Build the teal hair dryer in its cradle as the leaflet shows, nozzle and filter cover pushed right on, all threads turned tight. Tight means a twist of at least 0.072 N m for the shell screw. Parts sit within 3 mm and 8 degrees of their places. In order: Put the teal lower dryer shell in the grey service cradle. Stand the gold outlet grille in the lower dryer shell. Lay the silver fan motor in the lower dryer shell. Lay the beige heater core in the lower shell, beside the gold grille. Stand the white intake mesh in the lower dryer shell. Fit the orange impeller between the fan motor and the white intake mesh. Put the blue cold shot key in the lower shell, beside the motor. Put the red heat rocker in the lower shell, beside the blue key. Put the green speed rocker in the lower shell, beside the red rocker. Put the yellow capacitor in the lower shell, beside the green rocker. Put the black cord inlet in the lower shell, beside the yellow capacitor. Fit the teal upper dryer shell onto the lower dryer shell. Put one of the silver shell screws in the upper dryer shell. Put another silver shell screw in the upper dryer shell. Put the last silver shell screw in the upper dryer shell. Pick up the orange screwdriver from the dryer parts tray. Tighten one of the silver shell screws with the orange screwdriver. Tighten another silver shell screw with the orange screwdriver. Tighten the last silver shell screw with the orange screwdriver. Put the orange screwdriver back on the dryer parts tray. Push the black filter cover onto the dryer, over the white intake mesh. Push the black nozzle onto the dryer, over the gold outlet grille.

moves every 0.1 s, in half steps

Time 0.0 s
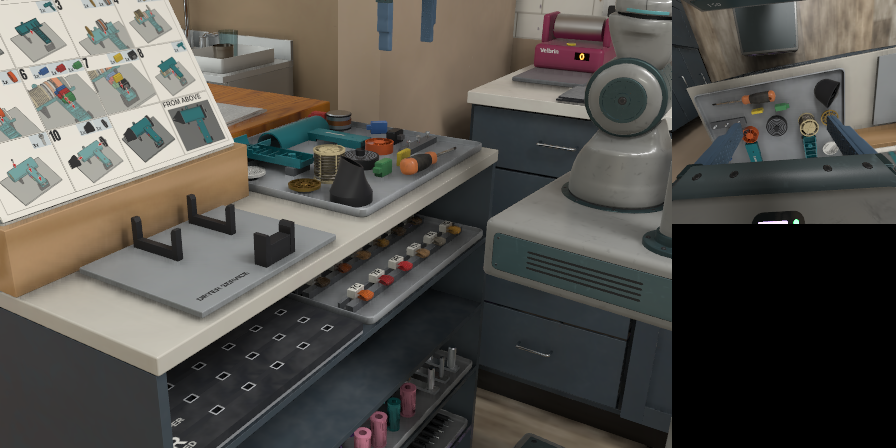C522 R530546563500600500437500423110e606461528

R500500500500500500460
R487510506500500500460
R465524514500498500460
R439540526500498500483
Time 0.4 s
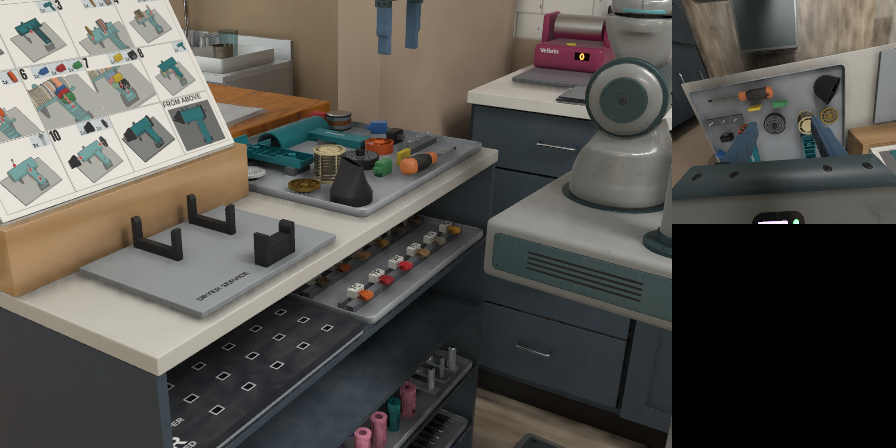C522 R525549565500600500437500422060e603461530

R418554536500496500500
R406564540500496500500
R402570542500496500500
R400570542500496502500
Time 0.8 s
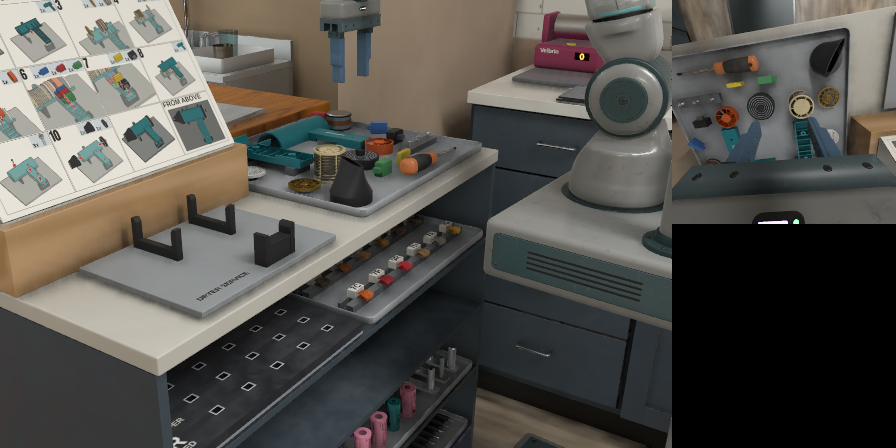C522 R505563574501600500439500420060e582467542

R400568542500496502500
R400568542500496502500
R398568542500496502500
R402566540500496502500
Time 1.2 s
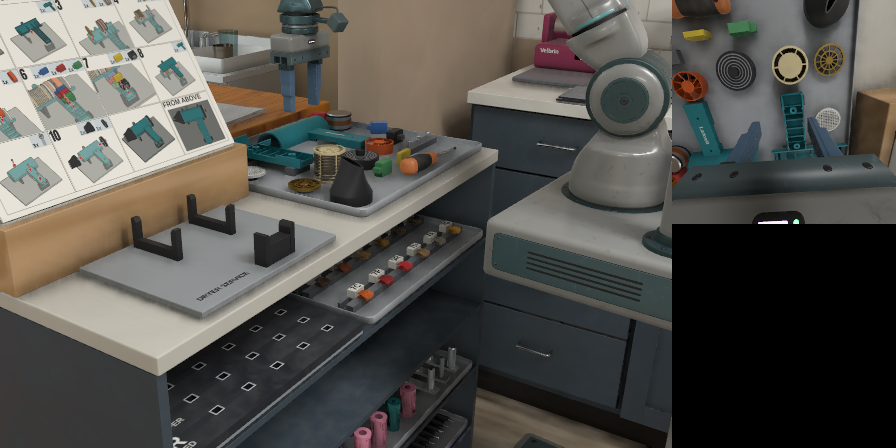C522 R483578583501600499442500419060e560480554

R406564540502496502500
R419554534502496502500
R441540525500496502500
R466522516
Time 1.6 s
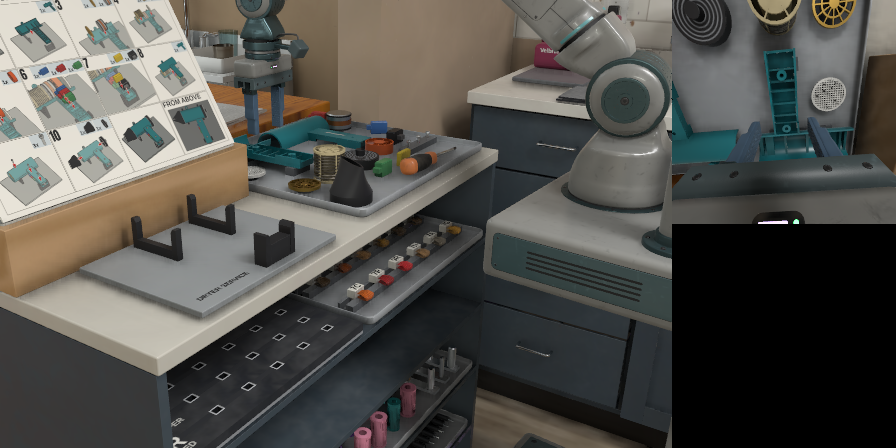C522 R468588589500600500444500417060e545496560

hold
R498500500
hold
hold
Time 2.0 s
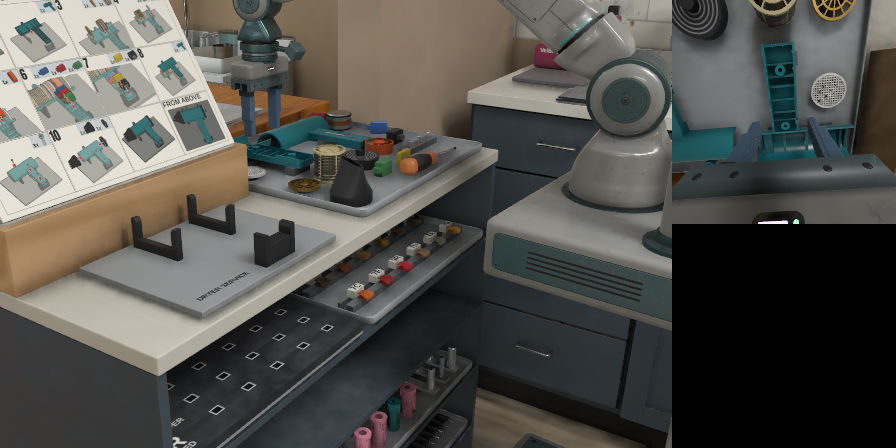C522 R467589589500600500444500417060e544497561

R500510500
R500526500
R500538500
R500540500
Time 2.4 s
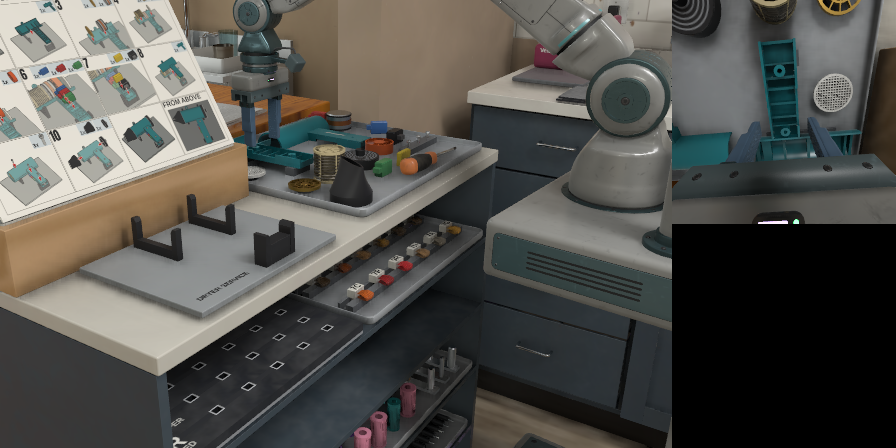C522 R467595589500600500444500417060e543499561

R500536498
R500532500
R500522500
hold
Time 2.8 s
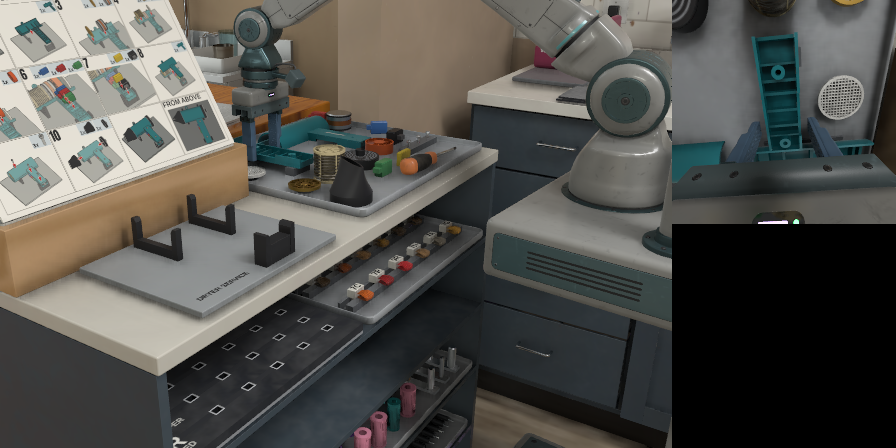C522 R467601589500600500444500417060e541502562

R500502500
R500500500502500500473
hold
hold
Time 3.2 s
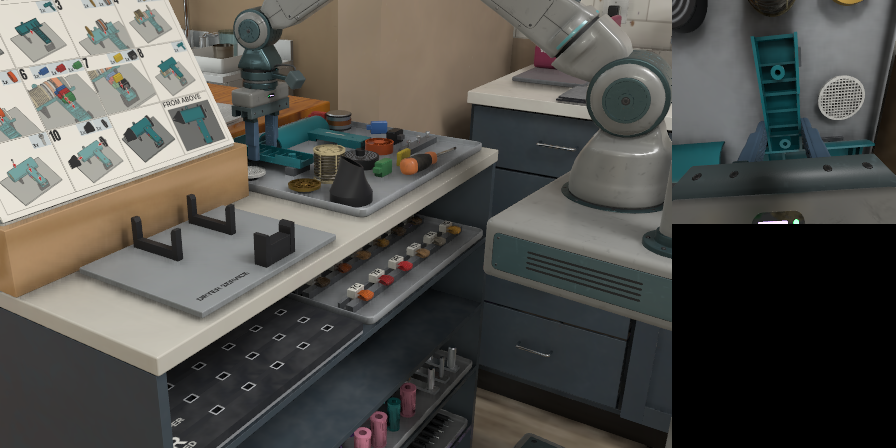C522 R467601589500600501444500417041e541502562

hold
R500496500
R500480500
R500462500
R502456500
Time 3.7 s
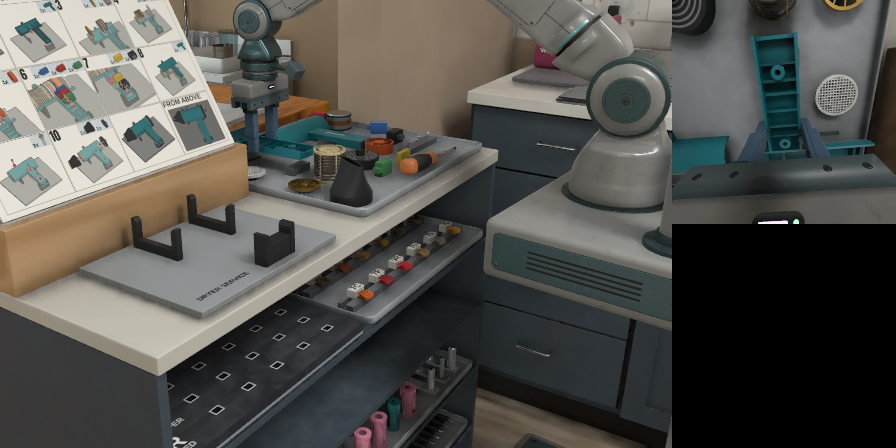C522 R467595589500600501444500417041e542500561

R500462500
R500480500
hold
hold
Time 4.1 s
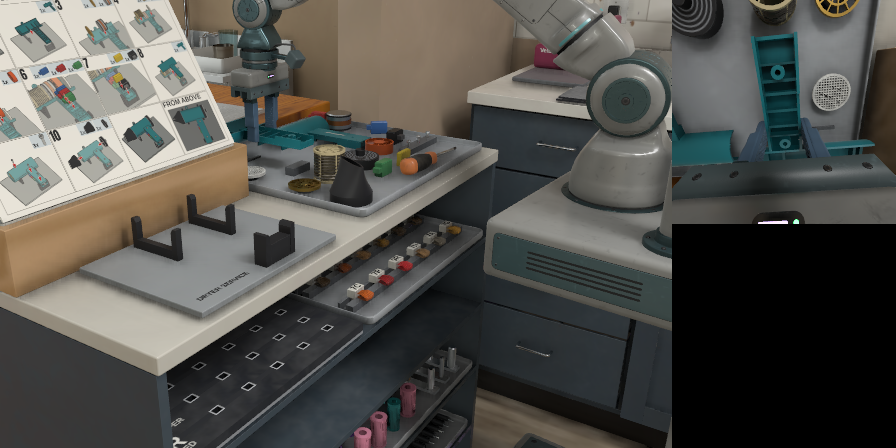C522 R467592589500600501444500417041e543498561

R500494500
R501472492
R506450481
R533444460
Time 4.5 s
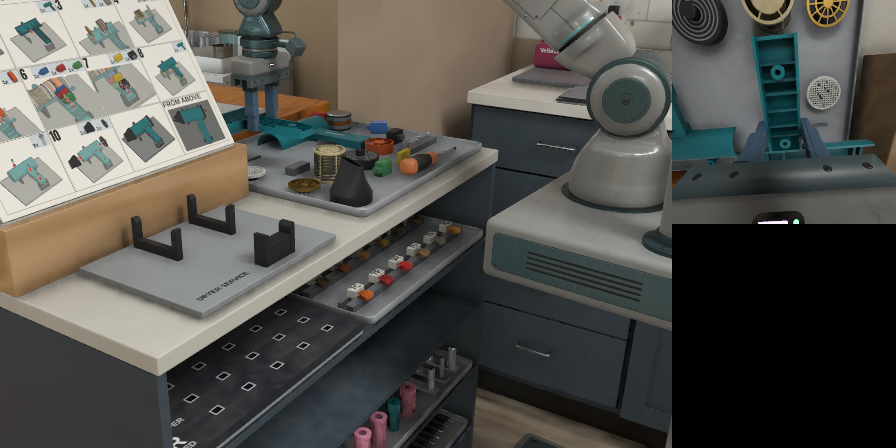C522 R468585586500600501444500417041e545495559

R564452442
R588468431
R598486428
R600496428498500498500
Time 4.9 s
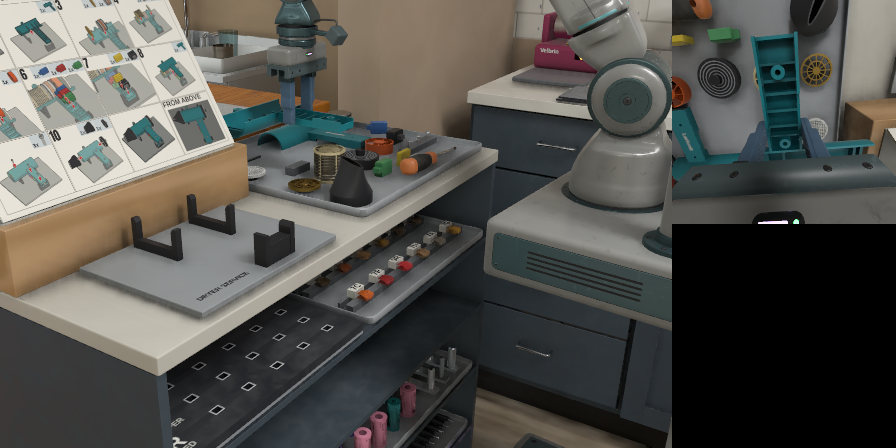C522 R488580571499600501444500417041e559479550

R597500422
R578504408
R552506393
R508508386
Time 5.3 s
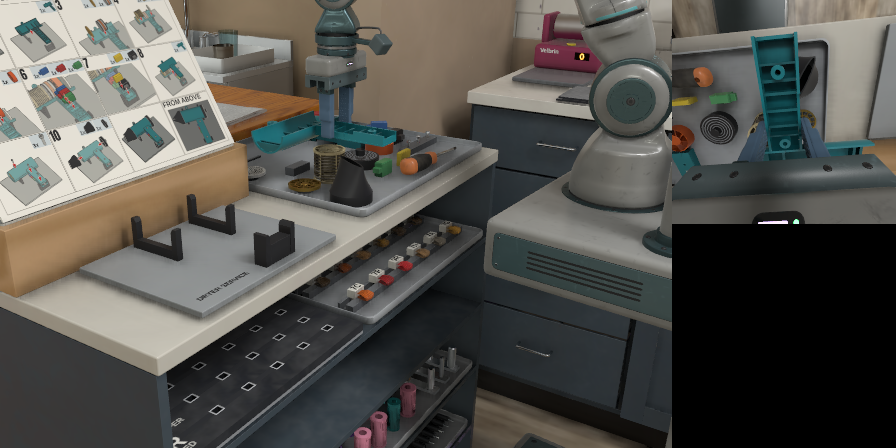C522 R502580551500600500444500417041e572470540

R470510385
R442512390
R431512395500500500500
R427512398
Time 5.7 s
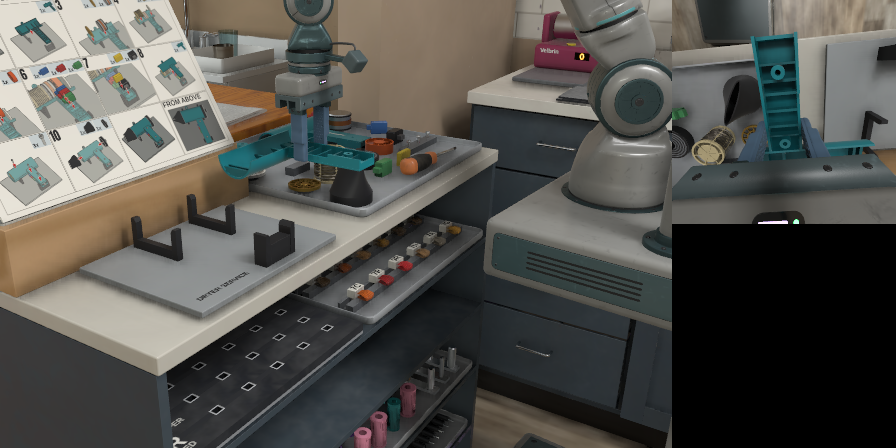C522 R490583527500600500444501417041e563474534

R425512398
R425512398
R428510400
R430510402
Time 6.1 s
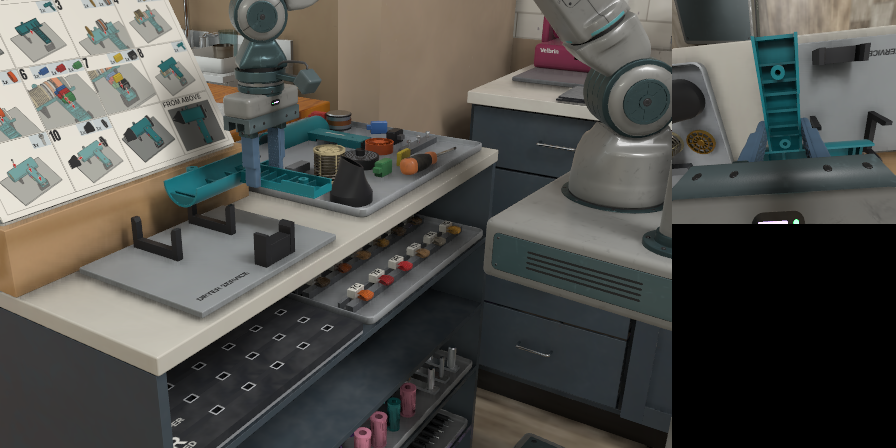C522 R473586505500600500444501417041e550483525

R435510409
R447508428
R464504452
R483502476
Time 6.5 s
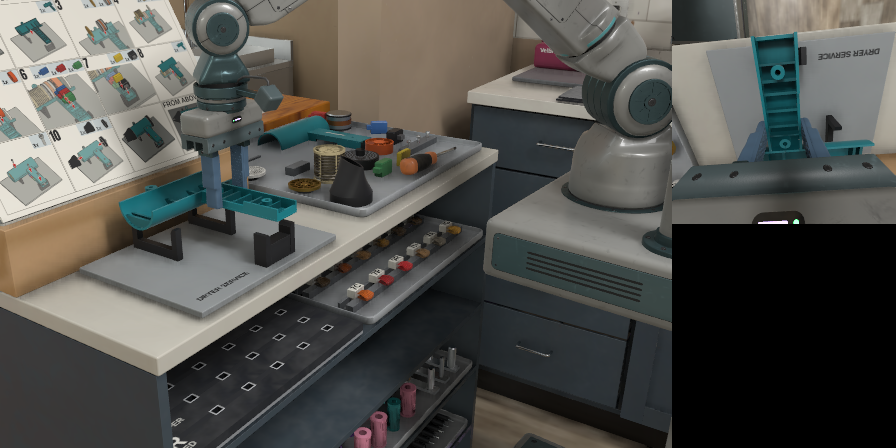C522 R463587491500600500444500417041e540493517

hold
hold
hold
R500498500
R500500500
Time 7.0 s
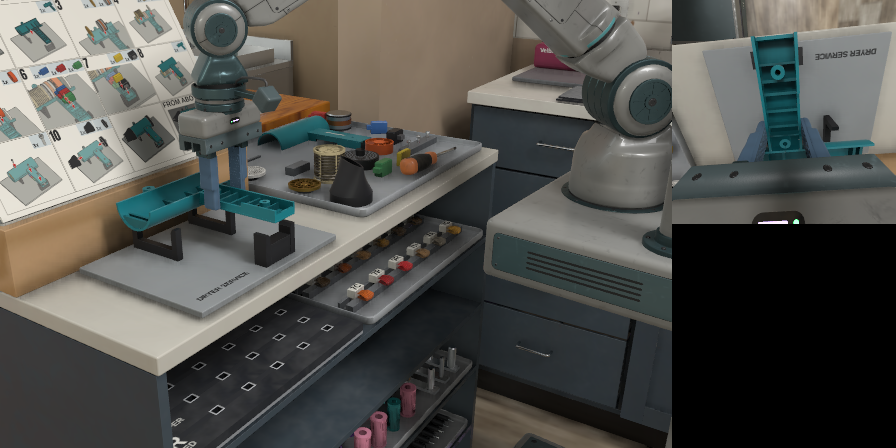C522 R463587491500600500444500417041e540493517

R500510502
R498520502
R498516502
hold
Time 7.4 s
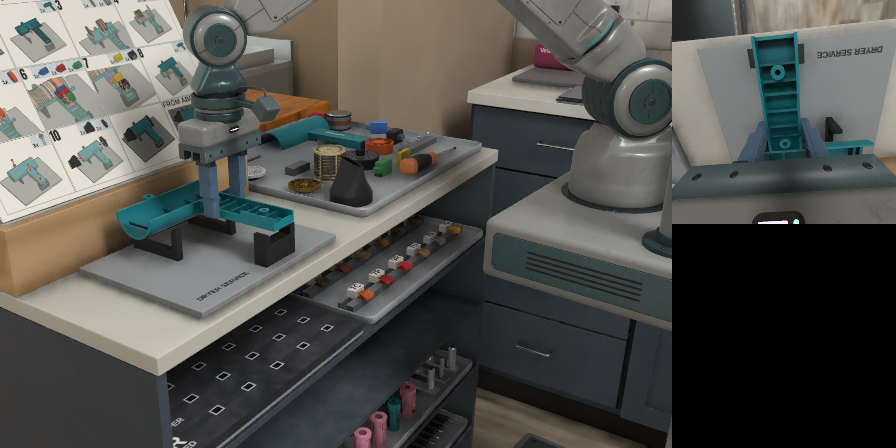C522 R463590491500600500444500417041e539494516

hold
R502500502
R502504502
R500506500
R500508500
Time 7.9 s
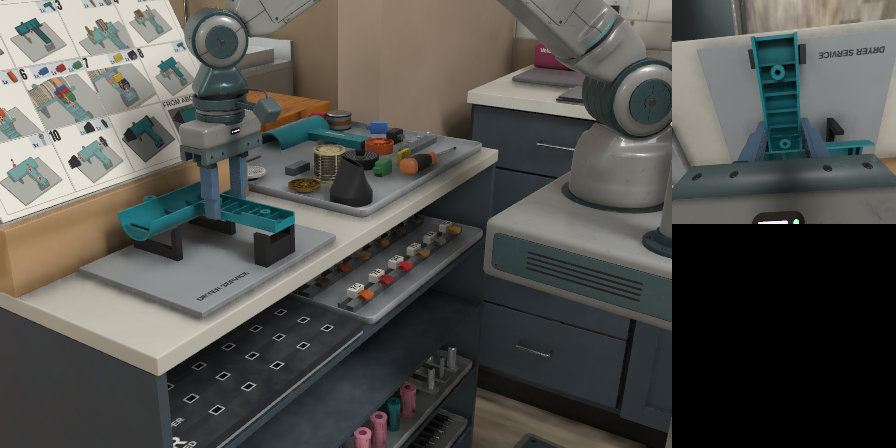C522 R463591491500600500444500417041e538495517

R500510500
R502510502
R500510500
R500508500
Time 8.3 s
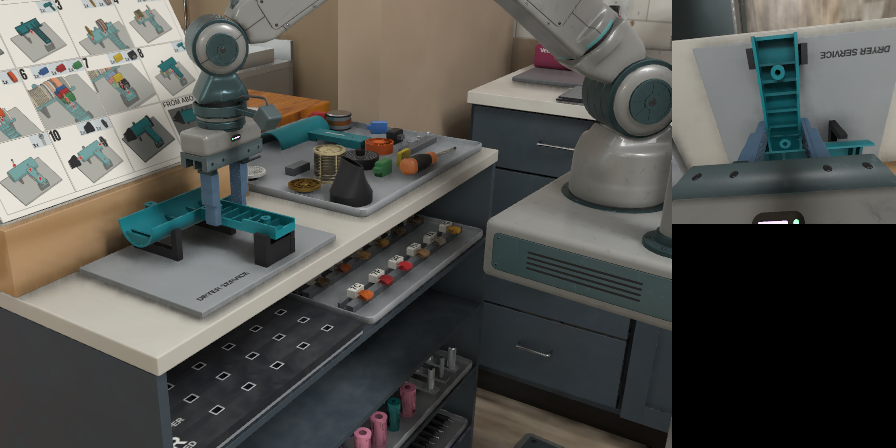C522 R463593491500600500444500417041e538495516

R500508500
R500508500
R500508500
hold
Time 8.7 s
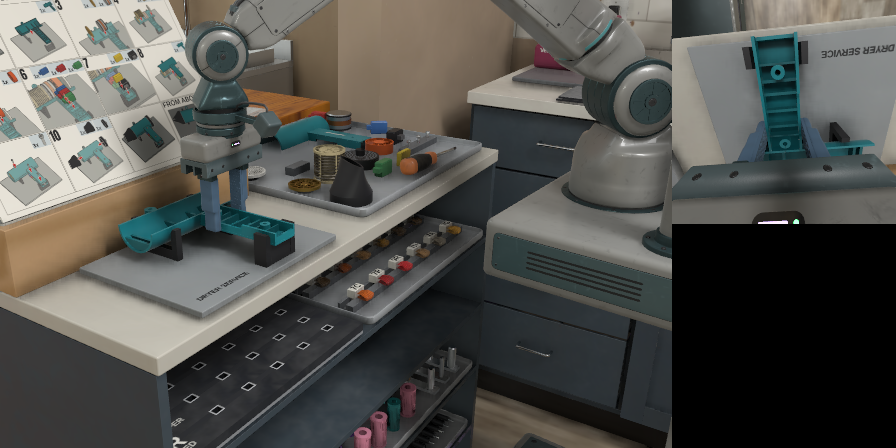C522 R463595491500600500444500417041e537496516

R500502502502500500500
hold
R500500500500500500500
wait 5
R500500502502500500510
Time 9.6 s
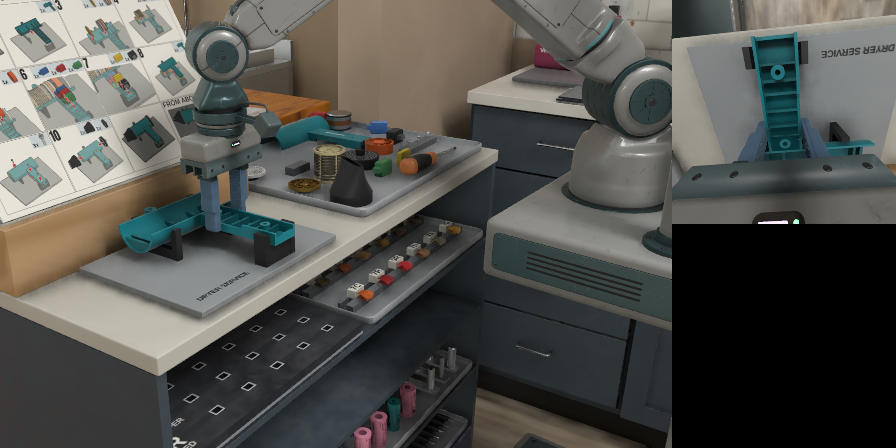C522 R463595491500600500444500417041e537496516

hold
hold
hold
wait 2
R502476502500504500500
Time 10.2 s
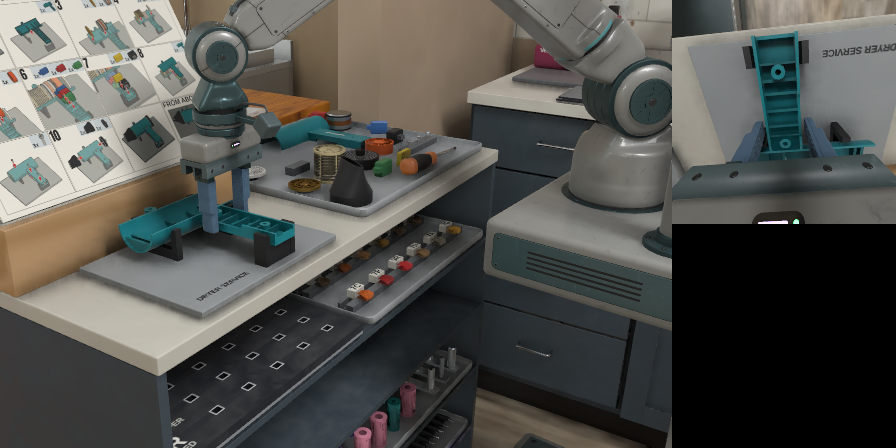C522 R463595492500600501444501417051e537496516

R505454511504514502519
R517450542513536505500
R529464575521558506500
R536478600525568507500
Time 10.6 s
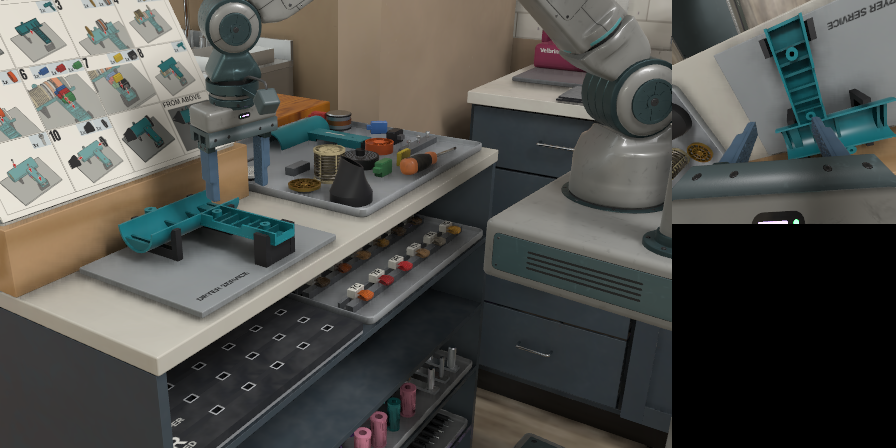C522 R467586503498599512421506439070e544489515

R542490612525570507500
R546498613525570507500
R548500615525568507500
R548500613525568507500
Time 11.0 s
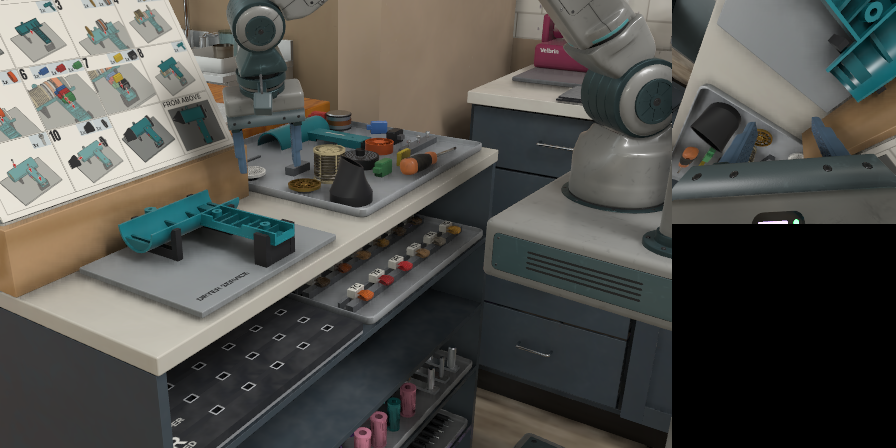C522 R477585528504595530401508489070e550484514

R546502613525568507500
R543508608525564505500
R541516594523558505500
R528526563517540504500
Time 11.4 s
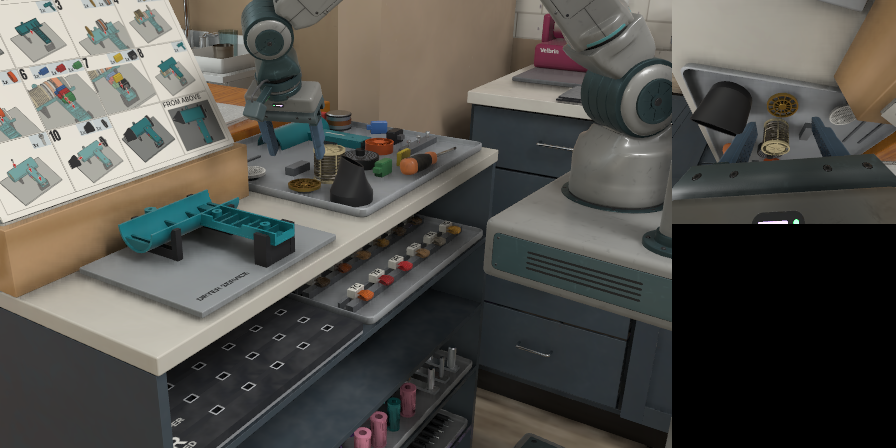C522 R486588549516590541406501534070e549485513

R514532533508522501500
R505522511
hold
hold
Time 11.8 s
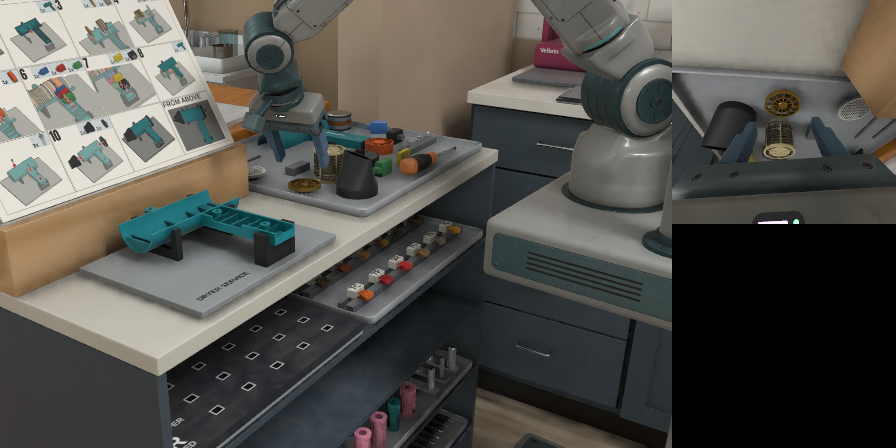C522 R488591552518589541408500540070e546487513

R500500500500500500500
R500504500
R500516500
R502532502
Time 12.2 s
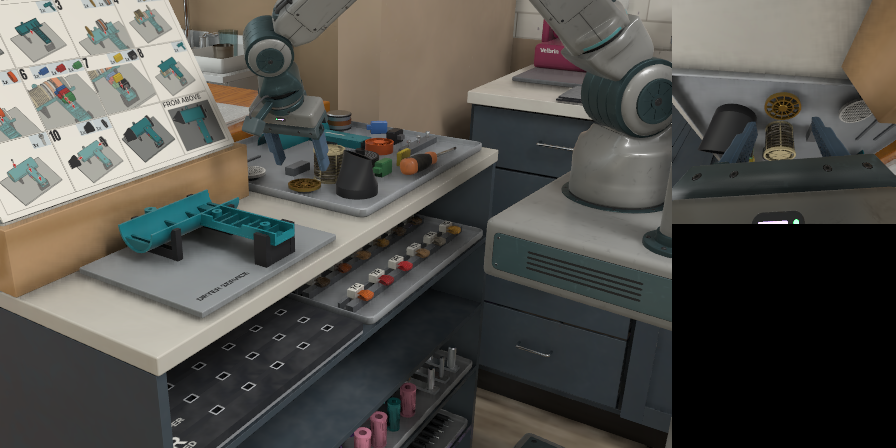C522 R488594552518589541408500540070e546488513

R502542502
R500540502
R500536500
R500530500
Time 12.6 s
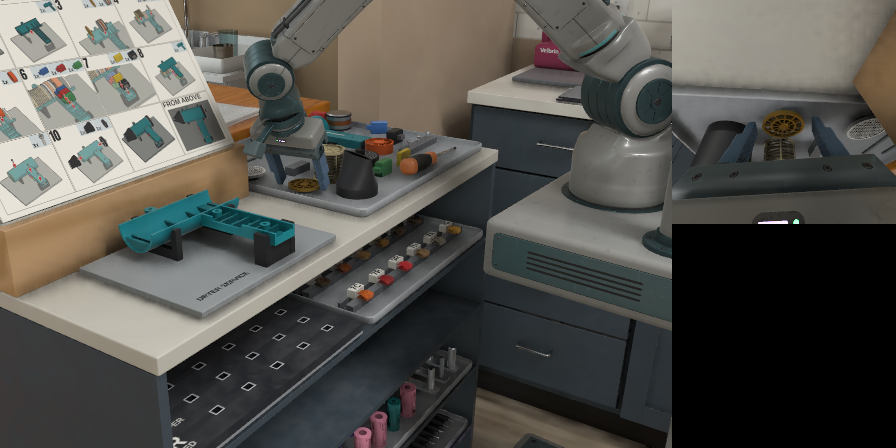C522 R488602552519589541408500540070e542492512

R502518500
hold
hold
hold
R500500500500500500476
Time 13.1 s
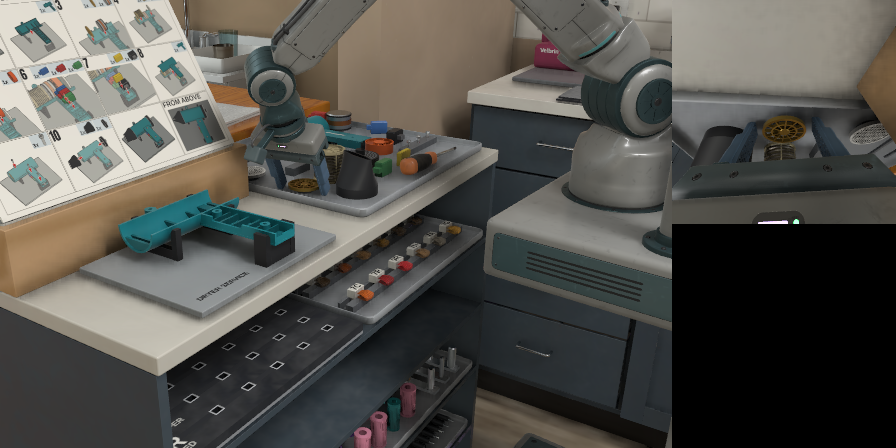C522 R488603552518589541408500540070e541493512

hold
hold
hold
R500492500
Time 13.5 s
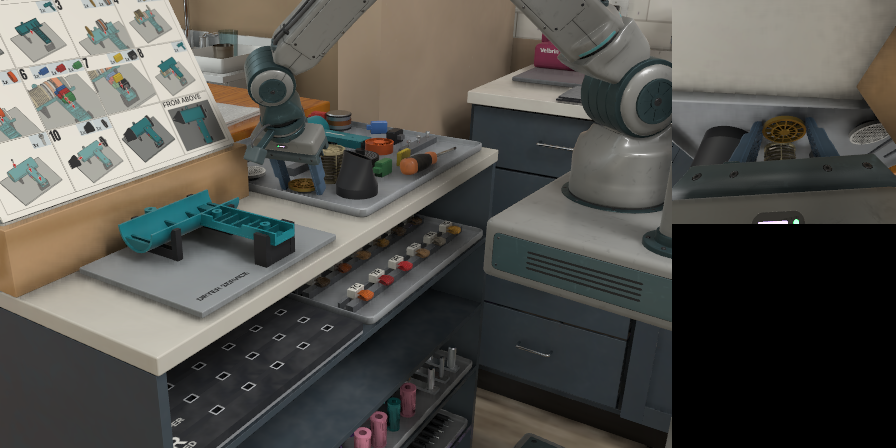C522 R488603552518589542408500540055e541493512

R500476500
R500466500
R502464500
R500474500
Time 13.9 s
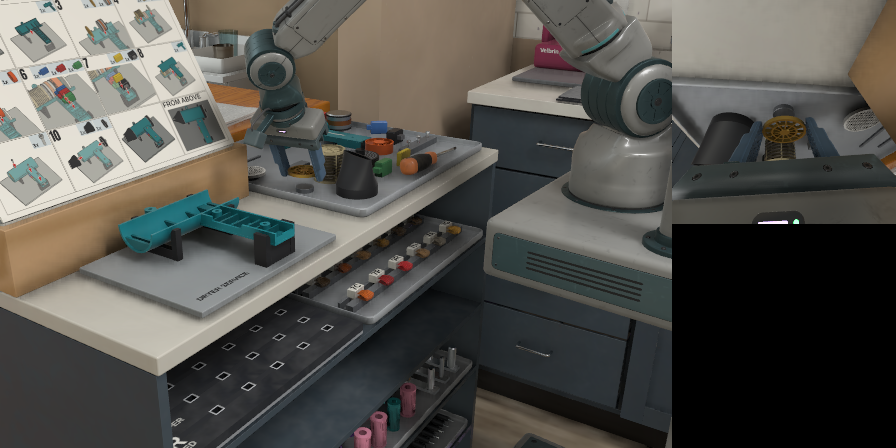C522 R488597552518589541408500540055e544490512

R500488502
hold
hold
hold
R495476491489502505500
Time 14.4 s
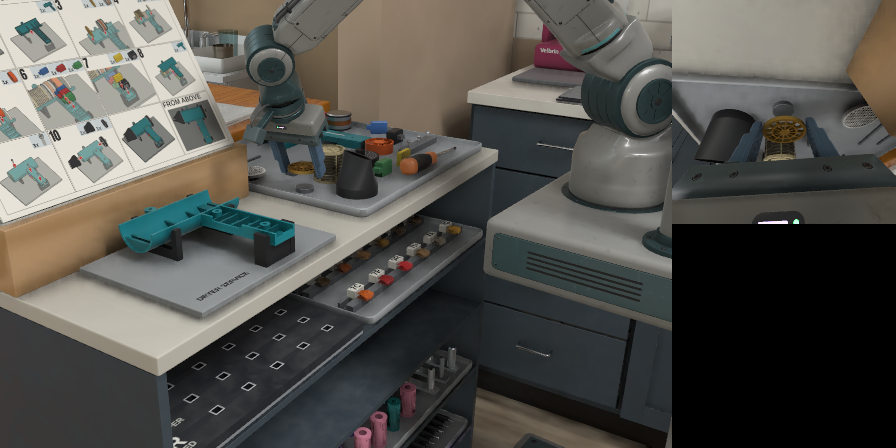C522 R488596552518589542408500540055e544489513

R487450479475502513500
R475430459460504523500
R458426437449504528500
R439444411441504531500
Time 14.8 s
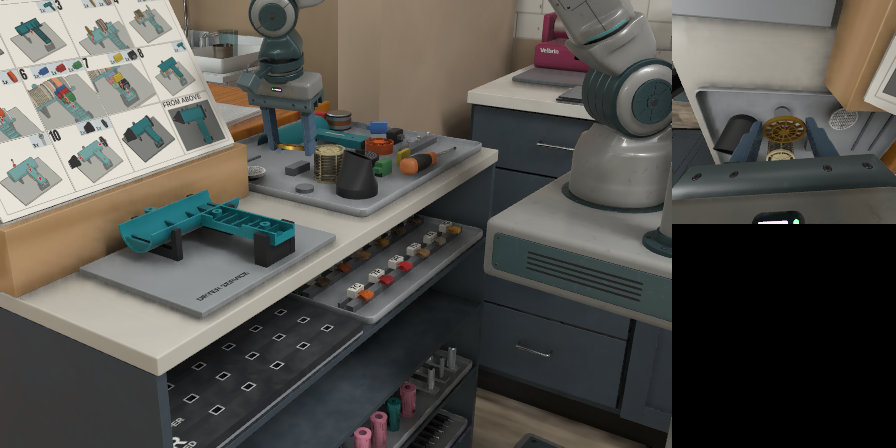C522 R482583543505599516410498543055e554480521

R425470392439506531500
R420494385441506531500
R417506383443504531500
R420508385445504531500
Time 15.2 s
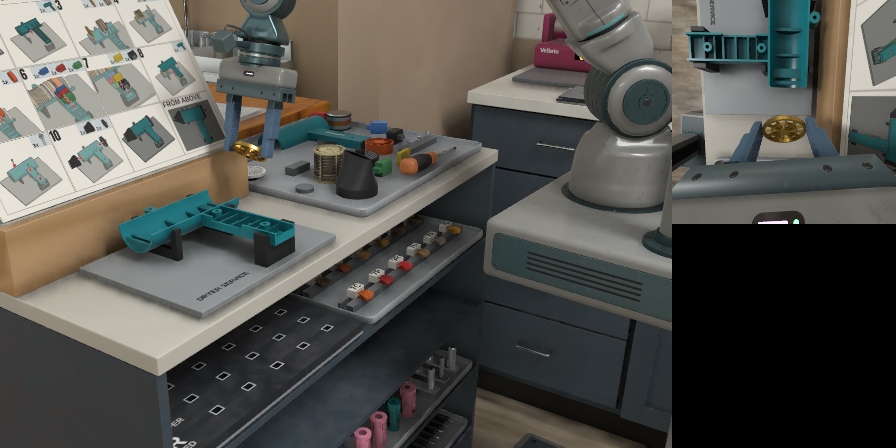C522 R466580520483595475412497548055e552481529

R420508387447506531500
R420506387447506531500
R420506387445504531500
R423506394447504529500e443576575
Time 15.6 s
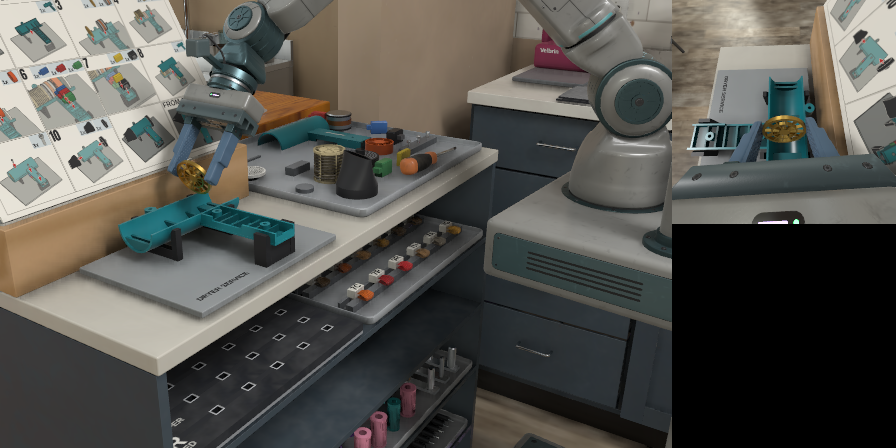C522 R449581495463573443415497552055e543490539

R428502404451506526500e443588577
R443500426460506521500e451582562
R462500448472504515500e465568544
R481500472485502510500e481542526
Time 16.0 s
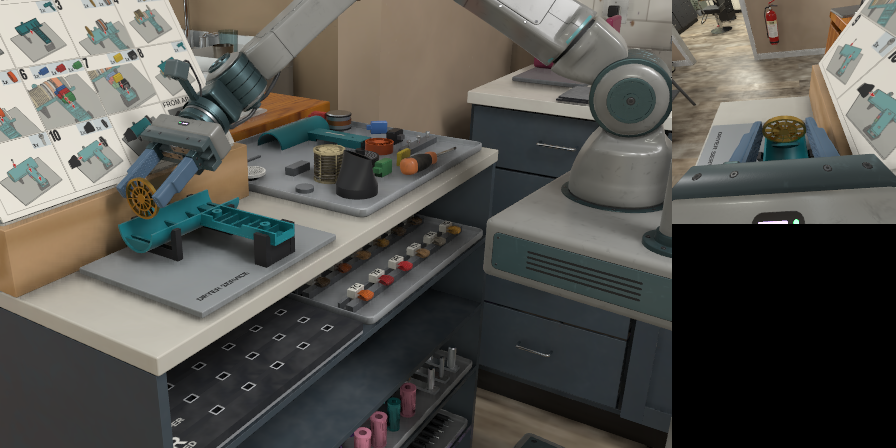C522 R437582478452548427416500555055e533506551

R493500491e493516511
Re498504502
hold
R502504500
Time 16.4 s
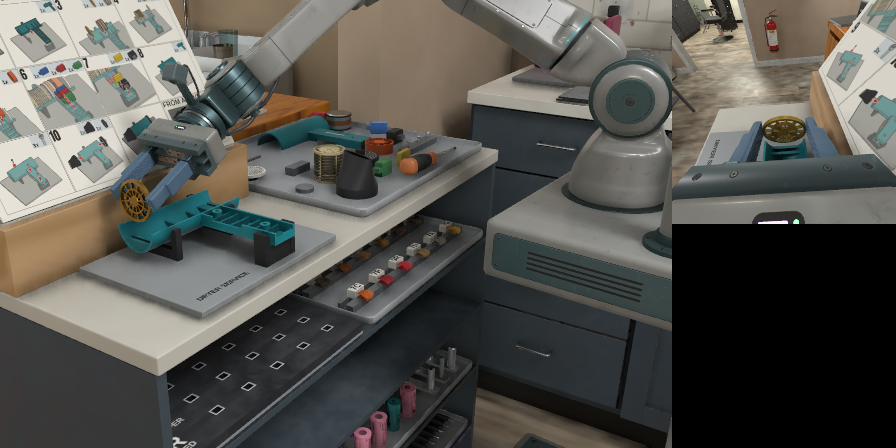C522 R436582477451546426417500555055e532508552

R504512500
R504522502500502498500
R502526502
R500522500
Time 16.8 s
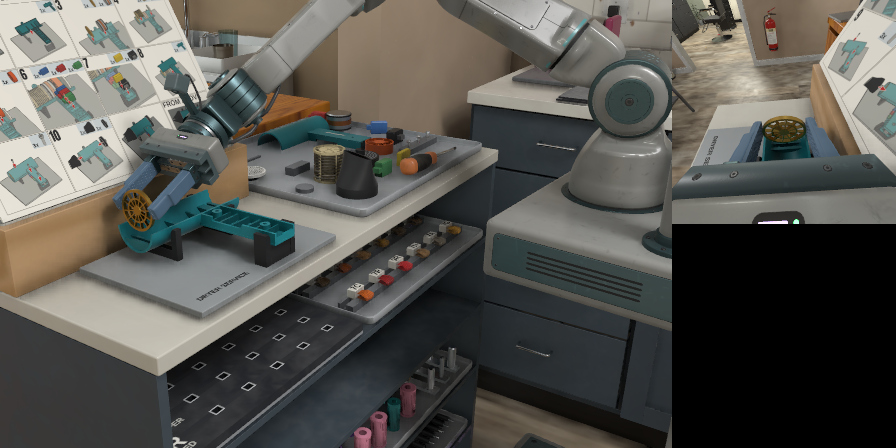C522 R436586477451546426417500556055e531510554

R500514500
hold
hold
hold
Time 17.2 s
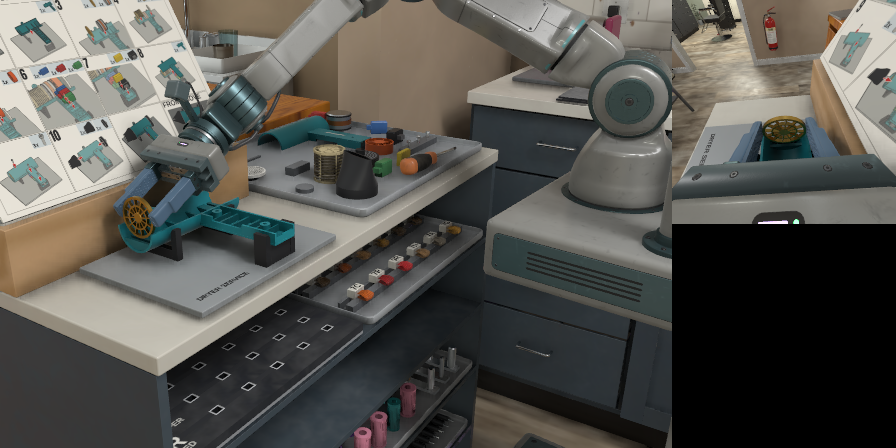C522 R436587477451546426417500556055e531512554

R500502500
R502504500
R502508500
R500510500
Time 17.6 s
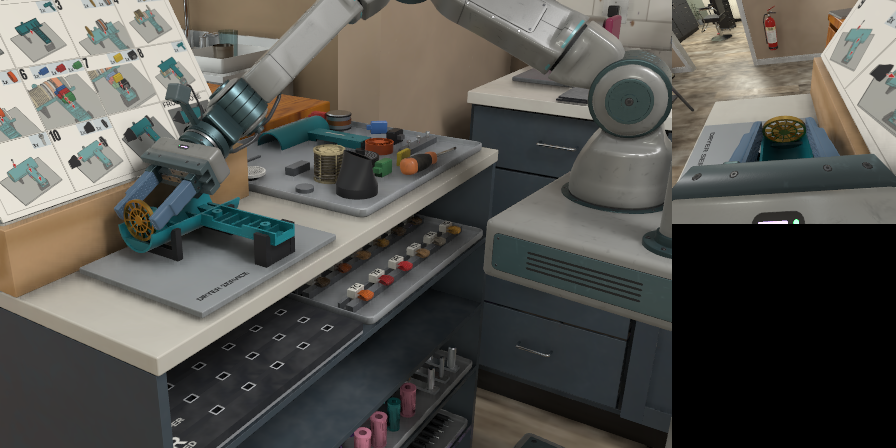C522 R436589477451546426417500556055e530512554

R500508500
hold
hold
hold
R500500500500500500510
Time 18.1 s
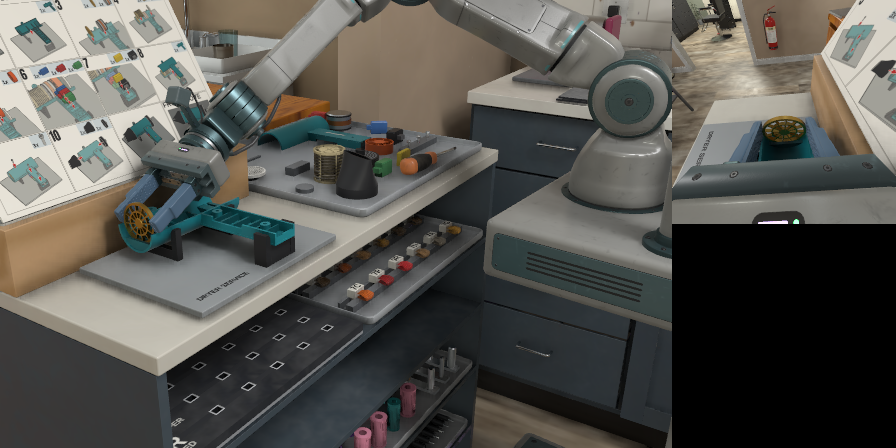C522 R436589477451546426417500556055e530513555

hold
hold
hold
hold
hold
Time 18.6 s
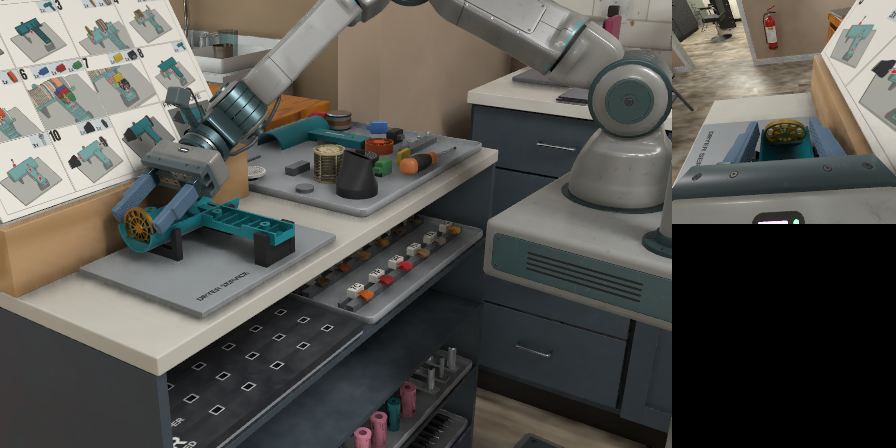C522 R436590477451546426417500556065e530513555

R502486502
R507474505502500500500
R516478514506500497500
R527490525507500495500
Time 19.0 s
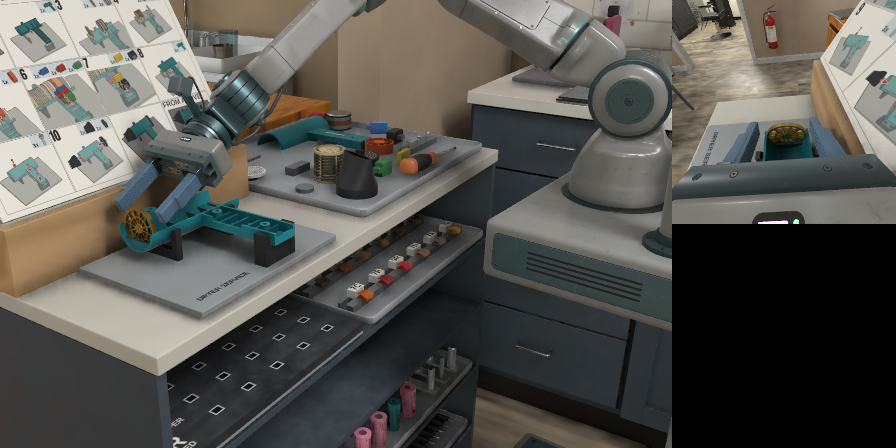C522 R438586479451548427417500556065e532509554

R548498547513500490500
R570502566520500485500
R586502580526500483500
R593504589528500481500
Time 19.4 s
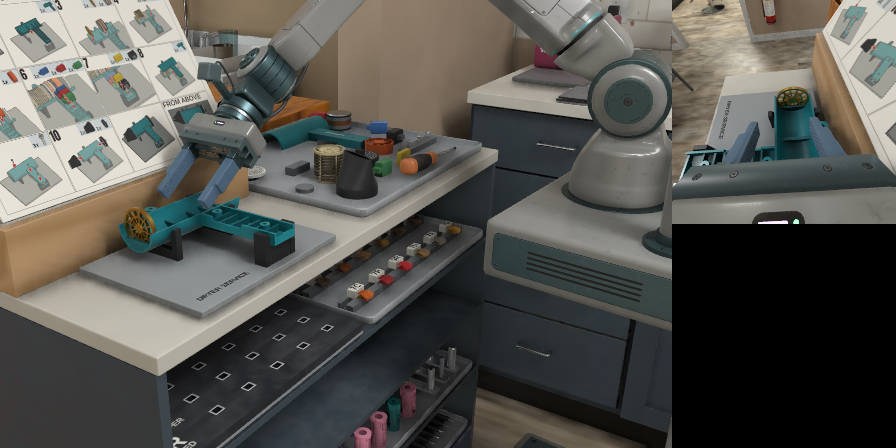C522 R452586492456562435417500556065e543495553

R594506597528500481500
R591504602530498480500
R582504609532498478500
R570504616532500478500
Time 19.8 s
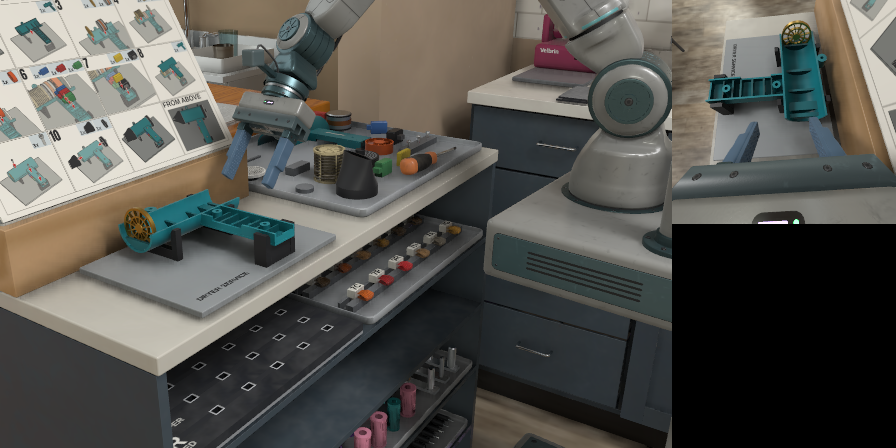C522 R471587514466579450417500556065e556481547

R557504624530500478500
R546502629530500478500
R536502633530500478500
R528500636530500478500
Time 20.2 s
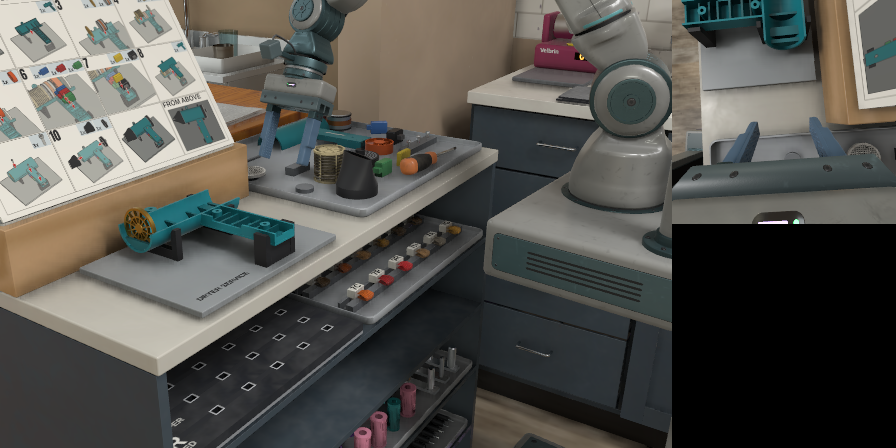C522 R481587541478592468417500556065e560477544

R525500638530500480500
R525500638530500480500
R526500636530500480500
R524500636530500480500
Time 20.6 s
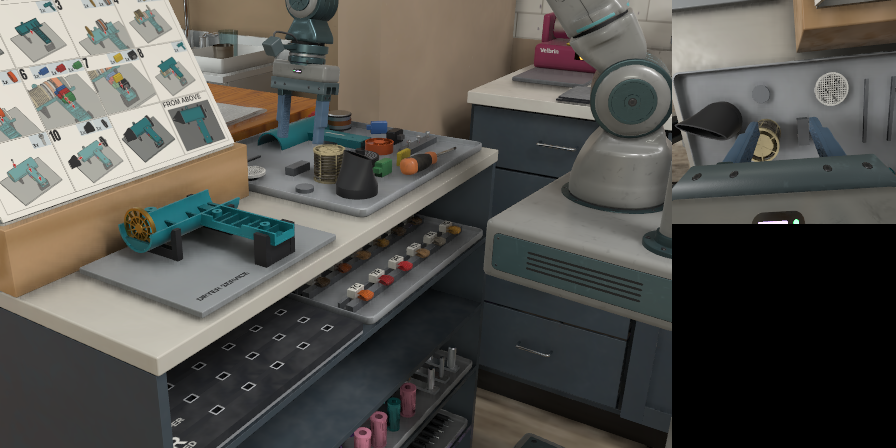C522 R487587570492599488417500556065e557480546

R525498638530500480500
R525496638530500478500
R525496638530500480500
R524498636530500480500
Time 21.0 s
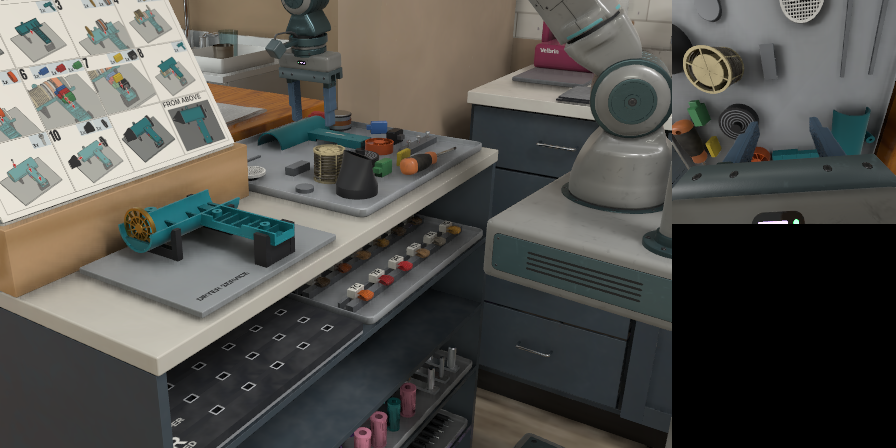C522 R492586599506599509418500557065e551485550

R526496636530500480500
R524494636530500480500
R524494636530498480500
R524496634530498480500
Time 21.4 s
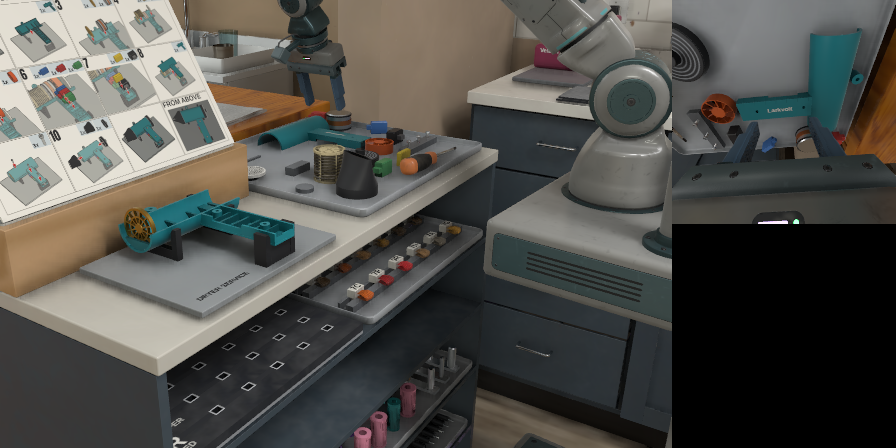C522 R497585628521593529417500556065e544495556

R524502630530500482500
R521508620528500483500
R514522585521500487500
R507532545511500493500
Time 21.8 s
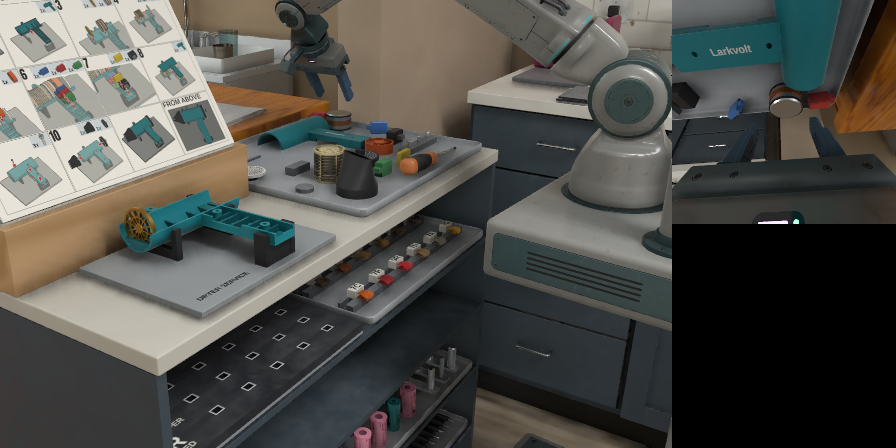C522 R502587652531584545418500557065e538507564

R502522518506498497500
R501508506
hold
hold
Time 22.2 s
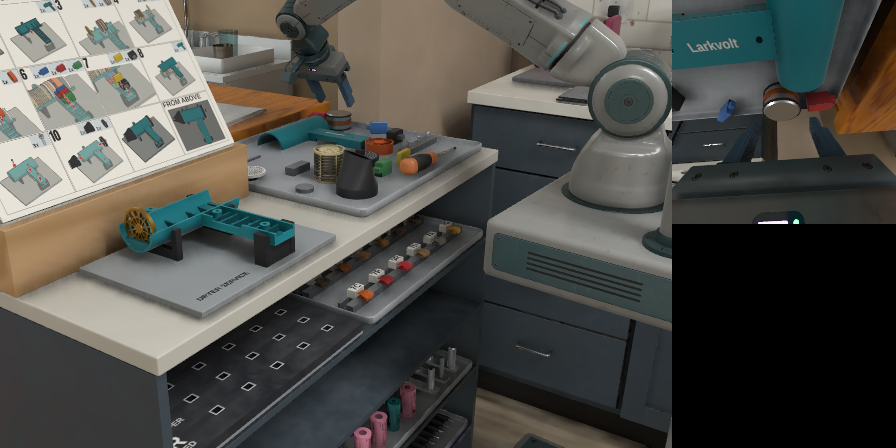C522 R502590655532582547417500556065e536510564

R502506500500488500505
R504512500500476500500
R504520500500476500500
R502528500500482500500
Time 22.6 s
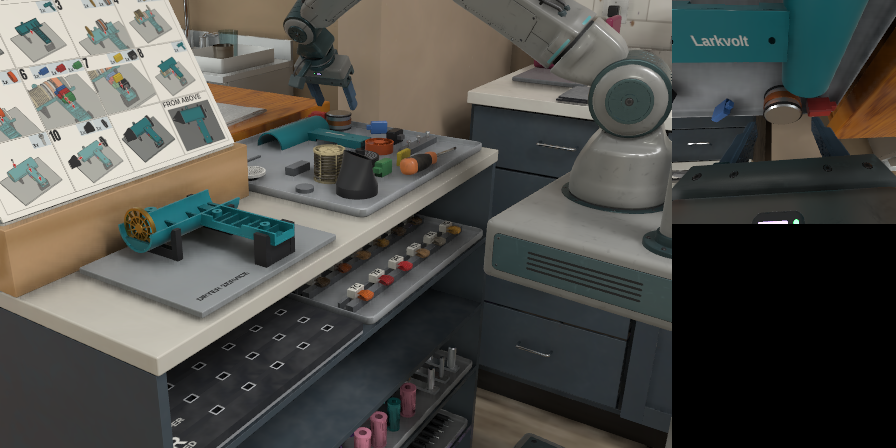C522 R503592654526582551411500545070e538506563

R502536502500490500500
R502536500
R500534500
R500530500
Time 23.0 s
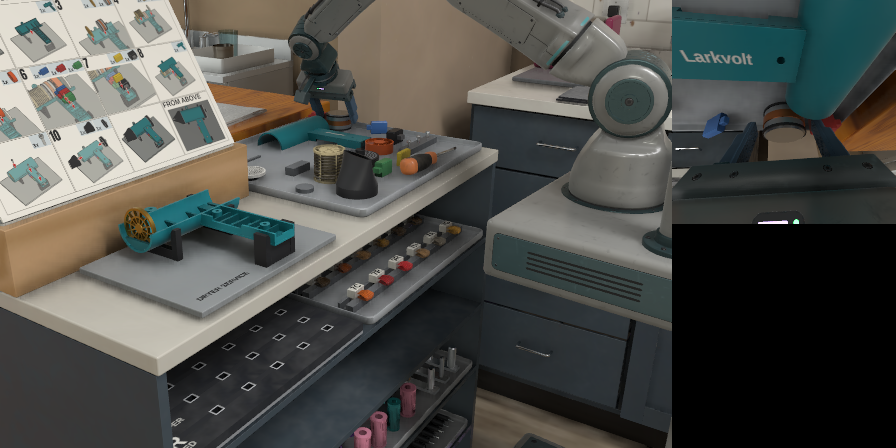C522 R503600654524582552409500541070e536509563

R500518500
hold
hold
R500504500500500498476
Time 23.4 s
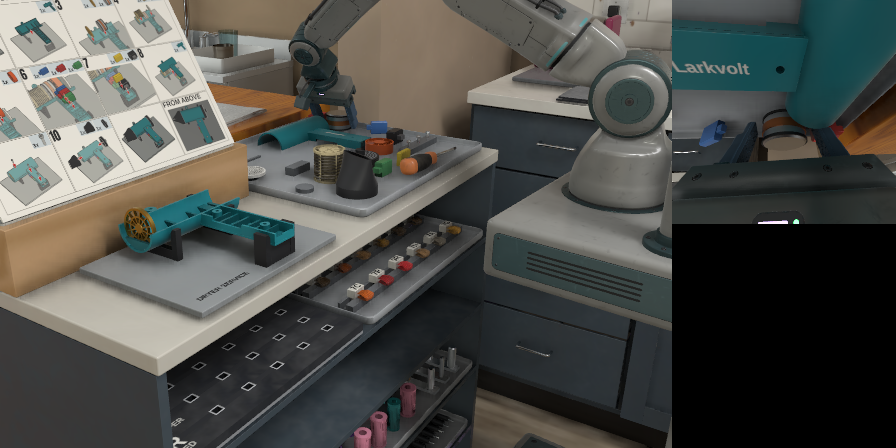C522 R503602655523582552409499541070e536510563

hold
hold
hold
R500500500
R500486500
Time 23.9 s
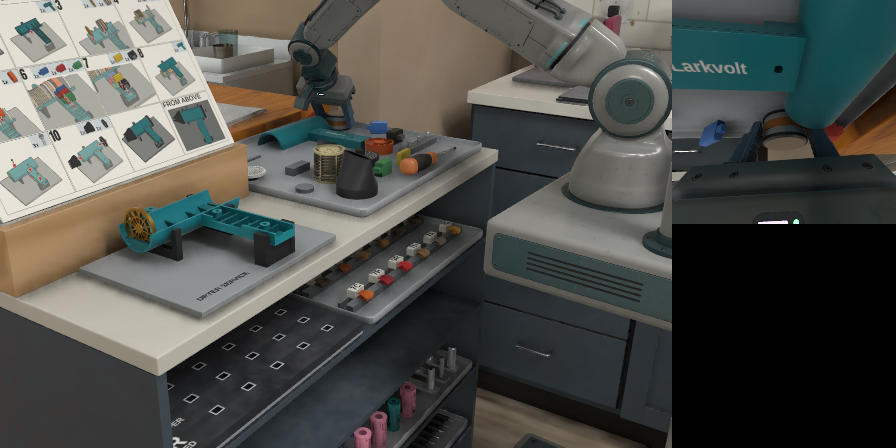C522 R503602655524582552409500541055e536510563

R502472498
R502462500
R500466500
R500478500
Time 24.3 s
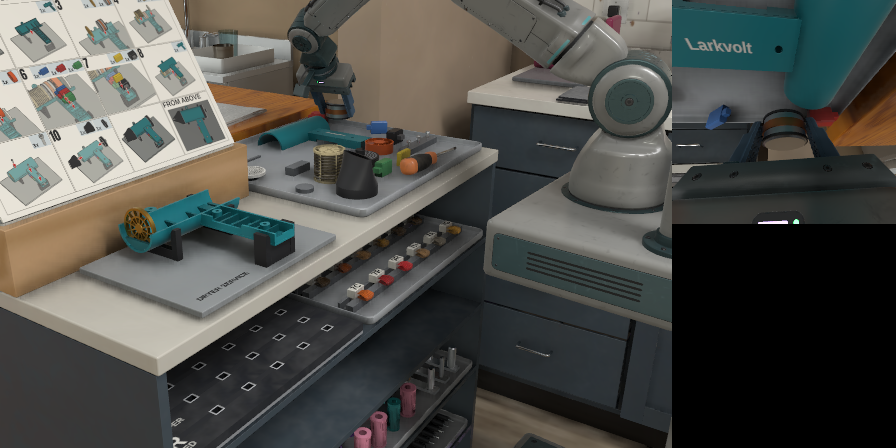C522 R503595655524582552409500541055e537507563

R500492500
hold
hold
R497474492495500505500
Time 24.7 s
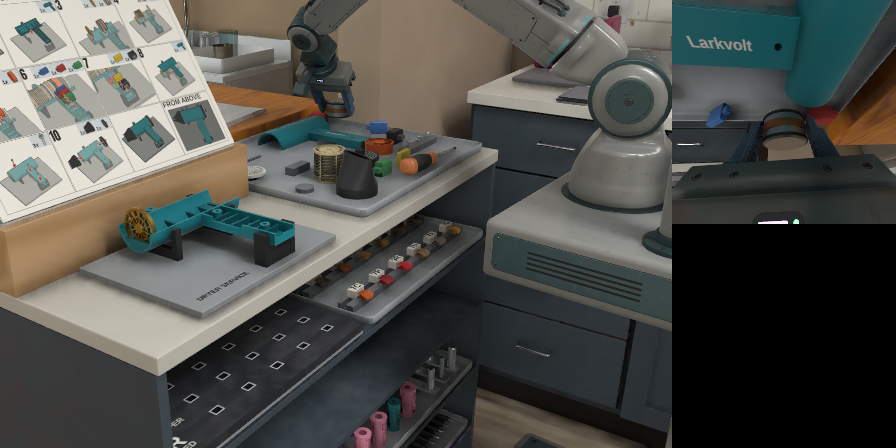C522 R503594654524582552409500541055e537506563

R493452477487500508500
R489444443479502513500
R481452410472504515500
R476468386470504518500
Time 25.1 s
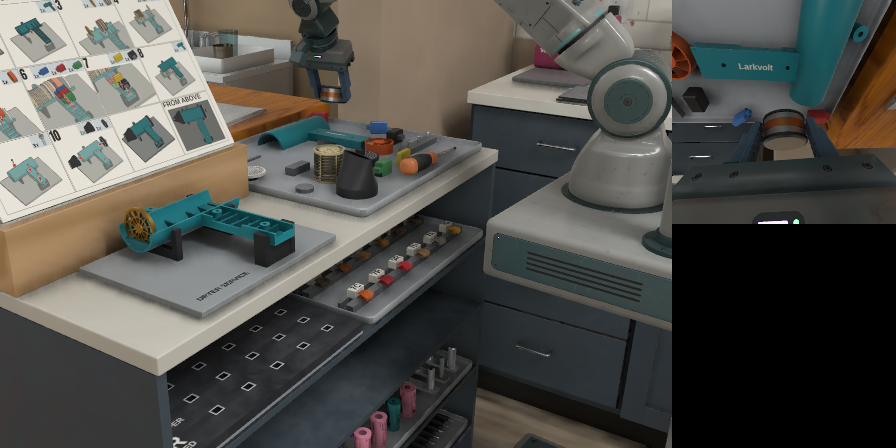C522 R500584640516592537410498543055e545496561

R477484376470502518500
R476494370470502516500
R474496370470504516500
R474498370470504516500
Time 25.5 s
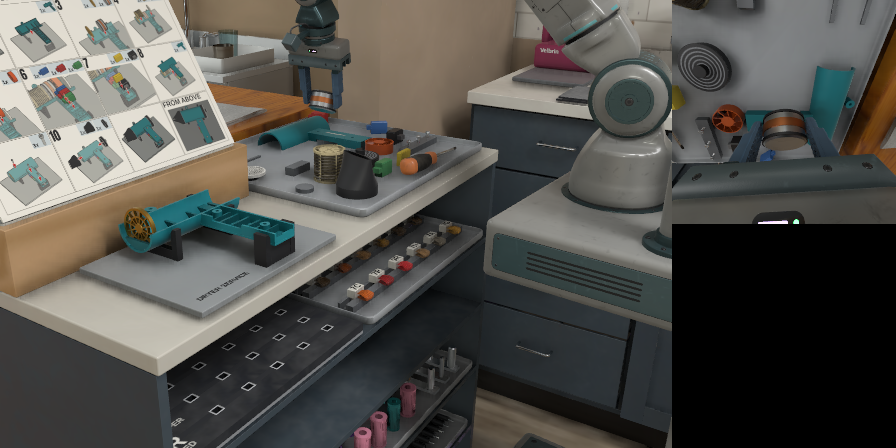C522 R495582613504599516411496546055e552486554

R476498370470502516500
R476496368470502516500
R474496370472504515500
R470496371472504515500e525480489
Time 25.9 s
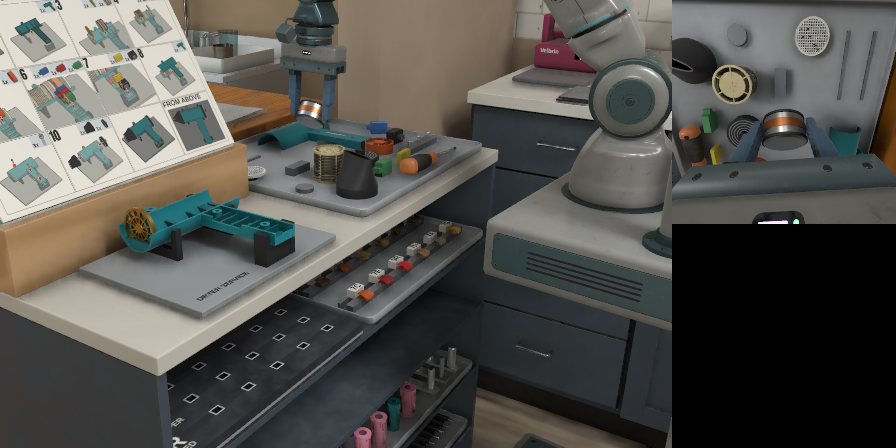C522 R489582585493600496413496549055e558480549

R466496371470502516500e519484494
R461494374470502516500
R455494375470502518500
R449494377470504518500
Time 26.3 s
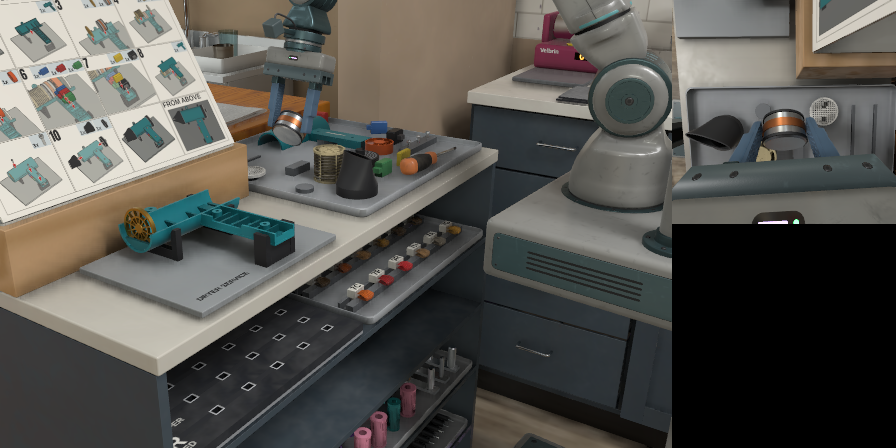C522 R480580558481595475414496551055e561477547

R447492379470504516500
R443492380470502516500
R440492382470502518500
R440492384470504518500
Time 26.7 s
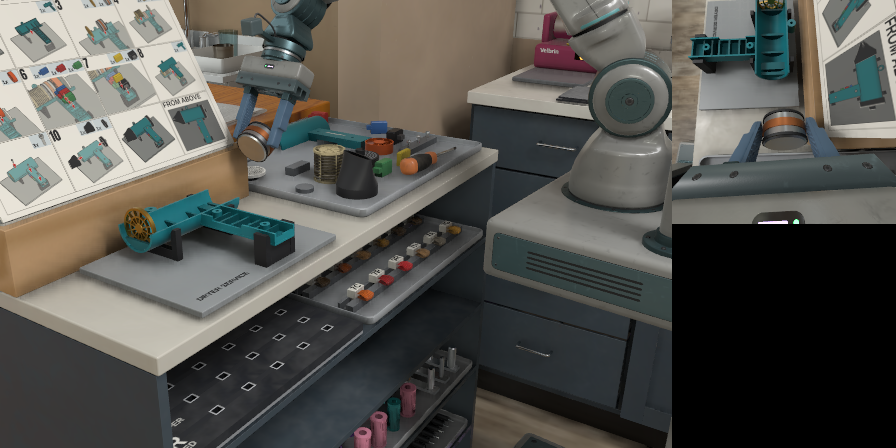C522 R468579533469584456415497553055e558479547

R440490384472504515500
R438490385472504515500
R440492384470504518500
R442498390470504518500
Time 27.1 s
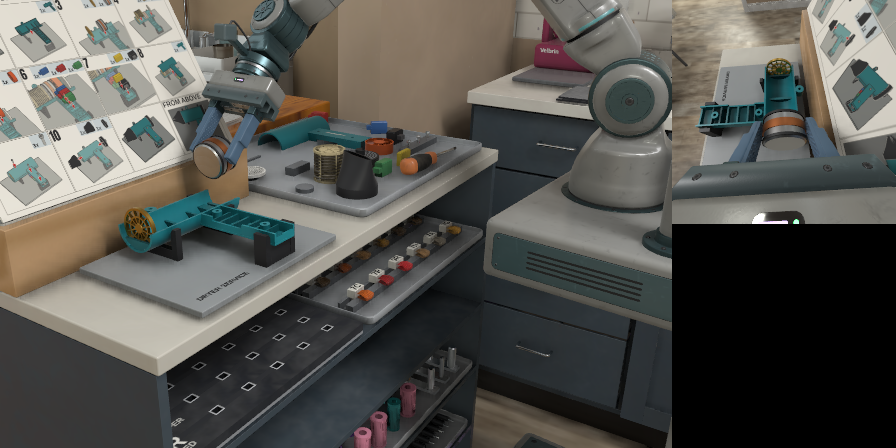C522 R455577508459569441417499556055e552484548

R448504402474504515500
R464520432481502510500
R482530466489502505500
R495522489
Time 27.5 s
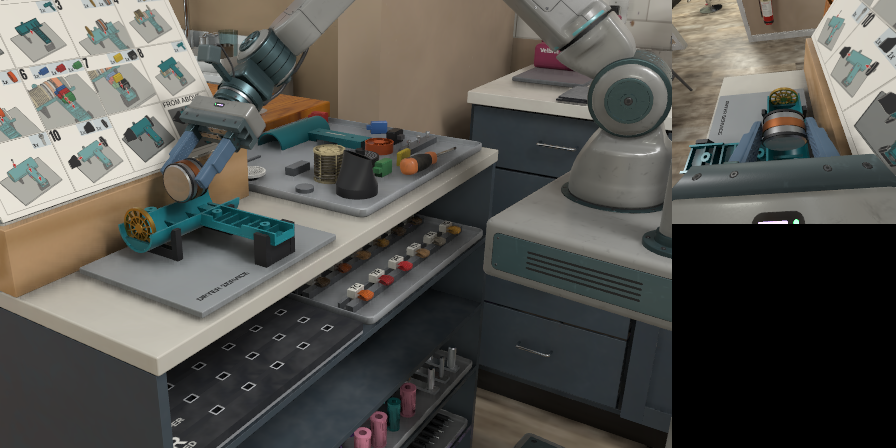C522 R449582495454559434418500557055e544493551

hold
hold
hold
R500518504489500509500
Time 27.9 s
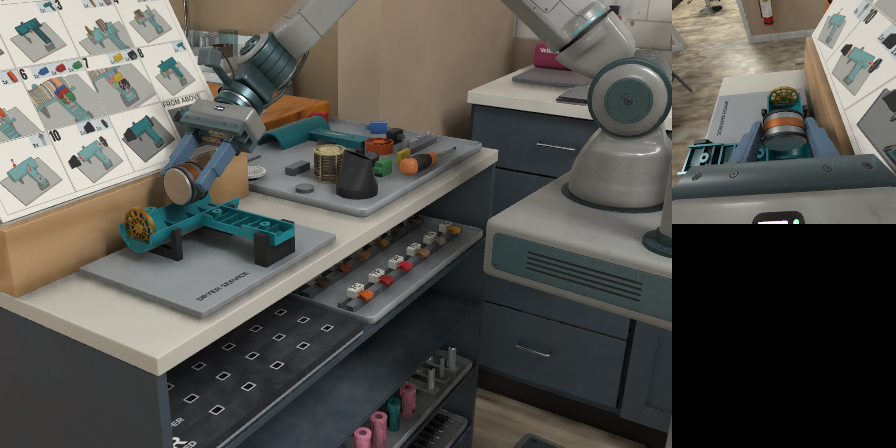C522 R448582495453558433418500557055e543494552

R499534506478500517500e485568596
R499532512482500514500
R501518508
R504510498502500498500
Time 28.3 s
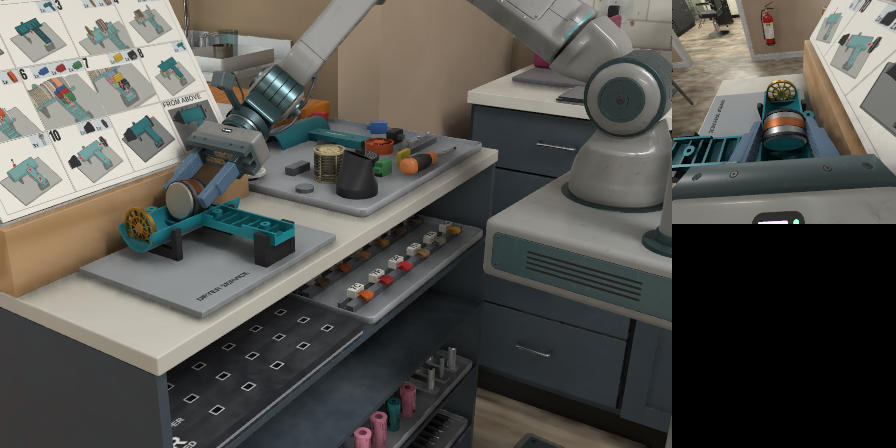C522 R449588496450548428418499557055e541504566

R502508500509500493500
R498504498515500490500
R497504494515500490500
R499502494509500495500
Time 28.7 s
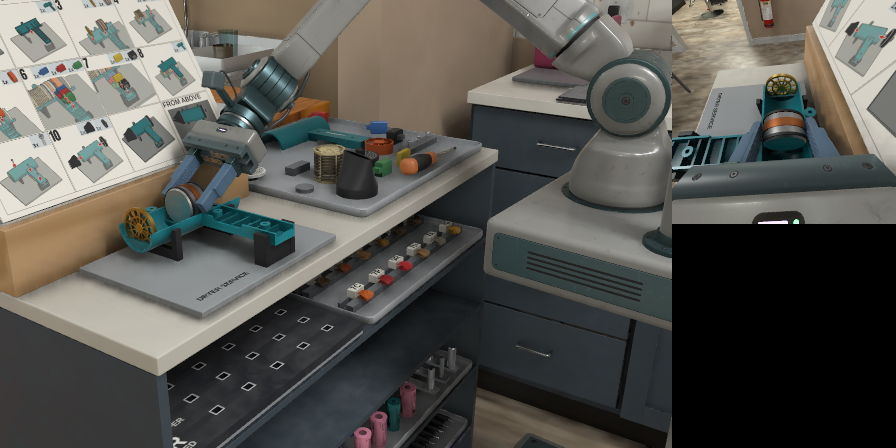C522 R448590495453558433418499557055e540500558

hold
hold
hold
R500500500500500500510
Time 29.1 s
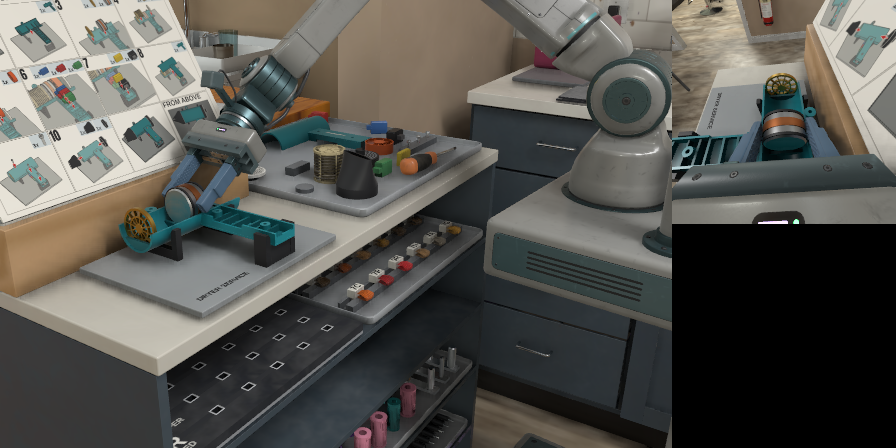C522 R448590495453558433418499557060e540499557

R500500500500500500509
hold
R500500500
hold
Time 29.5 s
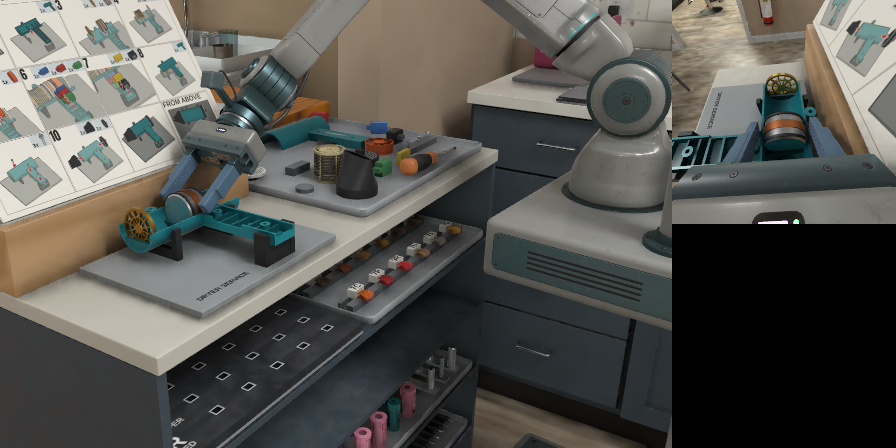C522 R448590495453558433418499557064e540499557

hold
hold
R500486502502500500500
R505474505504500498506
R514480516509500493500
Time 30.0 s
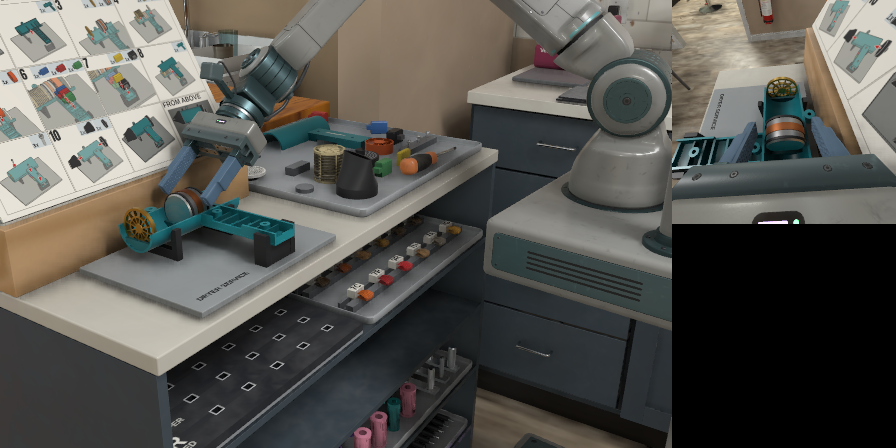C522 R449586496454560434418499557070e541497555

R524496533519498488500
R543506557534496480500
R562510583549494472500
R577508604558494467500
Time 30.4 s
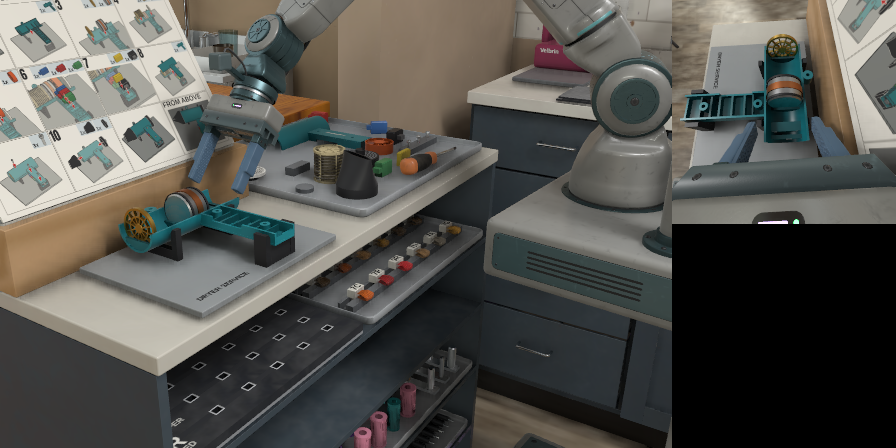C522 R459587511467582453416497554070e547487543

R583508617564494464500
R583506623568494462500
R586502625570494459500
R586498625570494459500
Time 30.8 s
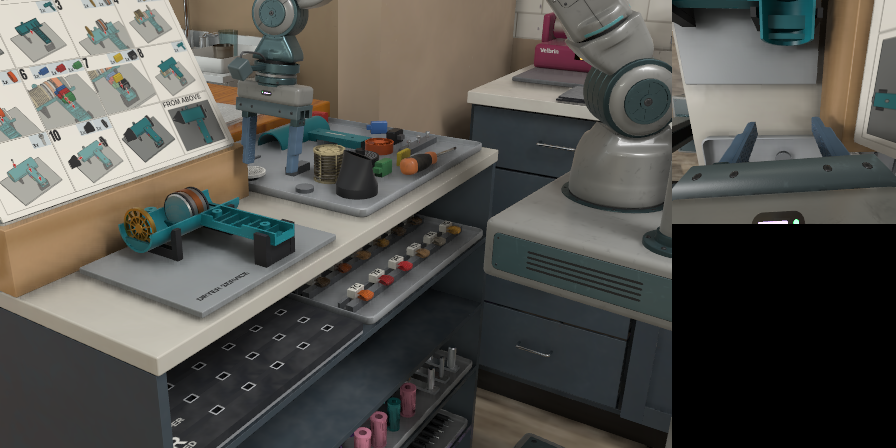C522 R477588537494600497412496548070e553481527

R586496625568494462500
R581496621566494462500
R576494614562494464500
R559492590551496472500
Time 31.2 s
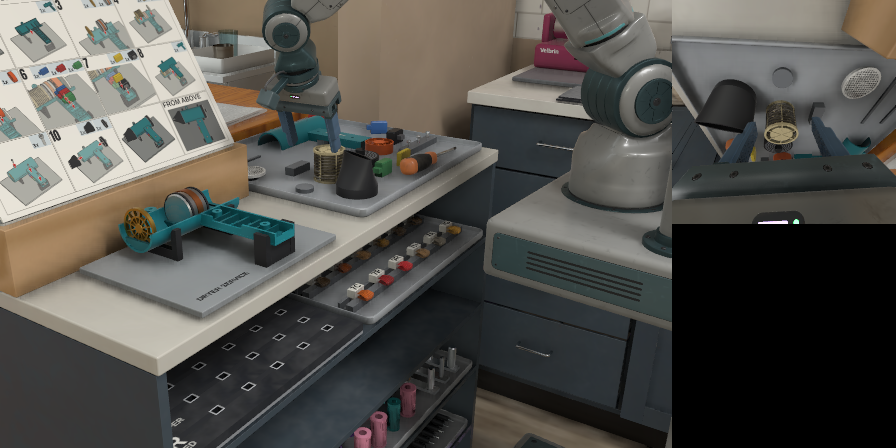C522 R494587562518589541410498543070e552482517

R544494561536496480500
R524498531521498487500
hold
R500500502
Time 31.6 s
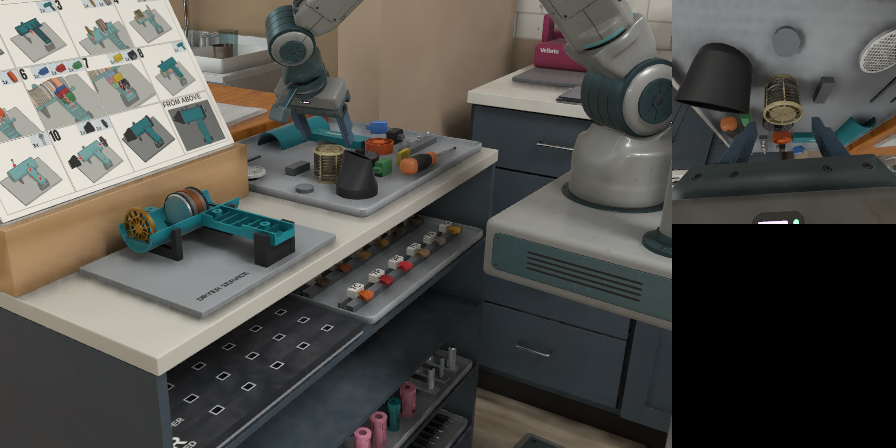C522 R498586567524582552409500542070e550484513

R500500502
hold
hold
R502520500
R502540500
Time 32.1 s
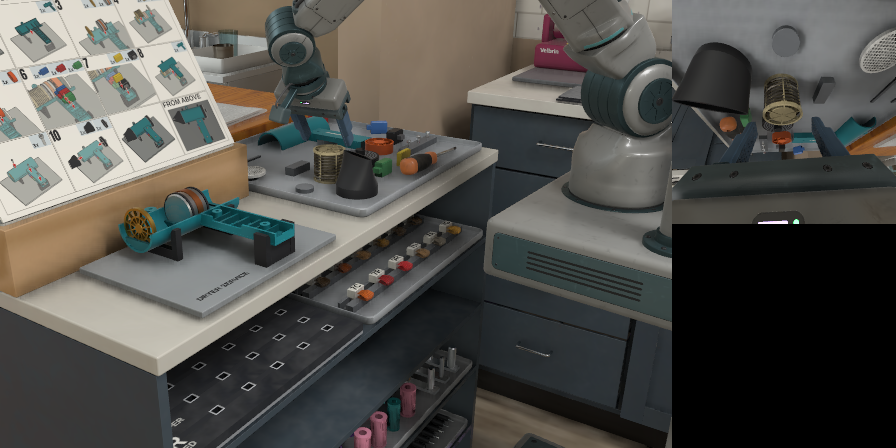C522 R498588568524582552409500542070e549485513

R500548500
R500544500
R500540500
R500554500
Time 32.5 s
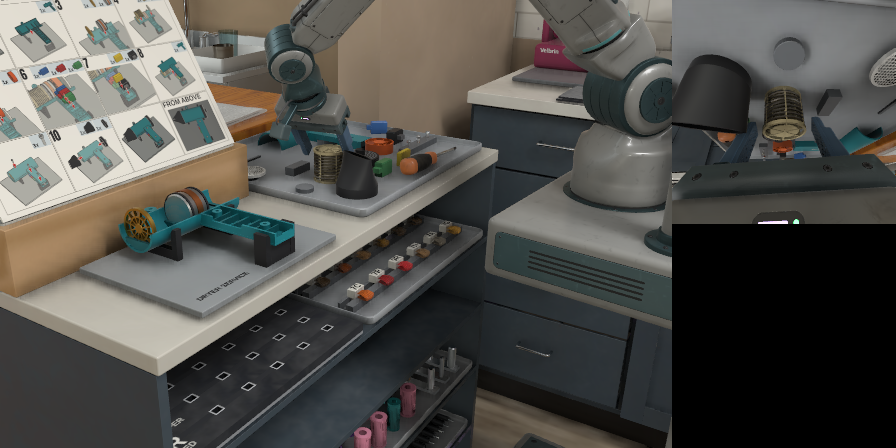C522 R498593568525582551409502542070e545488513

R500556500
R494504501500500500500
R494502503
hold
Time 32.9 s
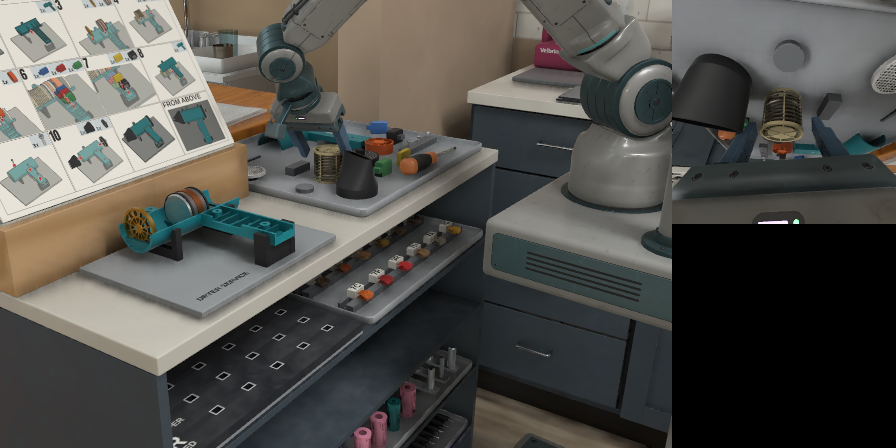C522 R498594568529582549409507541070e544489514

hold
hold
R500502500
R500500500
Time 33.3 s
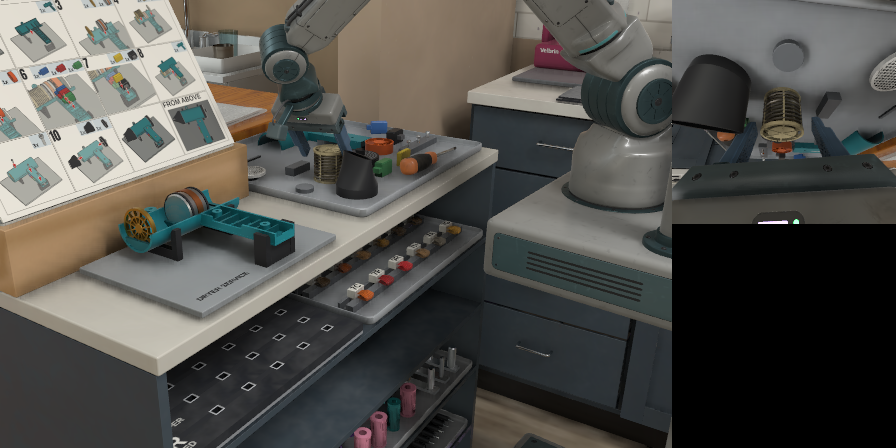C522 R498593568527582550409505541070e545489513

R500498500
R500500500500500500500
hold
hold
hold
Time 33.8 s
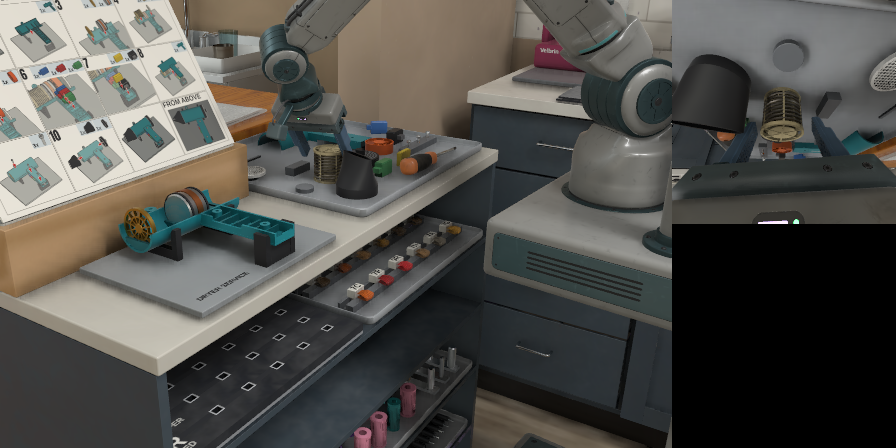C522 R498593568527582550409505541070e545489513

R500500500500500500508
hold
hold
R500488502502500504500
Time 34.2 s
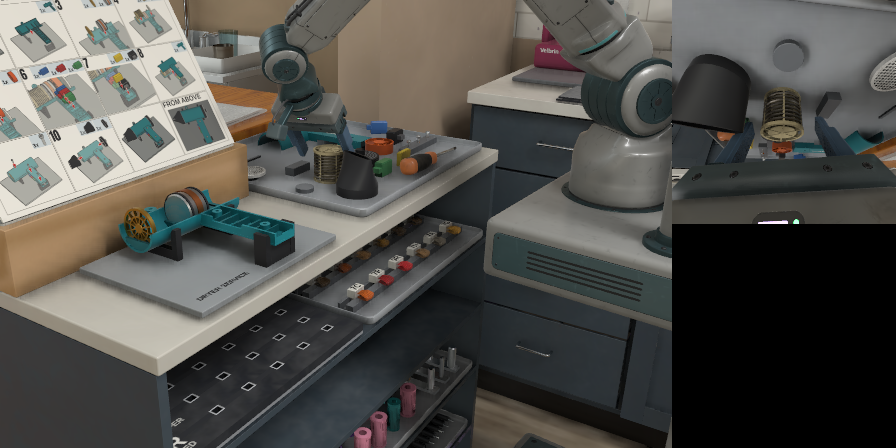C522 R498593568527582550409505541078e545489514

R502472502505500505500
R504464500505500507500
R504468500503500506500
R504480500
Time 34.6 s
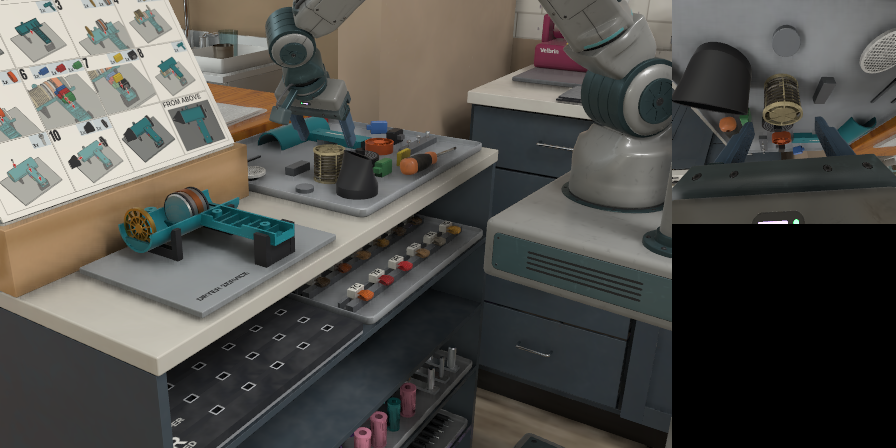C522 R498586568523582552409499541078e549485513

R502492500
hold
hold
R500502500500500500492
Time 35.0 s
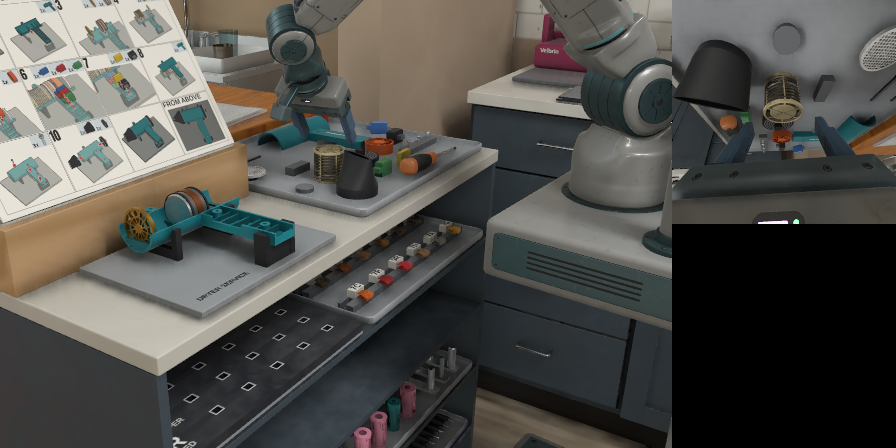C522 R498586568524582552409500541076e550484513

hold
hold
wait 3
R500520500
R500540500
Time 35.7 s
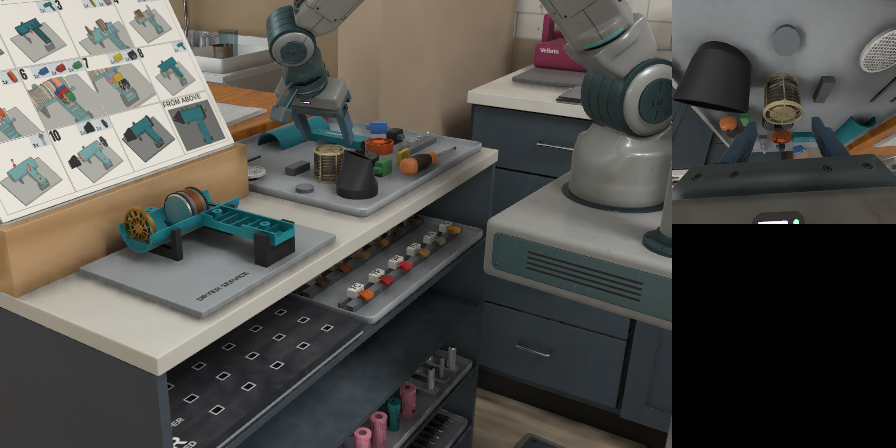C522 R498587568523582552409500541070e549485512

R500548500
R500544500
R500540500
R500554500
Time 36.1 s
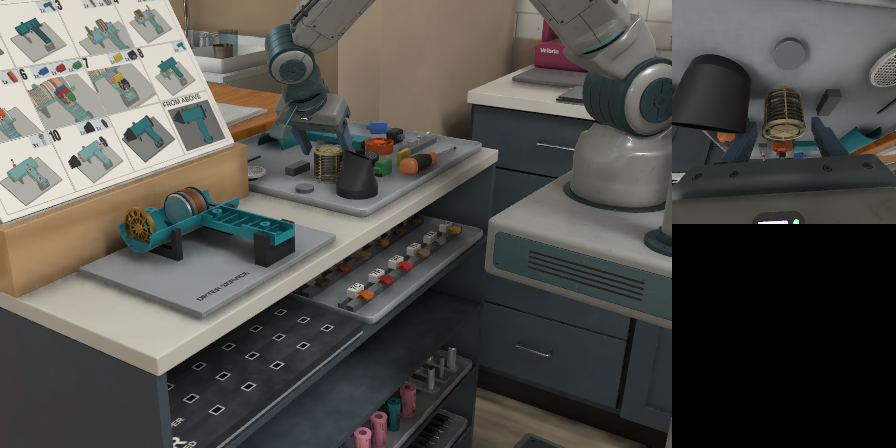C522 R498593568525582552409502541070e545488512

R500554500
R494504501500500500500
R494502503
hold
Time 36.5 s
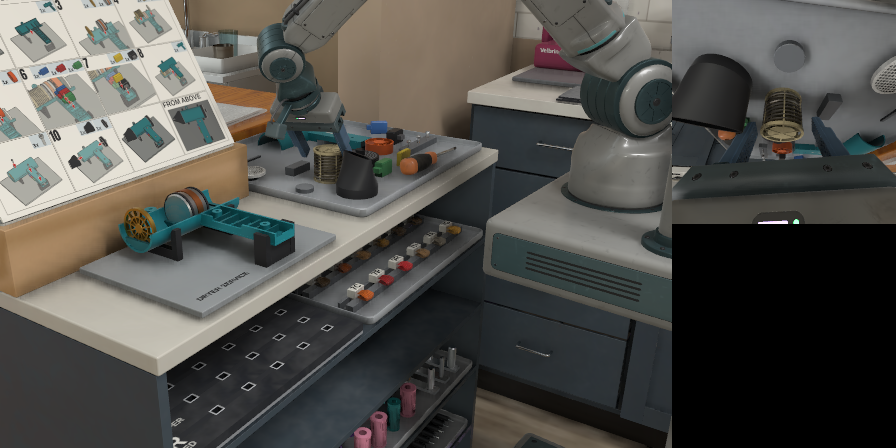C522 R498593568529582549409507541070e544489514

hold
hold
R500502500
R500500500
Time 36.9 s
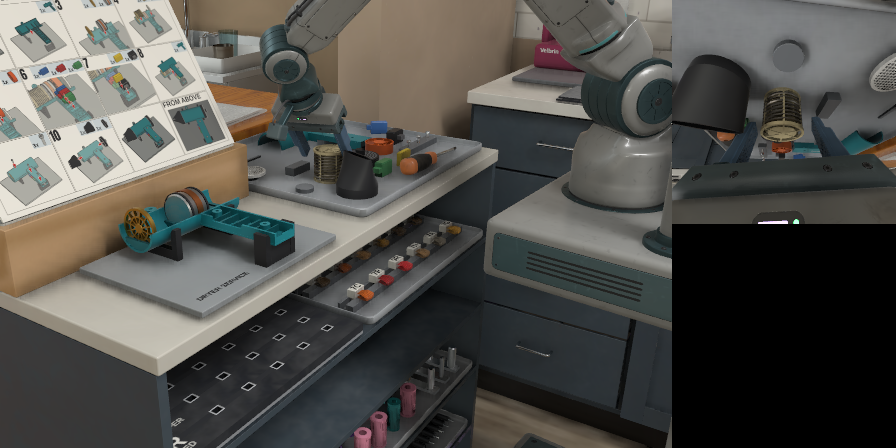C522 R498593568527582550409504541070e545489513

R500498500
R500500500500500500500
hold
hold
hold
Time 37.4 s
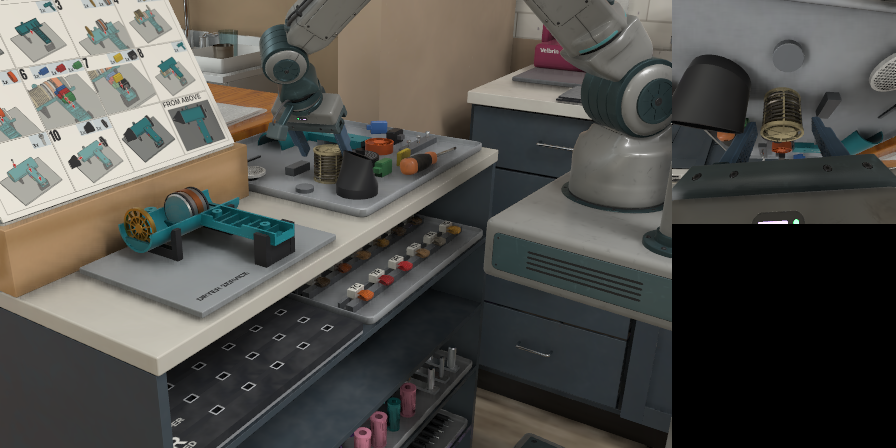C522 R498593568527582550409505541070e545489513

R500500500500500500508
hold
hold
R502488502502500504500
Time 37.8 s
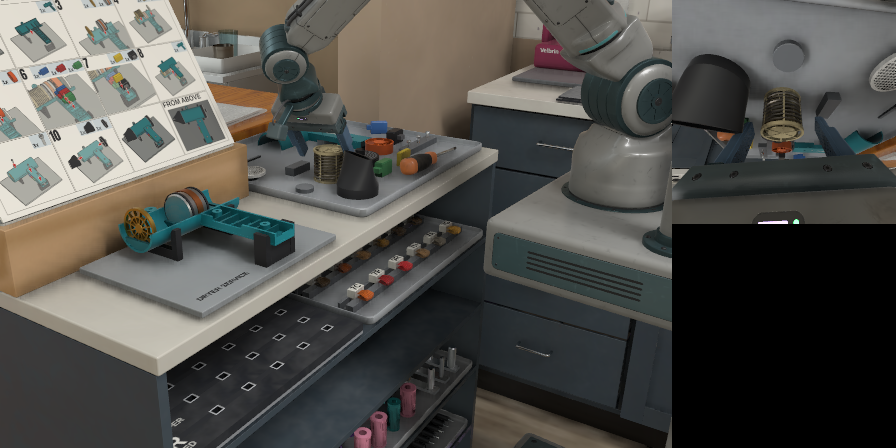C522 R498593568527582550409504541078e545489513

R502472502503500506500
R504464500503500506500
R504468500505502505500
R502480500
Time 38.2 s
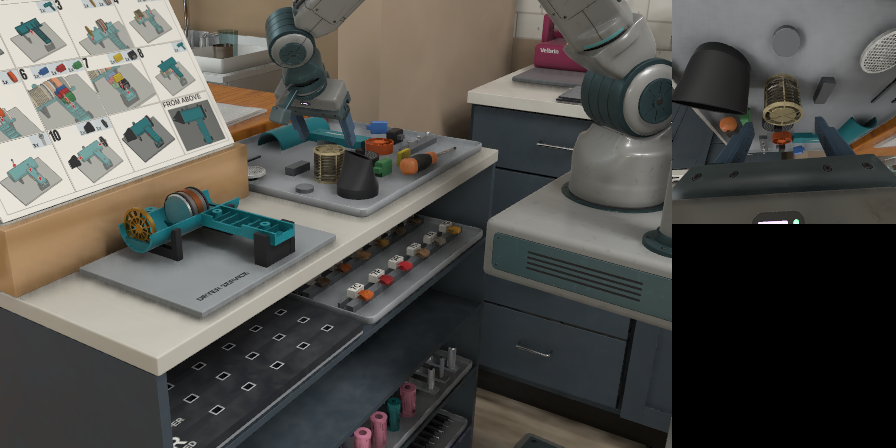C522 R498586568524582553409499542078e549485512

R502492500500500502500
hold
hold
R498502500500500498492
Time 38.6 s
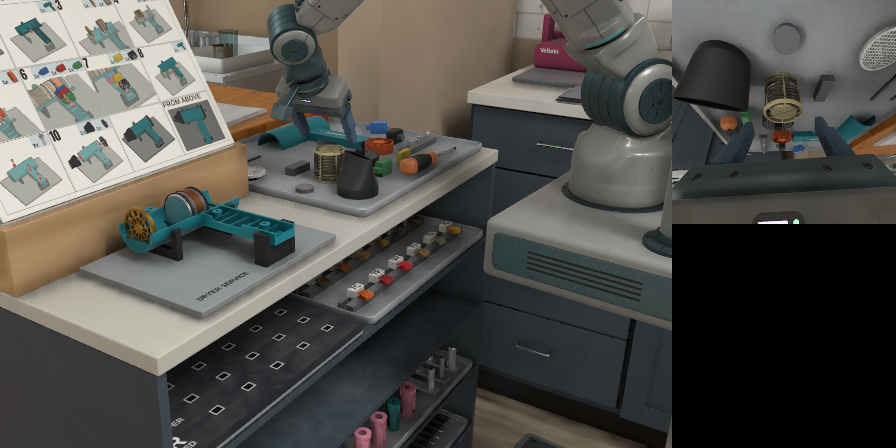C522 R499586568523582552409499542078e550484512

R498502498
hold
hold
hold
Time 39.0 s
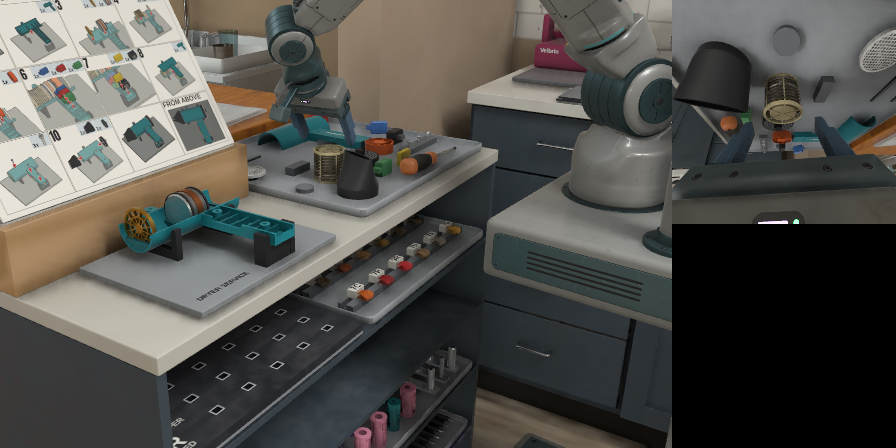C522 R498586567524582552409500542071e550484512

hold
hold
hold
R500520502
R500540502
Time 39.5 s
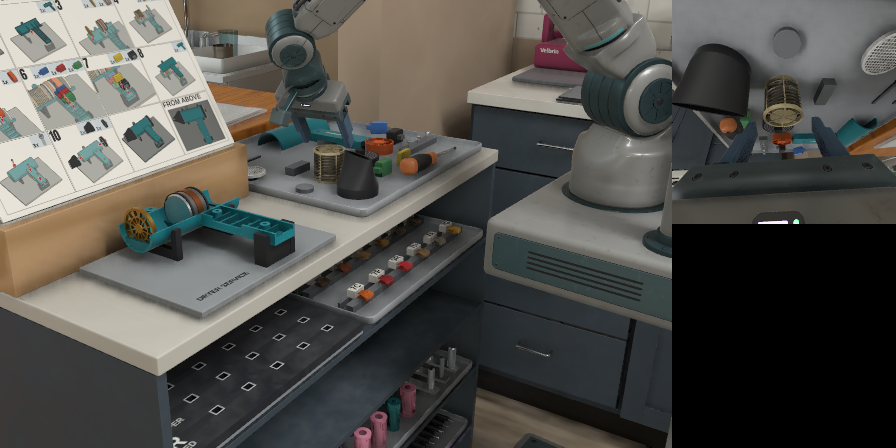C522 R498589568524582552409500542070e549485512

R500548500
R500544500
R500540500
R500552500
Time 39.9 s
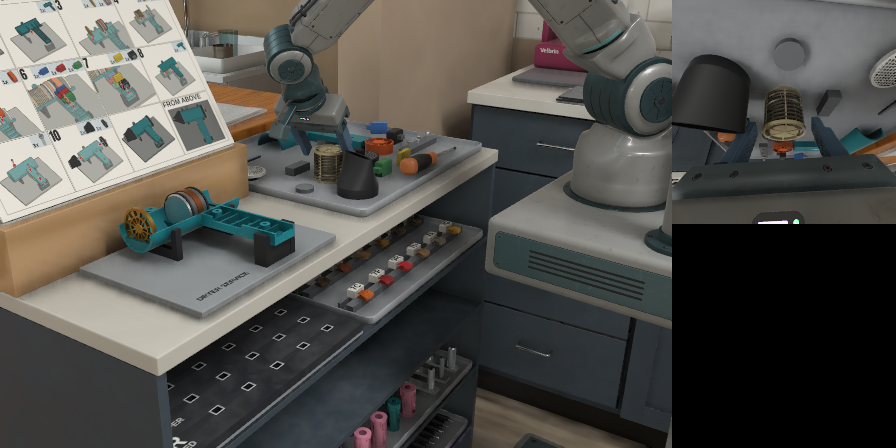C522 R498593567526582551409503542070e545488512

R500554500
R494504501500500500500
R494502503
hold
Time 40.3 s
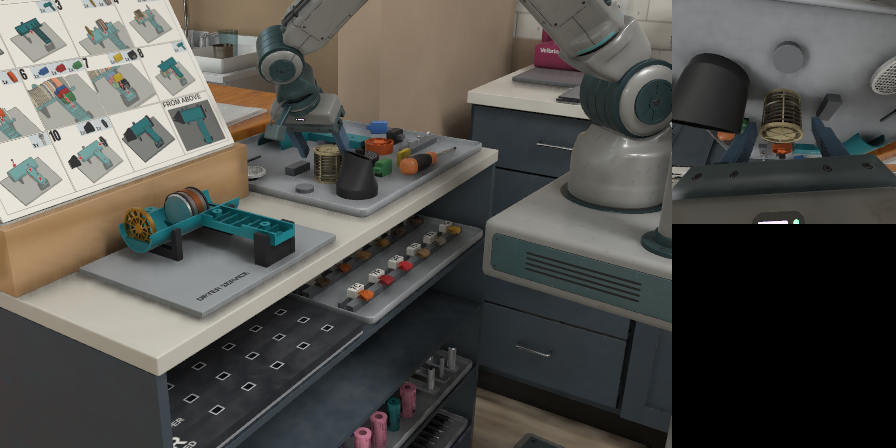C522 R498593568529582549409507541070e544489514

hold
hold
R500500500
hold
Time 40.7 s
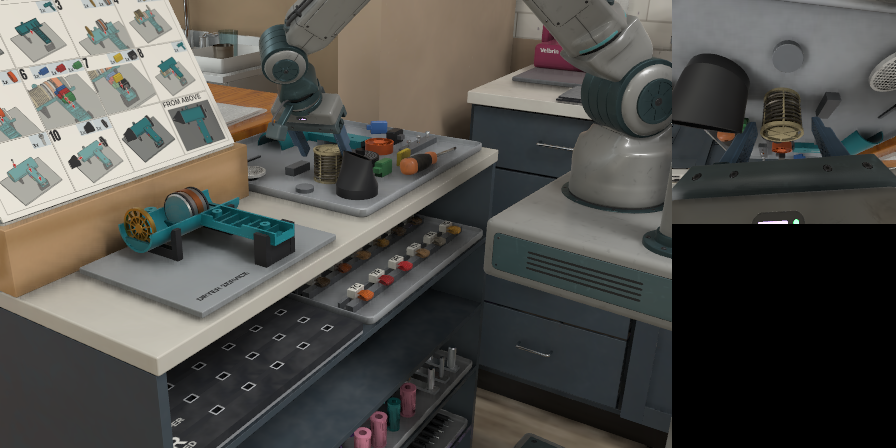C522 R498593568527582550409504541070e544489513

R500500500500500500500
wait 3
R500500500500500500507
hold
hold
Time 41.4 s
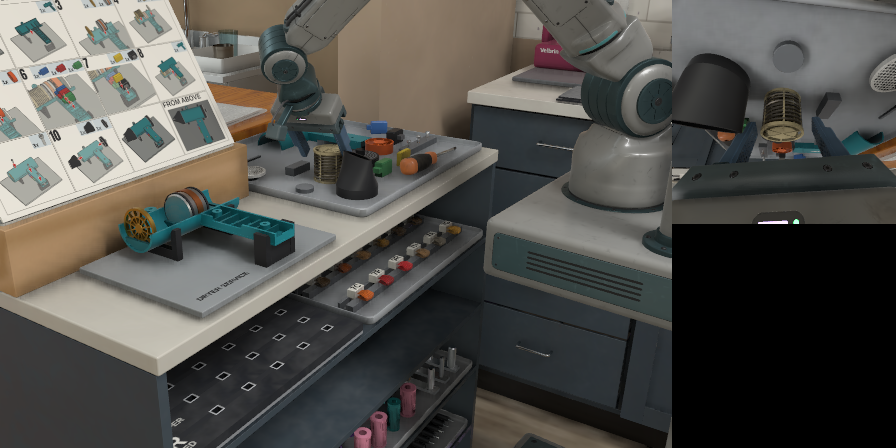C522 R498593567528582550409505541070e544489513

hold
hold
hold
R500498502
R502486502502500504500
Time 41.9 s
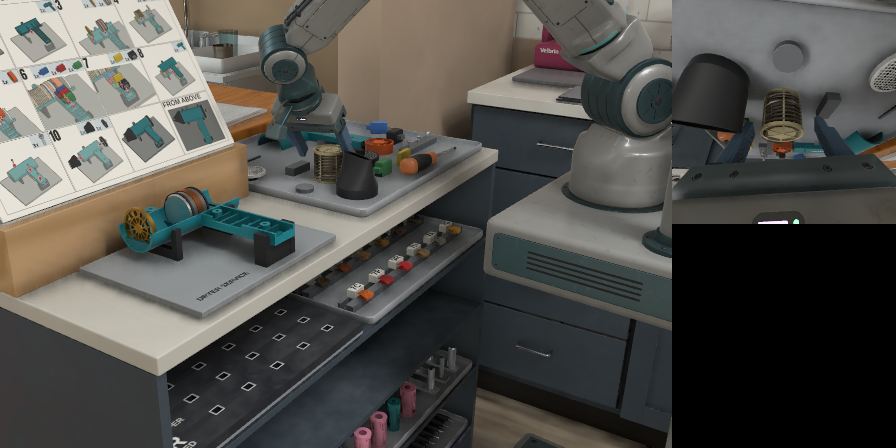C522 R498593568527582550409505541077e544489513

R504472502505500507500
R506466499505500507500
R504468500503500506500
R502480500
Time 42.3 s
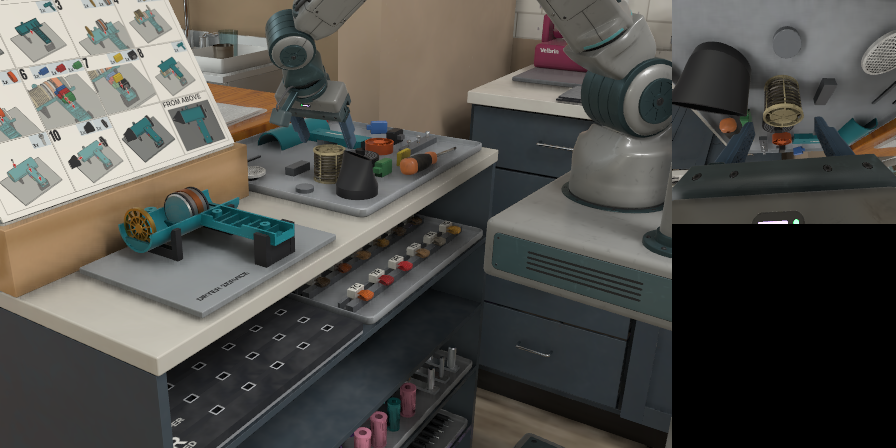C522 R498587568523582552409499542077e549484512

hold
hold
hold
R500500500500500500493
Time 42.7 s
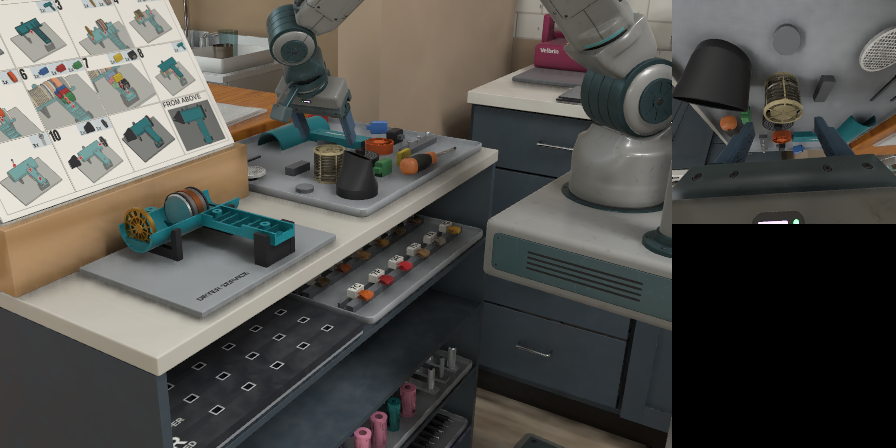C522 R499586568523582552409499542073e550484512

R500502500
hold
hold
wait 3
R500520500
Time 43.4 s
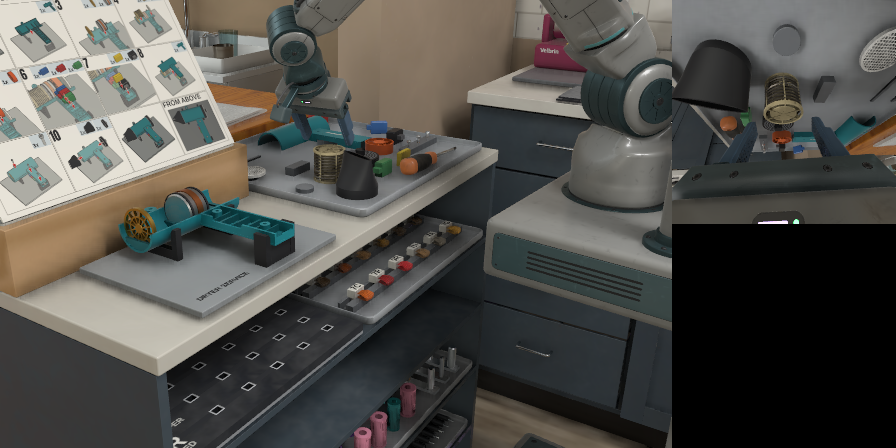C522 R498586568523582552409499542070e550484512

R500538500500500498500
R498546500
R498544500
R500540500
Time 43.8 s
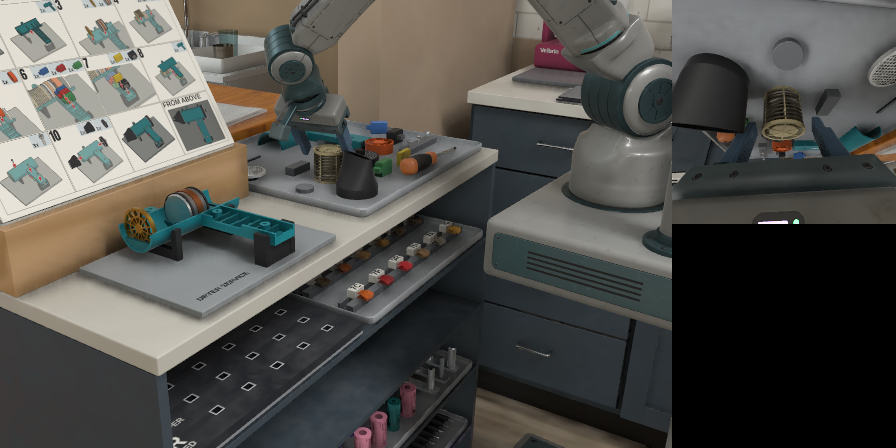C522 R498593567525582552409501541070e545488512

R500552502
R500554502
R494504501500500500500
R494502503
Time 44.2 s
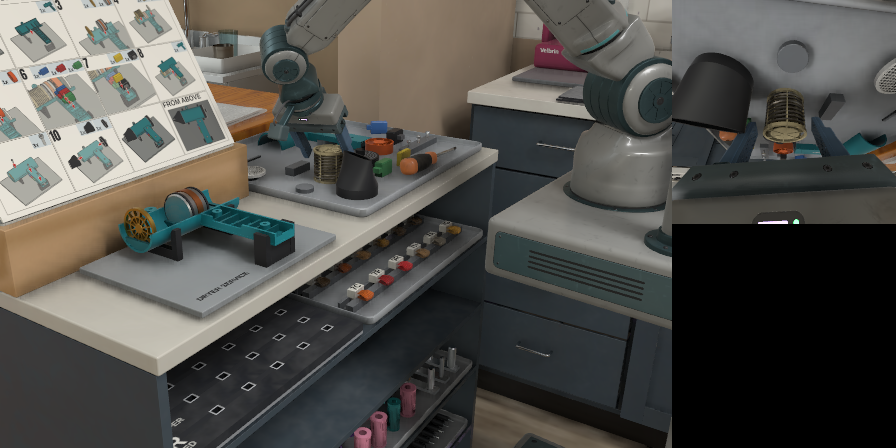C522 R498593567529583548409508541070e544489514

hold
hold
hold
R500502500
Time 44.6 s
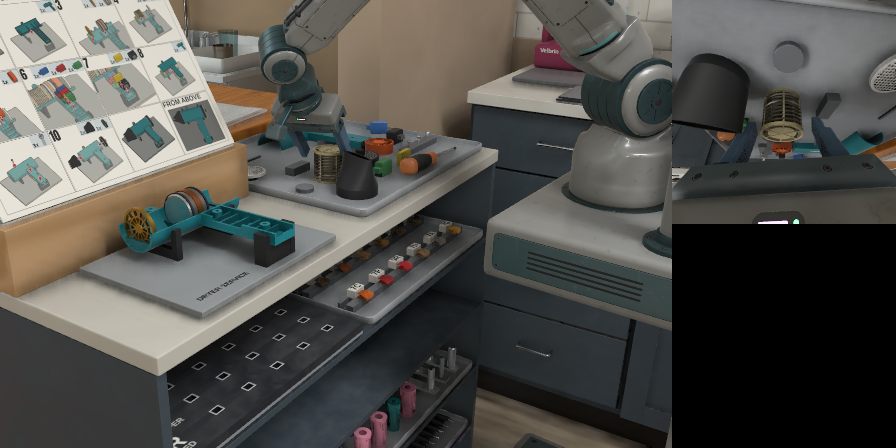C522 R498593567527582550409505541070e544489513

R500500500
R500498500
R500500500500500500500
hold
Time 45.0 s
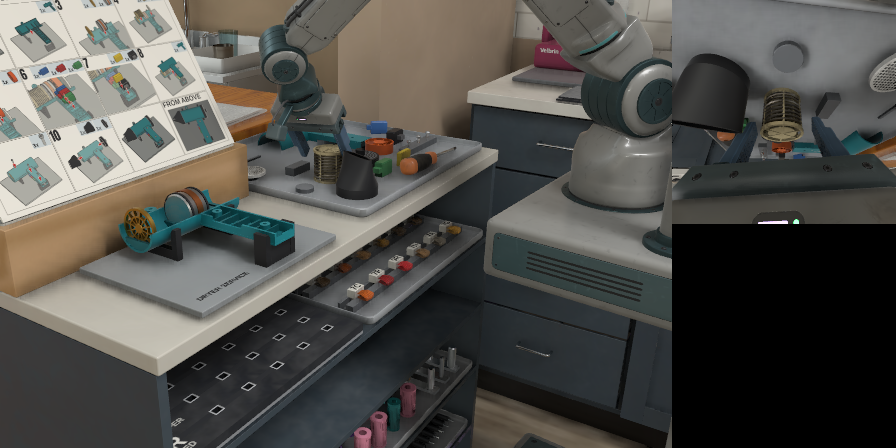C522 R498593567527582550409505541070e544489513

hold
hold
R500500500500500500508
hold
hold
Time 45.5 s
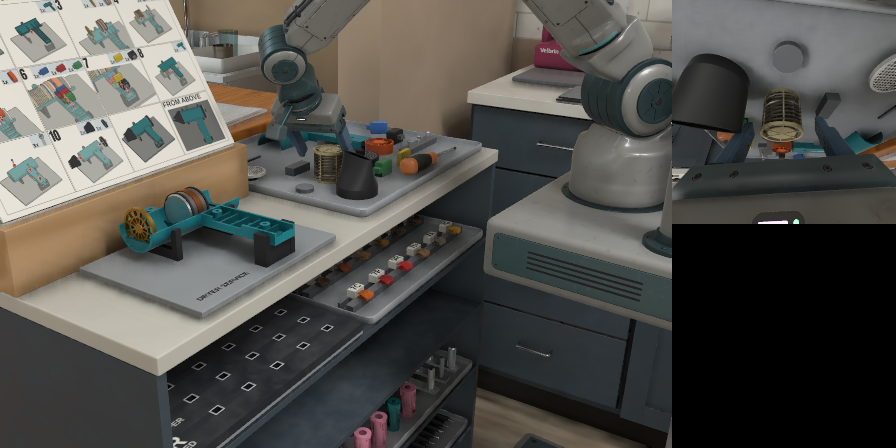C522 R497593567527582550409505541078e544489513

hold
R500498500
R502484502502500504500
R504468502503500508500
R506464501503500508500
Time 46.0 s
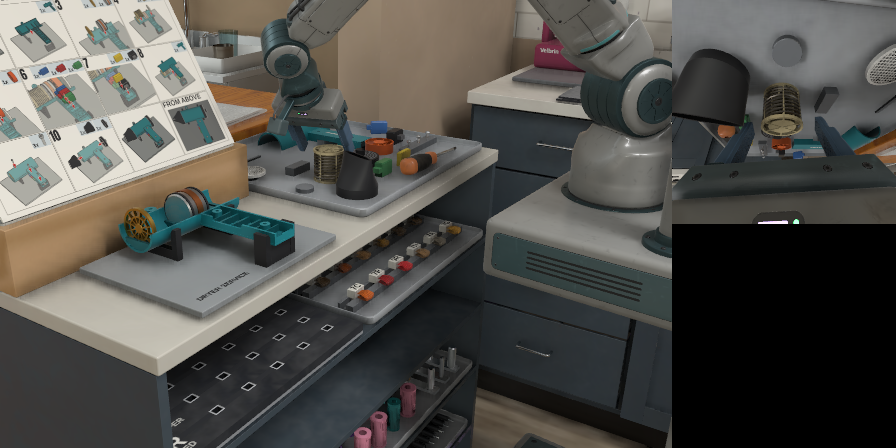C522 R498590568525582551409502541078e547487513

R504470502503502506500
R502484500502502502500
hold
R500498500
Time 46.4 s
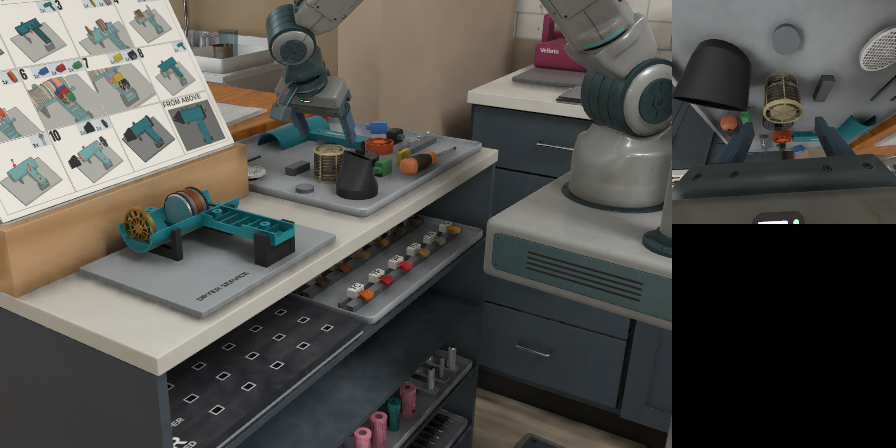C522 R498586568524582552409499542078e550484512

hold
R502500500500502500492
R502500500500514500500
R500500502500528500500
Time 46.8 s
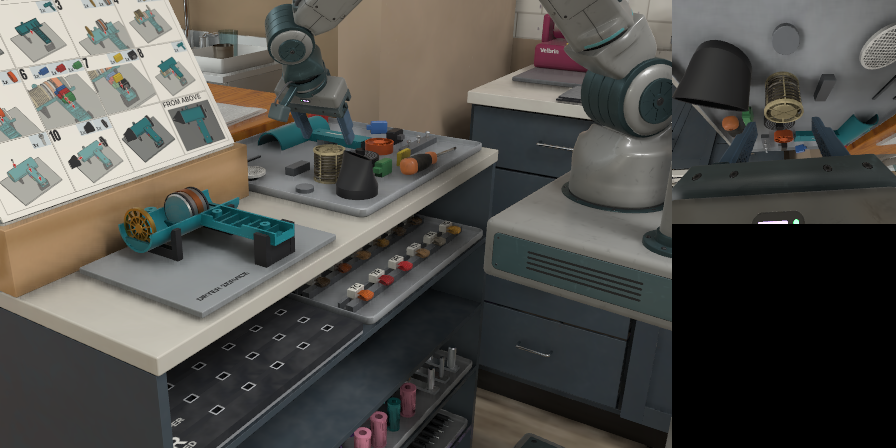C522 R499585567526582551411499546070e549485512

R498502504500544500500
R498502502500556500500
R498500502498562500500
R498500500498558500500
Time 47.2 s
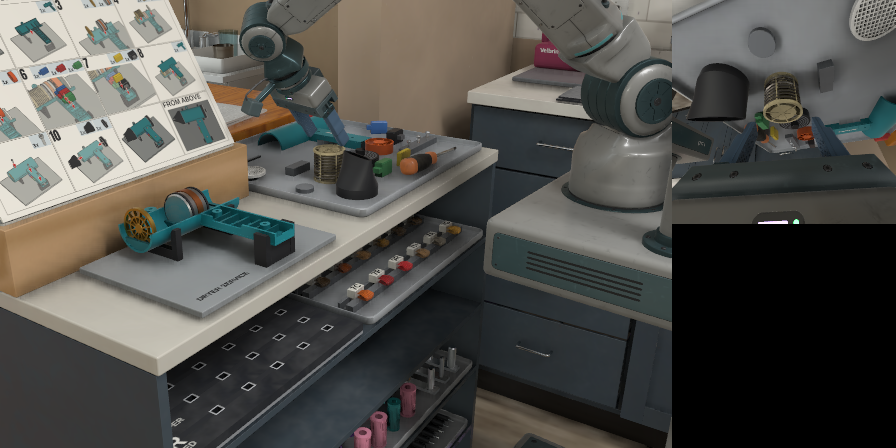C522 R498585568543582537435499576070e541492515

R498502500500546500500
R498502500500532500500
R500500500500516500500
hold
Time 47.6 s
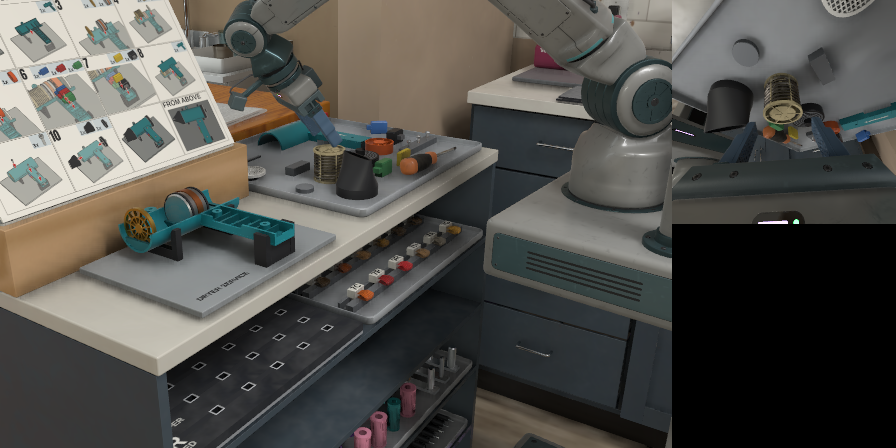C522 R498586568551582525457499590070e537496519

hold
hold
R500520502
R500540500498500498500
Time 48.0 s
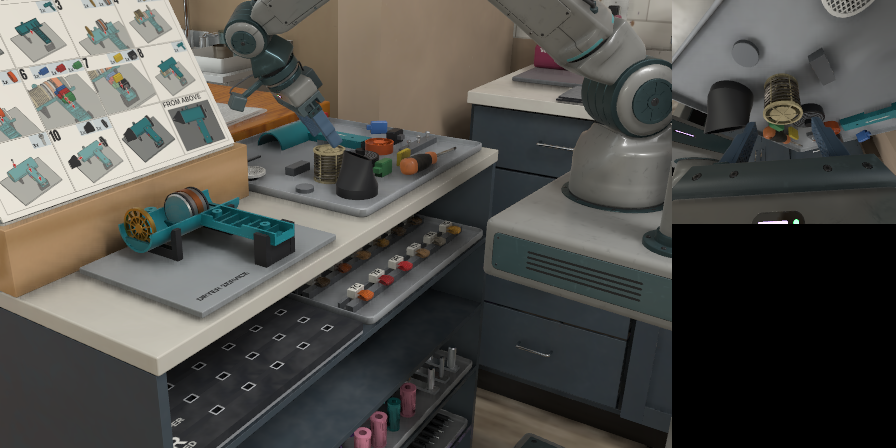C522 R498587568551582525457499590070e536497519

R500548500
R500544500500500500500
R502540500
R500534500
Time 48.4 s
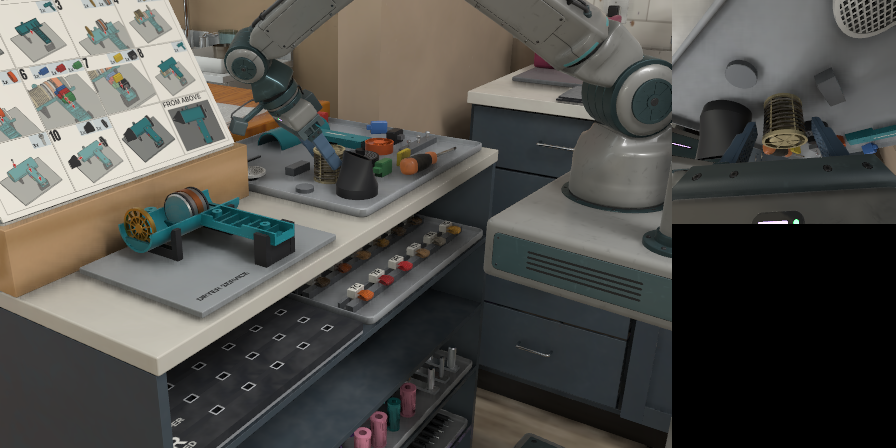C522 R498597568552582525457500590070e533501519

R500522500
R500506500
R500502500502500498476
hold
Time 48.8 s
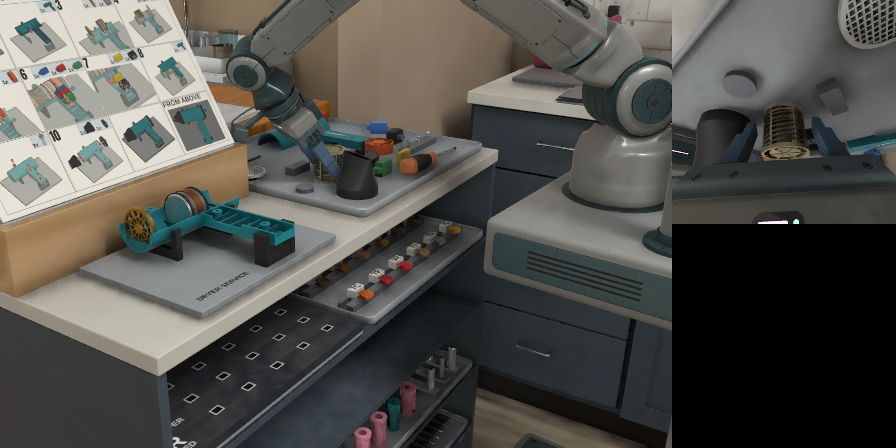C522 R498599568551583524457500590059e532502519

hold
hold
R502492502
R502478502
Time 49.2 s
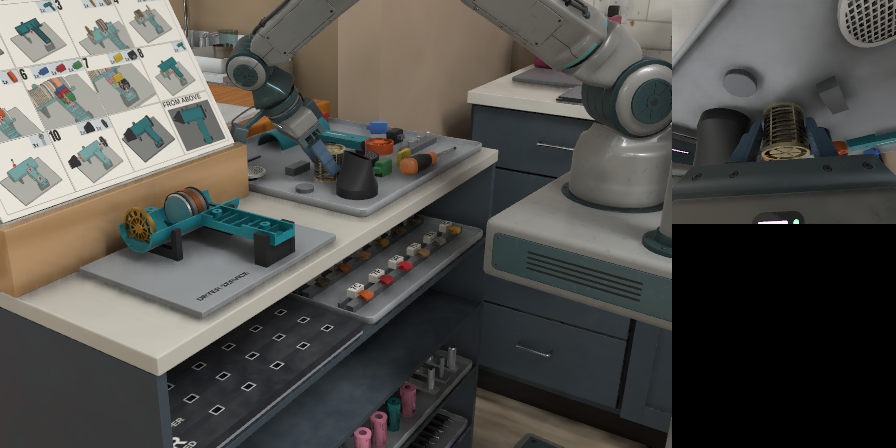C522 R498598568552582525457500590055e532502519

R500466502
R500464500
R500474500
R500486500
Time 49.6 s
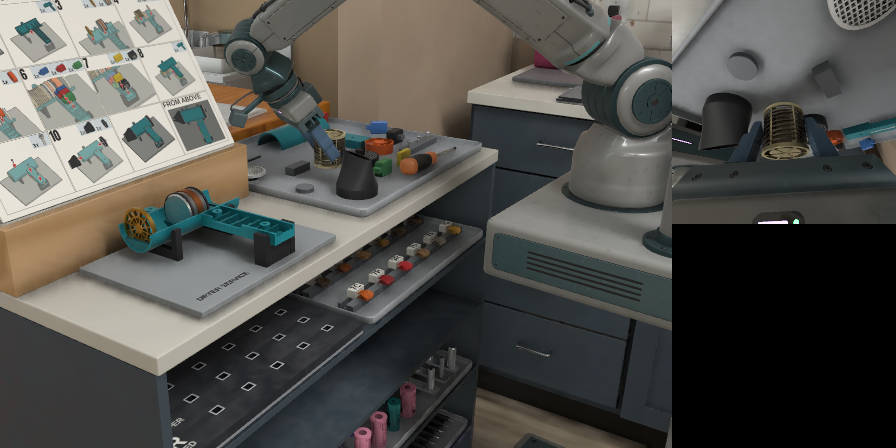C522 R498592568552582525457500590055e534499519

R500496500
hold
hold
R490480487489496511500
R476462469479492525500
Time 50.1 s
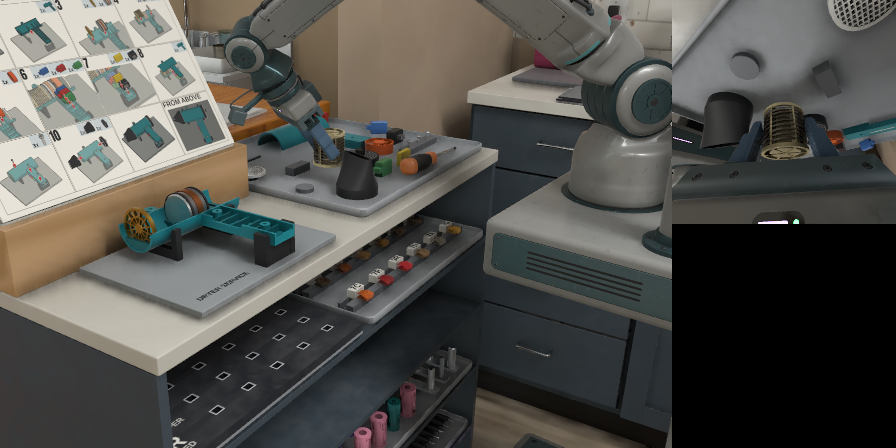C522 R497591567549584523456501590055e536497519

R458456439468488536500
R439460411461486545500
R427464394458484549500
R424464388458482549500
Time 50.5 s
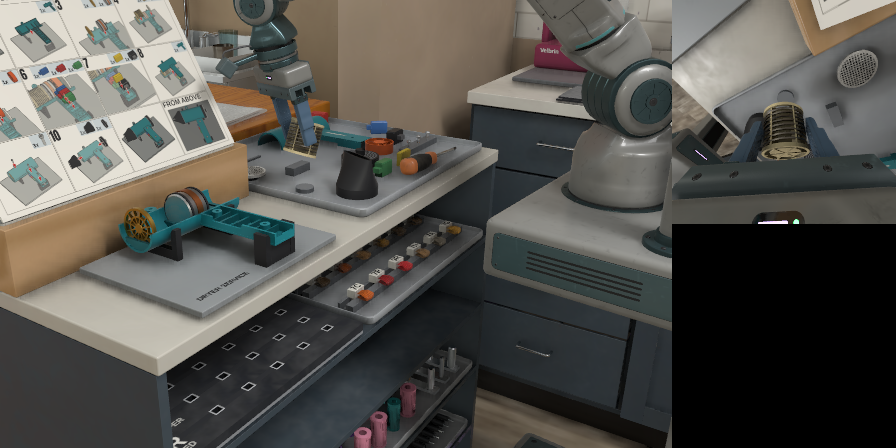C522 R485582550519598502445509583055e548485522

R422464389458482549500
R422464387456484552500
R424462386456484552500
R424458386456484552500
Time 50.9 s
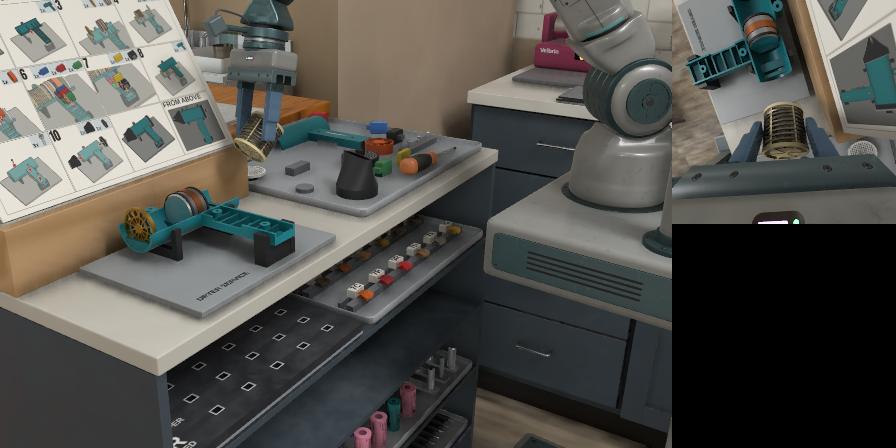C522 R468574525484595472431510572055e554479526

R424458384454482552500
R426464388454482552500
R431488397457484547500
R441512412463486543500
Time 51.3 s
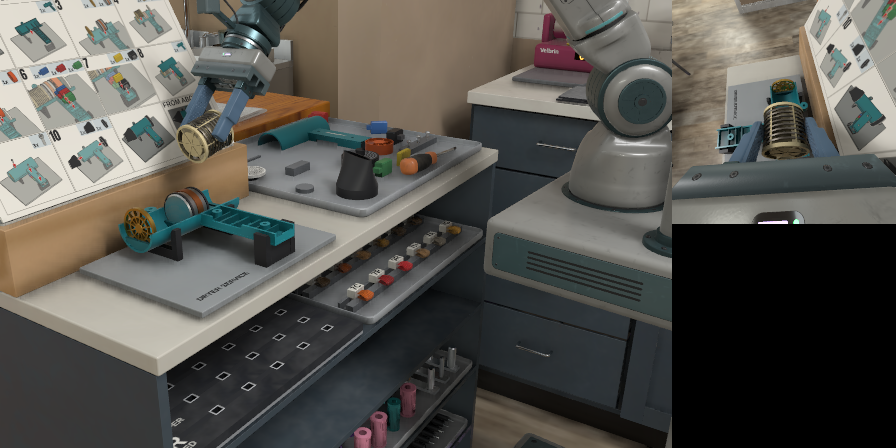C522 R453568501459570442420504560055e552481534

R461532444475492529500
R483540478486498516500
R497528494
R500512498
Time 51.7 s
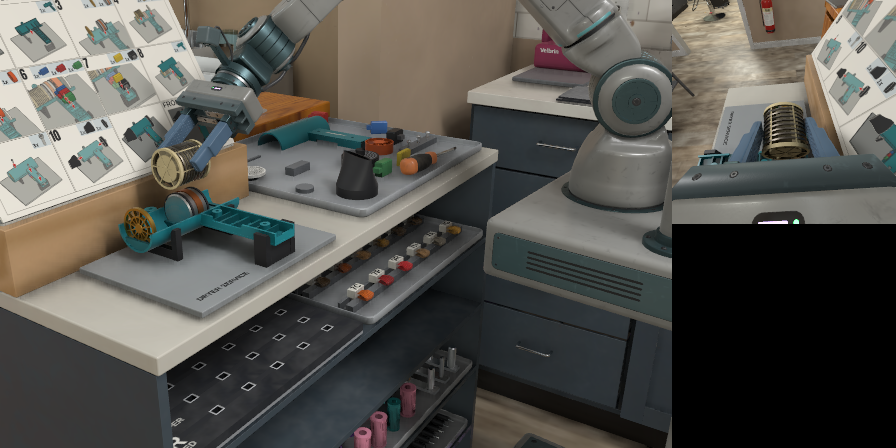C522 R448574494453556432418499557055e545488541

hold
hold
R488500483504500498500
R476500467505500495500
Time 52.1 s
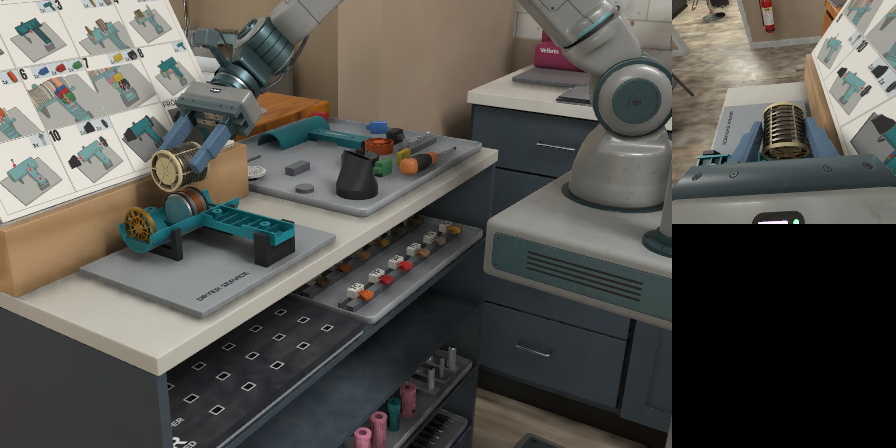C522 R447575493453557433418499557055e544489539

R471502459507500495500
R476504467508500497500
R485514480506500497500
R491526489
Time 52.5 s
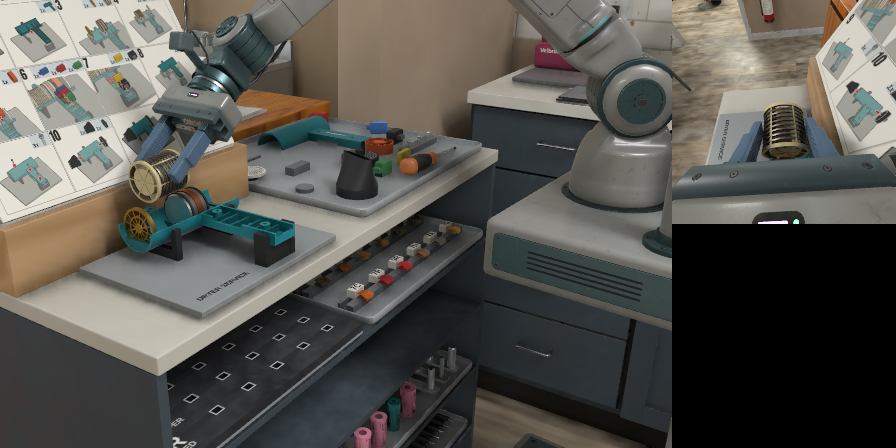C522 R441576485455562436418499557055e541492533

R496538497502502498500
R498544500504500498500
R500542500
R500536500502500498500
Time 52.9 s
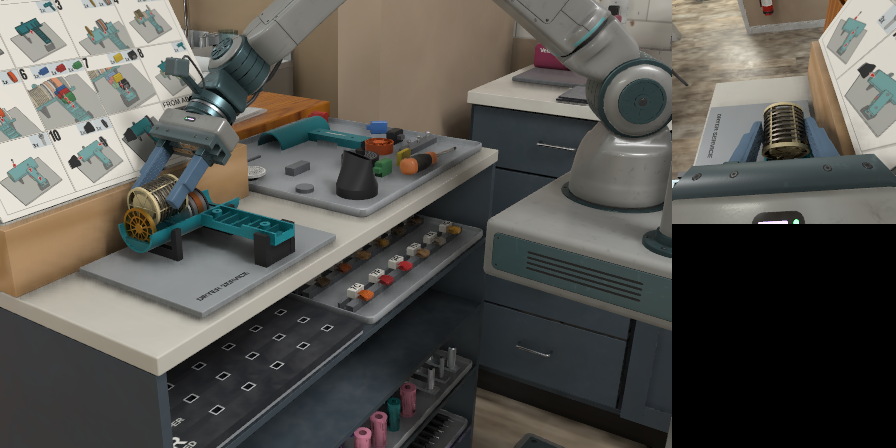C522 R441585484456564437417499556055e537496533

R498522500
R498510496500500502500
R500504498495500505500
R502502504489500507500
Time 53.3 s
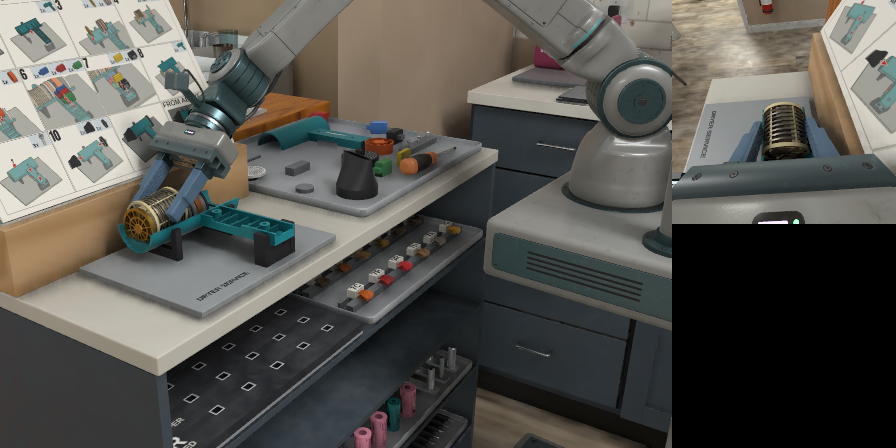C522 R440589484456563436418499557055e535498534

R501504506489500507500
R502506504493500505500
R502504502
hold
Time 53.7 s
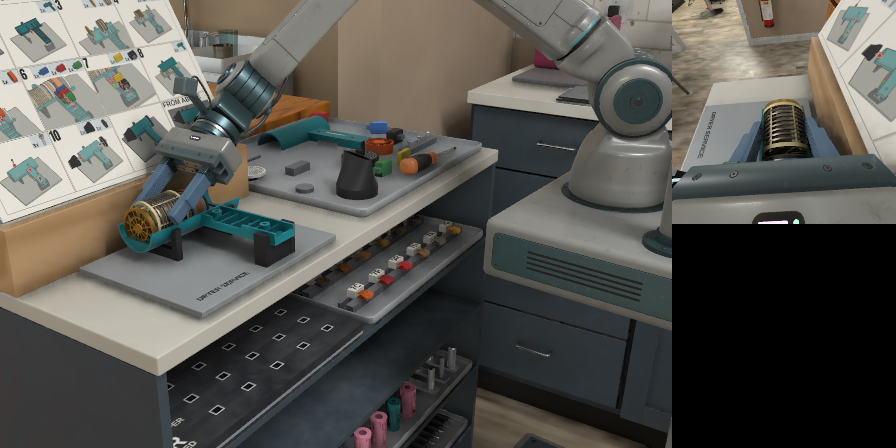C522 R441590485453557433418499557055e535500539

hold
R500494502
R500486500
R502482500
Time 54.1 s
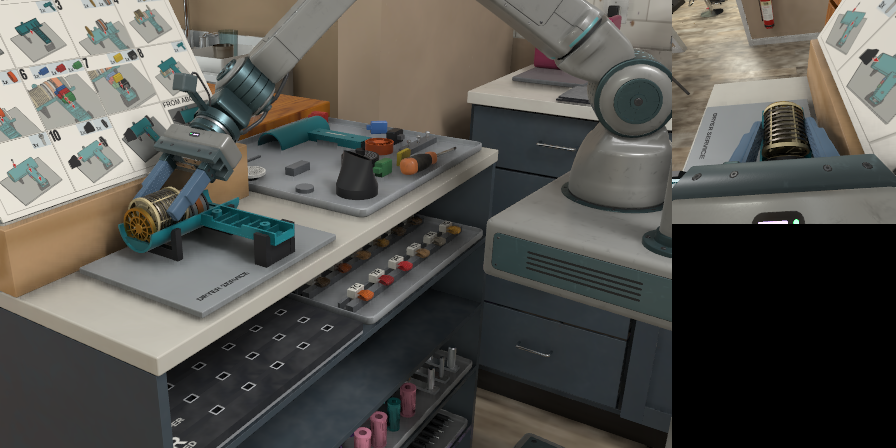C522 R441588485453558433418499557055e535499539

R502484500
R500490500
hold
hold
hold
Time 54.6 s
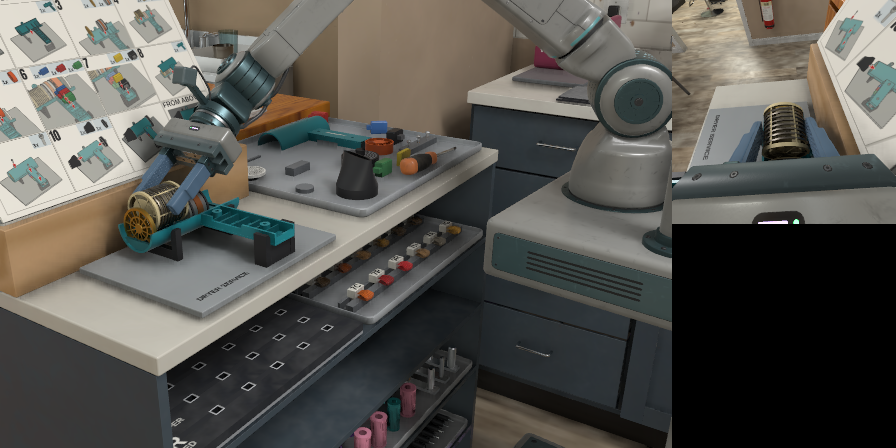C522 R441586485453558433418499557055e536498539

R500506498505500495500
R500514496511500493500
R499512494511500495500
R500506496
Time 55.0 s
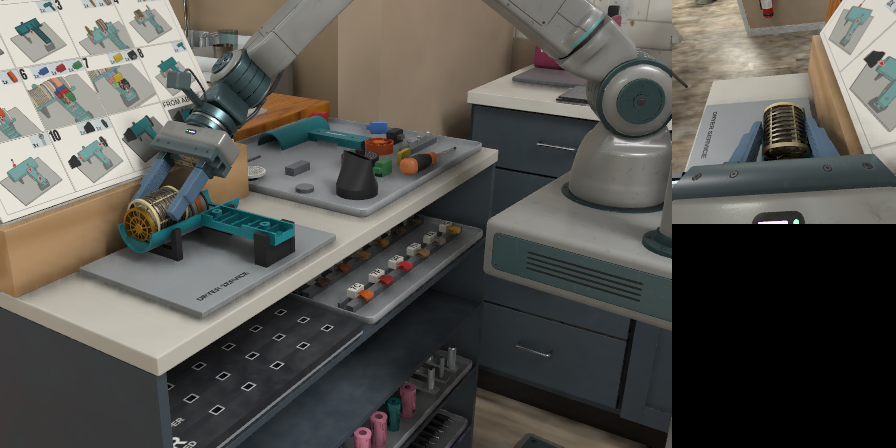C522 R441588484456563436418499557055e535498534

R500502500494500503500
R500504502489500507500
R500506504489500507500
R502504504
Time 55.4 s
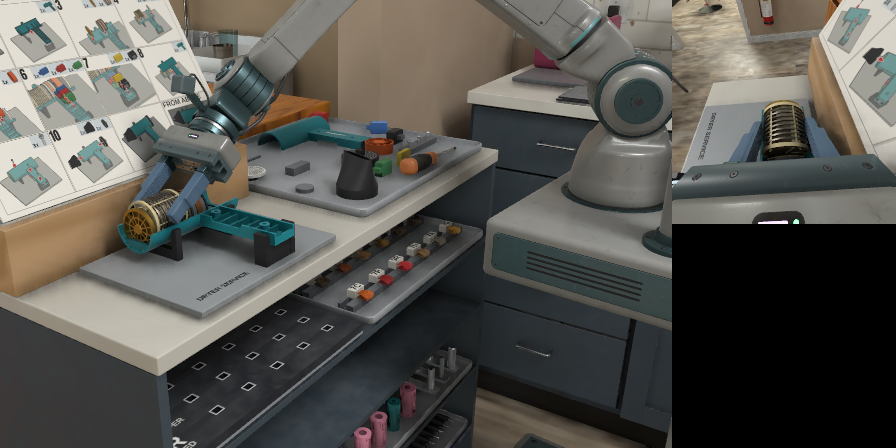C522 R441589484453558433418499557055e535500539

R502502502496500502500
hold
R500500502500500500500
hold
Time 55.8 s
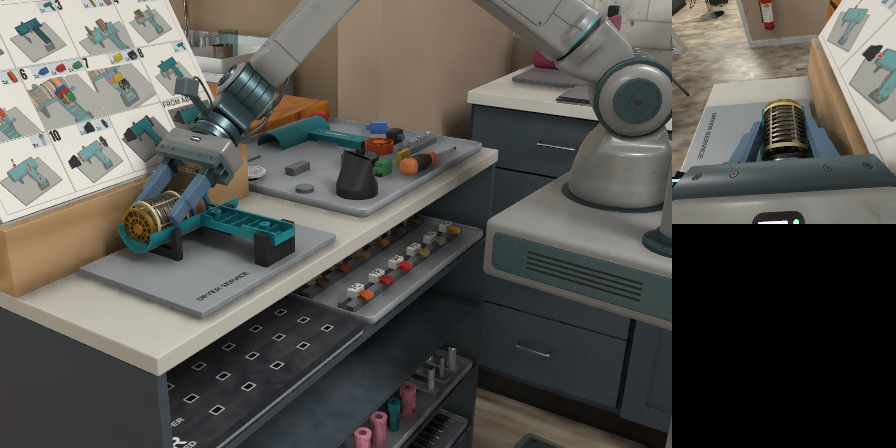C522 R441590484453557432418499557055e534500540

hold
R500500500500500500510
hold
hold
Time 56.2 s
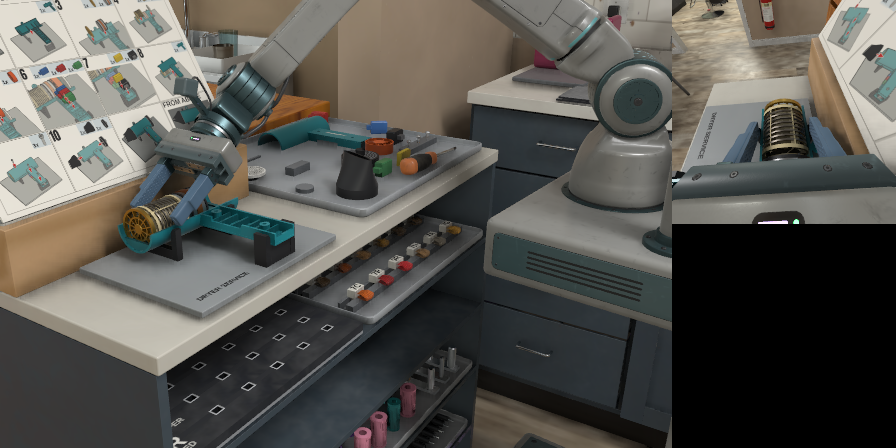C522 R441590484453557432418499557065e534500540

hold
hold
hold
R502474504504498502500
R509450509510492503496
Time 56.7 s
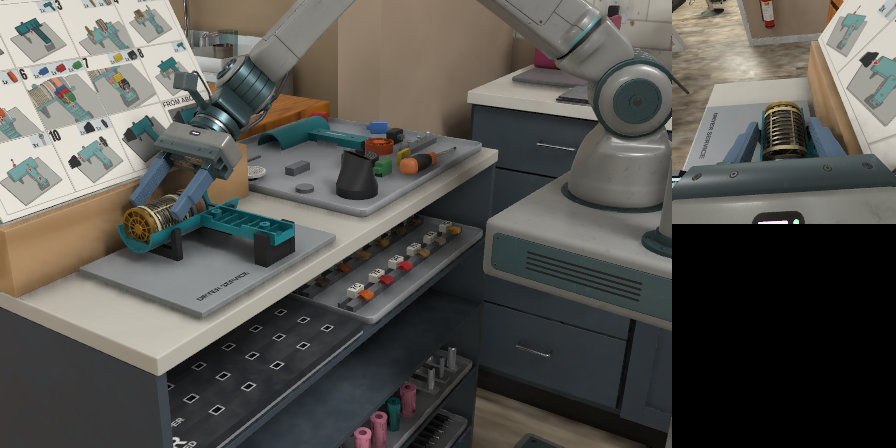C522 R441586485454558433417497555065e535499539

R530438529527478505500
R552442550541466505500
R577466567547460506500
R596496577549460508500
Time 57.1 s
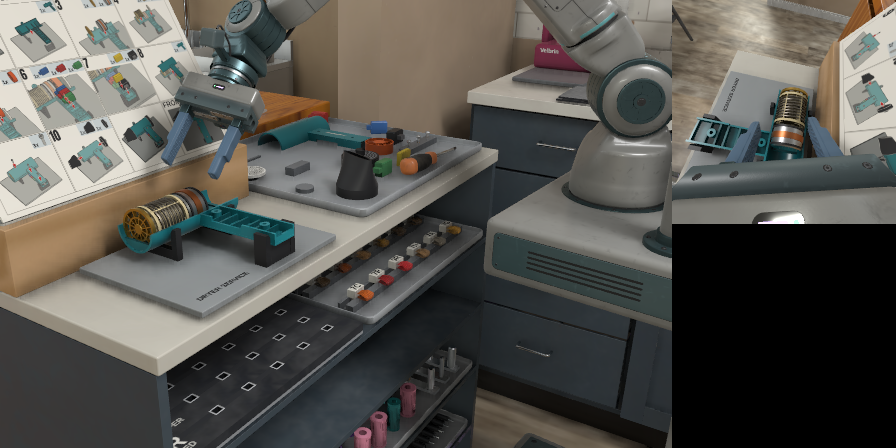C522 R454577497466574442407480530061e546487534

R603514582547460508500
R605518582545462507500
R605520584545462507500
R599522589549460506500
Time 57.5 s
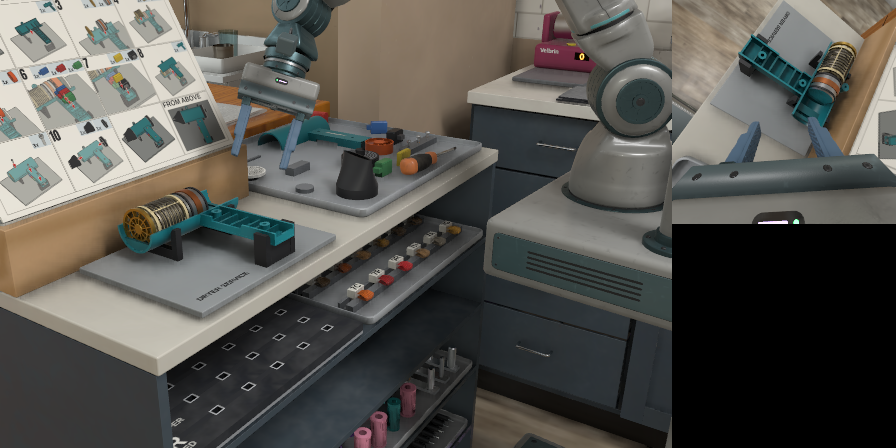C522 R476580514474589462405470494061e559476534

R581522601553456508500
R554520616558452509500
R511516626559452509500
R473512626557454507500
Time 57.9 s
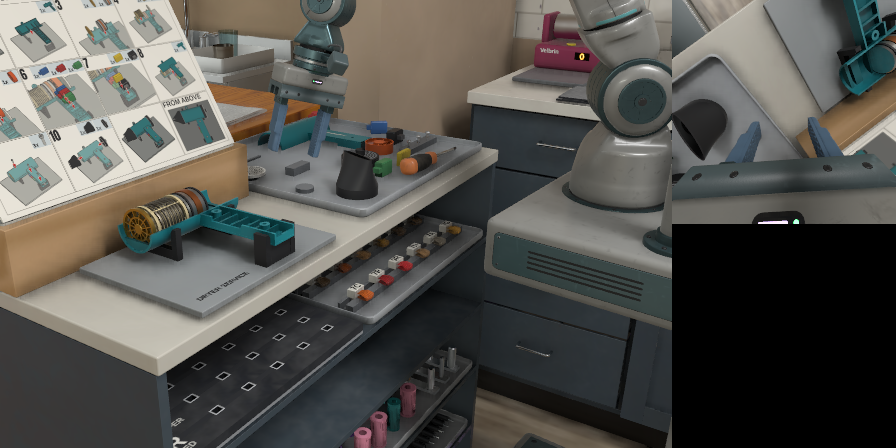C522 R483583539475597492417475450061e566472533

R444510620551456508500
R429510613547460508500
R426512608545464507500
R431516595541468507500
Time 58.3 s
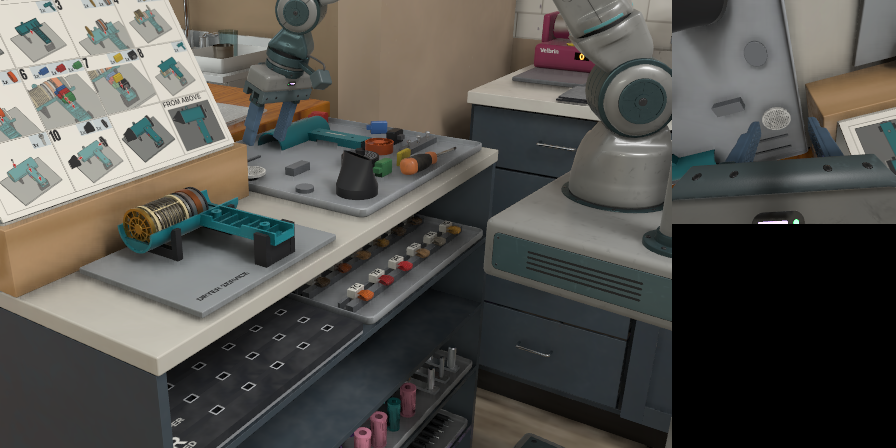C522 R469585562469594516436493423061e557478534

R456528566529476507500
R480534537517486504500
R494524515508494501500
R498510504
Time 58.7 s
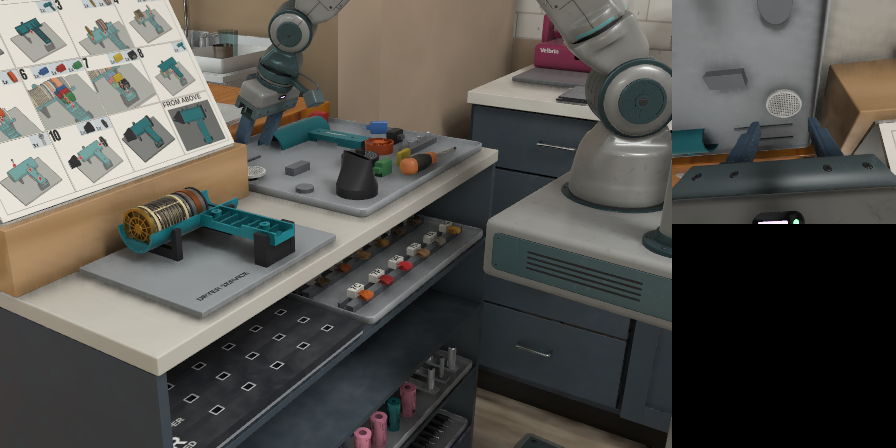C522 R464591570465591523444500417061e550483534

hold
hold
R498518498
R498536498
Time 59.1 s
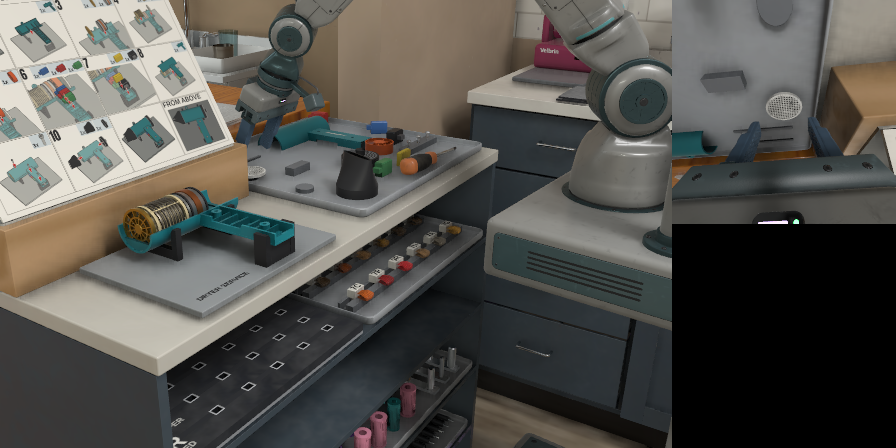C522 R464593569465591524444500417061e549483534

R498544500
R500542502
R500536500
R500532500
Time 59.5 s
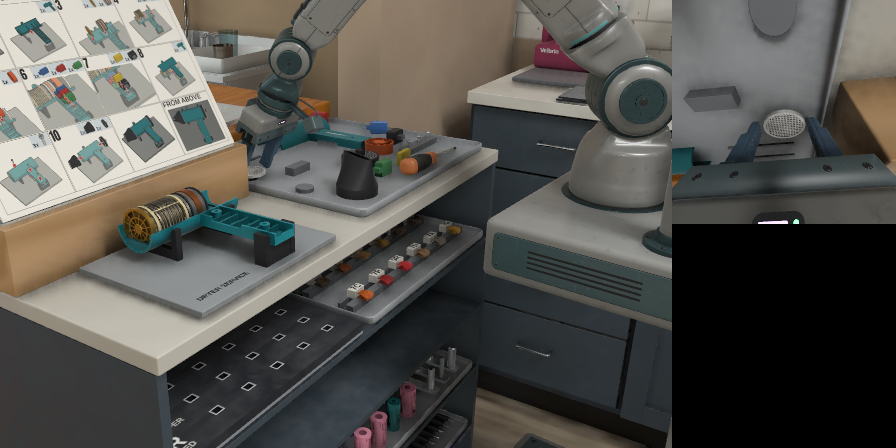C522 R464602569465591523444500417061e545487534

R500518500
hold
hold
R500500500500500502485
hold
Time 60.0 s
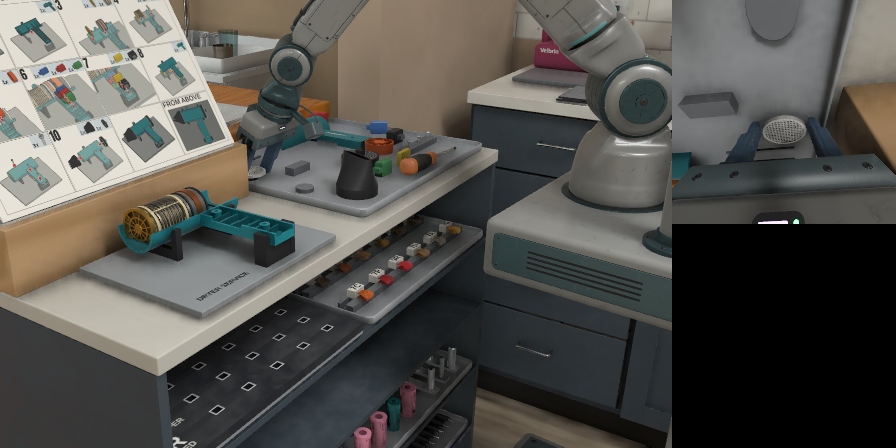C522 R464603569465591524444500417054e544489534

hold
hold
R500496502
R500482502
R500470500
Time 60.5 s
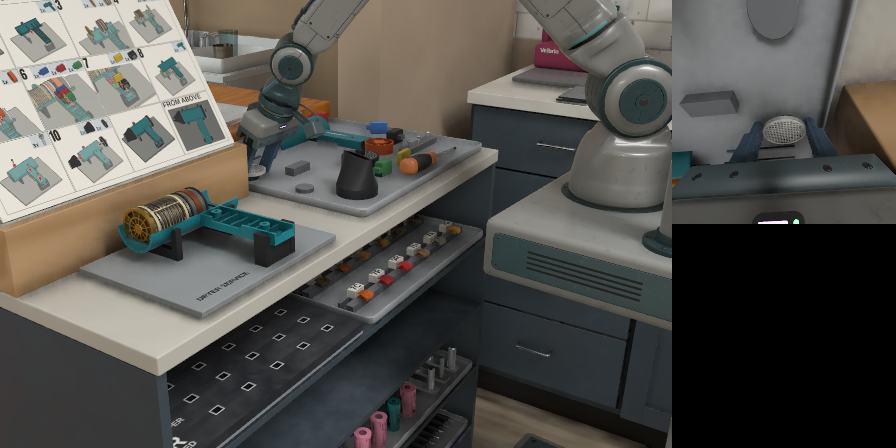C522 R464602570465591524444500417054e545488534

R500466500
R500468500
R500480500
hold
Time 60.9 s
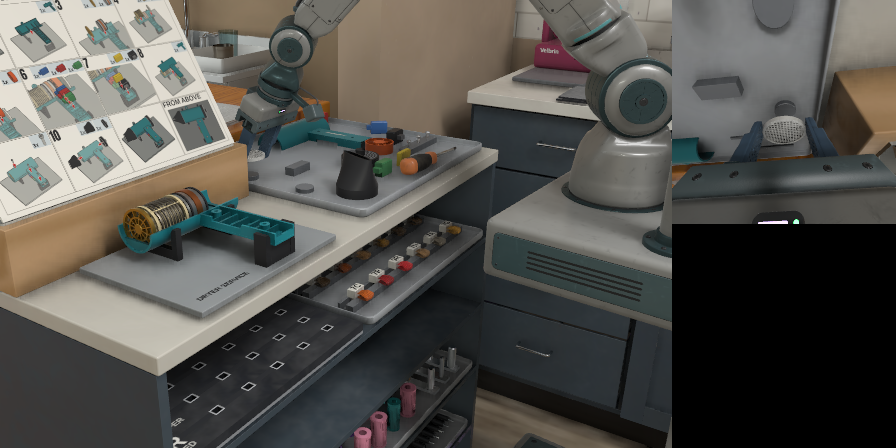C522 R464596570465590524444500417054e548485534

hold
hold
R514500480488510497500
R527498456471522493500
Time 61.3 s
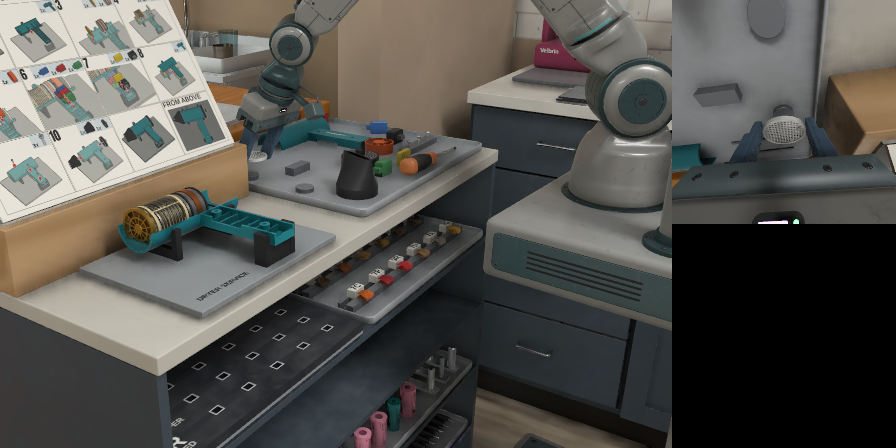C522 R466596567467592520440495420054e548484535

R539496435455532491500
R547494418442540489500
R547492408434544488500
R543490404432546488500
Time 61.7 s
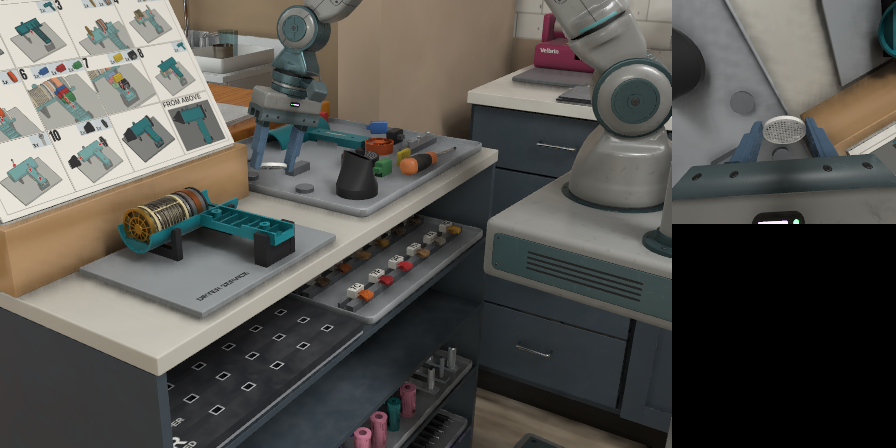C522 R475594549476596488418473450054e554481542

R527486406432548488500
R511482408430548488500
R491478410430546488500
R474476417430548488500e489522540
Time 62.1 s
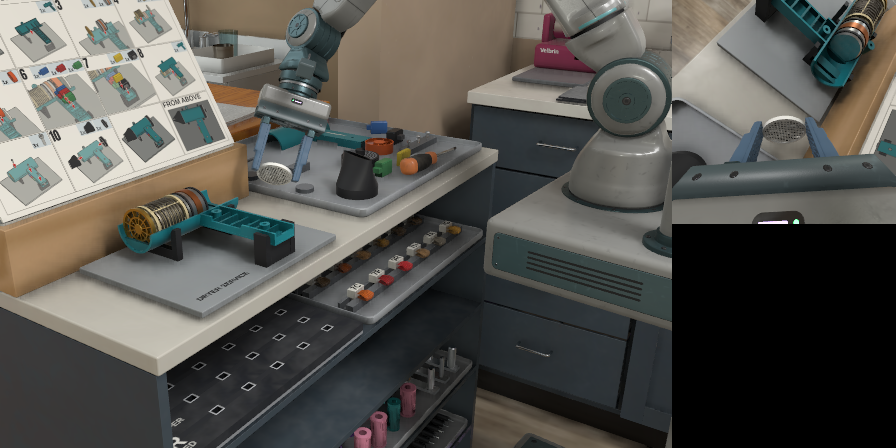C522 R476591530473583452405468497054e557481551

R452472421432548490500
R438472423432548490500
R431470430434546490500
R432470440439542491500
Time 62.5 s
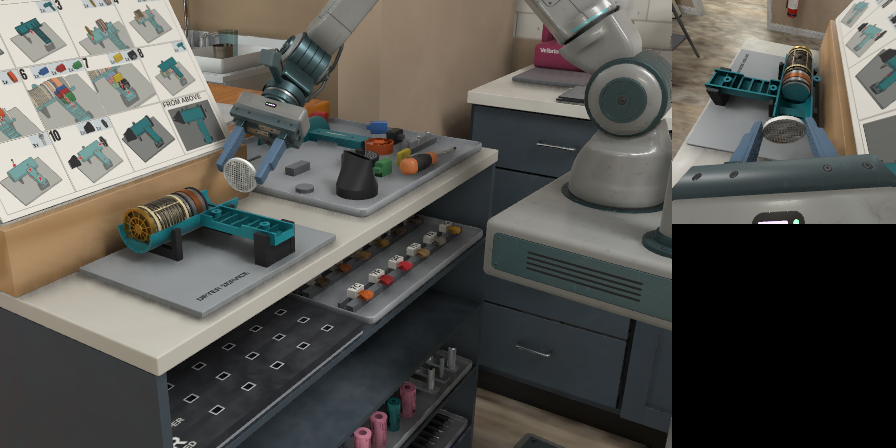C522 R464585514458557429410486542054e552488559

R446476454451534494500
R462484468465526494500
R480492484481514496500
hold
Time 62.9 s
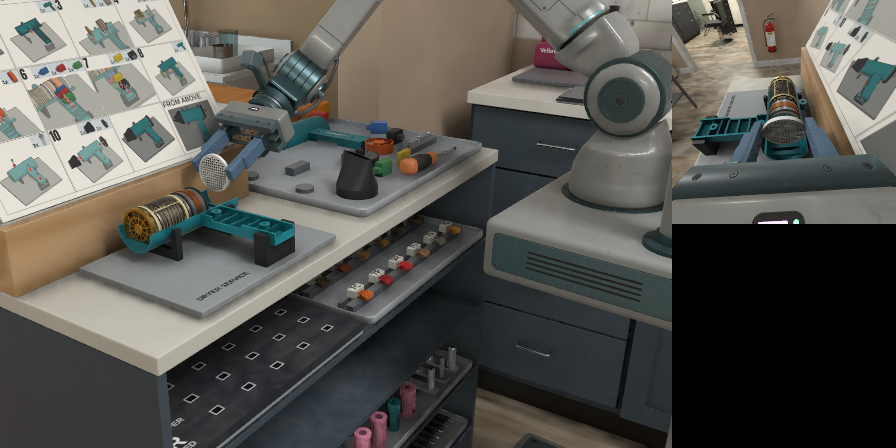C522 R457582508449543426418499557054e548494564

hold
R500500500
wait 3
R500500498
hold
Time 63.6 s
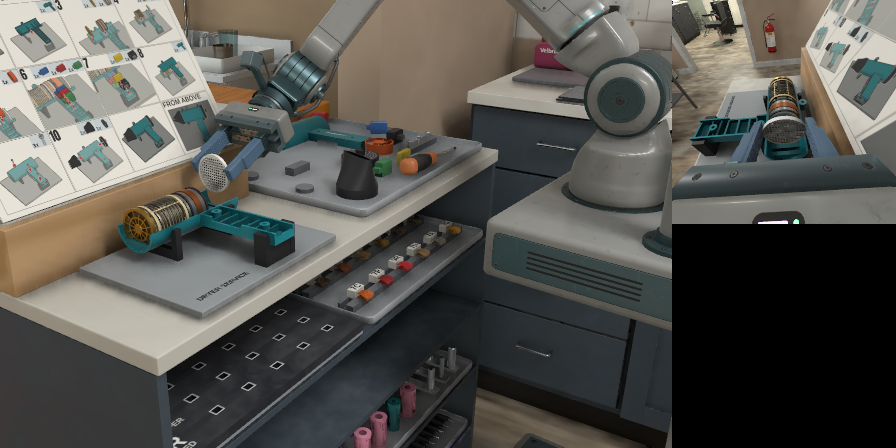C522 R457582508449543426418499557054e548495564

hold
hold
R502510498
R502522498
R500526498500500498500
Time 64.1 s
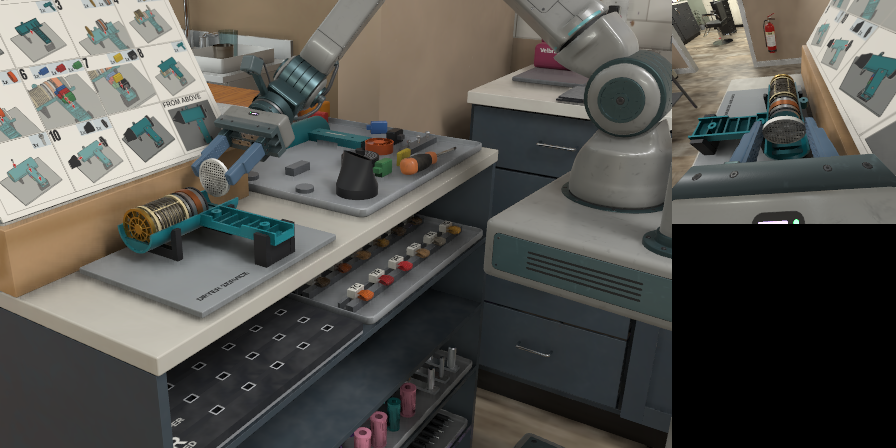C522 R457584507449543426418499557054e547496564

R500522500
R500512500
R500504502
hold
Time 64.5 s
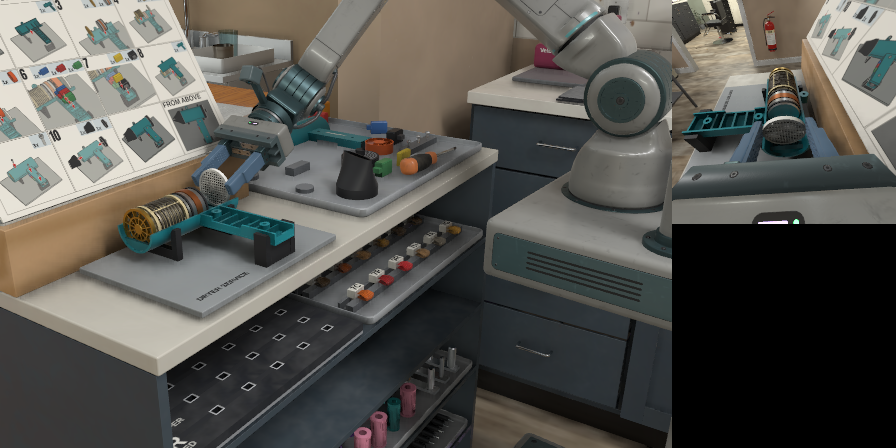C522 R457587507449544426418500557054e546498565

hold
R500500500
R500504500
R500508500
R500510500
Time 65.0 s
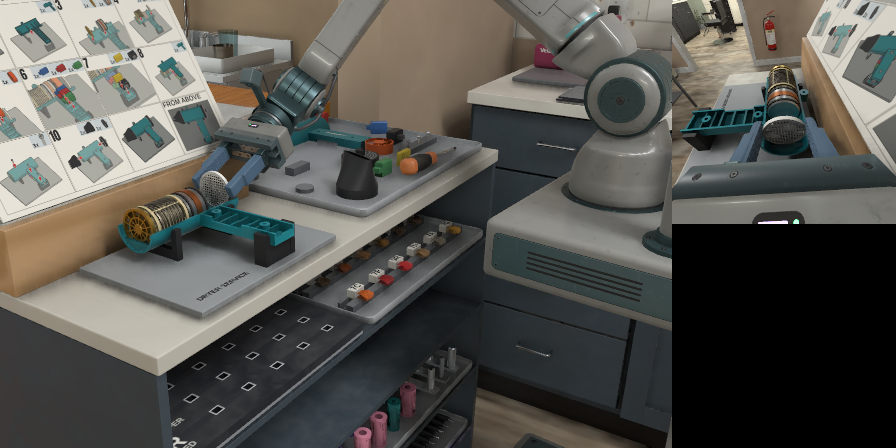C522 R457589507449544426418500557054e545498565

R500510500
hold
R500502500
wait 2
R500502500502500500510
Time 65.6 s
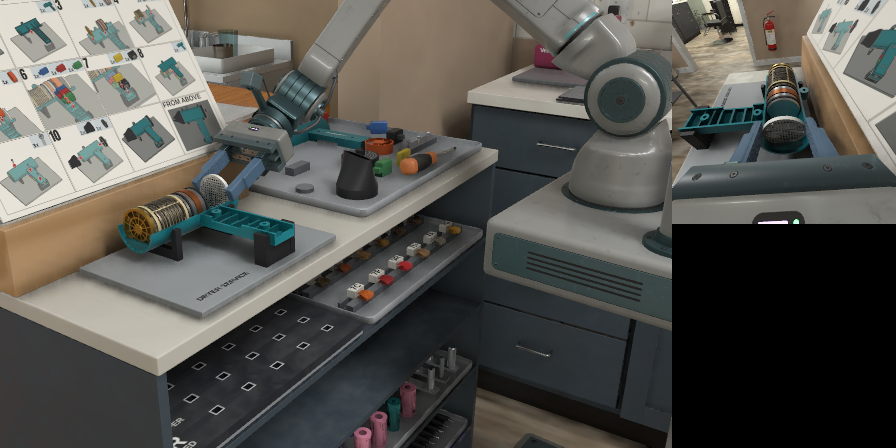C522 R457590507449543426418500557054e545499566

hold
hold
hold
hold
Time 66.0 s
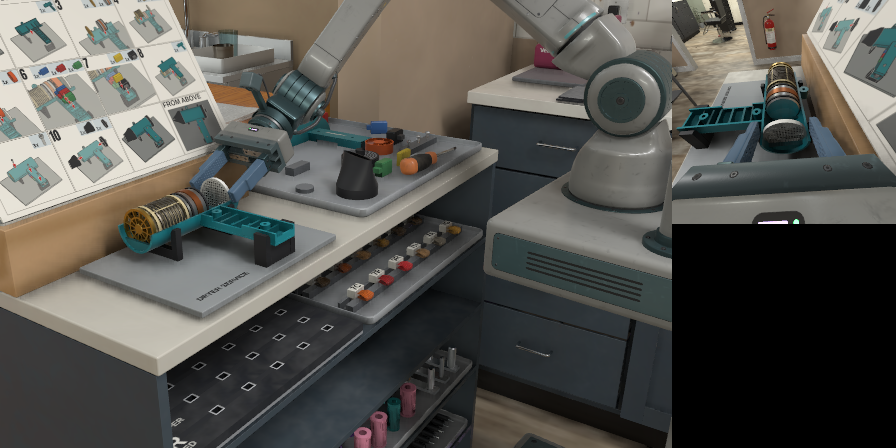C522 R457590507449544426418500557064e545499566

hold
hold
hold
hold
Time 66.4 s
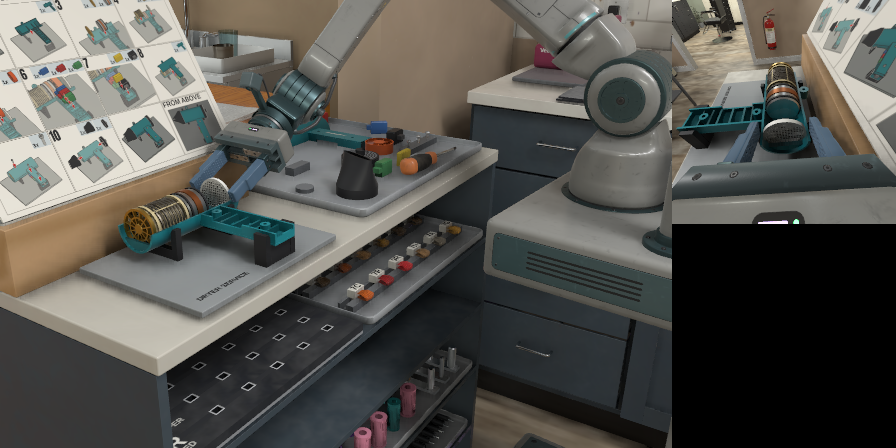C522 R457590507449544426418500557064e545499565

R500476502500502498500
R505452509503506490506
R520438532509514473500
R535444556513522454500
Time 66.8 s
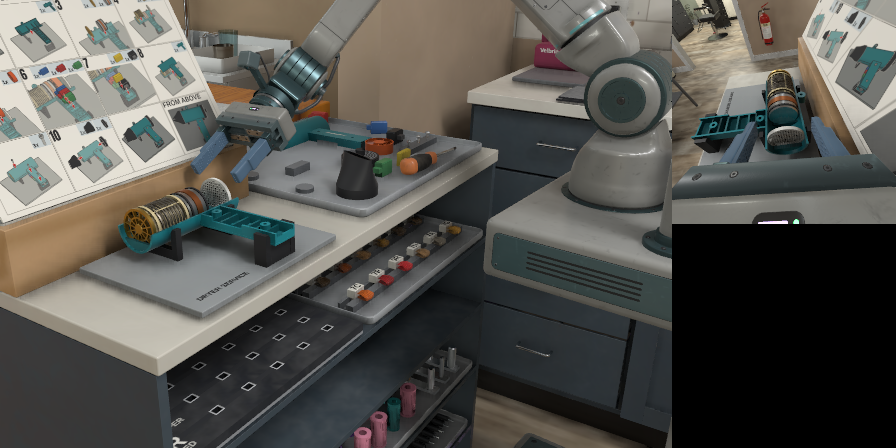C522 R458582511450551430421506561070e550490560

R550468583514528446500
R561496601516530446500
R564514611516530448500
R566522611516528448500
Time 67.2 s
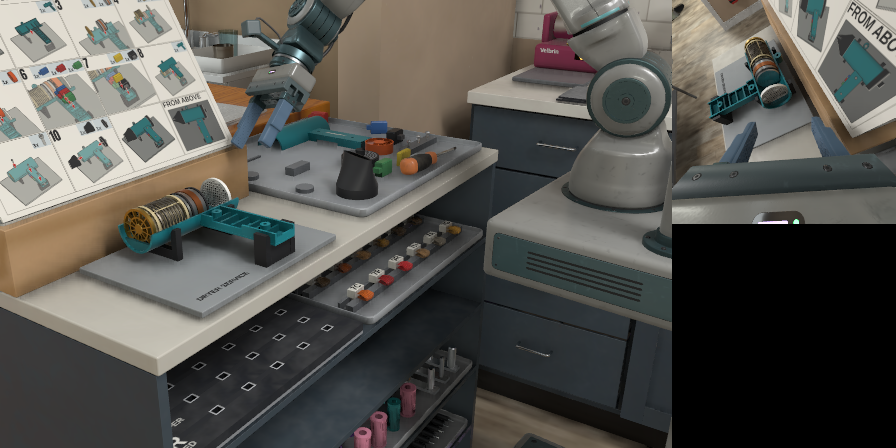C522 R470578531460575447443525578070e560479550

R568524611514528448500
R568522611514528450500
R570522610516526450500
R570522610516526448500
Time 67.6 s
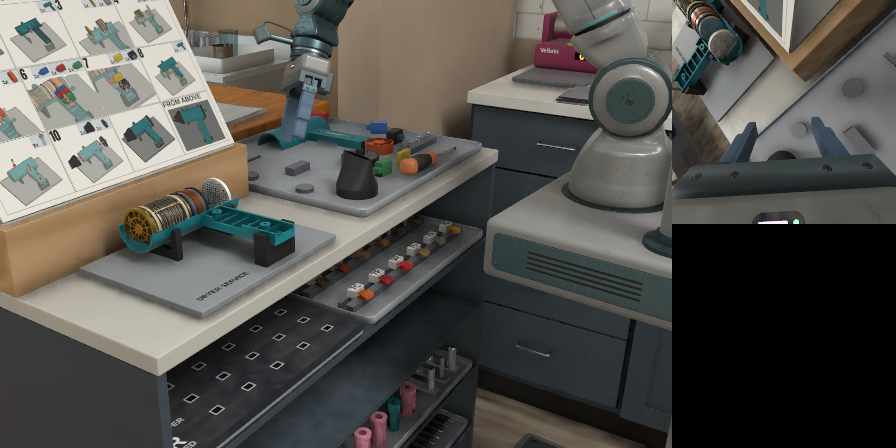C522 R485583554481590462471532590070e560478547

R570522610514528448500
R571520608514528450500
R571518608516526450500
R571518608516526448500
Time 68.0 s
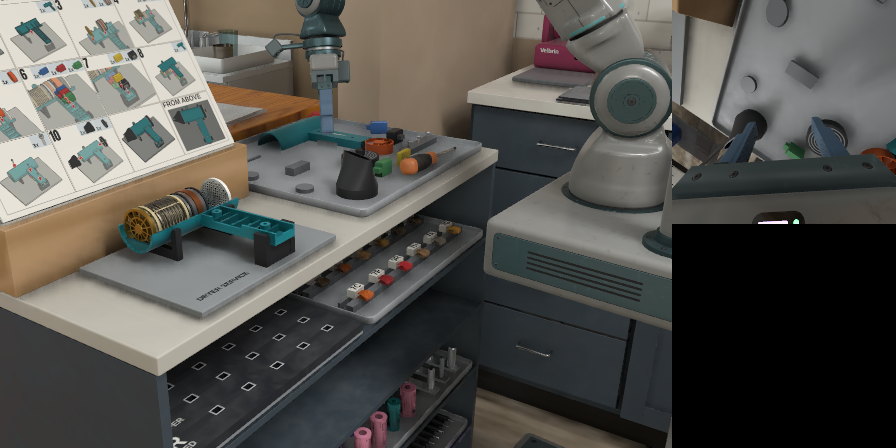C522 R500586578509596472502528596070e554483550

R571518606514528448500
R571516604514528450500
R568514601514526452500
R562512593513524456500
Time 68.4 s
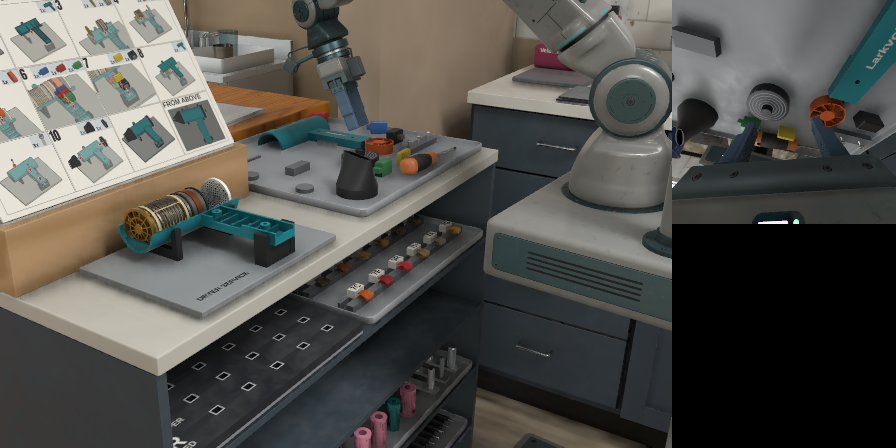C522 R515589600538590477530512595070e544495557

R549510573510518465500
R534506550507512475500
R517502524505506487500
R505500507
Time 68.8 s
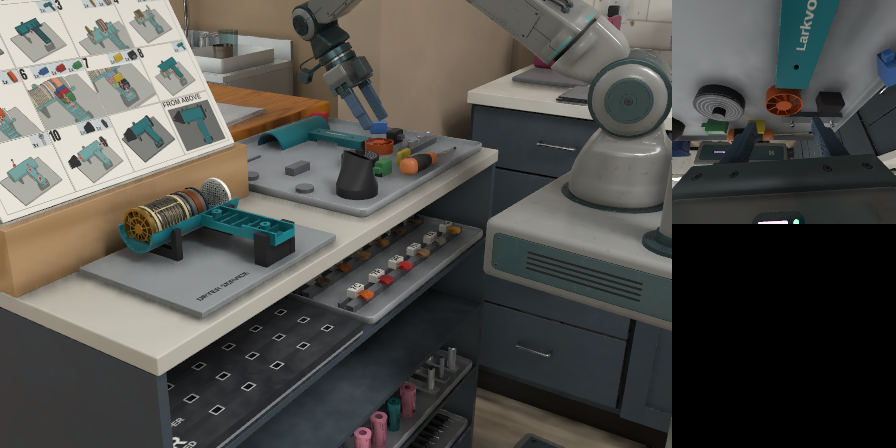C522 R522591612552582477541500591070e540504563

R502500500
hold
R500504500
R502518498
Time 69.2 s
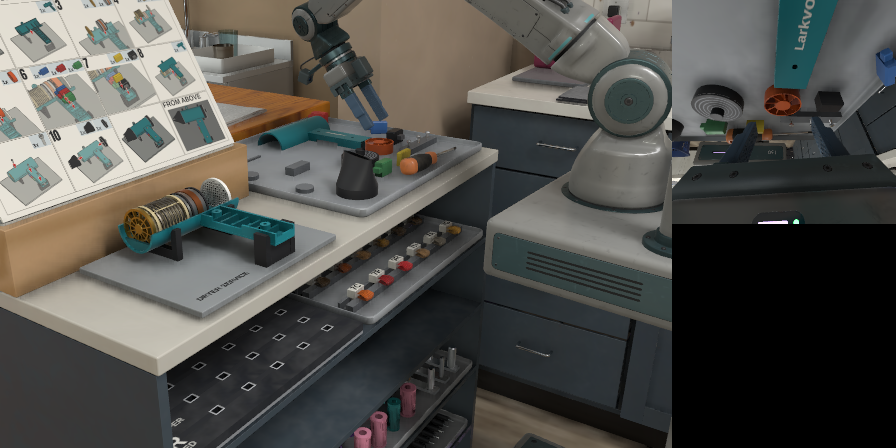C522 R522591612552582477540500591070e540504563

R504534498
R502542500
R500540500
R500536500
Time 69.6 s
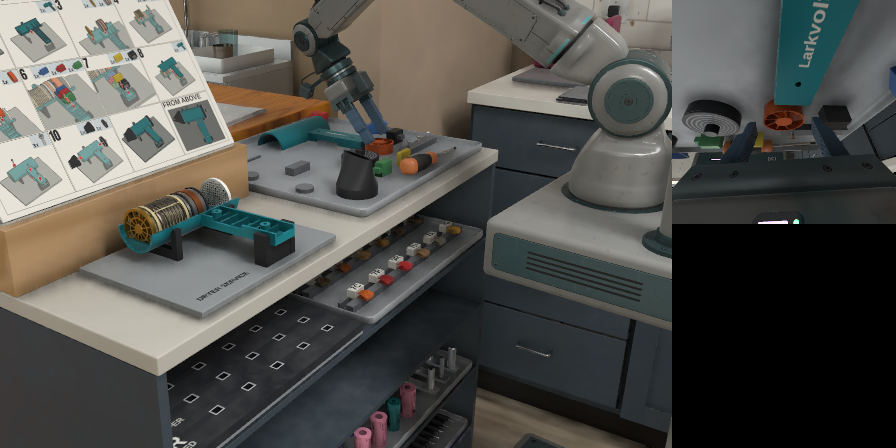C522 R523599611552582477540500592070e538507564

R500532500
R500518500
R500506500
hold
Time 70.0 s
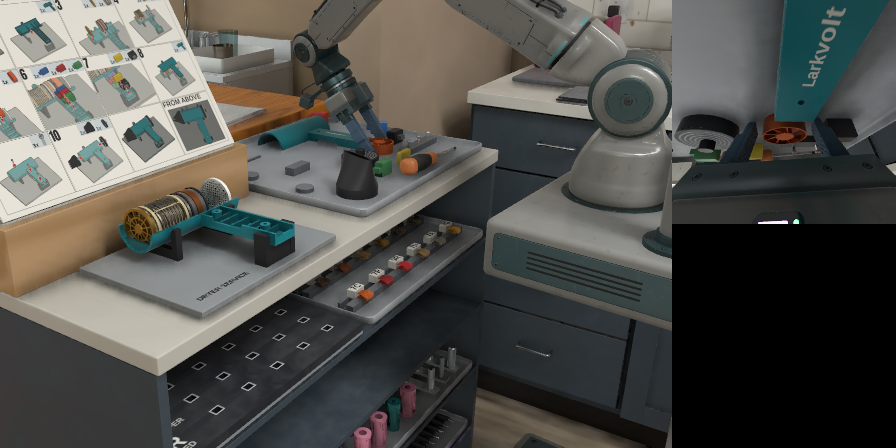C522 R523603611552582477540500592070e536509564

R500500500500500500476
hold
hold
hold
R502492500
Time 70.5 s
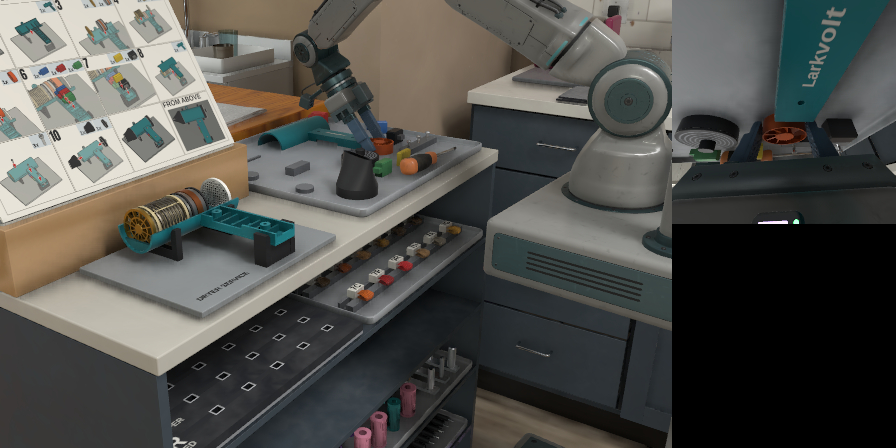C522 R523603611552582477540500592055e536509564

R502476500
R500466500
R500466500
R500474500
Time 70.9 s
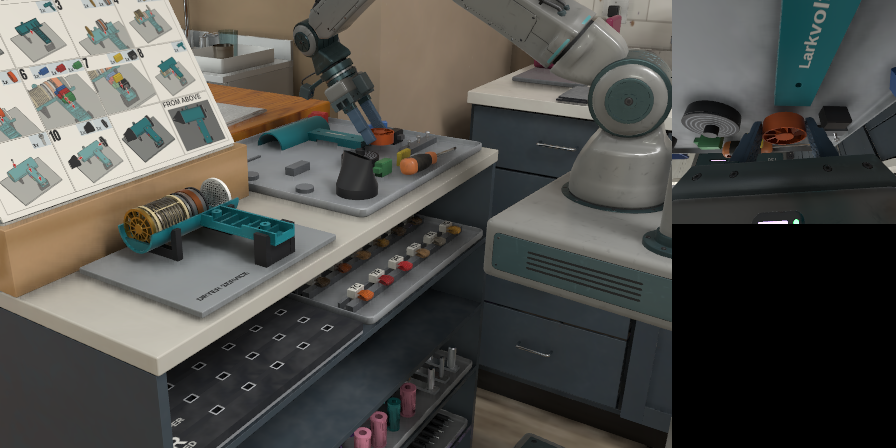C522 R523597611552582477540500592055e538506563

hold
hold
R500500500
hold
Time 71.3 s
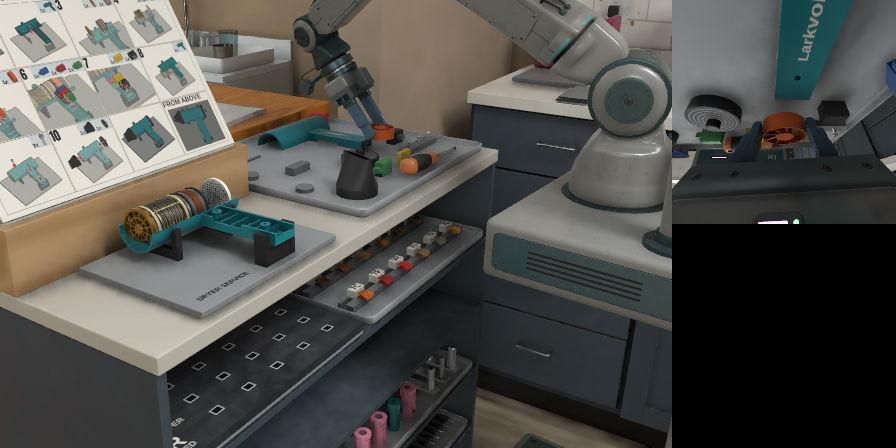C522 R523596611552582477540500592055e538506563

R495488495498496504500
R488472483496490515500
R471464457493482527500
R451466427488476538500
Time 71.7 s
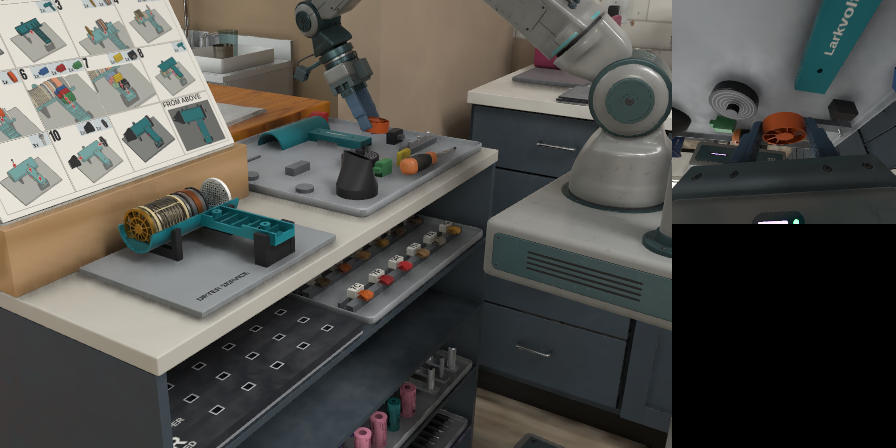C522 R518590605542588478530509595055e542499560

R436474405487472542500
R431478397487470544500
R431480395487470544500
R429482394485472544500
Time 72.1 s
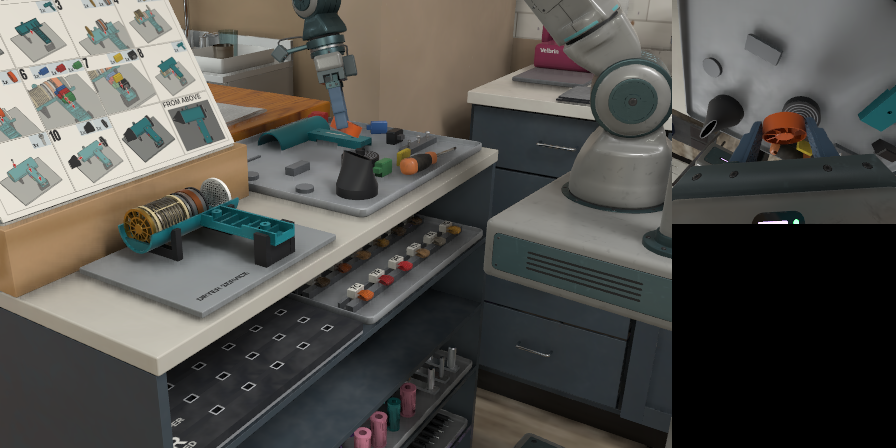C522 R503586583518596477503523597055e551486550

R429482392485472544500
R429480392487470544500
R431480392487470544500
R431480392485472544500
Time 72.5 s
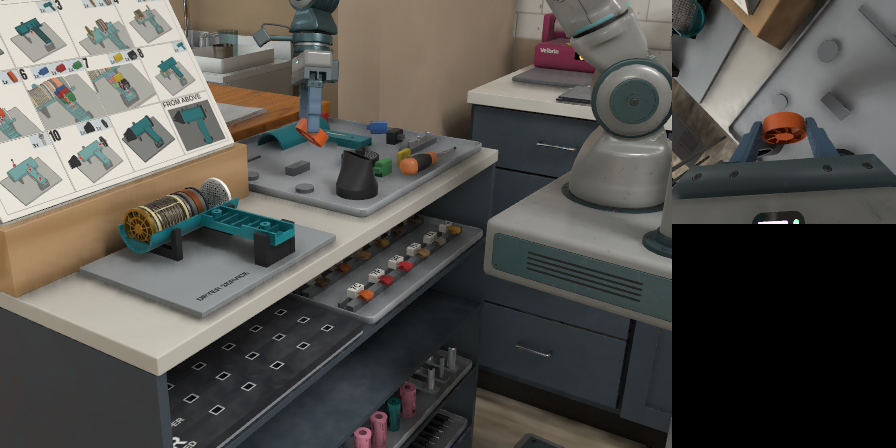C522 R488582559493595468473529592055e558479545

R431478392485472546500
R431476392487470546500
R431476392487470544500
R431478392485470544500e496504515
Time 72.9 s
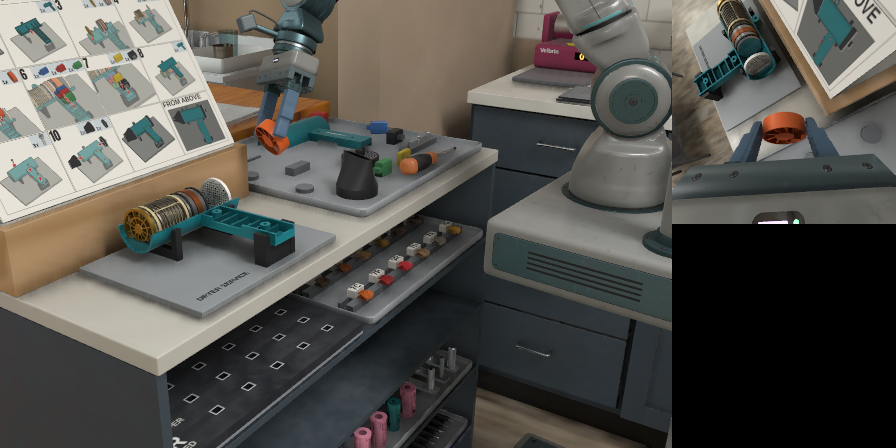C522 R473577535472585456445523580055e560477543

R431476392485472546500
R433474391485472546500
R435478391485472544500
R435486397485472542500
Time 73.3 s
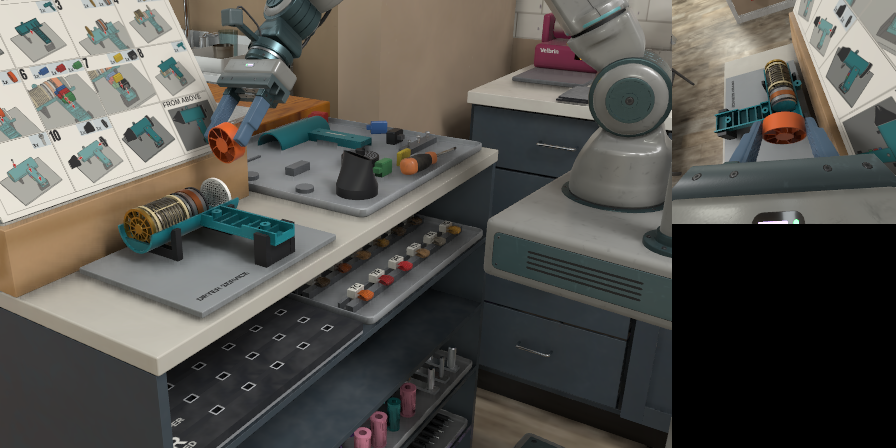C522 R459572511458568440424509564055e556480547

R448500420488478536500
R468520451493486523500
R485526480495494513500
hold
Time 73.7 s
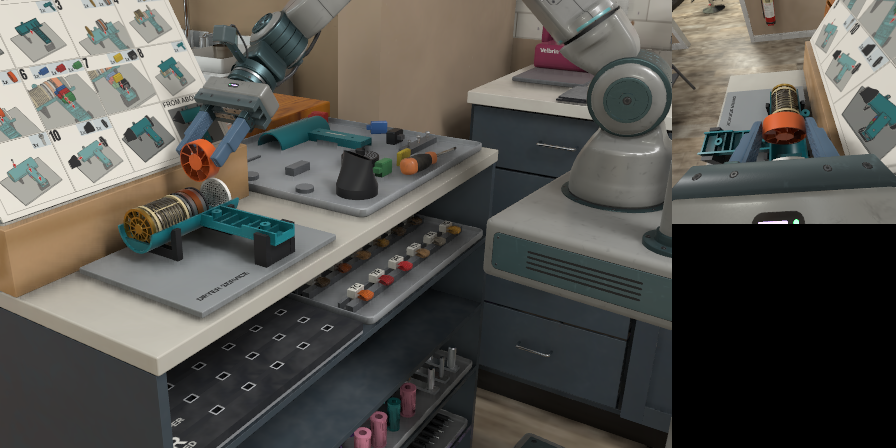C522 R453576502454559433417500556055e549487551

hold
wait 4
R500500502
hold
hold
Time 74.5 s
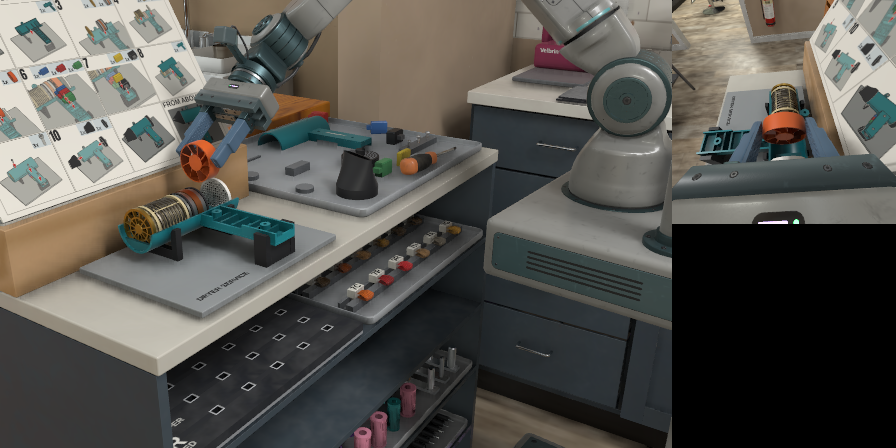C522 R453576502454559433417500556055e549488552

hold
R500520502493500505500
R501538506485500510500
R499546510481500512500
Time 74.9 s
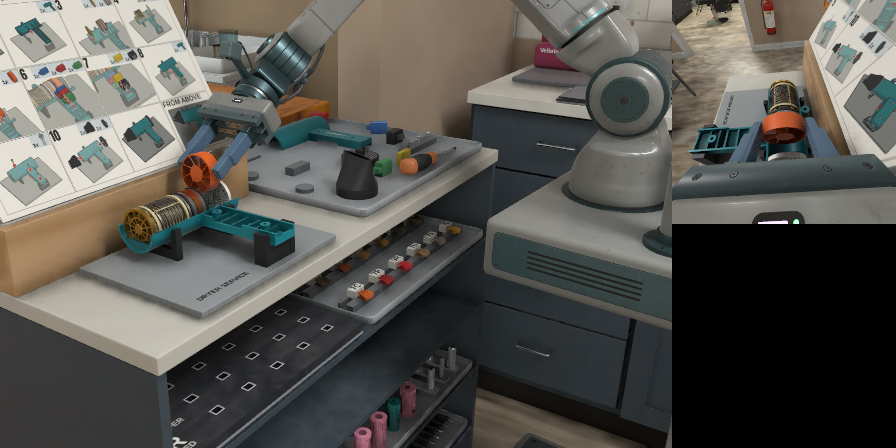C522 R453581503452552430417500556055e547492557

R501542508482500514500
R502536504485500512500
R500528504
R502516504
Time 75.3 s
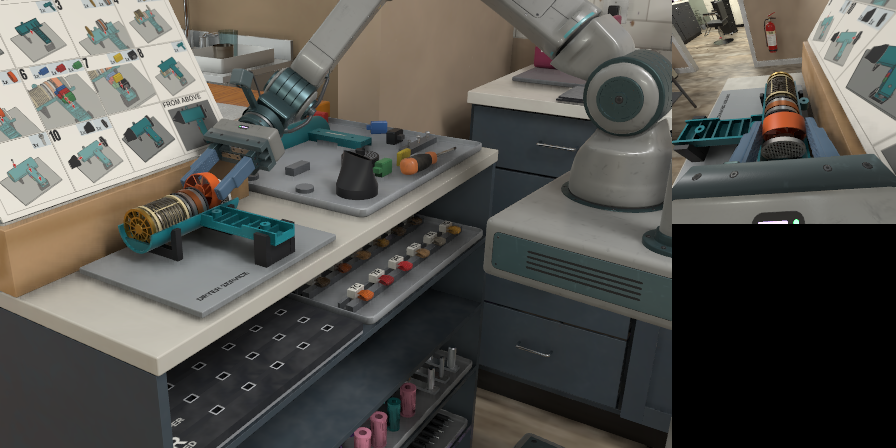C522 R454588503449543425417499556055e544502568

R502506502505500495500
R500504498515500488500
R497504494522500485500
R497506492521500487500
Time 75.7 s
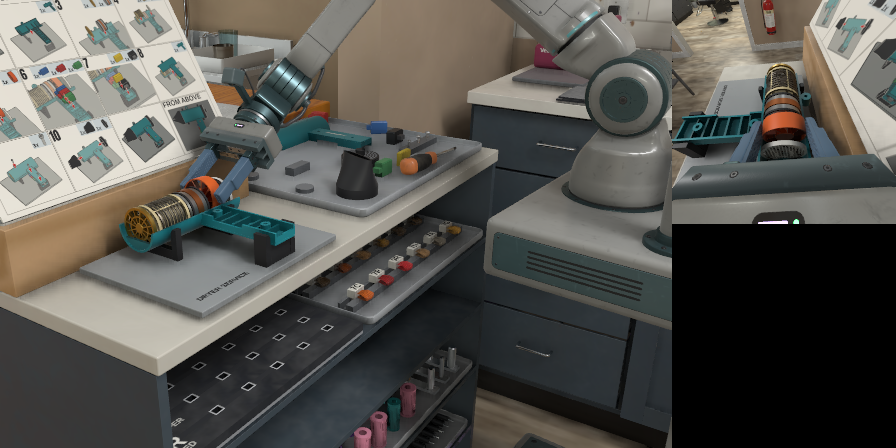C522 R453589503453555431417499556055e543498562

R499504494513500492500
R498502498505500495500
hold
hold
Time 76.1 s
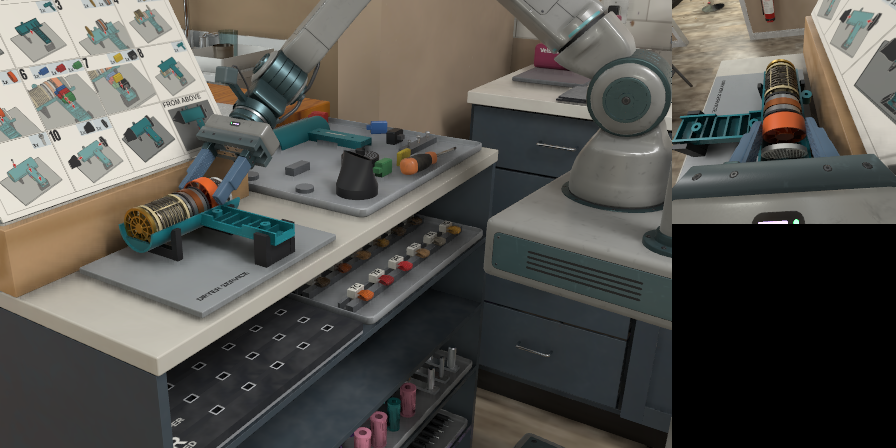C522 R453590503455559433417500556055e543496557

hold
R502502500500500500510
hold
hold
hold
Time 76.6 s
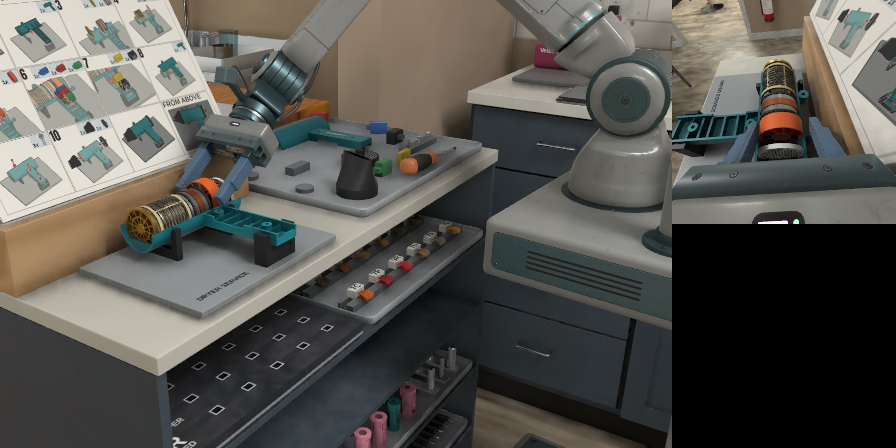C522 R453590503454559433417499556064e543496557

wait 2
R503500496
R505498495
R507498493
R509498493
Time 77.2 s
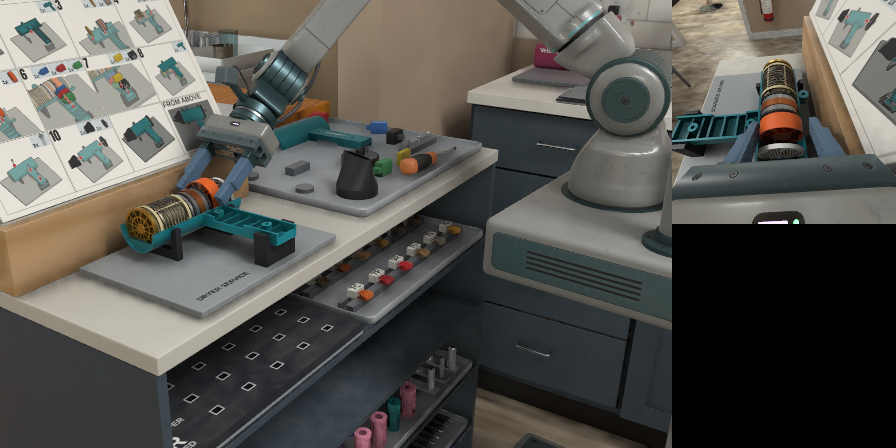C522 R453590503454559434418499557063e543495557

hold
R509498491
hold
hold
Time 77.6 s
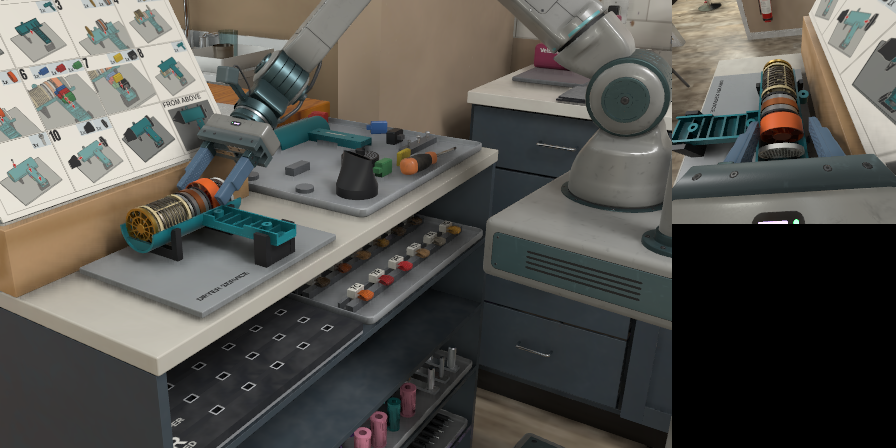C522 R453590503454559434418499557065e544495557

hold
R500498502
R500484504
R503460506502498500500
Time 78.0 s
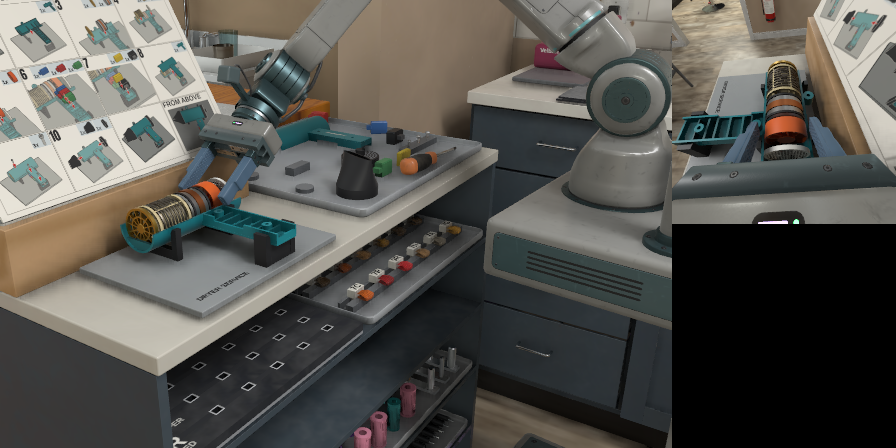C522 R454588502455559433417500556065e544494556

R515452526510494499482
R536464566518488496500
R552482598521486493500
R558496614521486493500
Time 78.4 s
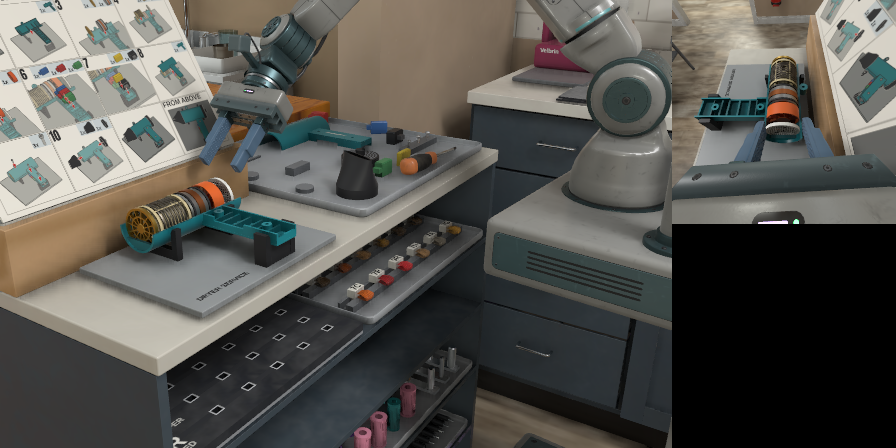C522 R461581515461567437413496550047e552486553

R560506616521484493500
R560510616521484493500
R560510618521484493500
R560510618521486493500
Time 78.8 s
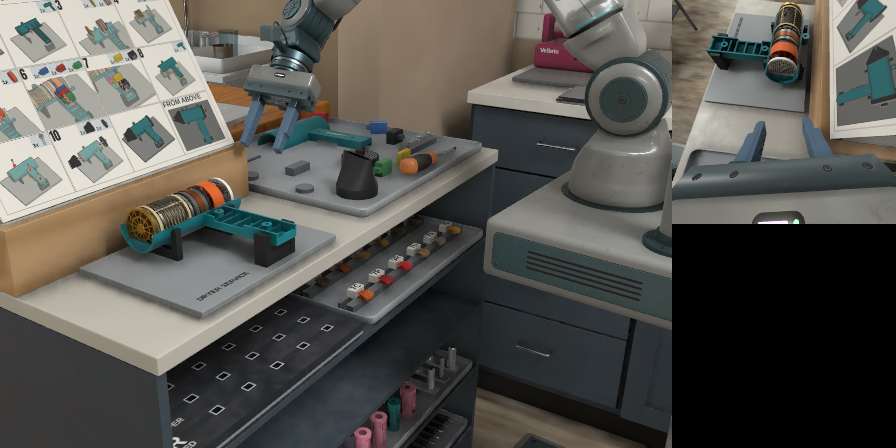C522 R473582540470578444408493539047e558482556

R560510618521486493500
R560510618523484493500
R561508620523484493500
R560508618522484495500
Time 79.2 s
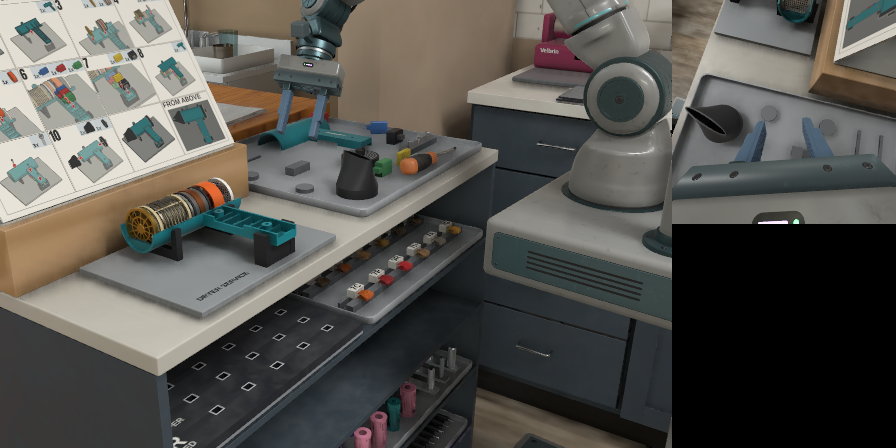C522 R486583565479587455404491527047e563481560

R558508618522486495500
R558508618521486493500
R558508618521486493500
R558508618523486493500
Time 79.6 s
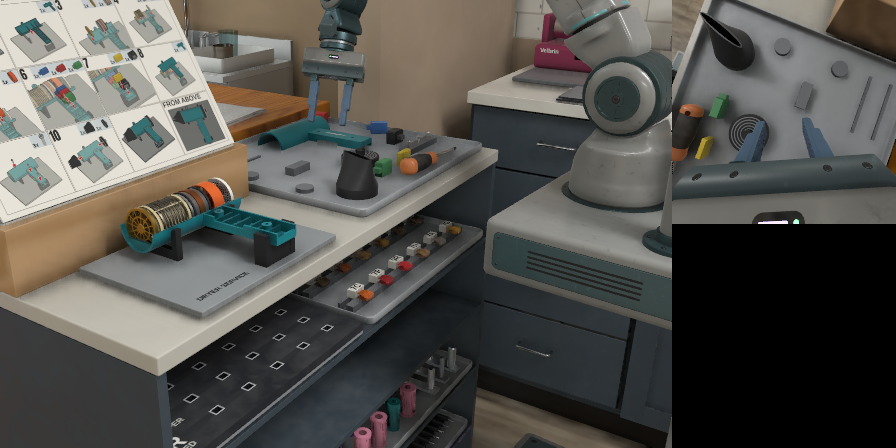C522 R499585590487594468401492515047e565482565

R558506618523486493500
R558506616521484493500
R558508618521486493500
R558506618522486495500
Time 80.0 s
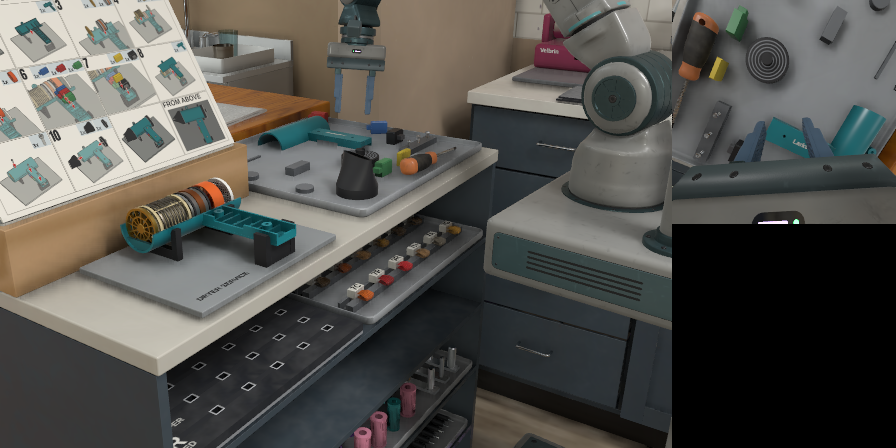C522 R512586616494598482400495503047e567484571

R556504614522486495500
R556504612521486493500
R546504595517488494500
R535504570514492496500
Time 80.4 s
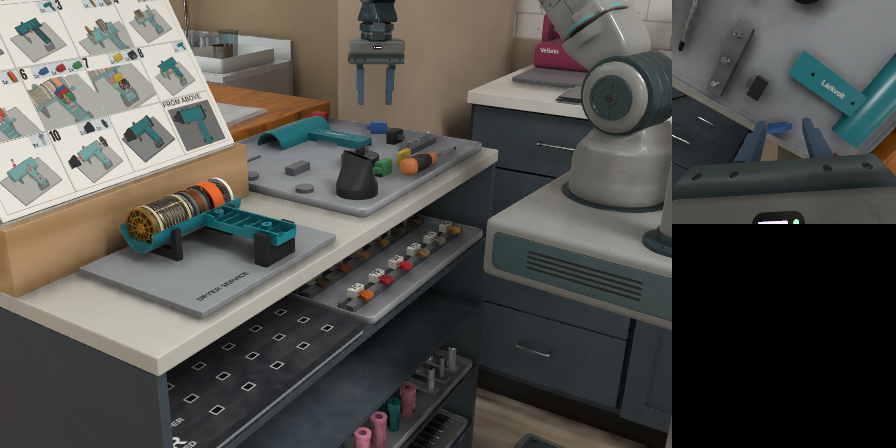C522 R523587639499600496400499492047e568488578

R521502544510496499500
R508500519
hold
hold
hold
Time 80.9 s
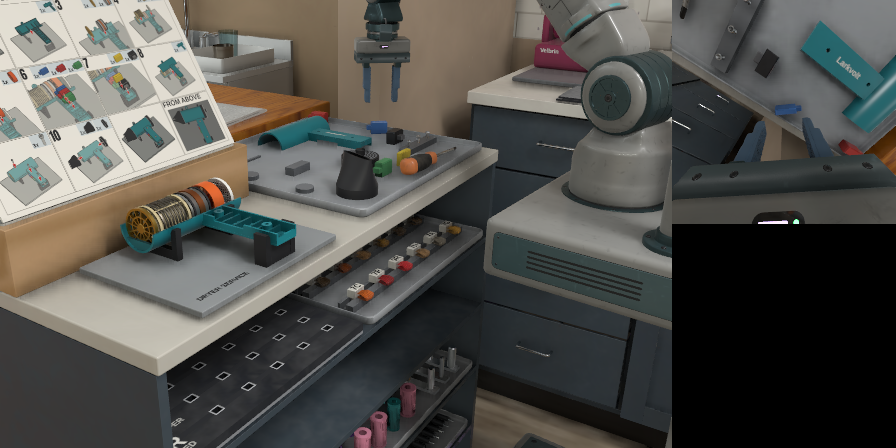C522 R526587645500600500400500490047e569489580

hold
hold
R500500498
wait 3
R498518498
R496536498
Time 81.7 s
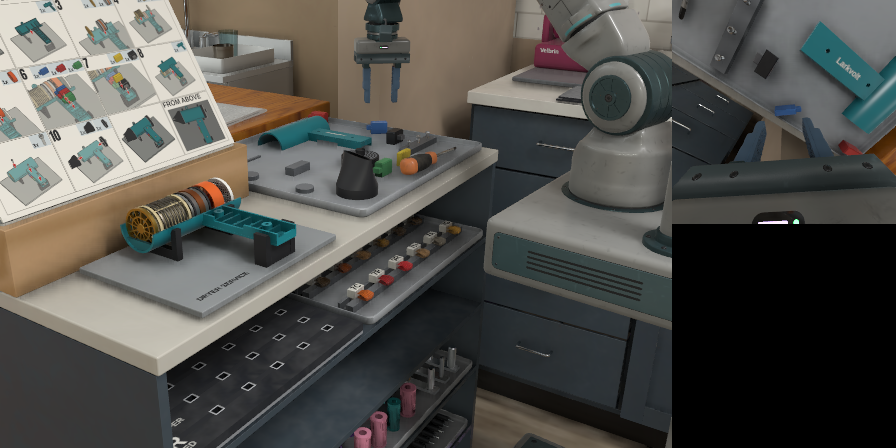C522 R526589645500600500400500490047e568489580

R494544499
R496542500
R500538500
R500532500
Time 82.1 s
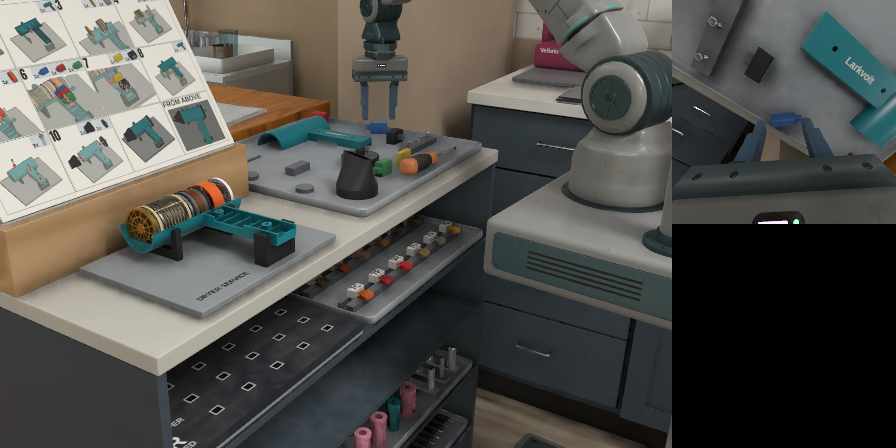C522 R525598645500600500400500490047e566493582

R500518500
hold
R502500500
R502500500500500500479
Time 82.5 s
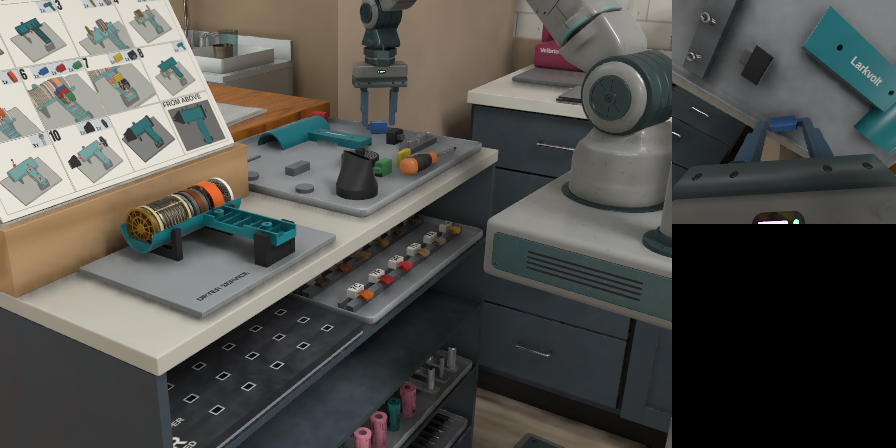C522 R525600645500600500400500490047e566494583

hold
hold
R500502500
R500500500
R500486500
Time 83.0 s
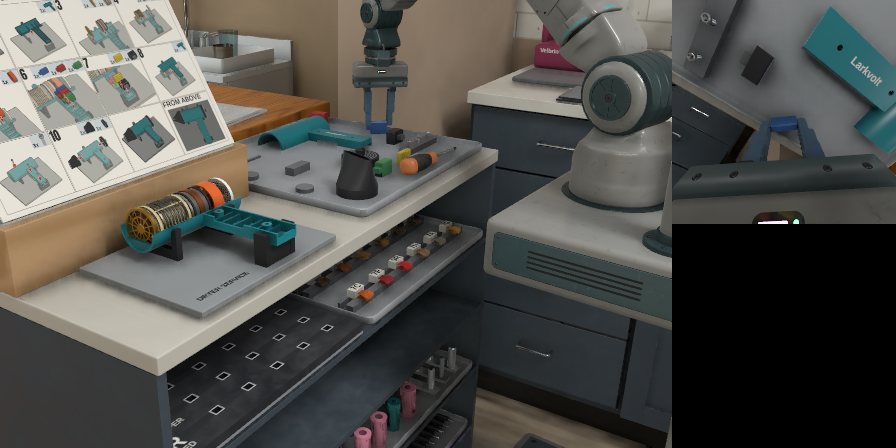C522 R525600645500600500400500490034e566493583

R500470500
R500464500
R500468500
R500482500
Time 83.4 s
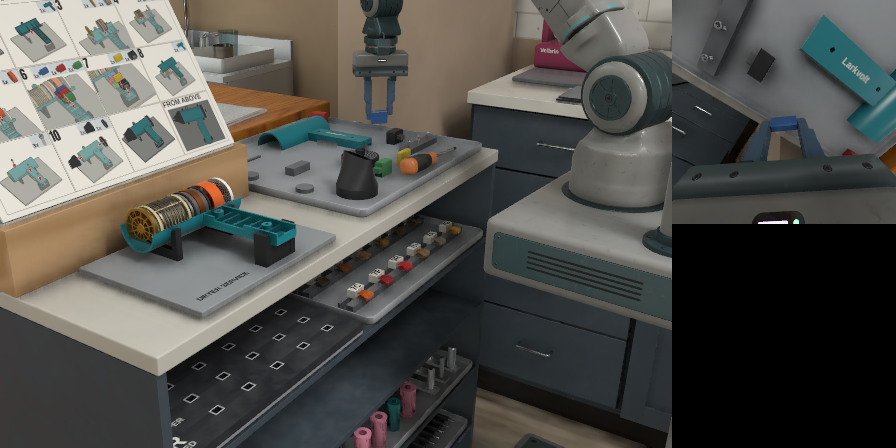C522 R525593645500600500400500490034e567491581

hold
R500500500
hold
R500498496
R491496475500496500500
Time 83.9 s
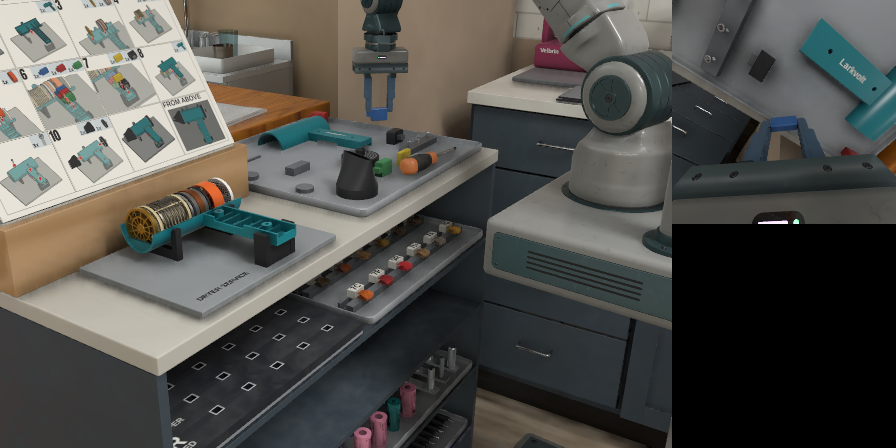C522 R525592644500600500401500490034e567490581

R480494448500492500500
R466488419500488500500
R460484400500484500500
R457484390500482500500
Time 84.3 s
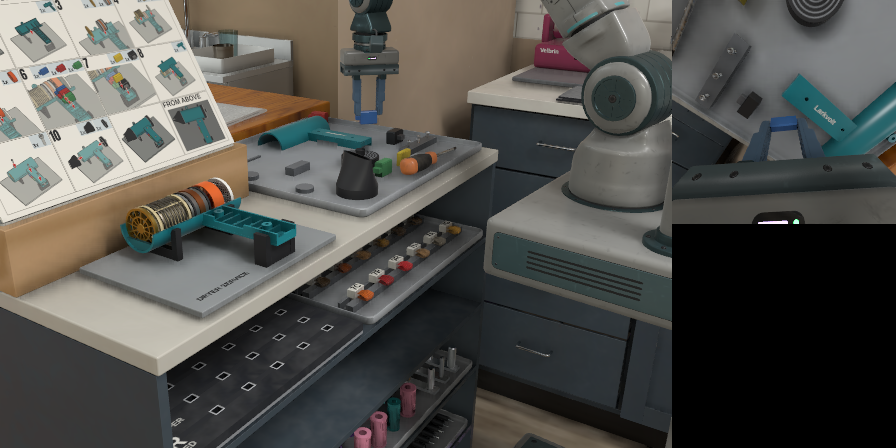C522 R517590626500600501402500480034e567484572

R456484386500482498500
R454484385500482498500
R454484383500482500500
R454484385500482500500
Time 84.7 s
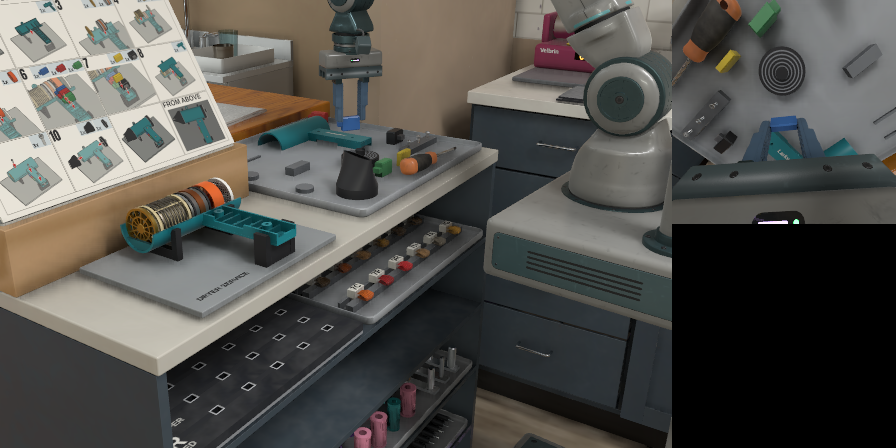C522 R507587600500600501406500467034e566478559

R454484387500482500500
R454484385500482500500
R456484384500482500500
R456484386500482500500
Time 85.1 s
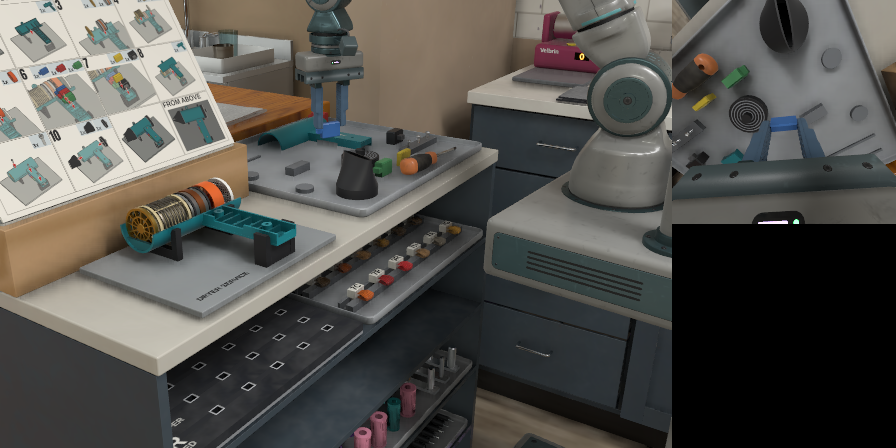C522 R498583576500600502411501454034e565475548

R454484387498482500500
R454484385498482500500
R454484385500482500500
R456484384500482500500
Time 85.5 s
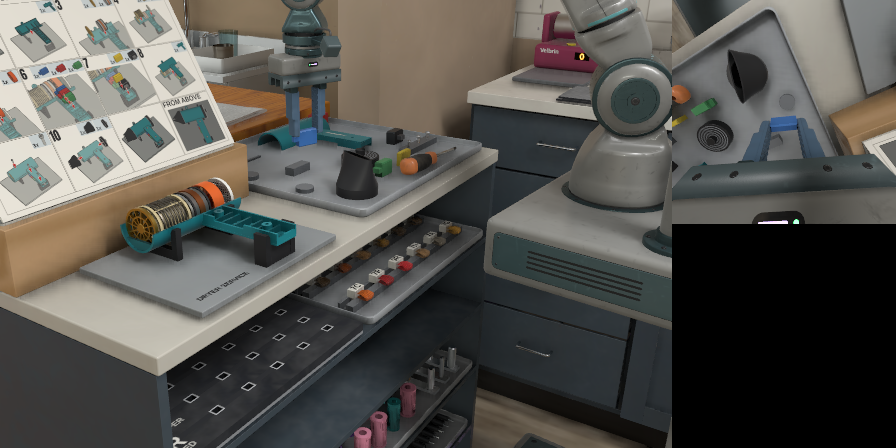C522 R488580551500600501418501442034e562475540

R454484385500480500500
R454484387500480500500
R454484387500482500500
R456484386500482500500
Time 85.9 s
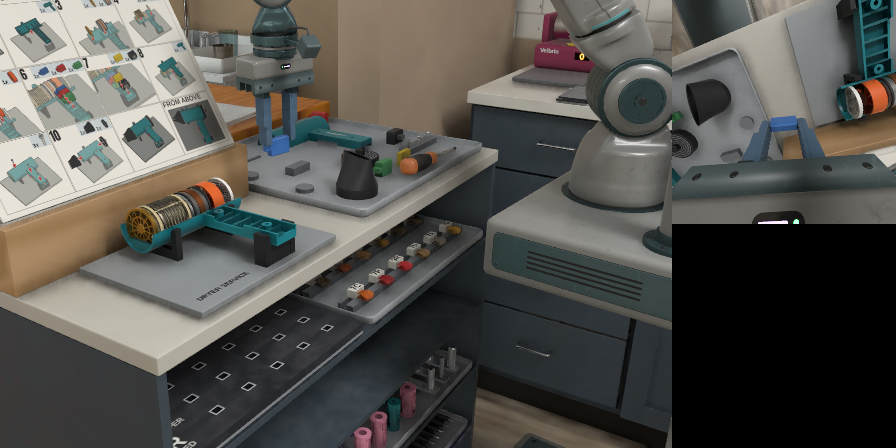C522 R478576526500600502427501431034e557477531

R456484384500482500500
R454488385500482502500
R454494387500482502500e459534465
R459514396498482500500
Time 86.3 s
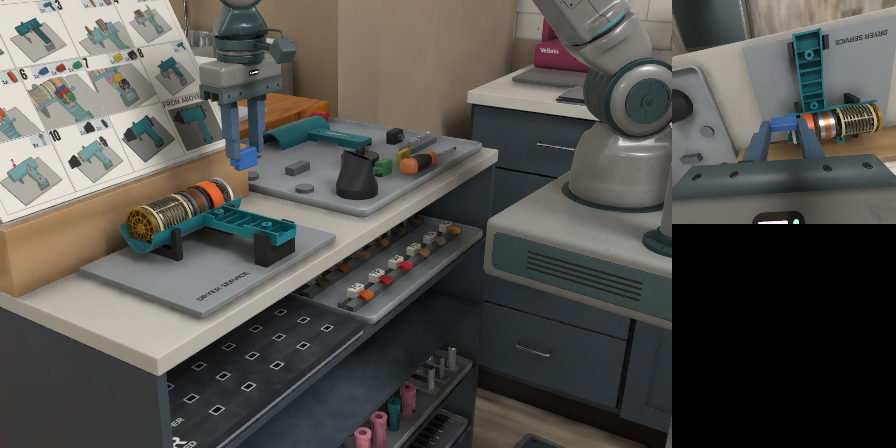C522 R468574501499600502438501422034e549484523

R466536415498486500500
R479548446500490500500
R491546477
R498528496
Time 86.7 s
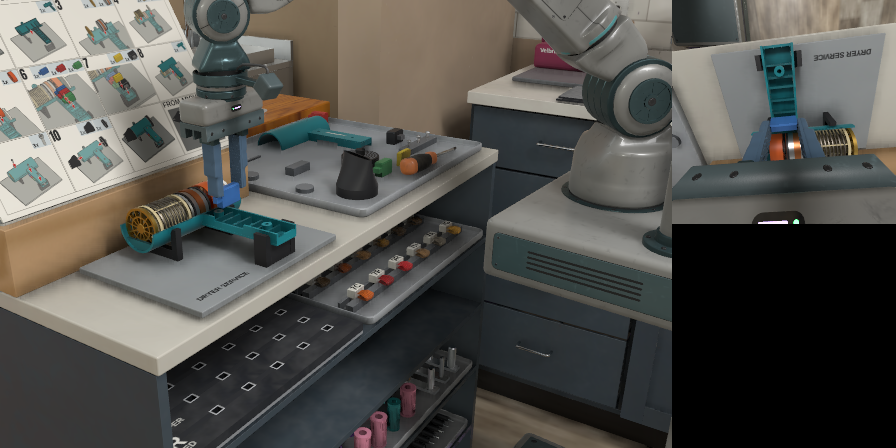C522 R464584491500600502443501418034e541491517

R500510502
hold
hold
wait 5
R498500502500500502500
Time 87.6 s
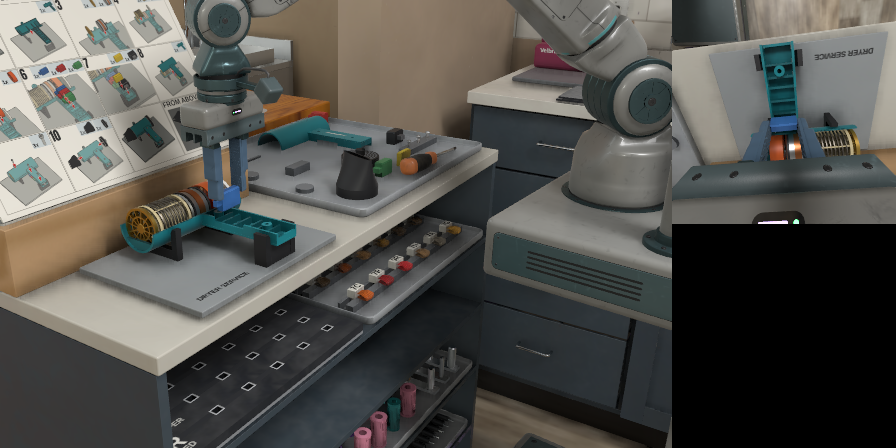C522 R464584491499600502442501418034e541492517

R496500502
R498504500
R500506500
R500504500
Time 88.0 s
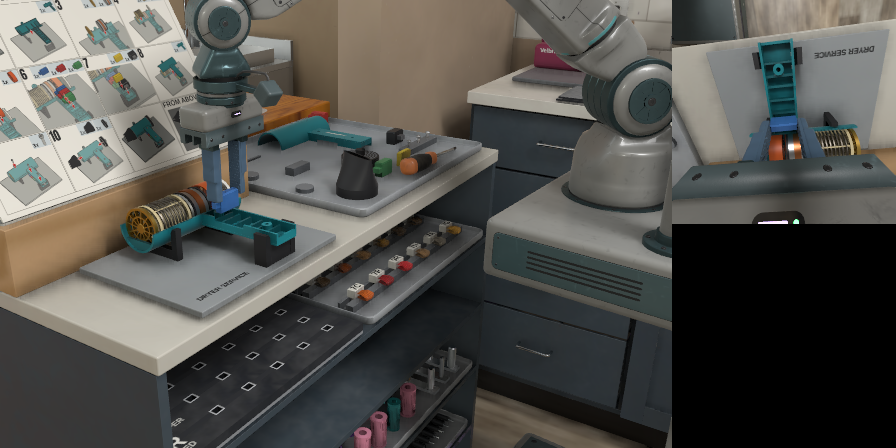C522 R463585491499600502442501418034e541492517

hold
hold
R500502500
R500508502
R500510502498498500500
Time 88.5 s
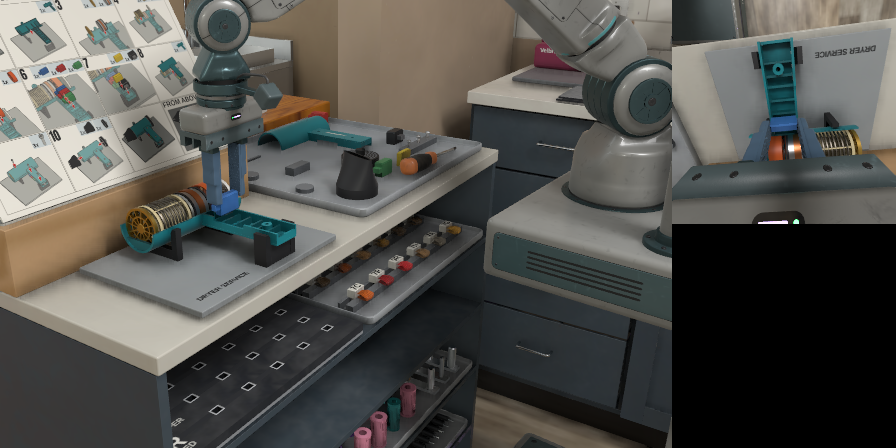C522 R463586491499600502443501418034e540492517

R500510500
R500510500500500500500
R500512500
R500512500
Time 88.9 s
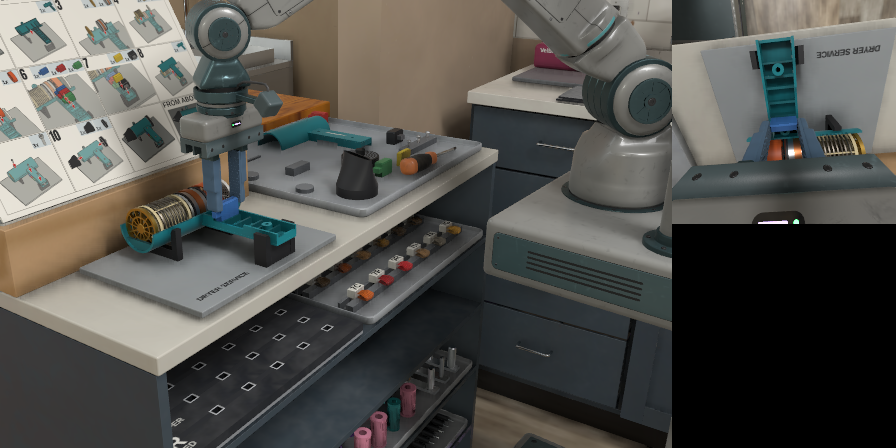C522 R463589491499600501443500418034e540493517

R500510500
R500508500
hold
R500500500
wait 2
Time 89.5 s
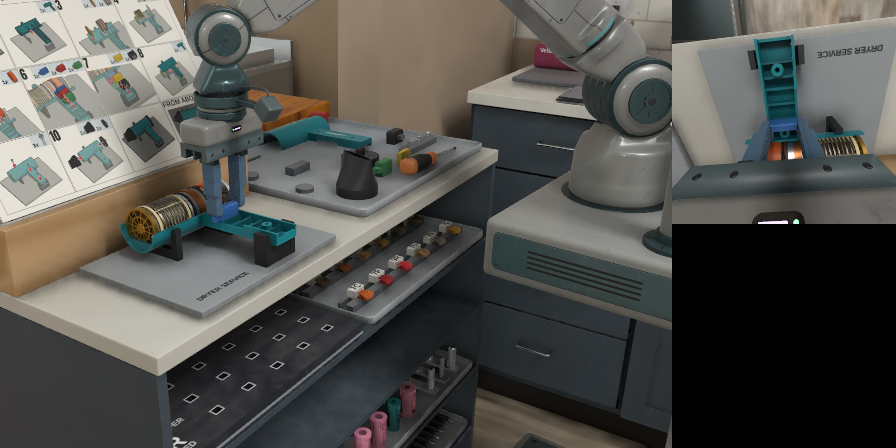C522 R463590491499600501443500418034e539494517

hold
hold
hold
R502500500500500500510
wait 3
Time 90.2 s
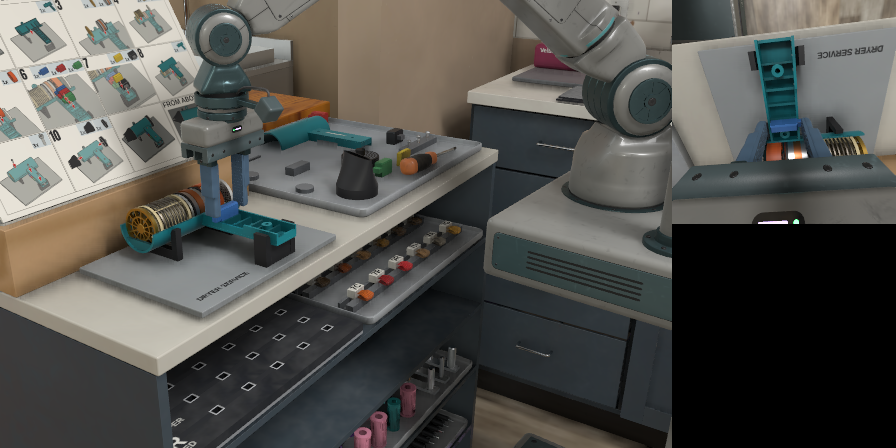C522 R463590491499600501443500418044e539494517

hold
hold
R501474506498504504500
R502452516499508506503
R512454553497518512500
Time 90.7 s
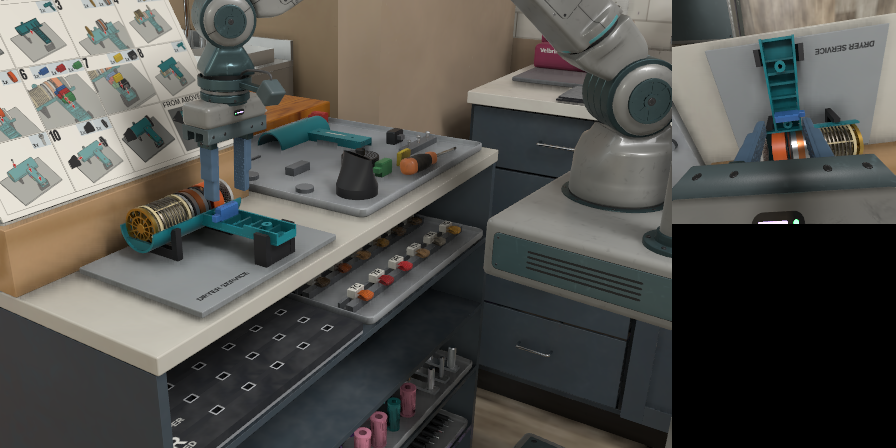C522 R464584494495600501439498420047e542490518

R523474588496526519500
R530488611496528521500
R532496617498530518500
R532504617498530516500
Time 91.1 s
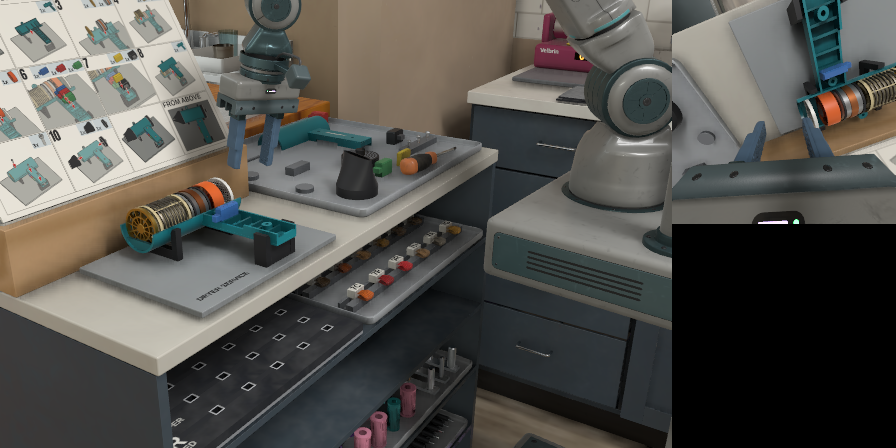C522 R470582518481598501425486436047e554479526

R532504619498528516500
R535504621500528514500
R534504619499528512500
R534504617499528510500
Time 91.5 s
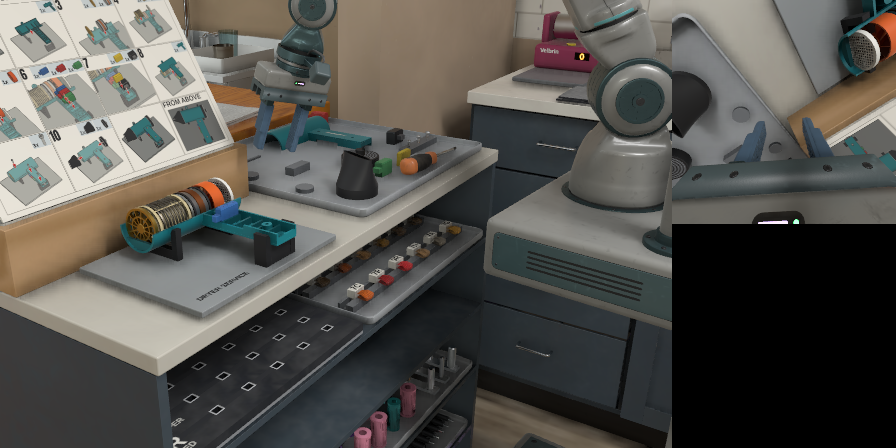C522 R477582543471596505415477453047e563474534

R535504621501530508500
R533504621501530506500
R529504621498528504500
R525506622498528502500
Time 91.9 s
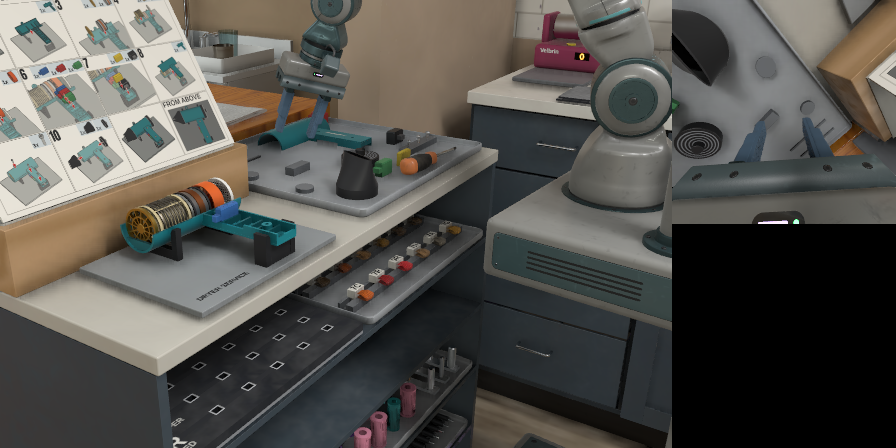C522 R484583570469594511408473473047e567472541

R523506624498528500500
R517504623498528498500
R513504623496530497500
R511504624496528497500
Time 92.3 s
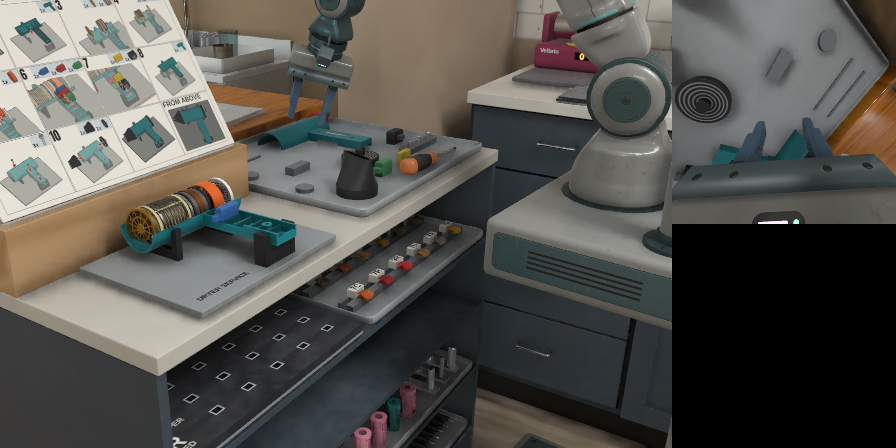C522 R488585597473595515404474495047e565476551

R509504622495528495500
R509504624493528493500
R509506622491528493500
R511506622491530491500
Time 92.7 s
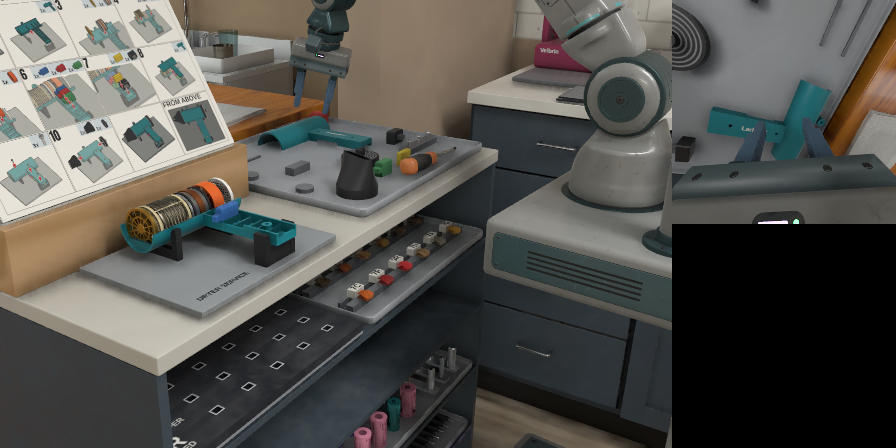C522 R490586623482597514404480517047e559484563

R510504620489530489500
R510504620489528489500
R510506618486526488500
R510504602489524489500
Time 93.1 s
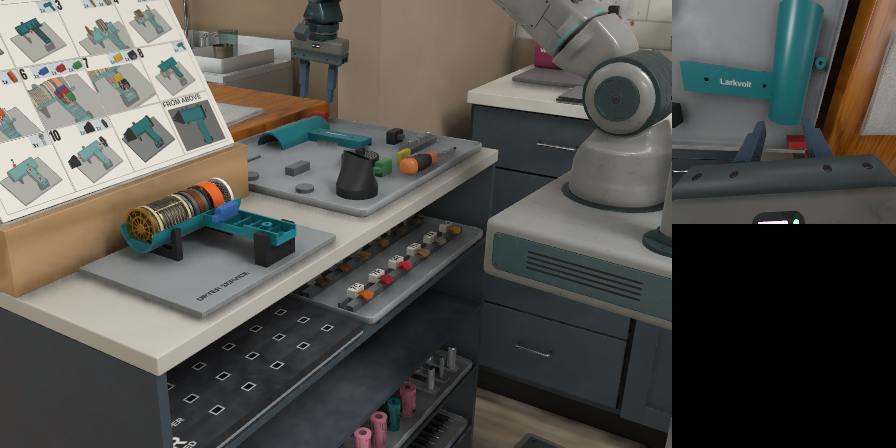C522 R492587649493600506408491538047e552502579

R506504586491520491500
R504500570493518493500
R504502552493512495500
R502502536496508497500
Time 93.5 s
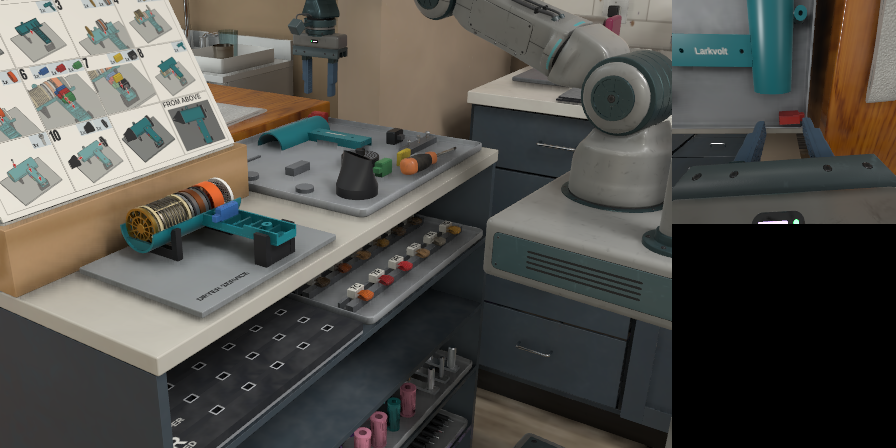C522 R493587663499600501413499549047e549524593

R501500526498506498500
R504502516498504498500e504598530
Re504558516
hold
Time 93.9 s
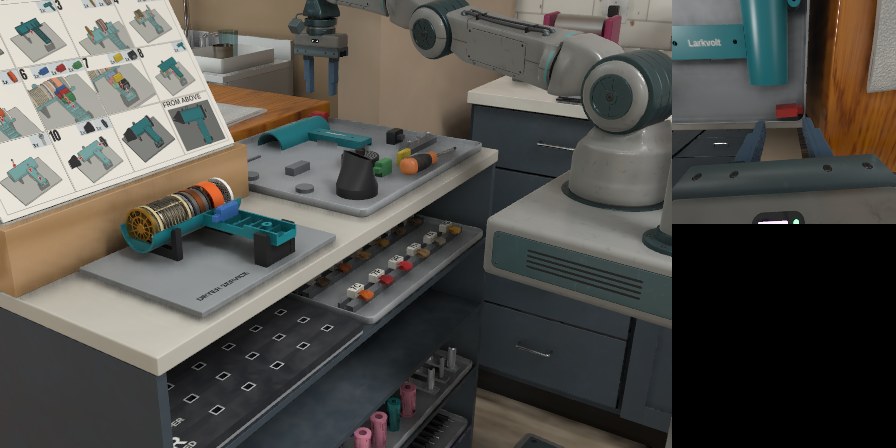C522 R493587665500600500414500551047e550542599

hold
hold
hold
R498518502500502500500e500500496
R494536503e499498494
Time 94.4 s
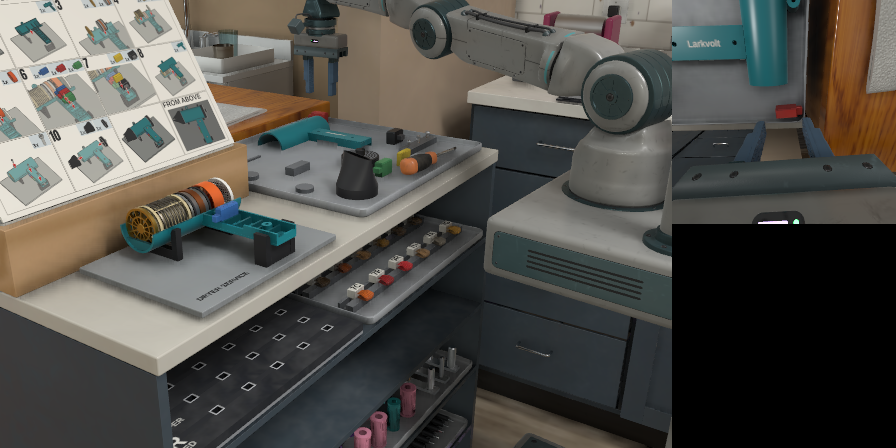C522 R493589666500600500414500551047e550542599

R494544503500502500500e496514498
R496540502e498512500
R498538502e498500498
R498528502e502492498
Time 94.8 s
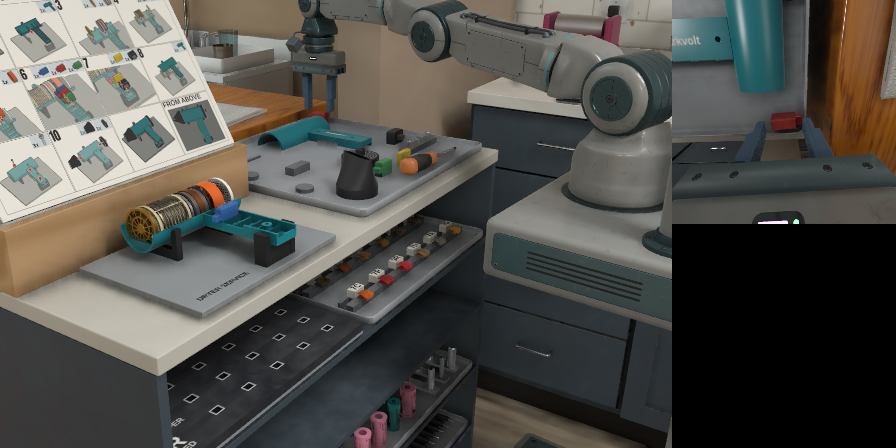C522 R492598666500600500415500552047e549543599

R500518500e500494500
hold
R500500500
hold
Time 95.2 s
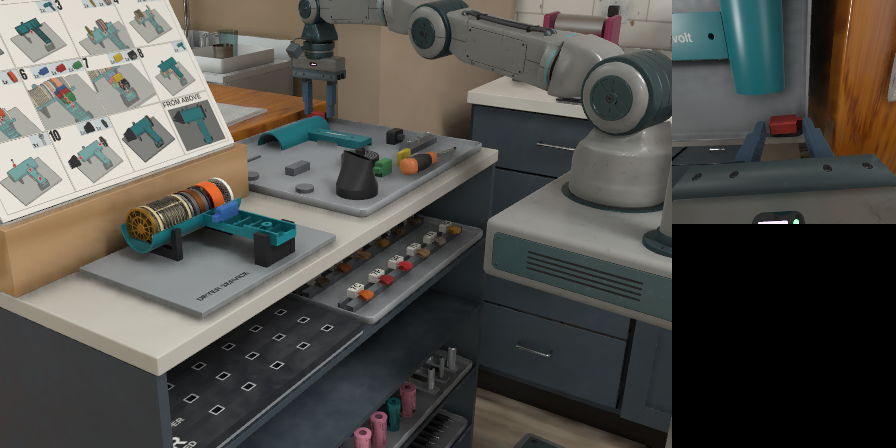C522 R492600666500600500415500552047e549543599

R500500500500500500479
hold
hold
hold
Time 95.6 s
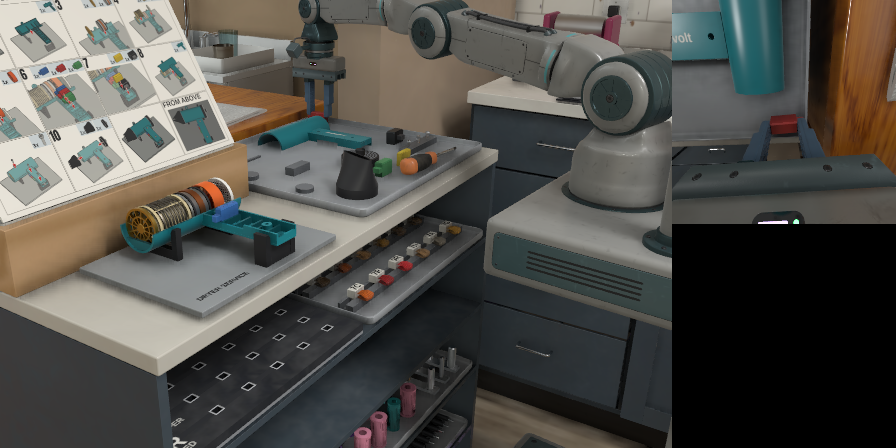C522 R492600666500600500415500552034e549543599

R500494500
R500478500e500516502
R502466500e502532504
R502466498
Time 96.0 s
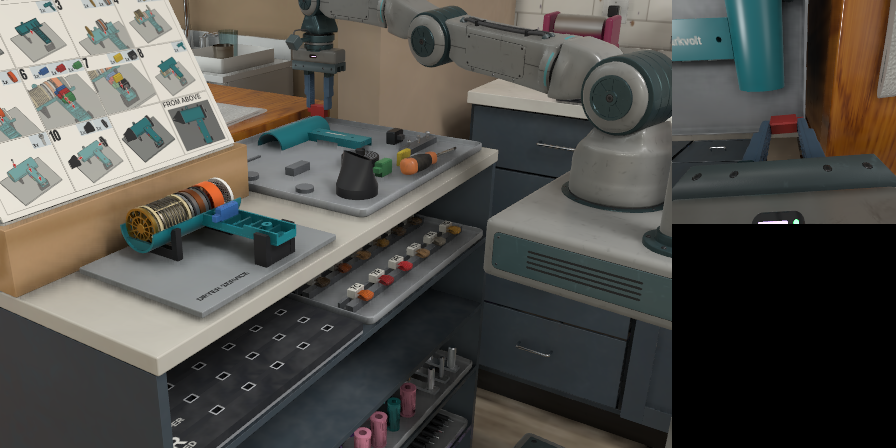C522 R492595666500600500415500552034e549546599

R502476498
R502486498
hold
R500500502
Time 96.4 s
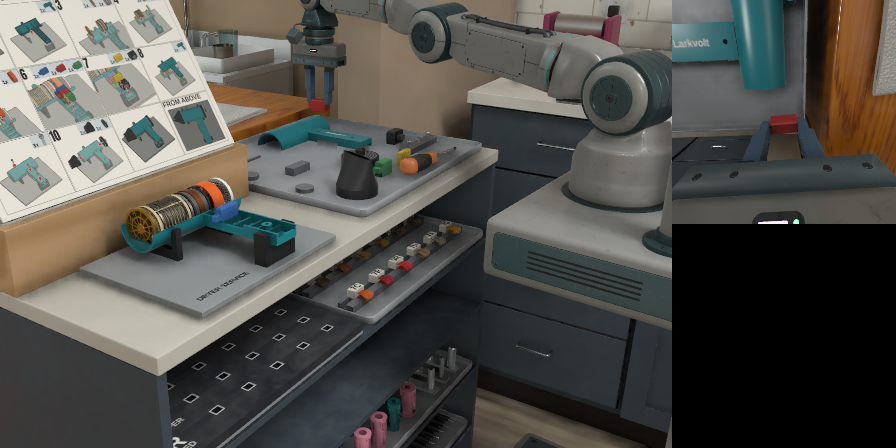C522 R493593666500600500415500552034e549545599

hold
R497488494500496500500e499470492
R494470481500490500500
R491464461500486500500
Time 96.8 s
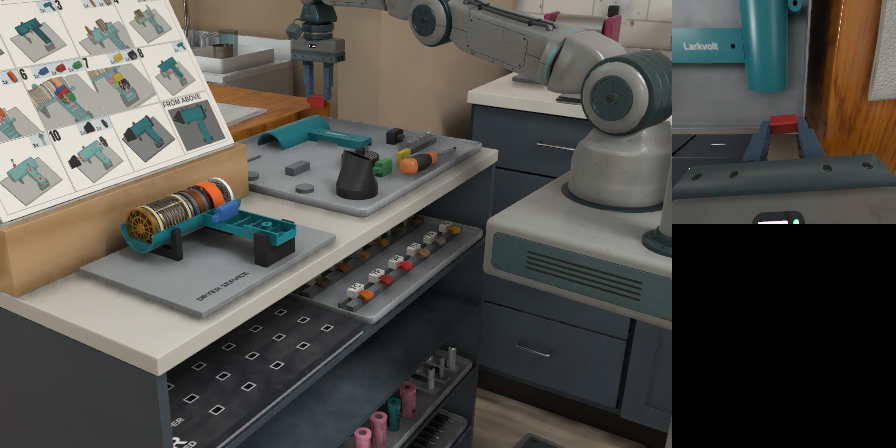C522 R492589663500600500412500548034e549536597

R491472441500482500500
R489484429502480500500
R488488417502480500500
R486490397500476500500
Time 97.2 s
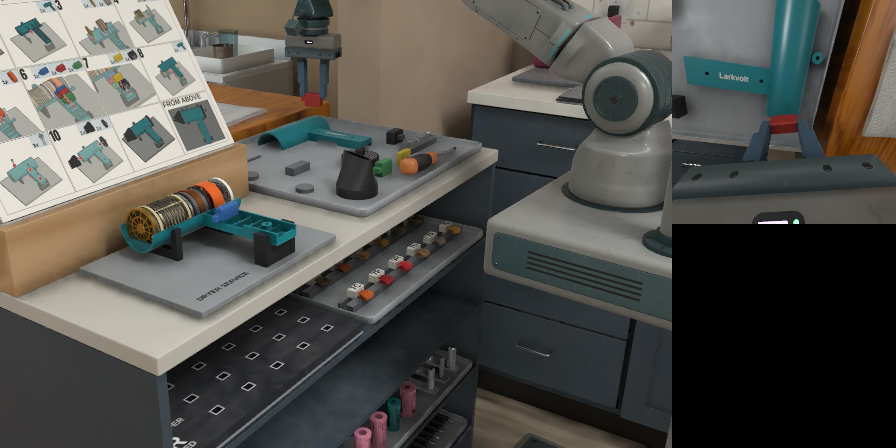C522 R489585646500600501406499534034e549512585

R484490383498472500500
R483490377500470498500
R483492377500470498500
R481494377500470500500
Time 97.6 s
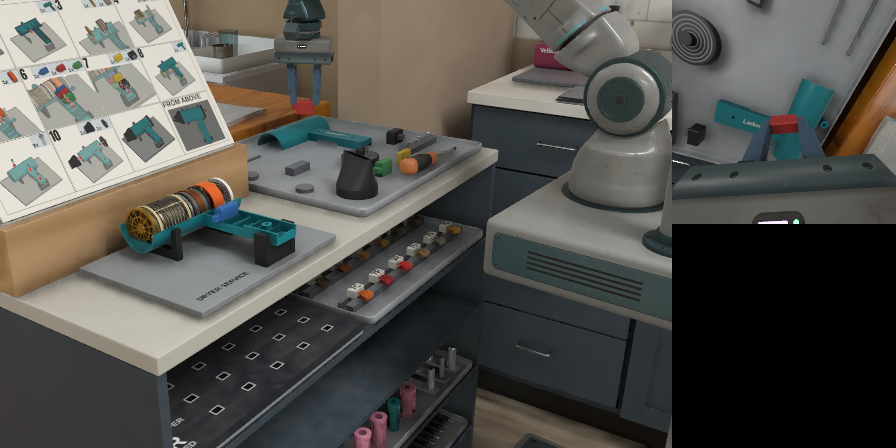C522 R486584620500600501401500512034e551496570

R483492379500472500500
R483492377500472500500
R481492377500470500500
R483492379500470498500
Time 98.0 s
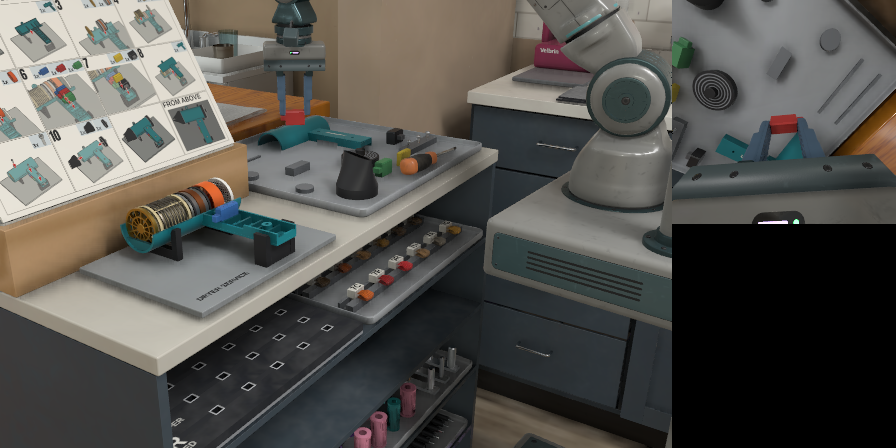C522 R482582593499600502401499490034e553487557

R483492377500472498500e509476459
R481492377500472500500e509480459
R481492379500470500500
R483492377500470500500
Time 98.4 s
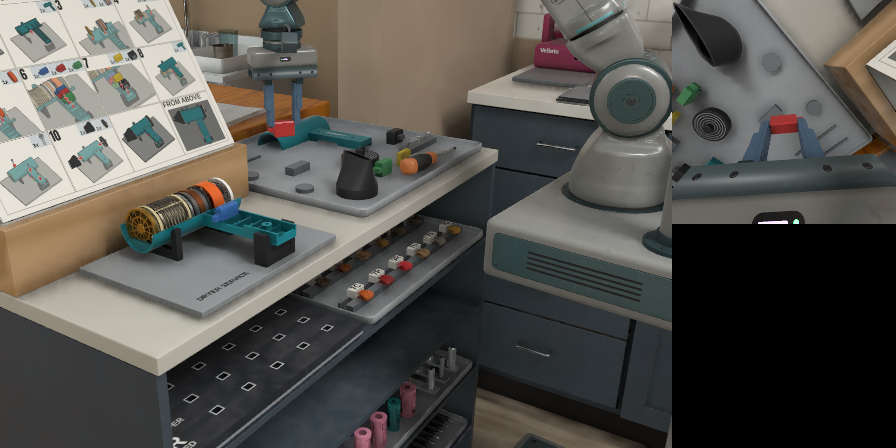C522 R478580567499600502405500468034e554482547

R483492377498472500500
R483492379498472500500
R481492379500470500500
R481492377500470500500
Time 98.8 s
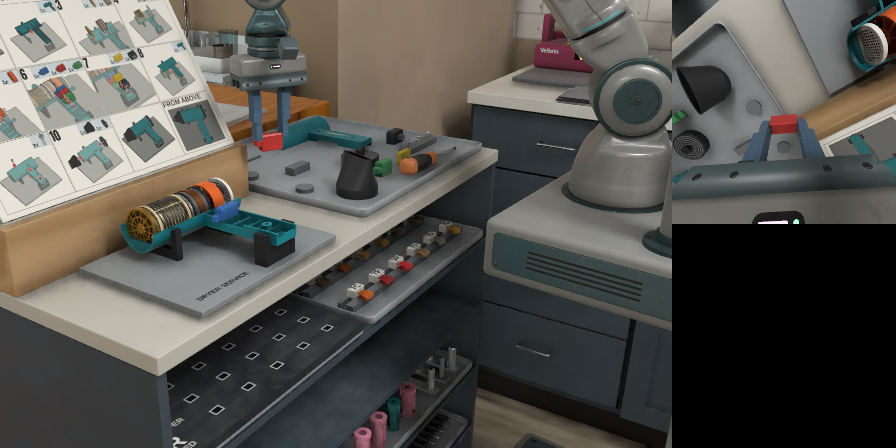C522 R474579540499600502415500448034e554480538

R483492377500470500500
R483492379500472500500
R483494377500472500500
R481494377500470500500
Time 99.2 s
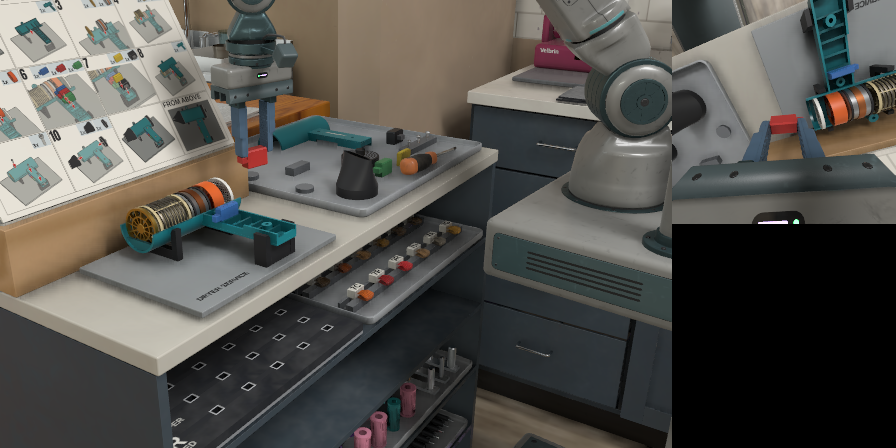C522 R471577513499600502428500431034e551482529

R484496381500470500500
R484502387500472500500
R487512405500478502500
R491528441500486502500
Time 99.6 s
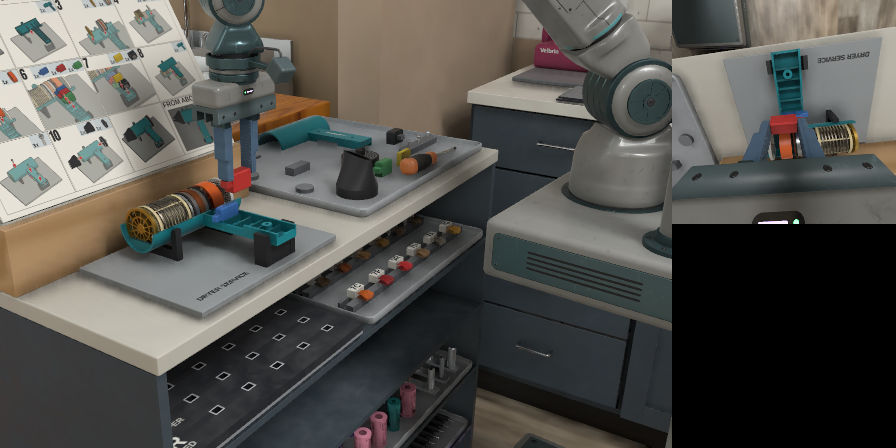C522 R467579491498600502442500418034e546487519

R497530474500492500500
R499516494
hold
hold
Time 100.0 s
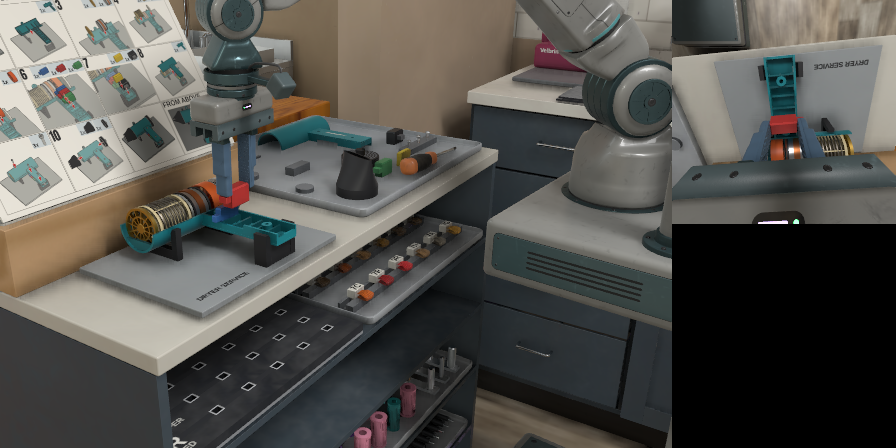C522 R467582489498600502444500417034e544489518

hold
R500512500
R500524500498500500500
R500520500
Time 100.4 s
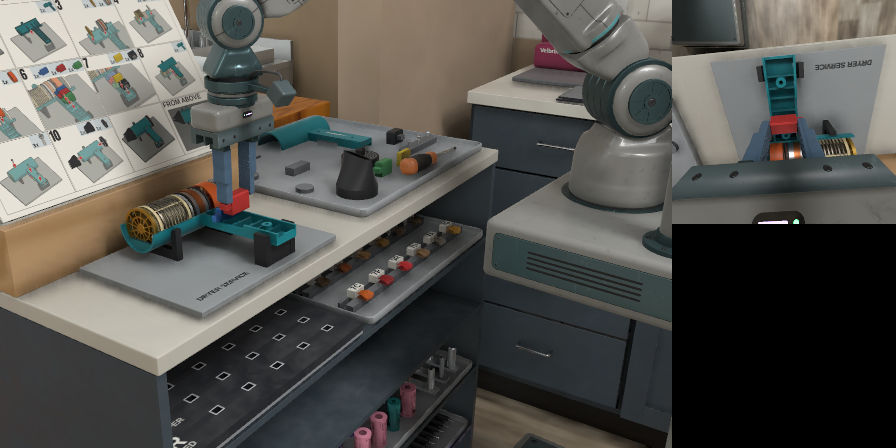C522 R467585489498600501444500417034e543490518

hold
hold
hold
R500504500
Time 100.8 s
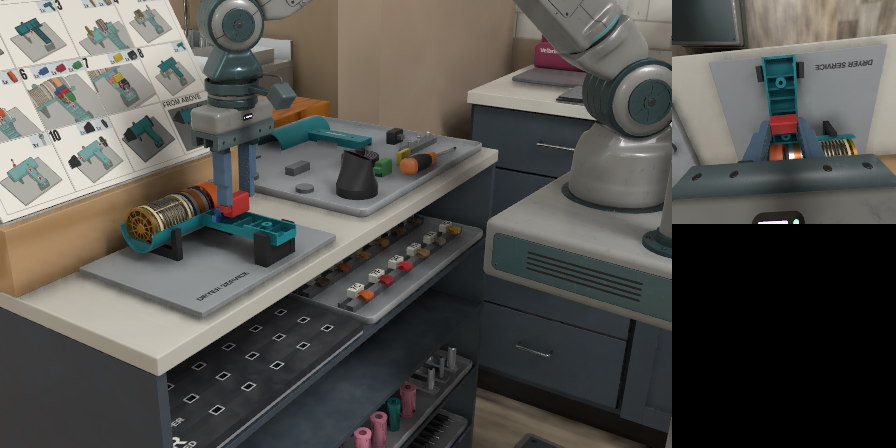C522 R467585489498600501444500417034e543490518

R500508500
R500512500
R500512500
R500512500
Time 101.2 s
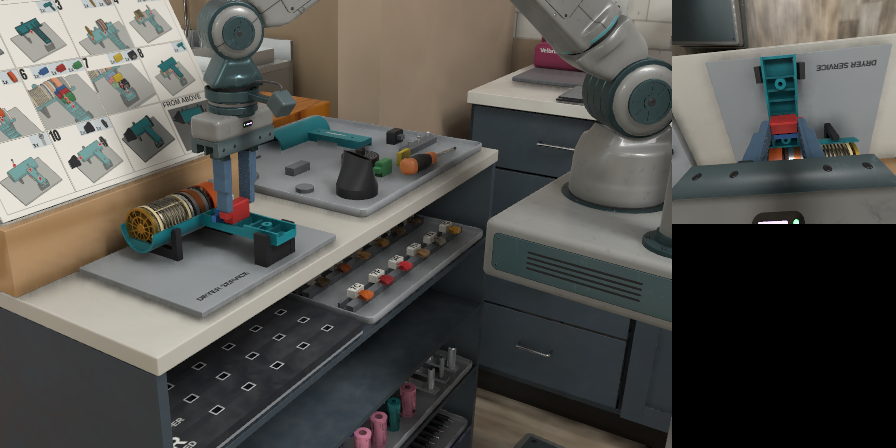C522 R467588489498600501444500417034e542491518

R500510502
R500510502
R500510500
hold
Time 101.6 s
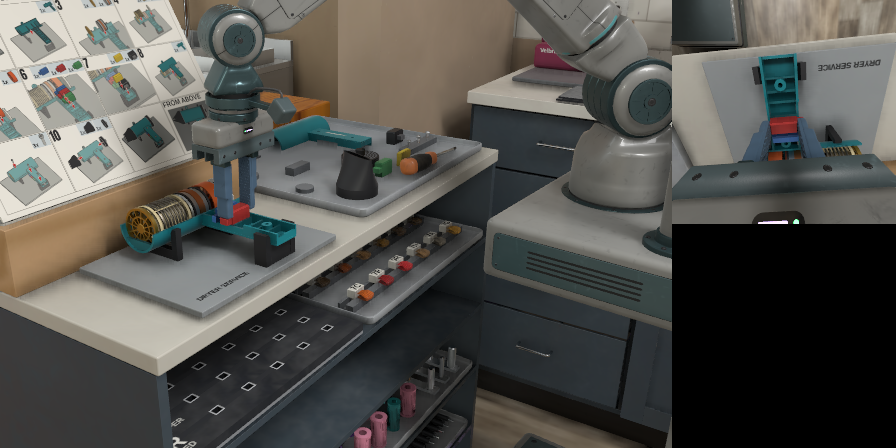C522 R467590489498600501444499417034e541491517

R500500500
hold
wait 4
R500500500500500500510
hold
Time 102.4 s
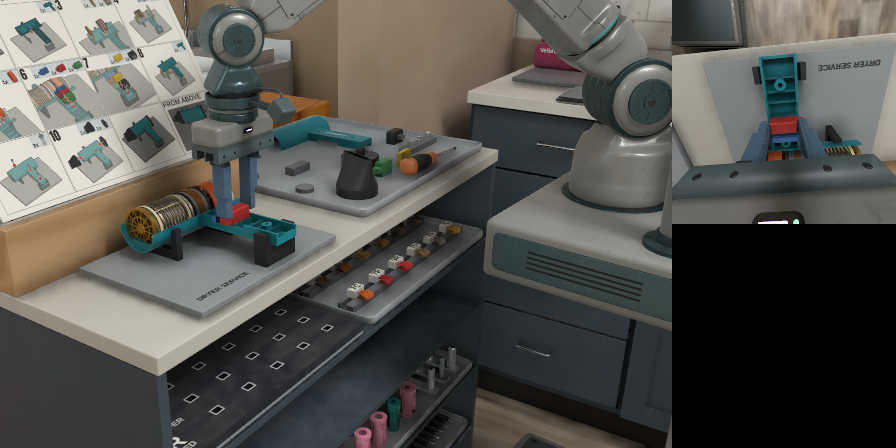C522 R467590489498600501444500417044e541491517

hold
hold
R502488502
R505480505500500500503
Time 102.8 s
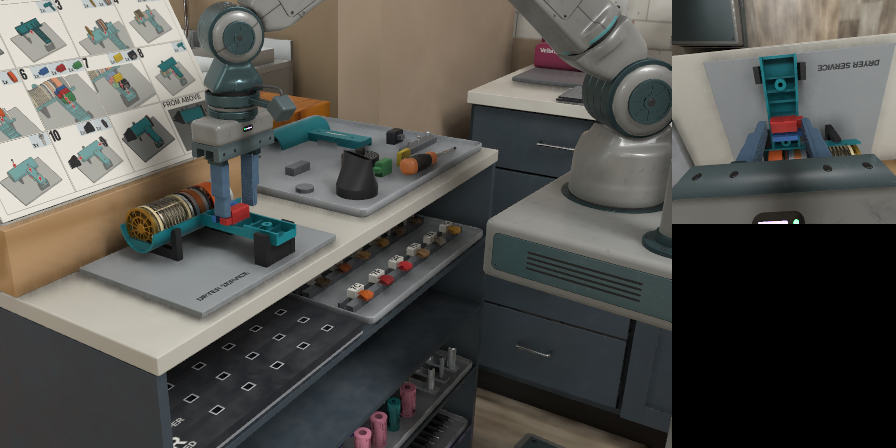C522 R467588489498600501444500417047e542491517

R510482515
R517488526
R530490547
R544488567
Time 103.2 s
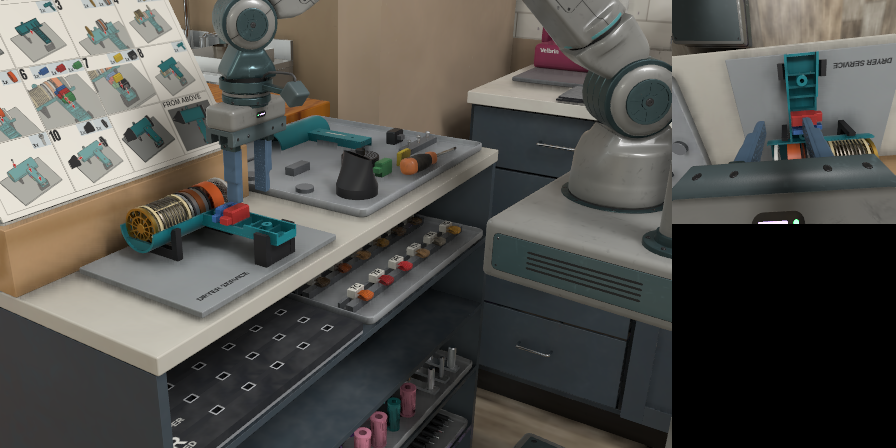C522 R472586497498600501444500417047e546487521

R555488586
R562486595
R566484599500500498500
R567484601
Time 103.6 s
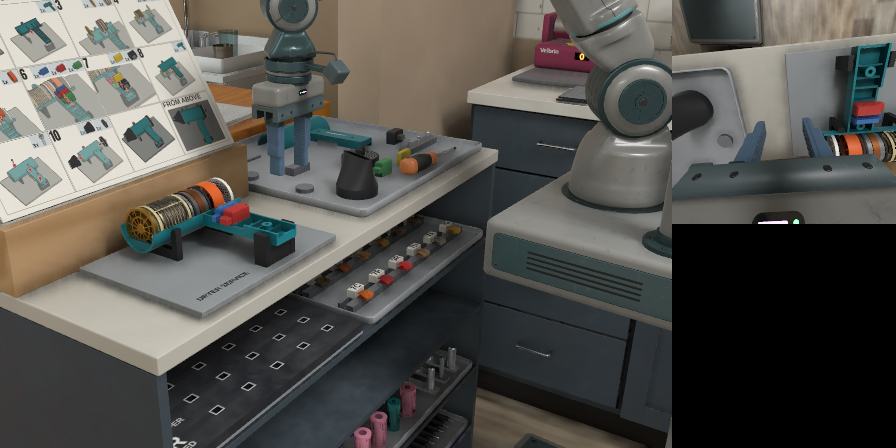C522 R486583517498600501444499417047e558477530

R565486601
R567486601500500498500
R567484601
R567484601
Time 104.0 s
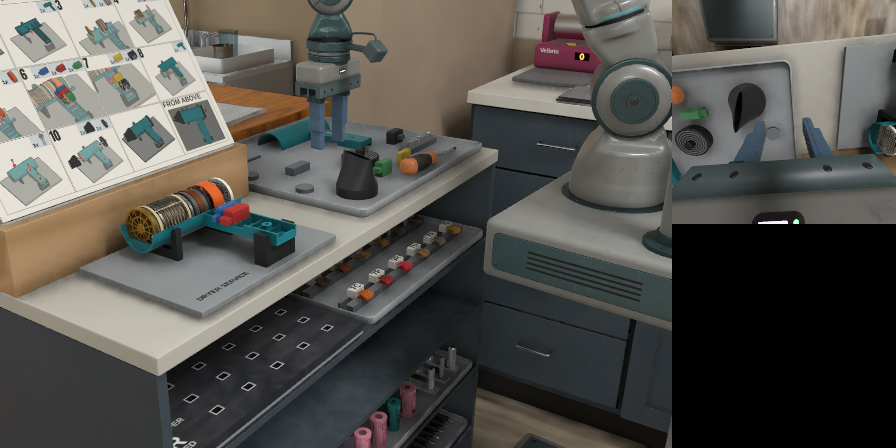C522 R500579539498600500444499417047e571470536

R565486601500500498500
R564486599
R567490601
R566496599
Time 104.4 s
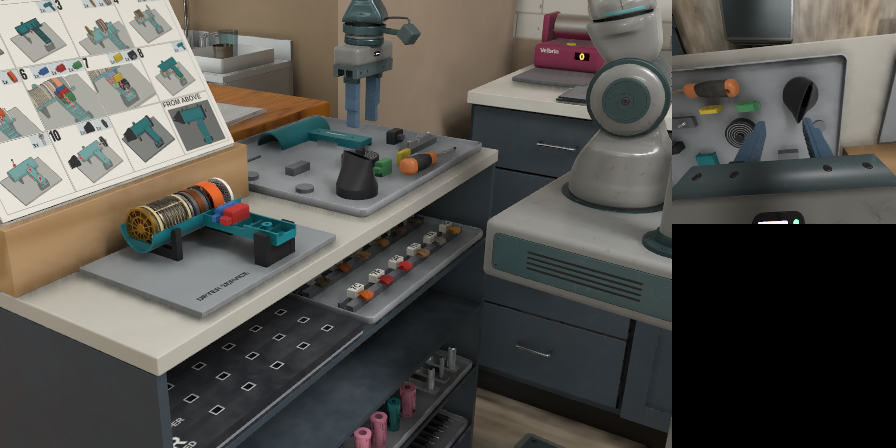C522 R514577561499600500444499417047e582466540

R557518588500500498500
R547538575
R528548547
R513546521
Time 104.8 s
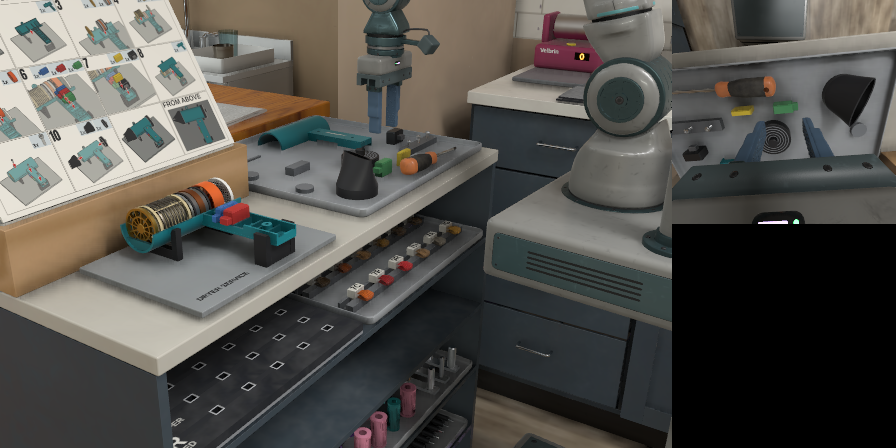C522 R523585574500600500444499417047e582467545

R503528506
hold
hold
hold
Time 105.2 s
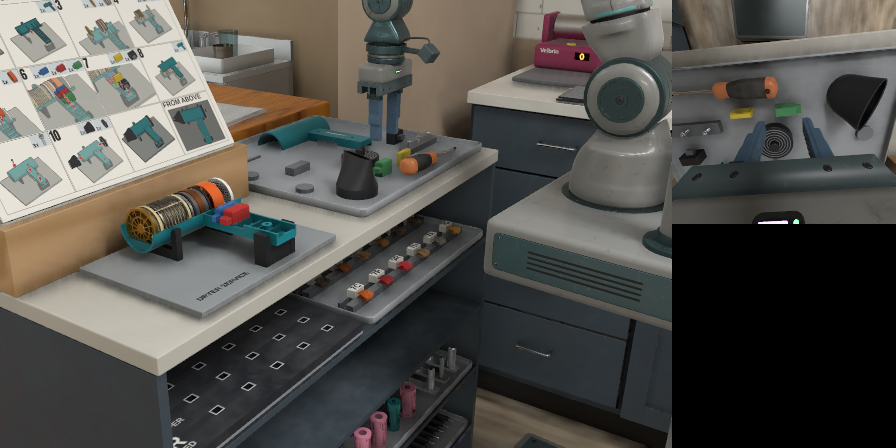C522 R523587575500600500444500417047e581468547

R500500498
hold
hold
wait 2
R500520498
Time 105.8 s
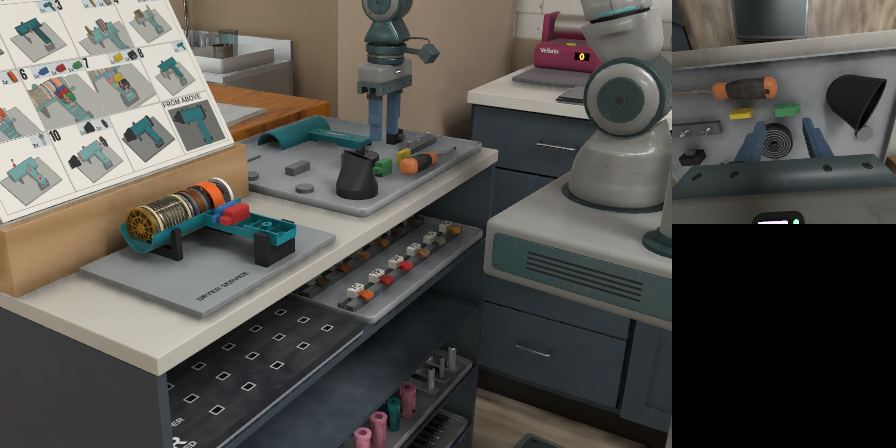C522 R523587574500600500444500417047e581468546

R500538496
R500544498
R500540500
R502538500
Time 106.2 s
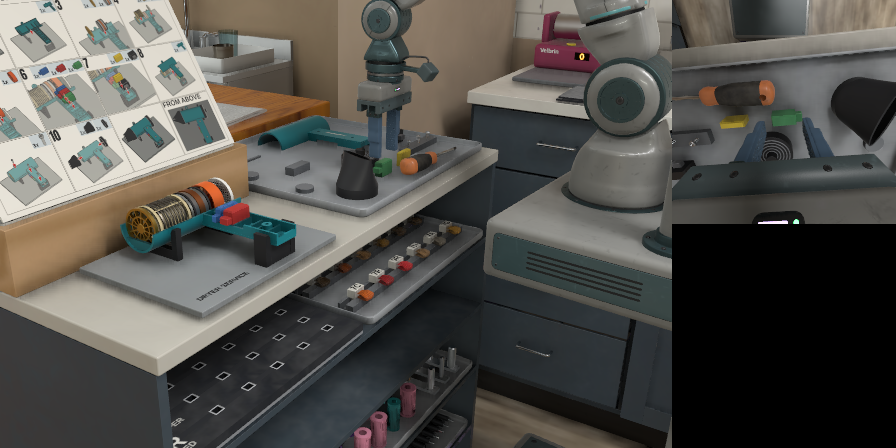C522 R523596574500600500444500417047e575471550

R500532500
R500518500
R500506500
hold
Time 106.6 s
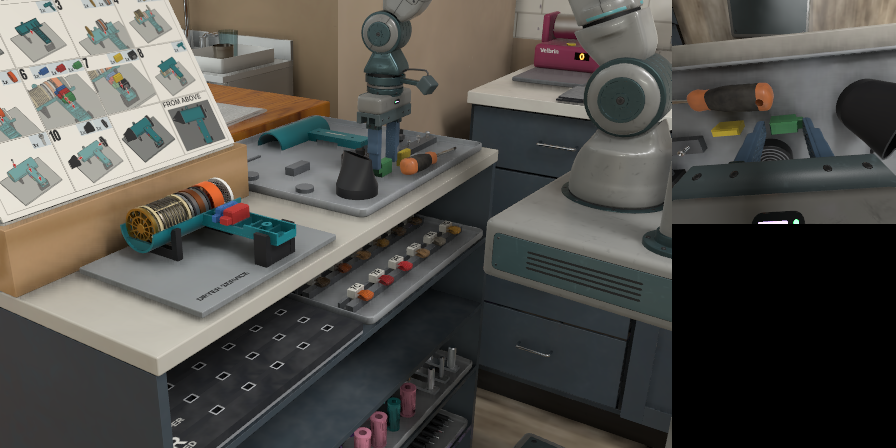C522 R523600574500600500444500417047e573472551

hold
R500502500500502498479
hold
R502502502502500500500
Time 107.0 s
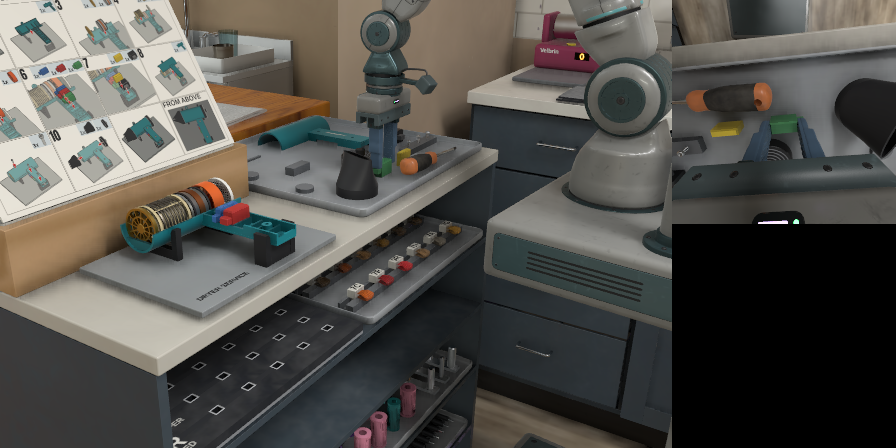C522 R523600574500600500443500418034e573472551

hold
R502500502
R502486502
R502472502500500500490
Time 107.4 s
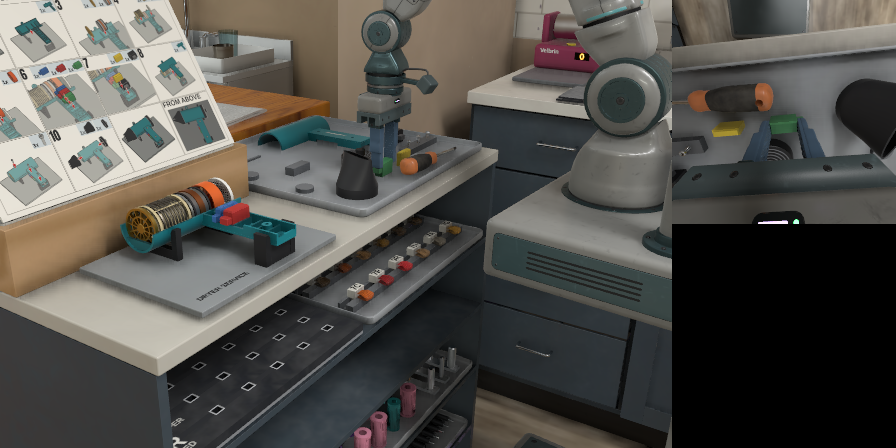C522 R523599574500600500444500417034e573472550

R500464500
R500468500
R500480500
hold
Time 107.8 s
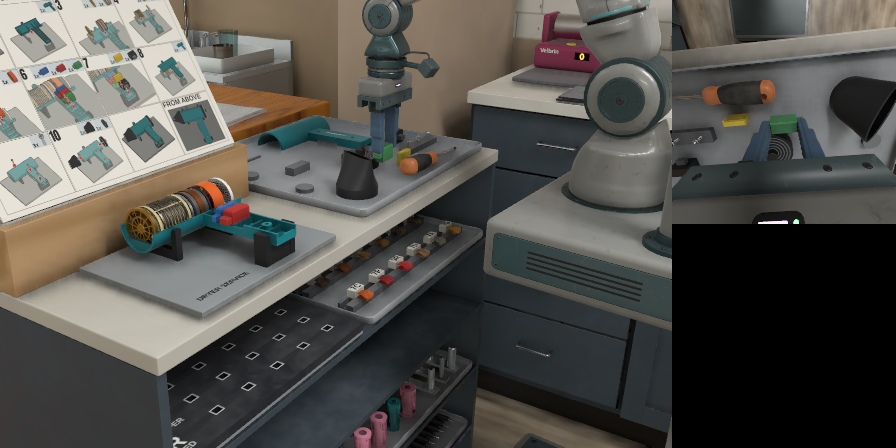C522 R523593574500600500444500417034e578470548

hold
hold
hold
hold
R498482486
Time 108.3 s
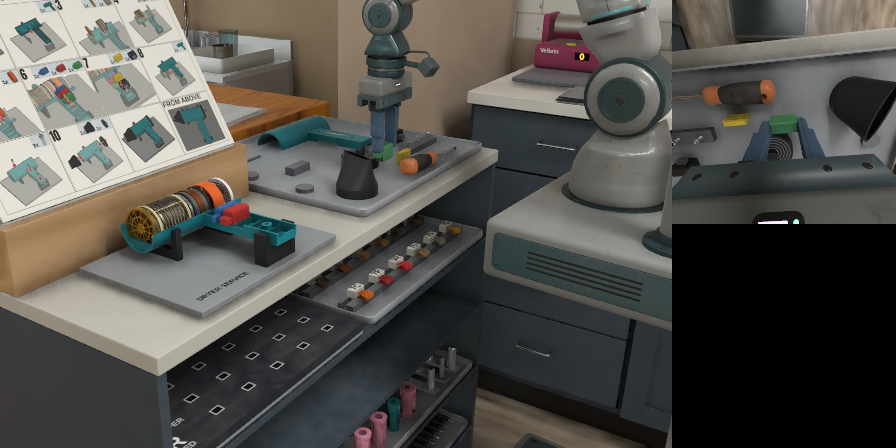C522 R523592574500600500444500417034e578470548

R498464468
R504464433
R511478404
R512490386
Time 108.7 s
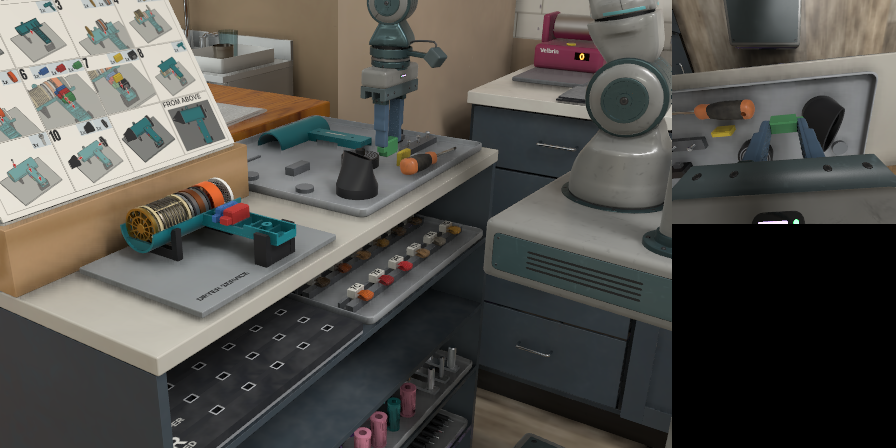C522 R524586558499600501444500417034e584466540

R508494380
R494496382
R474496384
R453494393
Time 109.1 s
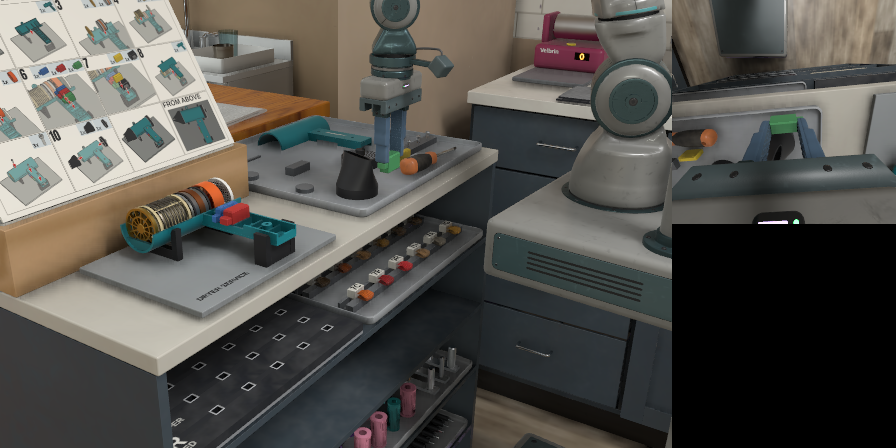C522 R521585532500600501444500417034e585465533

R436494401
R421494411
R412496418
R408496422
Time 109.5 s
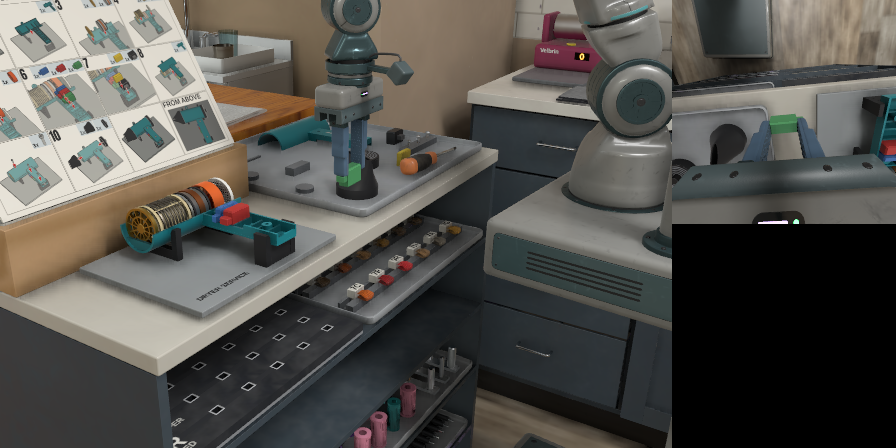C522 R504584513500600500444500417034e572469530

R408496424
R408494424
R408494424
R413494428
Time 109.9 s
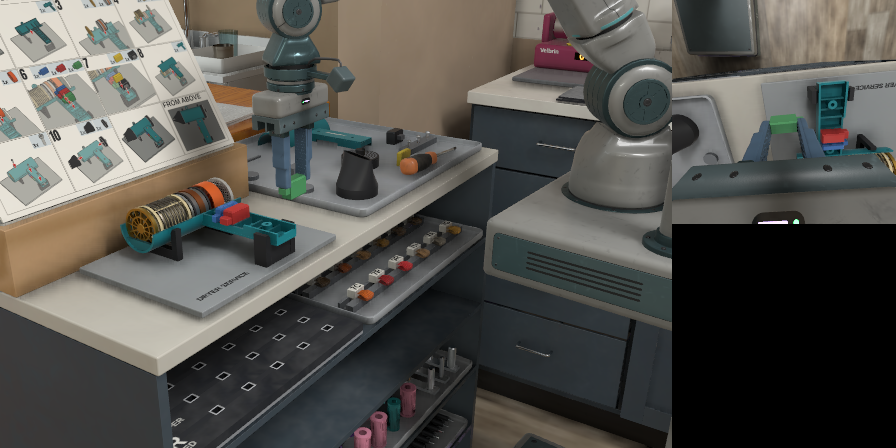C522 R484583497500600500444500417034e556478524

R419496433
R435496447
R455498463
R478498483
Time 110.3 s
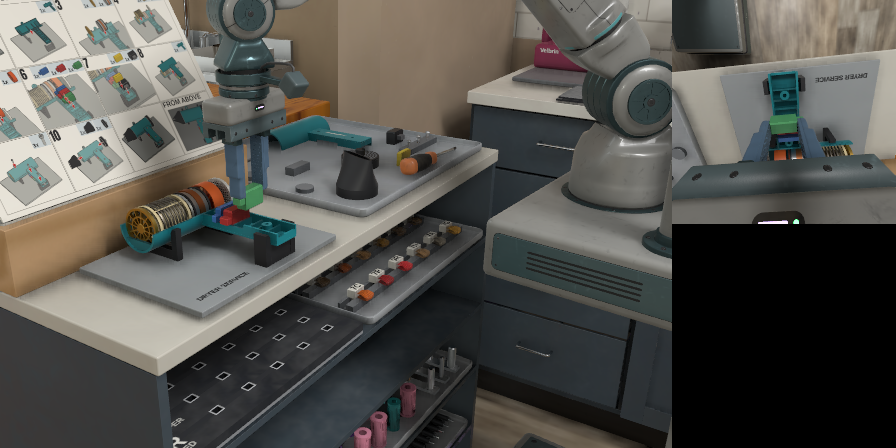C522 R471582486500600500444500417034e546487518

hold
hold
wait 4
R500500502
hold
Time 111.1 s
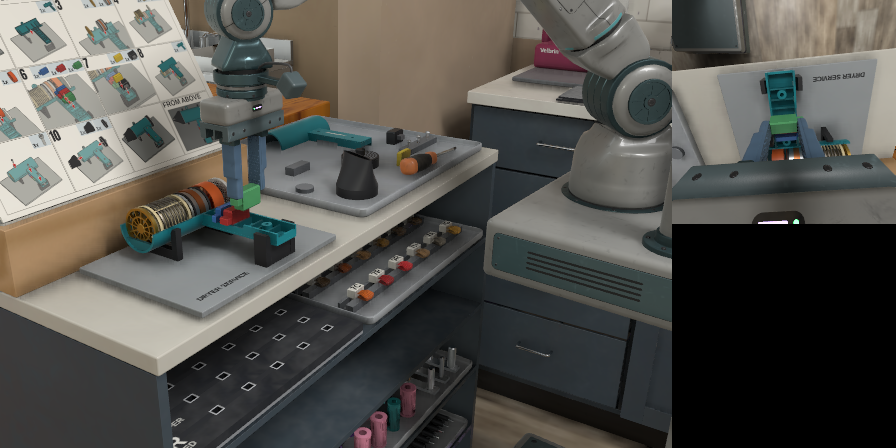C522 R471582486500600500444500417034e545487518

hold
hold
R500512500
R500524500
R500520500
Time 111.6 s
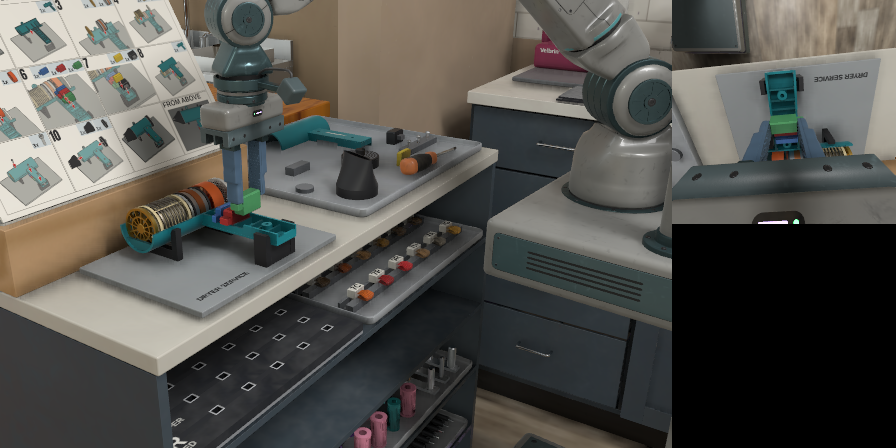C522 R471585486500600500444500417034e544488518

hold
hold
hold
R500504500
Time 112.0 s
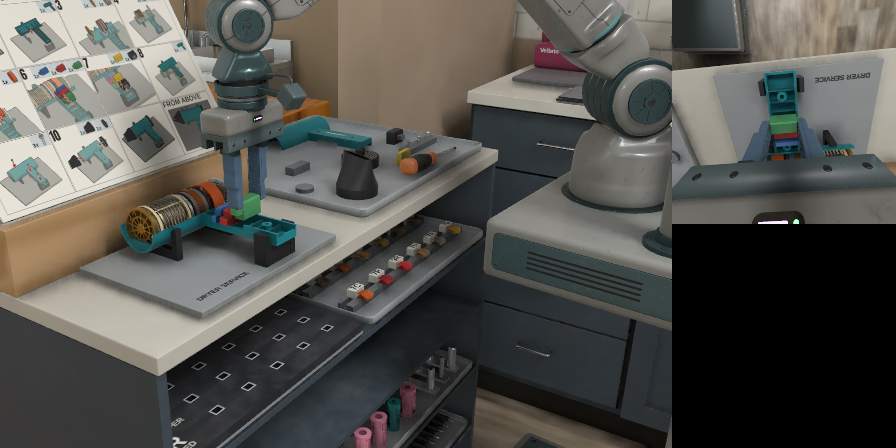C522 R471586486500600500444500417034e544488518

R500508500
R500512500
R500512500
R502510502
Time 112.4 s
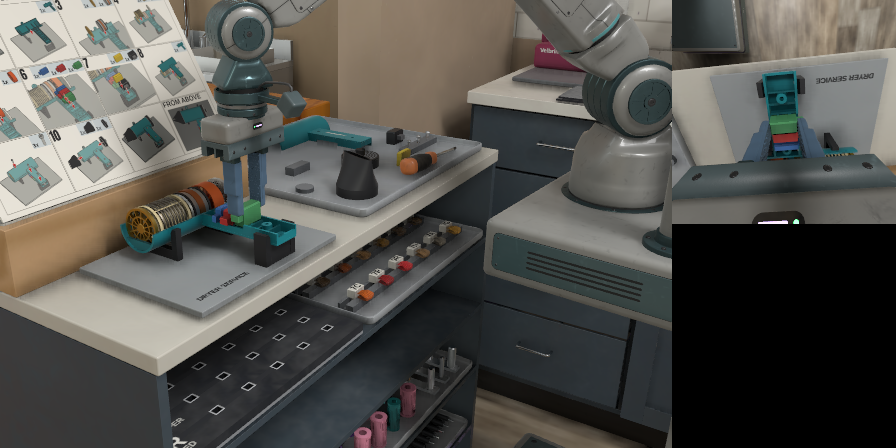C522 R471588486500600500444500417034e543489517

R502510502
R500510502
R500512502500500500500
hold
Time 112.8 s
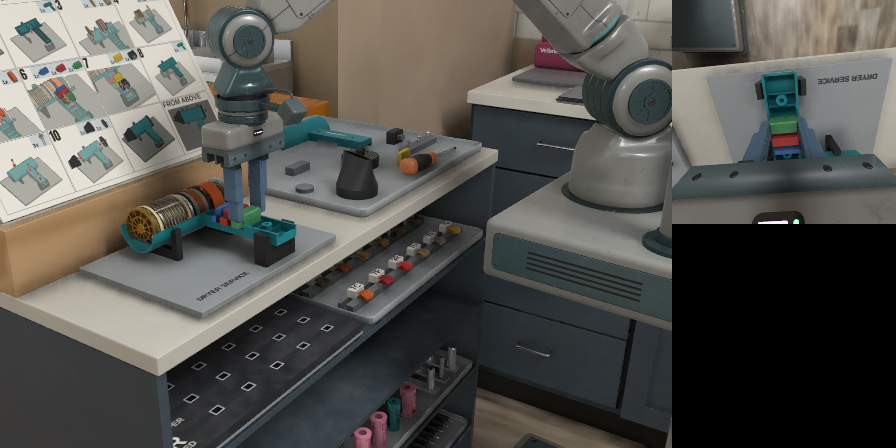C522 R471590486499600499444499417034e543490517

R500500500
hold
hold
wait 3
R502500500500500500510
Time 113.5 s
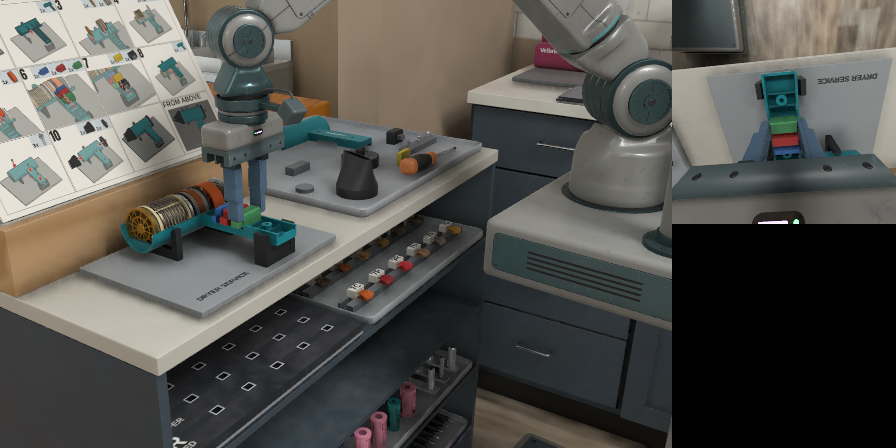C522 R471590486499600500444499417034e543490517

hold
hold
hold
hold
hold
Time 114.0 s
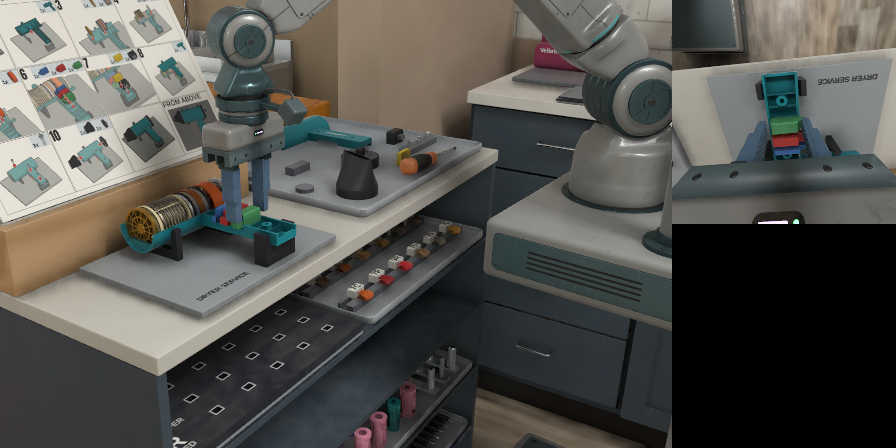C522 R471590486499600500444499417044e543490517

R502474504
R507448511500500500503
R522436536
R538442562
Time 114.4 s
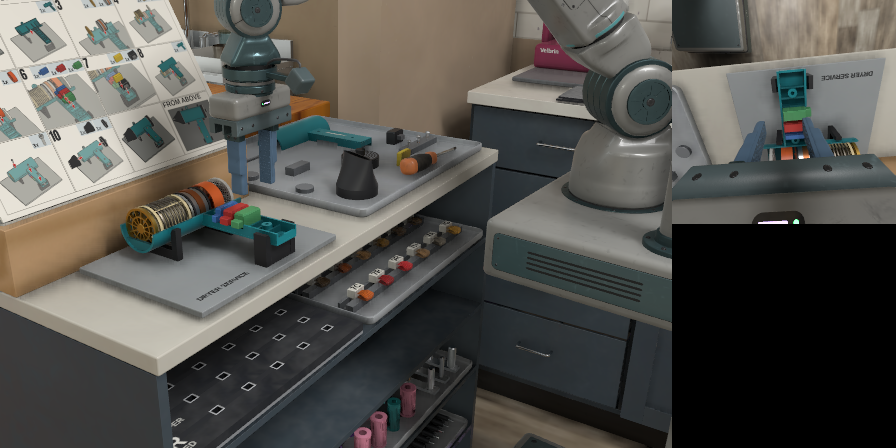C522 R474580491499600500444499417047e548485520

R551462587
R560488600
R563506603
R563512603
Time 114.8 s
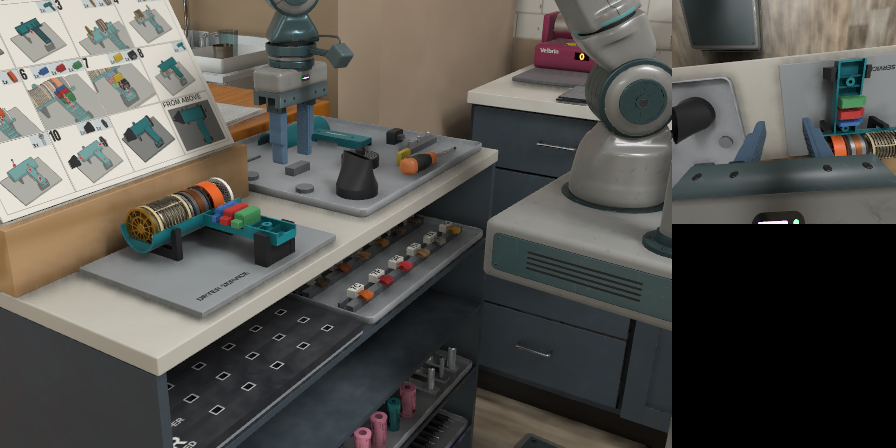C522 R487578513499600499444499417047e560475528

R563512605
R563514605
R563514605
R563514605
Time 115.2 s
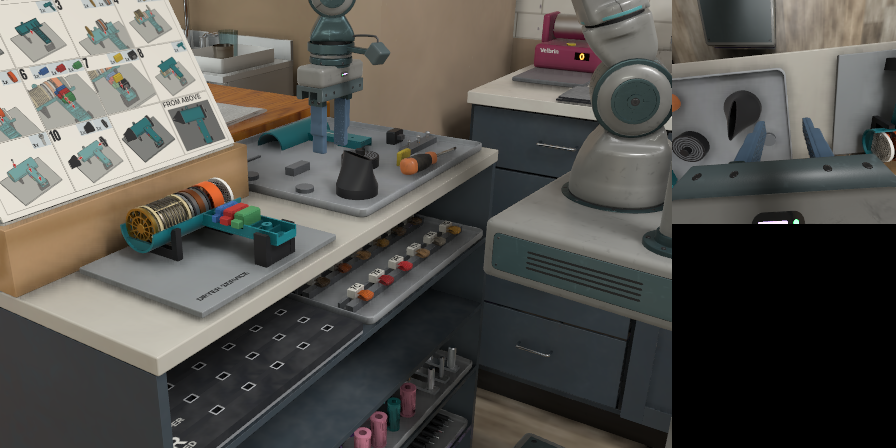C522 R501581536499600500444499417047e571470535

R563512605
R563514605
R563514603
R565514605
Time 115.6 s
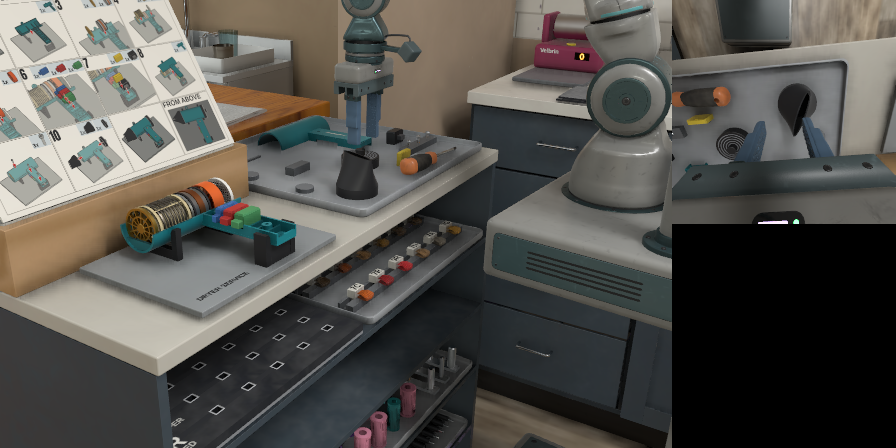C522 R515584558499600500444499417047e579468541

R565512605
R563514603
R561514601502498498500
R558512594
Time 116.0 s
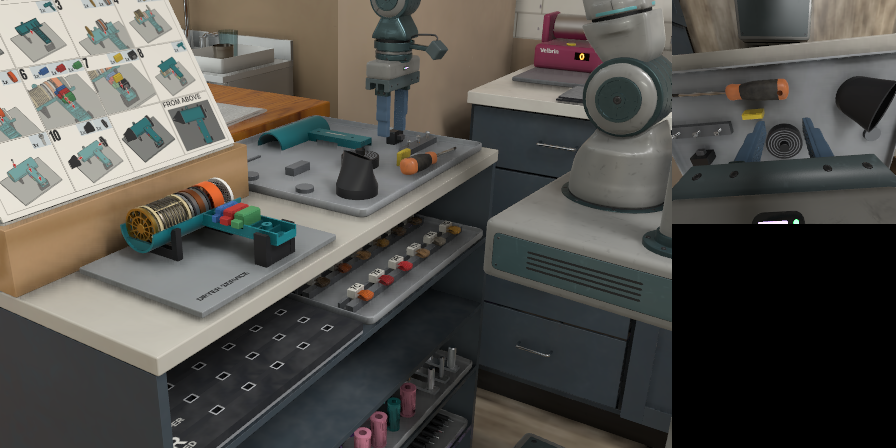C522 R528587580500600500444500417047e583467547

R545510573
R532506551
R515502526
hold
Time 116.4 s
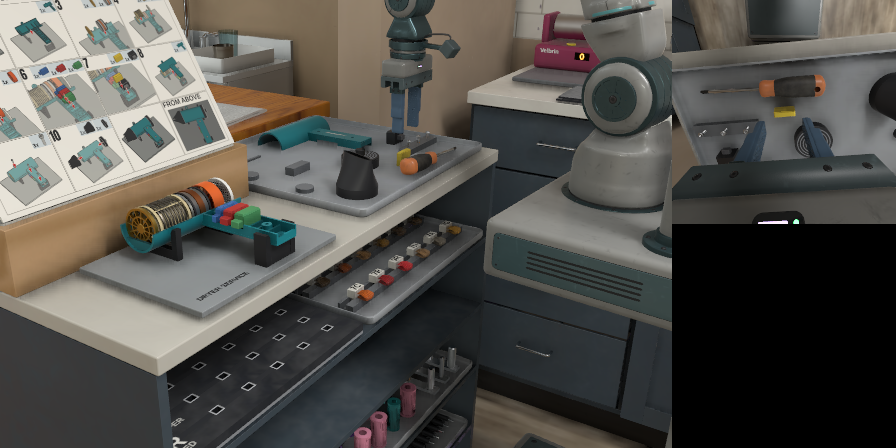C522 R534588590500600500445500417047e584468551

R500500500
hold
R500504500
R500518500
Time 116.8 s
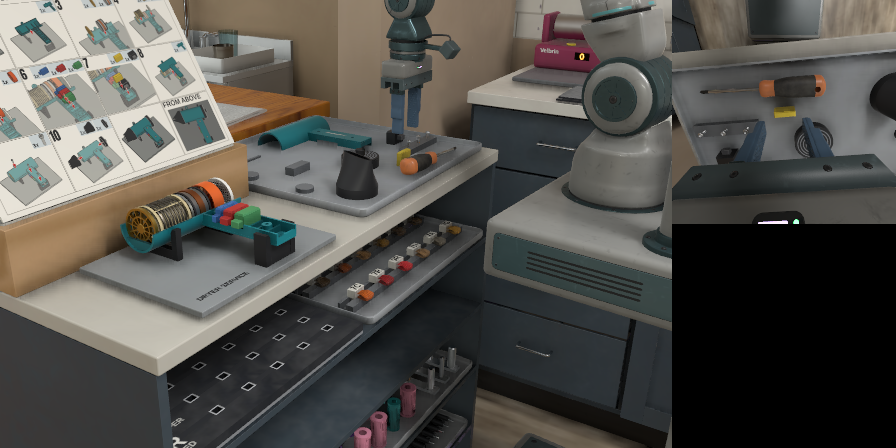C522 R534588589500600500445500417047e584468551

R500534500
R500542500
R500540500
R500536498
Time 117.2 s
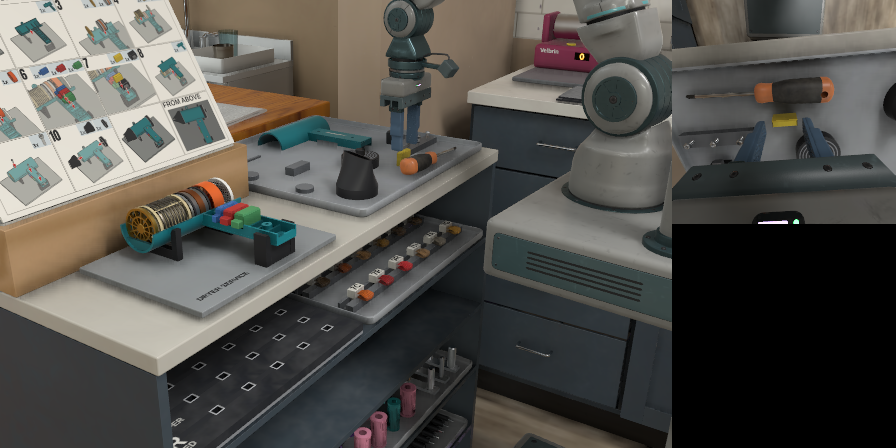C522 R534597589500600500445500417047e580471555

R500530498
R500518500
hold
hold
R500500500500502500479
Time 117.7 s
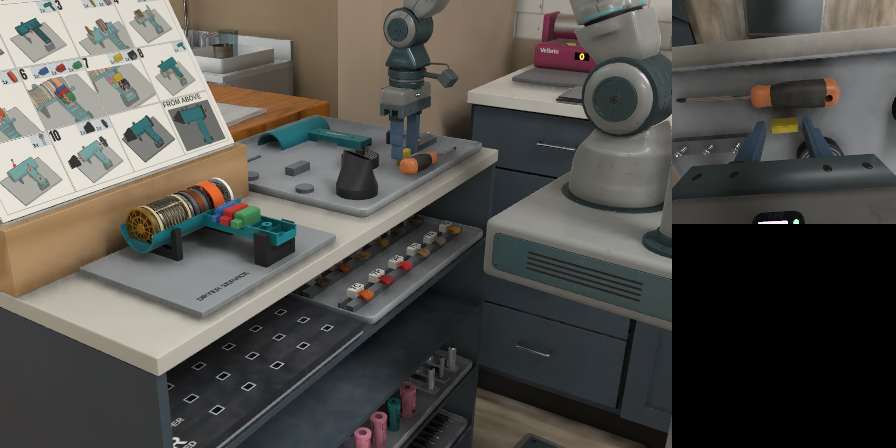C522 R534600589500600500444500417047e577472557

hold
hold
hold
R500498500
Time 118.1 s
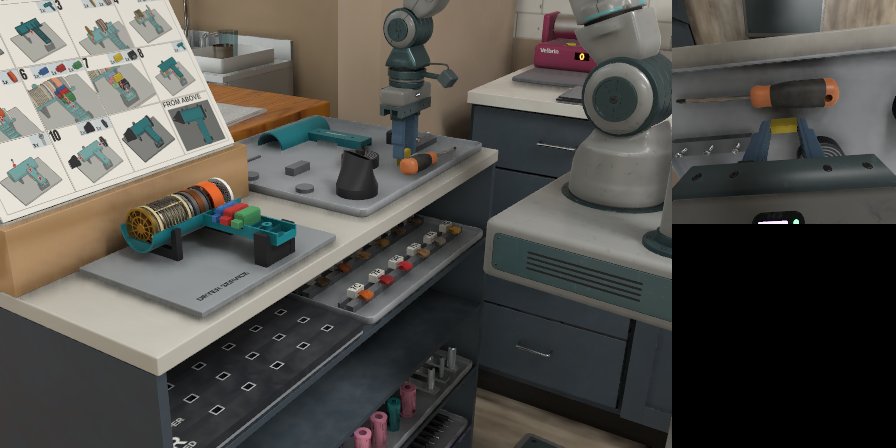C522 R534600589500600500444500417034e577472557

R500484500
R500468500
R500464500
R500470500
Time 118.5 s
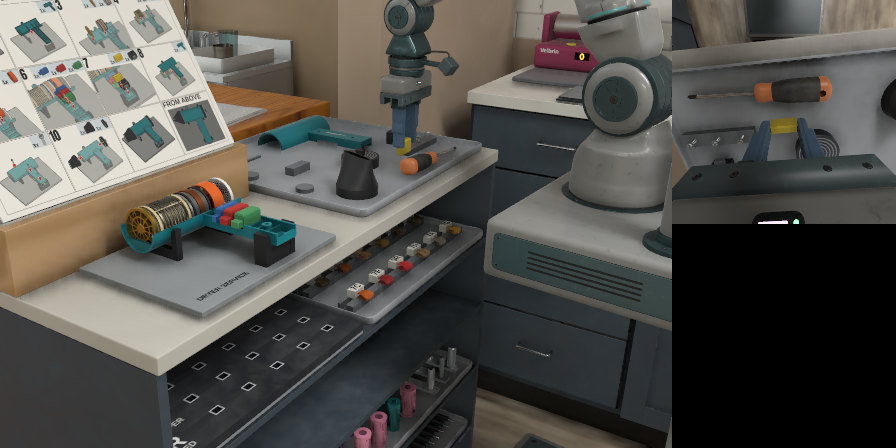C522 R534594589500600500444500417034e580470554

R500482500
hold
hold
hold
R497474492
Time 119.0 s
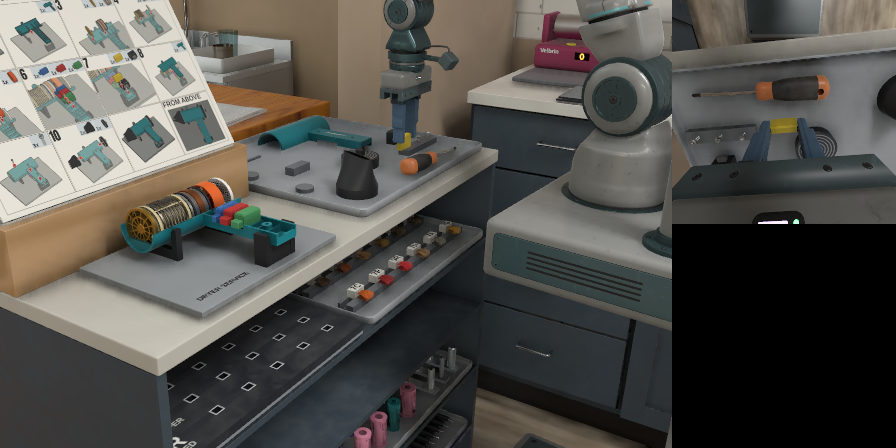C522 R534593589500600500444500417034e581470553

R492450481
R476442453
R457450425
R444464406
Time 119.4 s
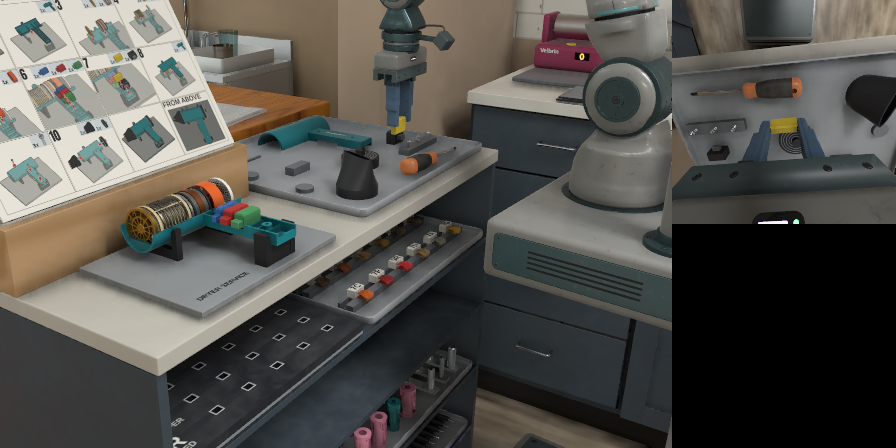C522 R529582580500600500444500417034e586466545

R441480396
R441490392
R441494392
R441496392
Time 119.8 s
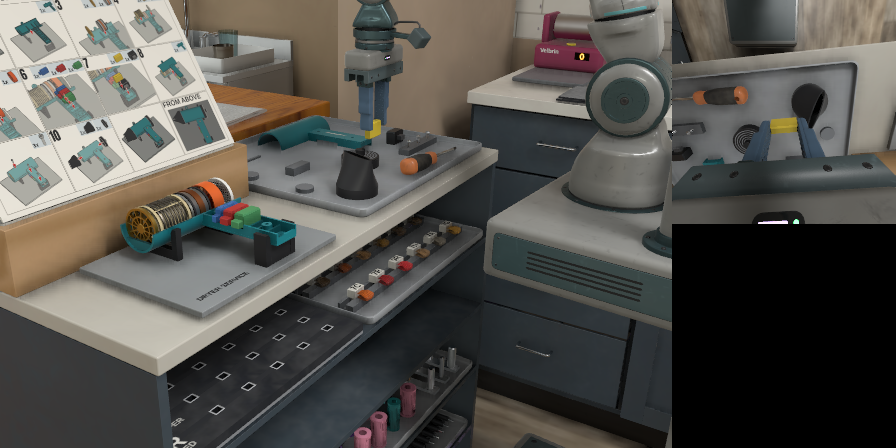C522 R516579557500600501444501417034e583466539

R440496390
R439496393
R441496392
R441496392
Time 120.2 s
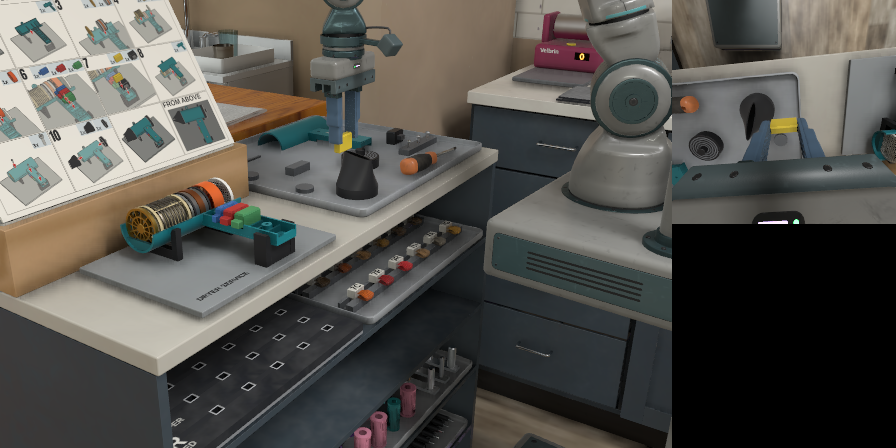C522 R503578533500600500444501417034e574469535

R441494392
R441494392
R441496392
R439496393
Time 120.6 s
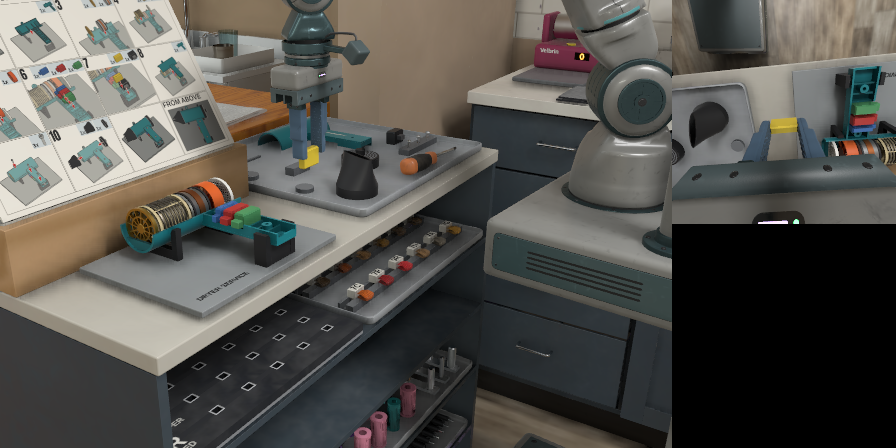C522 R490577510501600500444501417034e563474529

R441498394
R443502398
R449510407
R464524436
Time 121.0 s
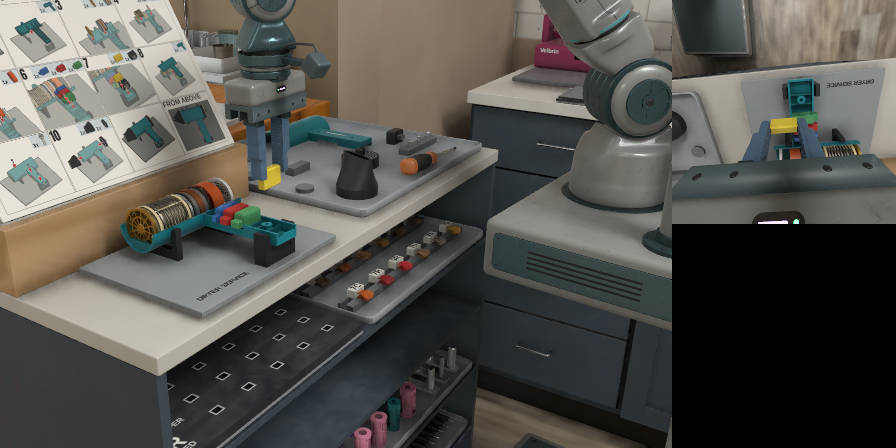C522 R477577488501600500444501417034e551482519

R482532468
R495522491
hold
hold
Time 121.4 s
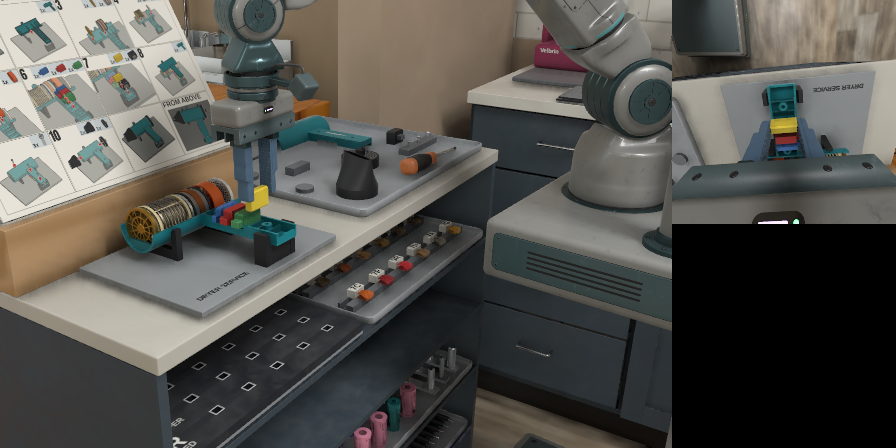C522 R475582483500600500444500417034e547486517

hold
R500514500500500502500
R500526500
R500520500500500502500
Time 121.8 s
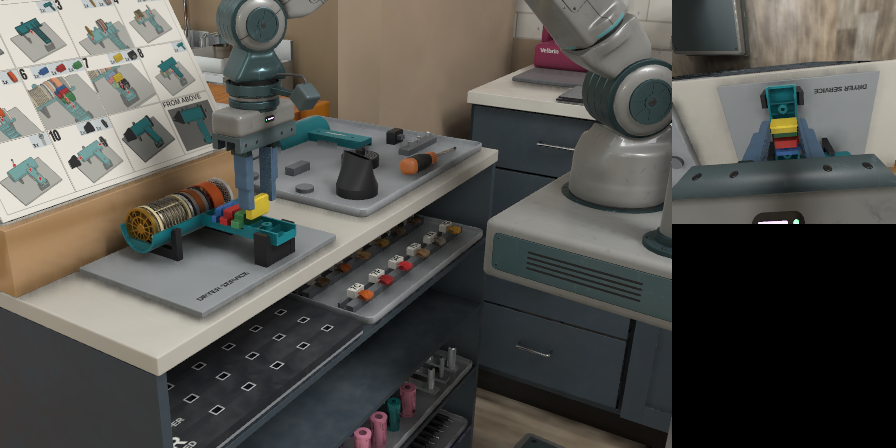C522 R475585483499600500444500417034e546486517

hold
hold
hold
hold
R502504502
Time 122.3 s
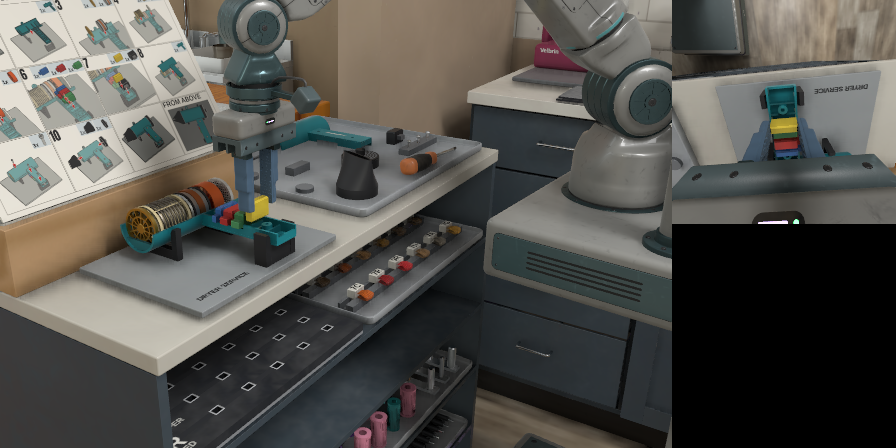C522 R475586483499600500444499417034e546486517

R502508502
R500512500
R500512500e493506505
R500510500
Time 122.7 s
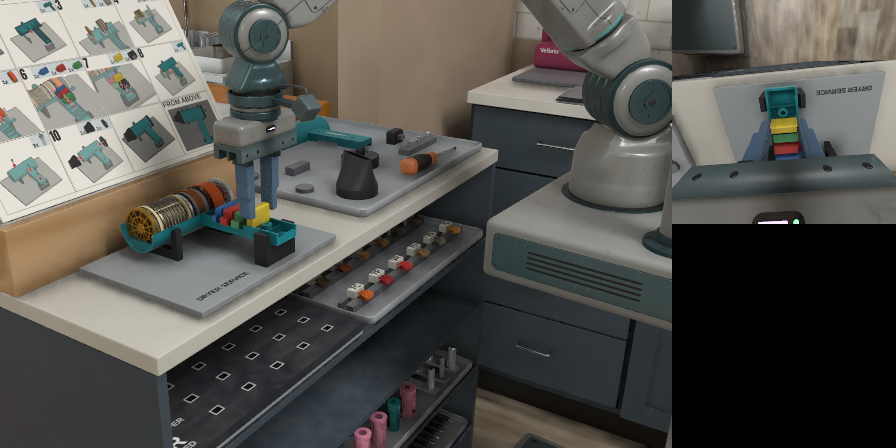C522 R475588484499600500444499417034e546487517

R500510500
R500512500
R500512500
hold
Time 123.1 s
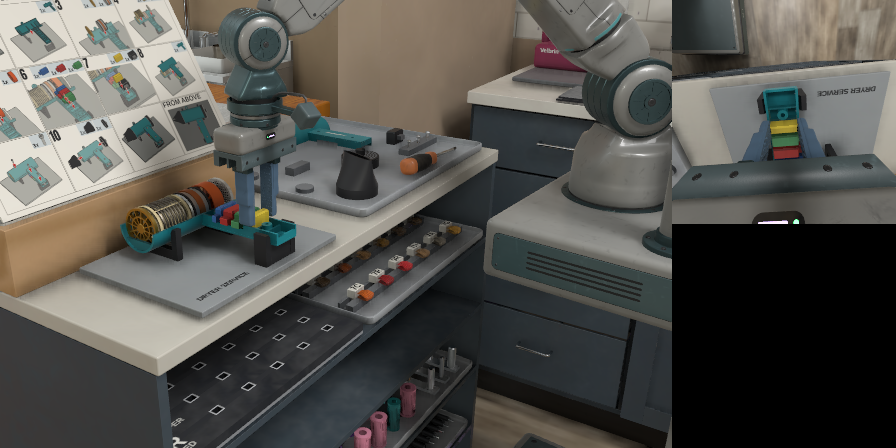C522 R475590484499600500444499417034e545488517

hold
hold
R502500500500500500510
hold
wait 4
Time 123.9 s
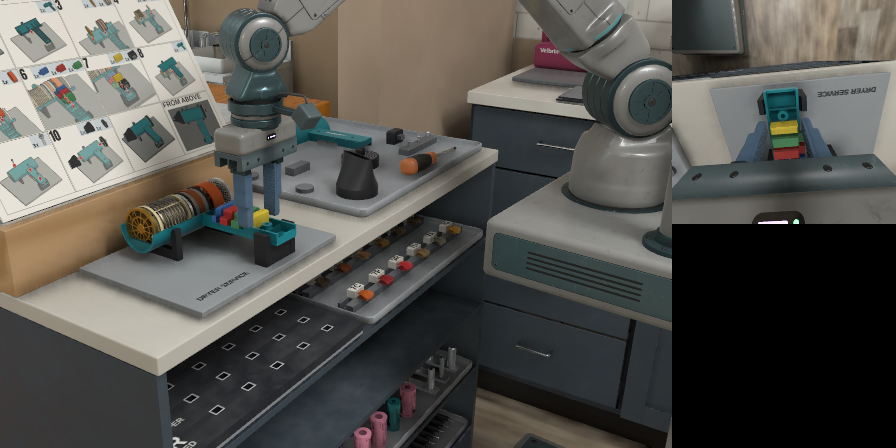C522 R475590483499600500444499417044e545488517

R501474506
R506446513500500500503
R519434542
R531440573
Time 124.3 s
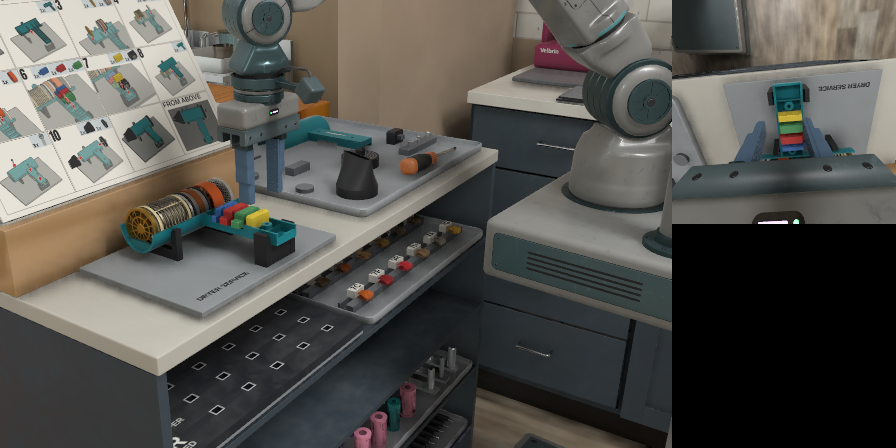C522 R477581487498600500444499417047e550483520

R538464600
R544488614
R546504617500500498500
R546510617
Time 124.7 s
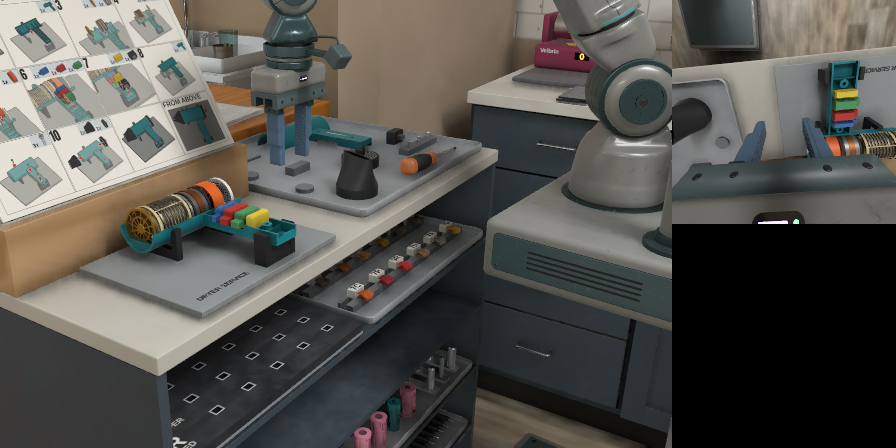C522 R486577511499600500444499417047e561475529

R546512617
R549512619
R549510619
R547510619
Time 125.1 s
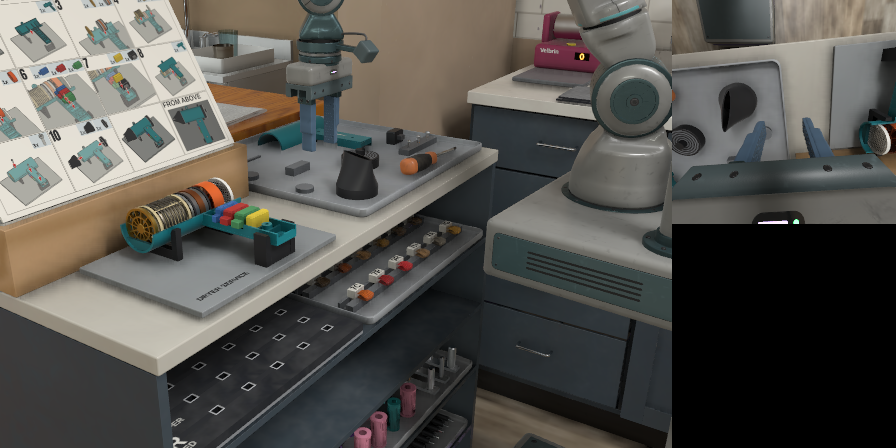C522 R496580536499600500444499417047e569471538

R546512617
R546512617
R547512619
R549512619
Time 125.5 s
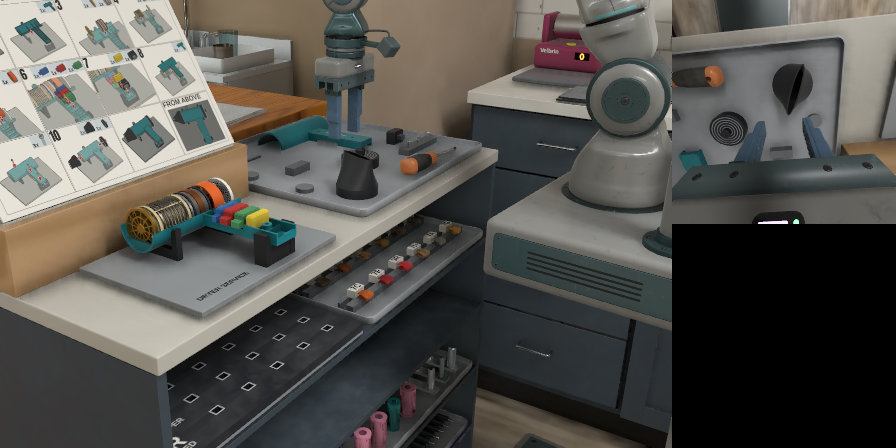C522 R506582562499600500444499417047e574470545

R548512617
R546510617
R547510619
R549512619500500498500
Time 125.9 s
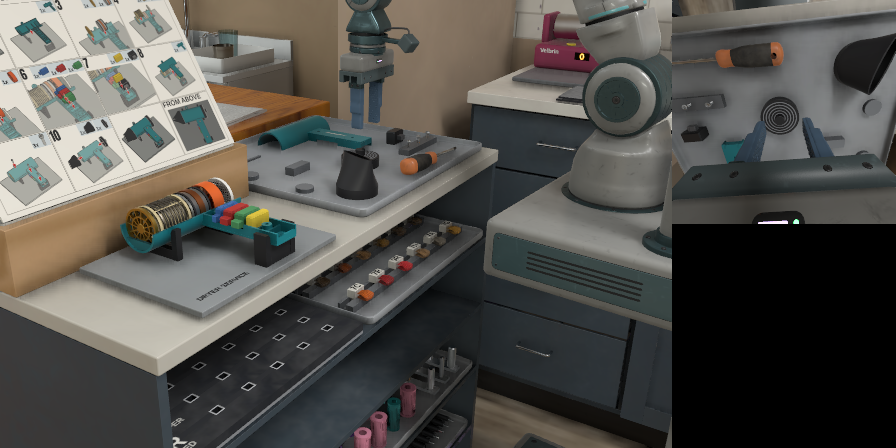C522 R517585588499600500444499417047e577471554

R549512619
R546512617
R546512613e511522559
R543510606
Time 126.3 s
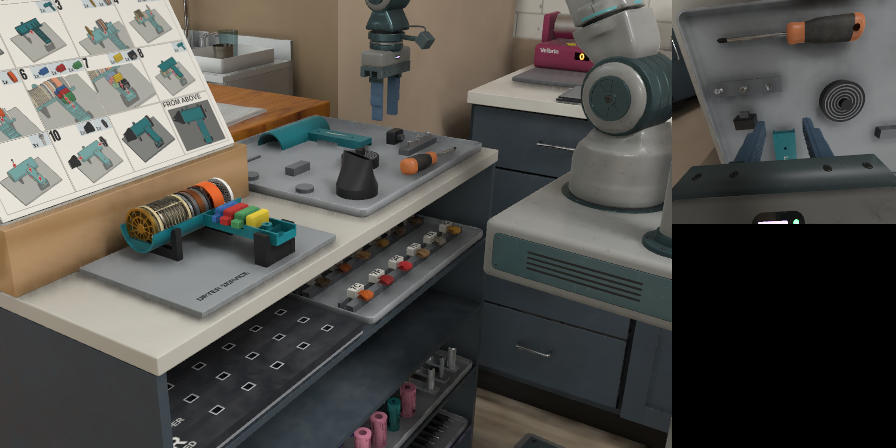C522 R527587613500600499444499417047e579476566

R535508586
R523506560
R512502529
hold
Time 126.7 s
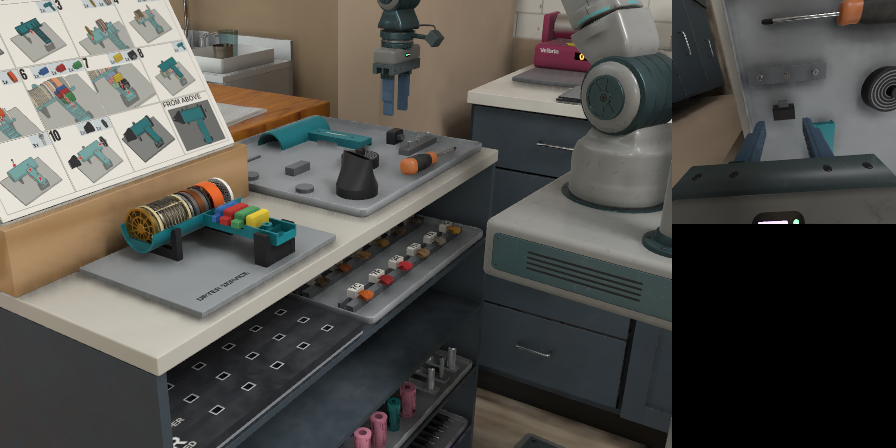C522 R532589627500600499444499417047e580479574

R500500500
hold
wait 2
R500500498
R498500498
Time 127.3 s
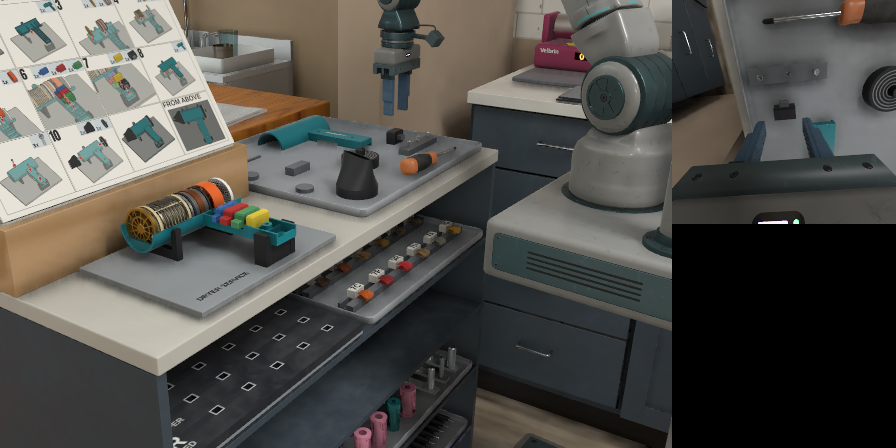C522 R532589627500600500444500417047e580479573

hold
hold
hold
R500518498
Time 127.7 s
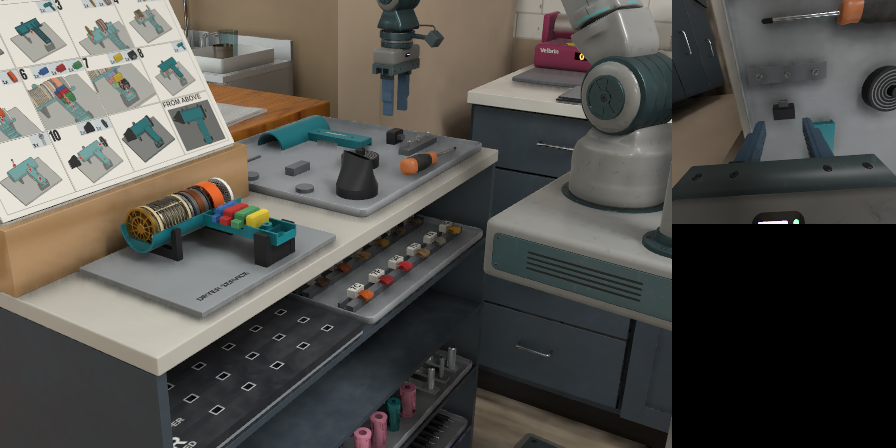C522 R532589627500600500444500417047e580479573

R500536496500498500500
R500542498
R500538500
R500536500
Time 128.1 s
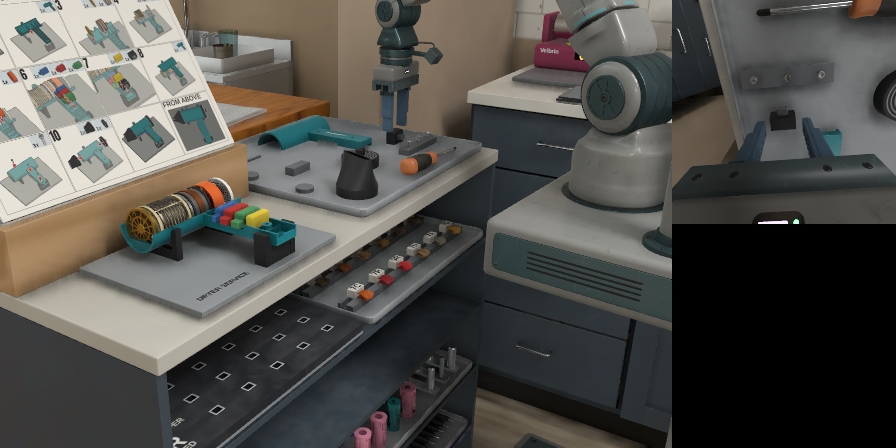C522 R532598626500600500445500417047e577482576

R500532500
R500518500
hold
R502500500
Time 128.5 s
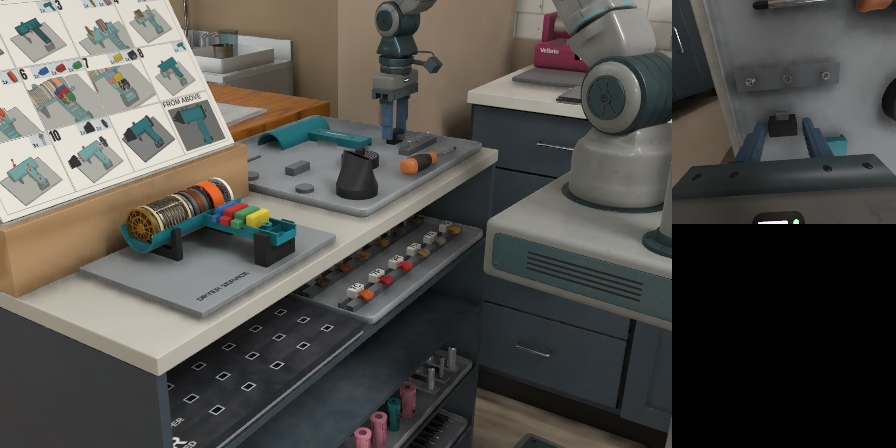C522 R532601626500600500445500417047e576484578

R502500500500500500479
R500500500
hold
hold
R500492500
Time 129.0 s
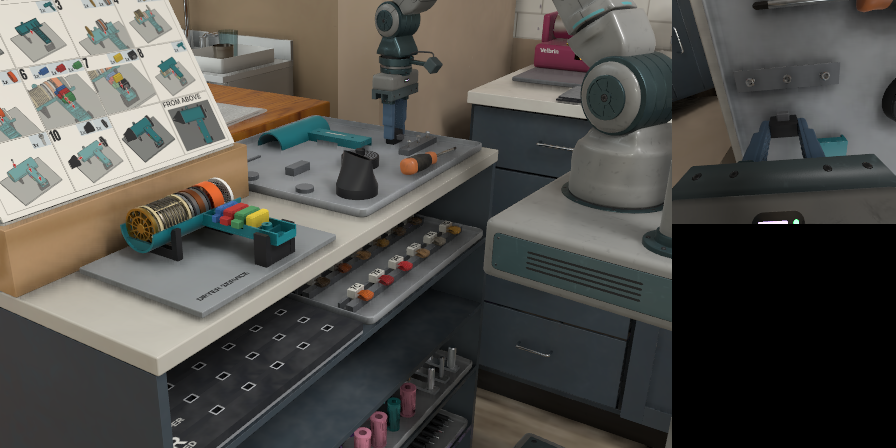C522 R532601626500600500445500417034e576484578

R500476500
R500466500
R500464500
R500474500
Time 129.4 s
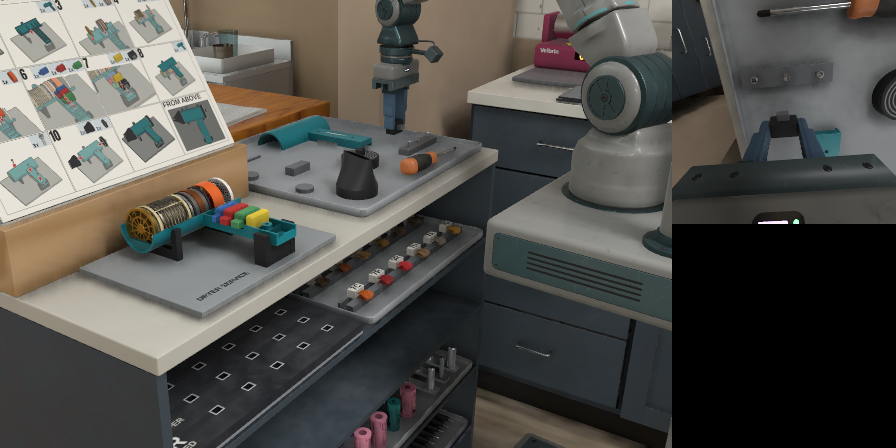C522 R532595626500600500445500417034e578481576

R500488500
hold
hold
hold
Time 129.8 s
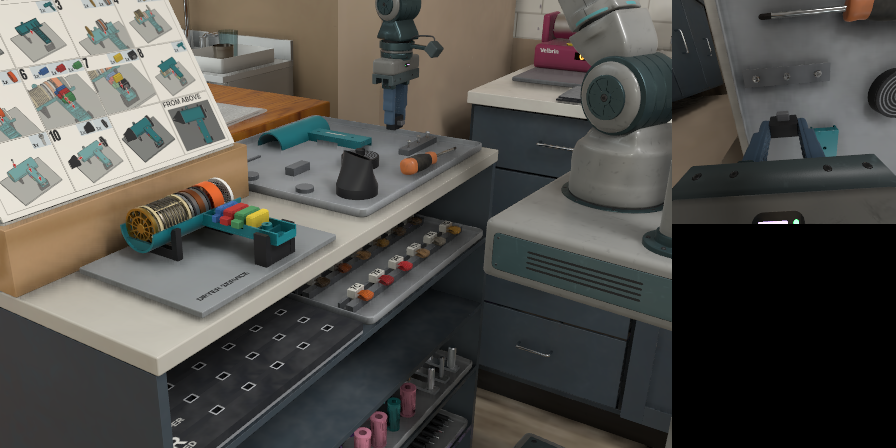C522 R532594626500600500445500417034e578481575

R497474492
R493448479
R481440444
R469450409
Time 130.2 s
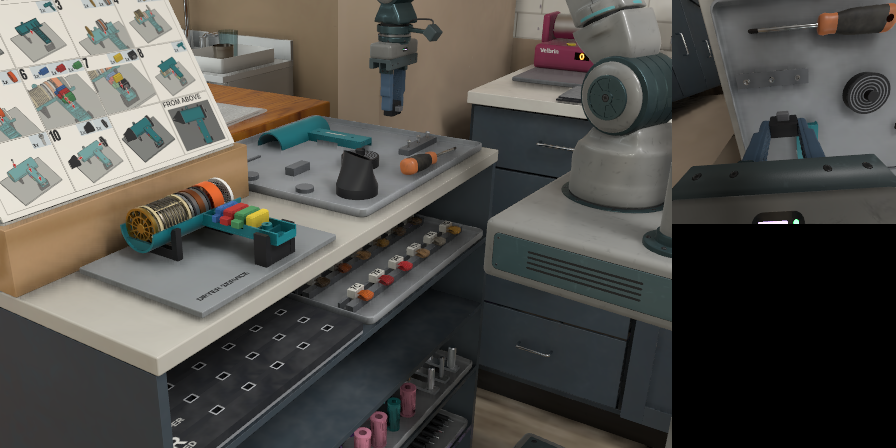C522 R529584618500600500444500417034e580476569

R463468390
R462486382
R459496378
R457496378
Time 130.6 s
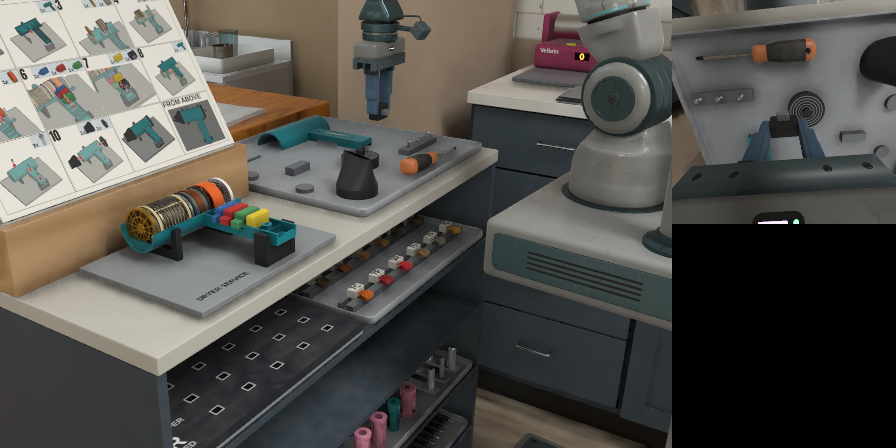C522 R520581592500600500445500417034e581471556

R457496378
R459498378
R459498378
R459498378
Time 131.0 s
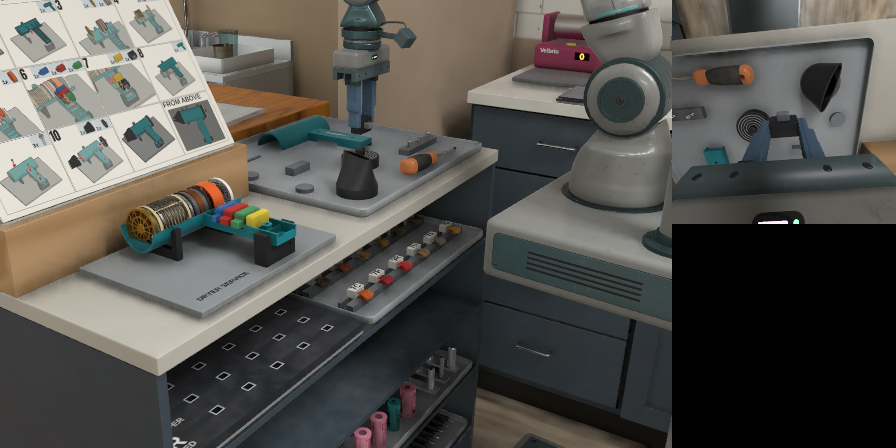C522 R511580566500600500445500417034e579469546

R459498376
R459498378
R457498378
R459498378
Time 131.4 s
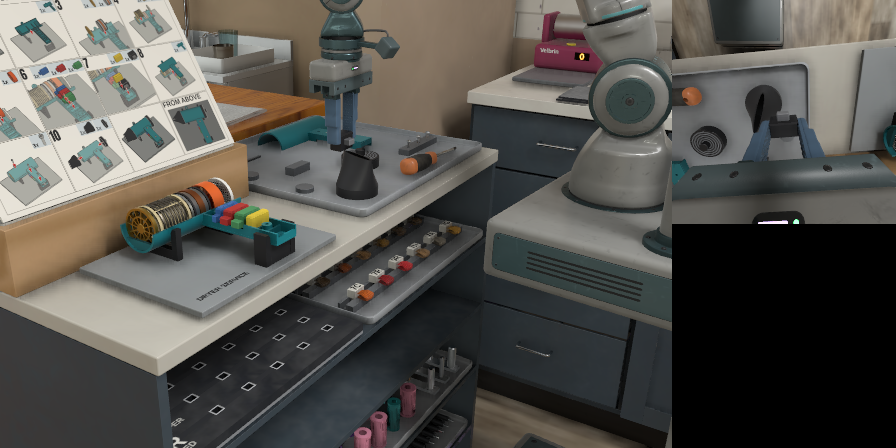C522 R502580539500600500445500417034e574469539

R459498378
R459498378
R459496378
R459498378
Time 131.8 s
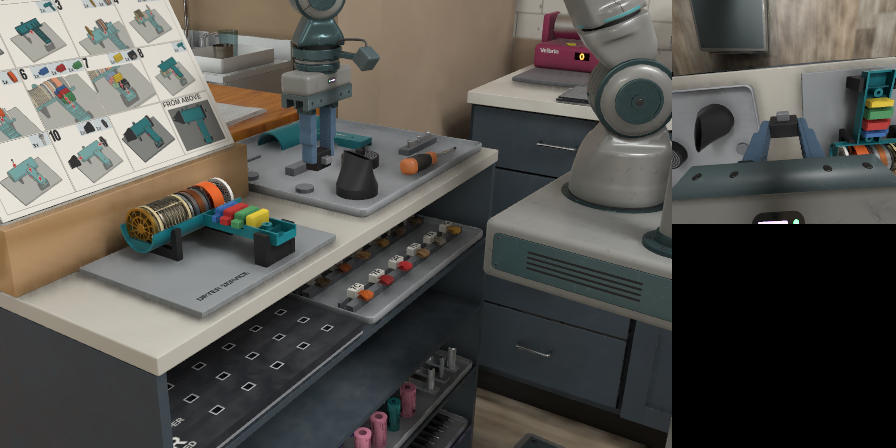C522 R494579512500600500445500417034e566472531

R459498378
R459500380
R460504384
R465510393
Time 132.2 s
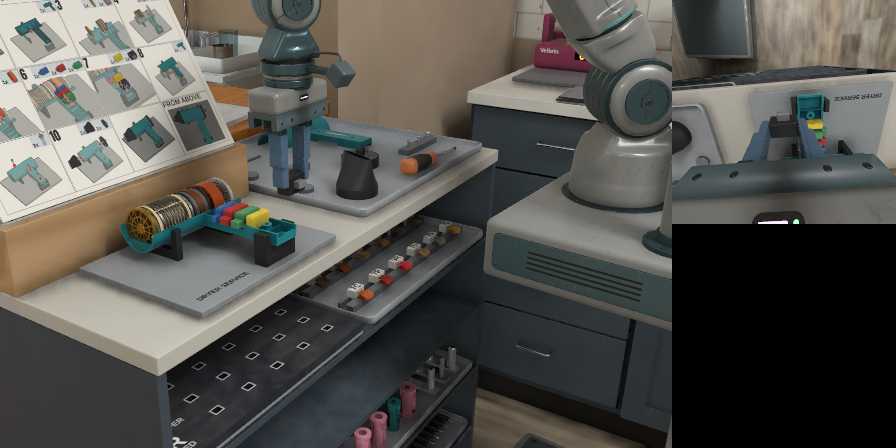C522 R485580487500600500445500417034e556478522

R475524426
R487534461
R496524486
hold
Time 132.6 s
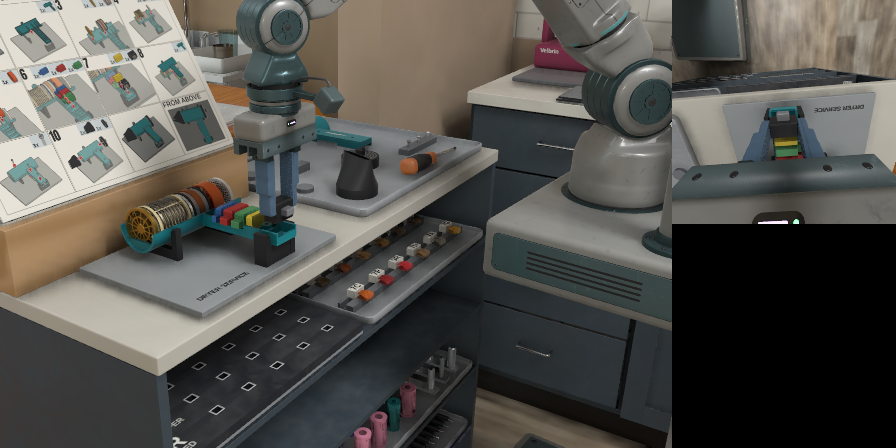C522 R482585478500600500445500417034e550484516

hold
R500500502
hold
hold
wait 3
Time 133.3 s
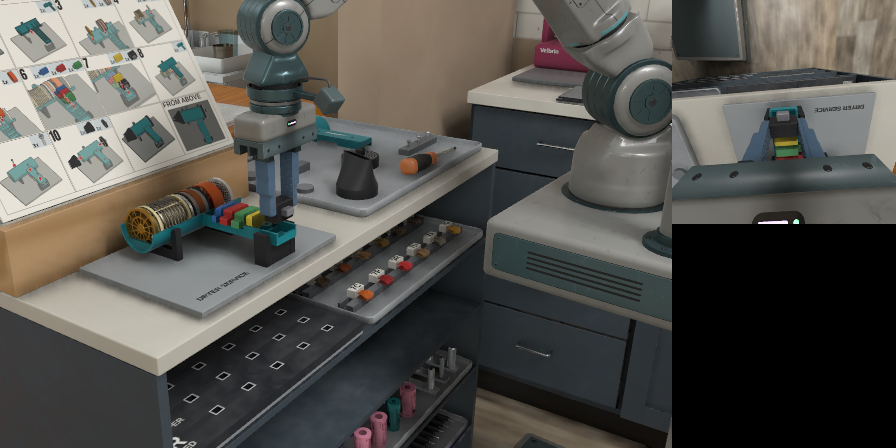C522 R482585479500600499445499417034e550484516

R502506500
R500510500
R500508500
hold
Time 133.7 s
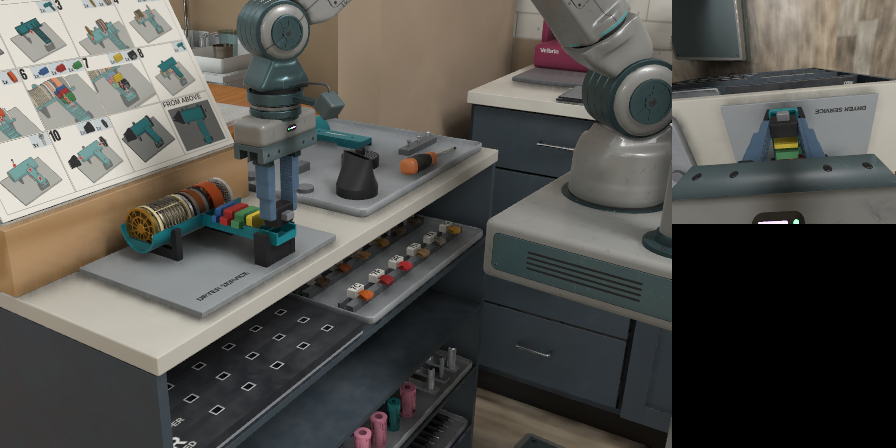C522 R482587479500600499445500417034e549484516

R502500500500500502500
Re499500506
hold
R498500502
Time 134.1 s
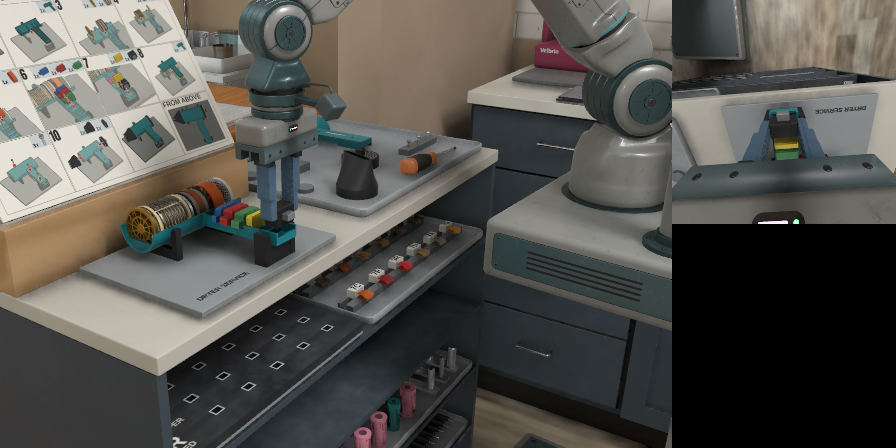C522 R482587479499600500445499417034e549484517

hold
hold
R500502502
R500506502
R500510500
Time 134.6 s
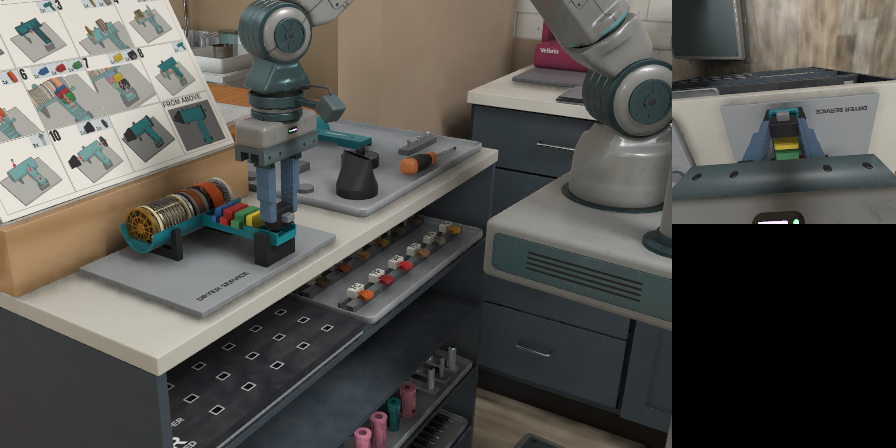C522 R482588479499600500445499417034e549484517

R500510500
R500510500
R500510500
R500512500
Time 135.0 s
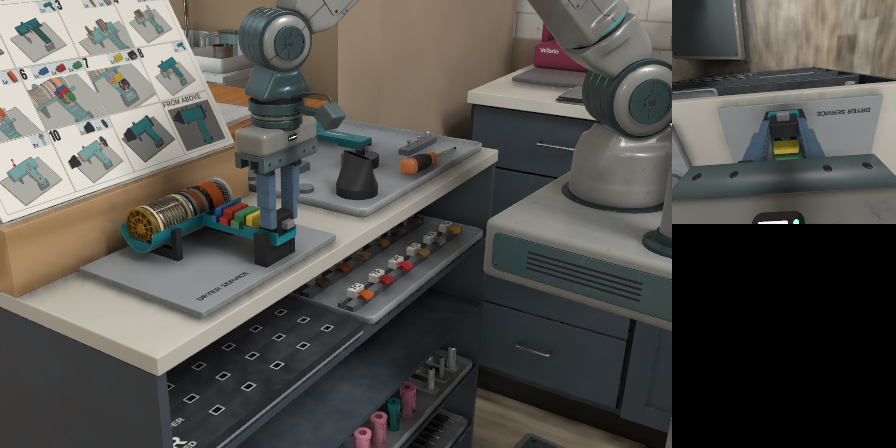C522 R482589479499600500445499417034e548485517

R500500500
hold
hold
hold
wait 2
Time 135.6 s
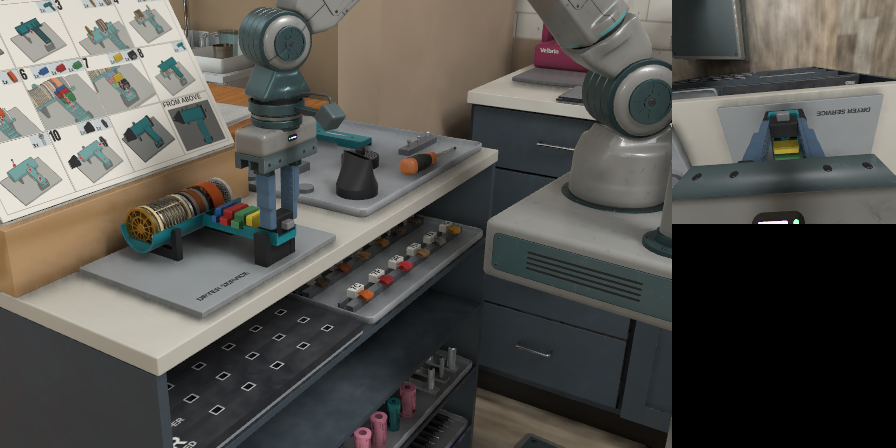C522 R482590479499600500445499417034e548485517

R500488500
R500480500
R502484500
hold
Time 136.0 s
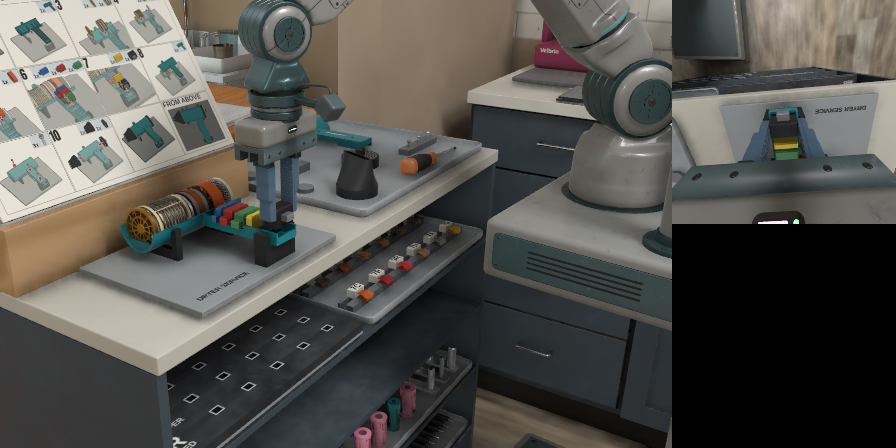C522 R482587479499600500445499417034e549484517

R500500500
hold
R500500502
R500504502
R500508500502500502500
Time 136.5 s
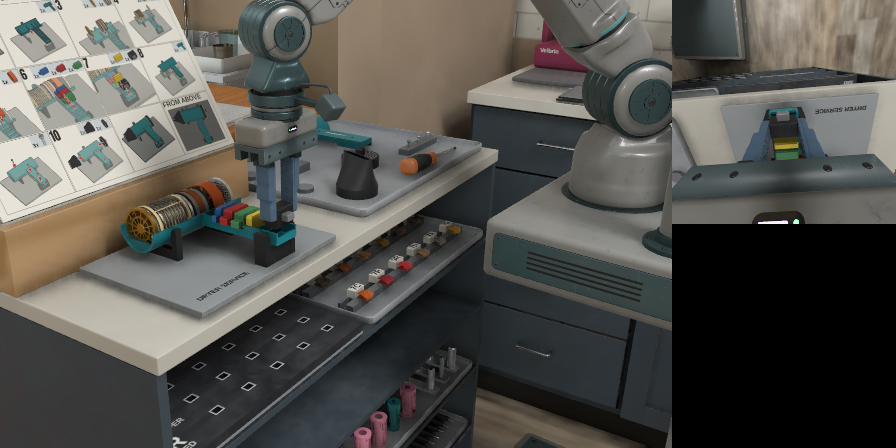C522 R482587479499600500445499417034e549484517

R500512500
R500512500
R500510502
R500510500
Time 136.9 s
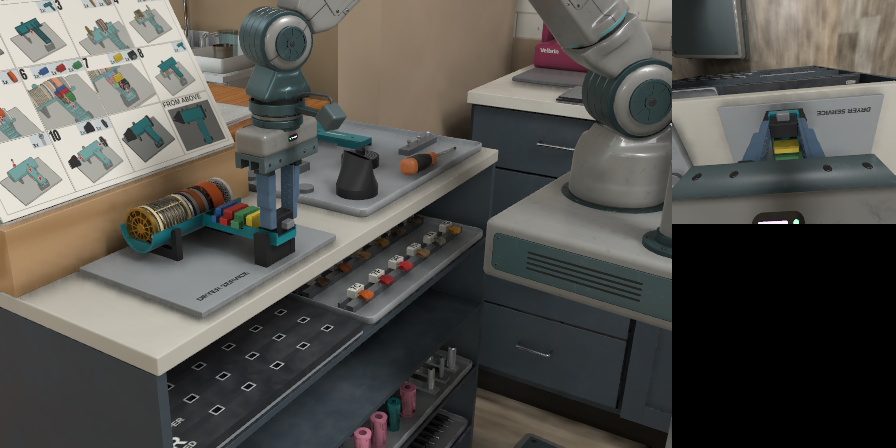C522 R482590479498600501445500417034e548485516

R500510500
R502510500
R502506500
R500500500
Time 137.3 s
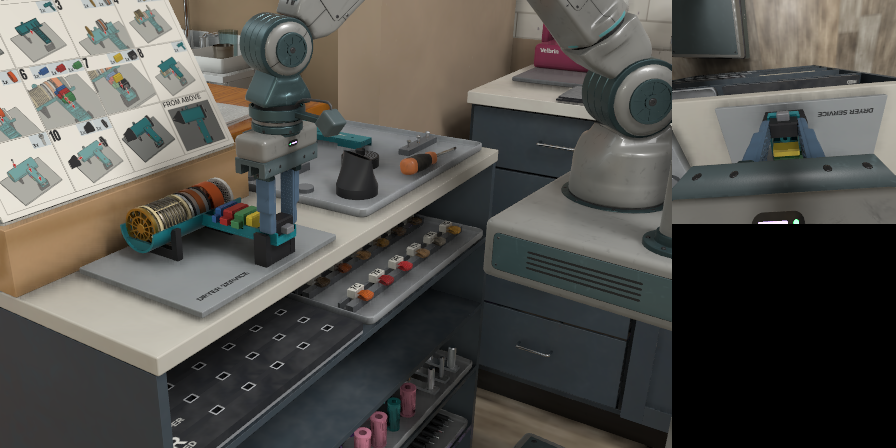C522 R482591479498600501445500417034e548486516

hold
hold
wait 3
R502500500500500500510
hold
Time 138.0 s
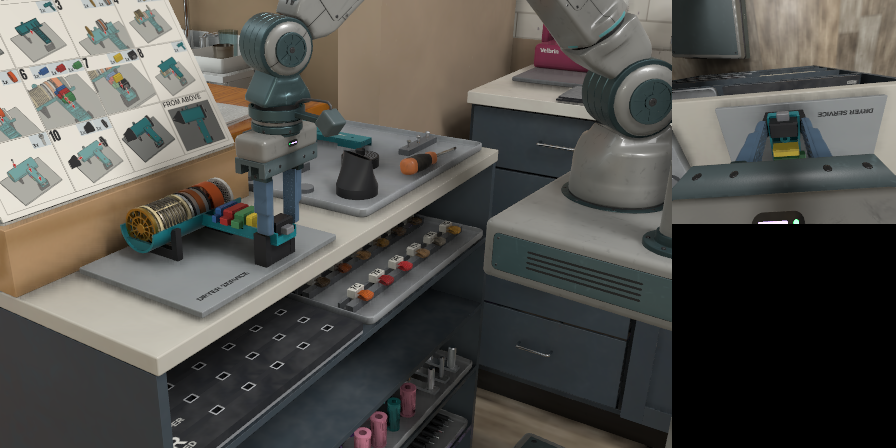C522 R482591479499600501445500417044e547486516

hold
hold
R500474504
R502450516500500500514
R505454556
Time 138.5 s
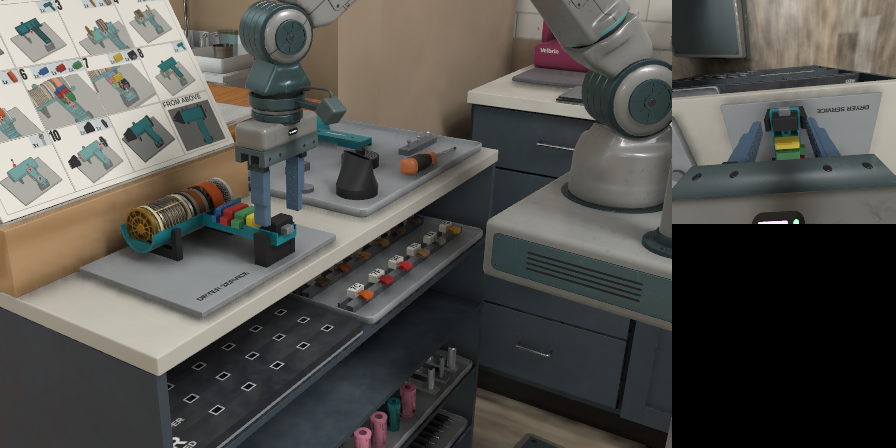C522 R482586480498600501445500417058e550483517

R508476598
R508494620
R511500626
R511504626500500498500
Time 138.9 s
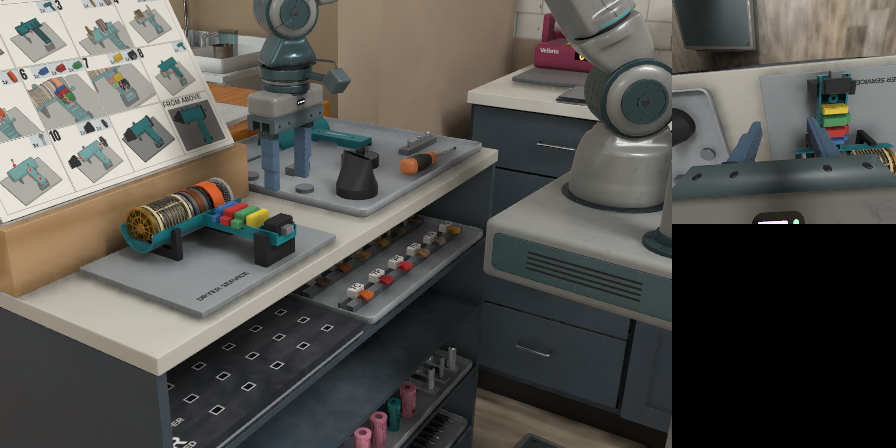C522 R484583504498600501445499417058e556478528

R509508626
R509508626
R511506624
R511506624
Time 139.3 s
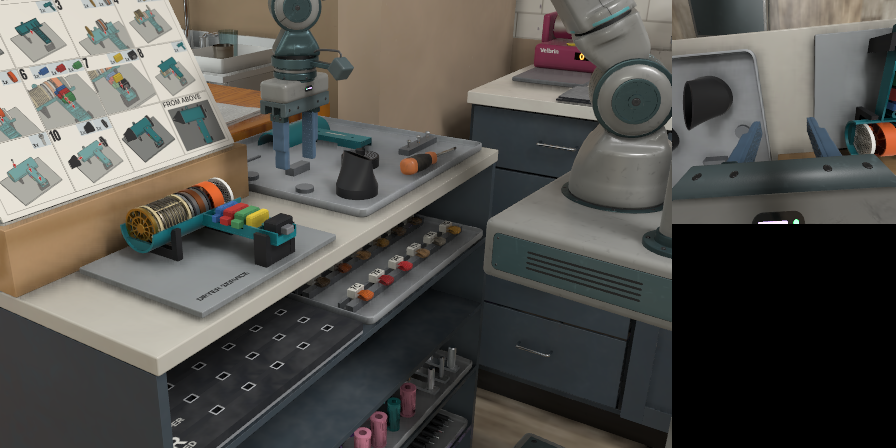C522 R486585531499600500445500417058e559477538

R509508626
R509508626500502500500
R511508626
R511506626
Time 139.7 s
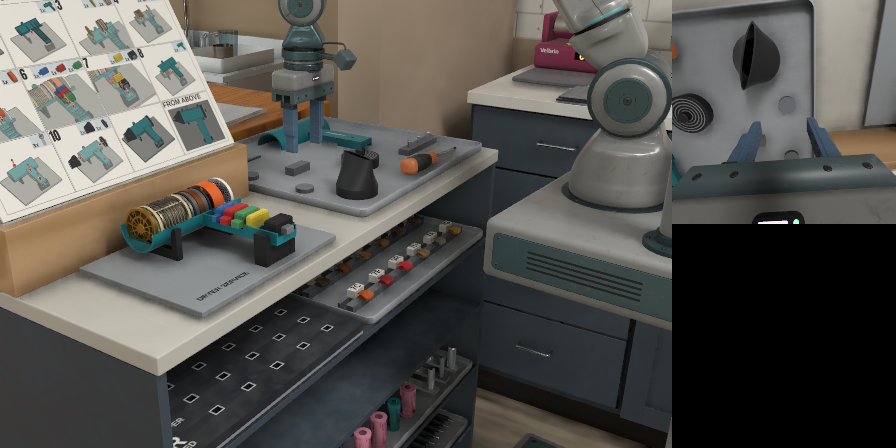C522 R488586558499600500444499417058e561478549

R511506626
R511508624500500498500
R509508624
R509508626e501528562
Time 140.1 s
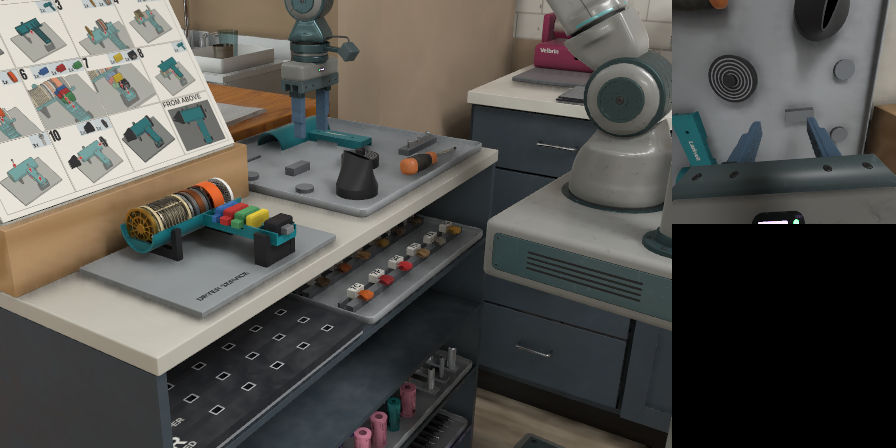C522 R490588585500600500444500417058e561482561

R511506626
R511506626
R511508622
R510508620
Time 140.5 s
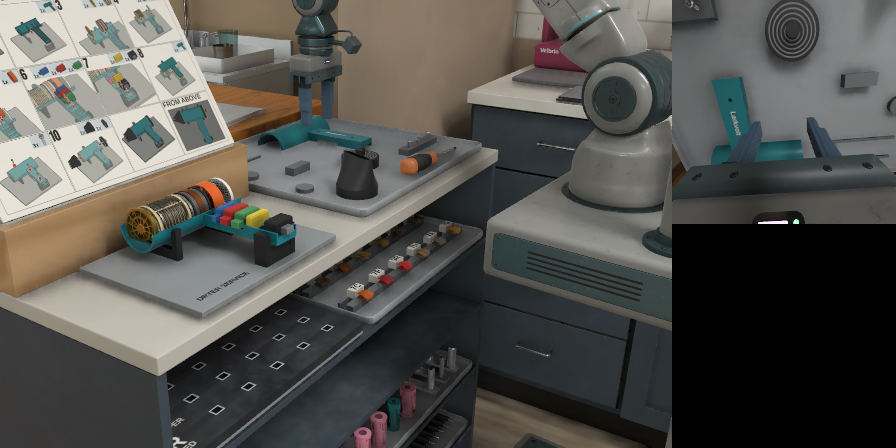C522 R492589612500600500444500417058e561490574

R509506612
R509506590
R505504562
R502502530
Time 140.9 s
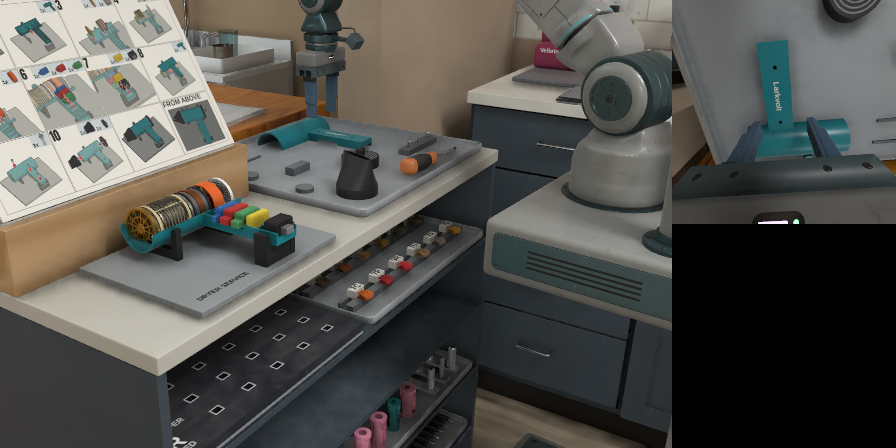C522 R494591632500600500444500417058e560499583

R501500508
hold
hold
R498518500
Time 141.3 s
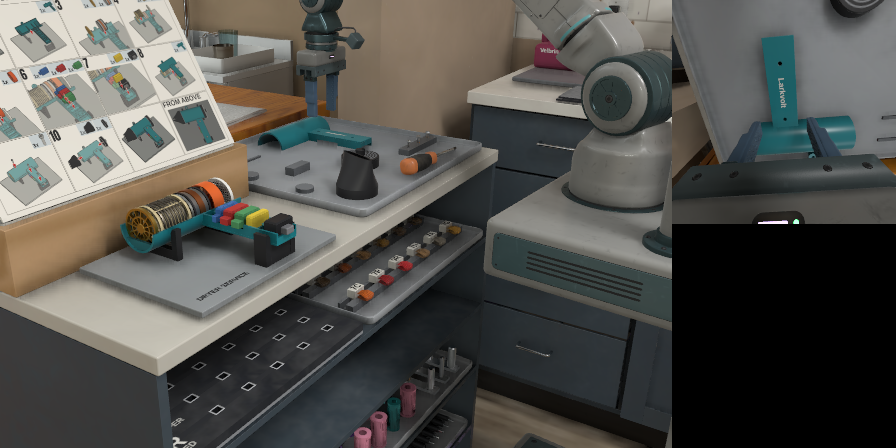C522 R494591633500600500444500417058e560499584

R496536500
R498544500
R500540500
R500536500
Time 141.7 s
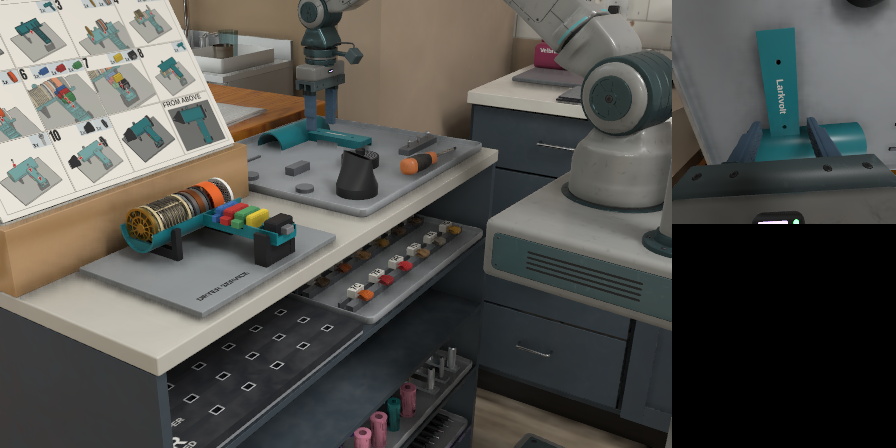C522 R494599633500600500444500417058e558503585

R500532500
R500518500
hold
R500500500
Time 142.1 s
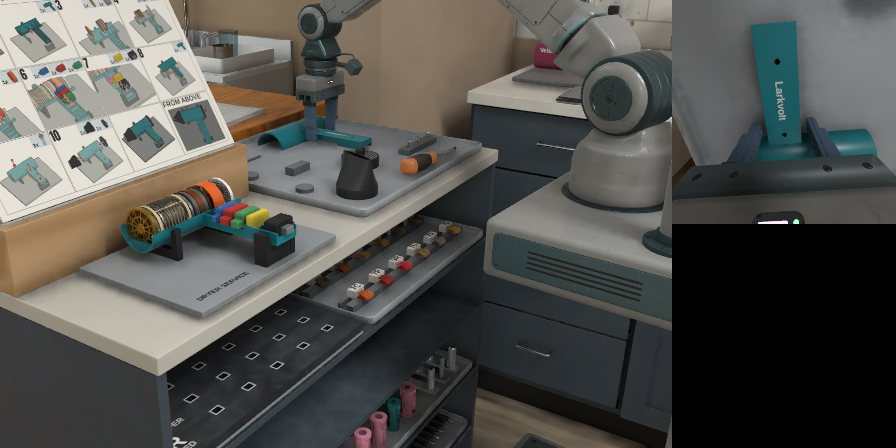C522 R494603633500600500444500417058e557504586

R500500500500500500475
hold
hold
hold
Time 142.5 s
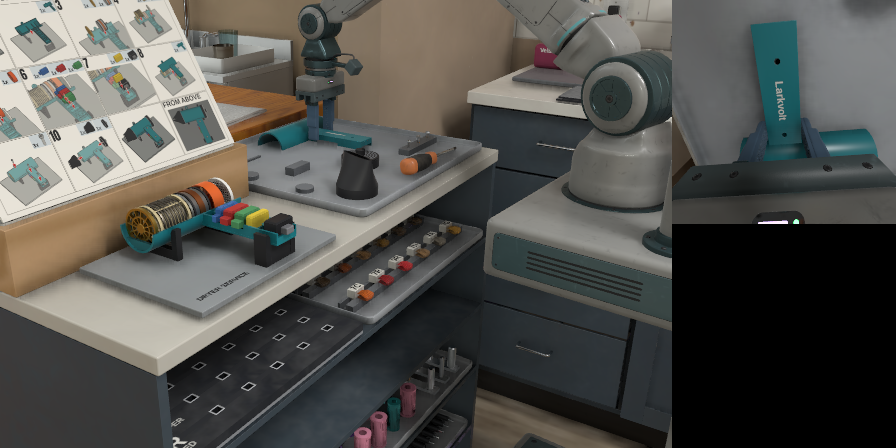C522 R494603633500600500444500417041e557504586

R500492500
R500476500
R500464500
R502464500
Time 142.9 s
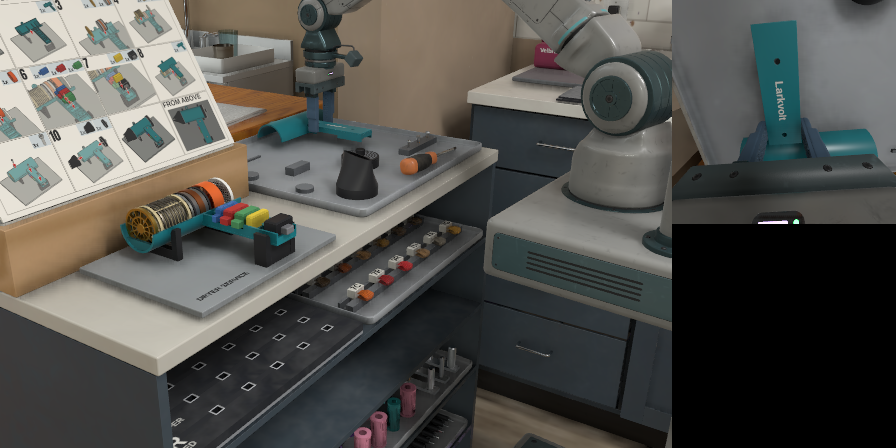C522 R494598633500600500444500417041e558503585

R500474500
R500488500
hold
hold
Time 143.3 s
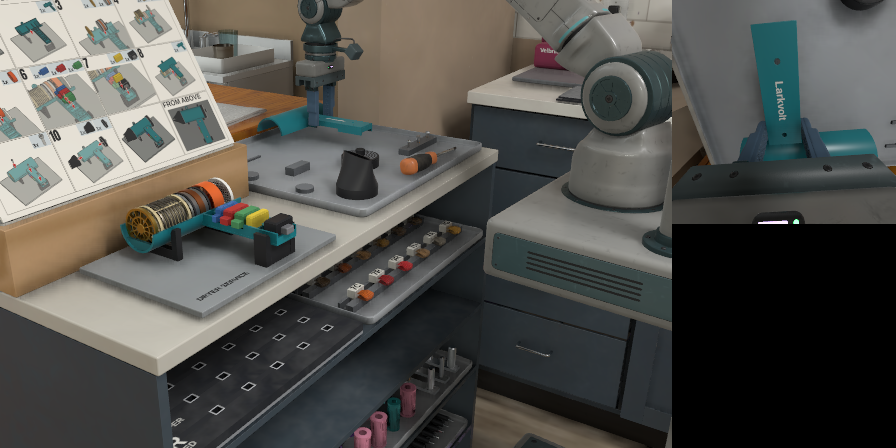C522 R494596633500600500444500417041e558501585

R499476492
R498452480
R502440449
R508446418
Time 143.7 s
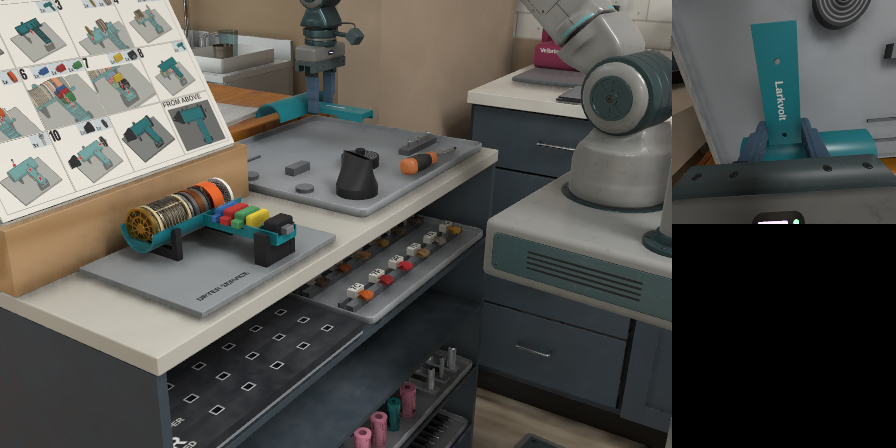C522 R494586625500600500444500417041e560495580

R514462396
R518478385
R520488383
R520492381
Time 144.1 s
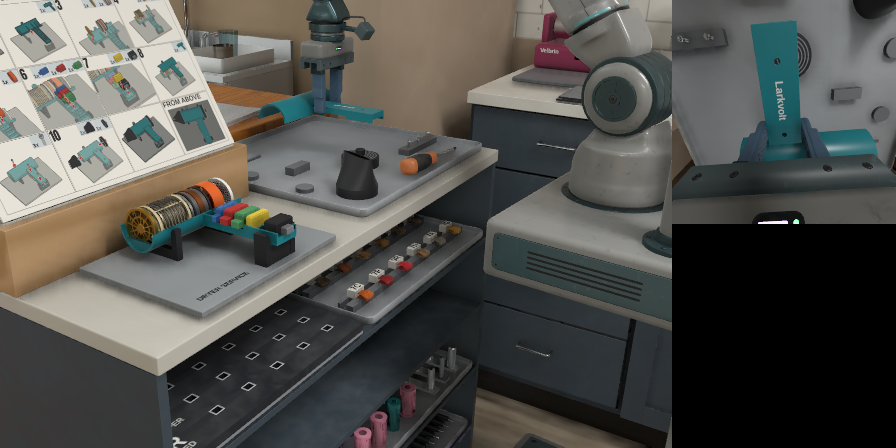C522 R498582600500600501444500417041e566482567

R520494381
R522494381
R522492381
R520492381
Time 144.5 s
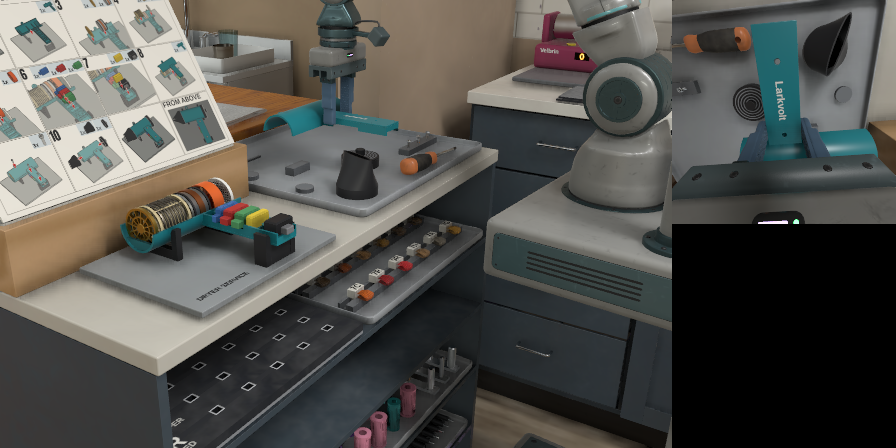C522 R503581574500600500444500417041e572473553

R518492381
R516494381
R502492381
R486492383
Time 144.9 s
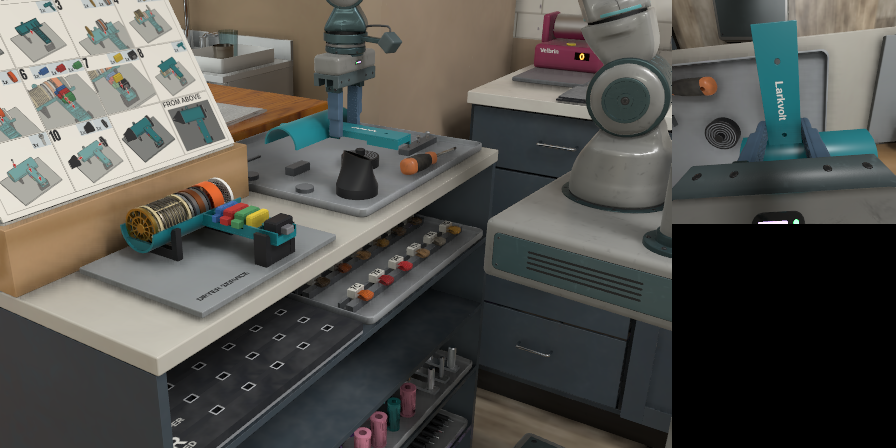C522 R505579549500600500444500417041e576469543

R468492387498500498500e479506478
R451490391e464514484
R436492401
R424492406
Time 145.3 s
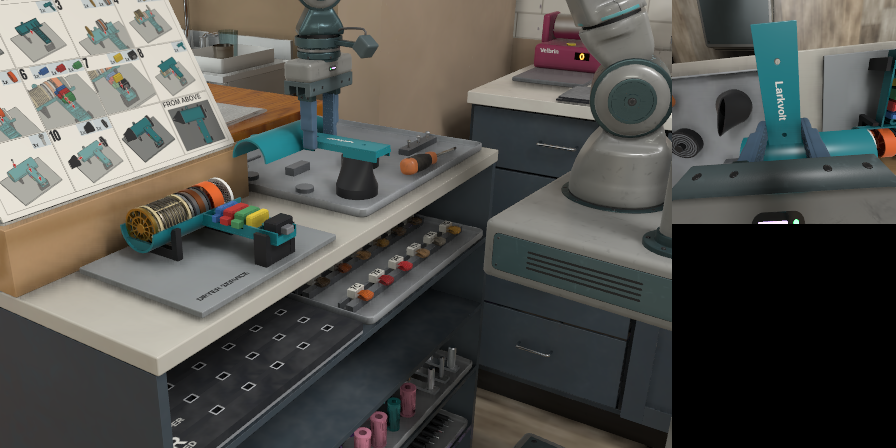C522 R493577526501600500444500417041e568472538

R419492411
R417492413
R417492415
R417494415
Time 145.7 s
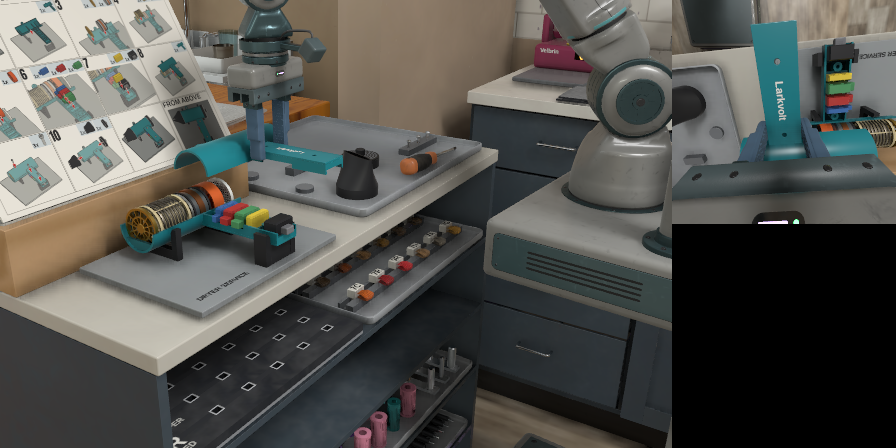C522 R475576507501600500444500417041e553480532

R420498419
R429506426
R454520449
R479532472
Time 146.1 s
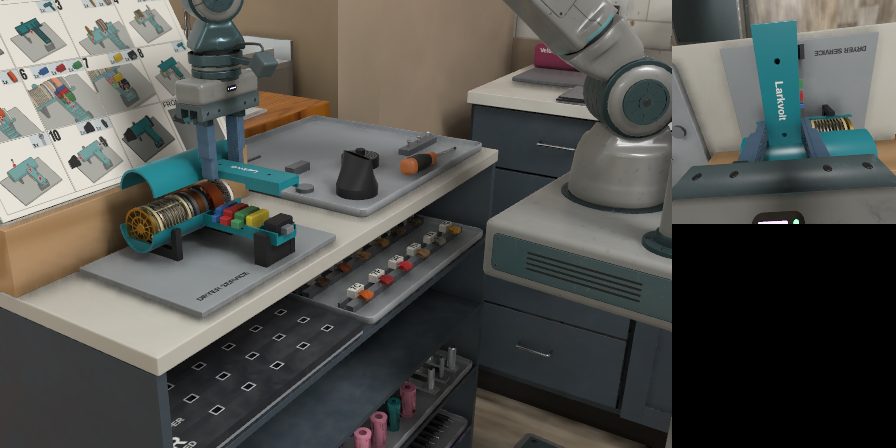C522 R462579493501600500444500417041e540492524

R493522491
hold
hold
hold
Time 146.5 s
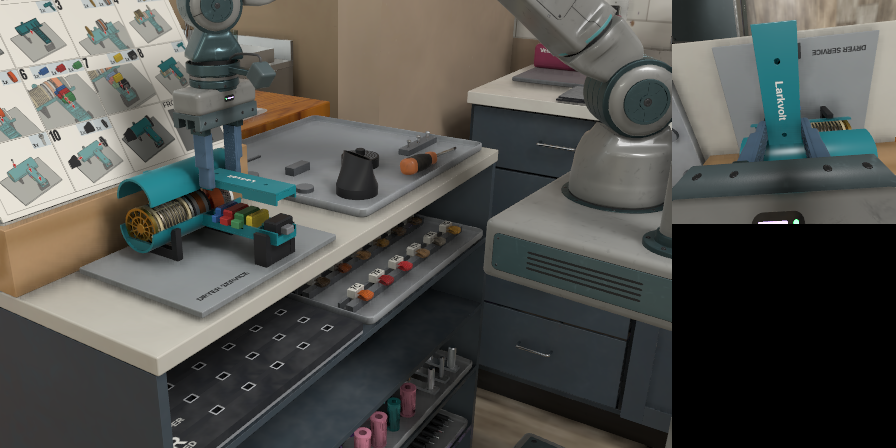C522 R462580492500600499444500417041e539493523

hold
R500510500
R500520500500500502500
R500522500
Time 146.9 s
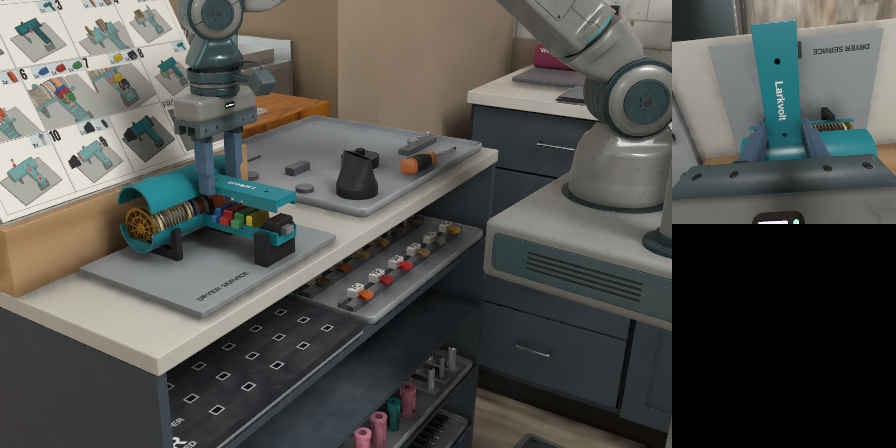C522 R462583492500600499444499417041e539494523

R500518500
hold
hold
hold
R500500502
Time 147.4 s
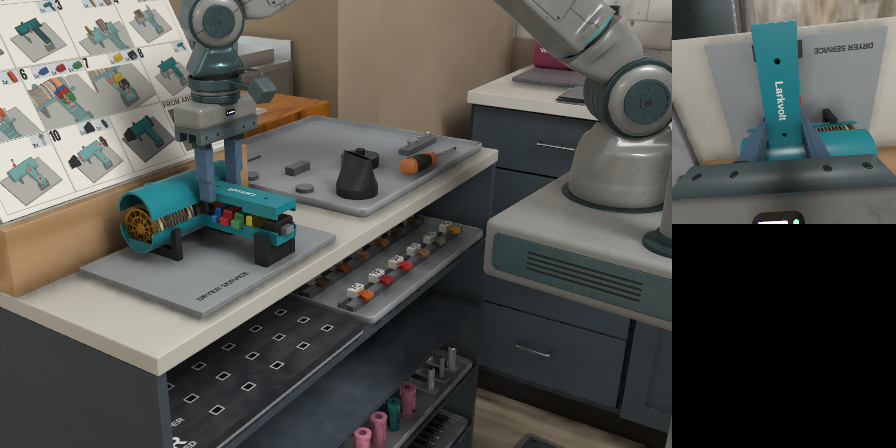C522 R462585492499600499444499417041e538494523

R500504502
R500508500
R500510500
R500508500
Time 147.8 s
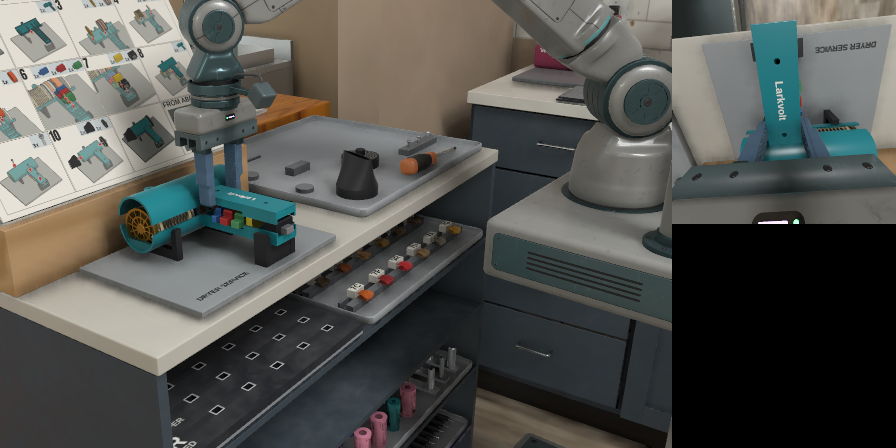C522 R461587492500600499444499417041e538495523

R500508500
R502508500
R502510500
R500508500
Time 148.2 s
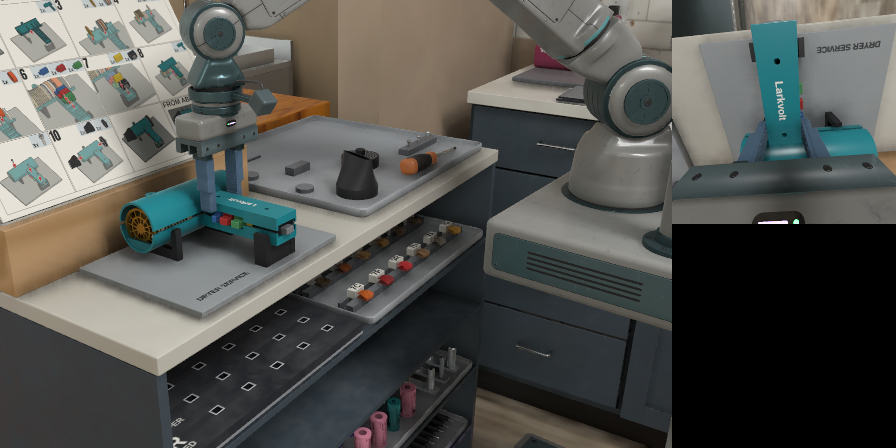C522 R462589492500600499444499417041e537495523

R500508502
R500508502
hold
R500498500
hold
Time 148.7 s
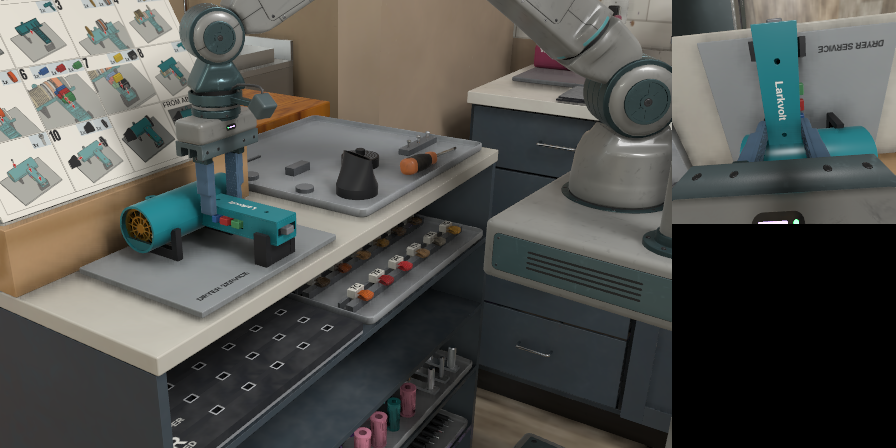C522 R462590493500600500444500417041e537496523

hold
hold
hold
R500500500
R500500500500500500510
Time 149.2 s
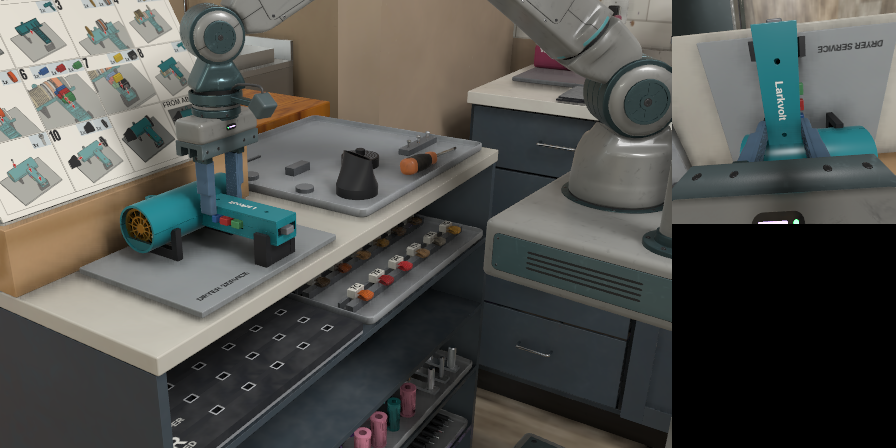C522 R462590493499600499444499417042e537496523

hold
hold
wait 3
R502474504
R510452513500502500472
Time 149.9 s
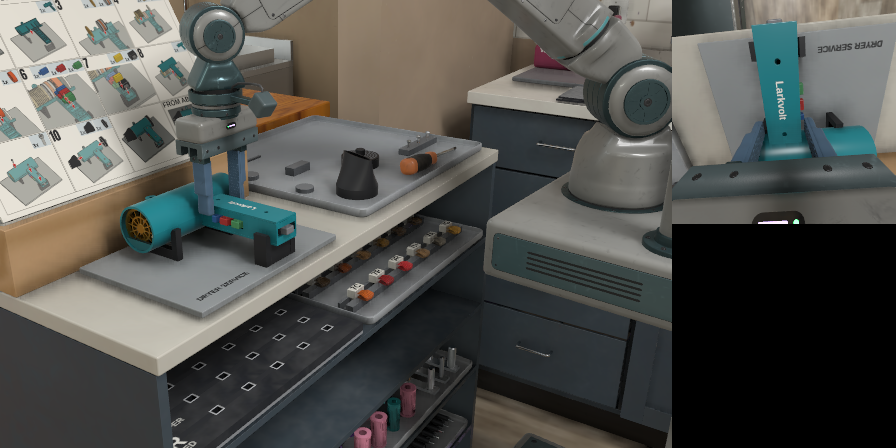C522 R462588493500600499444499417051e537495523

R530456545500508500500
R552476578500512500500
R564490597500514500500
R569498603500514500500
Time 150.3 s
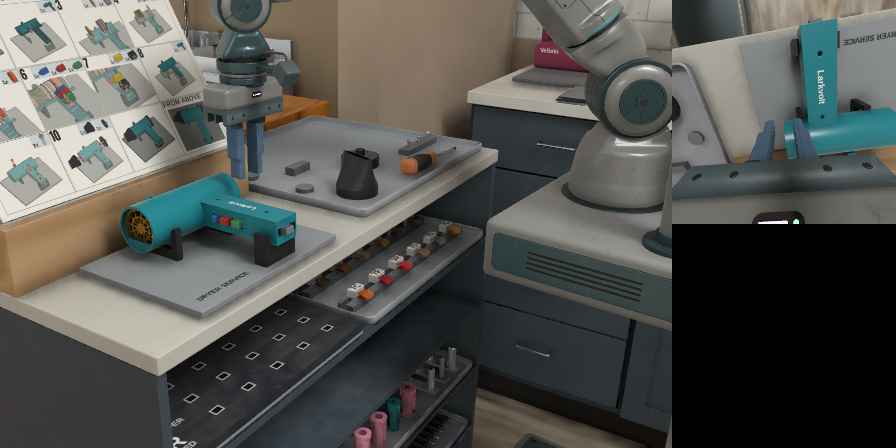C522 R471582507499600499438499422023e548485530

R567504603500512498500
R567504603500512498500
R567504603500514500500
R569506603502514500500
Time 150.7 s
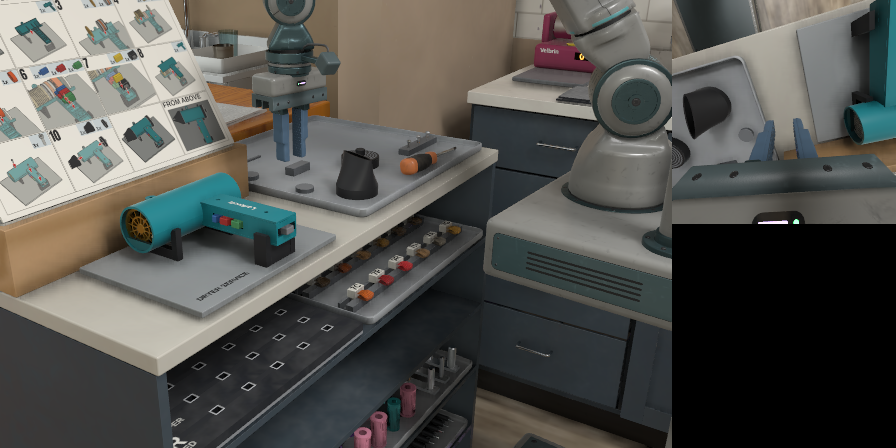C522 R486583530499600499430499428023e560476538

R569506603502512498500
R567506603500512498500
R567506603500514500500
R569506603500514500500
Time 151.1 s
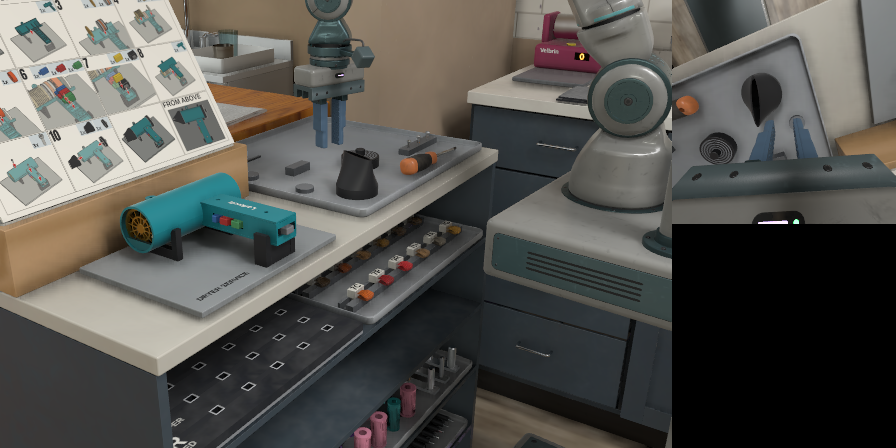C522 R501584552499600500424499436023e570472543

R569506603500512498500
R567506603500512498500
R567506603500512500500
R569504603502514500500
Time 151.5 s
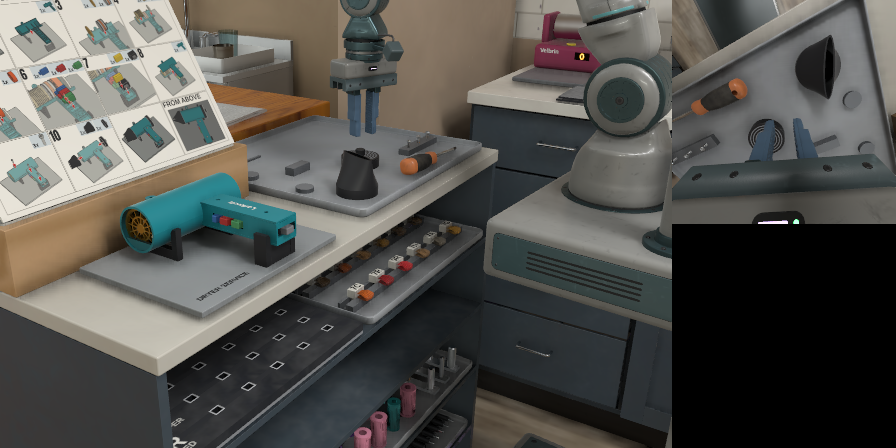C522 R515585574499600499418499443023e578470549

R569506603502514498500
R567506603500512500500
R564506599500512500500
R561504591500512500500e519506538
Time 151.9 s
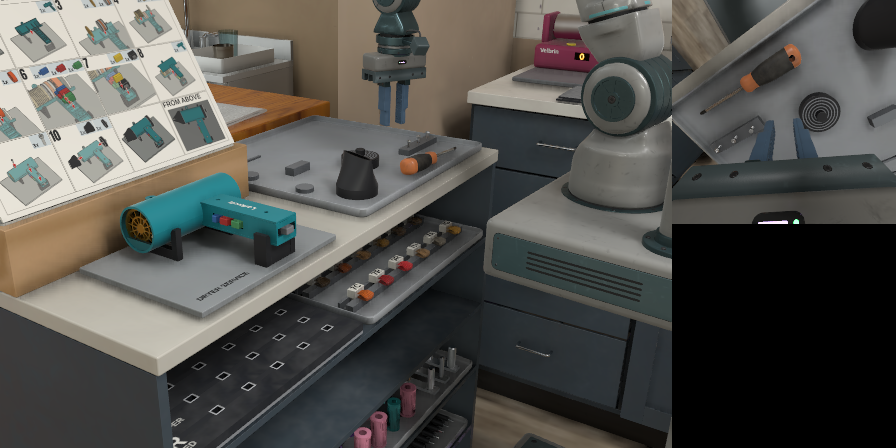C522 R530586596499600499413499451023e582470555

R547504573500510498500e514506533
R534504552502506500500
R517502526502502500500
hold
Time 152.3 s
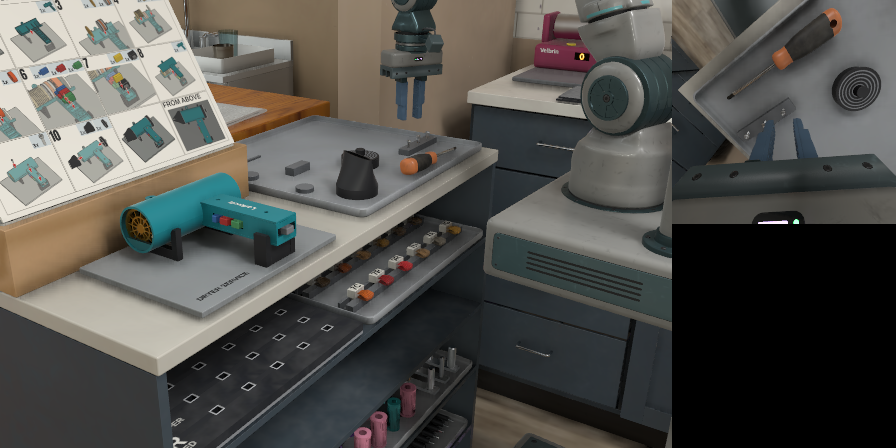C522 R538587608500600500410500456023e584471560

hold
hold
hold
R500518500
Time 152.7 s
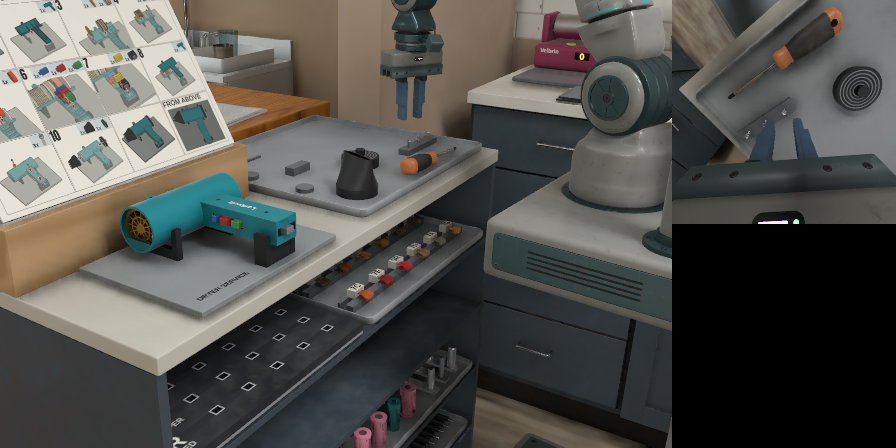C522 R538587608500600500410500456023e584471560

R500536502
R498544502
R498542500
R500538500
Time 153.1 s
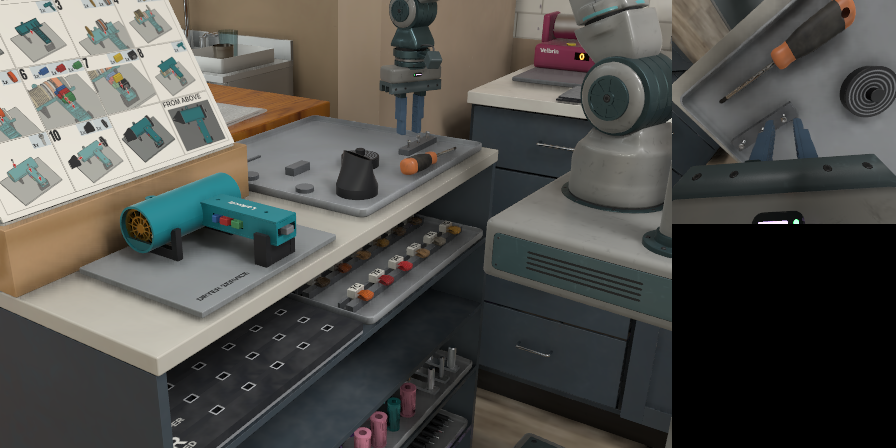C522 R537596608500600500410500456023e581474565

R500532500
R500518500
hold
hold
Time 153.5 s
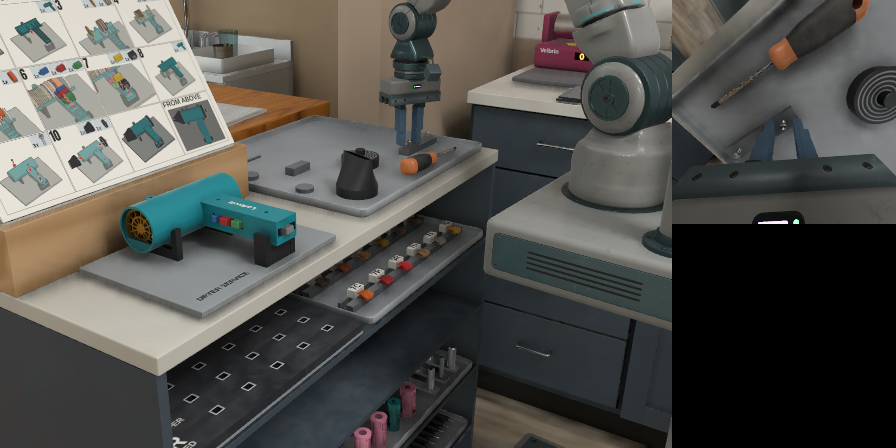C522 R537600608500600500410500456023e579476567

R500500500500500500477
R500500500
hold
hold
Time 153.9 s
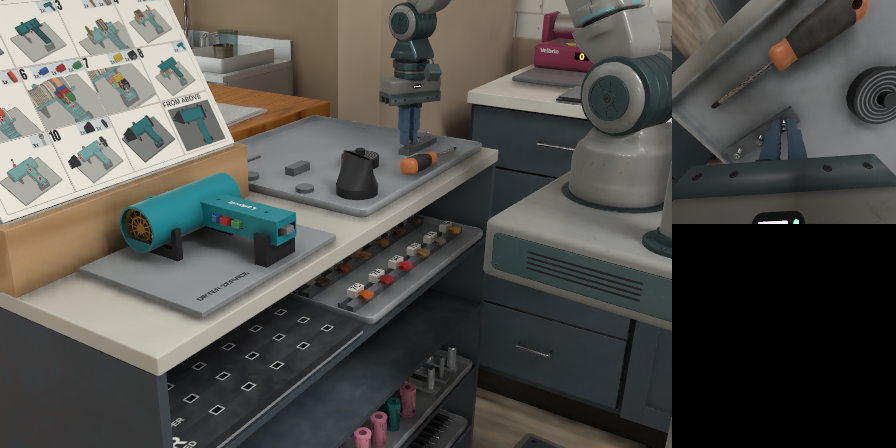C522 R537600608500600500410500456008e579476567

R500496500
R500484500
R500470500
R502464500
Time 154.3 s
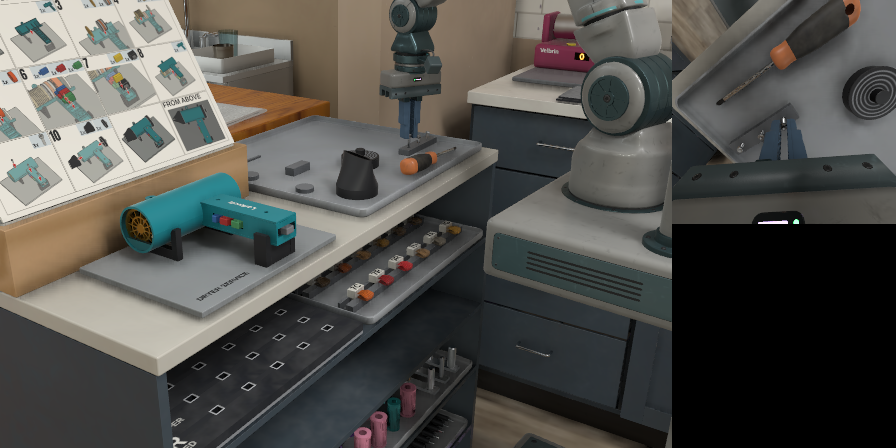C522 R537596608500600500410500456008e580474565

R500468500
R500482500
hold
hold
hold
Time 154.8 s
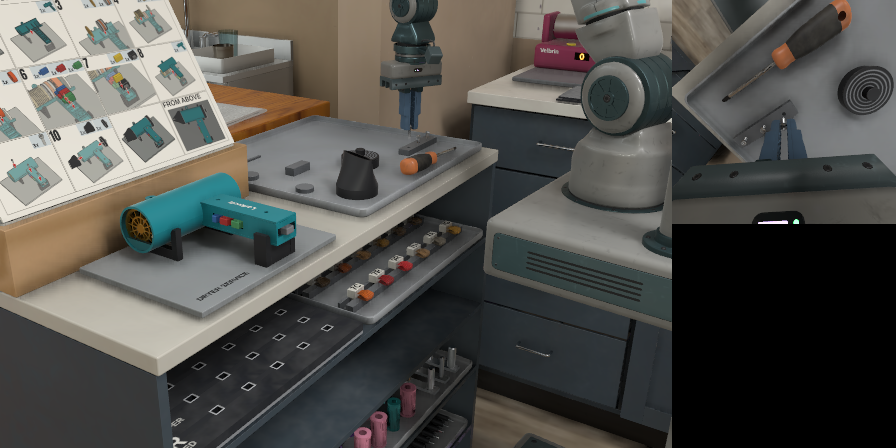C522 R537592608500600500410500456008e582473563

R497474492500498500500
R492450481500494500500
R476442451500490500500
R462452420498488500500
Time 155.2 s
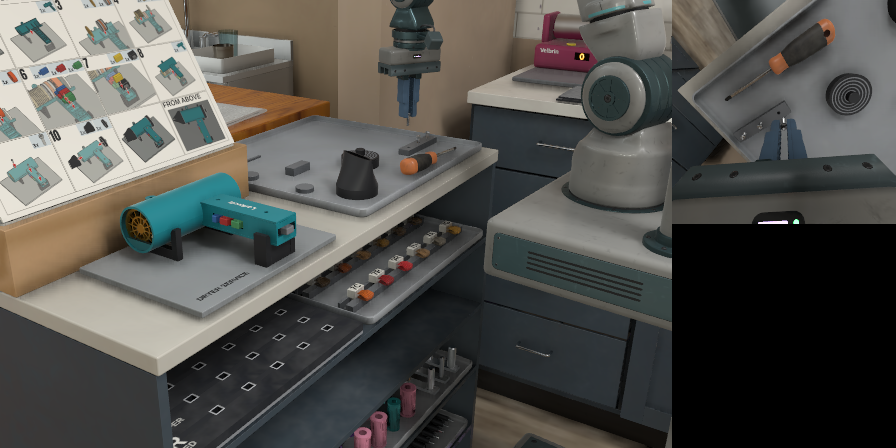C522 R535584603500600500412500452008e585470557

R452468399498486500500
R448484389500486500500
R446494388500488500500
R446498388498488502500
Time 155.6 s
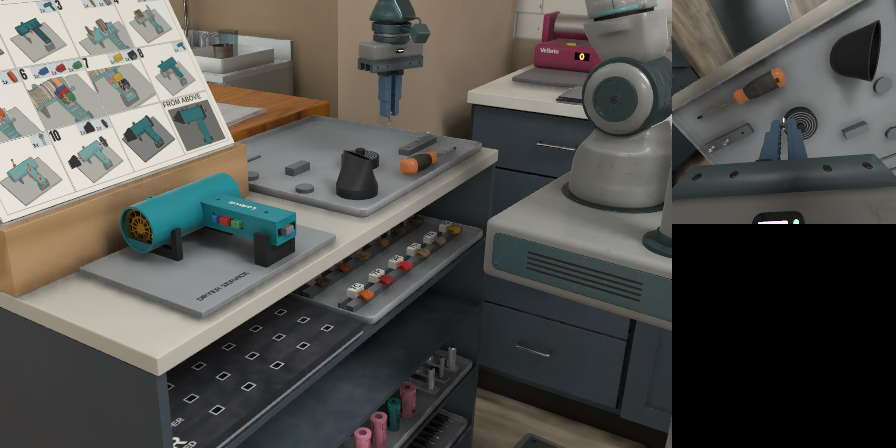C522 R524580580500600500417500444008e585467547

R446498388498488502500
R448498387498488500500
R446498386498486500500
R446498388498486502500
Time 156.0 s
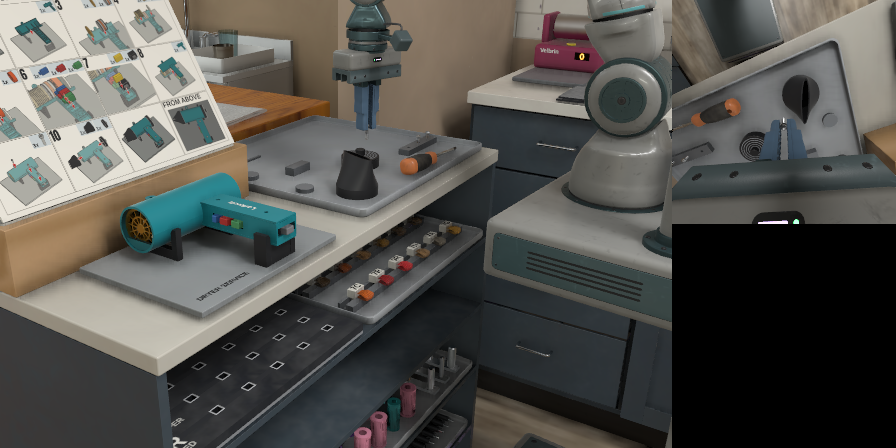C522 R513579555499600499423499436008e581467541

R446498388498488502500
R446498388498488500500
R446498388498488500500
R448498387500488502500
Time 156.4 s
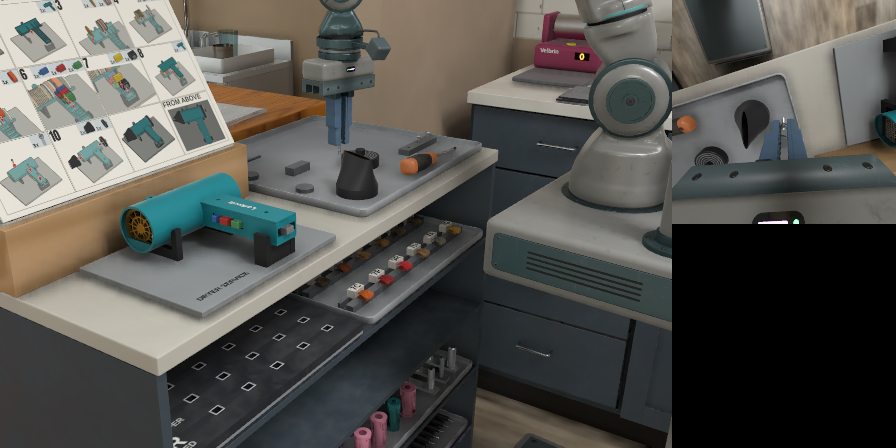C522 R501579531499600498429498429008e573469537

R448498387500488502500
R446498388498486502500e447526480
R446500390498486500500
R448498389498488502500
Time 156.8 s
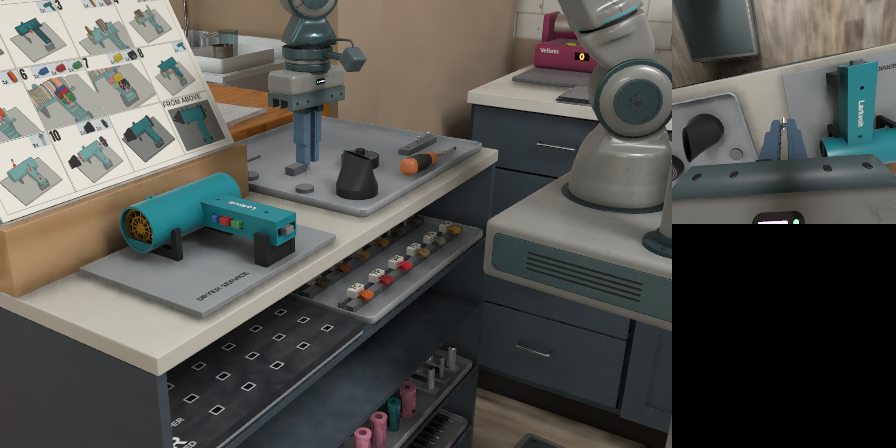C522 R489578507499600498437497423008e562475532

R450498389498488502500
R454498399498488502500
R462500422500492500500
R473500447500494500500
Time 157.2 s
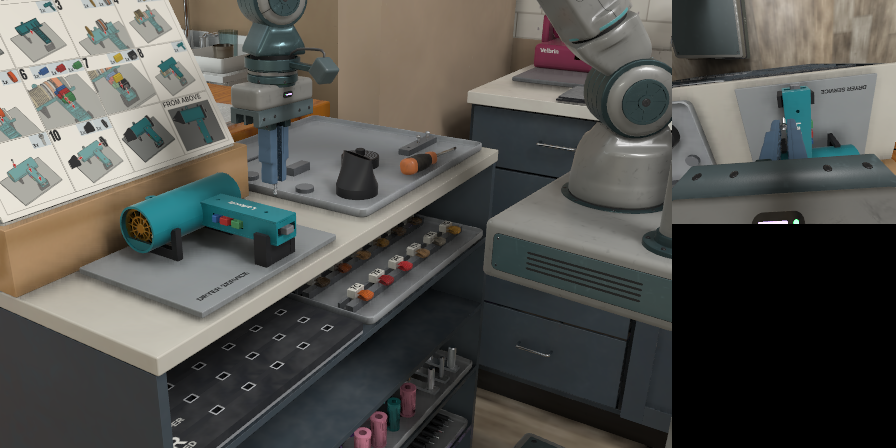C522 R479578485498600497443497418008e551482523

R487498473
R497498492
hold
hold
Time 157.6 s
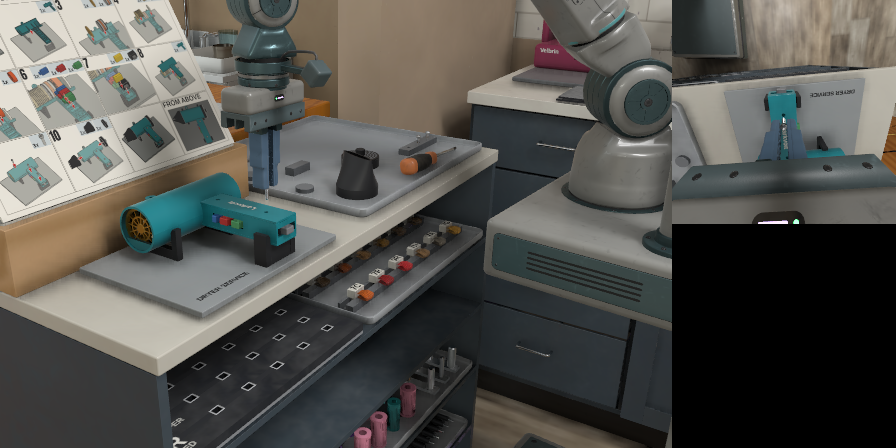C522 R478578482498600497444497417008e549483522

R500512500
R500522500502500500500
R500518500
R500506500
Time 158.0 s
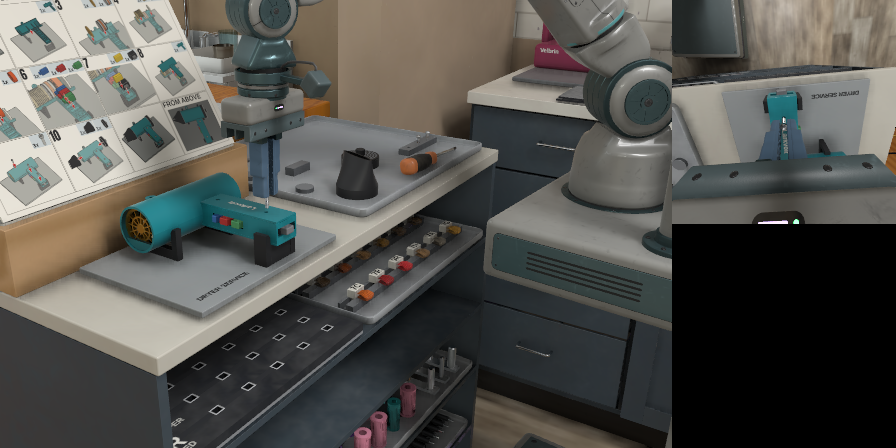C522 R478581482499600498444497417008e548484521

hold
hold
R500500500
R500504500
R500508500
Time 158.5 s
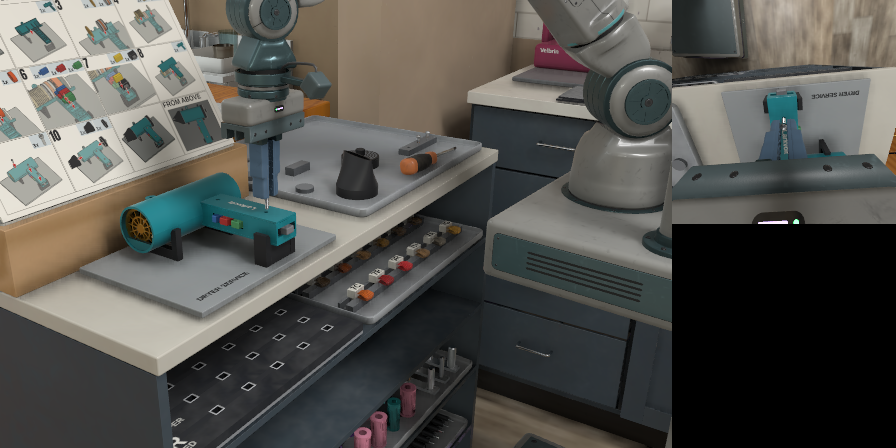C522 R478582482498600498444497417008e548485521

R500512500
R500512500
R500510500
R500510500
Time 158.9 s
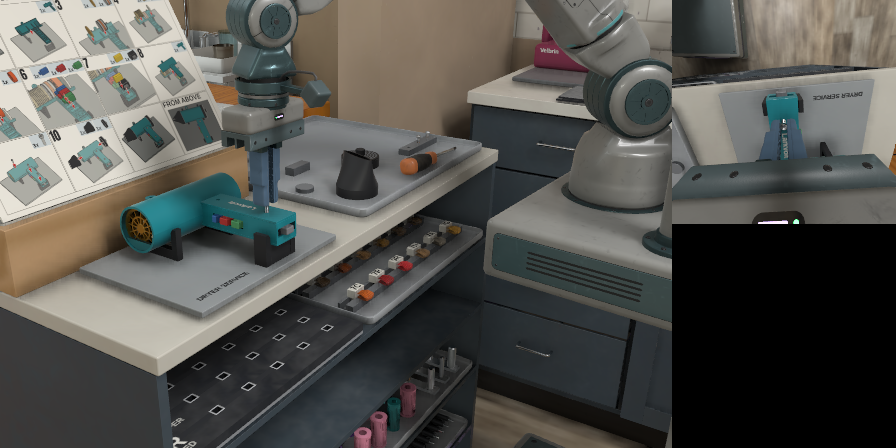C522 R478584482498600498444497417008e547485521

R500512500
R500512502
R500512502
R500510500
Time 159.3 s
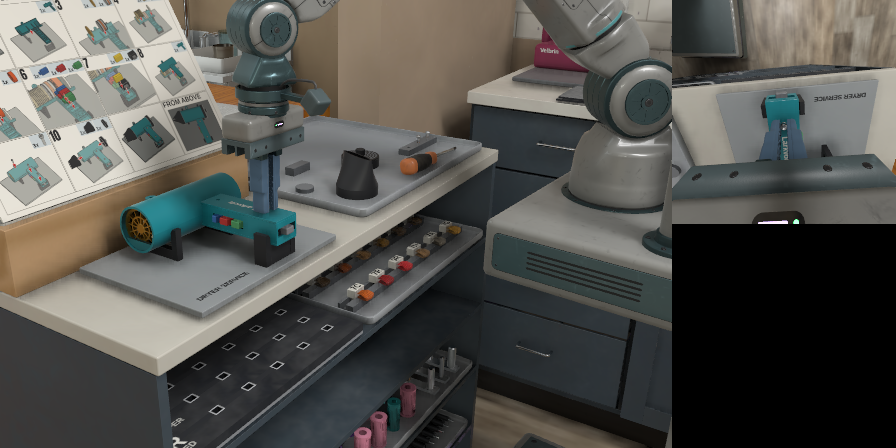C522 R478587482498600498444497417008e546486521

R500506500
R500500500
hold
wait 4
R502500500500500500510
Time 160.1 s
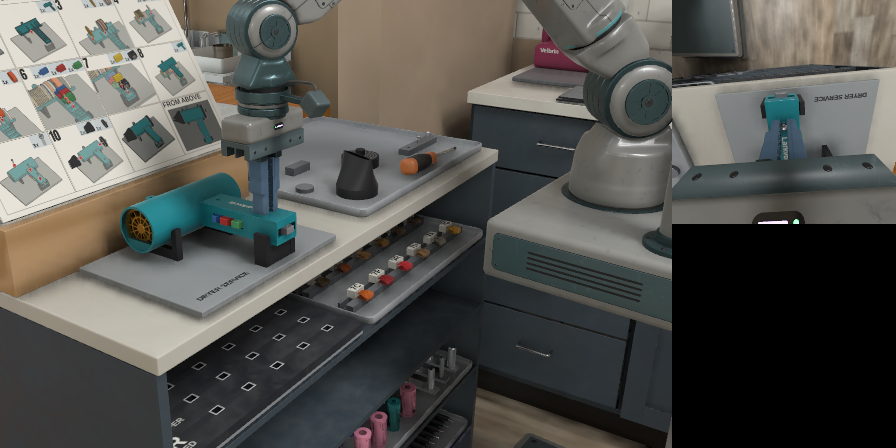C522 R478587482498600498444497417008e546486521

hold
hold
hold
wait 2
R502476504500502500500
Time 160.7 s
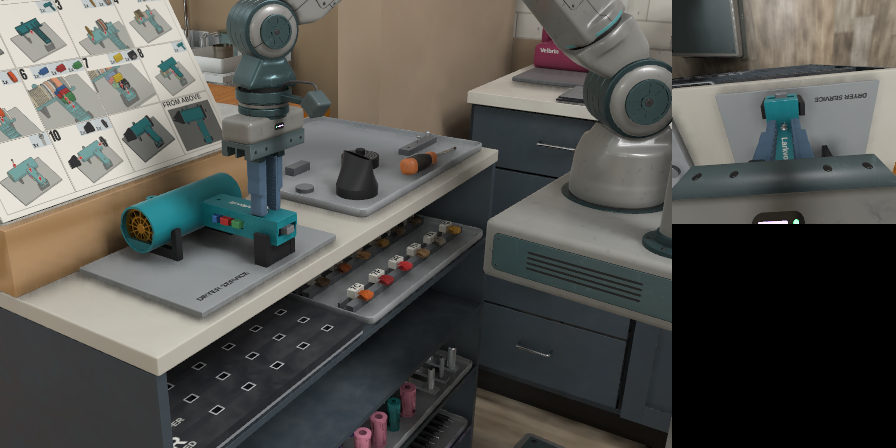C522 R478587482498600498444497417018e546486521

R508454513500504500506
R524456547500508500500
R540474584500510500500
R549490605500512500500
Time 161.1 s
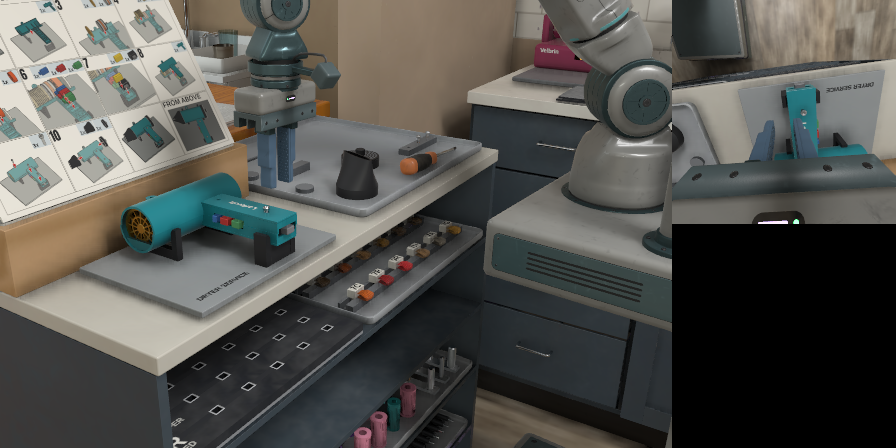C522 R482579491498600498440497420024e554479525

R553500608500512498500
R553506608500512498500
R552508611502512500500
R554508610502512500500
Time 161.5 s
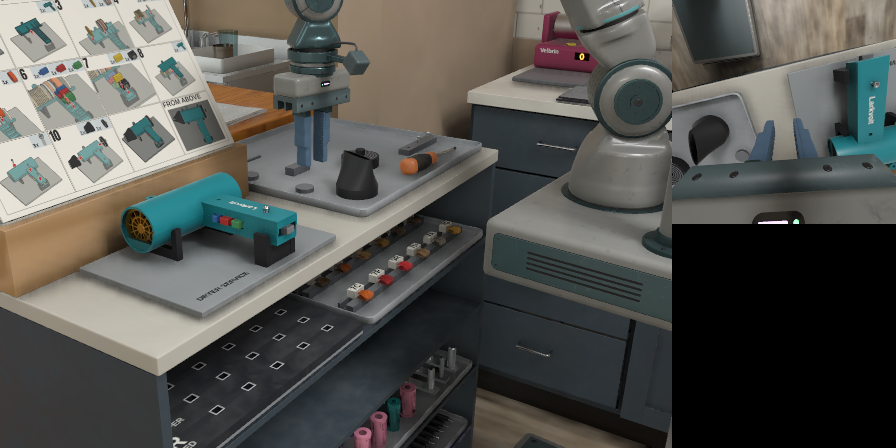C522 R494580515498600498433498426024e566472533

R553508608500512498500
R553508608500512498500
R552508611502512498500
R554508610502512498500
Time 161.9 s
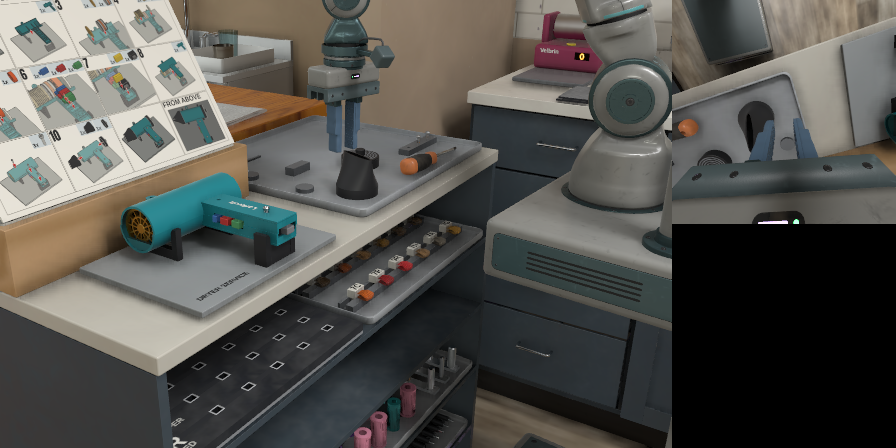C522 R505582539499600499426498432024e575469539

R554508610500512500500
R554508610500512500500
R553506608502510500500
R553508608502510498500
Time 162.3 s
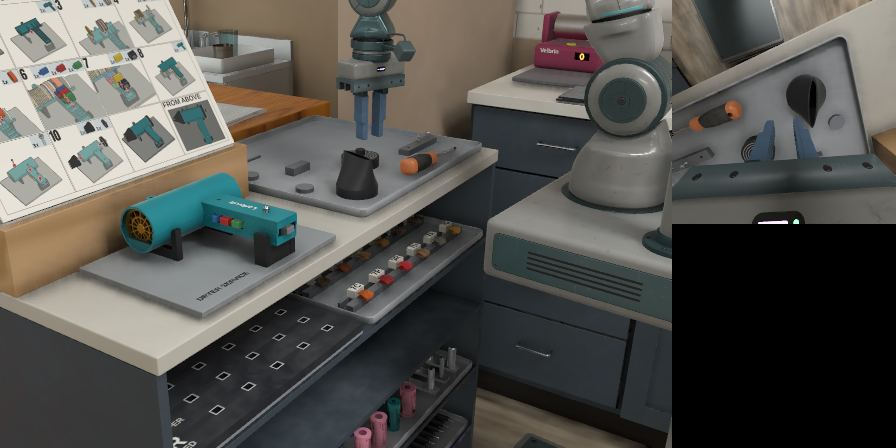C522 R517584563499600499421498439024e581467544

R554508610500512498500
R554508610500512500500
R554508610502512500500
R554508610502512498500
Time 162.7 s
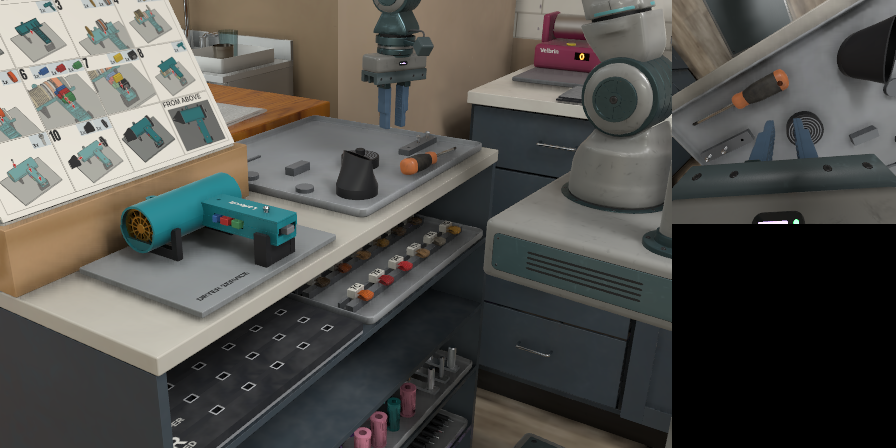C522 R529585586499600499416499446024e584468551

R551508609502512498500
R551508605502512500500e510514549
R548506597502510500500
R540506578500508500500
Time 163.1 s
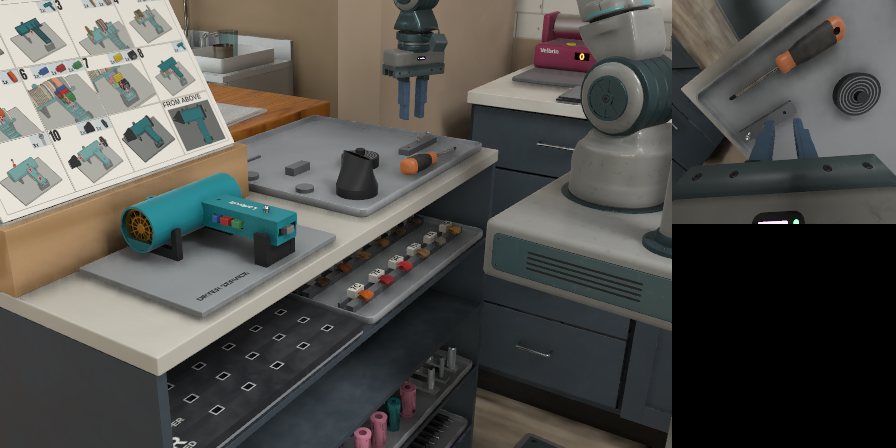C522 R540587609500600500412500453024e586471561

R525504553500506500500
R513502527
R505500507
hold
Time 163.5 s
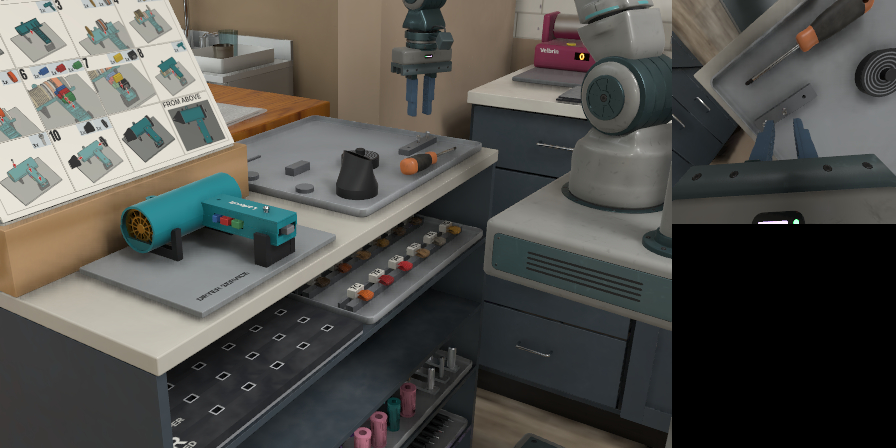C522 R543587616500600499410500456024e586472565

hold
hold
R500518498
R498536498
R498542500
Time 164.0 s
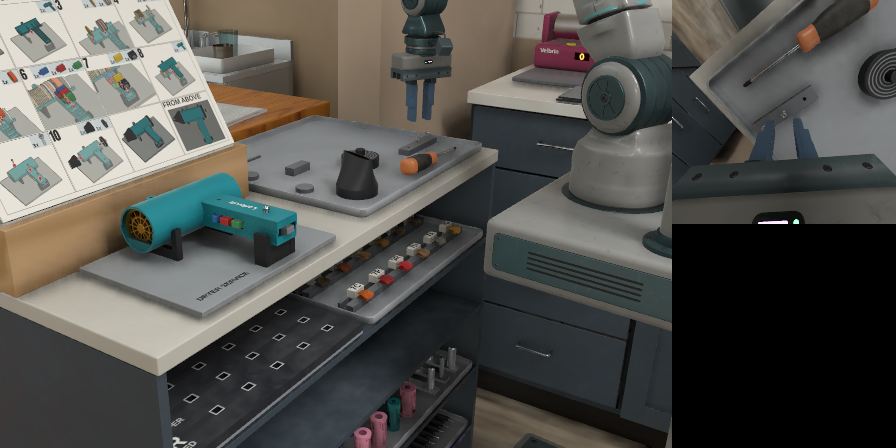C522 R543591616500600500410500456024e585474566

R500538500
R500534500
R500530500
R500518500
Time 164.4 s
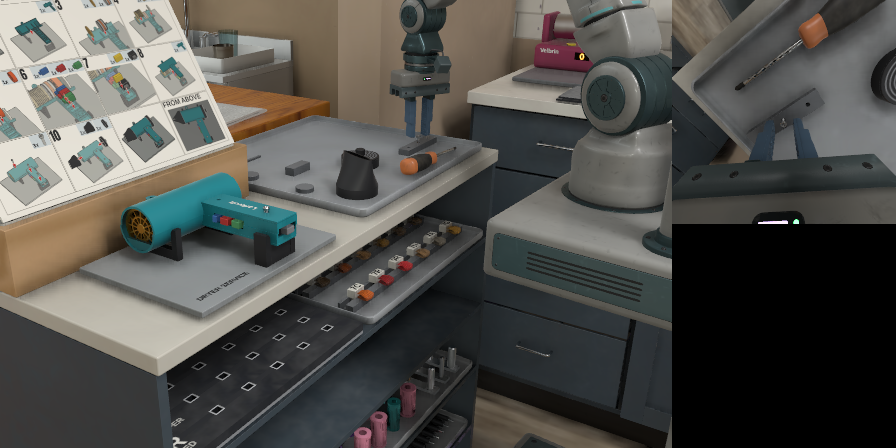C522 R543599616500600499410500456024e582476570

R500506500
hold
R500500500500500500476
hold
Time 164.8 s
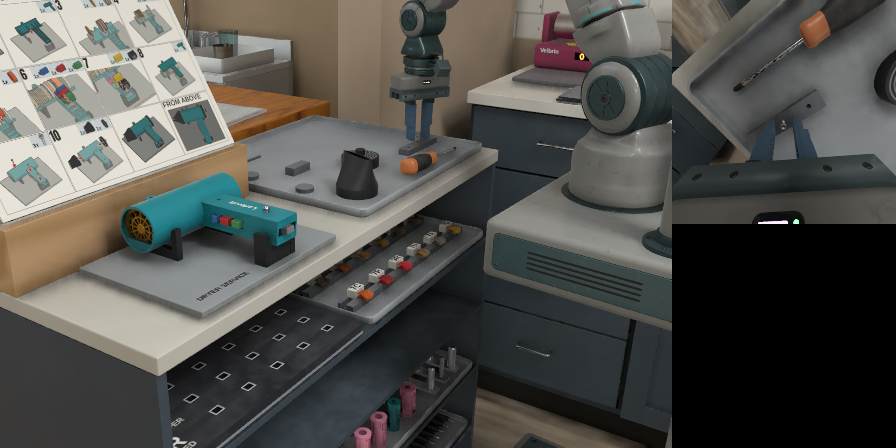C522 R543600616500600500410500456009e582477570

hold
hold
R500496500
R500484500
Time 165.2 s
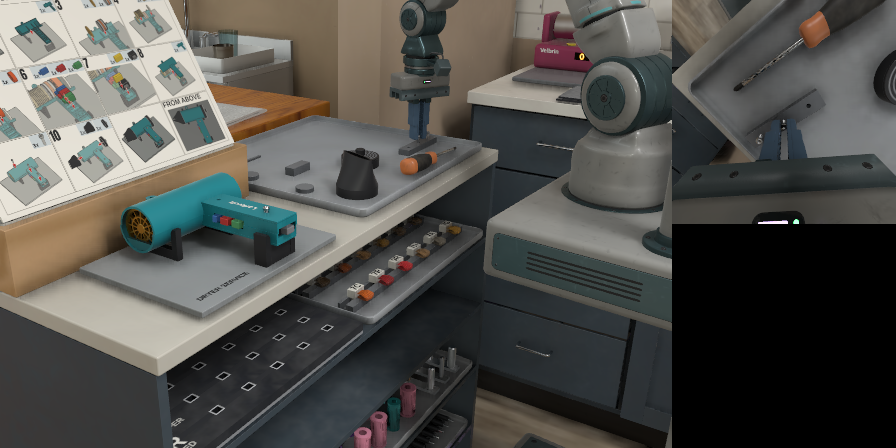C522 R543599616500600500410500456008e582477570

R500470500
R500464500
R502468500
R500482500
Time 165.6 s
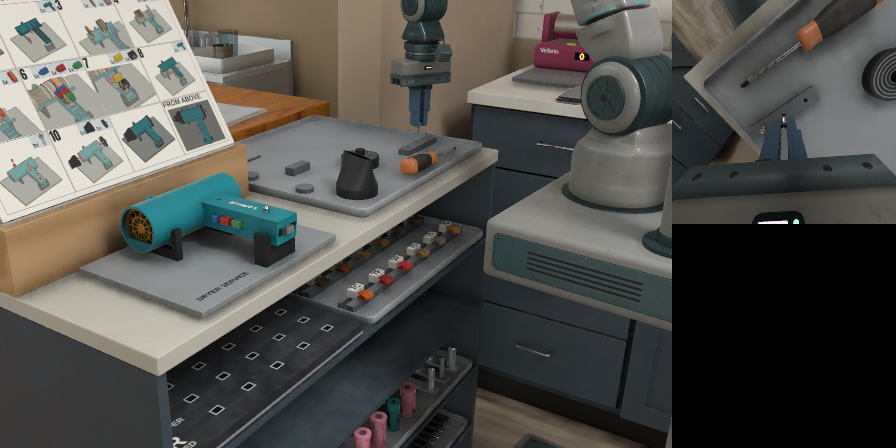C522 R543592616500600500410500456008e584474567

hold
hold
hold
R497476494500498500500
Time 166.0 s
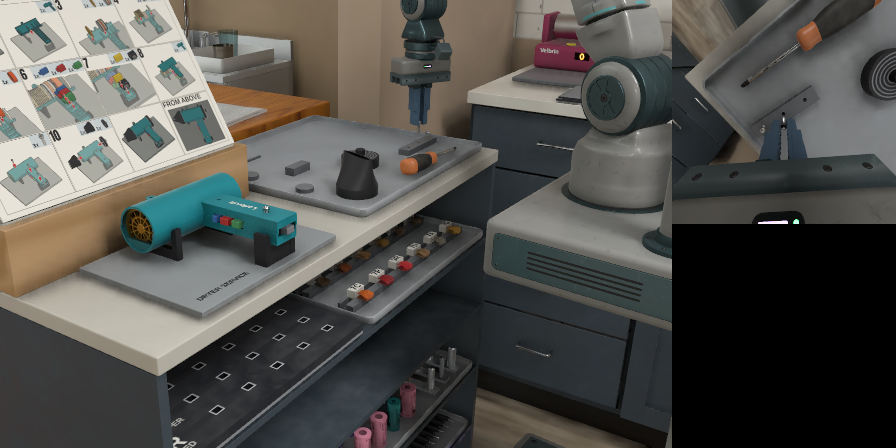C522 R543592616500600500410500456008e584474567

R490452483500496500500
R470442455500492500500
R453450429500488500500
R441468412500488500500
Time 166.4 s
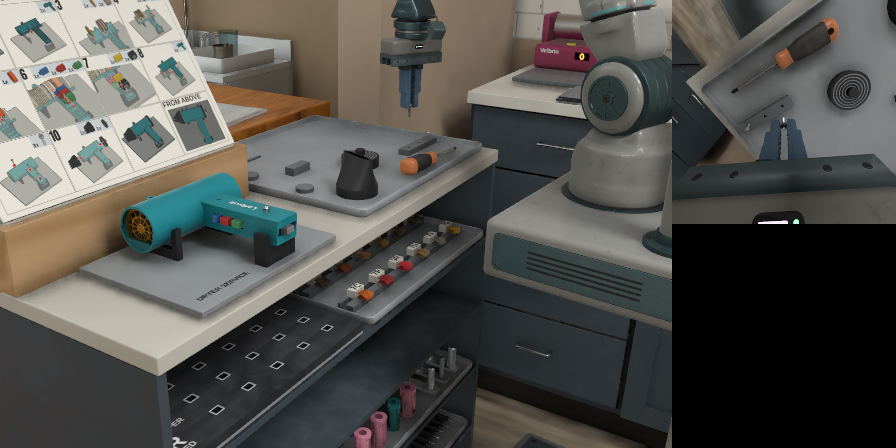C522 R535581605500600500414500450008e587470558

R434484405498488500500
R432494401498488500500
R432498399498488500500
R431498397498488502500
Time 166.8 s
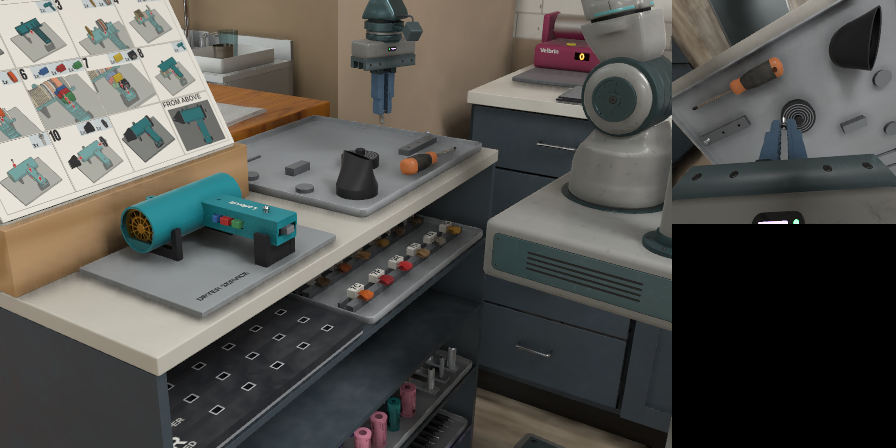C522 R521579583500600499419499442008e583468550

R432498399498488502500
R434500401500488500500
R432500399500488500500
R432498399498490500500
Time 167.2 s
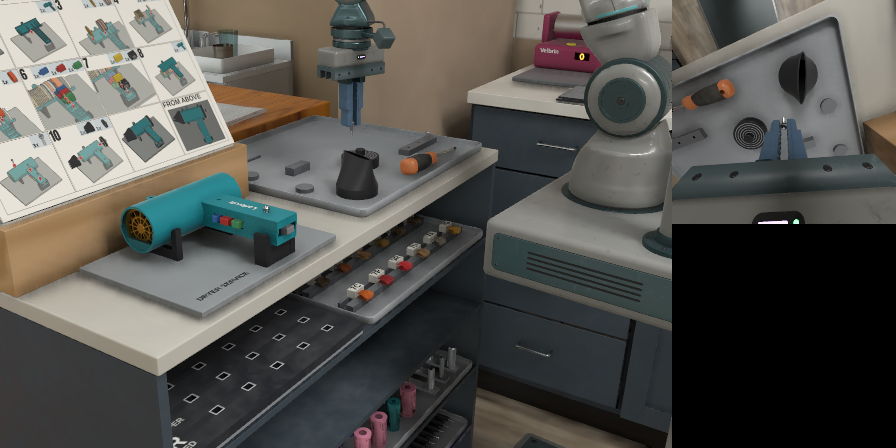C522 R506579562500600499424499435008e577469546

R432498399498490502500
R434500401498488502500
R433498399498488502500
R432498401500488500500
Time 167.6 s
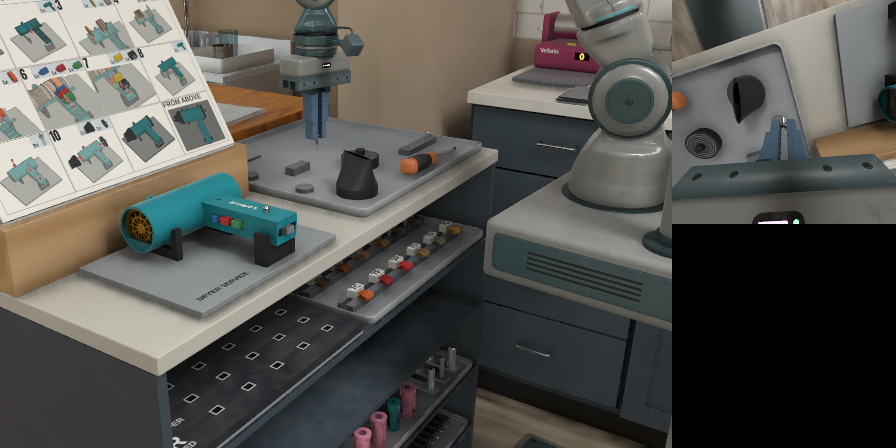C522 R491579540499600498430498429008e568473542

R432498401500488500500
R432500399498488502500
R433500399498488502500
R434498401498488502500e442538473
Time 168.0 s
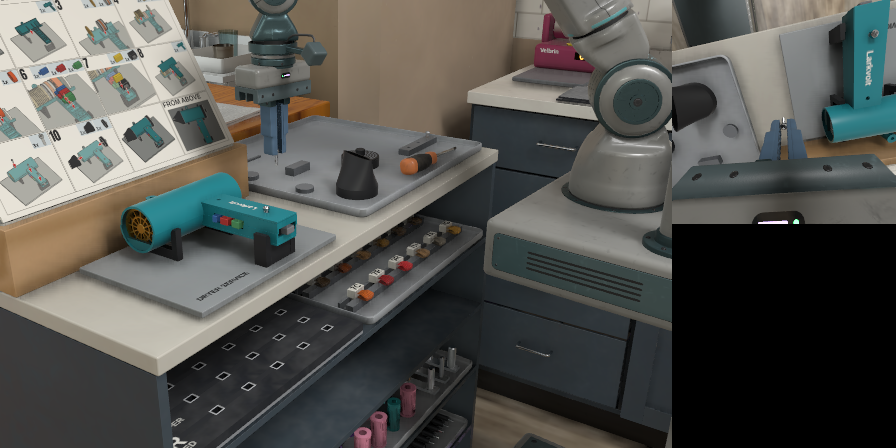C522 R477579518499600498437498423008e556479536

R434498401500488502500e442542471
R436498405500490502500
R441500412498490502500
R453500431498492500500
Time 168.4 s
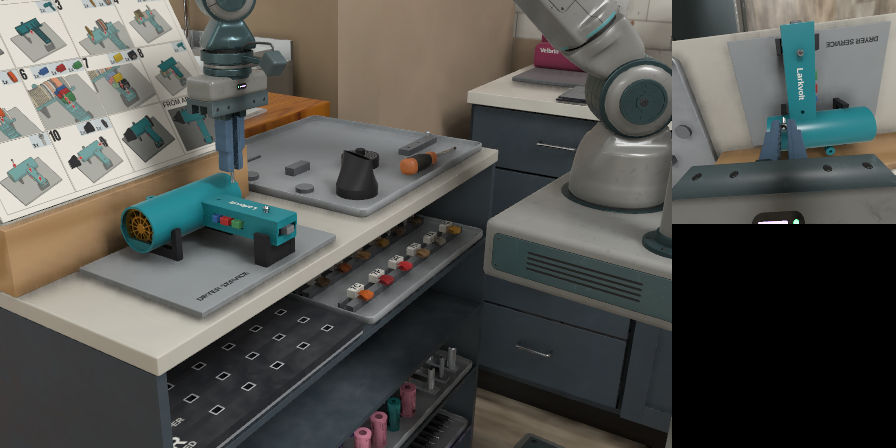C522 R463578498499600497443497418008e543489528

R468500453500494500500
R485500476
hold
R500498500
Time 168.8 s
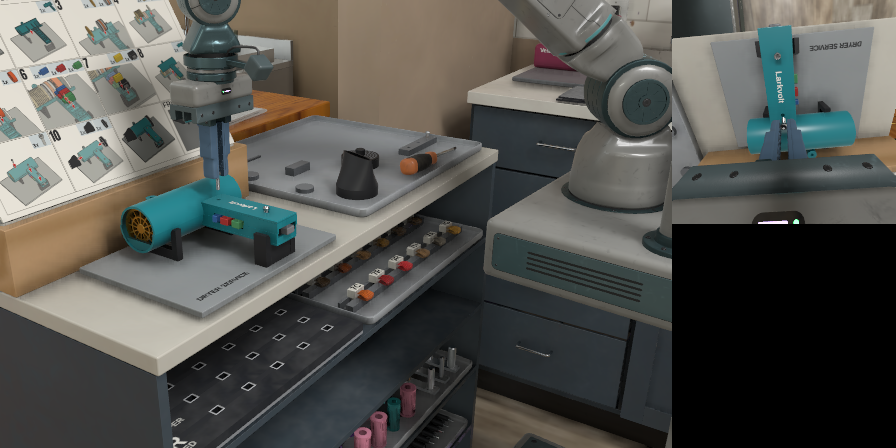C522 R460579494499600497444497417008e539493525

hold
R500502500
R500510502
R500518502502500500500
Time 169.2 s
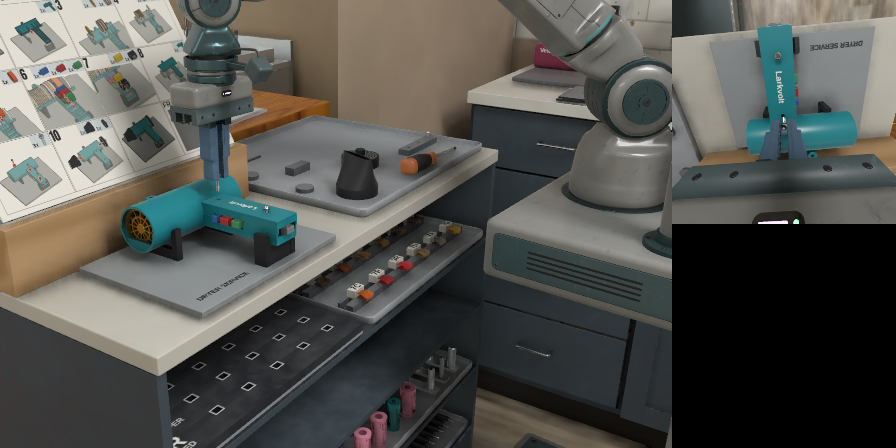C522 R460580494498600497444497417008e539493525

R500514502
hold
R502500502
hold
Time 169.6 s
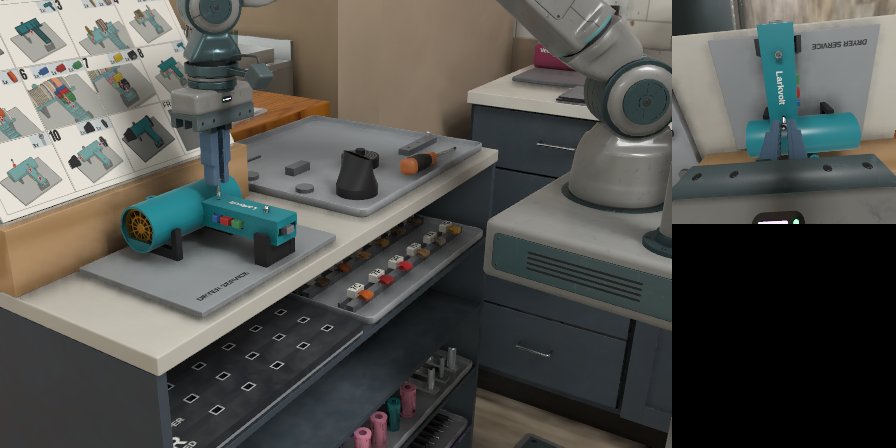C522 R460581494499600498444498417008e539494524

hold
R500504500
R500508500
R502512500
R502512500
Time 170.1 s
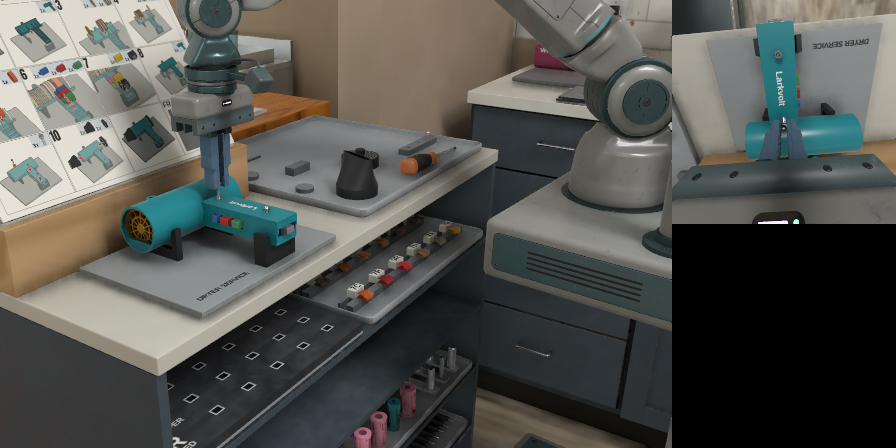C522 R460583494499600498444498417008e538494524

R500510500
R500510500
R500512500
R500512500
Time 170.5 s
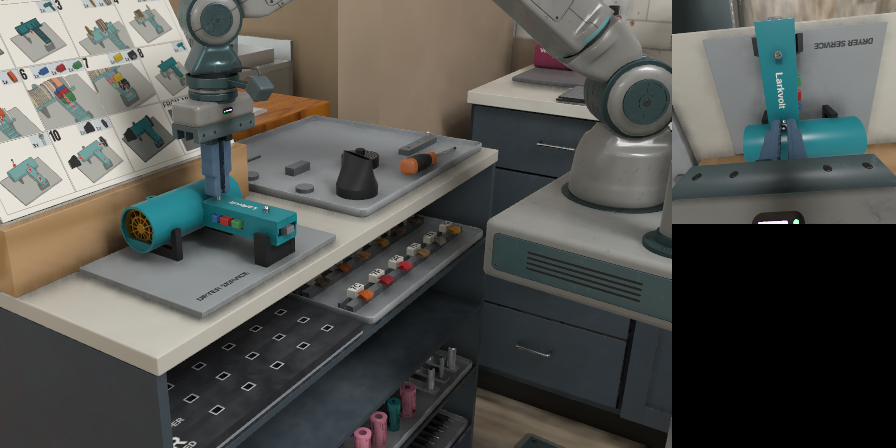C522 R460585494499600498444498417008e538495524

R500510500
R500510500
hold
R500500500
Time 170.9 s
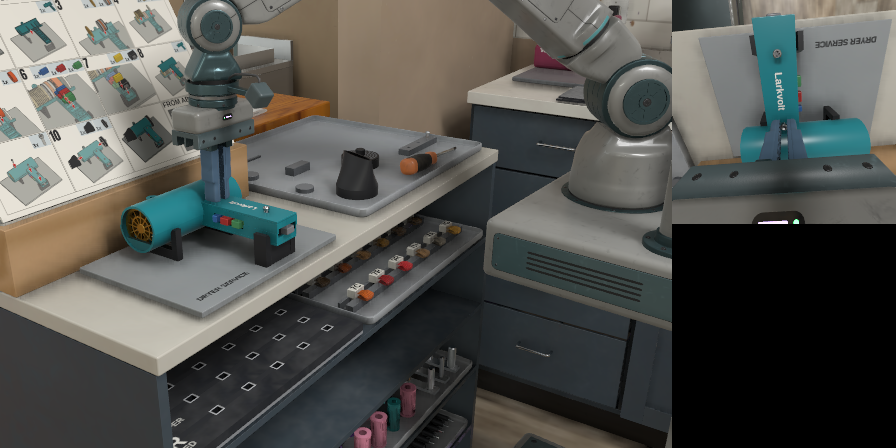C522 R460587494498600498444498417008e537495524

hold
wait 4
R502500502500500500510
hold
hold
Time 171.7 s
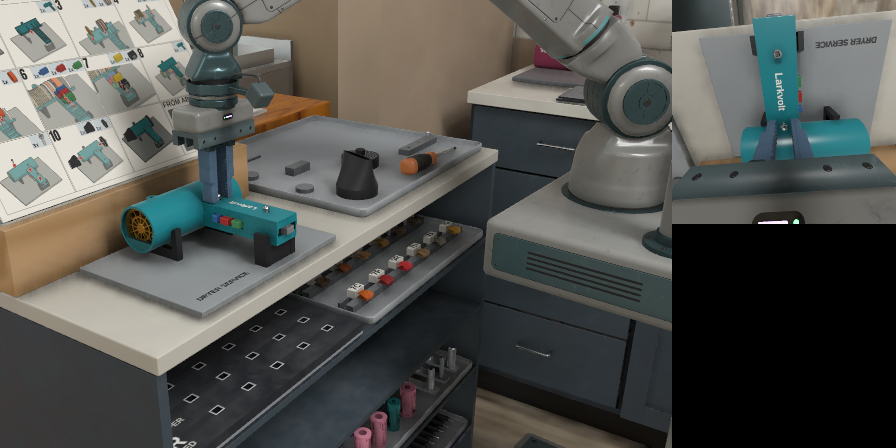C522 R460587494499600498444498417017e537495524

hold
R500500500
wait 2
R502474504500502500500
R510450515500504500506
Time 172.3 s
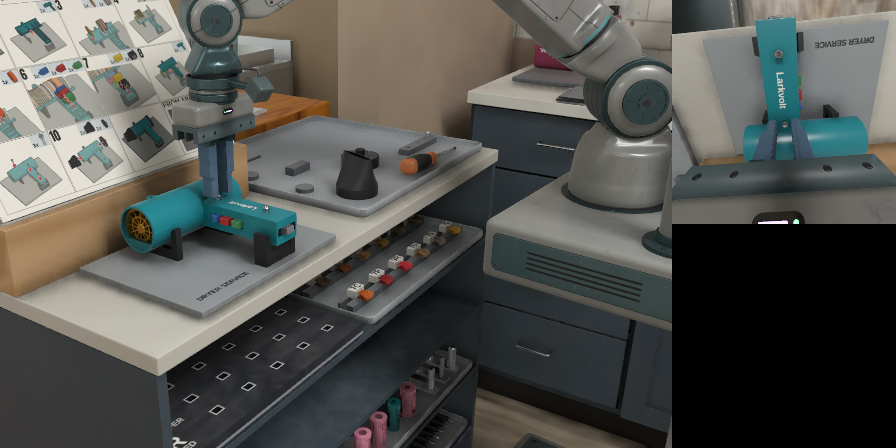C522 R460583494499600498444498417018e538495524

R534454548500508500500
R556476584500510500500
R567492603500512500500
R571502606500512498500
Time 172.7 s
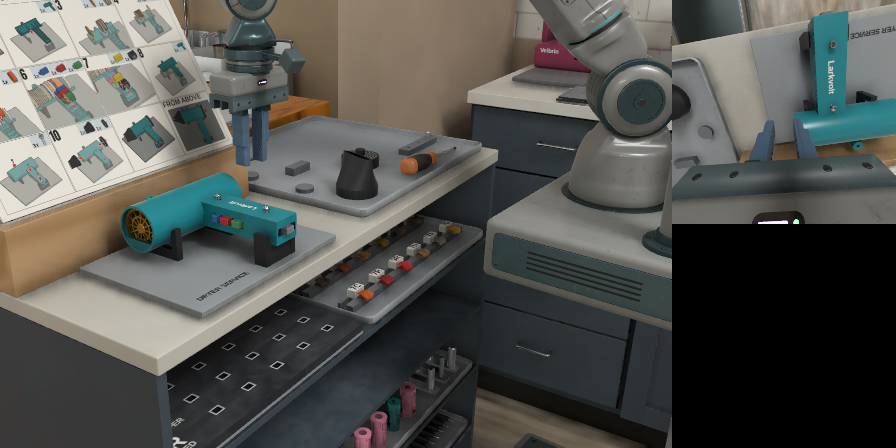C522 R473579512498600498437498422024e549484531

R571506604500512498500
R571508604500512498500
R573508606502512498500
R571508606502512500500
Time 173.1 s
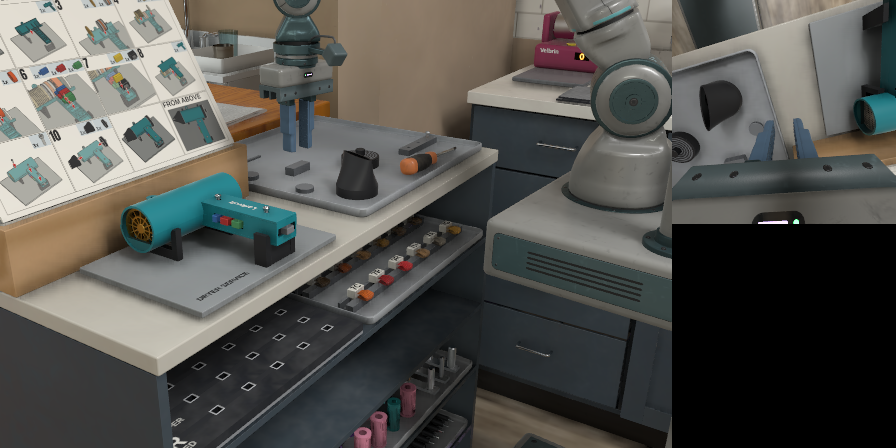C522 R488581535499600499431498428024e561476539

R571506604500512500500
R571506606500512498500
R571508606500512498500
R571508604500512498500
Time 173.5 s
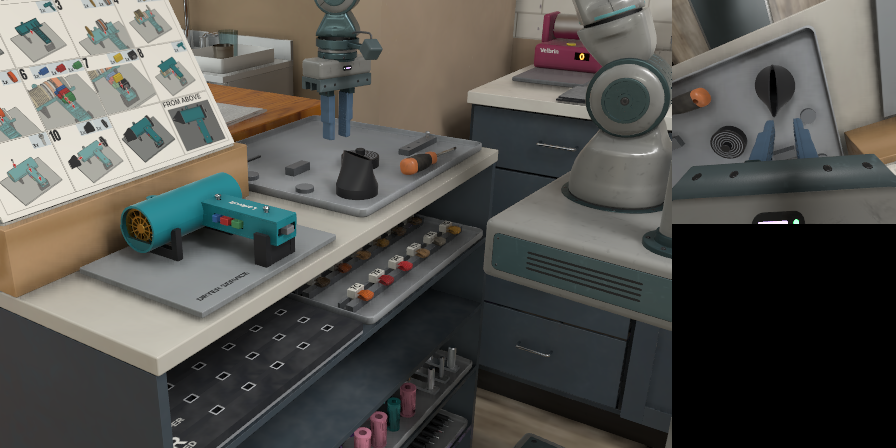C522 R504582558499600498424498435024e572471545

R571508606502512500500
R571508606502512500500
R571508606502512498500
R571508606500512498500
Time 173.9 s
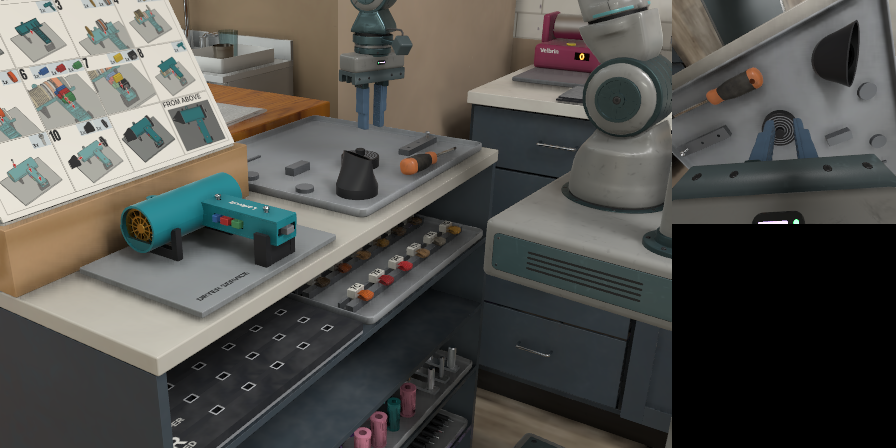C522 R519584581499600499419499442024e579469550

R571508606500512500500
R573508606502512500500
R573506604502512498500e521506542
R571506604500512498500e520510546
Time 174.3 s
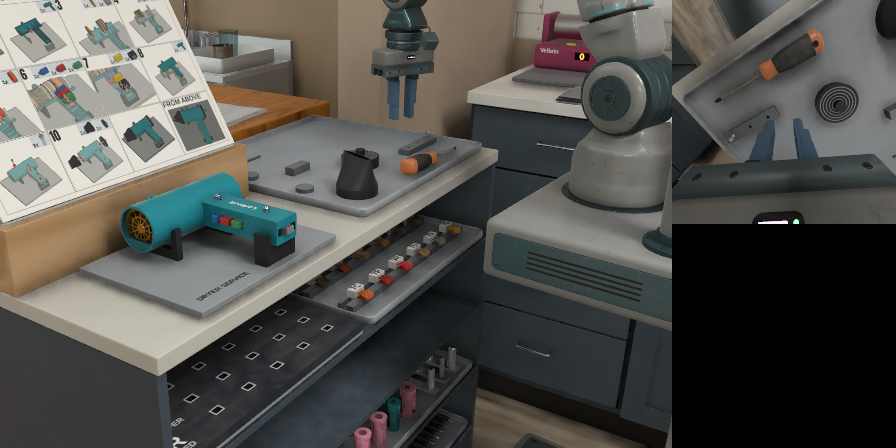C522 R535586604500600499414500450024e584470558

R569508605500510500500
R564508597502510500500
R551506574502508500500
R536504552502506500500
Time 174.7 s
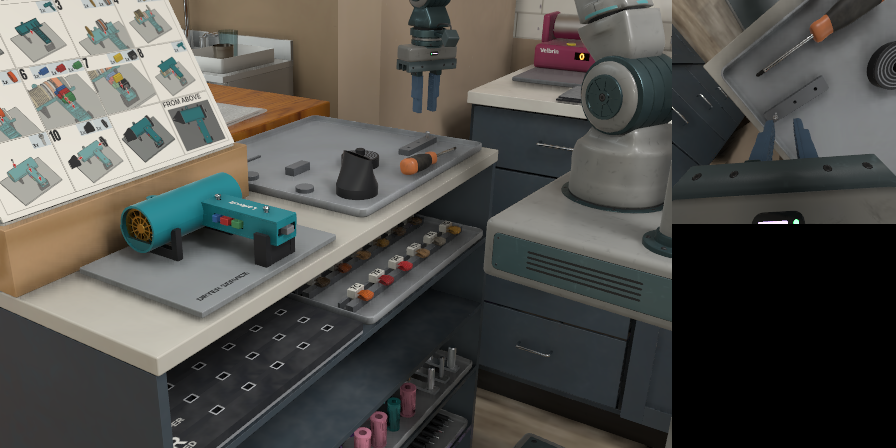C522 R547587622500600499411499455024e587473566

R517502526
R505500509
hold
hold
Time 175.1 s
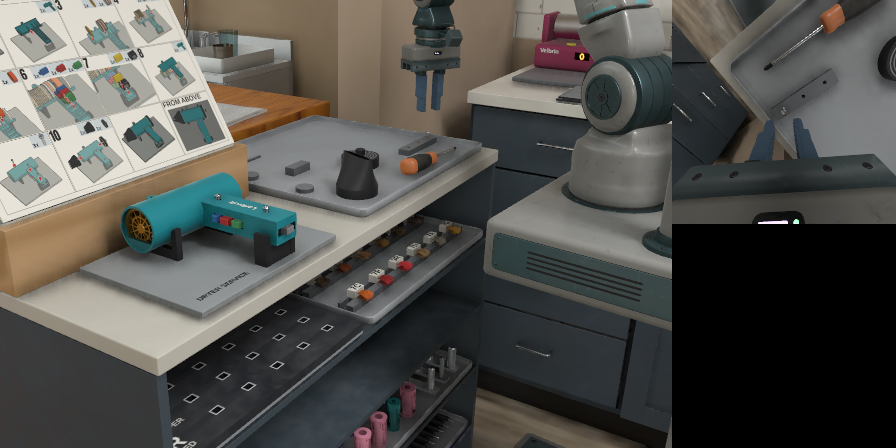C522 R549587625500600500410500456024e588474568

R500516498
R500534498
R500542500
R500540500
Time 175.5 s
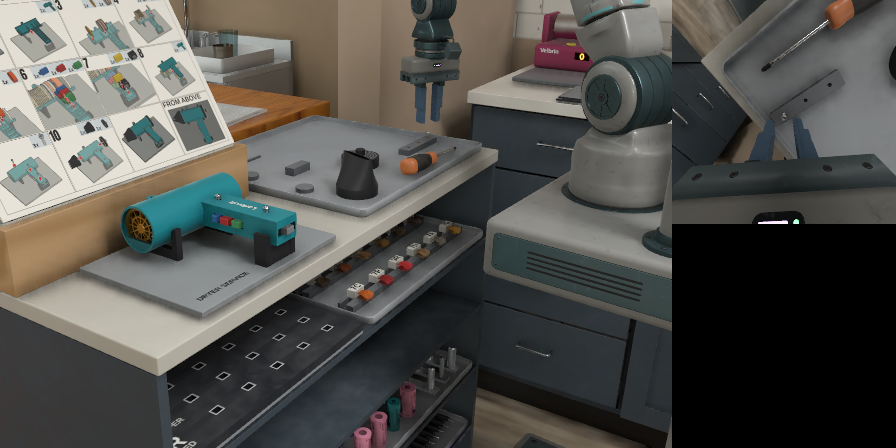C522 R549594624500600500410500456024e586475571

R500536498
R500532500
R500518500
R500506500
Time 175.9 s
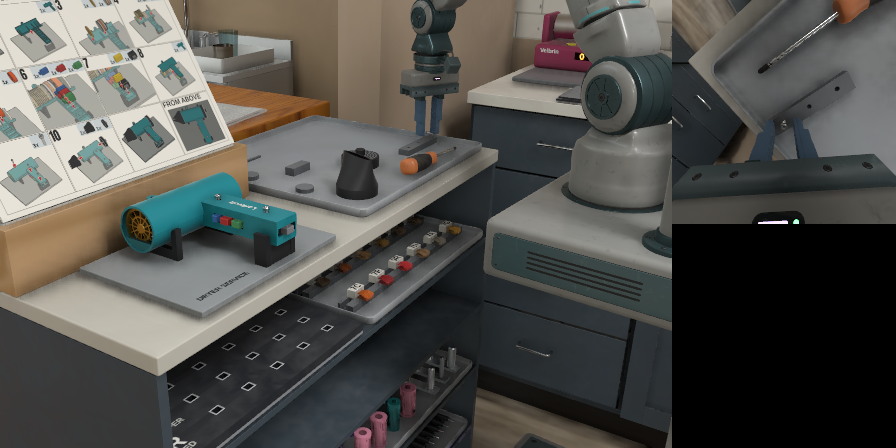C522 R549600624500600500410500456024e584478574

hold
R500500500500500500476
hold
hold
hold
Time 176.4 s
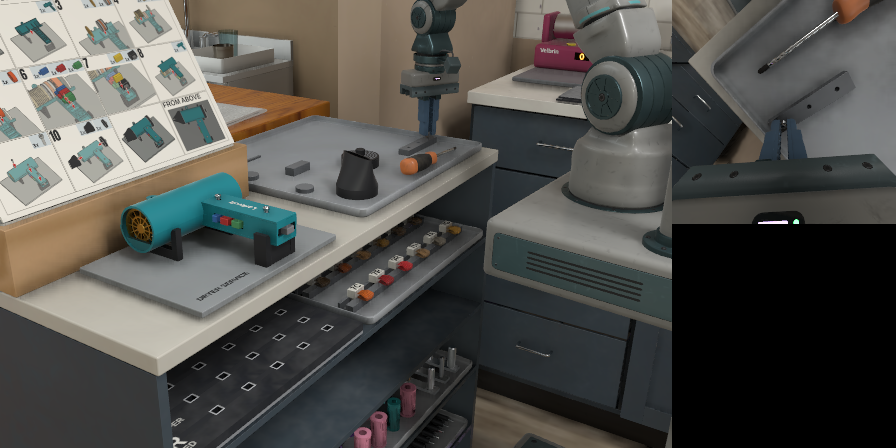C522 R549600624500600500410500456008e584478574

R500496500
R500482500
R500470500
R500466500
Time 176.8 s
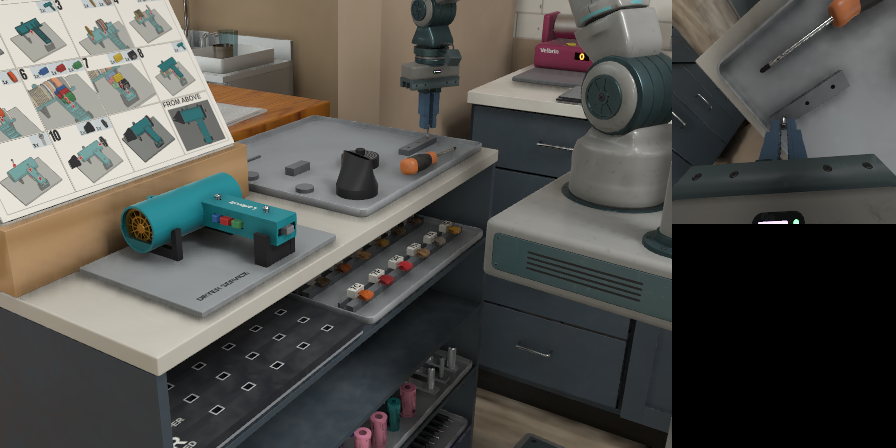C522 R549595624500600500410500456008e585476572

R500470500
R500480500
hold
hold
hold
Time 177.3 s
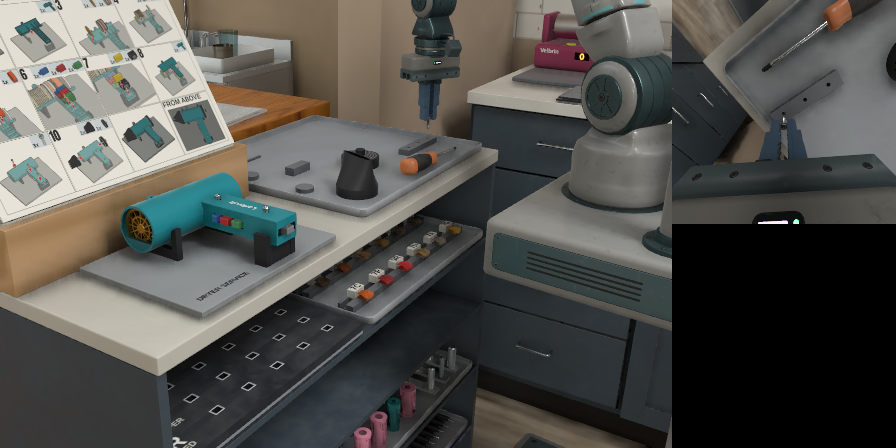C522 R549592624500600500410500456008e586475570

R483498480500498500500
R462494456500496500500
R442488433500492500500
R428486418498490500500
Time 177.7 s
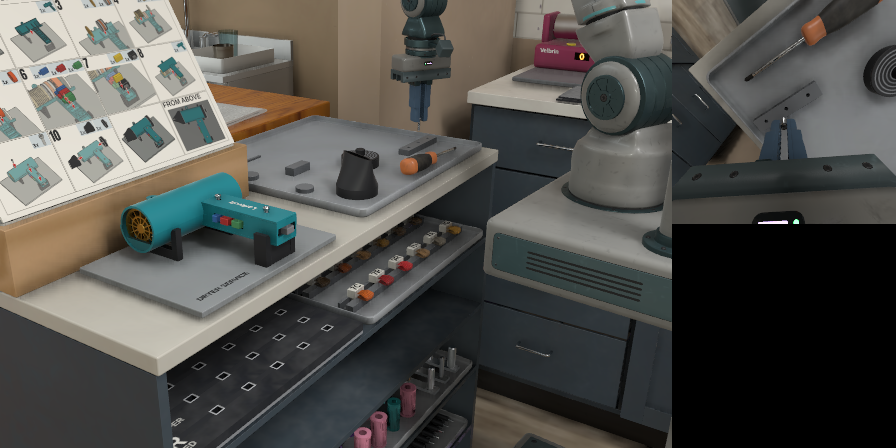C522 R541591616500600500412500453008e584473566

R421486409498490500500
R418486405498490500500
R418484405500490500500
R416484405500488502500
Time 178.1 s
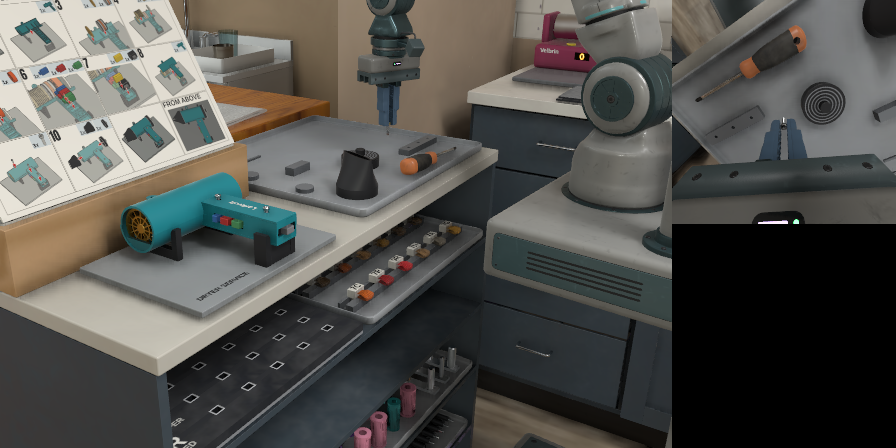C522 R524587596500600500415500447008e579472557

R418486405498488502500
R420486405498490500500
R418484407500490500500
R418484405500488502500
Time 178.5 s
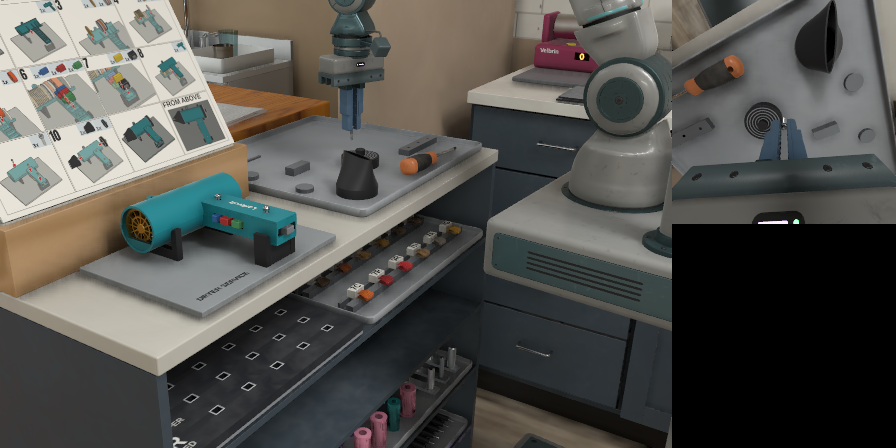C522 R506584575500600499420499440008e572473551

R418486405498488502500
R418486407498490500500e460518485
R418486407500490500500
R418484407500488502500
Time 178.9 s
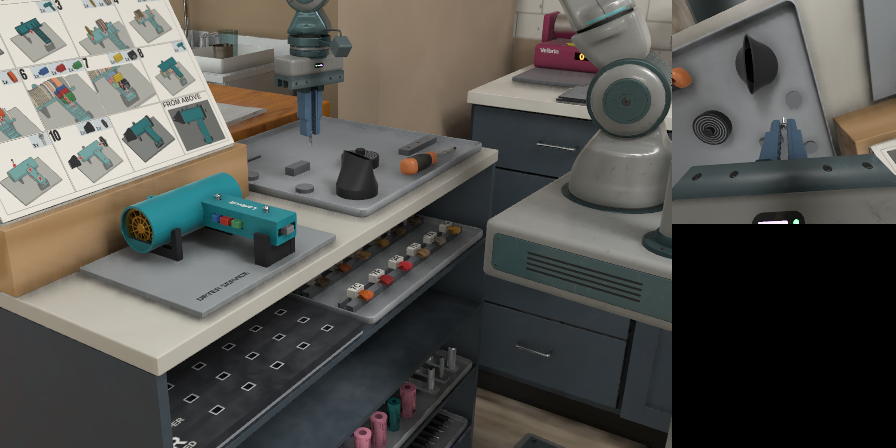C522 R488581555500600499425499433008e563476547

R418484405498488502500
R418486407498490502500
R418486407500490502500
R420486405500488502500
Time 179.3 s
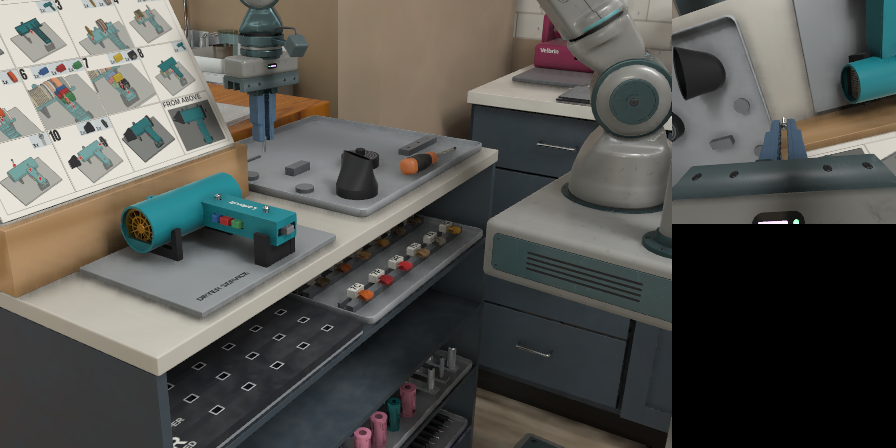C522 R470578535499600499431498427008e551483540

R420486405500488500500
R420486407498490500500
R418486407498490502500
R420488407500488502500
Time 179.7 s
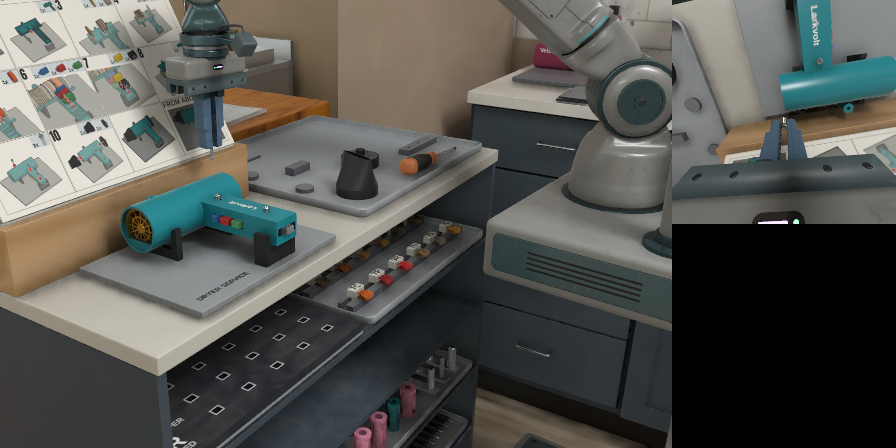C522 R453575514499600498438497422008e537495531

R423492413500488502500
R430500420498490502500
R451516443498494502500
R472532469
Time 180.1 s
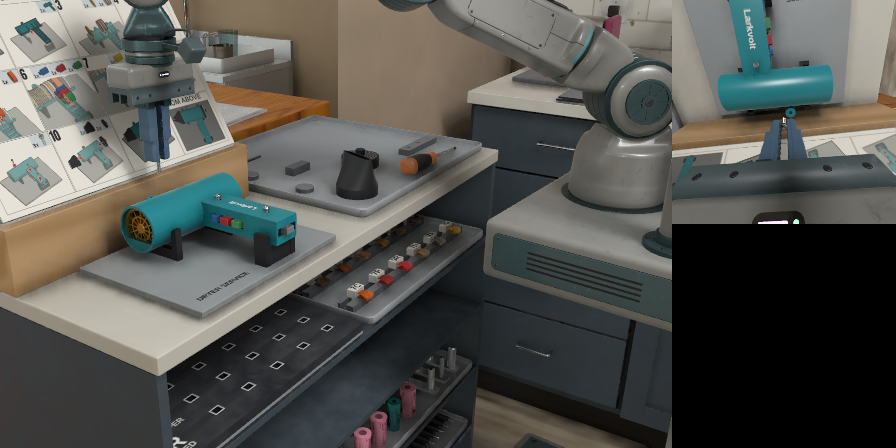C522 R438575497498600497443497418008e525515519

R489524489
hold
hold
R500500502500498500500
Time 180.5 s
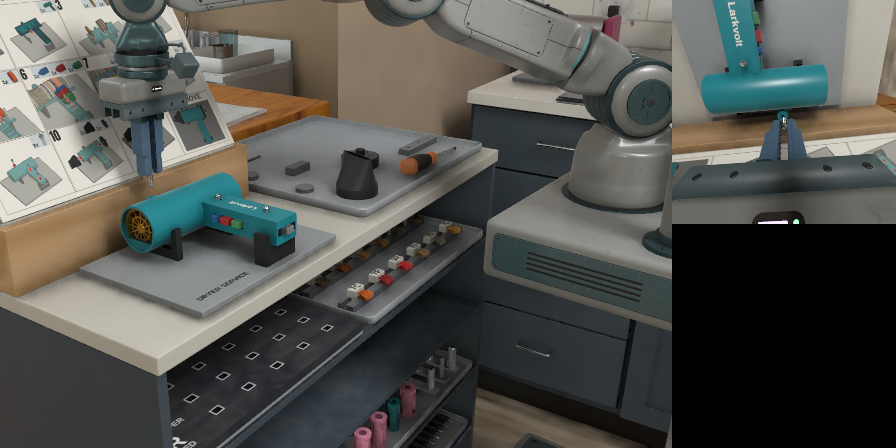C522 R437578495498600497444497418008e524518518

R500500502
R500504502502500500500
R498514502502502500500
R498520502502502500500
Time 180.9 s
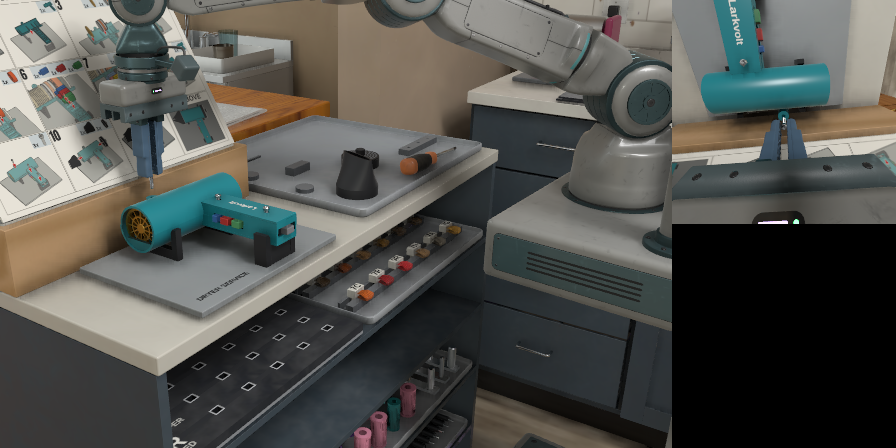C522 R437580496498600498444497417008e523519517

R498512502
hold
hold
hold
R500502500
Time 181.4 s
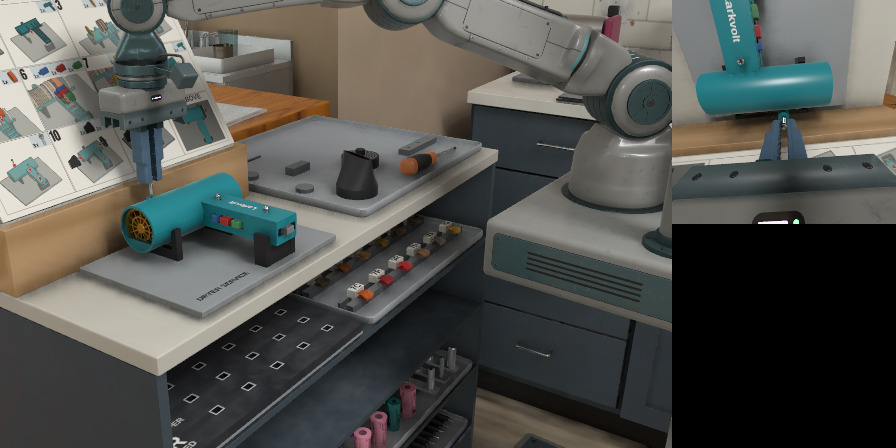C522 R436581496498600499443498418008e523519517

R500506500
R500510500
R500510500
R502510500
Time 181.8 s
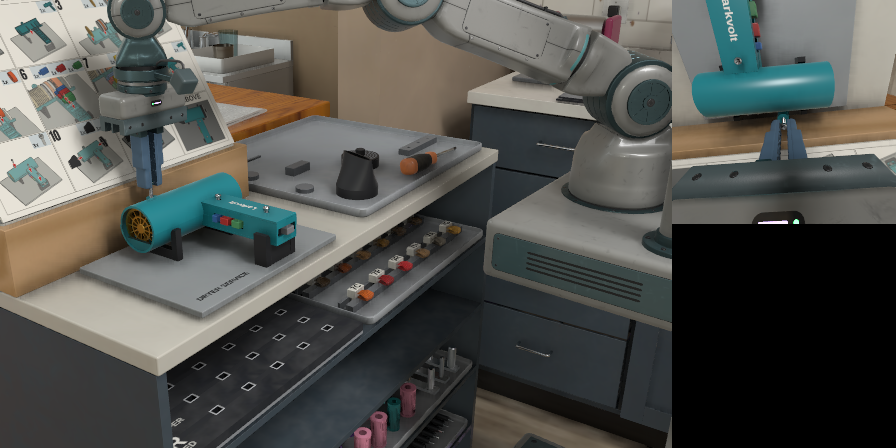C522 R436583496498600499443498418008e523520517

R502512500
R500512502
R500510502
R500510500
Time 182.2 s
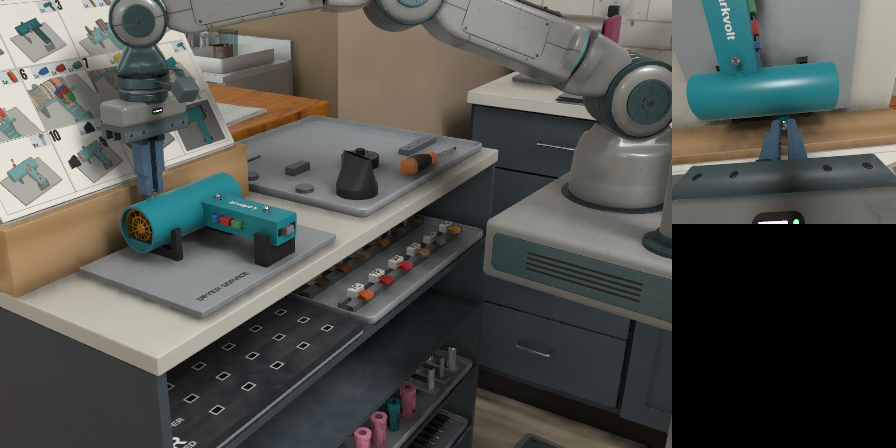C522 R436586496498600499443498418008e523520518

R500510500
R500510500
hold
R500500500
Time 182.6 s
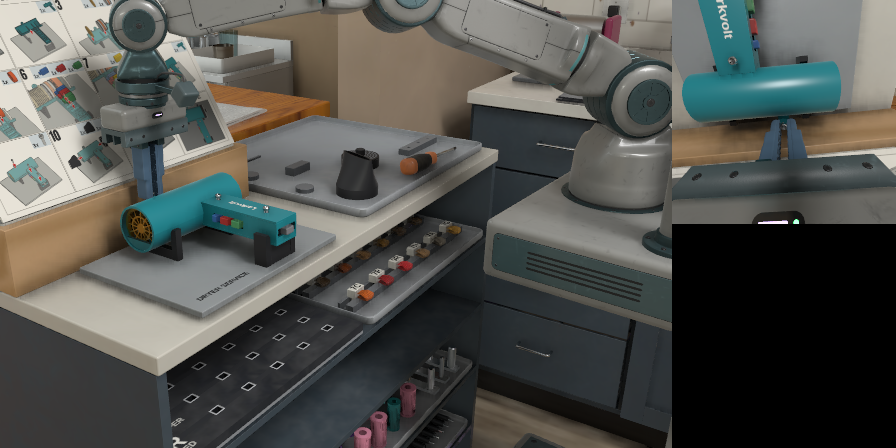C522 R436587496498600499443498418008e523520518

R502500500
hold
hold
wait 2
R502500500500500500510
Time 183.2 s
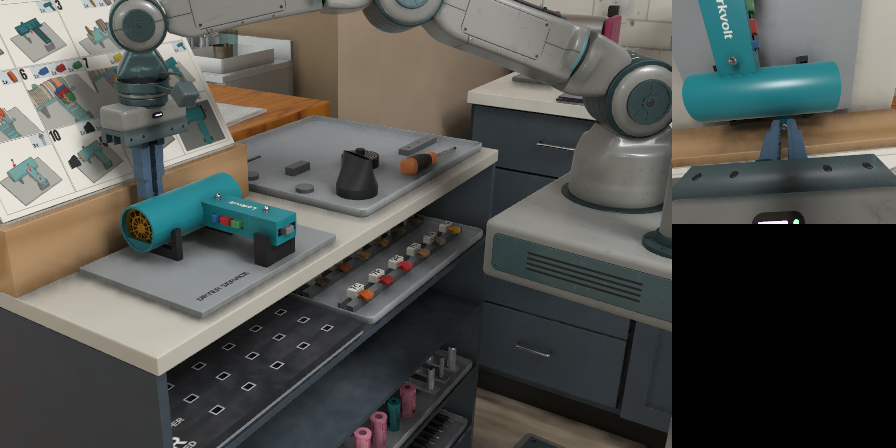C522 R436587496498600499443498418008e523520518

hold
hold
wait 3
R504472503500502500500
R513448510500506500526
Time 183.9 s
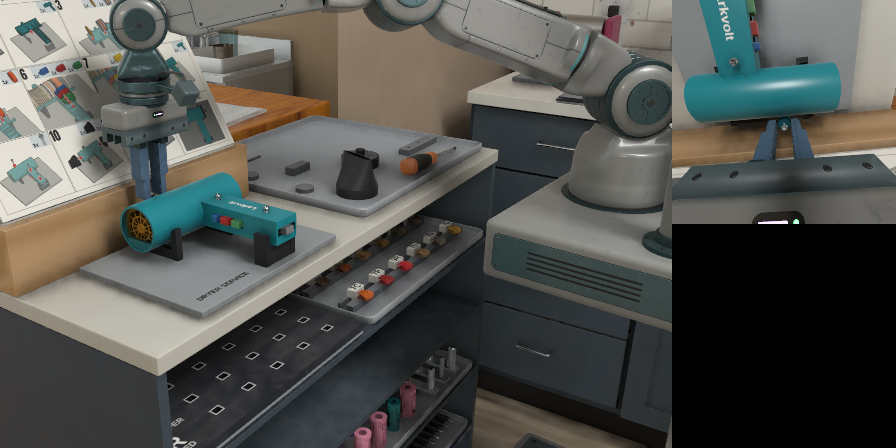C522 R437585496498600499443498418018e523519518

R540444529500510500500
R566458548500514498500
R584466562500518498500
R595470569500518498500
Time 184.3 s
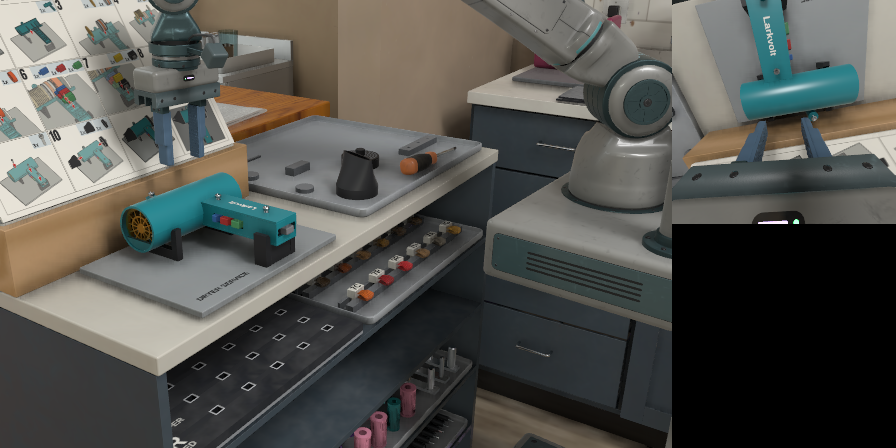C522 R449575505498600499435498424044e534499525

R599474571500518500500
R601476572500520498500
R601476572502520498500
R601478572500518498500
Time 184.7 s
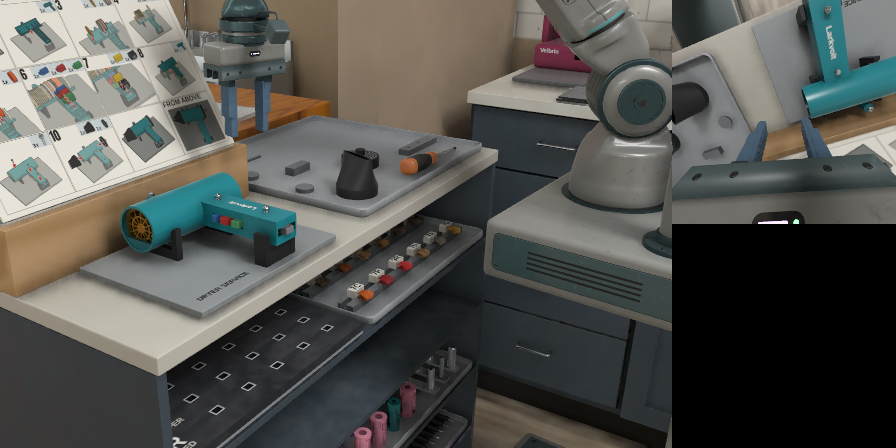C522 R471570521498600500424498435044e554480532

R601476572500518498500
R601476572500520498500
R601476570500520498500
R601478572500518496500
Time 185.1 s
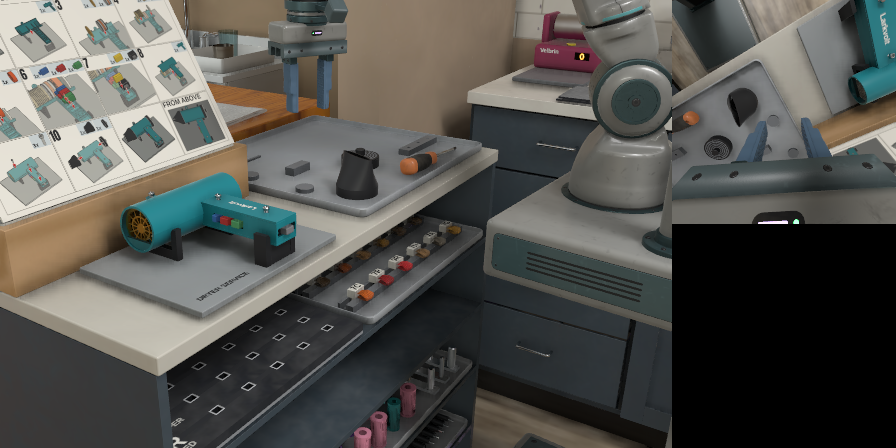C522 R493565537498600499416498446044e574469535

R600478575500518496500
R599476573502518498500
R599476573502518498500
R601476572500518498500
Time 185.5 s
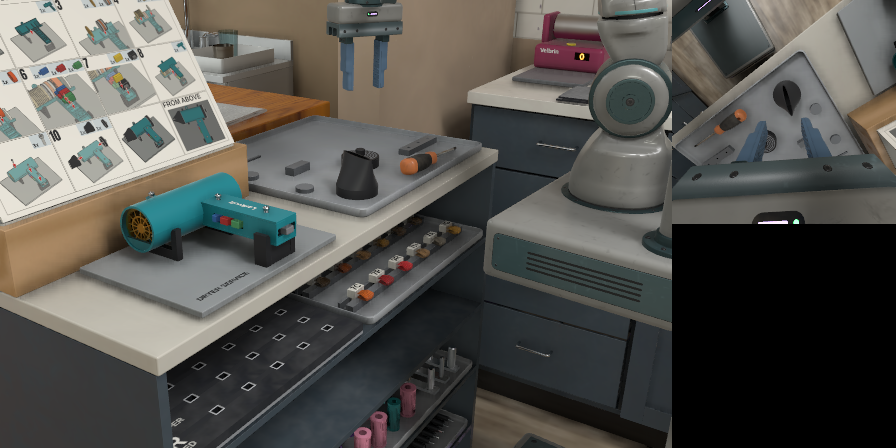C522 R515560553499600500409499458044e592463533

R597476573500518498500
R595478569500518498500
R577482557500516498500
R555486542502512498500
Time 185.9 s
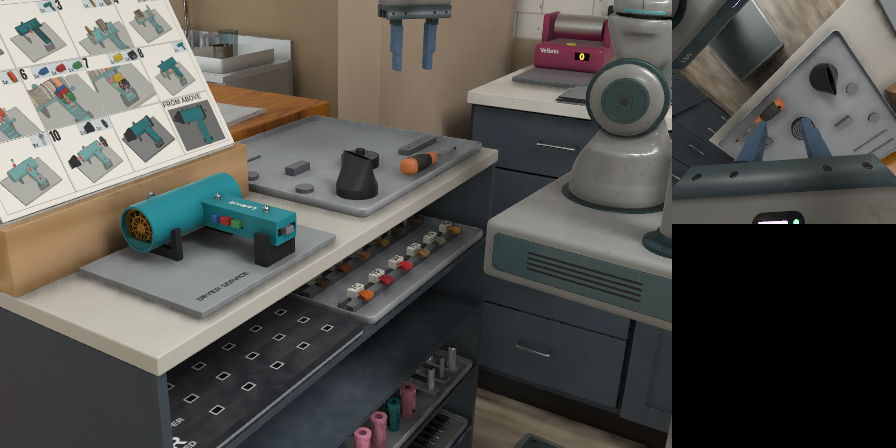C522 R535556567499600499404499471044e606461529

R531492524502506498500
hold
R502500502
hold
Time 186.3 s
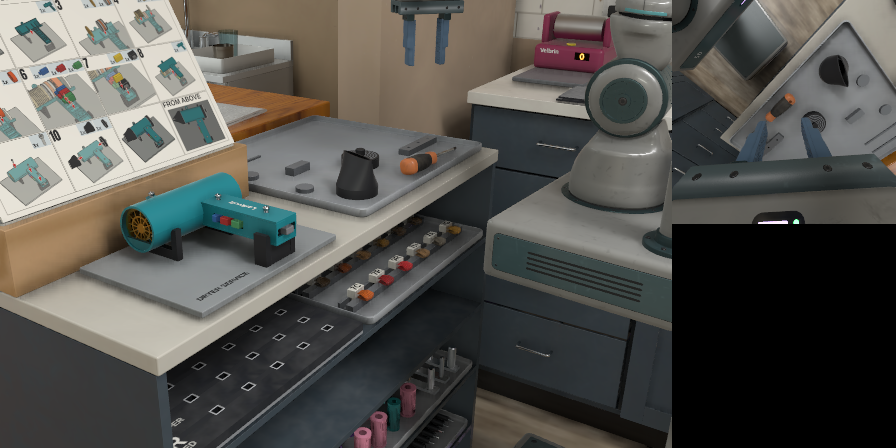C522 R539555570500600500404500473044e608461528

hold
B496500505
B487500516
B475499532
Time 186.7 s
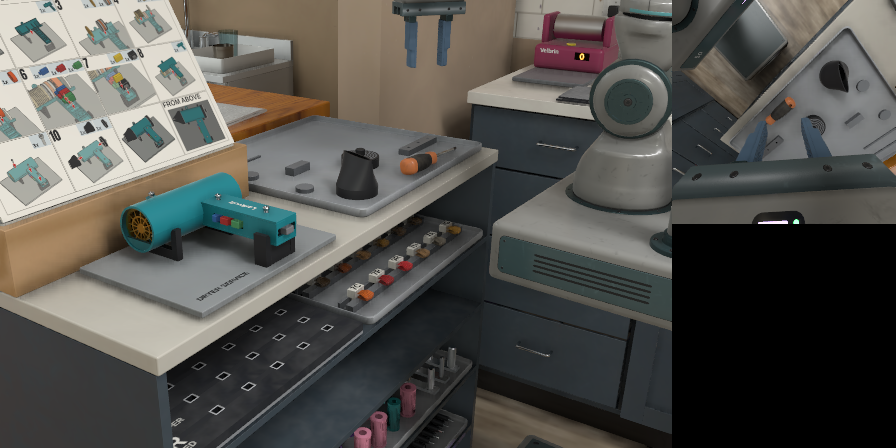C522 R540555566500600500404500471044e609461527

R502498496 B464498547
B455498558
B449497565
R502498498 B444496571
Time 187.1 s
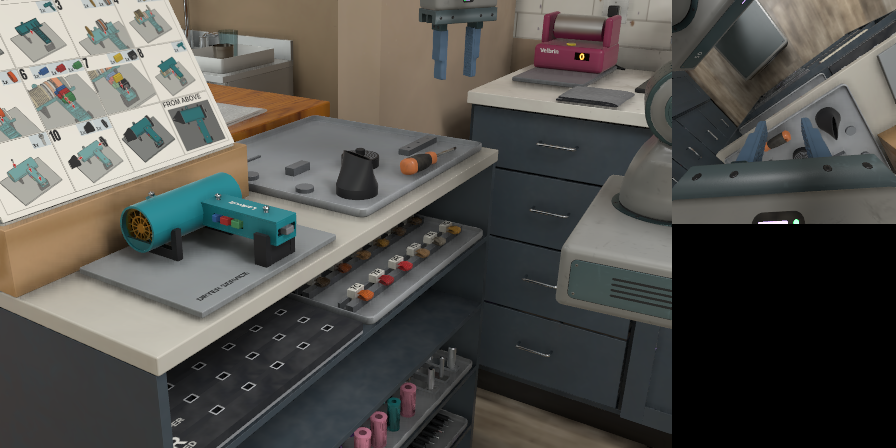C522 R549555538500600500411500454044e623461514

B442496574
B442496572
B446496568
B451497561
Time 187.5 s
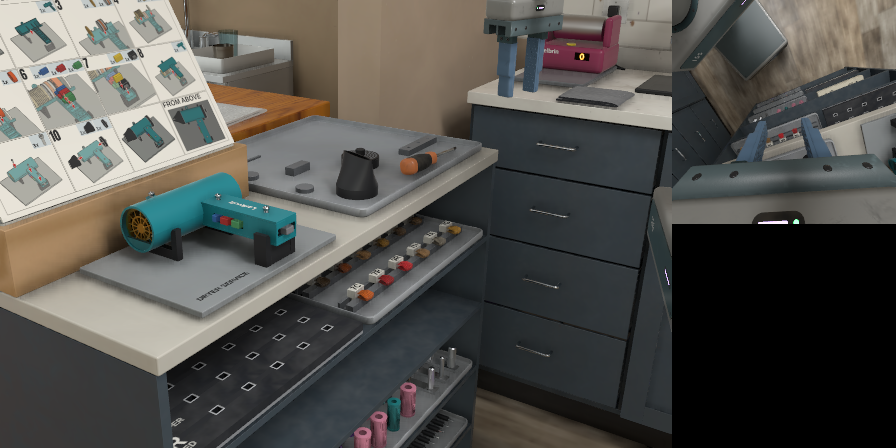C522 R567554508500600500423500436044e644461500

B459498550
B468498538
R498502504 B479499526
B491499510
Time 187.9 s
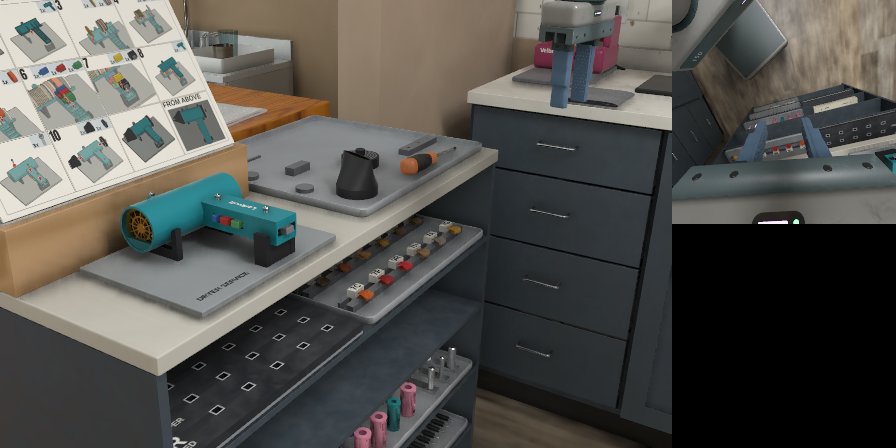C522 R578554495500600500430500428044e658461495

B499499506
B501499516
B501499533
R502498498 B500499548
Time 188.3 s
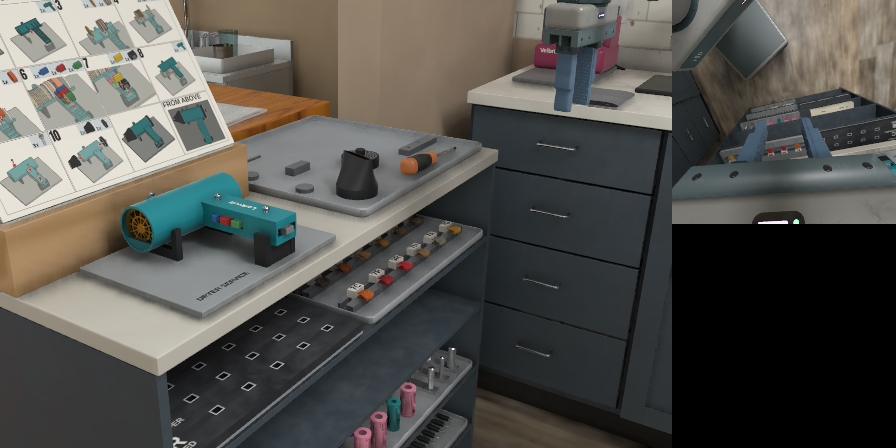C522 R578555490500600500435500424044e658461494

B500499558
B500499565
B500499571
B500499575
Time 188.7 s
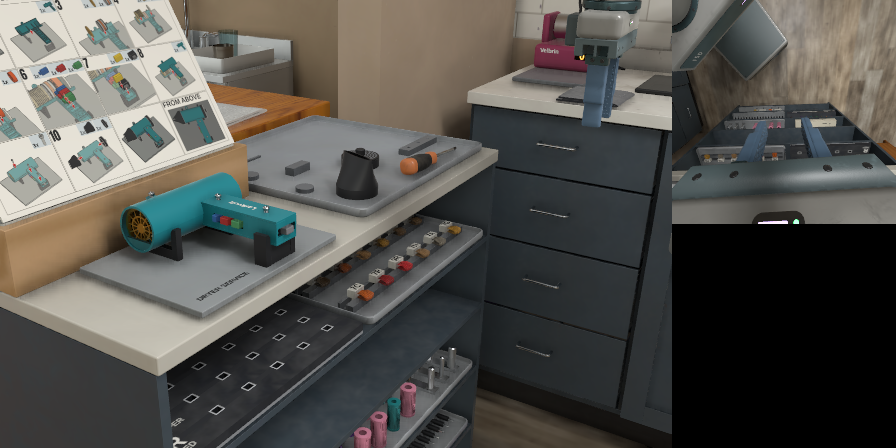C522 R580555470500600500451500413044e658461491

R500500498 B500499577
B500499575
R500500500 B501499571
B501499564
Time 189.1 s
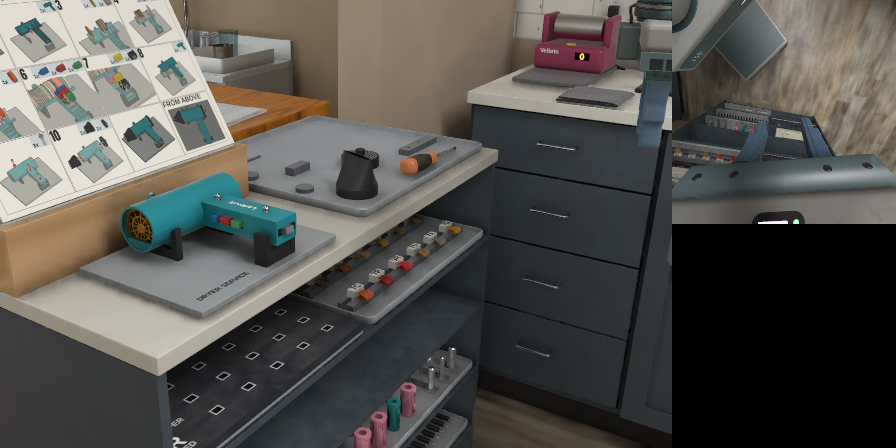C522 R587555450500600500471500404044e659461487

B500499556
B500499546
B501499533
R498500502 B501499519
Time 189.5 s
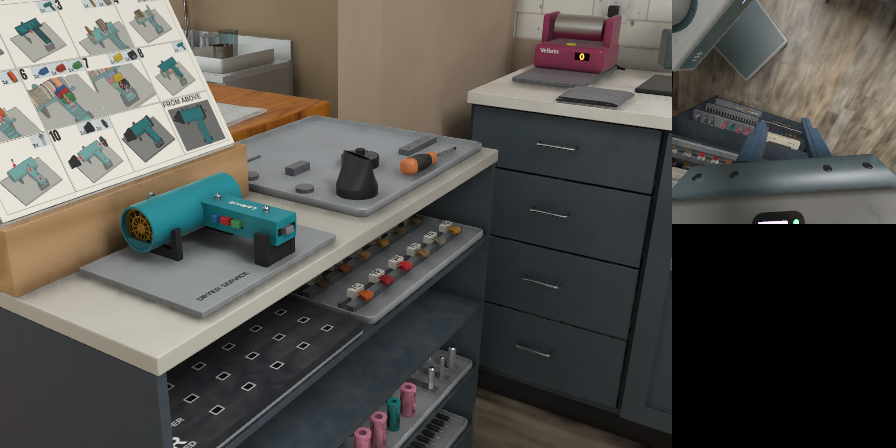C522 R593555439500600500483500401044e660461484

B502499506
B509499494
B521499483
R494502499 B533498476
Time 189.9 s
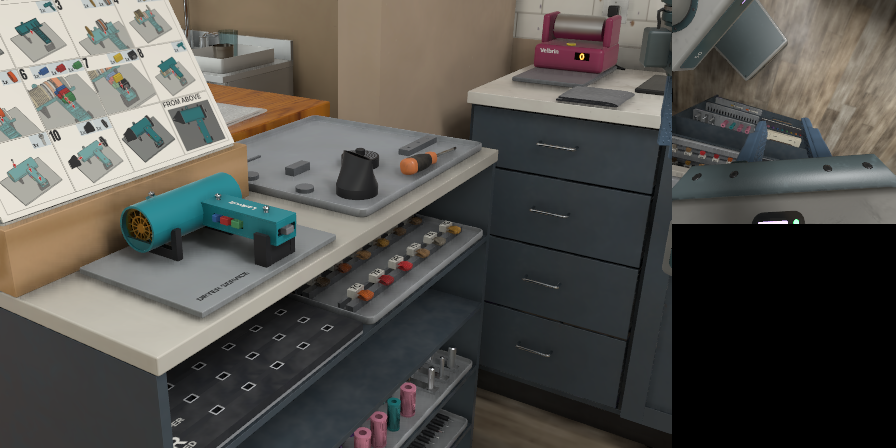C522 R586554440500600500479500402044e656461483

R494502501 B544498474
B553498469
B559498464
B563498459
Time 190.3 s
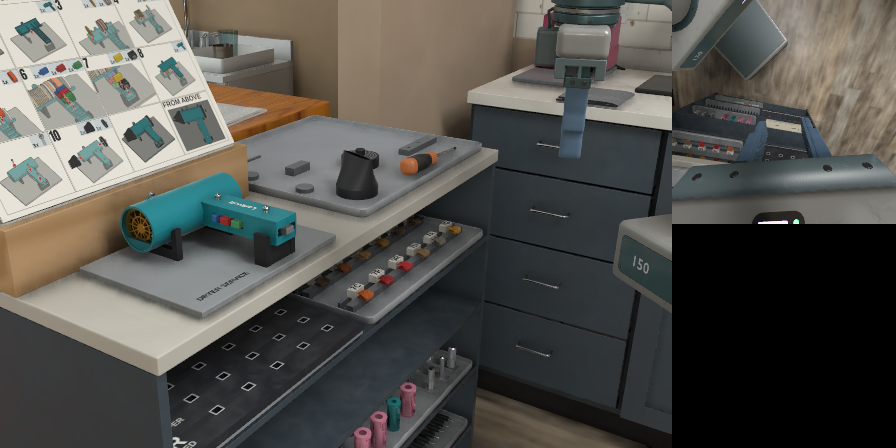C522 R558555443500600500468500405044e635461477

B563498457
B561498457
B555499460
B548499467
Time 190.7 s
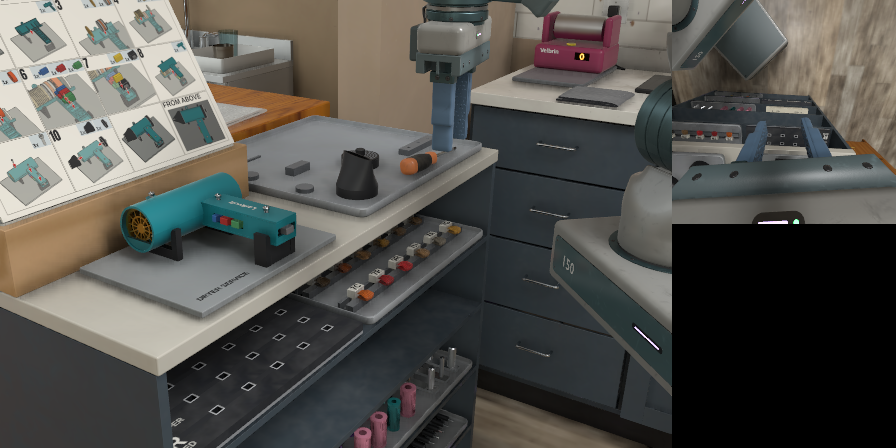C522 R528555450500600500455500411044e609461474

B538500474
B527500481
B514501491
R504498500
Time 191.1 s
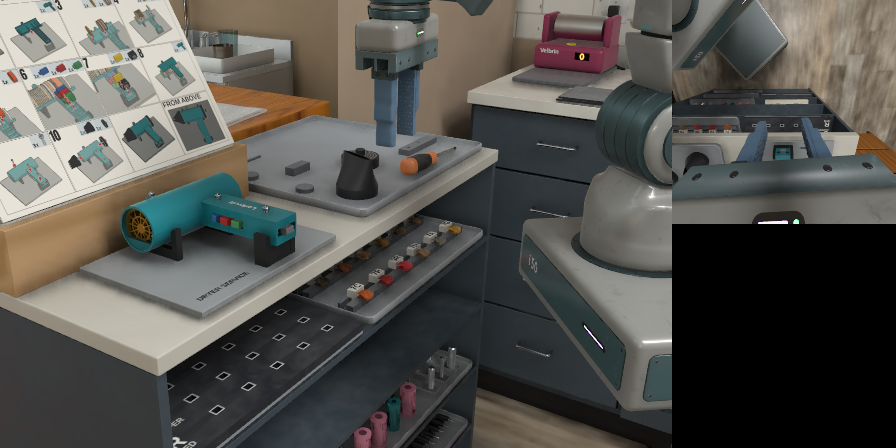C522 R517555453500600500451500413044e596461473

hold
hold
hold
hold
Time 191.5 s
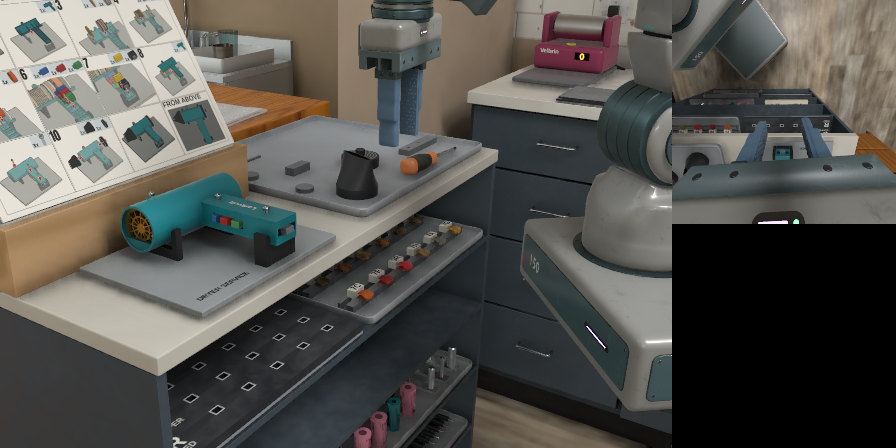C522 R518555453500600500451500413044e596461473

hold
hold
hold
hold
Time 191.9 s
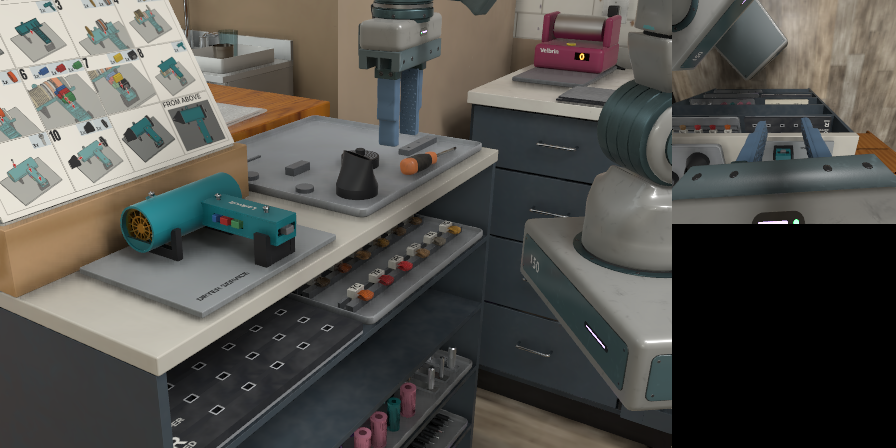C522 R518555453500600500451500413044e596461473

R503508524502510500500 B500500500
R506516554506520501500
R510524583508530503500
R512530601510538503500
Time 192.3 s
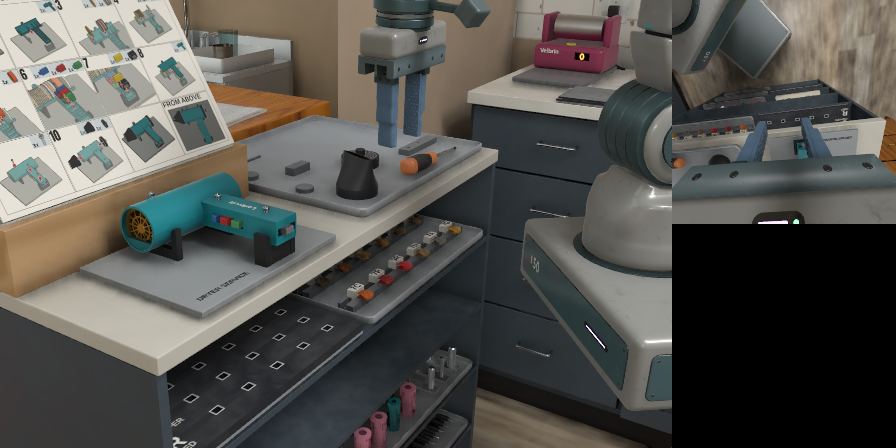C522 R519559467499600505437503423044e598461474

R514534613510544503500
R514534617512546503500
R516534619512546503500
R516536617512544503500
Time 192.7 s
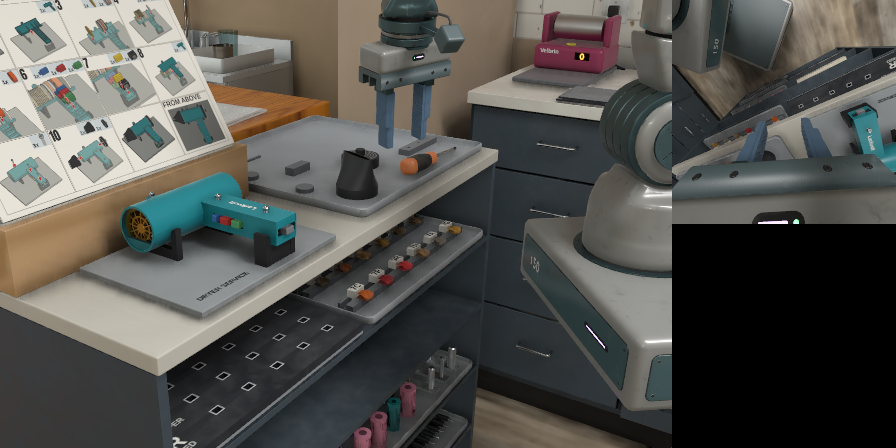C522 R523566492500599513415507449044e597461475

R516536617512544503500
R516536619512546503500
R516534619514546502500
R514534619514544502500
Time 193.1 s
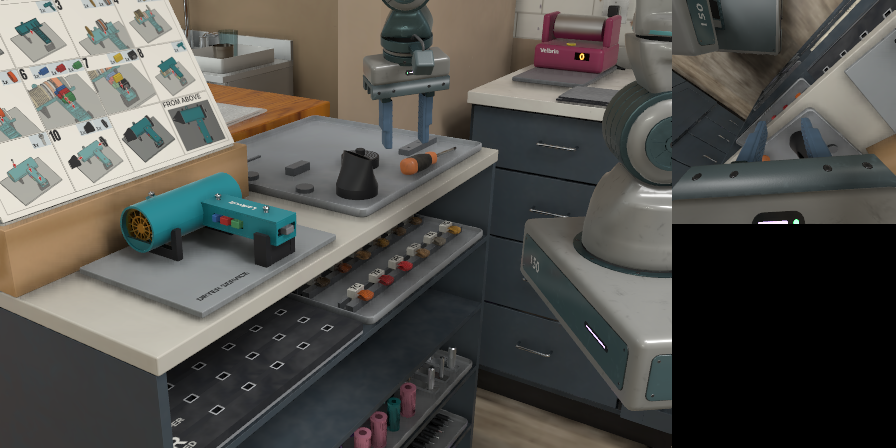C522 R526574517505598521402509481044e589462477

R516534619512544503500
R516536619512546503500
R516534619514546502500
R516534617514544502500
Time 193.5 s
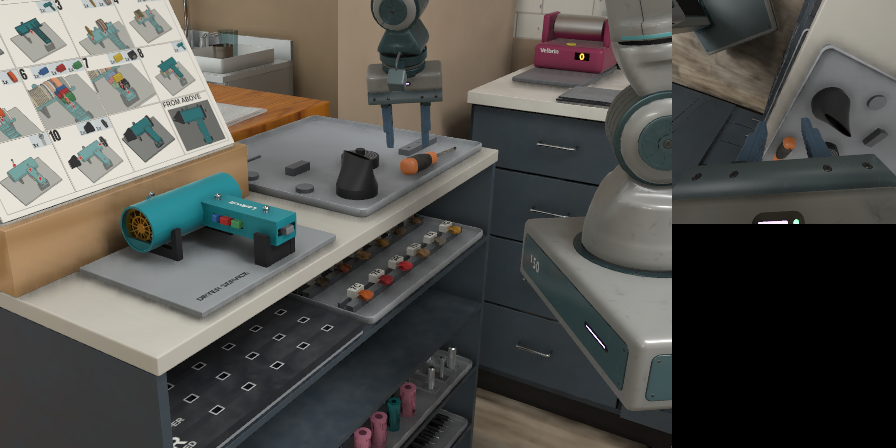C522 R530581542511596526401507515044e574465483

R516534617512544503500
R516536615512544503500
R515534611512544503500
R514530603512540503500
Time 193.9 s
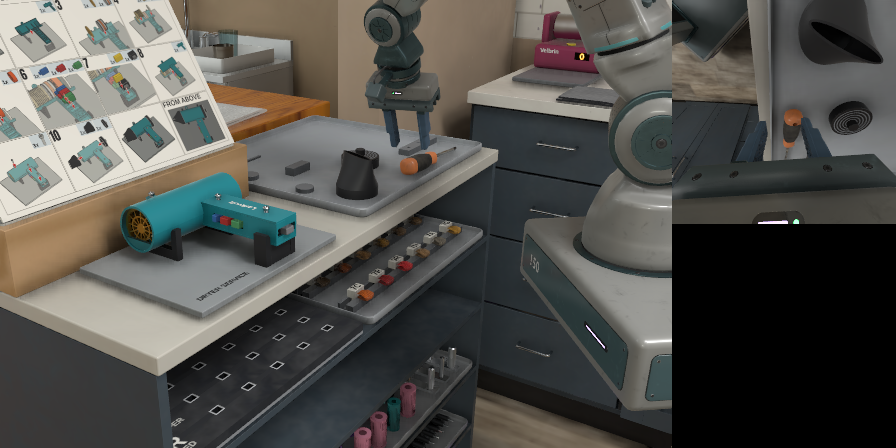C522 R534589566519594529412503547044e558473493

R510524581510530503500
R507518556506522501500
R503508528504512502500
R501502510
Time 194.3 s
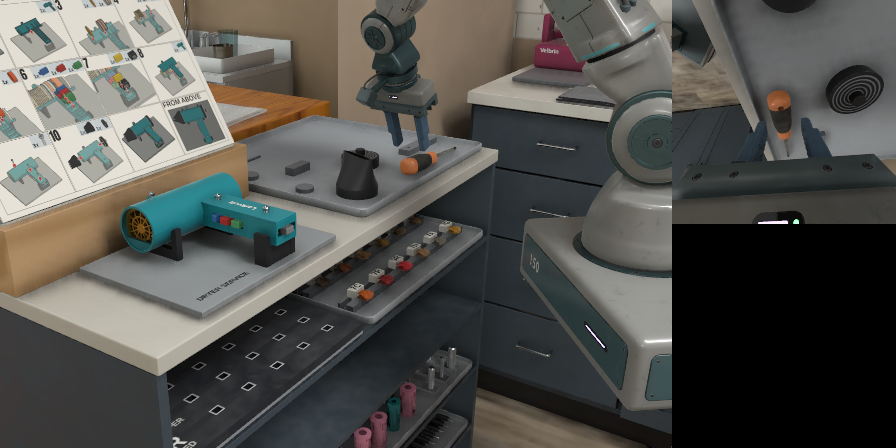C522 R535592577522593530419500559044e551479500

hold
hold
hold
hold
R502516500
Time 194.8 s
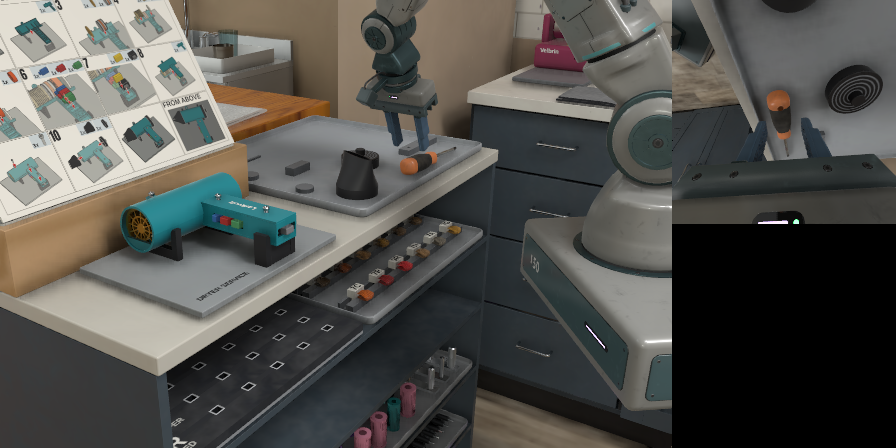C522 R535592577522593530419500559044e551479500

R506534499
R504538500
R502532498
R500528498
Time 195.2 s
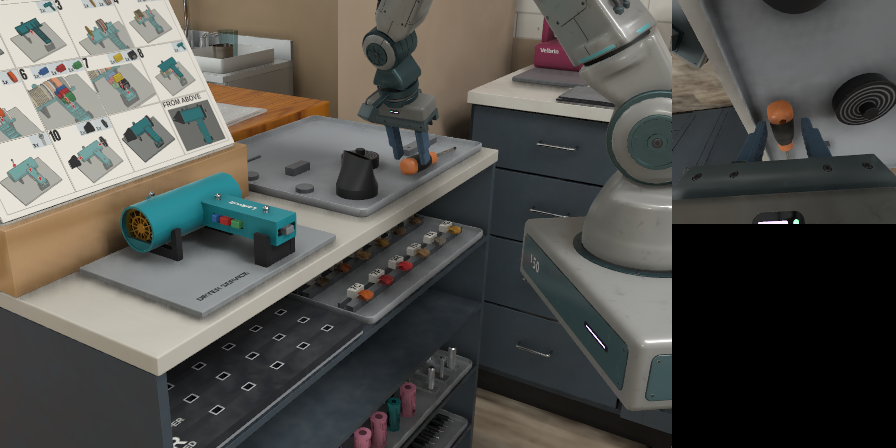C522 R536599576522593530419500559044e547482502

R500526500
R500516500
hold
R500500500
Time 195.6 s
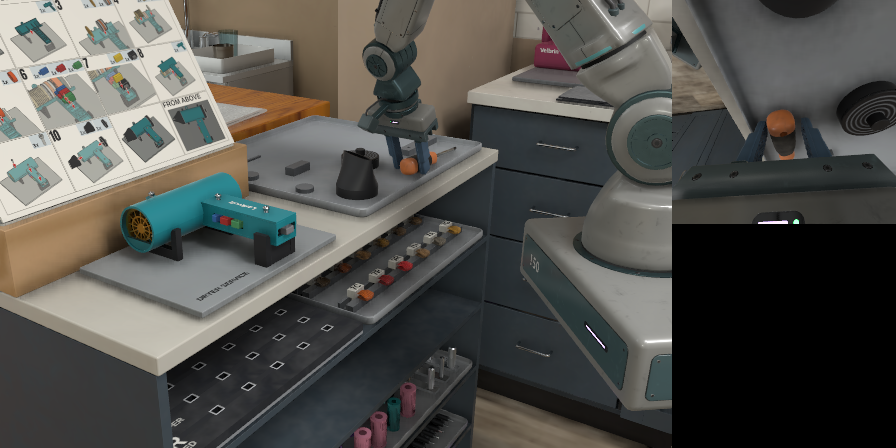C522 R536603576522593530419500559044e545483503

hold
R500500500500500500460
R500500500500500500460
R500500500500500500467
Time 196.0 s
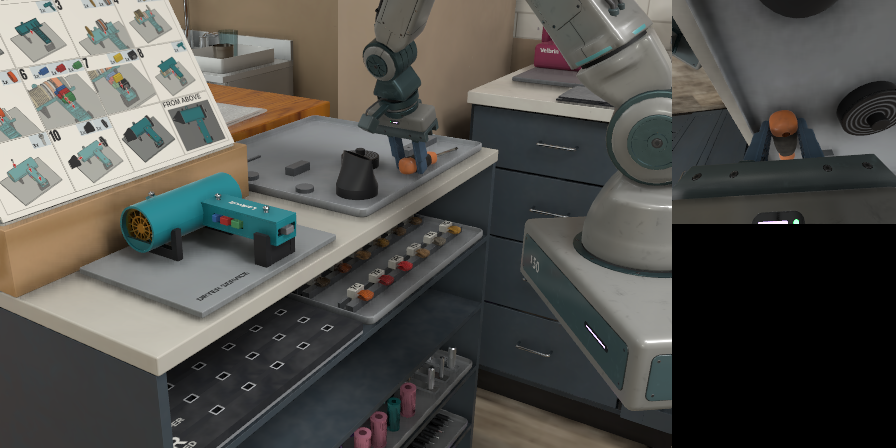C522 R536603576522593530419500559032e545484503

hold
R500496500
R500482498
R498466496
R497458494
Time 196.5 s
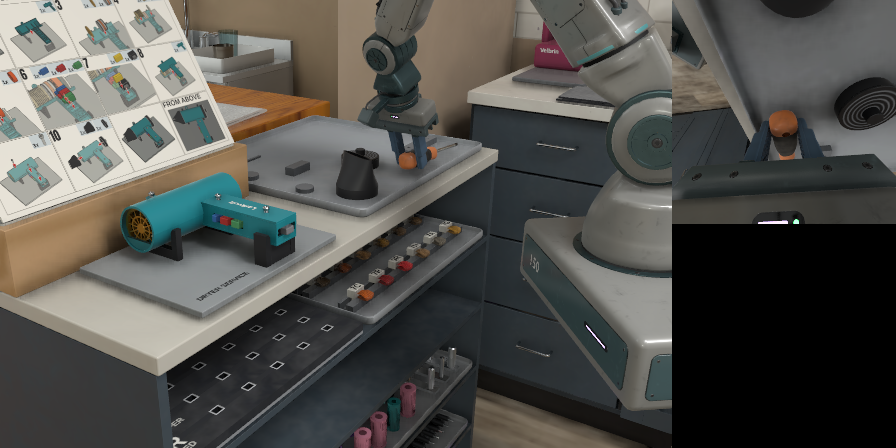C522 R536599576522593530419500559032e547482502

R498462496
R498478498
R500492500
hold
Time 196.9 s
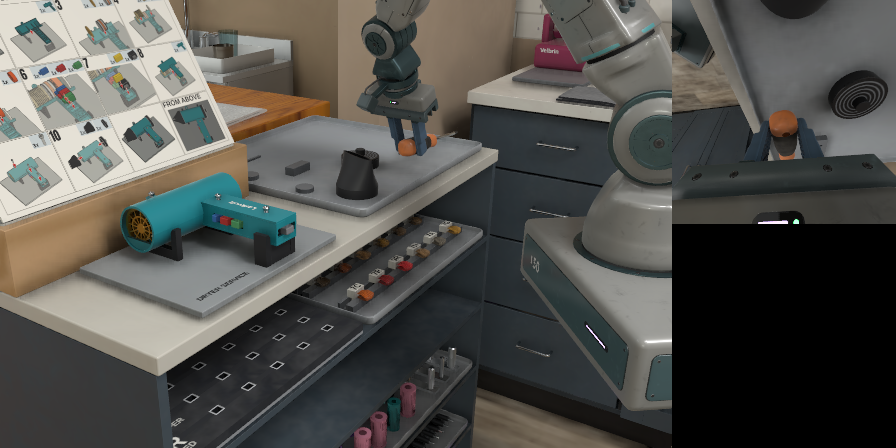C522 R535594575522593530419500559032e550479500

hold
R491480489494488499500
R479460474488474497500
R462454448481458496500
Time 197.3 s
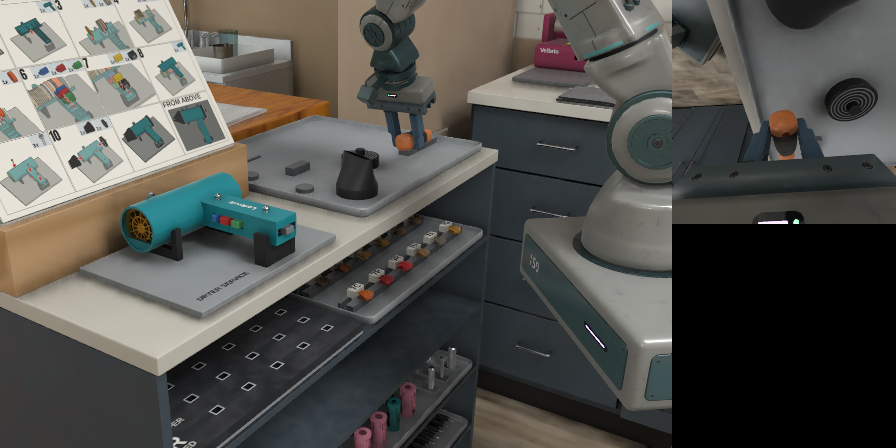C522 R533590573520594528414503551032e553477499

R442460422477448495500
R430464408475444495500
R426466404473442495500
R426468404471442495500
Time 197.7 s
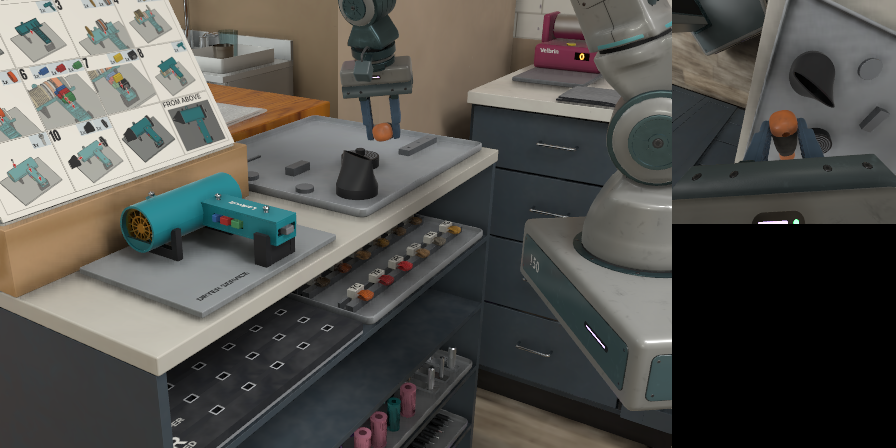C522 R520582555514597518401512510032e560472494

R428468404471442495500
R428468402473442495500
R428468402473442495500
R428470402473442495500
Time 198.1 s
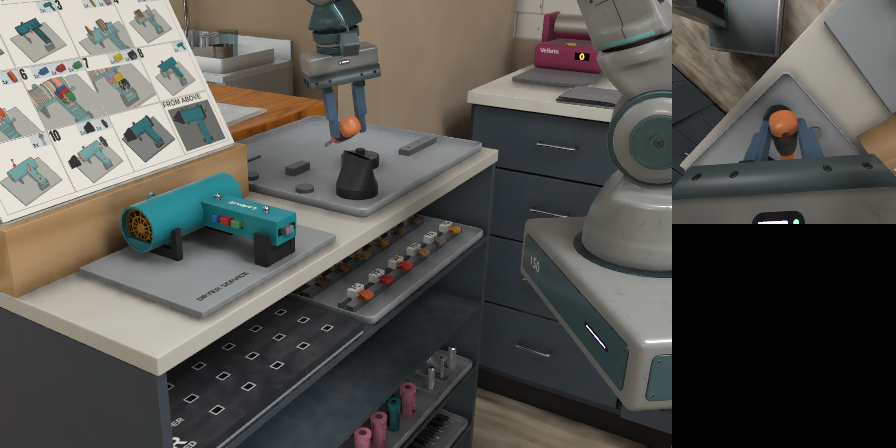C522 R504575534513599504407513465032e560471491

R428470406473442495500
R427468414475444497500e471516508
R423468427480450498500
R420468453484458502500
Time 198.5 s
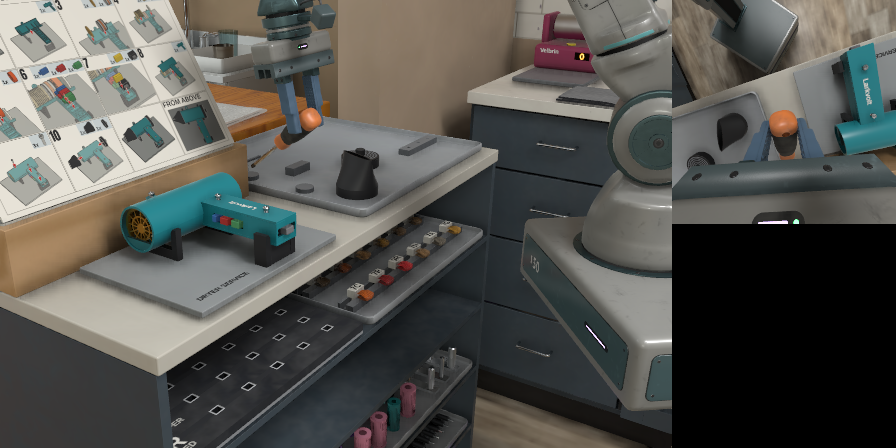C522 R488568515517598492430506429032e554475492

R417470476491468507500
R420474502497478510500
R424478521503488512500
R429480533505494511500
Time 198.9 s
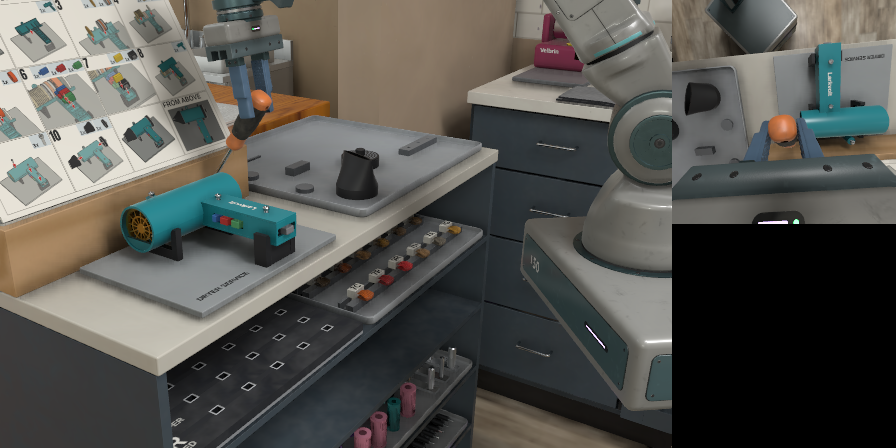C522 R471562514513599492444500417032e544481495

R434482540508498513500
R437484544510500515500
R439484542510500515500
R446486537510500513500
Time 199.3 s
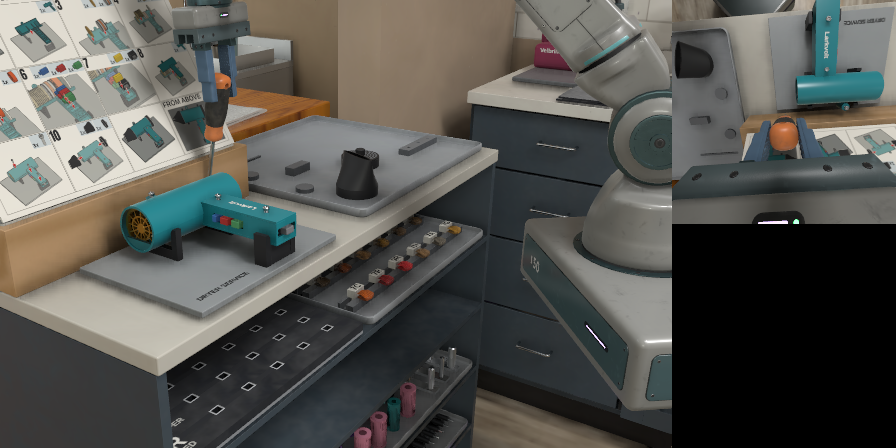C522 R457558523505600496445500416032e537488498

R455488530507500511500
R474492519
hold
hold
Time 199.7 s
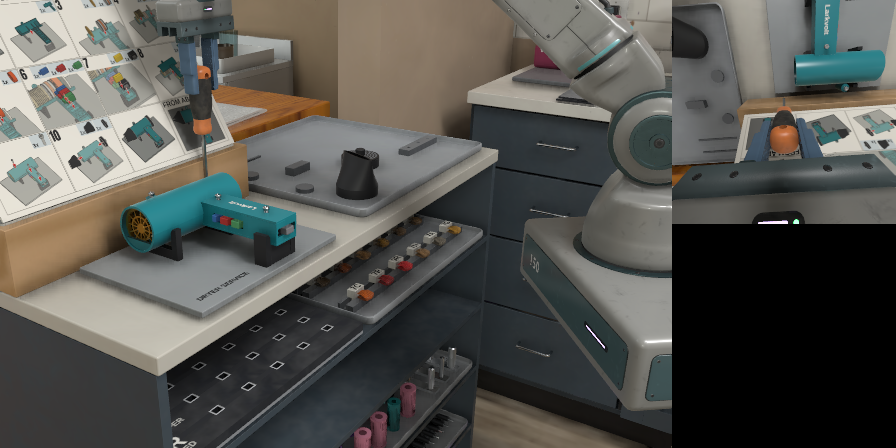C522 R451557527502600498445500416031e533492499

hold
R511496493504496503500
R524492483504488503500
R528482481500468502500
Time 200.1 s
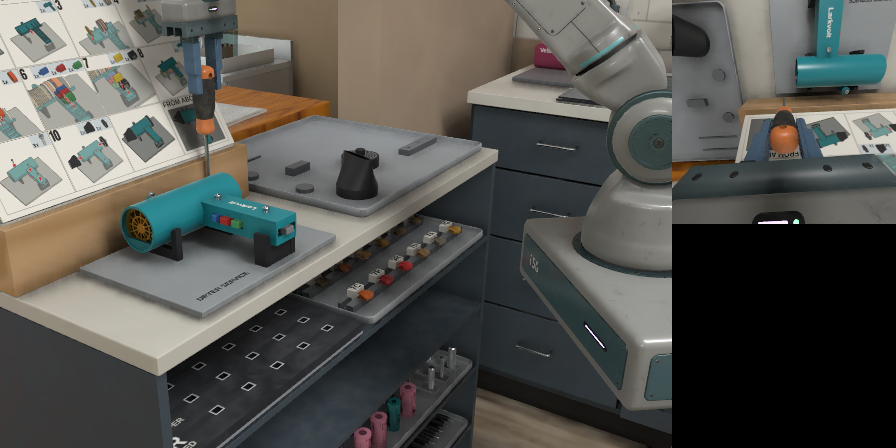C522 R453556525500600500449500414031e537488498

R518476486500448498500
R515474488500430498500
R518474482500418500500
R524476479498416500500
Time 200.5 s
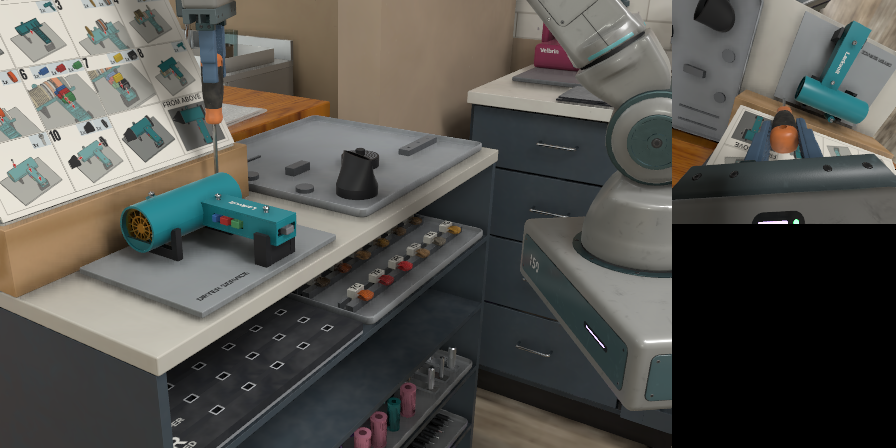C522 R457551522500600500496500400031e542484498

R525480477498416500500
R525484475500414500500
R529484472500414500500
R529486470500414500500
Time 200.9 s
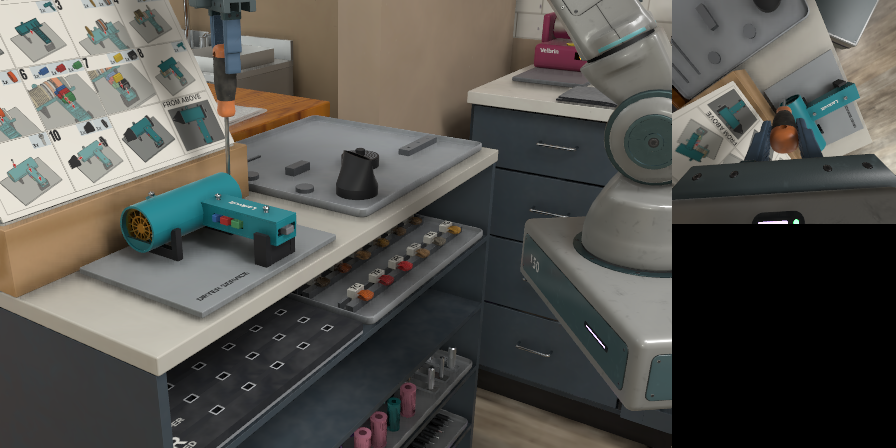C522 R463547516500600500557500418031e549479498

R527486473500414500500
R527486473500414500500e531484504
R527486473500416500500
R527486473500416500500
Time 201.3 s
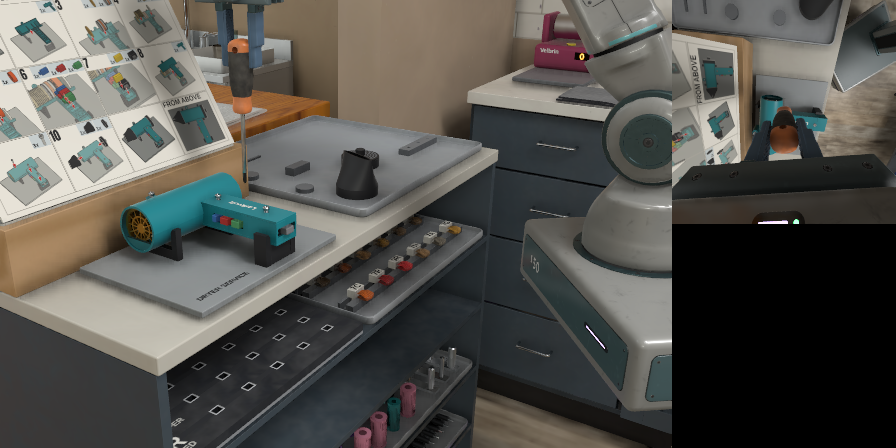C522 R469544510500600500595500468031e556475498

R527486473500414500500
R529486472500414500500
R529486472498414498500
R527486473498418498500
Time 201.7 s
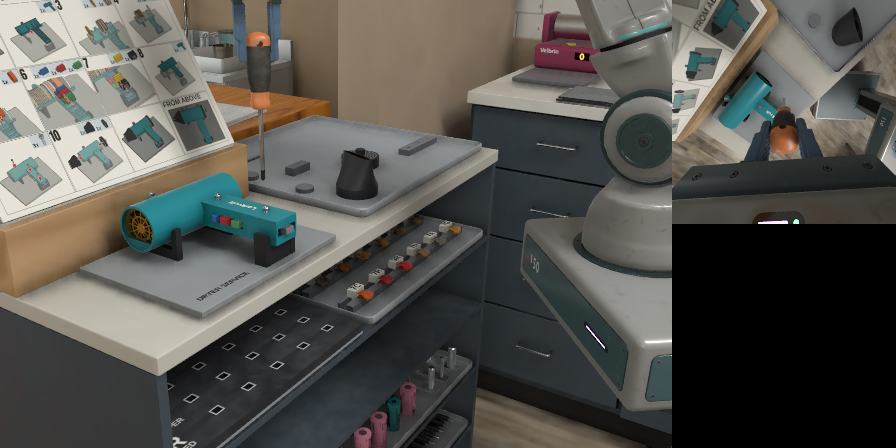C522 R475541504500600500595500532031e562472497

R523488475500424500500
R520488480500438500500
R514492486498456500500
R507496493498478500500
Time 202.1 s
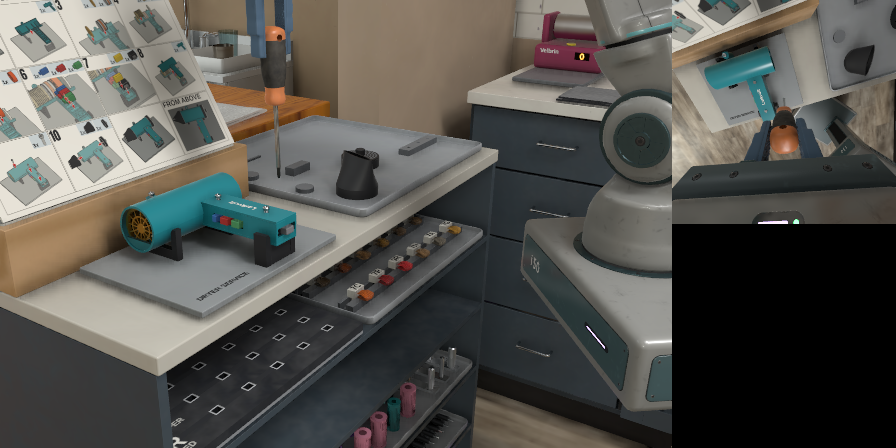C522 R479539499500600500570500571031e566470495

hold
hold
R498500500500500500500
R498500496
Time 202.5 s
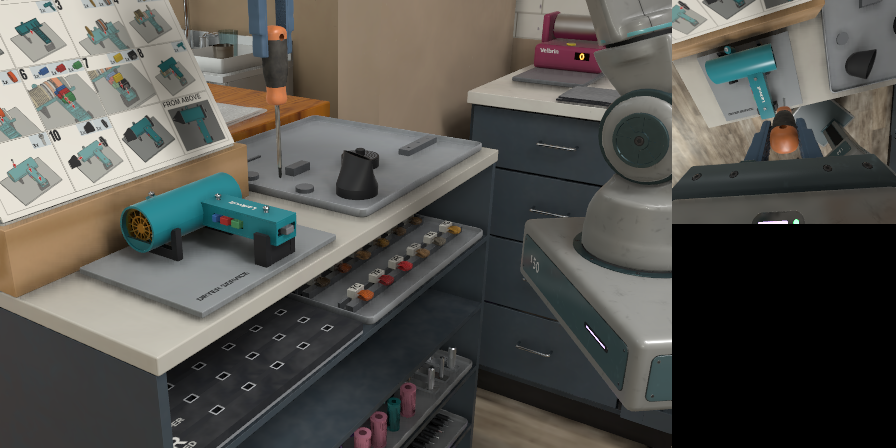C522 R480539499500600500568500573031e567470495

R497498478502500502500
R495498458
R493498440504500503500
R490498433504500503500
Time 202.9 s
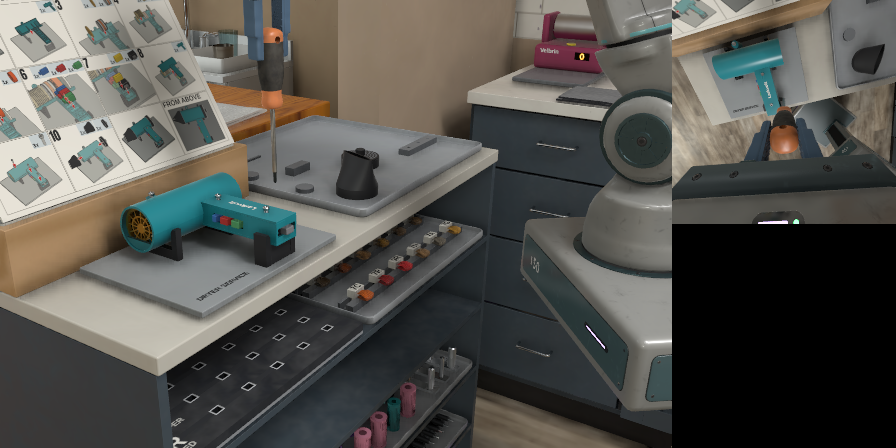C522 R478539491499600502568500573031e566469492

R491498443
R493502461502500502500
R498510480
R499516490
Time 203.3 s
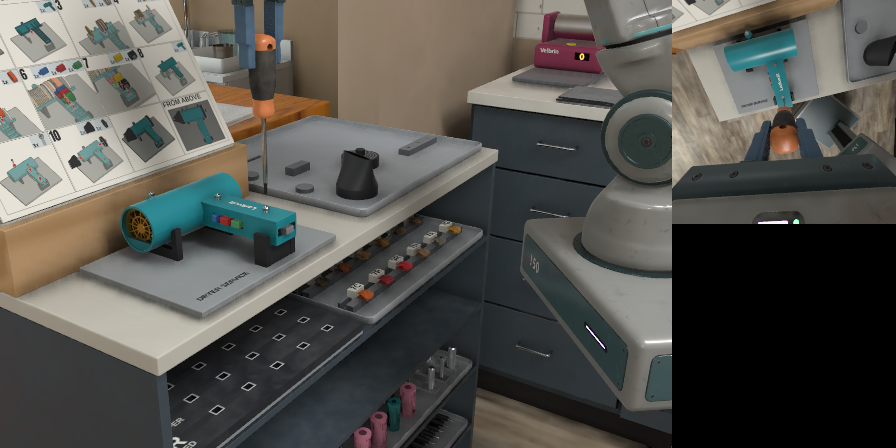C522 R477540482497600504568499573031e565469490

R500512498
R500506500
hold
hold
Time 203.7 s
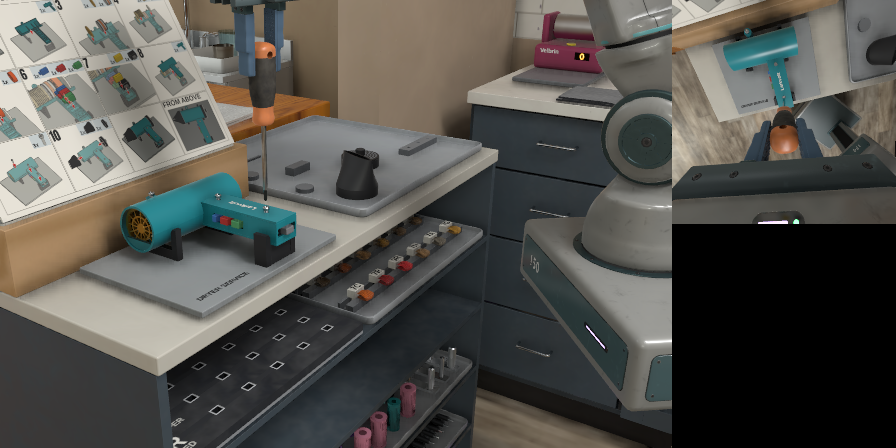C522 R477541482497600503568499573031e565469490

hold
R500504500
R500508500
R500510500
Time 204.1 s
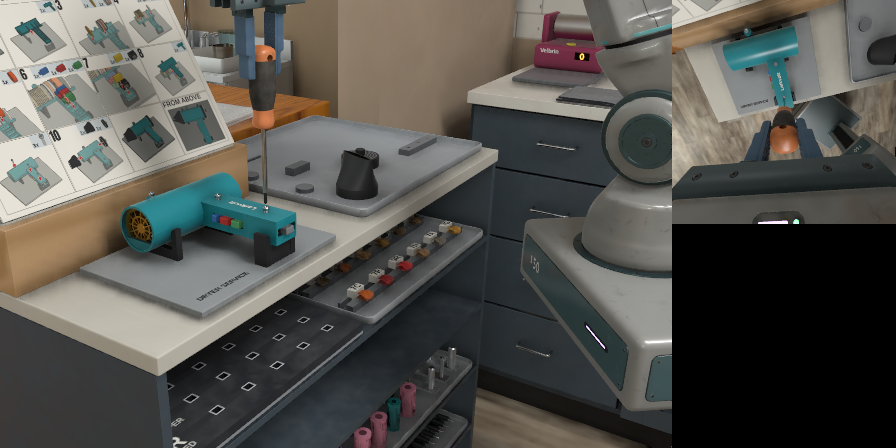C522 R477543482497600503568499573031e565469490

R500510502
R500510500
R500510500
R500510500
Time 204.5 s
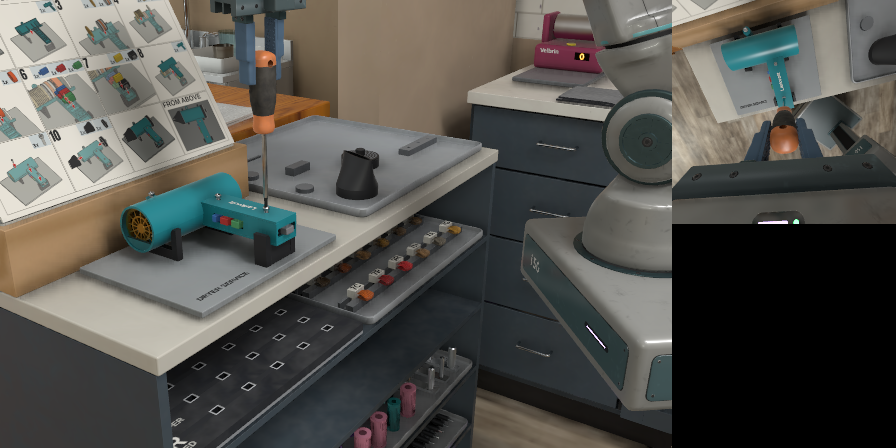C522 R477544482497600503568499573031e564469490

R500500500
hold
hold
hold
hold
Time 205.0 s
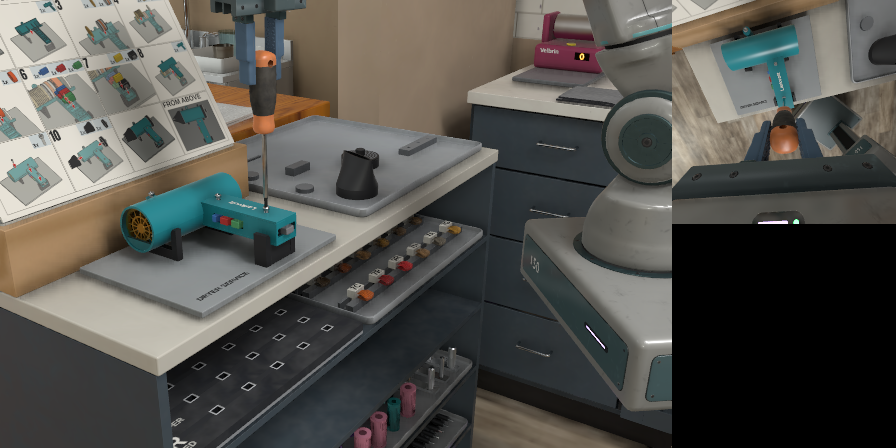C522 R477544482497600503568499573031e565469490

hold
R500504500
R500506500500510500500
R500506500500550500500
R500506500500592500500
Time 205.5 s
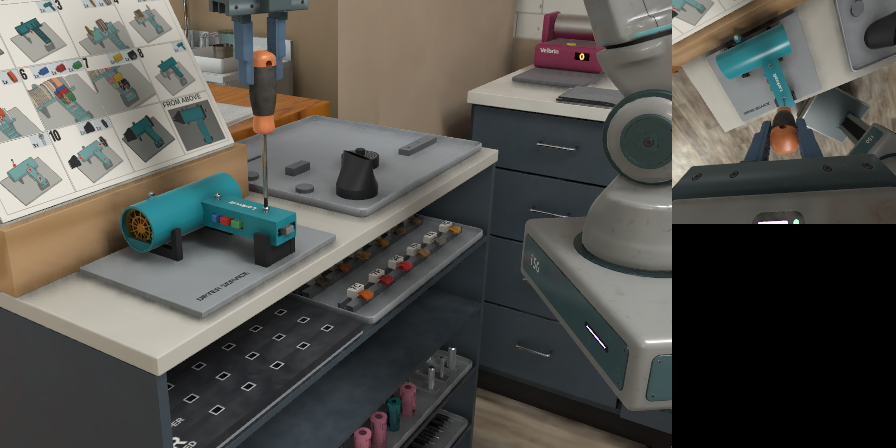C522 R477544482498600504584500554031e564469489

R500506500500614500500
R500508500500618500500
R500508500500618500500
R500508500500618500500
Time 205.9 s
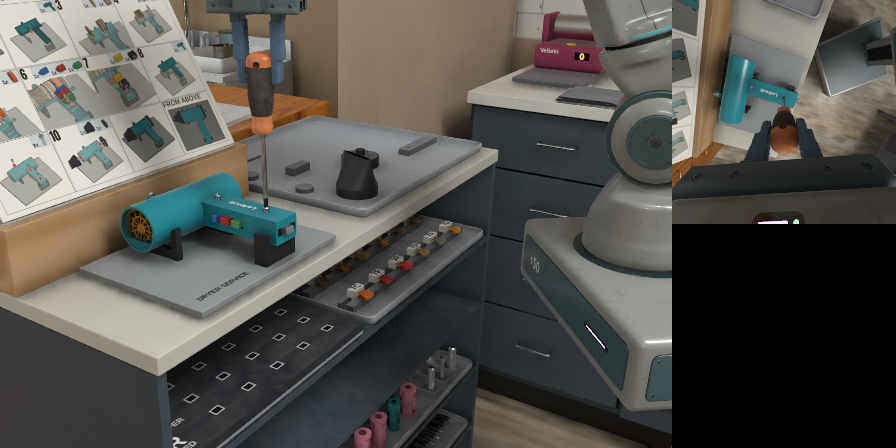C522 R477544482501600504595500470031e563469486

R500506500500618500500
R498506500500612498500
R498506498500586498500
R500506498500556500500
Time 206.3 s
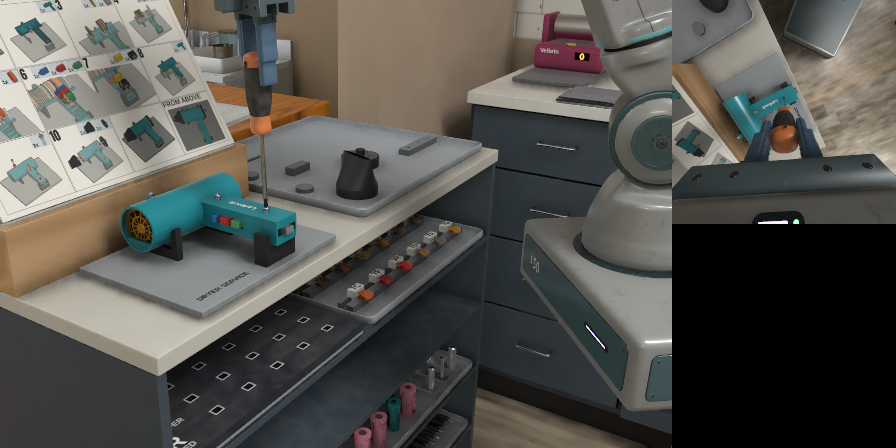C522 R477544482504600502553500415031e561470484

R502506500500542500500
R500506500498540500500
R500506500500540500500
R500506498500544500500
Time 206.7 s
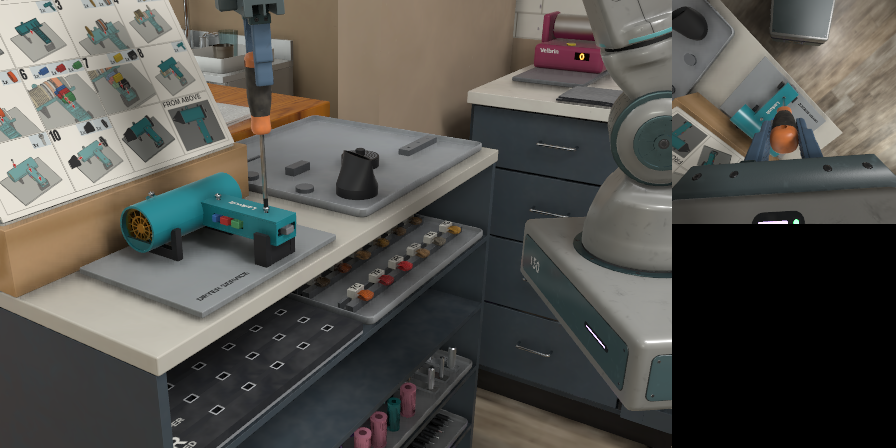C522 R477544482504600501525500403031e561470483

R500506498500572500500
R498506500498600500500
R498506498498614500500
R498506498500618500500
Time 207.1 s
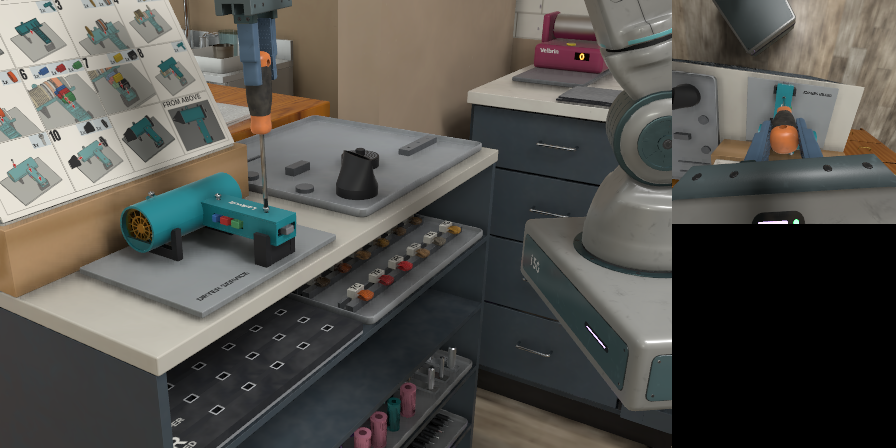C522 R477544482504600498453500412031e561469481

R500506498500618500500
R500506498500612500500
R500506498498586500500
R498506498498556500500
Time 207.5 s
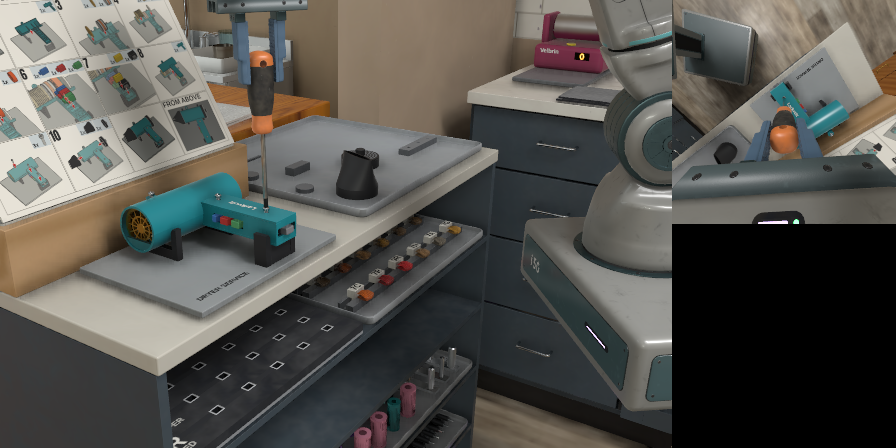C522 R477544482501600496407500464031e562469478

R498506498498542500500
R498506498498540500500e502500504
R500506498498540500500
R500506498498544500500
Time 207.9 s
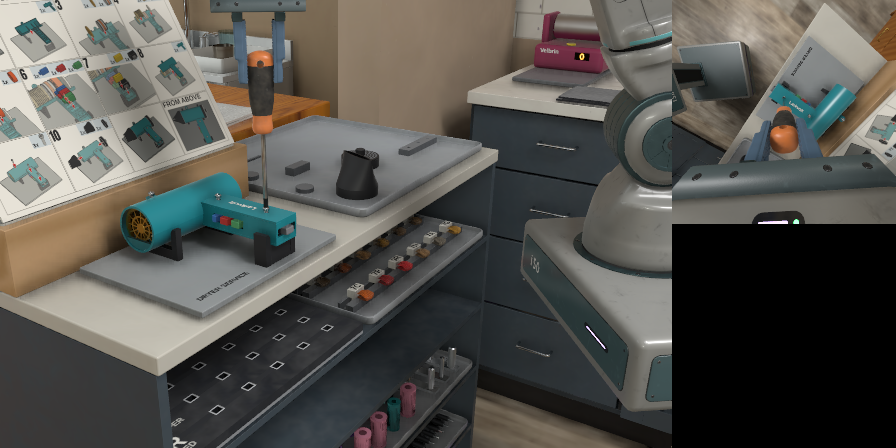C522 R477544482500600496400500493031e563469478

R498506498500570500500
R498506498500600500500
R498506500498616500500
R500506500498610502500
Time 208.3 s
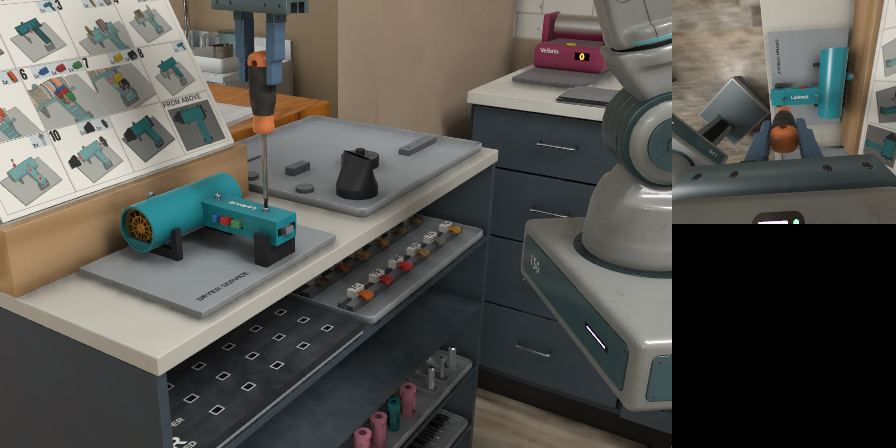C522 R477544482497600497421500562031e564468476

R500506498500568500500
R498506498500526500500
hold
hold
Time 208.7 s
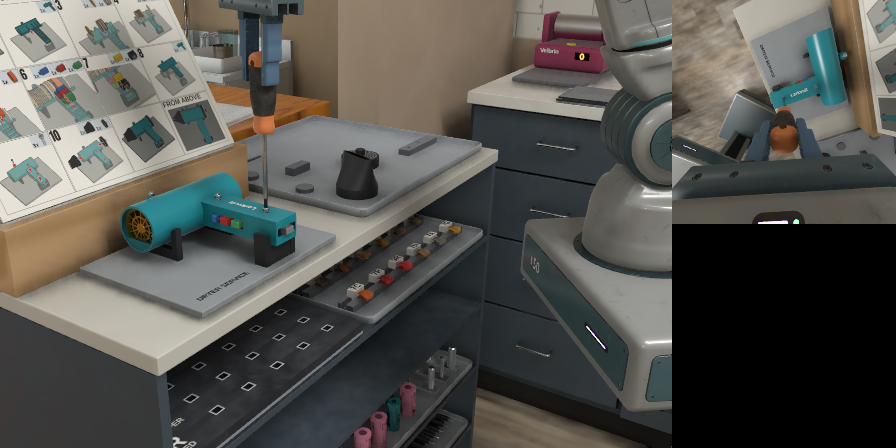C522 R477544482497600498436499576031e565468475

R500494498498498500500
R500484498498488500500
R500484500498448500500
R500492502500408502500
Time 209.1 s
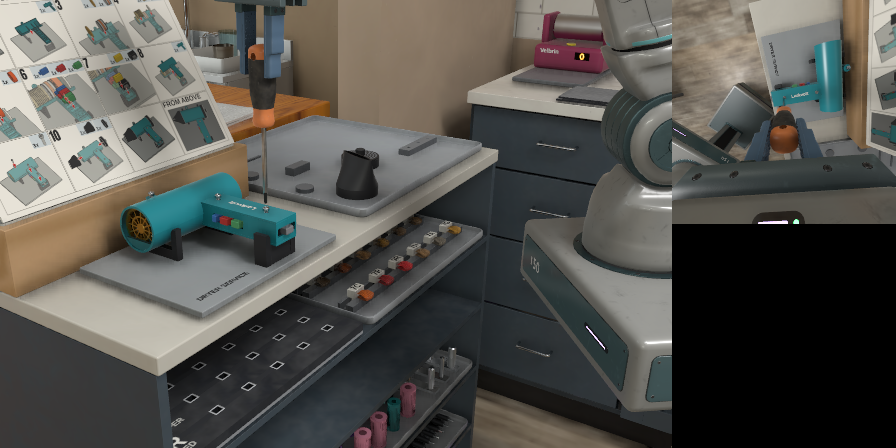C522 R477542482497600496418500557031e565468476

R500500500500388500500
R500500500500384500500
R500500500500384500500
R500498500498384500500
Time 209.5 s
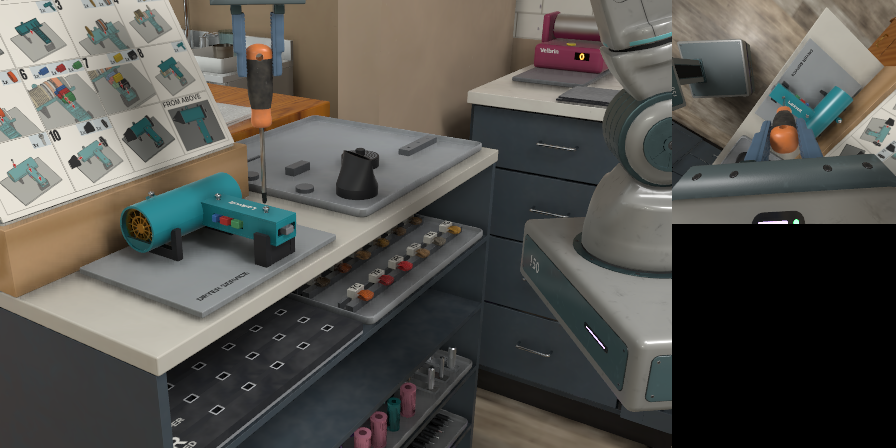C522 R477542481501600496403500474031e563469478

R502500500498384500500
R500500502500384500500
R500500500500382500500e494504517
R500500500500382500500
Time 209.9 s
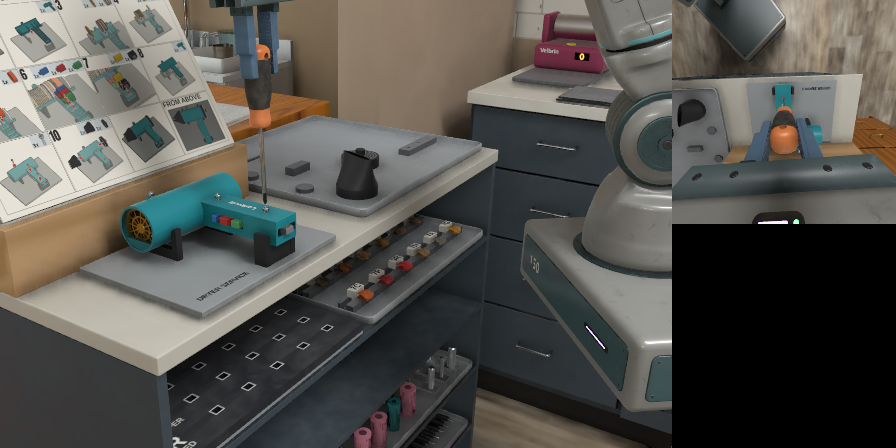C522 R477542481504600497459499409031e561469481

R500500502500384500500
R500500500500384500500
R500500500500384500500
R502500500500384500500
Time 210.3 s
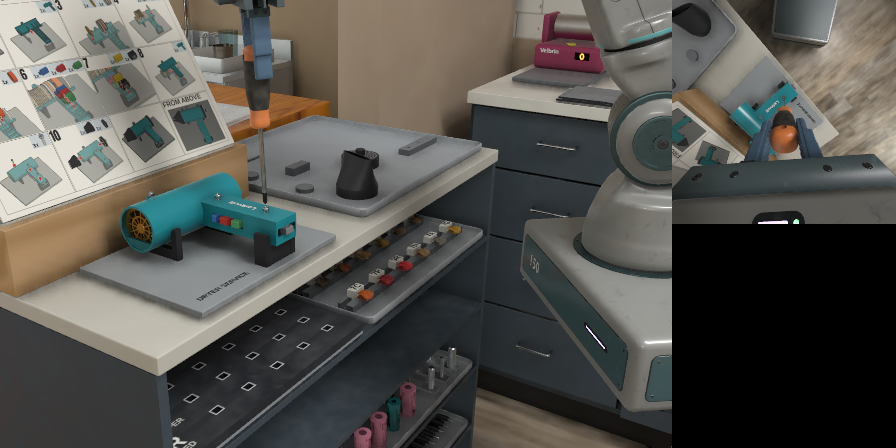C522 R477542482505600502543500410031e561470483

R502500500500384500500
R500498500498384500500
R498498502498384500500
R500500502500384502500
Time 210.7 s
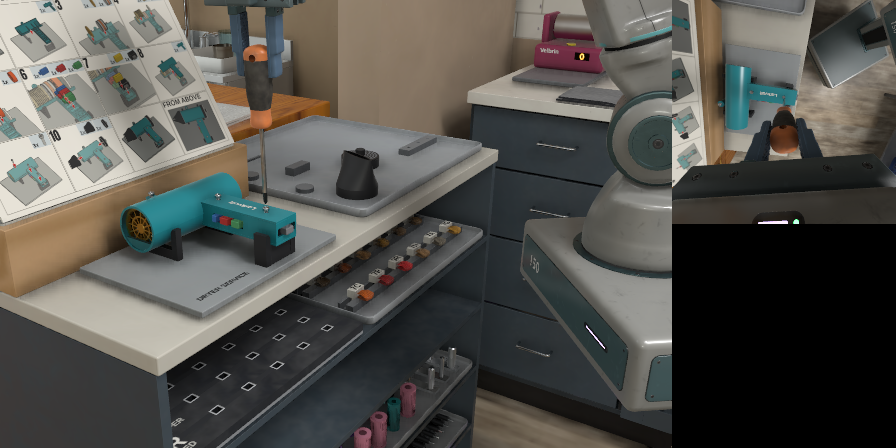C522 R477542482502600504597499475031e562469485

R500500500500382502500
R500500500500382500500e508498519
R500500500500384500500
R500500502498392500500
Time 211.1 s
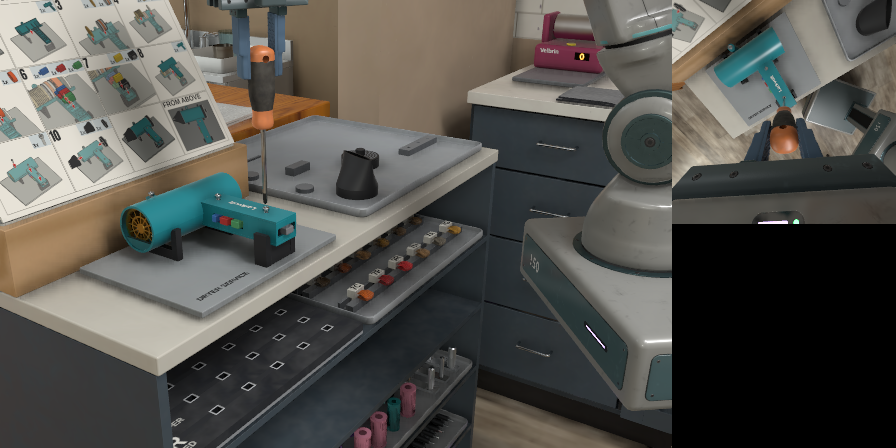C522 R477543482498600504581500558031e564469488

R500498500500432500500
R500498500500476500500
hold
hold
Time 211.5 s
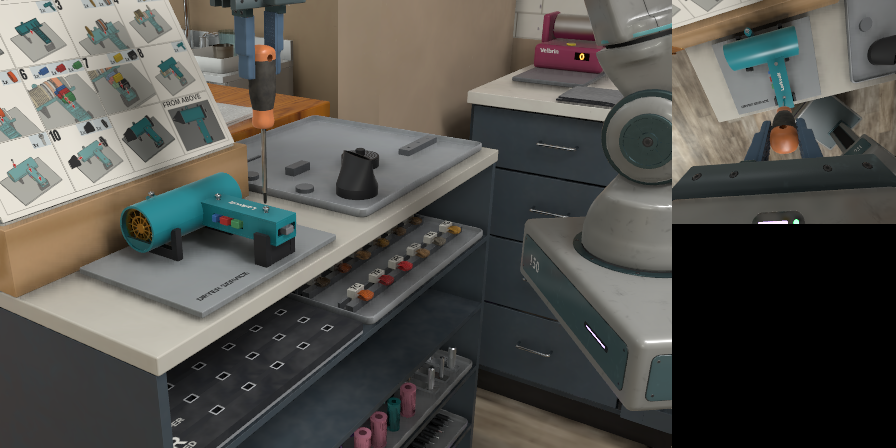C522 R477542482497600503568500573031e565469489

R500510500
R500520500500510500500
R500516500500550500500
R502506500500592500500
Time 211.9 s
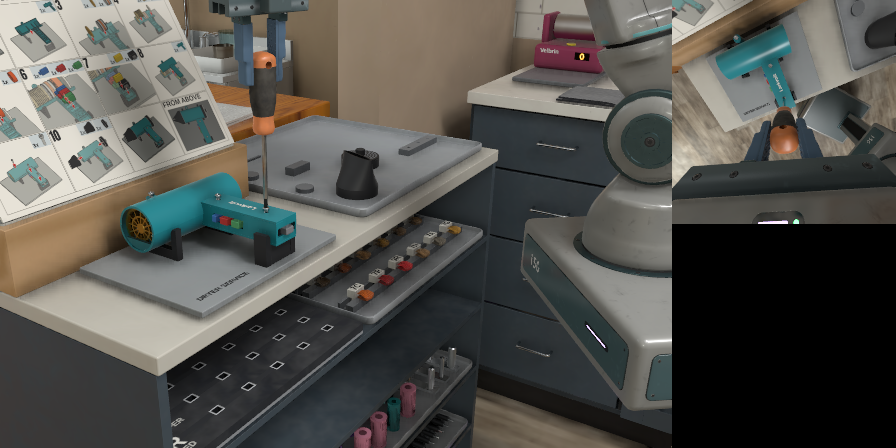C522 R477544482498600504584500554031e564469489

R500506500500612500500
R500506500500618500500
R500506500500618498500
R500506498500612498500
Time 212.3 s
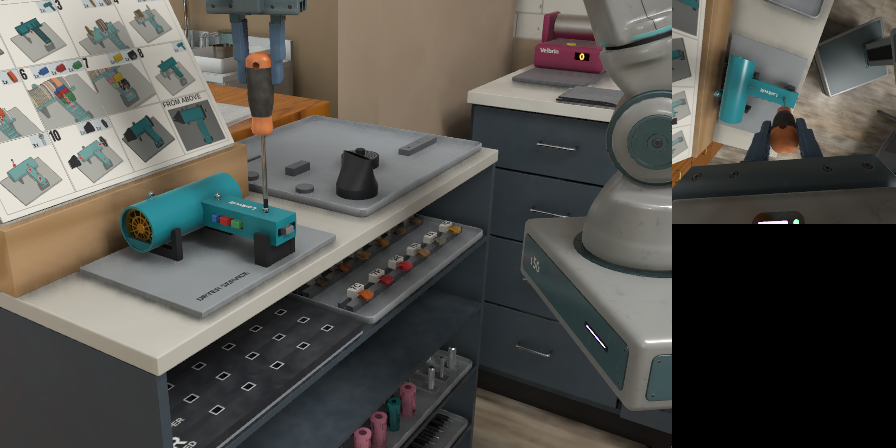C522 R477544482502600504596500471031e563469485

R500506498500586500500
R502506498500558500500
R500506500500542500500
R500506500500540498500
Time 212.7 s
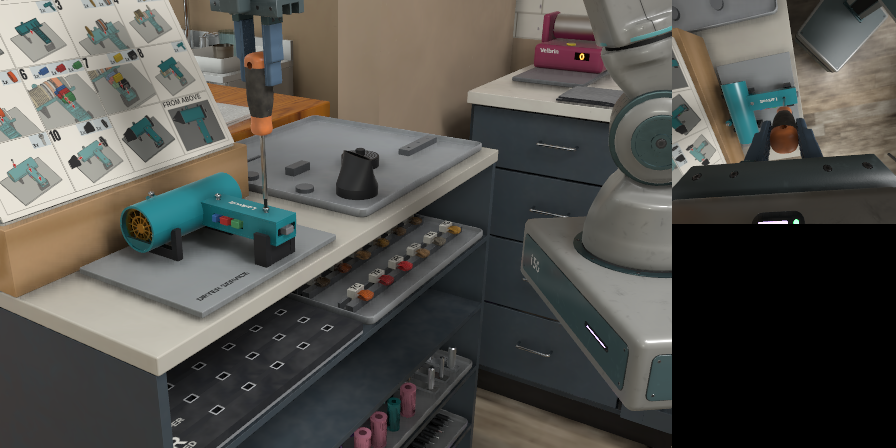C522 R477544482503600504575500434031e562469484

R500506500498540498500
R500506500500544500500
R500506498500572500500
R500506498500602500500
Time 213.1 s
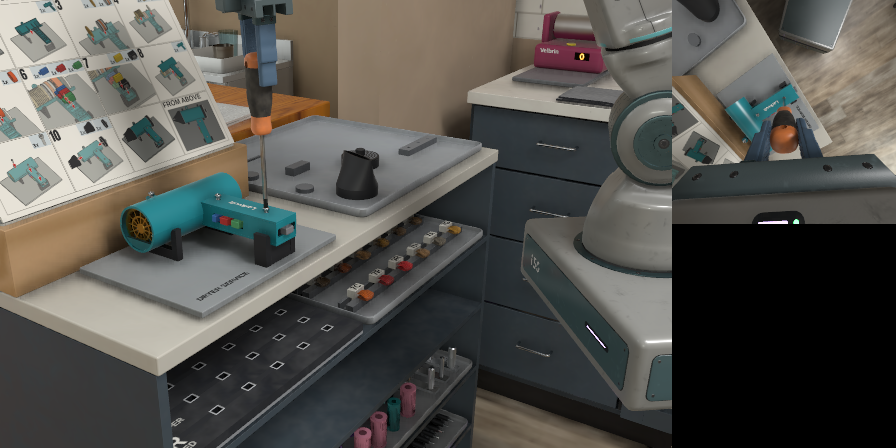C522 R477544482504600502537500407031e561469483

R500506498500614498500
R500506498500616500500
R500506498500618500500
R500506498498618500500
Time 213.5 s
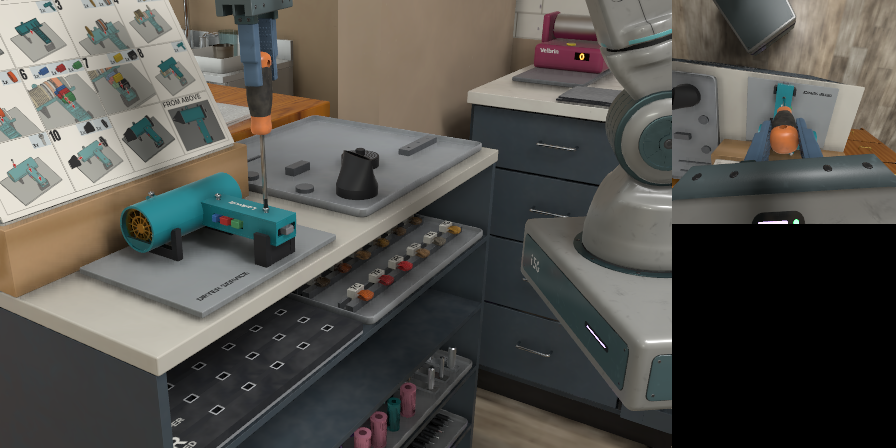C522 R477544482504600498453500412031e561469480

R498506498498618500500
R498506498500618500500e506498497
R498506498500618500500
R498506500498618500500
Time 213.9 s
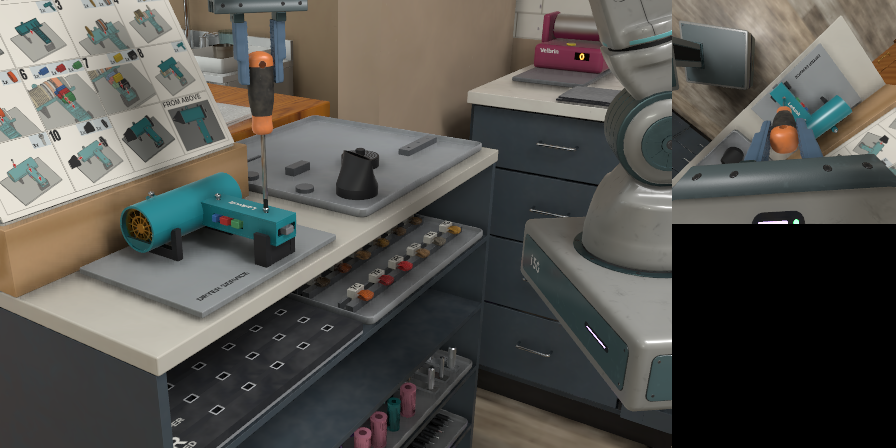C522 R477545482501600496402500479031e563469479

R498506498498618500500
R500506498500618500500
R500506498500618500500
R498506498500610500500
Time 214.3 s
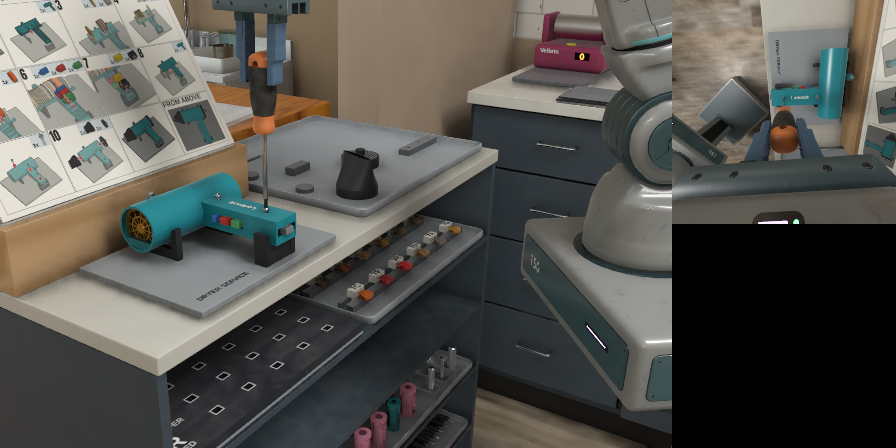C522 R477545482497600497421499561031e564468476

R498506498500570500500
hold
R500506500498504500500
hold
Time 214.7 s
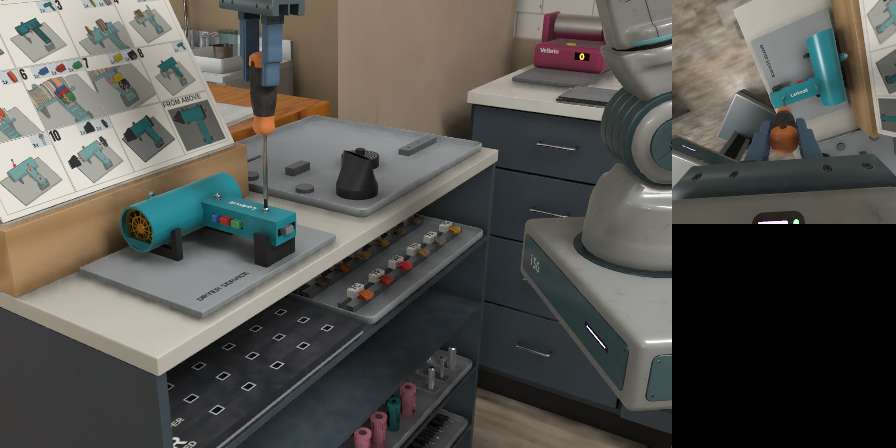C522 R477545482496600498435499576031e565468475

R500504498
R500494498500498500500
R500484500498488500500
R500484500498448500500
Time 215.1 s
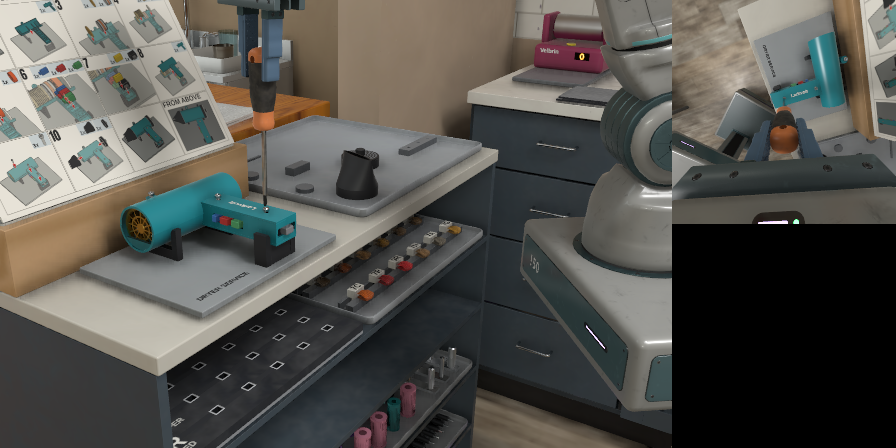C522 R477543481496600497429500570031e565468475

R502494500500406500500
R500500500500388500500
R500500500500386500500
R500500500500384500500
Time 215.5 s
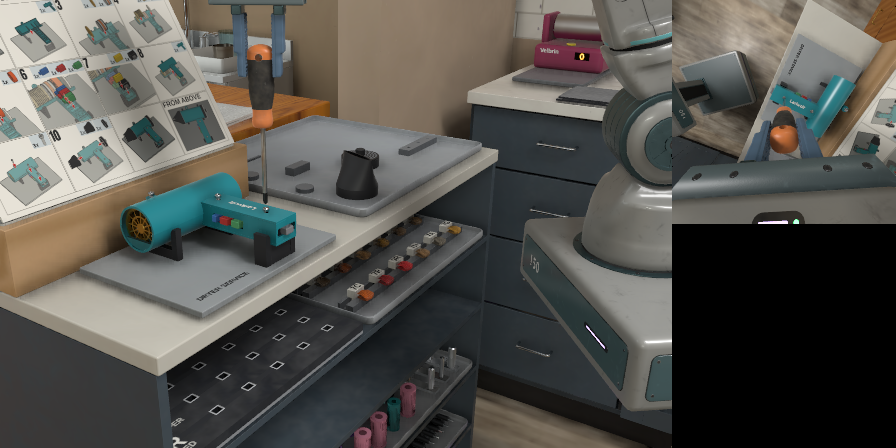C522 R477542481500600496400500495031e564468477

R500500500500384500500
R500500500498384500500
R500500502498384500500
R500500502500384500500
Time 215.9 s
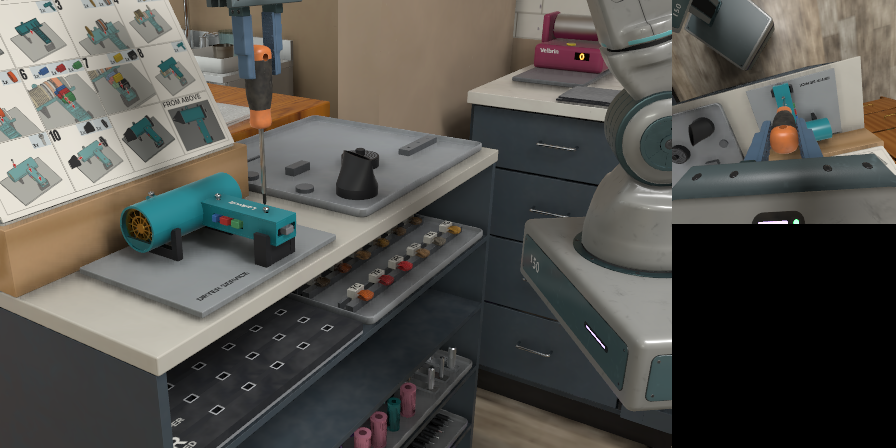C522 R477543482503600496439499420031e562469479

R500500500500384500500
R502498500500382500500
R502498500500382500500e500502516
R500500502500384500500
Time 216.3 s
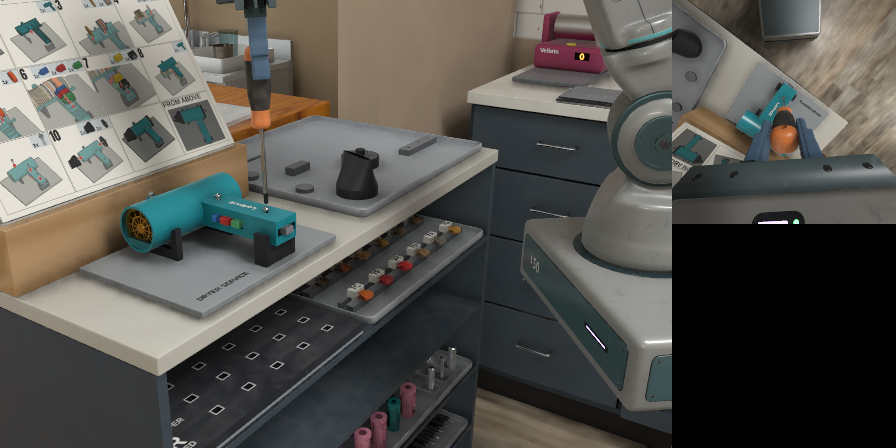C522 R477542481505600501523499403031e561470482

R498500502500384500500
R500500500500384502500
R502500500500384502500
R500500500500384500500
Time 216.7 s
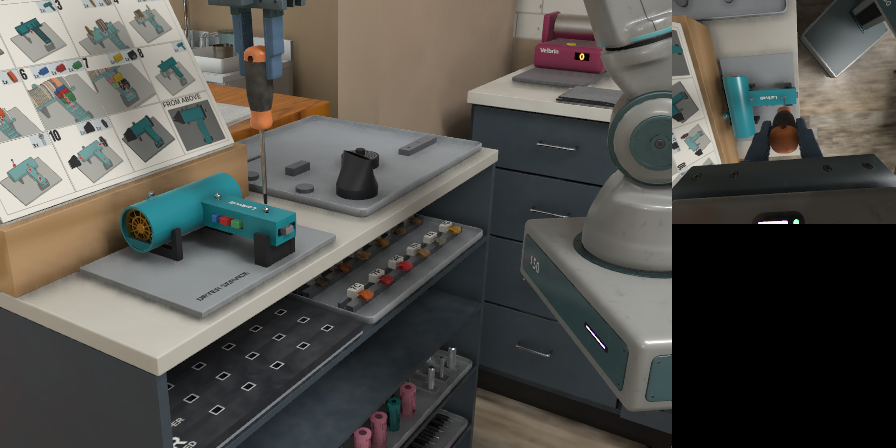C522 R477542482502600504589500455031e562469484

R500500500500384500500
R500500500500384500500
R500498500500384500500
R500498502500384500500
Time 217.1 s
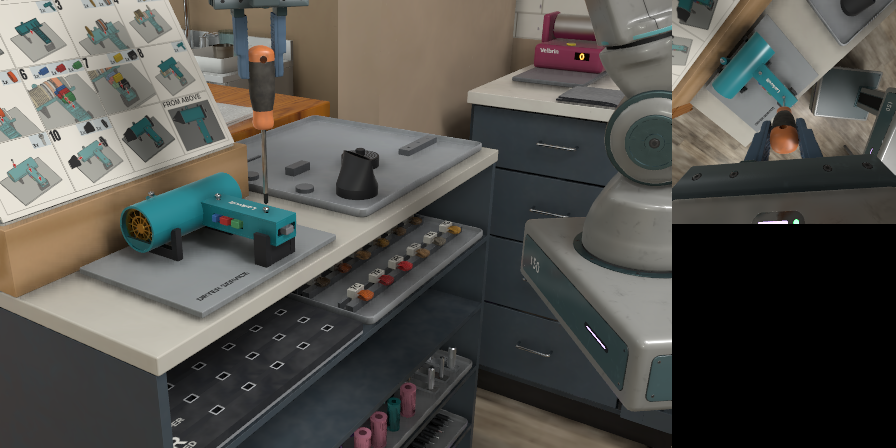C522 R477543481499600505592499540031e564469486

R500500502498392500500
R500500500498432500500
R500500500500474500500
hold
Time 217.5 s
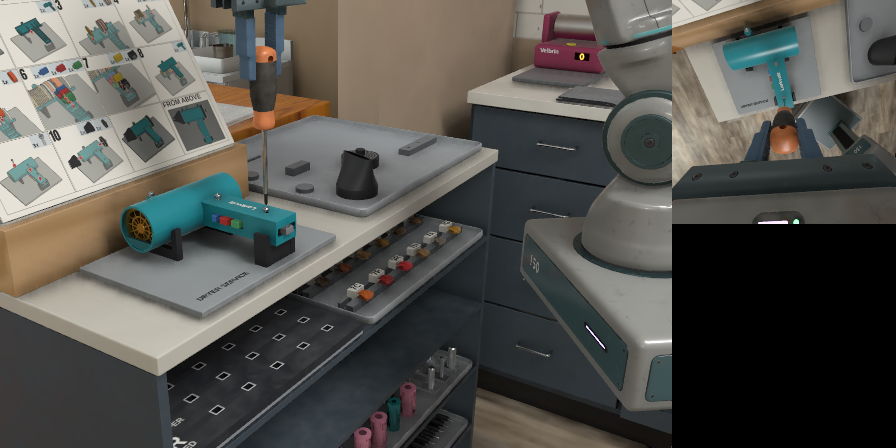C522 R477543482497600503568500574031e565469488

hold
R500500500500502500500
R498502500
R498510500500504500500
R500516502500512500500
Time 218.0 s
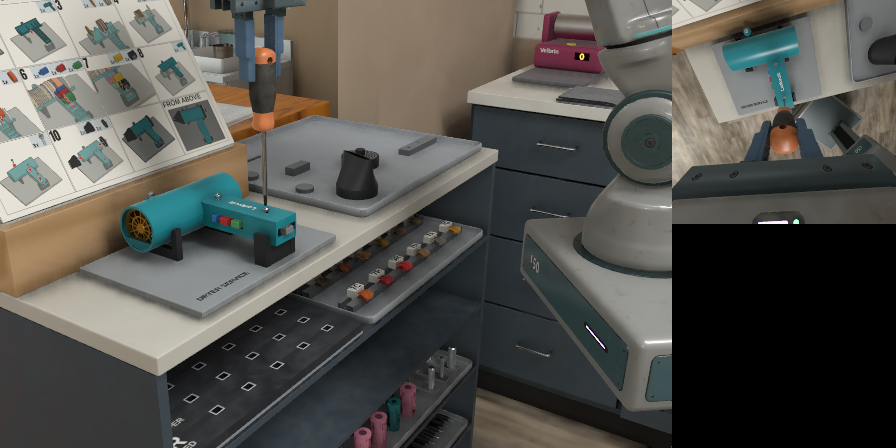C522 R477544482497600504569500572031e565469488

R500512500500550500500
R500506500500592500500
R500504500500612500500
R500504500500616500500
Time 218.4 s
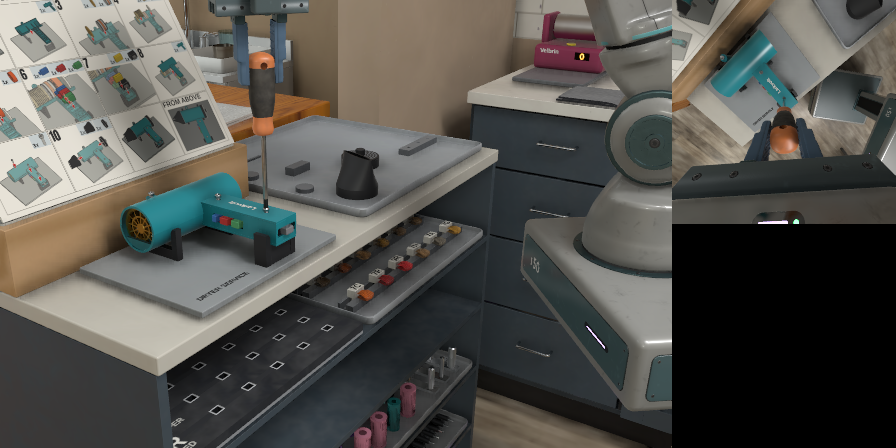C522 R477545482499600505597500524031e564469486

R500504498500618500500
R500504498500618500500
R500506498500618500500e492504497
R500506498500618500500
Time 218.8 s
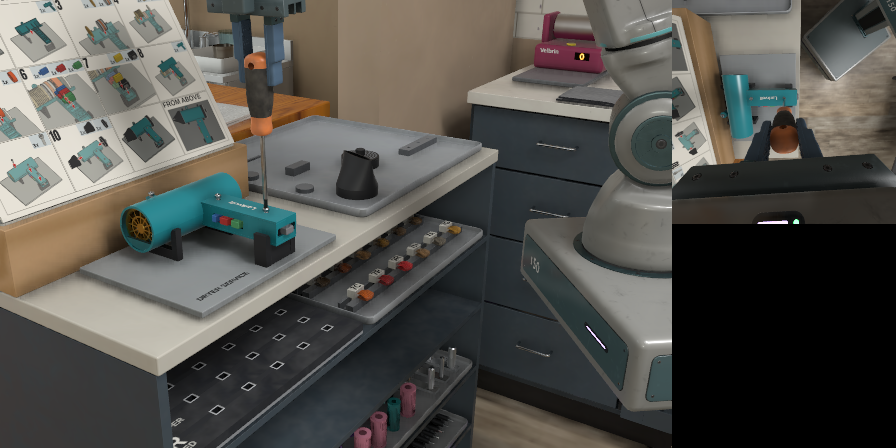C522 R477545482503600504580500441031e562470484

R500506500498618500500
R500506498500618500500
R500506498500618500500
R500506498500618500500
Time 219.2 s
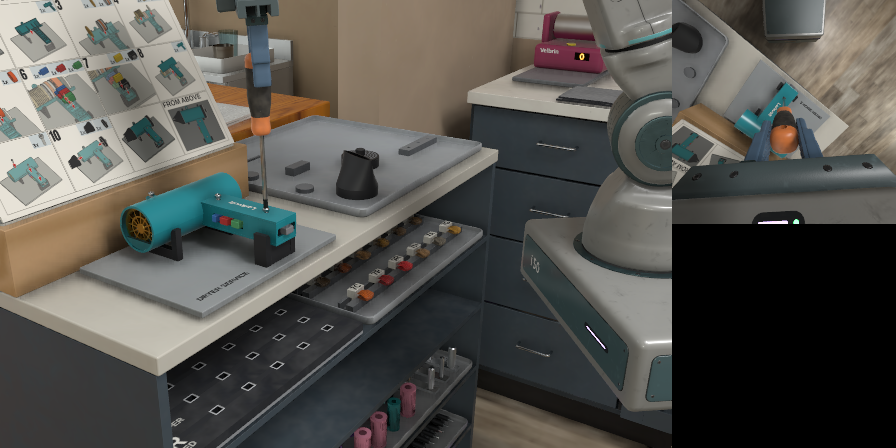C522 R477545482505600500506500400031e561470482

R500506498500618500500
R498506498500616500500
R498506498500616500500
R498506498500618500500
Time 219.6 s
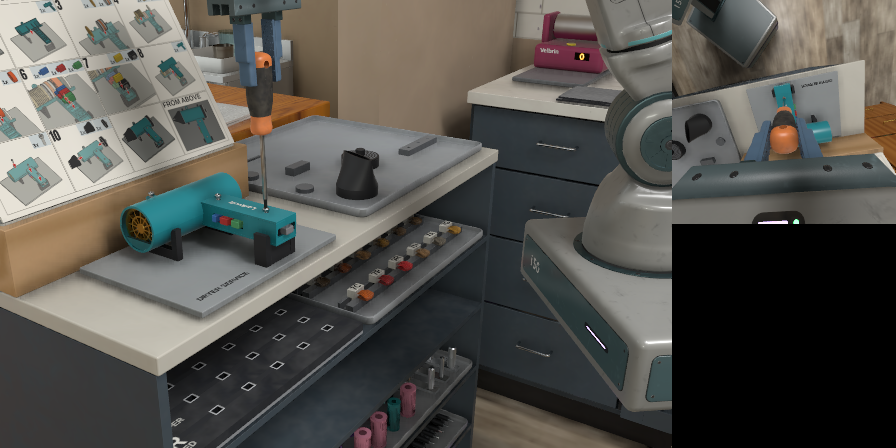C522 R477545482503600497427500431031e561469479

R500506498500618500500
R500506498500618500500
R498506500500618500500
R498506500500618500500
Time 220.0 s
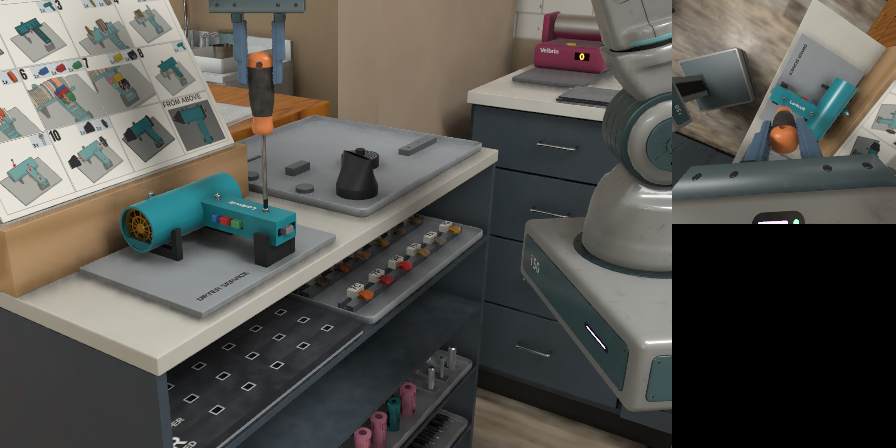C522 R477545481499600496401500512031e563468477

R500506500500618500500
R500506498500610500500
R500506498500570500500
hold
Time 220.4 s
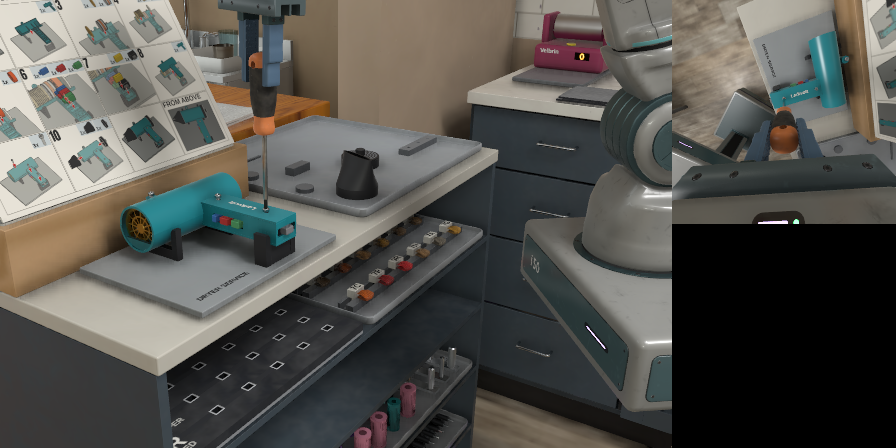C522 R477545481496600498434499575031e565468474

hold
hold
R500494500498498500500
R500484500498488500500
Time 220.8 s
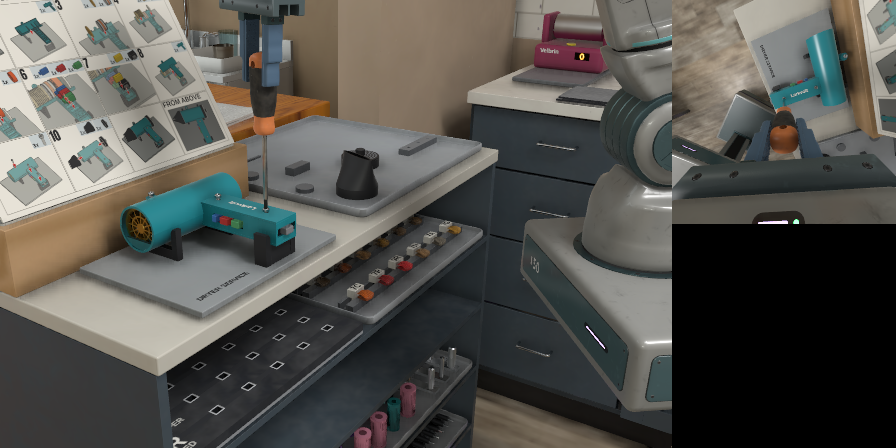C522 R477544482496600497435499576031e565468474

R500484500500448500500
R500494500500408500500
R500500500500388500500
R500500500500384500500
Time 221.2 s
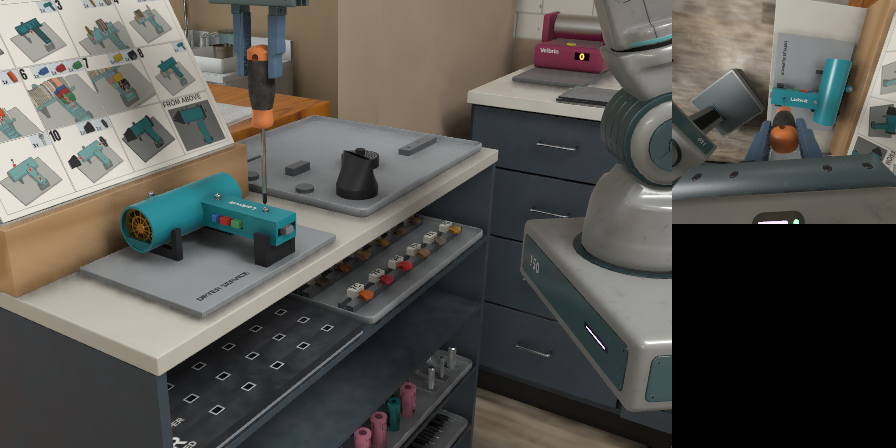C522 R477543481498600496404499528031e564468476

R502500500498384500500e490504519
R500500500498384500500
R500500502500384500500
R502500500500384500500
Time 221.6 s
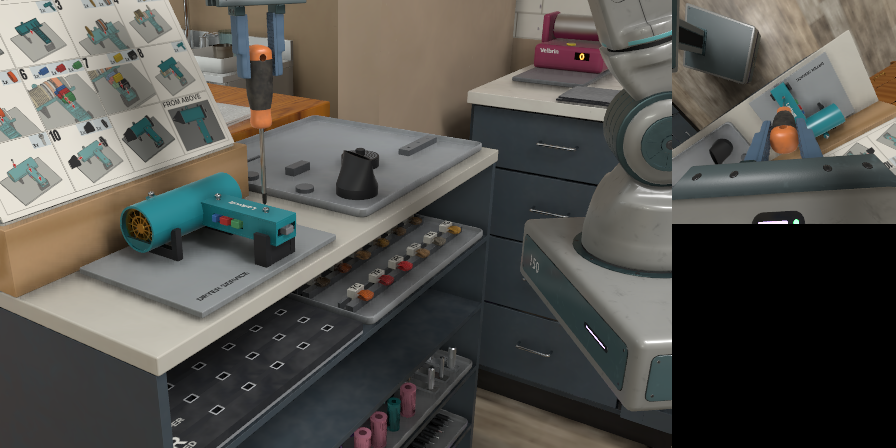C522 R477543482502600495417499444031e562469479

R500500500500384500500
R500500502500384500500
R500500502500384500500
R500498500500384500500
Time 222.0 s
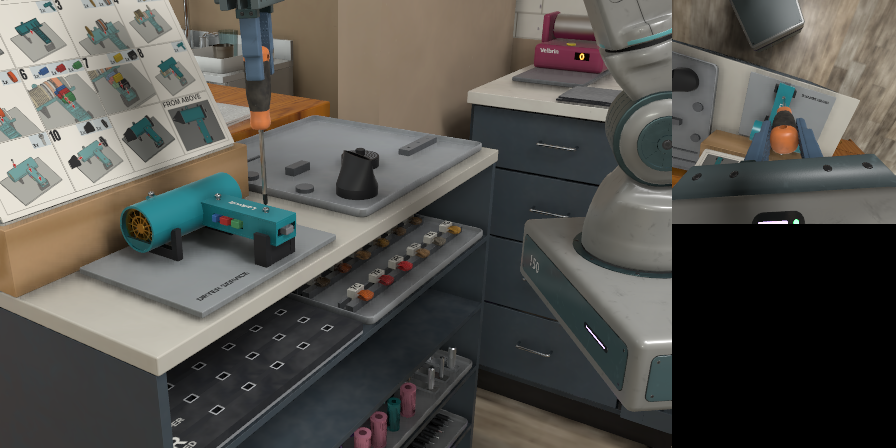C522 R477543482505600499490500401031e561470481

R500498500500384500500
R500500500500384500500
R500502500500384500500
R500500500498384500500
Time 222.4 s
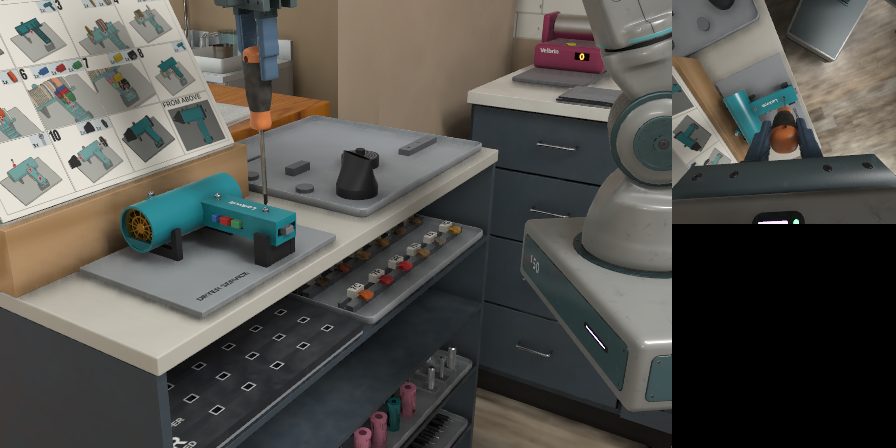C522 R477543481504600503570500428031e561470483

R500498502498384500500
R500498502500382502500
R500500500500382502500e512496517
R500500500500384500500
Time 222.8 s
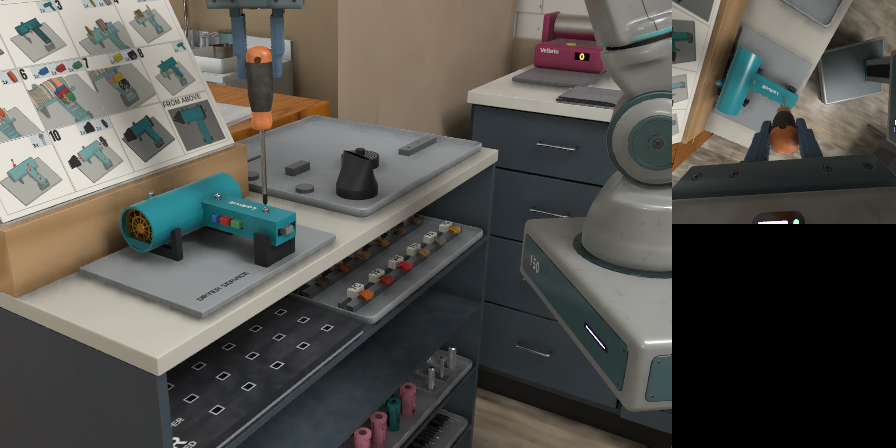C522 R477543481500600505600500508031e564469485

R500500502500384500500
R500500500498392500500
R502498498500432500500
R500500500500476500500
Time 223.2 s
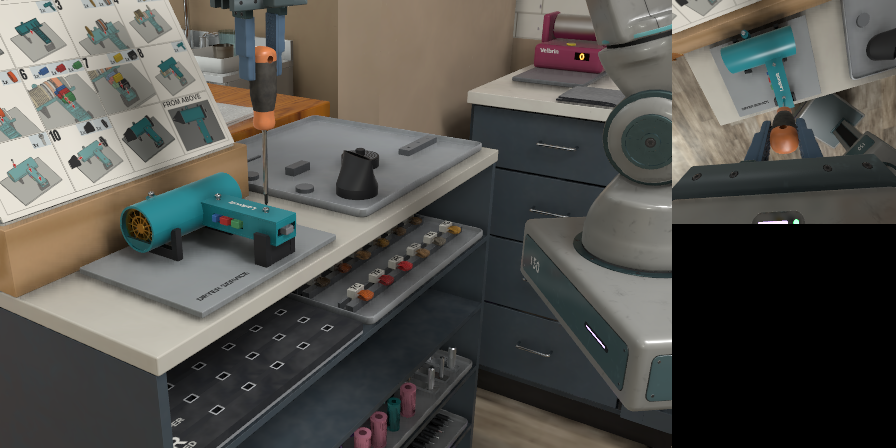C522 R477543482497600504569499572031e565469488

hold
hold
R500508500
R500518500500510500500
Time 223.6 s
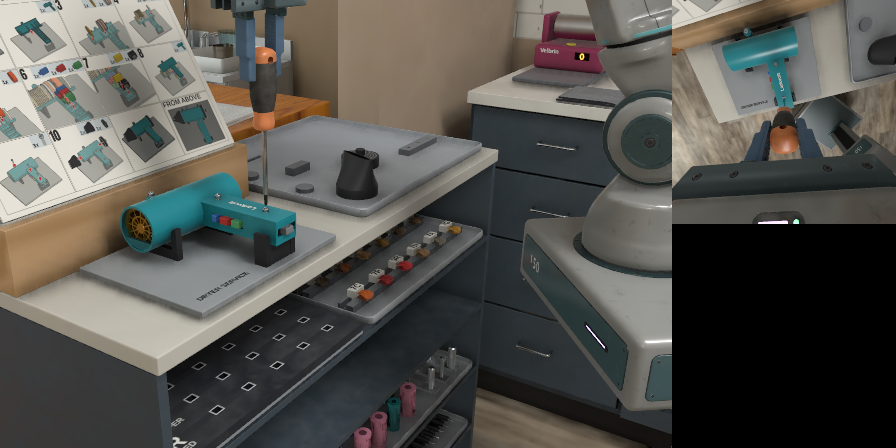C522 R477543482497600504568500573031e565469488

R500514500500550500500
R500506502500592500500
R500506500500612498500
R500506500500612498500
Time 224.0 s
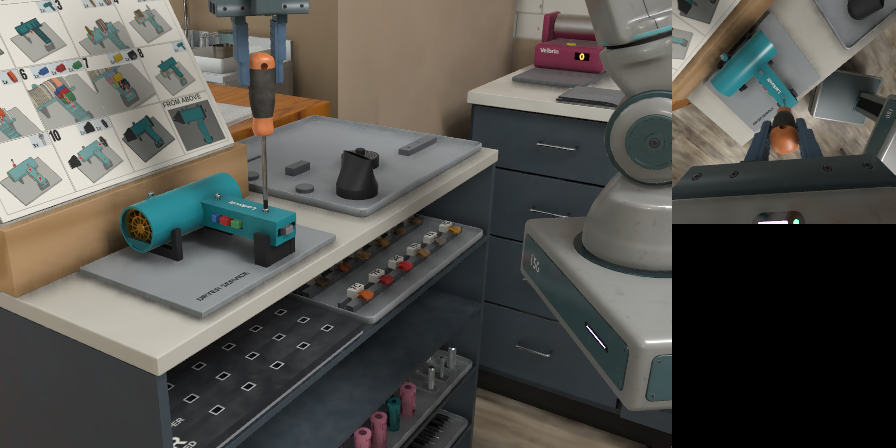C522 R477545482499600505597500524031e564469486

R500506500500586500500
R502506500500558500500
R500506500500544500500
R500506498500540498500
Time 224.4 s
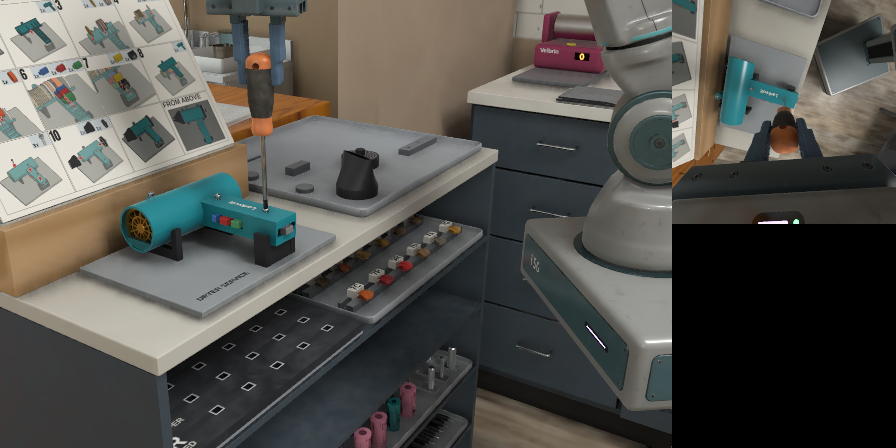C522 R477545482501600505597500475031e563469484

R500506500500540498500
R500506500500544500500
R500506500500572500500
R500506498500600498500
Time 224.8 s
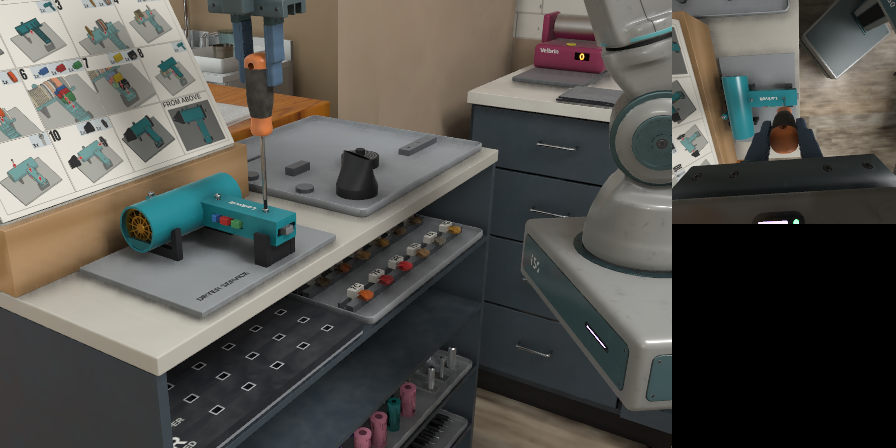C522 R477545482503600504580500440031e562469483

R500506498500614498500
R500506498500618500500
R500506498500618500500
R500506498500618500500
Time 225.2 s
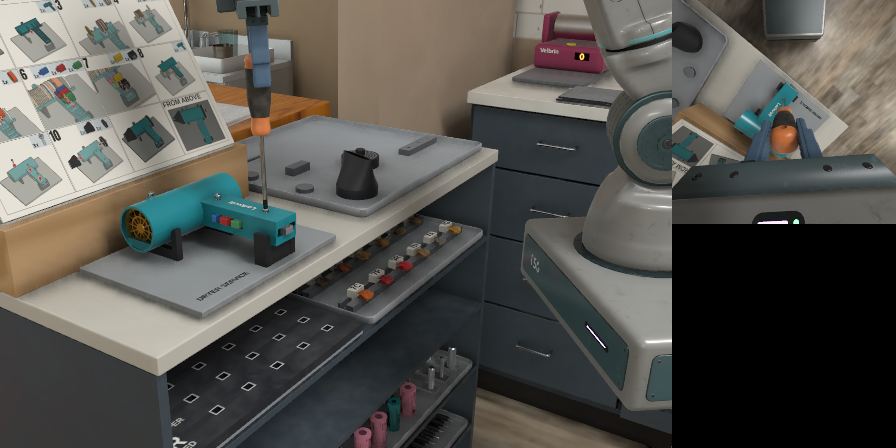C522 R477545482505600500506500400031e561470481

R500506498500618500500
R500506498500618500500
R500506500500618500500
R498506500500618500500
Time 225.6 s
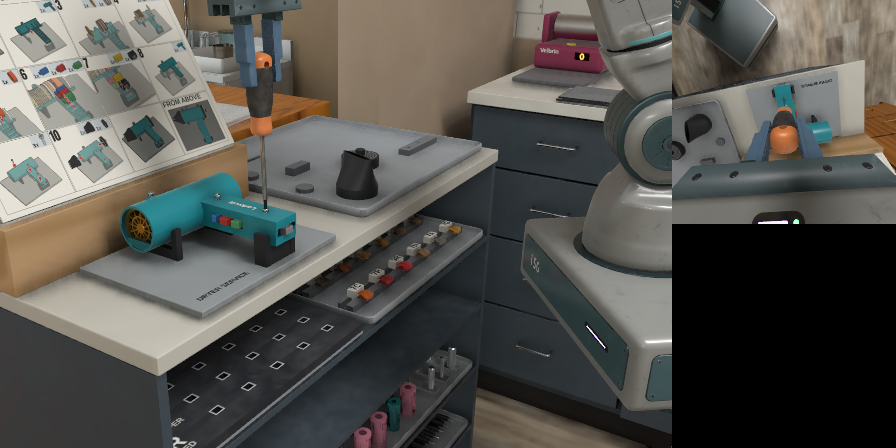C522 R477545482503600496427500431031e562469479

R498506498500618500500e508496497
R498506498500618500500
R500506500500618500500
R500506500500618500500
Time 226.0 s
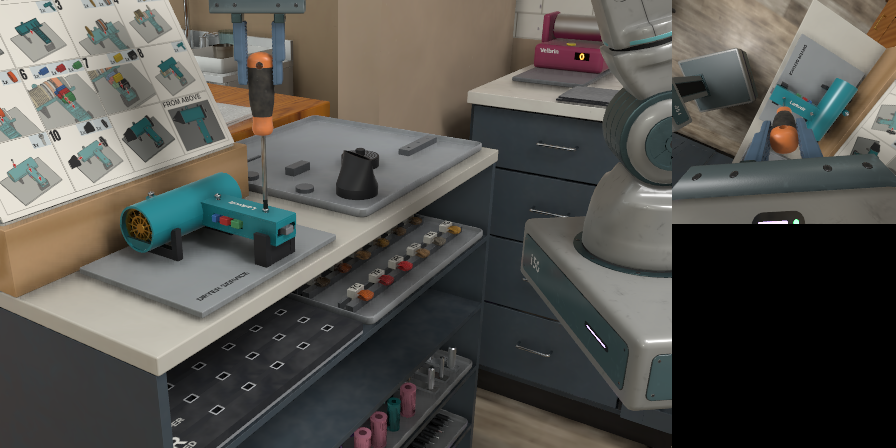C522 R477545482499600495401500512031e563468477

R500506498500618500500
R498506500500612500500
R498506500500570500500
R500506500500526500500
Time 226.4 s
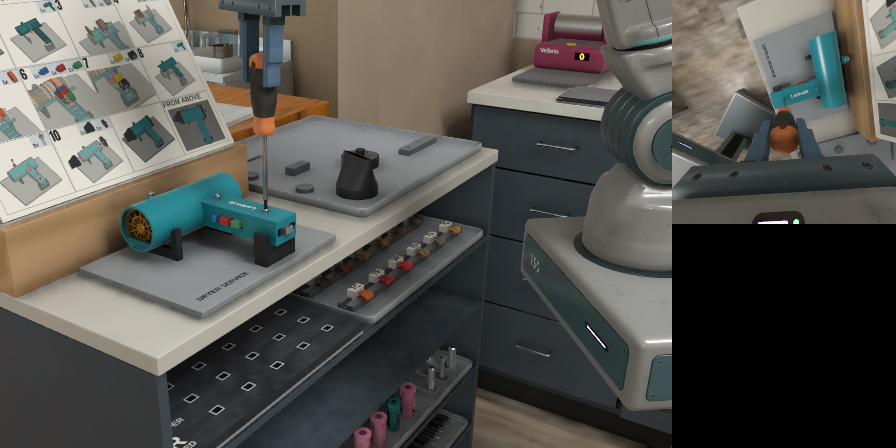C522 R477545482496600497434499575031e565468475

hold
hold
R498494500500498500500
R498484500500488498500
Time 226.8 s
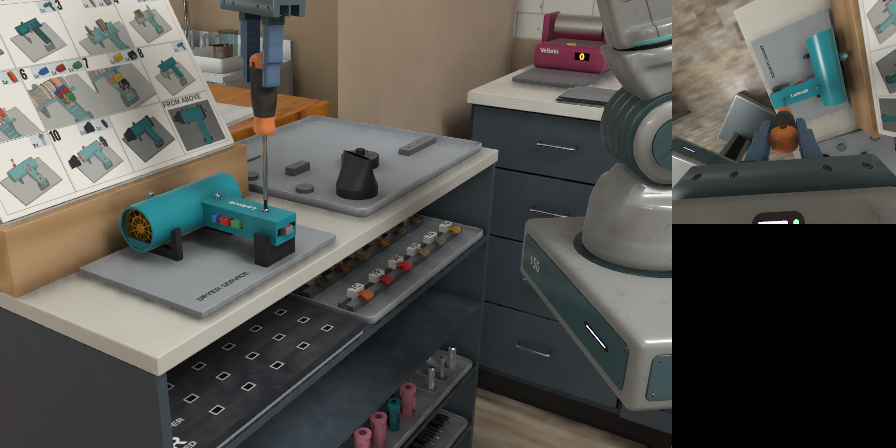C522 R477545482496600497435499576031e565467474

R500484500500450500500
R502494500500408500500
R500498500500388500500
R500500500498384500500
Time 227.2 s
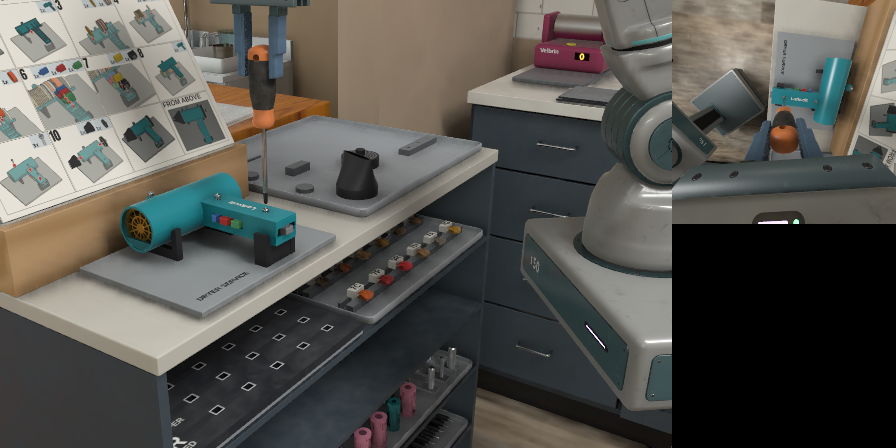C522 R477543482498600496404499528031e564468476

R502500500498384500500
R502500500500384500500
R500500500500382500500
R500500500500382500500
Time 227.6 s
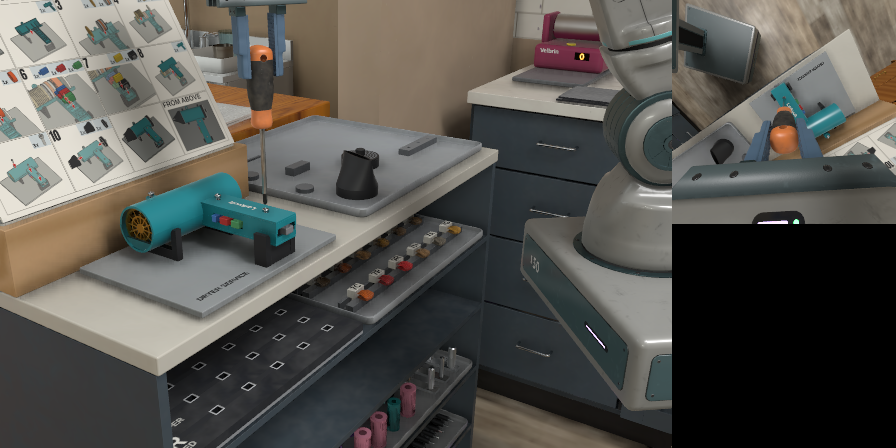C522 R477543481502600496417500444031e562469478

R500500502500384500500
R500500502500384500500
R500500500500384500500
R500500500500384500500
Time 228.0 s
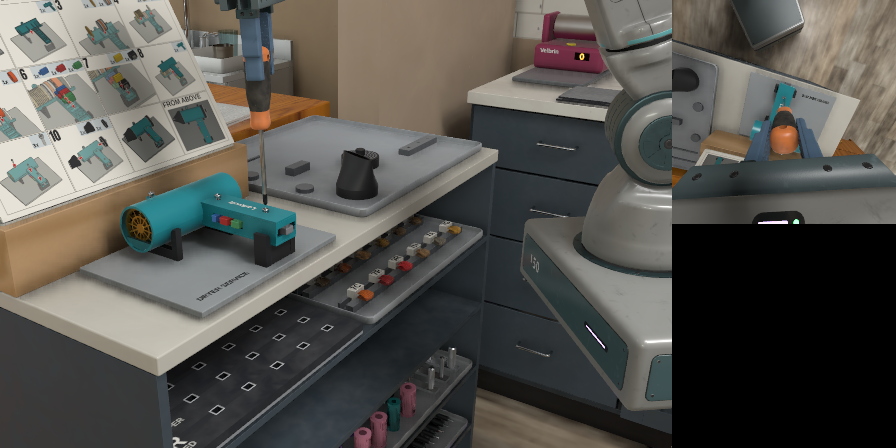C522 R477543482505600499489500401031e561469480

R500498502500384500500
R500498500500384500500e504500516
R500500500500384500500
R500500502500384500500
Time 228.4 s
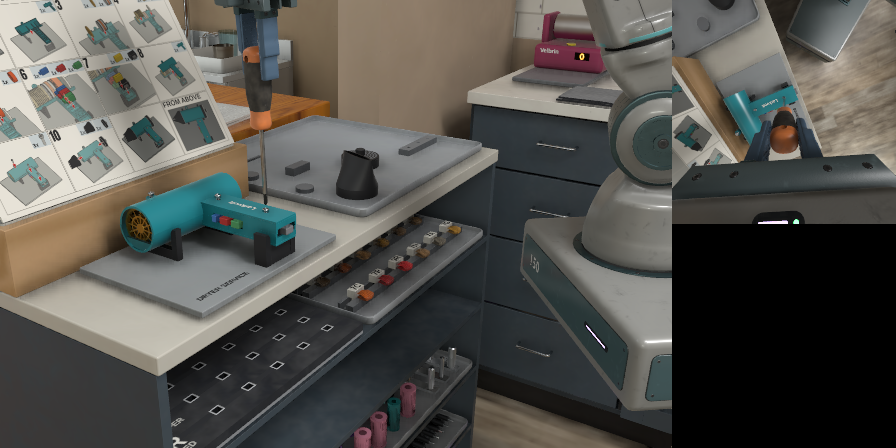C522 R477543482504600504569500428031e561469483

R500500500498382500500
R500500500498382500500
R500500502500384502500
R500500500500384502500
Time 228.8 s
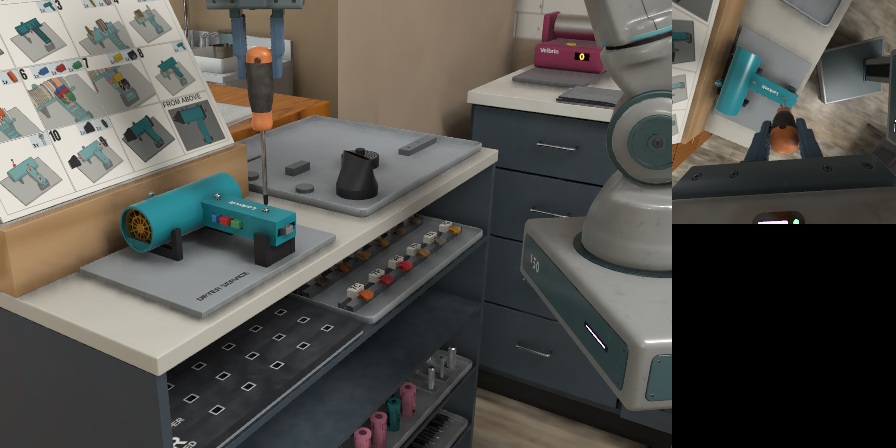C522 R477543482500600505600500508031e564469485

R500498500500384500500
R500500500500392500500
R500500500500432500500
R500498500500476500500
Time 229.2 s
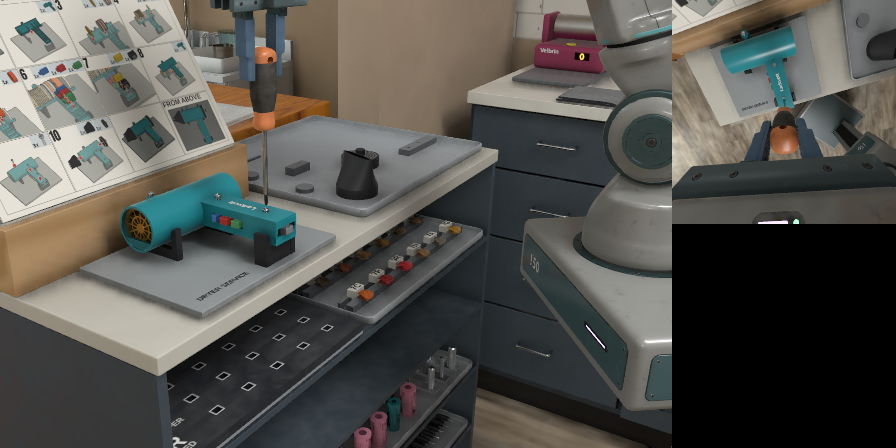C522 R477543482497600504570500572031e565468487

R500500500500496500500
hold
hold
R500500500
R498502500500502500500
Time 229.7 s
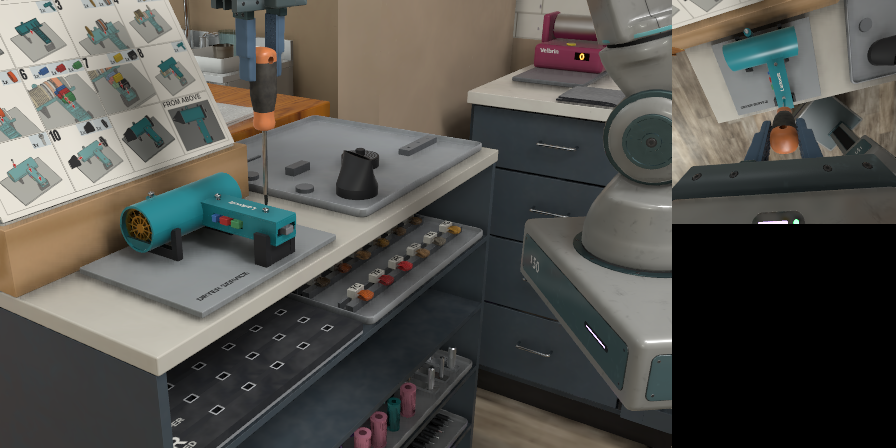C522 R477543482496600504568500573031e565468487

R498510502
R500516502500510500500
R502512500500552500500
R500508500500594500500
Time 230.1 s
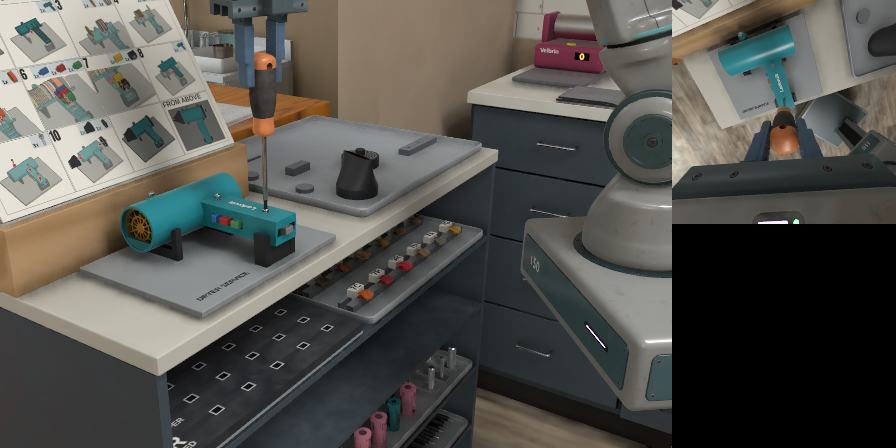C522 R477545482497600504580500560031e565469487

R500506500500612498500
R500506500500616498500
R500506500500618500500
R500506498500618500500
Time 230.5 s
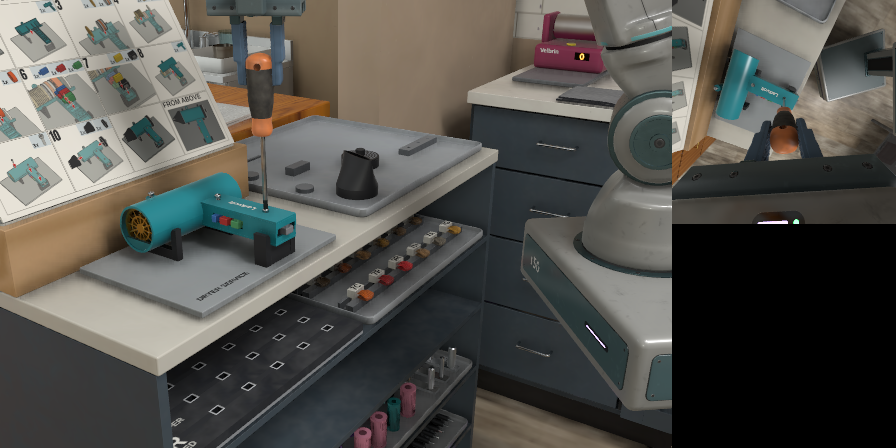C522 R477545482501600505598500480031e562469484

R500506498500618498500
R500506498500618498500
R500506498500618500500
R500506498500616500500
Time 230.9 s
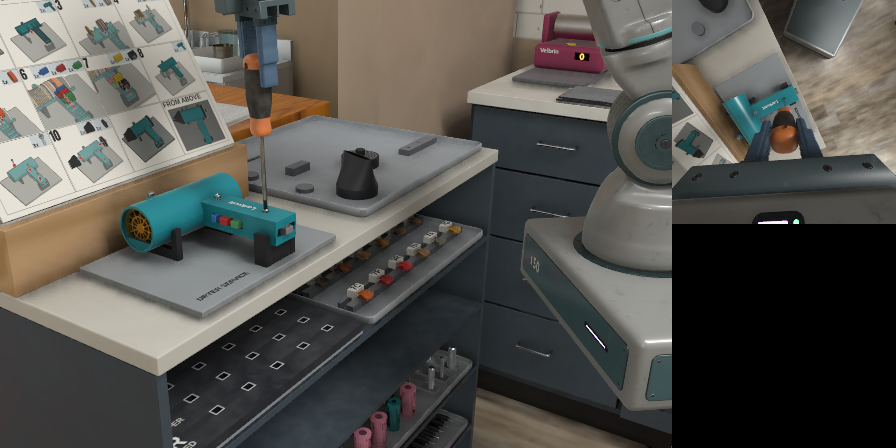C522 R477545482505600502547500412031e561470481

R500506498500616500500
R500506498500618500500
R500506498500618500500
R498506498500618500500e504500498
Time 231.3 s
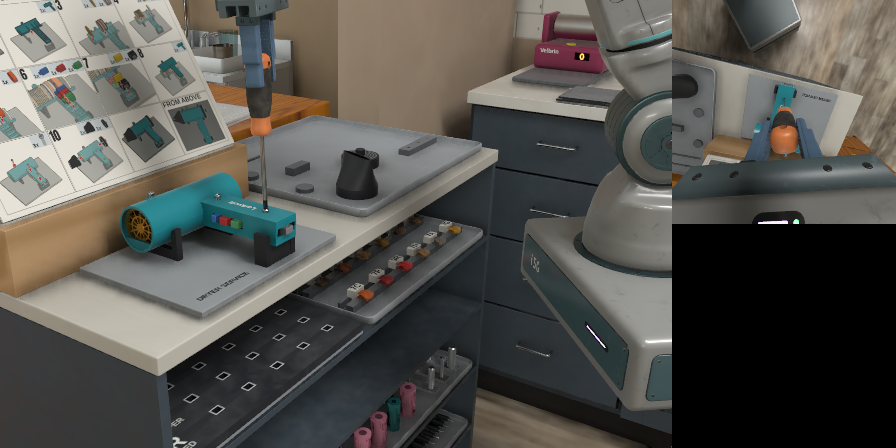C522 R477545482504600498463499407031e561469479

R498506498500618500500
R498506500500612500500
R500506500500584500500
R500506500500556500500
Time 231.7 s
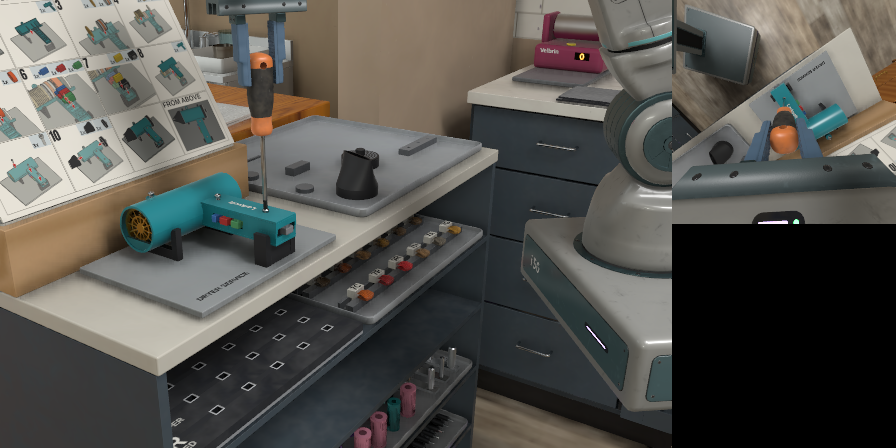C522 R477545482502600495409500460031e562469478

R500506500500542500500
R498506498500540500500
R498506498500540500500
R500506500500544500500
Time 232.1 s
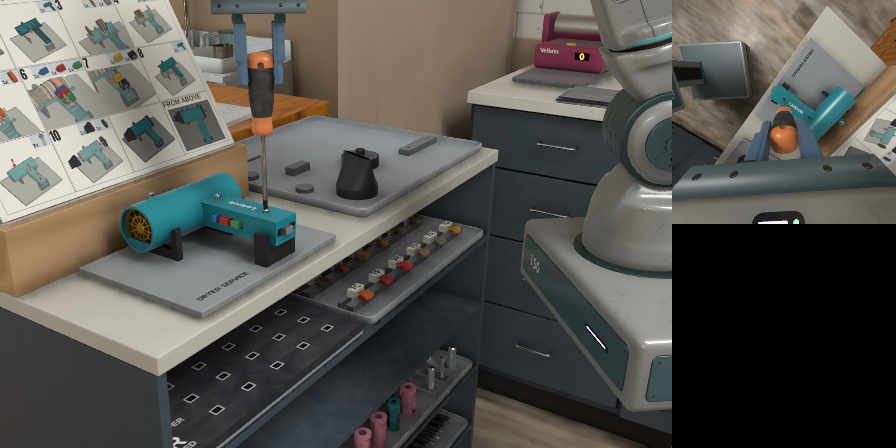C522 R477545482500600495401500490031e563469477

R500506500500570500500
R500506498500596500500
R498506498500582500500
R498506498500556500500
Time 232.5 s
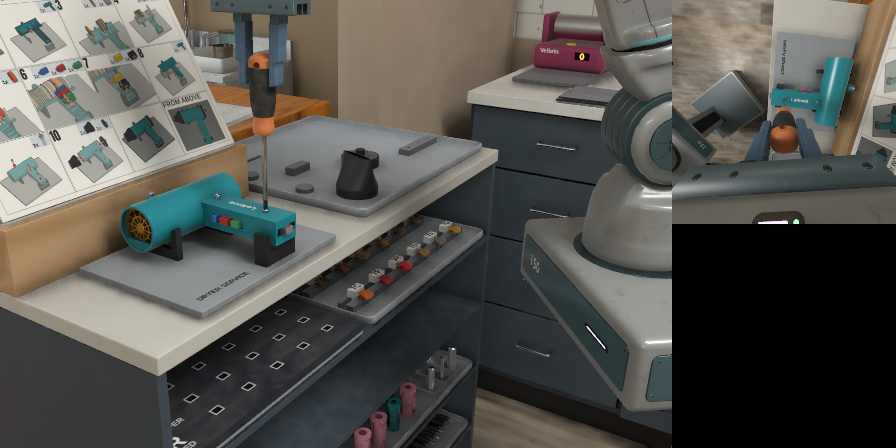C522 R477545482497600496410499545031e564468475

R498506500500542500500
R500506500500540500500
R500506500500540500500
R500506500500536500500
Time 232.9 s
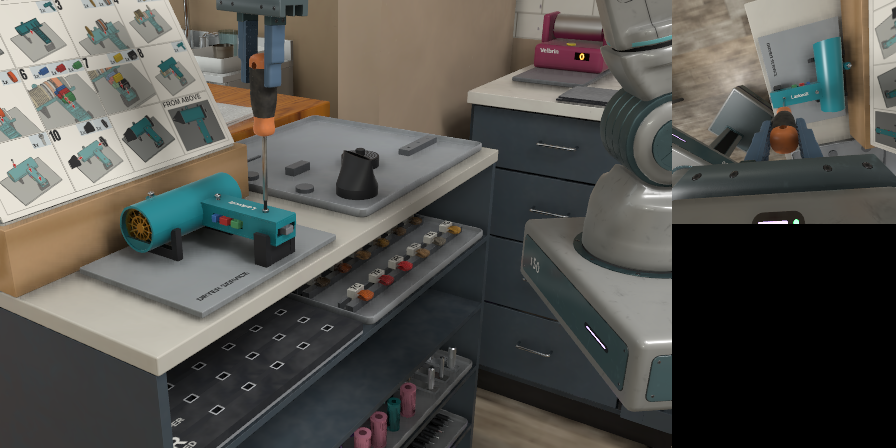C522 R477545482496600496428499570031e565468474

R498506500500522500500
hold
hold
hold
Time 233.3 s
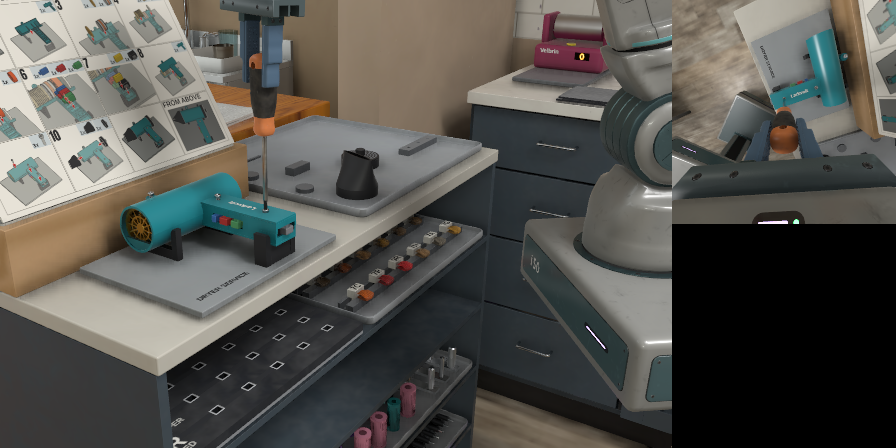C522 R477545482496600497435500576031e565468474

R500494500500498500500
R500484500500488500500
R500484500500448500500
R502494498500408500500
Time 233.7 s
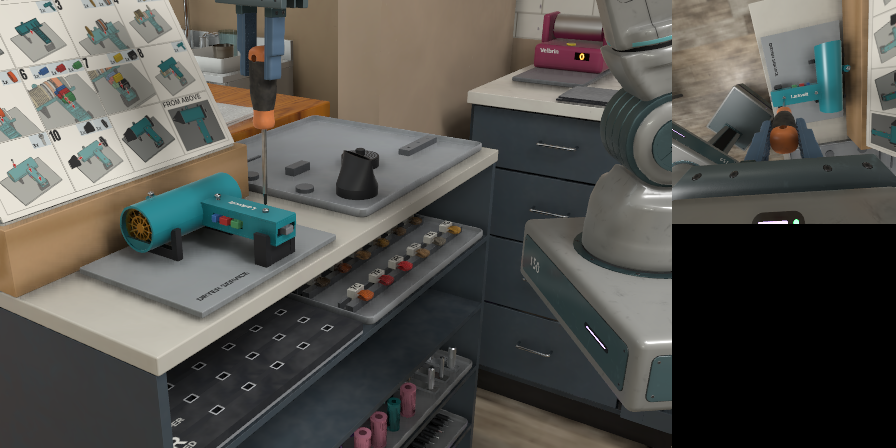C522 R477543482497600496418500557031e565468475

R500500500500388500500
R500500500500384500500
R500500500500384500500
R500500500498384500500
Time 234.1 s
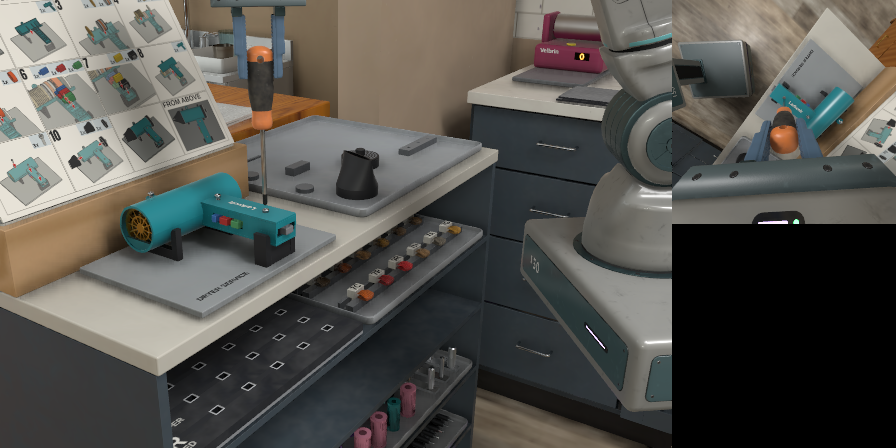C522 R477543481501600495403500474031e563469477

R500500500498384500500
R502500502500384500500
R502500502500384500500
R500500500500384500500
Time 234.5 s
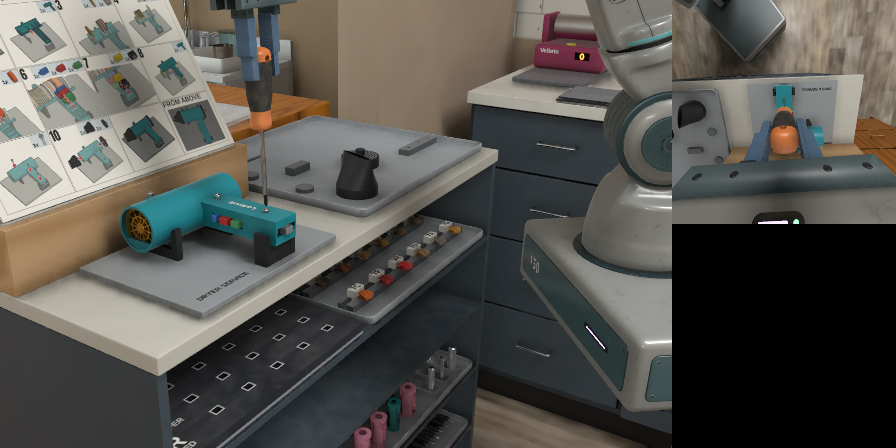C522 R477543482505600497458500409031e561469479

R500500500500384500500
R500498502500382502500e500500516
R500498502500382502500
R500500502500384500500
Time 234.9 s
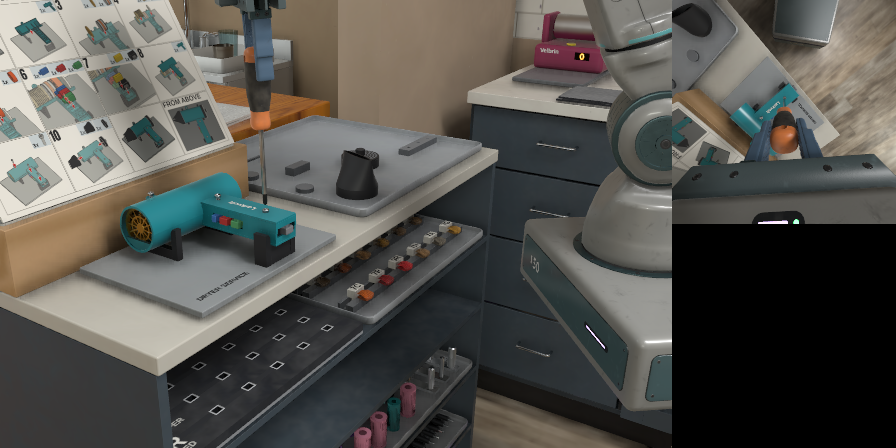C522 R477543482505600502543500410031e561470482

R500500498500384500500
R500500500500384500500
R500500502500384500500
R500500500500384500500
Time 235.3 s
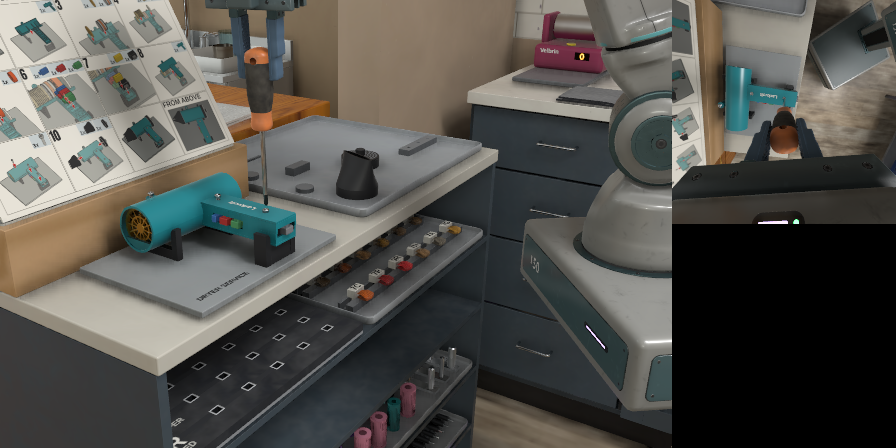C522 R477543482502600505597499475031e562469483

R500500500500384500500
R500498500498384500500
R500498500498384500500
R500500500500390502500
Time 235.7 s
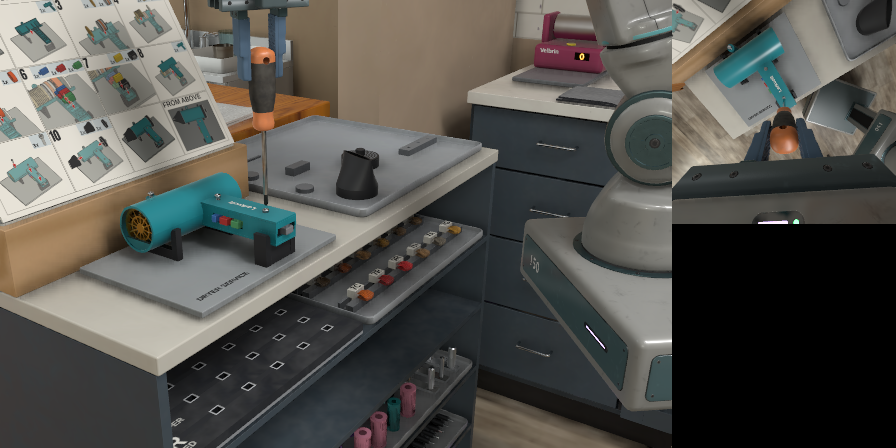C522 R477543482497600504582500558031e565469486

R500500500500432502500
R500500500500476500500
hold
hold
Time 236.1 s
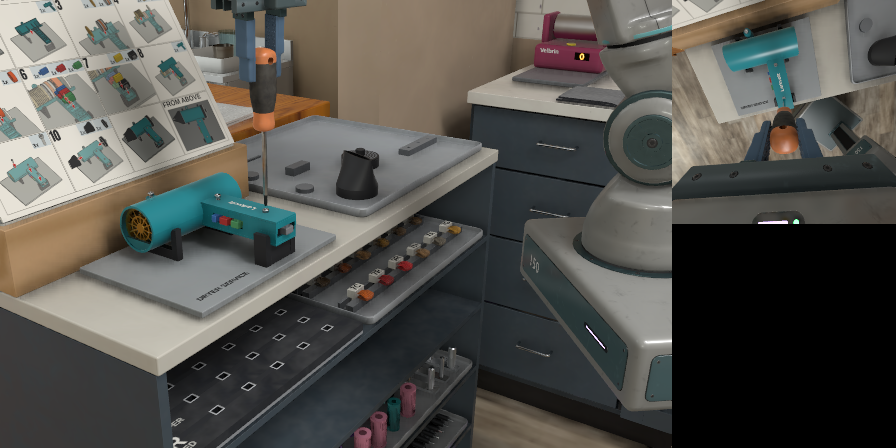C522 R477543482496600504568500573031e565468486

R500508500
R500518500500510500500
R500514500500550500500
R500506500500592500500
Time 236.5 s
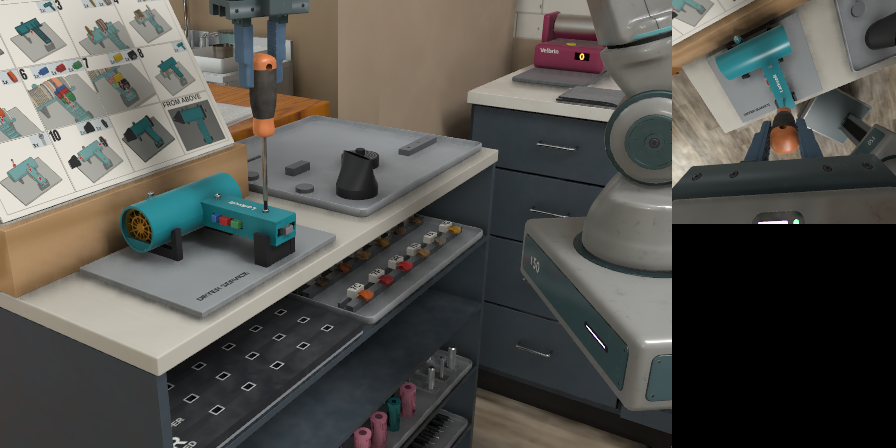C522 R477545482497600505584500554031e565468486

R500506500500612498500
R500506500500618498500
R500506500500618500500
R500506500500618500500
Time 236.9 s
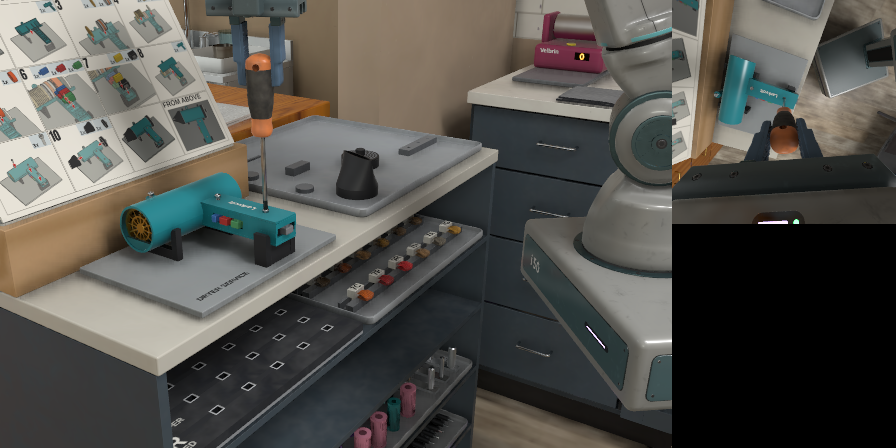C522 R477545482502600505596500471031e562469483

R500506500500618500500
R500506498500618500500
R500506498500618500500
R500506498500618500500
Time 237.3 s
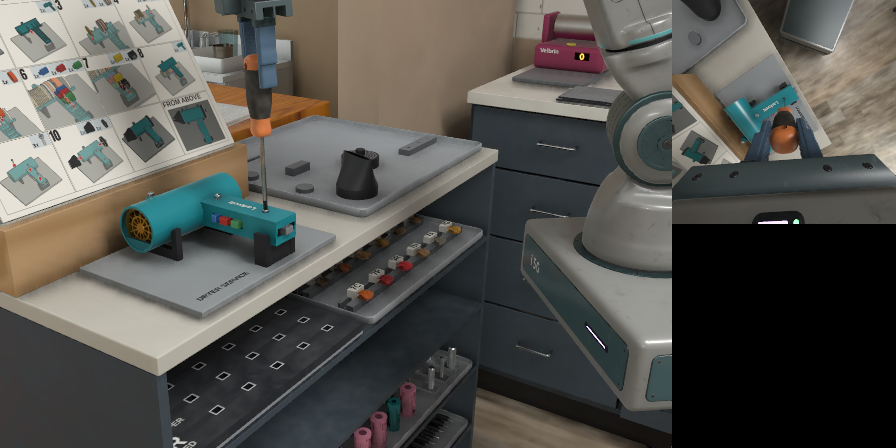C522 R477545482505600502539500408031e561470481

R498506500500618500500
R498506500500620500500
R498506500500620500500e500500498
R500506498500614500500
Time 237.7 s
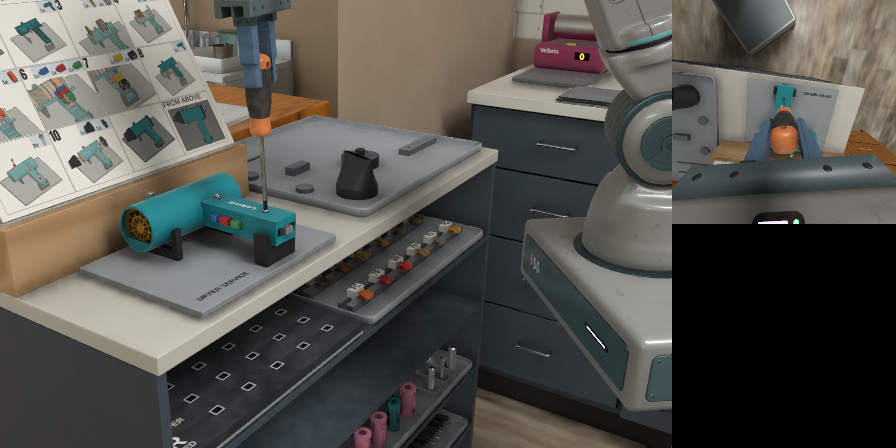C522 R477545482505600497454500411031e560470479

R500500500500476500500
hold
hold
R500500500
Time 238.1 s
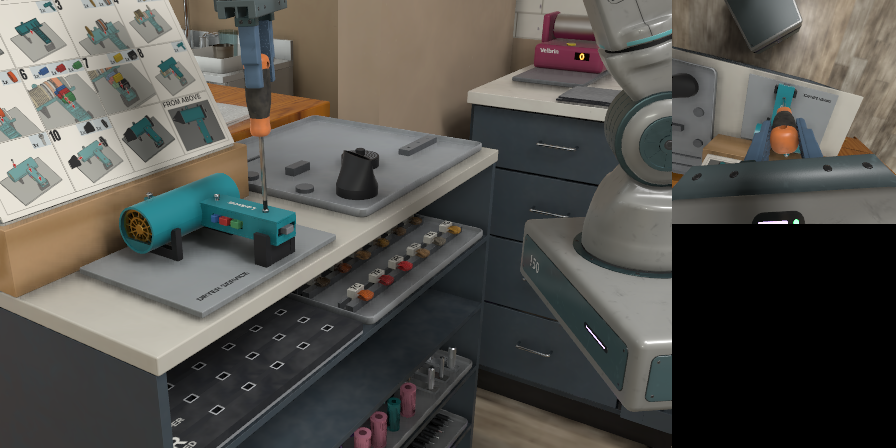C522 R477545482505600499474500404031e560470480

hold
R500500500500504500500
R500502500500518500500
R500504500500532500500
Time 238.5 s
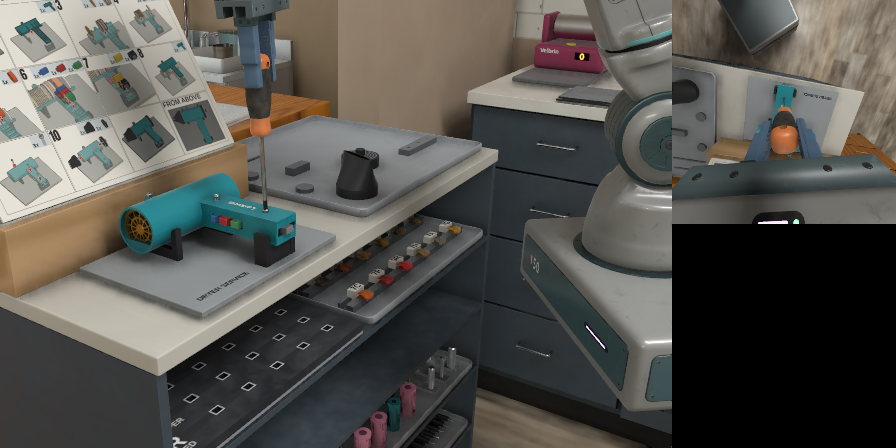C522 R477545482505600498465500406031e560470480

R500504500500538500500
R500504500500536500500
R500504500500522500500
hold
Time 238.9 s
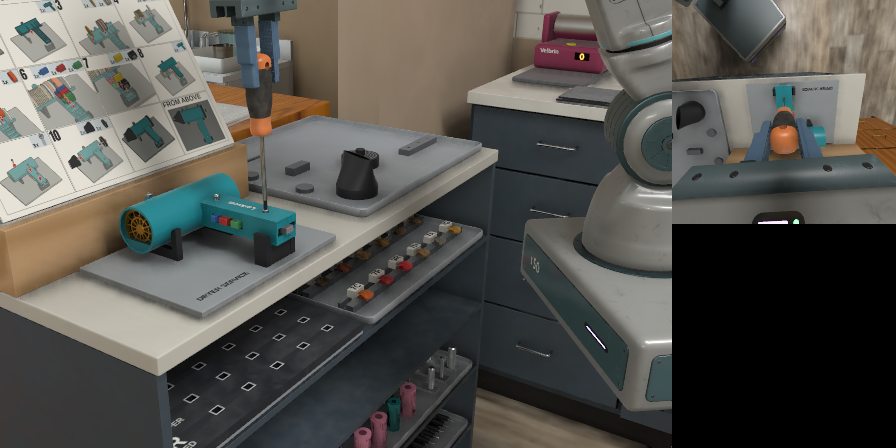C522 R477545482504600497447500415031e561470479

hold
R498502500500494500500
R498500500500486500500
R500496500498486500500
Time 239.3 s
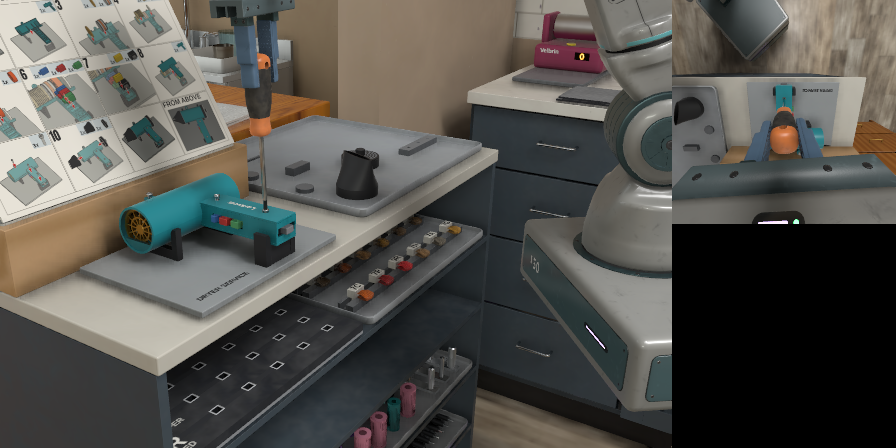C522 R477545482505600497453500412031e560470479

R500490500
R500484500
R500484502500492500500
R497486504500456500500
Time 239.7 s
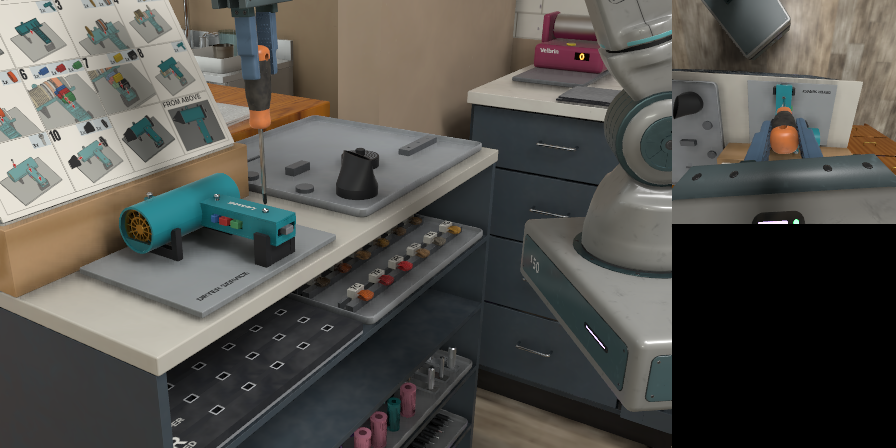C522 R477542482505600497460499408031e561469479

R493490507500416500500
R485494510500398500500
R478496515500394500500
R474498519500394500500
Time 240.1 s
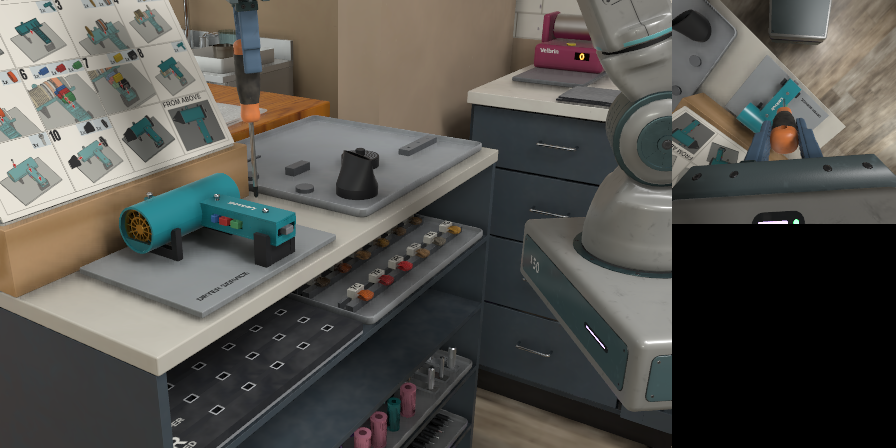C522 R473541484506600501534499406031e558471482

R470498522500394502500
R466498522500394502500
R466498522500394500500
R466500522500394500500
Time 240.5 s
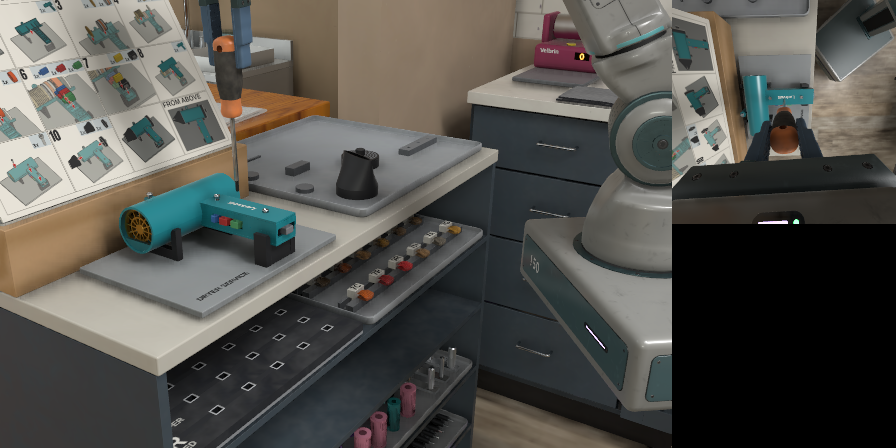C522 R466541489503600505591499459031e553474486

R468500522500394502500
R472500521500394502500
R476502517500394500500
R481504512500394500500
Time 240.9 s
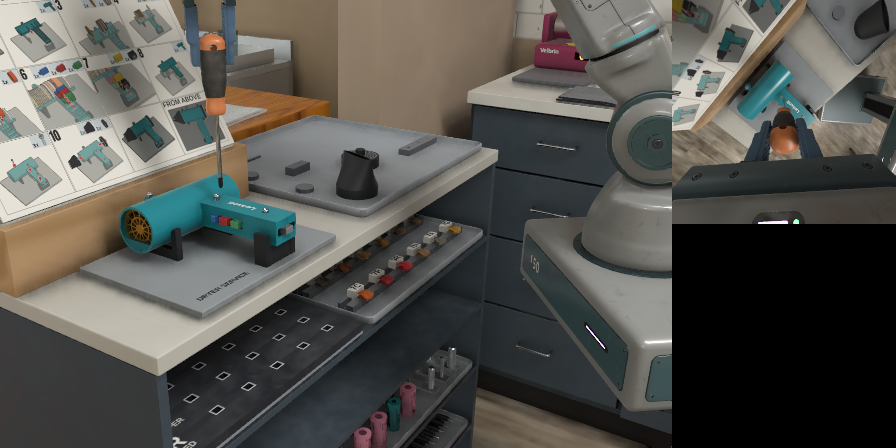C522 R460541493499600505593499537031e549477491

R489506507500402500500
R496504502500438502500
hold
hold
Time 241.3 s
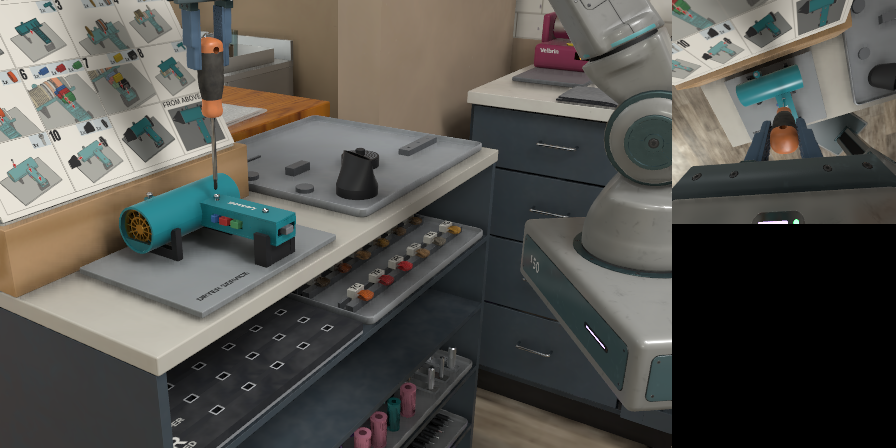C522 R459542494496600505573500568031e549478494

R500498500
hold
R500502498
R500508498500502498500
R500514498
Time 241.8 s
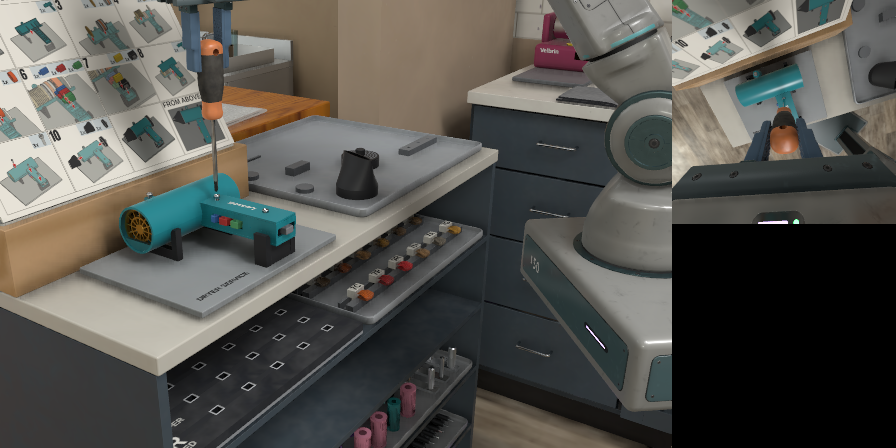C522 R459543494497600505574499567031e549478494

R500518500500510500500
R502512500500550500500
R502508500500592500500
R500508498500614498500
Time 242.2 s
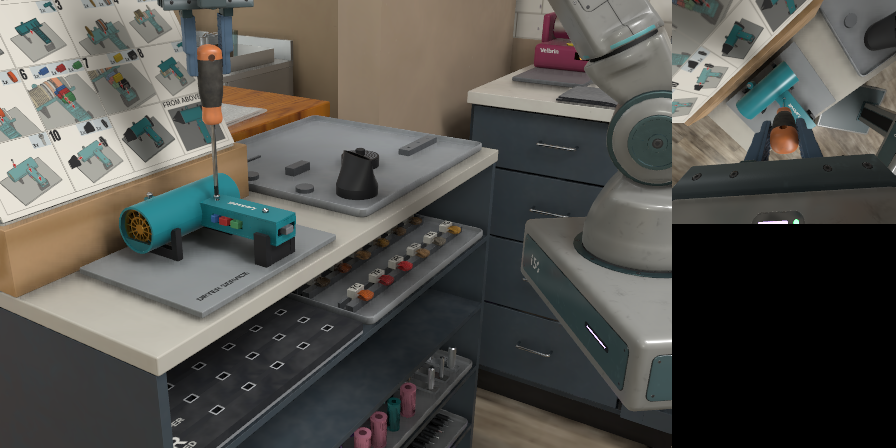C522 R459544493499600506596500527031e548478492

R498508498500612498500
R498508498500586500500
R500506498500556500500
R500506500500542500500
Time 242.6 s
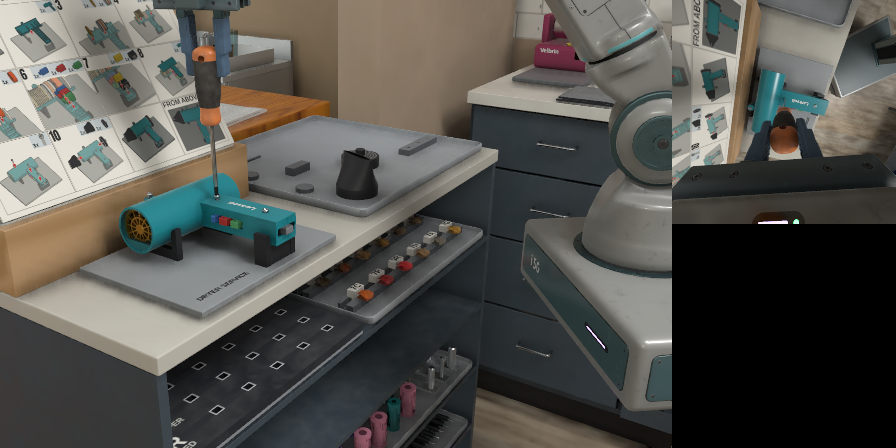C522 R459544493502600506596500471031e546479488

R498506500500540500500
R498506500500540500500
R500506500500544500500
R500506500500570500500
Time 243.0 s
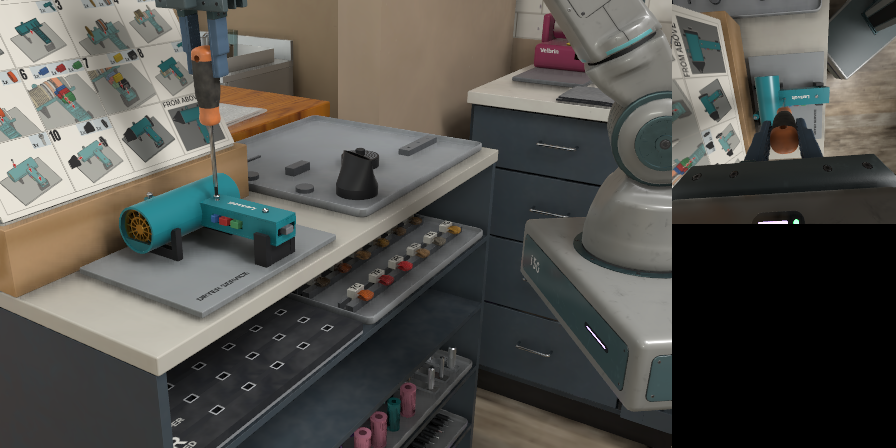C522 R459544493504600505581500441031e545480487

R498506500500600500500
R498506498500614500500
R498506498500618500500
R500506500500618500500
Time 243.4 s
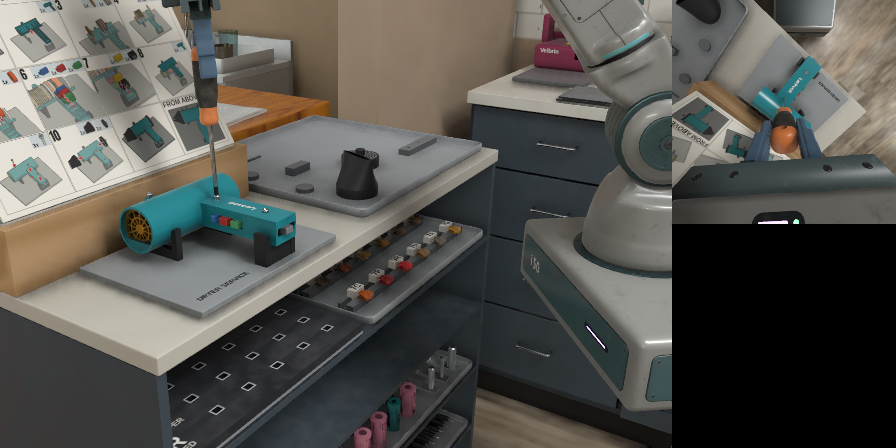C522 R459544493506600501509500400031e543480484

R498506500500618500500
R498506498500618500500
R498506498500618500500
R500506498500616500500
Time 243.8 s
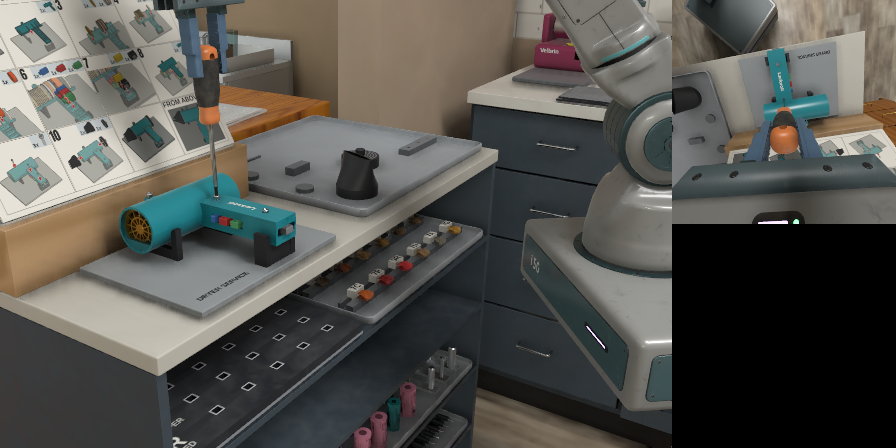C522 R459544493504600496429500429031e543480481

R500506500500616500500
R498506500500618500500
R498506498500618500500
R500506498500618500500
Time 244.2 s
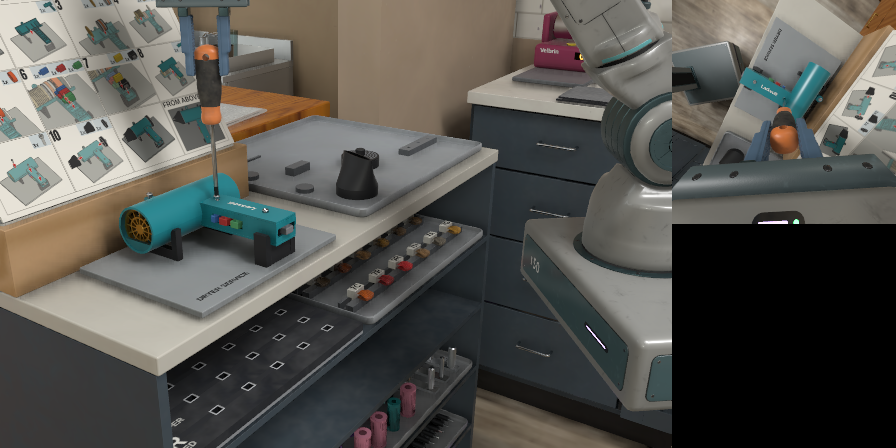C522 R459544494500600494400500509031e544479478

R500506498500618500500
R498506498500618500500
R498506498498610500500
R500506500498568500500
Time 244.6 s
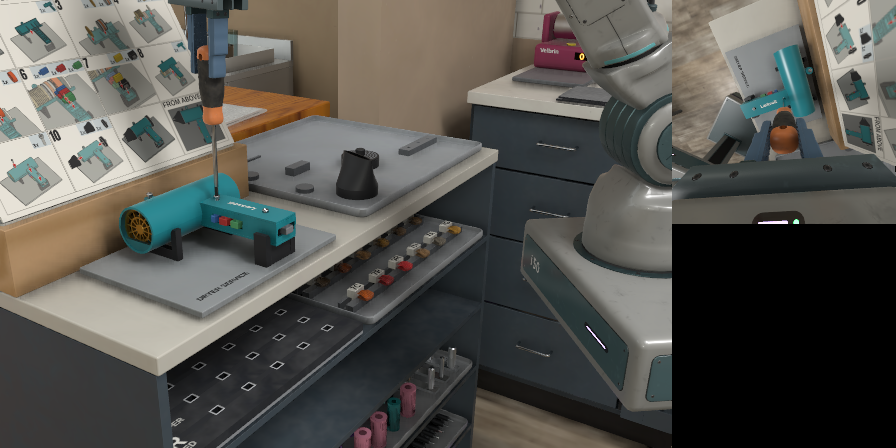C522 R459544494495600497438500578031e546478473

R500506498498526500500
hold
hold
R498494498498498500500
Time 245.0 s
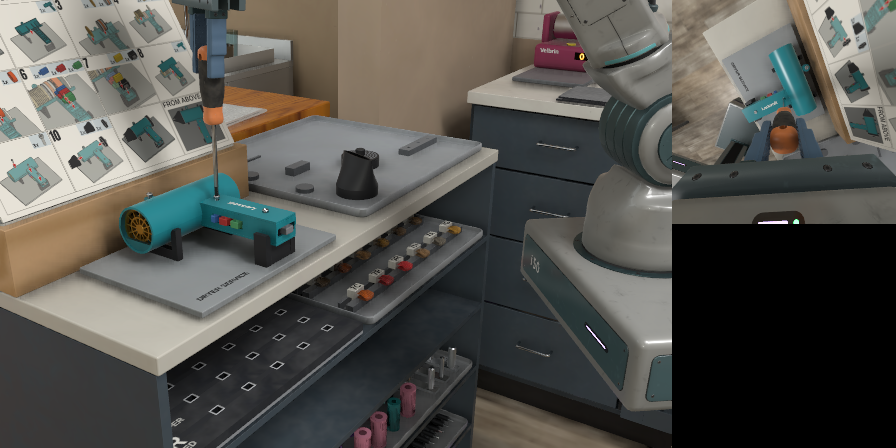C522 R459544494495600497442499581031e546477472

R498484498498488500500
R500484498498448500500
R502492502500408500500
R500498502500388500500
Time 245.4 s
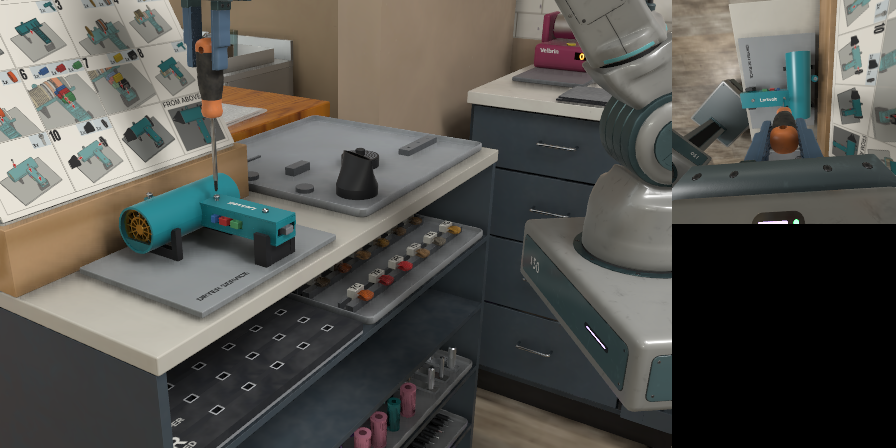C522 R459542493497600495411500545031e546478474

R500500500498384500500
R502500500498384500500
R500500500498384502500
R500500500500384502500
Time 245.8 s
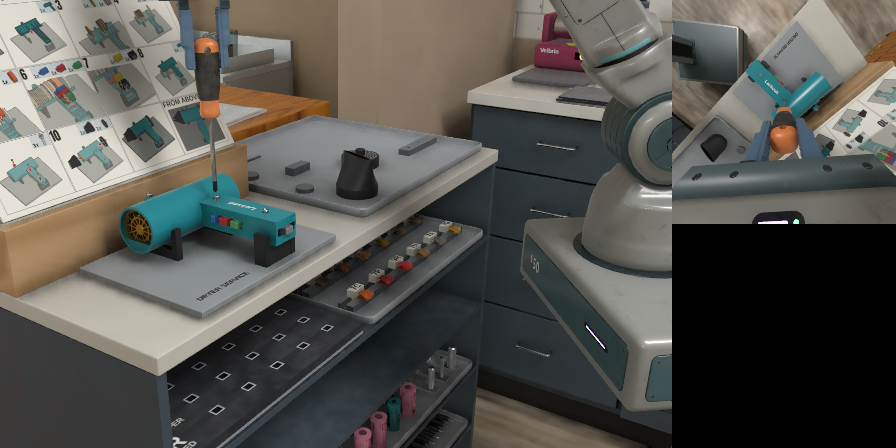C522 R459542493502600494408499461031e544479479

R500500502500384500500
R502500502500384500500
R500500500500384500500
R500498500500384500500e498502520
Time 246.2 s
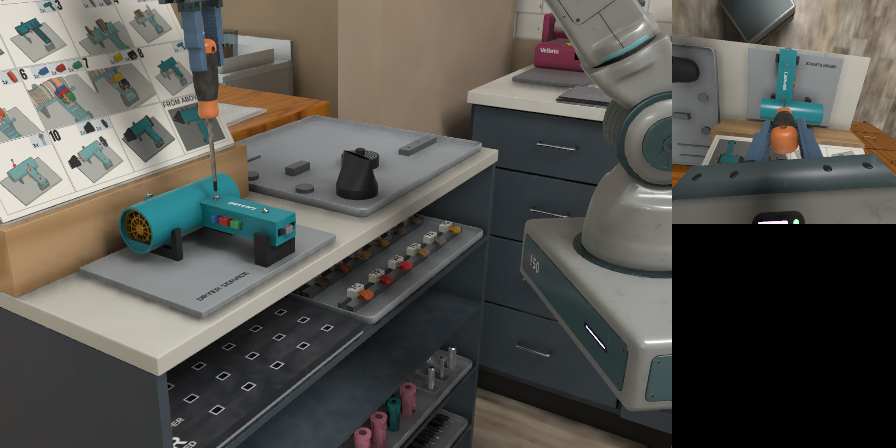C522 R459542493506600498471500404031e543480482

R500500500500384500500
R500500502498384500500
R502500500498382500500
R502500500500382500500
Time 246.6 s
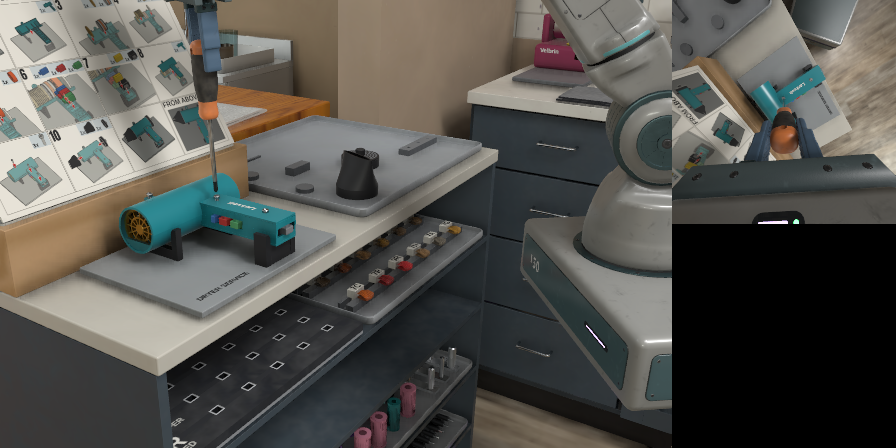C522 R459542493506600503556499417031e543480486

R500500502500384502500
R498498502498384502500
R500498502500384500500
R500500500500384500500
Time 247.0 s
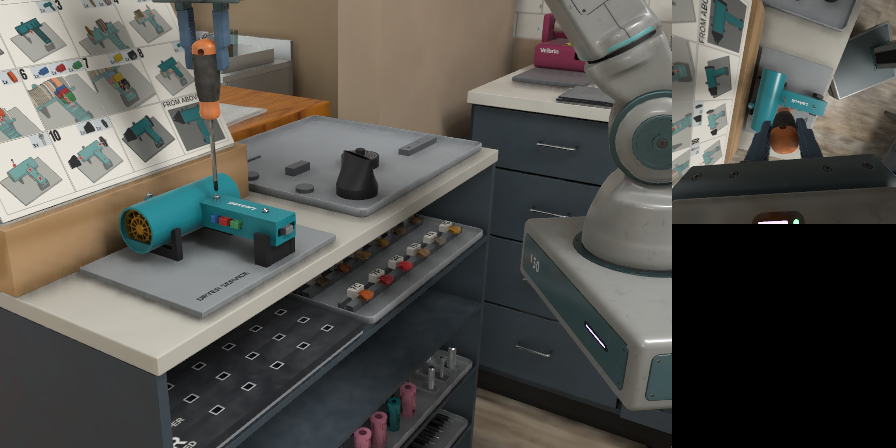C522 R459542494501600506599499489031e546479489

R500500500500384500500
R500500500498384500500
R500500500498392500500
R500500500500432500500
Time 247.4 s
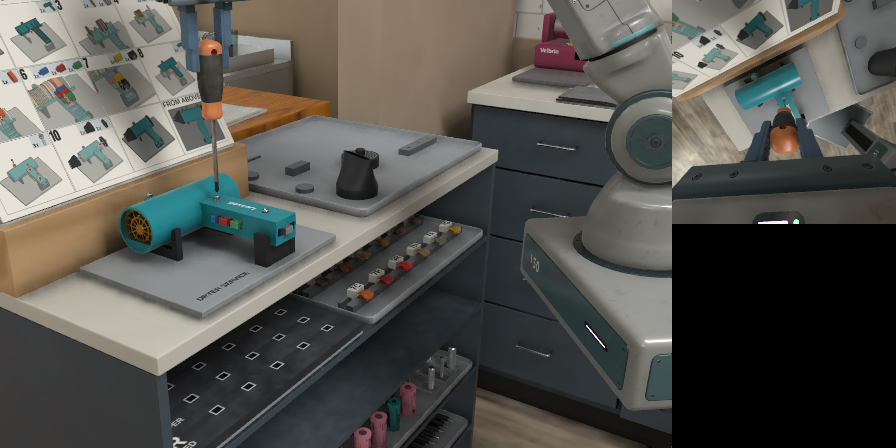C522 R459542493497600505576499564031e548478493

R500498500500476502500
hold
R500500502500500500500
hold
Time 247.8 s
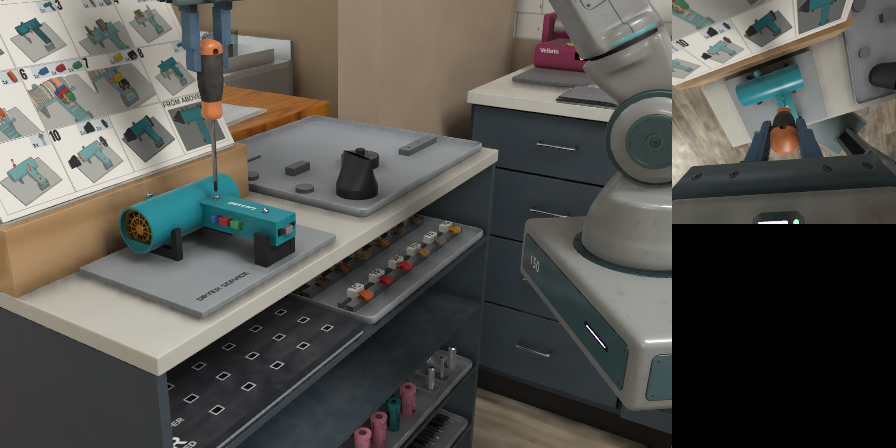C522 R459542494496600505573500568031e549478493

R500502500
R502510500
R502518500500510500500
R500514500500550500500
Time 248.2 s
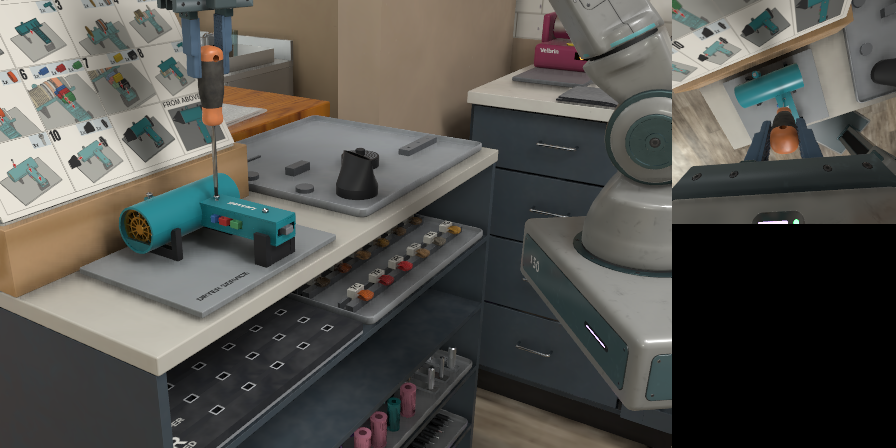C522 R459544494496600504578500562031e549478493

R500506500500592498500
R500506500502612498500
R500506498502618498500
R500506500500618498500
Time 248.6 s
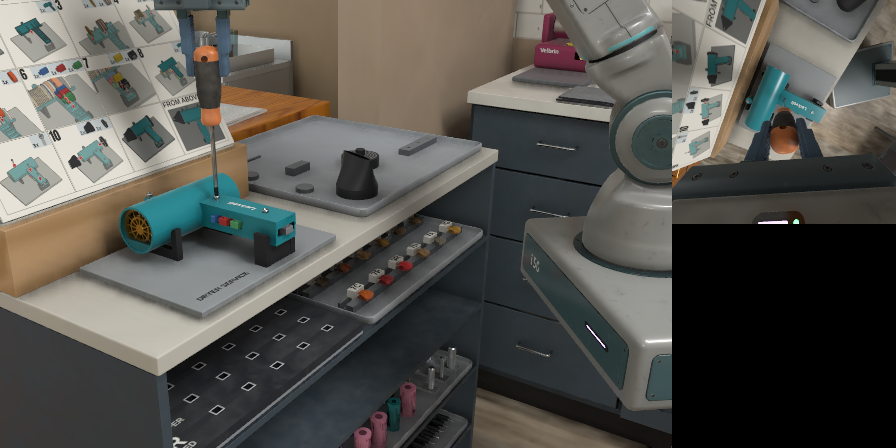C522 R459544494501600506599499484031e546478489

R500506500500618498500
R500506498502618500500
R500506496502618500500
R500506498500618500500
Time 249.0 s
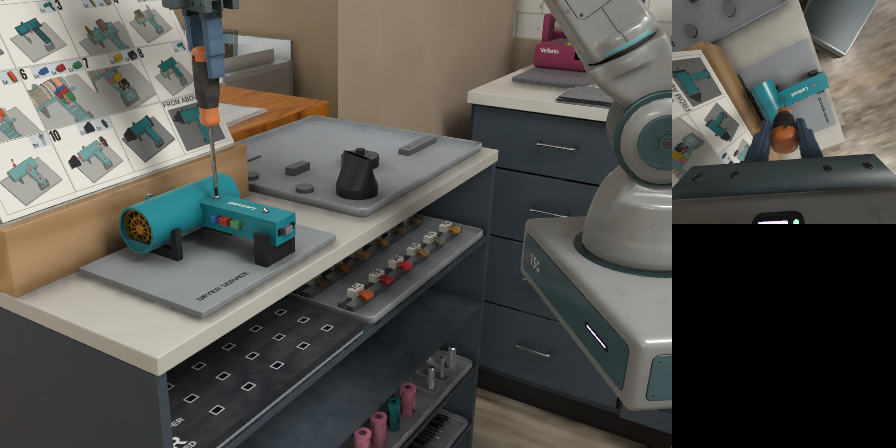C522 R459544493505600503551500414031e544480485

R500506498500618498500
R500506498500618498500
R500506498500612500500
R500506498500586500500
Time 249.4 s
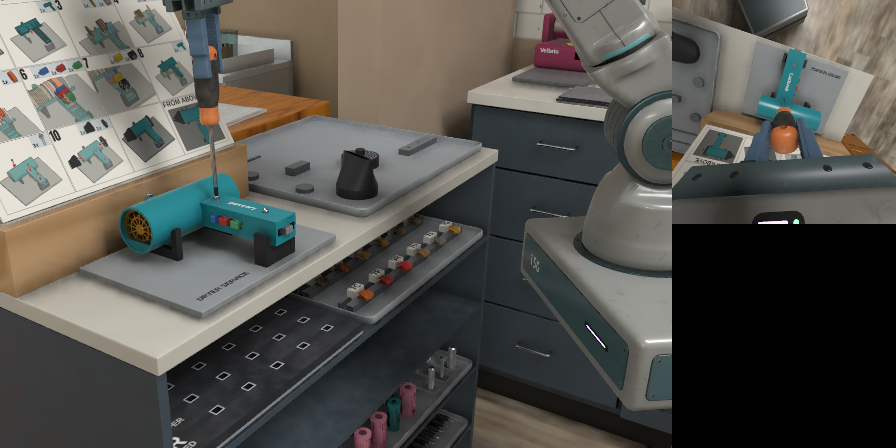C522 R460544494505600498471499404031e543480483

R498506498500558498500
R498506498500542498500
R500506498500540500500
R500506498500540500500
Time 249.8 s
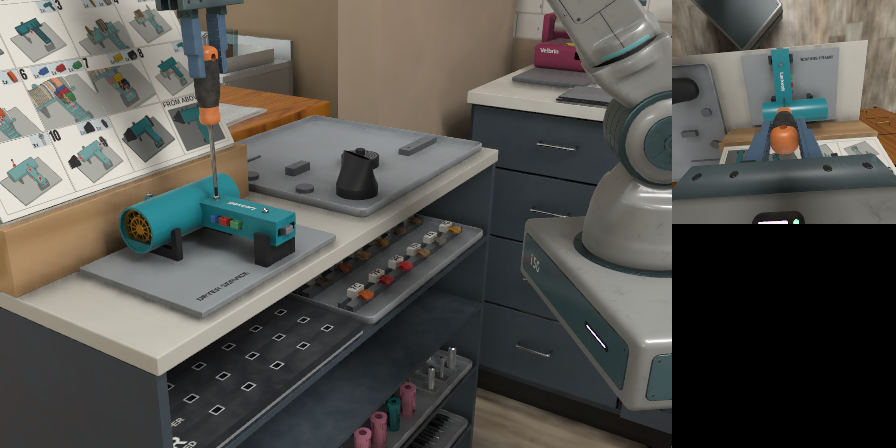C522 R459544493505600496442499419031e543480481

R500506498500544500500
R498506498500572498500
R498506498500600500500
R498506498500614500500
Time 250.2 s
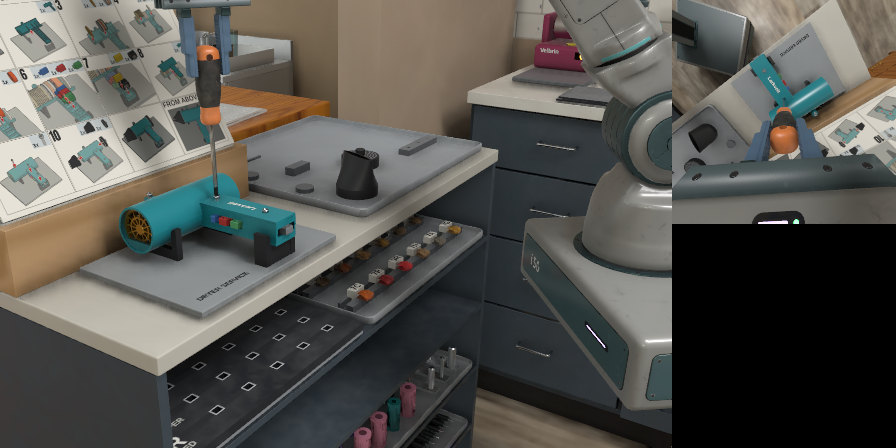C522 R459544493502600494406500465031e543479479

R498506498500618500500
R498506498500618498500
R498506498500618498500
R500508496500618500500e510496483
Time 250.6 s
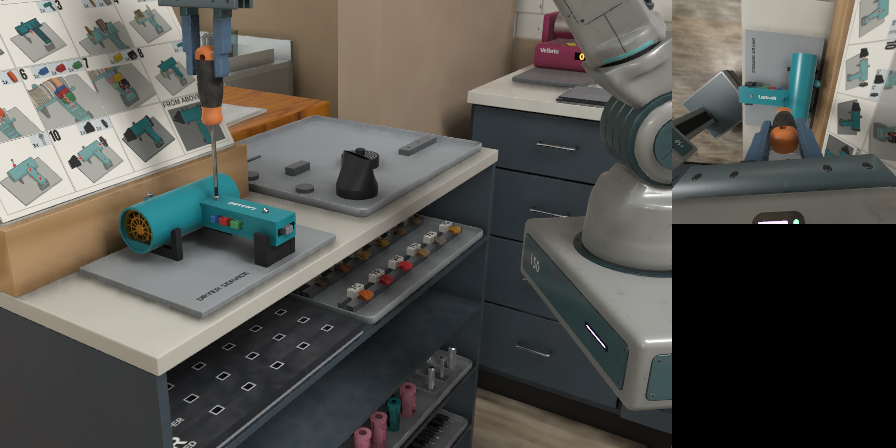C522 R459544494497600495413500550031e545478475

R500508496500610500500e508496483
R498506498500570500500
hold
hold
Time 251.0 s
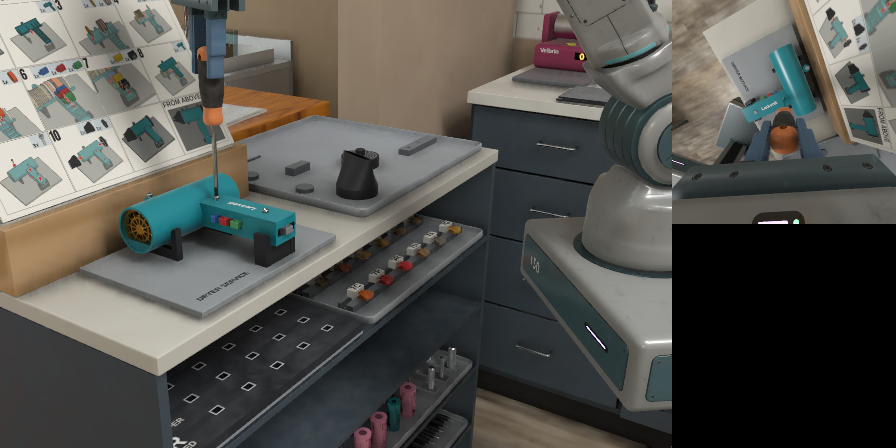C522 R459544494495600497441499581031e546477472

hold
R500496498498498500500
R500486498500488500500
R500484498500448500500
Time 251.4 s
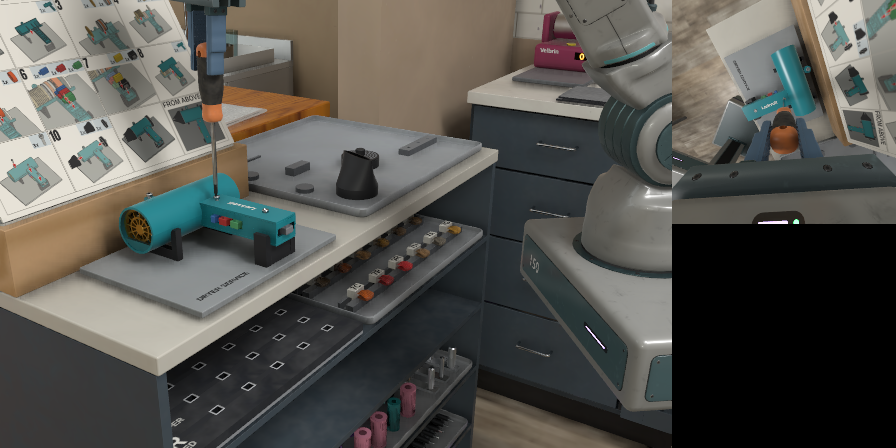C522 R459543493495600497434499575031e546477472

R502492500498406500500
R500500500498388500500
R500500500498386500500
R500500500500384500500
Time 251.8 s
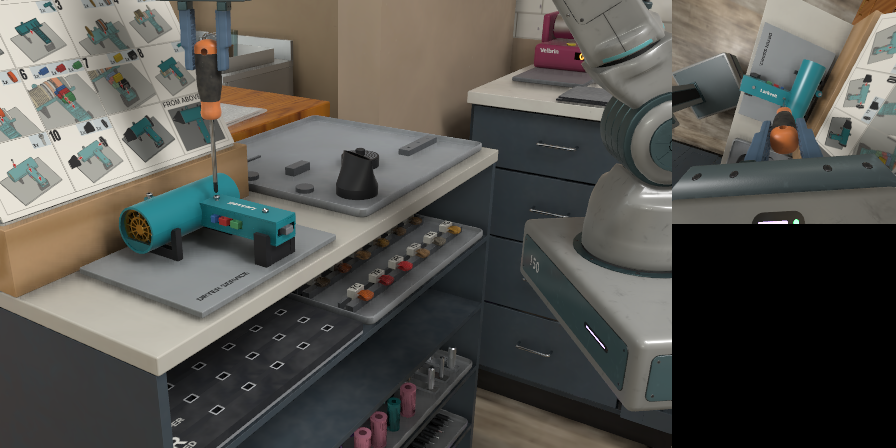C522 R459542493500600494400500502031e545478477

R500500502500384500500
R502500500498384500500
R502498500498384500500
R500500502500384500500
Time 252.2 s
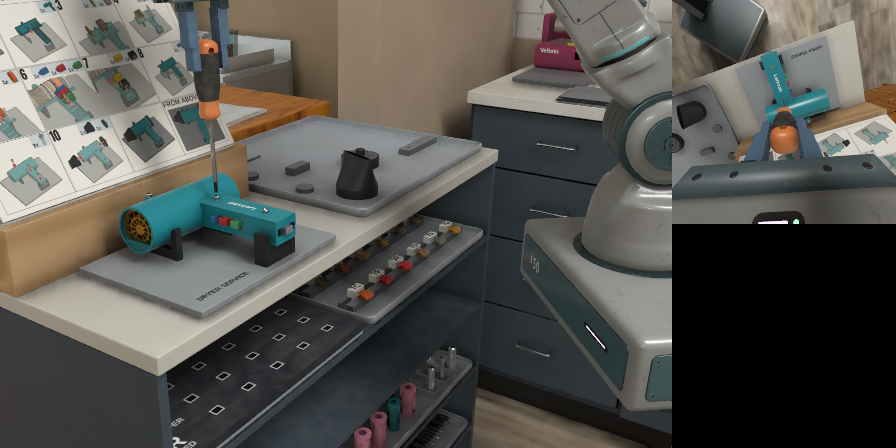C522 R459542493505600495434500425031e543480481

R500500502500384500500
R500500500498384500500
R502500500498384500500
R500500500500384502500
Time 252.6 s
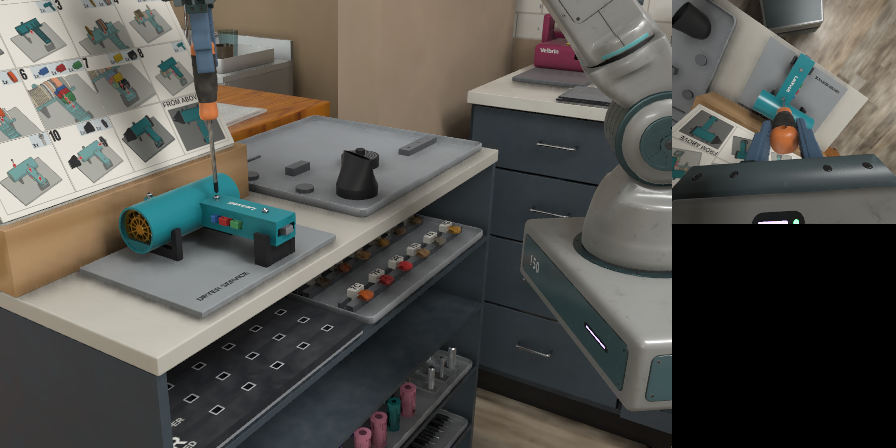C522 R459543493507600500515499401031e543480484

R500500500500384502500
R500498500500384500500
R500498502498384500500
R500500502498384500500
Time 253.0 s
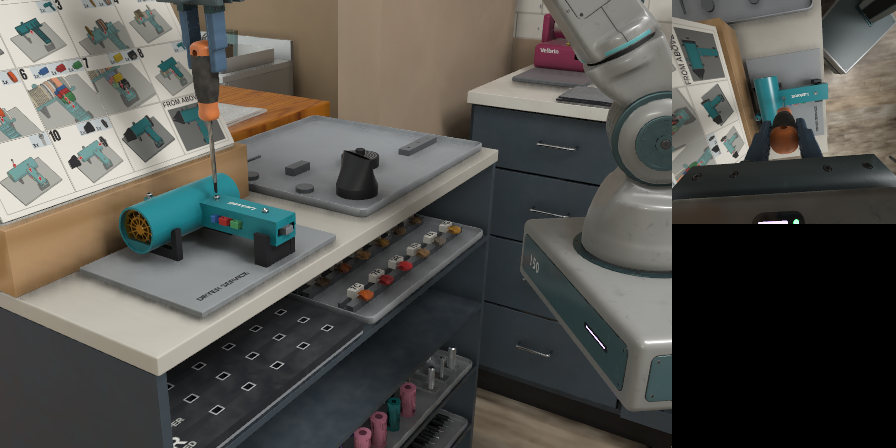C522 R459543493504600504586499448031e544480486

R500500500500384500500
R500500500500384502500
R500500500498384500500
R500500502498384500500
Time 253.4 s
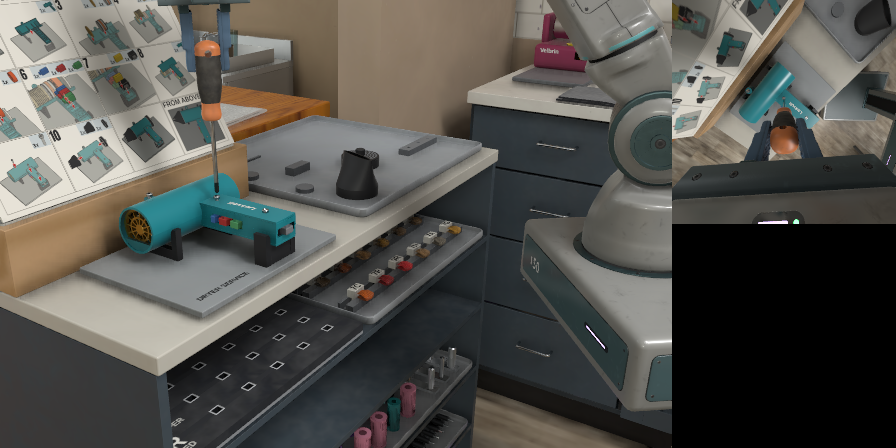C522 R459543493499600505595499533031e547478490

R500500502500390500500
R500498500500432502500
R500498500500476502500
hold
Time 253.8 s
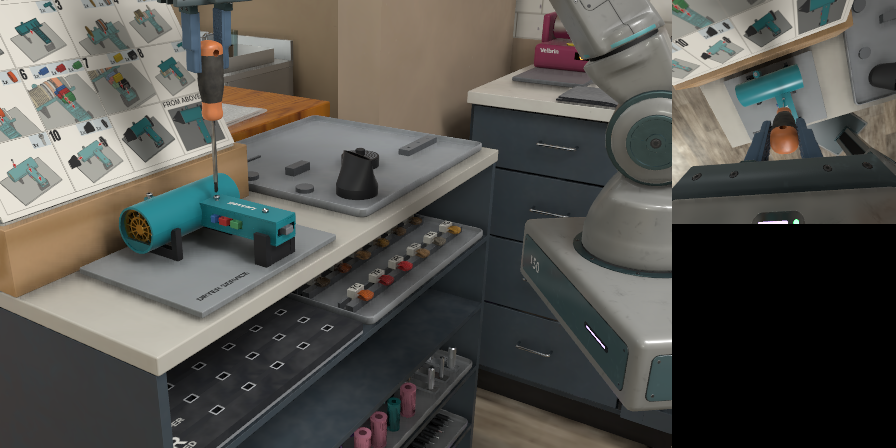C522 R459543494496600505573499568031e549478493

hold
R500508500
R500516498500510498500
R500514498500550498500
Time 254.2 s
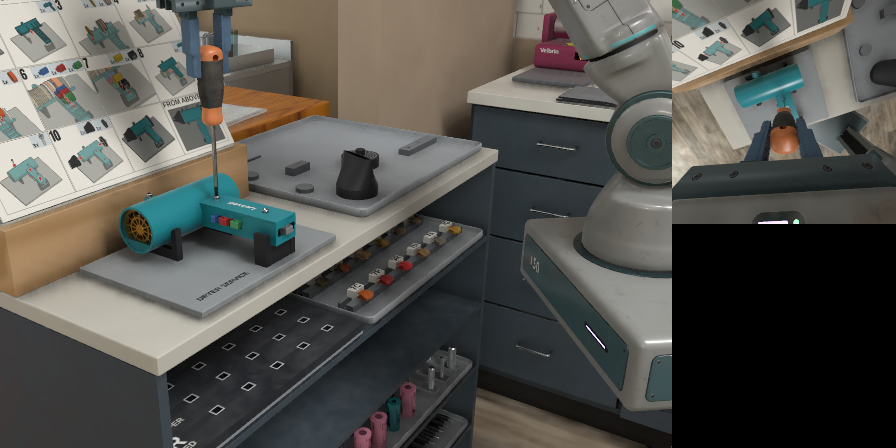C522 R459544493497600505578499562031e549478492

R500508500500592500500
R500506500500614500500
R500506500500618500500
R500506500500618498500
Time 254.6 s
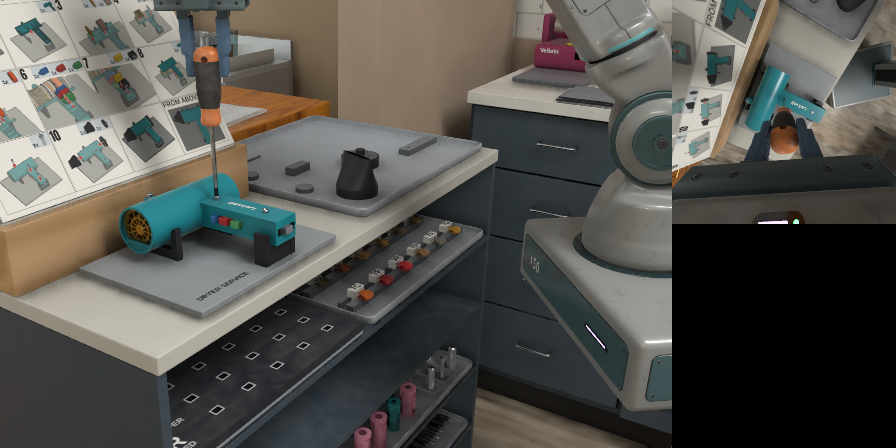C522 R459545494502600506599499484031e546479488

R500506498500618498500
R500506498502618498500
R500506498502618500500e489506493
R500506498500618500500
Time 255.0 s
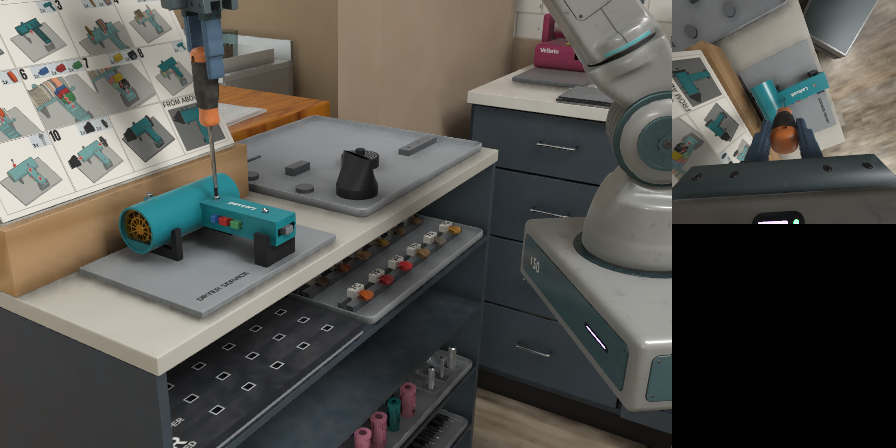C522 R459545493506600503551500414031e543480485

R500506500498612500500
R500506500500584500500
R500506498500556500500
R498506498500544498500
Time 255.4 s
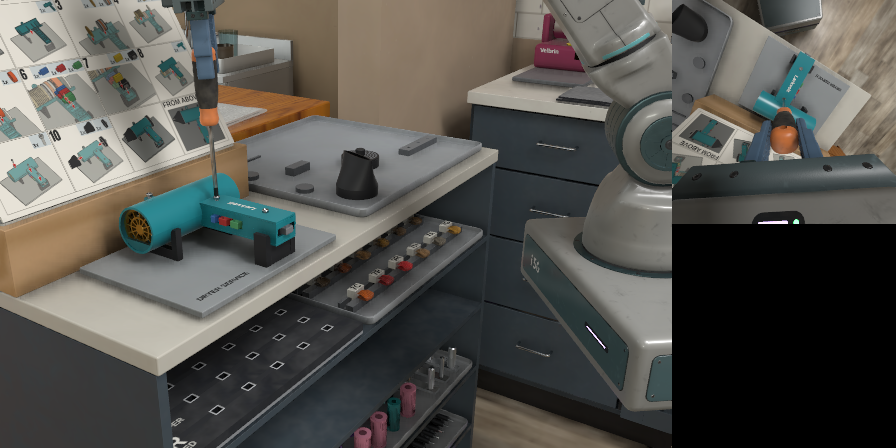C522 R459545493506600499497499400031e543480484

R498506500500540498500
R500506498500538500500
R500506500500544500500
R500506500500572500500
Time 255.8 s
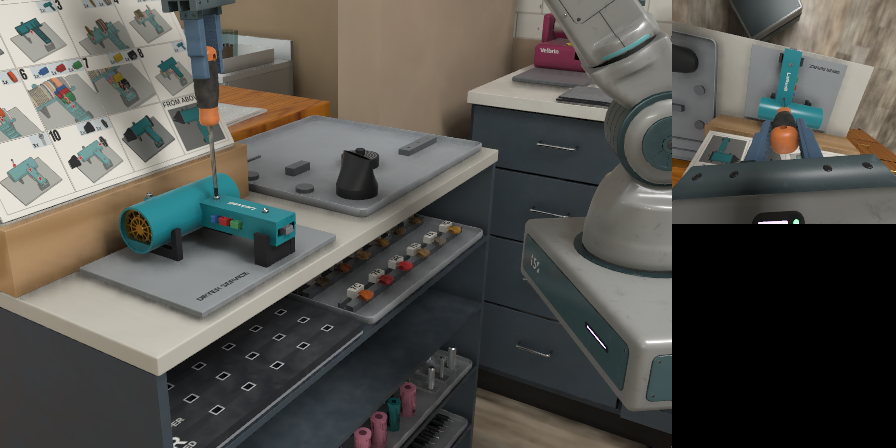C522 R459545493506600497464500407031e543480483

R498506498500600500500
R500506498500614500500
R498506498500618500500
R498506498500618498500
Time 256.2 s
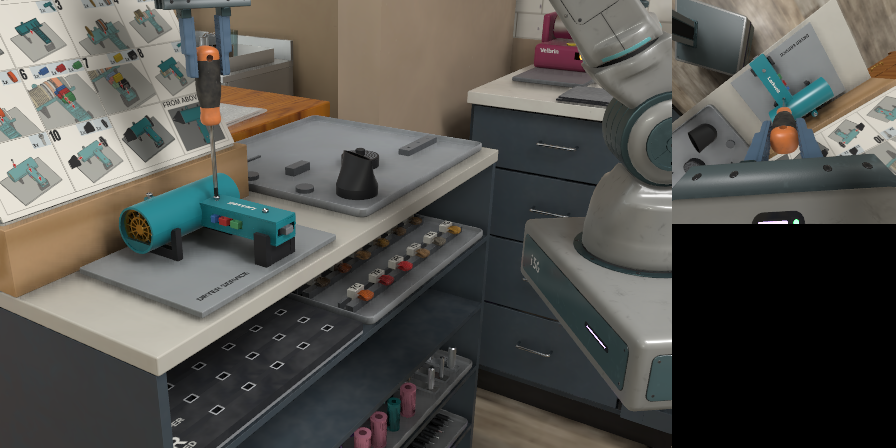C522 R459545493502600494406500465031e544479480

R498506498500612498500
R500506498500586500500
R500506498500556500500
R500506498498542500500
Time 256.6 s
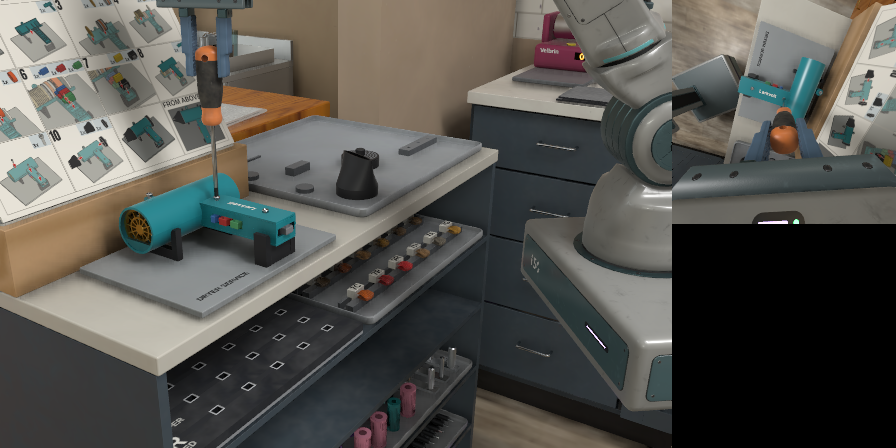C522 R459545493498600495402500521031e545478476

R498506498498540500500
R498506498500540500500
R498506498500544500500
R500506498498572500500
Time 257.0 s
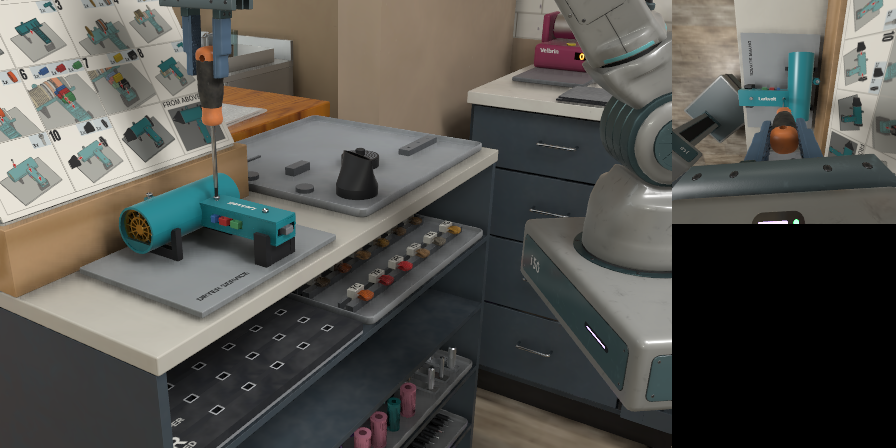C522 R459545493497600496415499553031e546478475

R500506498498592500500
R498506498500566500500
hold
R498506500498506500500
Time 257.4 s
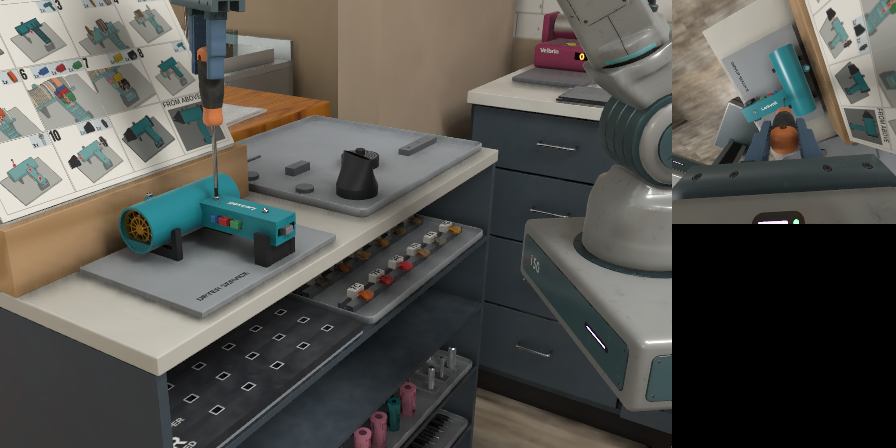C522 R459545493495600498441499581031e546477472

R500506500
R500506498498500500500
R498504498
R498494498498498500500
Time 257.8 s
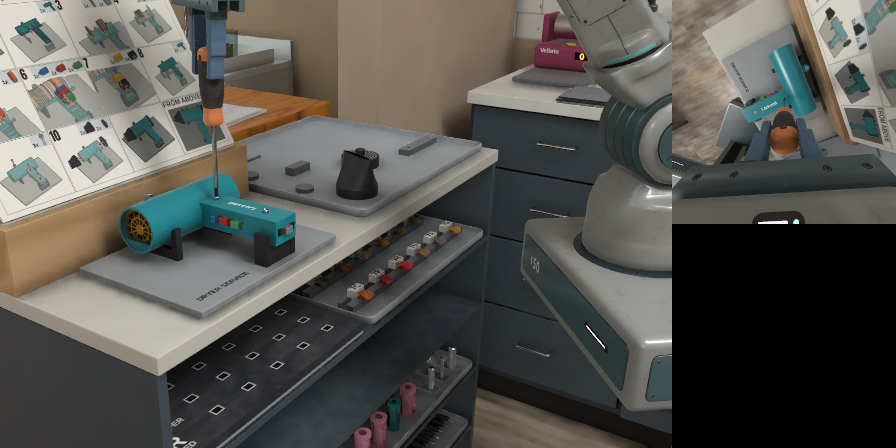C522 R459545493495600497441499581031e546477472

R500484498498488500500
R502484498498448500500
R502492502498408500500
R500500502500388500500
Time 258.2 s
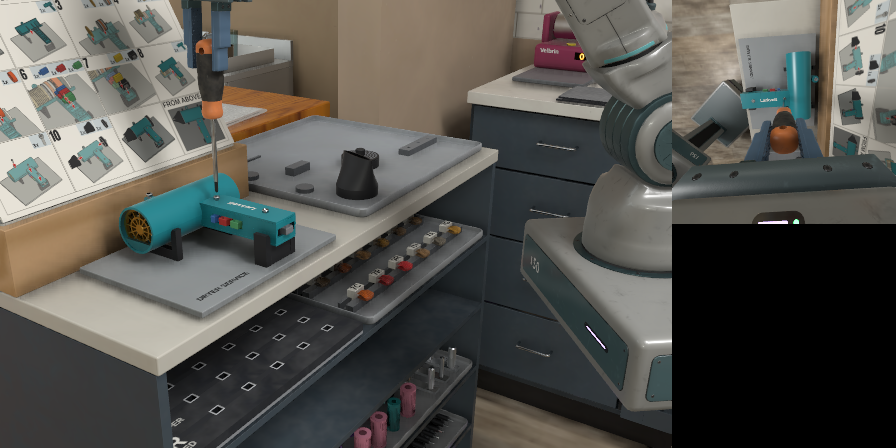C522 R459542493497600495411500545031e546477474

R500500500500384500500
R500500500498384500500
R500500500498384500500
R500500502498384500500
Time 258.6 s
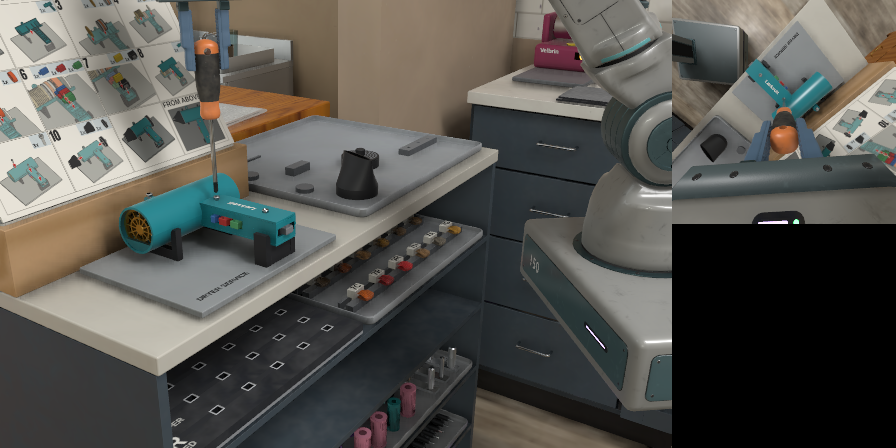C522 R459543493503600494408500460031e544479479

R502498500500384500500
R502500500500384500500
R500500500498384502500
R500500502498384500500
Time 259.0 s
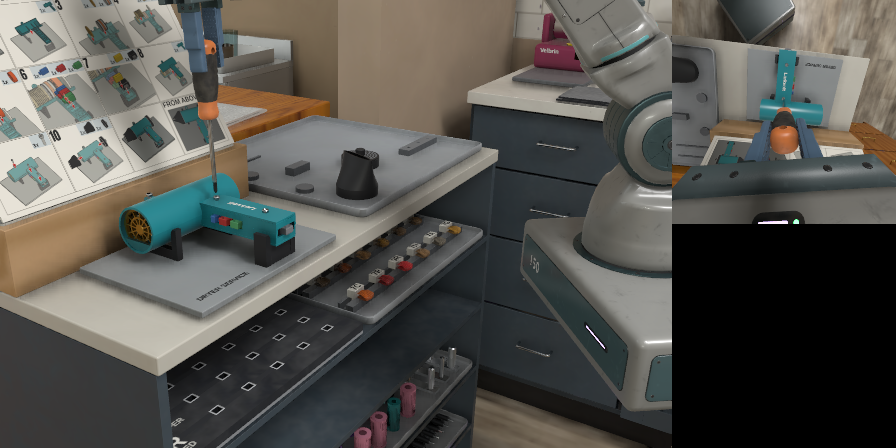C522 R459542493506600497472499404031e543480482

R500500502500384500500
R500500500500384500500
R502500500498384500500
R502500502498384500500
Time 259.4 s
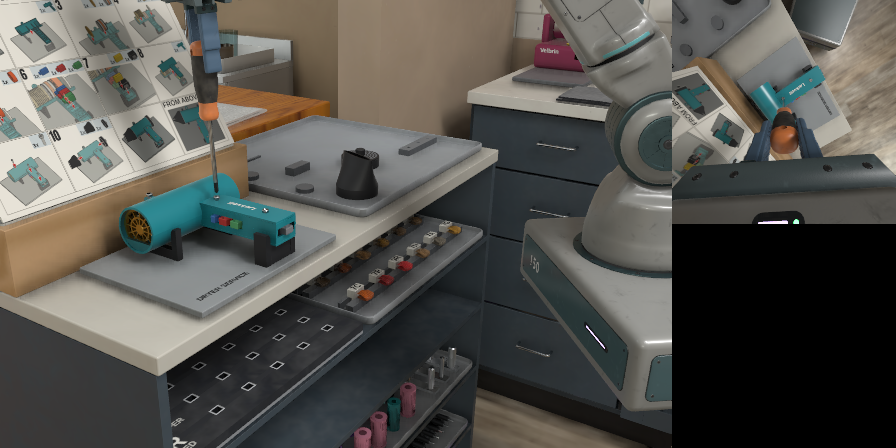C522 R459543493506600502555498417031e543480485

R500500502500384502500
R498498500500382502500
R500498500498382500500
R500500502498384500500
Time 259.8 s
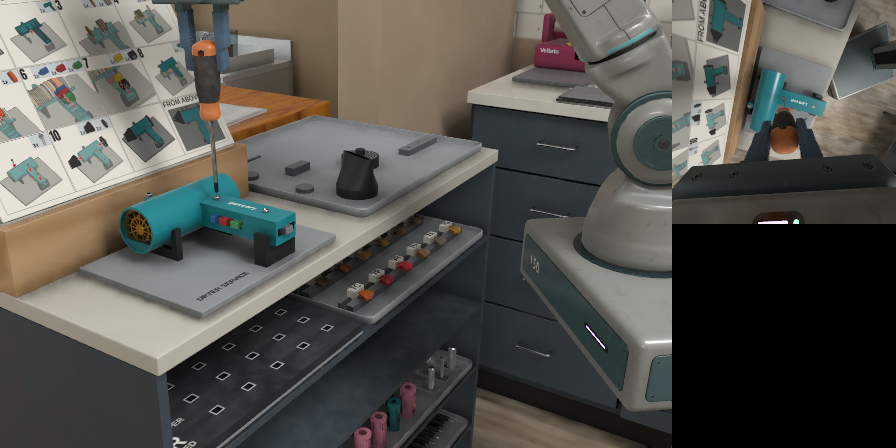C522 R459543493502600505599499490031e545479488

R500500502500384502500
R500500500500384502500
R500498500500392500500
R498500500498432500500
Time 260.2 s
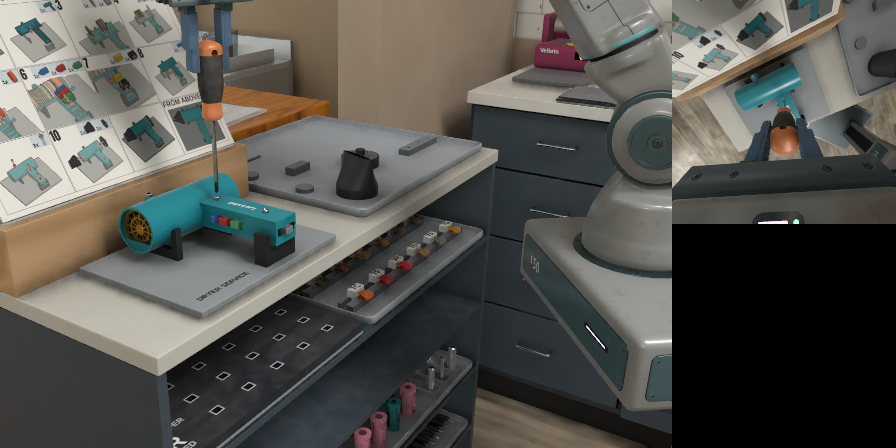C522 R459543493497600505576499565031e549478492

R500500500498476500500
hold
hold
R500508500
R500516500500510500500
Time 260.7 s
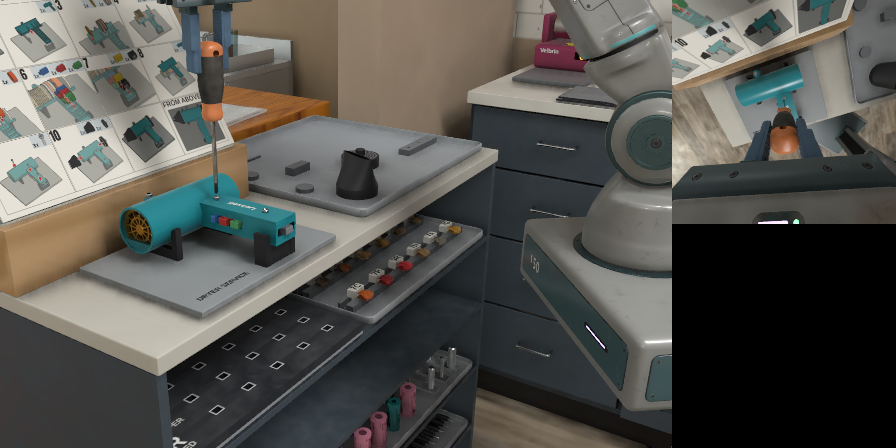C522 R459543493496600504574500568031e549478492

R500514500502550500500
R500506498502592500500
R500504500500612498500
R500504500500618500500
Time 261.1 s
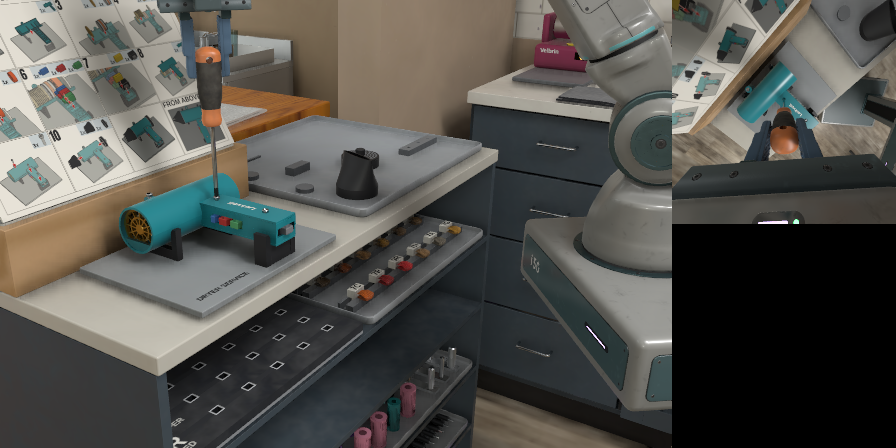C522 R459545493500600506598499517031e547478489

R502504500500618500500
R502504498500618500500
R500504498500618498500
R500504498500618498500
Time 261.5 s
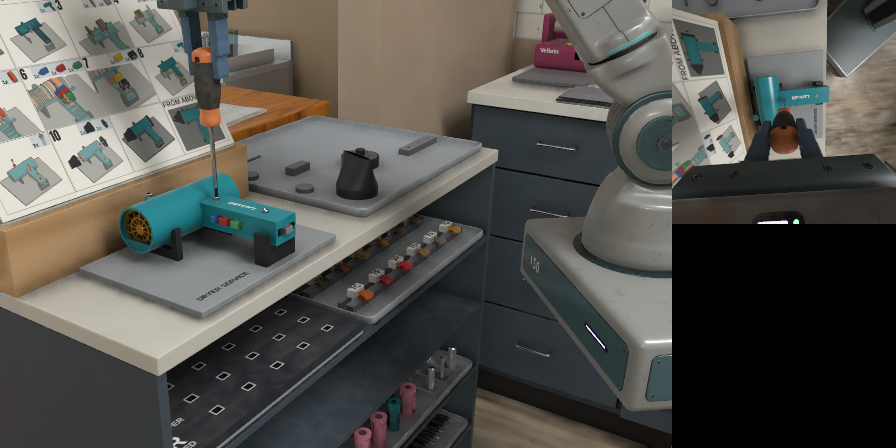C522 R459545493504600504576499435031e544479485

R500504498500618500500e491506493
R500504498500618500500
R500504498500618500500
R500504496500618498500
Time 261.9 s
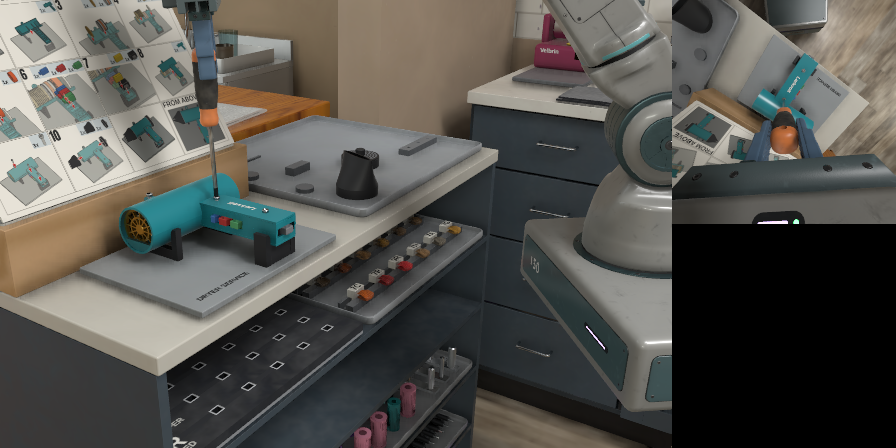C522 R459545493506600499499500400031e543480483

R500504496500618500500
R500504498500618500500
R498504498500618500500
R498504498500618498500
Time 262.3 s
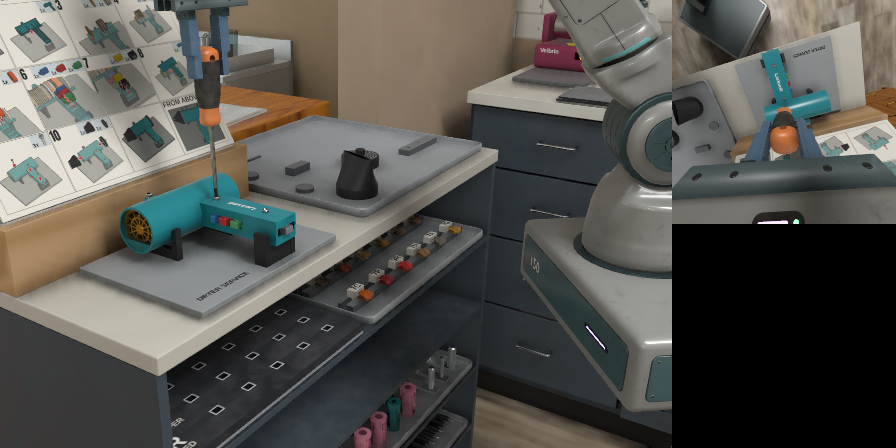C522 R459545493503600496422500437031e543480480

R498506498500616500500
R500506498500616500500
R498506498498618500500
R498506498498618500500
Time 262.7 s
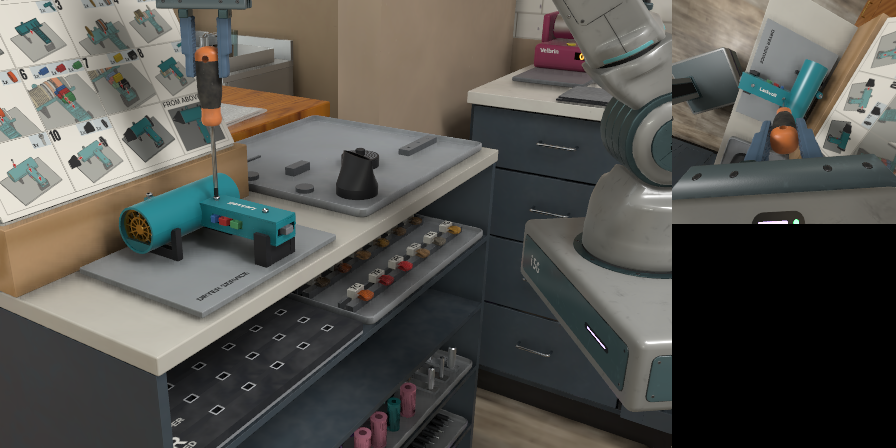C522 R459545493498600495402499519031e545478476

R498506498500618500500
R498506498500610500500
R498506498498570500500
R500506498498526500500
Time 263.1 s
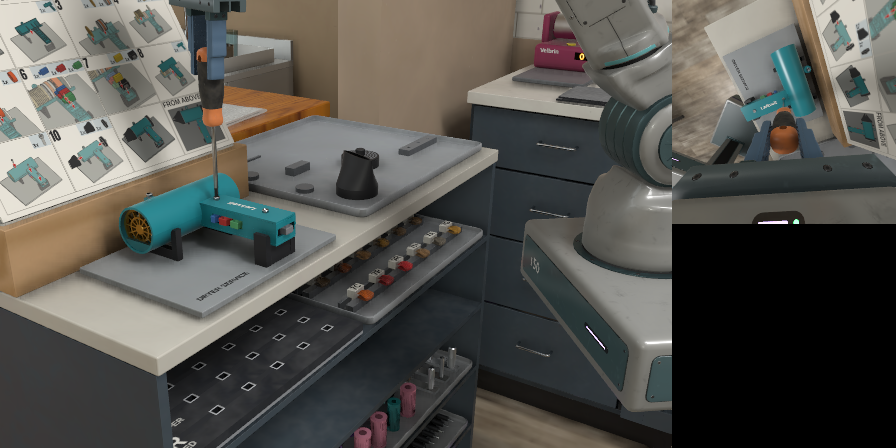C522 R459545493495600498440499580031e546478471

hold
hold
R500494498498498500500
R500484498498488500500
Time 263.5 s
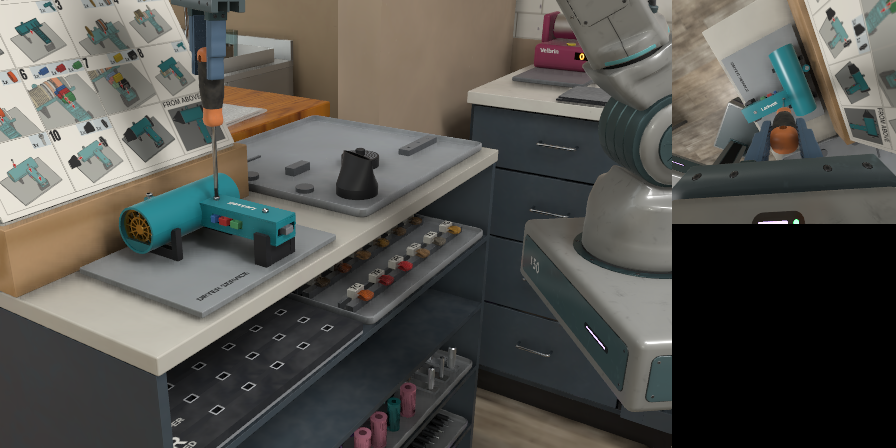C522 R459545493495600498441499581031e546478471

R500484500498448500500
R500492502498406500500
R500500502498388500500
R500500500500384500500
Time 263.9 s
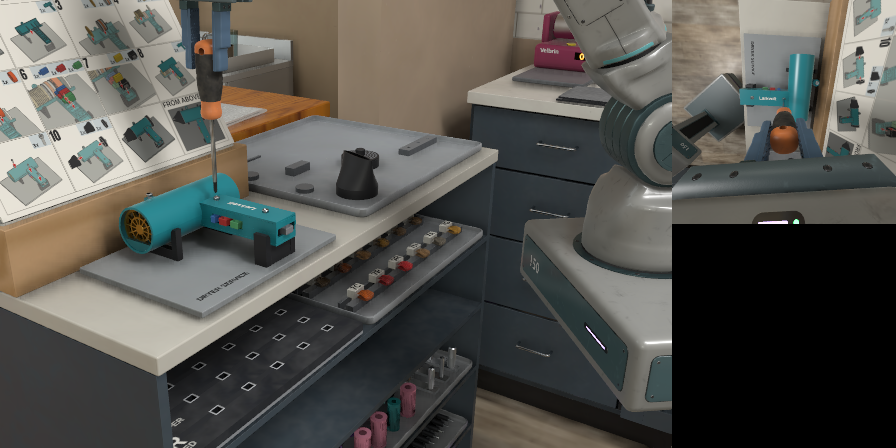C522 R459543493498600494406500534031e545478475

R502500500500384500500
R502500500498384500500
R500500502498384500500
R500498502500384500500
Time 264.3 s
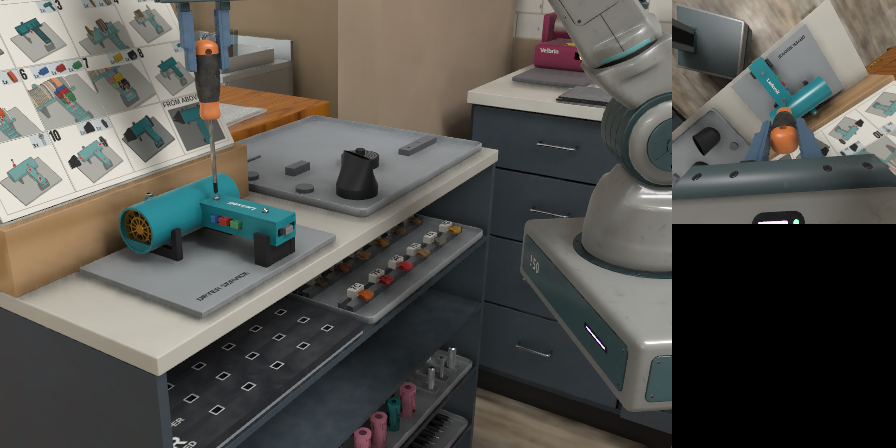C522 R459543493503600494413499450031e544479479

R502500500500384500500
R502500500500384500500
R500500502500384500500
R500500502498384500500
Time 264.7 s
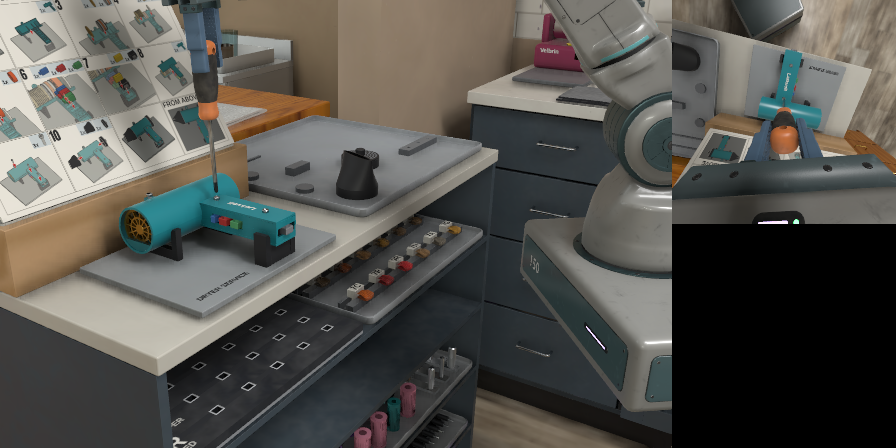C522 R459543493506600498483500401031e542481482

R500500502498384500500
R500500500500384500500
R500500500500384500500
R500500500500384500500
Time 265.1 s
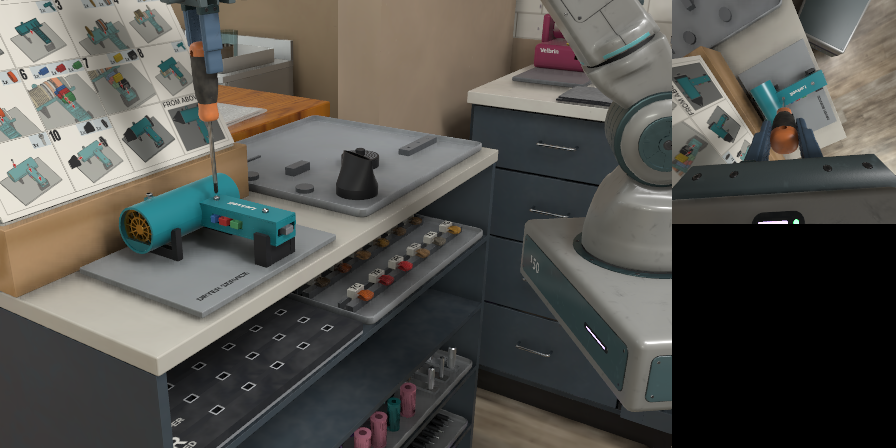C522 R459543493506600503565499424031e543480485

R500498502498384502500
R500498502498384502500
R500500500500384500500
R500500500500384500500
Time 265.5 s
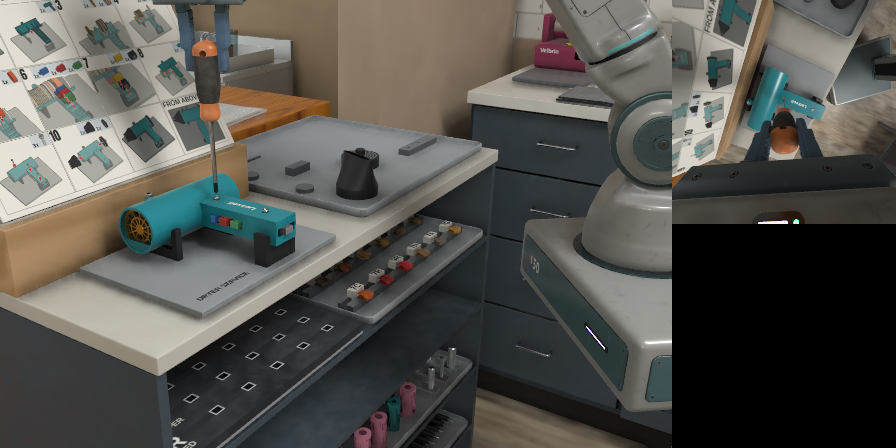C522 R459543493501600506600499500031e546479488

R500500500498384500500
R500498502498392500500e514496529
R500498500500432500500
R500500500500474500500
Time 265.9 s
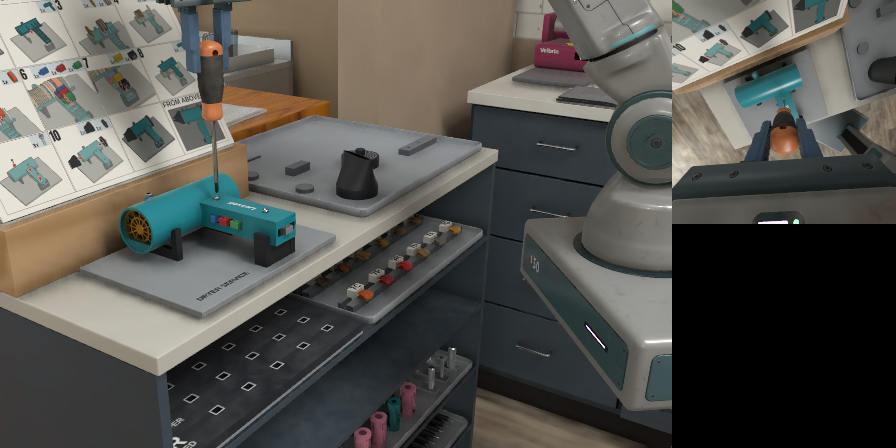C522 R459543493497600505575499567031e549478493

hold
hold
R500500502500502500500
R498502500
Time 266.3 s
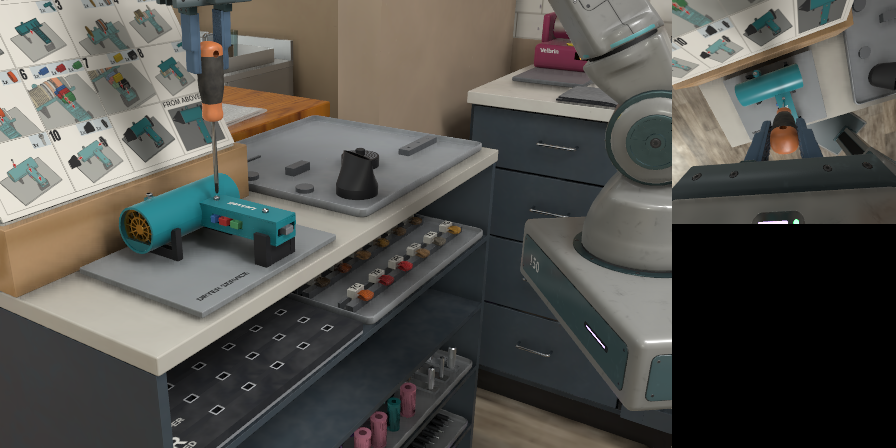C522 R459543493497600505573499568031e549478493

R498510500500504500500
R500516500500512500500
R502512500500550500500
R502504500500592500500
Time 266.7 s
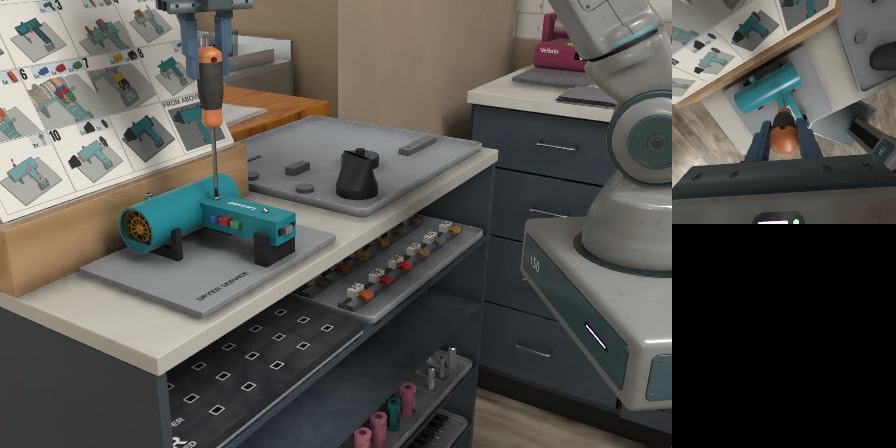C522 R459545493498600506588499547031e548478492

R500504500500612500500
R500504500500616498500
R500504498500618500500
R500506498500618500500
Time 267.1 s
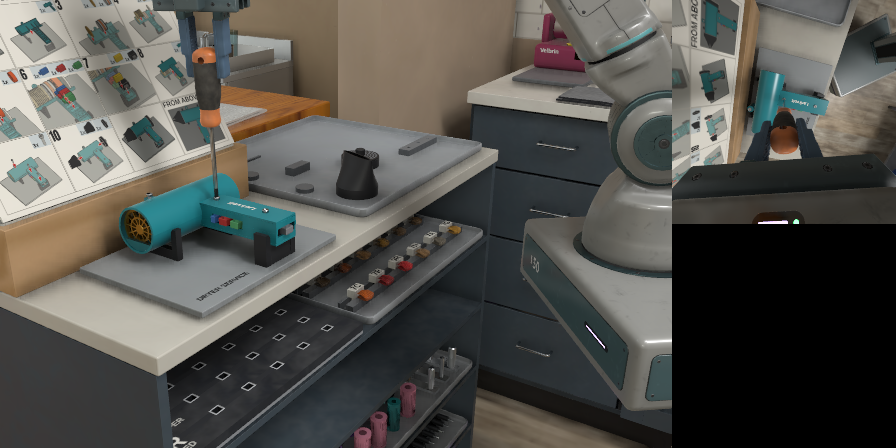C522 R459545494503600505593499463031e545479488

R500506498500618500500
R500506498500618500500
R500506498500618500500
R500506498500618500500
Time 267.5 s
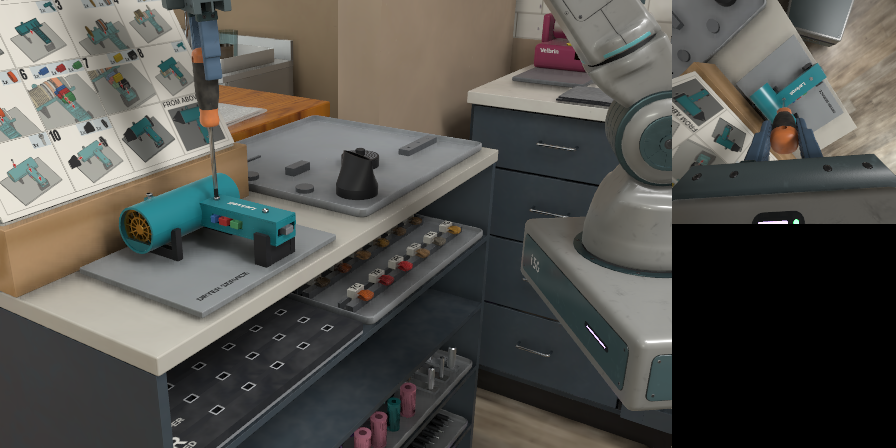C522 R460545493506600501531499405031e543480484

R500506498500618500500
R500506498500616500500
R498506498500616500500
R498506496500618500500
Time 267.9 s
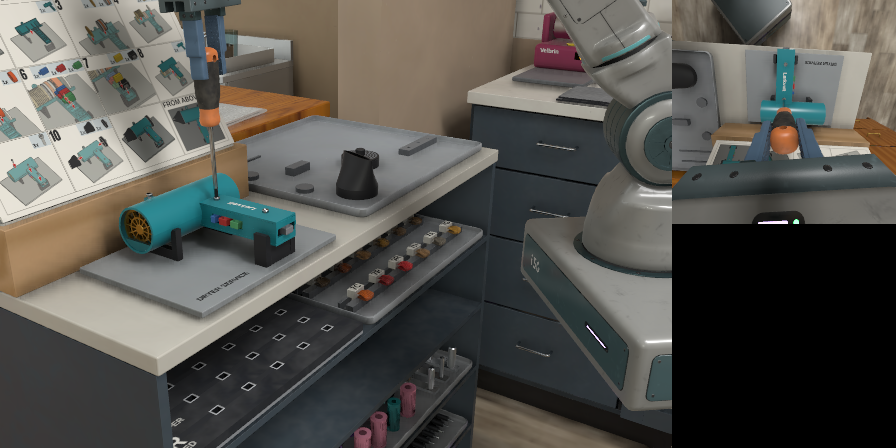C522 R460545493505600496447500415031e543480481

R498506496500618500500
R498506498500618500500
R498506498498618500500
R498506498498618500500
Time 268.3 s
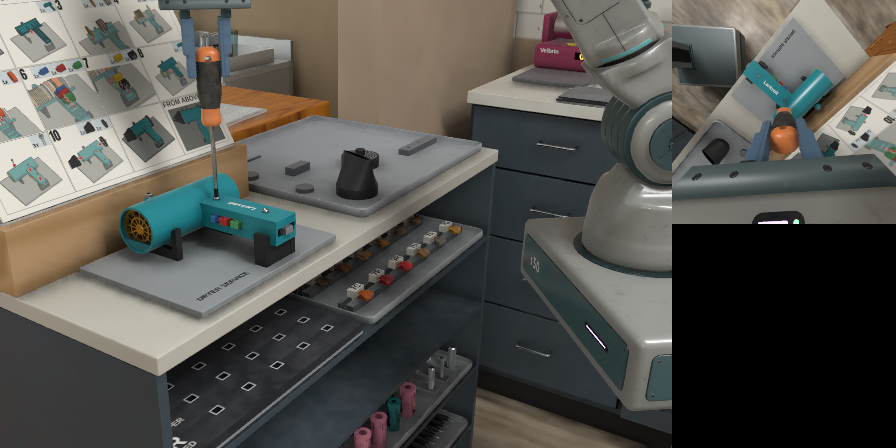C522 R459545493500600494401499487031e544479477

R498506498500618500500
R498506496500618500500
R498506498500616500500
R498506498498608500500
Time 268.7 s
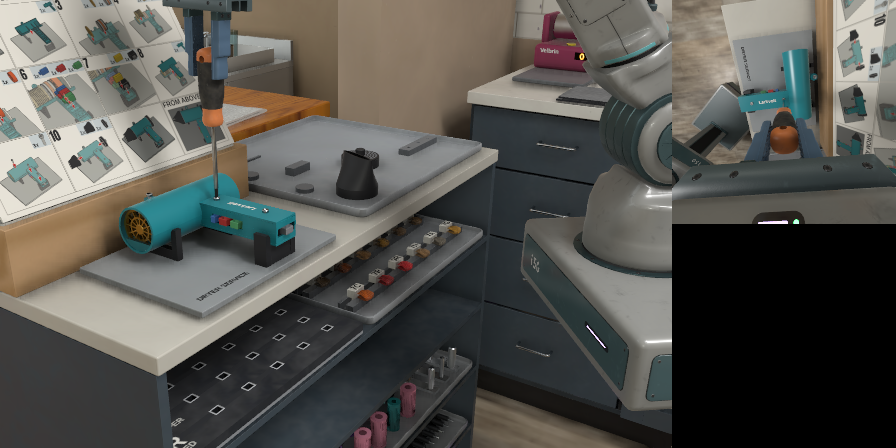C522 R459545493495600497426499567031e546477472

R498506498498570500500
hold
hold
hold
R500494500498498500500
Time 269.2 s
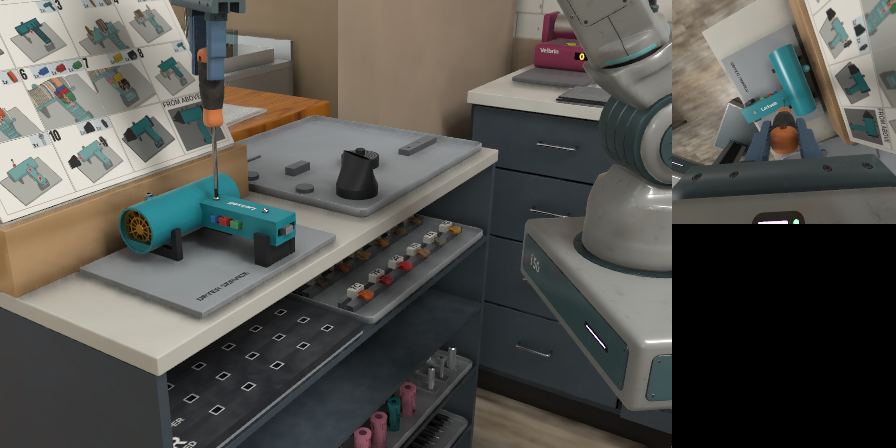C522 R459545493495600498441499581031e546477470

R500484500498488500500
R500484500498448500500
R502492500498408500500
R500500500498388500500
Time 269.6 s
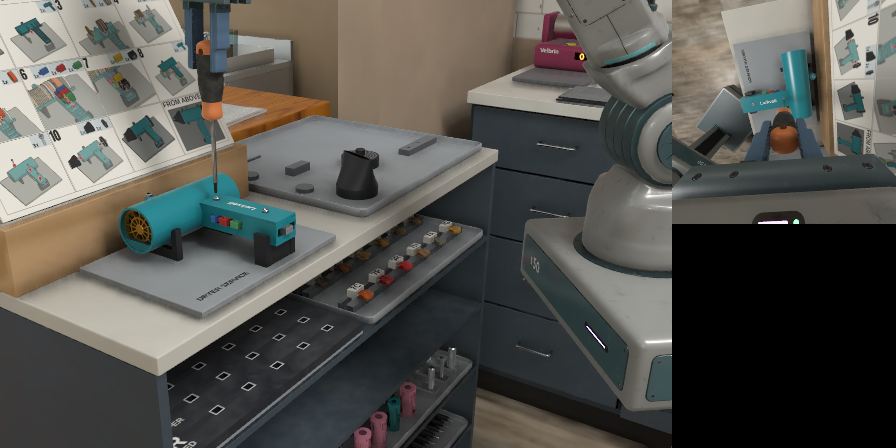C522 R459543493496600495416499554031e546477473

R500500500500384500500
R500498500500384500500
R502500500500384500500
R500500502498384500500
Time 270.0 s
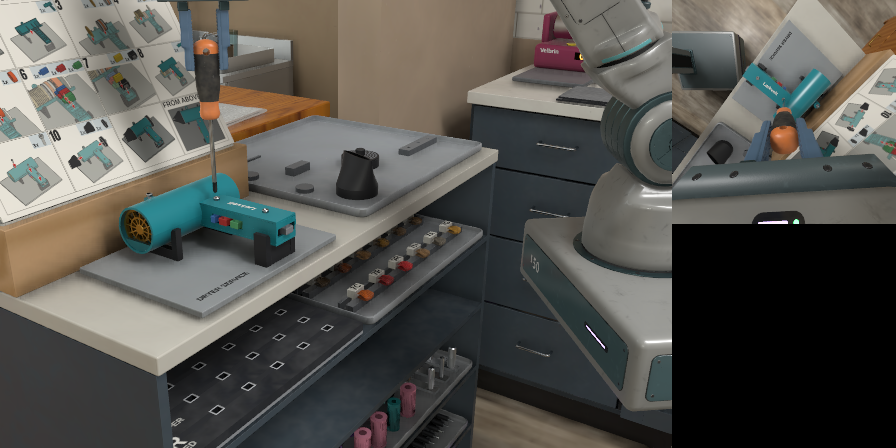C522 R459543493501600494405499470031e544479478

R500500502498384500500
R500500502500384500500
R502500500500384500500
R502498500500384500500
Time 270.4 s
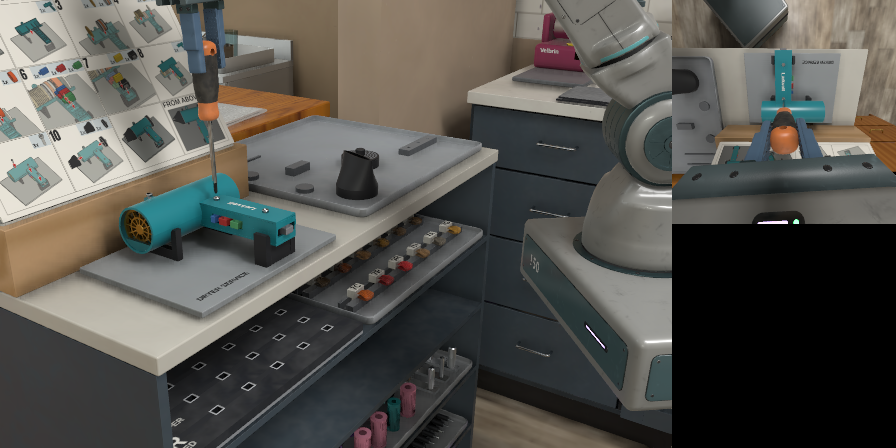C522 R459543493506600497462499408031e542480481

R500500502500384500500
R500500502500384500500
R500500500500384500500
R500500500498384500500
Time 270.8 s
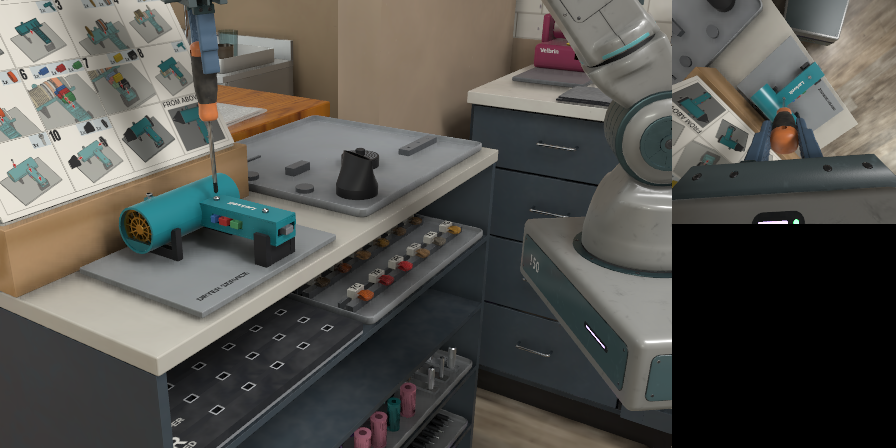C522 R459543493506600503546499411031e543480484

R500500502498384500500
R500500502500384502500
R500498500500384502500
R500498500500384500500
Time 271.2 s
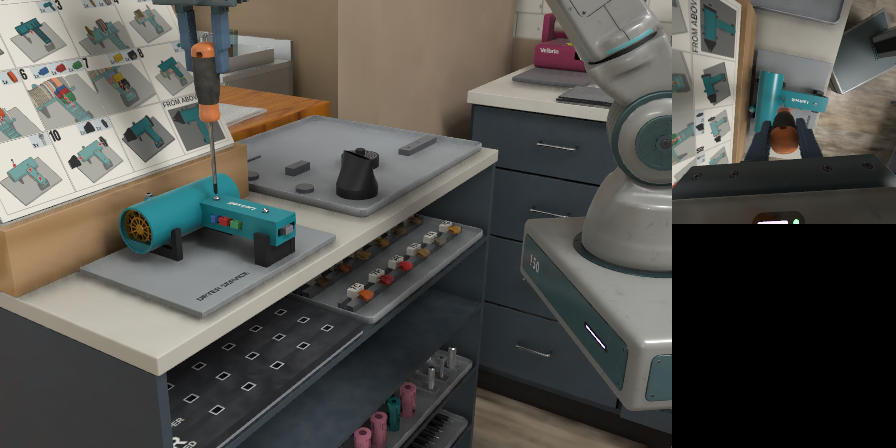C522 R459543493502600506598499479031e546479487

R500500502500384500500
R500500502498384500500e515496528
R500498500498392500500
R498500500500432500500
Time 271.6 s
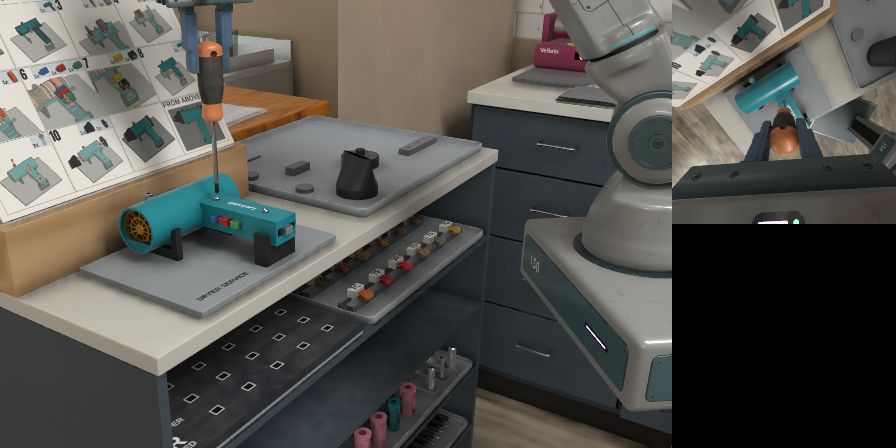C522 R459543493497600505580499559031e549478492

R500500498500476500500
hold
R502498500500500500500
R500500502
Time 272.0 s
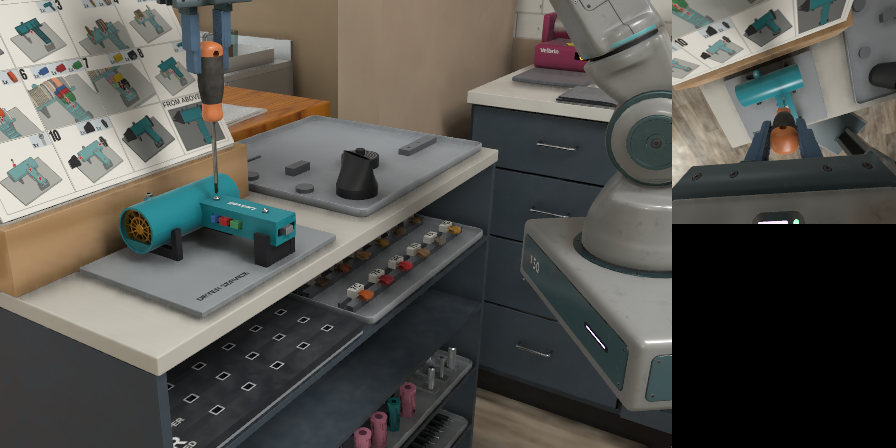C522 R459543493496600505573499568031e549478492

hold
R500504500500502500500
R500510500
R500516500500510500500
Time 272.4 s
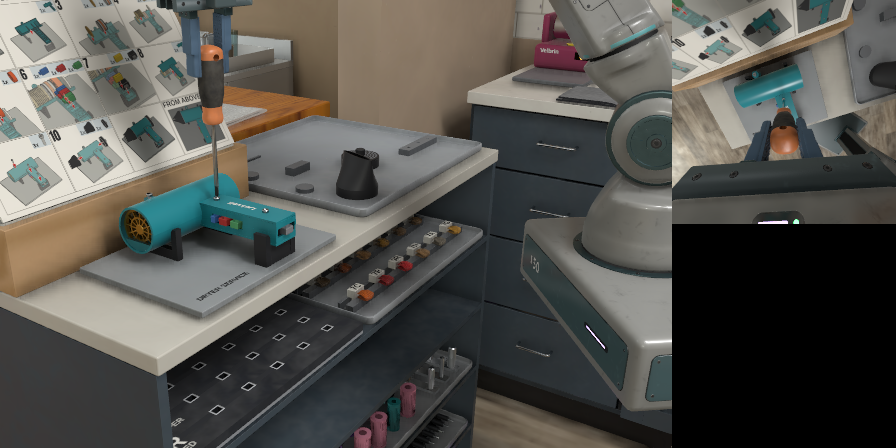C522 R459544493497600505574499567031e549478492

R500512500500550500500
R500506502500594500500
R500504500500614500500
R500504500500618500500
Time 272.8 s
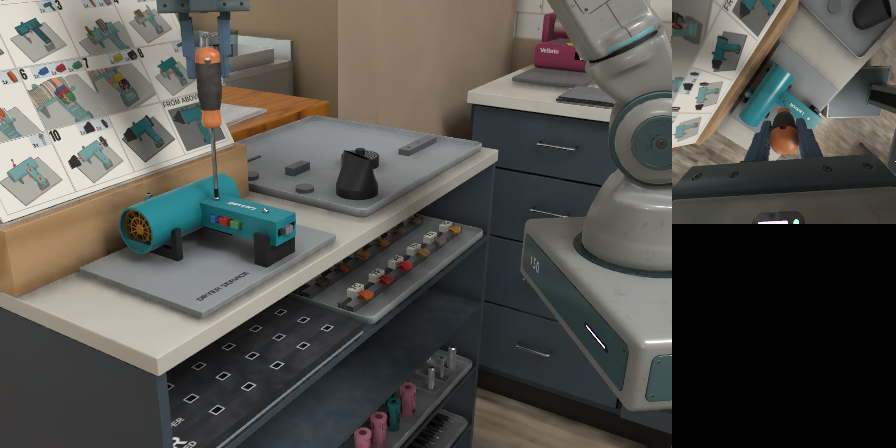C522 R459545494500600506600499505031e547478489

R500506500500618500500
R500506500500618500500
R500506498500618500500
R500506498500618498500
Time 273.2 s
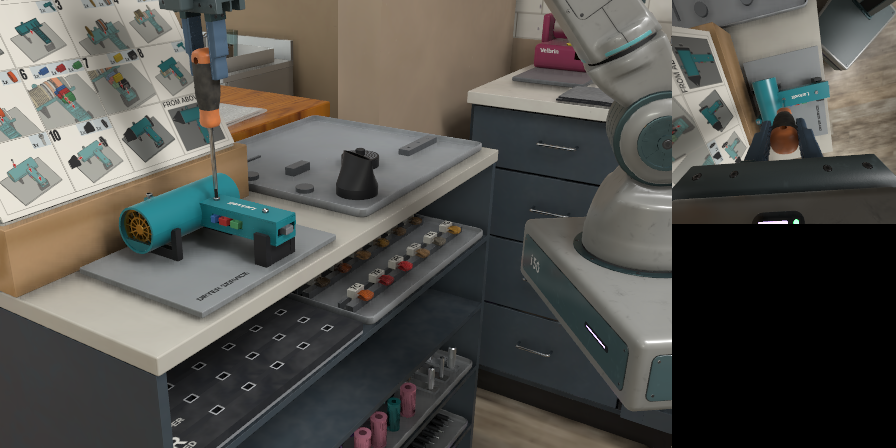C522 R460545494505600504568499426031e544480485

R500506498500616498500
R500506498500616500500
R500506498502618500500
R500506498500618500500
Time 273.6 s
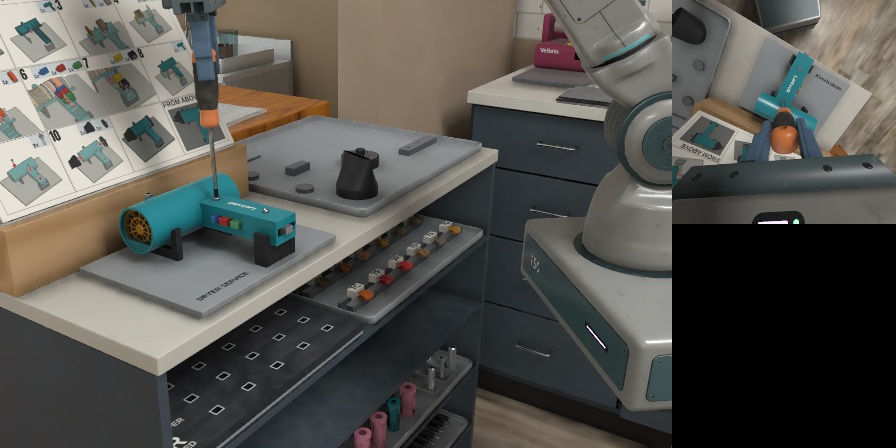C522 R460545493506600499487500401031e543480482

R498506498500618500500
R500500500500496500500
hold
hold
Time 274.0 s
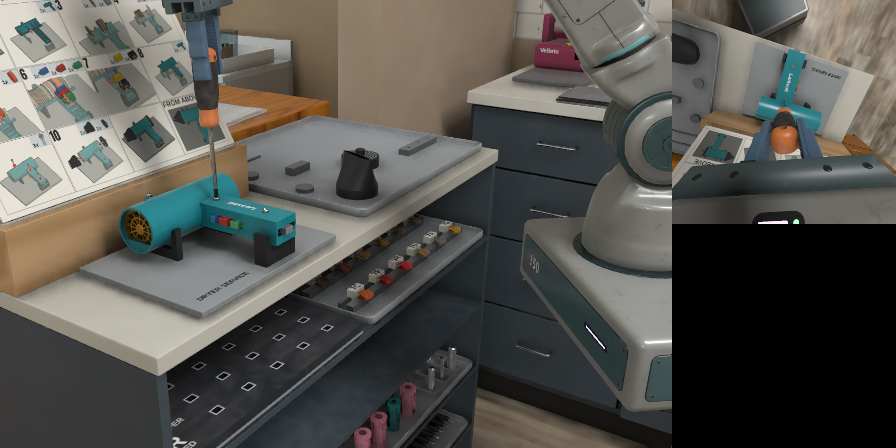C522 R459545493506600498478500402031e543480482

hold
R500500500
hold
R500502500500510500500
R500504500500526500500
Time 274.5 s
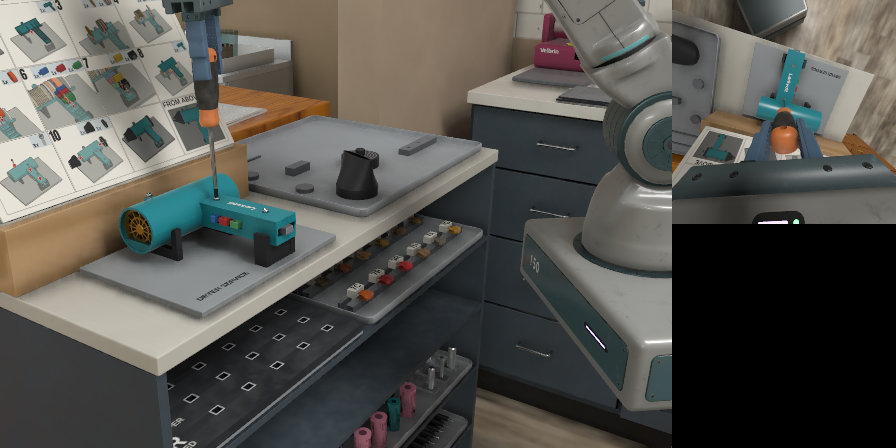C522 R460545493506600498476499403031e543480482

R500504500500538500500
R500504500500540500500
R500504500500528500500
hold
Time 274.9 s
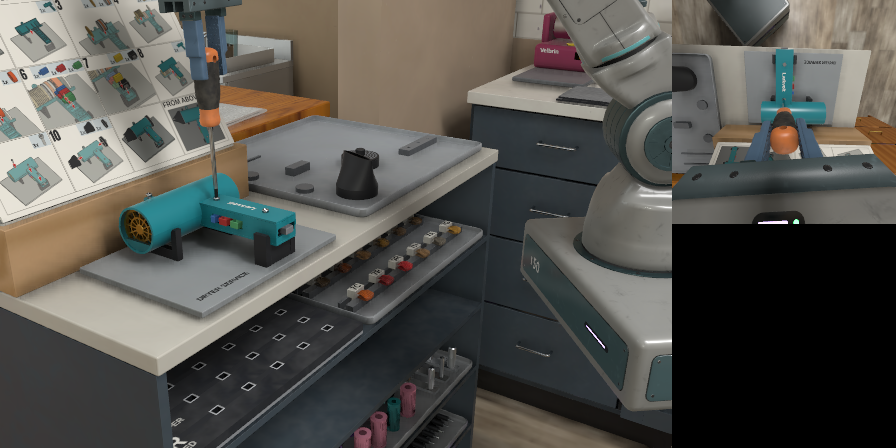C522 R460545493505600496453499412031e543480481

R498504500
hold
hold
R500504500500496500500
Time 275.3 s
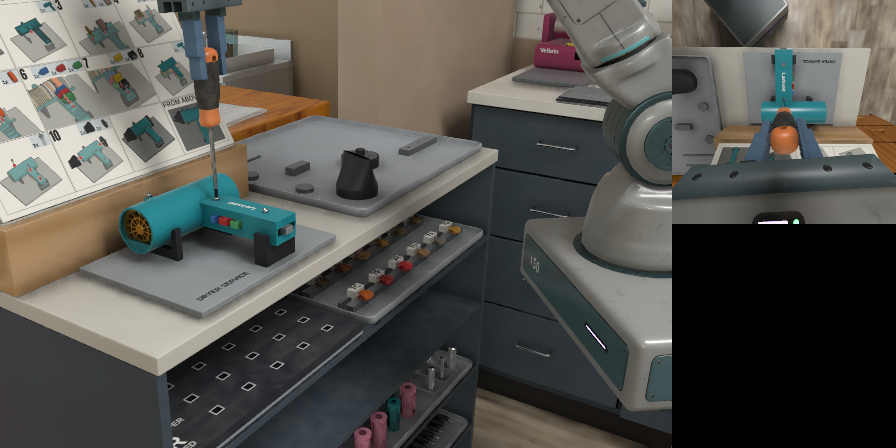C522 R460545493505600496452499412031e543480481

R500502500500486500500
R500498500500486500500
R500492500500492500500
R500486500
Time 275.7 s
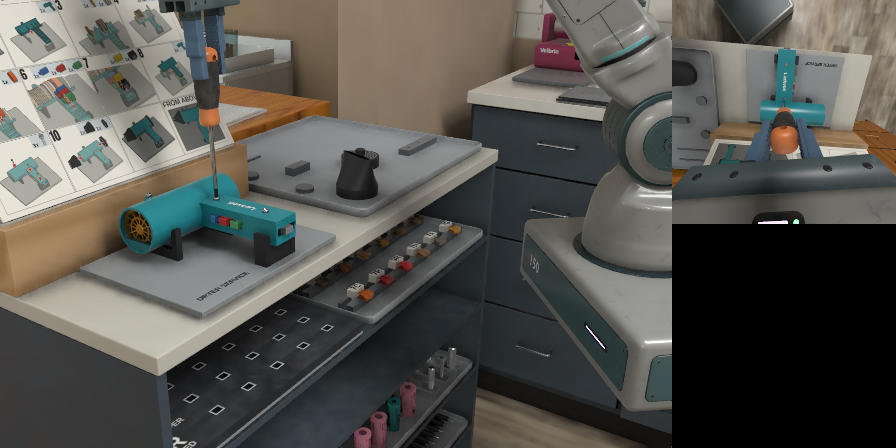C522 R459545493505600497459499409031e543480481

R500482500500498500500
R496480500500468500500
R492476501500426500500
R484480502500402500500
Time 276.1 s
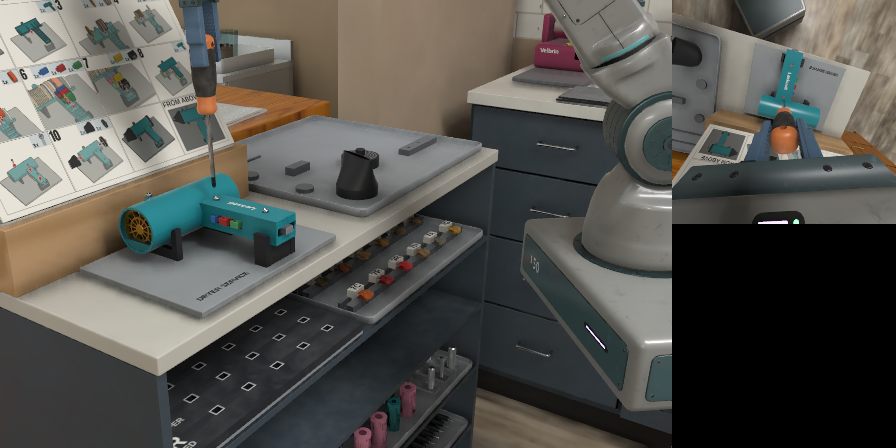C522 R459540493506600498485499401031e542481482

R474486503500396500500
R466492504500396500500
R462494505500396500500
R458496505500396500500
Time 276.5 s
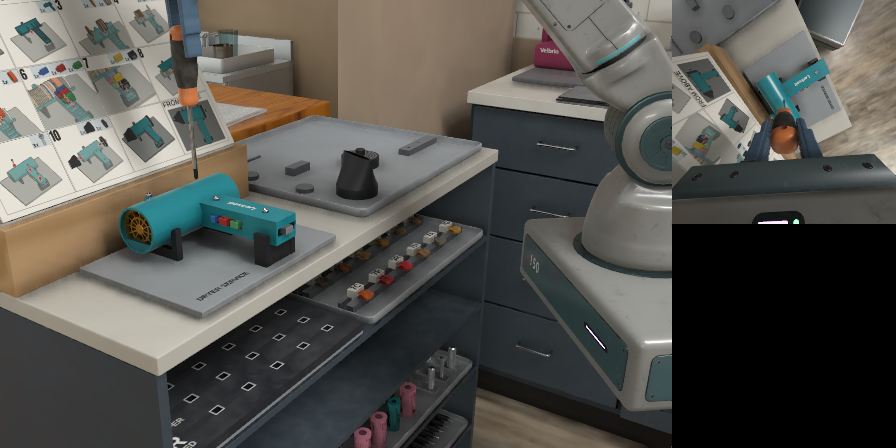C522 R452538494506600503559499419031e536486485

R456500503500396500500
R456502503500396502500
R456502505500396502500
R462502505500396502500
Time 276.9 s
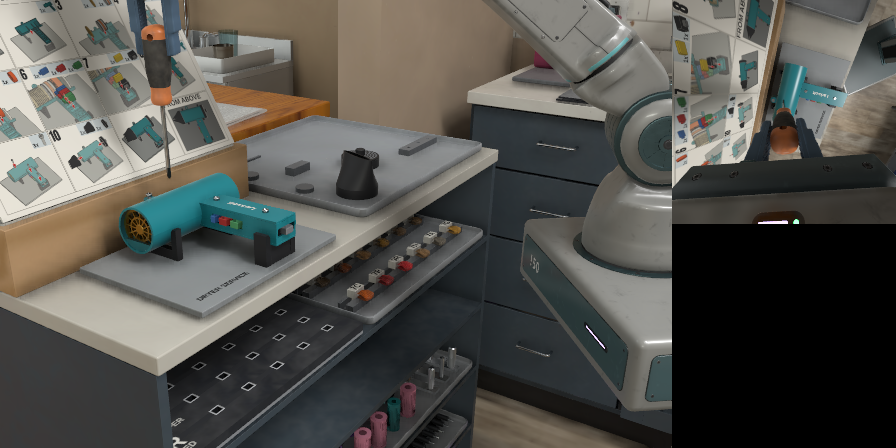C522 R442538495501600506599500485031e528494487

R466506502500396500500
R474512503502396500500
R482522502500398502500
R490516501500426502500
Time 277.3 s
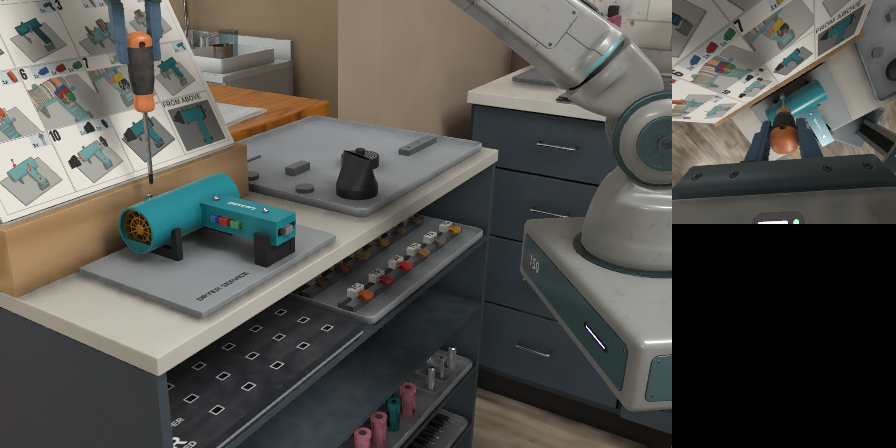C522 R436541495497600506581499558031e525499489

R498504500500468500500
R500500498
hold
hold
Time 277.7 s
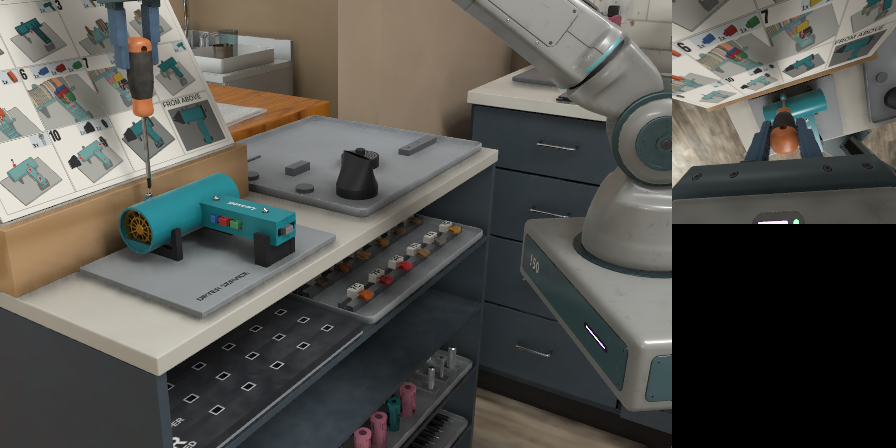C522 R436542495496600506572499569031e525499490

hold
R498504498
R498508498500502500500
R498512498
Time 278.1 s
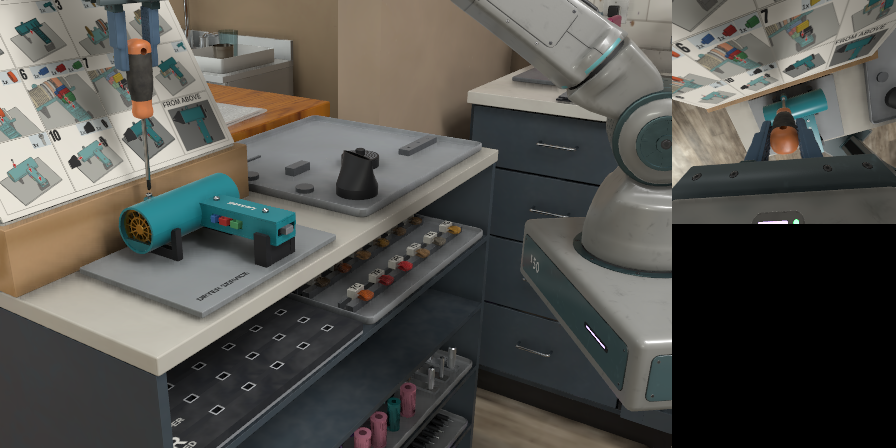C522 R436543495496600506573499569031e525499490

R500514500500504500500
R500508500
R500504500500510500500
R500504500500550500500
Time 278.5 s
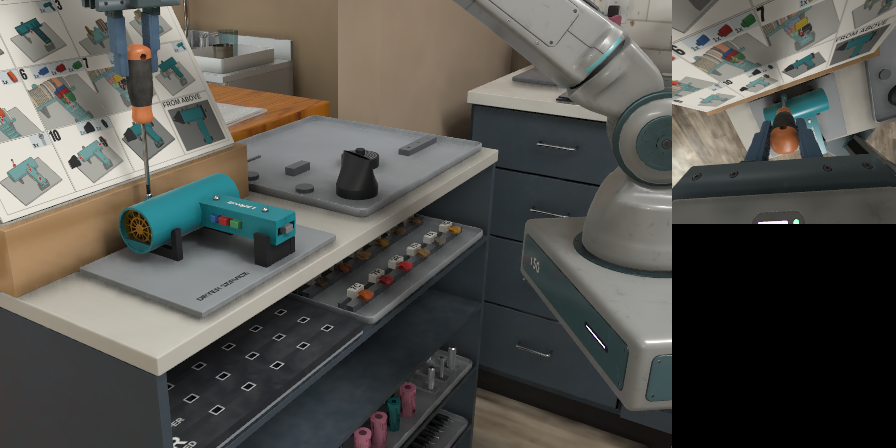C522 R435544495496600506576499565031e525499490

R500504498500592500500
R500502498500612498500
R498504498500616498500
R498504500498618500500
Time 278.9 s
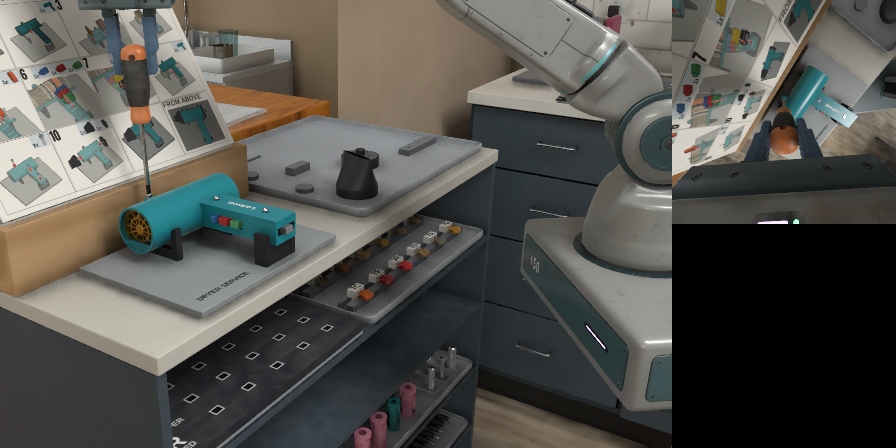C522 R435544495501600507600499495031e521504486

R500502498500618500500
R500502498500616500500
R498504498500616500500
R498502500498618500500
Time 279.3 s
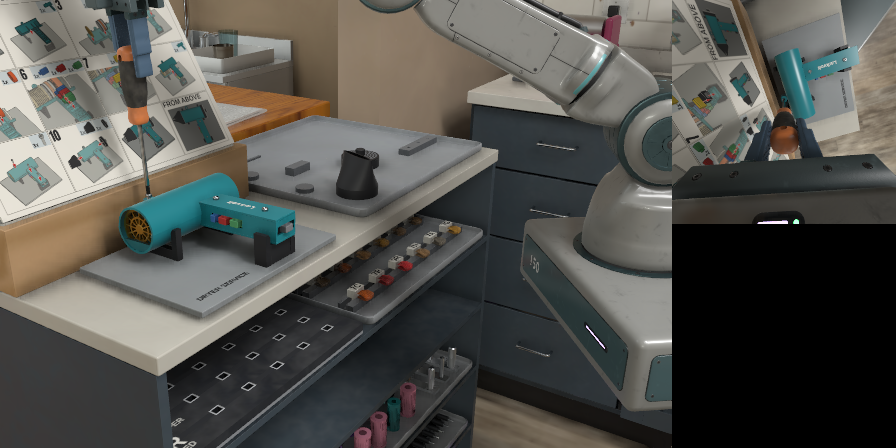C522 R435544495506600504560500420031e515512485

R500502500498618500500
R498504500500616500500
R500500500500616500500
R500500500498616500500
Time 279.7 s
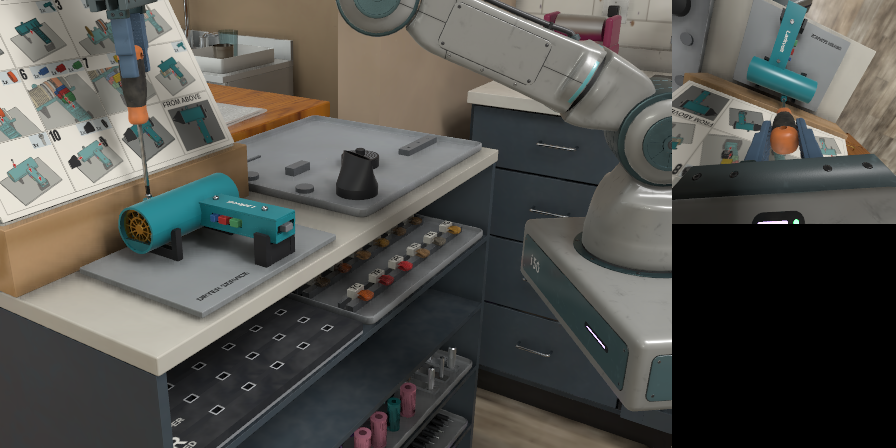C522 R435544495506600498477500403031e513517486

R498502502498616500500
R502500500500616500500
R498502500500612500500
R500500500500584500500
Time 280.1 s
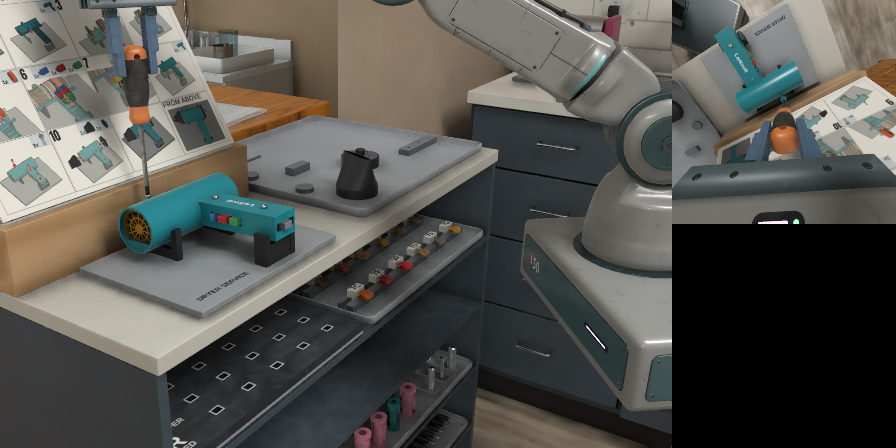C522 R435545495502600493411499454031e519507487

R502500498500554500500
R500500498500540500500
R498502500500538500500
R500500500500538500500
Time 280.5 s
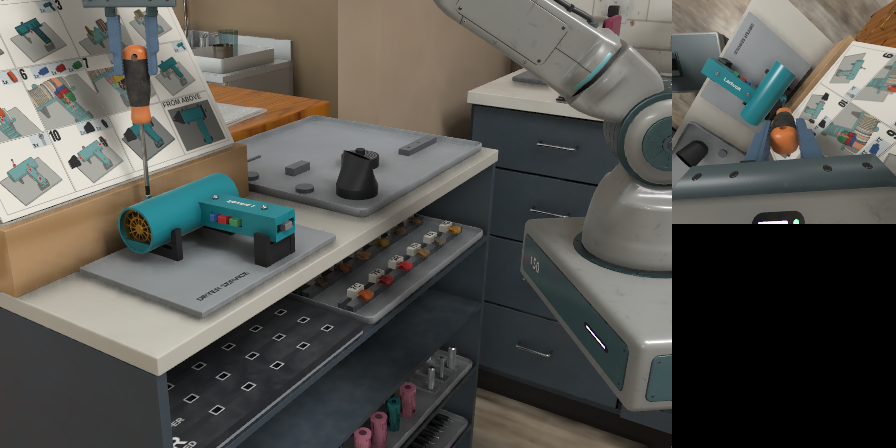C522 R435545495499600493401499488031e521503486

R500500500500544500500
R500500500500570500500
R500502500500600500500
R500500498500614500500
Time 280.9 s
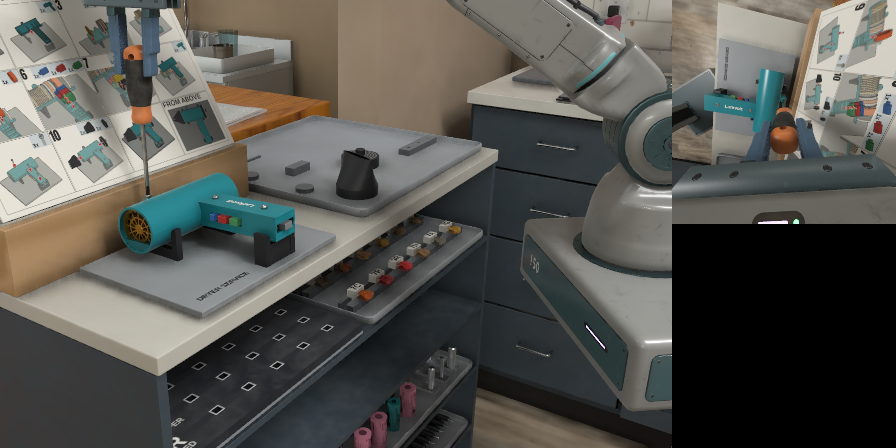C522 R435545495496600494408498540031e523499484

R500500498500608498500
R500502498500568498500
hold
hold
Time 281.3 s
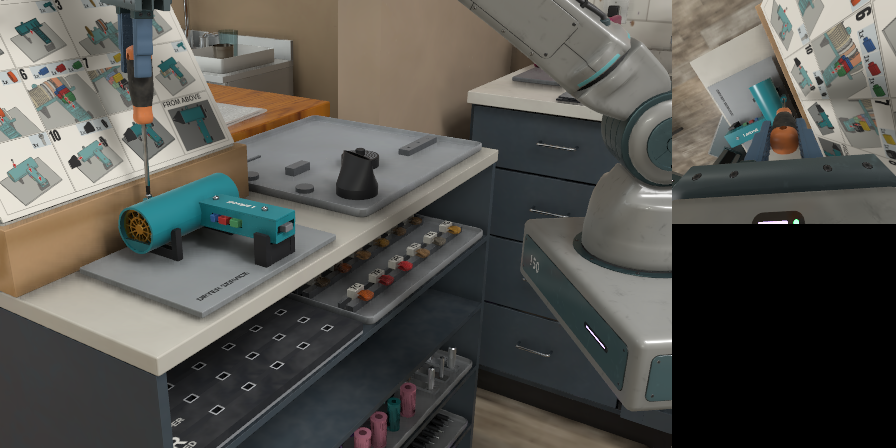C522 R435544495494600497440499580031e525497480

R500502500
hold
hold
R500492500
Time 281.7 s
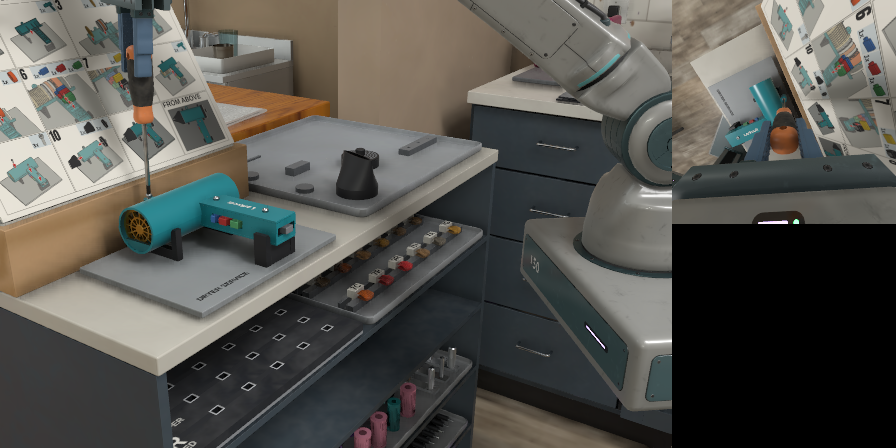C522 R435544495494600497440499580031e525497481

R498484498500488498500
R498486500502448498500
R500494500502406500500
R502498502500388500500
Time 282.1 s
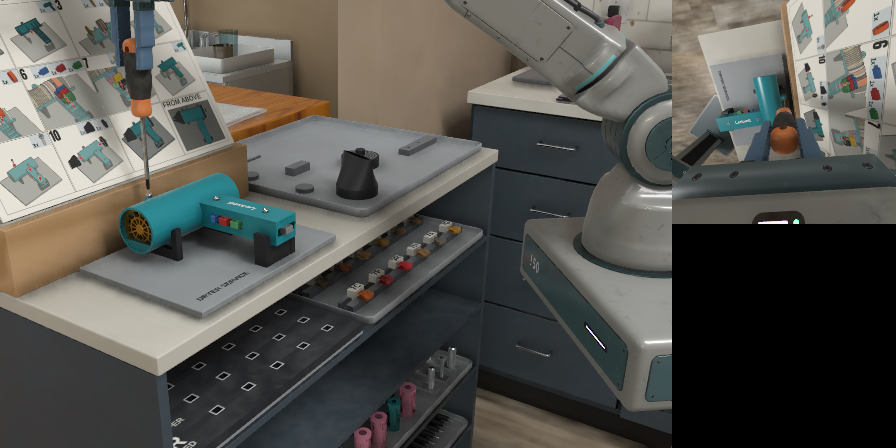C522 R435542495496600496415499553031e522500483

R502498502498384500500
R500500502498384500500
R500502500500384500500
R502500500502384500500
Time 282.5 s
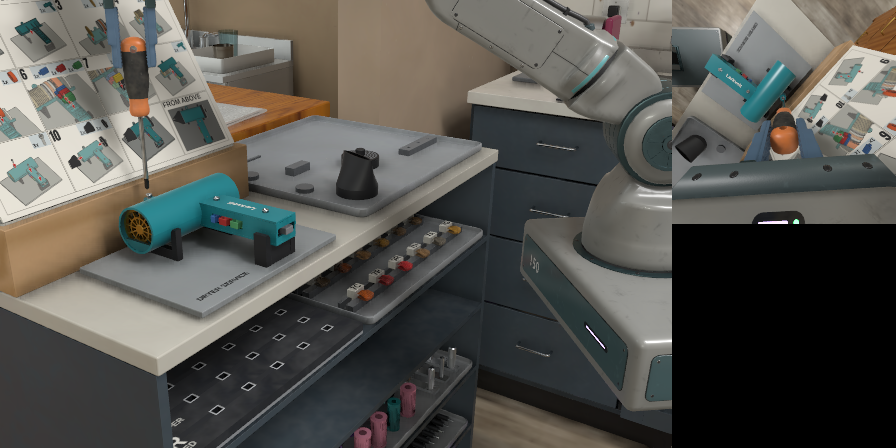C522 R435542495501600494405499469031e519507486

R502500500500384500500
R502500502500384500500
R502502502500384500500
R502500500500382500500e485534494
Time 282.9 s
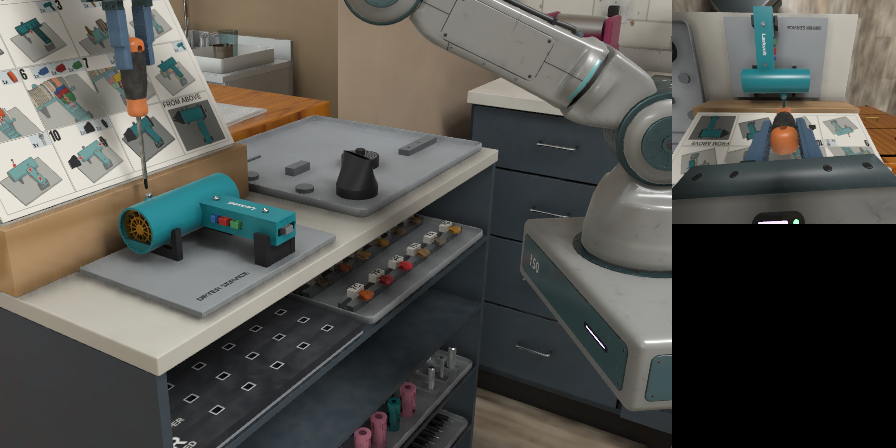C522 R435542495505600497462499407031e514515486

R502500498500382500500
R500500500500384500500
R500498500500384500500
R500500500502384500500e522460499
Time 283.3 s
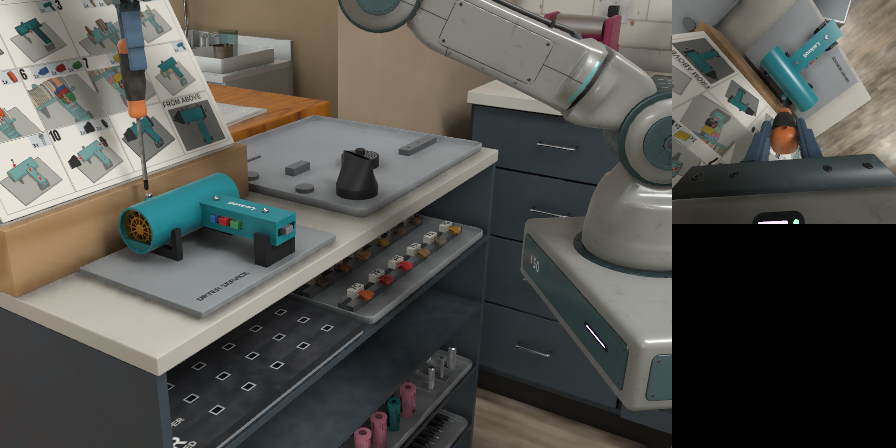C522 R435542495505600502547499412031e514515485

R498500500502384502500
R500496500500384502500
R500498500500384500500
R498500500500382500500
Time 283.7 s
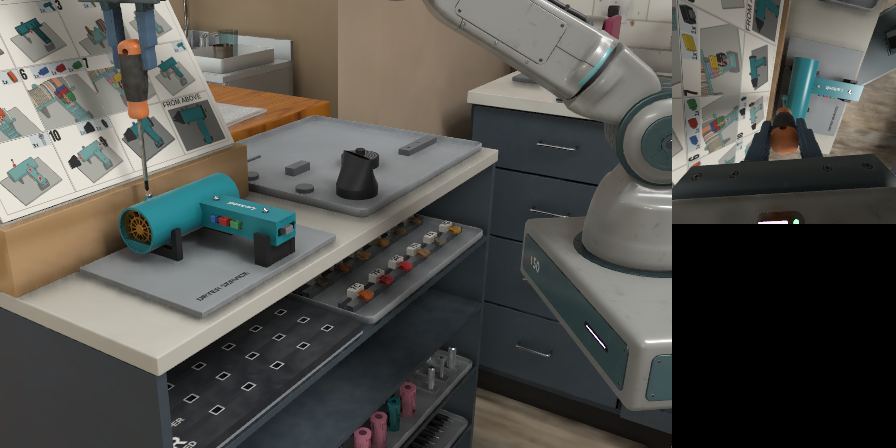C522 R435542495502600506598499479031e519506486

R500498502500382500500
R500498502500384500500
R500498500498392500500
R500500500498432500500
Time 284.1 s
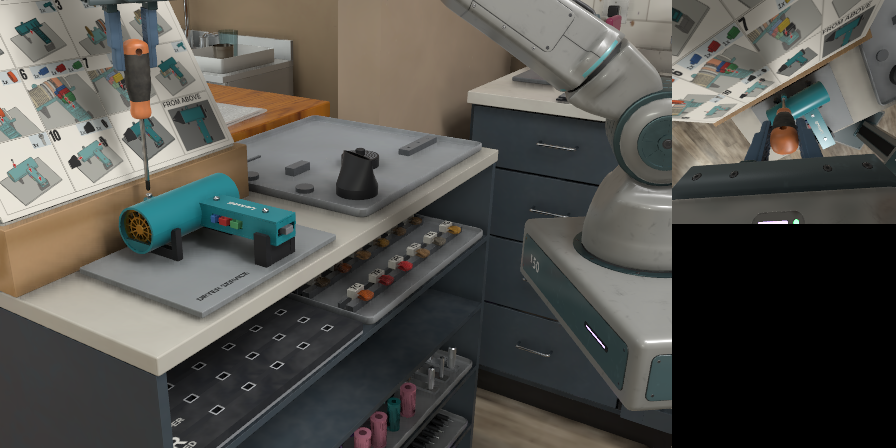C522 R435542495497600505580499561031e523501489

hold
R500500498500496500500
hold
R502498500
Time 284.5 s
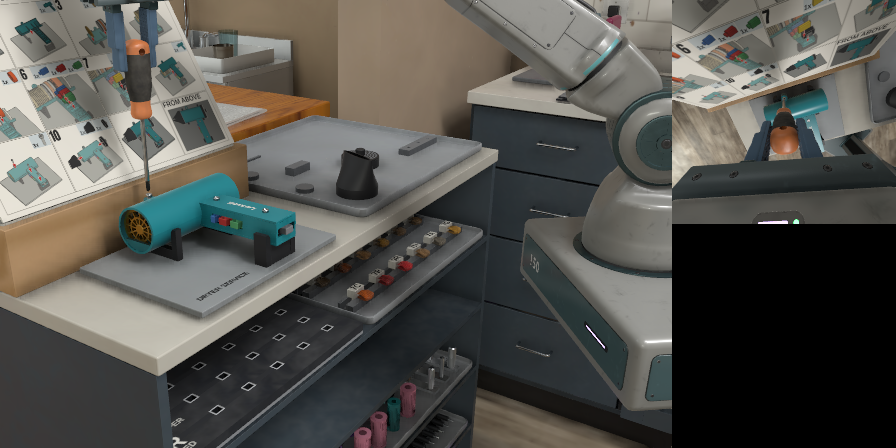C522 R435542495496600505572499569031e524500489

hold
R500500502500502500500
R498502502
R498508500500502500500
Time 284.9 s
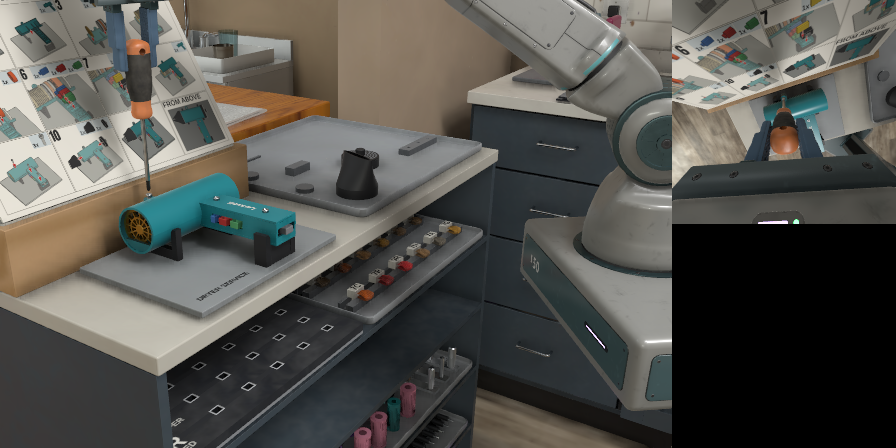C522 R435543495496600505573499568031e524500490

R500512500500504500500
R500510500
R500502500500510500500
R500502500500550500500
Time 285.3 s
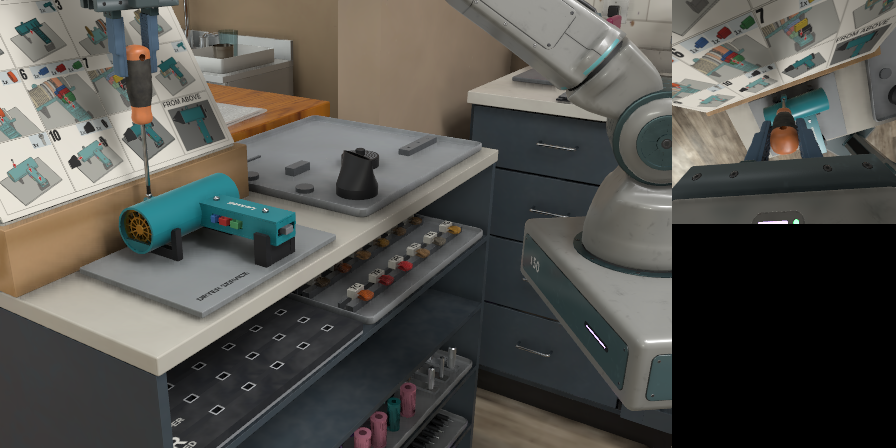C522 R435544495497600505576499565031e524500490

R500502500500592500500
R502502500500612500500
R502502498500616500500
R500502498500616500500
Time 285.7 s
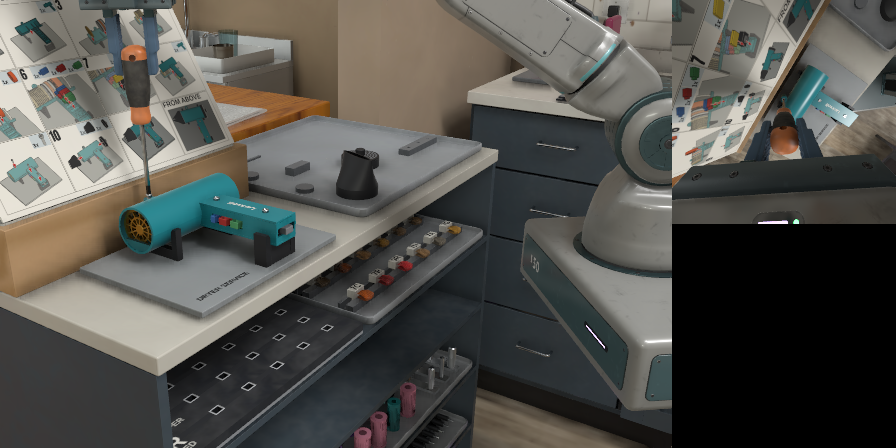C522 R436544496501600506600499494031e521503487

R500502498500616500500
R500502498500616500500
R500502498500616502500
R500502498500616502500
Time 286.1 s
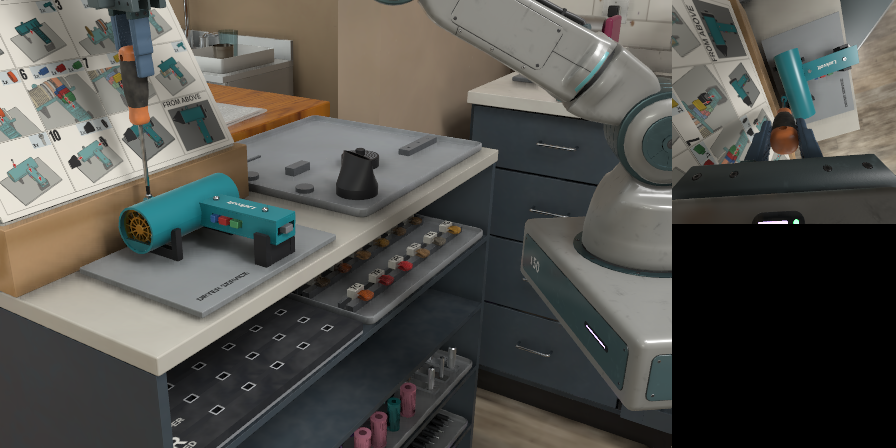C522 R436545495505600503559500420031e517509485

R500500498498616500500
R498500498498616500500
R496502498500616500500
R498500496500616500500
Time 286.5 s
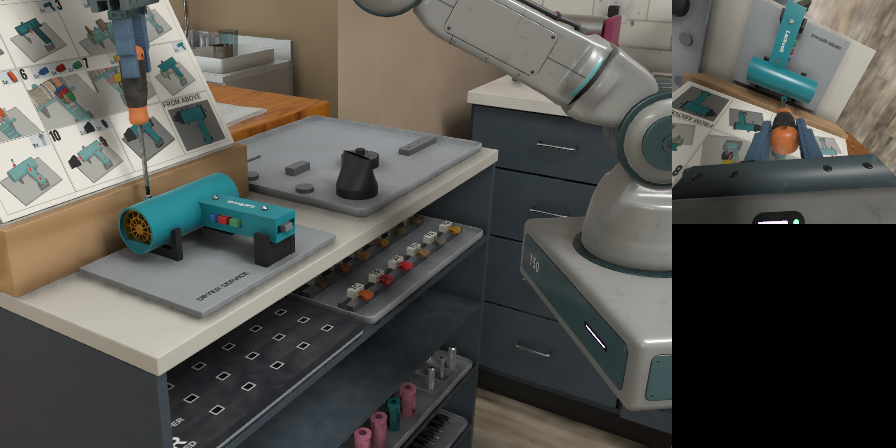C522 R436545495506600498477500403031e516511486

R500500498500616502500
R498500500500616502500
R498500498500616500500
R496502500500616500500
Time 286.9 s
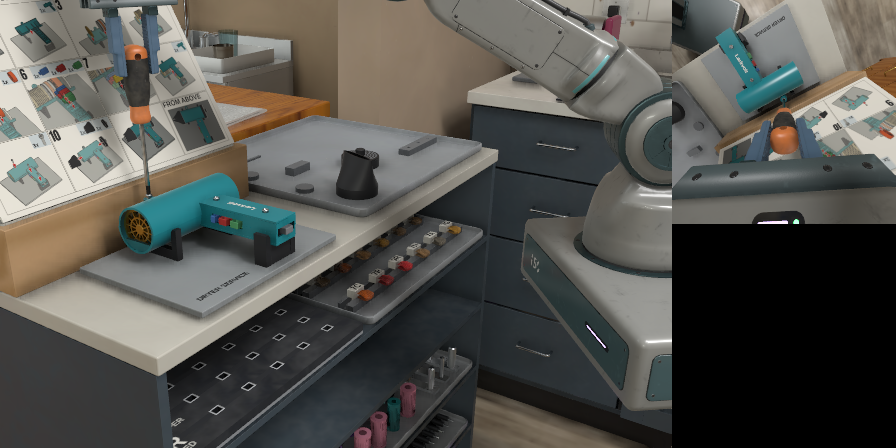C522 R436544495502600495411499455031e519506485

R496502500500616502500
R500498498500616500500
R498500498500616500500
R496502500500616500500
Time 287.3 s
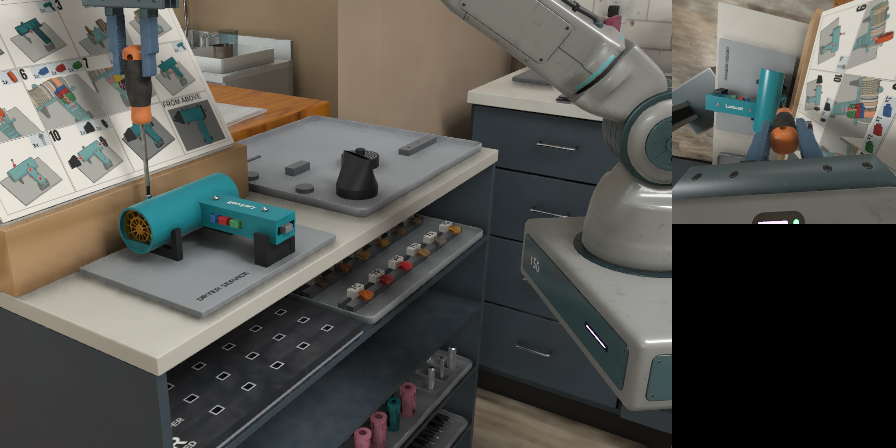C522 R435545495497600495408499540031e522500482

R500500500500608500500
R500500500500568500500
R498502500500524500500
hold
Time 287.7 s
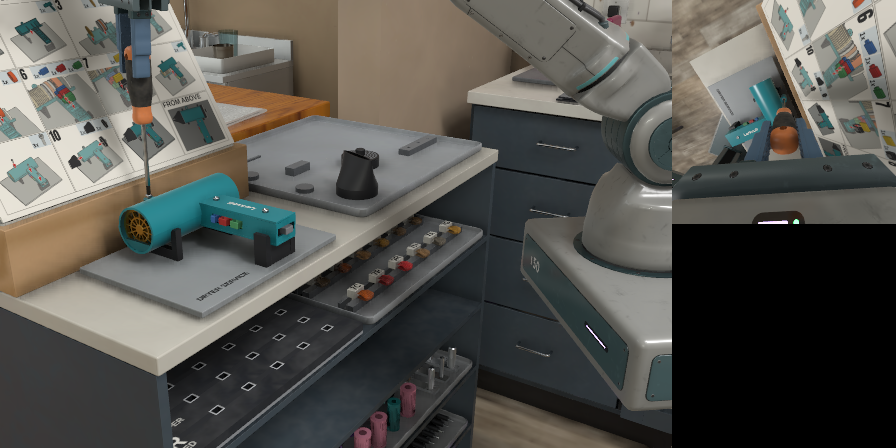C522 R435544495495600498440499580031e523499480

hold
hold
hold
R502490500
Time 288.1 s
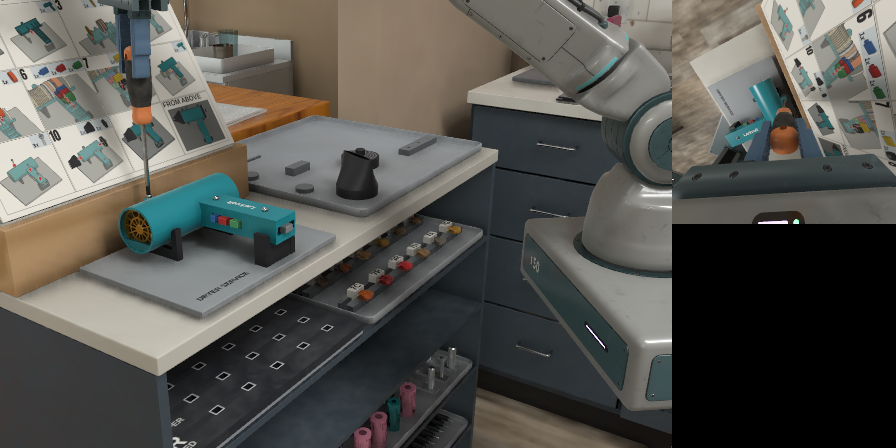C522 R435545495495600498440499580031e523499480

R502482500498488500500
R502484502500448502500
R502494502500408500500
R500498500500388500500
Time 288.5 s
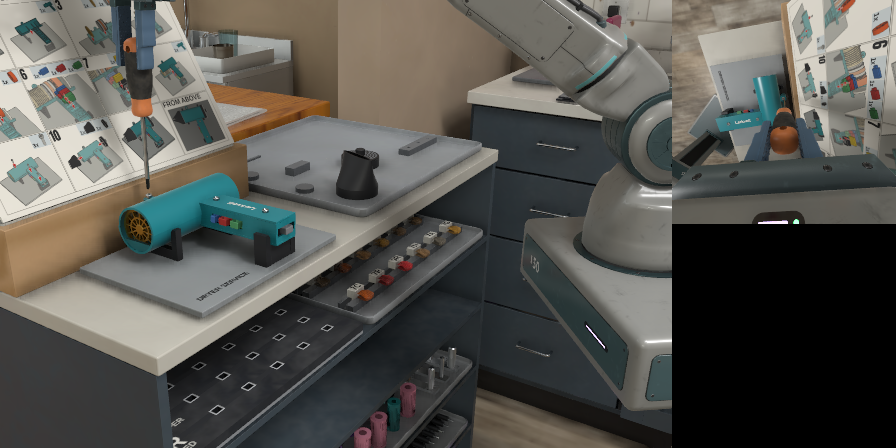C522 R435542495496600496415499553031e523500482

R500502500500384500500
R502500500500384500500
R502500502500384500500
R500500500500384500500
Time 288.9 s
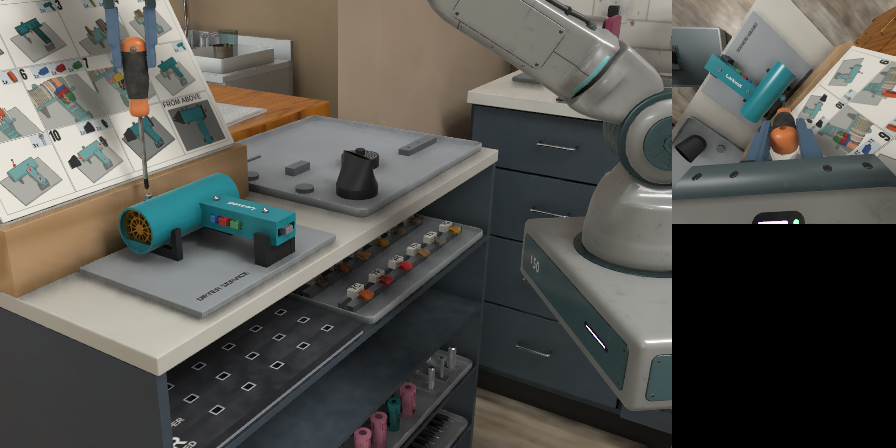C522 R435542495500600494405499469031e519506485

R502500500500384500500
R502500500500384500500
R502500502500384500500e470558500
R502502502502384500500
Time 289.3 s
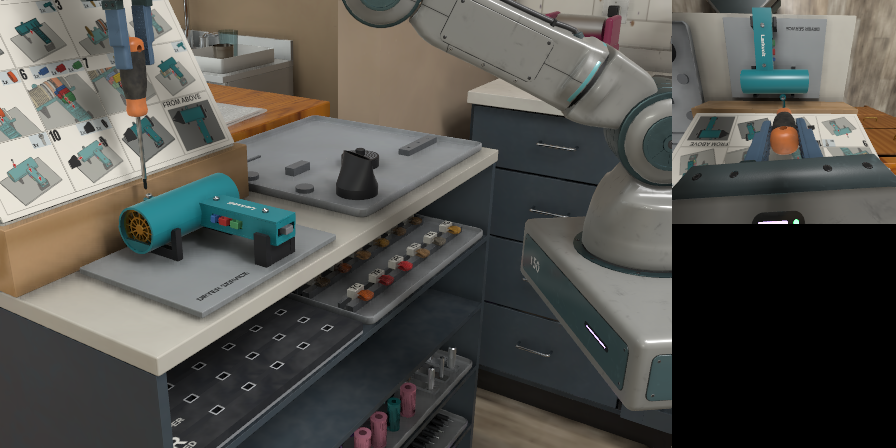C522 R435542495504600497462499407031e514516486

R502502498502382500500e493514493
R502498498500382500500e501496494
R498500502500384500500
R500498502500384500500
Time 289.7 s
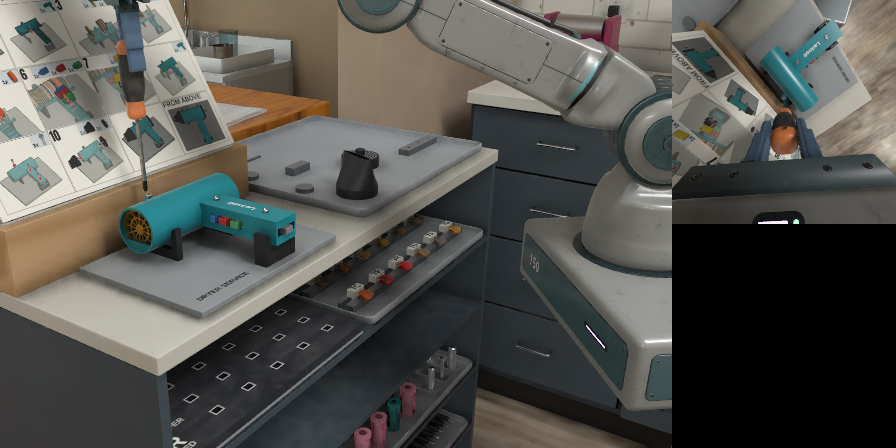C522 R435543495506600502547499412031e514514485

R502496500500384502500
R498498500500384502500
R498500502500384500500
R498500502500384500500
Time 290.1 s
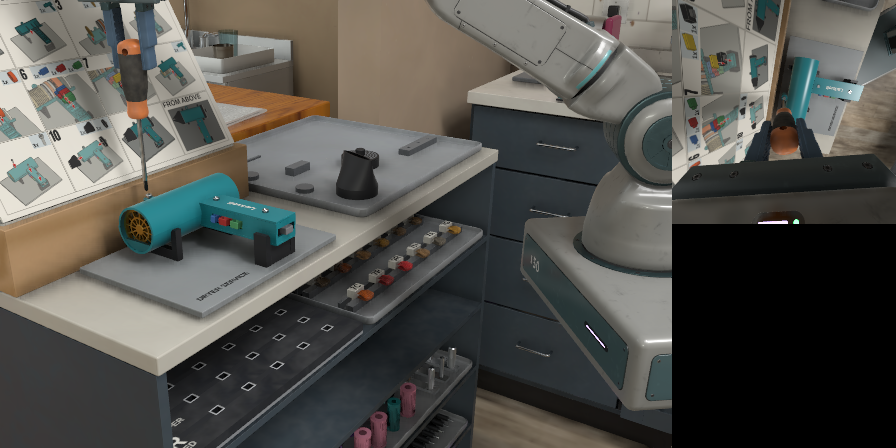C522 R435542495502600506598499480031e519506485

R500498500500384500500
R500498500500384502500
R500498500500392502500
R500498500500432500500
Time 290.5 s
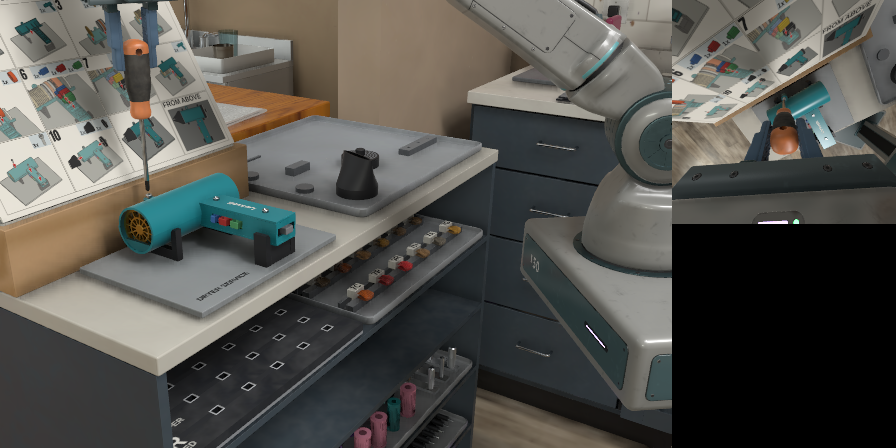C522 R435542495497600505580500560031e524500487

R500500500500474500500
hold
hold
R500498500500502500500
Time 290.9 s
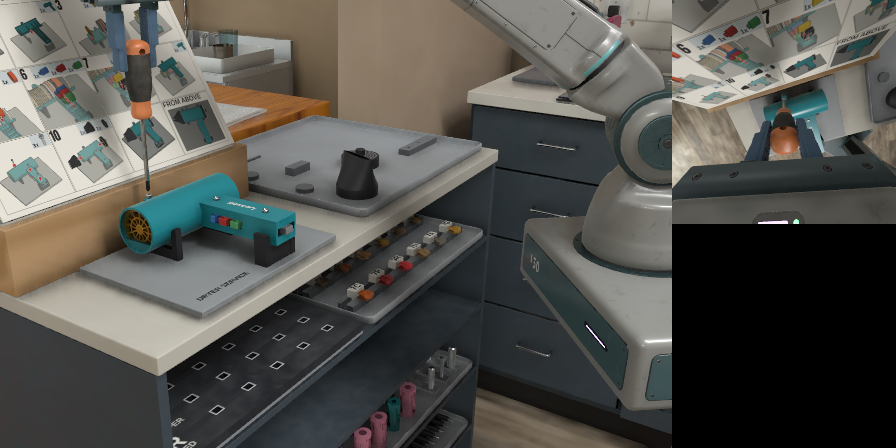C522 R435542495496600505572499569031e524499488

R500500502500504500500
R500508502
R500512500500502500500
R500510500500502500500
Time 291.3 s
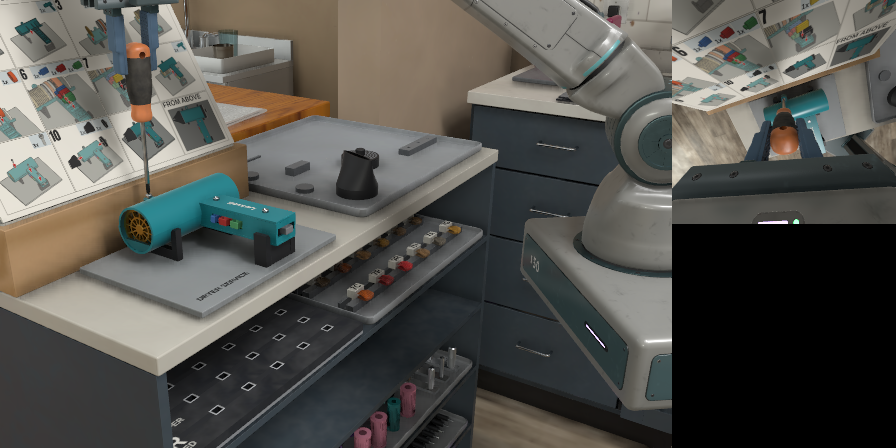C522 R435544495496600505574500567031e524499488

R500504500500510500500
R500500500500550500500
R502500500500592500500
R502500498500612500500
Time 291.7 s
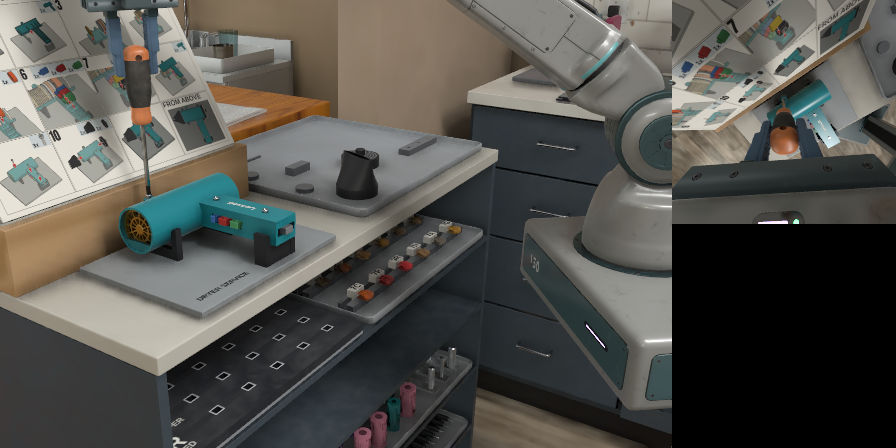C522 R435544496498600506593499537031e523500486

R502500498500616500500
R500500498500616500500
R500500498500616500500
R500500498500616500500
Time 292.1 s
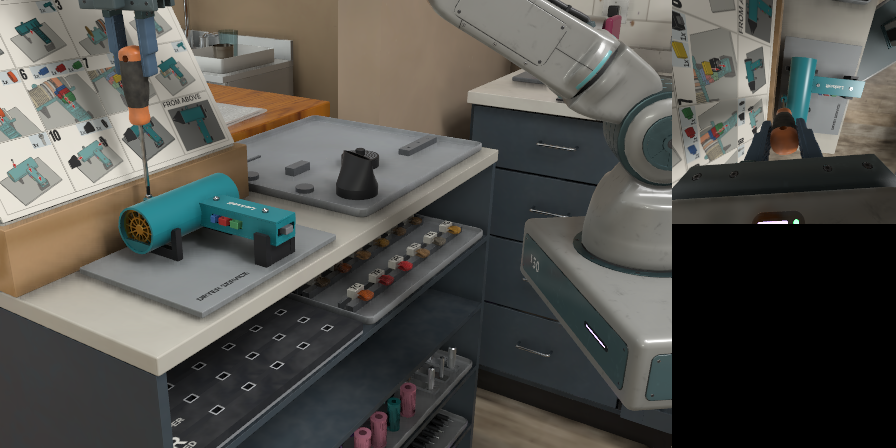C522 R435544495504600506588499452031e518507484

R500500500500612502500
R500500500500584502500
R500500500500554502500
R498500500500542502500
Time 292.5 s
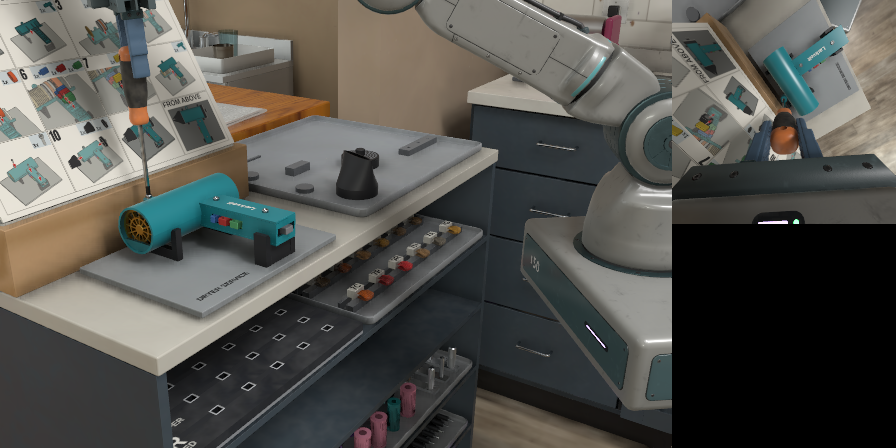C522 R436544495506600502542499409031e516510484

R498500500500538500500
R498500500500538500500
R498500498500544502500
R500500498500570502500
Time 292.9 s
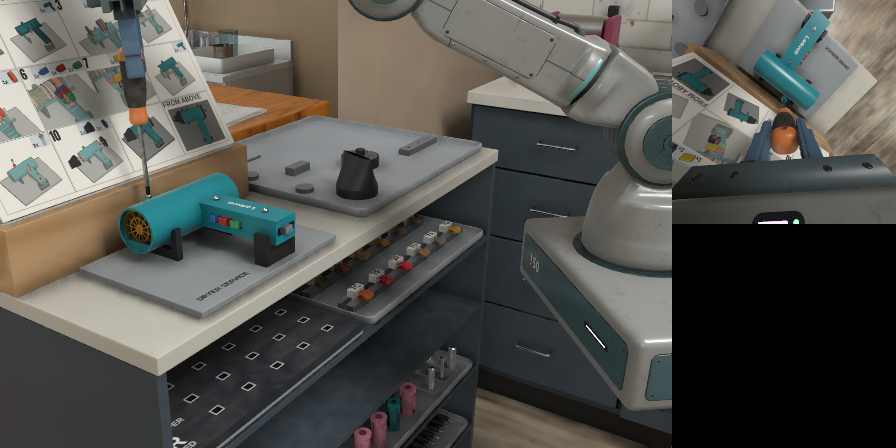C522 R436544495506600500512499401031e515512485

R498500498500598502500
R496500500500612500500
R498500500500616500500
R498500500500616502500
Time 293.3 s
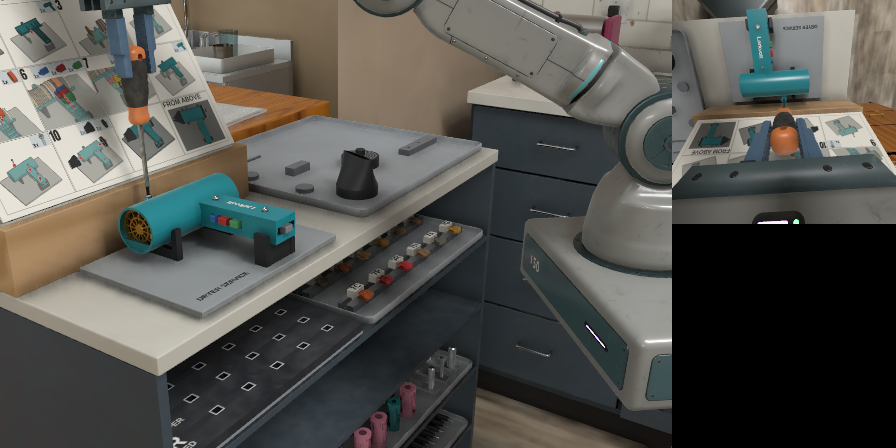C522 R435545495505600495438499422031e517510485

R500498498500616500500
R498498498502616500500
R496500500502616500500
R498500500500616502500
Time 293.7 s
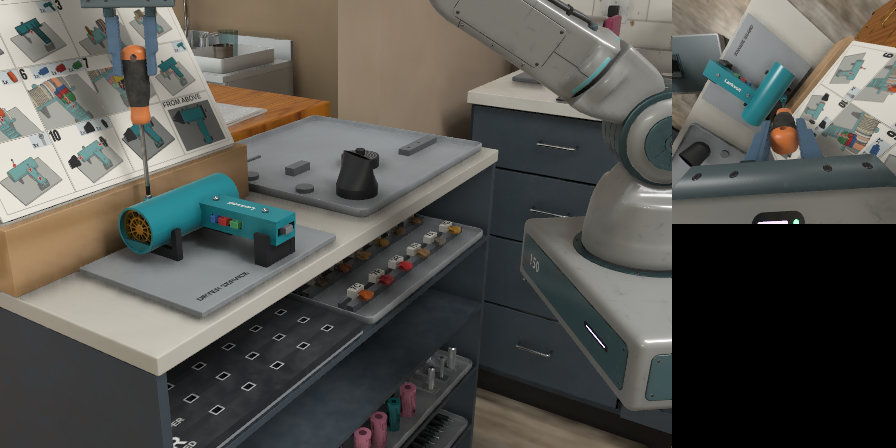C522 R435545495500600494400499497031e520503483

R498500500500616502500
R498500500502616500500
R498500500502608500500
R500500500500568500500
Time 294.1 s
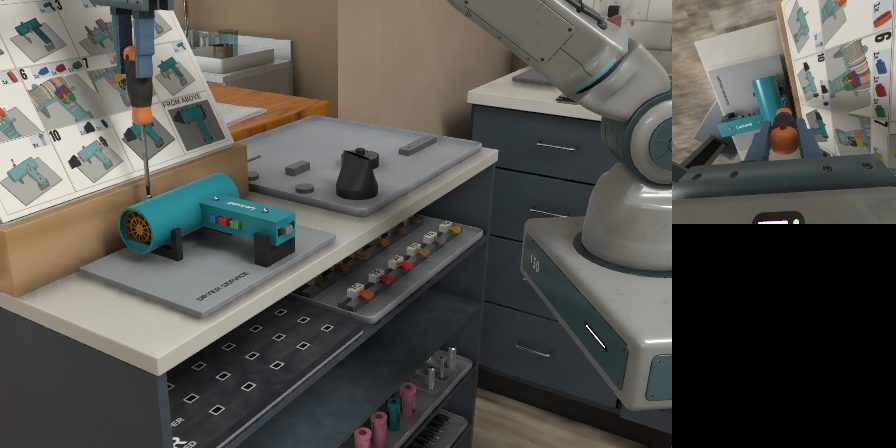C522 R435545495495600497432499573031e523499479

R500500500500524500500
R500500500500504500500
hold
hold
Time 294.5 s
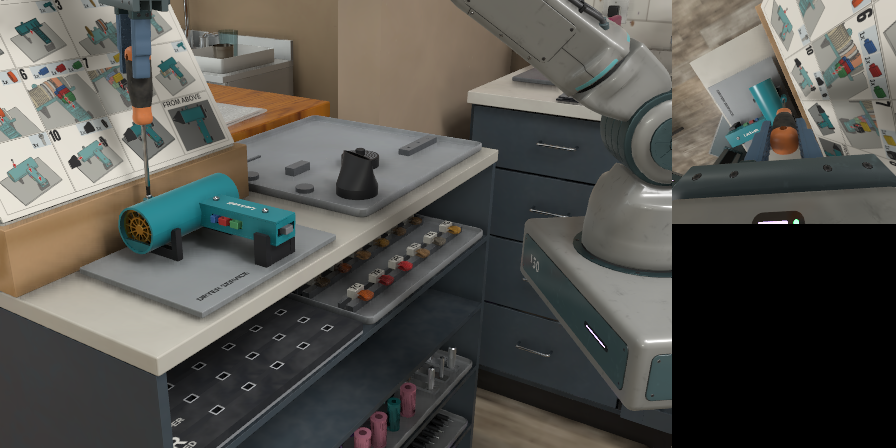C522 R435545495494600497441499580031e524498478

R500490502500498500500
R500484502500488500500
R502486502500448500500
R502494500500408500500
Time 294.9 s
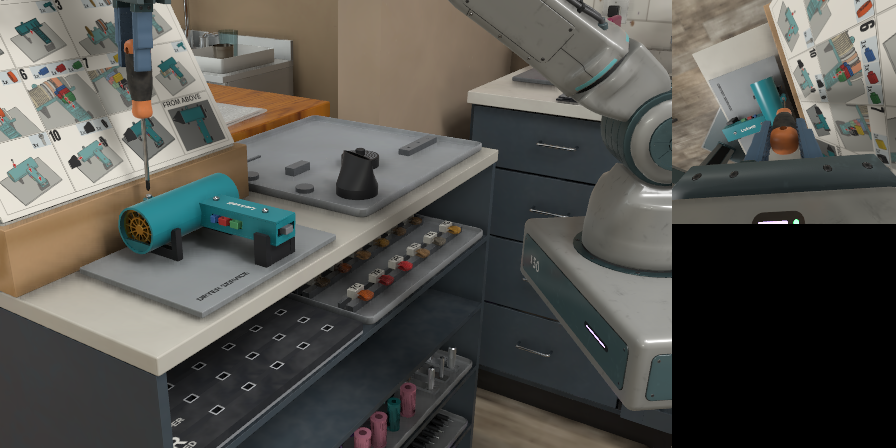C522 R435542495495600497428498569031e523499479

R500500500500388498500
R500500500500384498500
R500500500498384500500
R502500502498384500500
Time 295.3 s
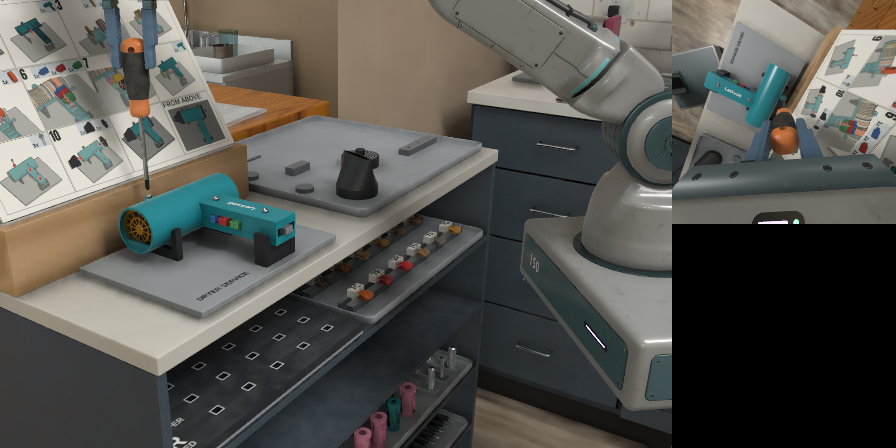C522 R435542495499600494400499491031e520505484

R502500502500384500500
R502502500500384500500
R502500498500384500500e476548503
R504500500500384500500e474554501
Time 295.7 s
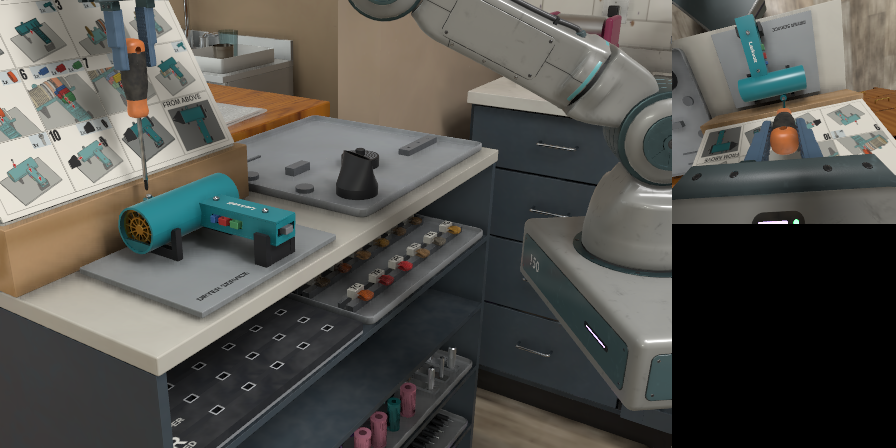C522 R435542495504600496443499418031e515513486

R502502500500382500500
R502502500500382500500
R502498500500384500500e503490492
R498500500502384500500
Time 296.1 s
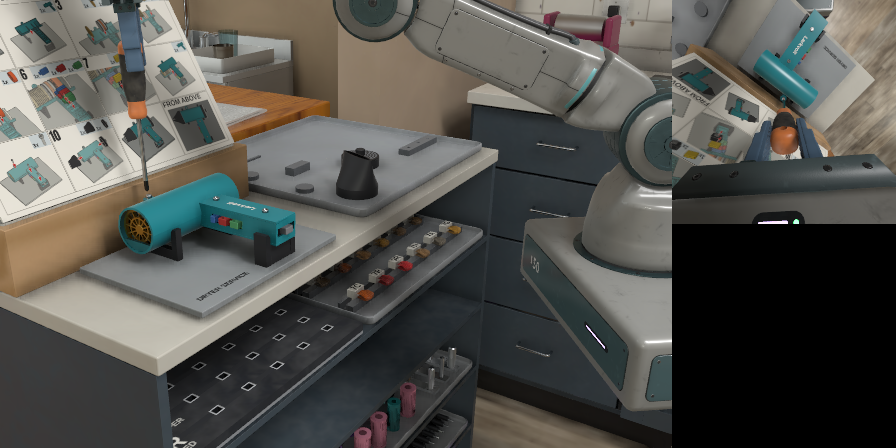C522 R436542495506600500527499404031e513517485

R498498502502384500500
R500498502500384502500
R500498502498384502500
R500498500500384500500
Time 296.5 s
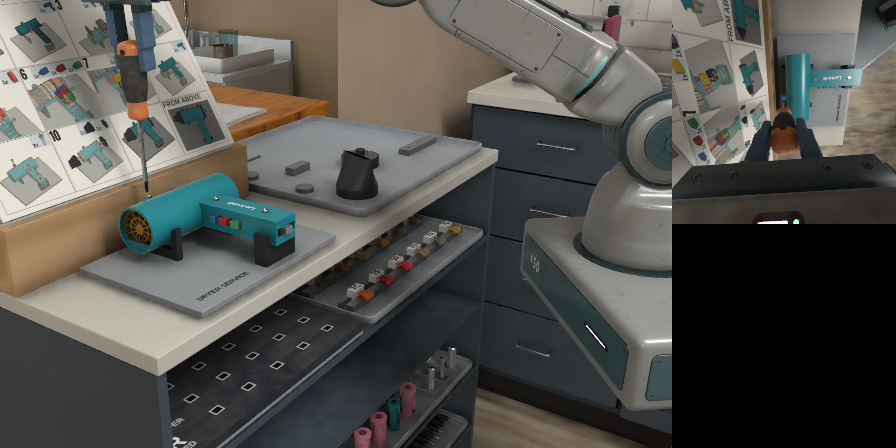C522 R436542495503600505591499458031e518507483

R498498500500384500500
R498498500500384500500
R500498502500382502500
R500500500500390502500
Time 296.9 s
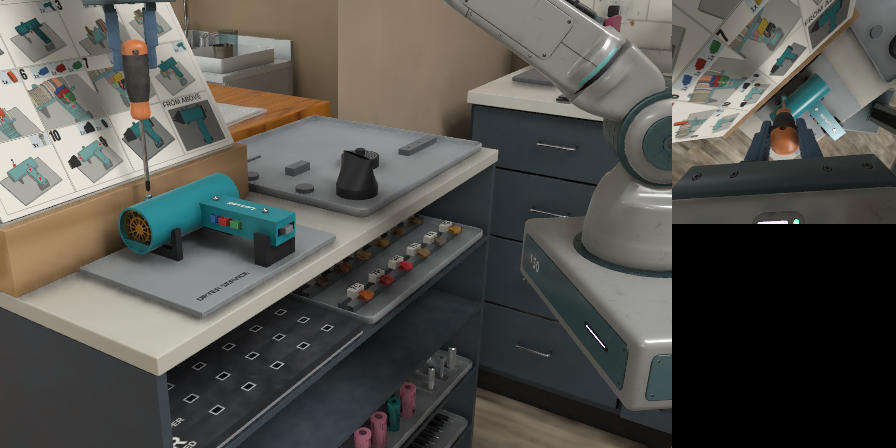C522 R435543495498600506590499544031e523500484

R500498500500432500500
R500498500500476500500
hold
hold
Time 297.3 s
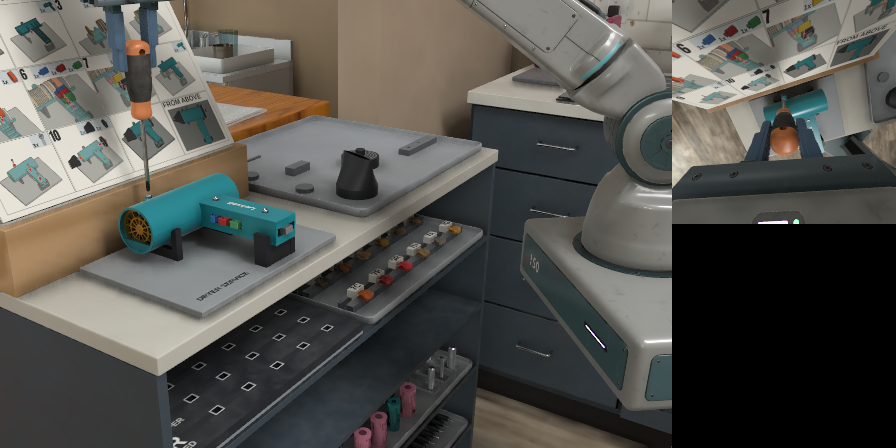C522 R435542495496600505573499569031e524498485

hold
hold
R500502500
R498504502500502500500
R498510502
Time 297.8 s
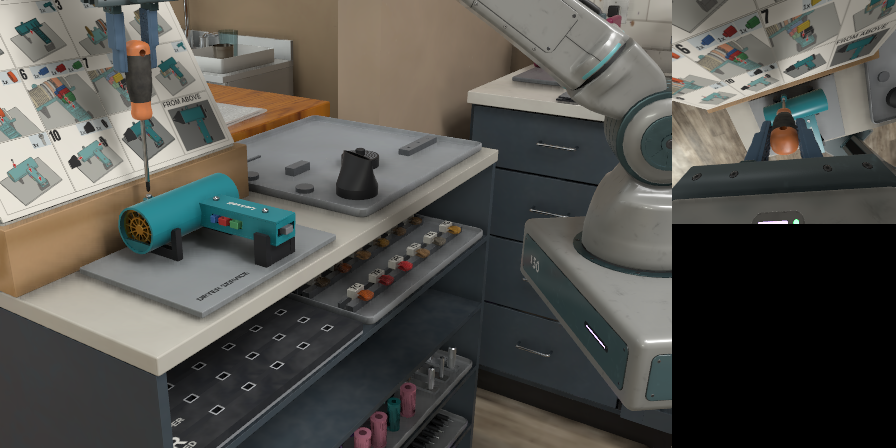C522 R435543495496600505573499568031e524499485

R500514500500504500500
hold
R500502500500510500500
R500502500500550500500
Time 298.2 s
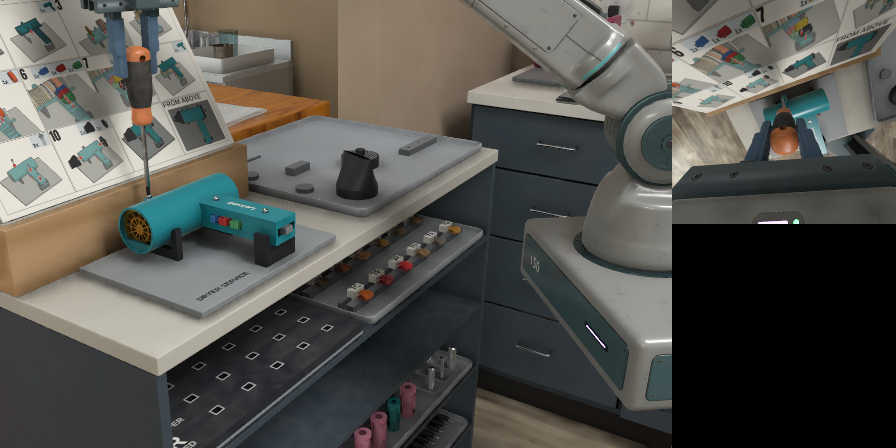C522 R435545495496600506576499565031e524498485

R500502500500592500500
R500502500500612500500
R500502498500616500500
R500502498500616500500
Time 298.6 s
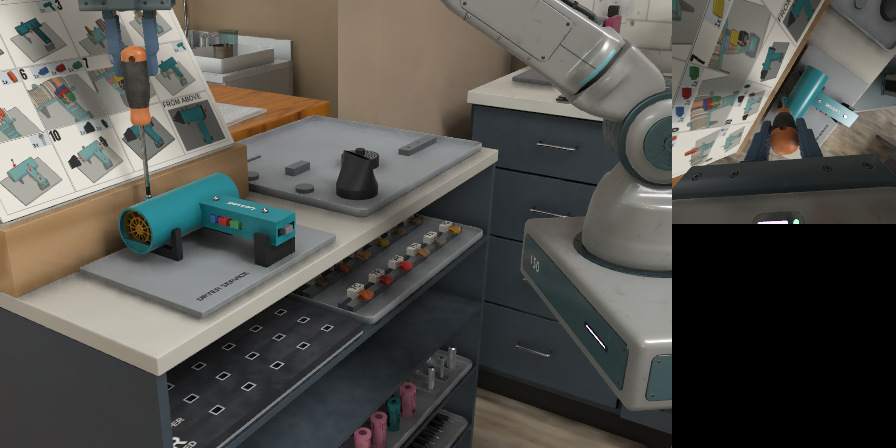C522 R435545496501600506600499493031e521503483

R500502498500616500500
R500502498500616500500
R500502498500616500500
R500502498500616500500
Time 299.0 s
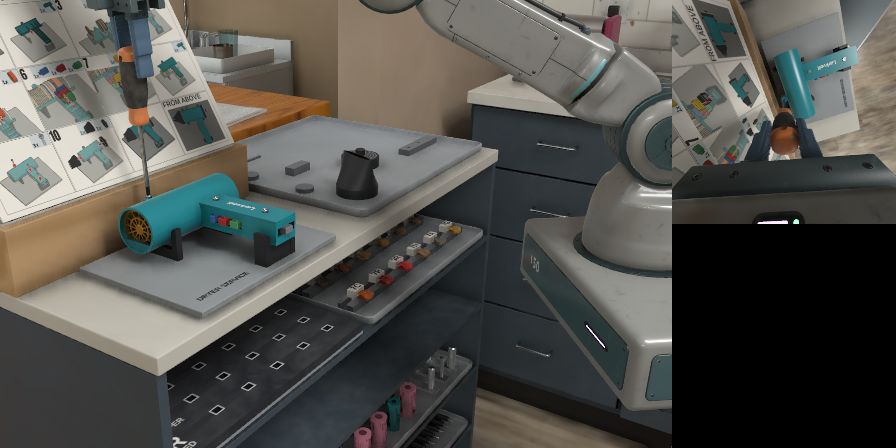C522 R436545495506600503559499419031e516510483

R500502500500616500500
R498502500500616500500
R498502500500616500500
R498502500500616500500
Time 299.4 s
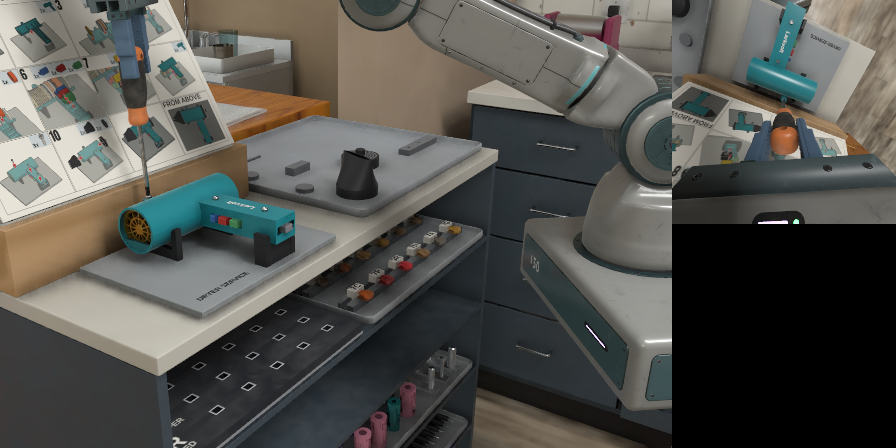C522 R435545495506600498477499403031e514514485

R500500498500616500500
R500500498500616500500
R498502498502616500500
R498502498502616500500
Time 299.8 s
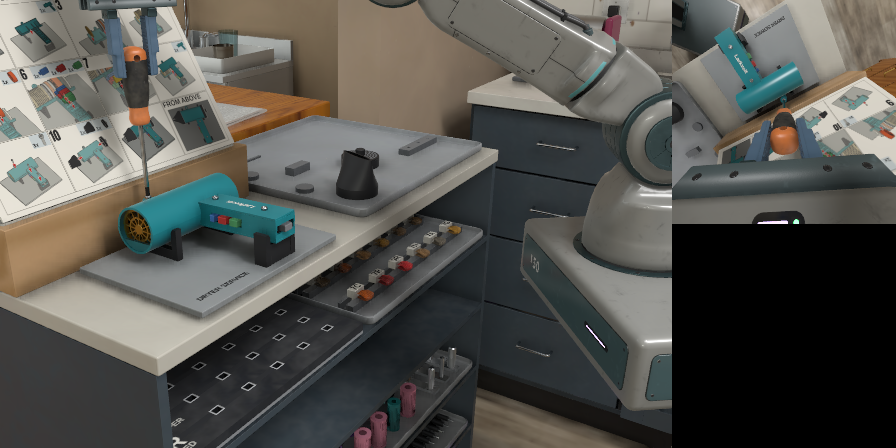C522 R435545495502600494410499455031e518506483

R498502500500616500500
R500500500500616500500
R500500500500616498500
R500500500500616498500
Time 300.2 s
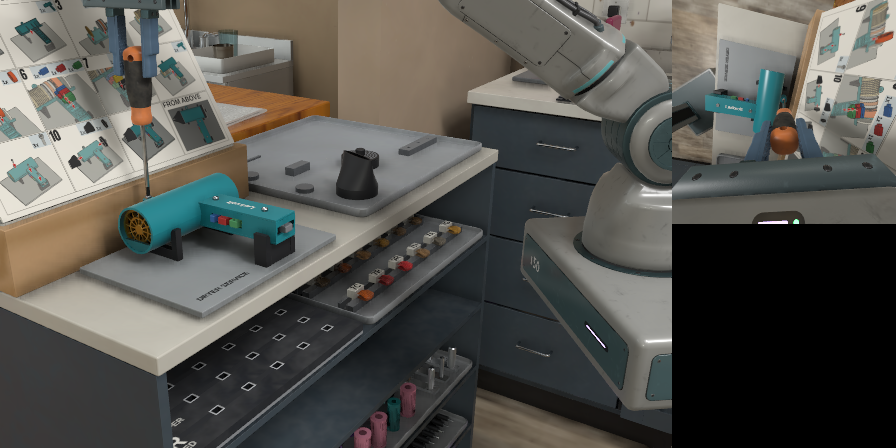C522 R435545495496600494408499540031e522501480

R498502500500610500500
R500502498500568498500
R500502498500524498500
hold
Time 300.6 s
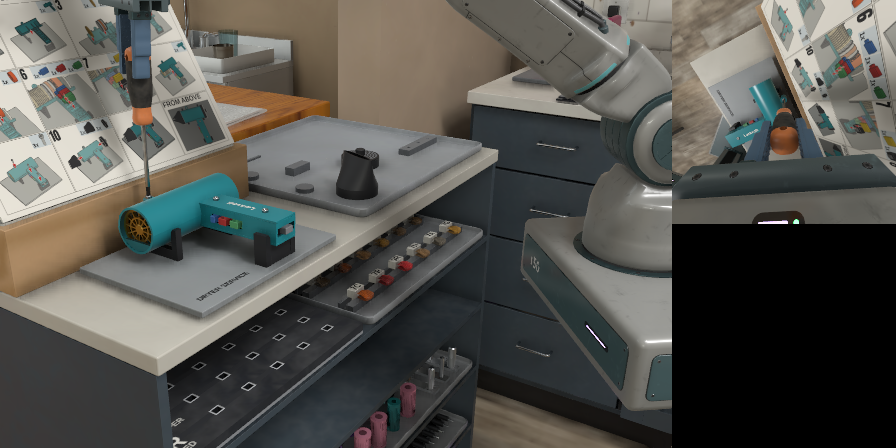C522 R435545495494600497441499581031e523499477

hold
hold
R500492500500498500500
R502484500500490500500
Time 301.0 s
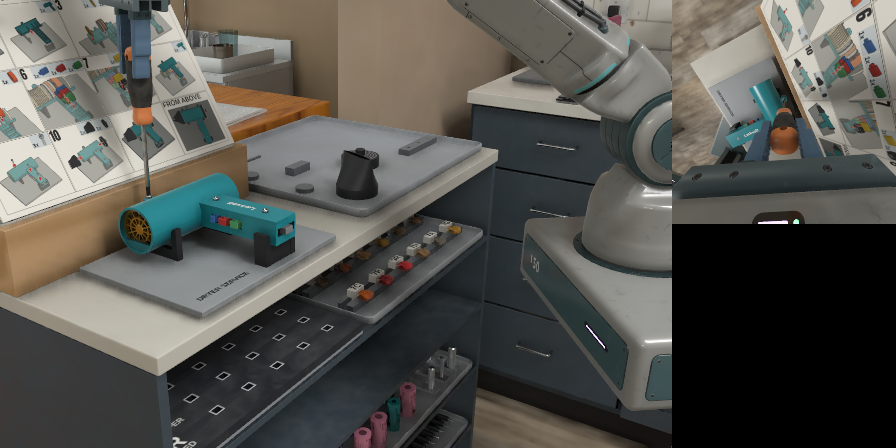C522 R435544495494600497441499581031e523499477

R502484502500450500500
R502492502500406500500
R500500500500386500500
R500500500500384500500
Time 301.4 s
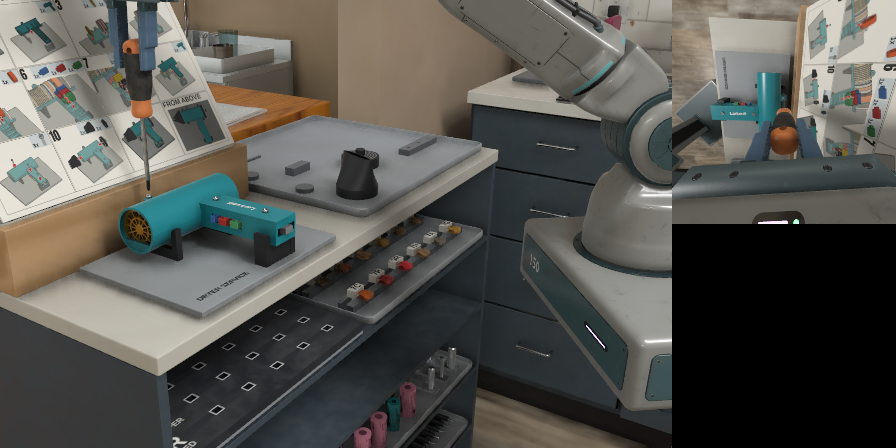C522 R435542495497600495406499535031e521501480

R502500500498384500500
R502500502498384500500
R502500502500384500500
R502500500500382500500
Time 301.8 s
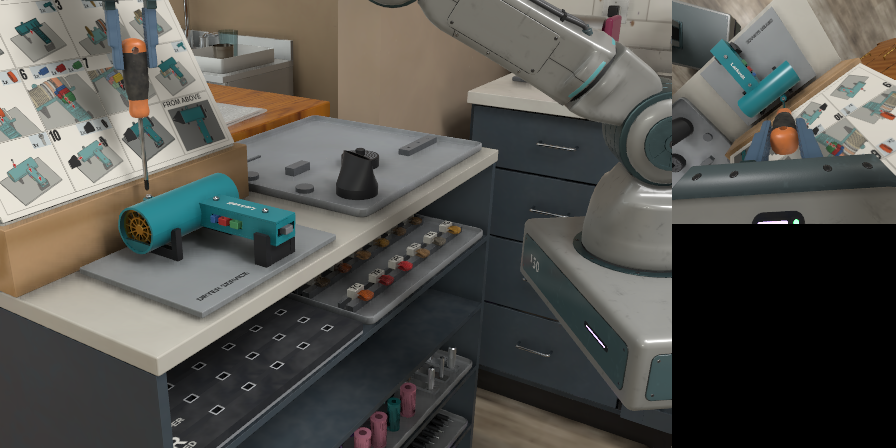C522 R435542495502600494413499450031e517508484

R502500500500382500500e469562510
R502502502500384500500
R504502498502390500500
R504500500500396500500
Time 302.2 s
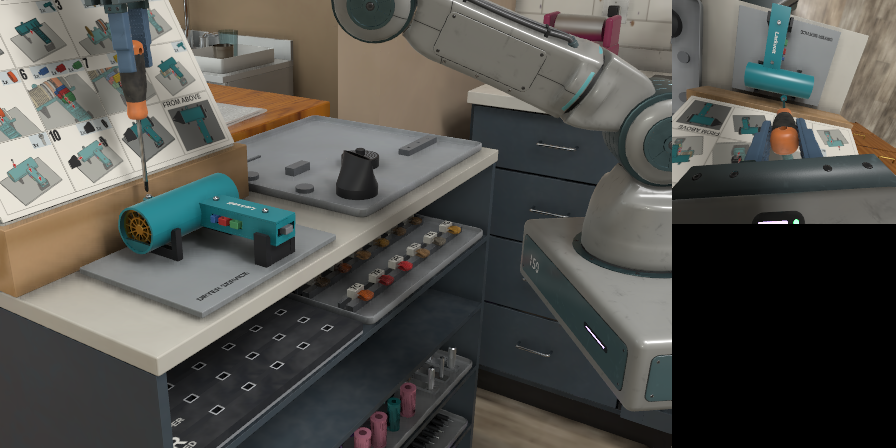C522 R435543495506600498481499402031e513518485

R500498500500394500500
R498500502500388500500e507482491
R498500500500384500500
R500496500500384500500
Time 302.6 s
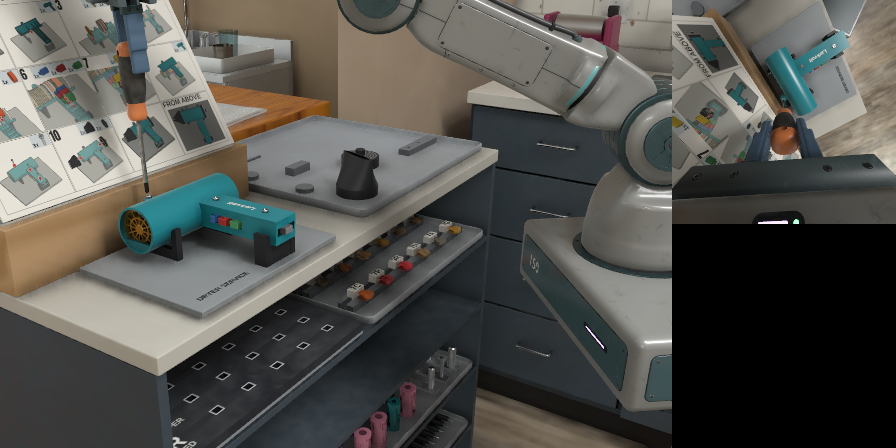C522 R435543495506600503560499420031e514514484

R498498502500384502500
R498500500500384502500
R500498500500384502500
R500498500500382500500
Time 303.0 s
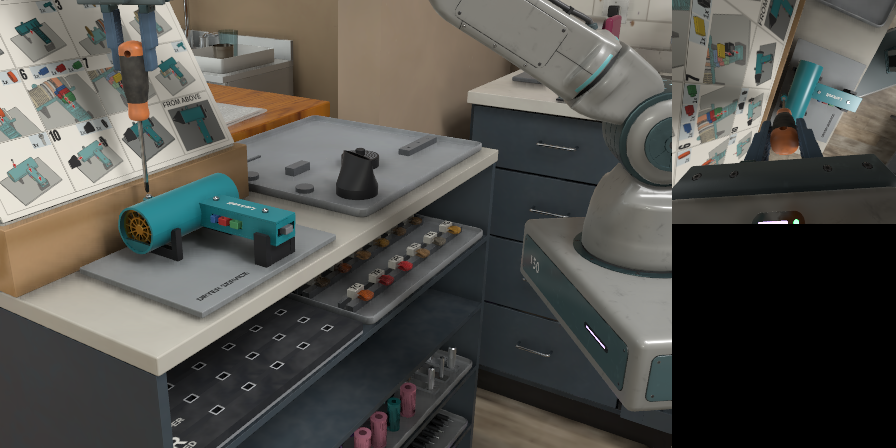C522 R435543495501600506600499494031e520504483

R498498502500382500500
R500498502500386500500
R500498500500418500500
R500498500500464500500
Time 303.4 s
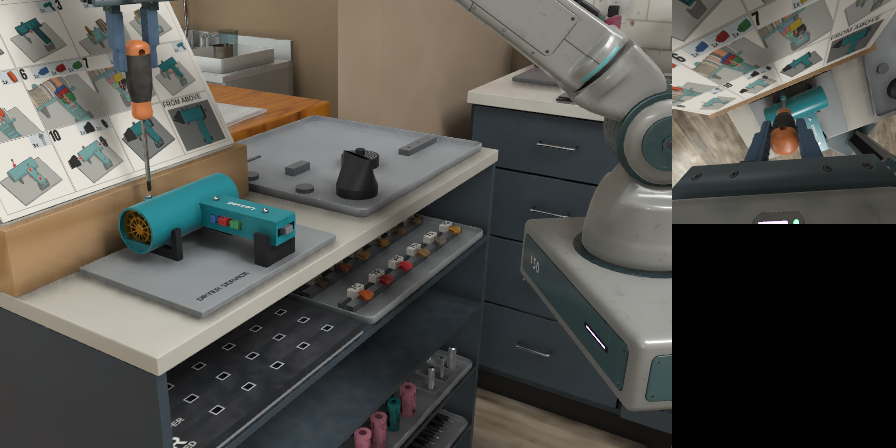C522 R435542495497600506575499566031e523499485

hold
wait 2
R500500500
hold
R500502500
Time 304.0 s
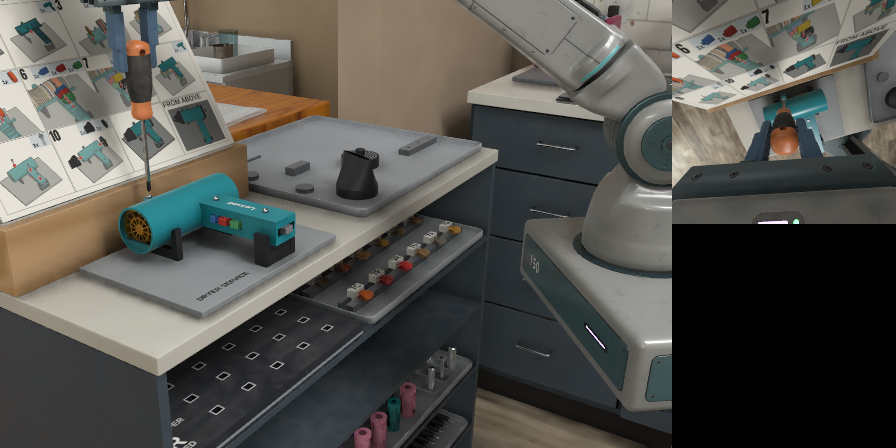C522 R435543495496600505573499569031e524499485

R498504500500502500500
R498510500500504500500
R500512500
R502508500500502500500
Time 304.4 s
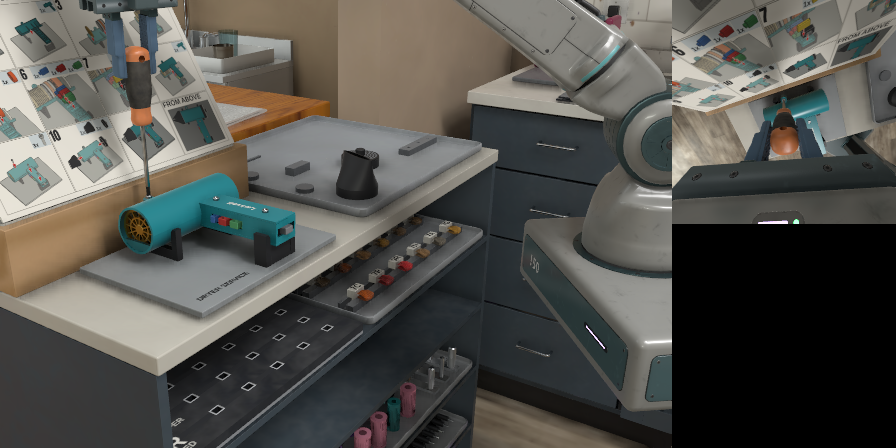C522 R435545495496600506574499567031e524499485

R500502500498518500500
R500502500498560500500
R500502500500598500500
R502502498500614500500
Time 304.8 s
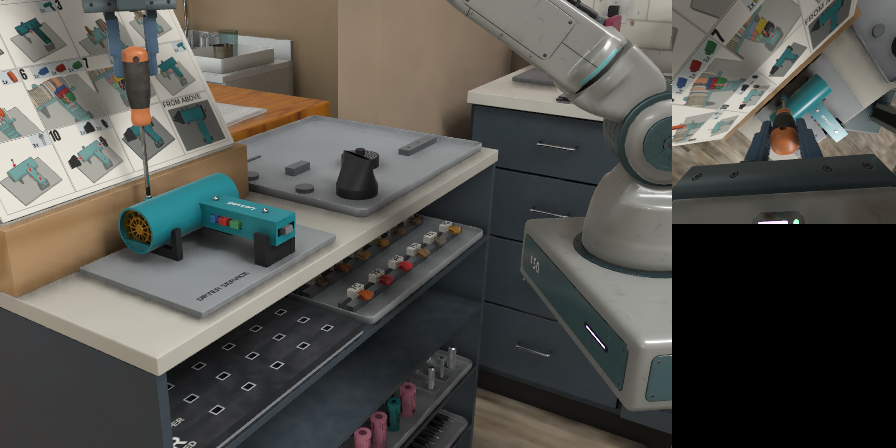C522 R435545496499600507598499522031e522501484

R500502498500616500500
R500502498500616500500
R500502498500616500500
R500502500498616500500
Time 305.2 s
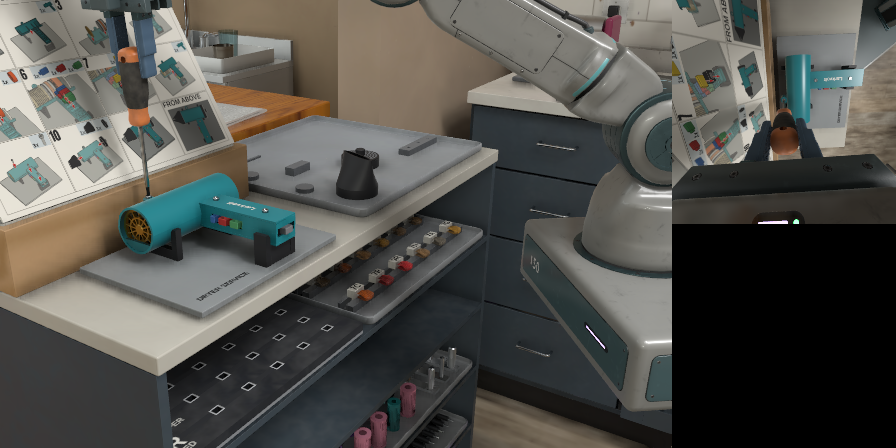C522 R436545496505600505579499439031e518508482

R500502500498616500500
R500502498500616500500
R500502498500606500500
R500502498500578500500
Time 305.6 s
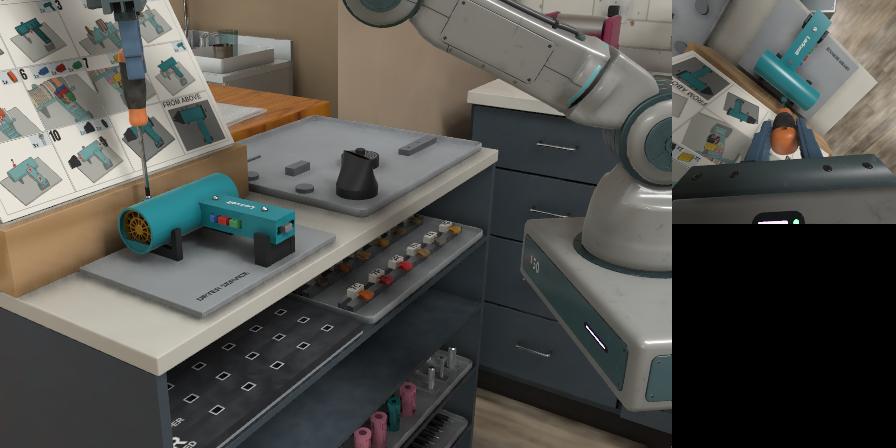C522 R436545495507600500511499401031e515513484

R500500500500552500500
R498500500500540500500
R498502500500538500500
R498502500500538502500
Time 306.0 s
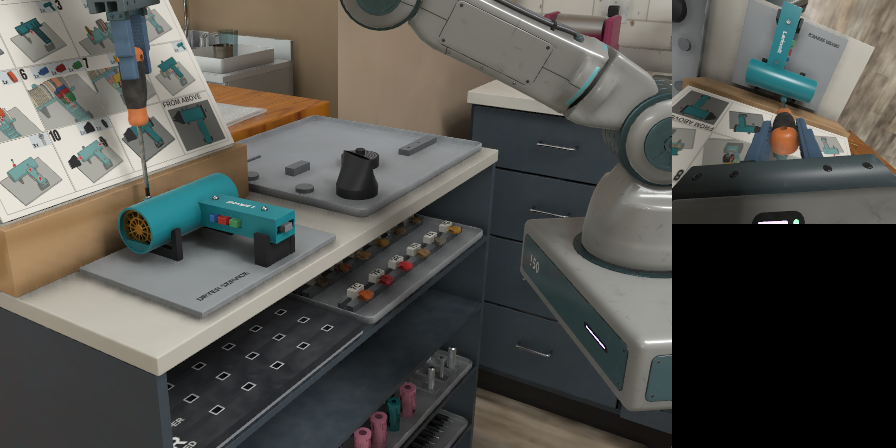C522 R435545495506600498480499402031e514514484

R500500500500548502500
R500500498500576500500
R498500498500602500500
R498500498500614500500
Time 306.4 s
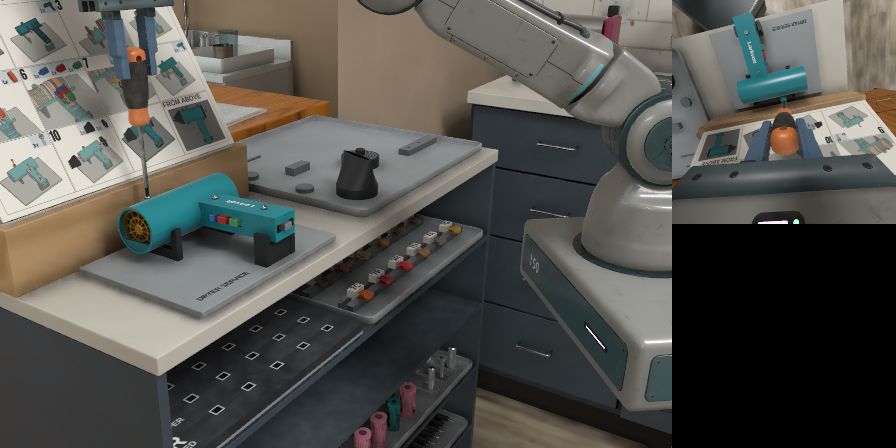C522 R435545495504600495426499432031e517509484

R500500498500616500500
R498500498500616500500e515472478
R498502498500616500500
R498500498500616500500
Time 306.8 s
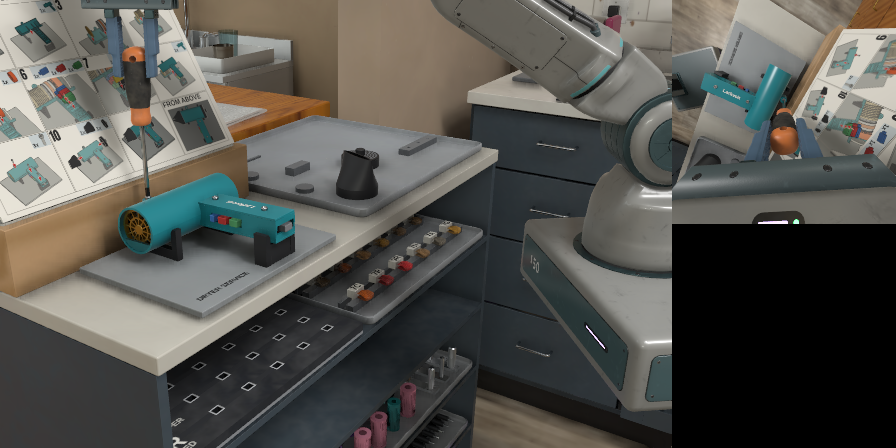C522 R435545495498600494401498513031e520503480

R498500500500616498500
R498502500500616498500
R498502500500602500500
R500502498500558500500
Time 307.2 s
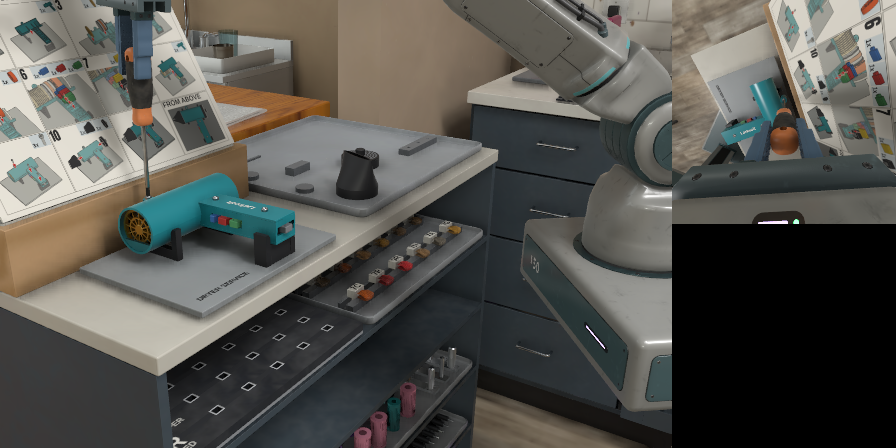C522 R435545495494600497439499579031e523500475

hold
R500502500
hold
hold
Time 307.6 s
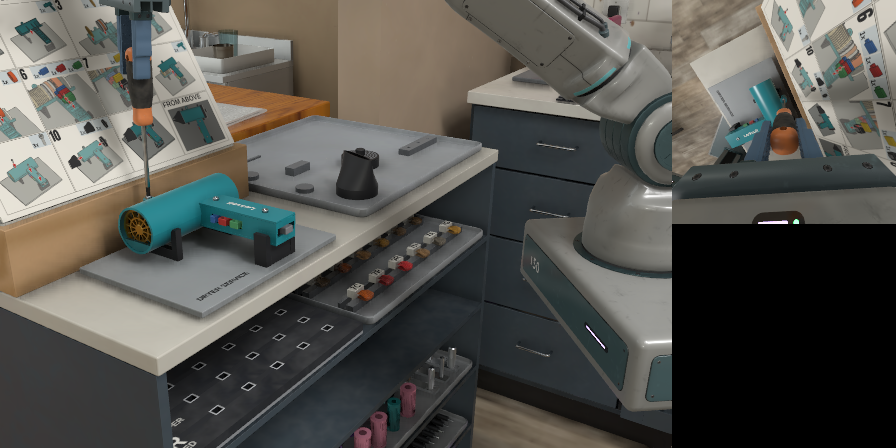C522 R435545495493600497441499580031e523499475

R500502500500500498500
R500500500
R500490502498498500500
R502482502498482500500
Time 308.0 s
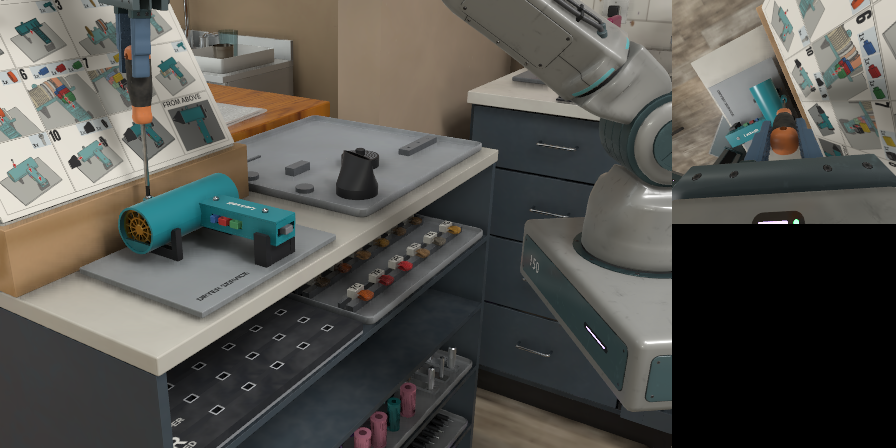C522 R435544495494600496439499579031e523500475

R502484502500440500500
R500494500500402500500
R500500500500386500500
R502500500500384500500
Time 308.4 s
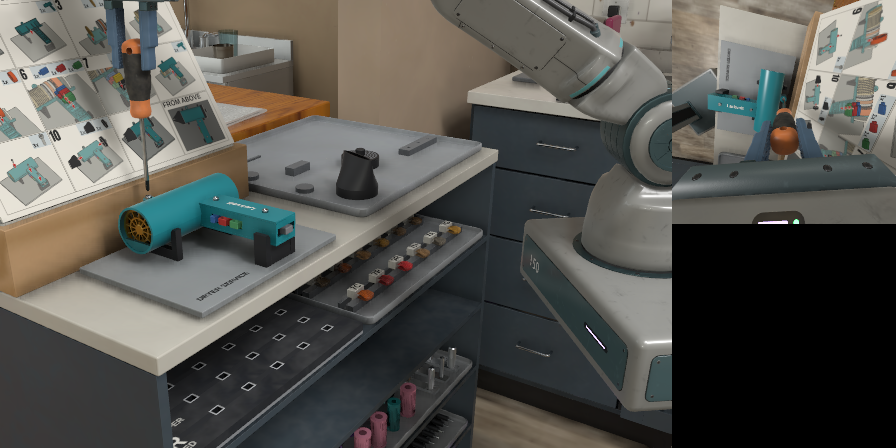C522 R435542495498600494402499520031e521503480

R502500500500384500500
R502500502500384500500
R502500502500384500500
R502500500500382500500
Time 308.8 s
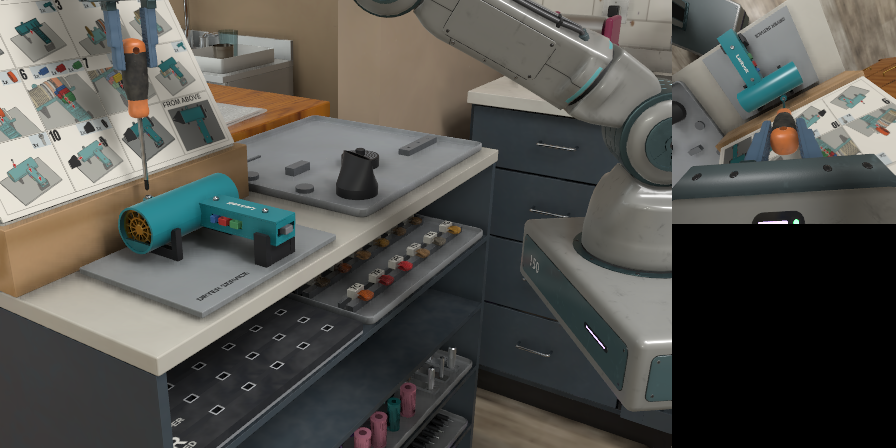C522 R435542495503600495422499437031e517510484

R502500500500382500500
R502502502500384500500
R504502502500384500500
R502500500500384500500
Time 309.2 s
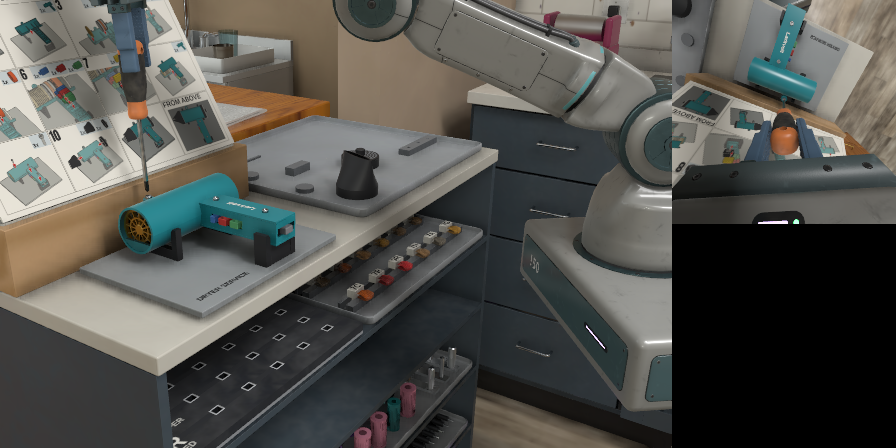C522 R436543495506600499499499400031e513517485

R498498500500384500500e503496490
R498498500500384500500
R500498500500384500500
R500498500500384502500
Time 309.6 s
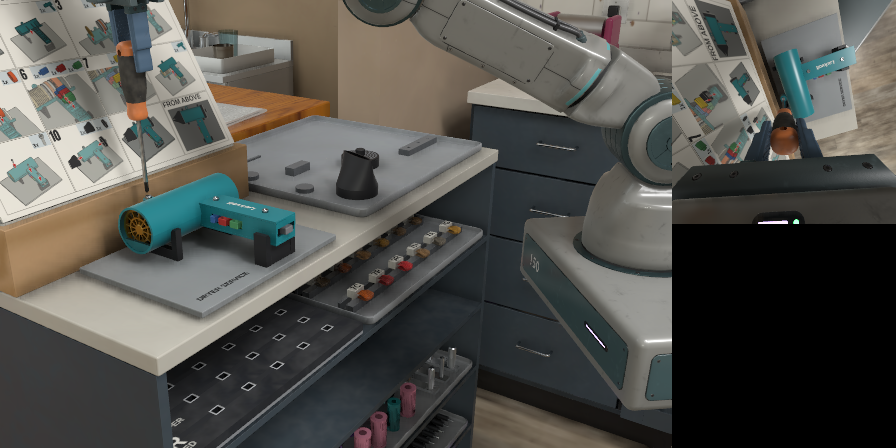C522 R436543495505600504575499434031e515512482

R498498502500384502500
R498498500500382502500e524462501
R498500500500382500500
R500498500500384500500
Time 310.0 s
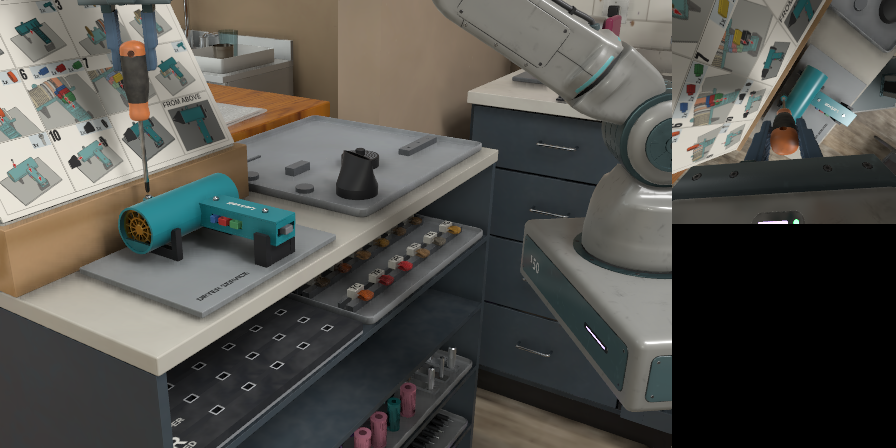C522 R435543495500600506599499517031e520504481

R500498500500384502500
R500498500500398502500
R500498502500442500500
R498500500500482500500
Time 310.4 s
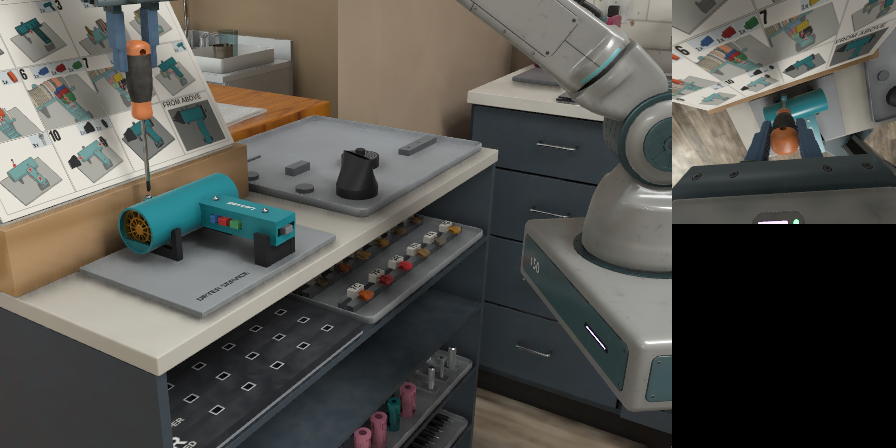C522 R435543496496600505573499568031e524499483

hold
R502498500500500500500
hold
hold
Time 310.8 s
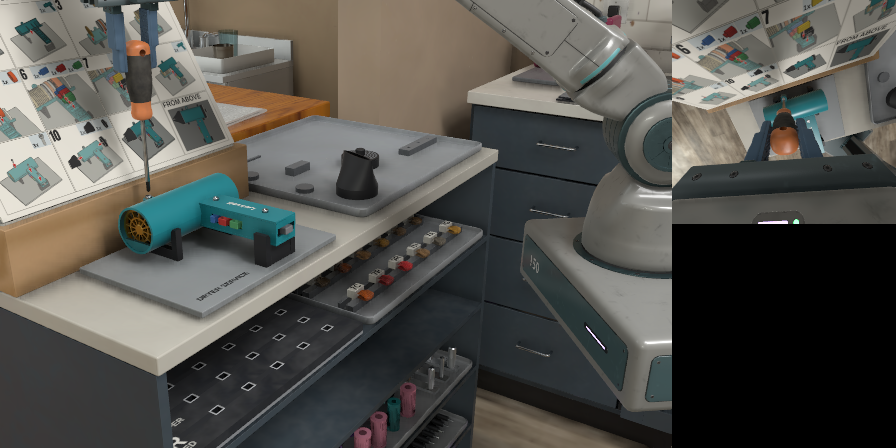C522 R435543495496600505573499568031e524499483

hold
R500502500500502500500
R500508500500504500500
R500512500
R500508500500502500500
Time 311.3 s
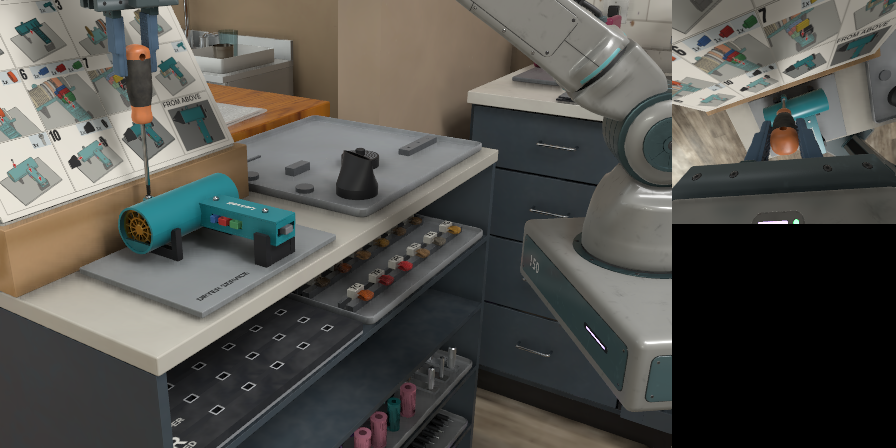C522 R435544495496600505574499567031e524499483

R500502502500516500500
R500500500498560500500
R502500500500598500500
R502500498500612498500
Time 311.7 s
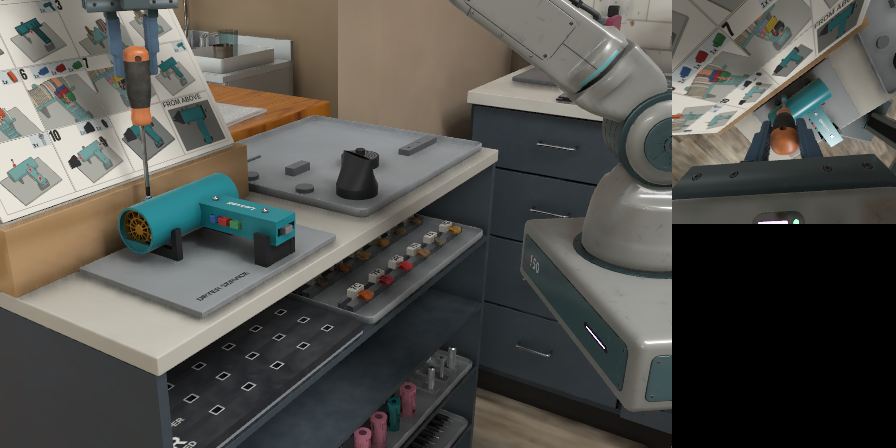C522 R435545496498600506595500532031e522501482

R502500498500616498500
R502502498500616500500
R502502498500616500500
R502502498498616500500
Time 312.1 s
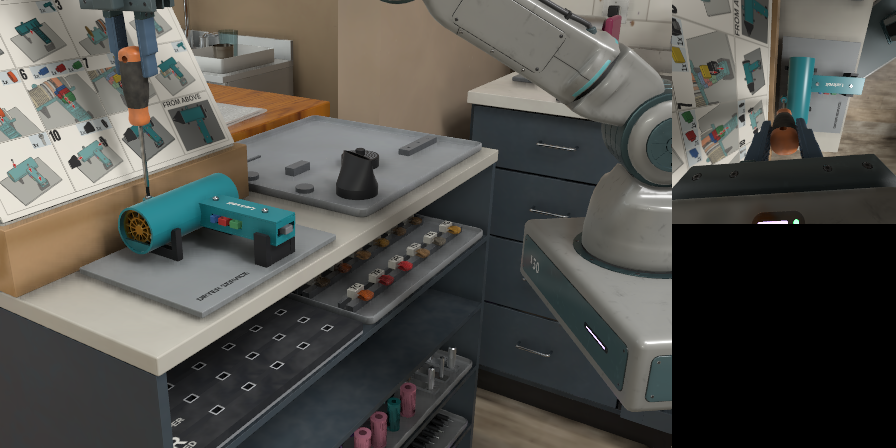C522 R436545495504600506586500448031e518507481

R500502500498616500500
R500502500500616500500
R500500498500616500500
R500500498500616500500
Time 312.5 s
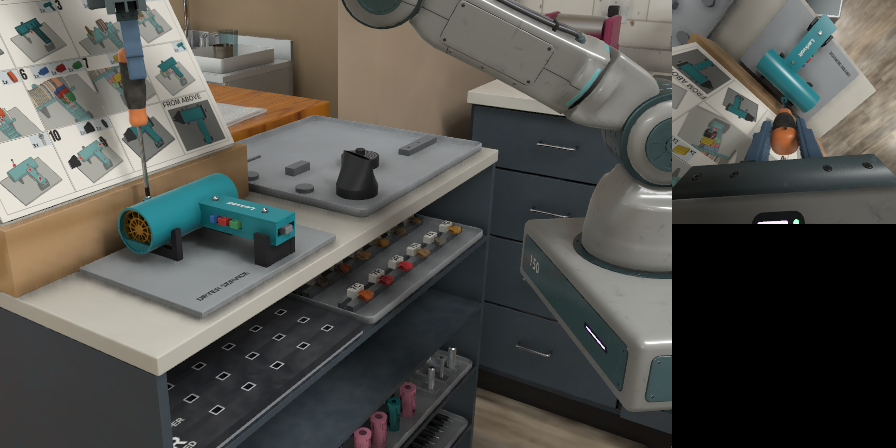C522 R436545495507600500516499401031e515513483

R500500498500616500500
R498500500500616500500
R498500500500608500500
R498500500502578500500
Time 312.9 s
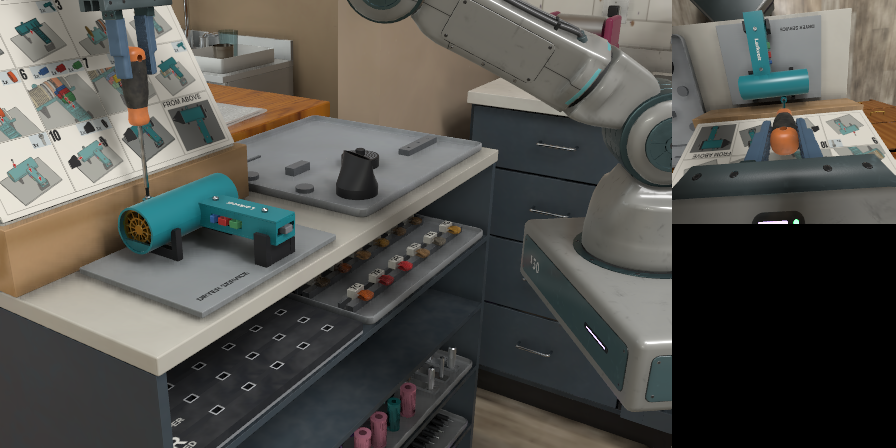C522 R436545495505600494436499423031e516511484

R500500500502550500500
R498500500502540500500
R500500500500538500500
R500500500500538500500
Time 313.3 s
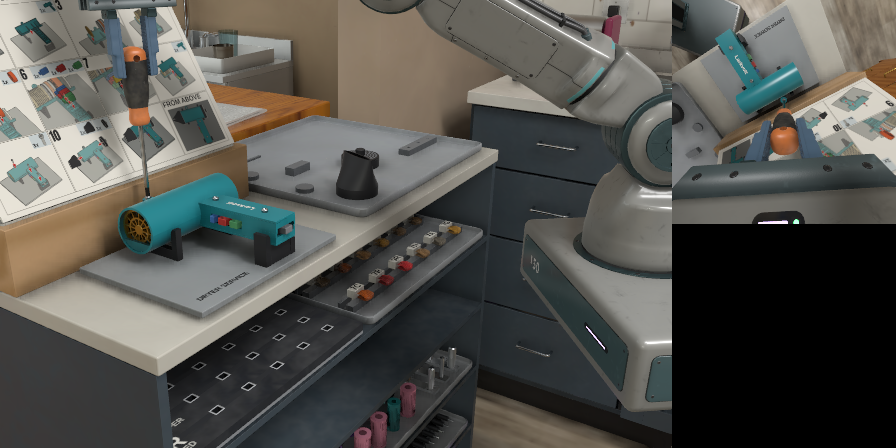C522 R435545495503600493414499449031e518508483

R500500500502548500500
R498500500502576500500
R498500500502602500500
R498500500502614500500e513478472
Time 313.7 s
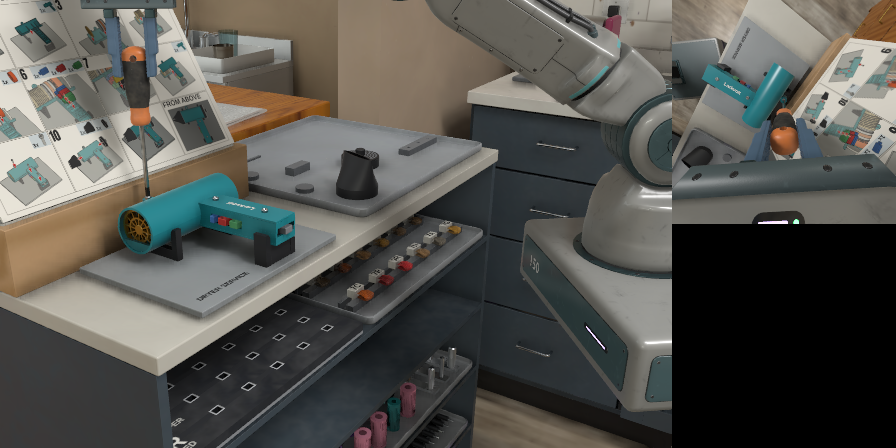C522 R435545495499600493400499502031e520504480

R498500502502608500500
R500500500500480500500
hold
hold
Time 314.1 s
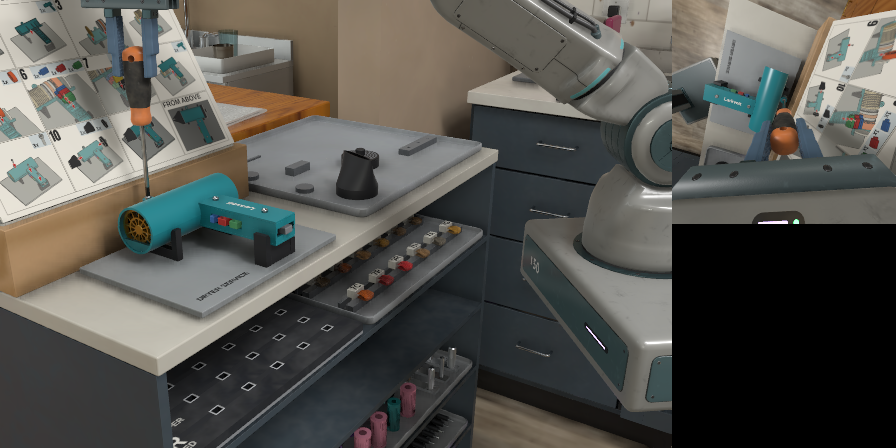C522 R435545495498600493401499515031e520503479

hold
hold
R500500500500516500500
R500502500500532500500
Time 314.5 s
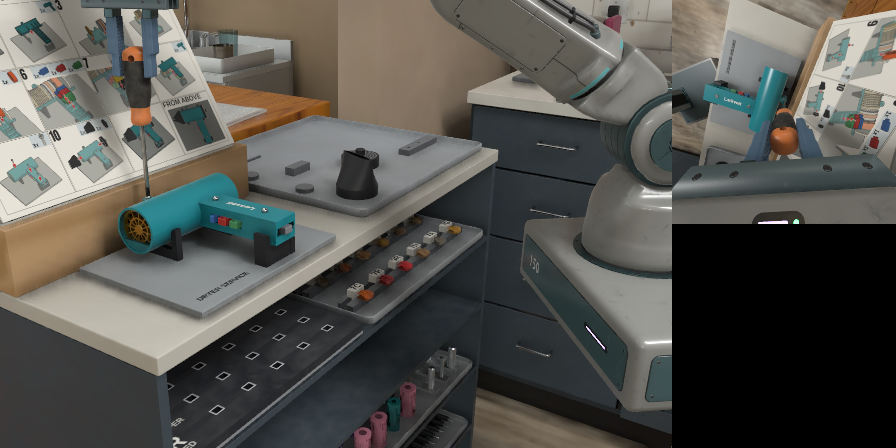C522 R435545495498600493402499519031e521503479

R500502500500540500500
R500502500500538498500
R500502500500522498500
hold
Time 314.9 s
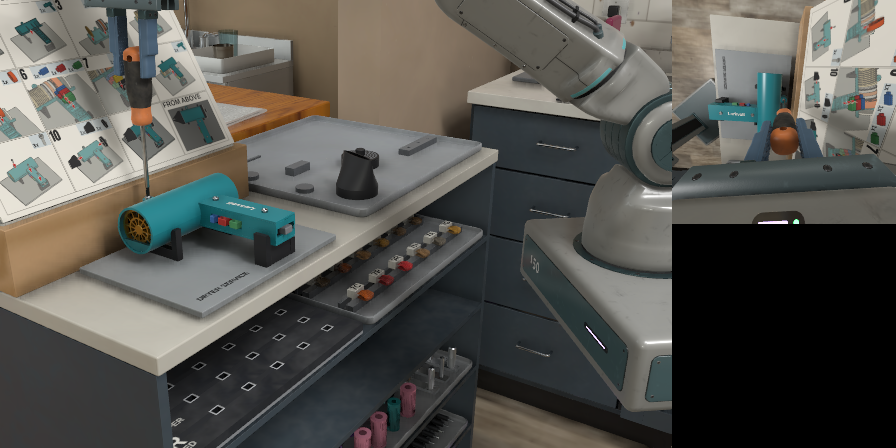C522 R435545495496600494409499542031e521502478

R500502500500502500500
hold
hold
R500502500500494498500
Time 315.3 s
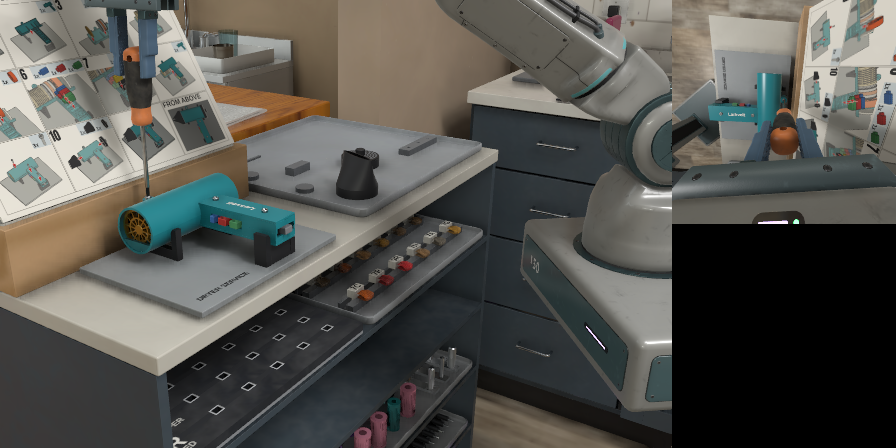C522 R435545495496600494409499542031e521501477

R500502500502486498500
R500498500502488498500
R502492500
R502486502500498500500
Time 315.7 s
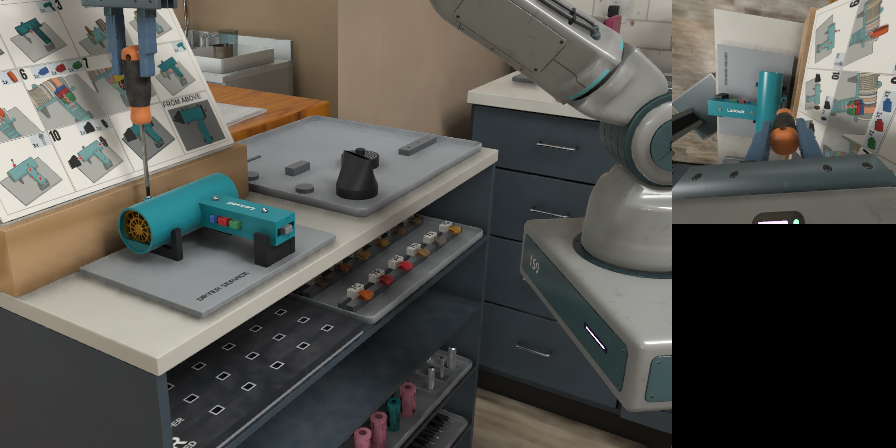C522 R435544495497600494407500536031e520503478

R504480502
R504470503
R511464511502502498500
R539472536506504497500
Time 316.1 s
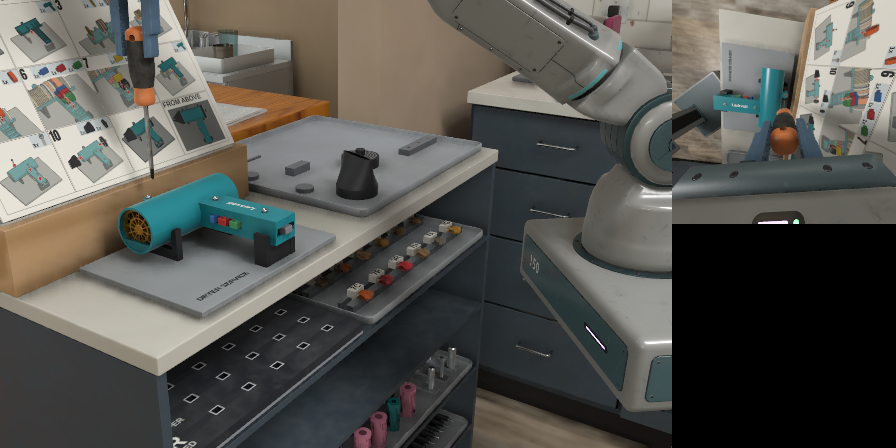C522 R437538497498600496407500537031e520503480

R566484561507504495500
R587494574509504495500
R590506582509506495500
R593512584509506495500
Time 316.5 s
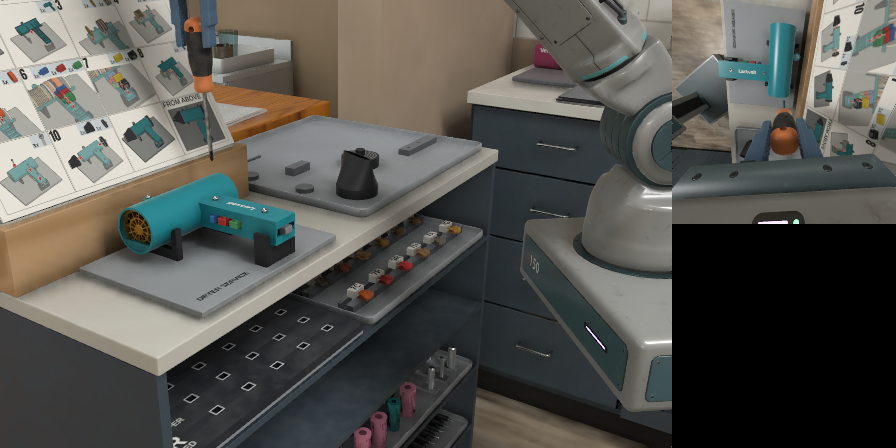C522 R455538513501600502408501540031e534488478

R595512583509506495500
R595512583509506495500
R593512584509506495500
R593512584509506493500
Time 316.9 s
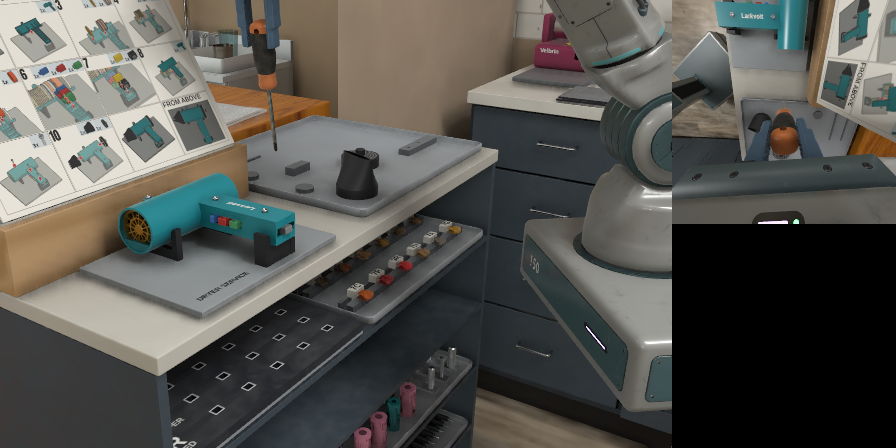C522 R476541531505599509410501544031e546478479

R593512584509506493500
R593514584509506495500
R595512585509506495500
R595512583509506495500
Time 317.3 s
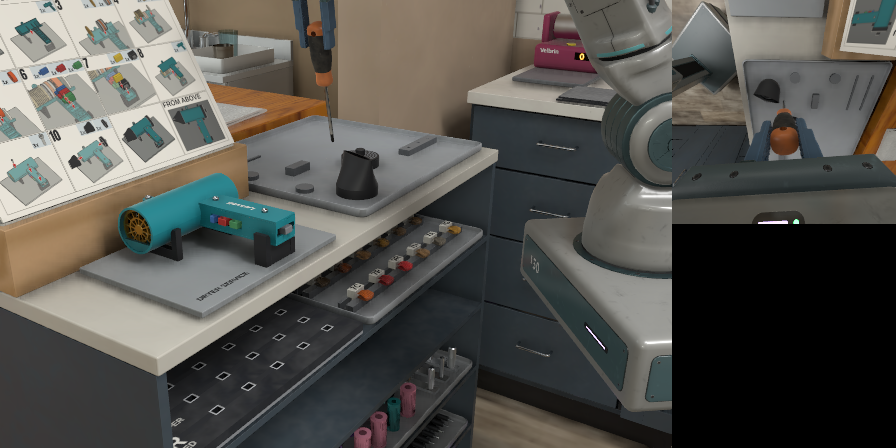C522 R497544550510598515412501548031e554473482

R593512584509506495500
R592512582509506495500
R595514583509506495500
R595512583509506495500
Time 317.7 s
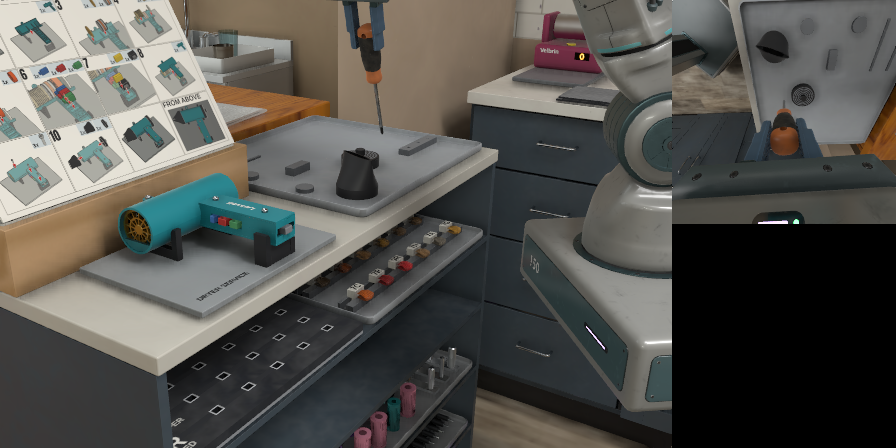C522 R517547568514597521414501552031e560471486

R595512583509506495500
R592514582509506495500
R592518582509504493500
R592526582509504493500
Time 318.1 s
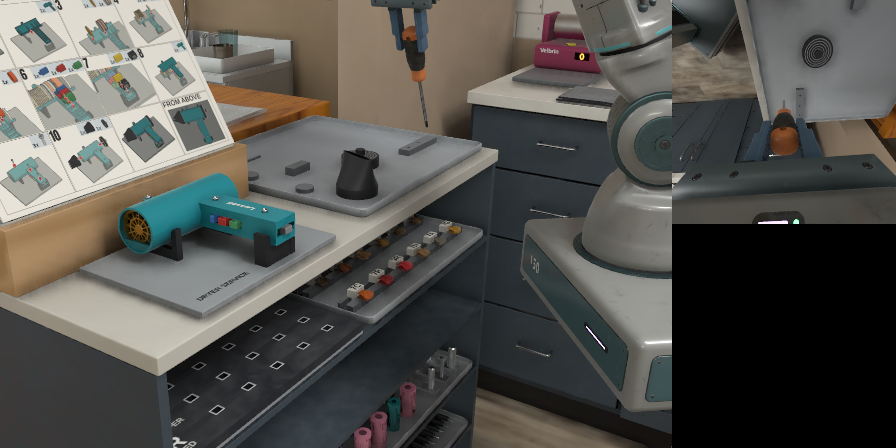C522 R537551585519595527416501555031e561471492

R585536574509506495500
R561556553508504497500
R532570530506502497500
R512560513
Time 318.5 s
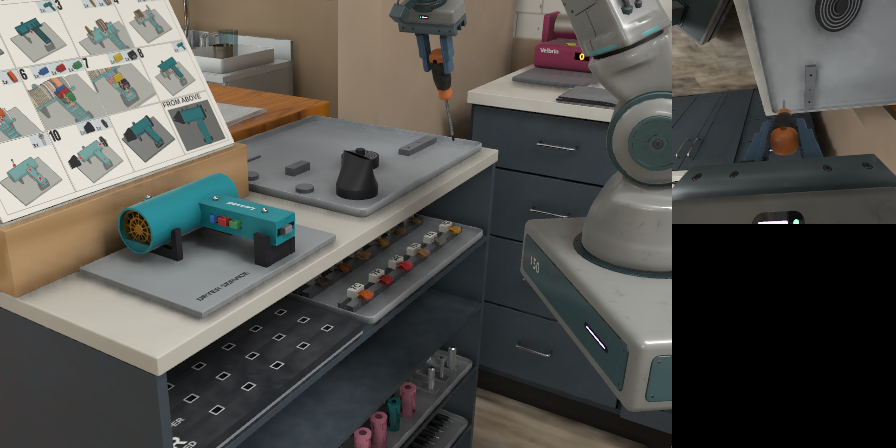C522 R549564596522593530418501557031e558475499

R500540500
R492526487
R483524476
R474530465
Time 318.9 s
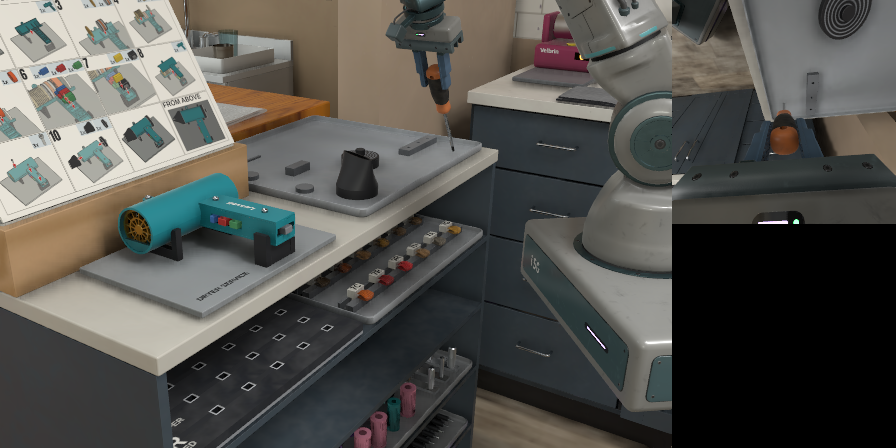C522 R547569592523592532418501557031e555476499

R469540459
R471548459
R473554461
R476558465
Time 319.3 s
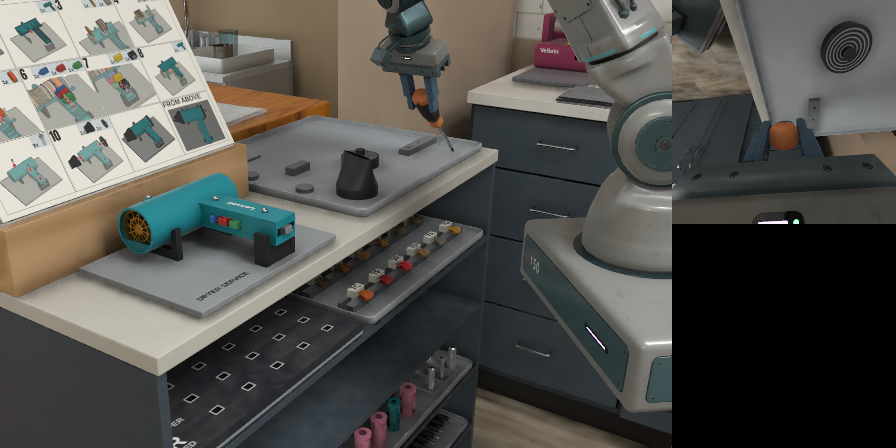C522 R541578583523592532418501557032e551477495

R476560469
R478558470
R481556474
R485552480
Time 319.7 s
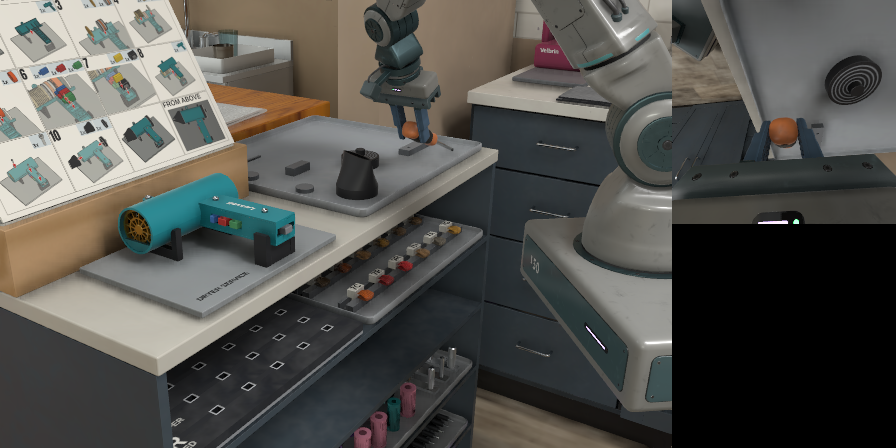C522 R537590578523592532418501557032e545481494

R490546485
R493538489
R495532493
R495530495
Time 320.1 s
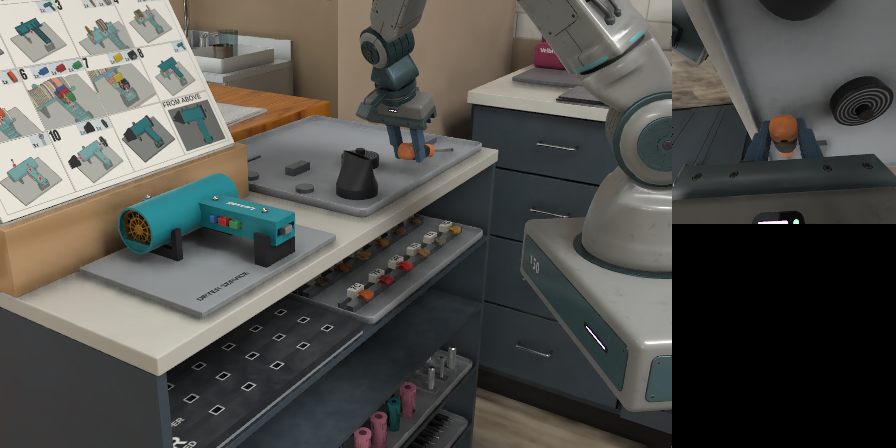C522 R535598576523592532418501557031e540485494

R497528494
R497528494
R497526494
R498516496
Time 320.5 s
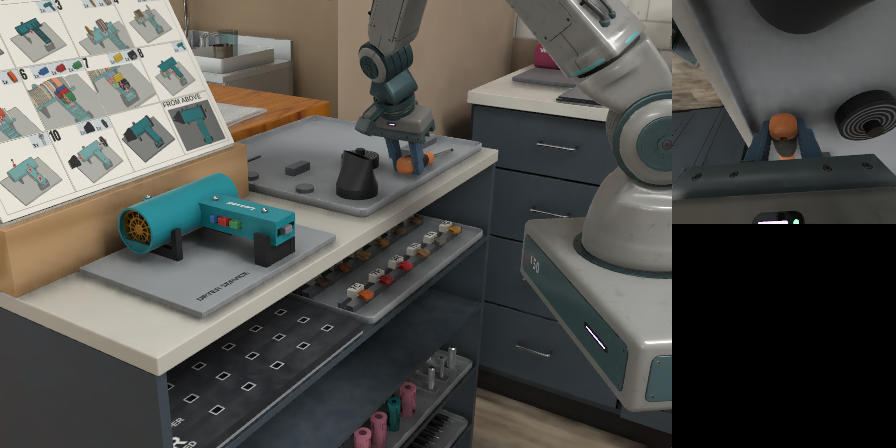C522 R535603575523592532418501557031e537487496

R498506498
hold
hold
R500500500500500500500
hold
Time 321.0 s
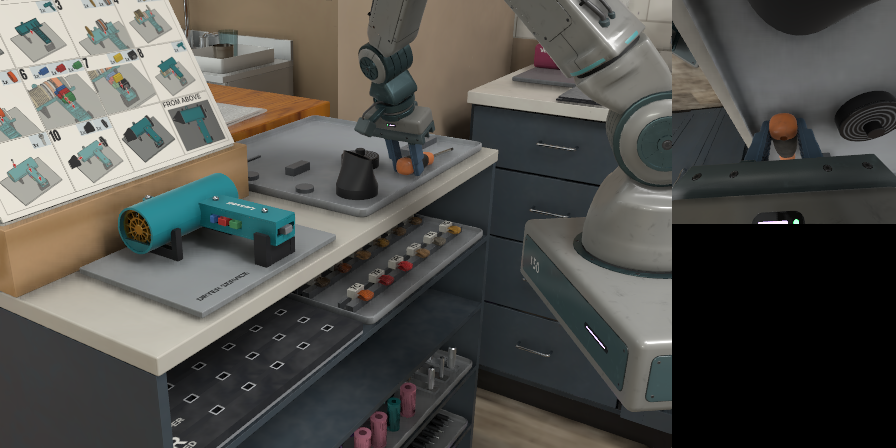C522 R535603575523592532418501557031e537488495

hold
hold
R500500500500500500500
hold
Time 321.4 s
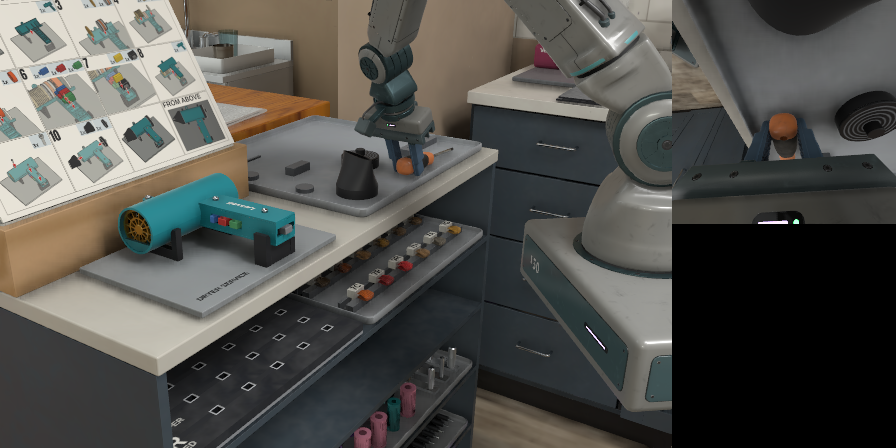C522 R535603575523592532418500557031e537488495

hold
hold
R500500500500500500513
hold
hold
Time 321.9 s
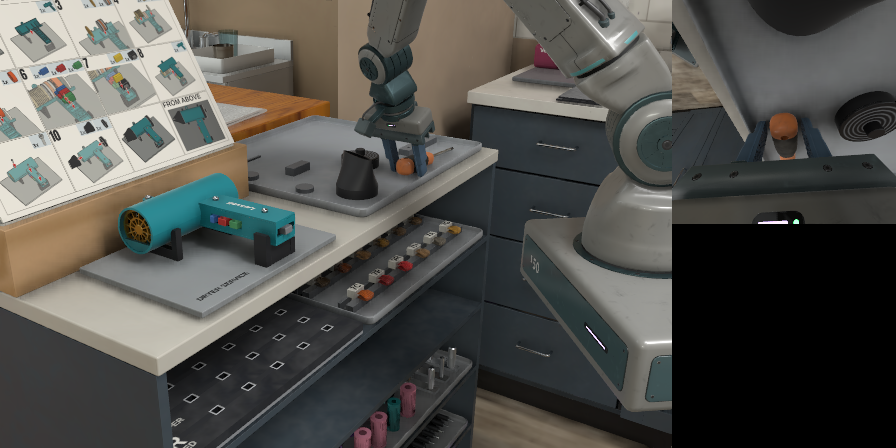C522 R535603575523592532418501557044e537488495

hold
hold
hold
R498478500498500502500
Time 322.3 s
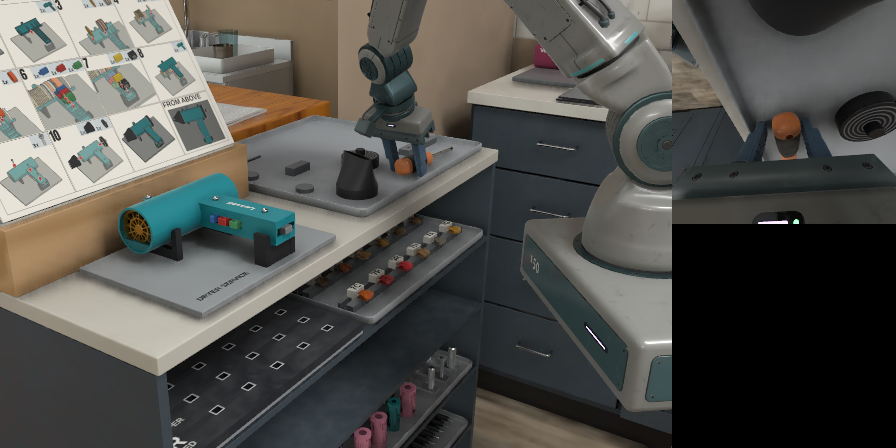C522 R535603575523592532418501557044e537488495

R490456503500502500540
R470448520507508495500
R444454537515514488500
R425472549516514484500
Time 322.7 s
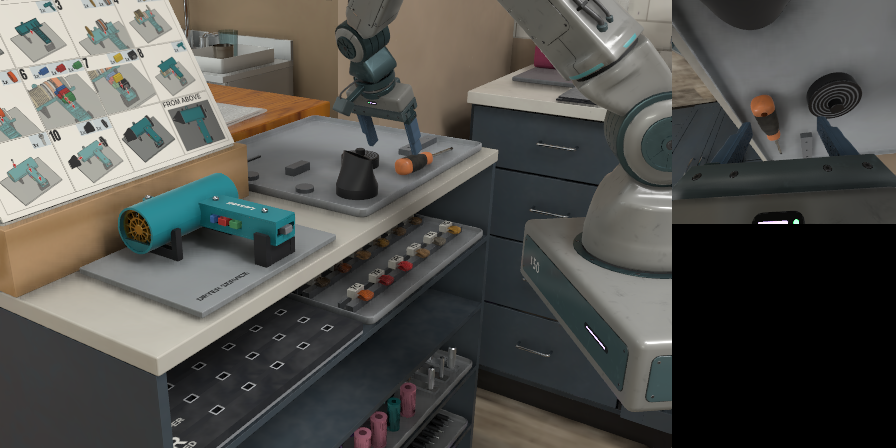C522 R526592581530588536422501563084e535489492

R422488552516514486500
R437498542515510488500
R455500528511506493500
R478498515506504497500
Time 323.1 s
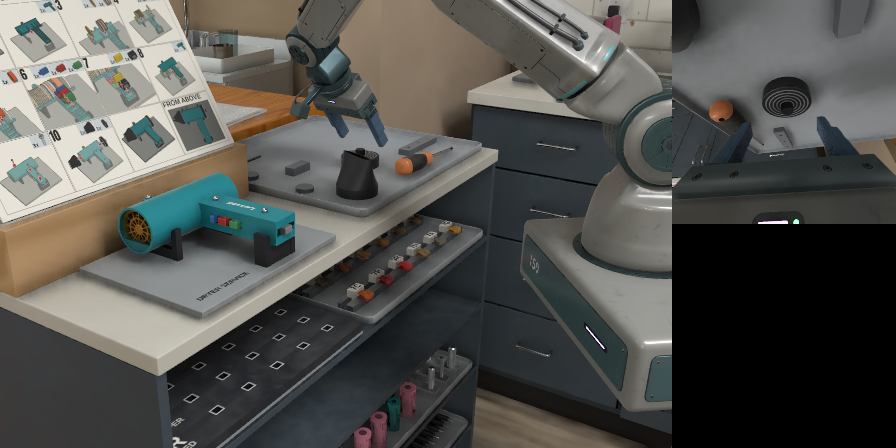C522 R514592589539582541427500568084e523503492

hold
hold
hold
R500516502
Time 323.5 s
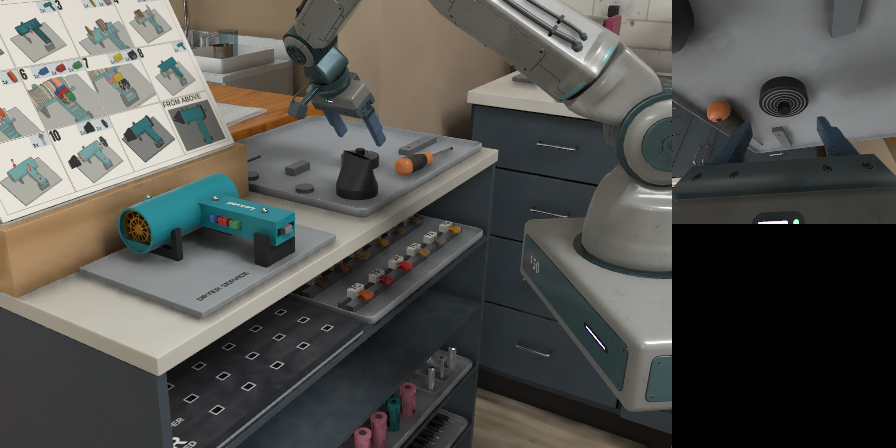C522 R514592589539582541427500569084e522504493

R500532504
R500540504
R500538502
R500532500
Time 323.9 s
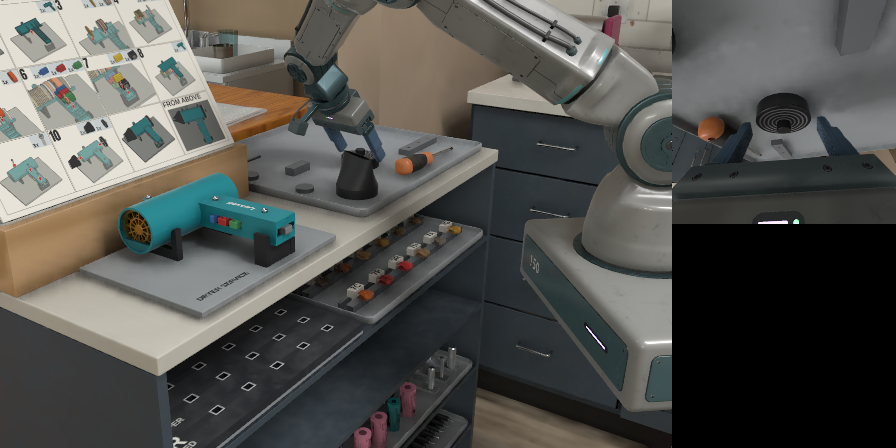C522 R514600590539582541427500569084e520508495

R500528500
R500518500
hold
hold
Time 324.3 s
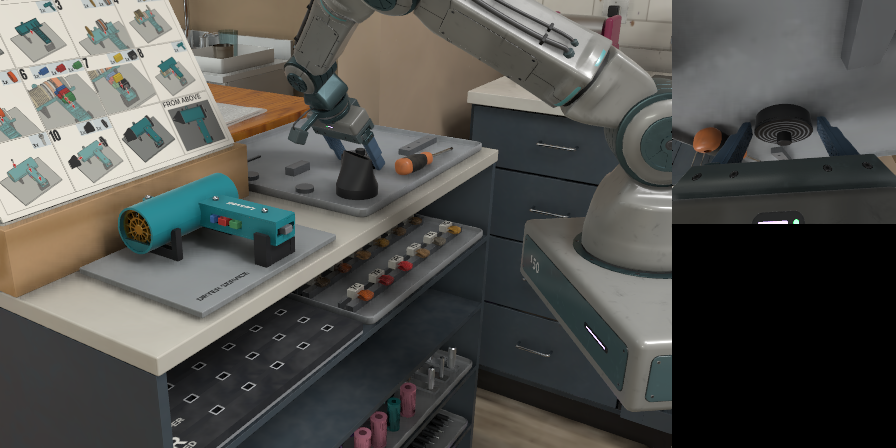C522 R514603590539582541427500569084e519510495

R500500500500500500483
hold
hold
hold
R500496500500500500496
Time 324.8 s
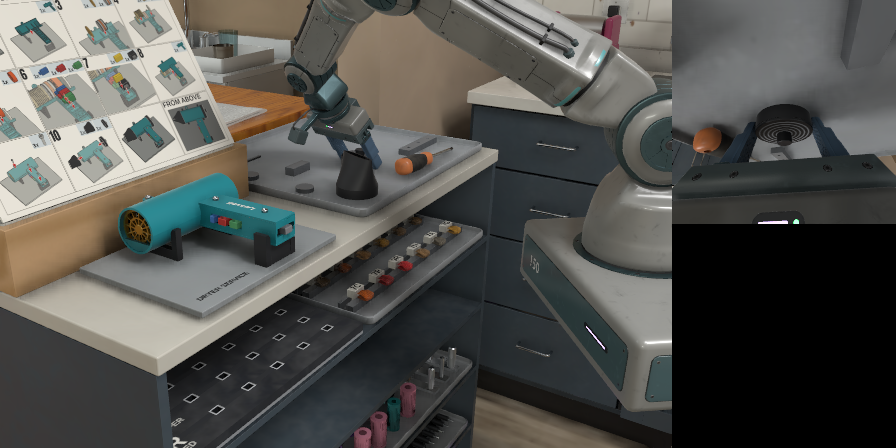C522 R514603590539582541427500569069e519510495

R502484500
R502470500
R500464498
R500468500
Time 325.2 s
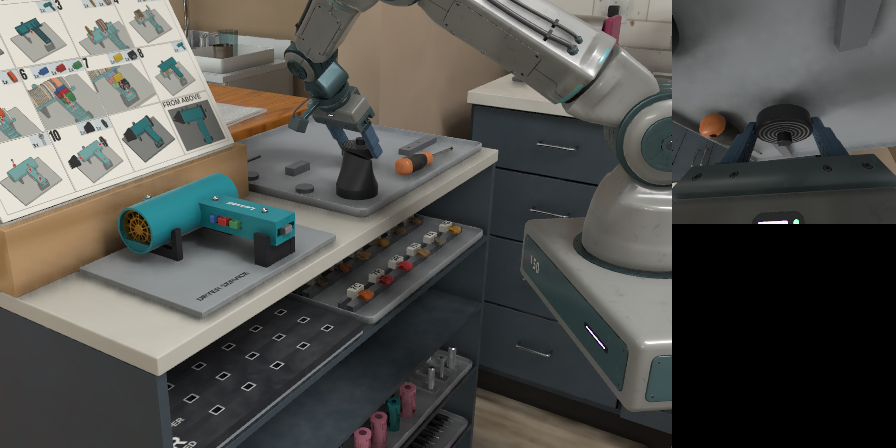C522 R514597590539582541427500568069e520507494

R500482500
hold
R500498500
hold
R500496500
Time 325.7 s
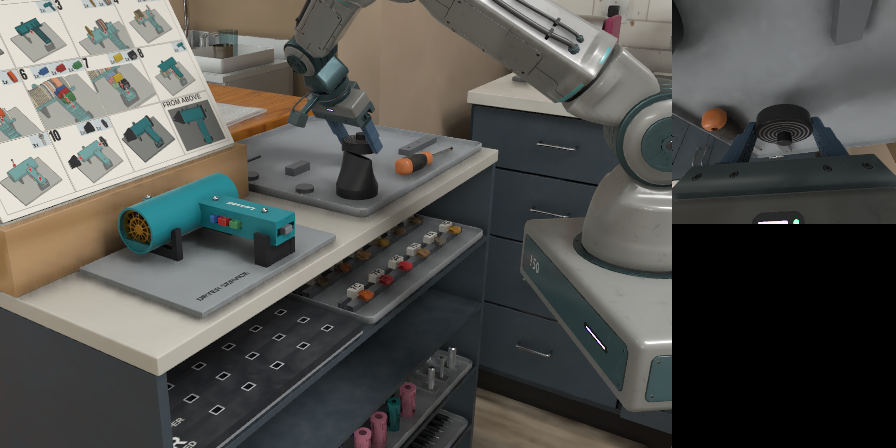C522 R514595590539582541427500569069e521506494

R493478493493496509500
R486460482484492518500
R471448459473488529500
R450450436464484539500
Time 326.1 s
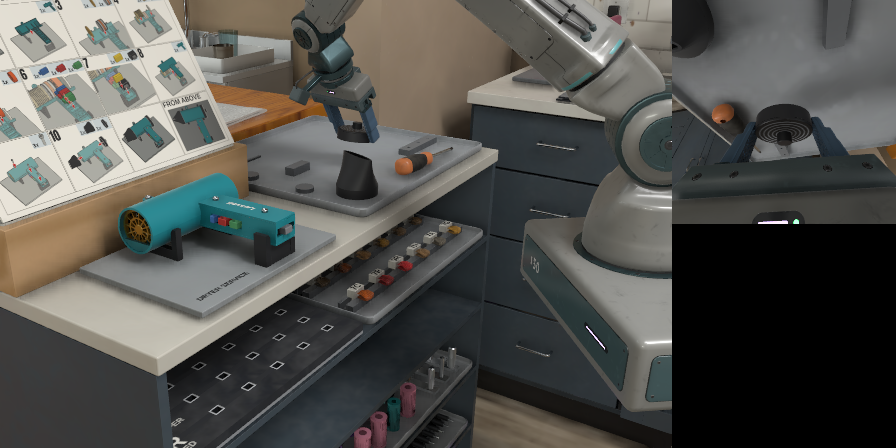C522 R510588585526591534424498565069e529495495

R433458415461482545500
R426470402459482545500
R423478396459482545500
R421480395461482543500
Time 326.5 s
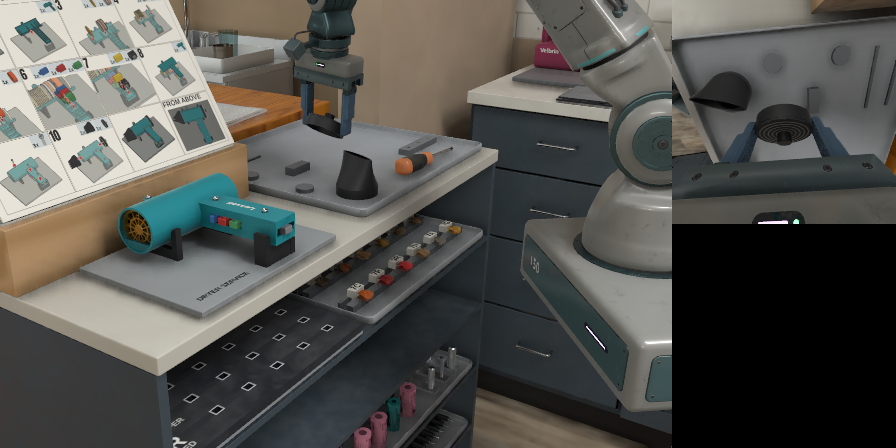C522 R495581565492599507418489556069e545482498

R423480394461482543500
R423482392461482543500
R423484394461482545500
R425488394461482543500
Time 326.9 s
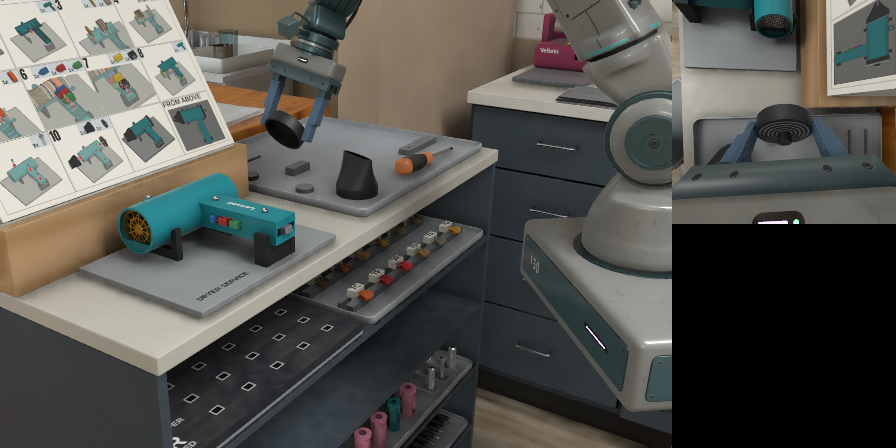C522 R479577543463590478416478549069e552478502

R427500398463484541500
R432520403466486538500
R444546420473490529500
R459566441480492520500
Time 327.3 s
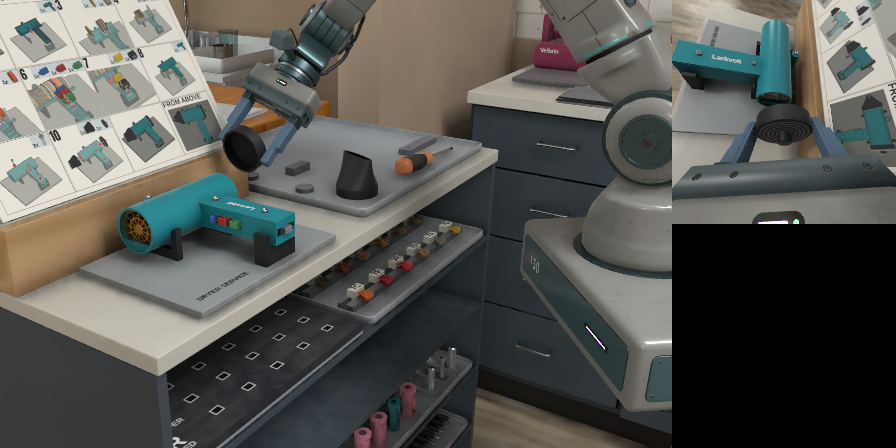C522 R465581522445570454418467547069e550483509

R473562461488496514500
R483548476493498507500
R492526487
hold
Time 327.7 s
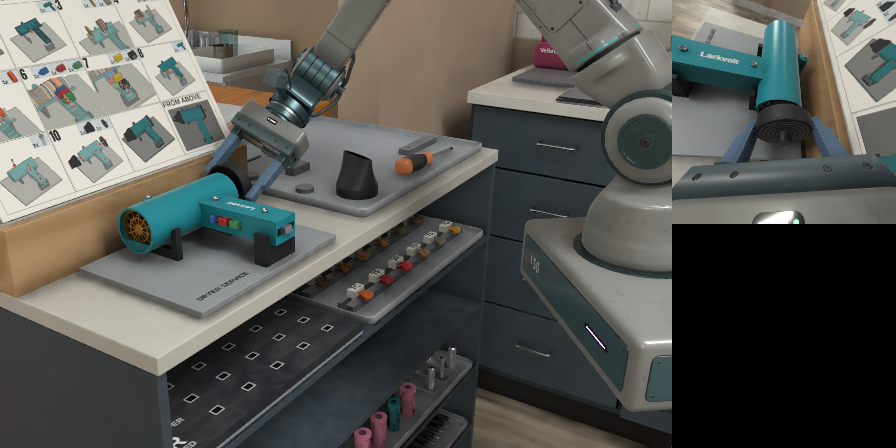C522 R461591516443563448419465547069e544490514

hold
hold
R501502492500502498500
R500502484
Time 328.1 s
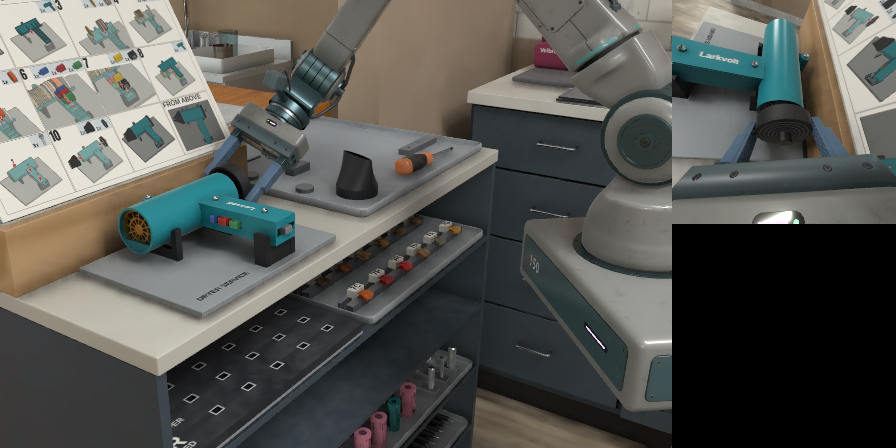C522 R461592515443564449419466548069e544490513

R496500482502502498500
R494500487
R497504492
R498506496498500500500
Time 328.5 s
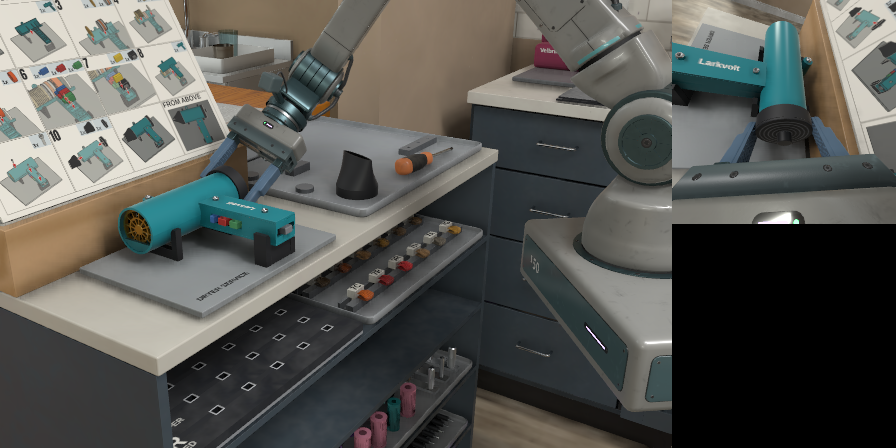C522 R460592513443565450419466548069e544489512

R498506496
R498506496496500502500
R497504494493500505500
R495504493491500505500
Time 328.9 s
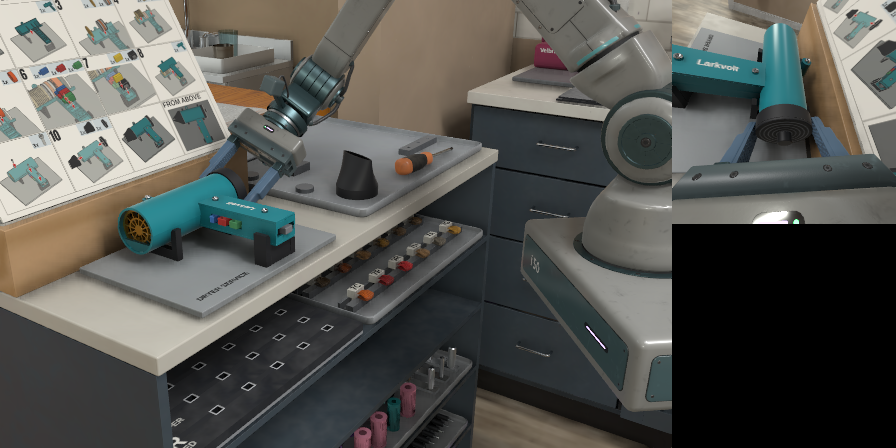C522 R459593512441561447420466550069e543490513

R497504492494498503500
hold
hold
R502500500506496503500
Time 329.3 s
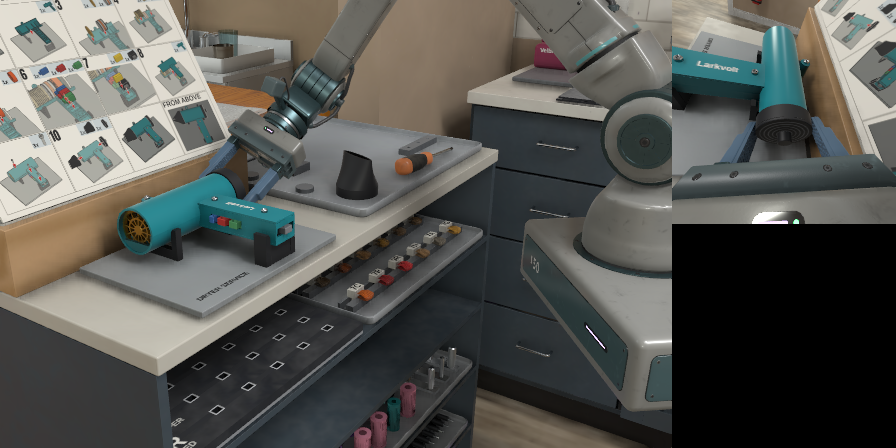C522 R459593512440560447421465550069e543491514

R505498505513494505500
R509496511515496506500
R510494515515496506500
hold
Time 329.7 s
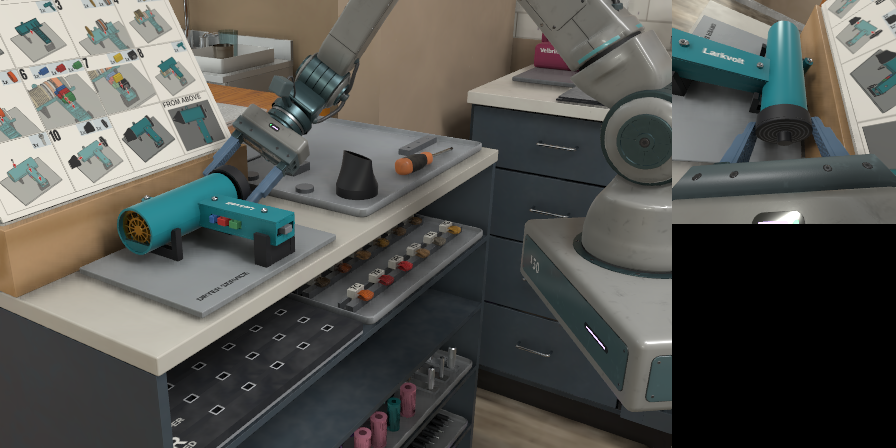C522 R461592514439562450421457543069e545489513

R500498504
hold
hold
R495500495
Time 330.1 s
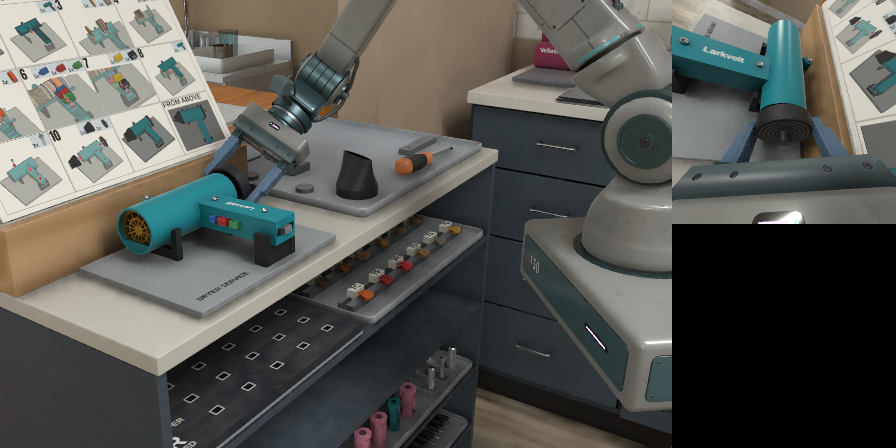C522 R461592514439562451421457543069e545489513

R491502489
R491502489
R495504493
R498506496
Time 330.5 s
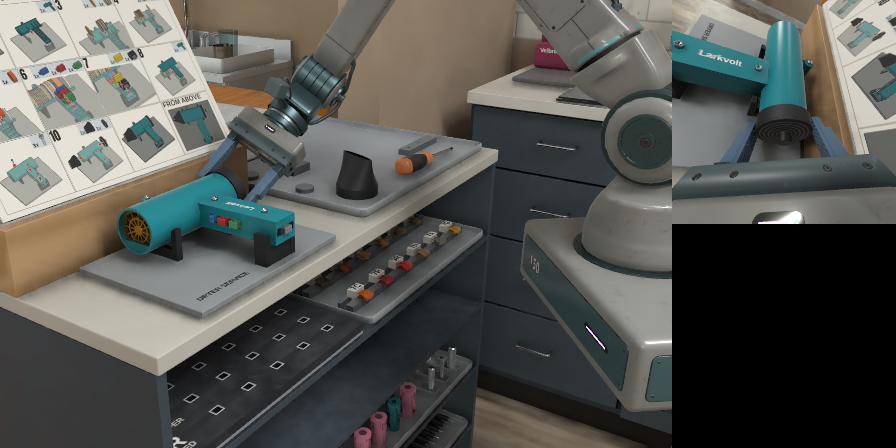C522 R459593513439562451421457543069e544489513

R498506496498500500500
R497504494494500503500
R495504493491500505500
R495504495493500505500
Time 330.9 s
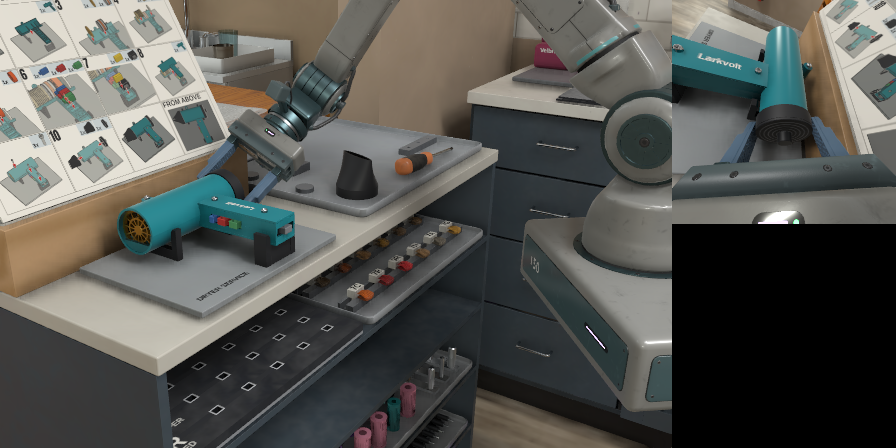C522 R458593511438558447422457545069e544491515

hold
hold
R497502494491502493500
R493502489483502490500
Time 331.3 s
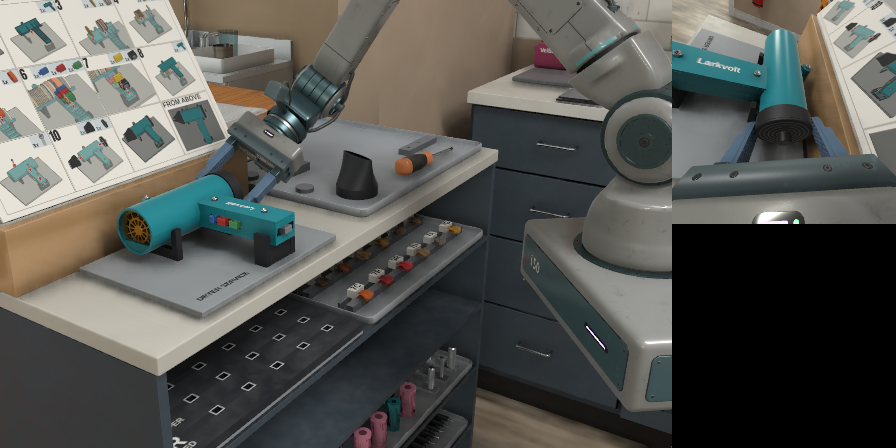C522 R458593511439556445421461548069e543492516

R492500487485500492500
R495500489491498495500
R495500493
hold
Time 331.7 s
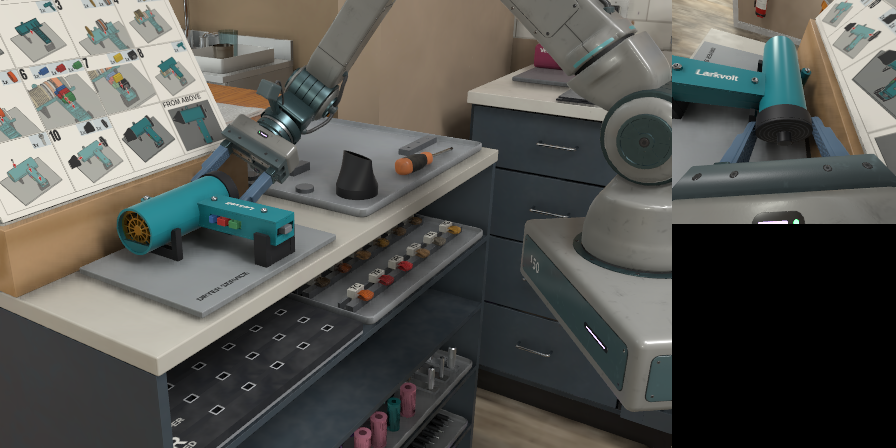C522 R457593509440555441420466550069e542494516

hold
R500500498500500500513
hold
hold
hold
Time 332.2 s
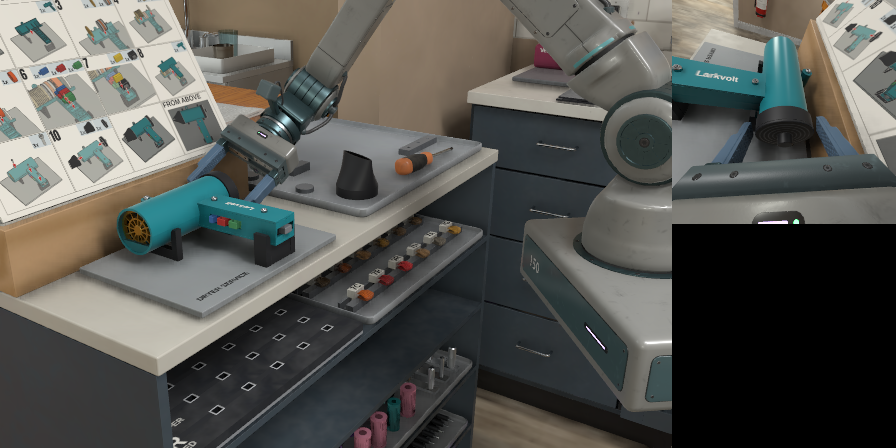C522 R457593509441555441420466550082e541493516

hold
R500500500
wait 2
R516484514504496502500
R529466527511488507504
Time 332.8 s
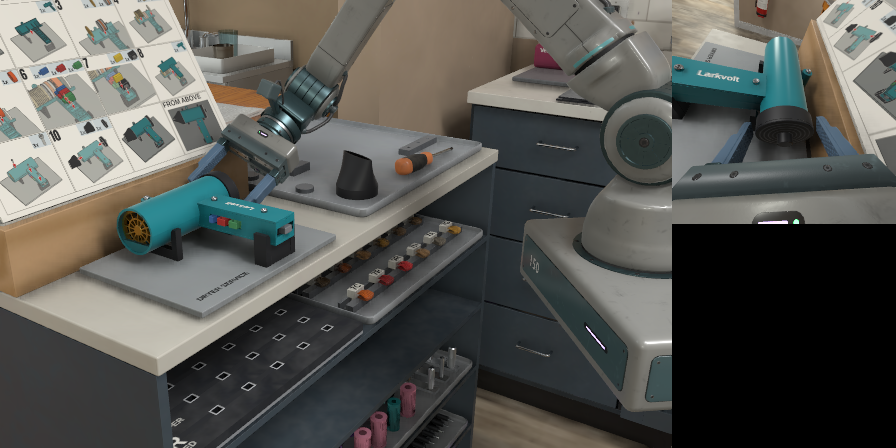C522 R458592510441555441419465548082e542493516

R531452524524470519500
R524450515538450532500
R522456513545440537500
R528464519545438539500
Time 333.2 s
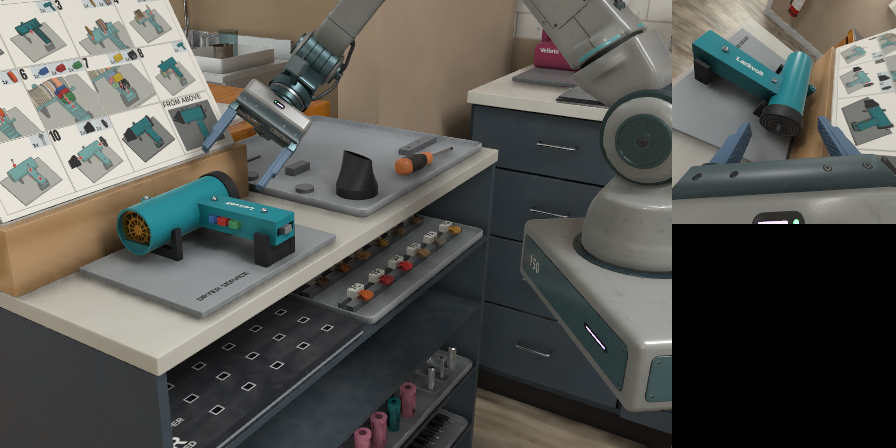C522 R464582514449559438420441510086e548488515

R535476524541436541500
R542486529539434542500
R546498535537434542500
R551502536535434542500
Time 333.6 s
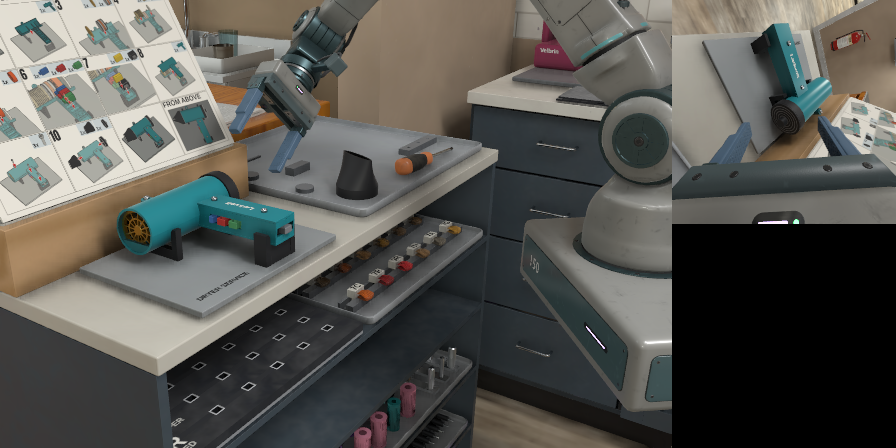C522 R472578520461565434450425456086e551487518

R551504536531432543500
R551504536528430545500
R551506538526430545500
R551504538524430546500
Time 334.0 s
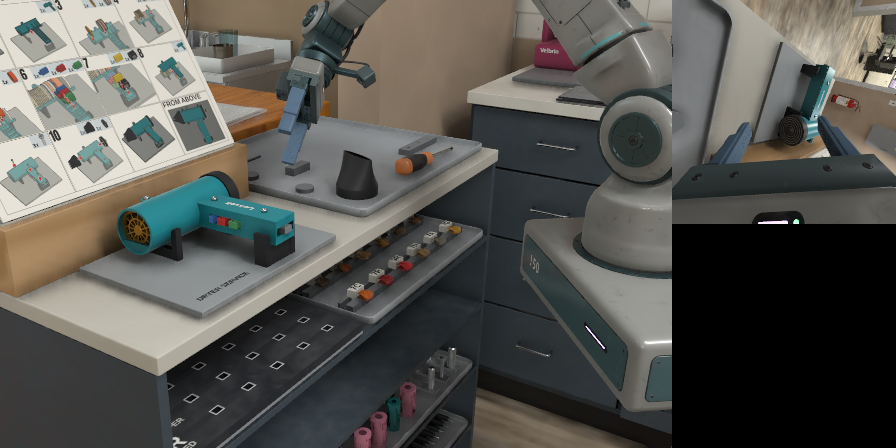C522 R483579528474568432507431428086e555488523

R551504538519430544500
R551504536515428544500
R551504538514428547500
R553504538510428547500
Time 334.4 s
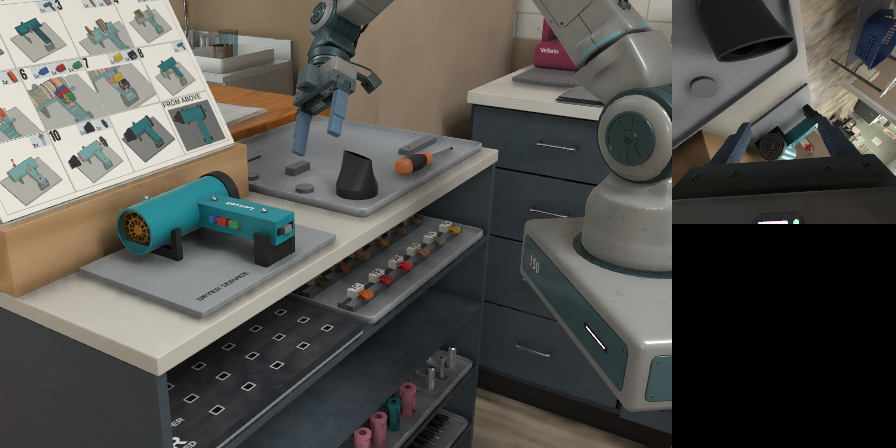C522 R494580537487571430565453440086e559491530

R553504536507426545500
R551504538505426546500
R549510536501430544500
R544516535501436542500
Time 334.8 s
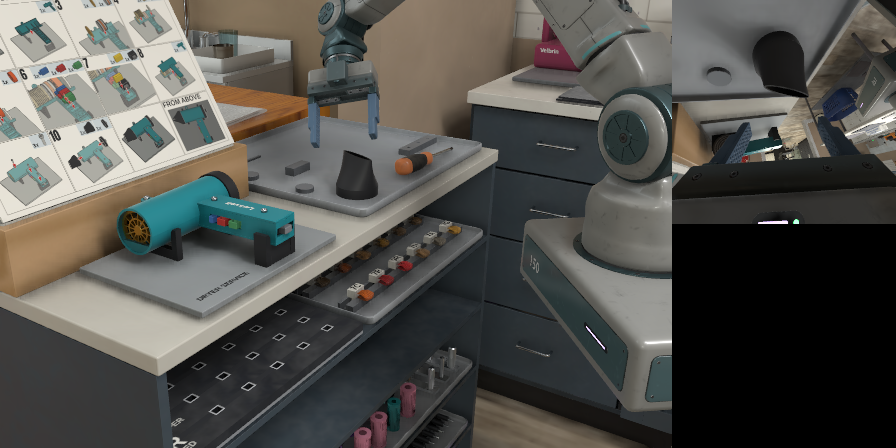C522 R505581545502571430597483485086e563495537

R531528524500450532500
R518534512500468520500
R509526505499484508500
hold
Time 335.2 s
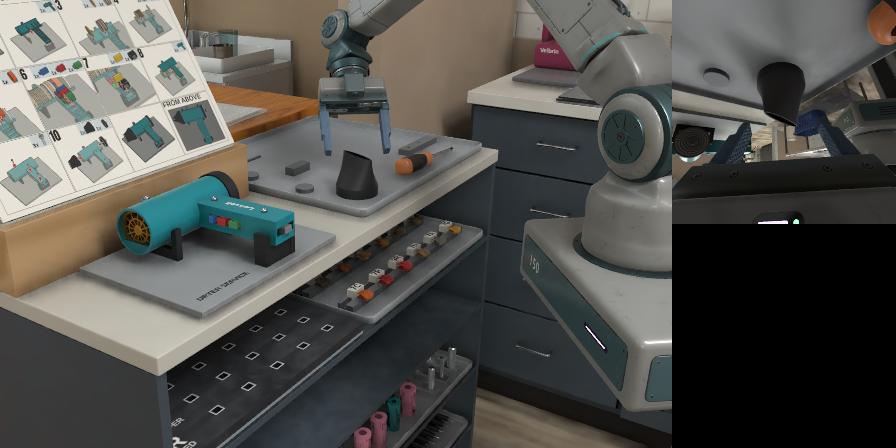C522 R510587548508572431599500512086e564499541

hold
hold
R500518496
R499534494
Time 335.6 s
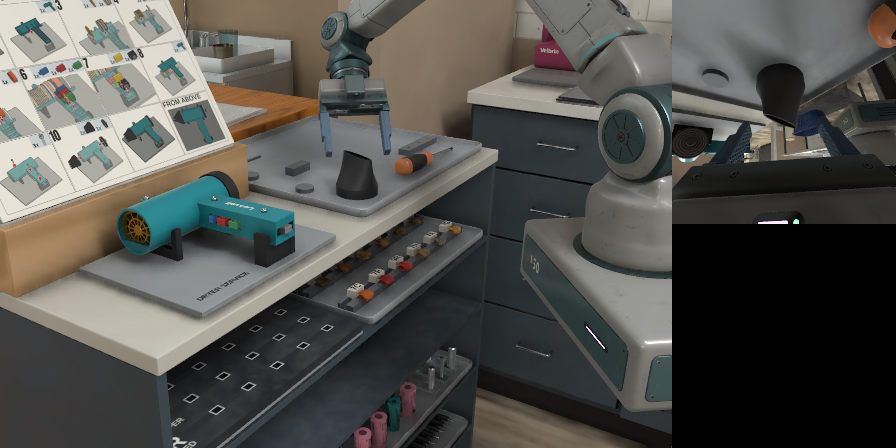C522 R510588548508572431599500512086e563500542

R498542496
R498538498
R500538500
R500536500
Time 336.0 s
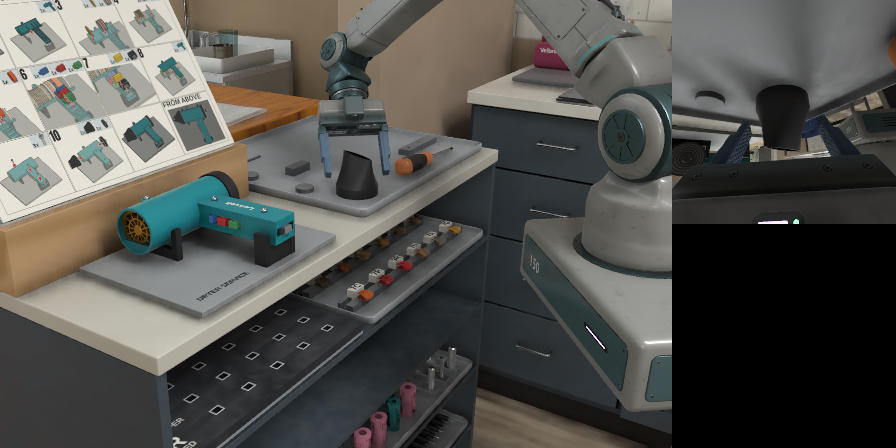C522 R510597548509572431599500512086e562504544

R500534500
R500528500
R500516500
R500506500
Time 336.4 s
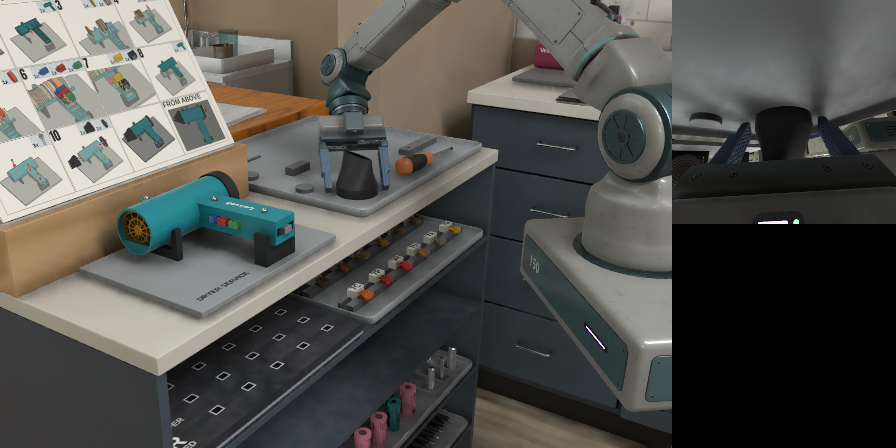C522 R510603548509571431599500512086e561507546

hold
R500500500502500500479
hold
hold
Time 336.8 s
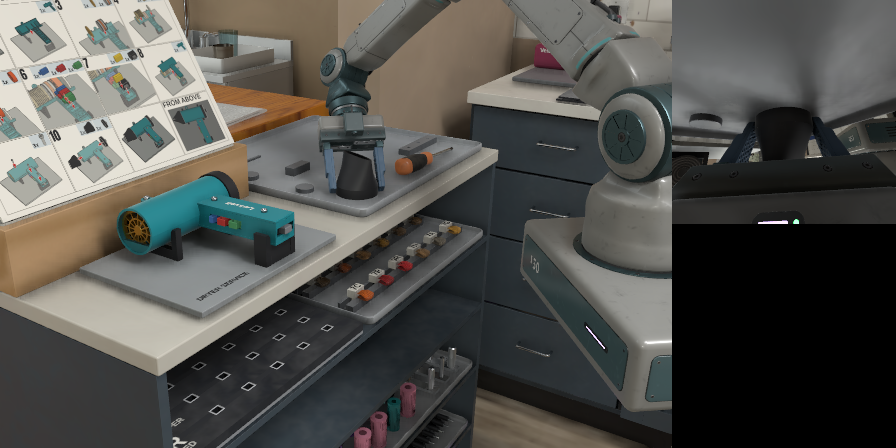C522 R510603548509572431599500512070e561507546

hold
R500498500
R500484500500500500495
R500470500
R502464500
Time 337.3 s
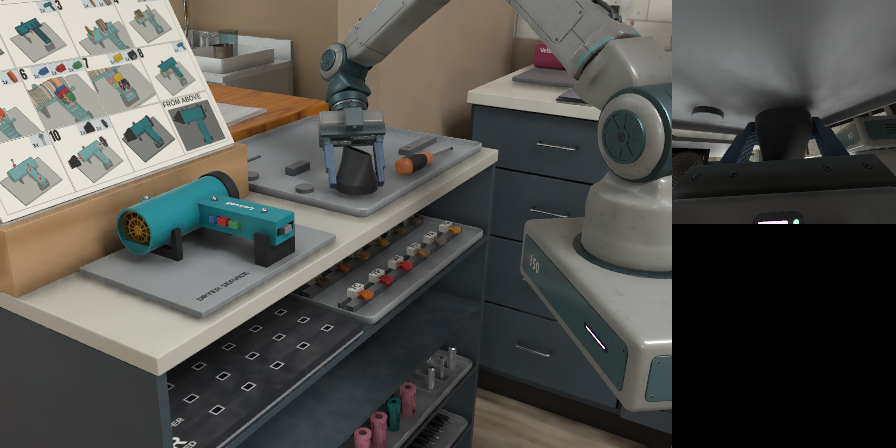C522 R510600548509572431599500512070e561505545

R502468500
R500480500
hold
hold
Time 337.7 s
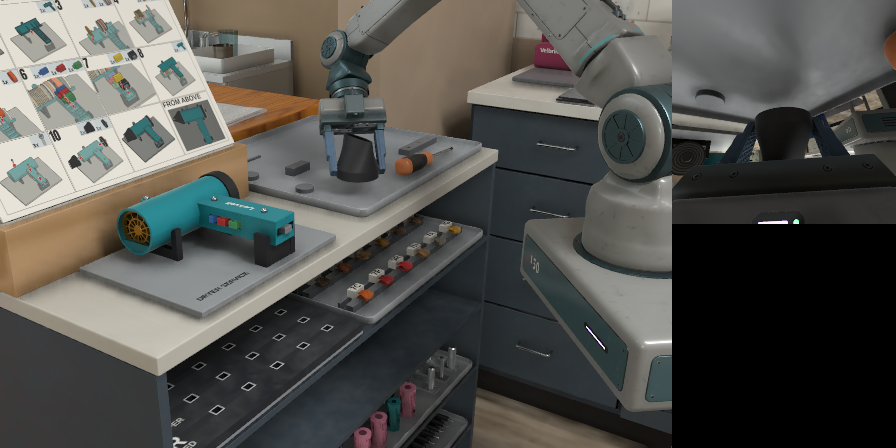C522 R510595548509572431599500512070e562503544

hold
R490482487508506501500
R479464472518512502500
R461458444528518501500
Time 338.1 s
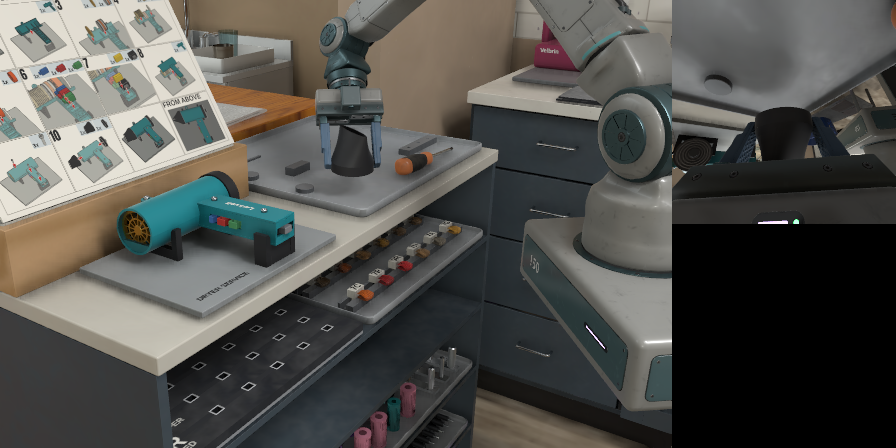C522 R507591544504578438600500506070e563497539

R446466420536524502500
R436474405540526501500
R438476401540526501500
R436478401538526501500
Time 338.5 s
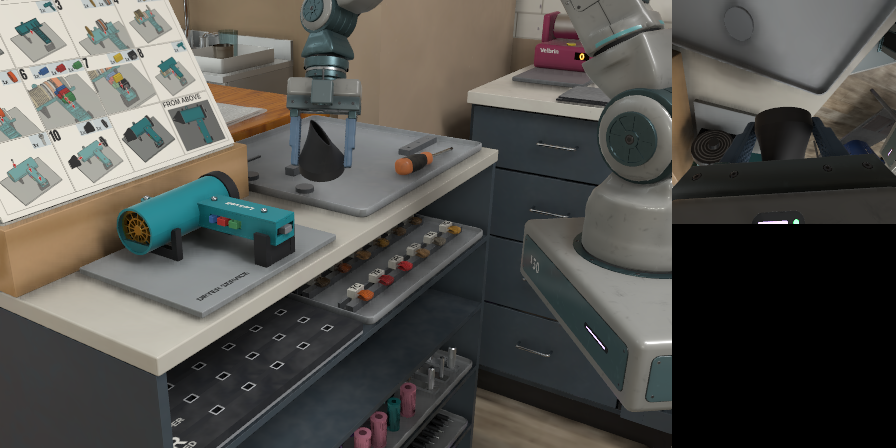C522 R494585523494593463599502487070e562481518

R436478403538526501500
R434478405540526501500
R432476407540526501500
R425474412540526501500
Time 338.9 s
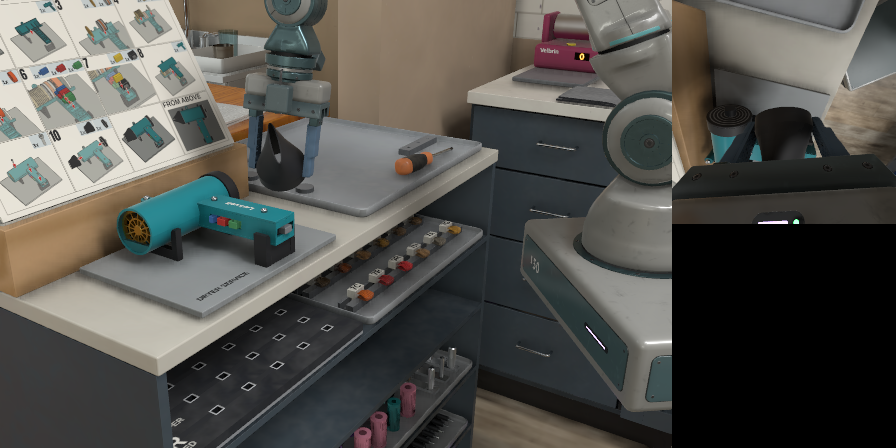C522 R479580503489599494595509469070e559473496

R420474417540526501500
R414474422540526501500
R411472426541528503500
R407472431541528503500
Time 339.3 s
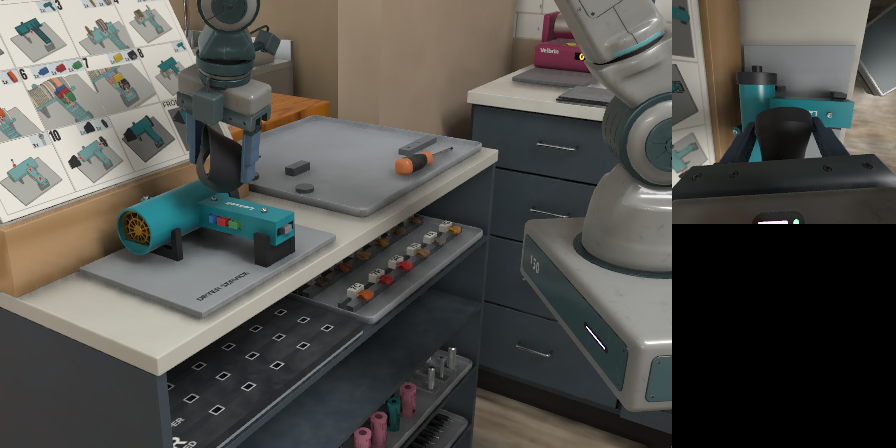C522 R460574486489596525587522456070e547477478

R405474433540526501500
R404476435540526501500
R406482437540526501500
R419506447538524501500
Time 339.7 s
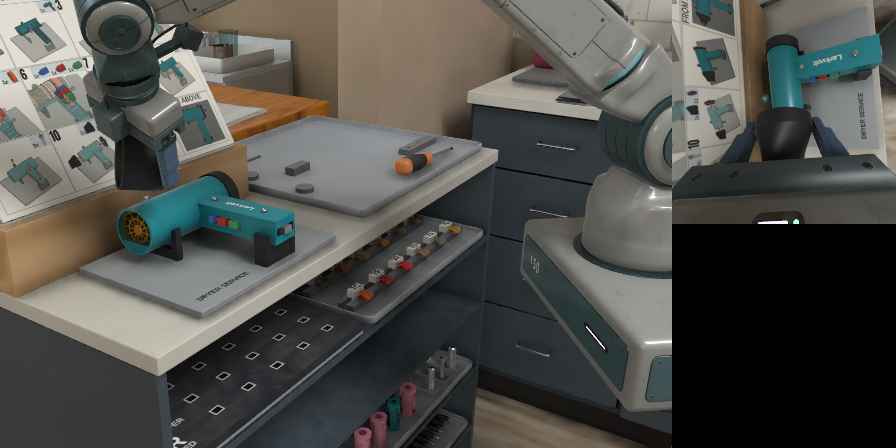C522 R439569472496584554578537449070e528495460

R435534460536522502500
R455558475530520500500
R479588496520514502500
R497598512514508500500
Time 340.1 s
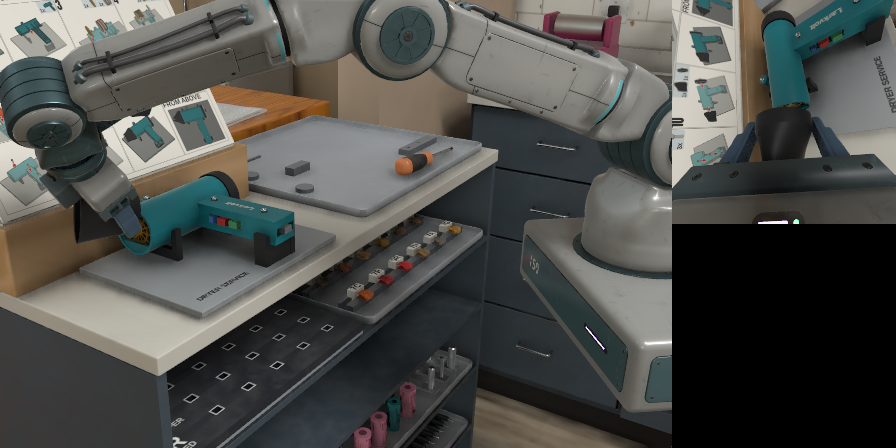C522 R432584469503572570571548448070e514521448

R504578516508506499500
R503550510504504500500
R503524506
hold
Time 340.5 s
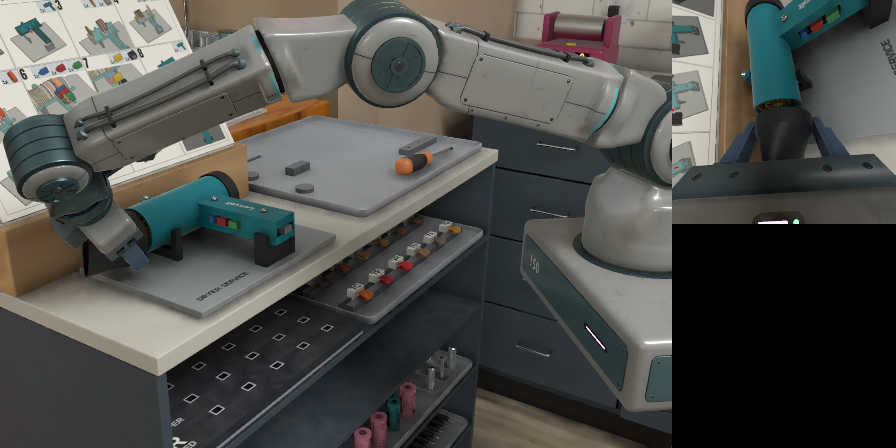C522 R432593470504569572569550448070e512528447

hold
hold
R501496510
R502494518500498500500
R504496518
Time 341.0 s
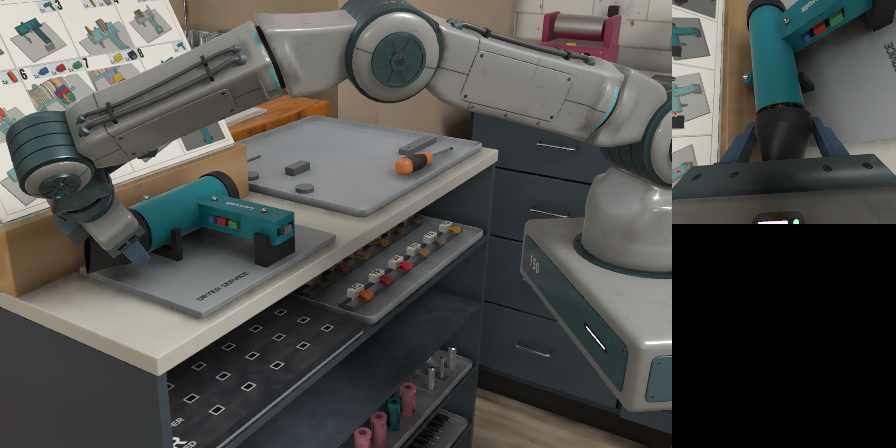C522 R432592472504570572570549448070e512526448

R504498514
R503502508
R503504506
R502506504502500500500
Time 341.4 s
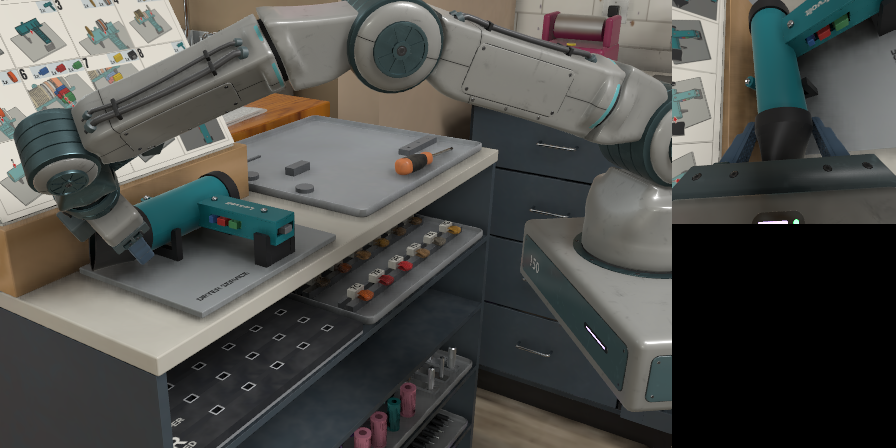C522 R433593474504570572570549448070e513525448

R502506504504500498500
R503506506507500495500
R503506510509500495500
R503506508505500495500
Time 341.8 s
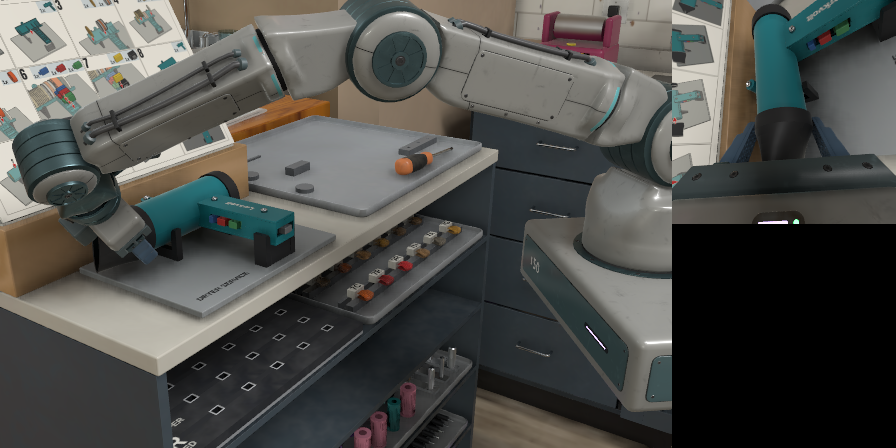C522 R434593475506565575571550451070e512527447

R500506502502500498500
hold
hold
R503504508506500497500
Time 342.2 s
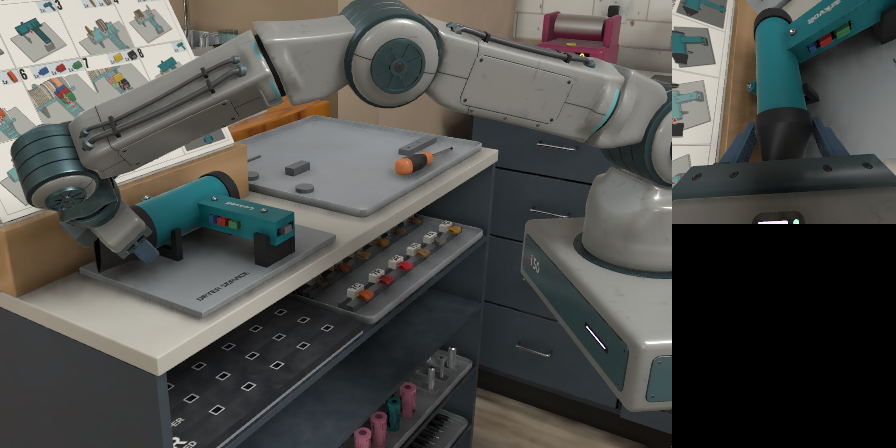C522 R434593475507564576572550451070e512528447

R506502513509500493500
R506502513509500493500
R504502514506502497500
R501502512504504498500
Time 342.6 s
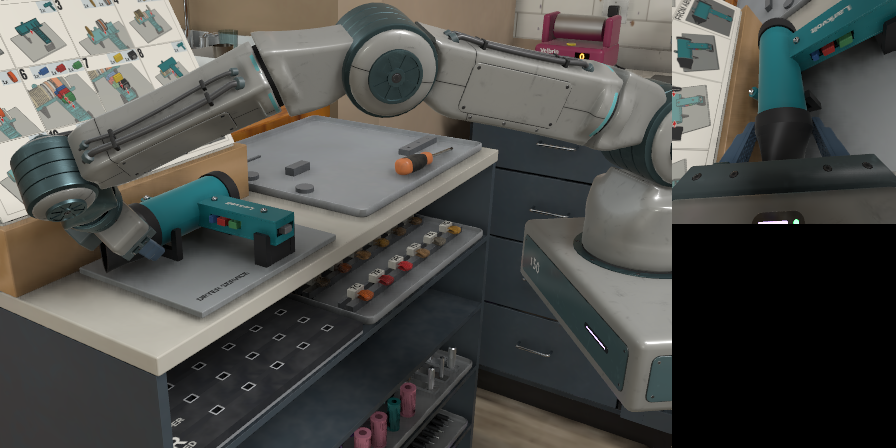C522 R435593478510559580573550454070e511531447

R501502512
R501502508
hold
hold
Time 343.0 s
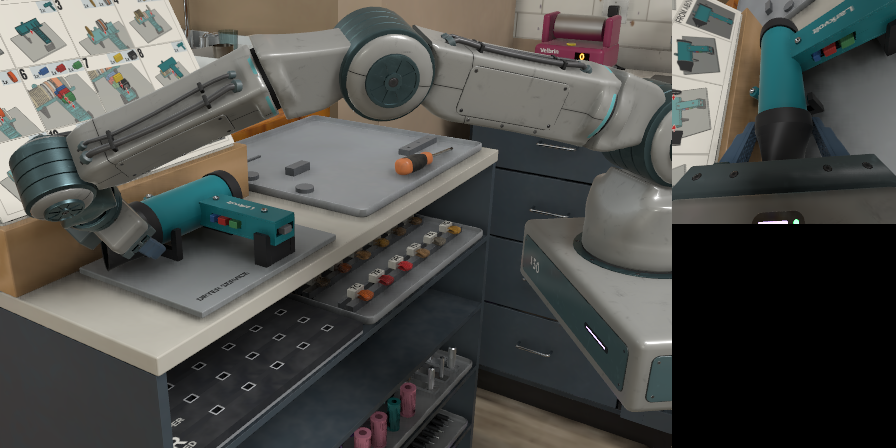C522 R435593479511559580573550453070e511532447

R500502502500502500509
hold
R500506502500500500509
R498508502500500500510
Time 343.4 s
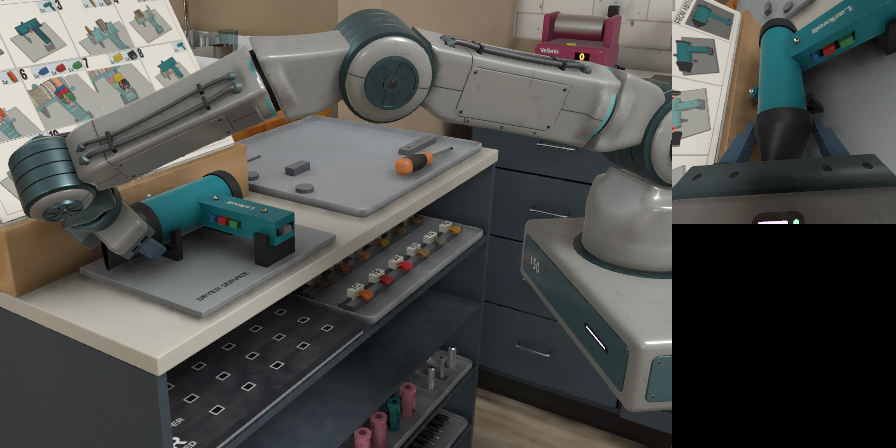C522 R435593479512559580573550453080e511532447

R498506502500500500503
hold
hold
R500500500500500500512
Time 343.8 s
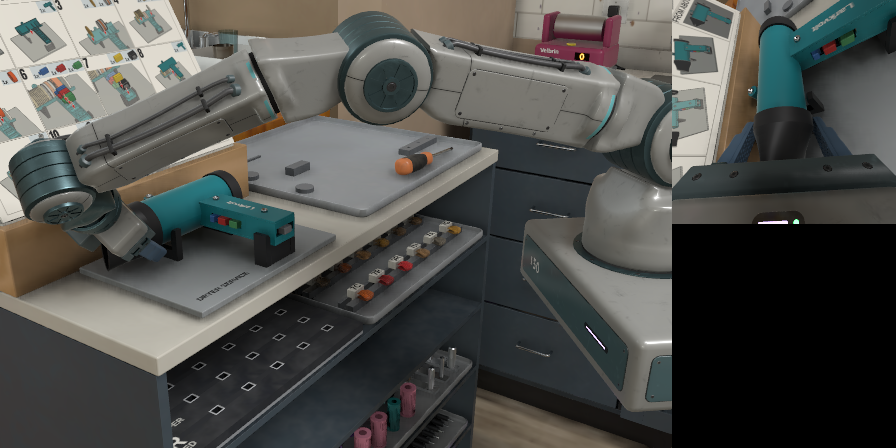C522 R435594480512559580573550453073e510533448

hold
hold
hold
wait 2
R498486482
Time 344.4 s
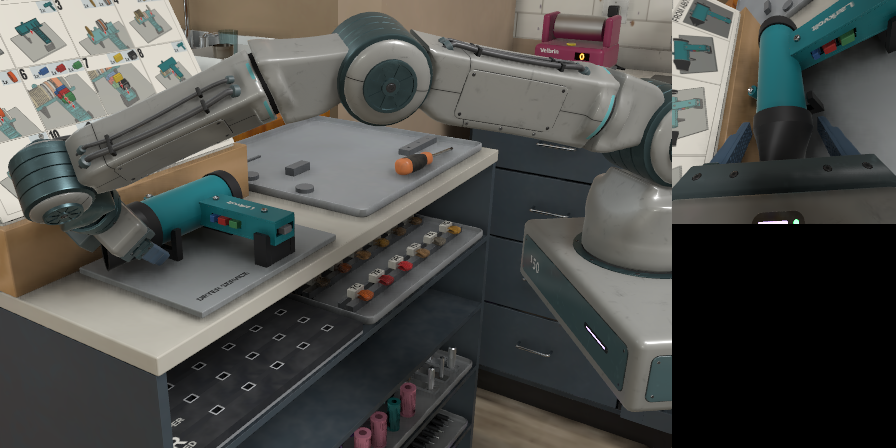C522 R435594479512558580573550453085e510533448

R498470466
R507450457
R515436460
R517438470
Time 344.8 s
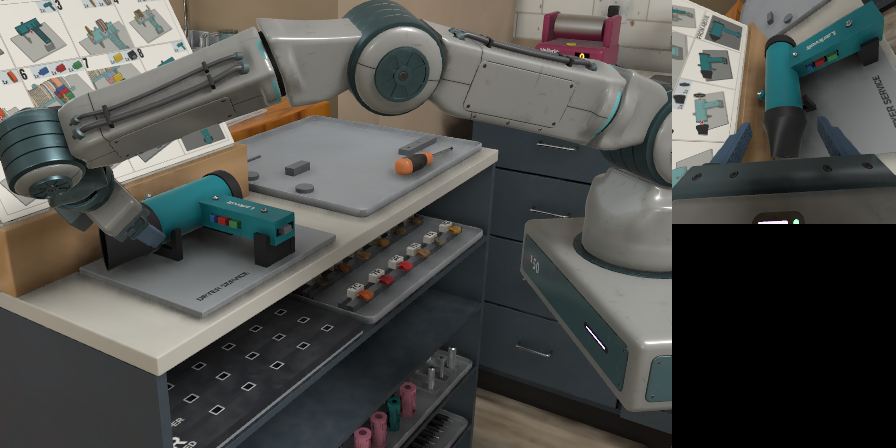C522 R437582470512559580573550453085e512529444

R514456480
R507478491
hold
hold
hold
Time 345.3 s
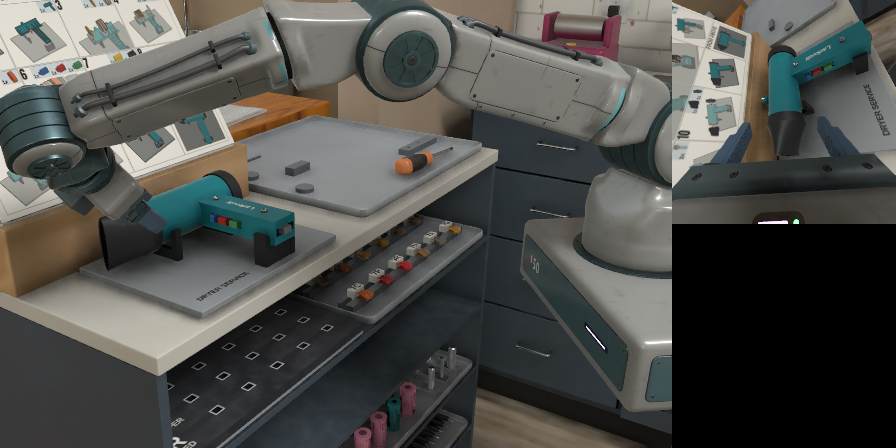C522 R438578469512558580573550453085e514526443

R513486492
R526470483
R539450473
R549442468
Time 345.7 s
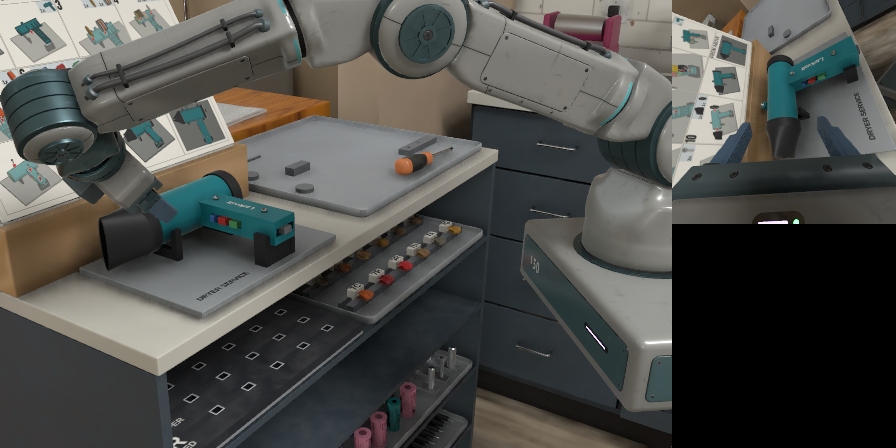C522 R443572465512558580573550453085e518518441

R552438466
R549440468
R537454475
R526470483
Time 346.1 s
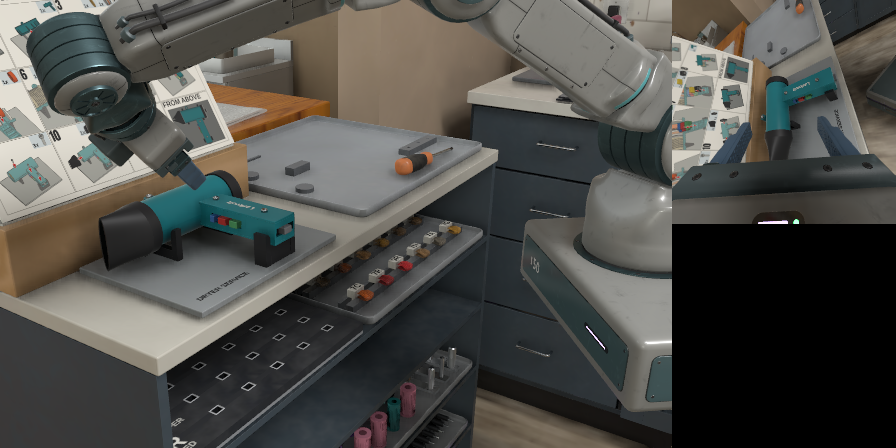C522 R453560459512558580573550453085e527505438

R513484490
R504494498
hold
hold
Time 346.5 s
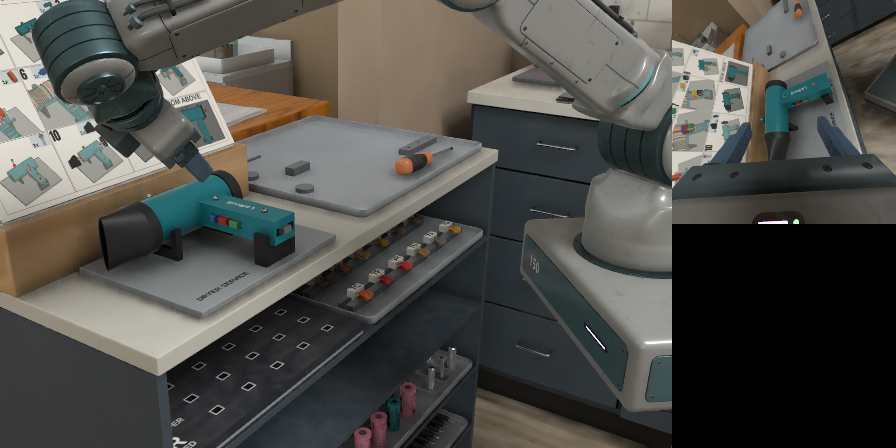C522 R455558458512558580573550453085e528503438

hold
hold
hold
hold
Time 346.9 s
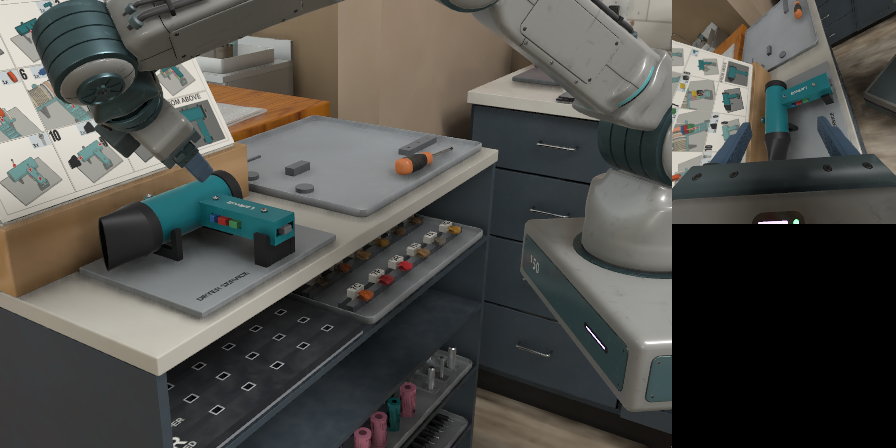C522 R455558458512558580573550453085e528504438

hold
hold
hold
hold
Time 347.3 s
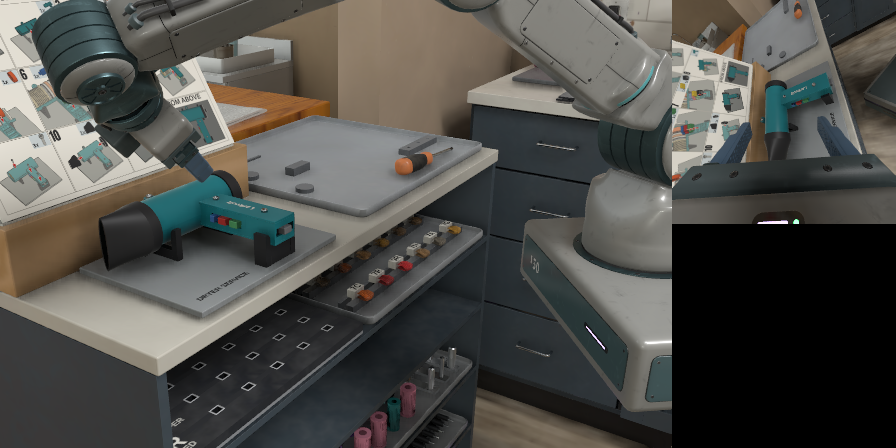C522 R455558458512558580573550453085e528504438

done
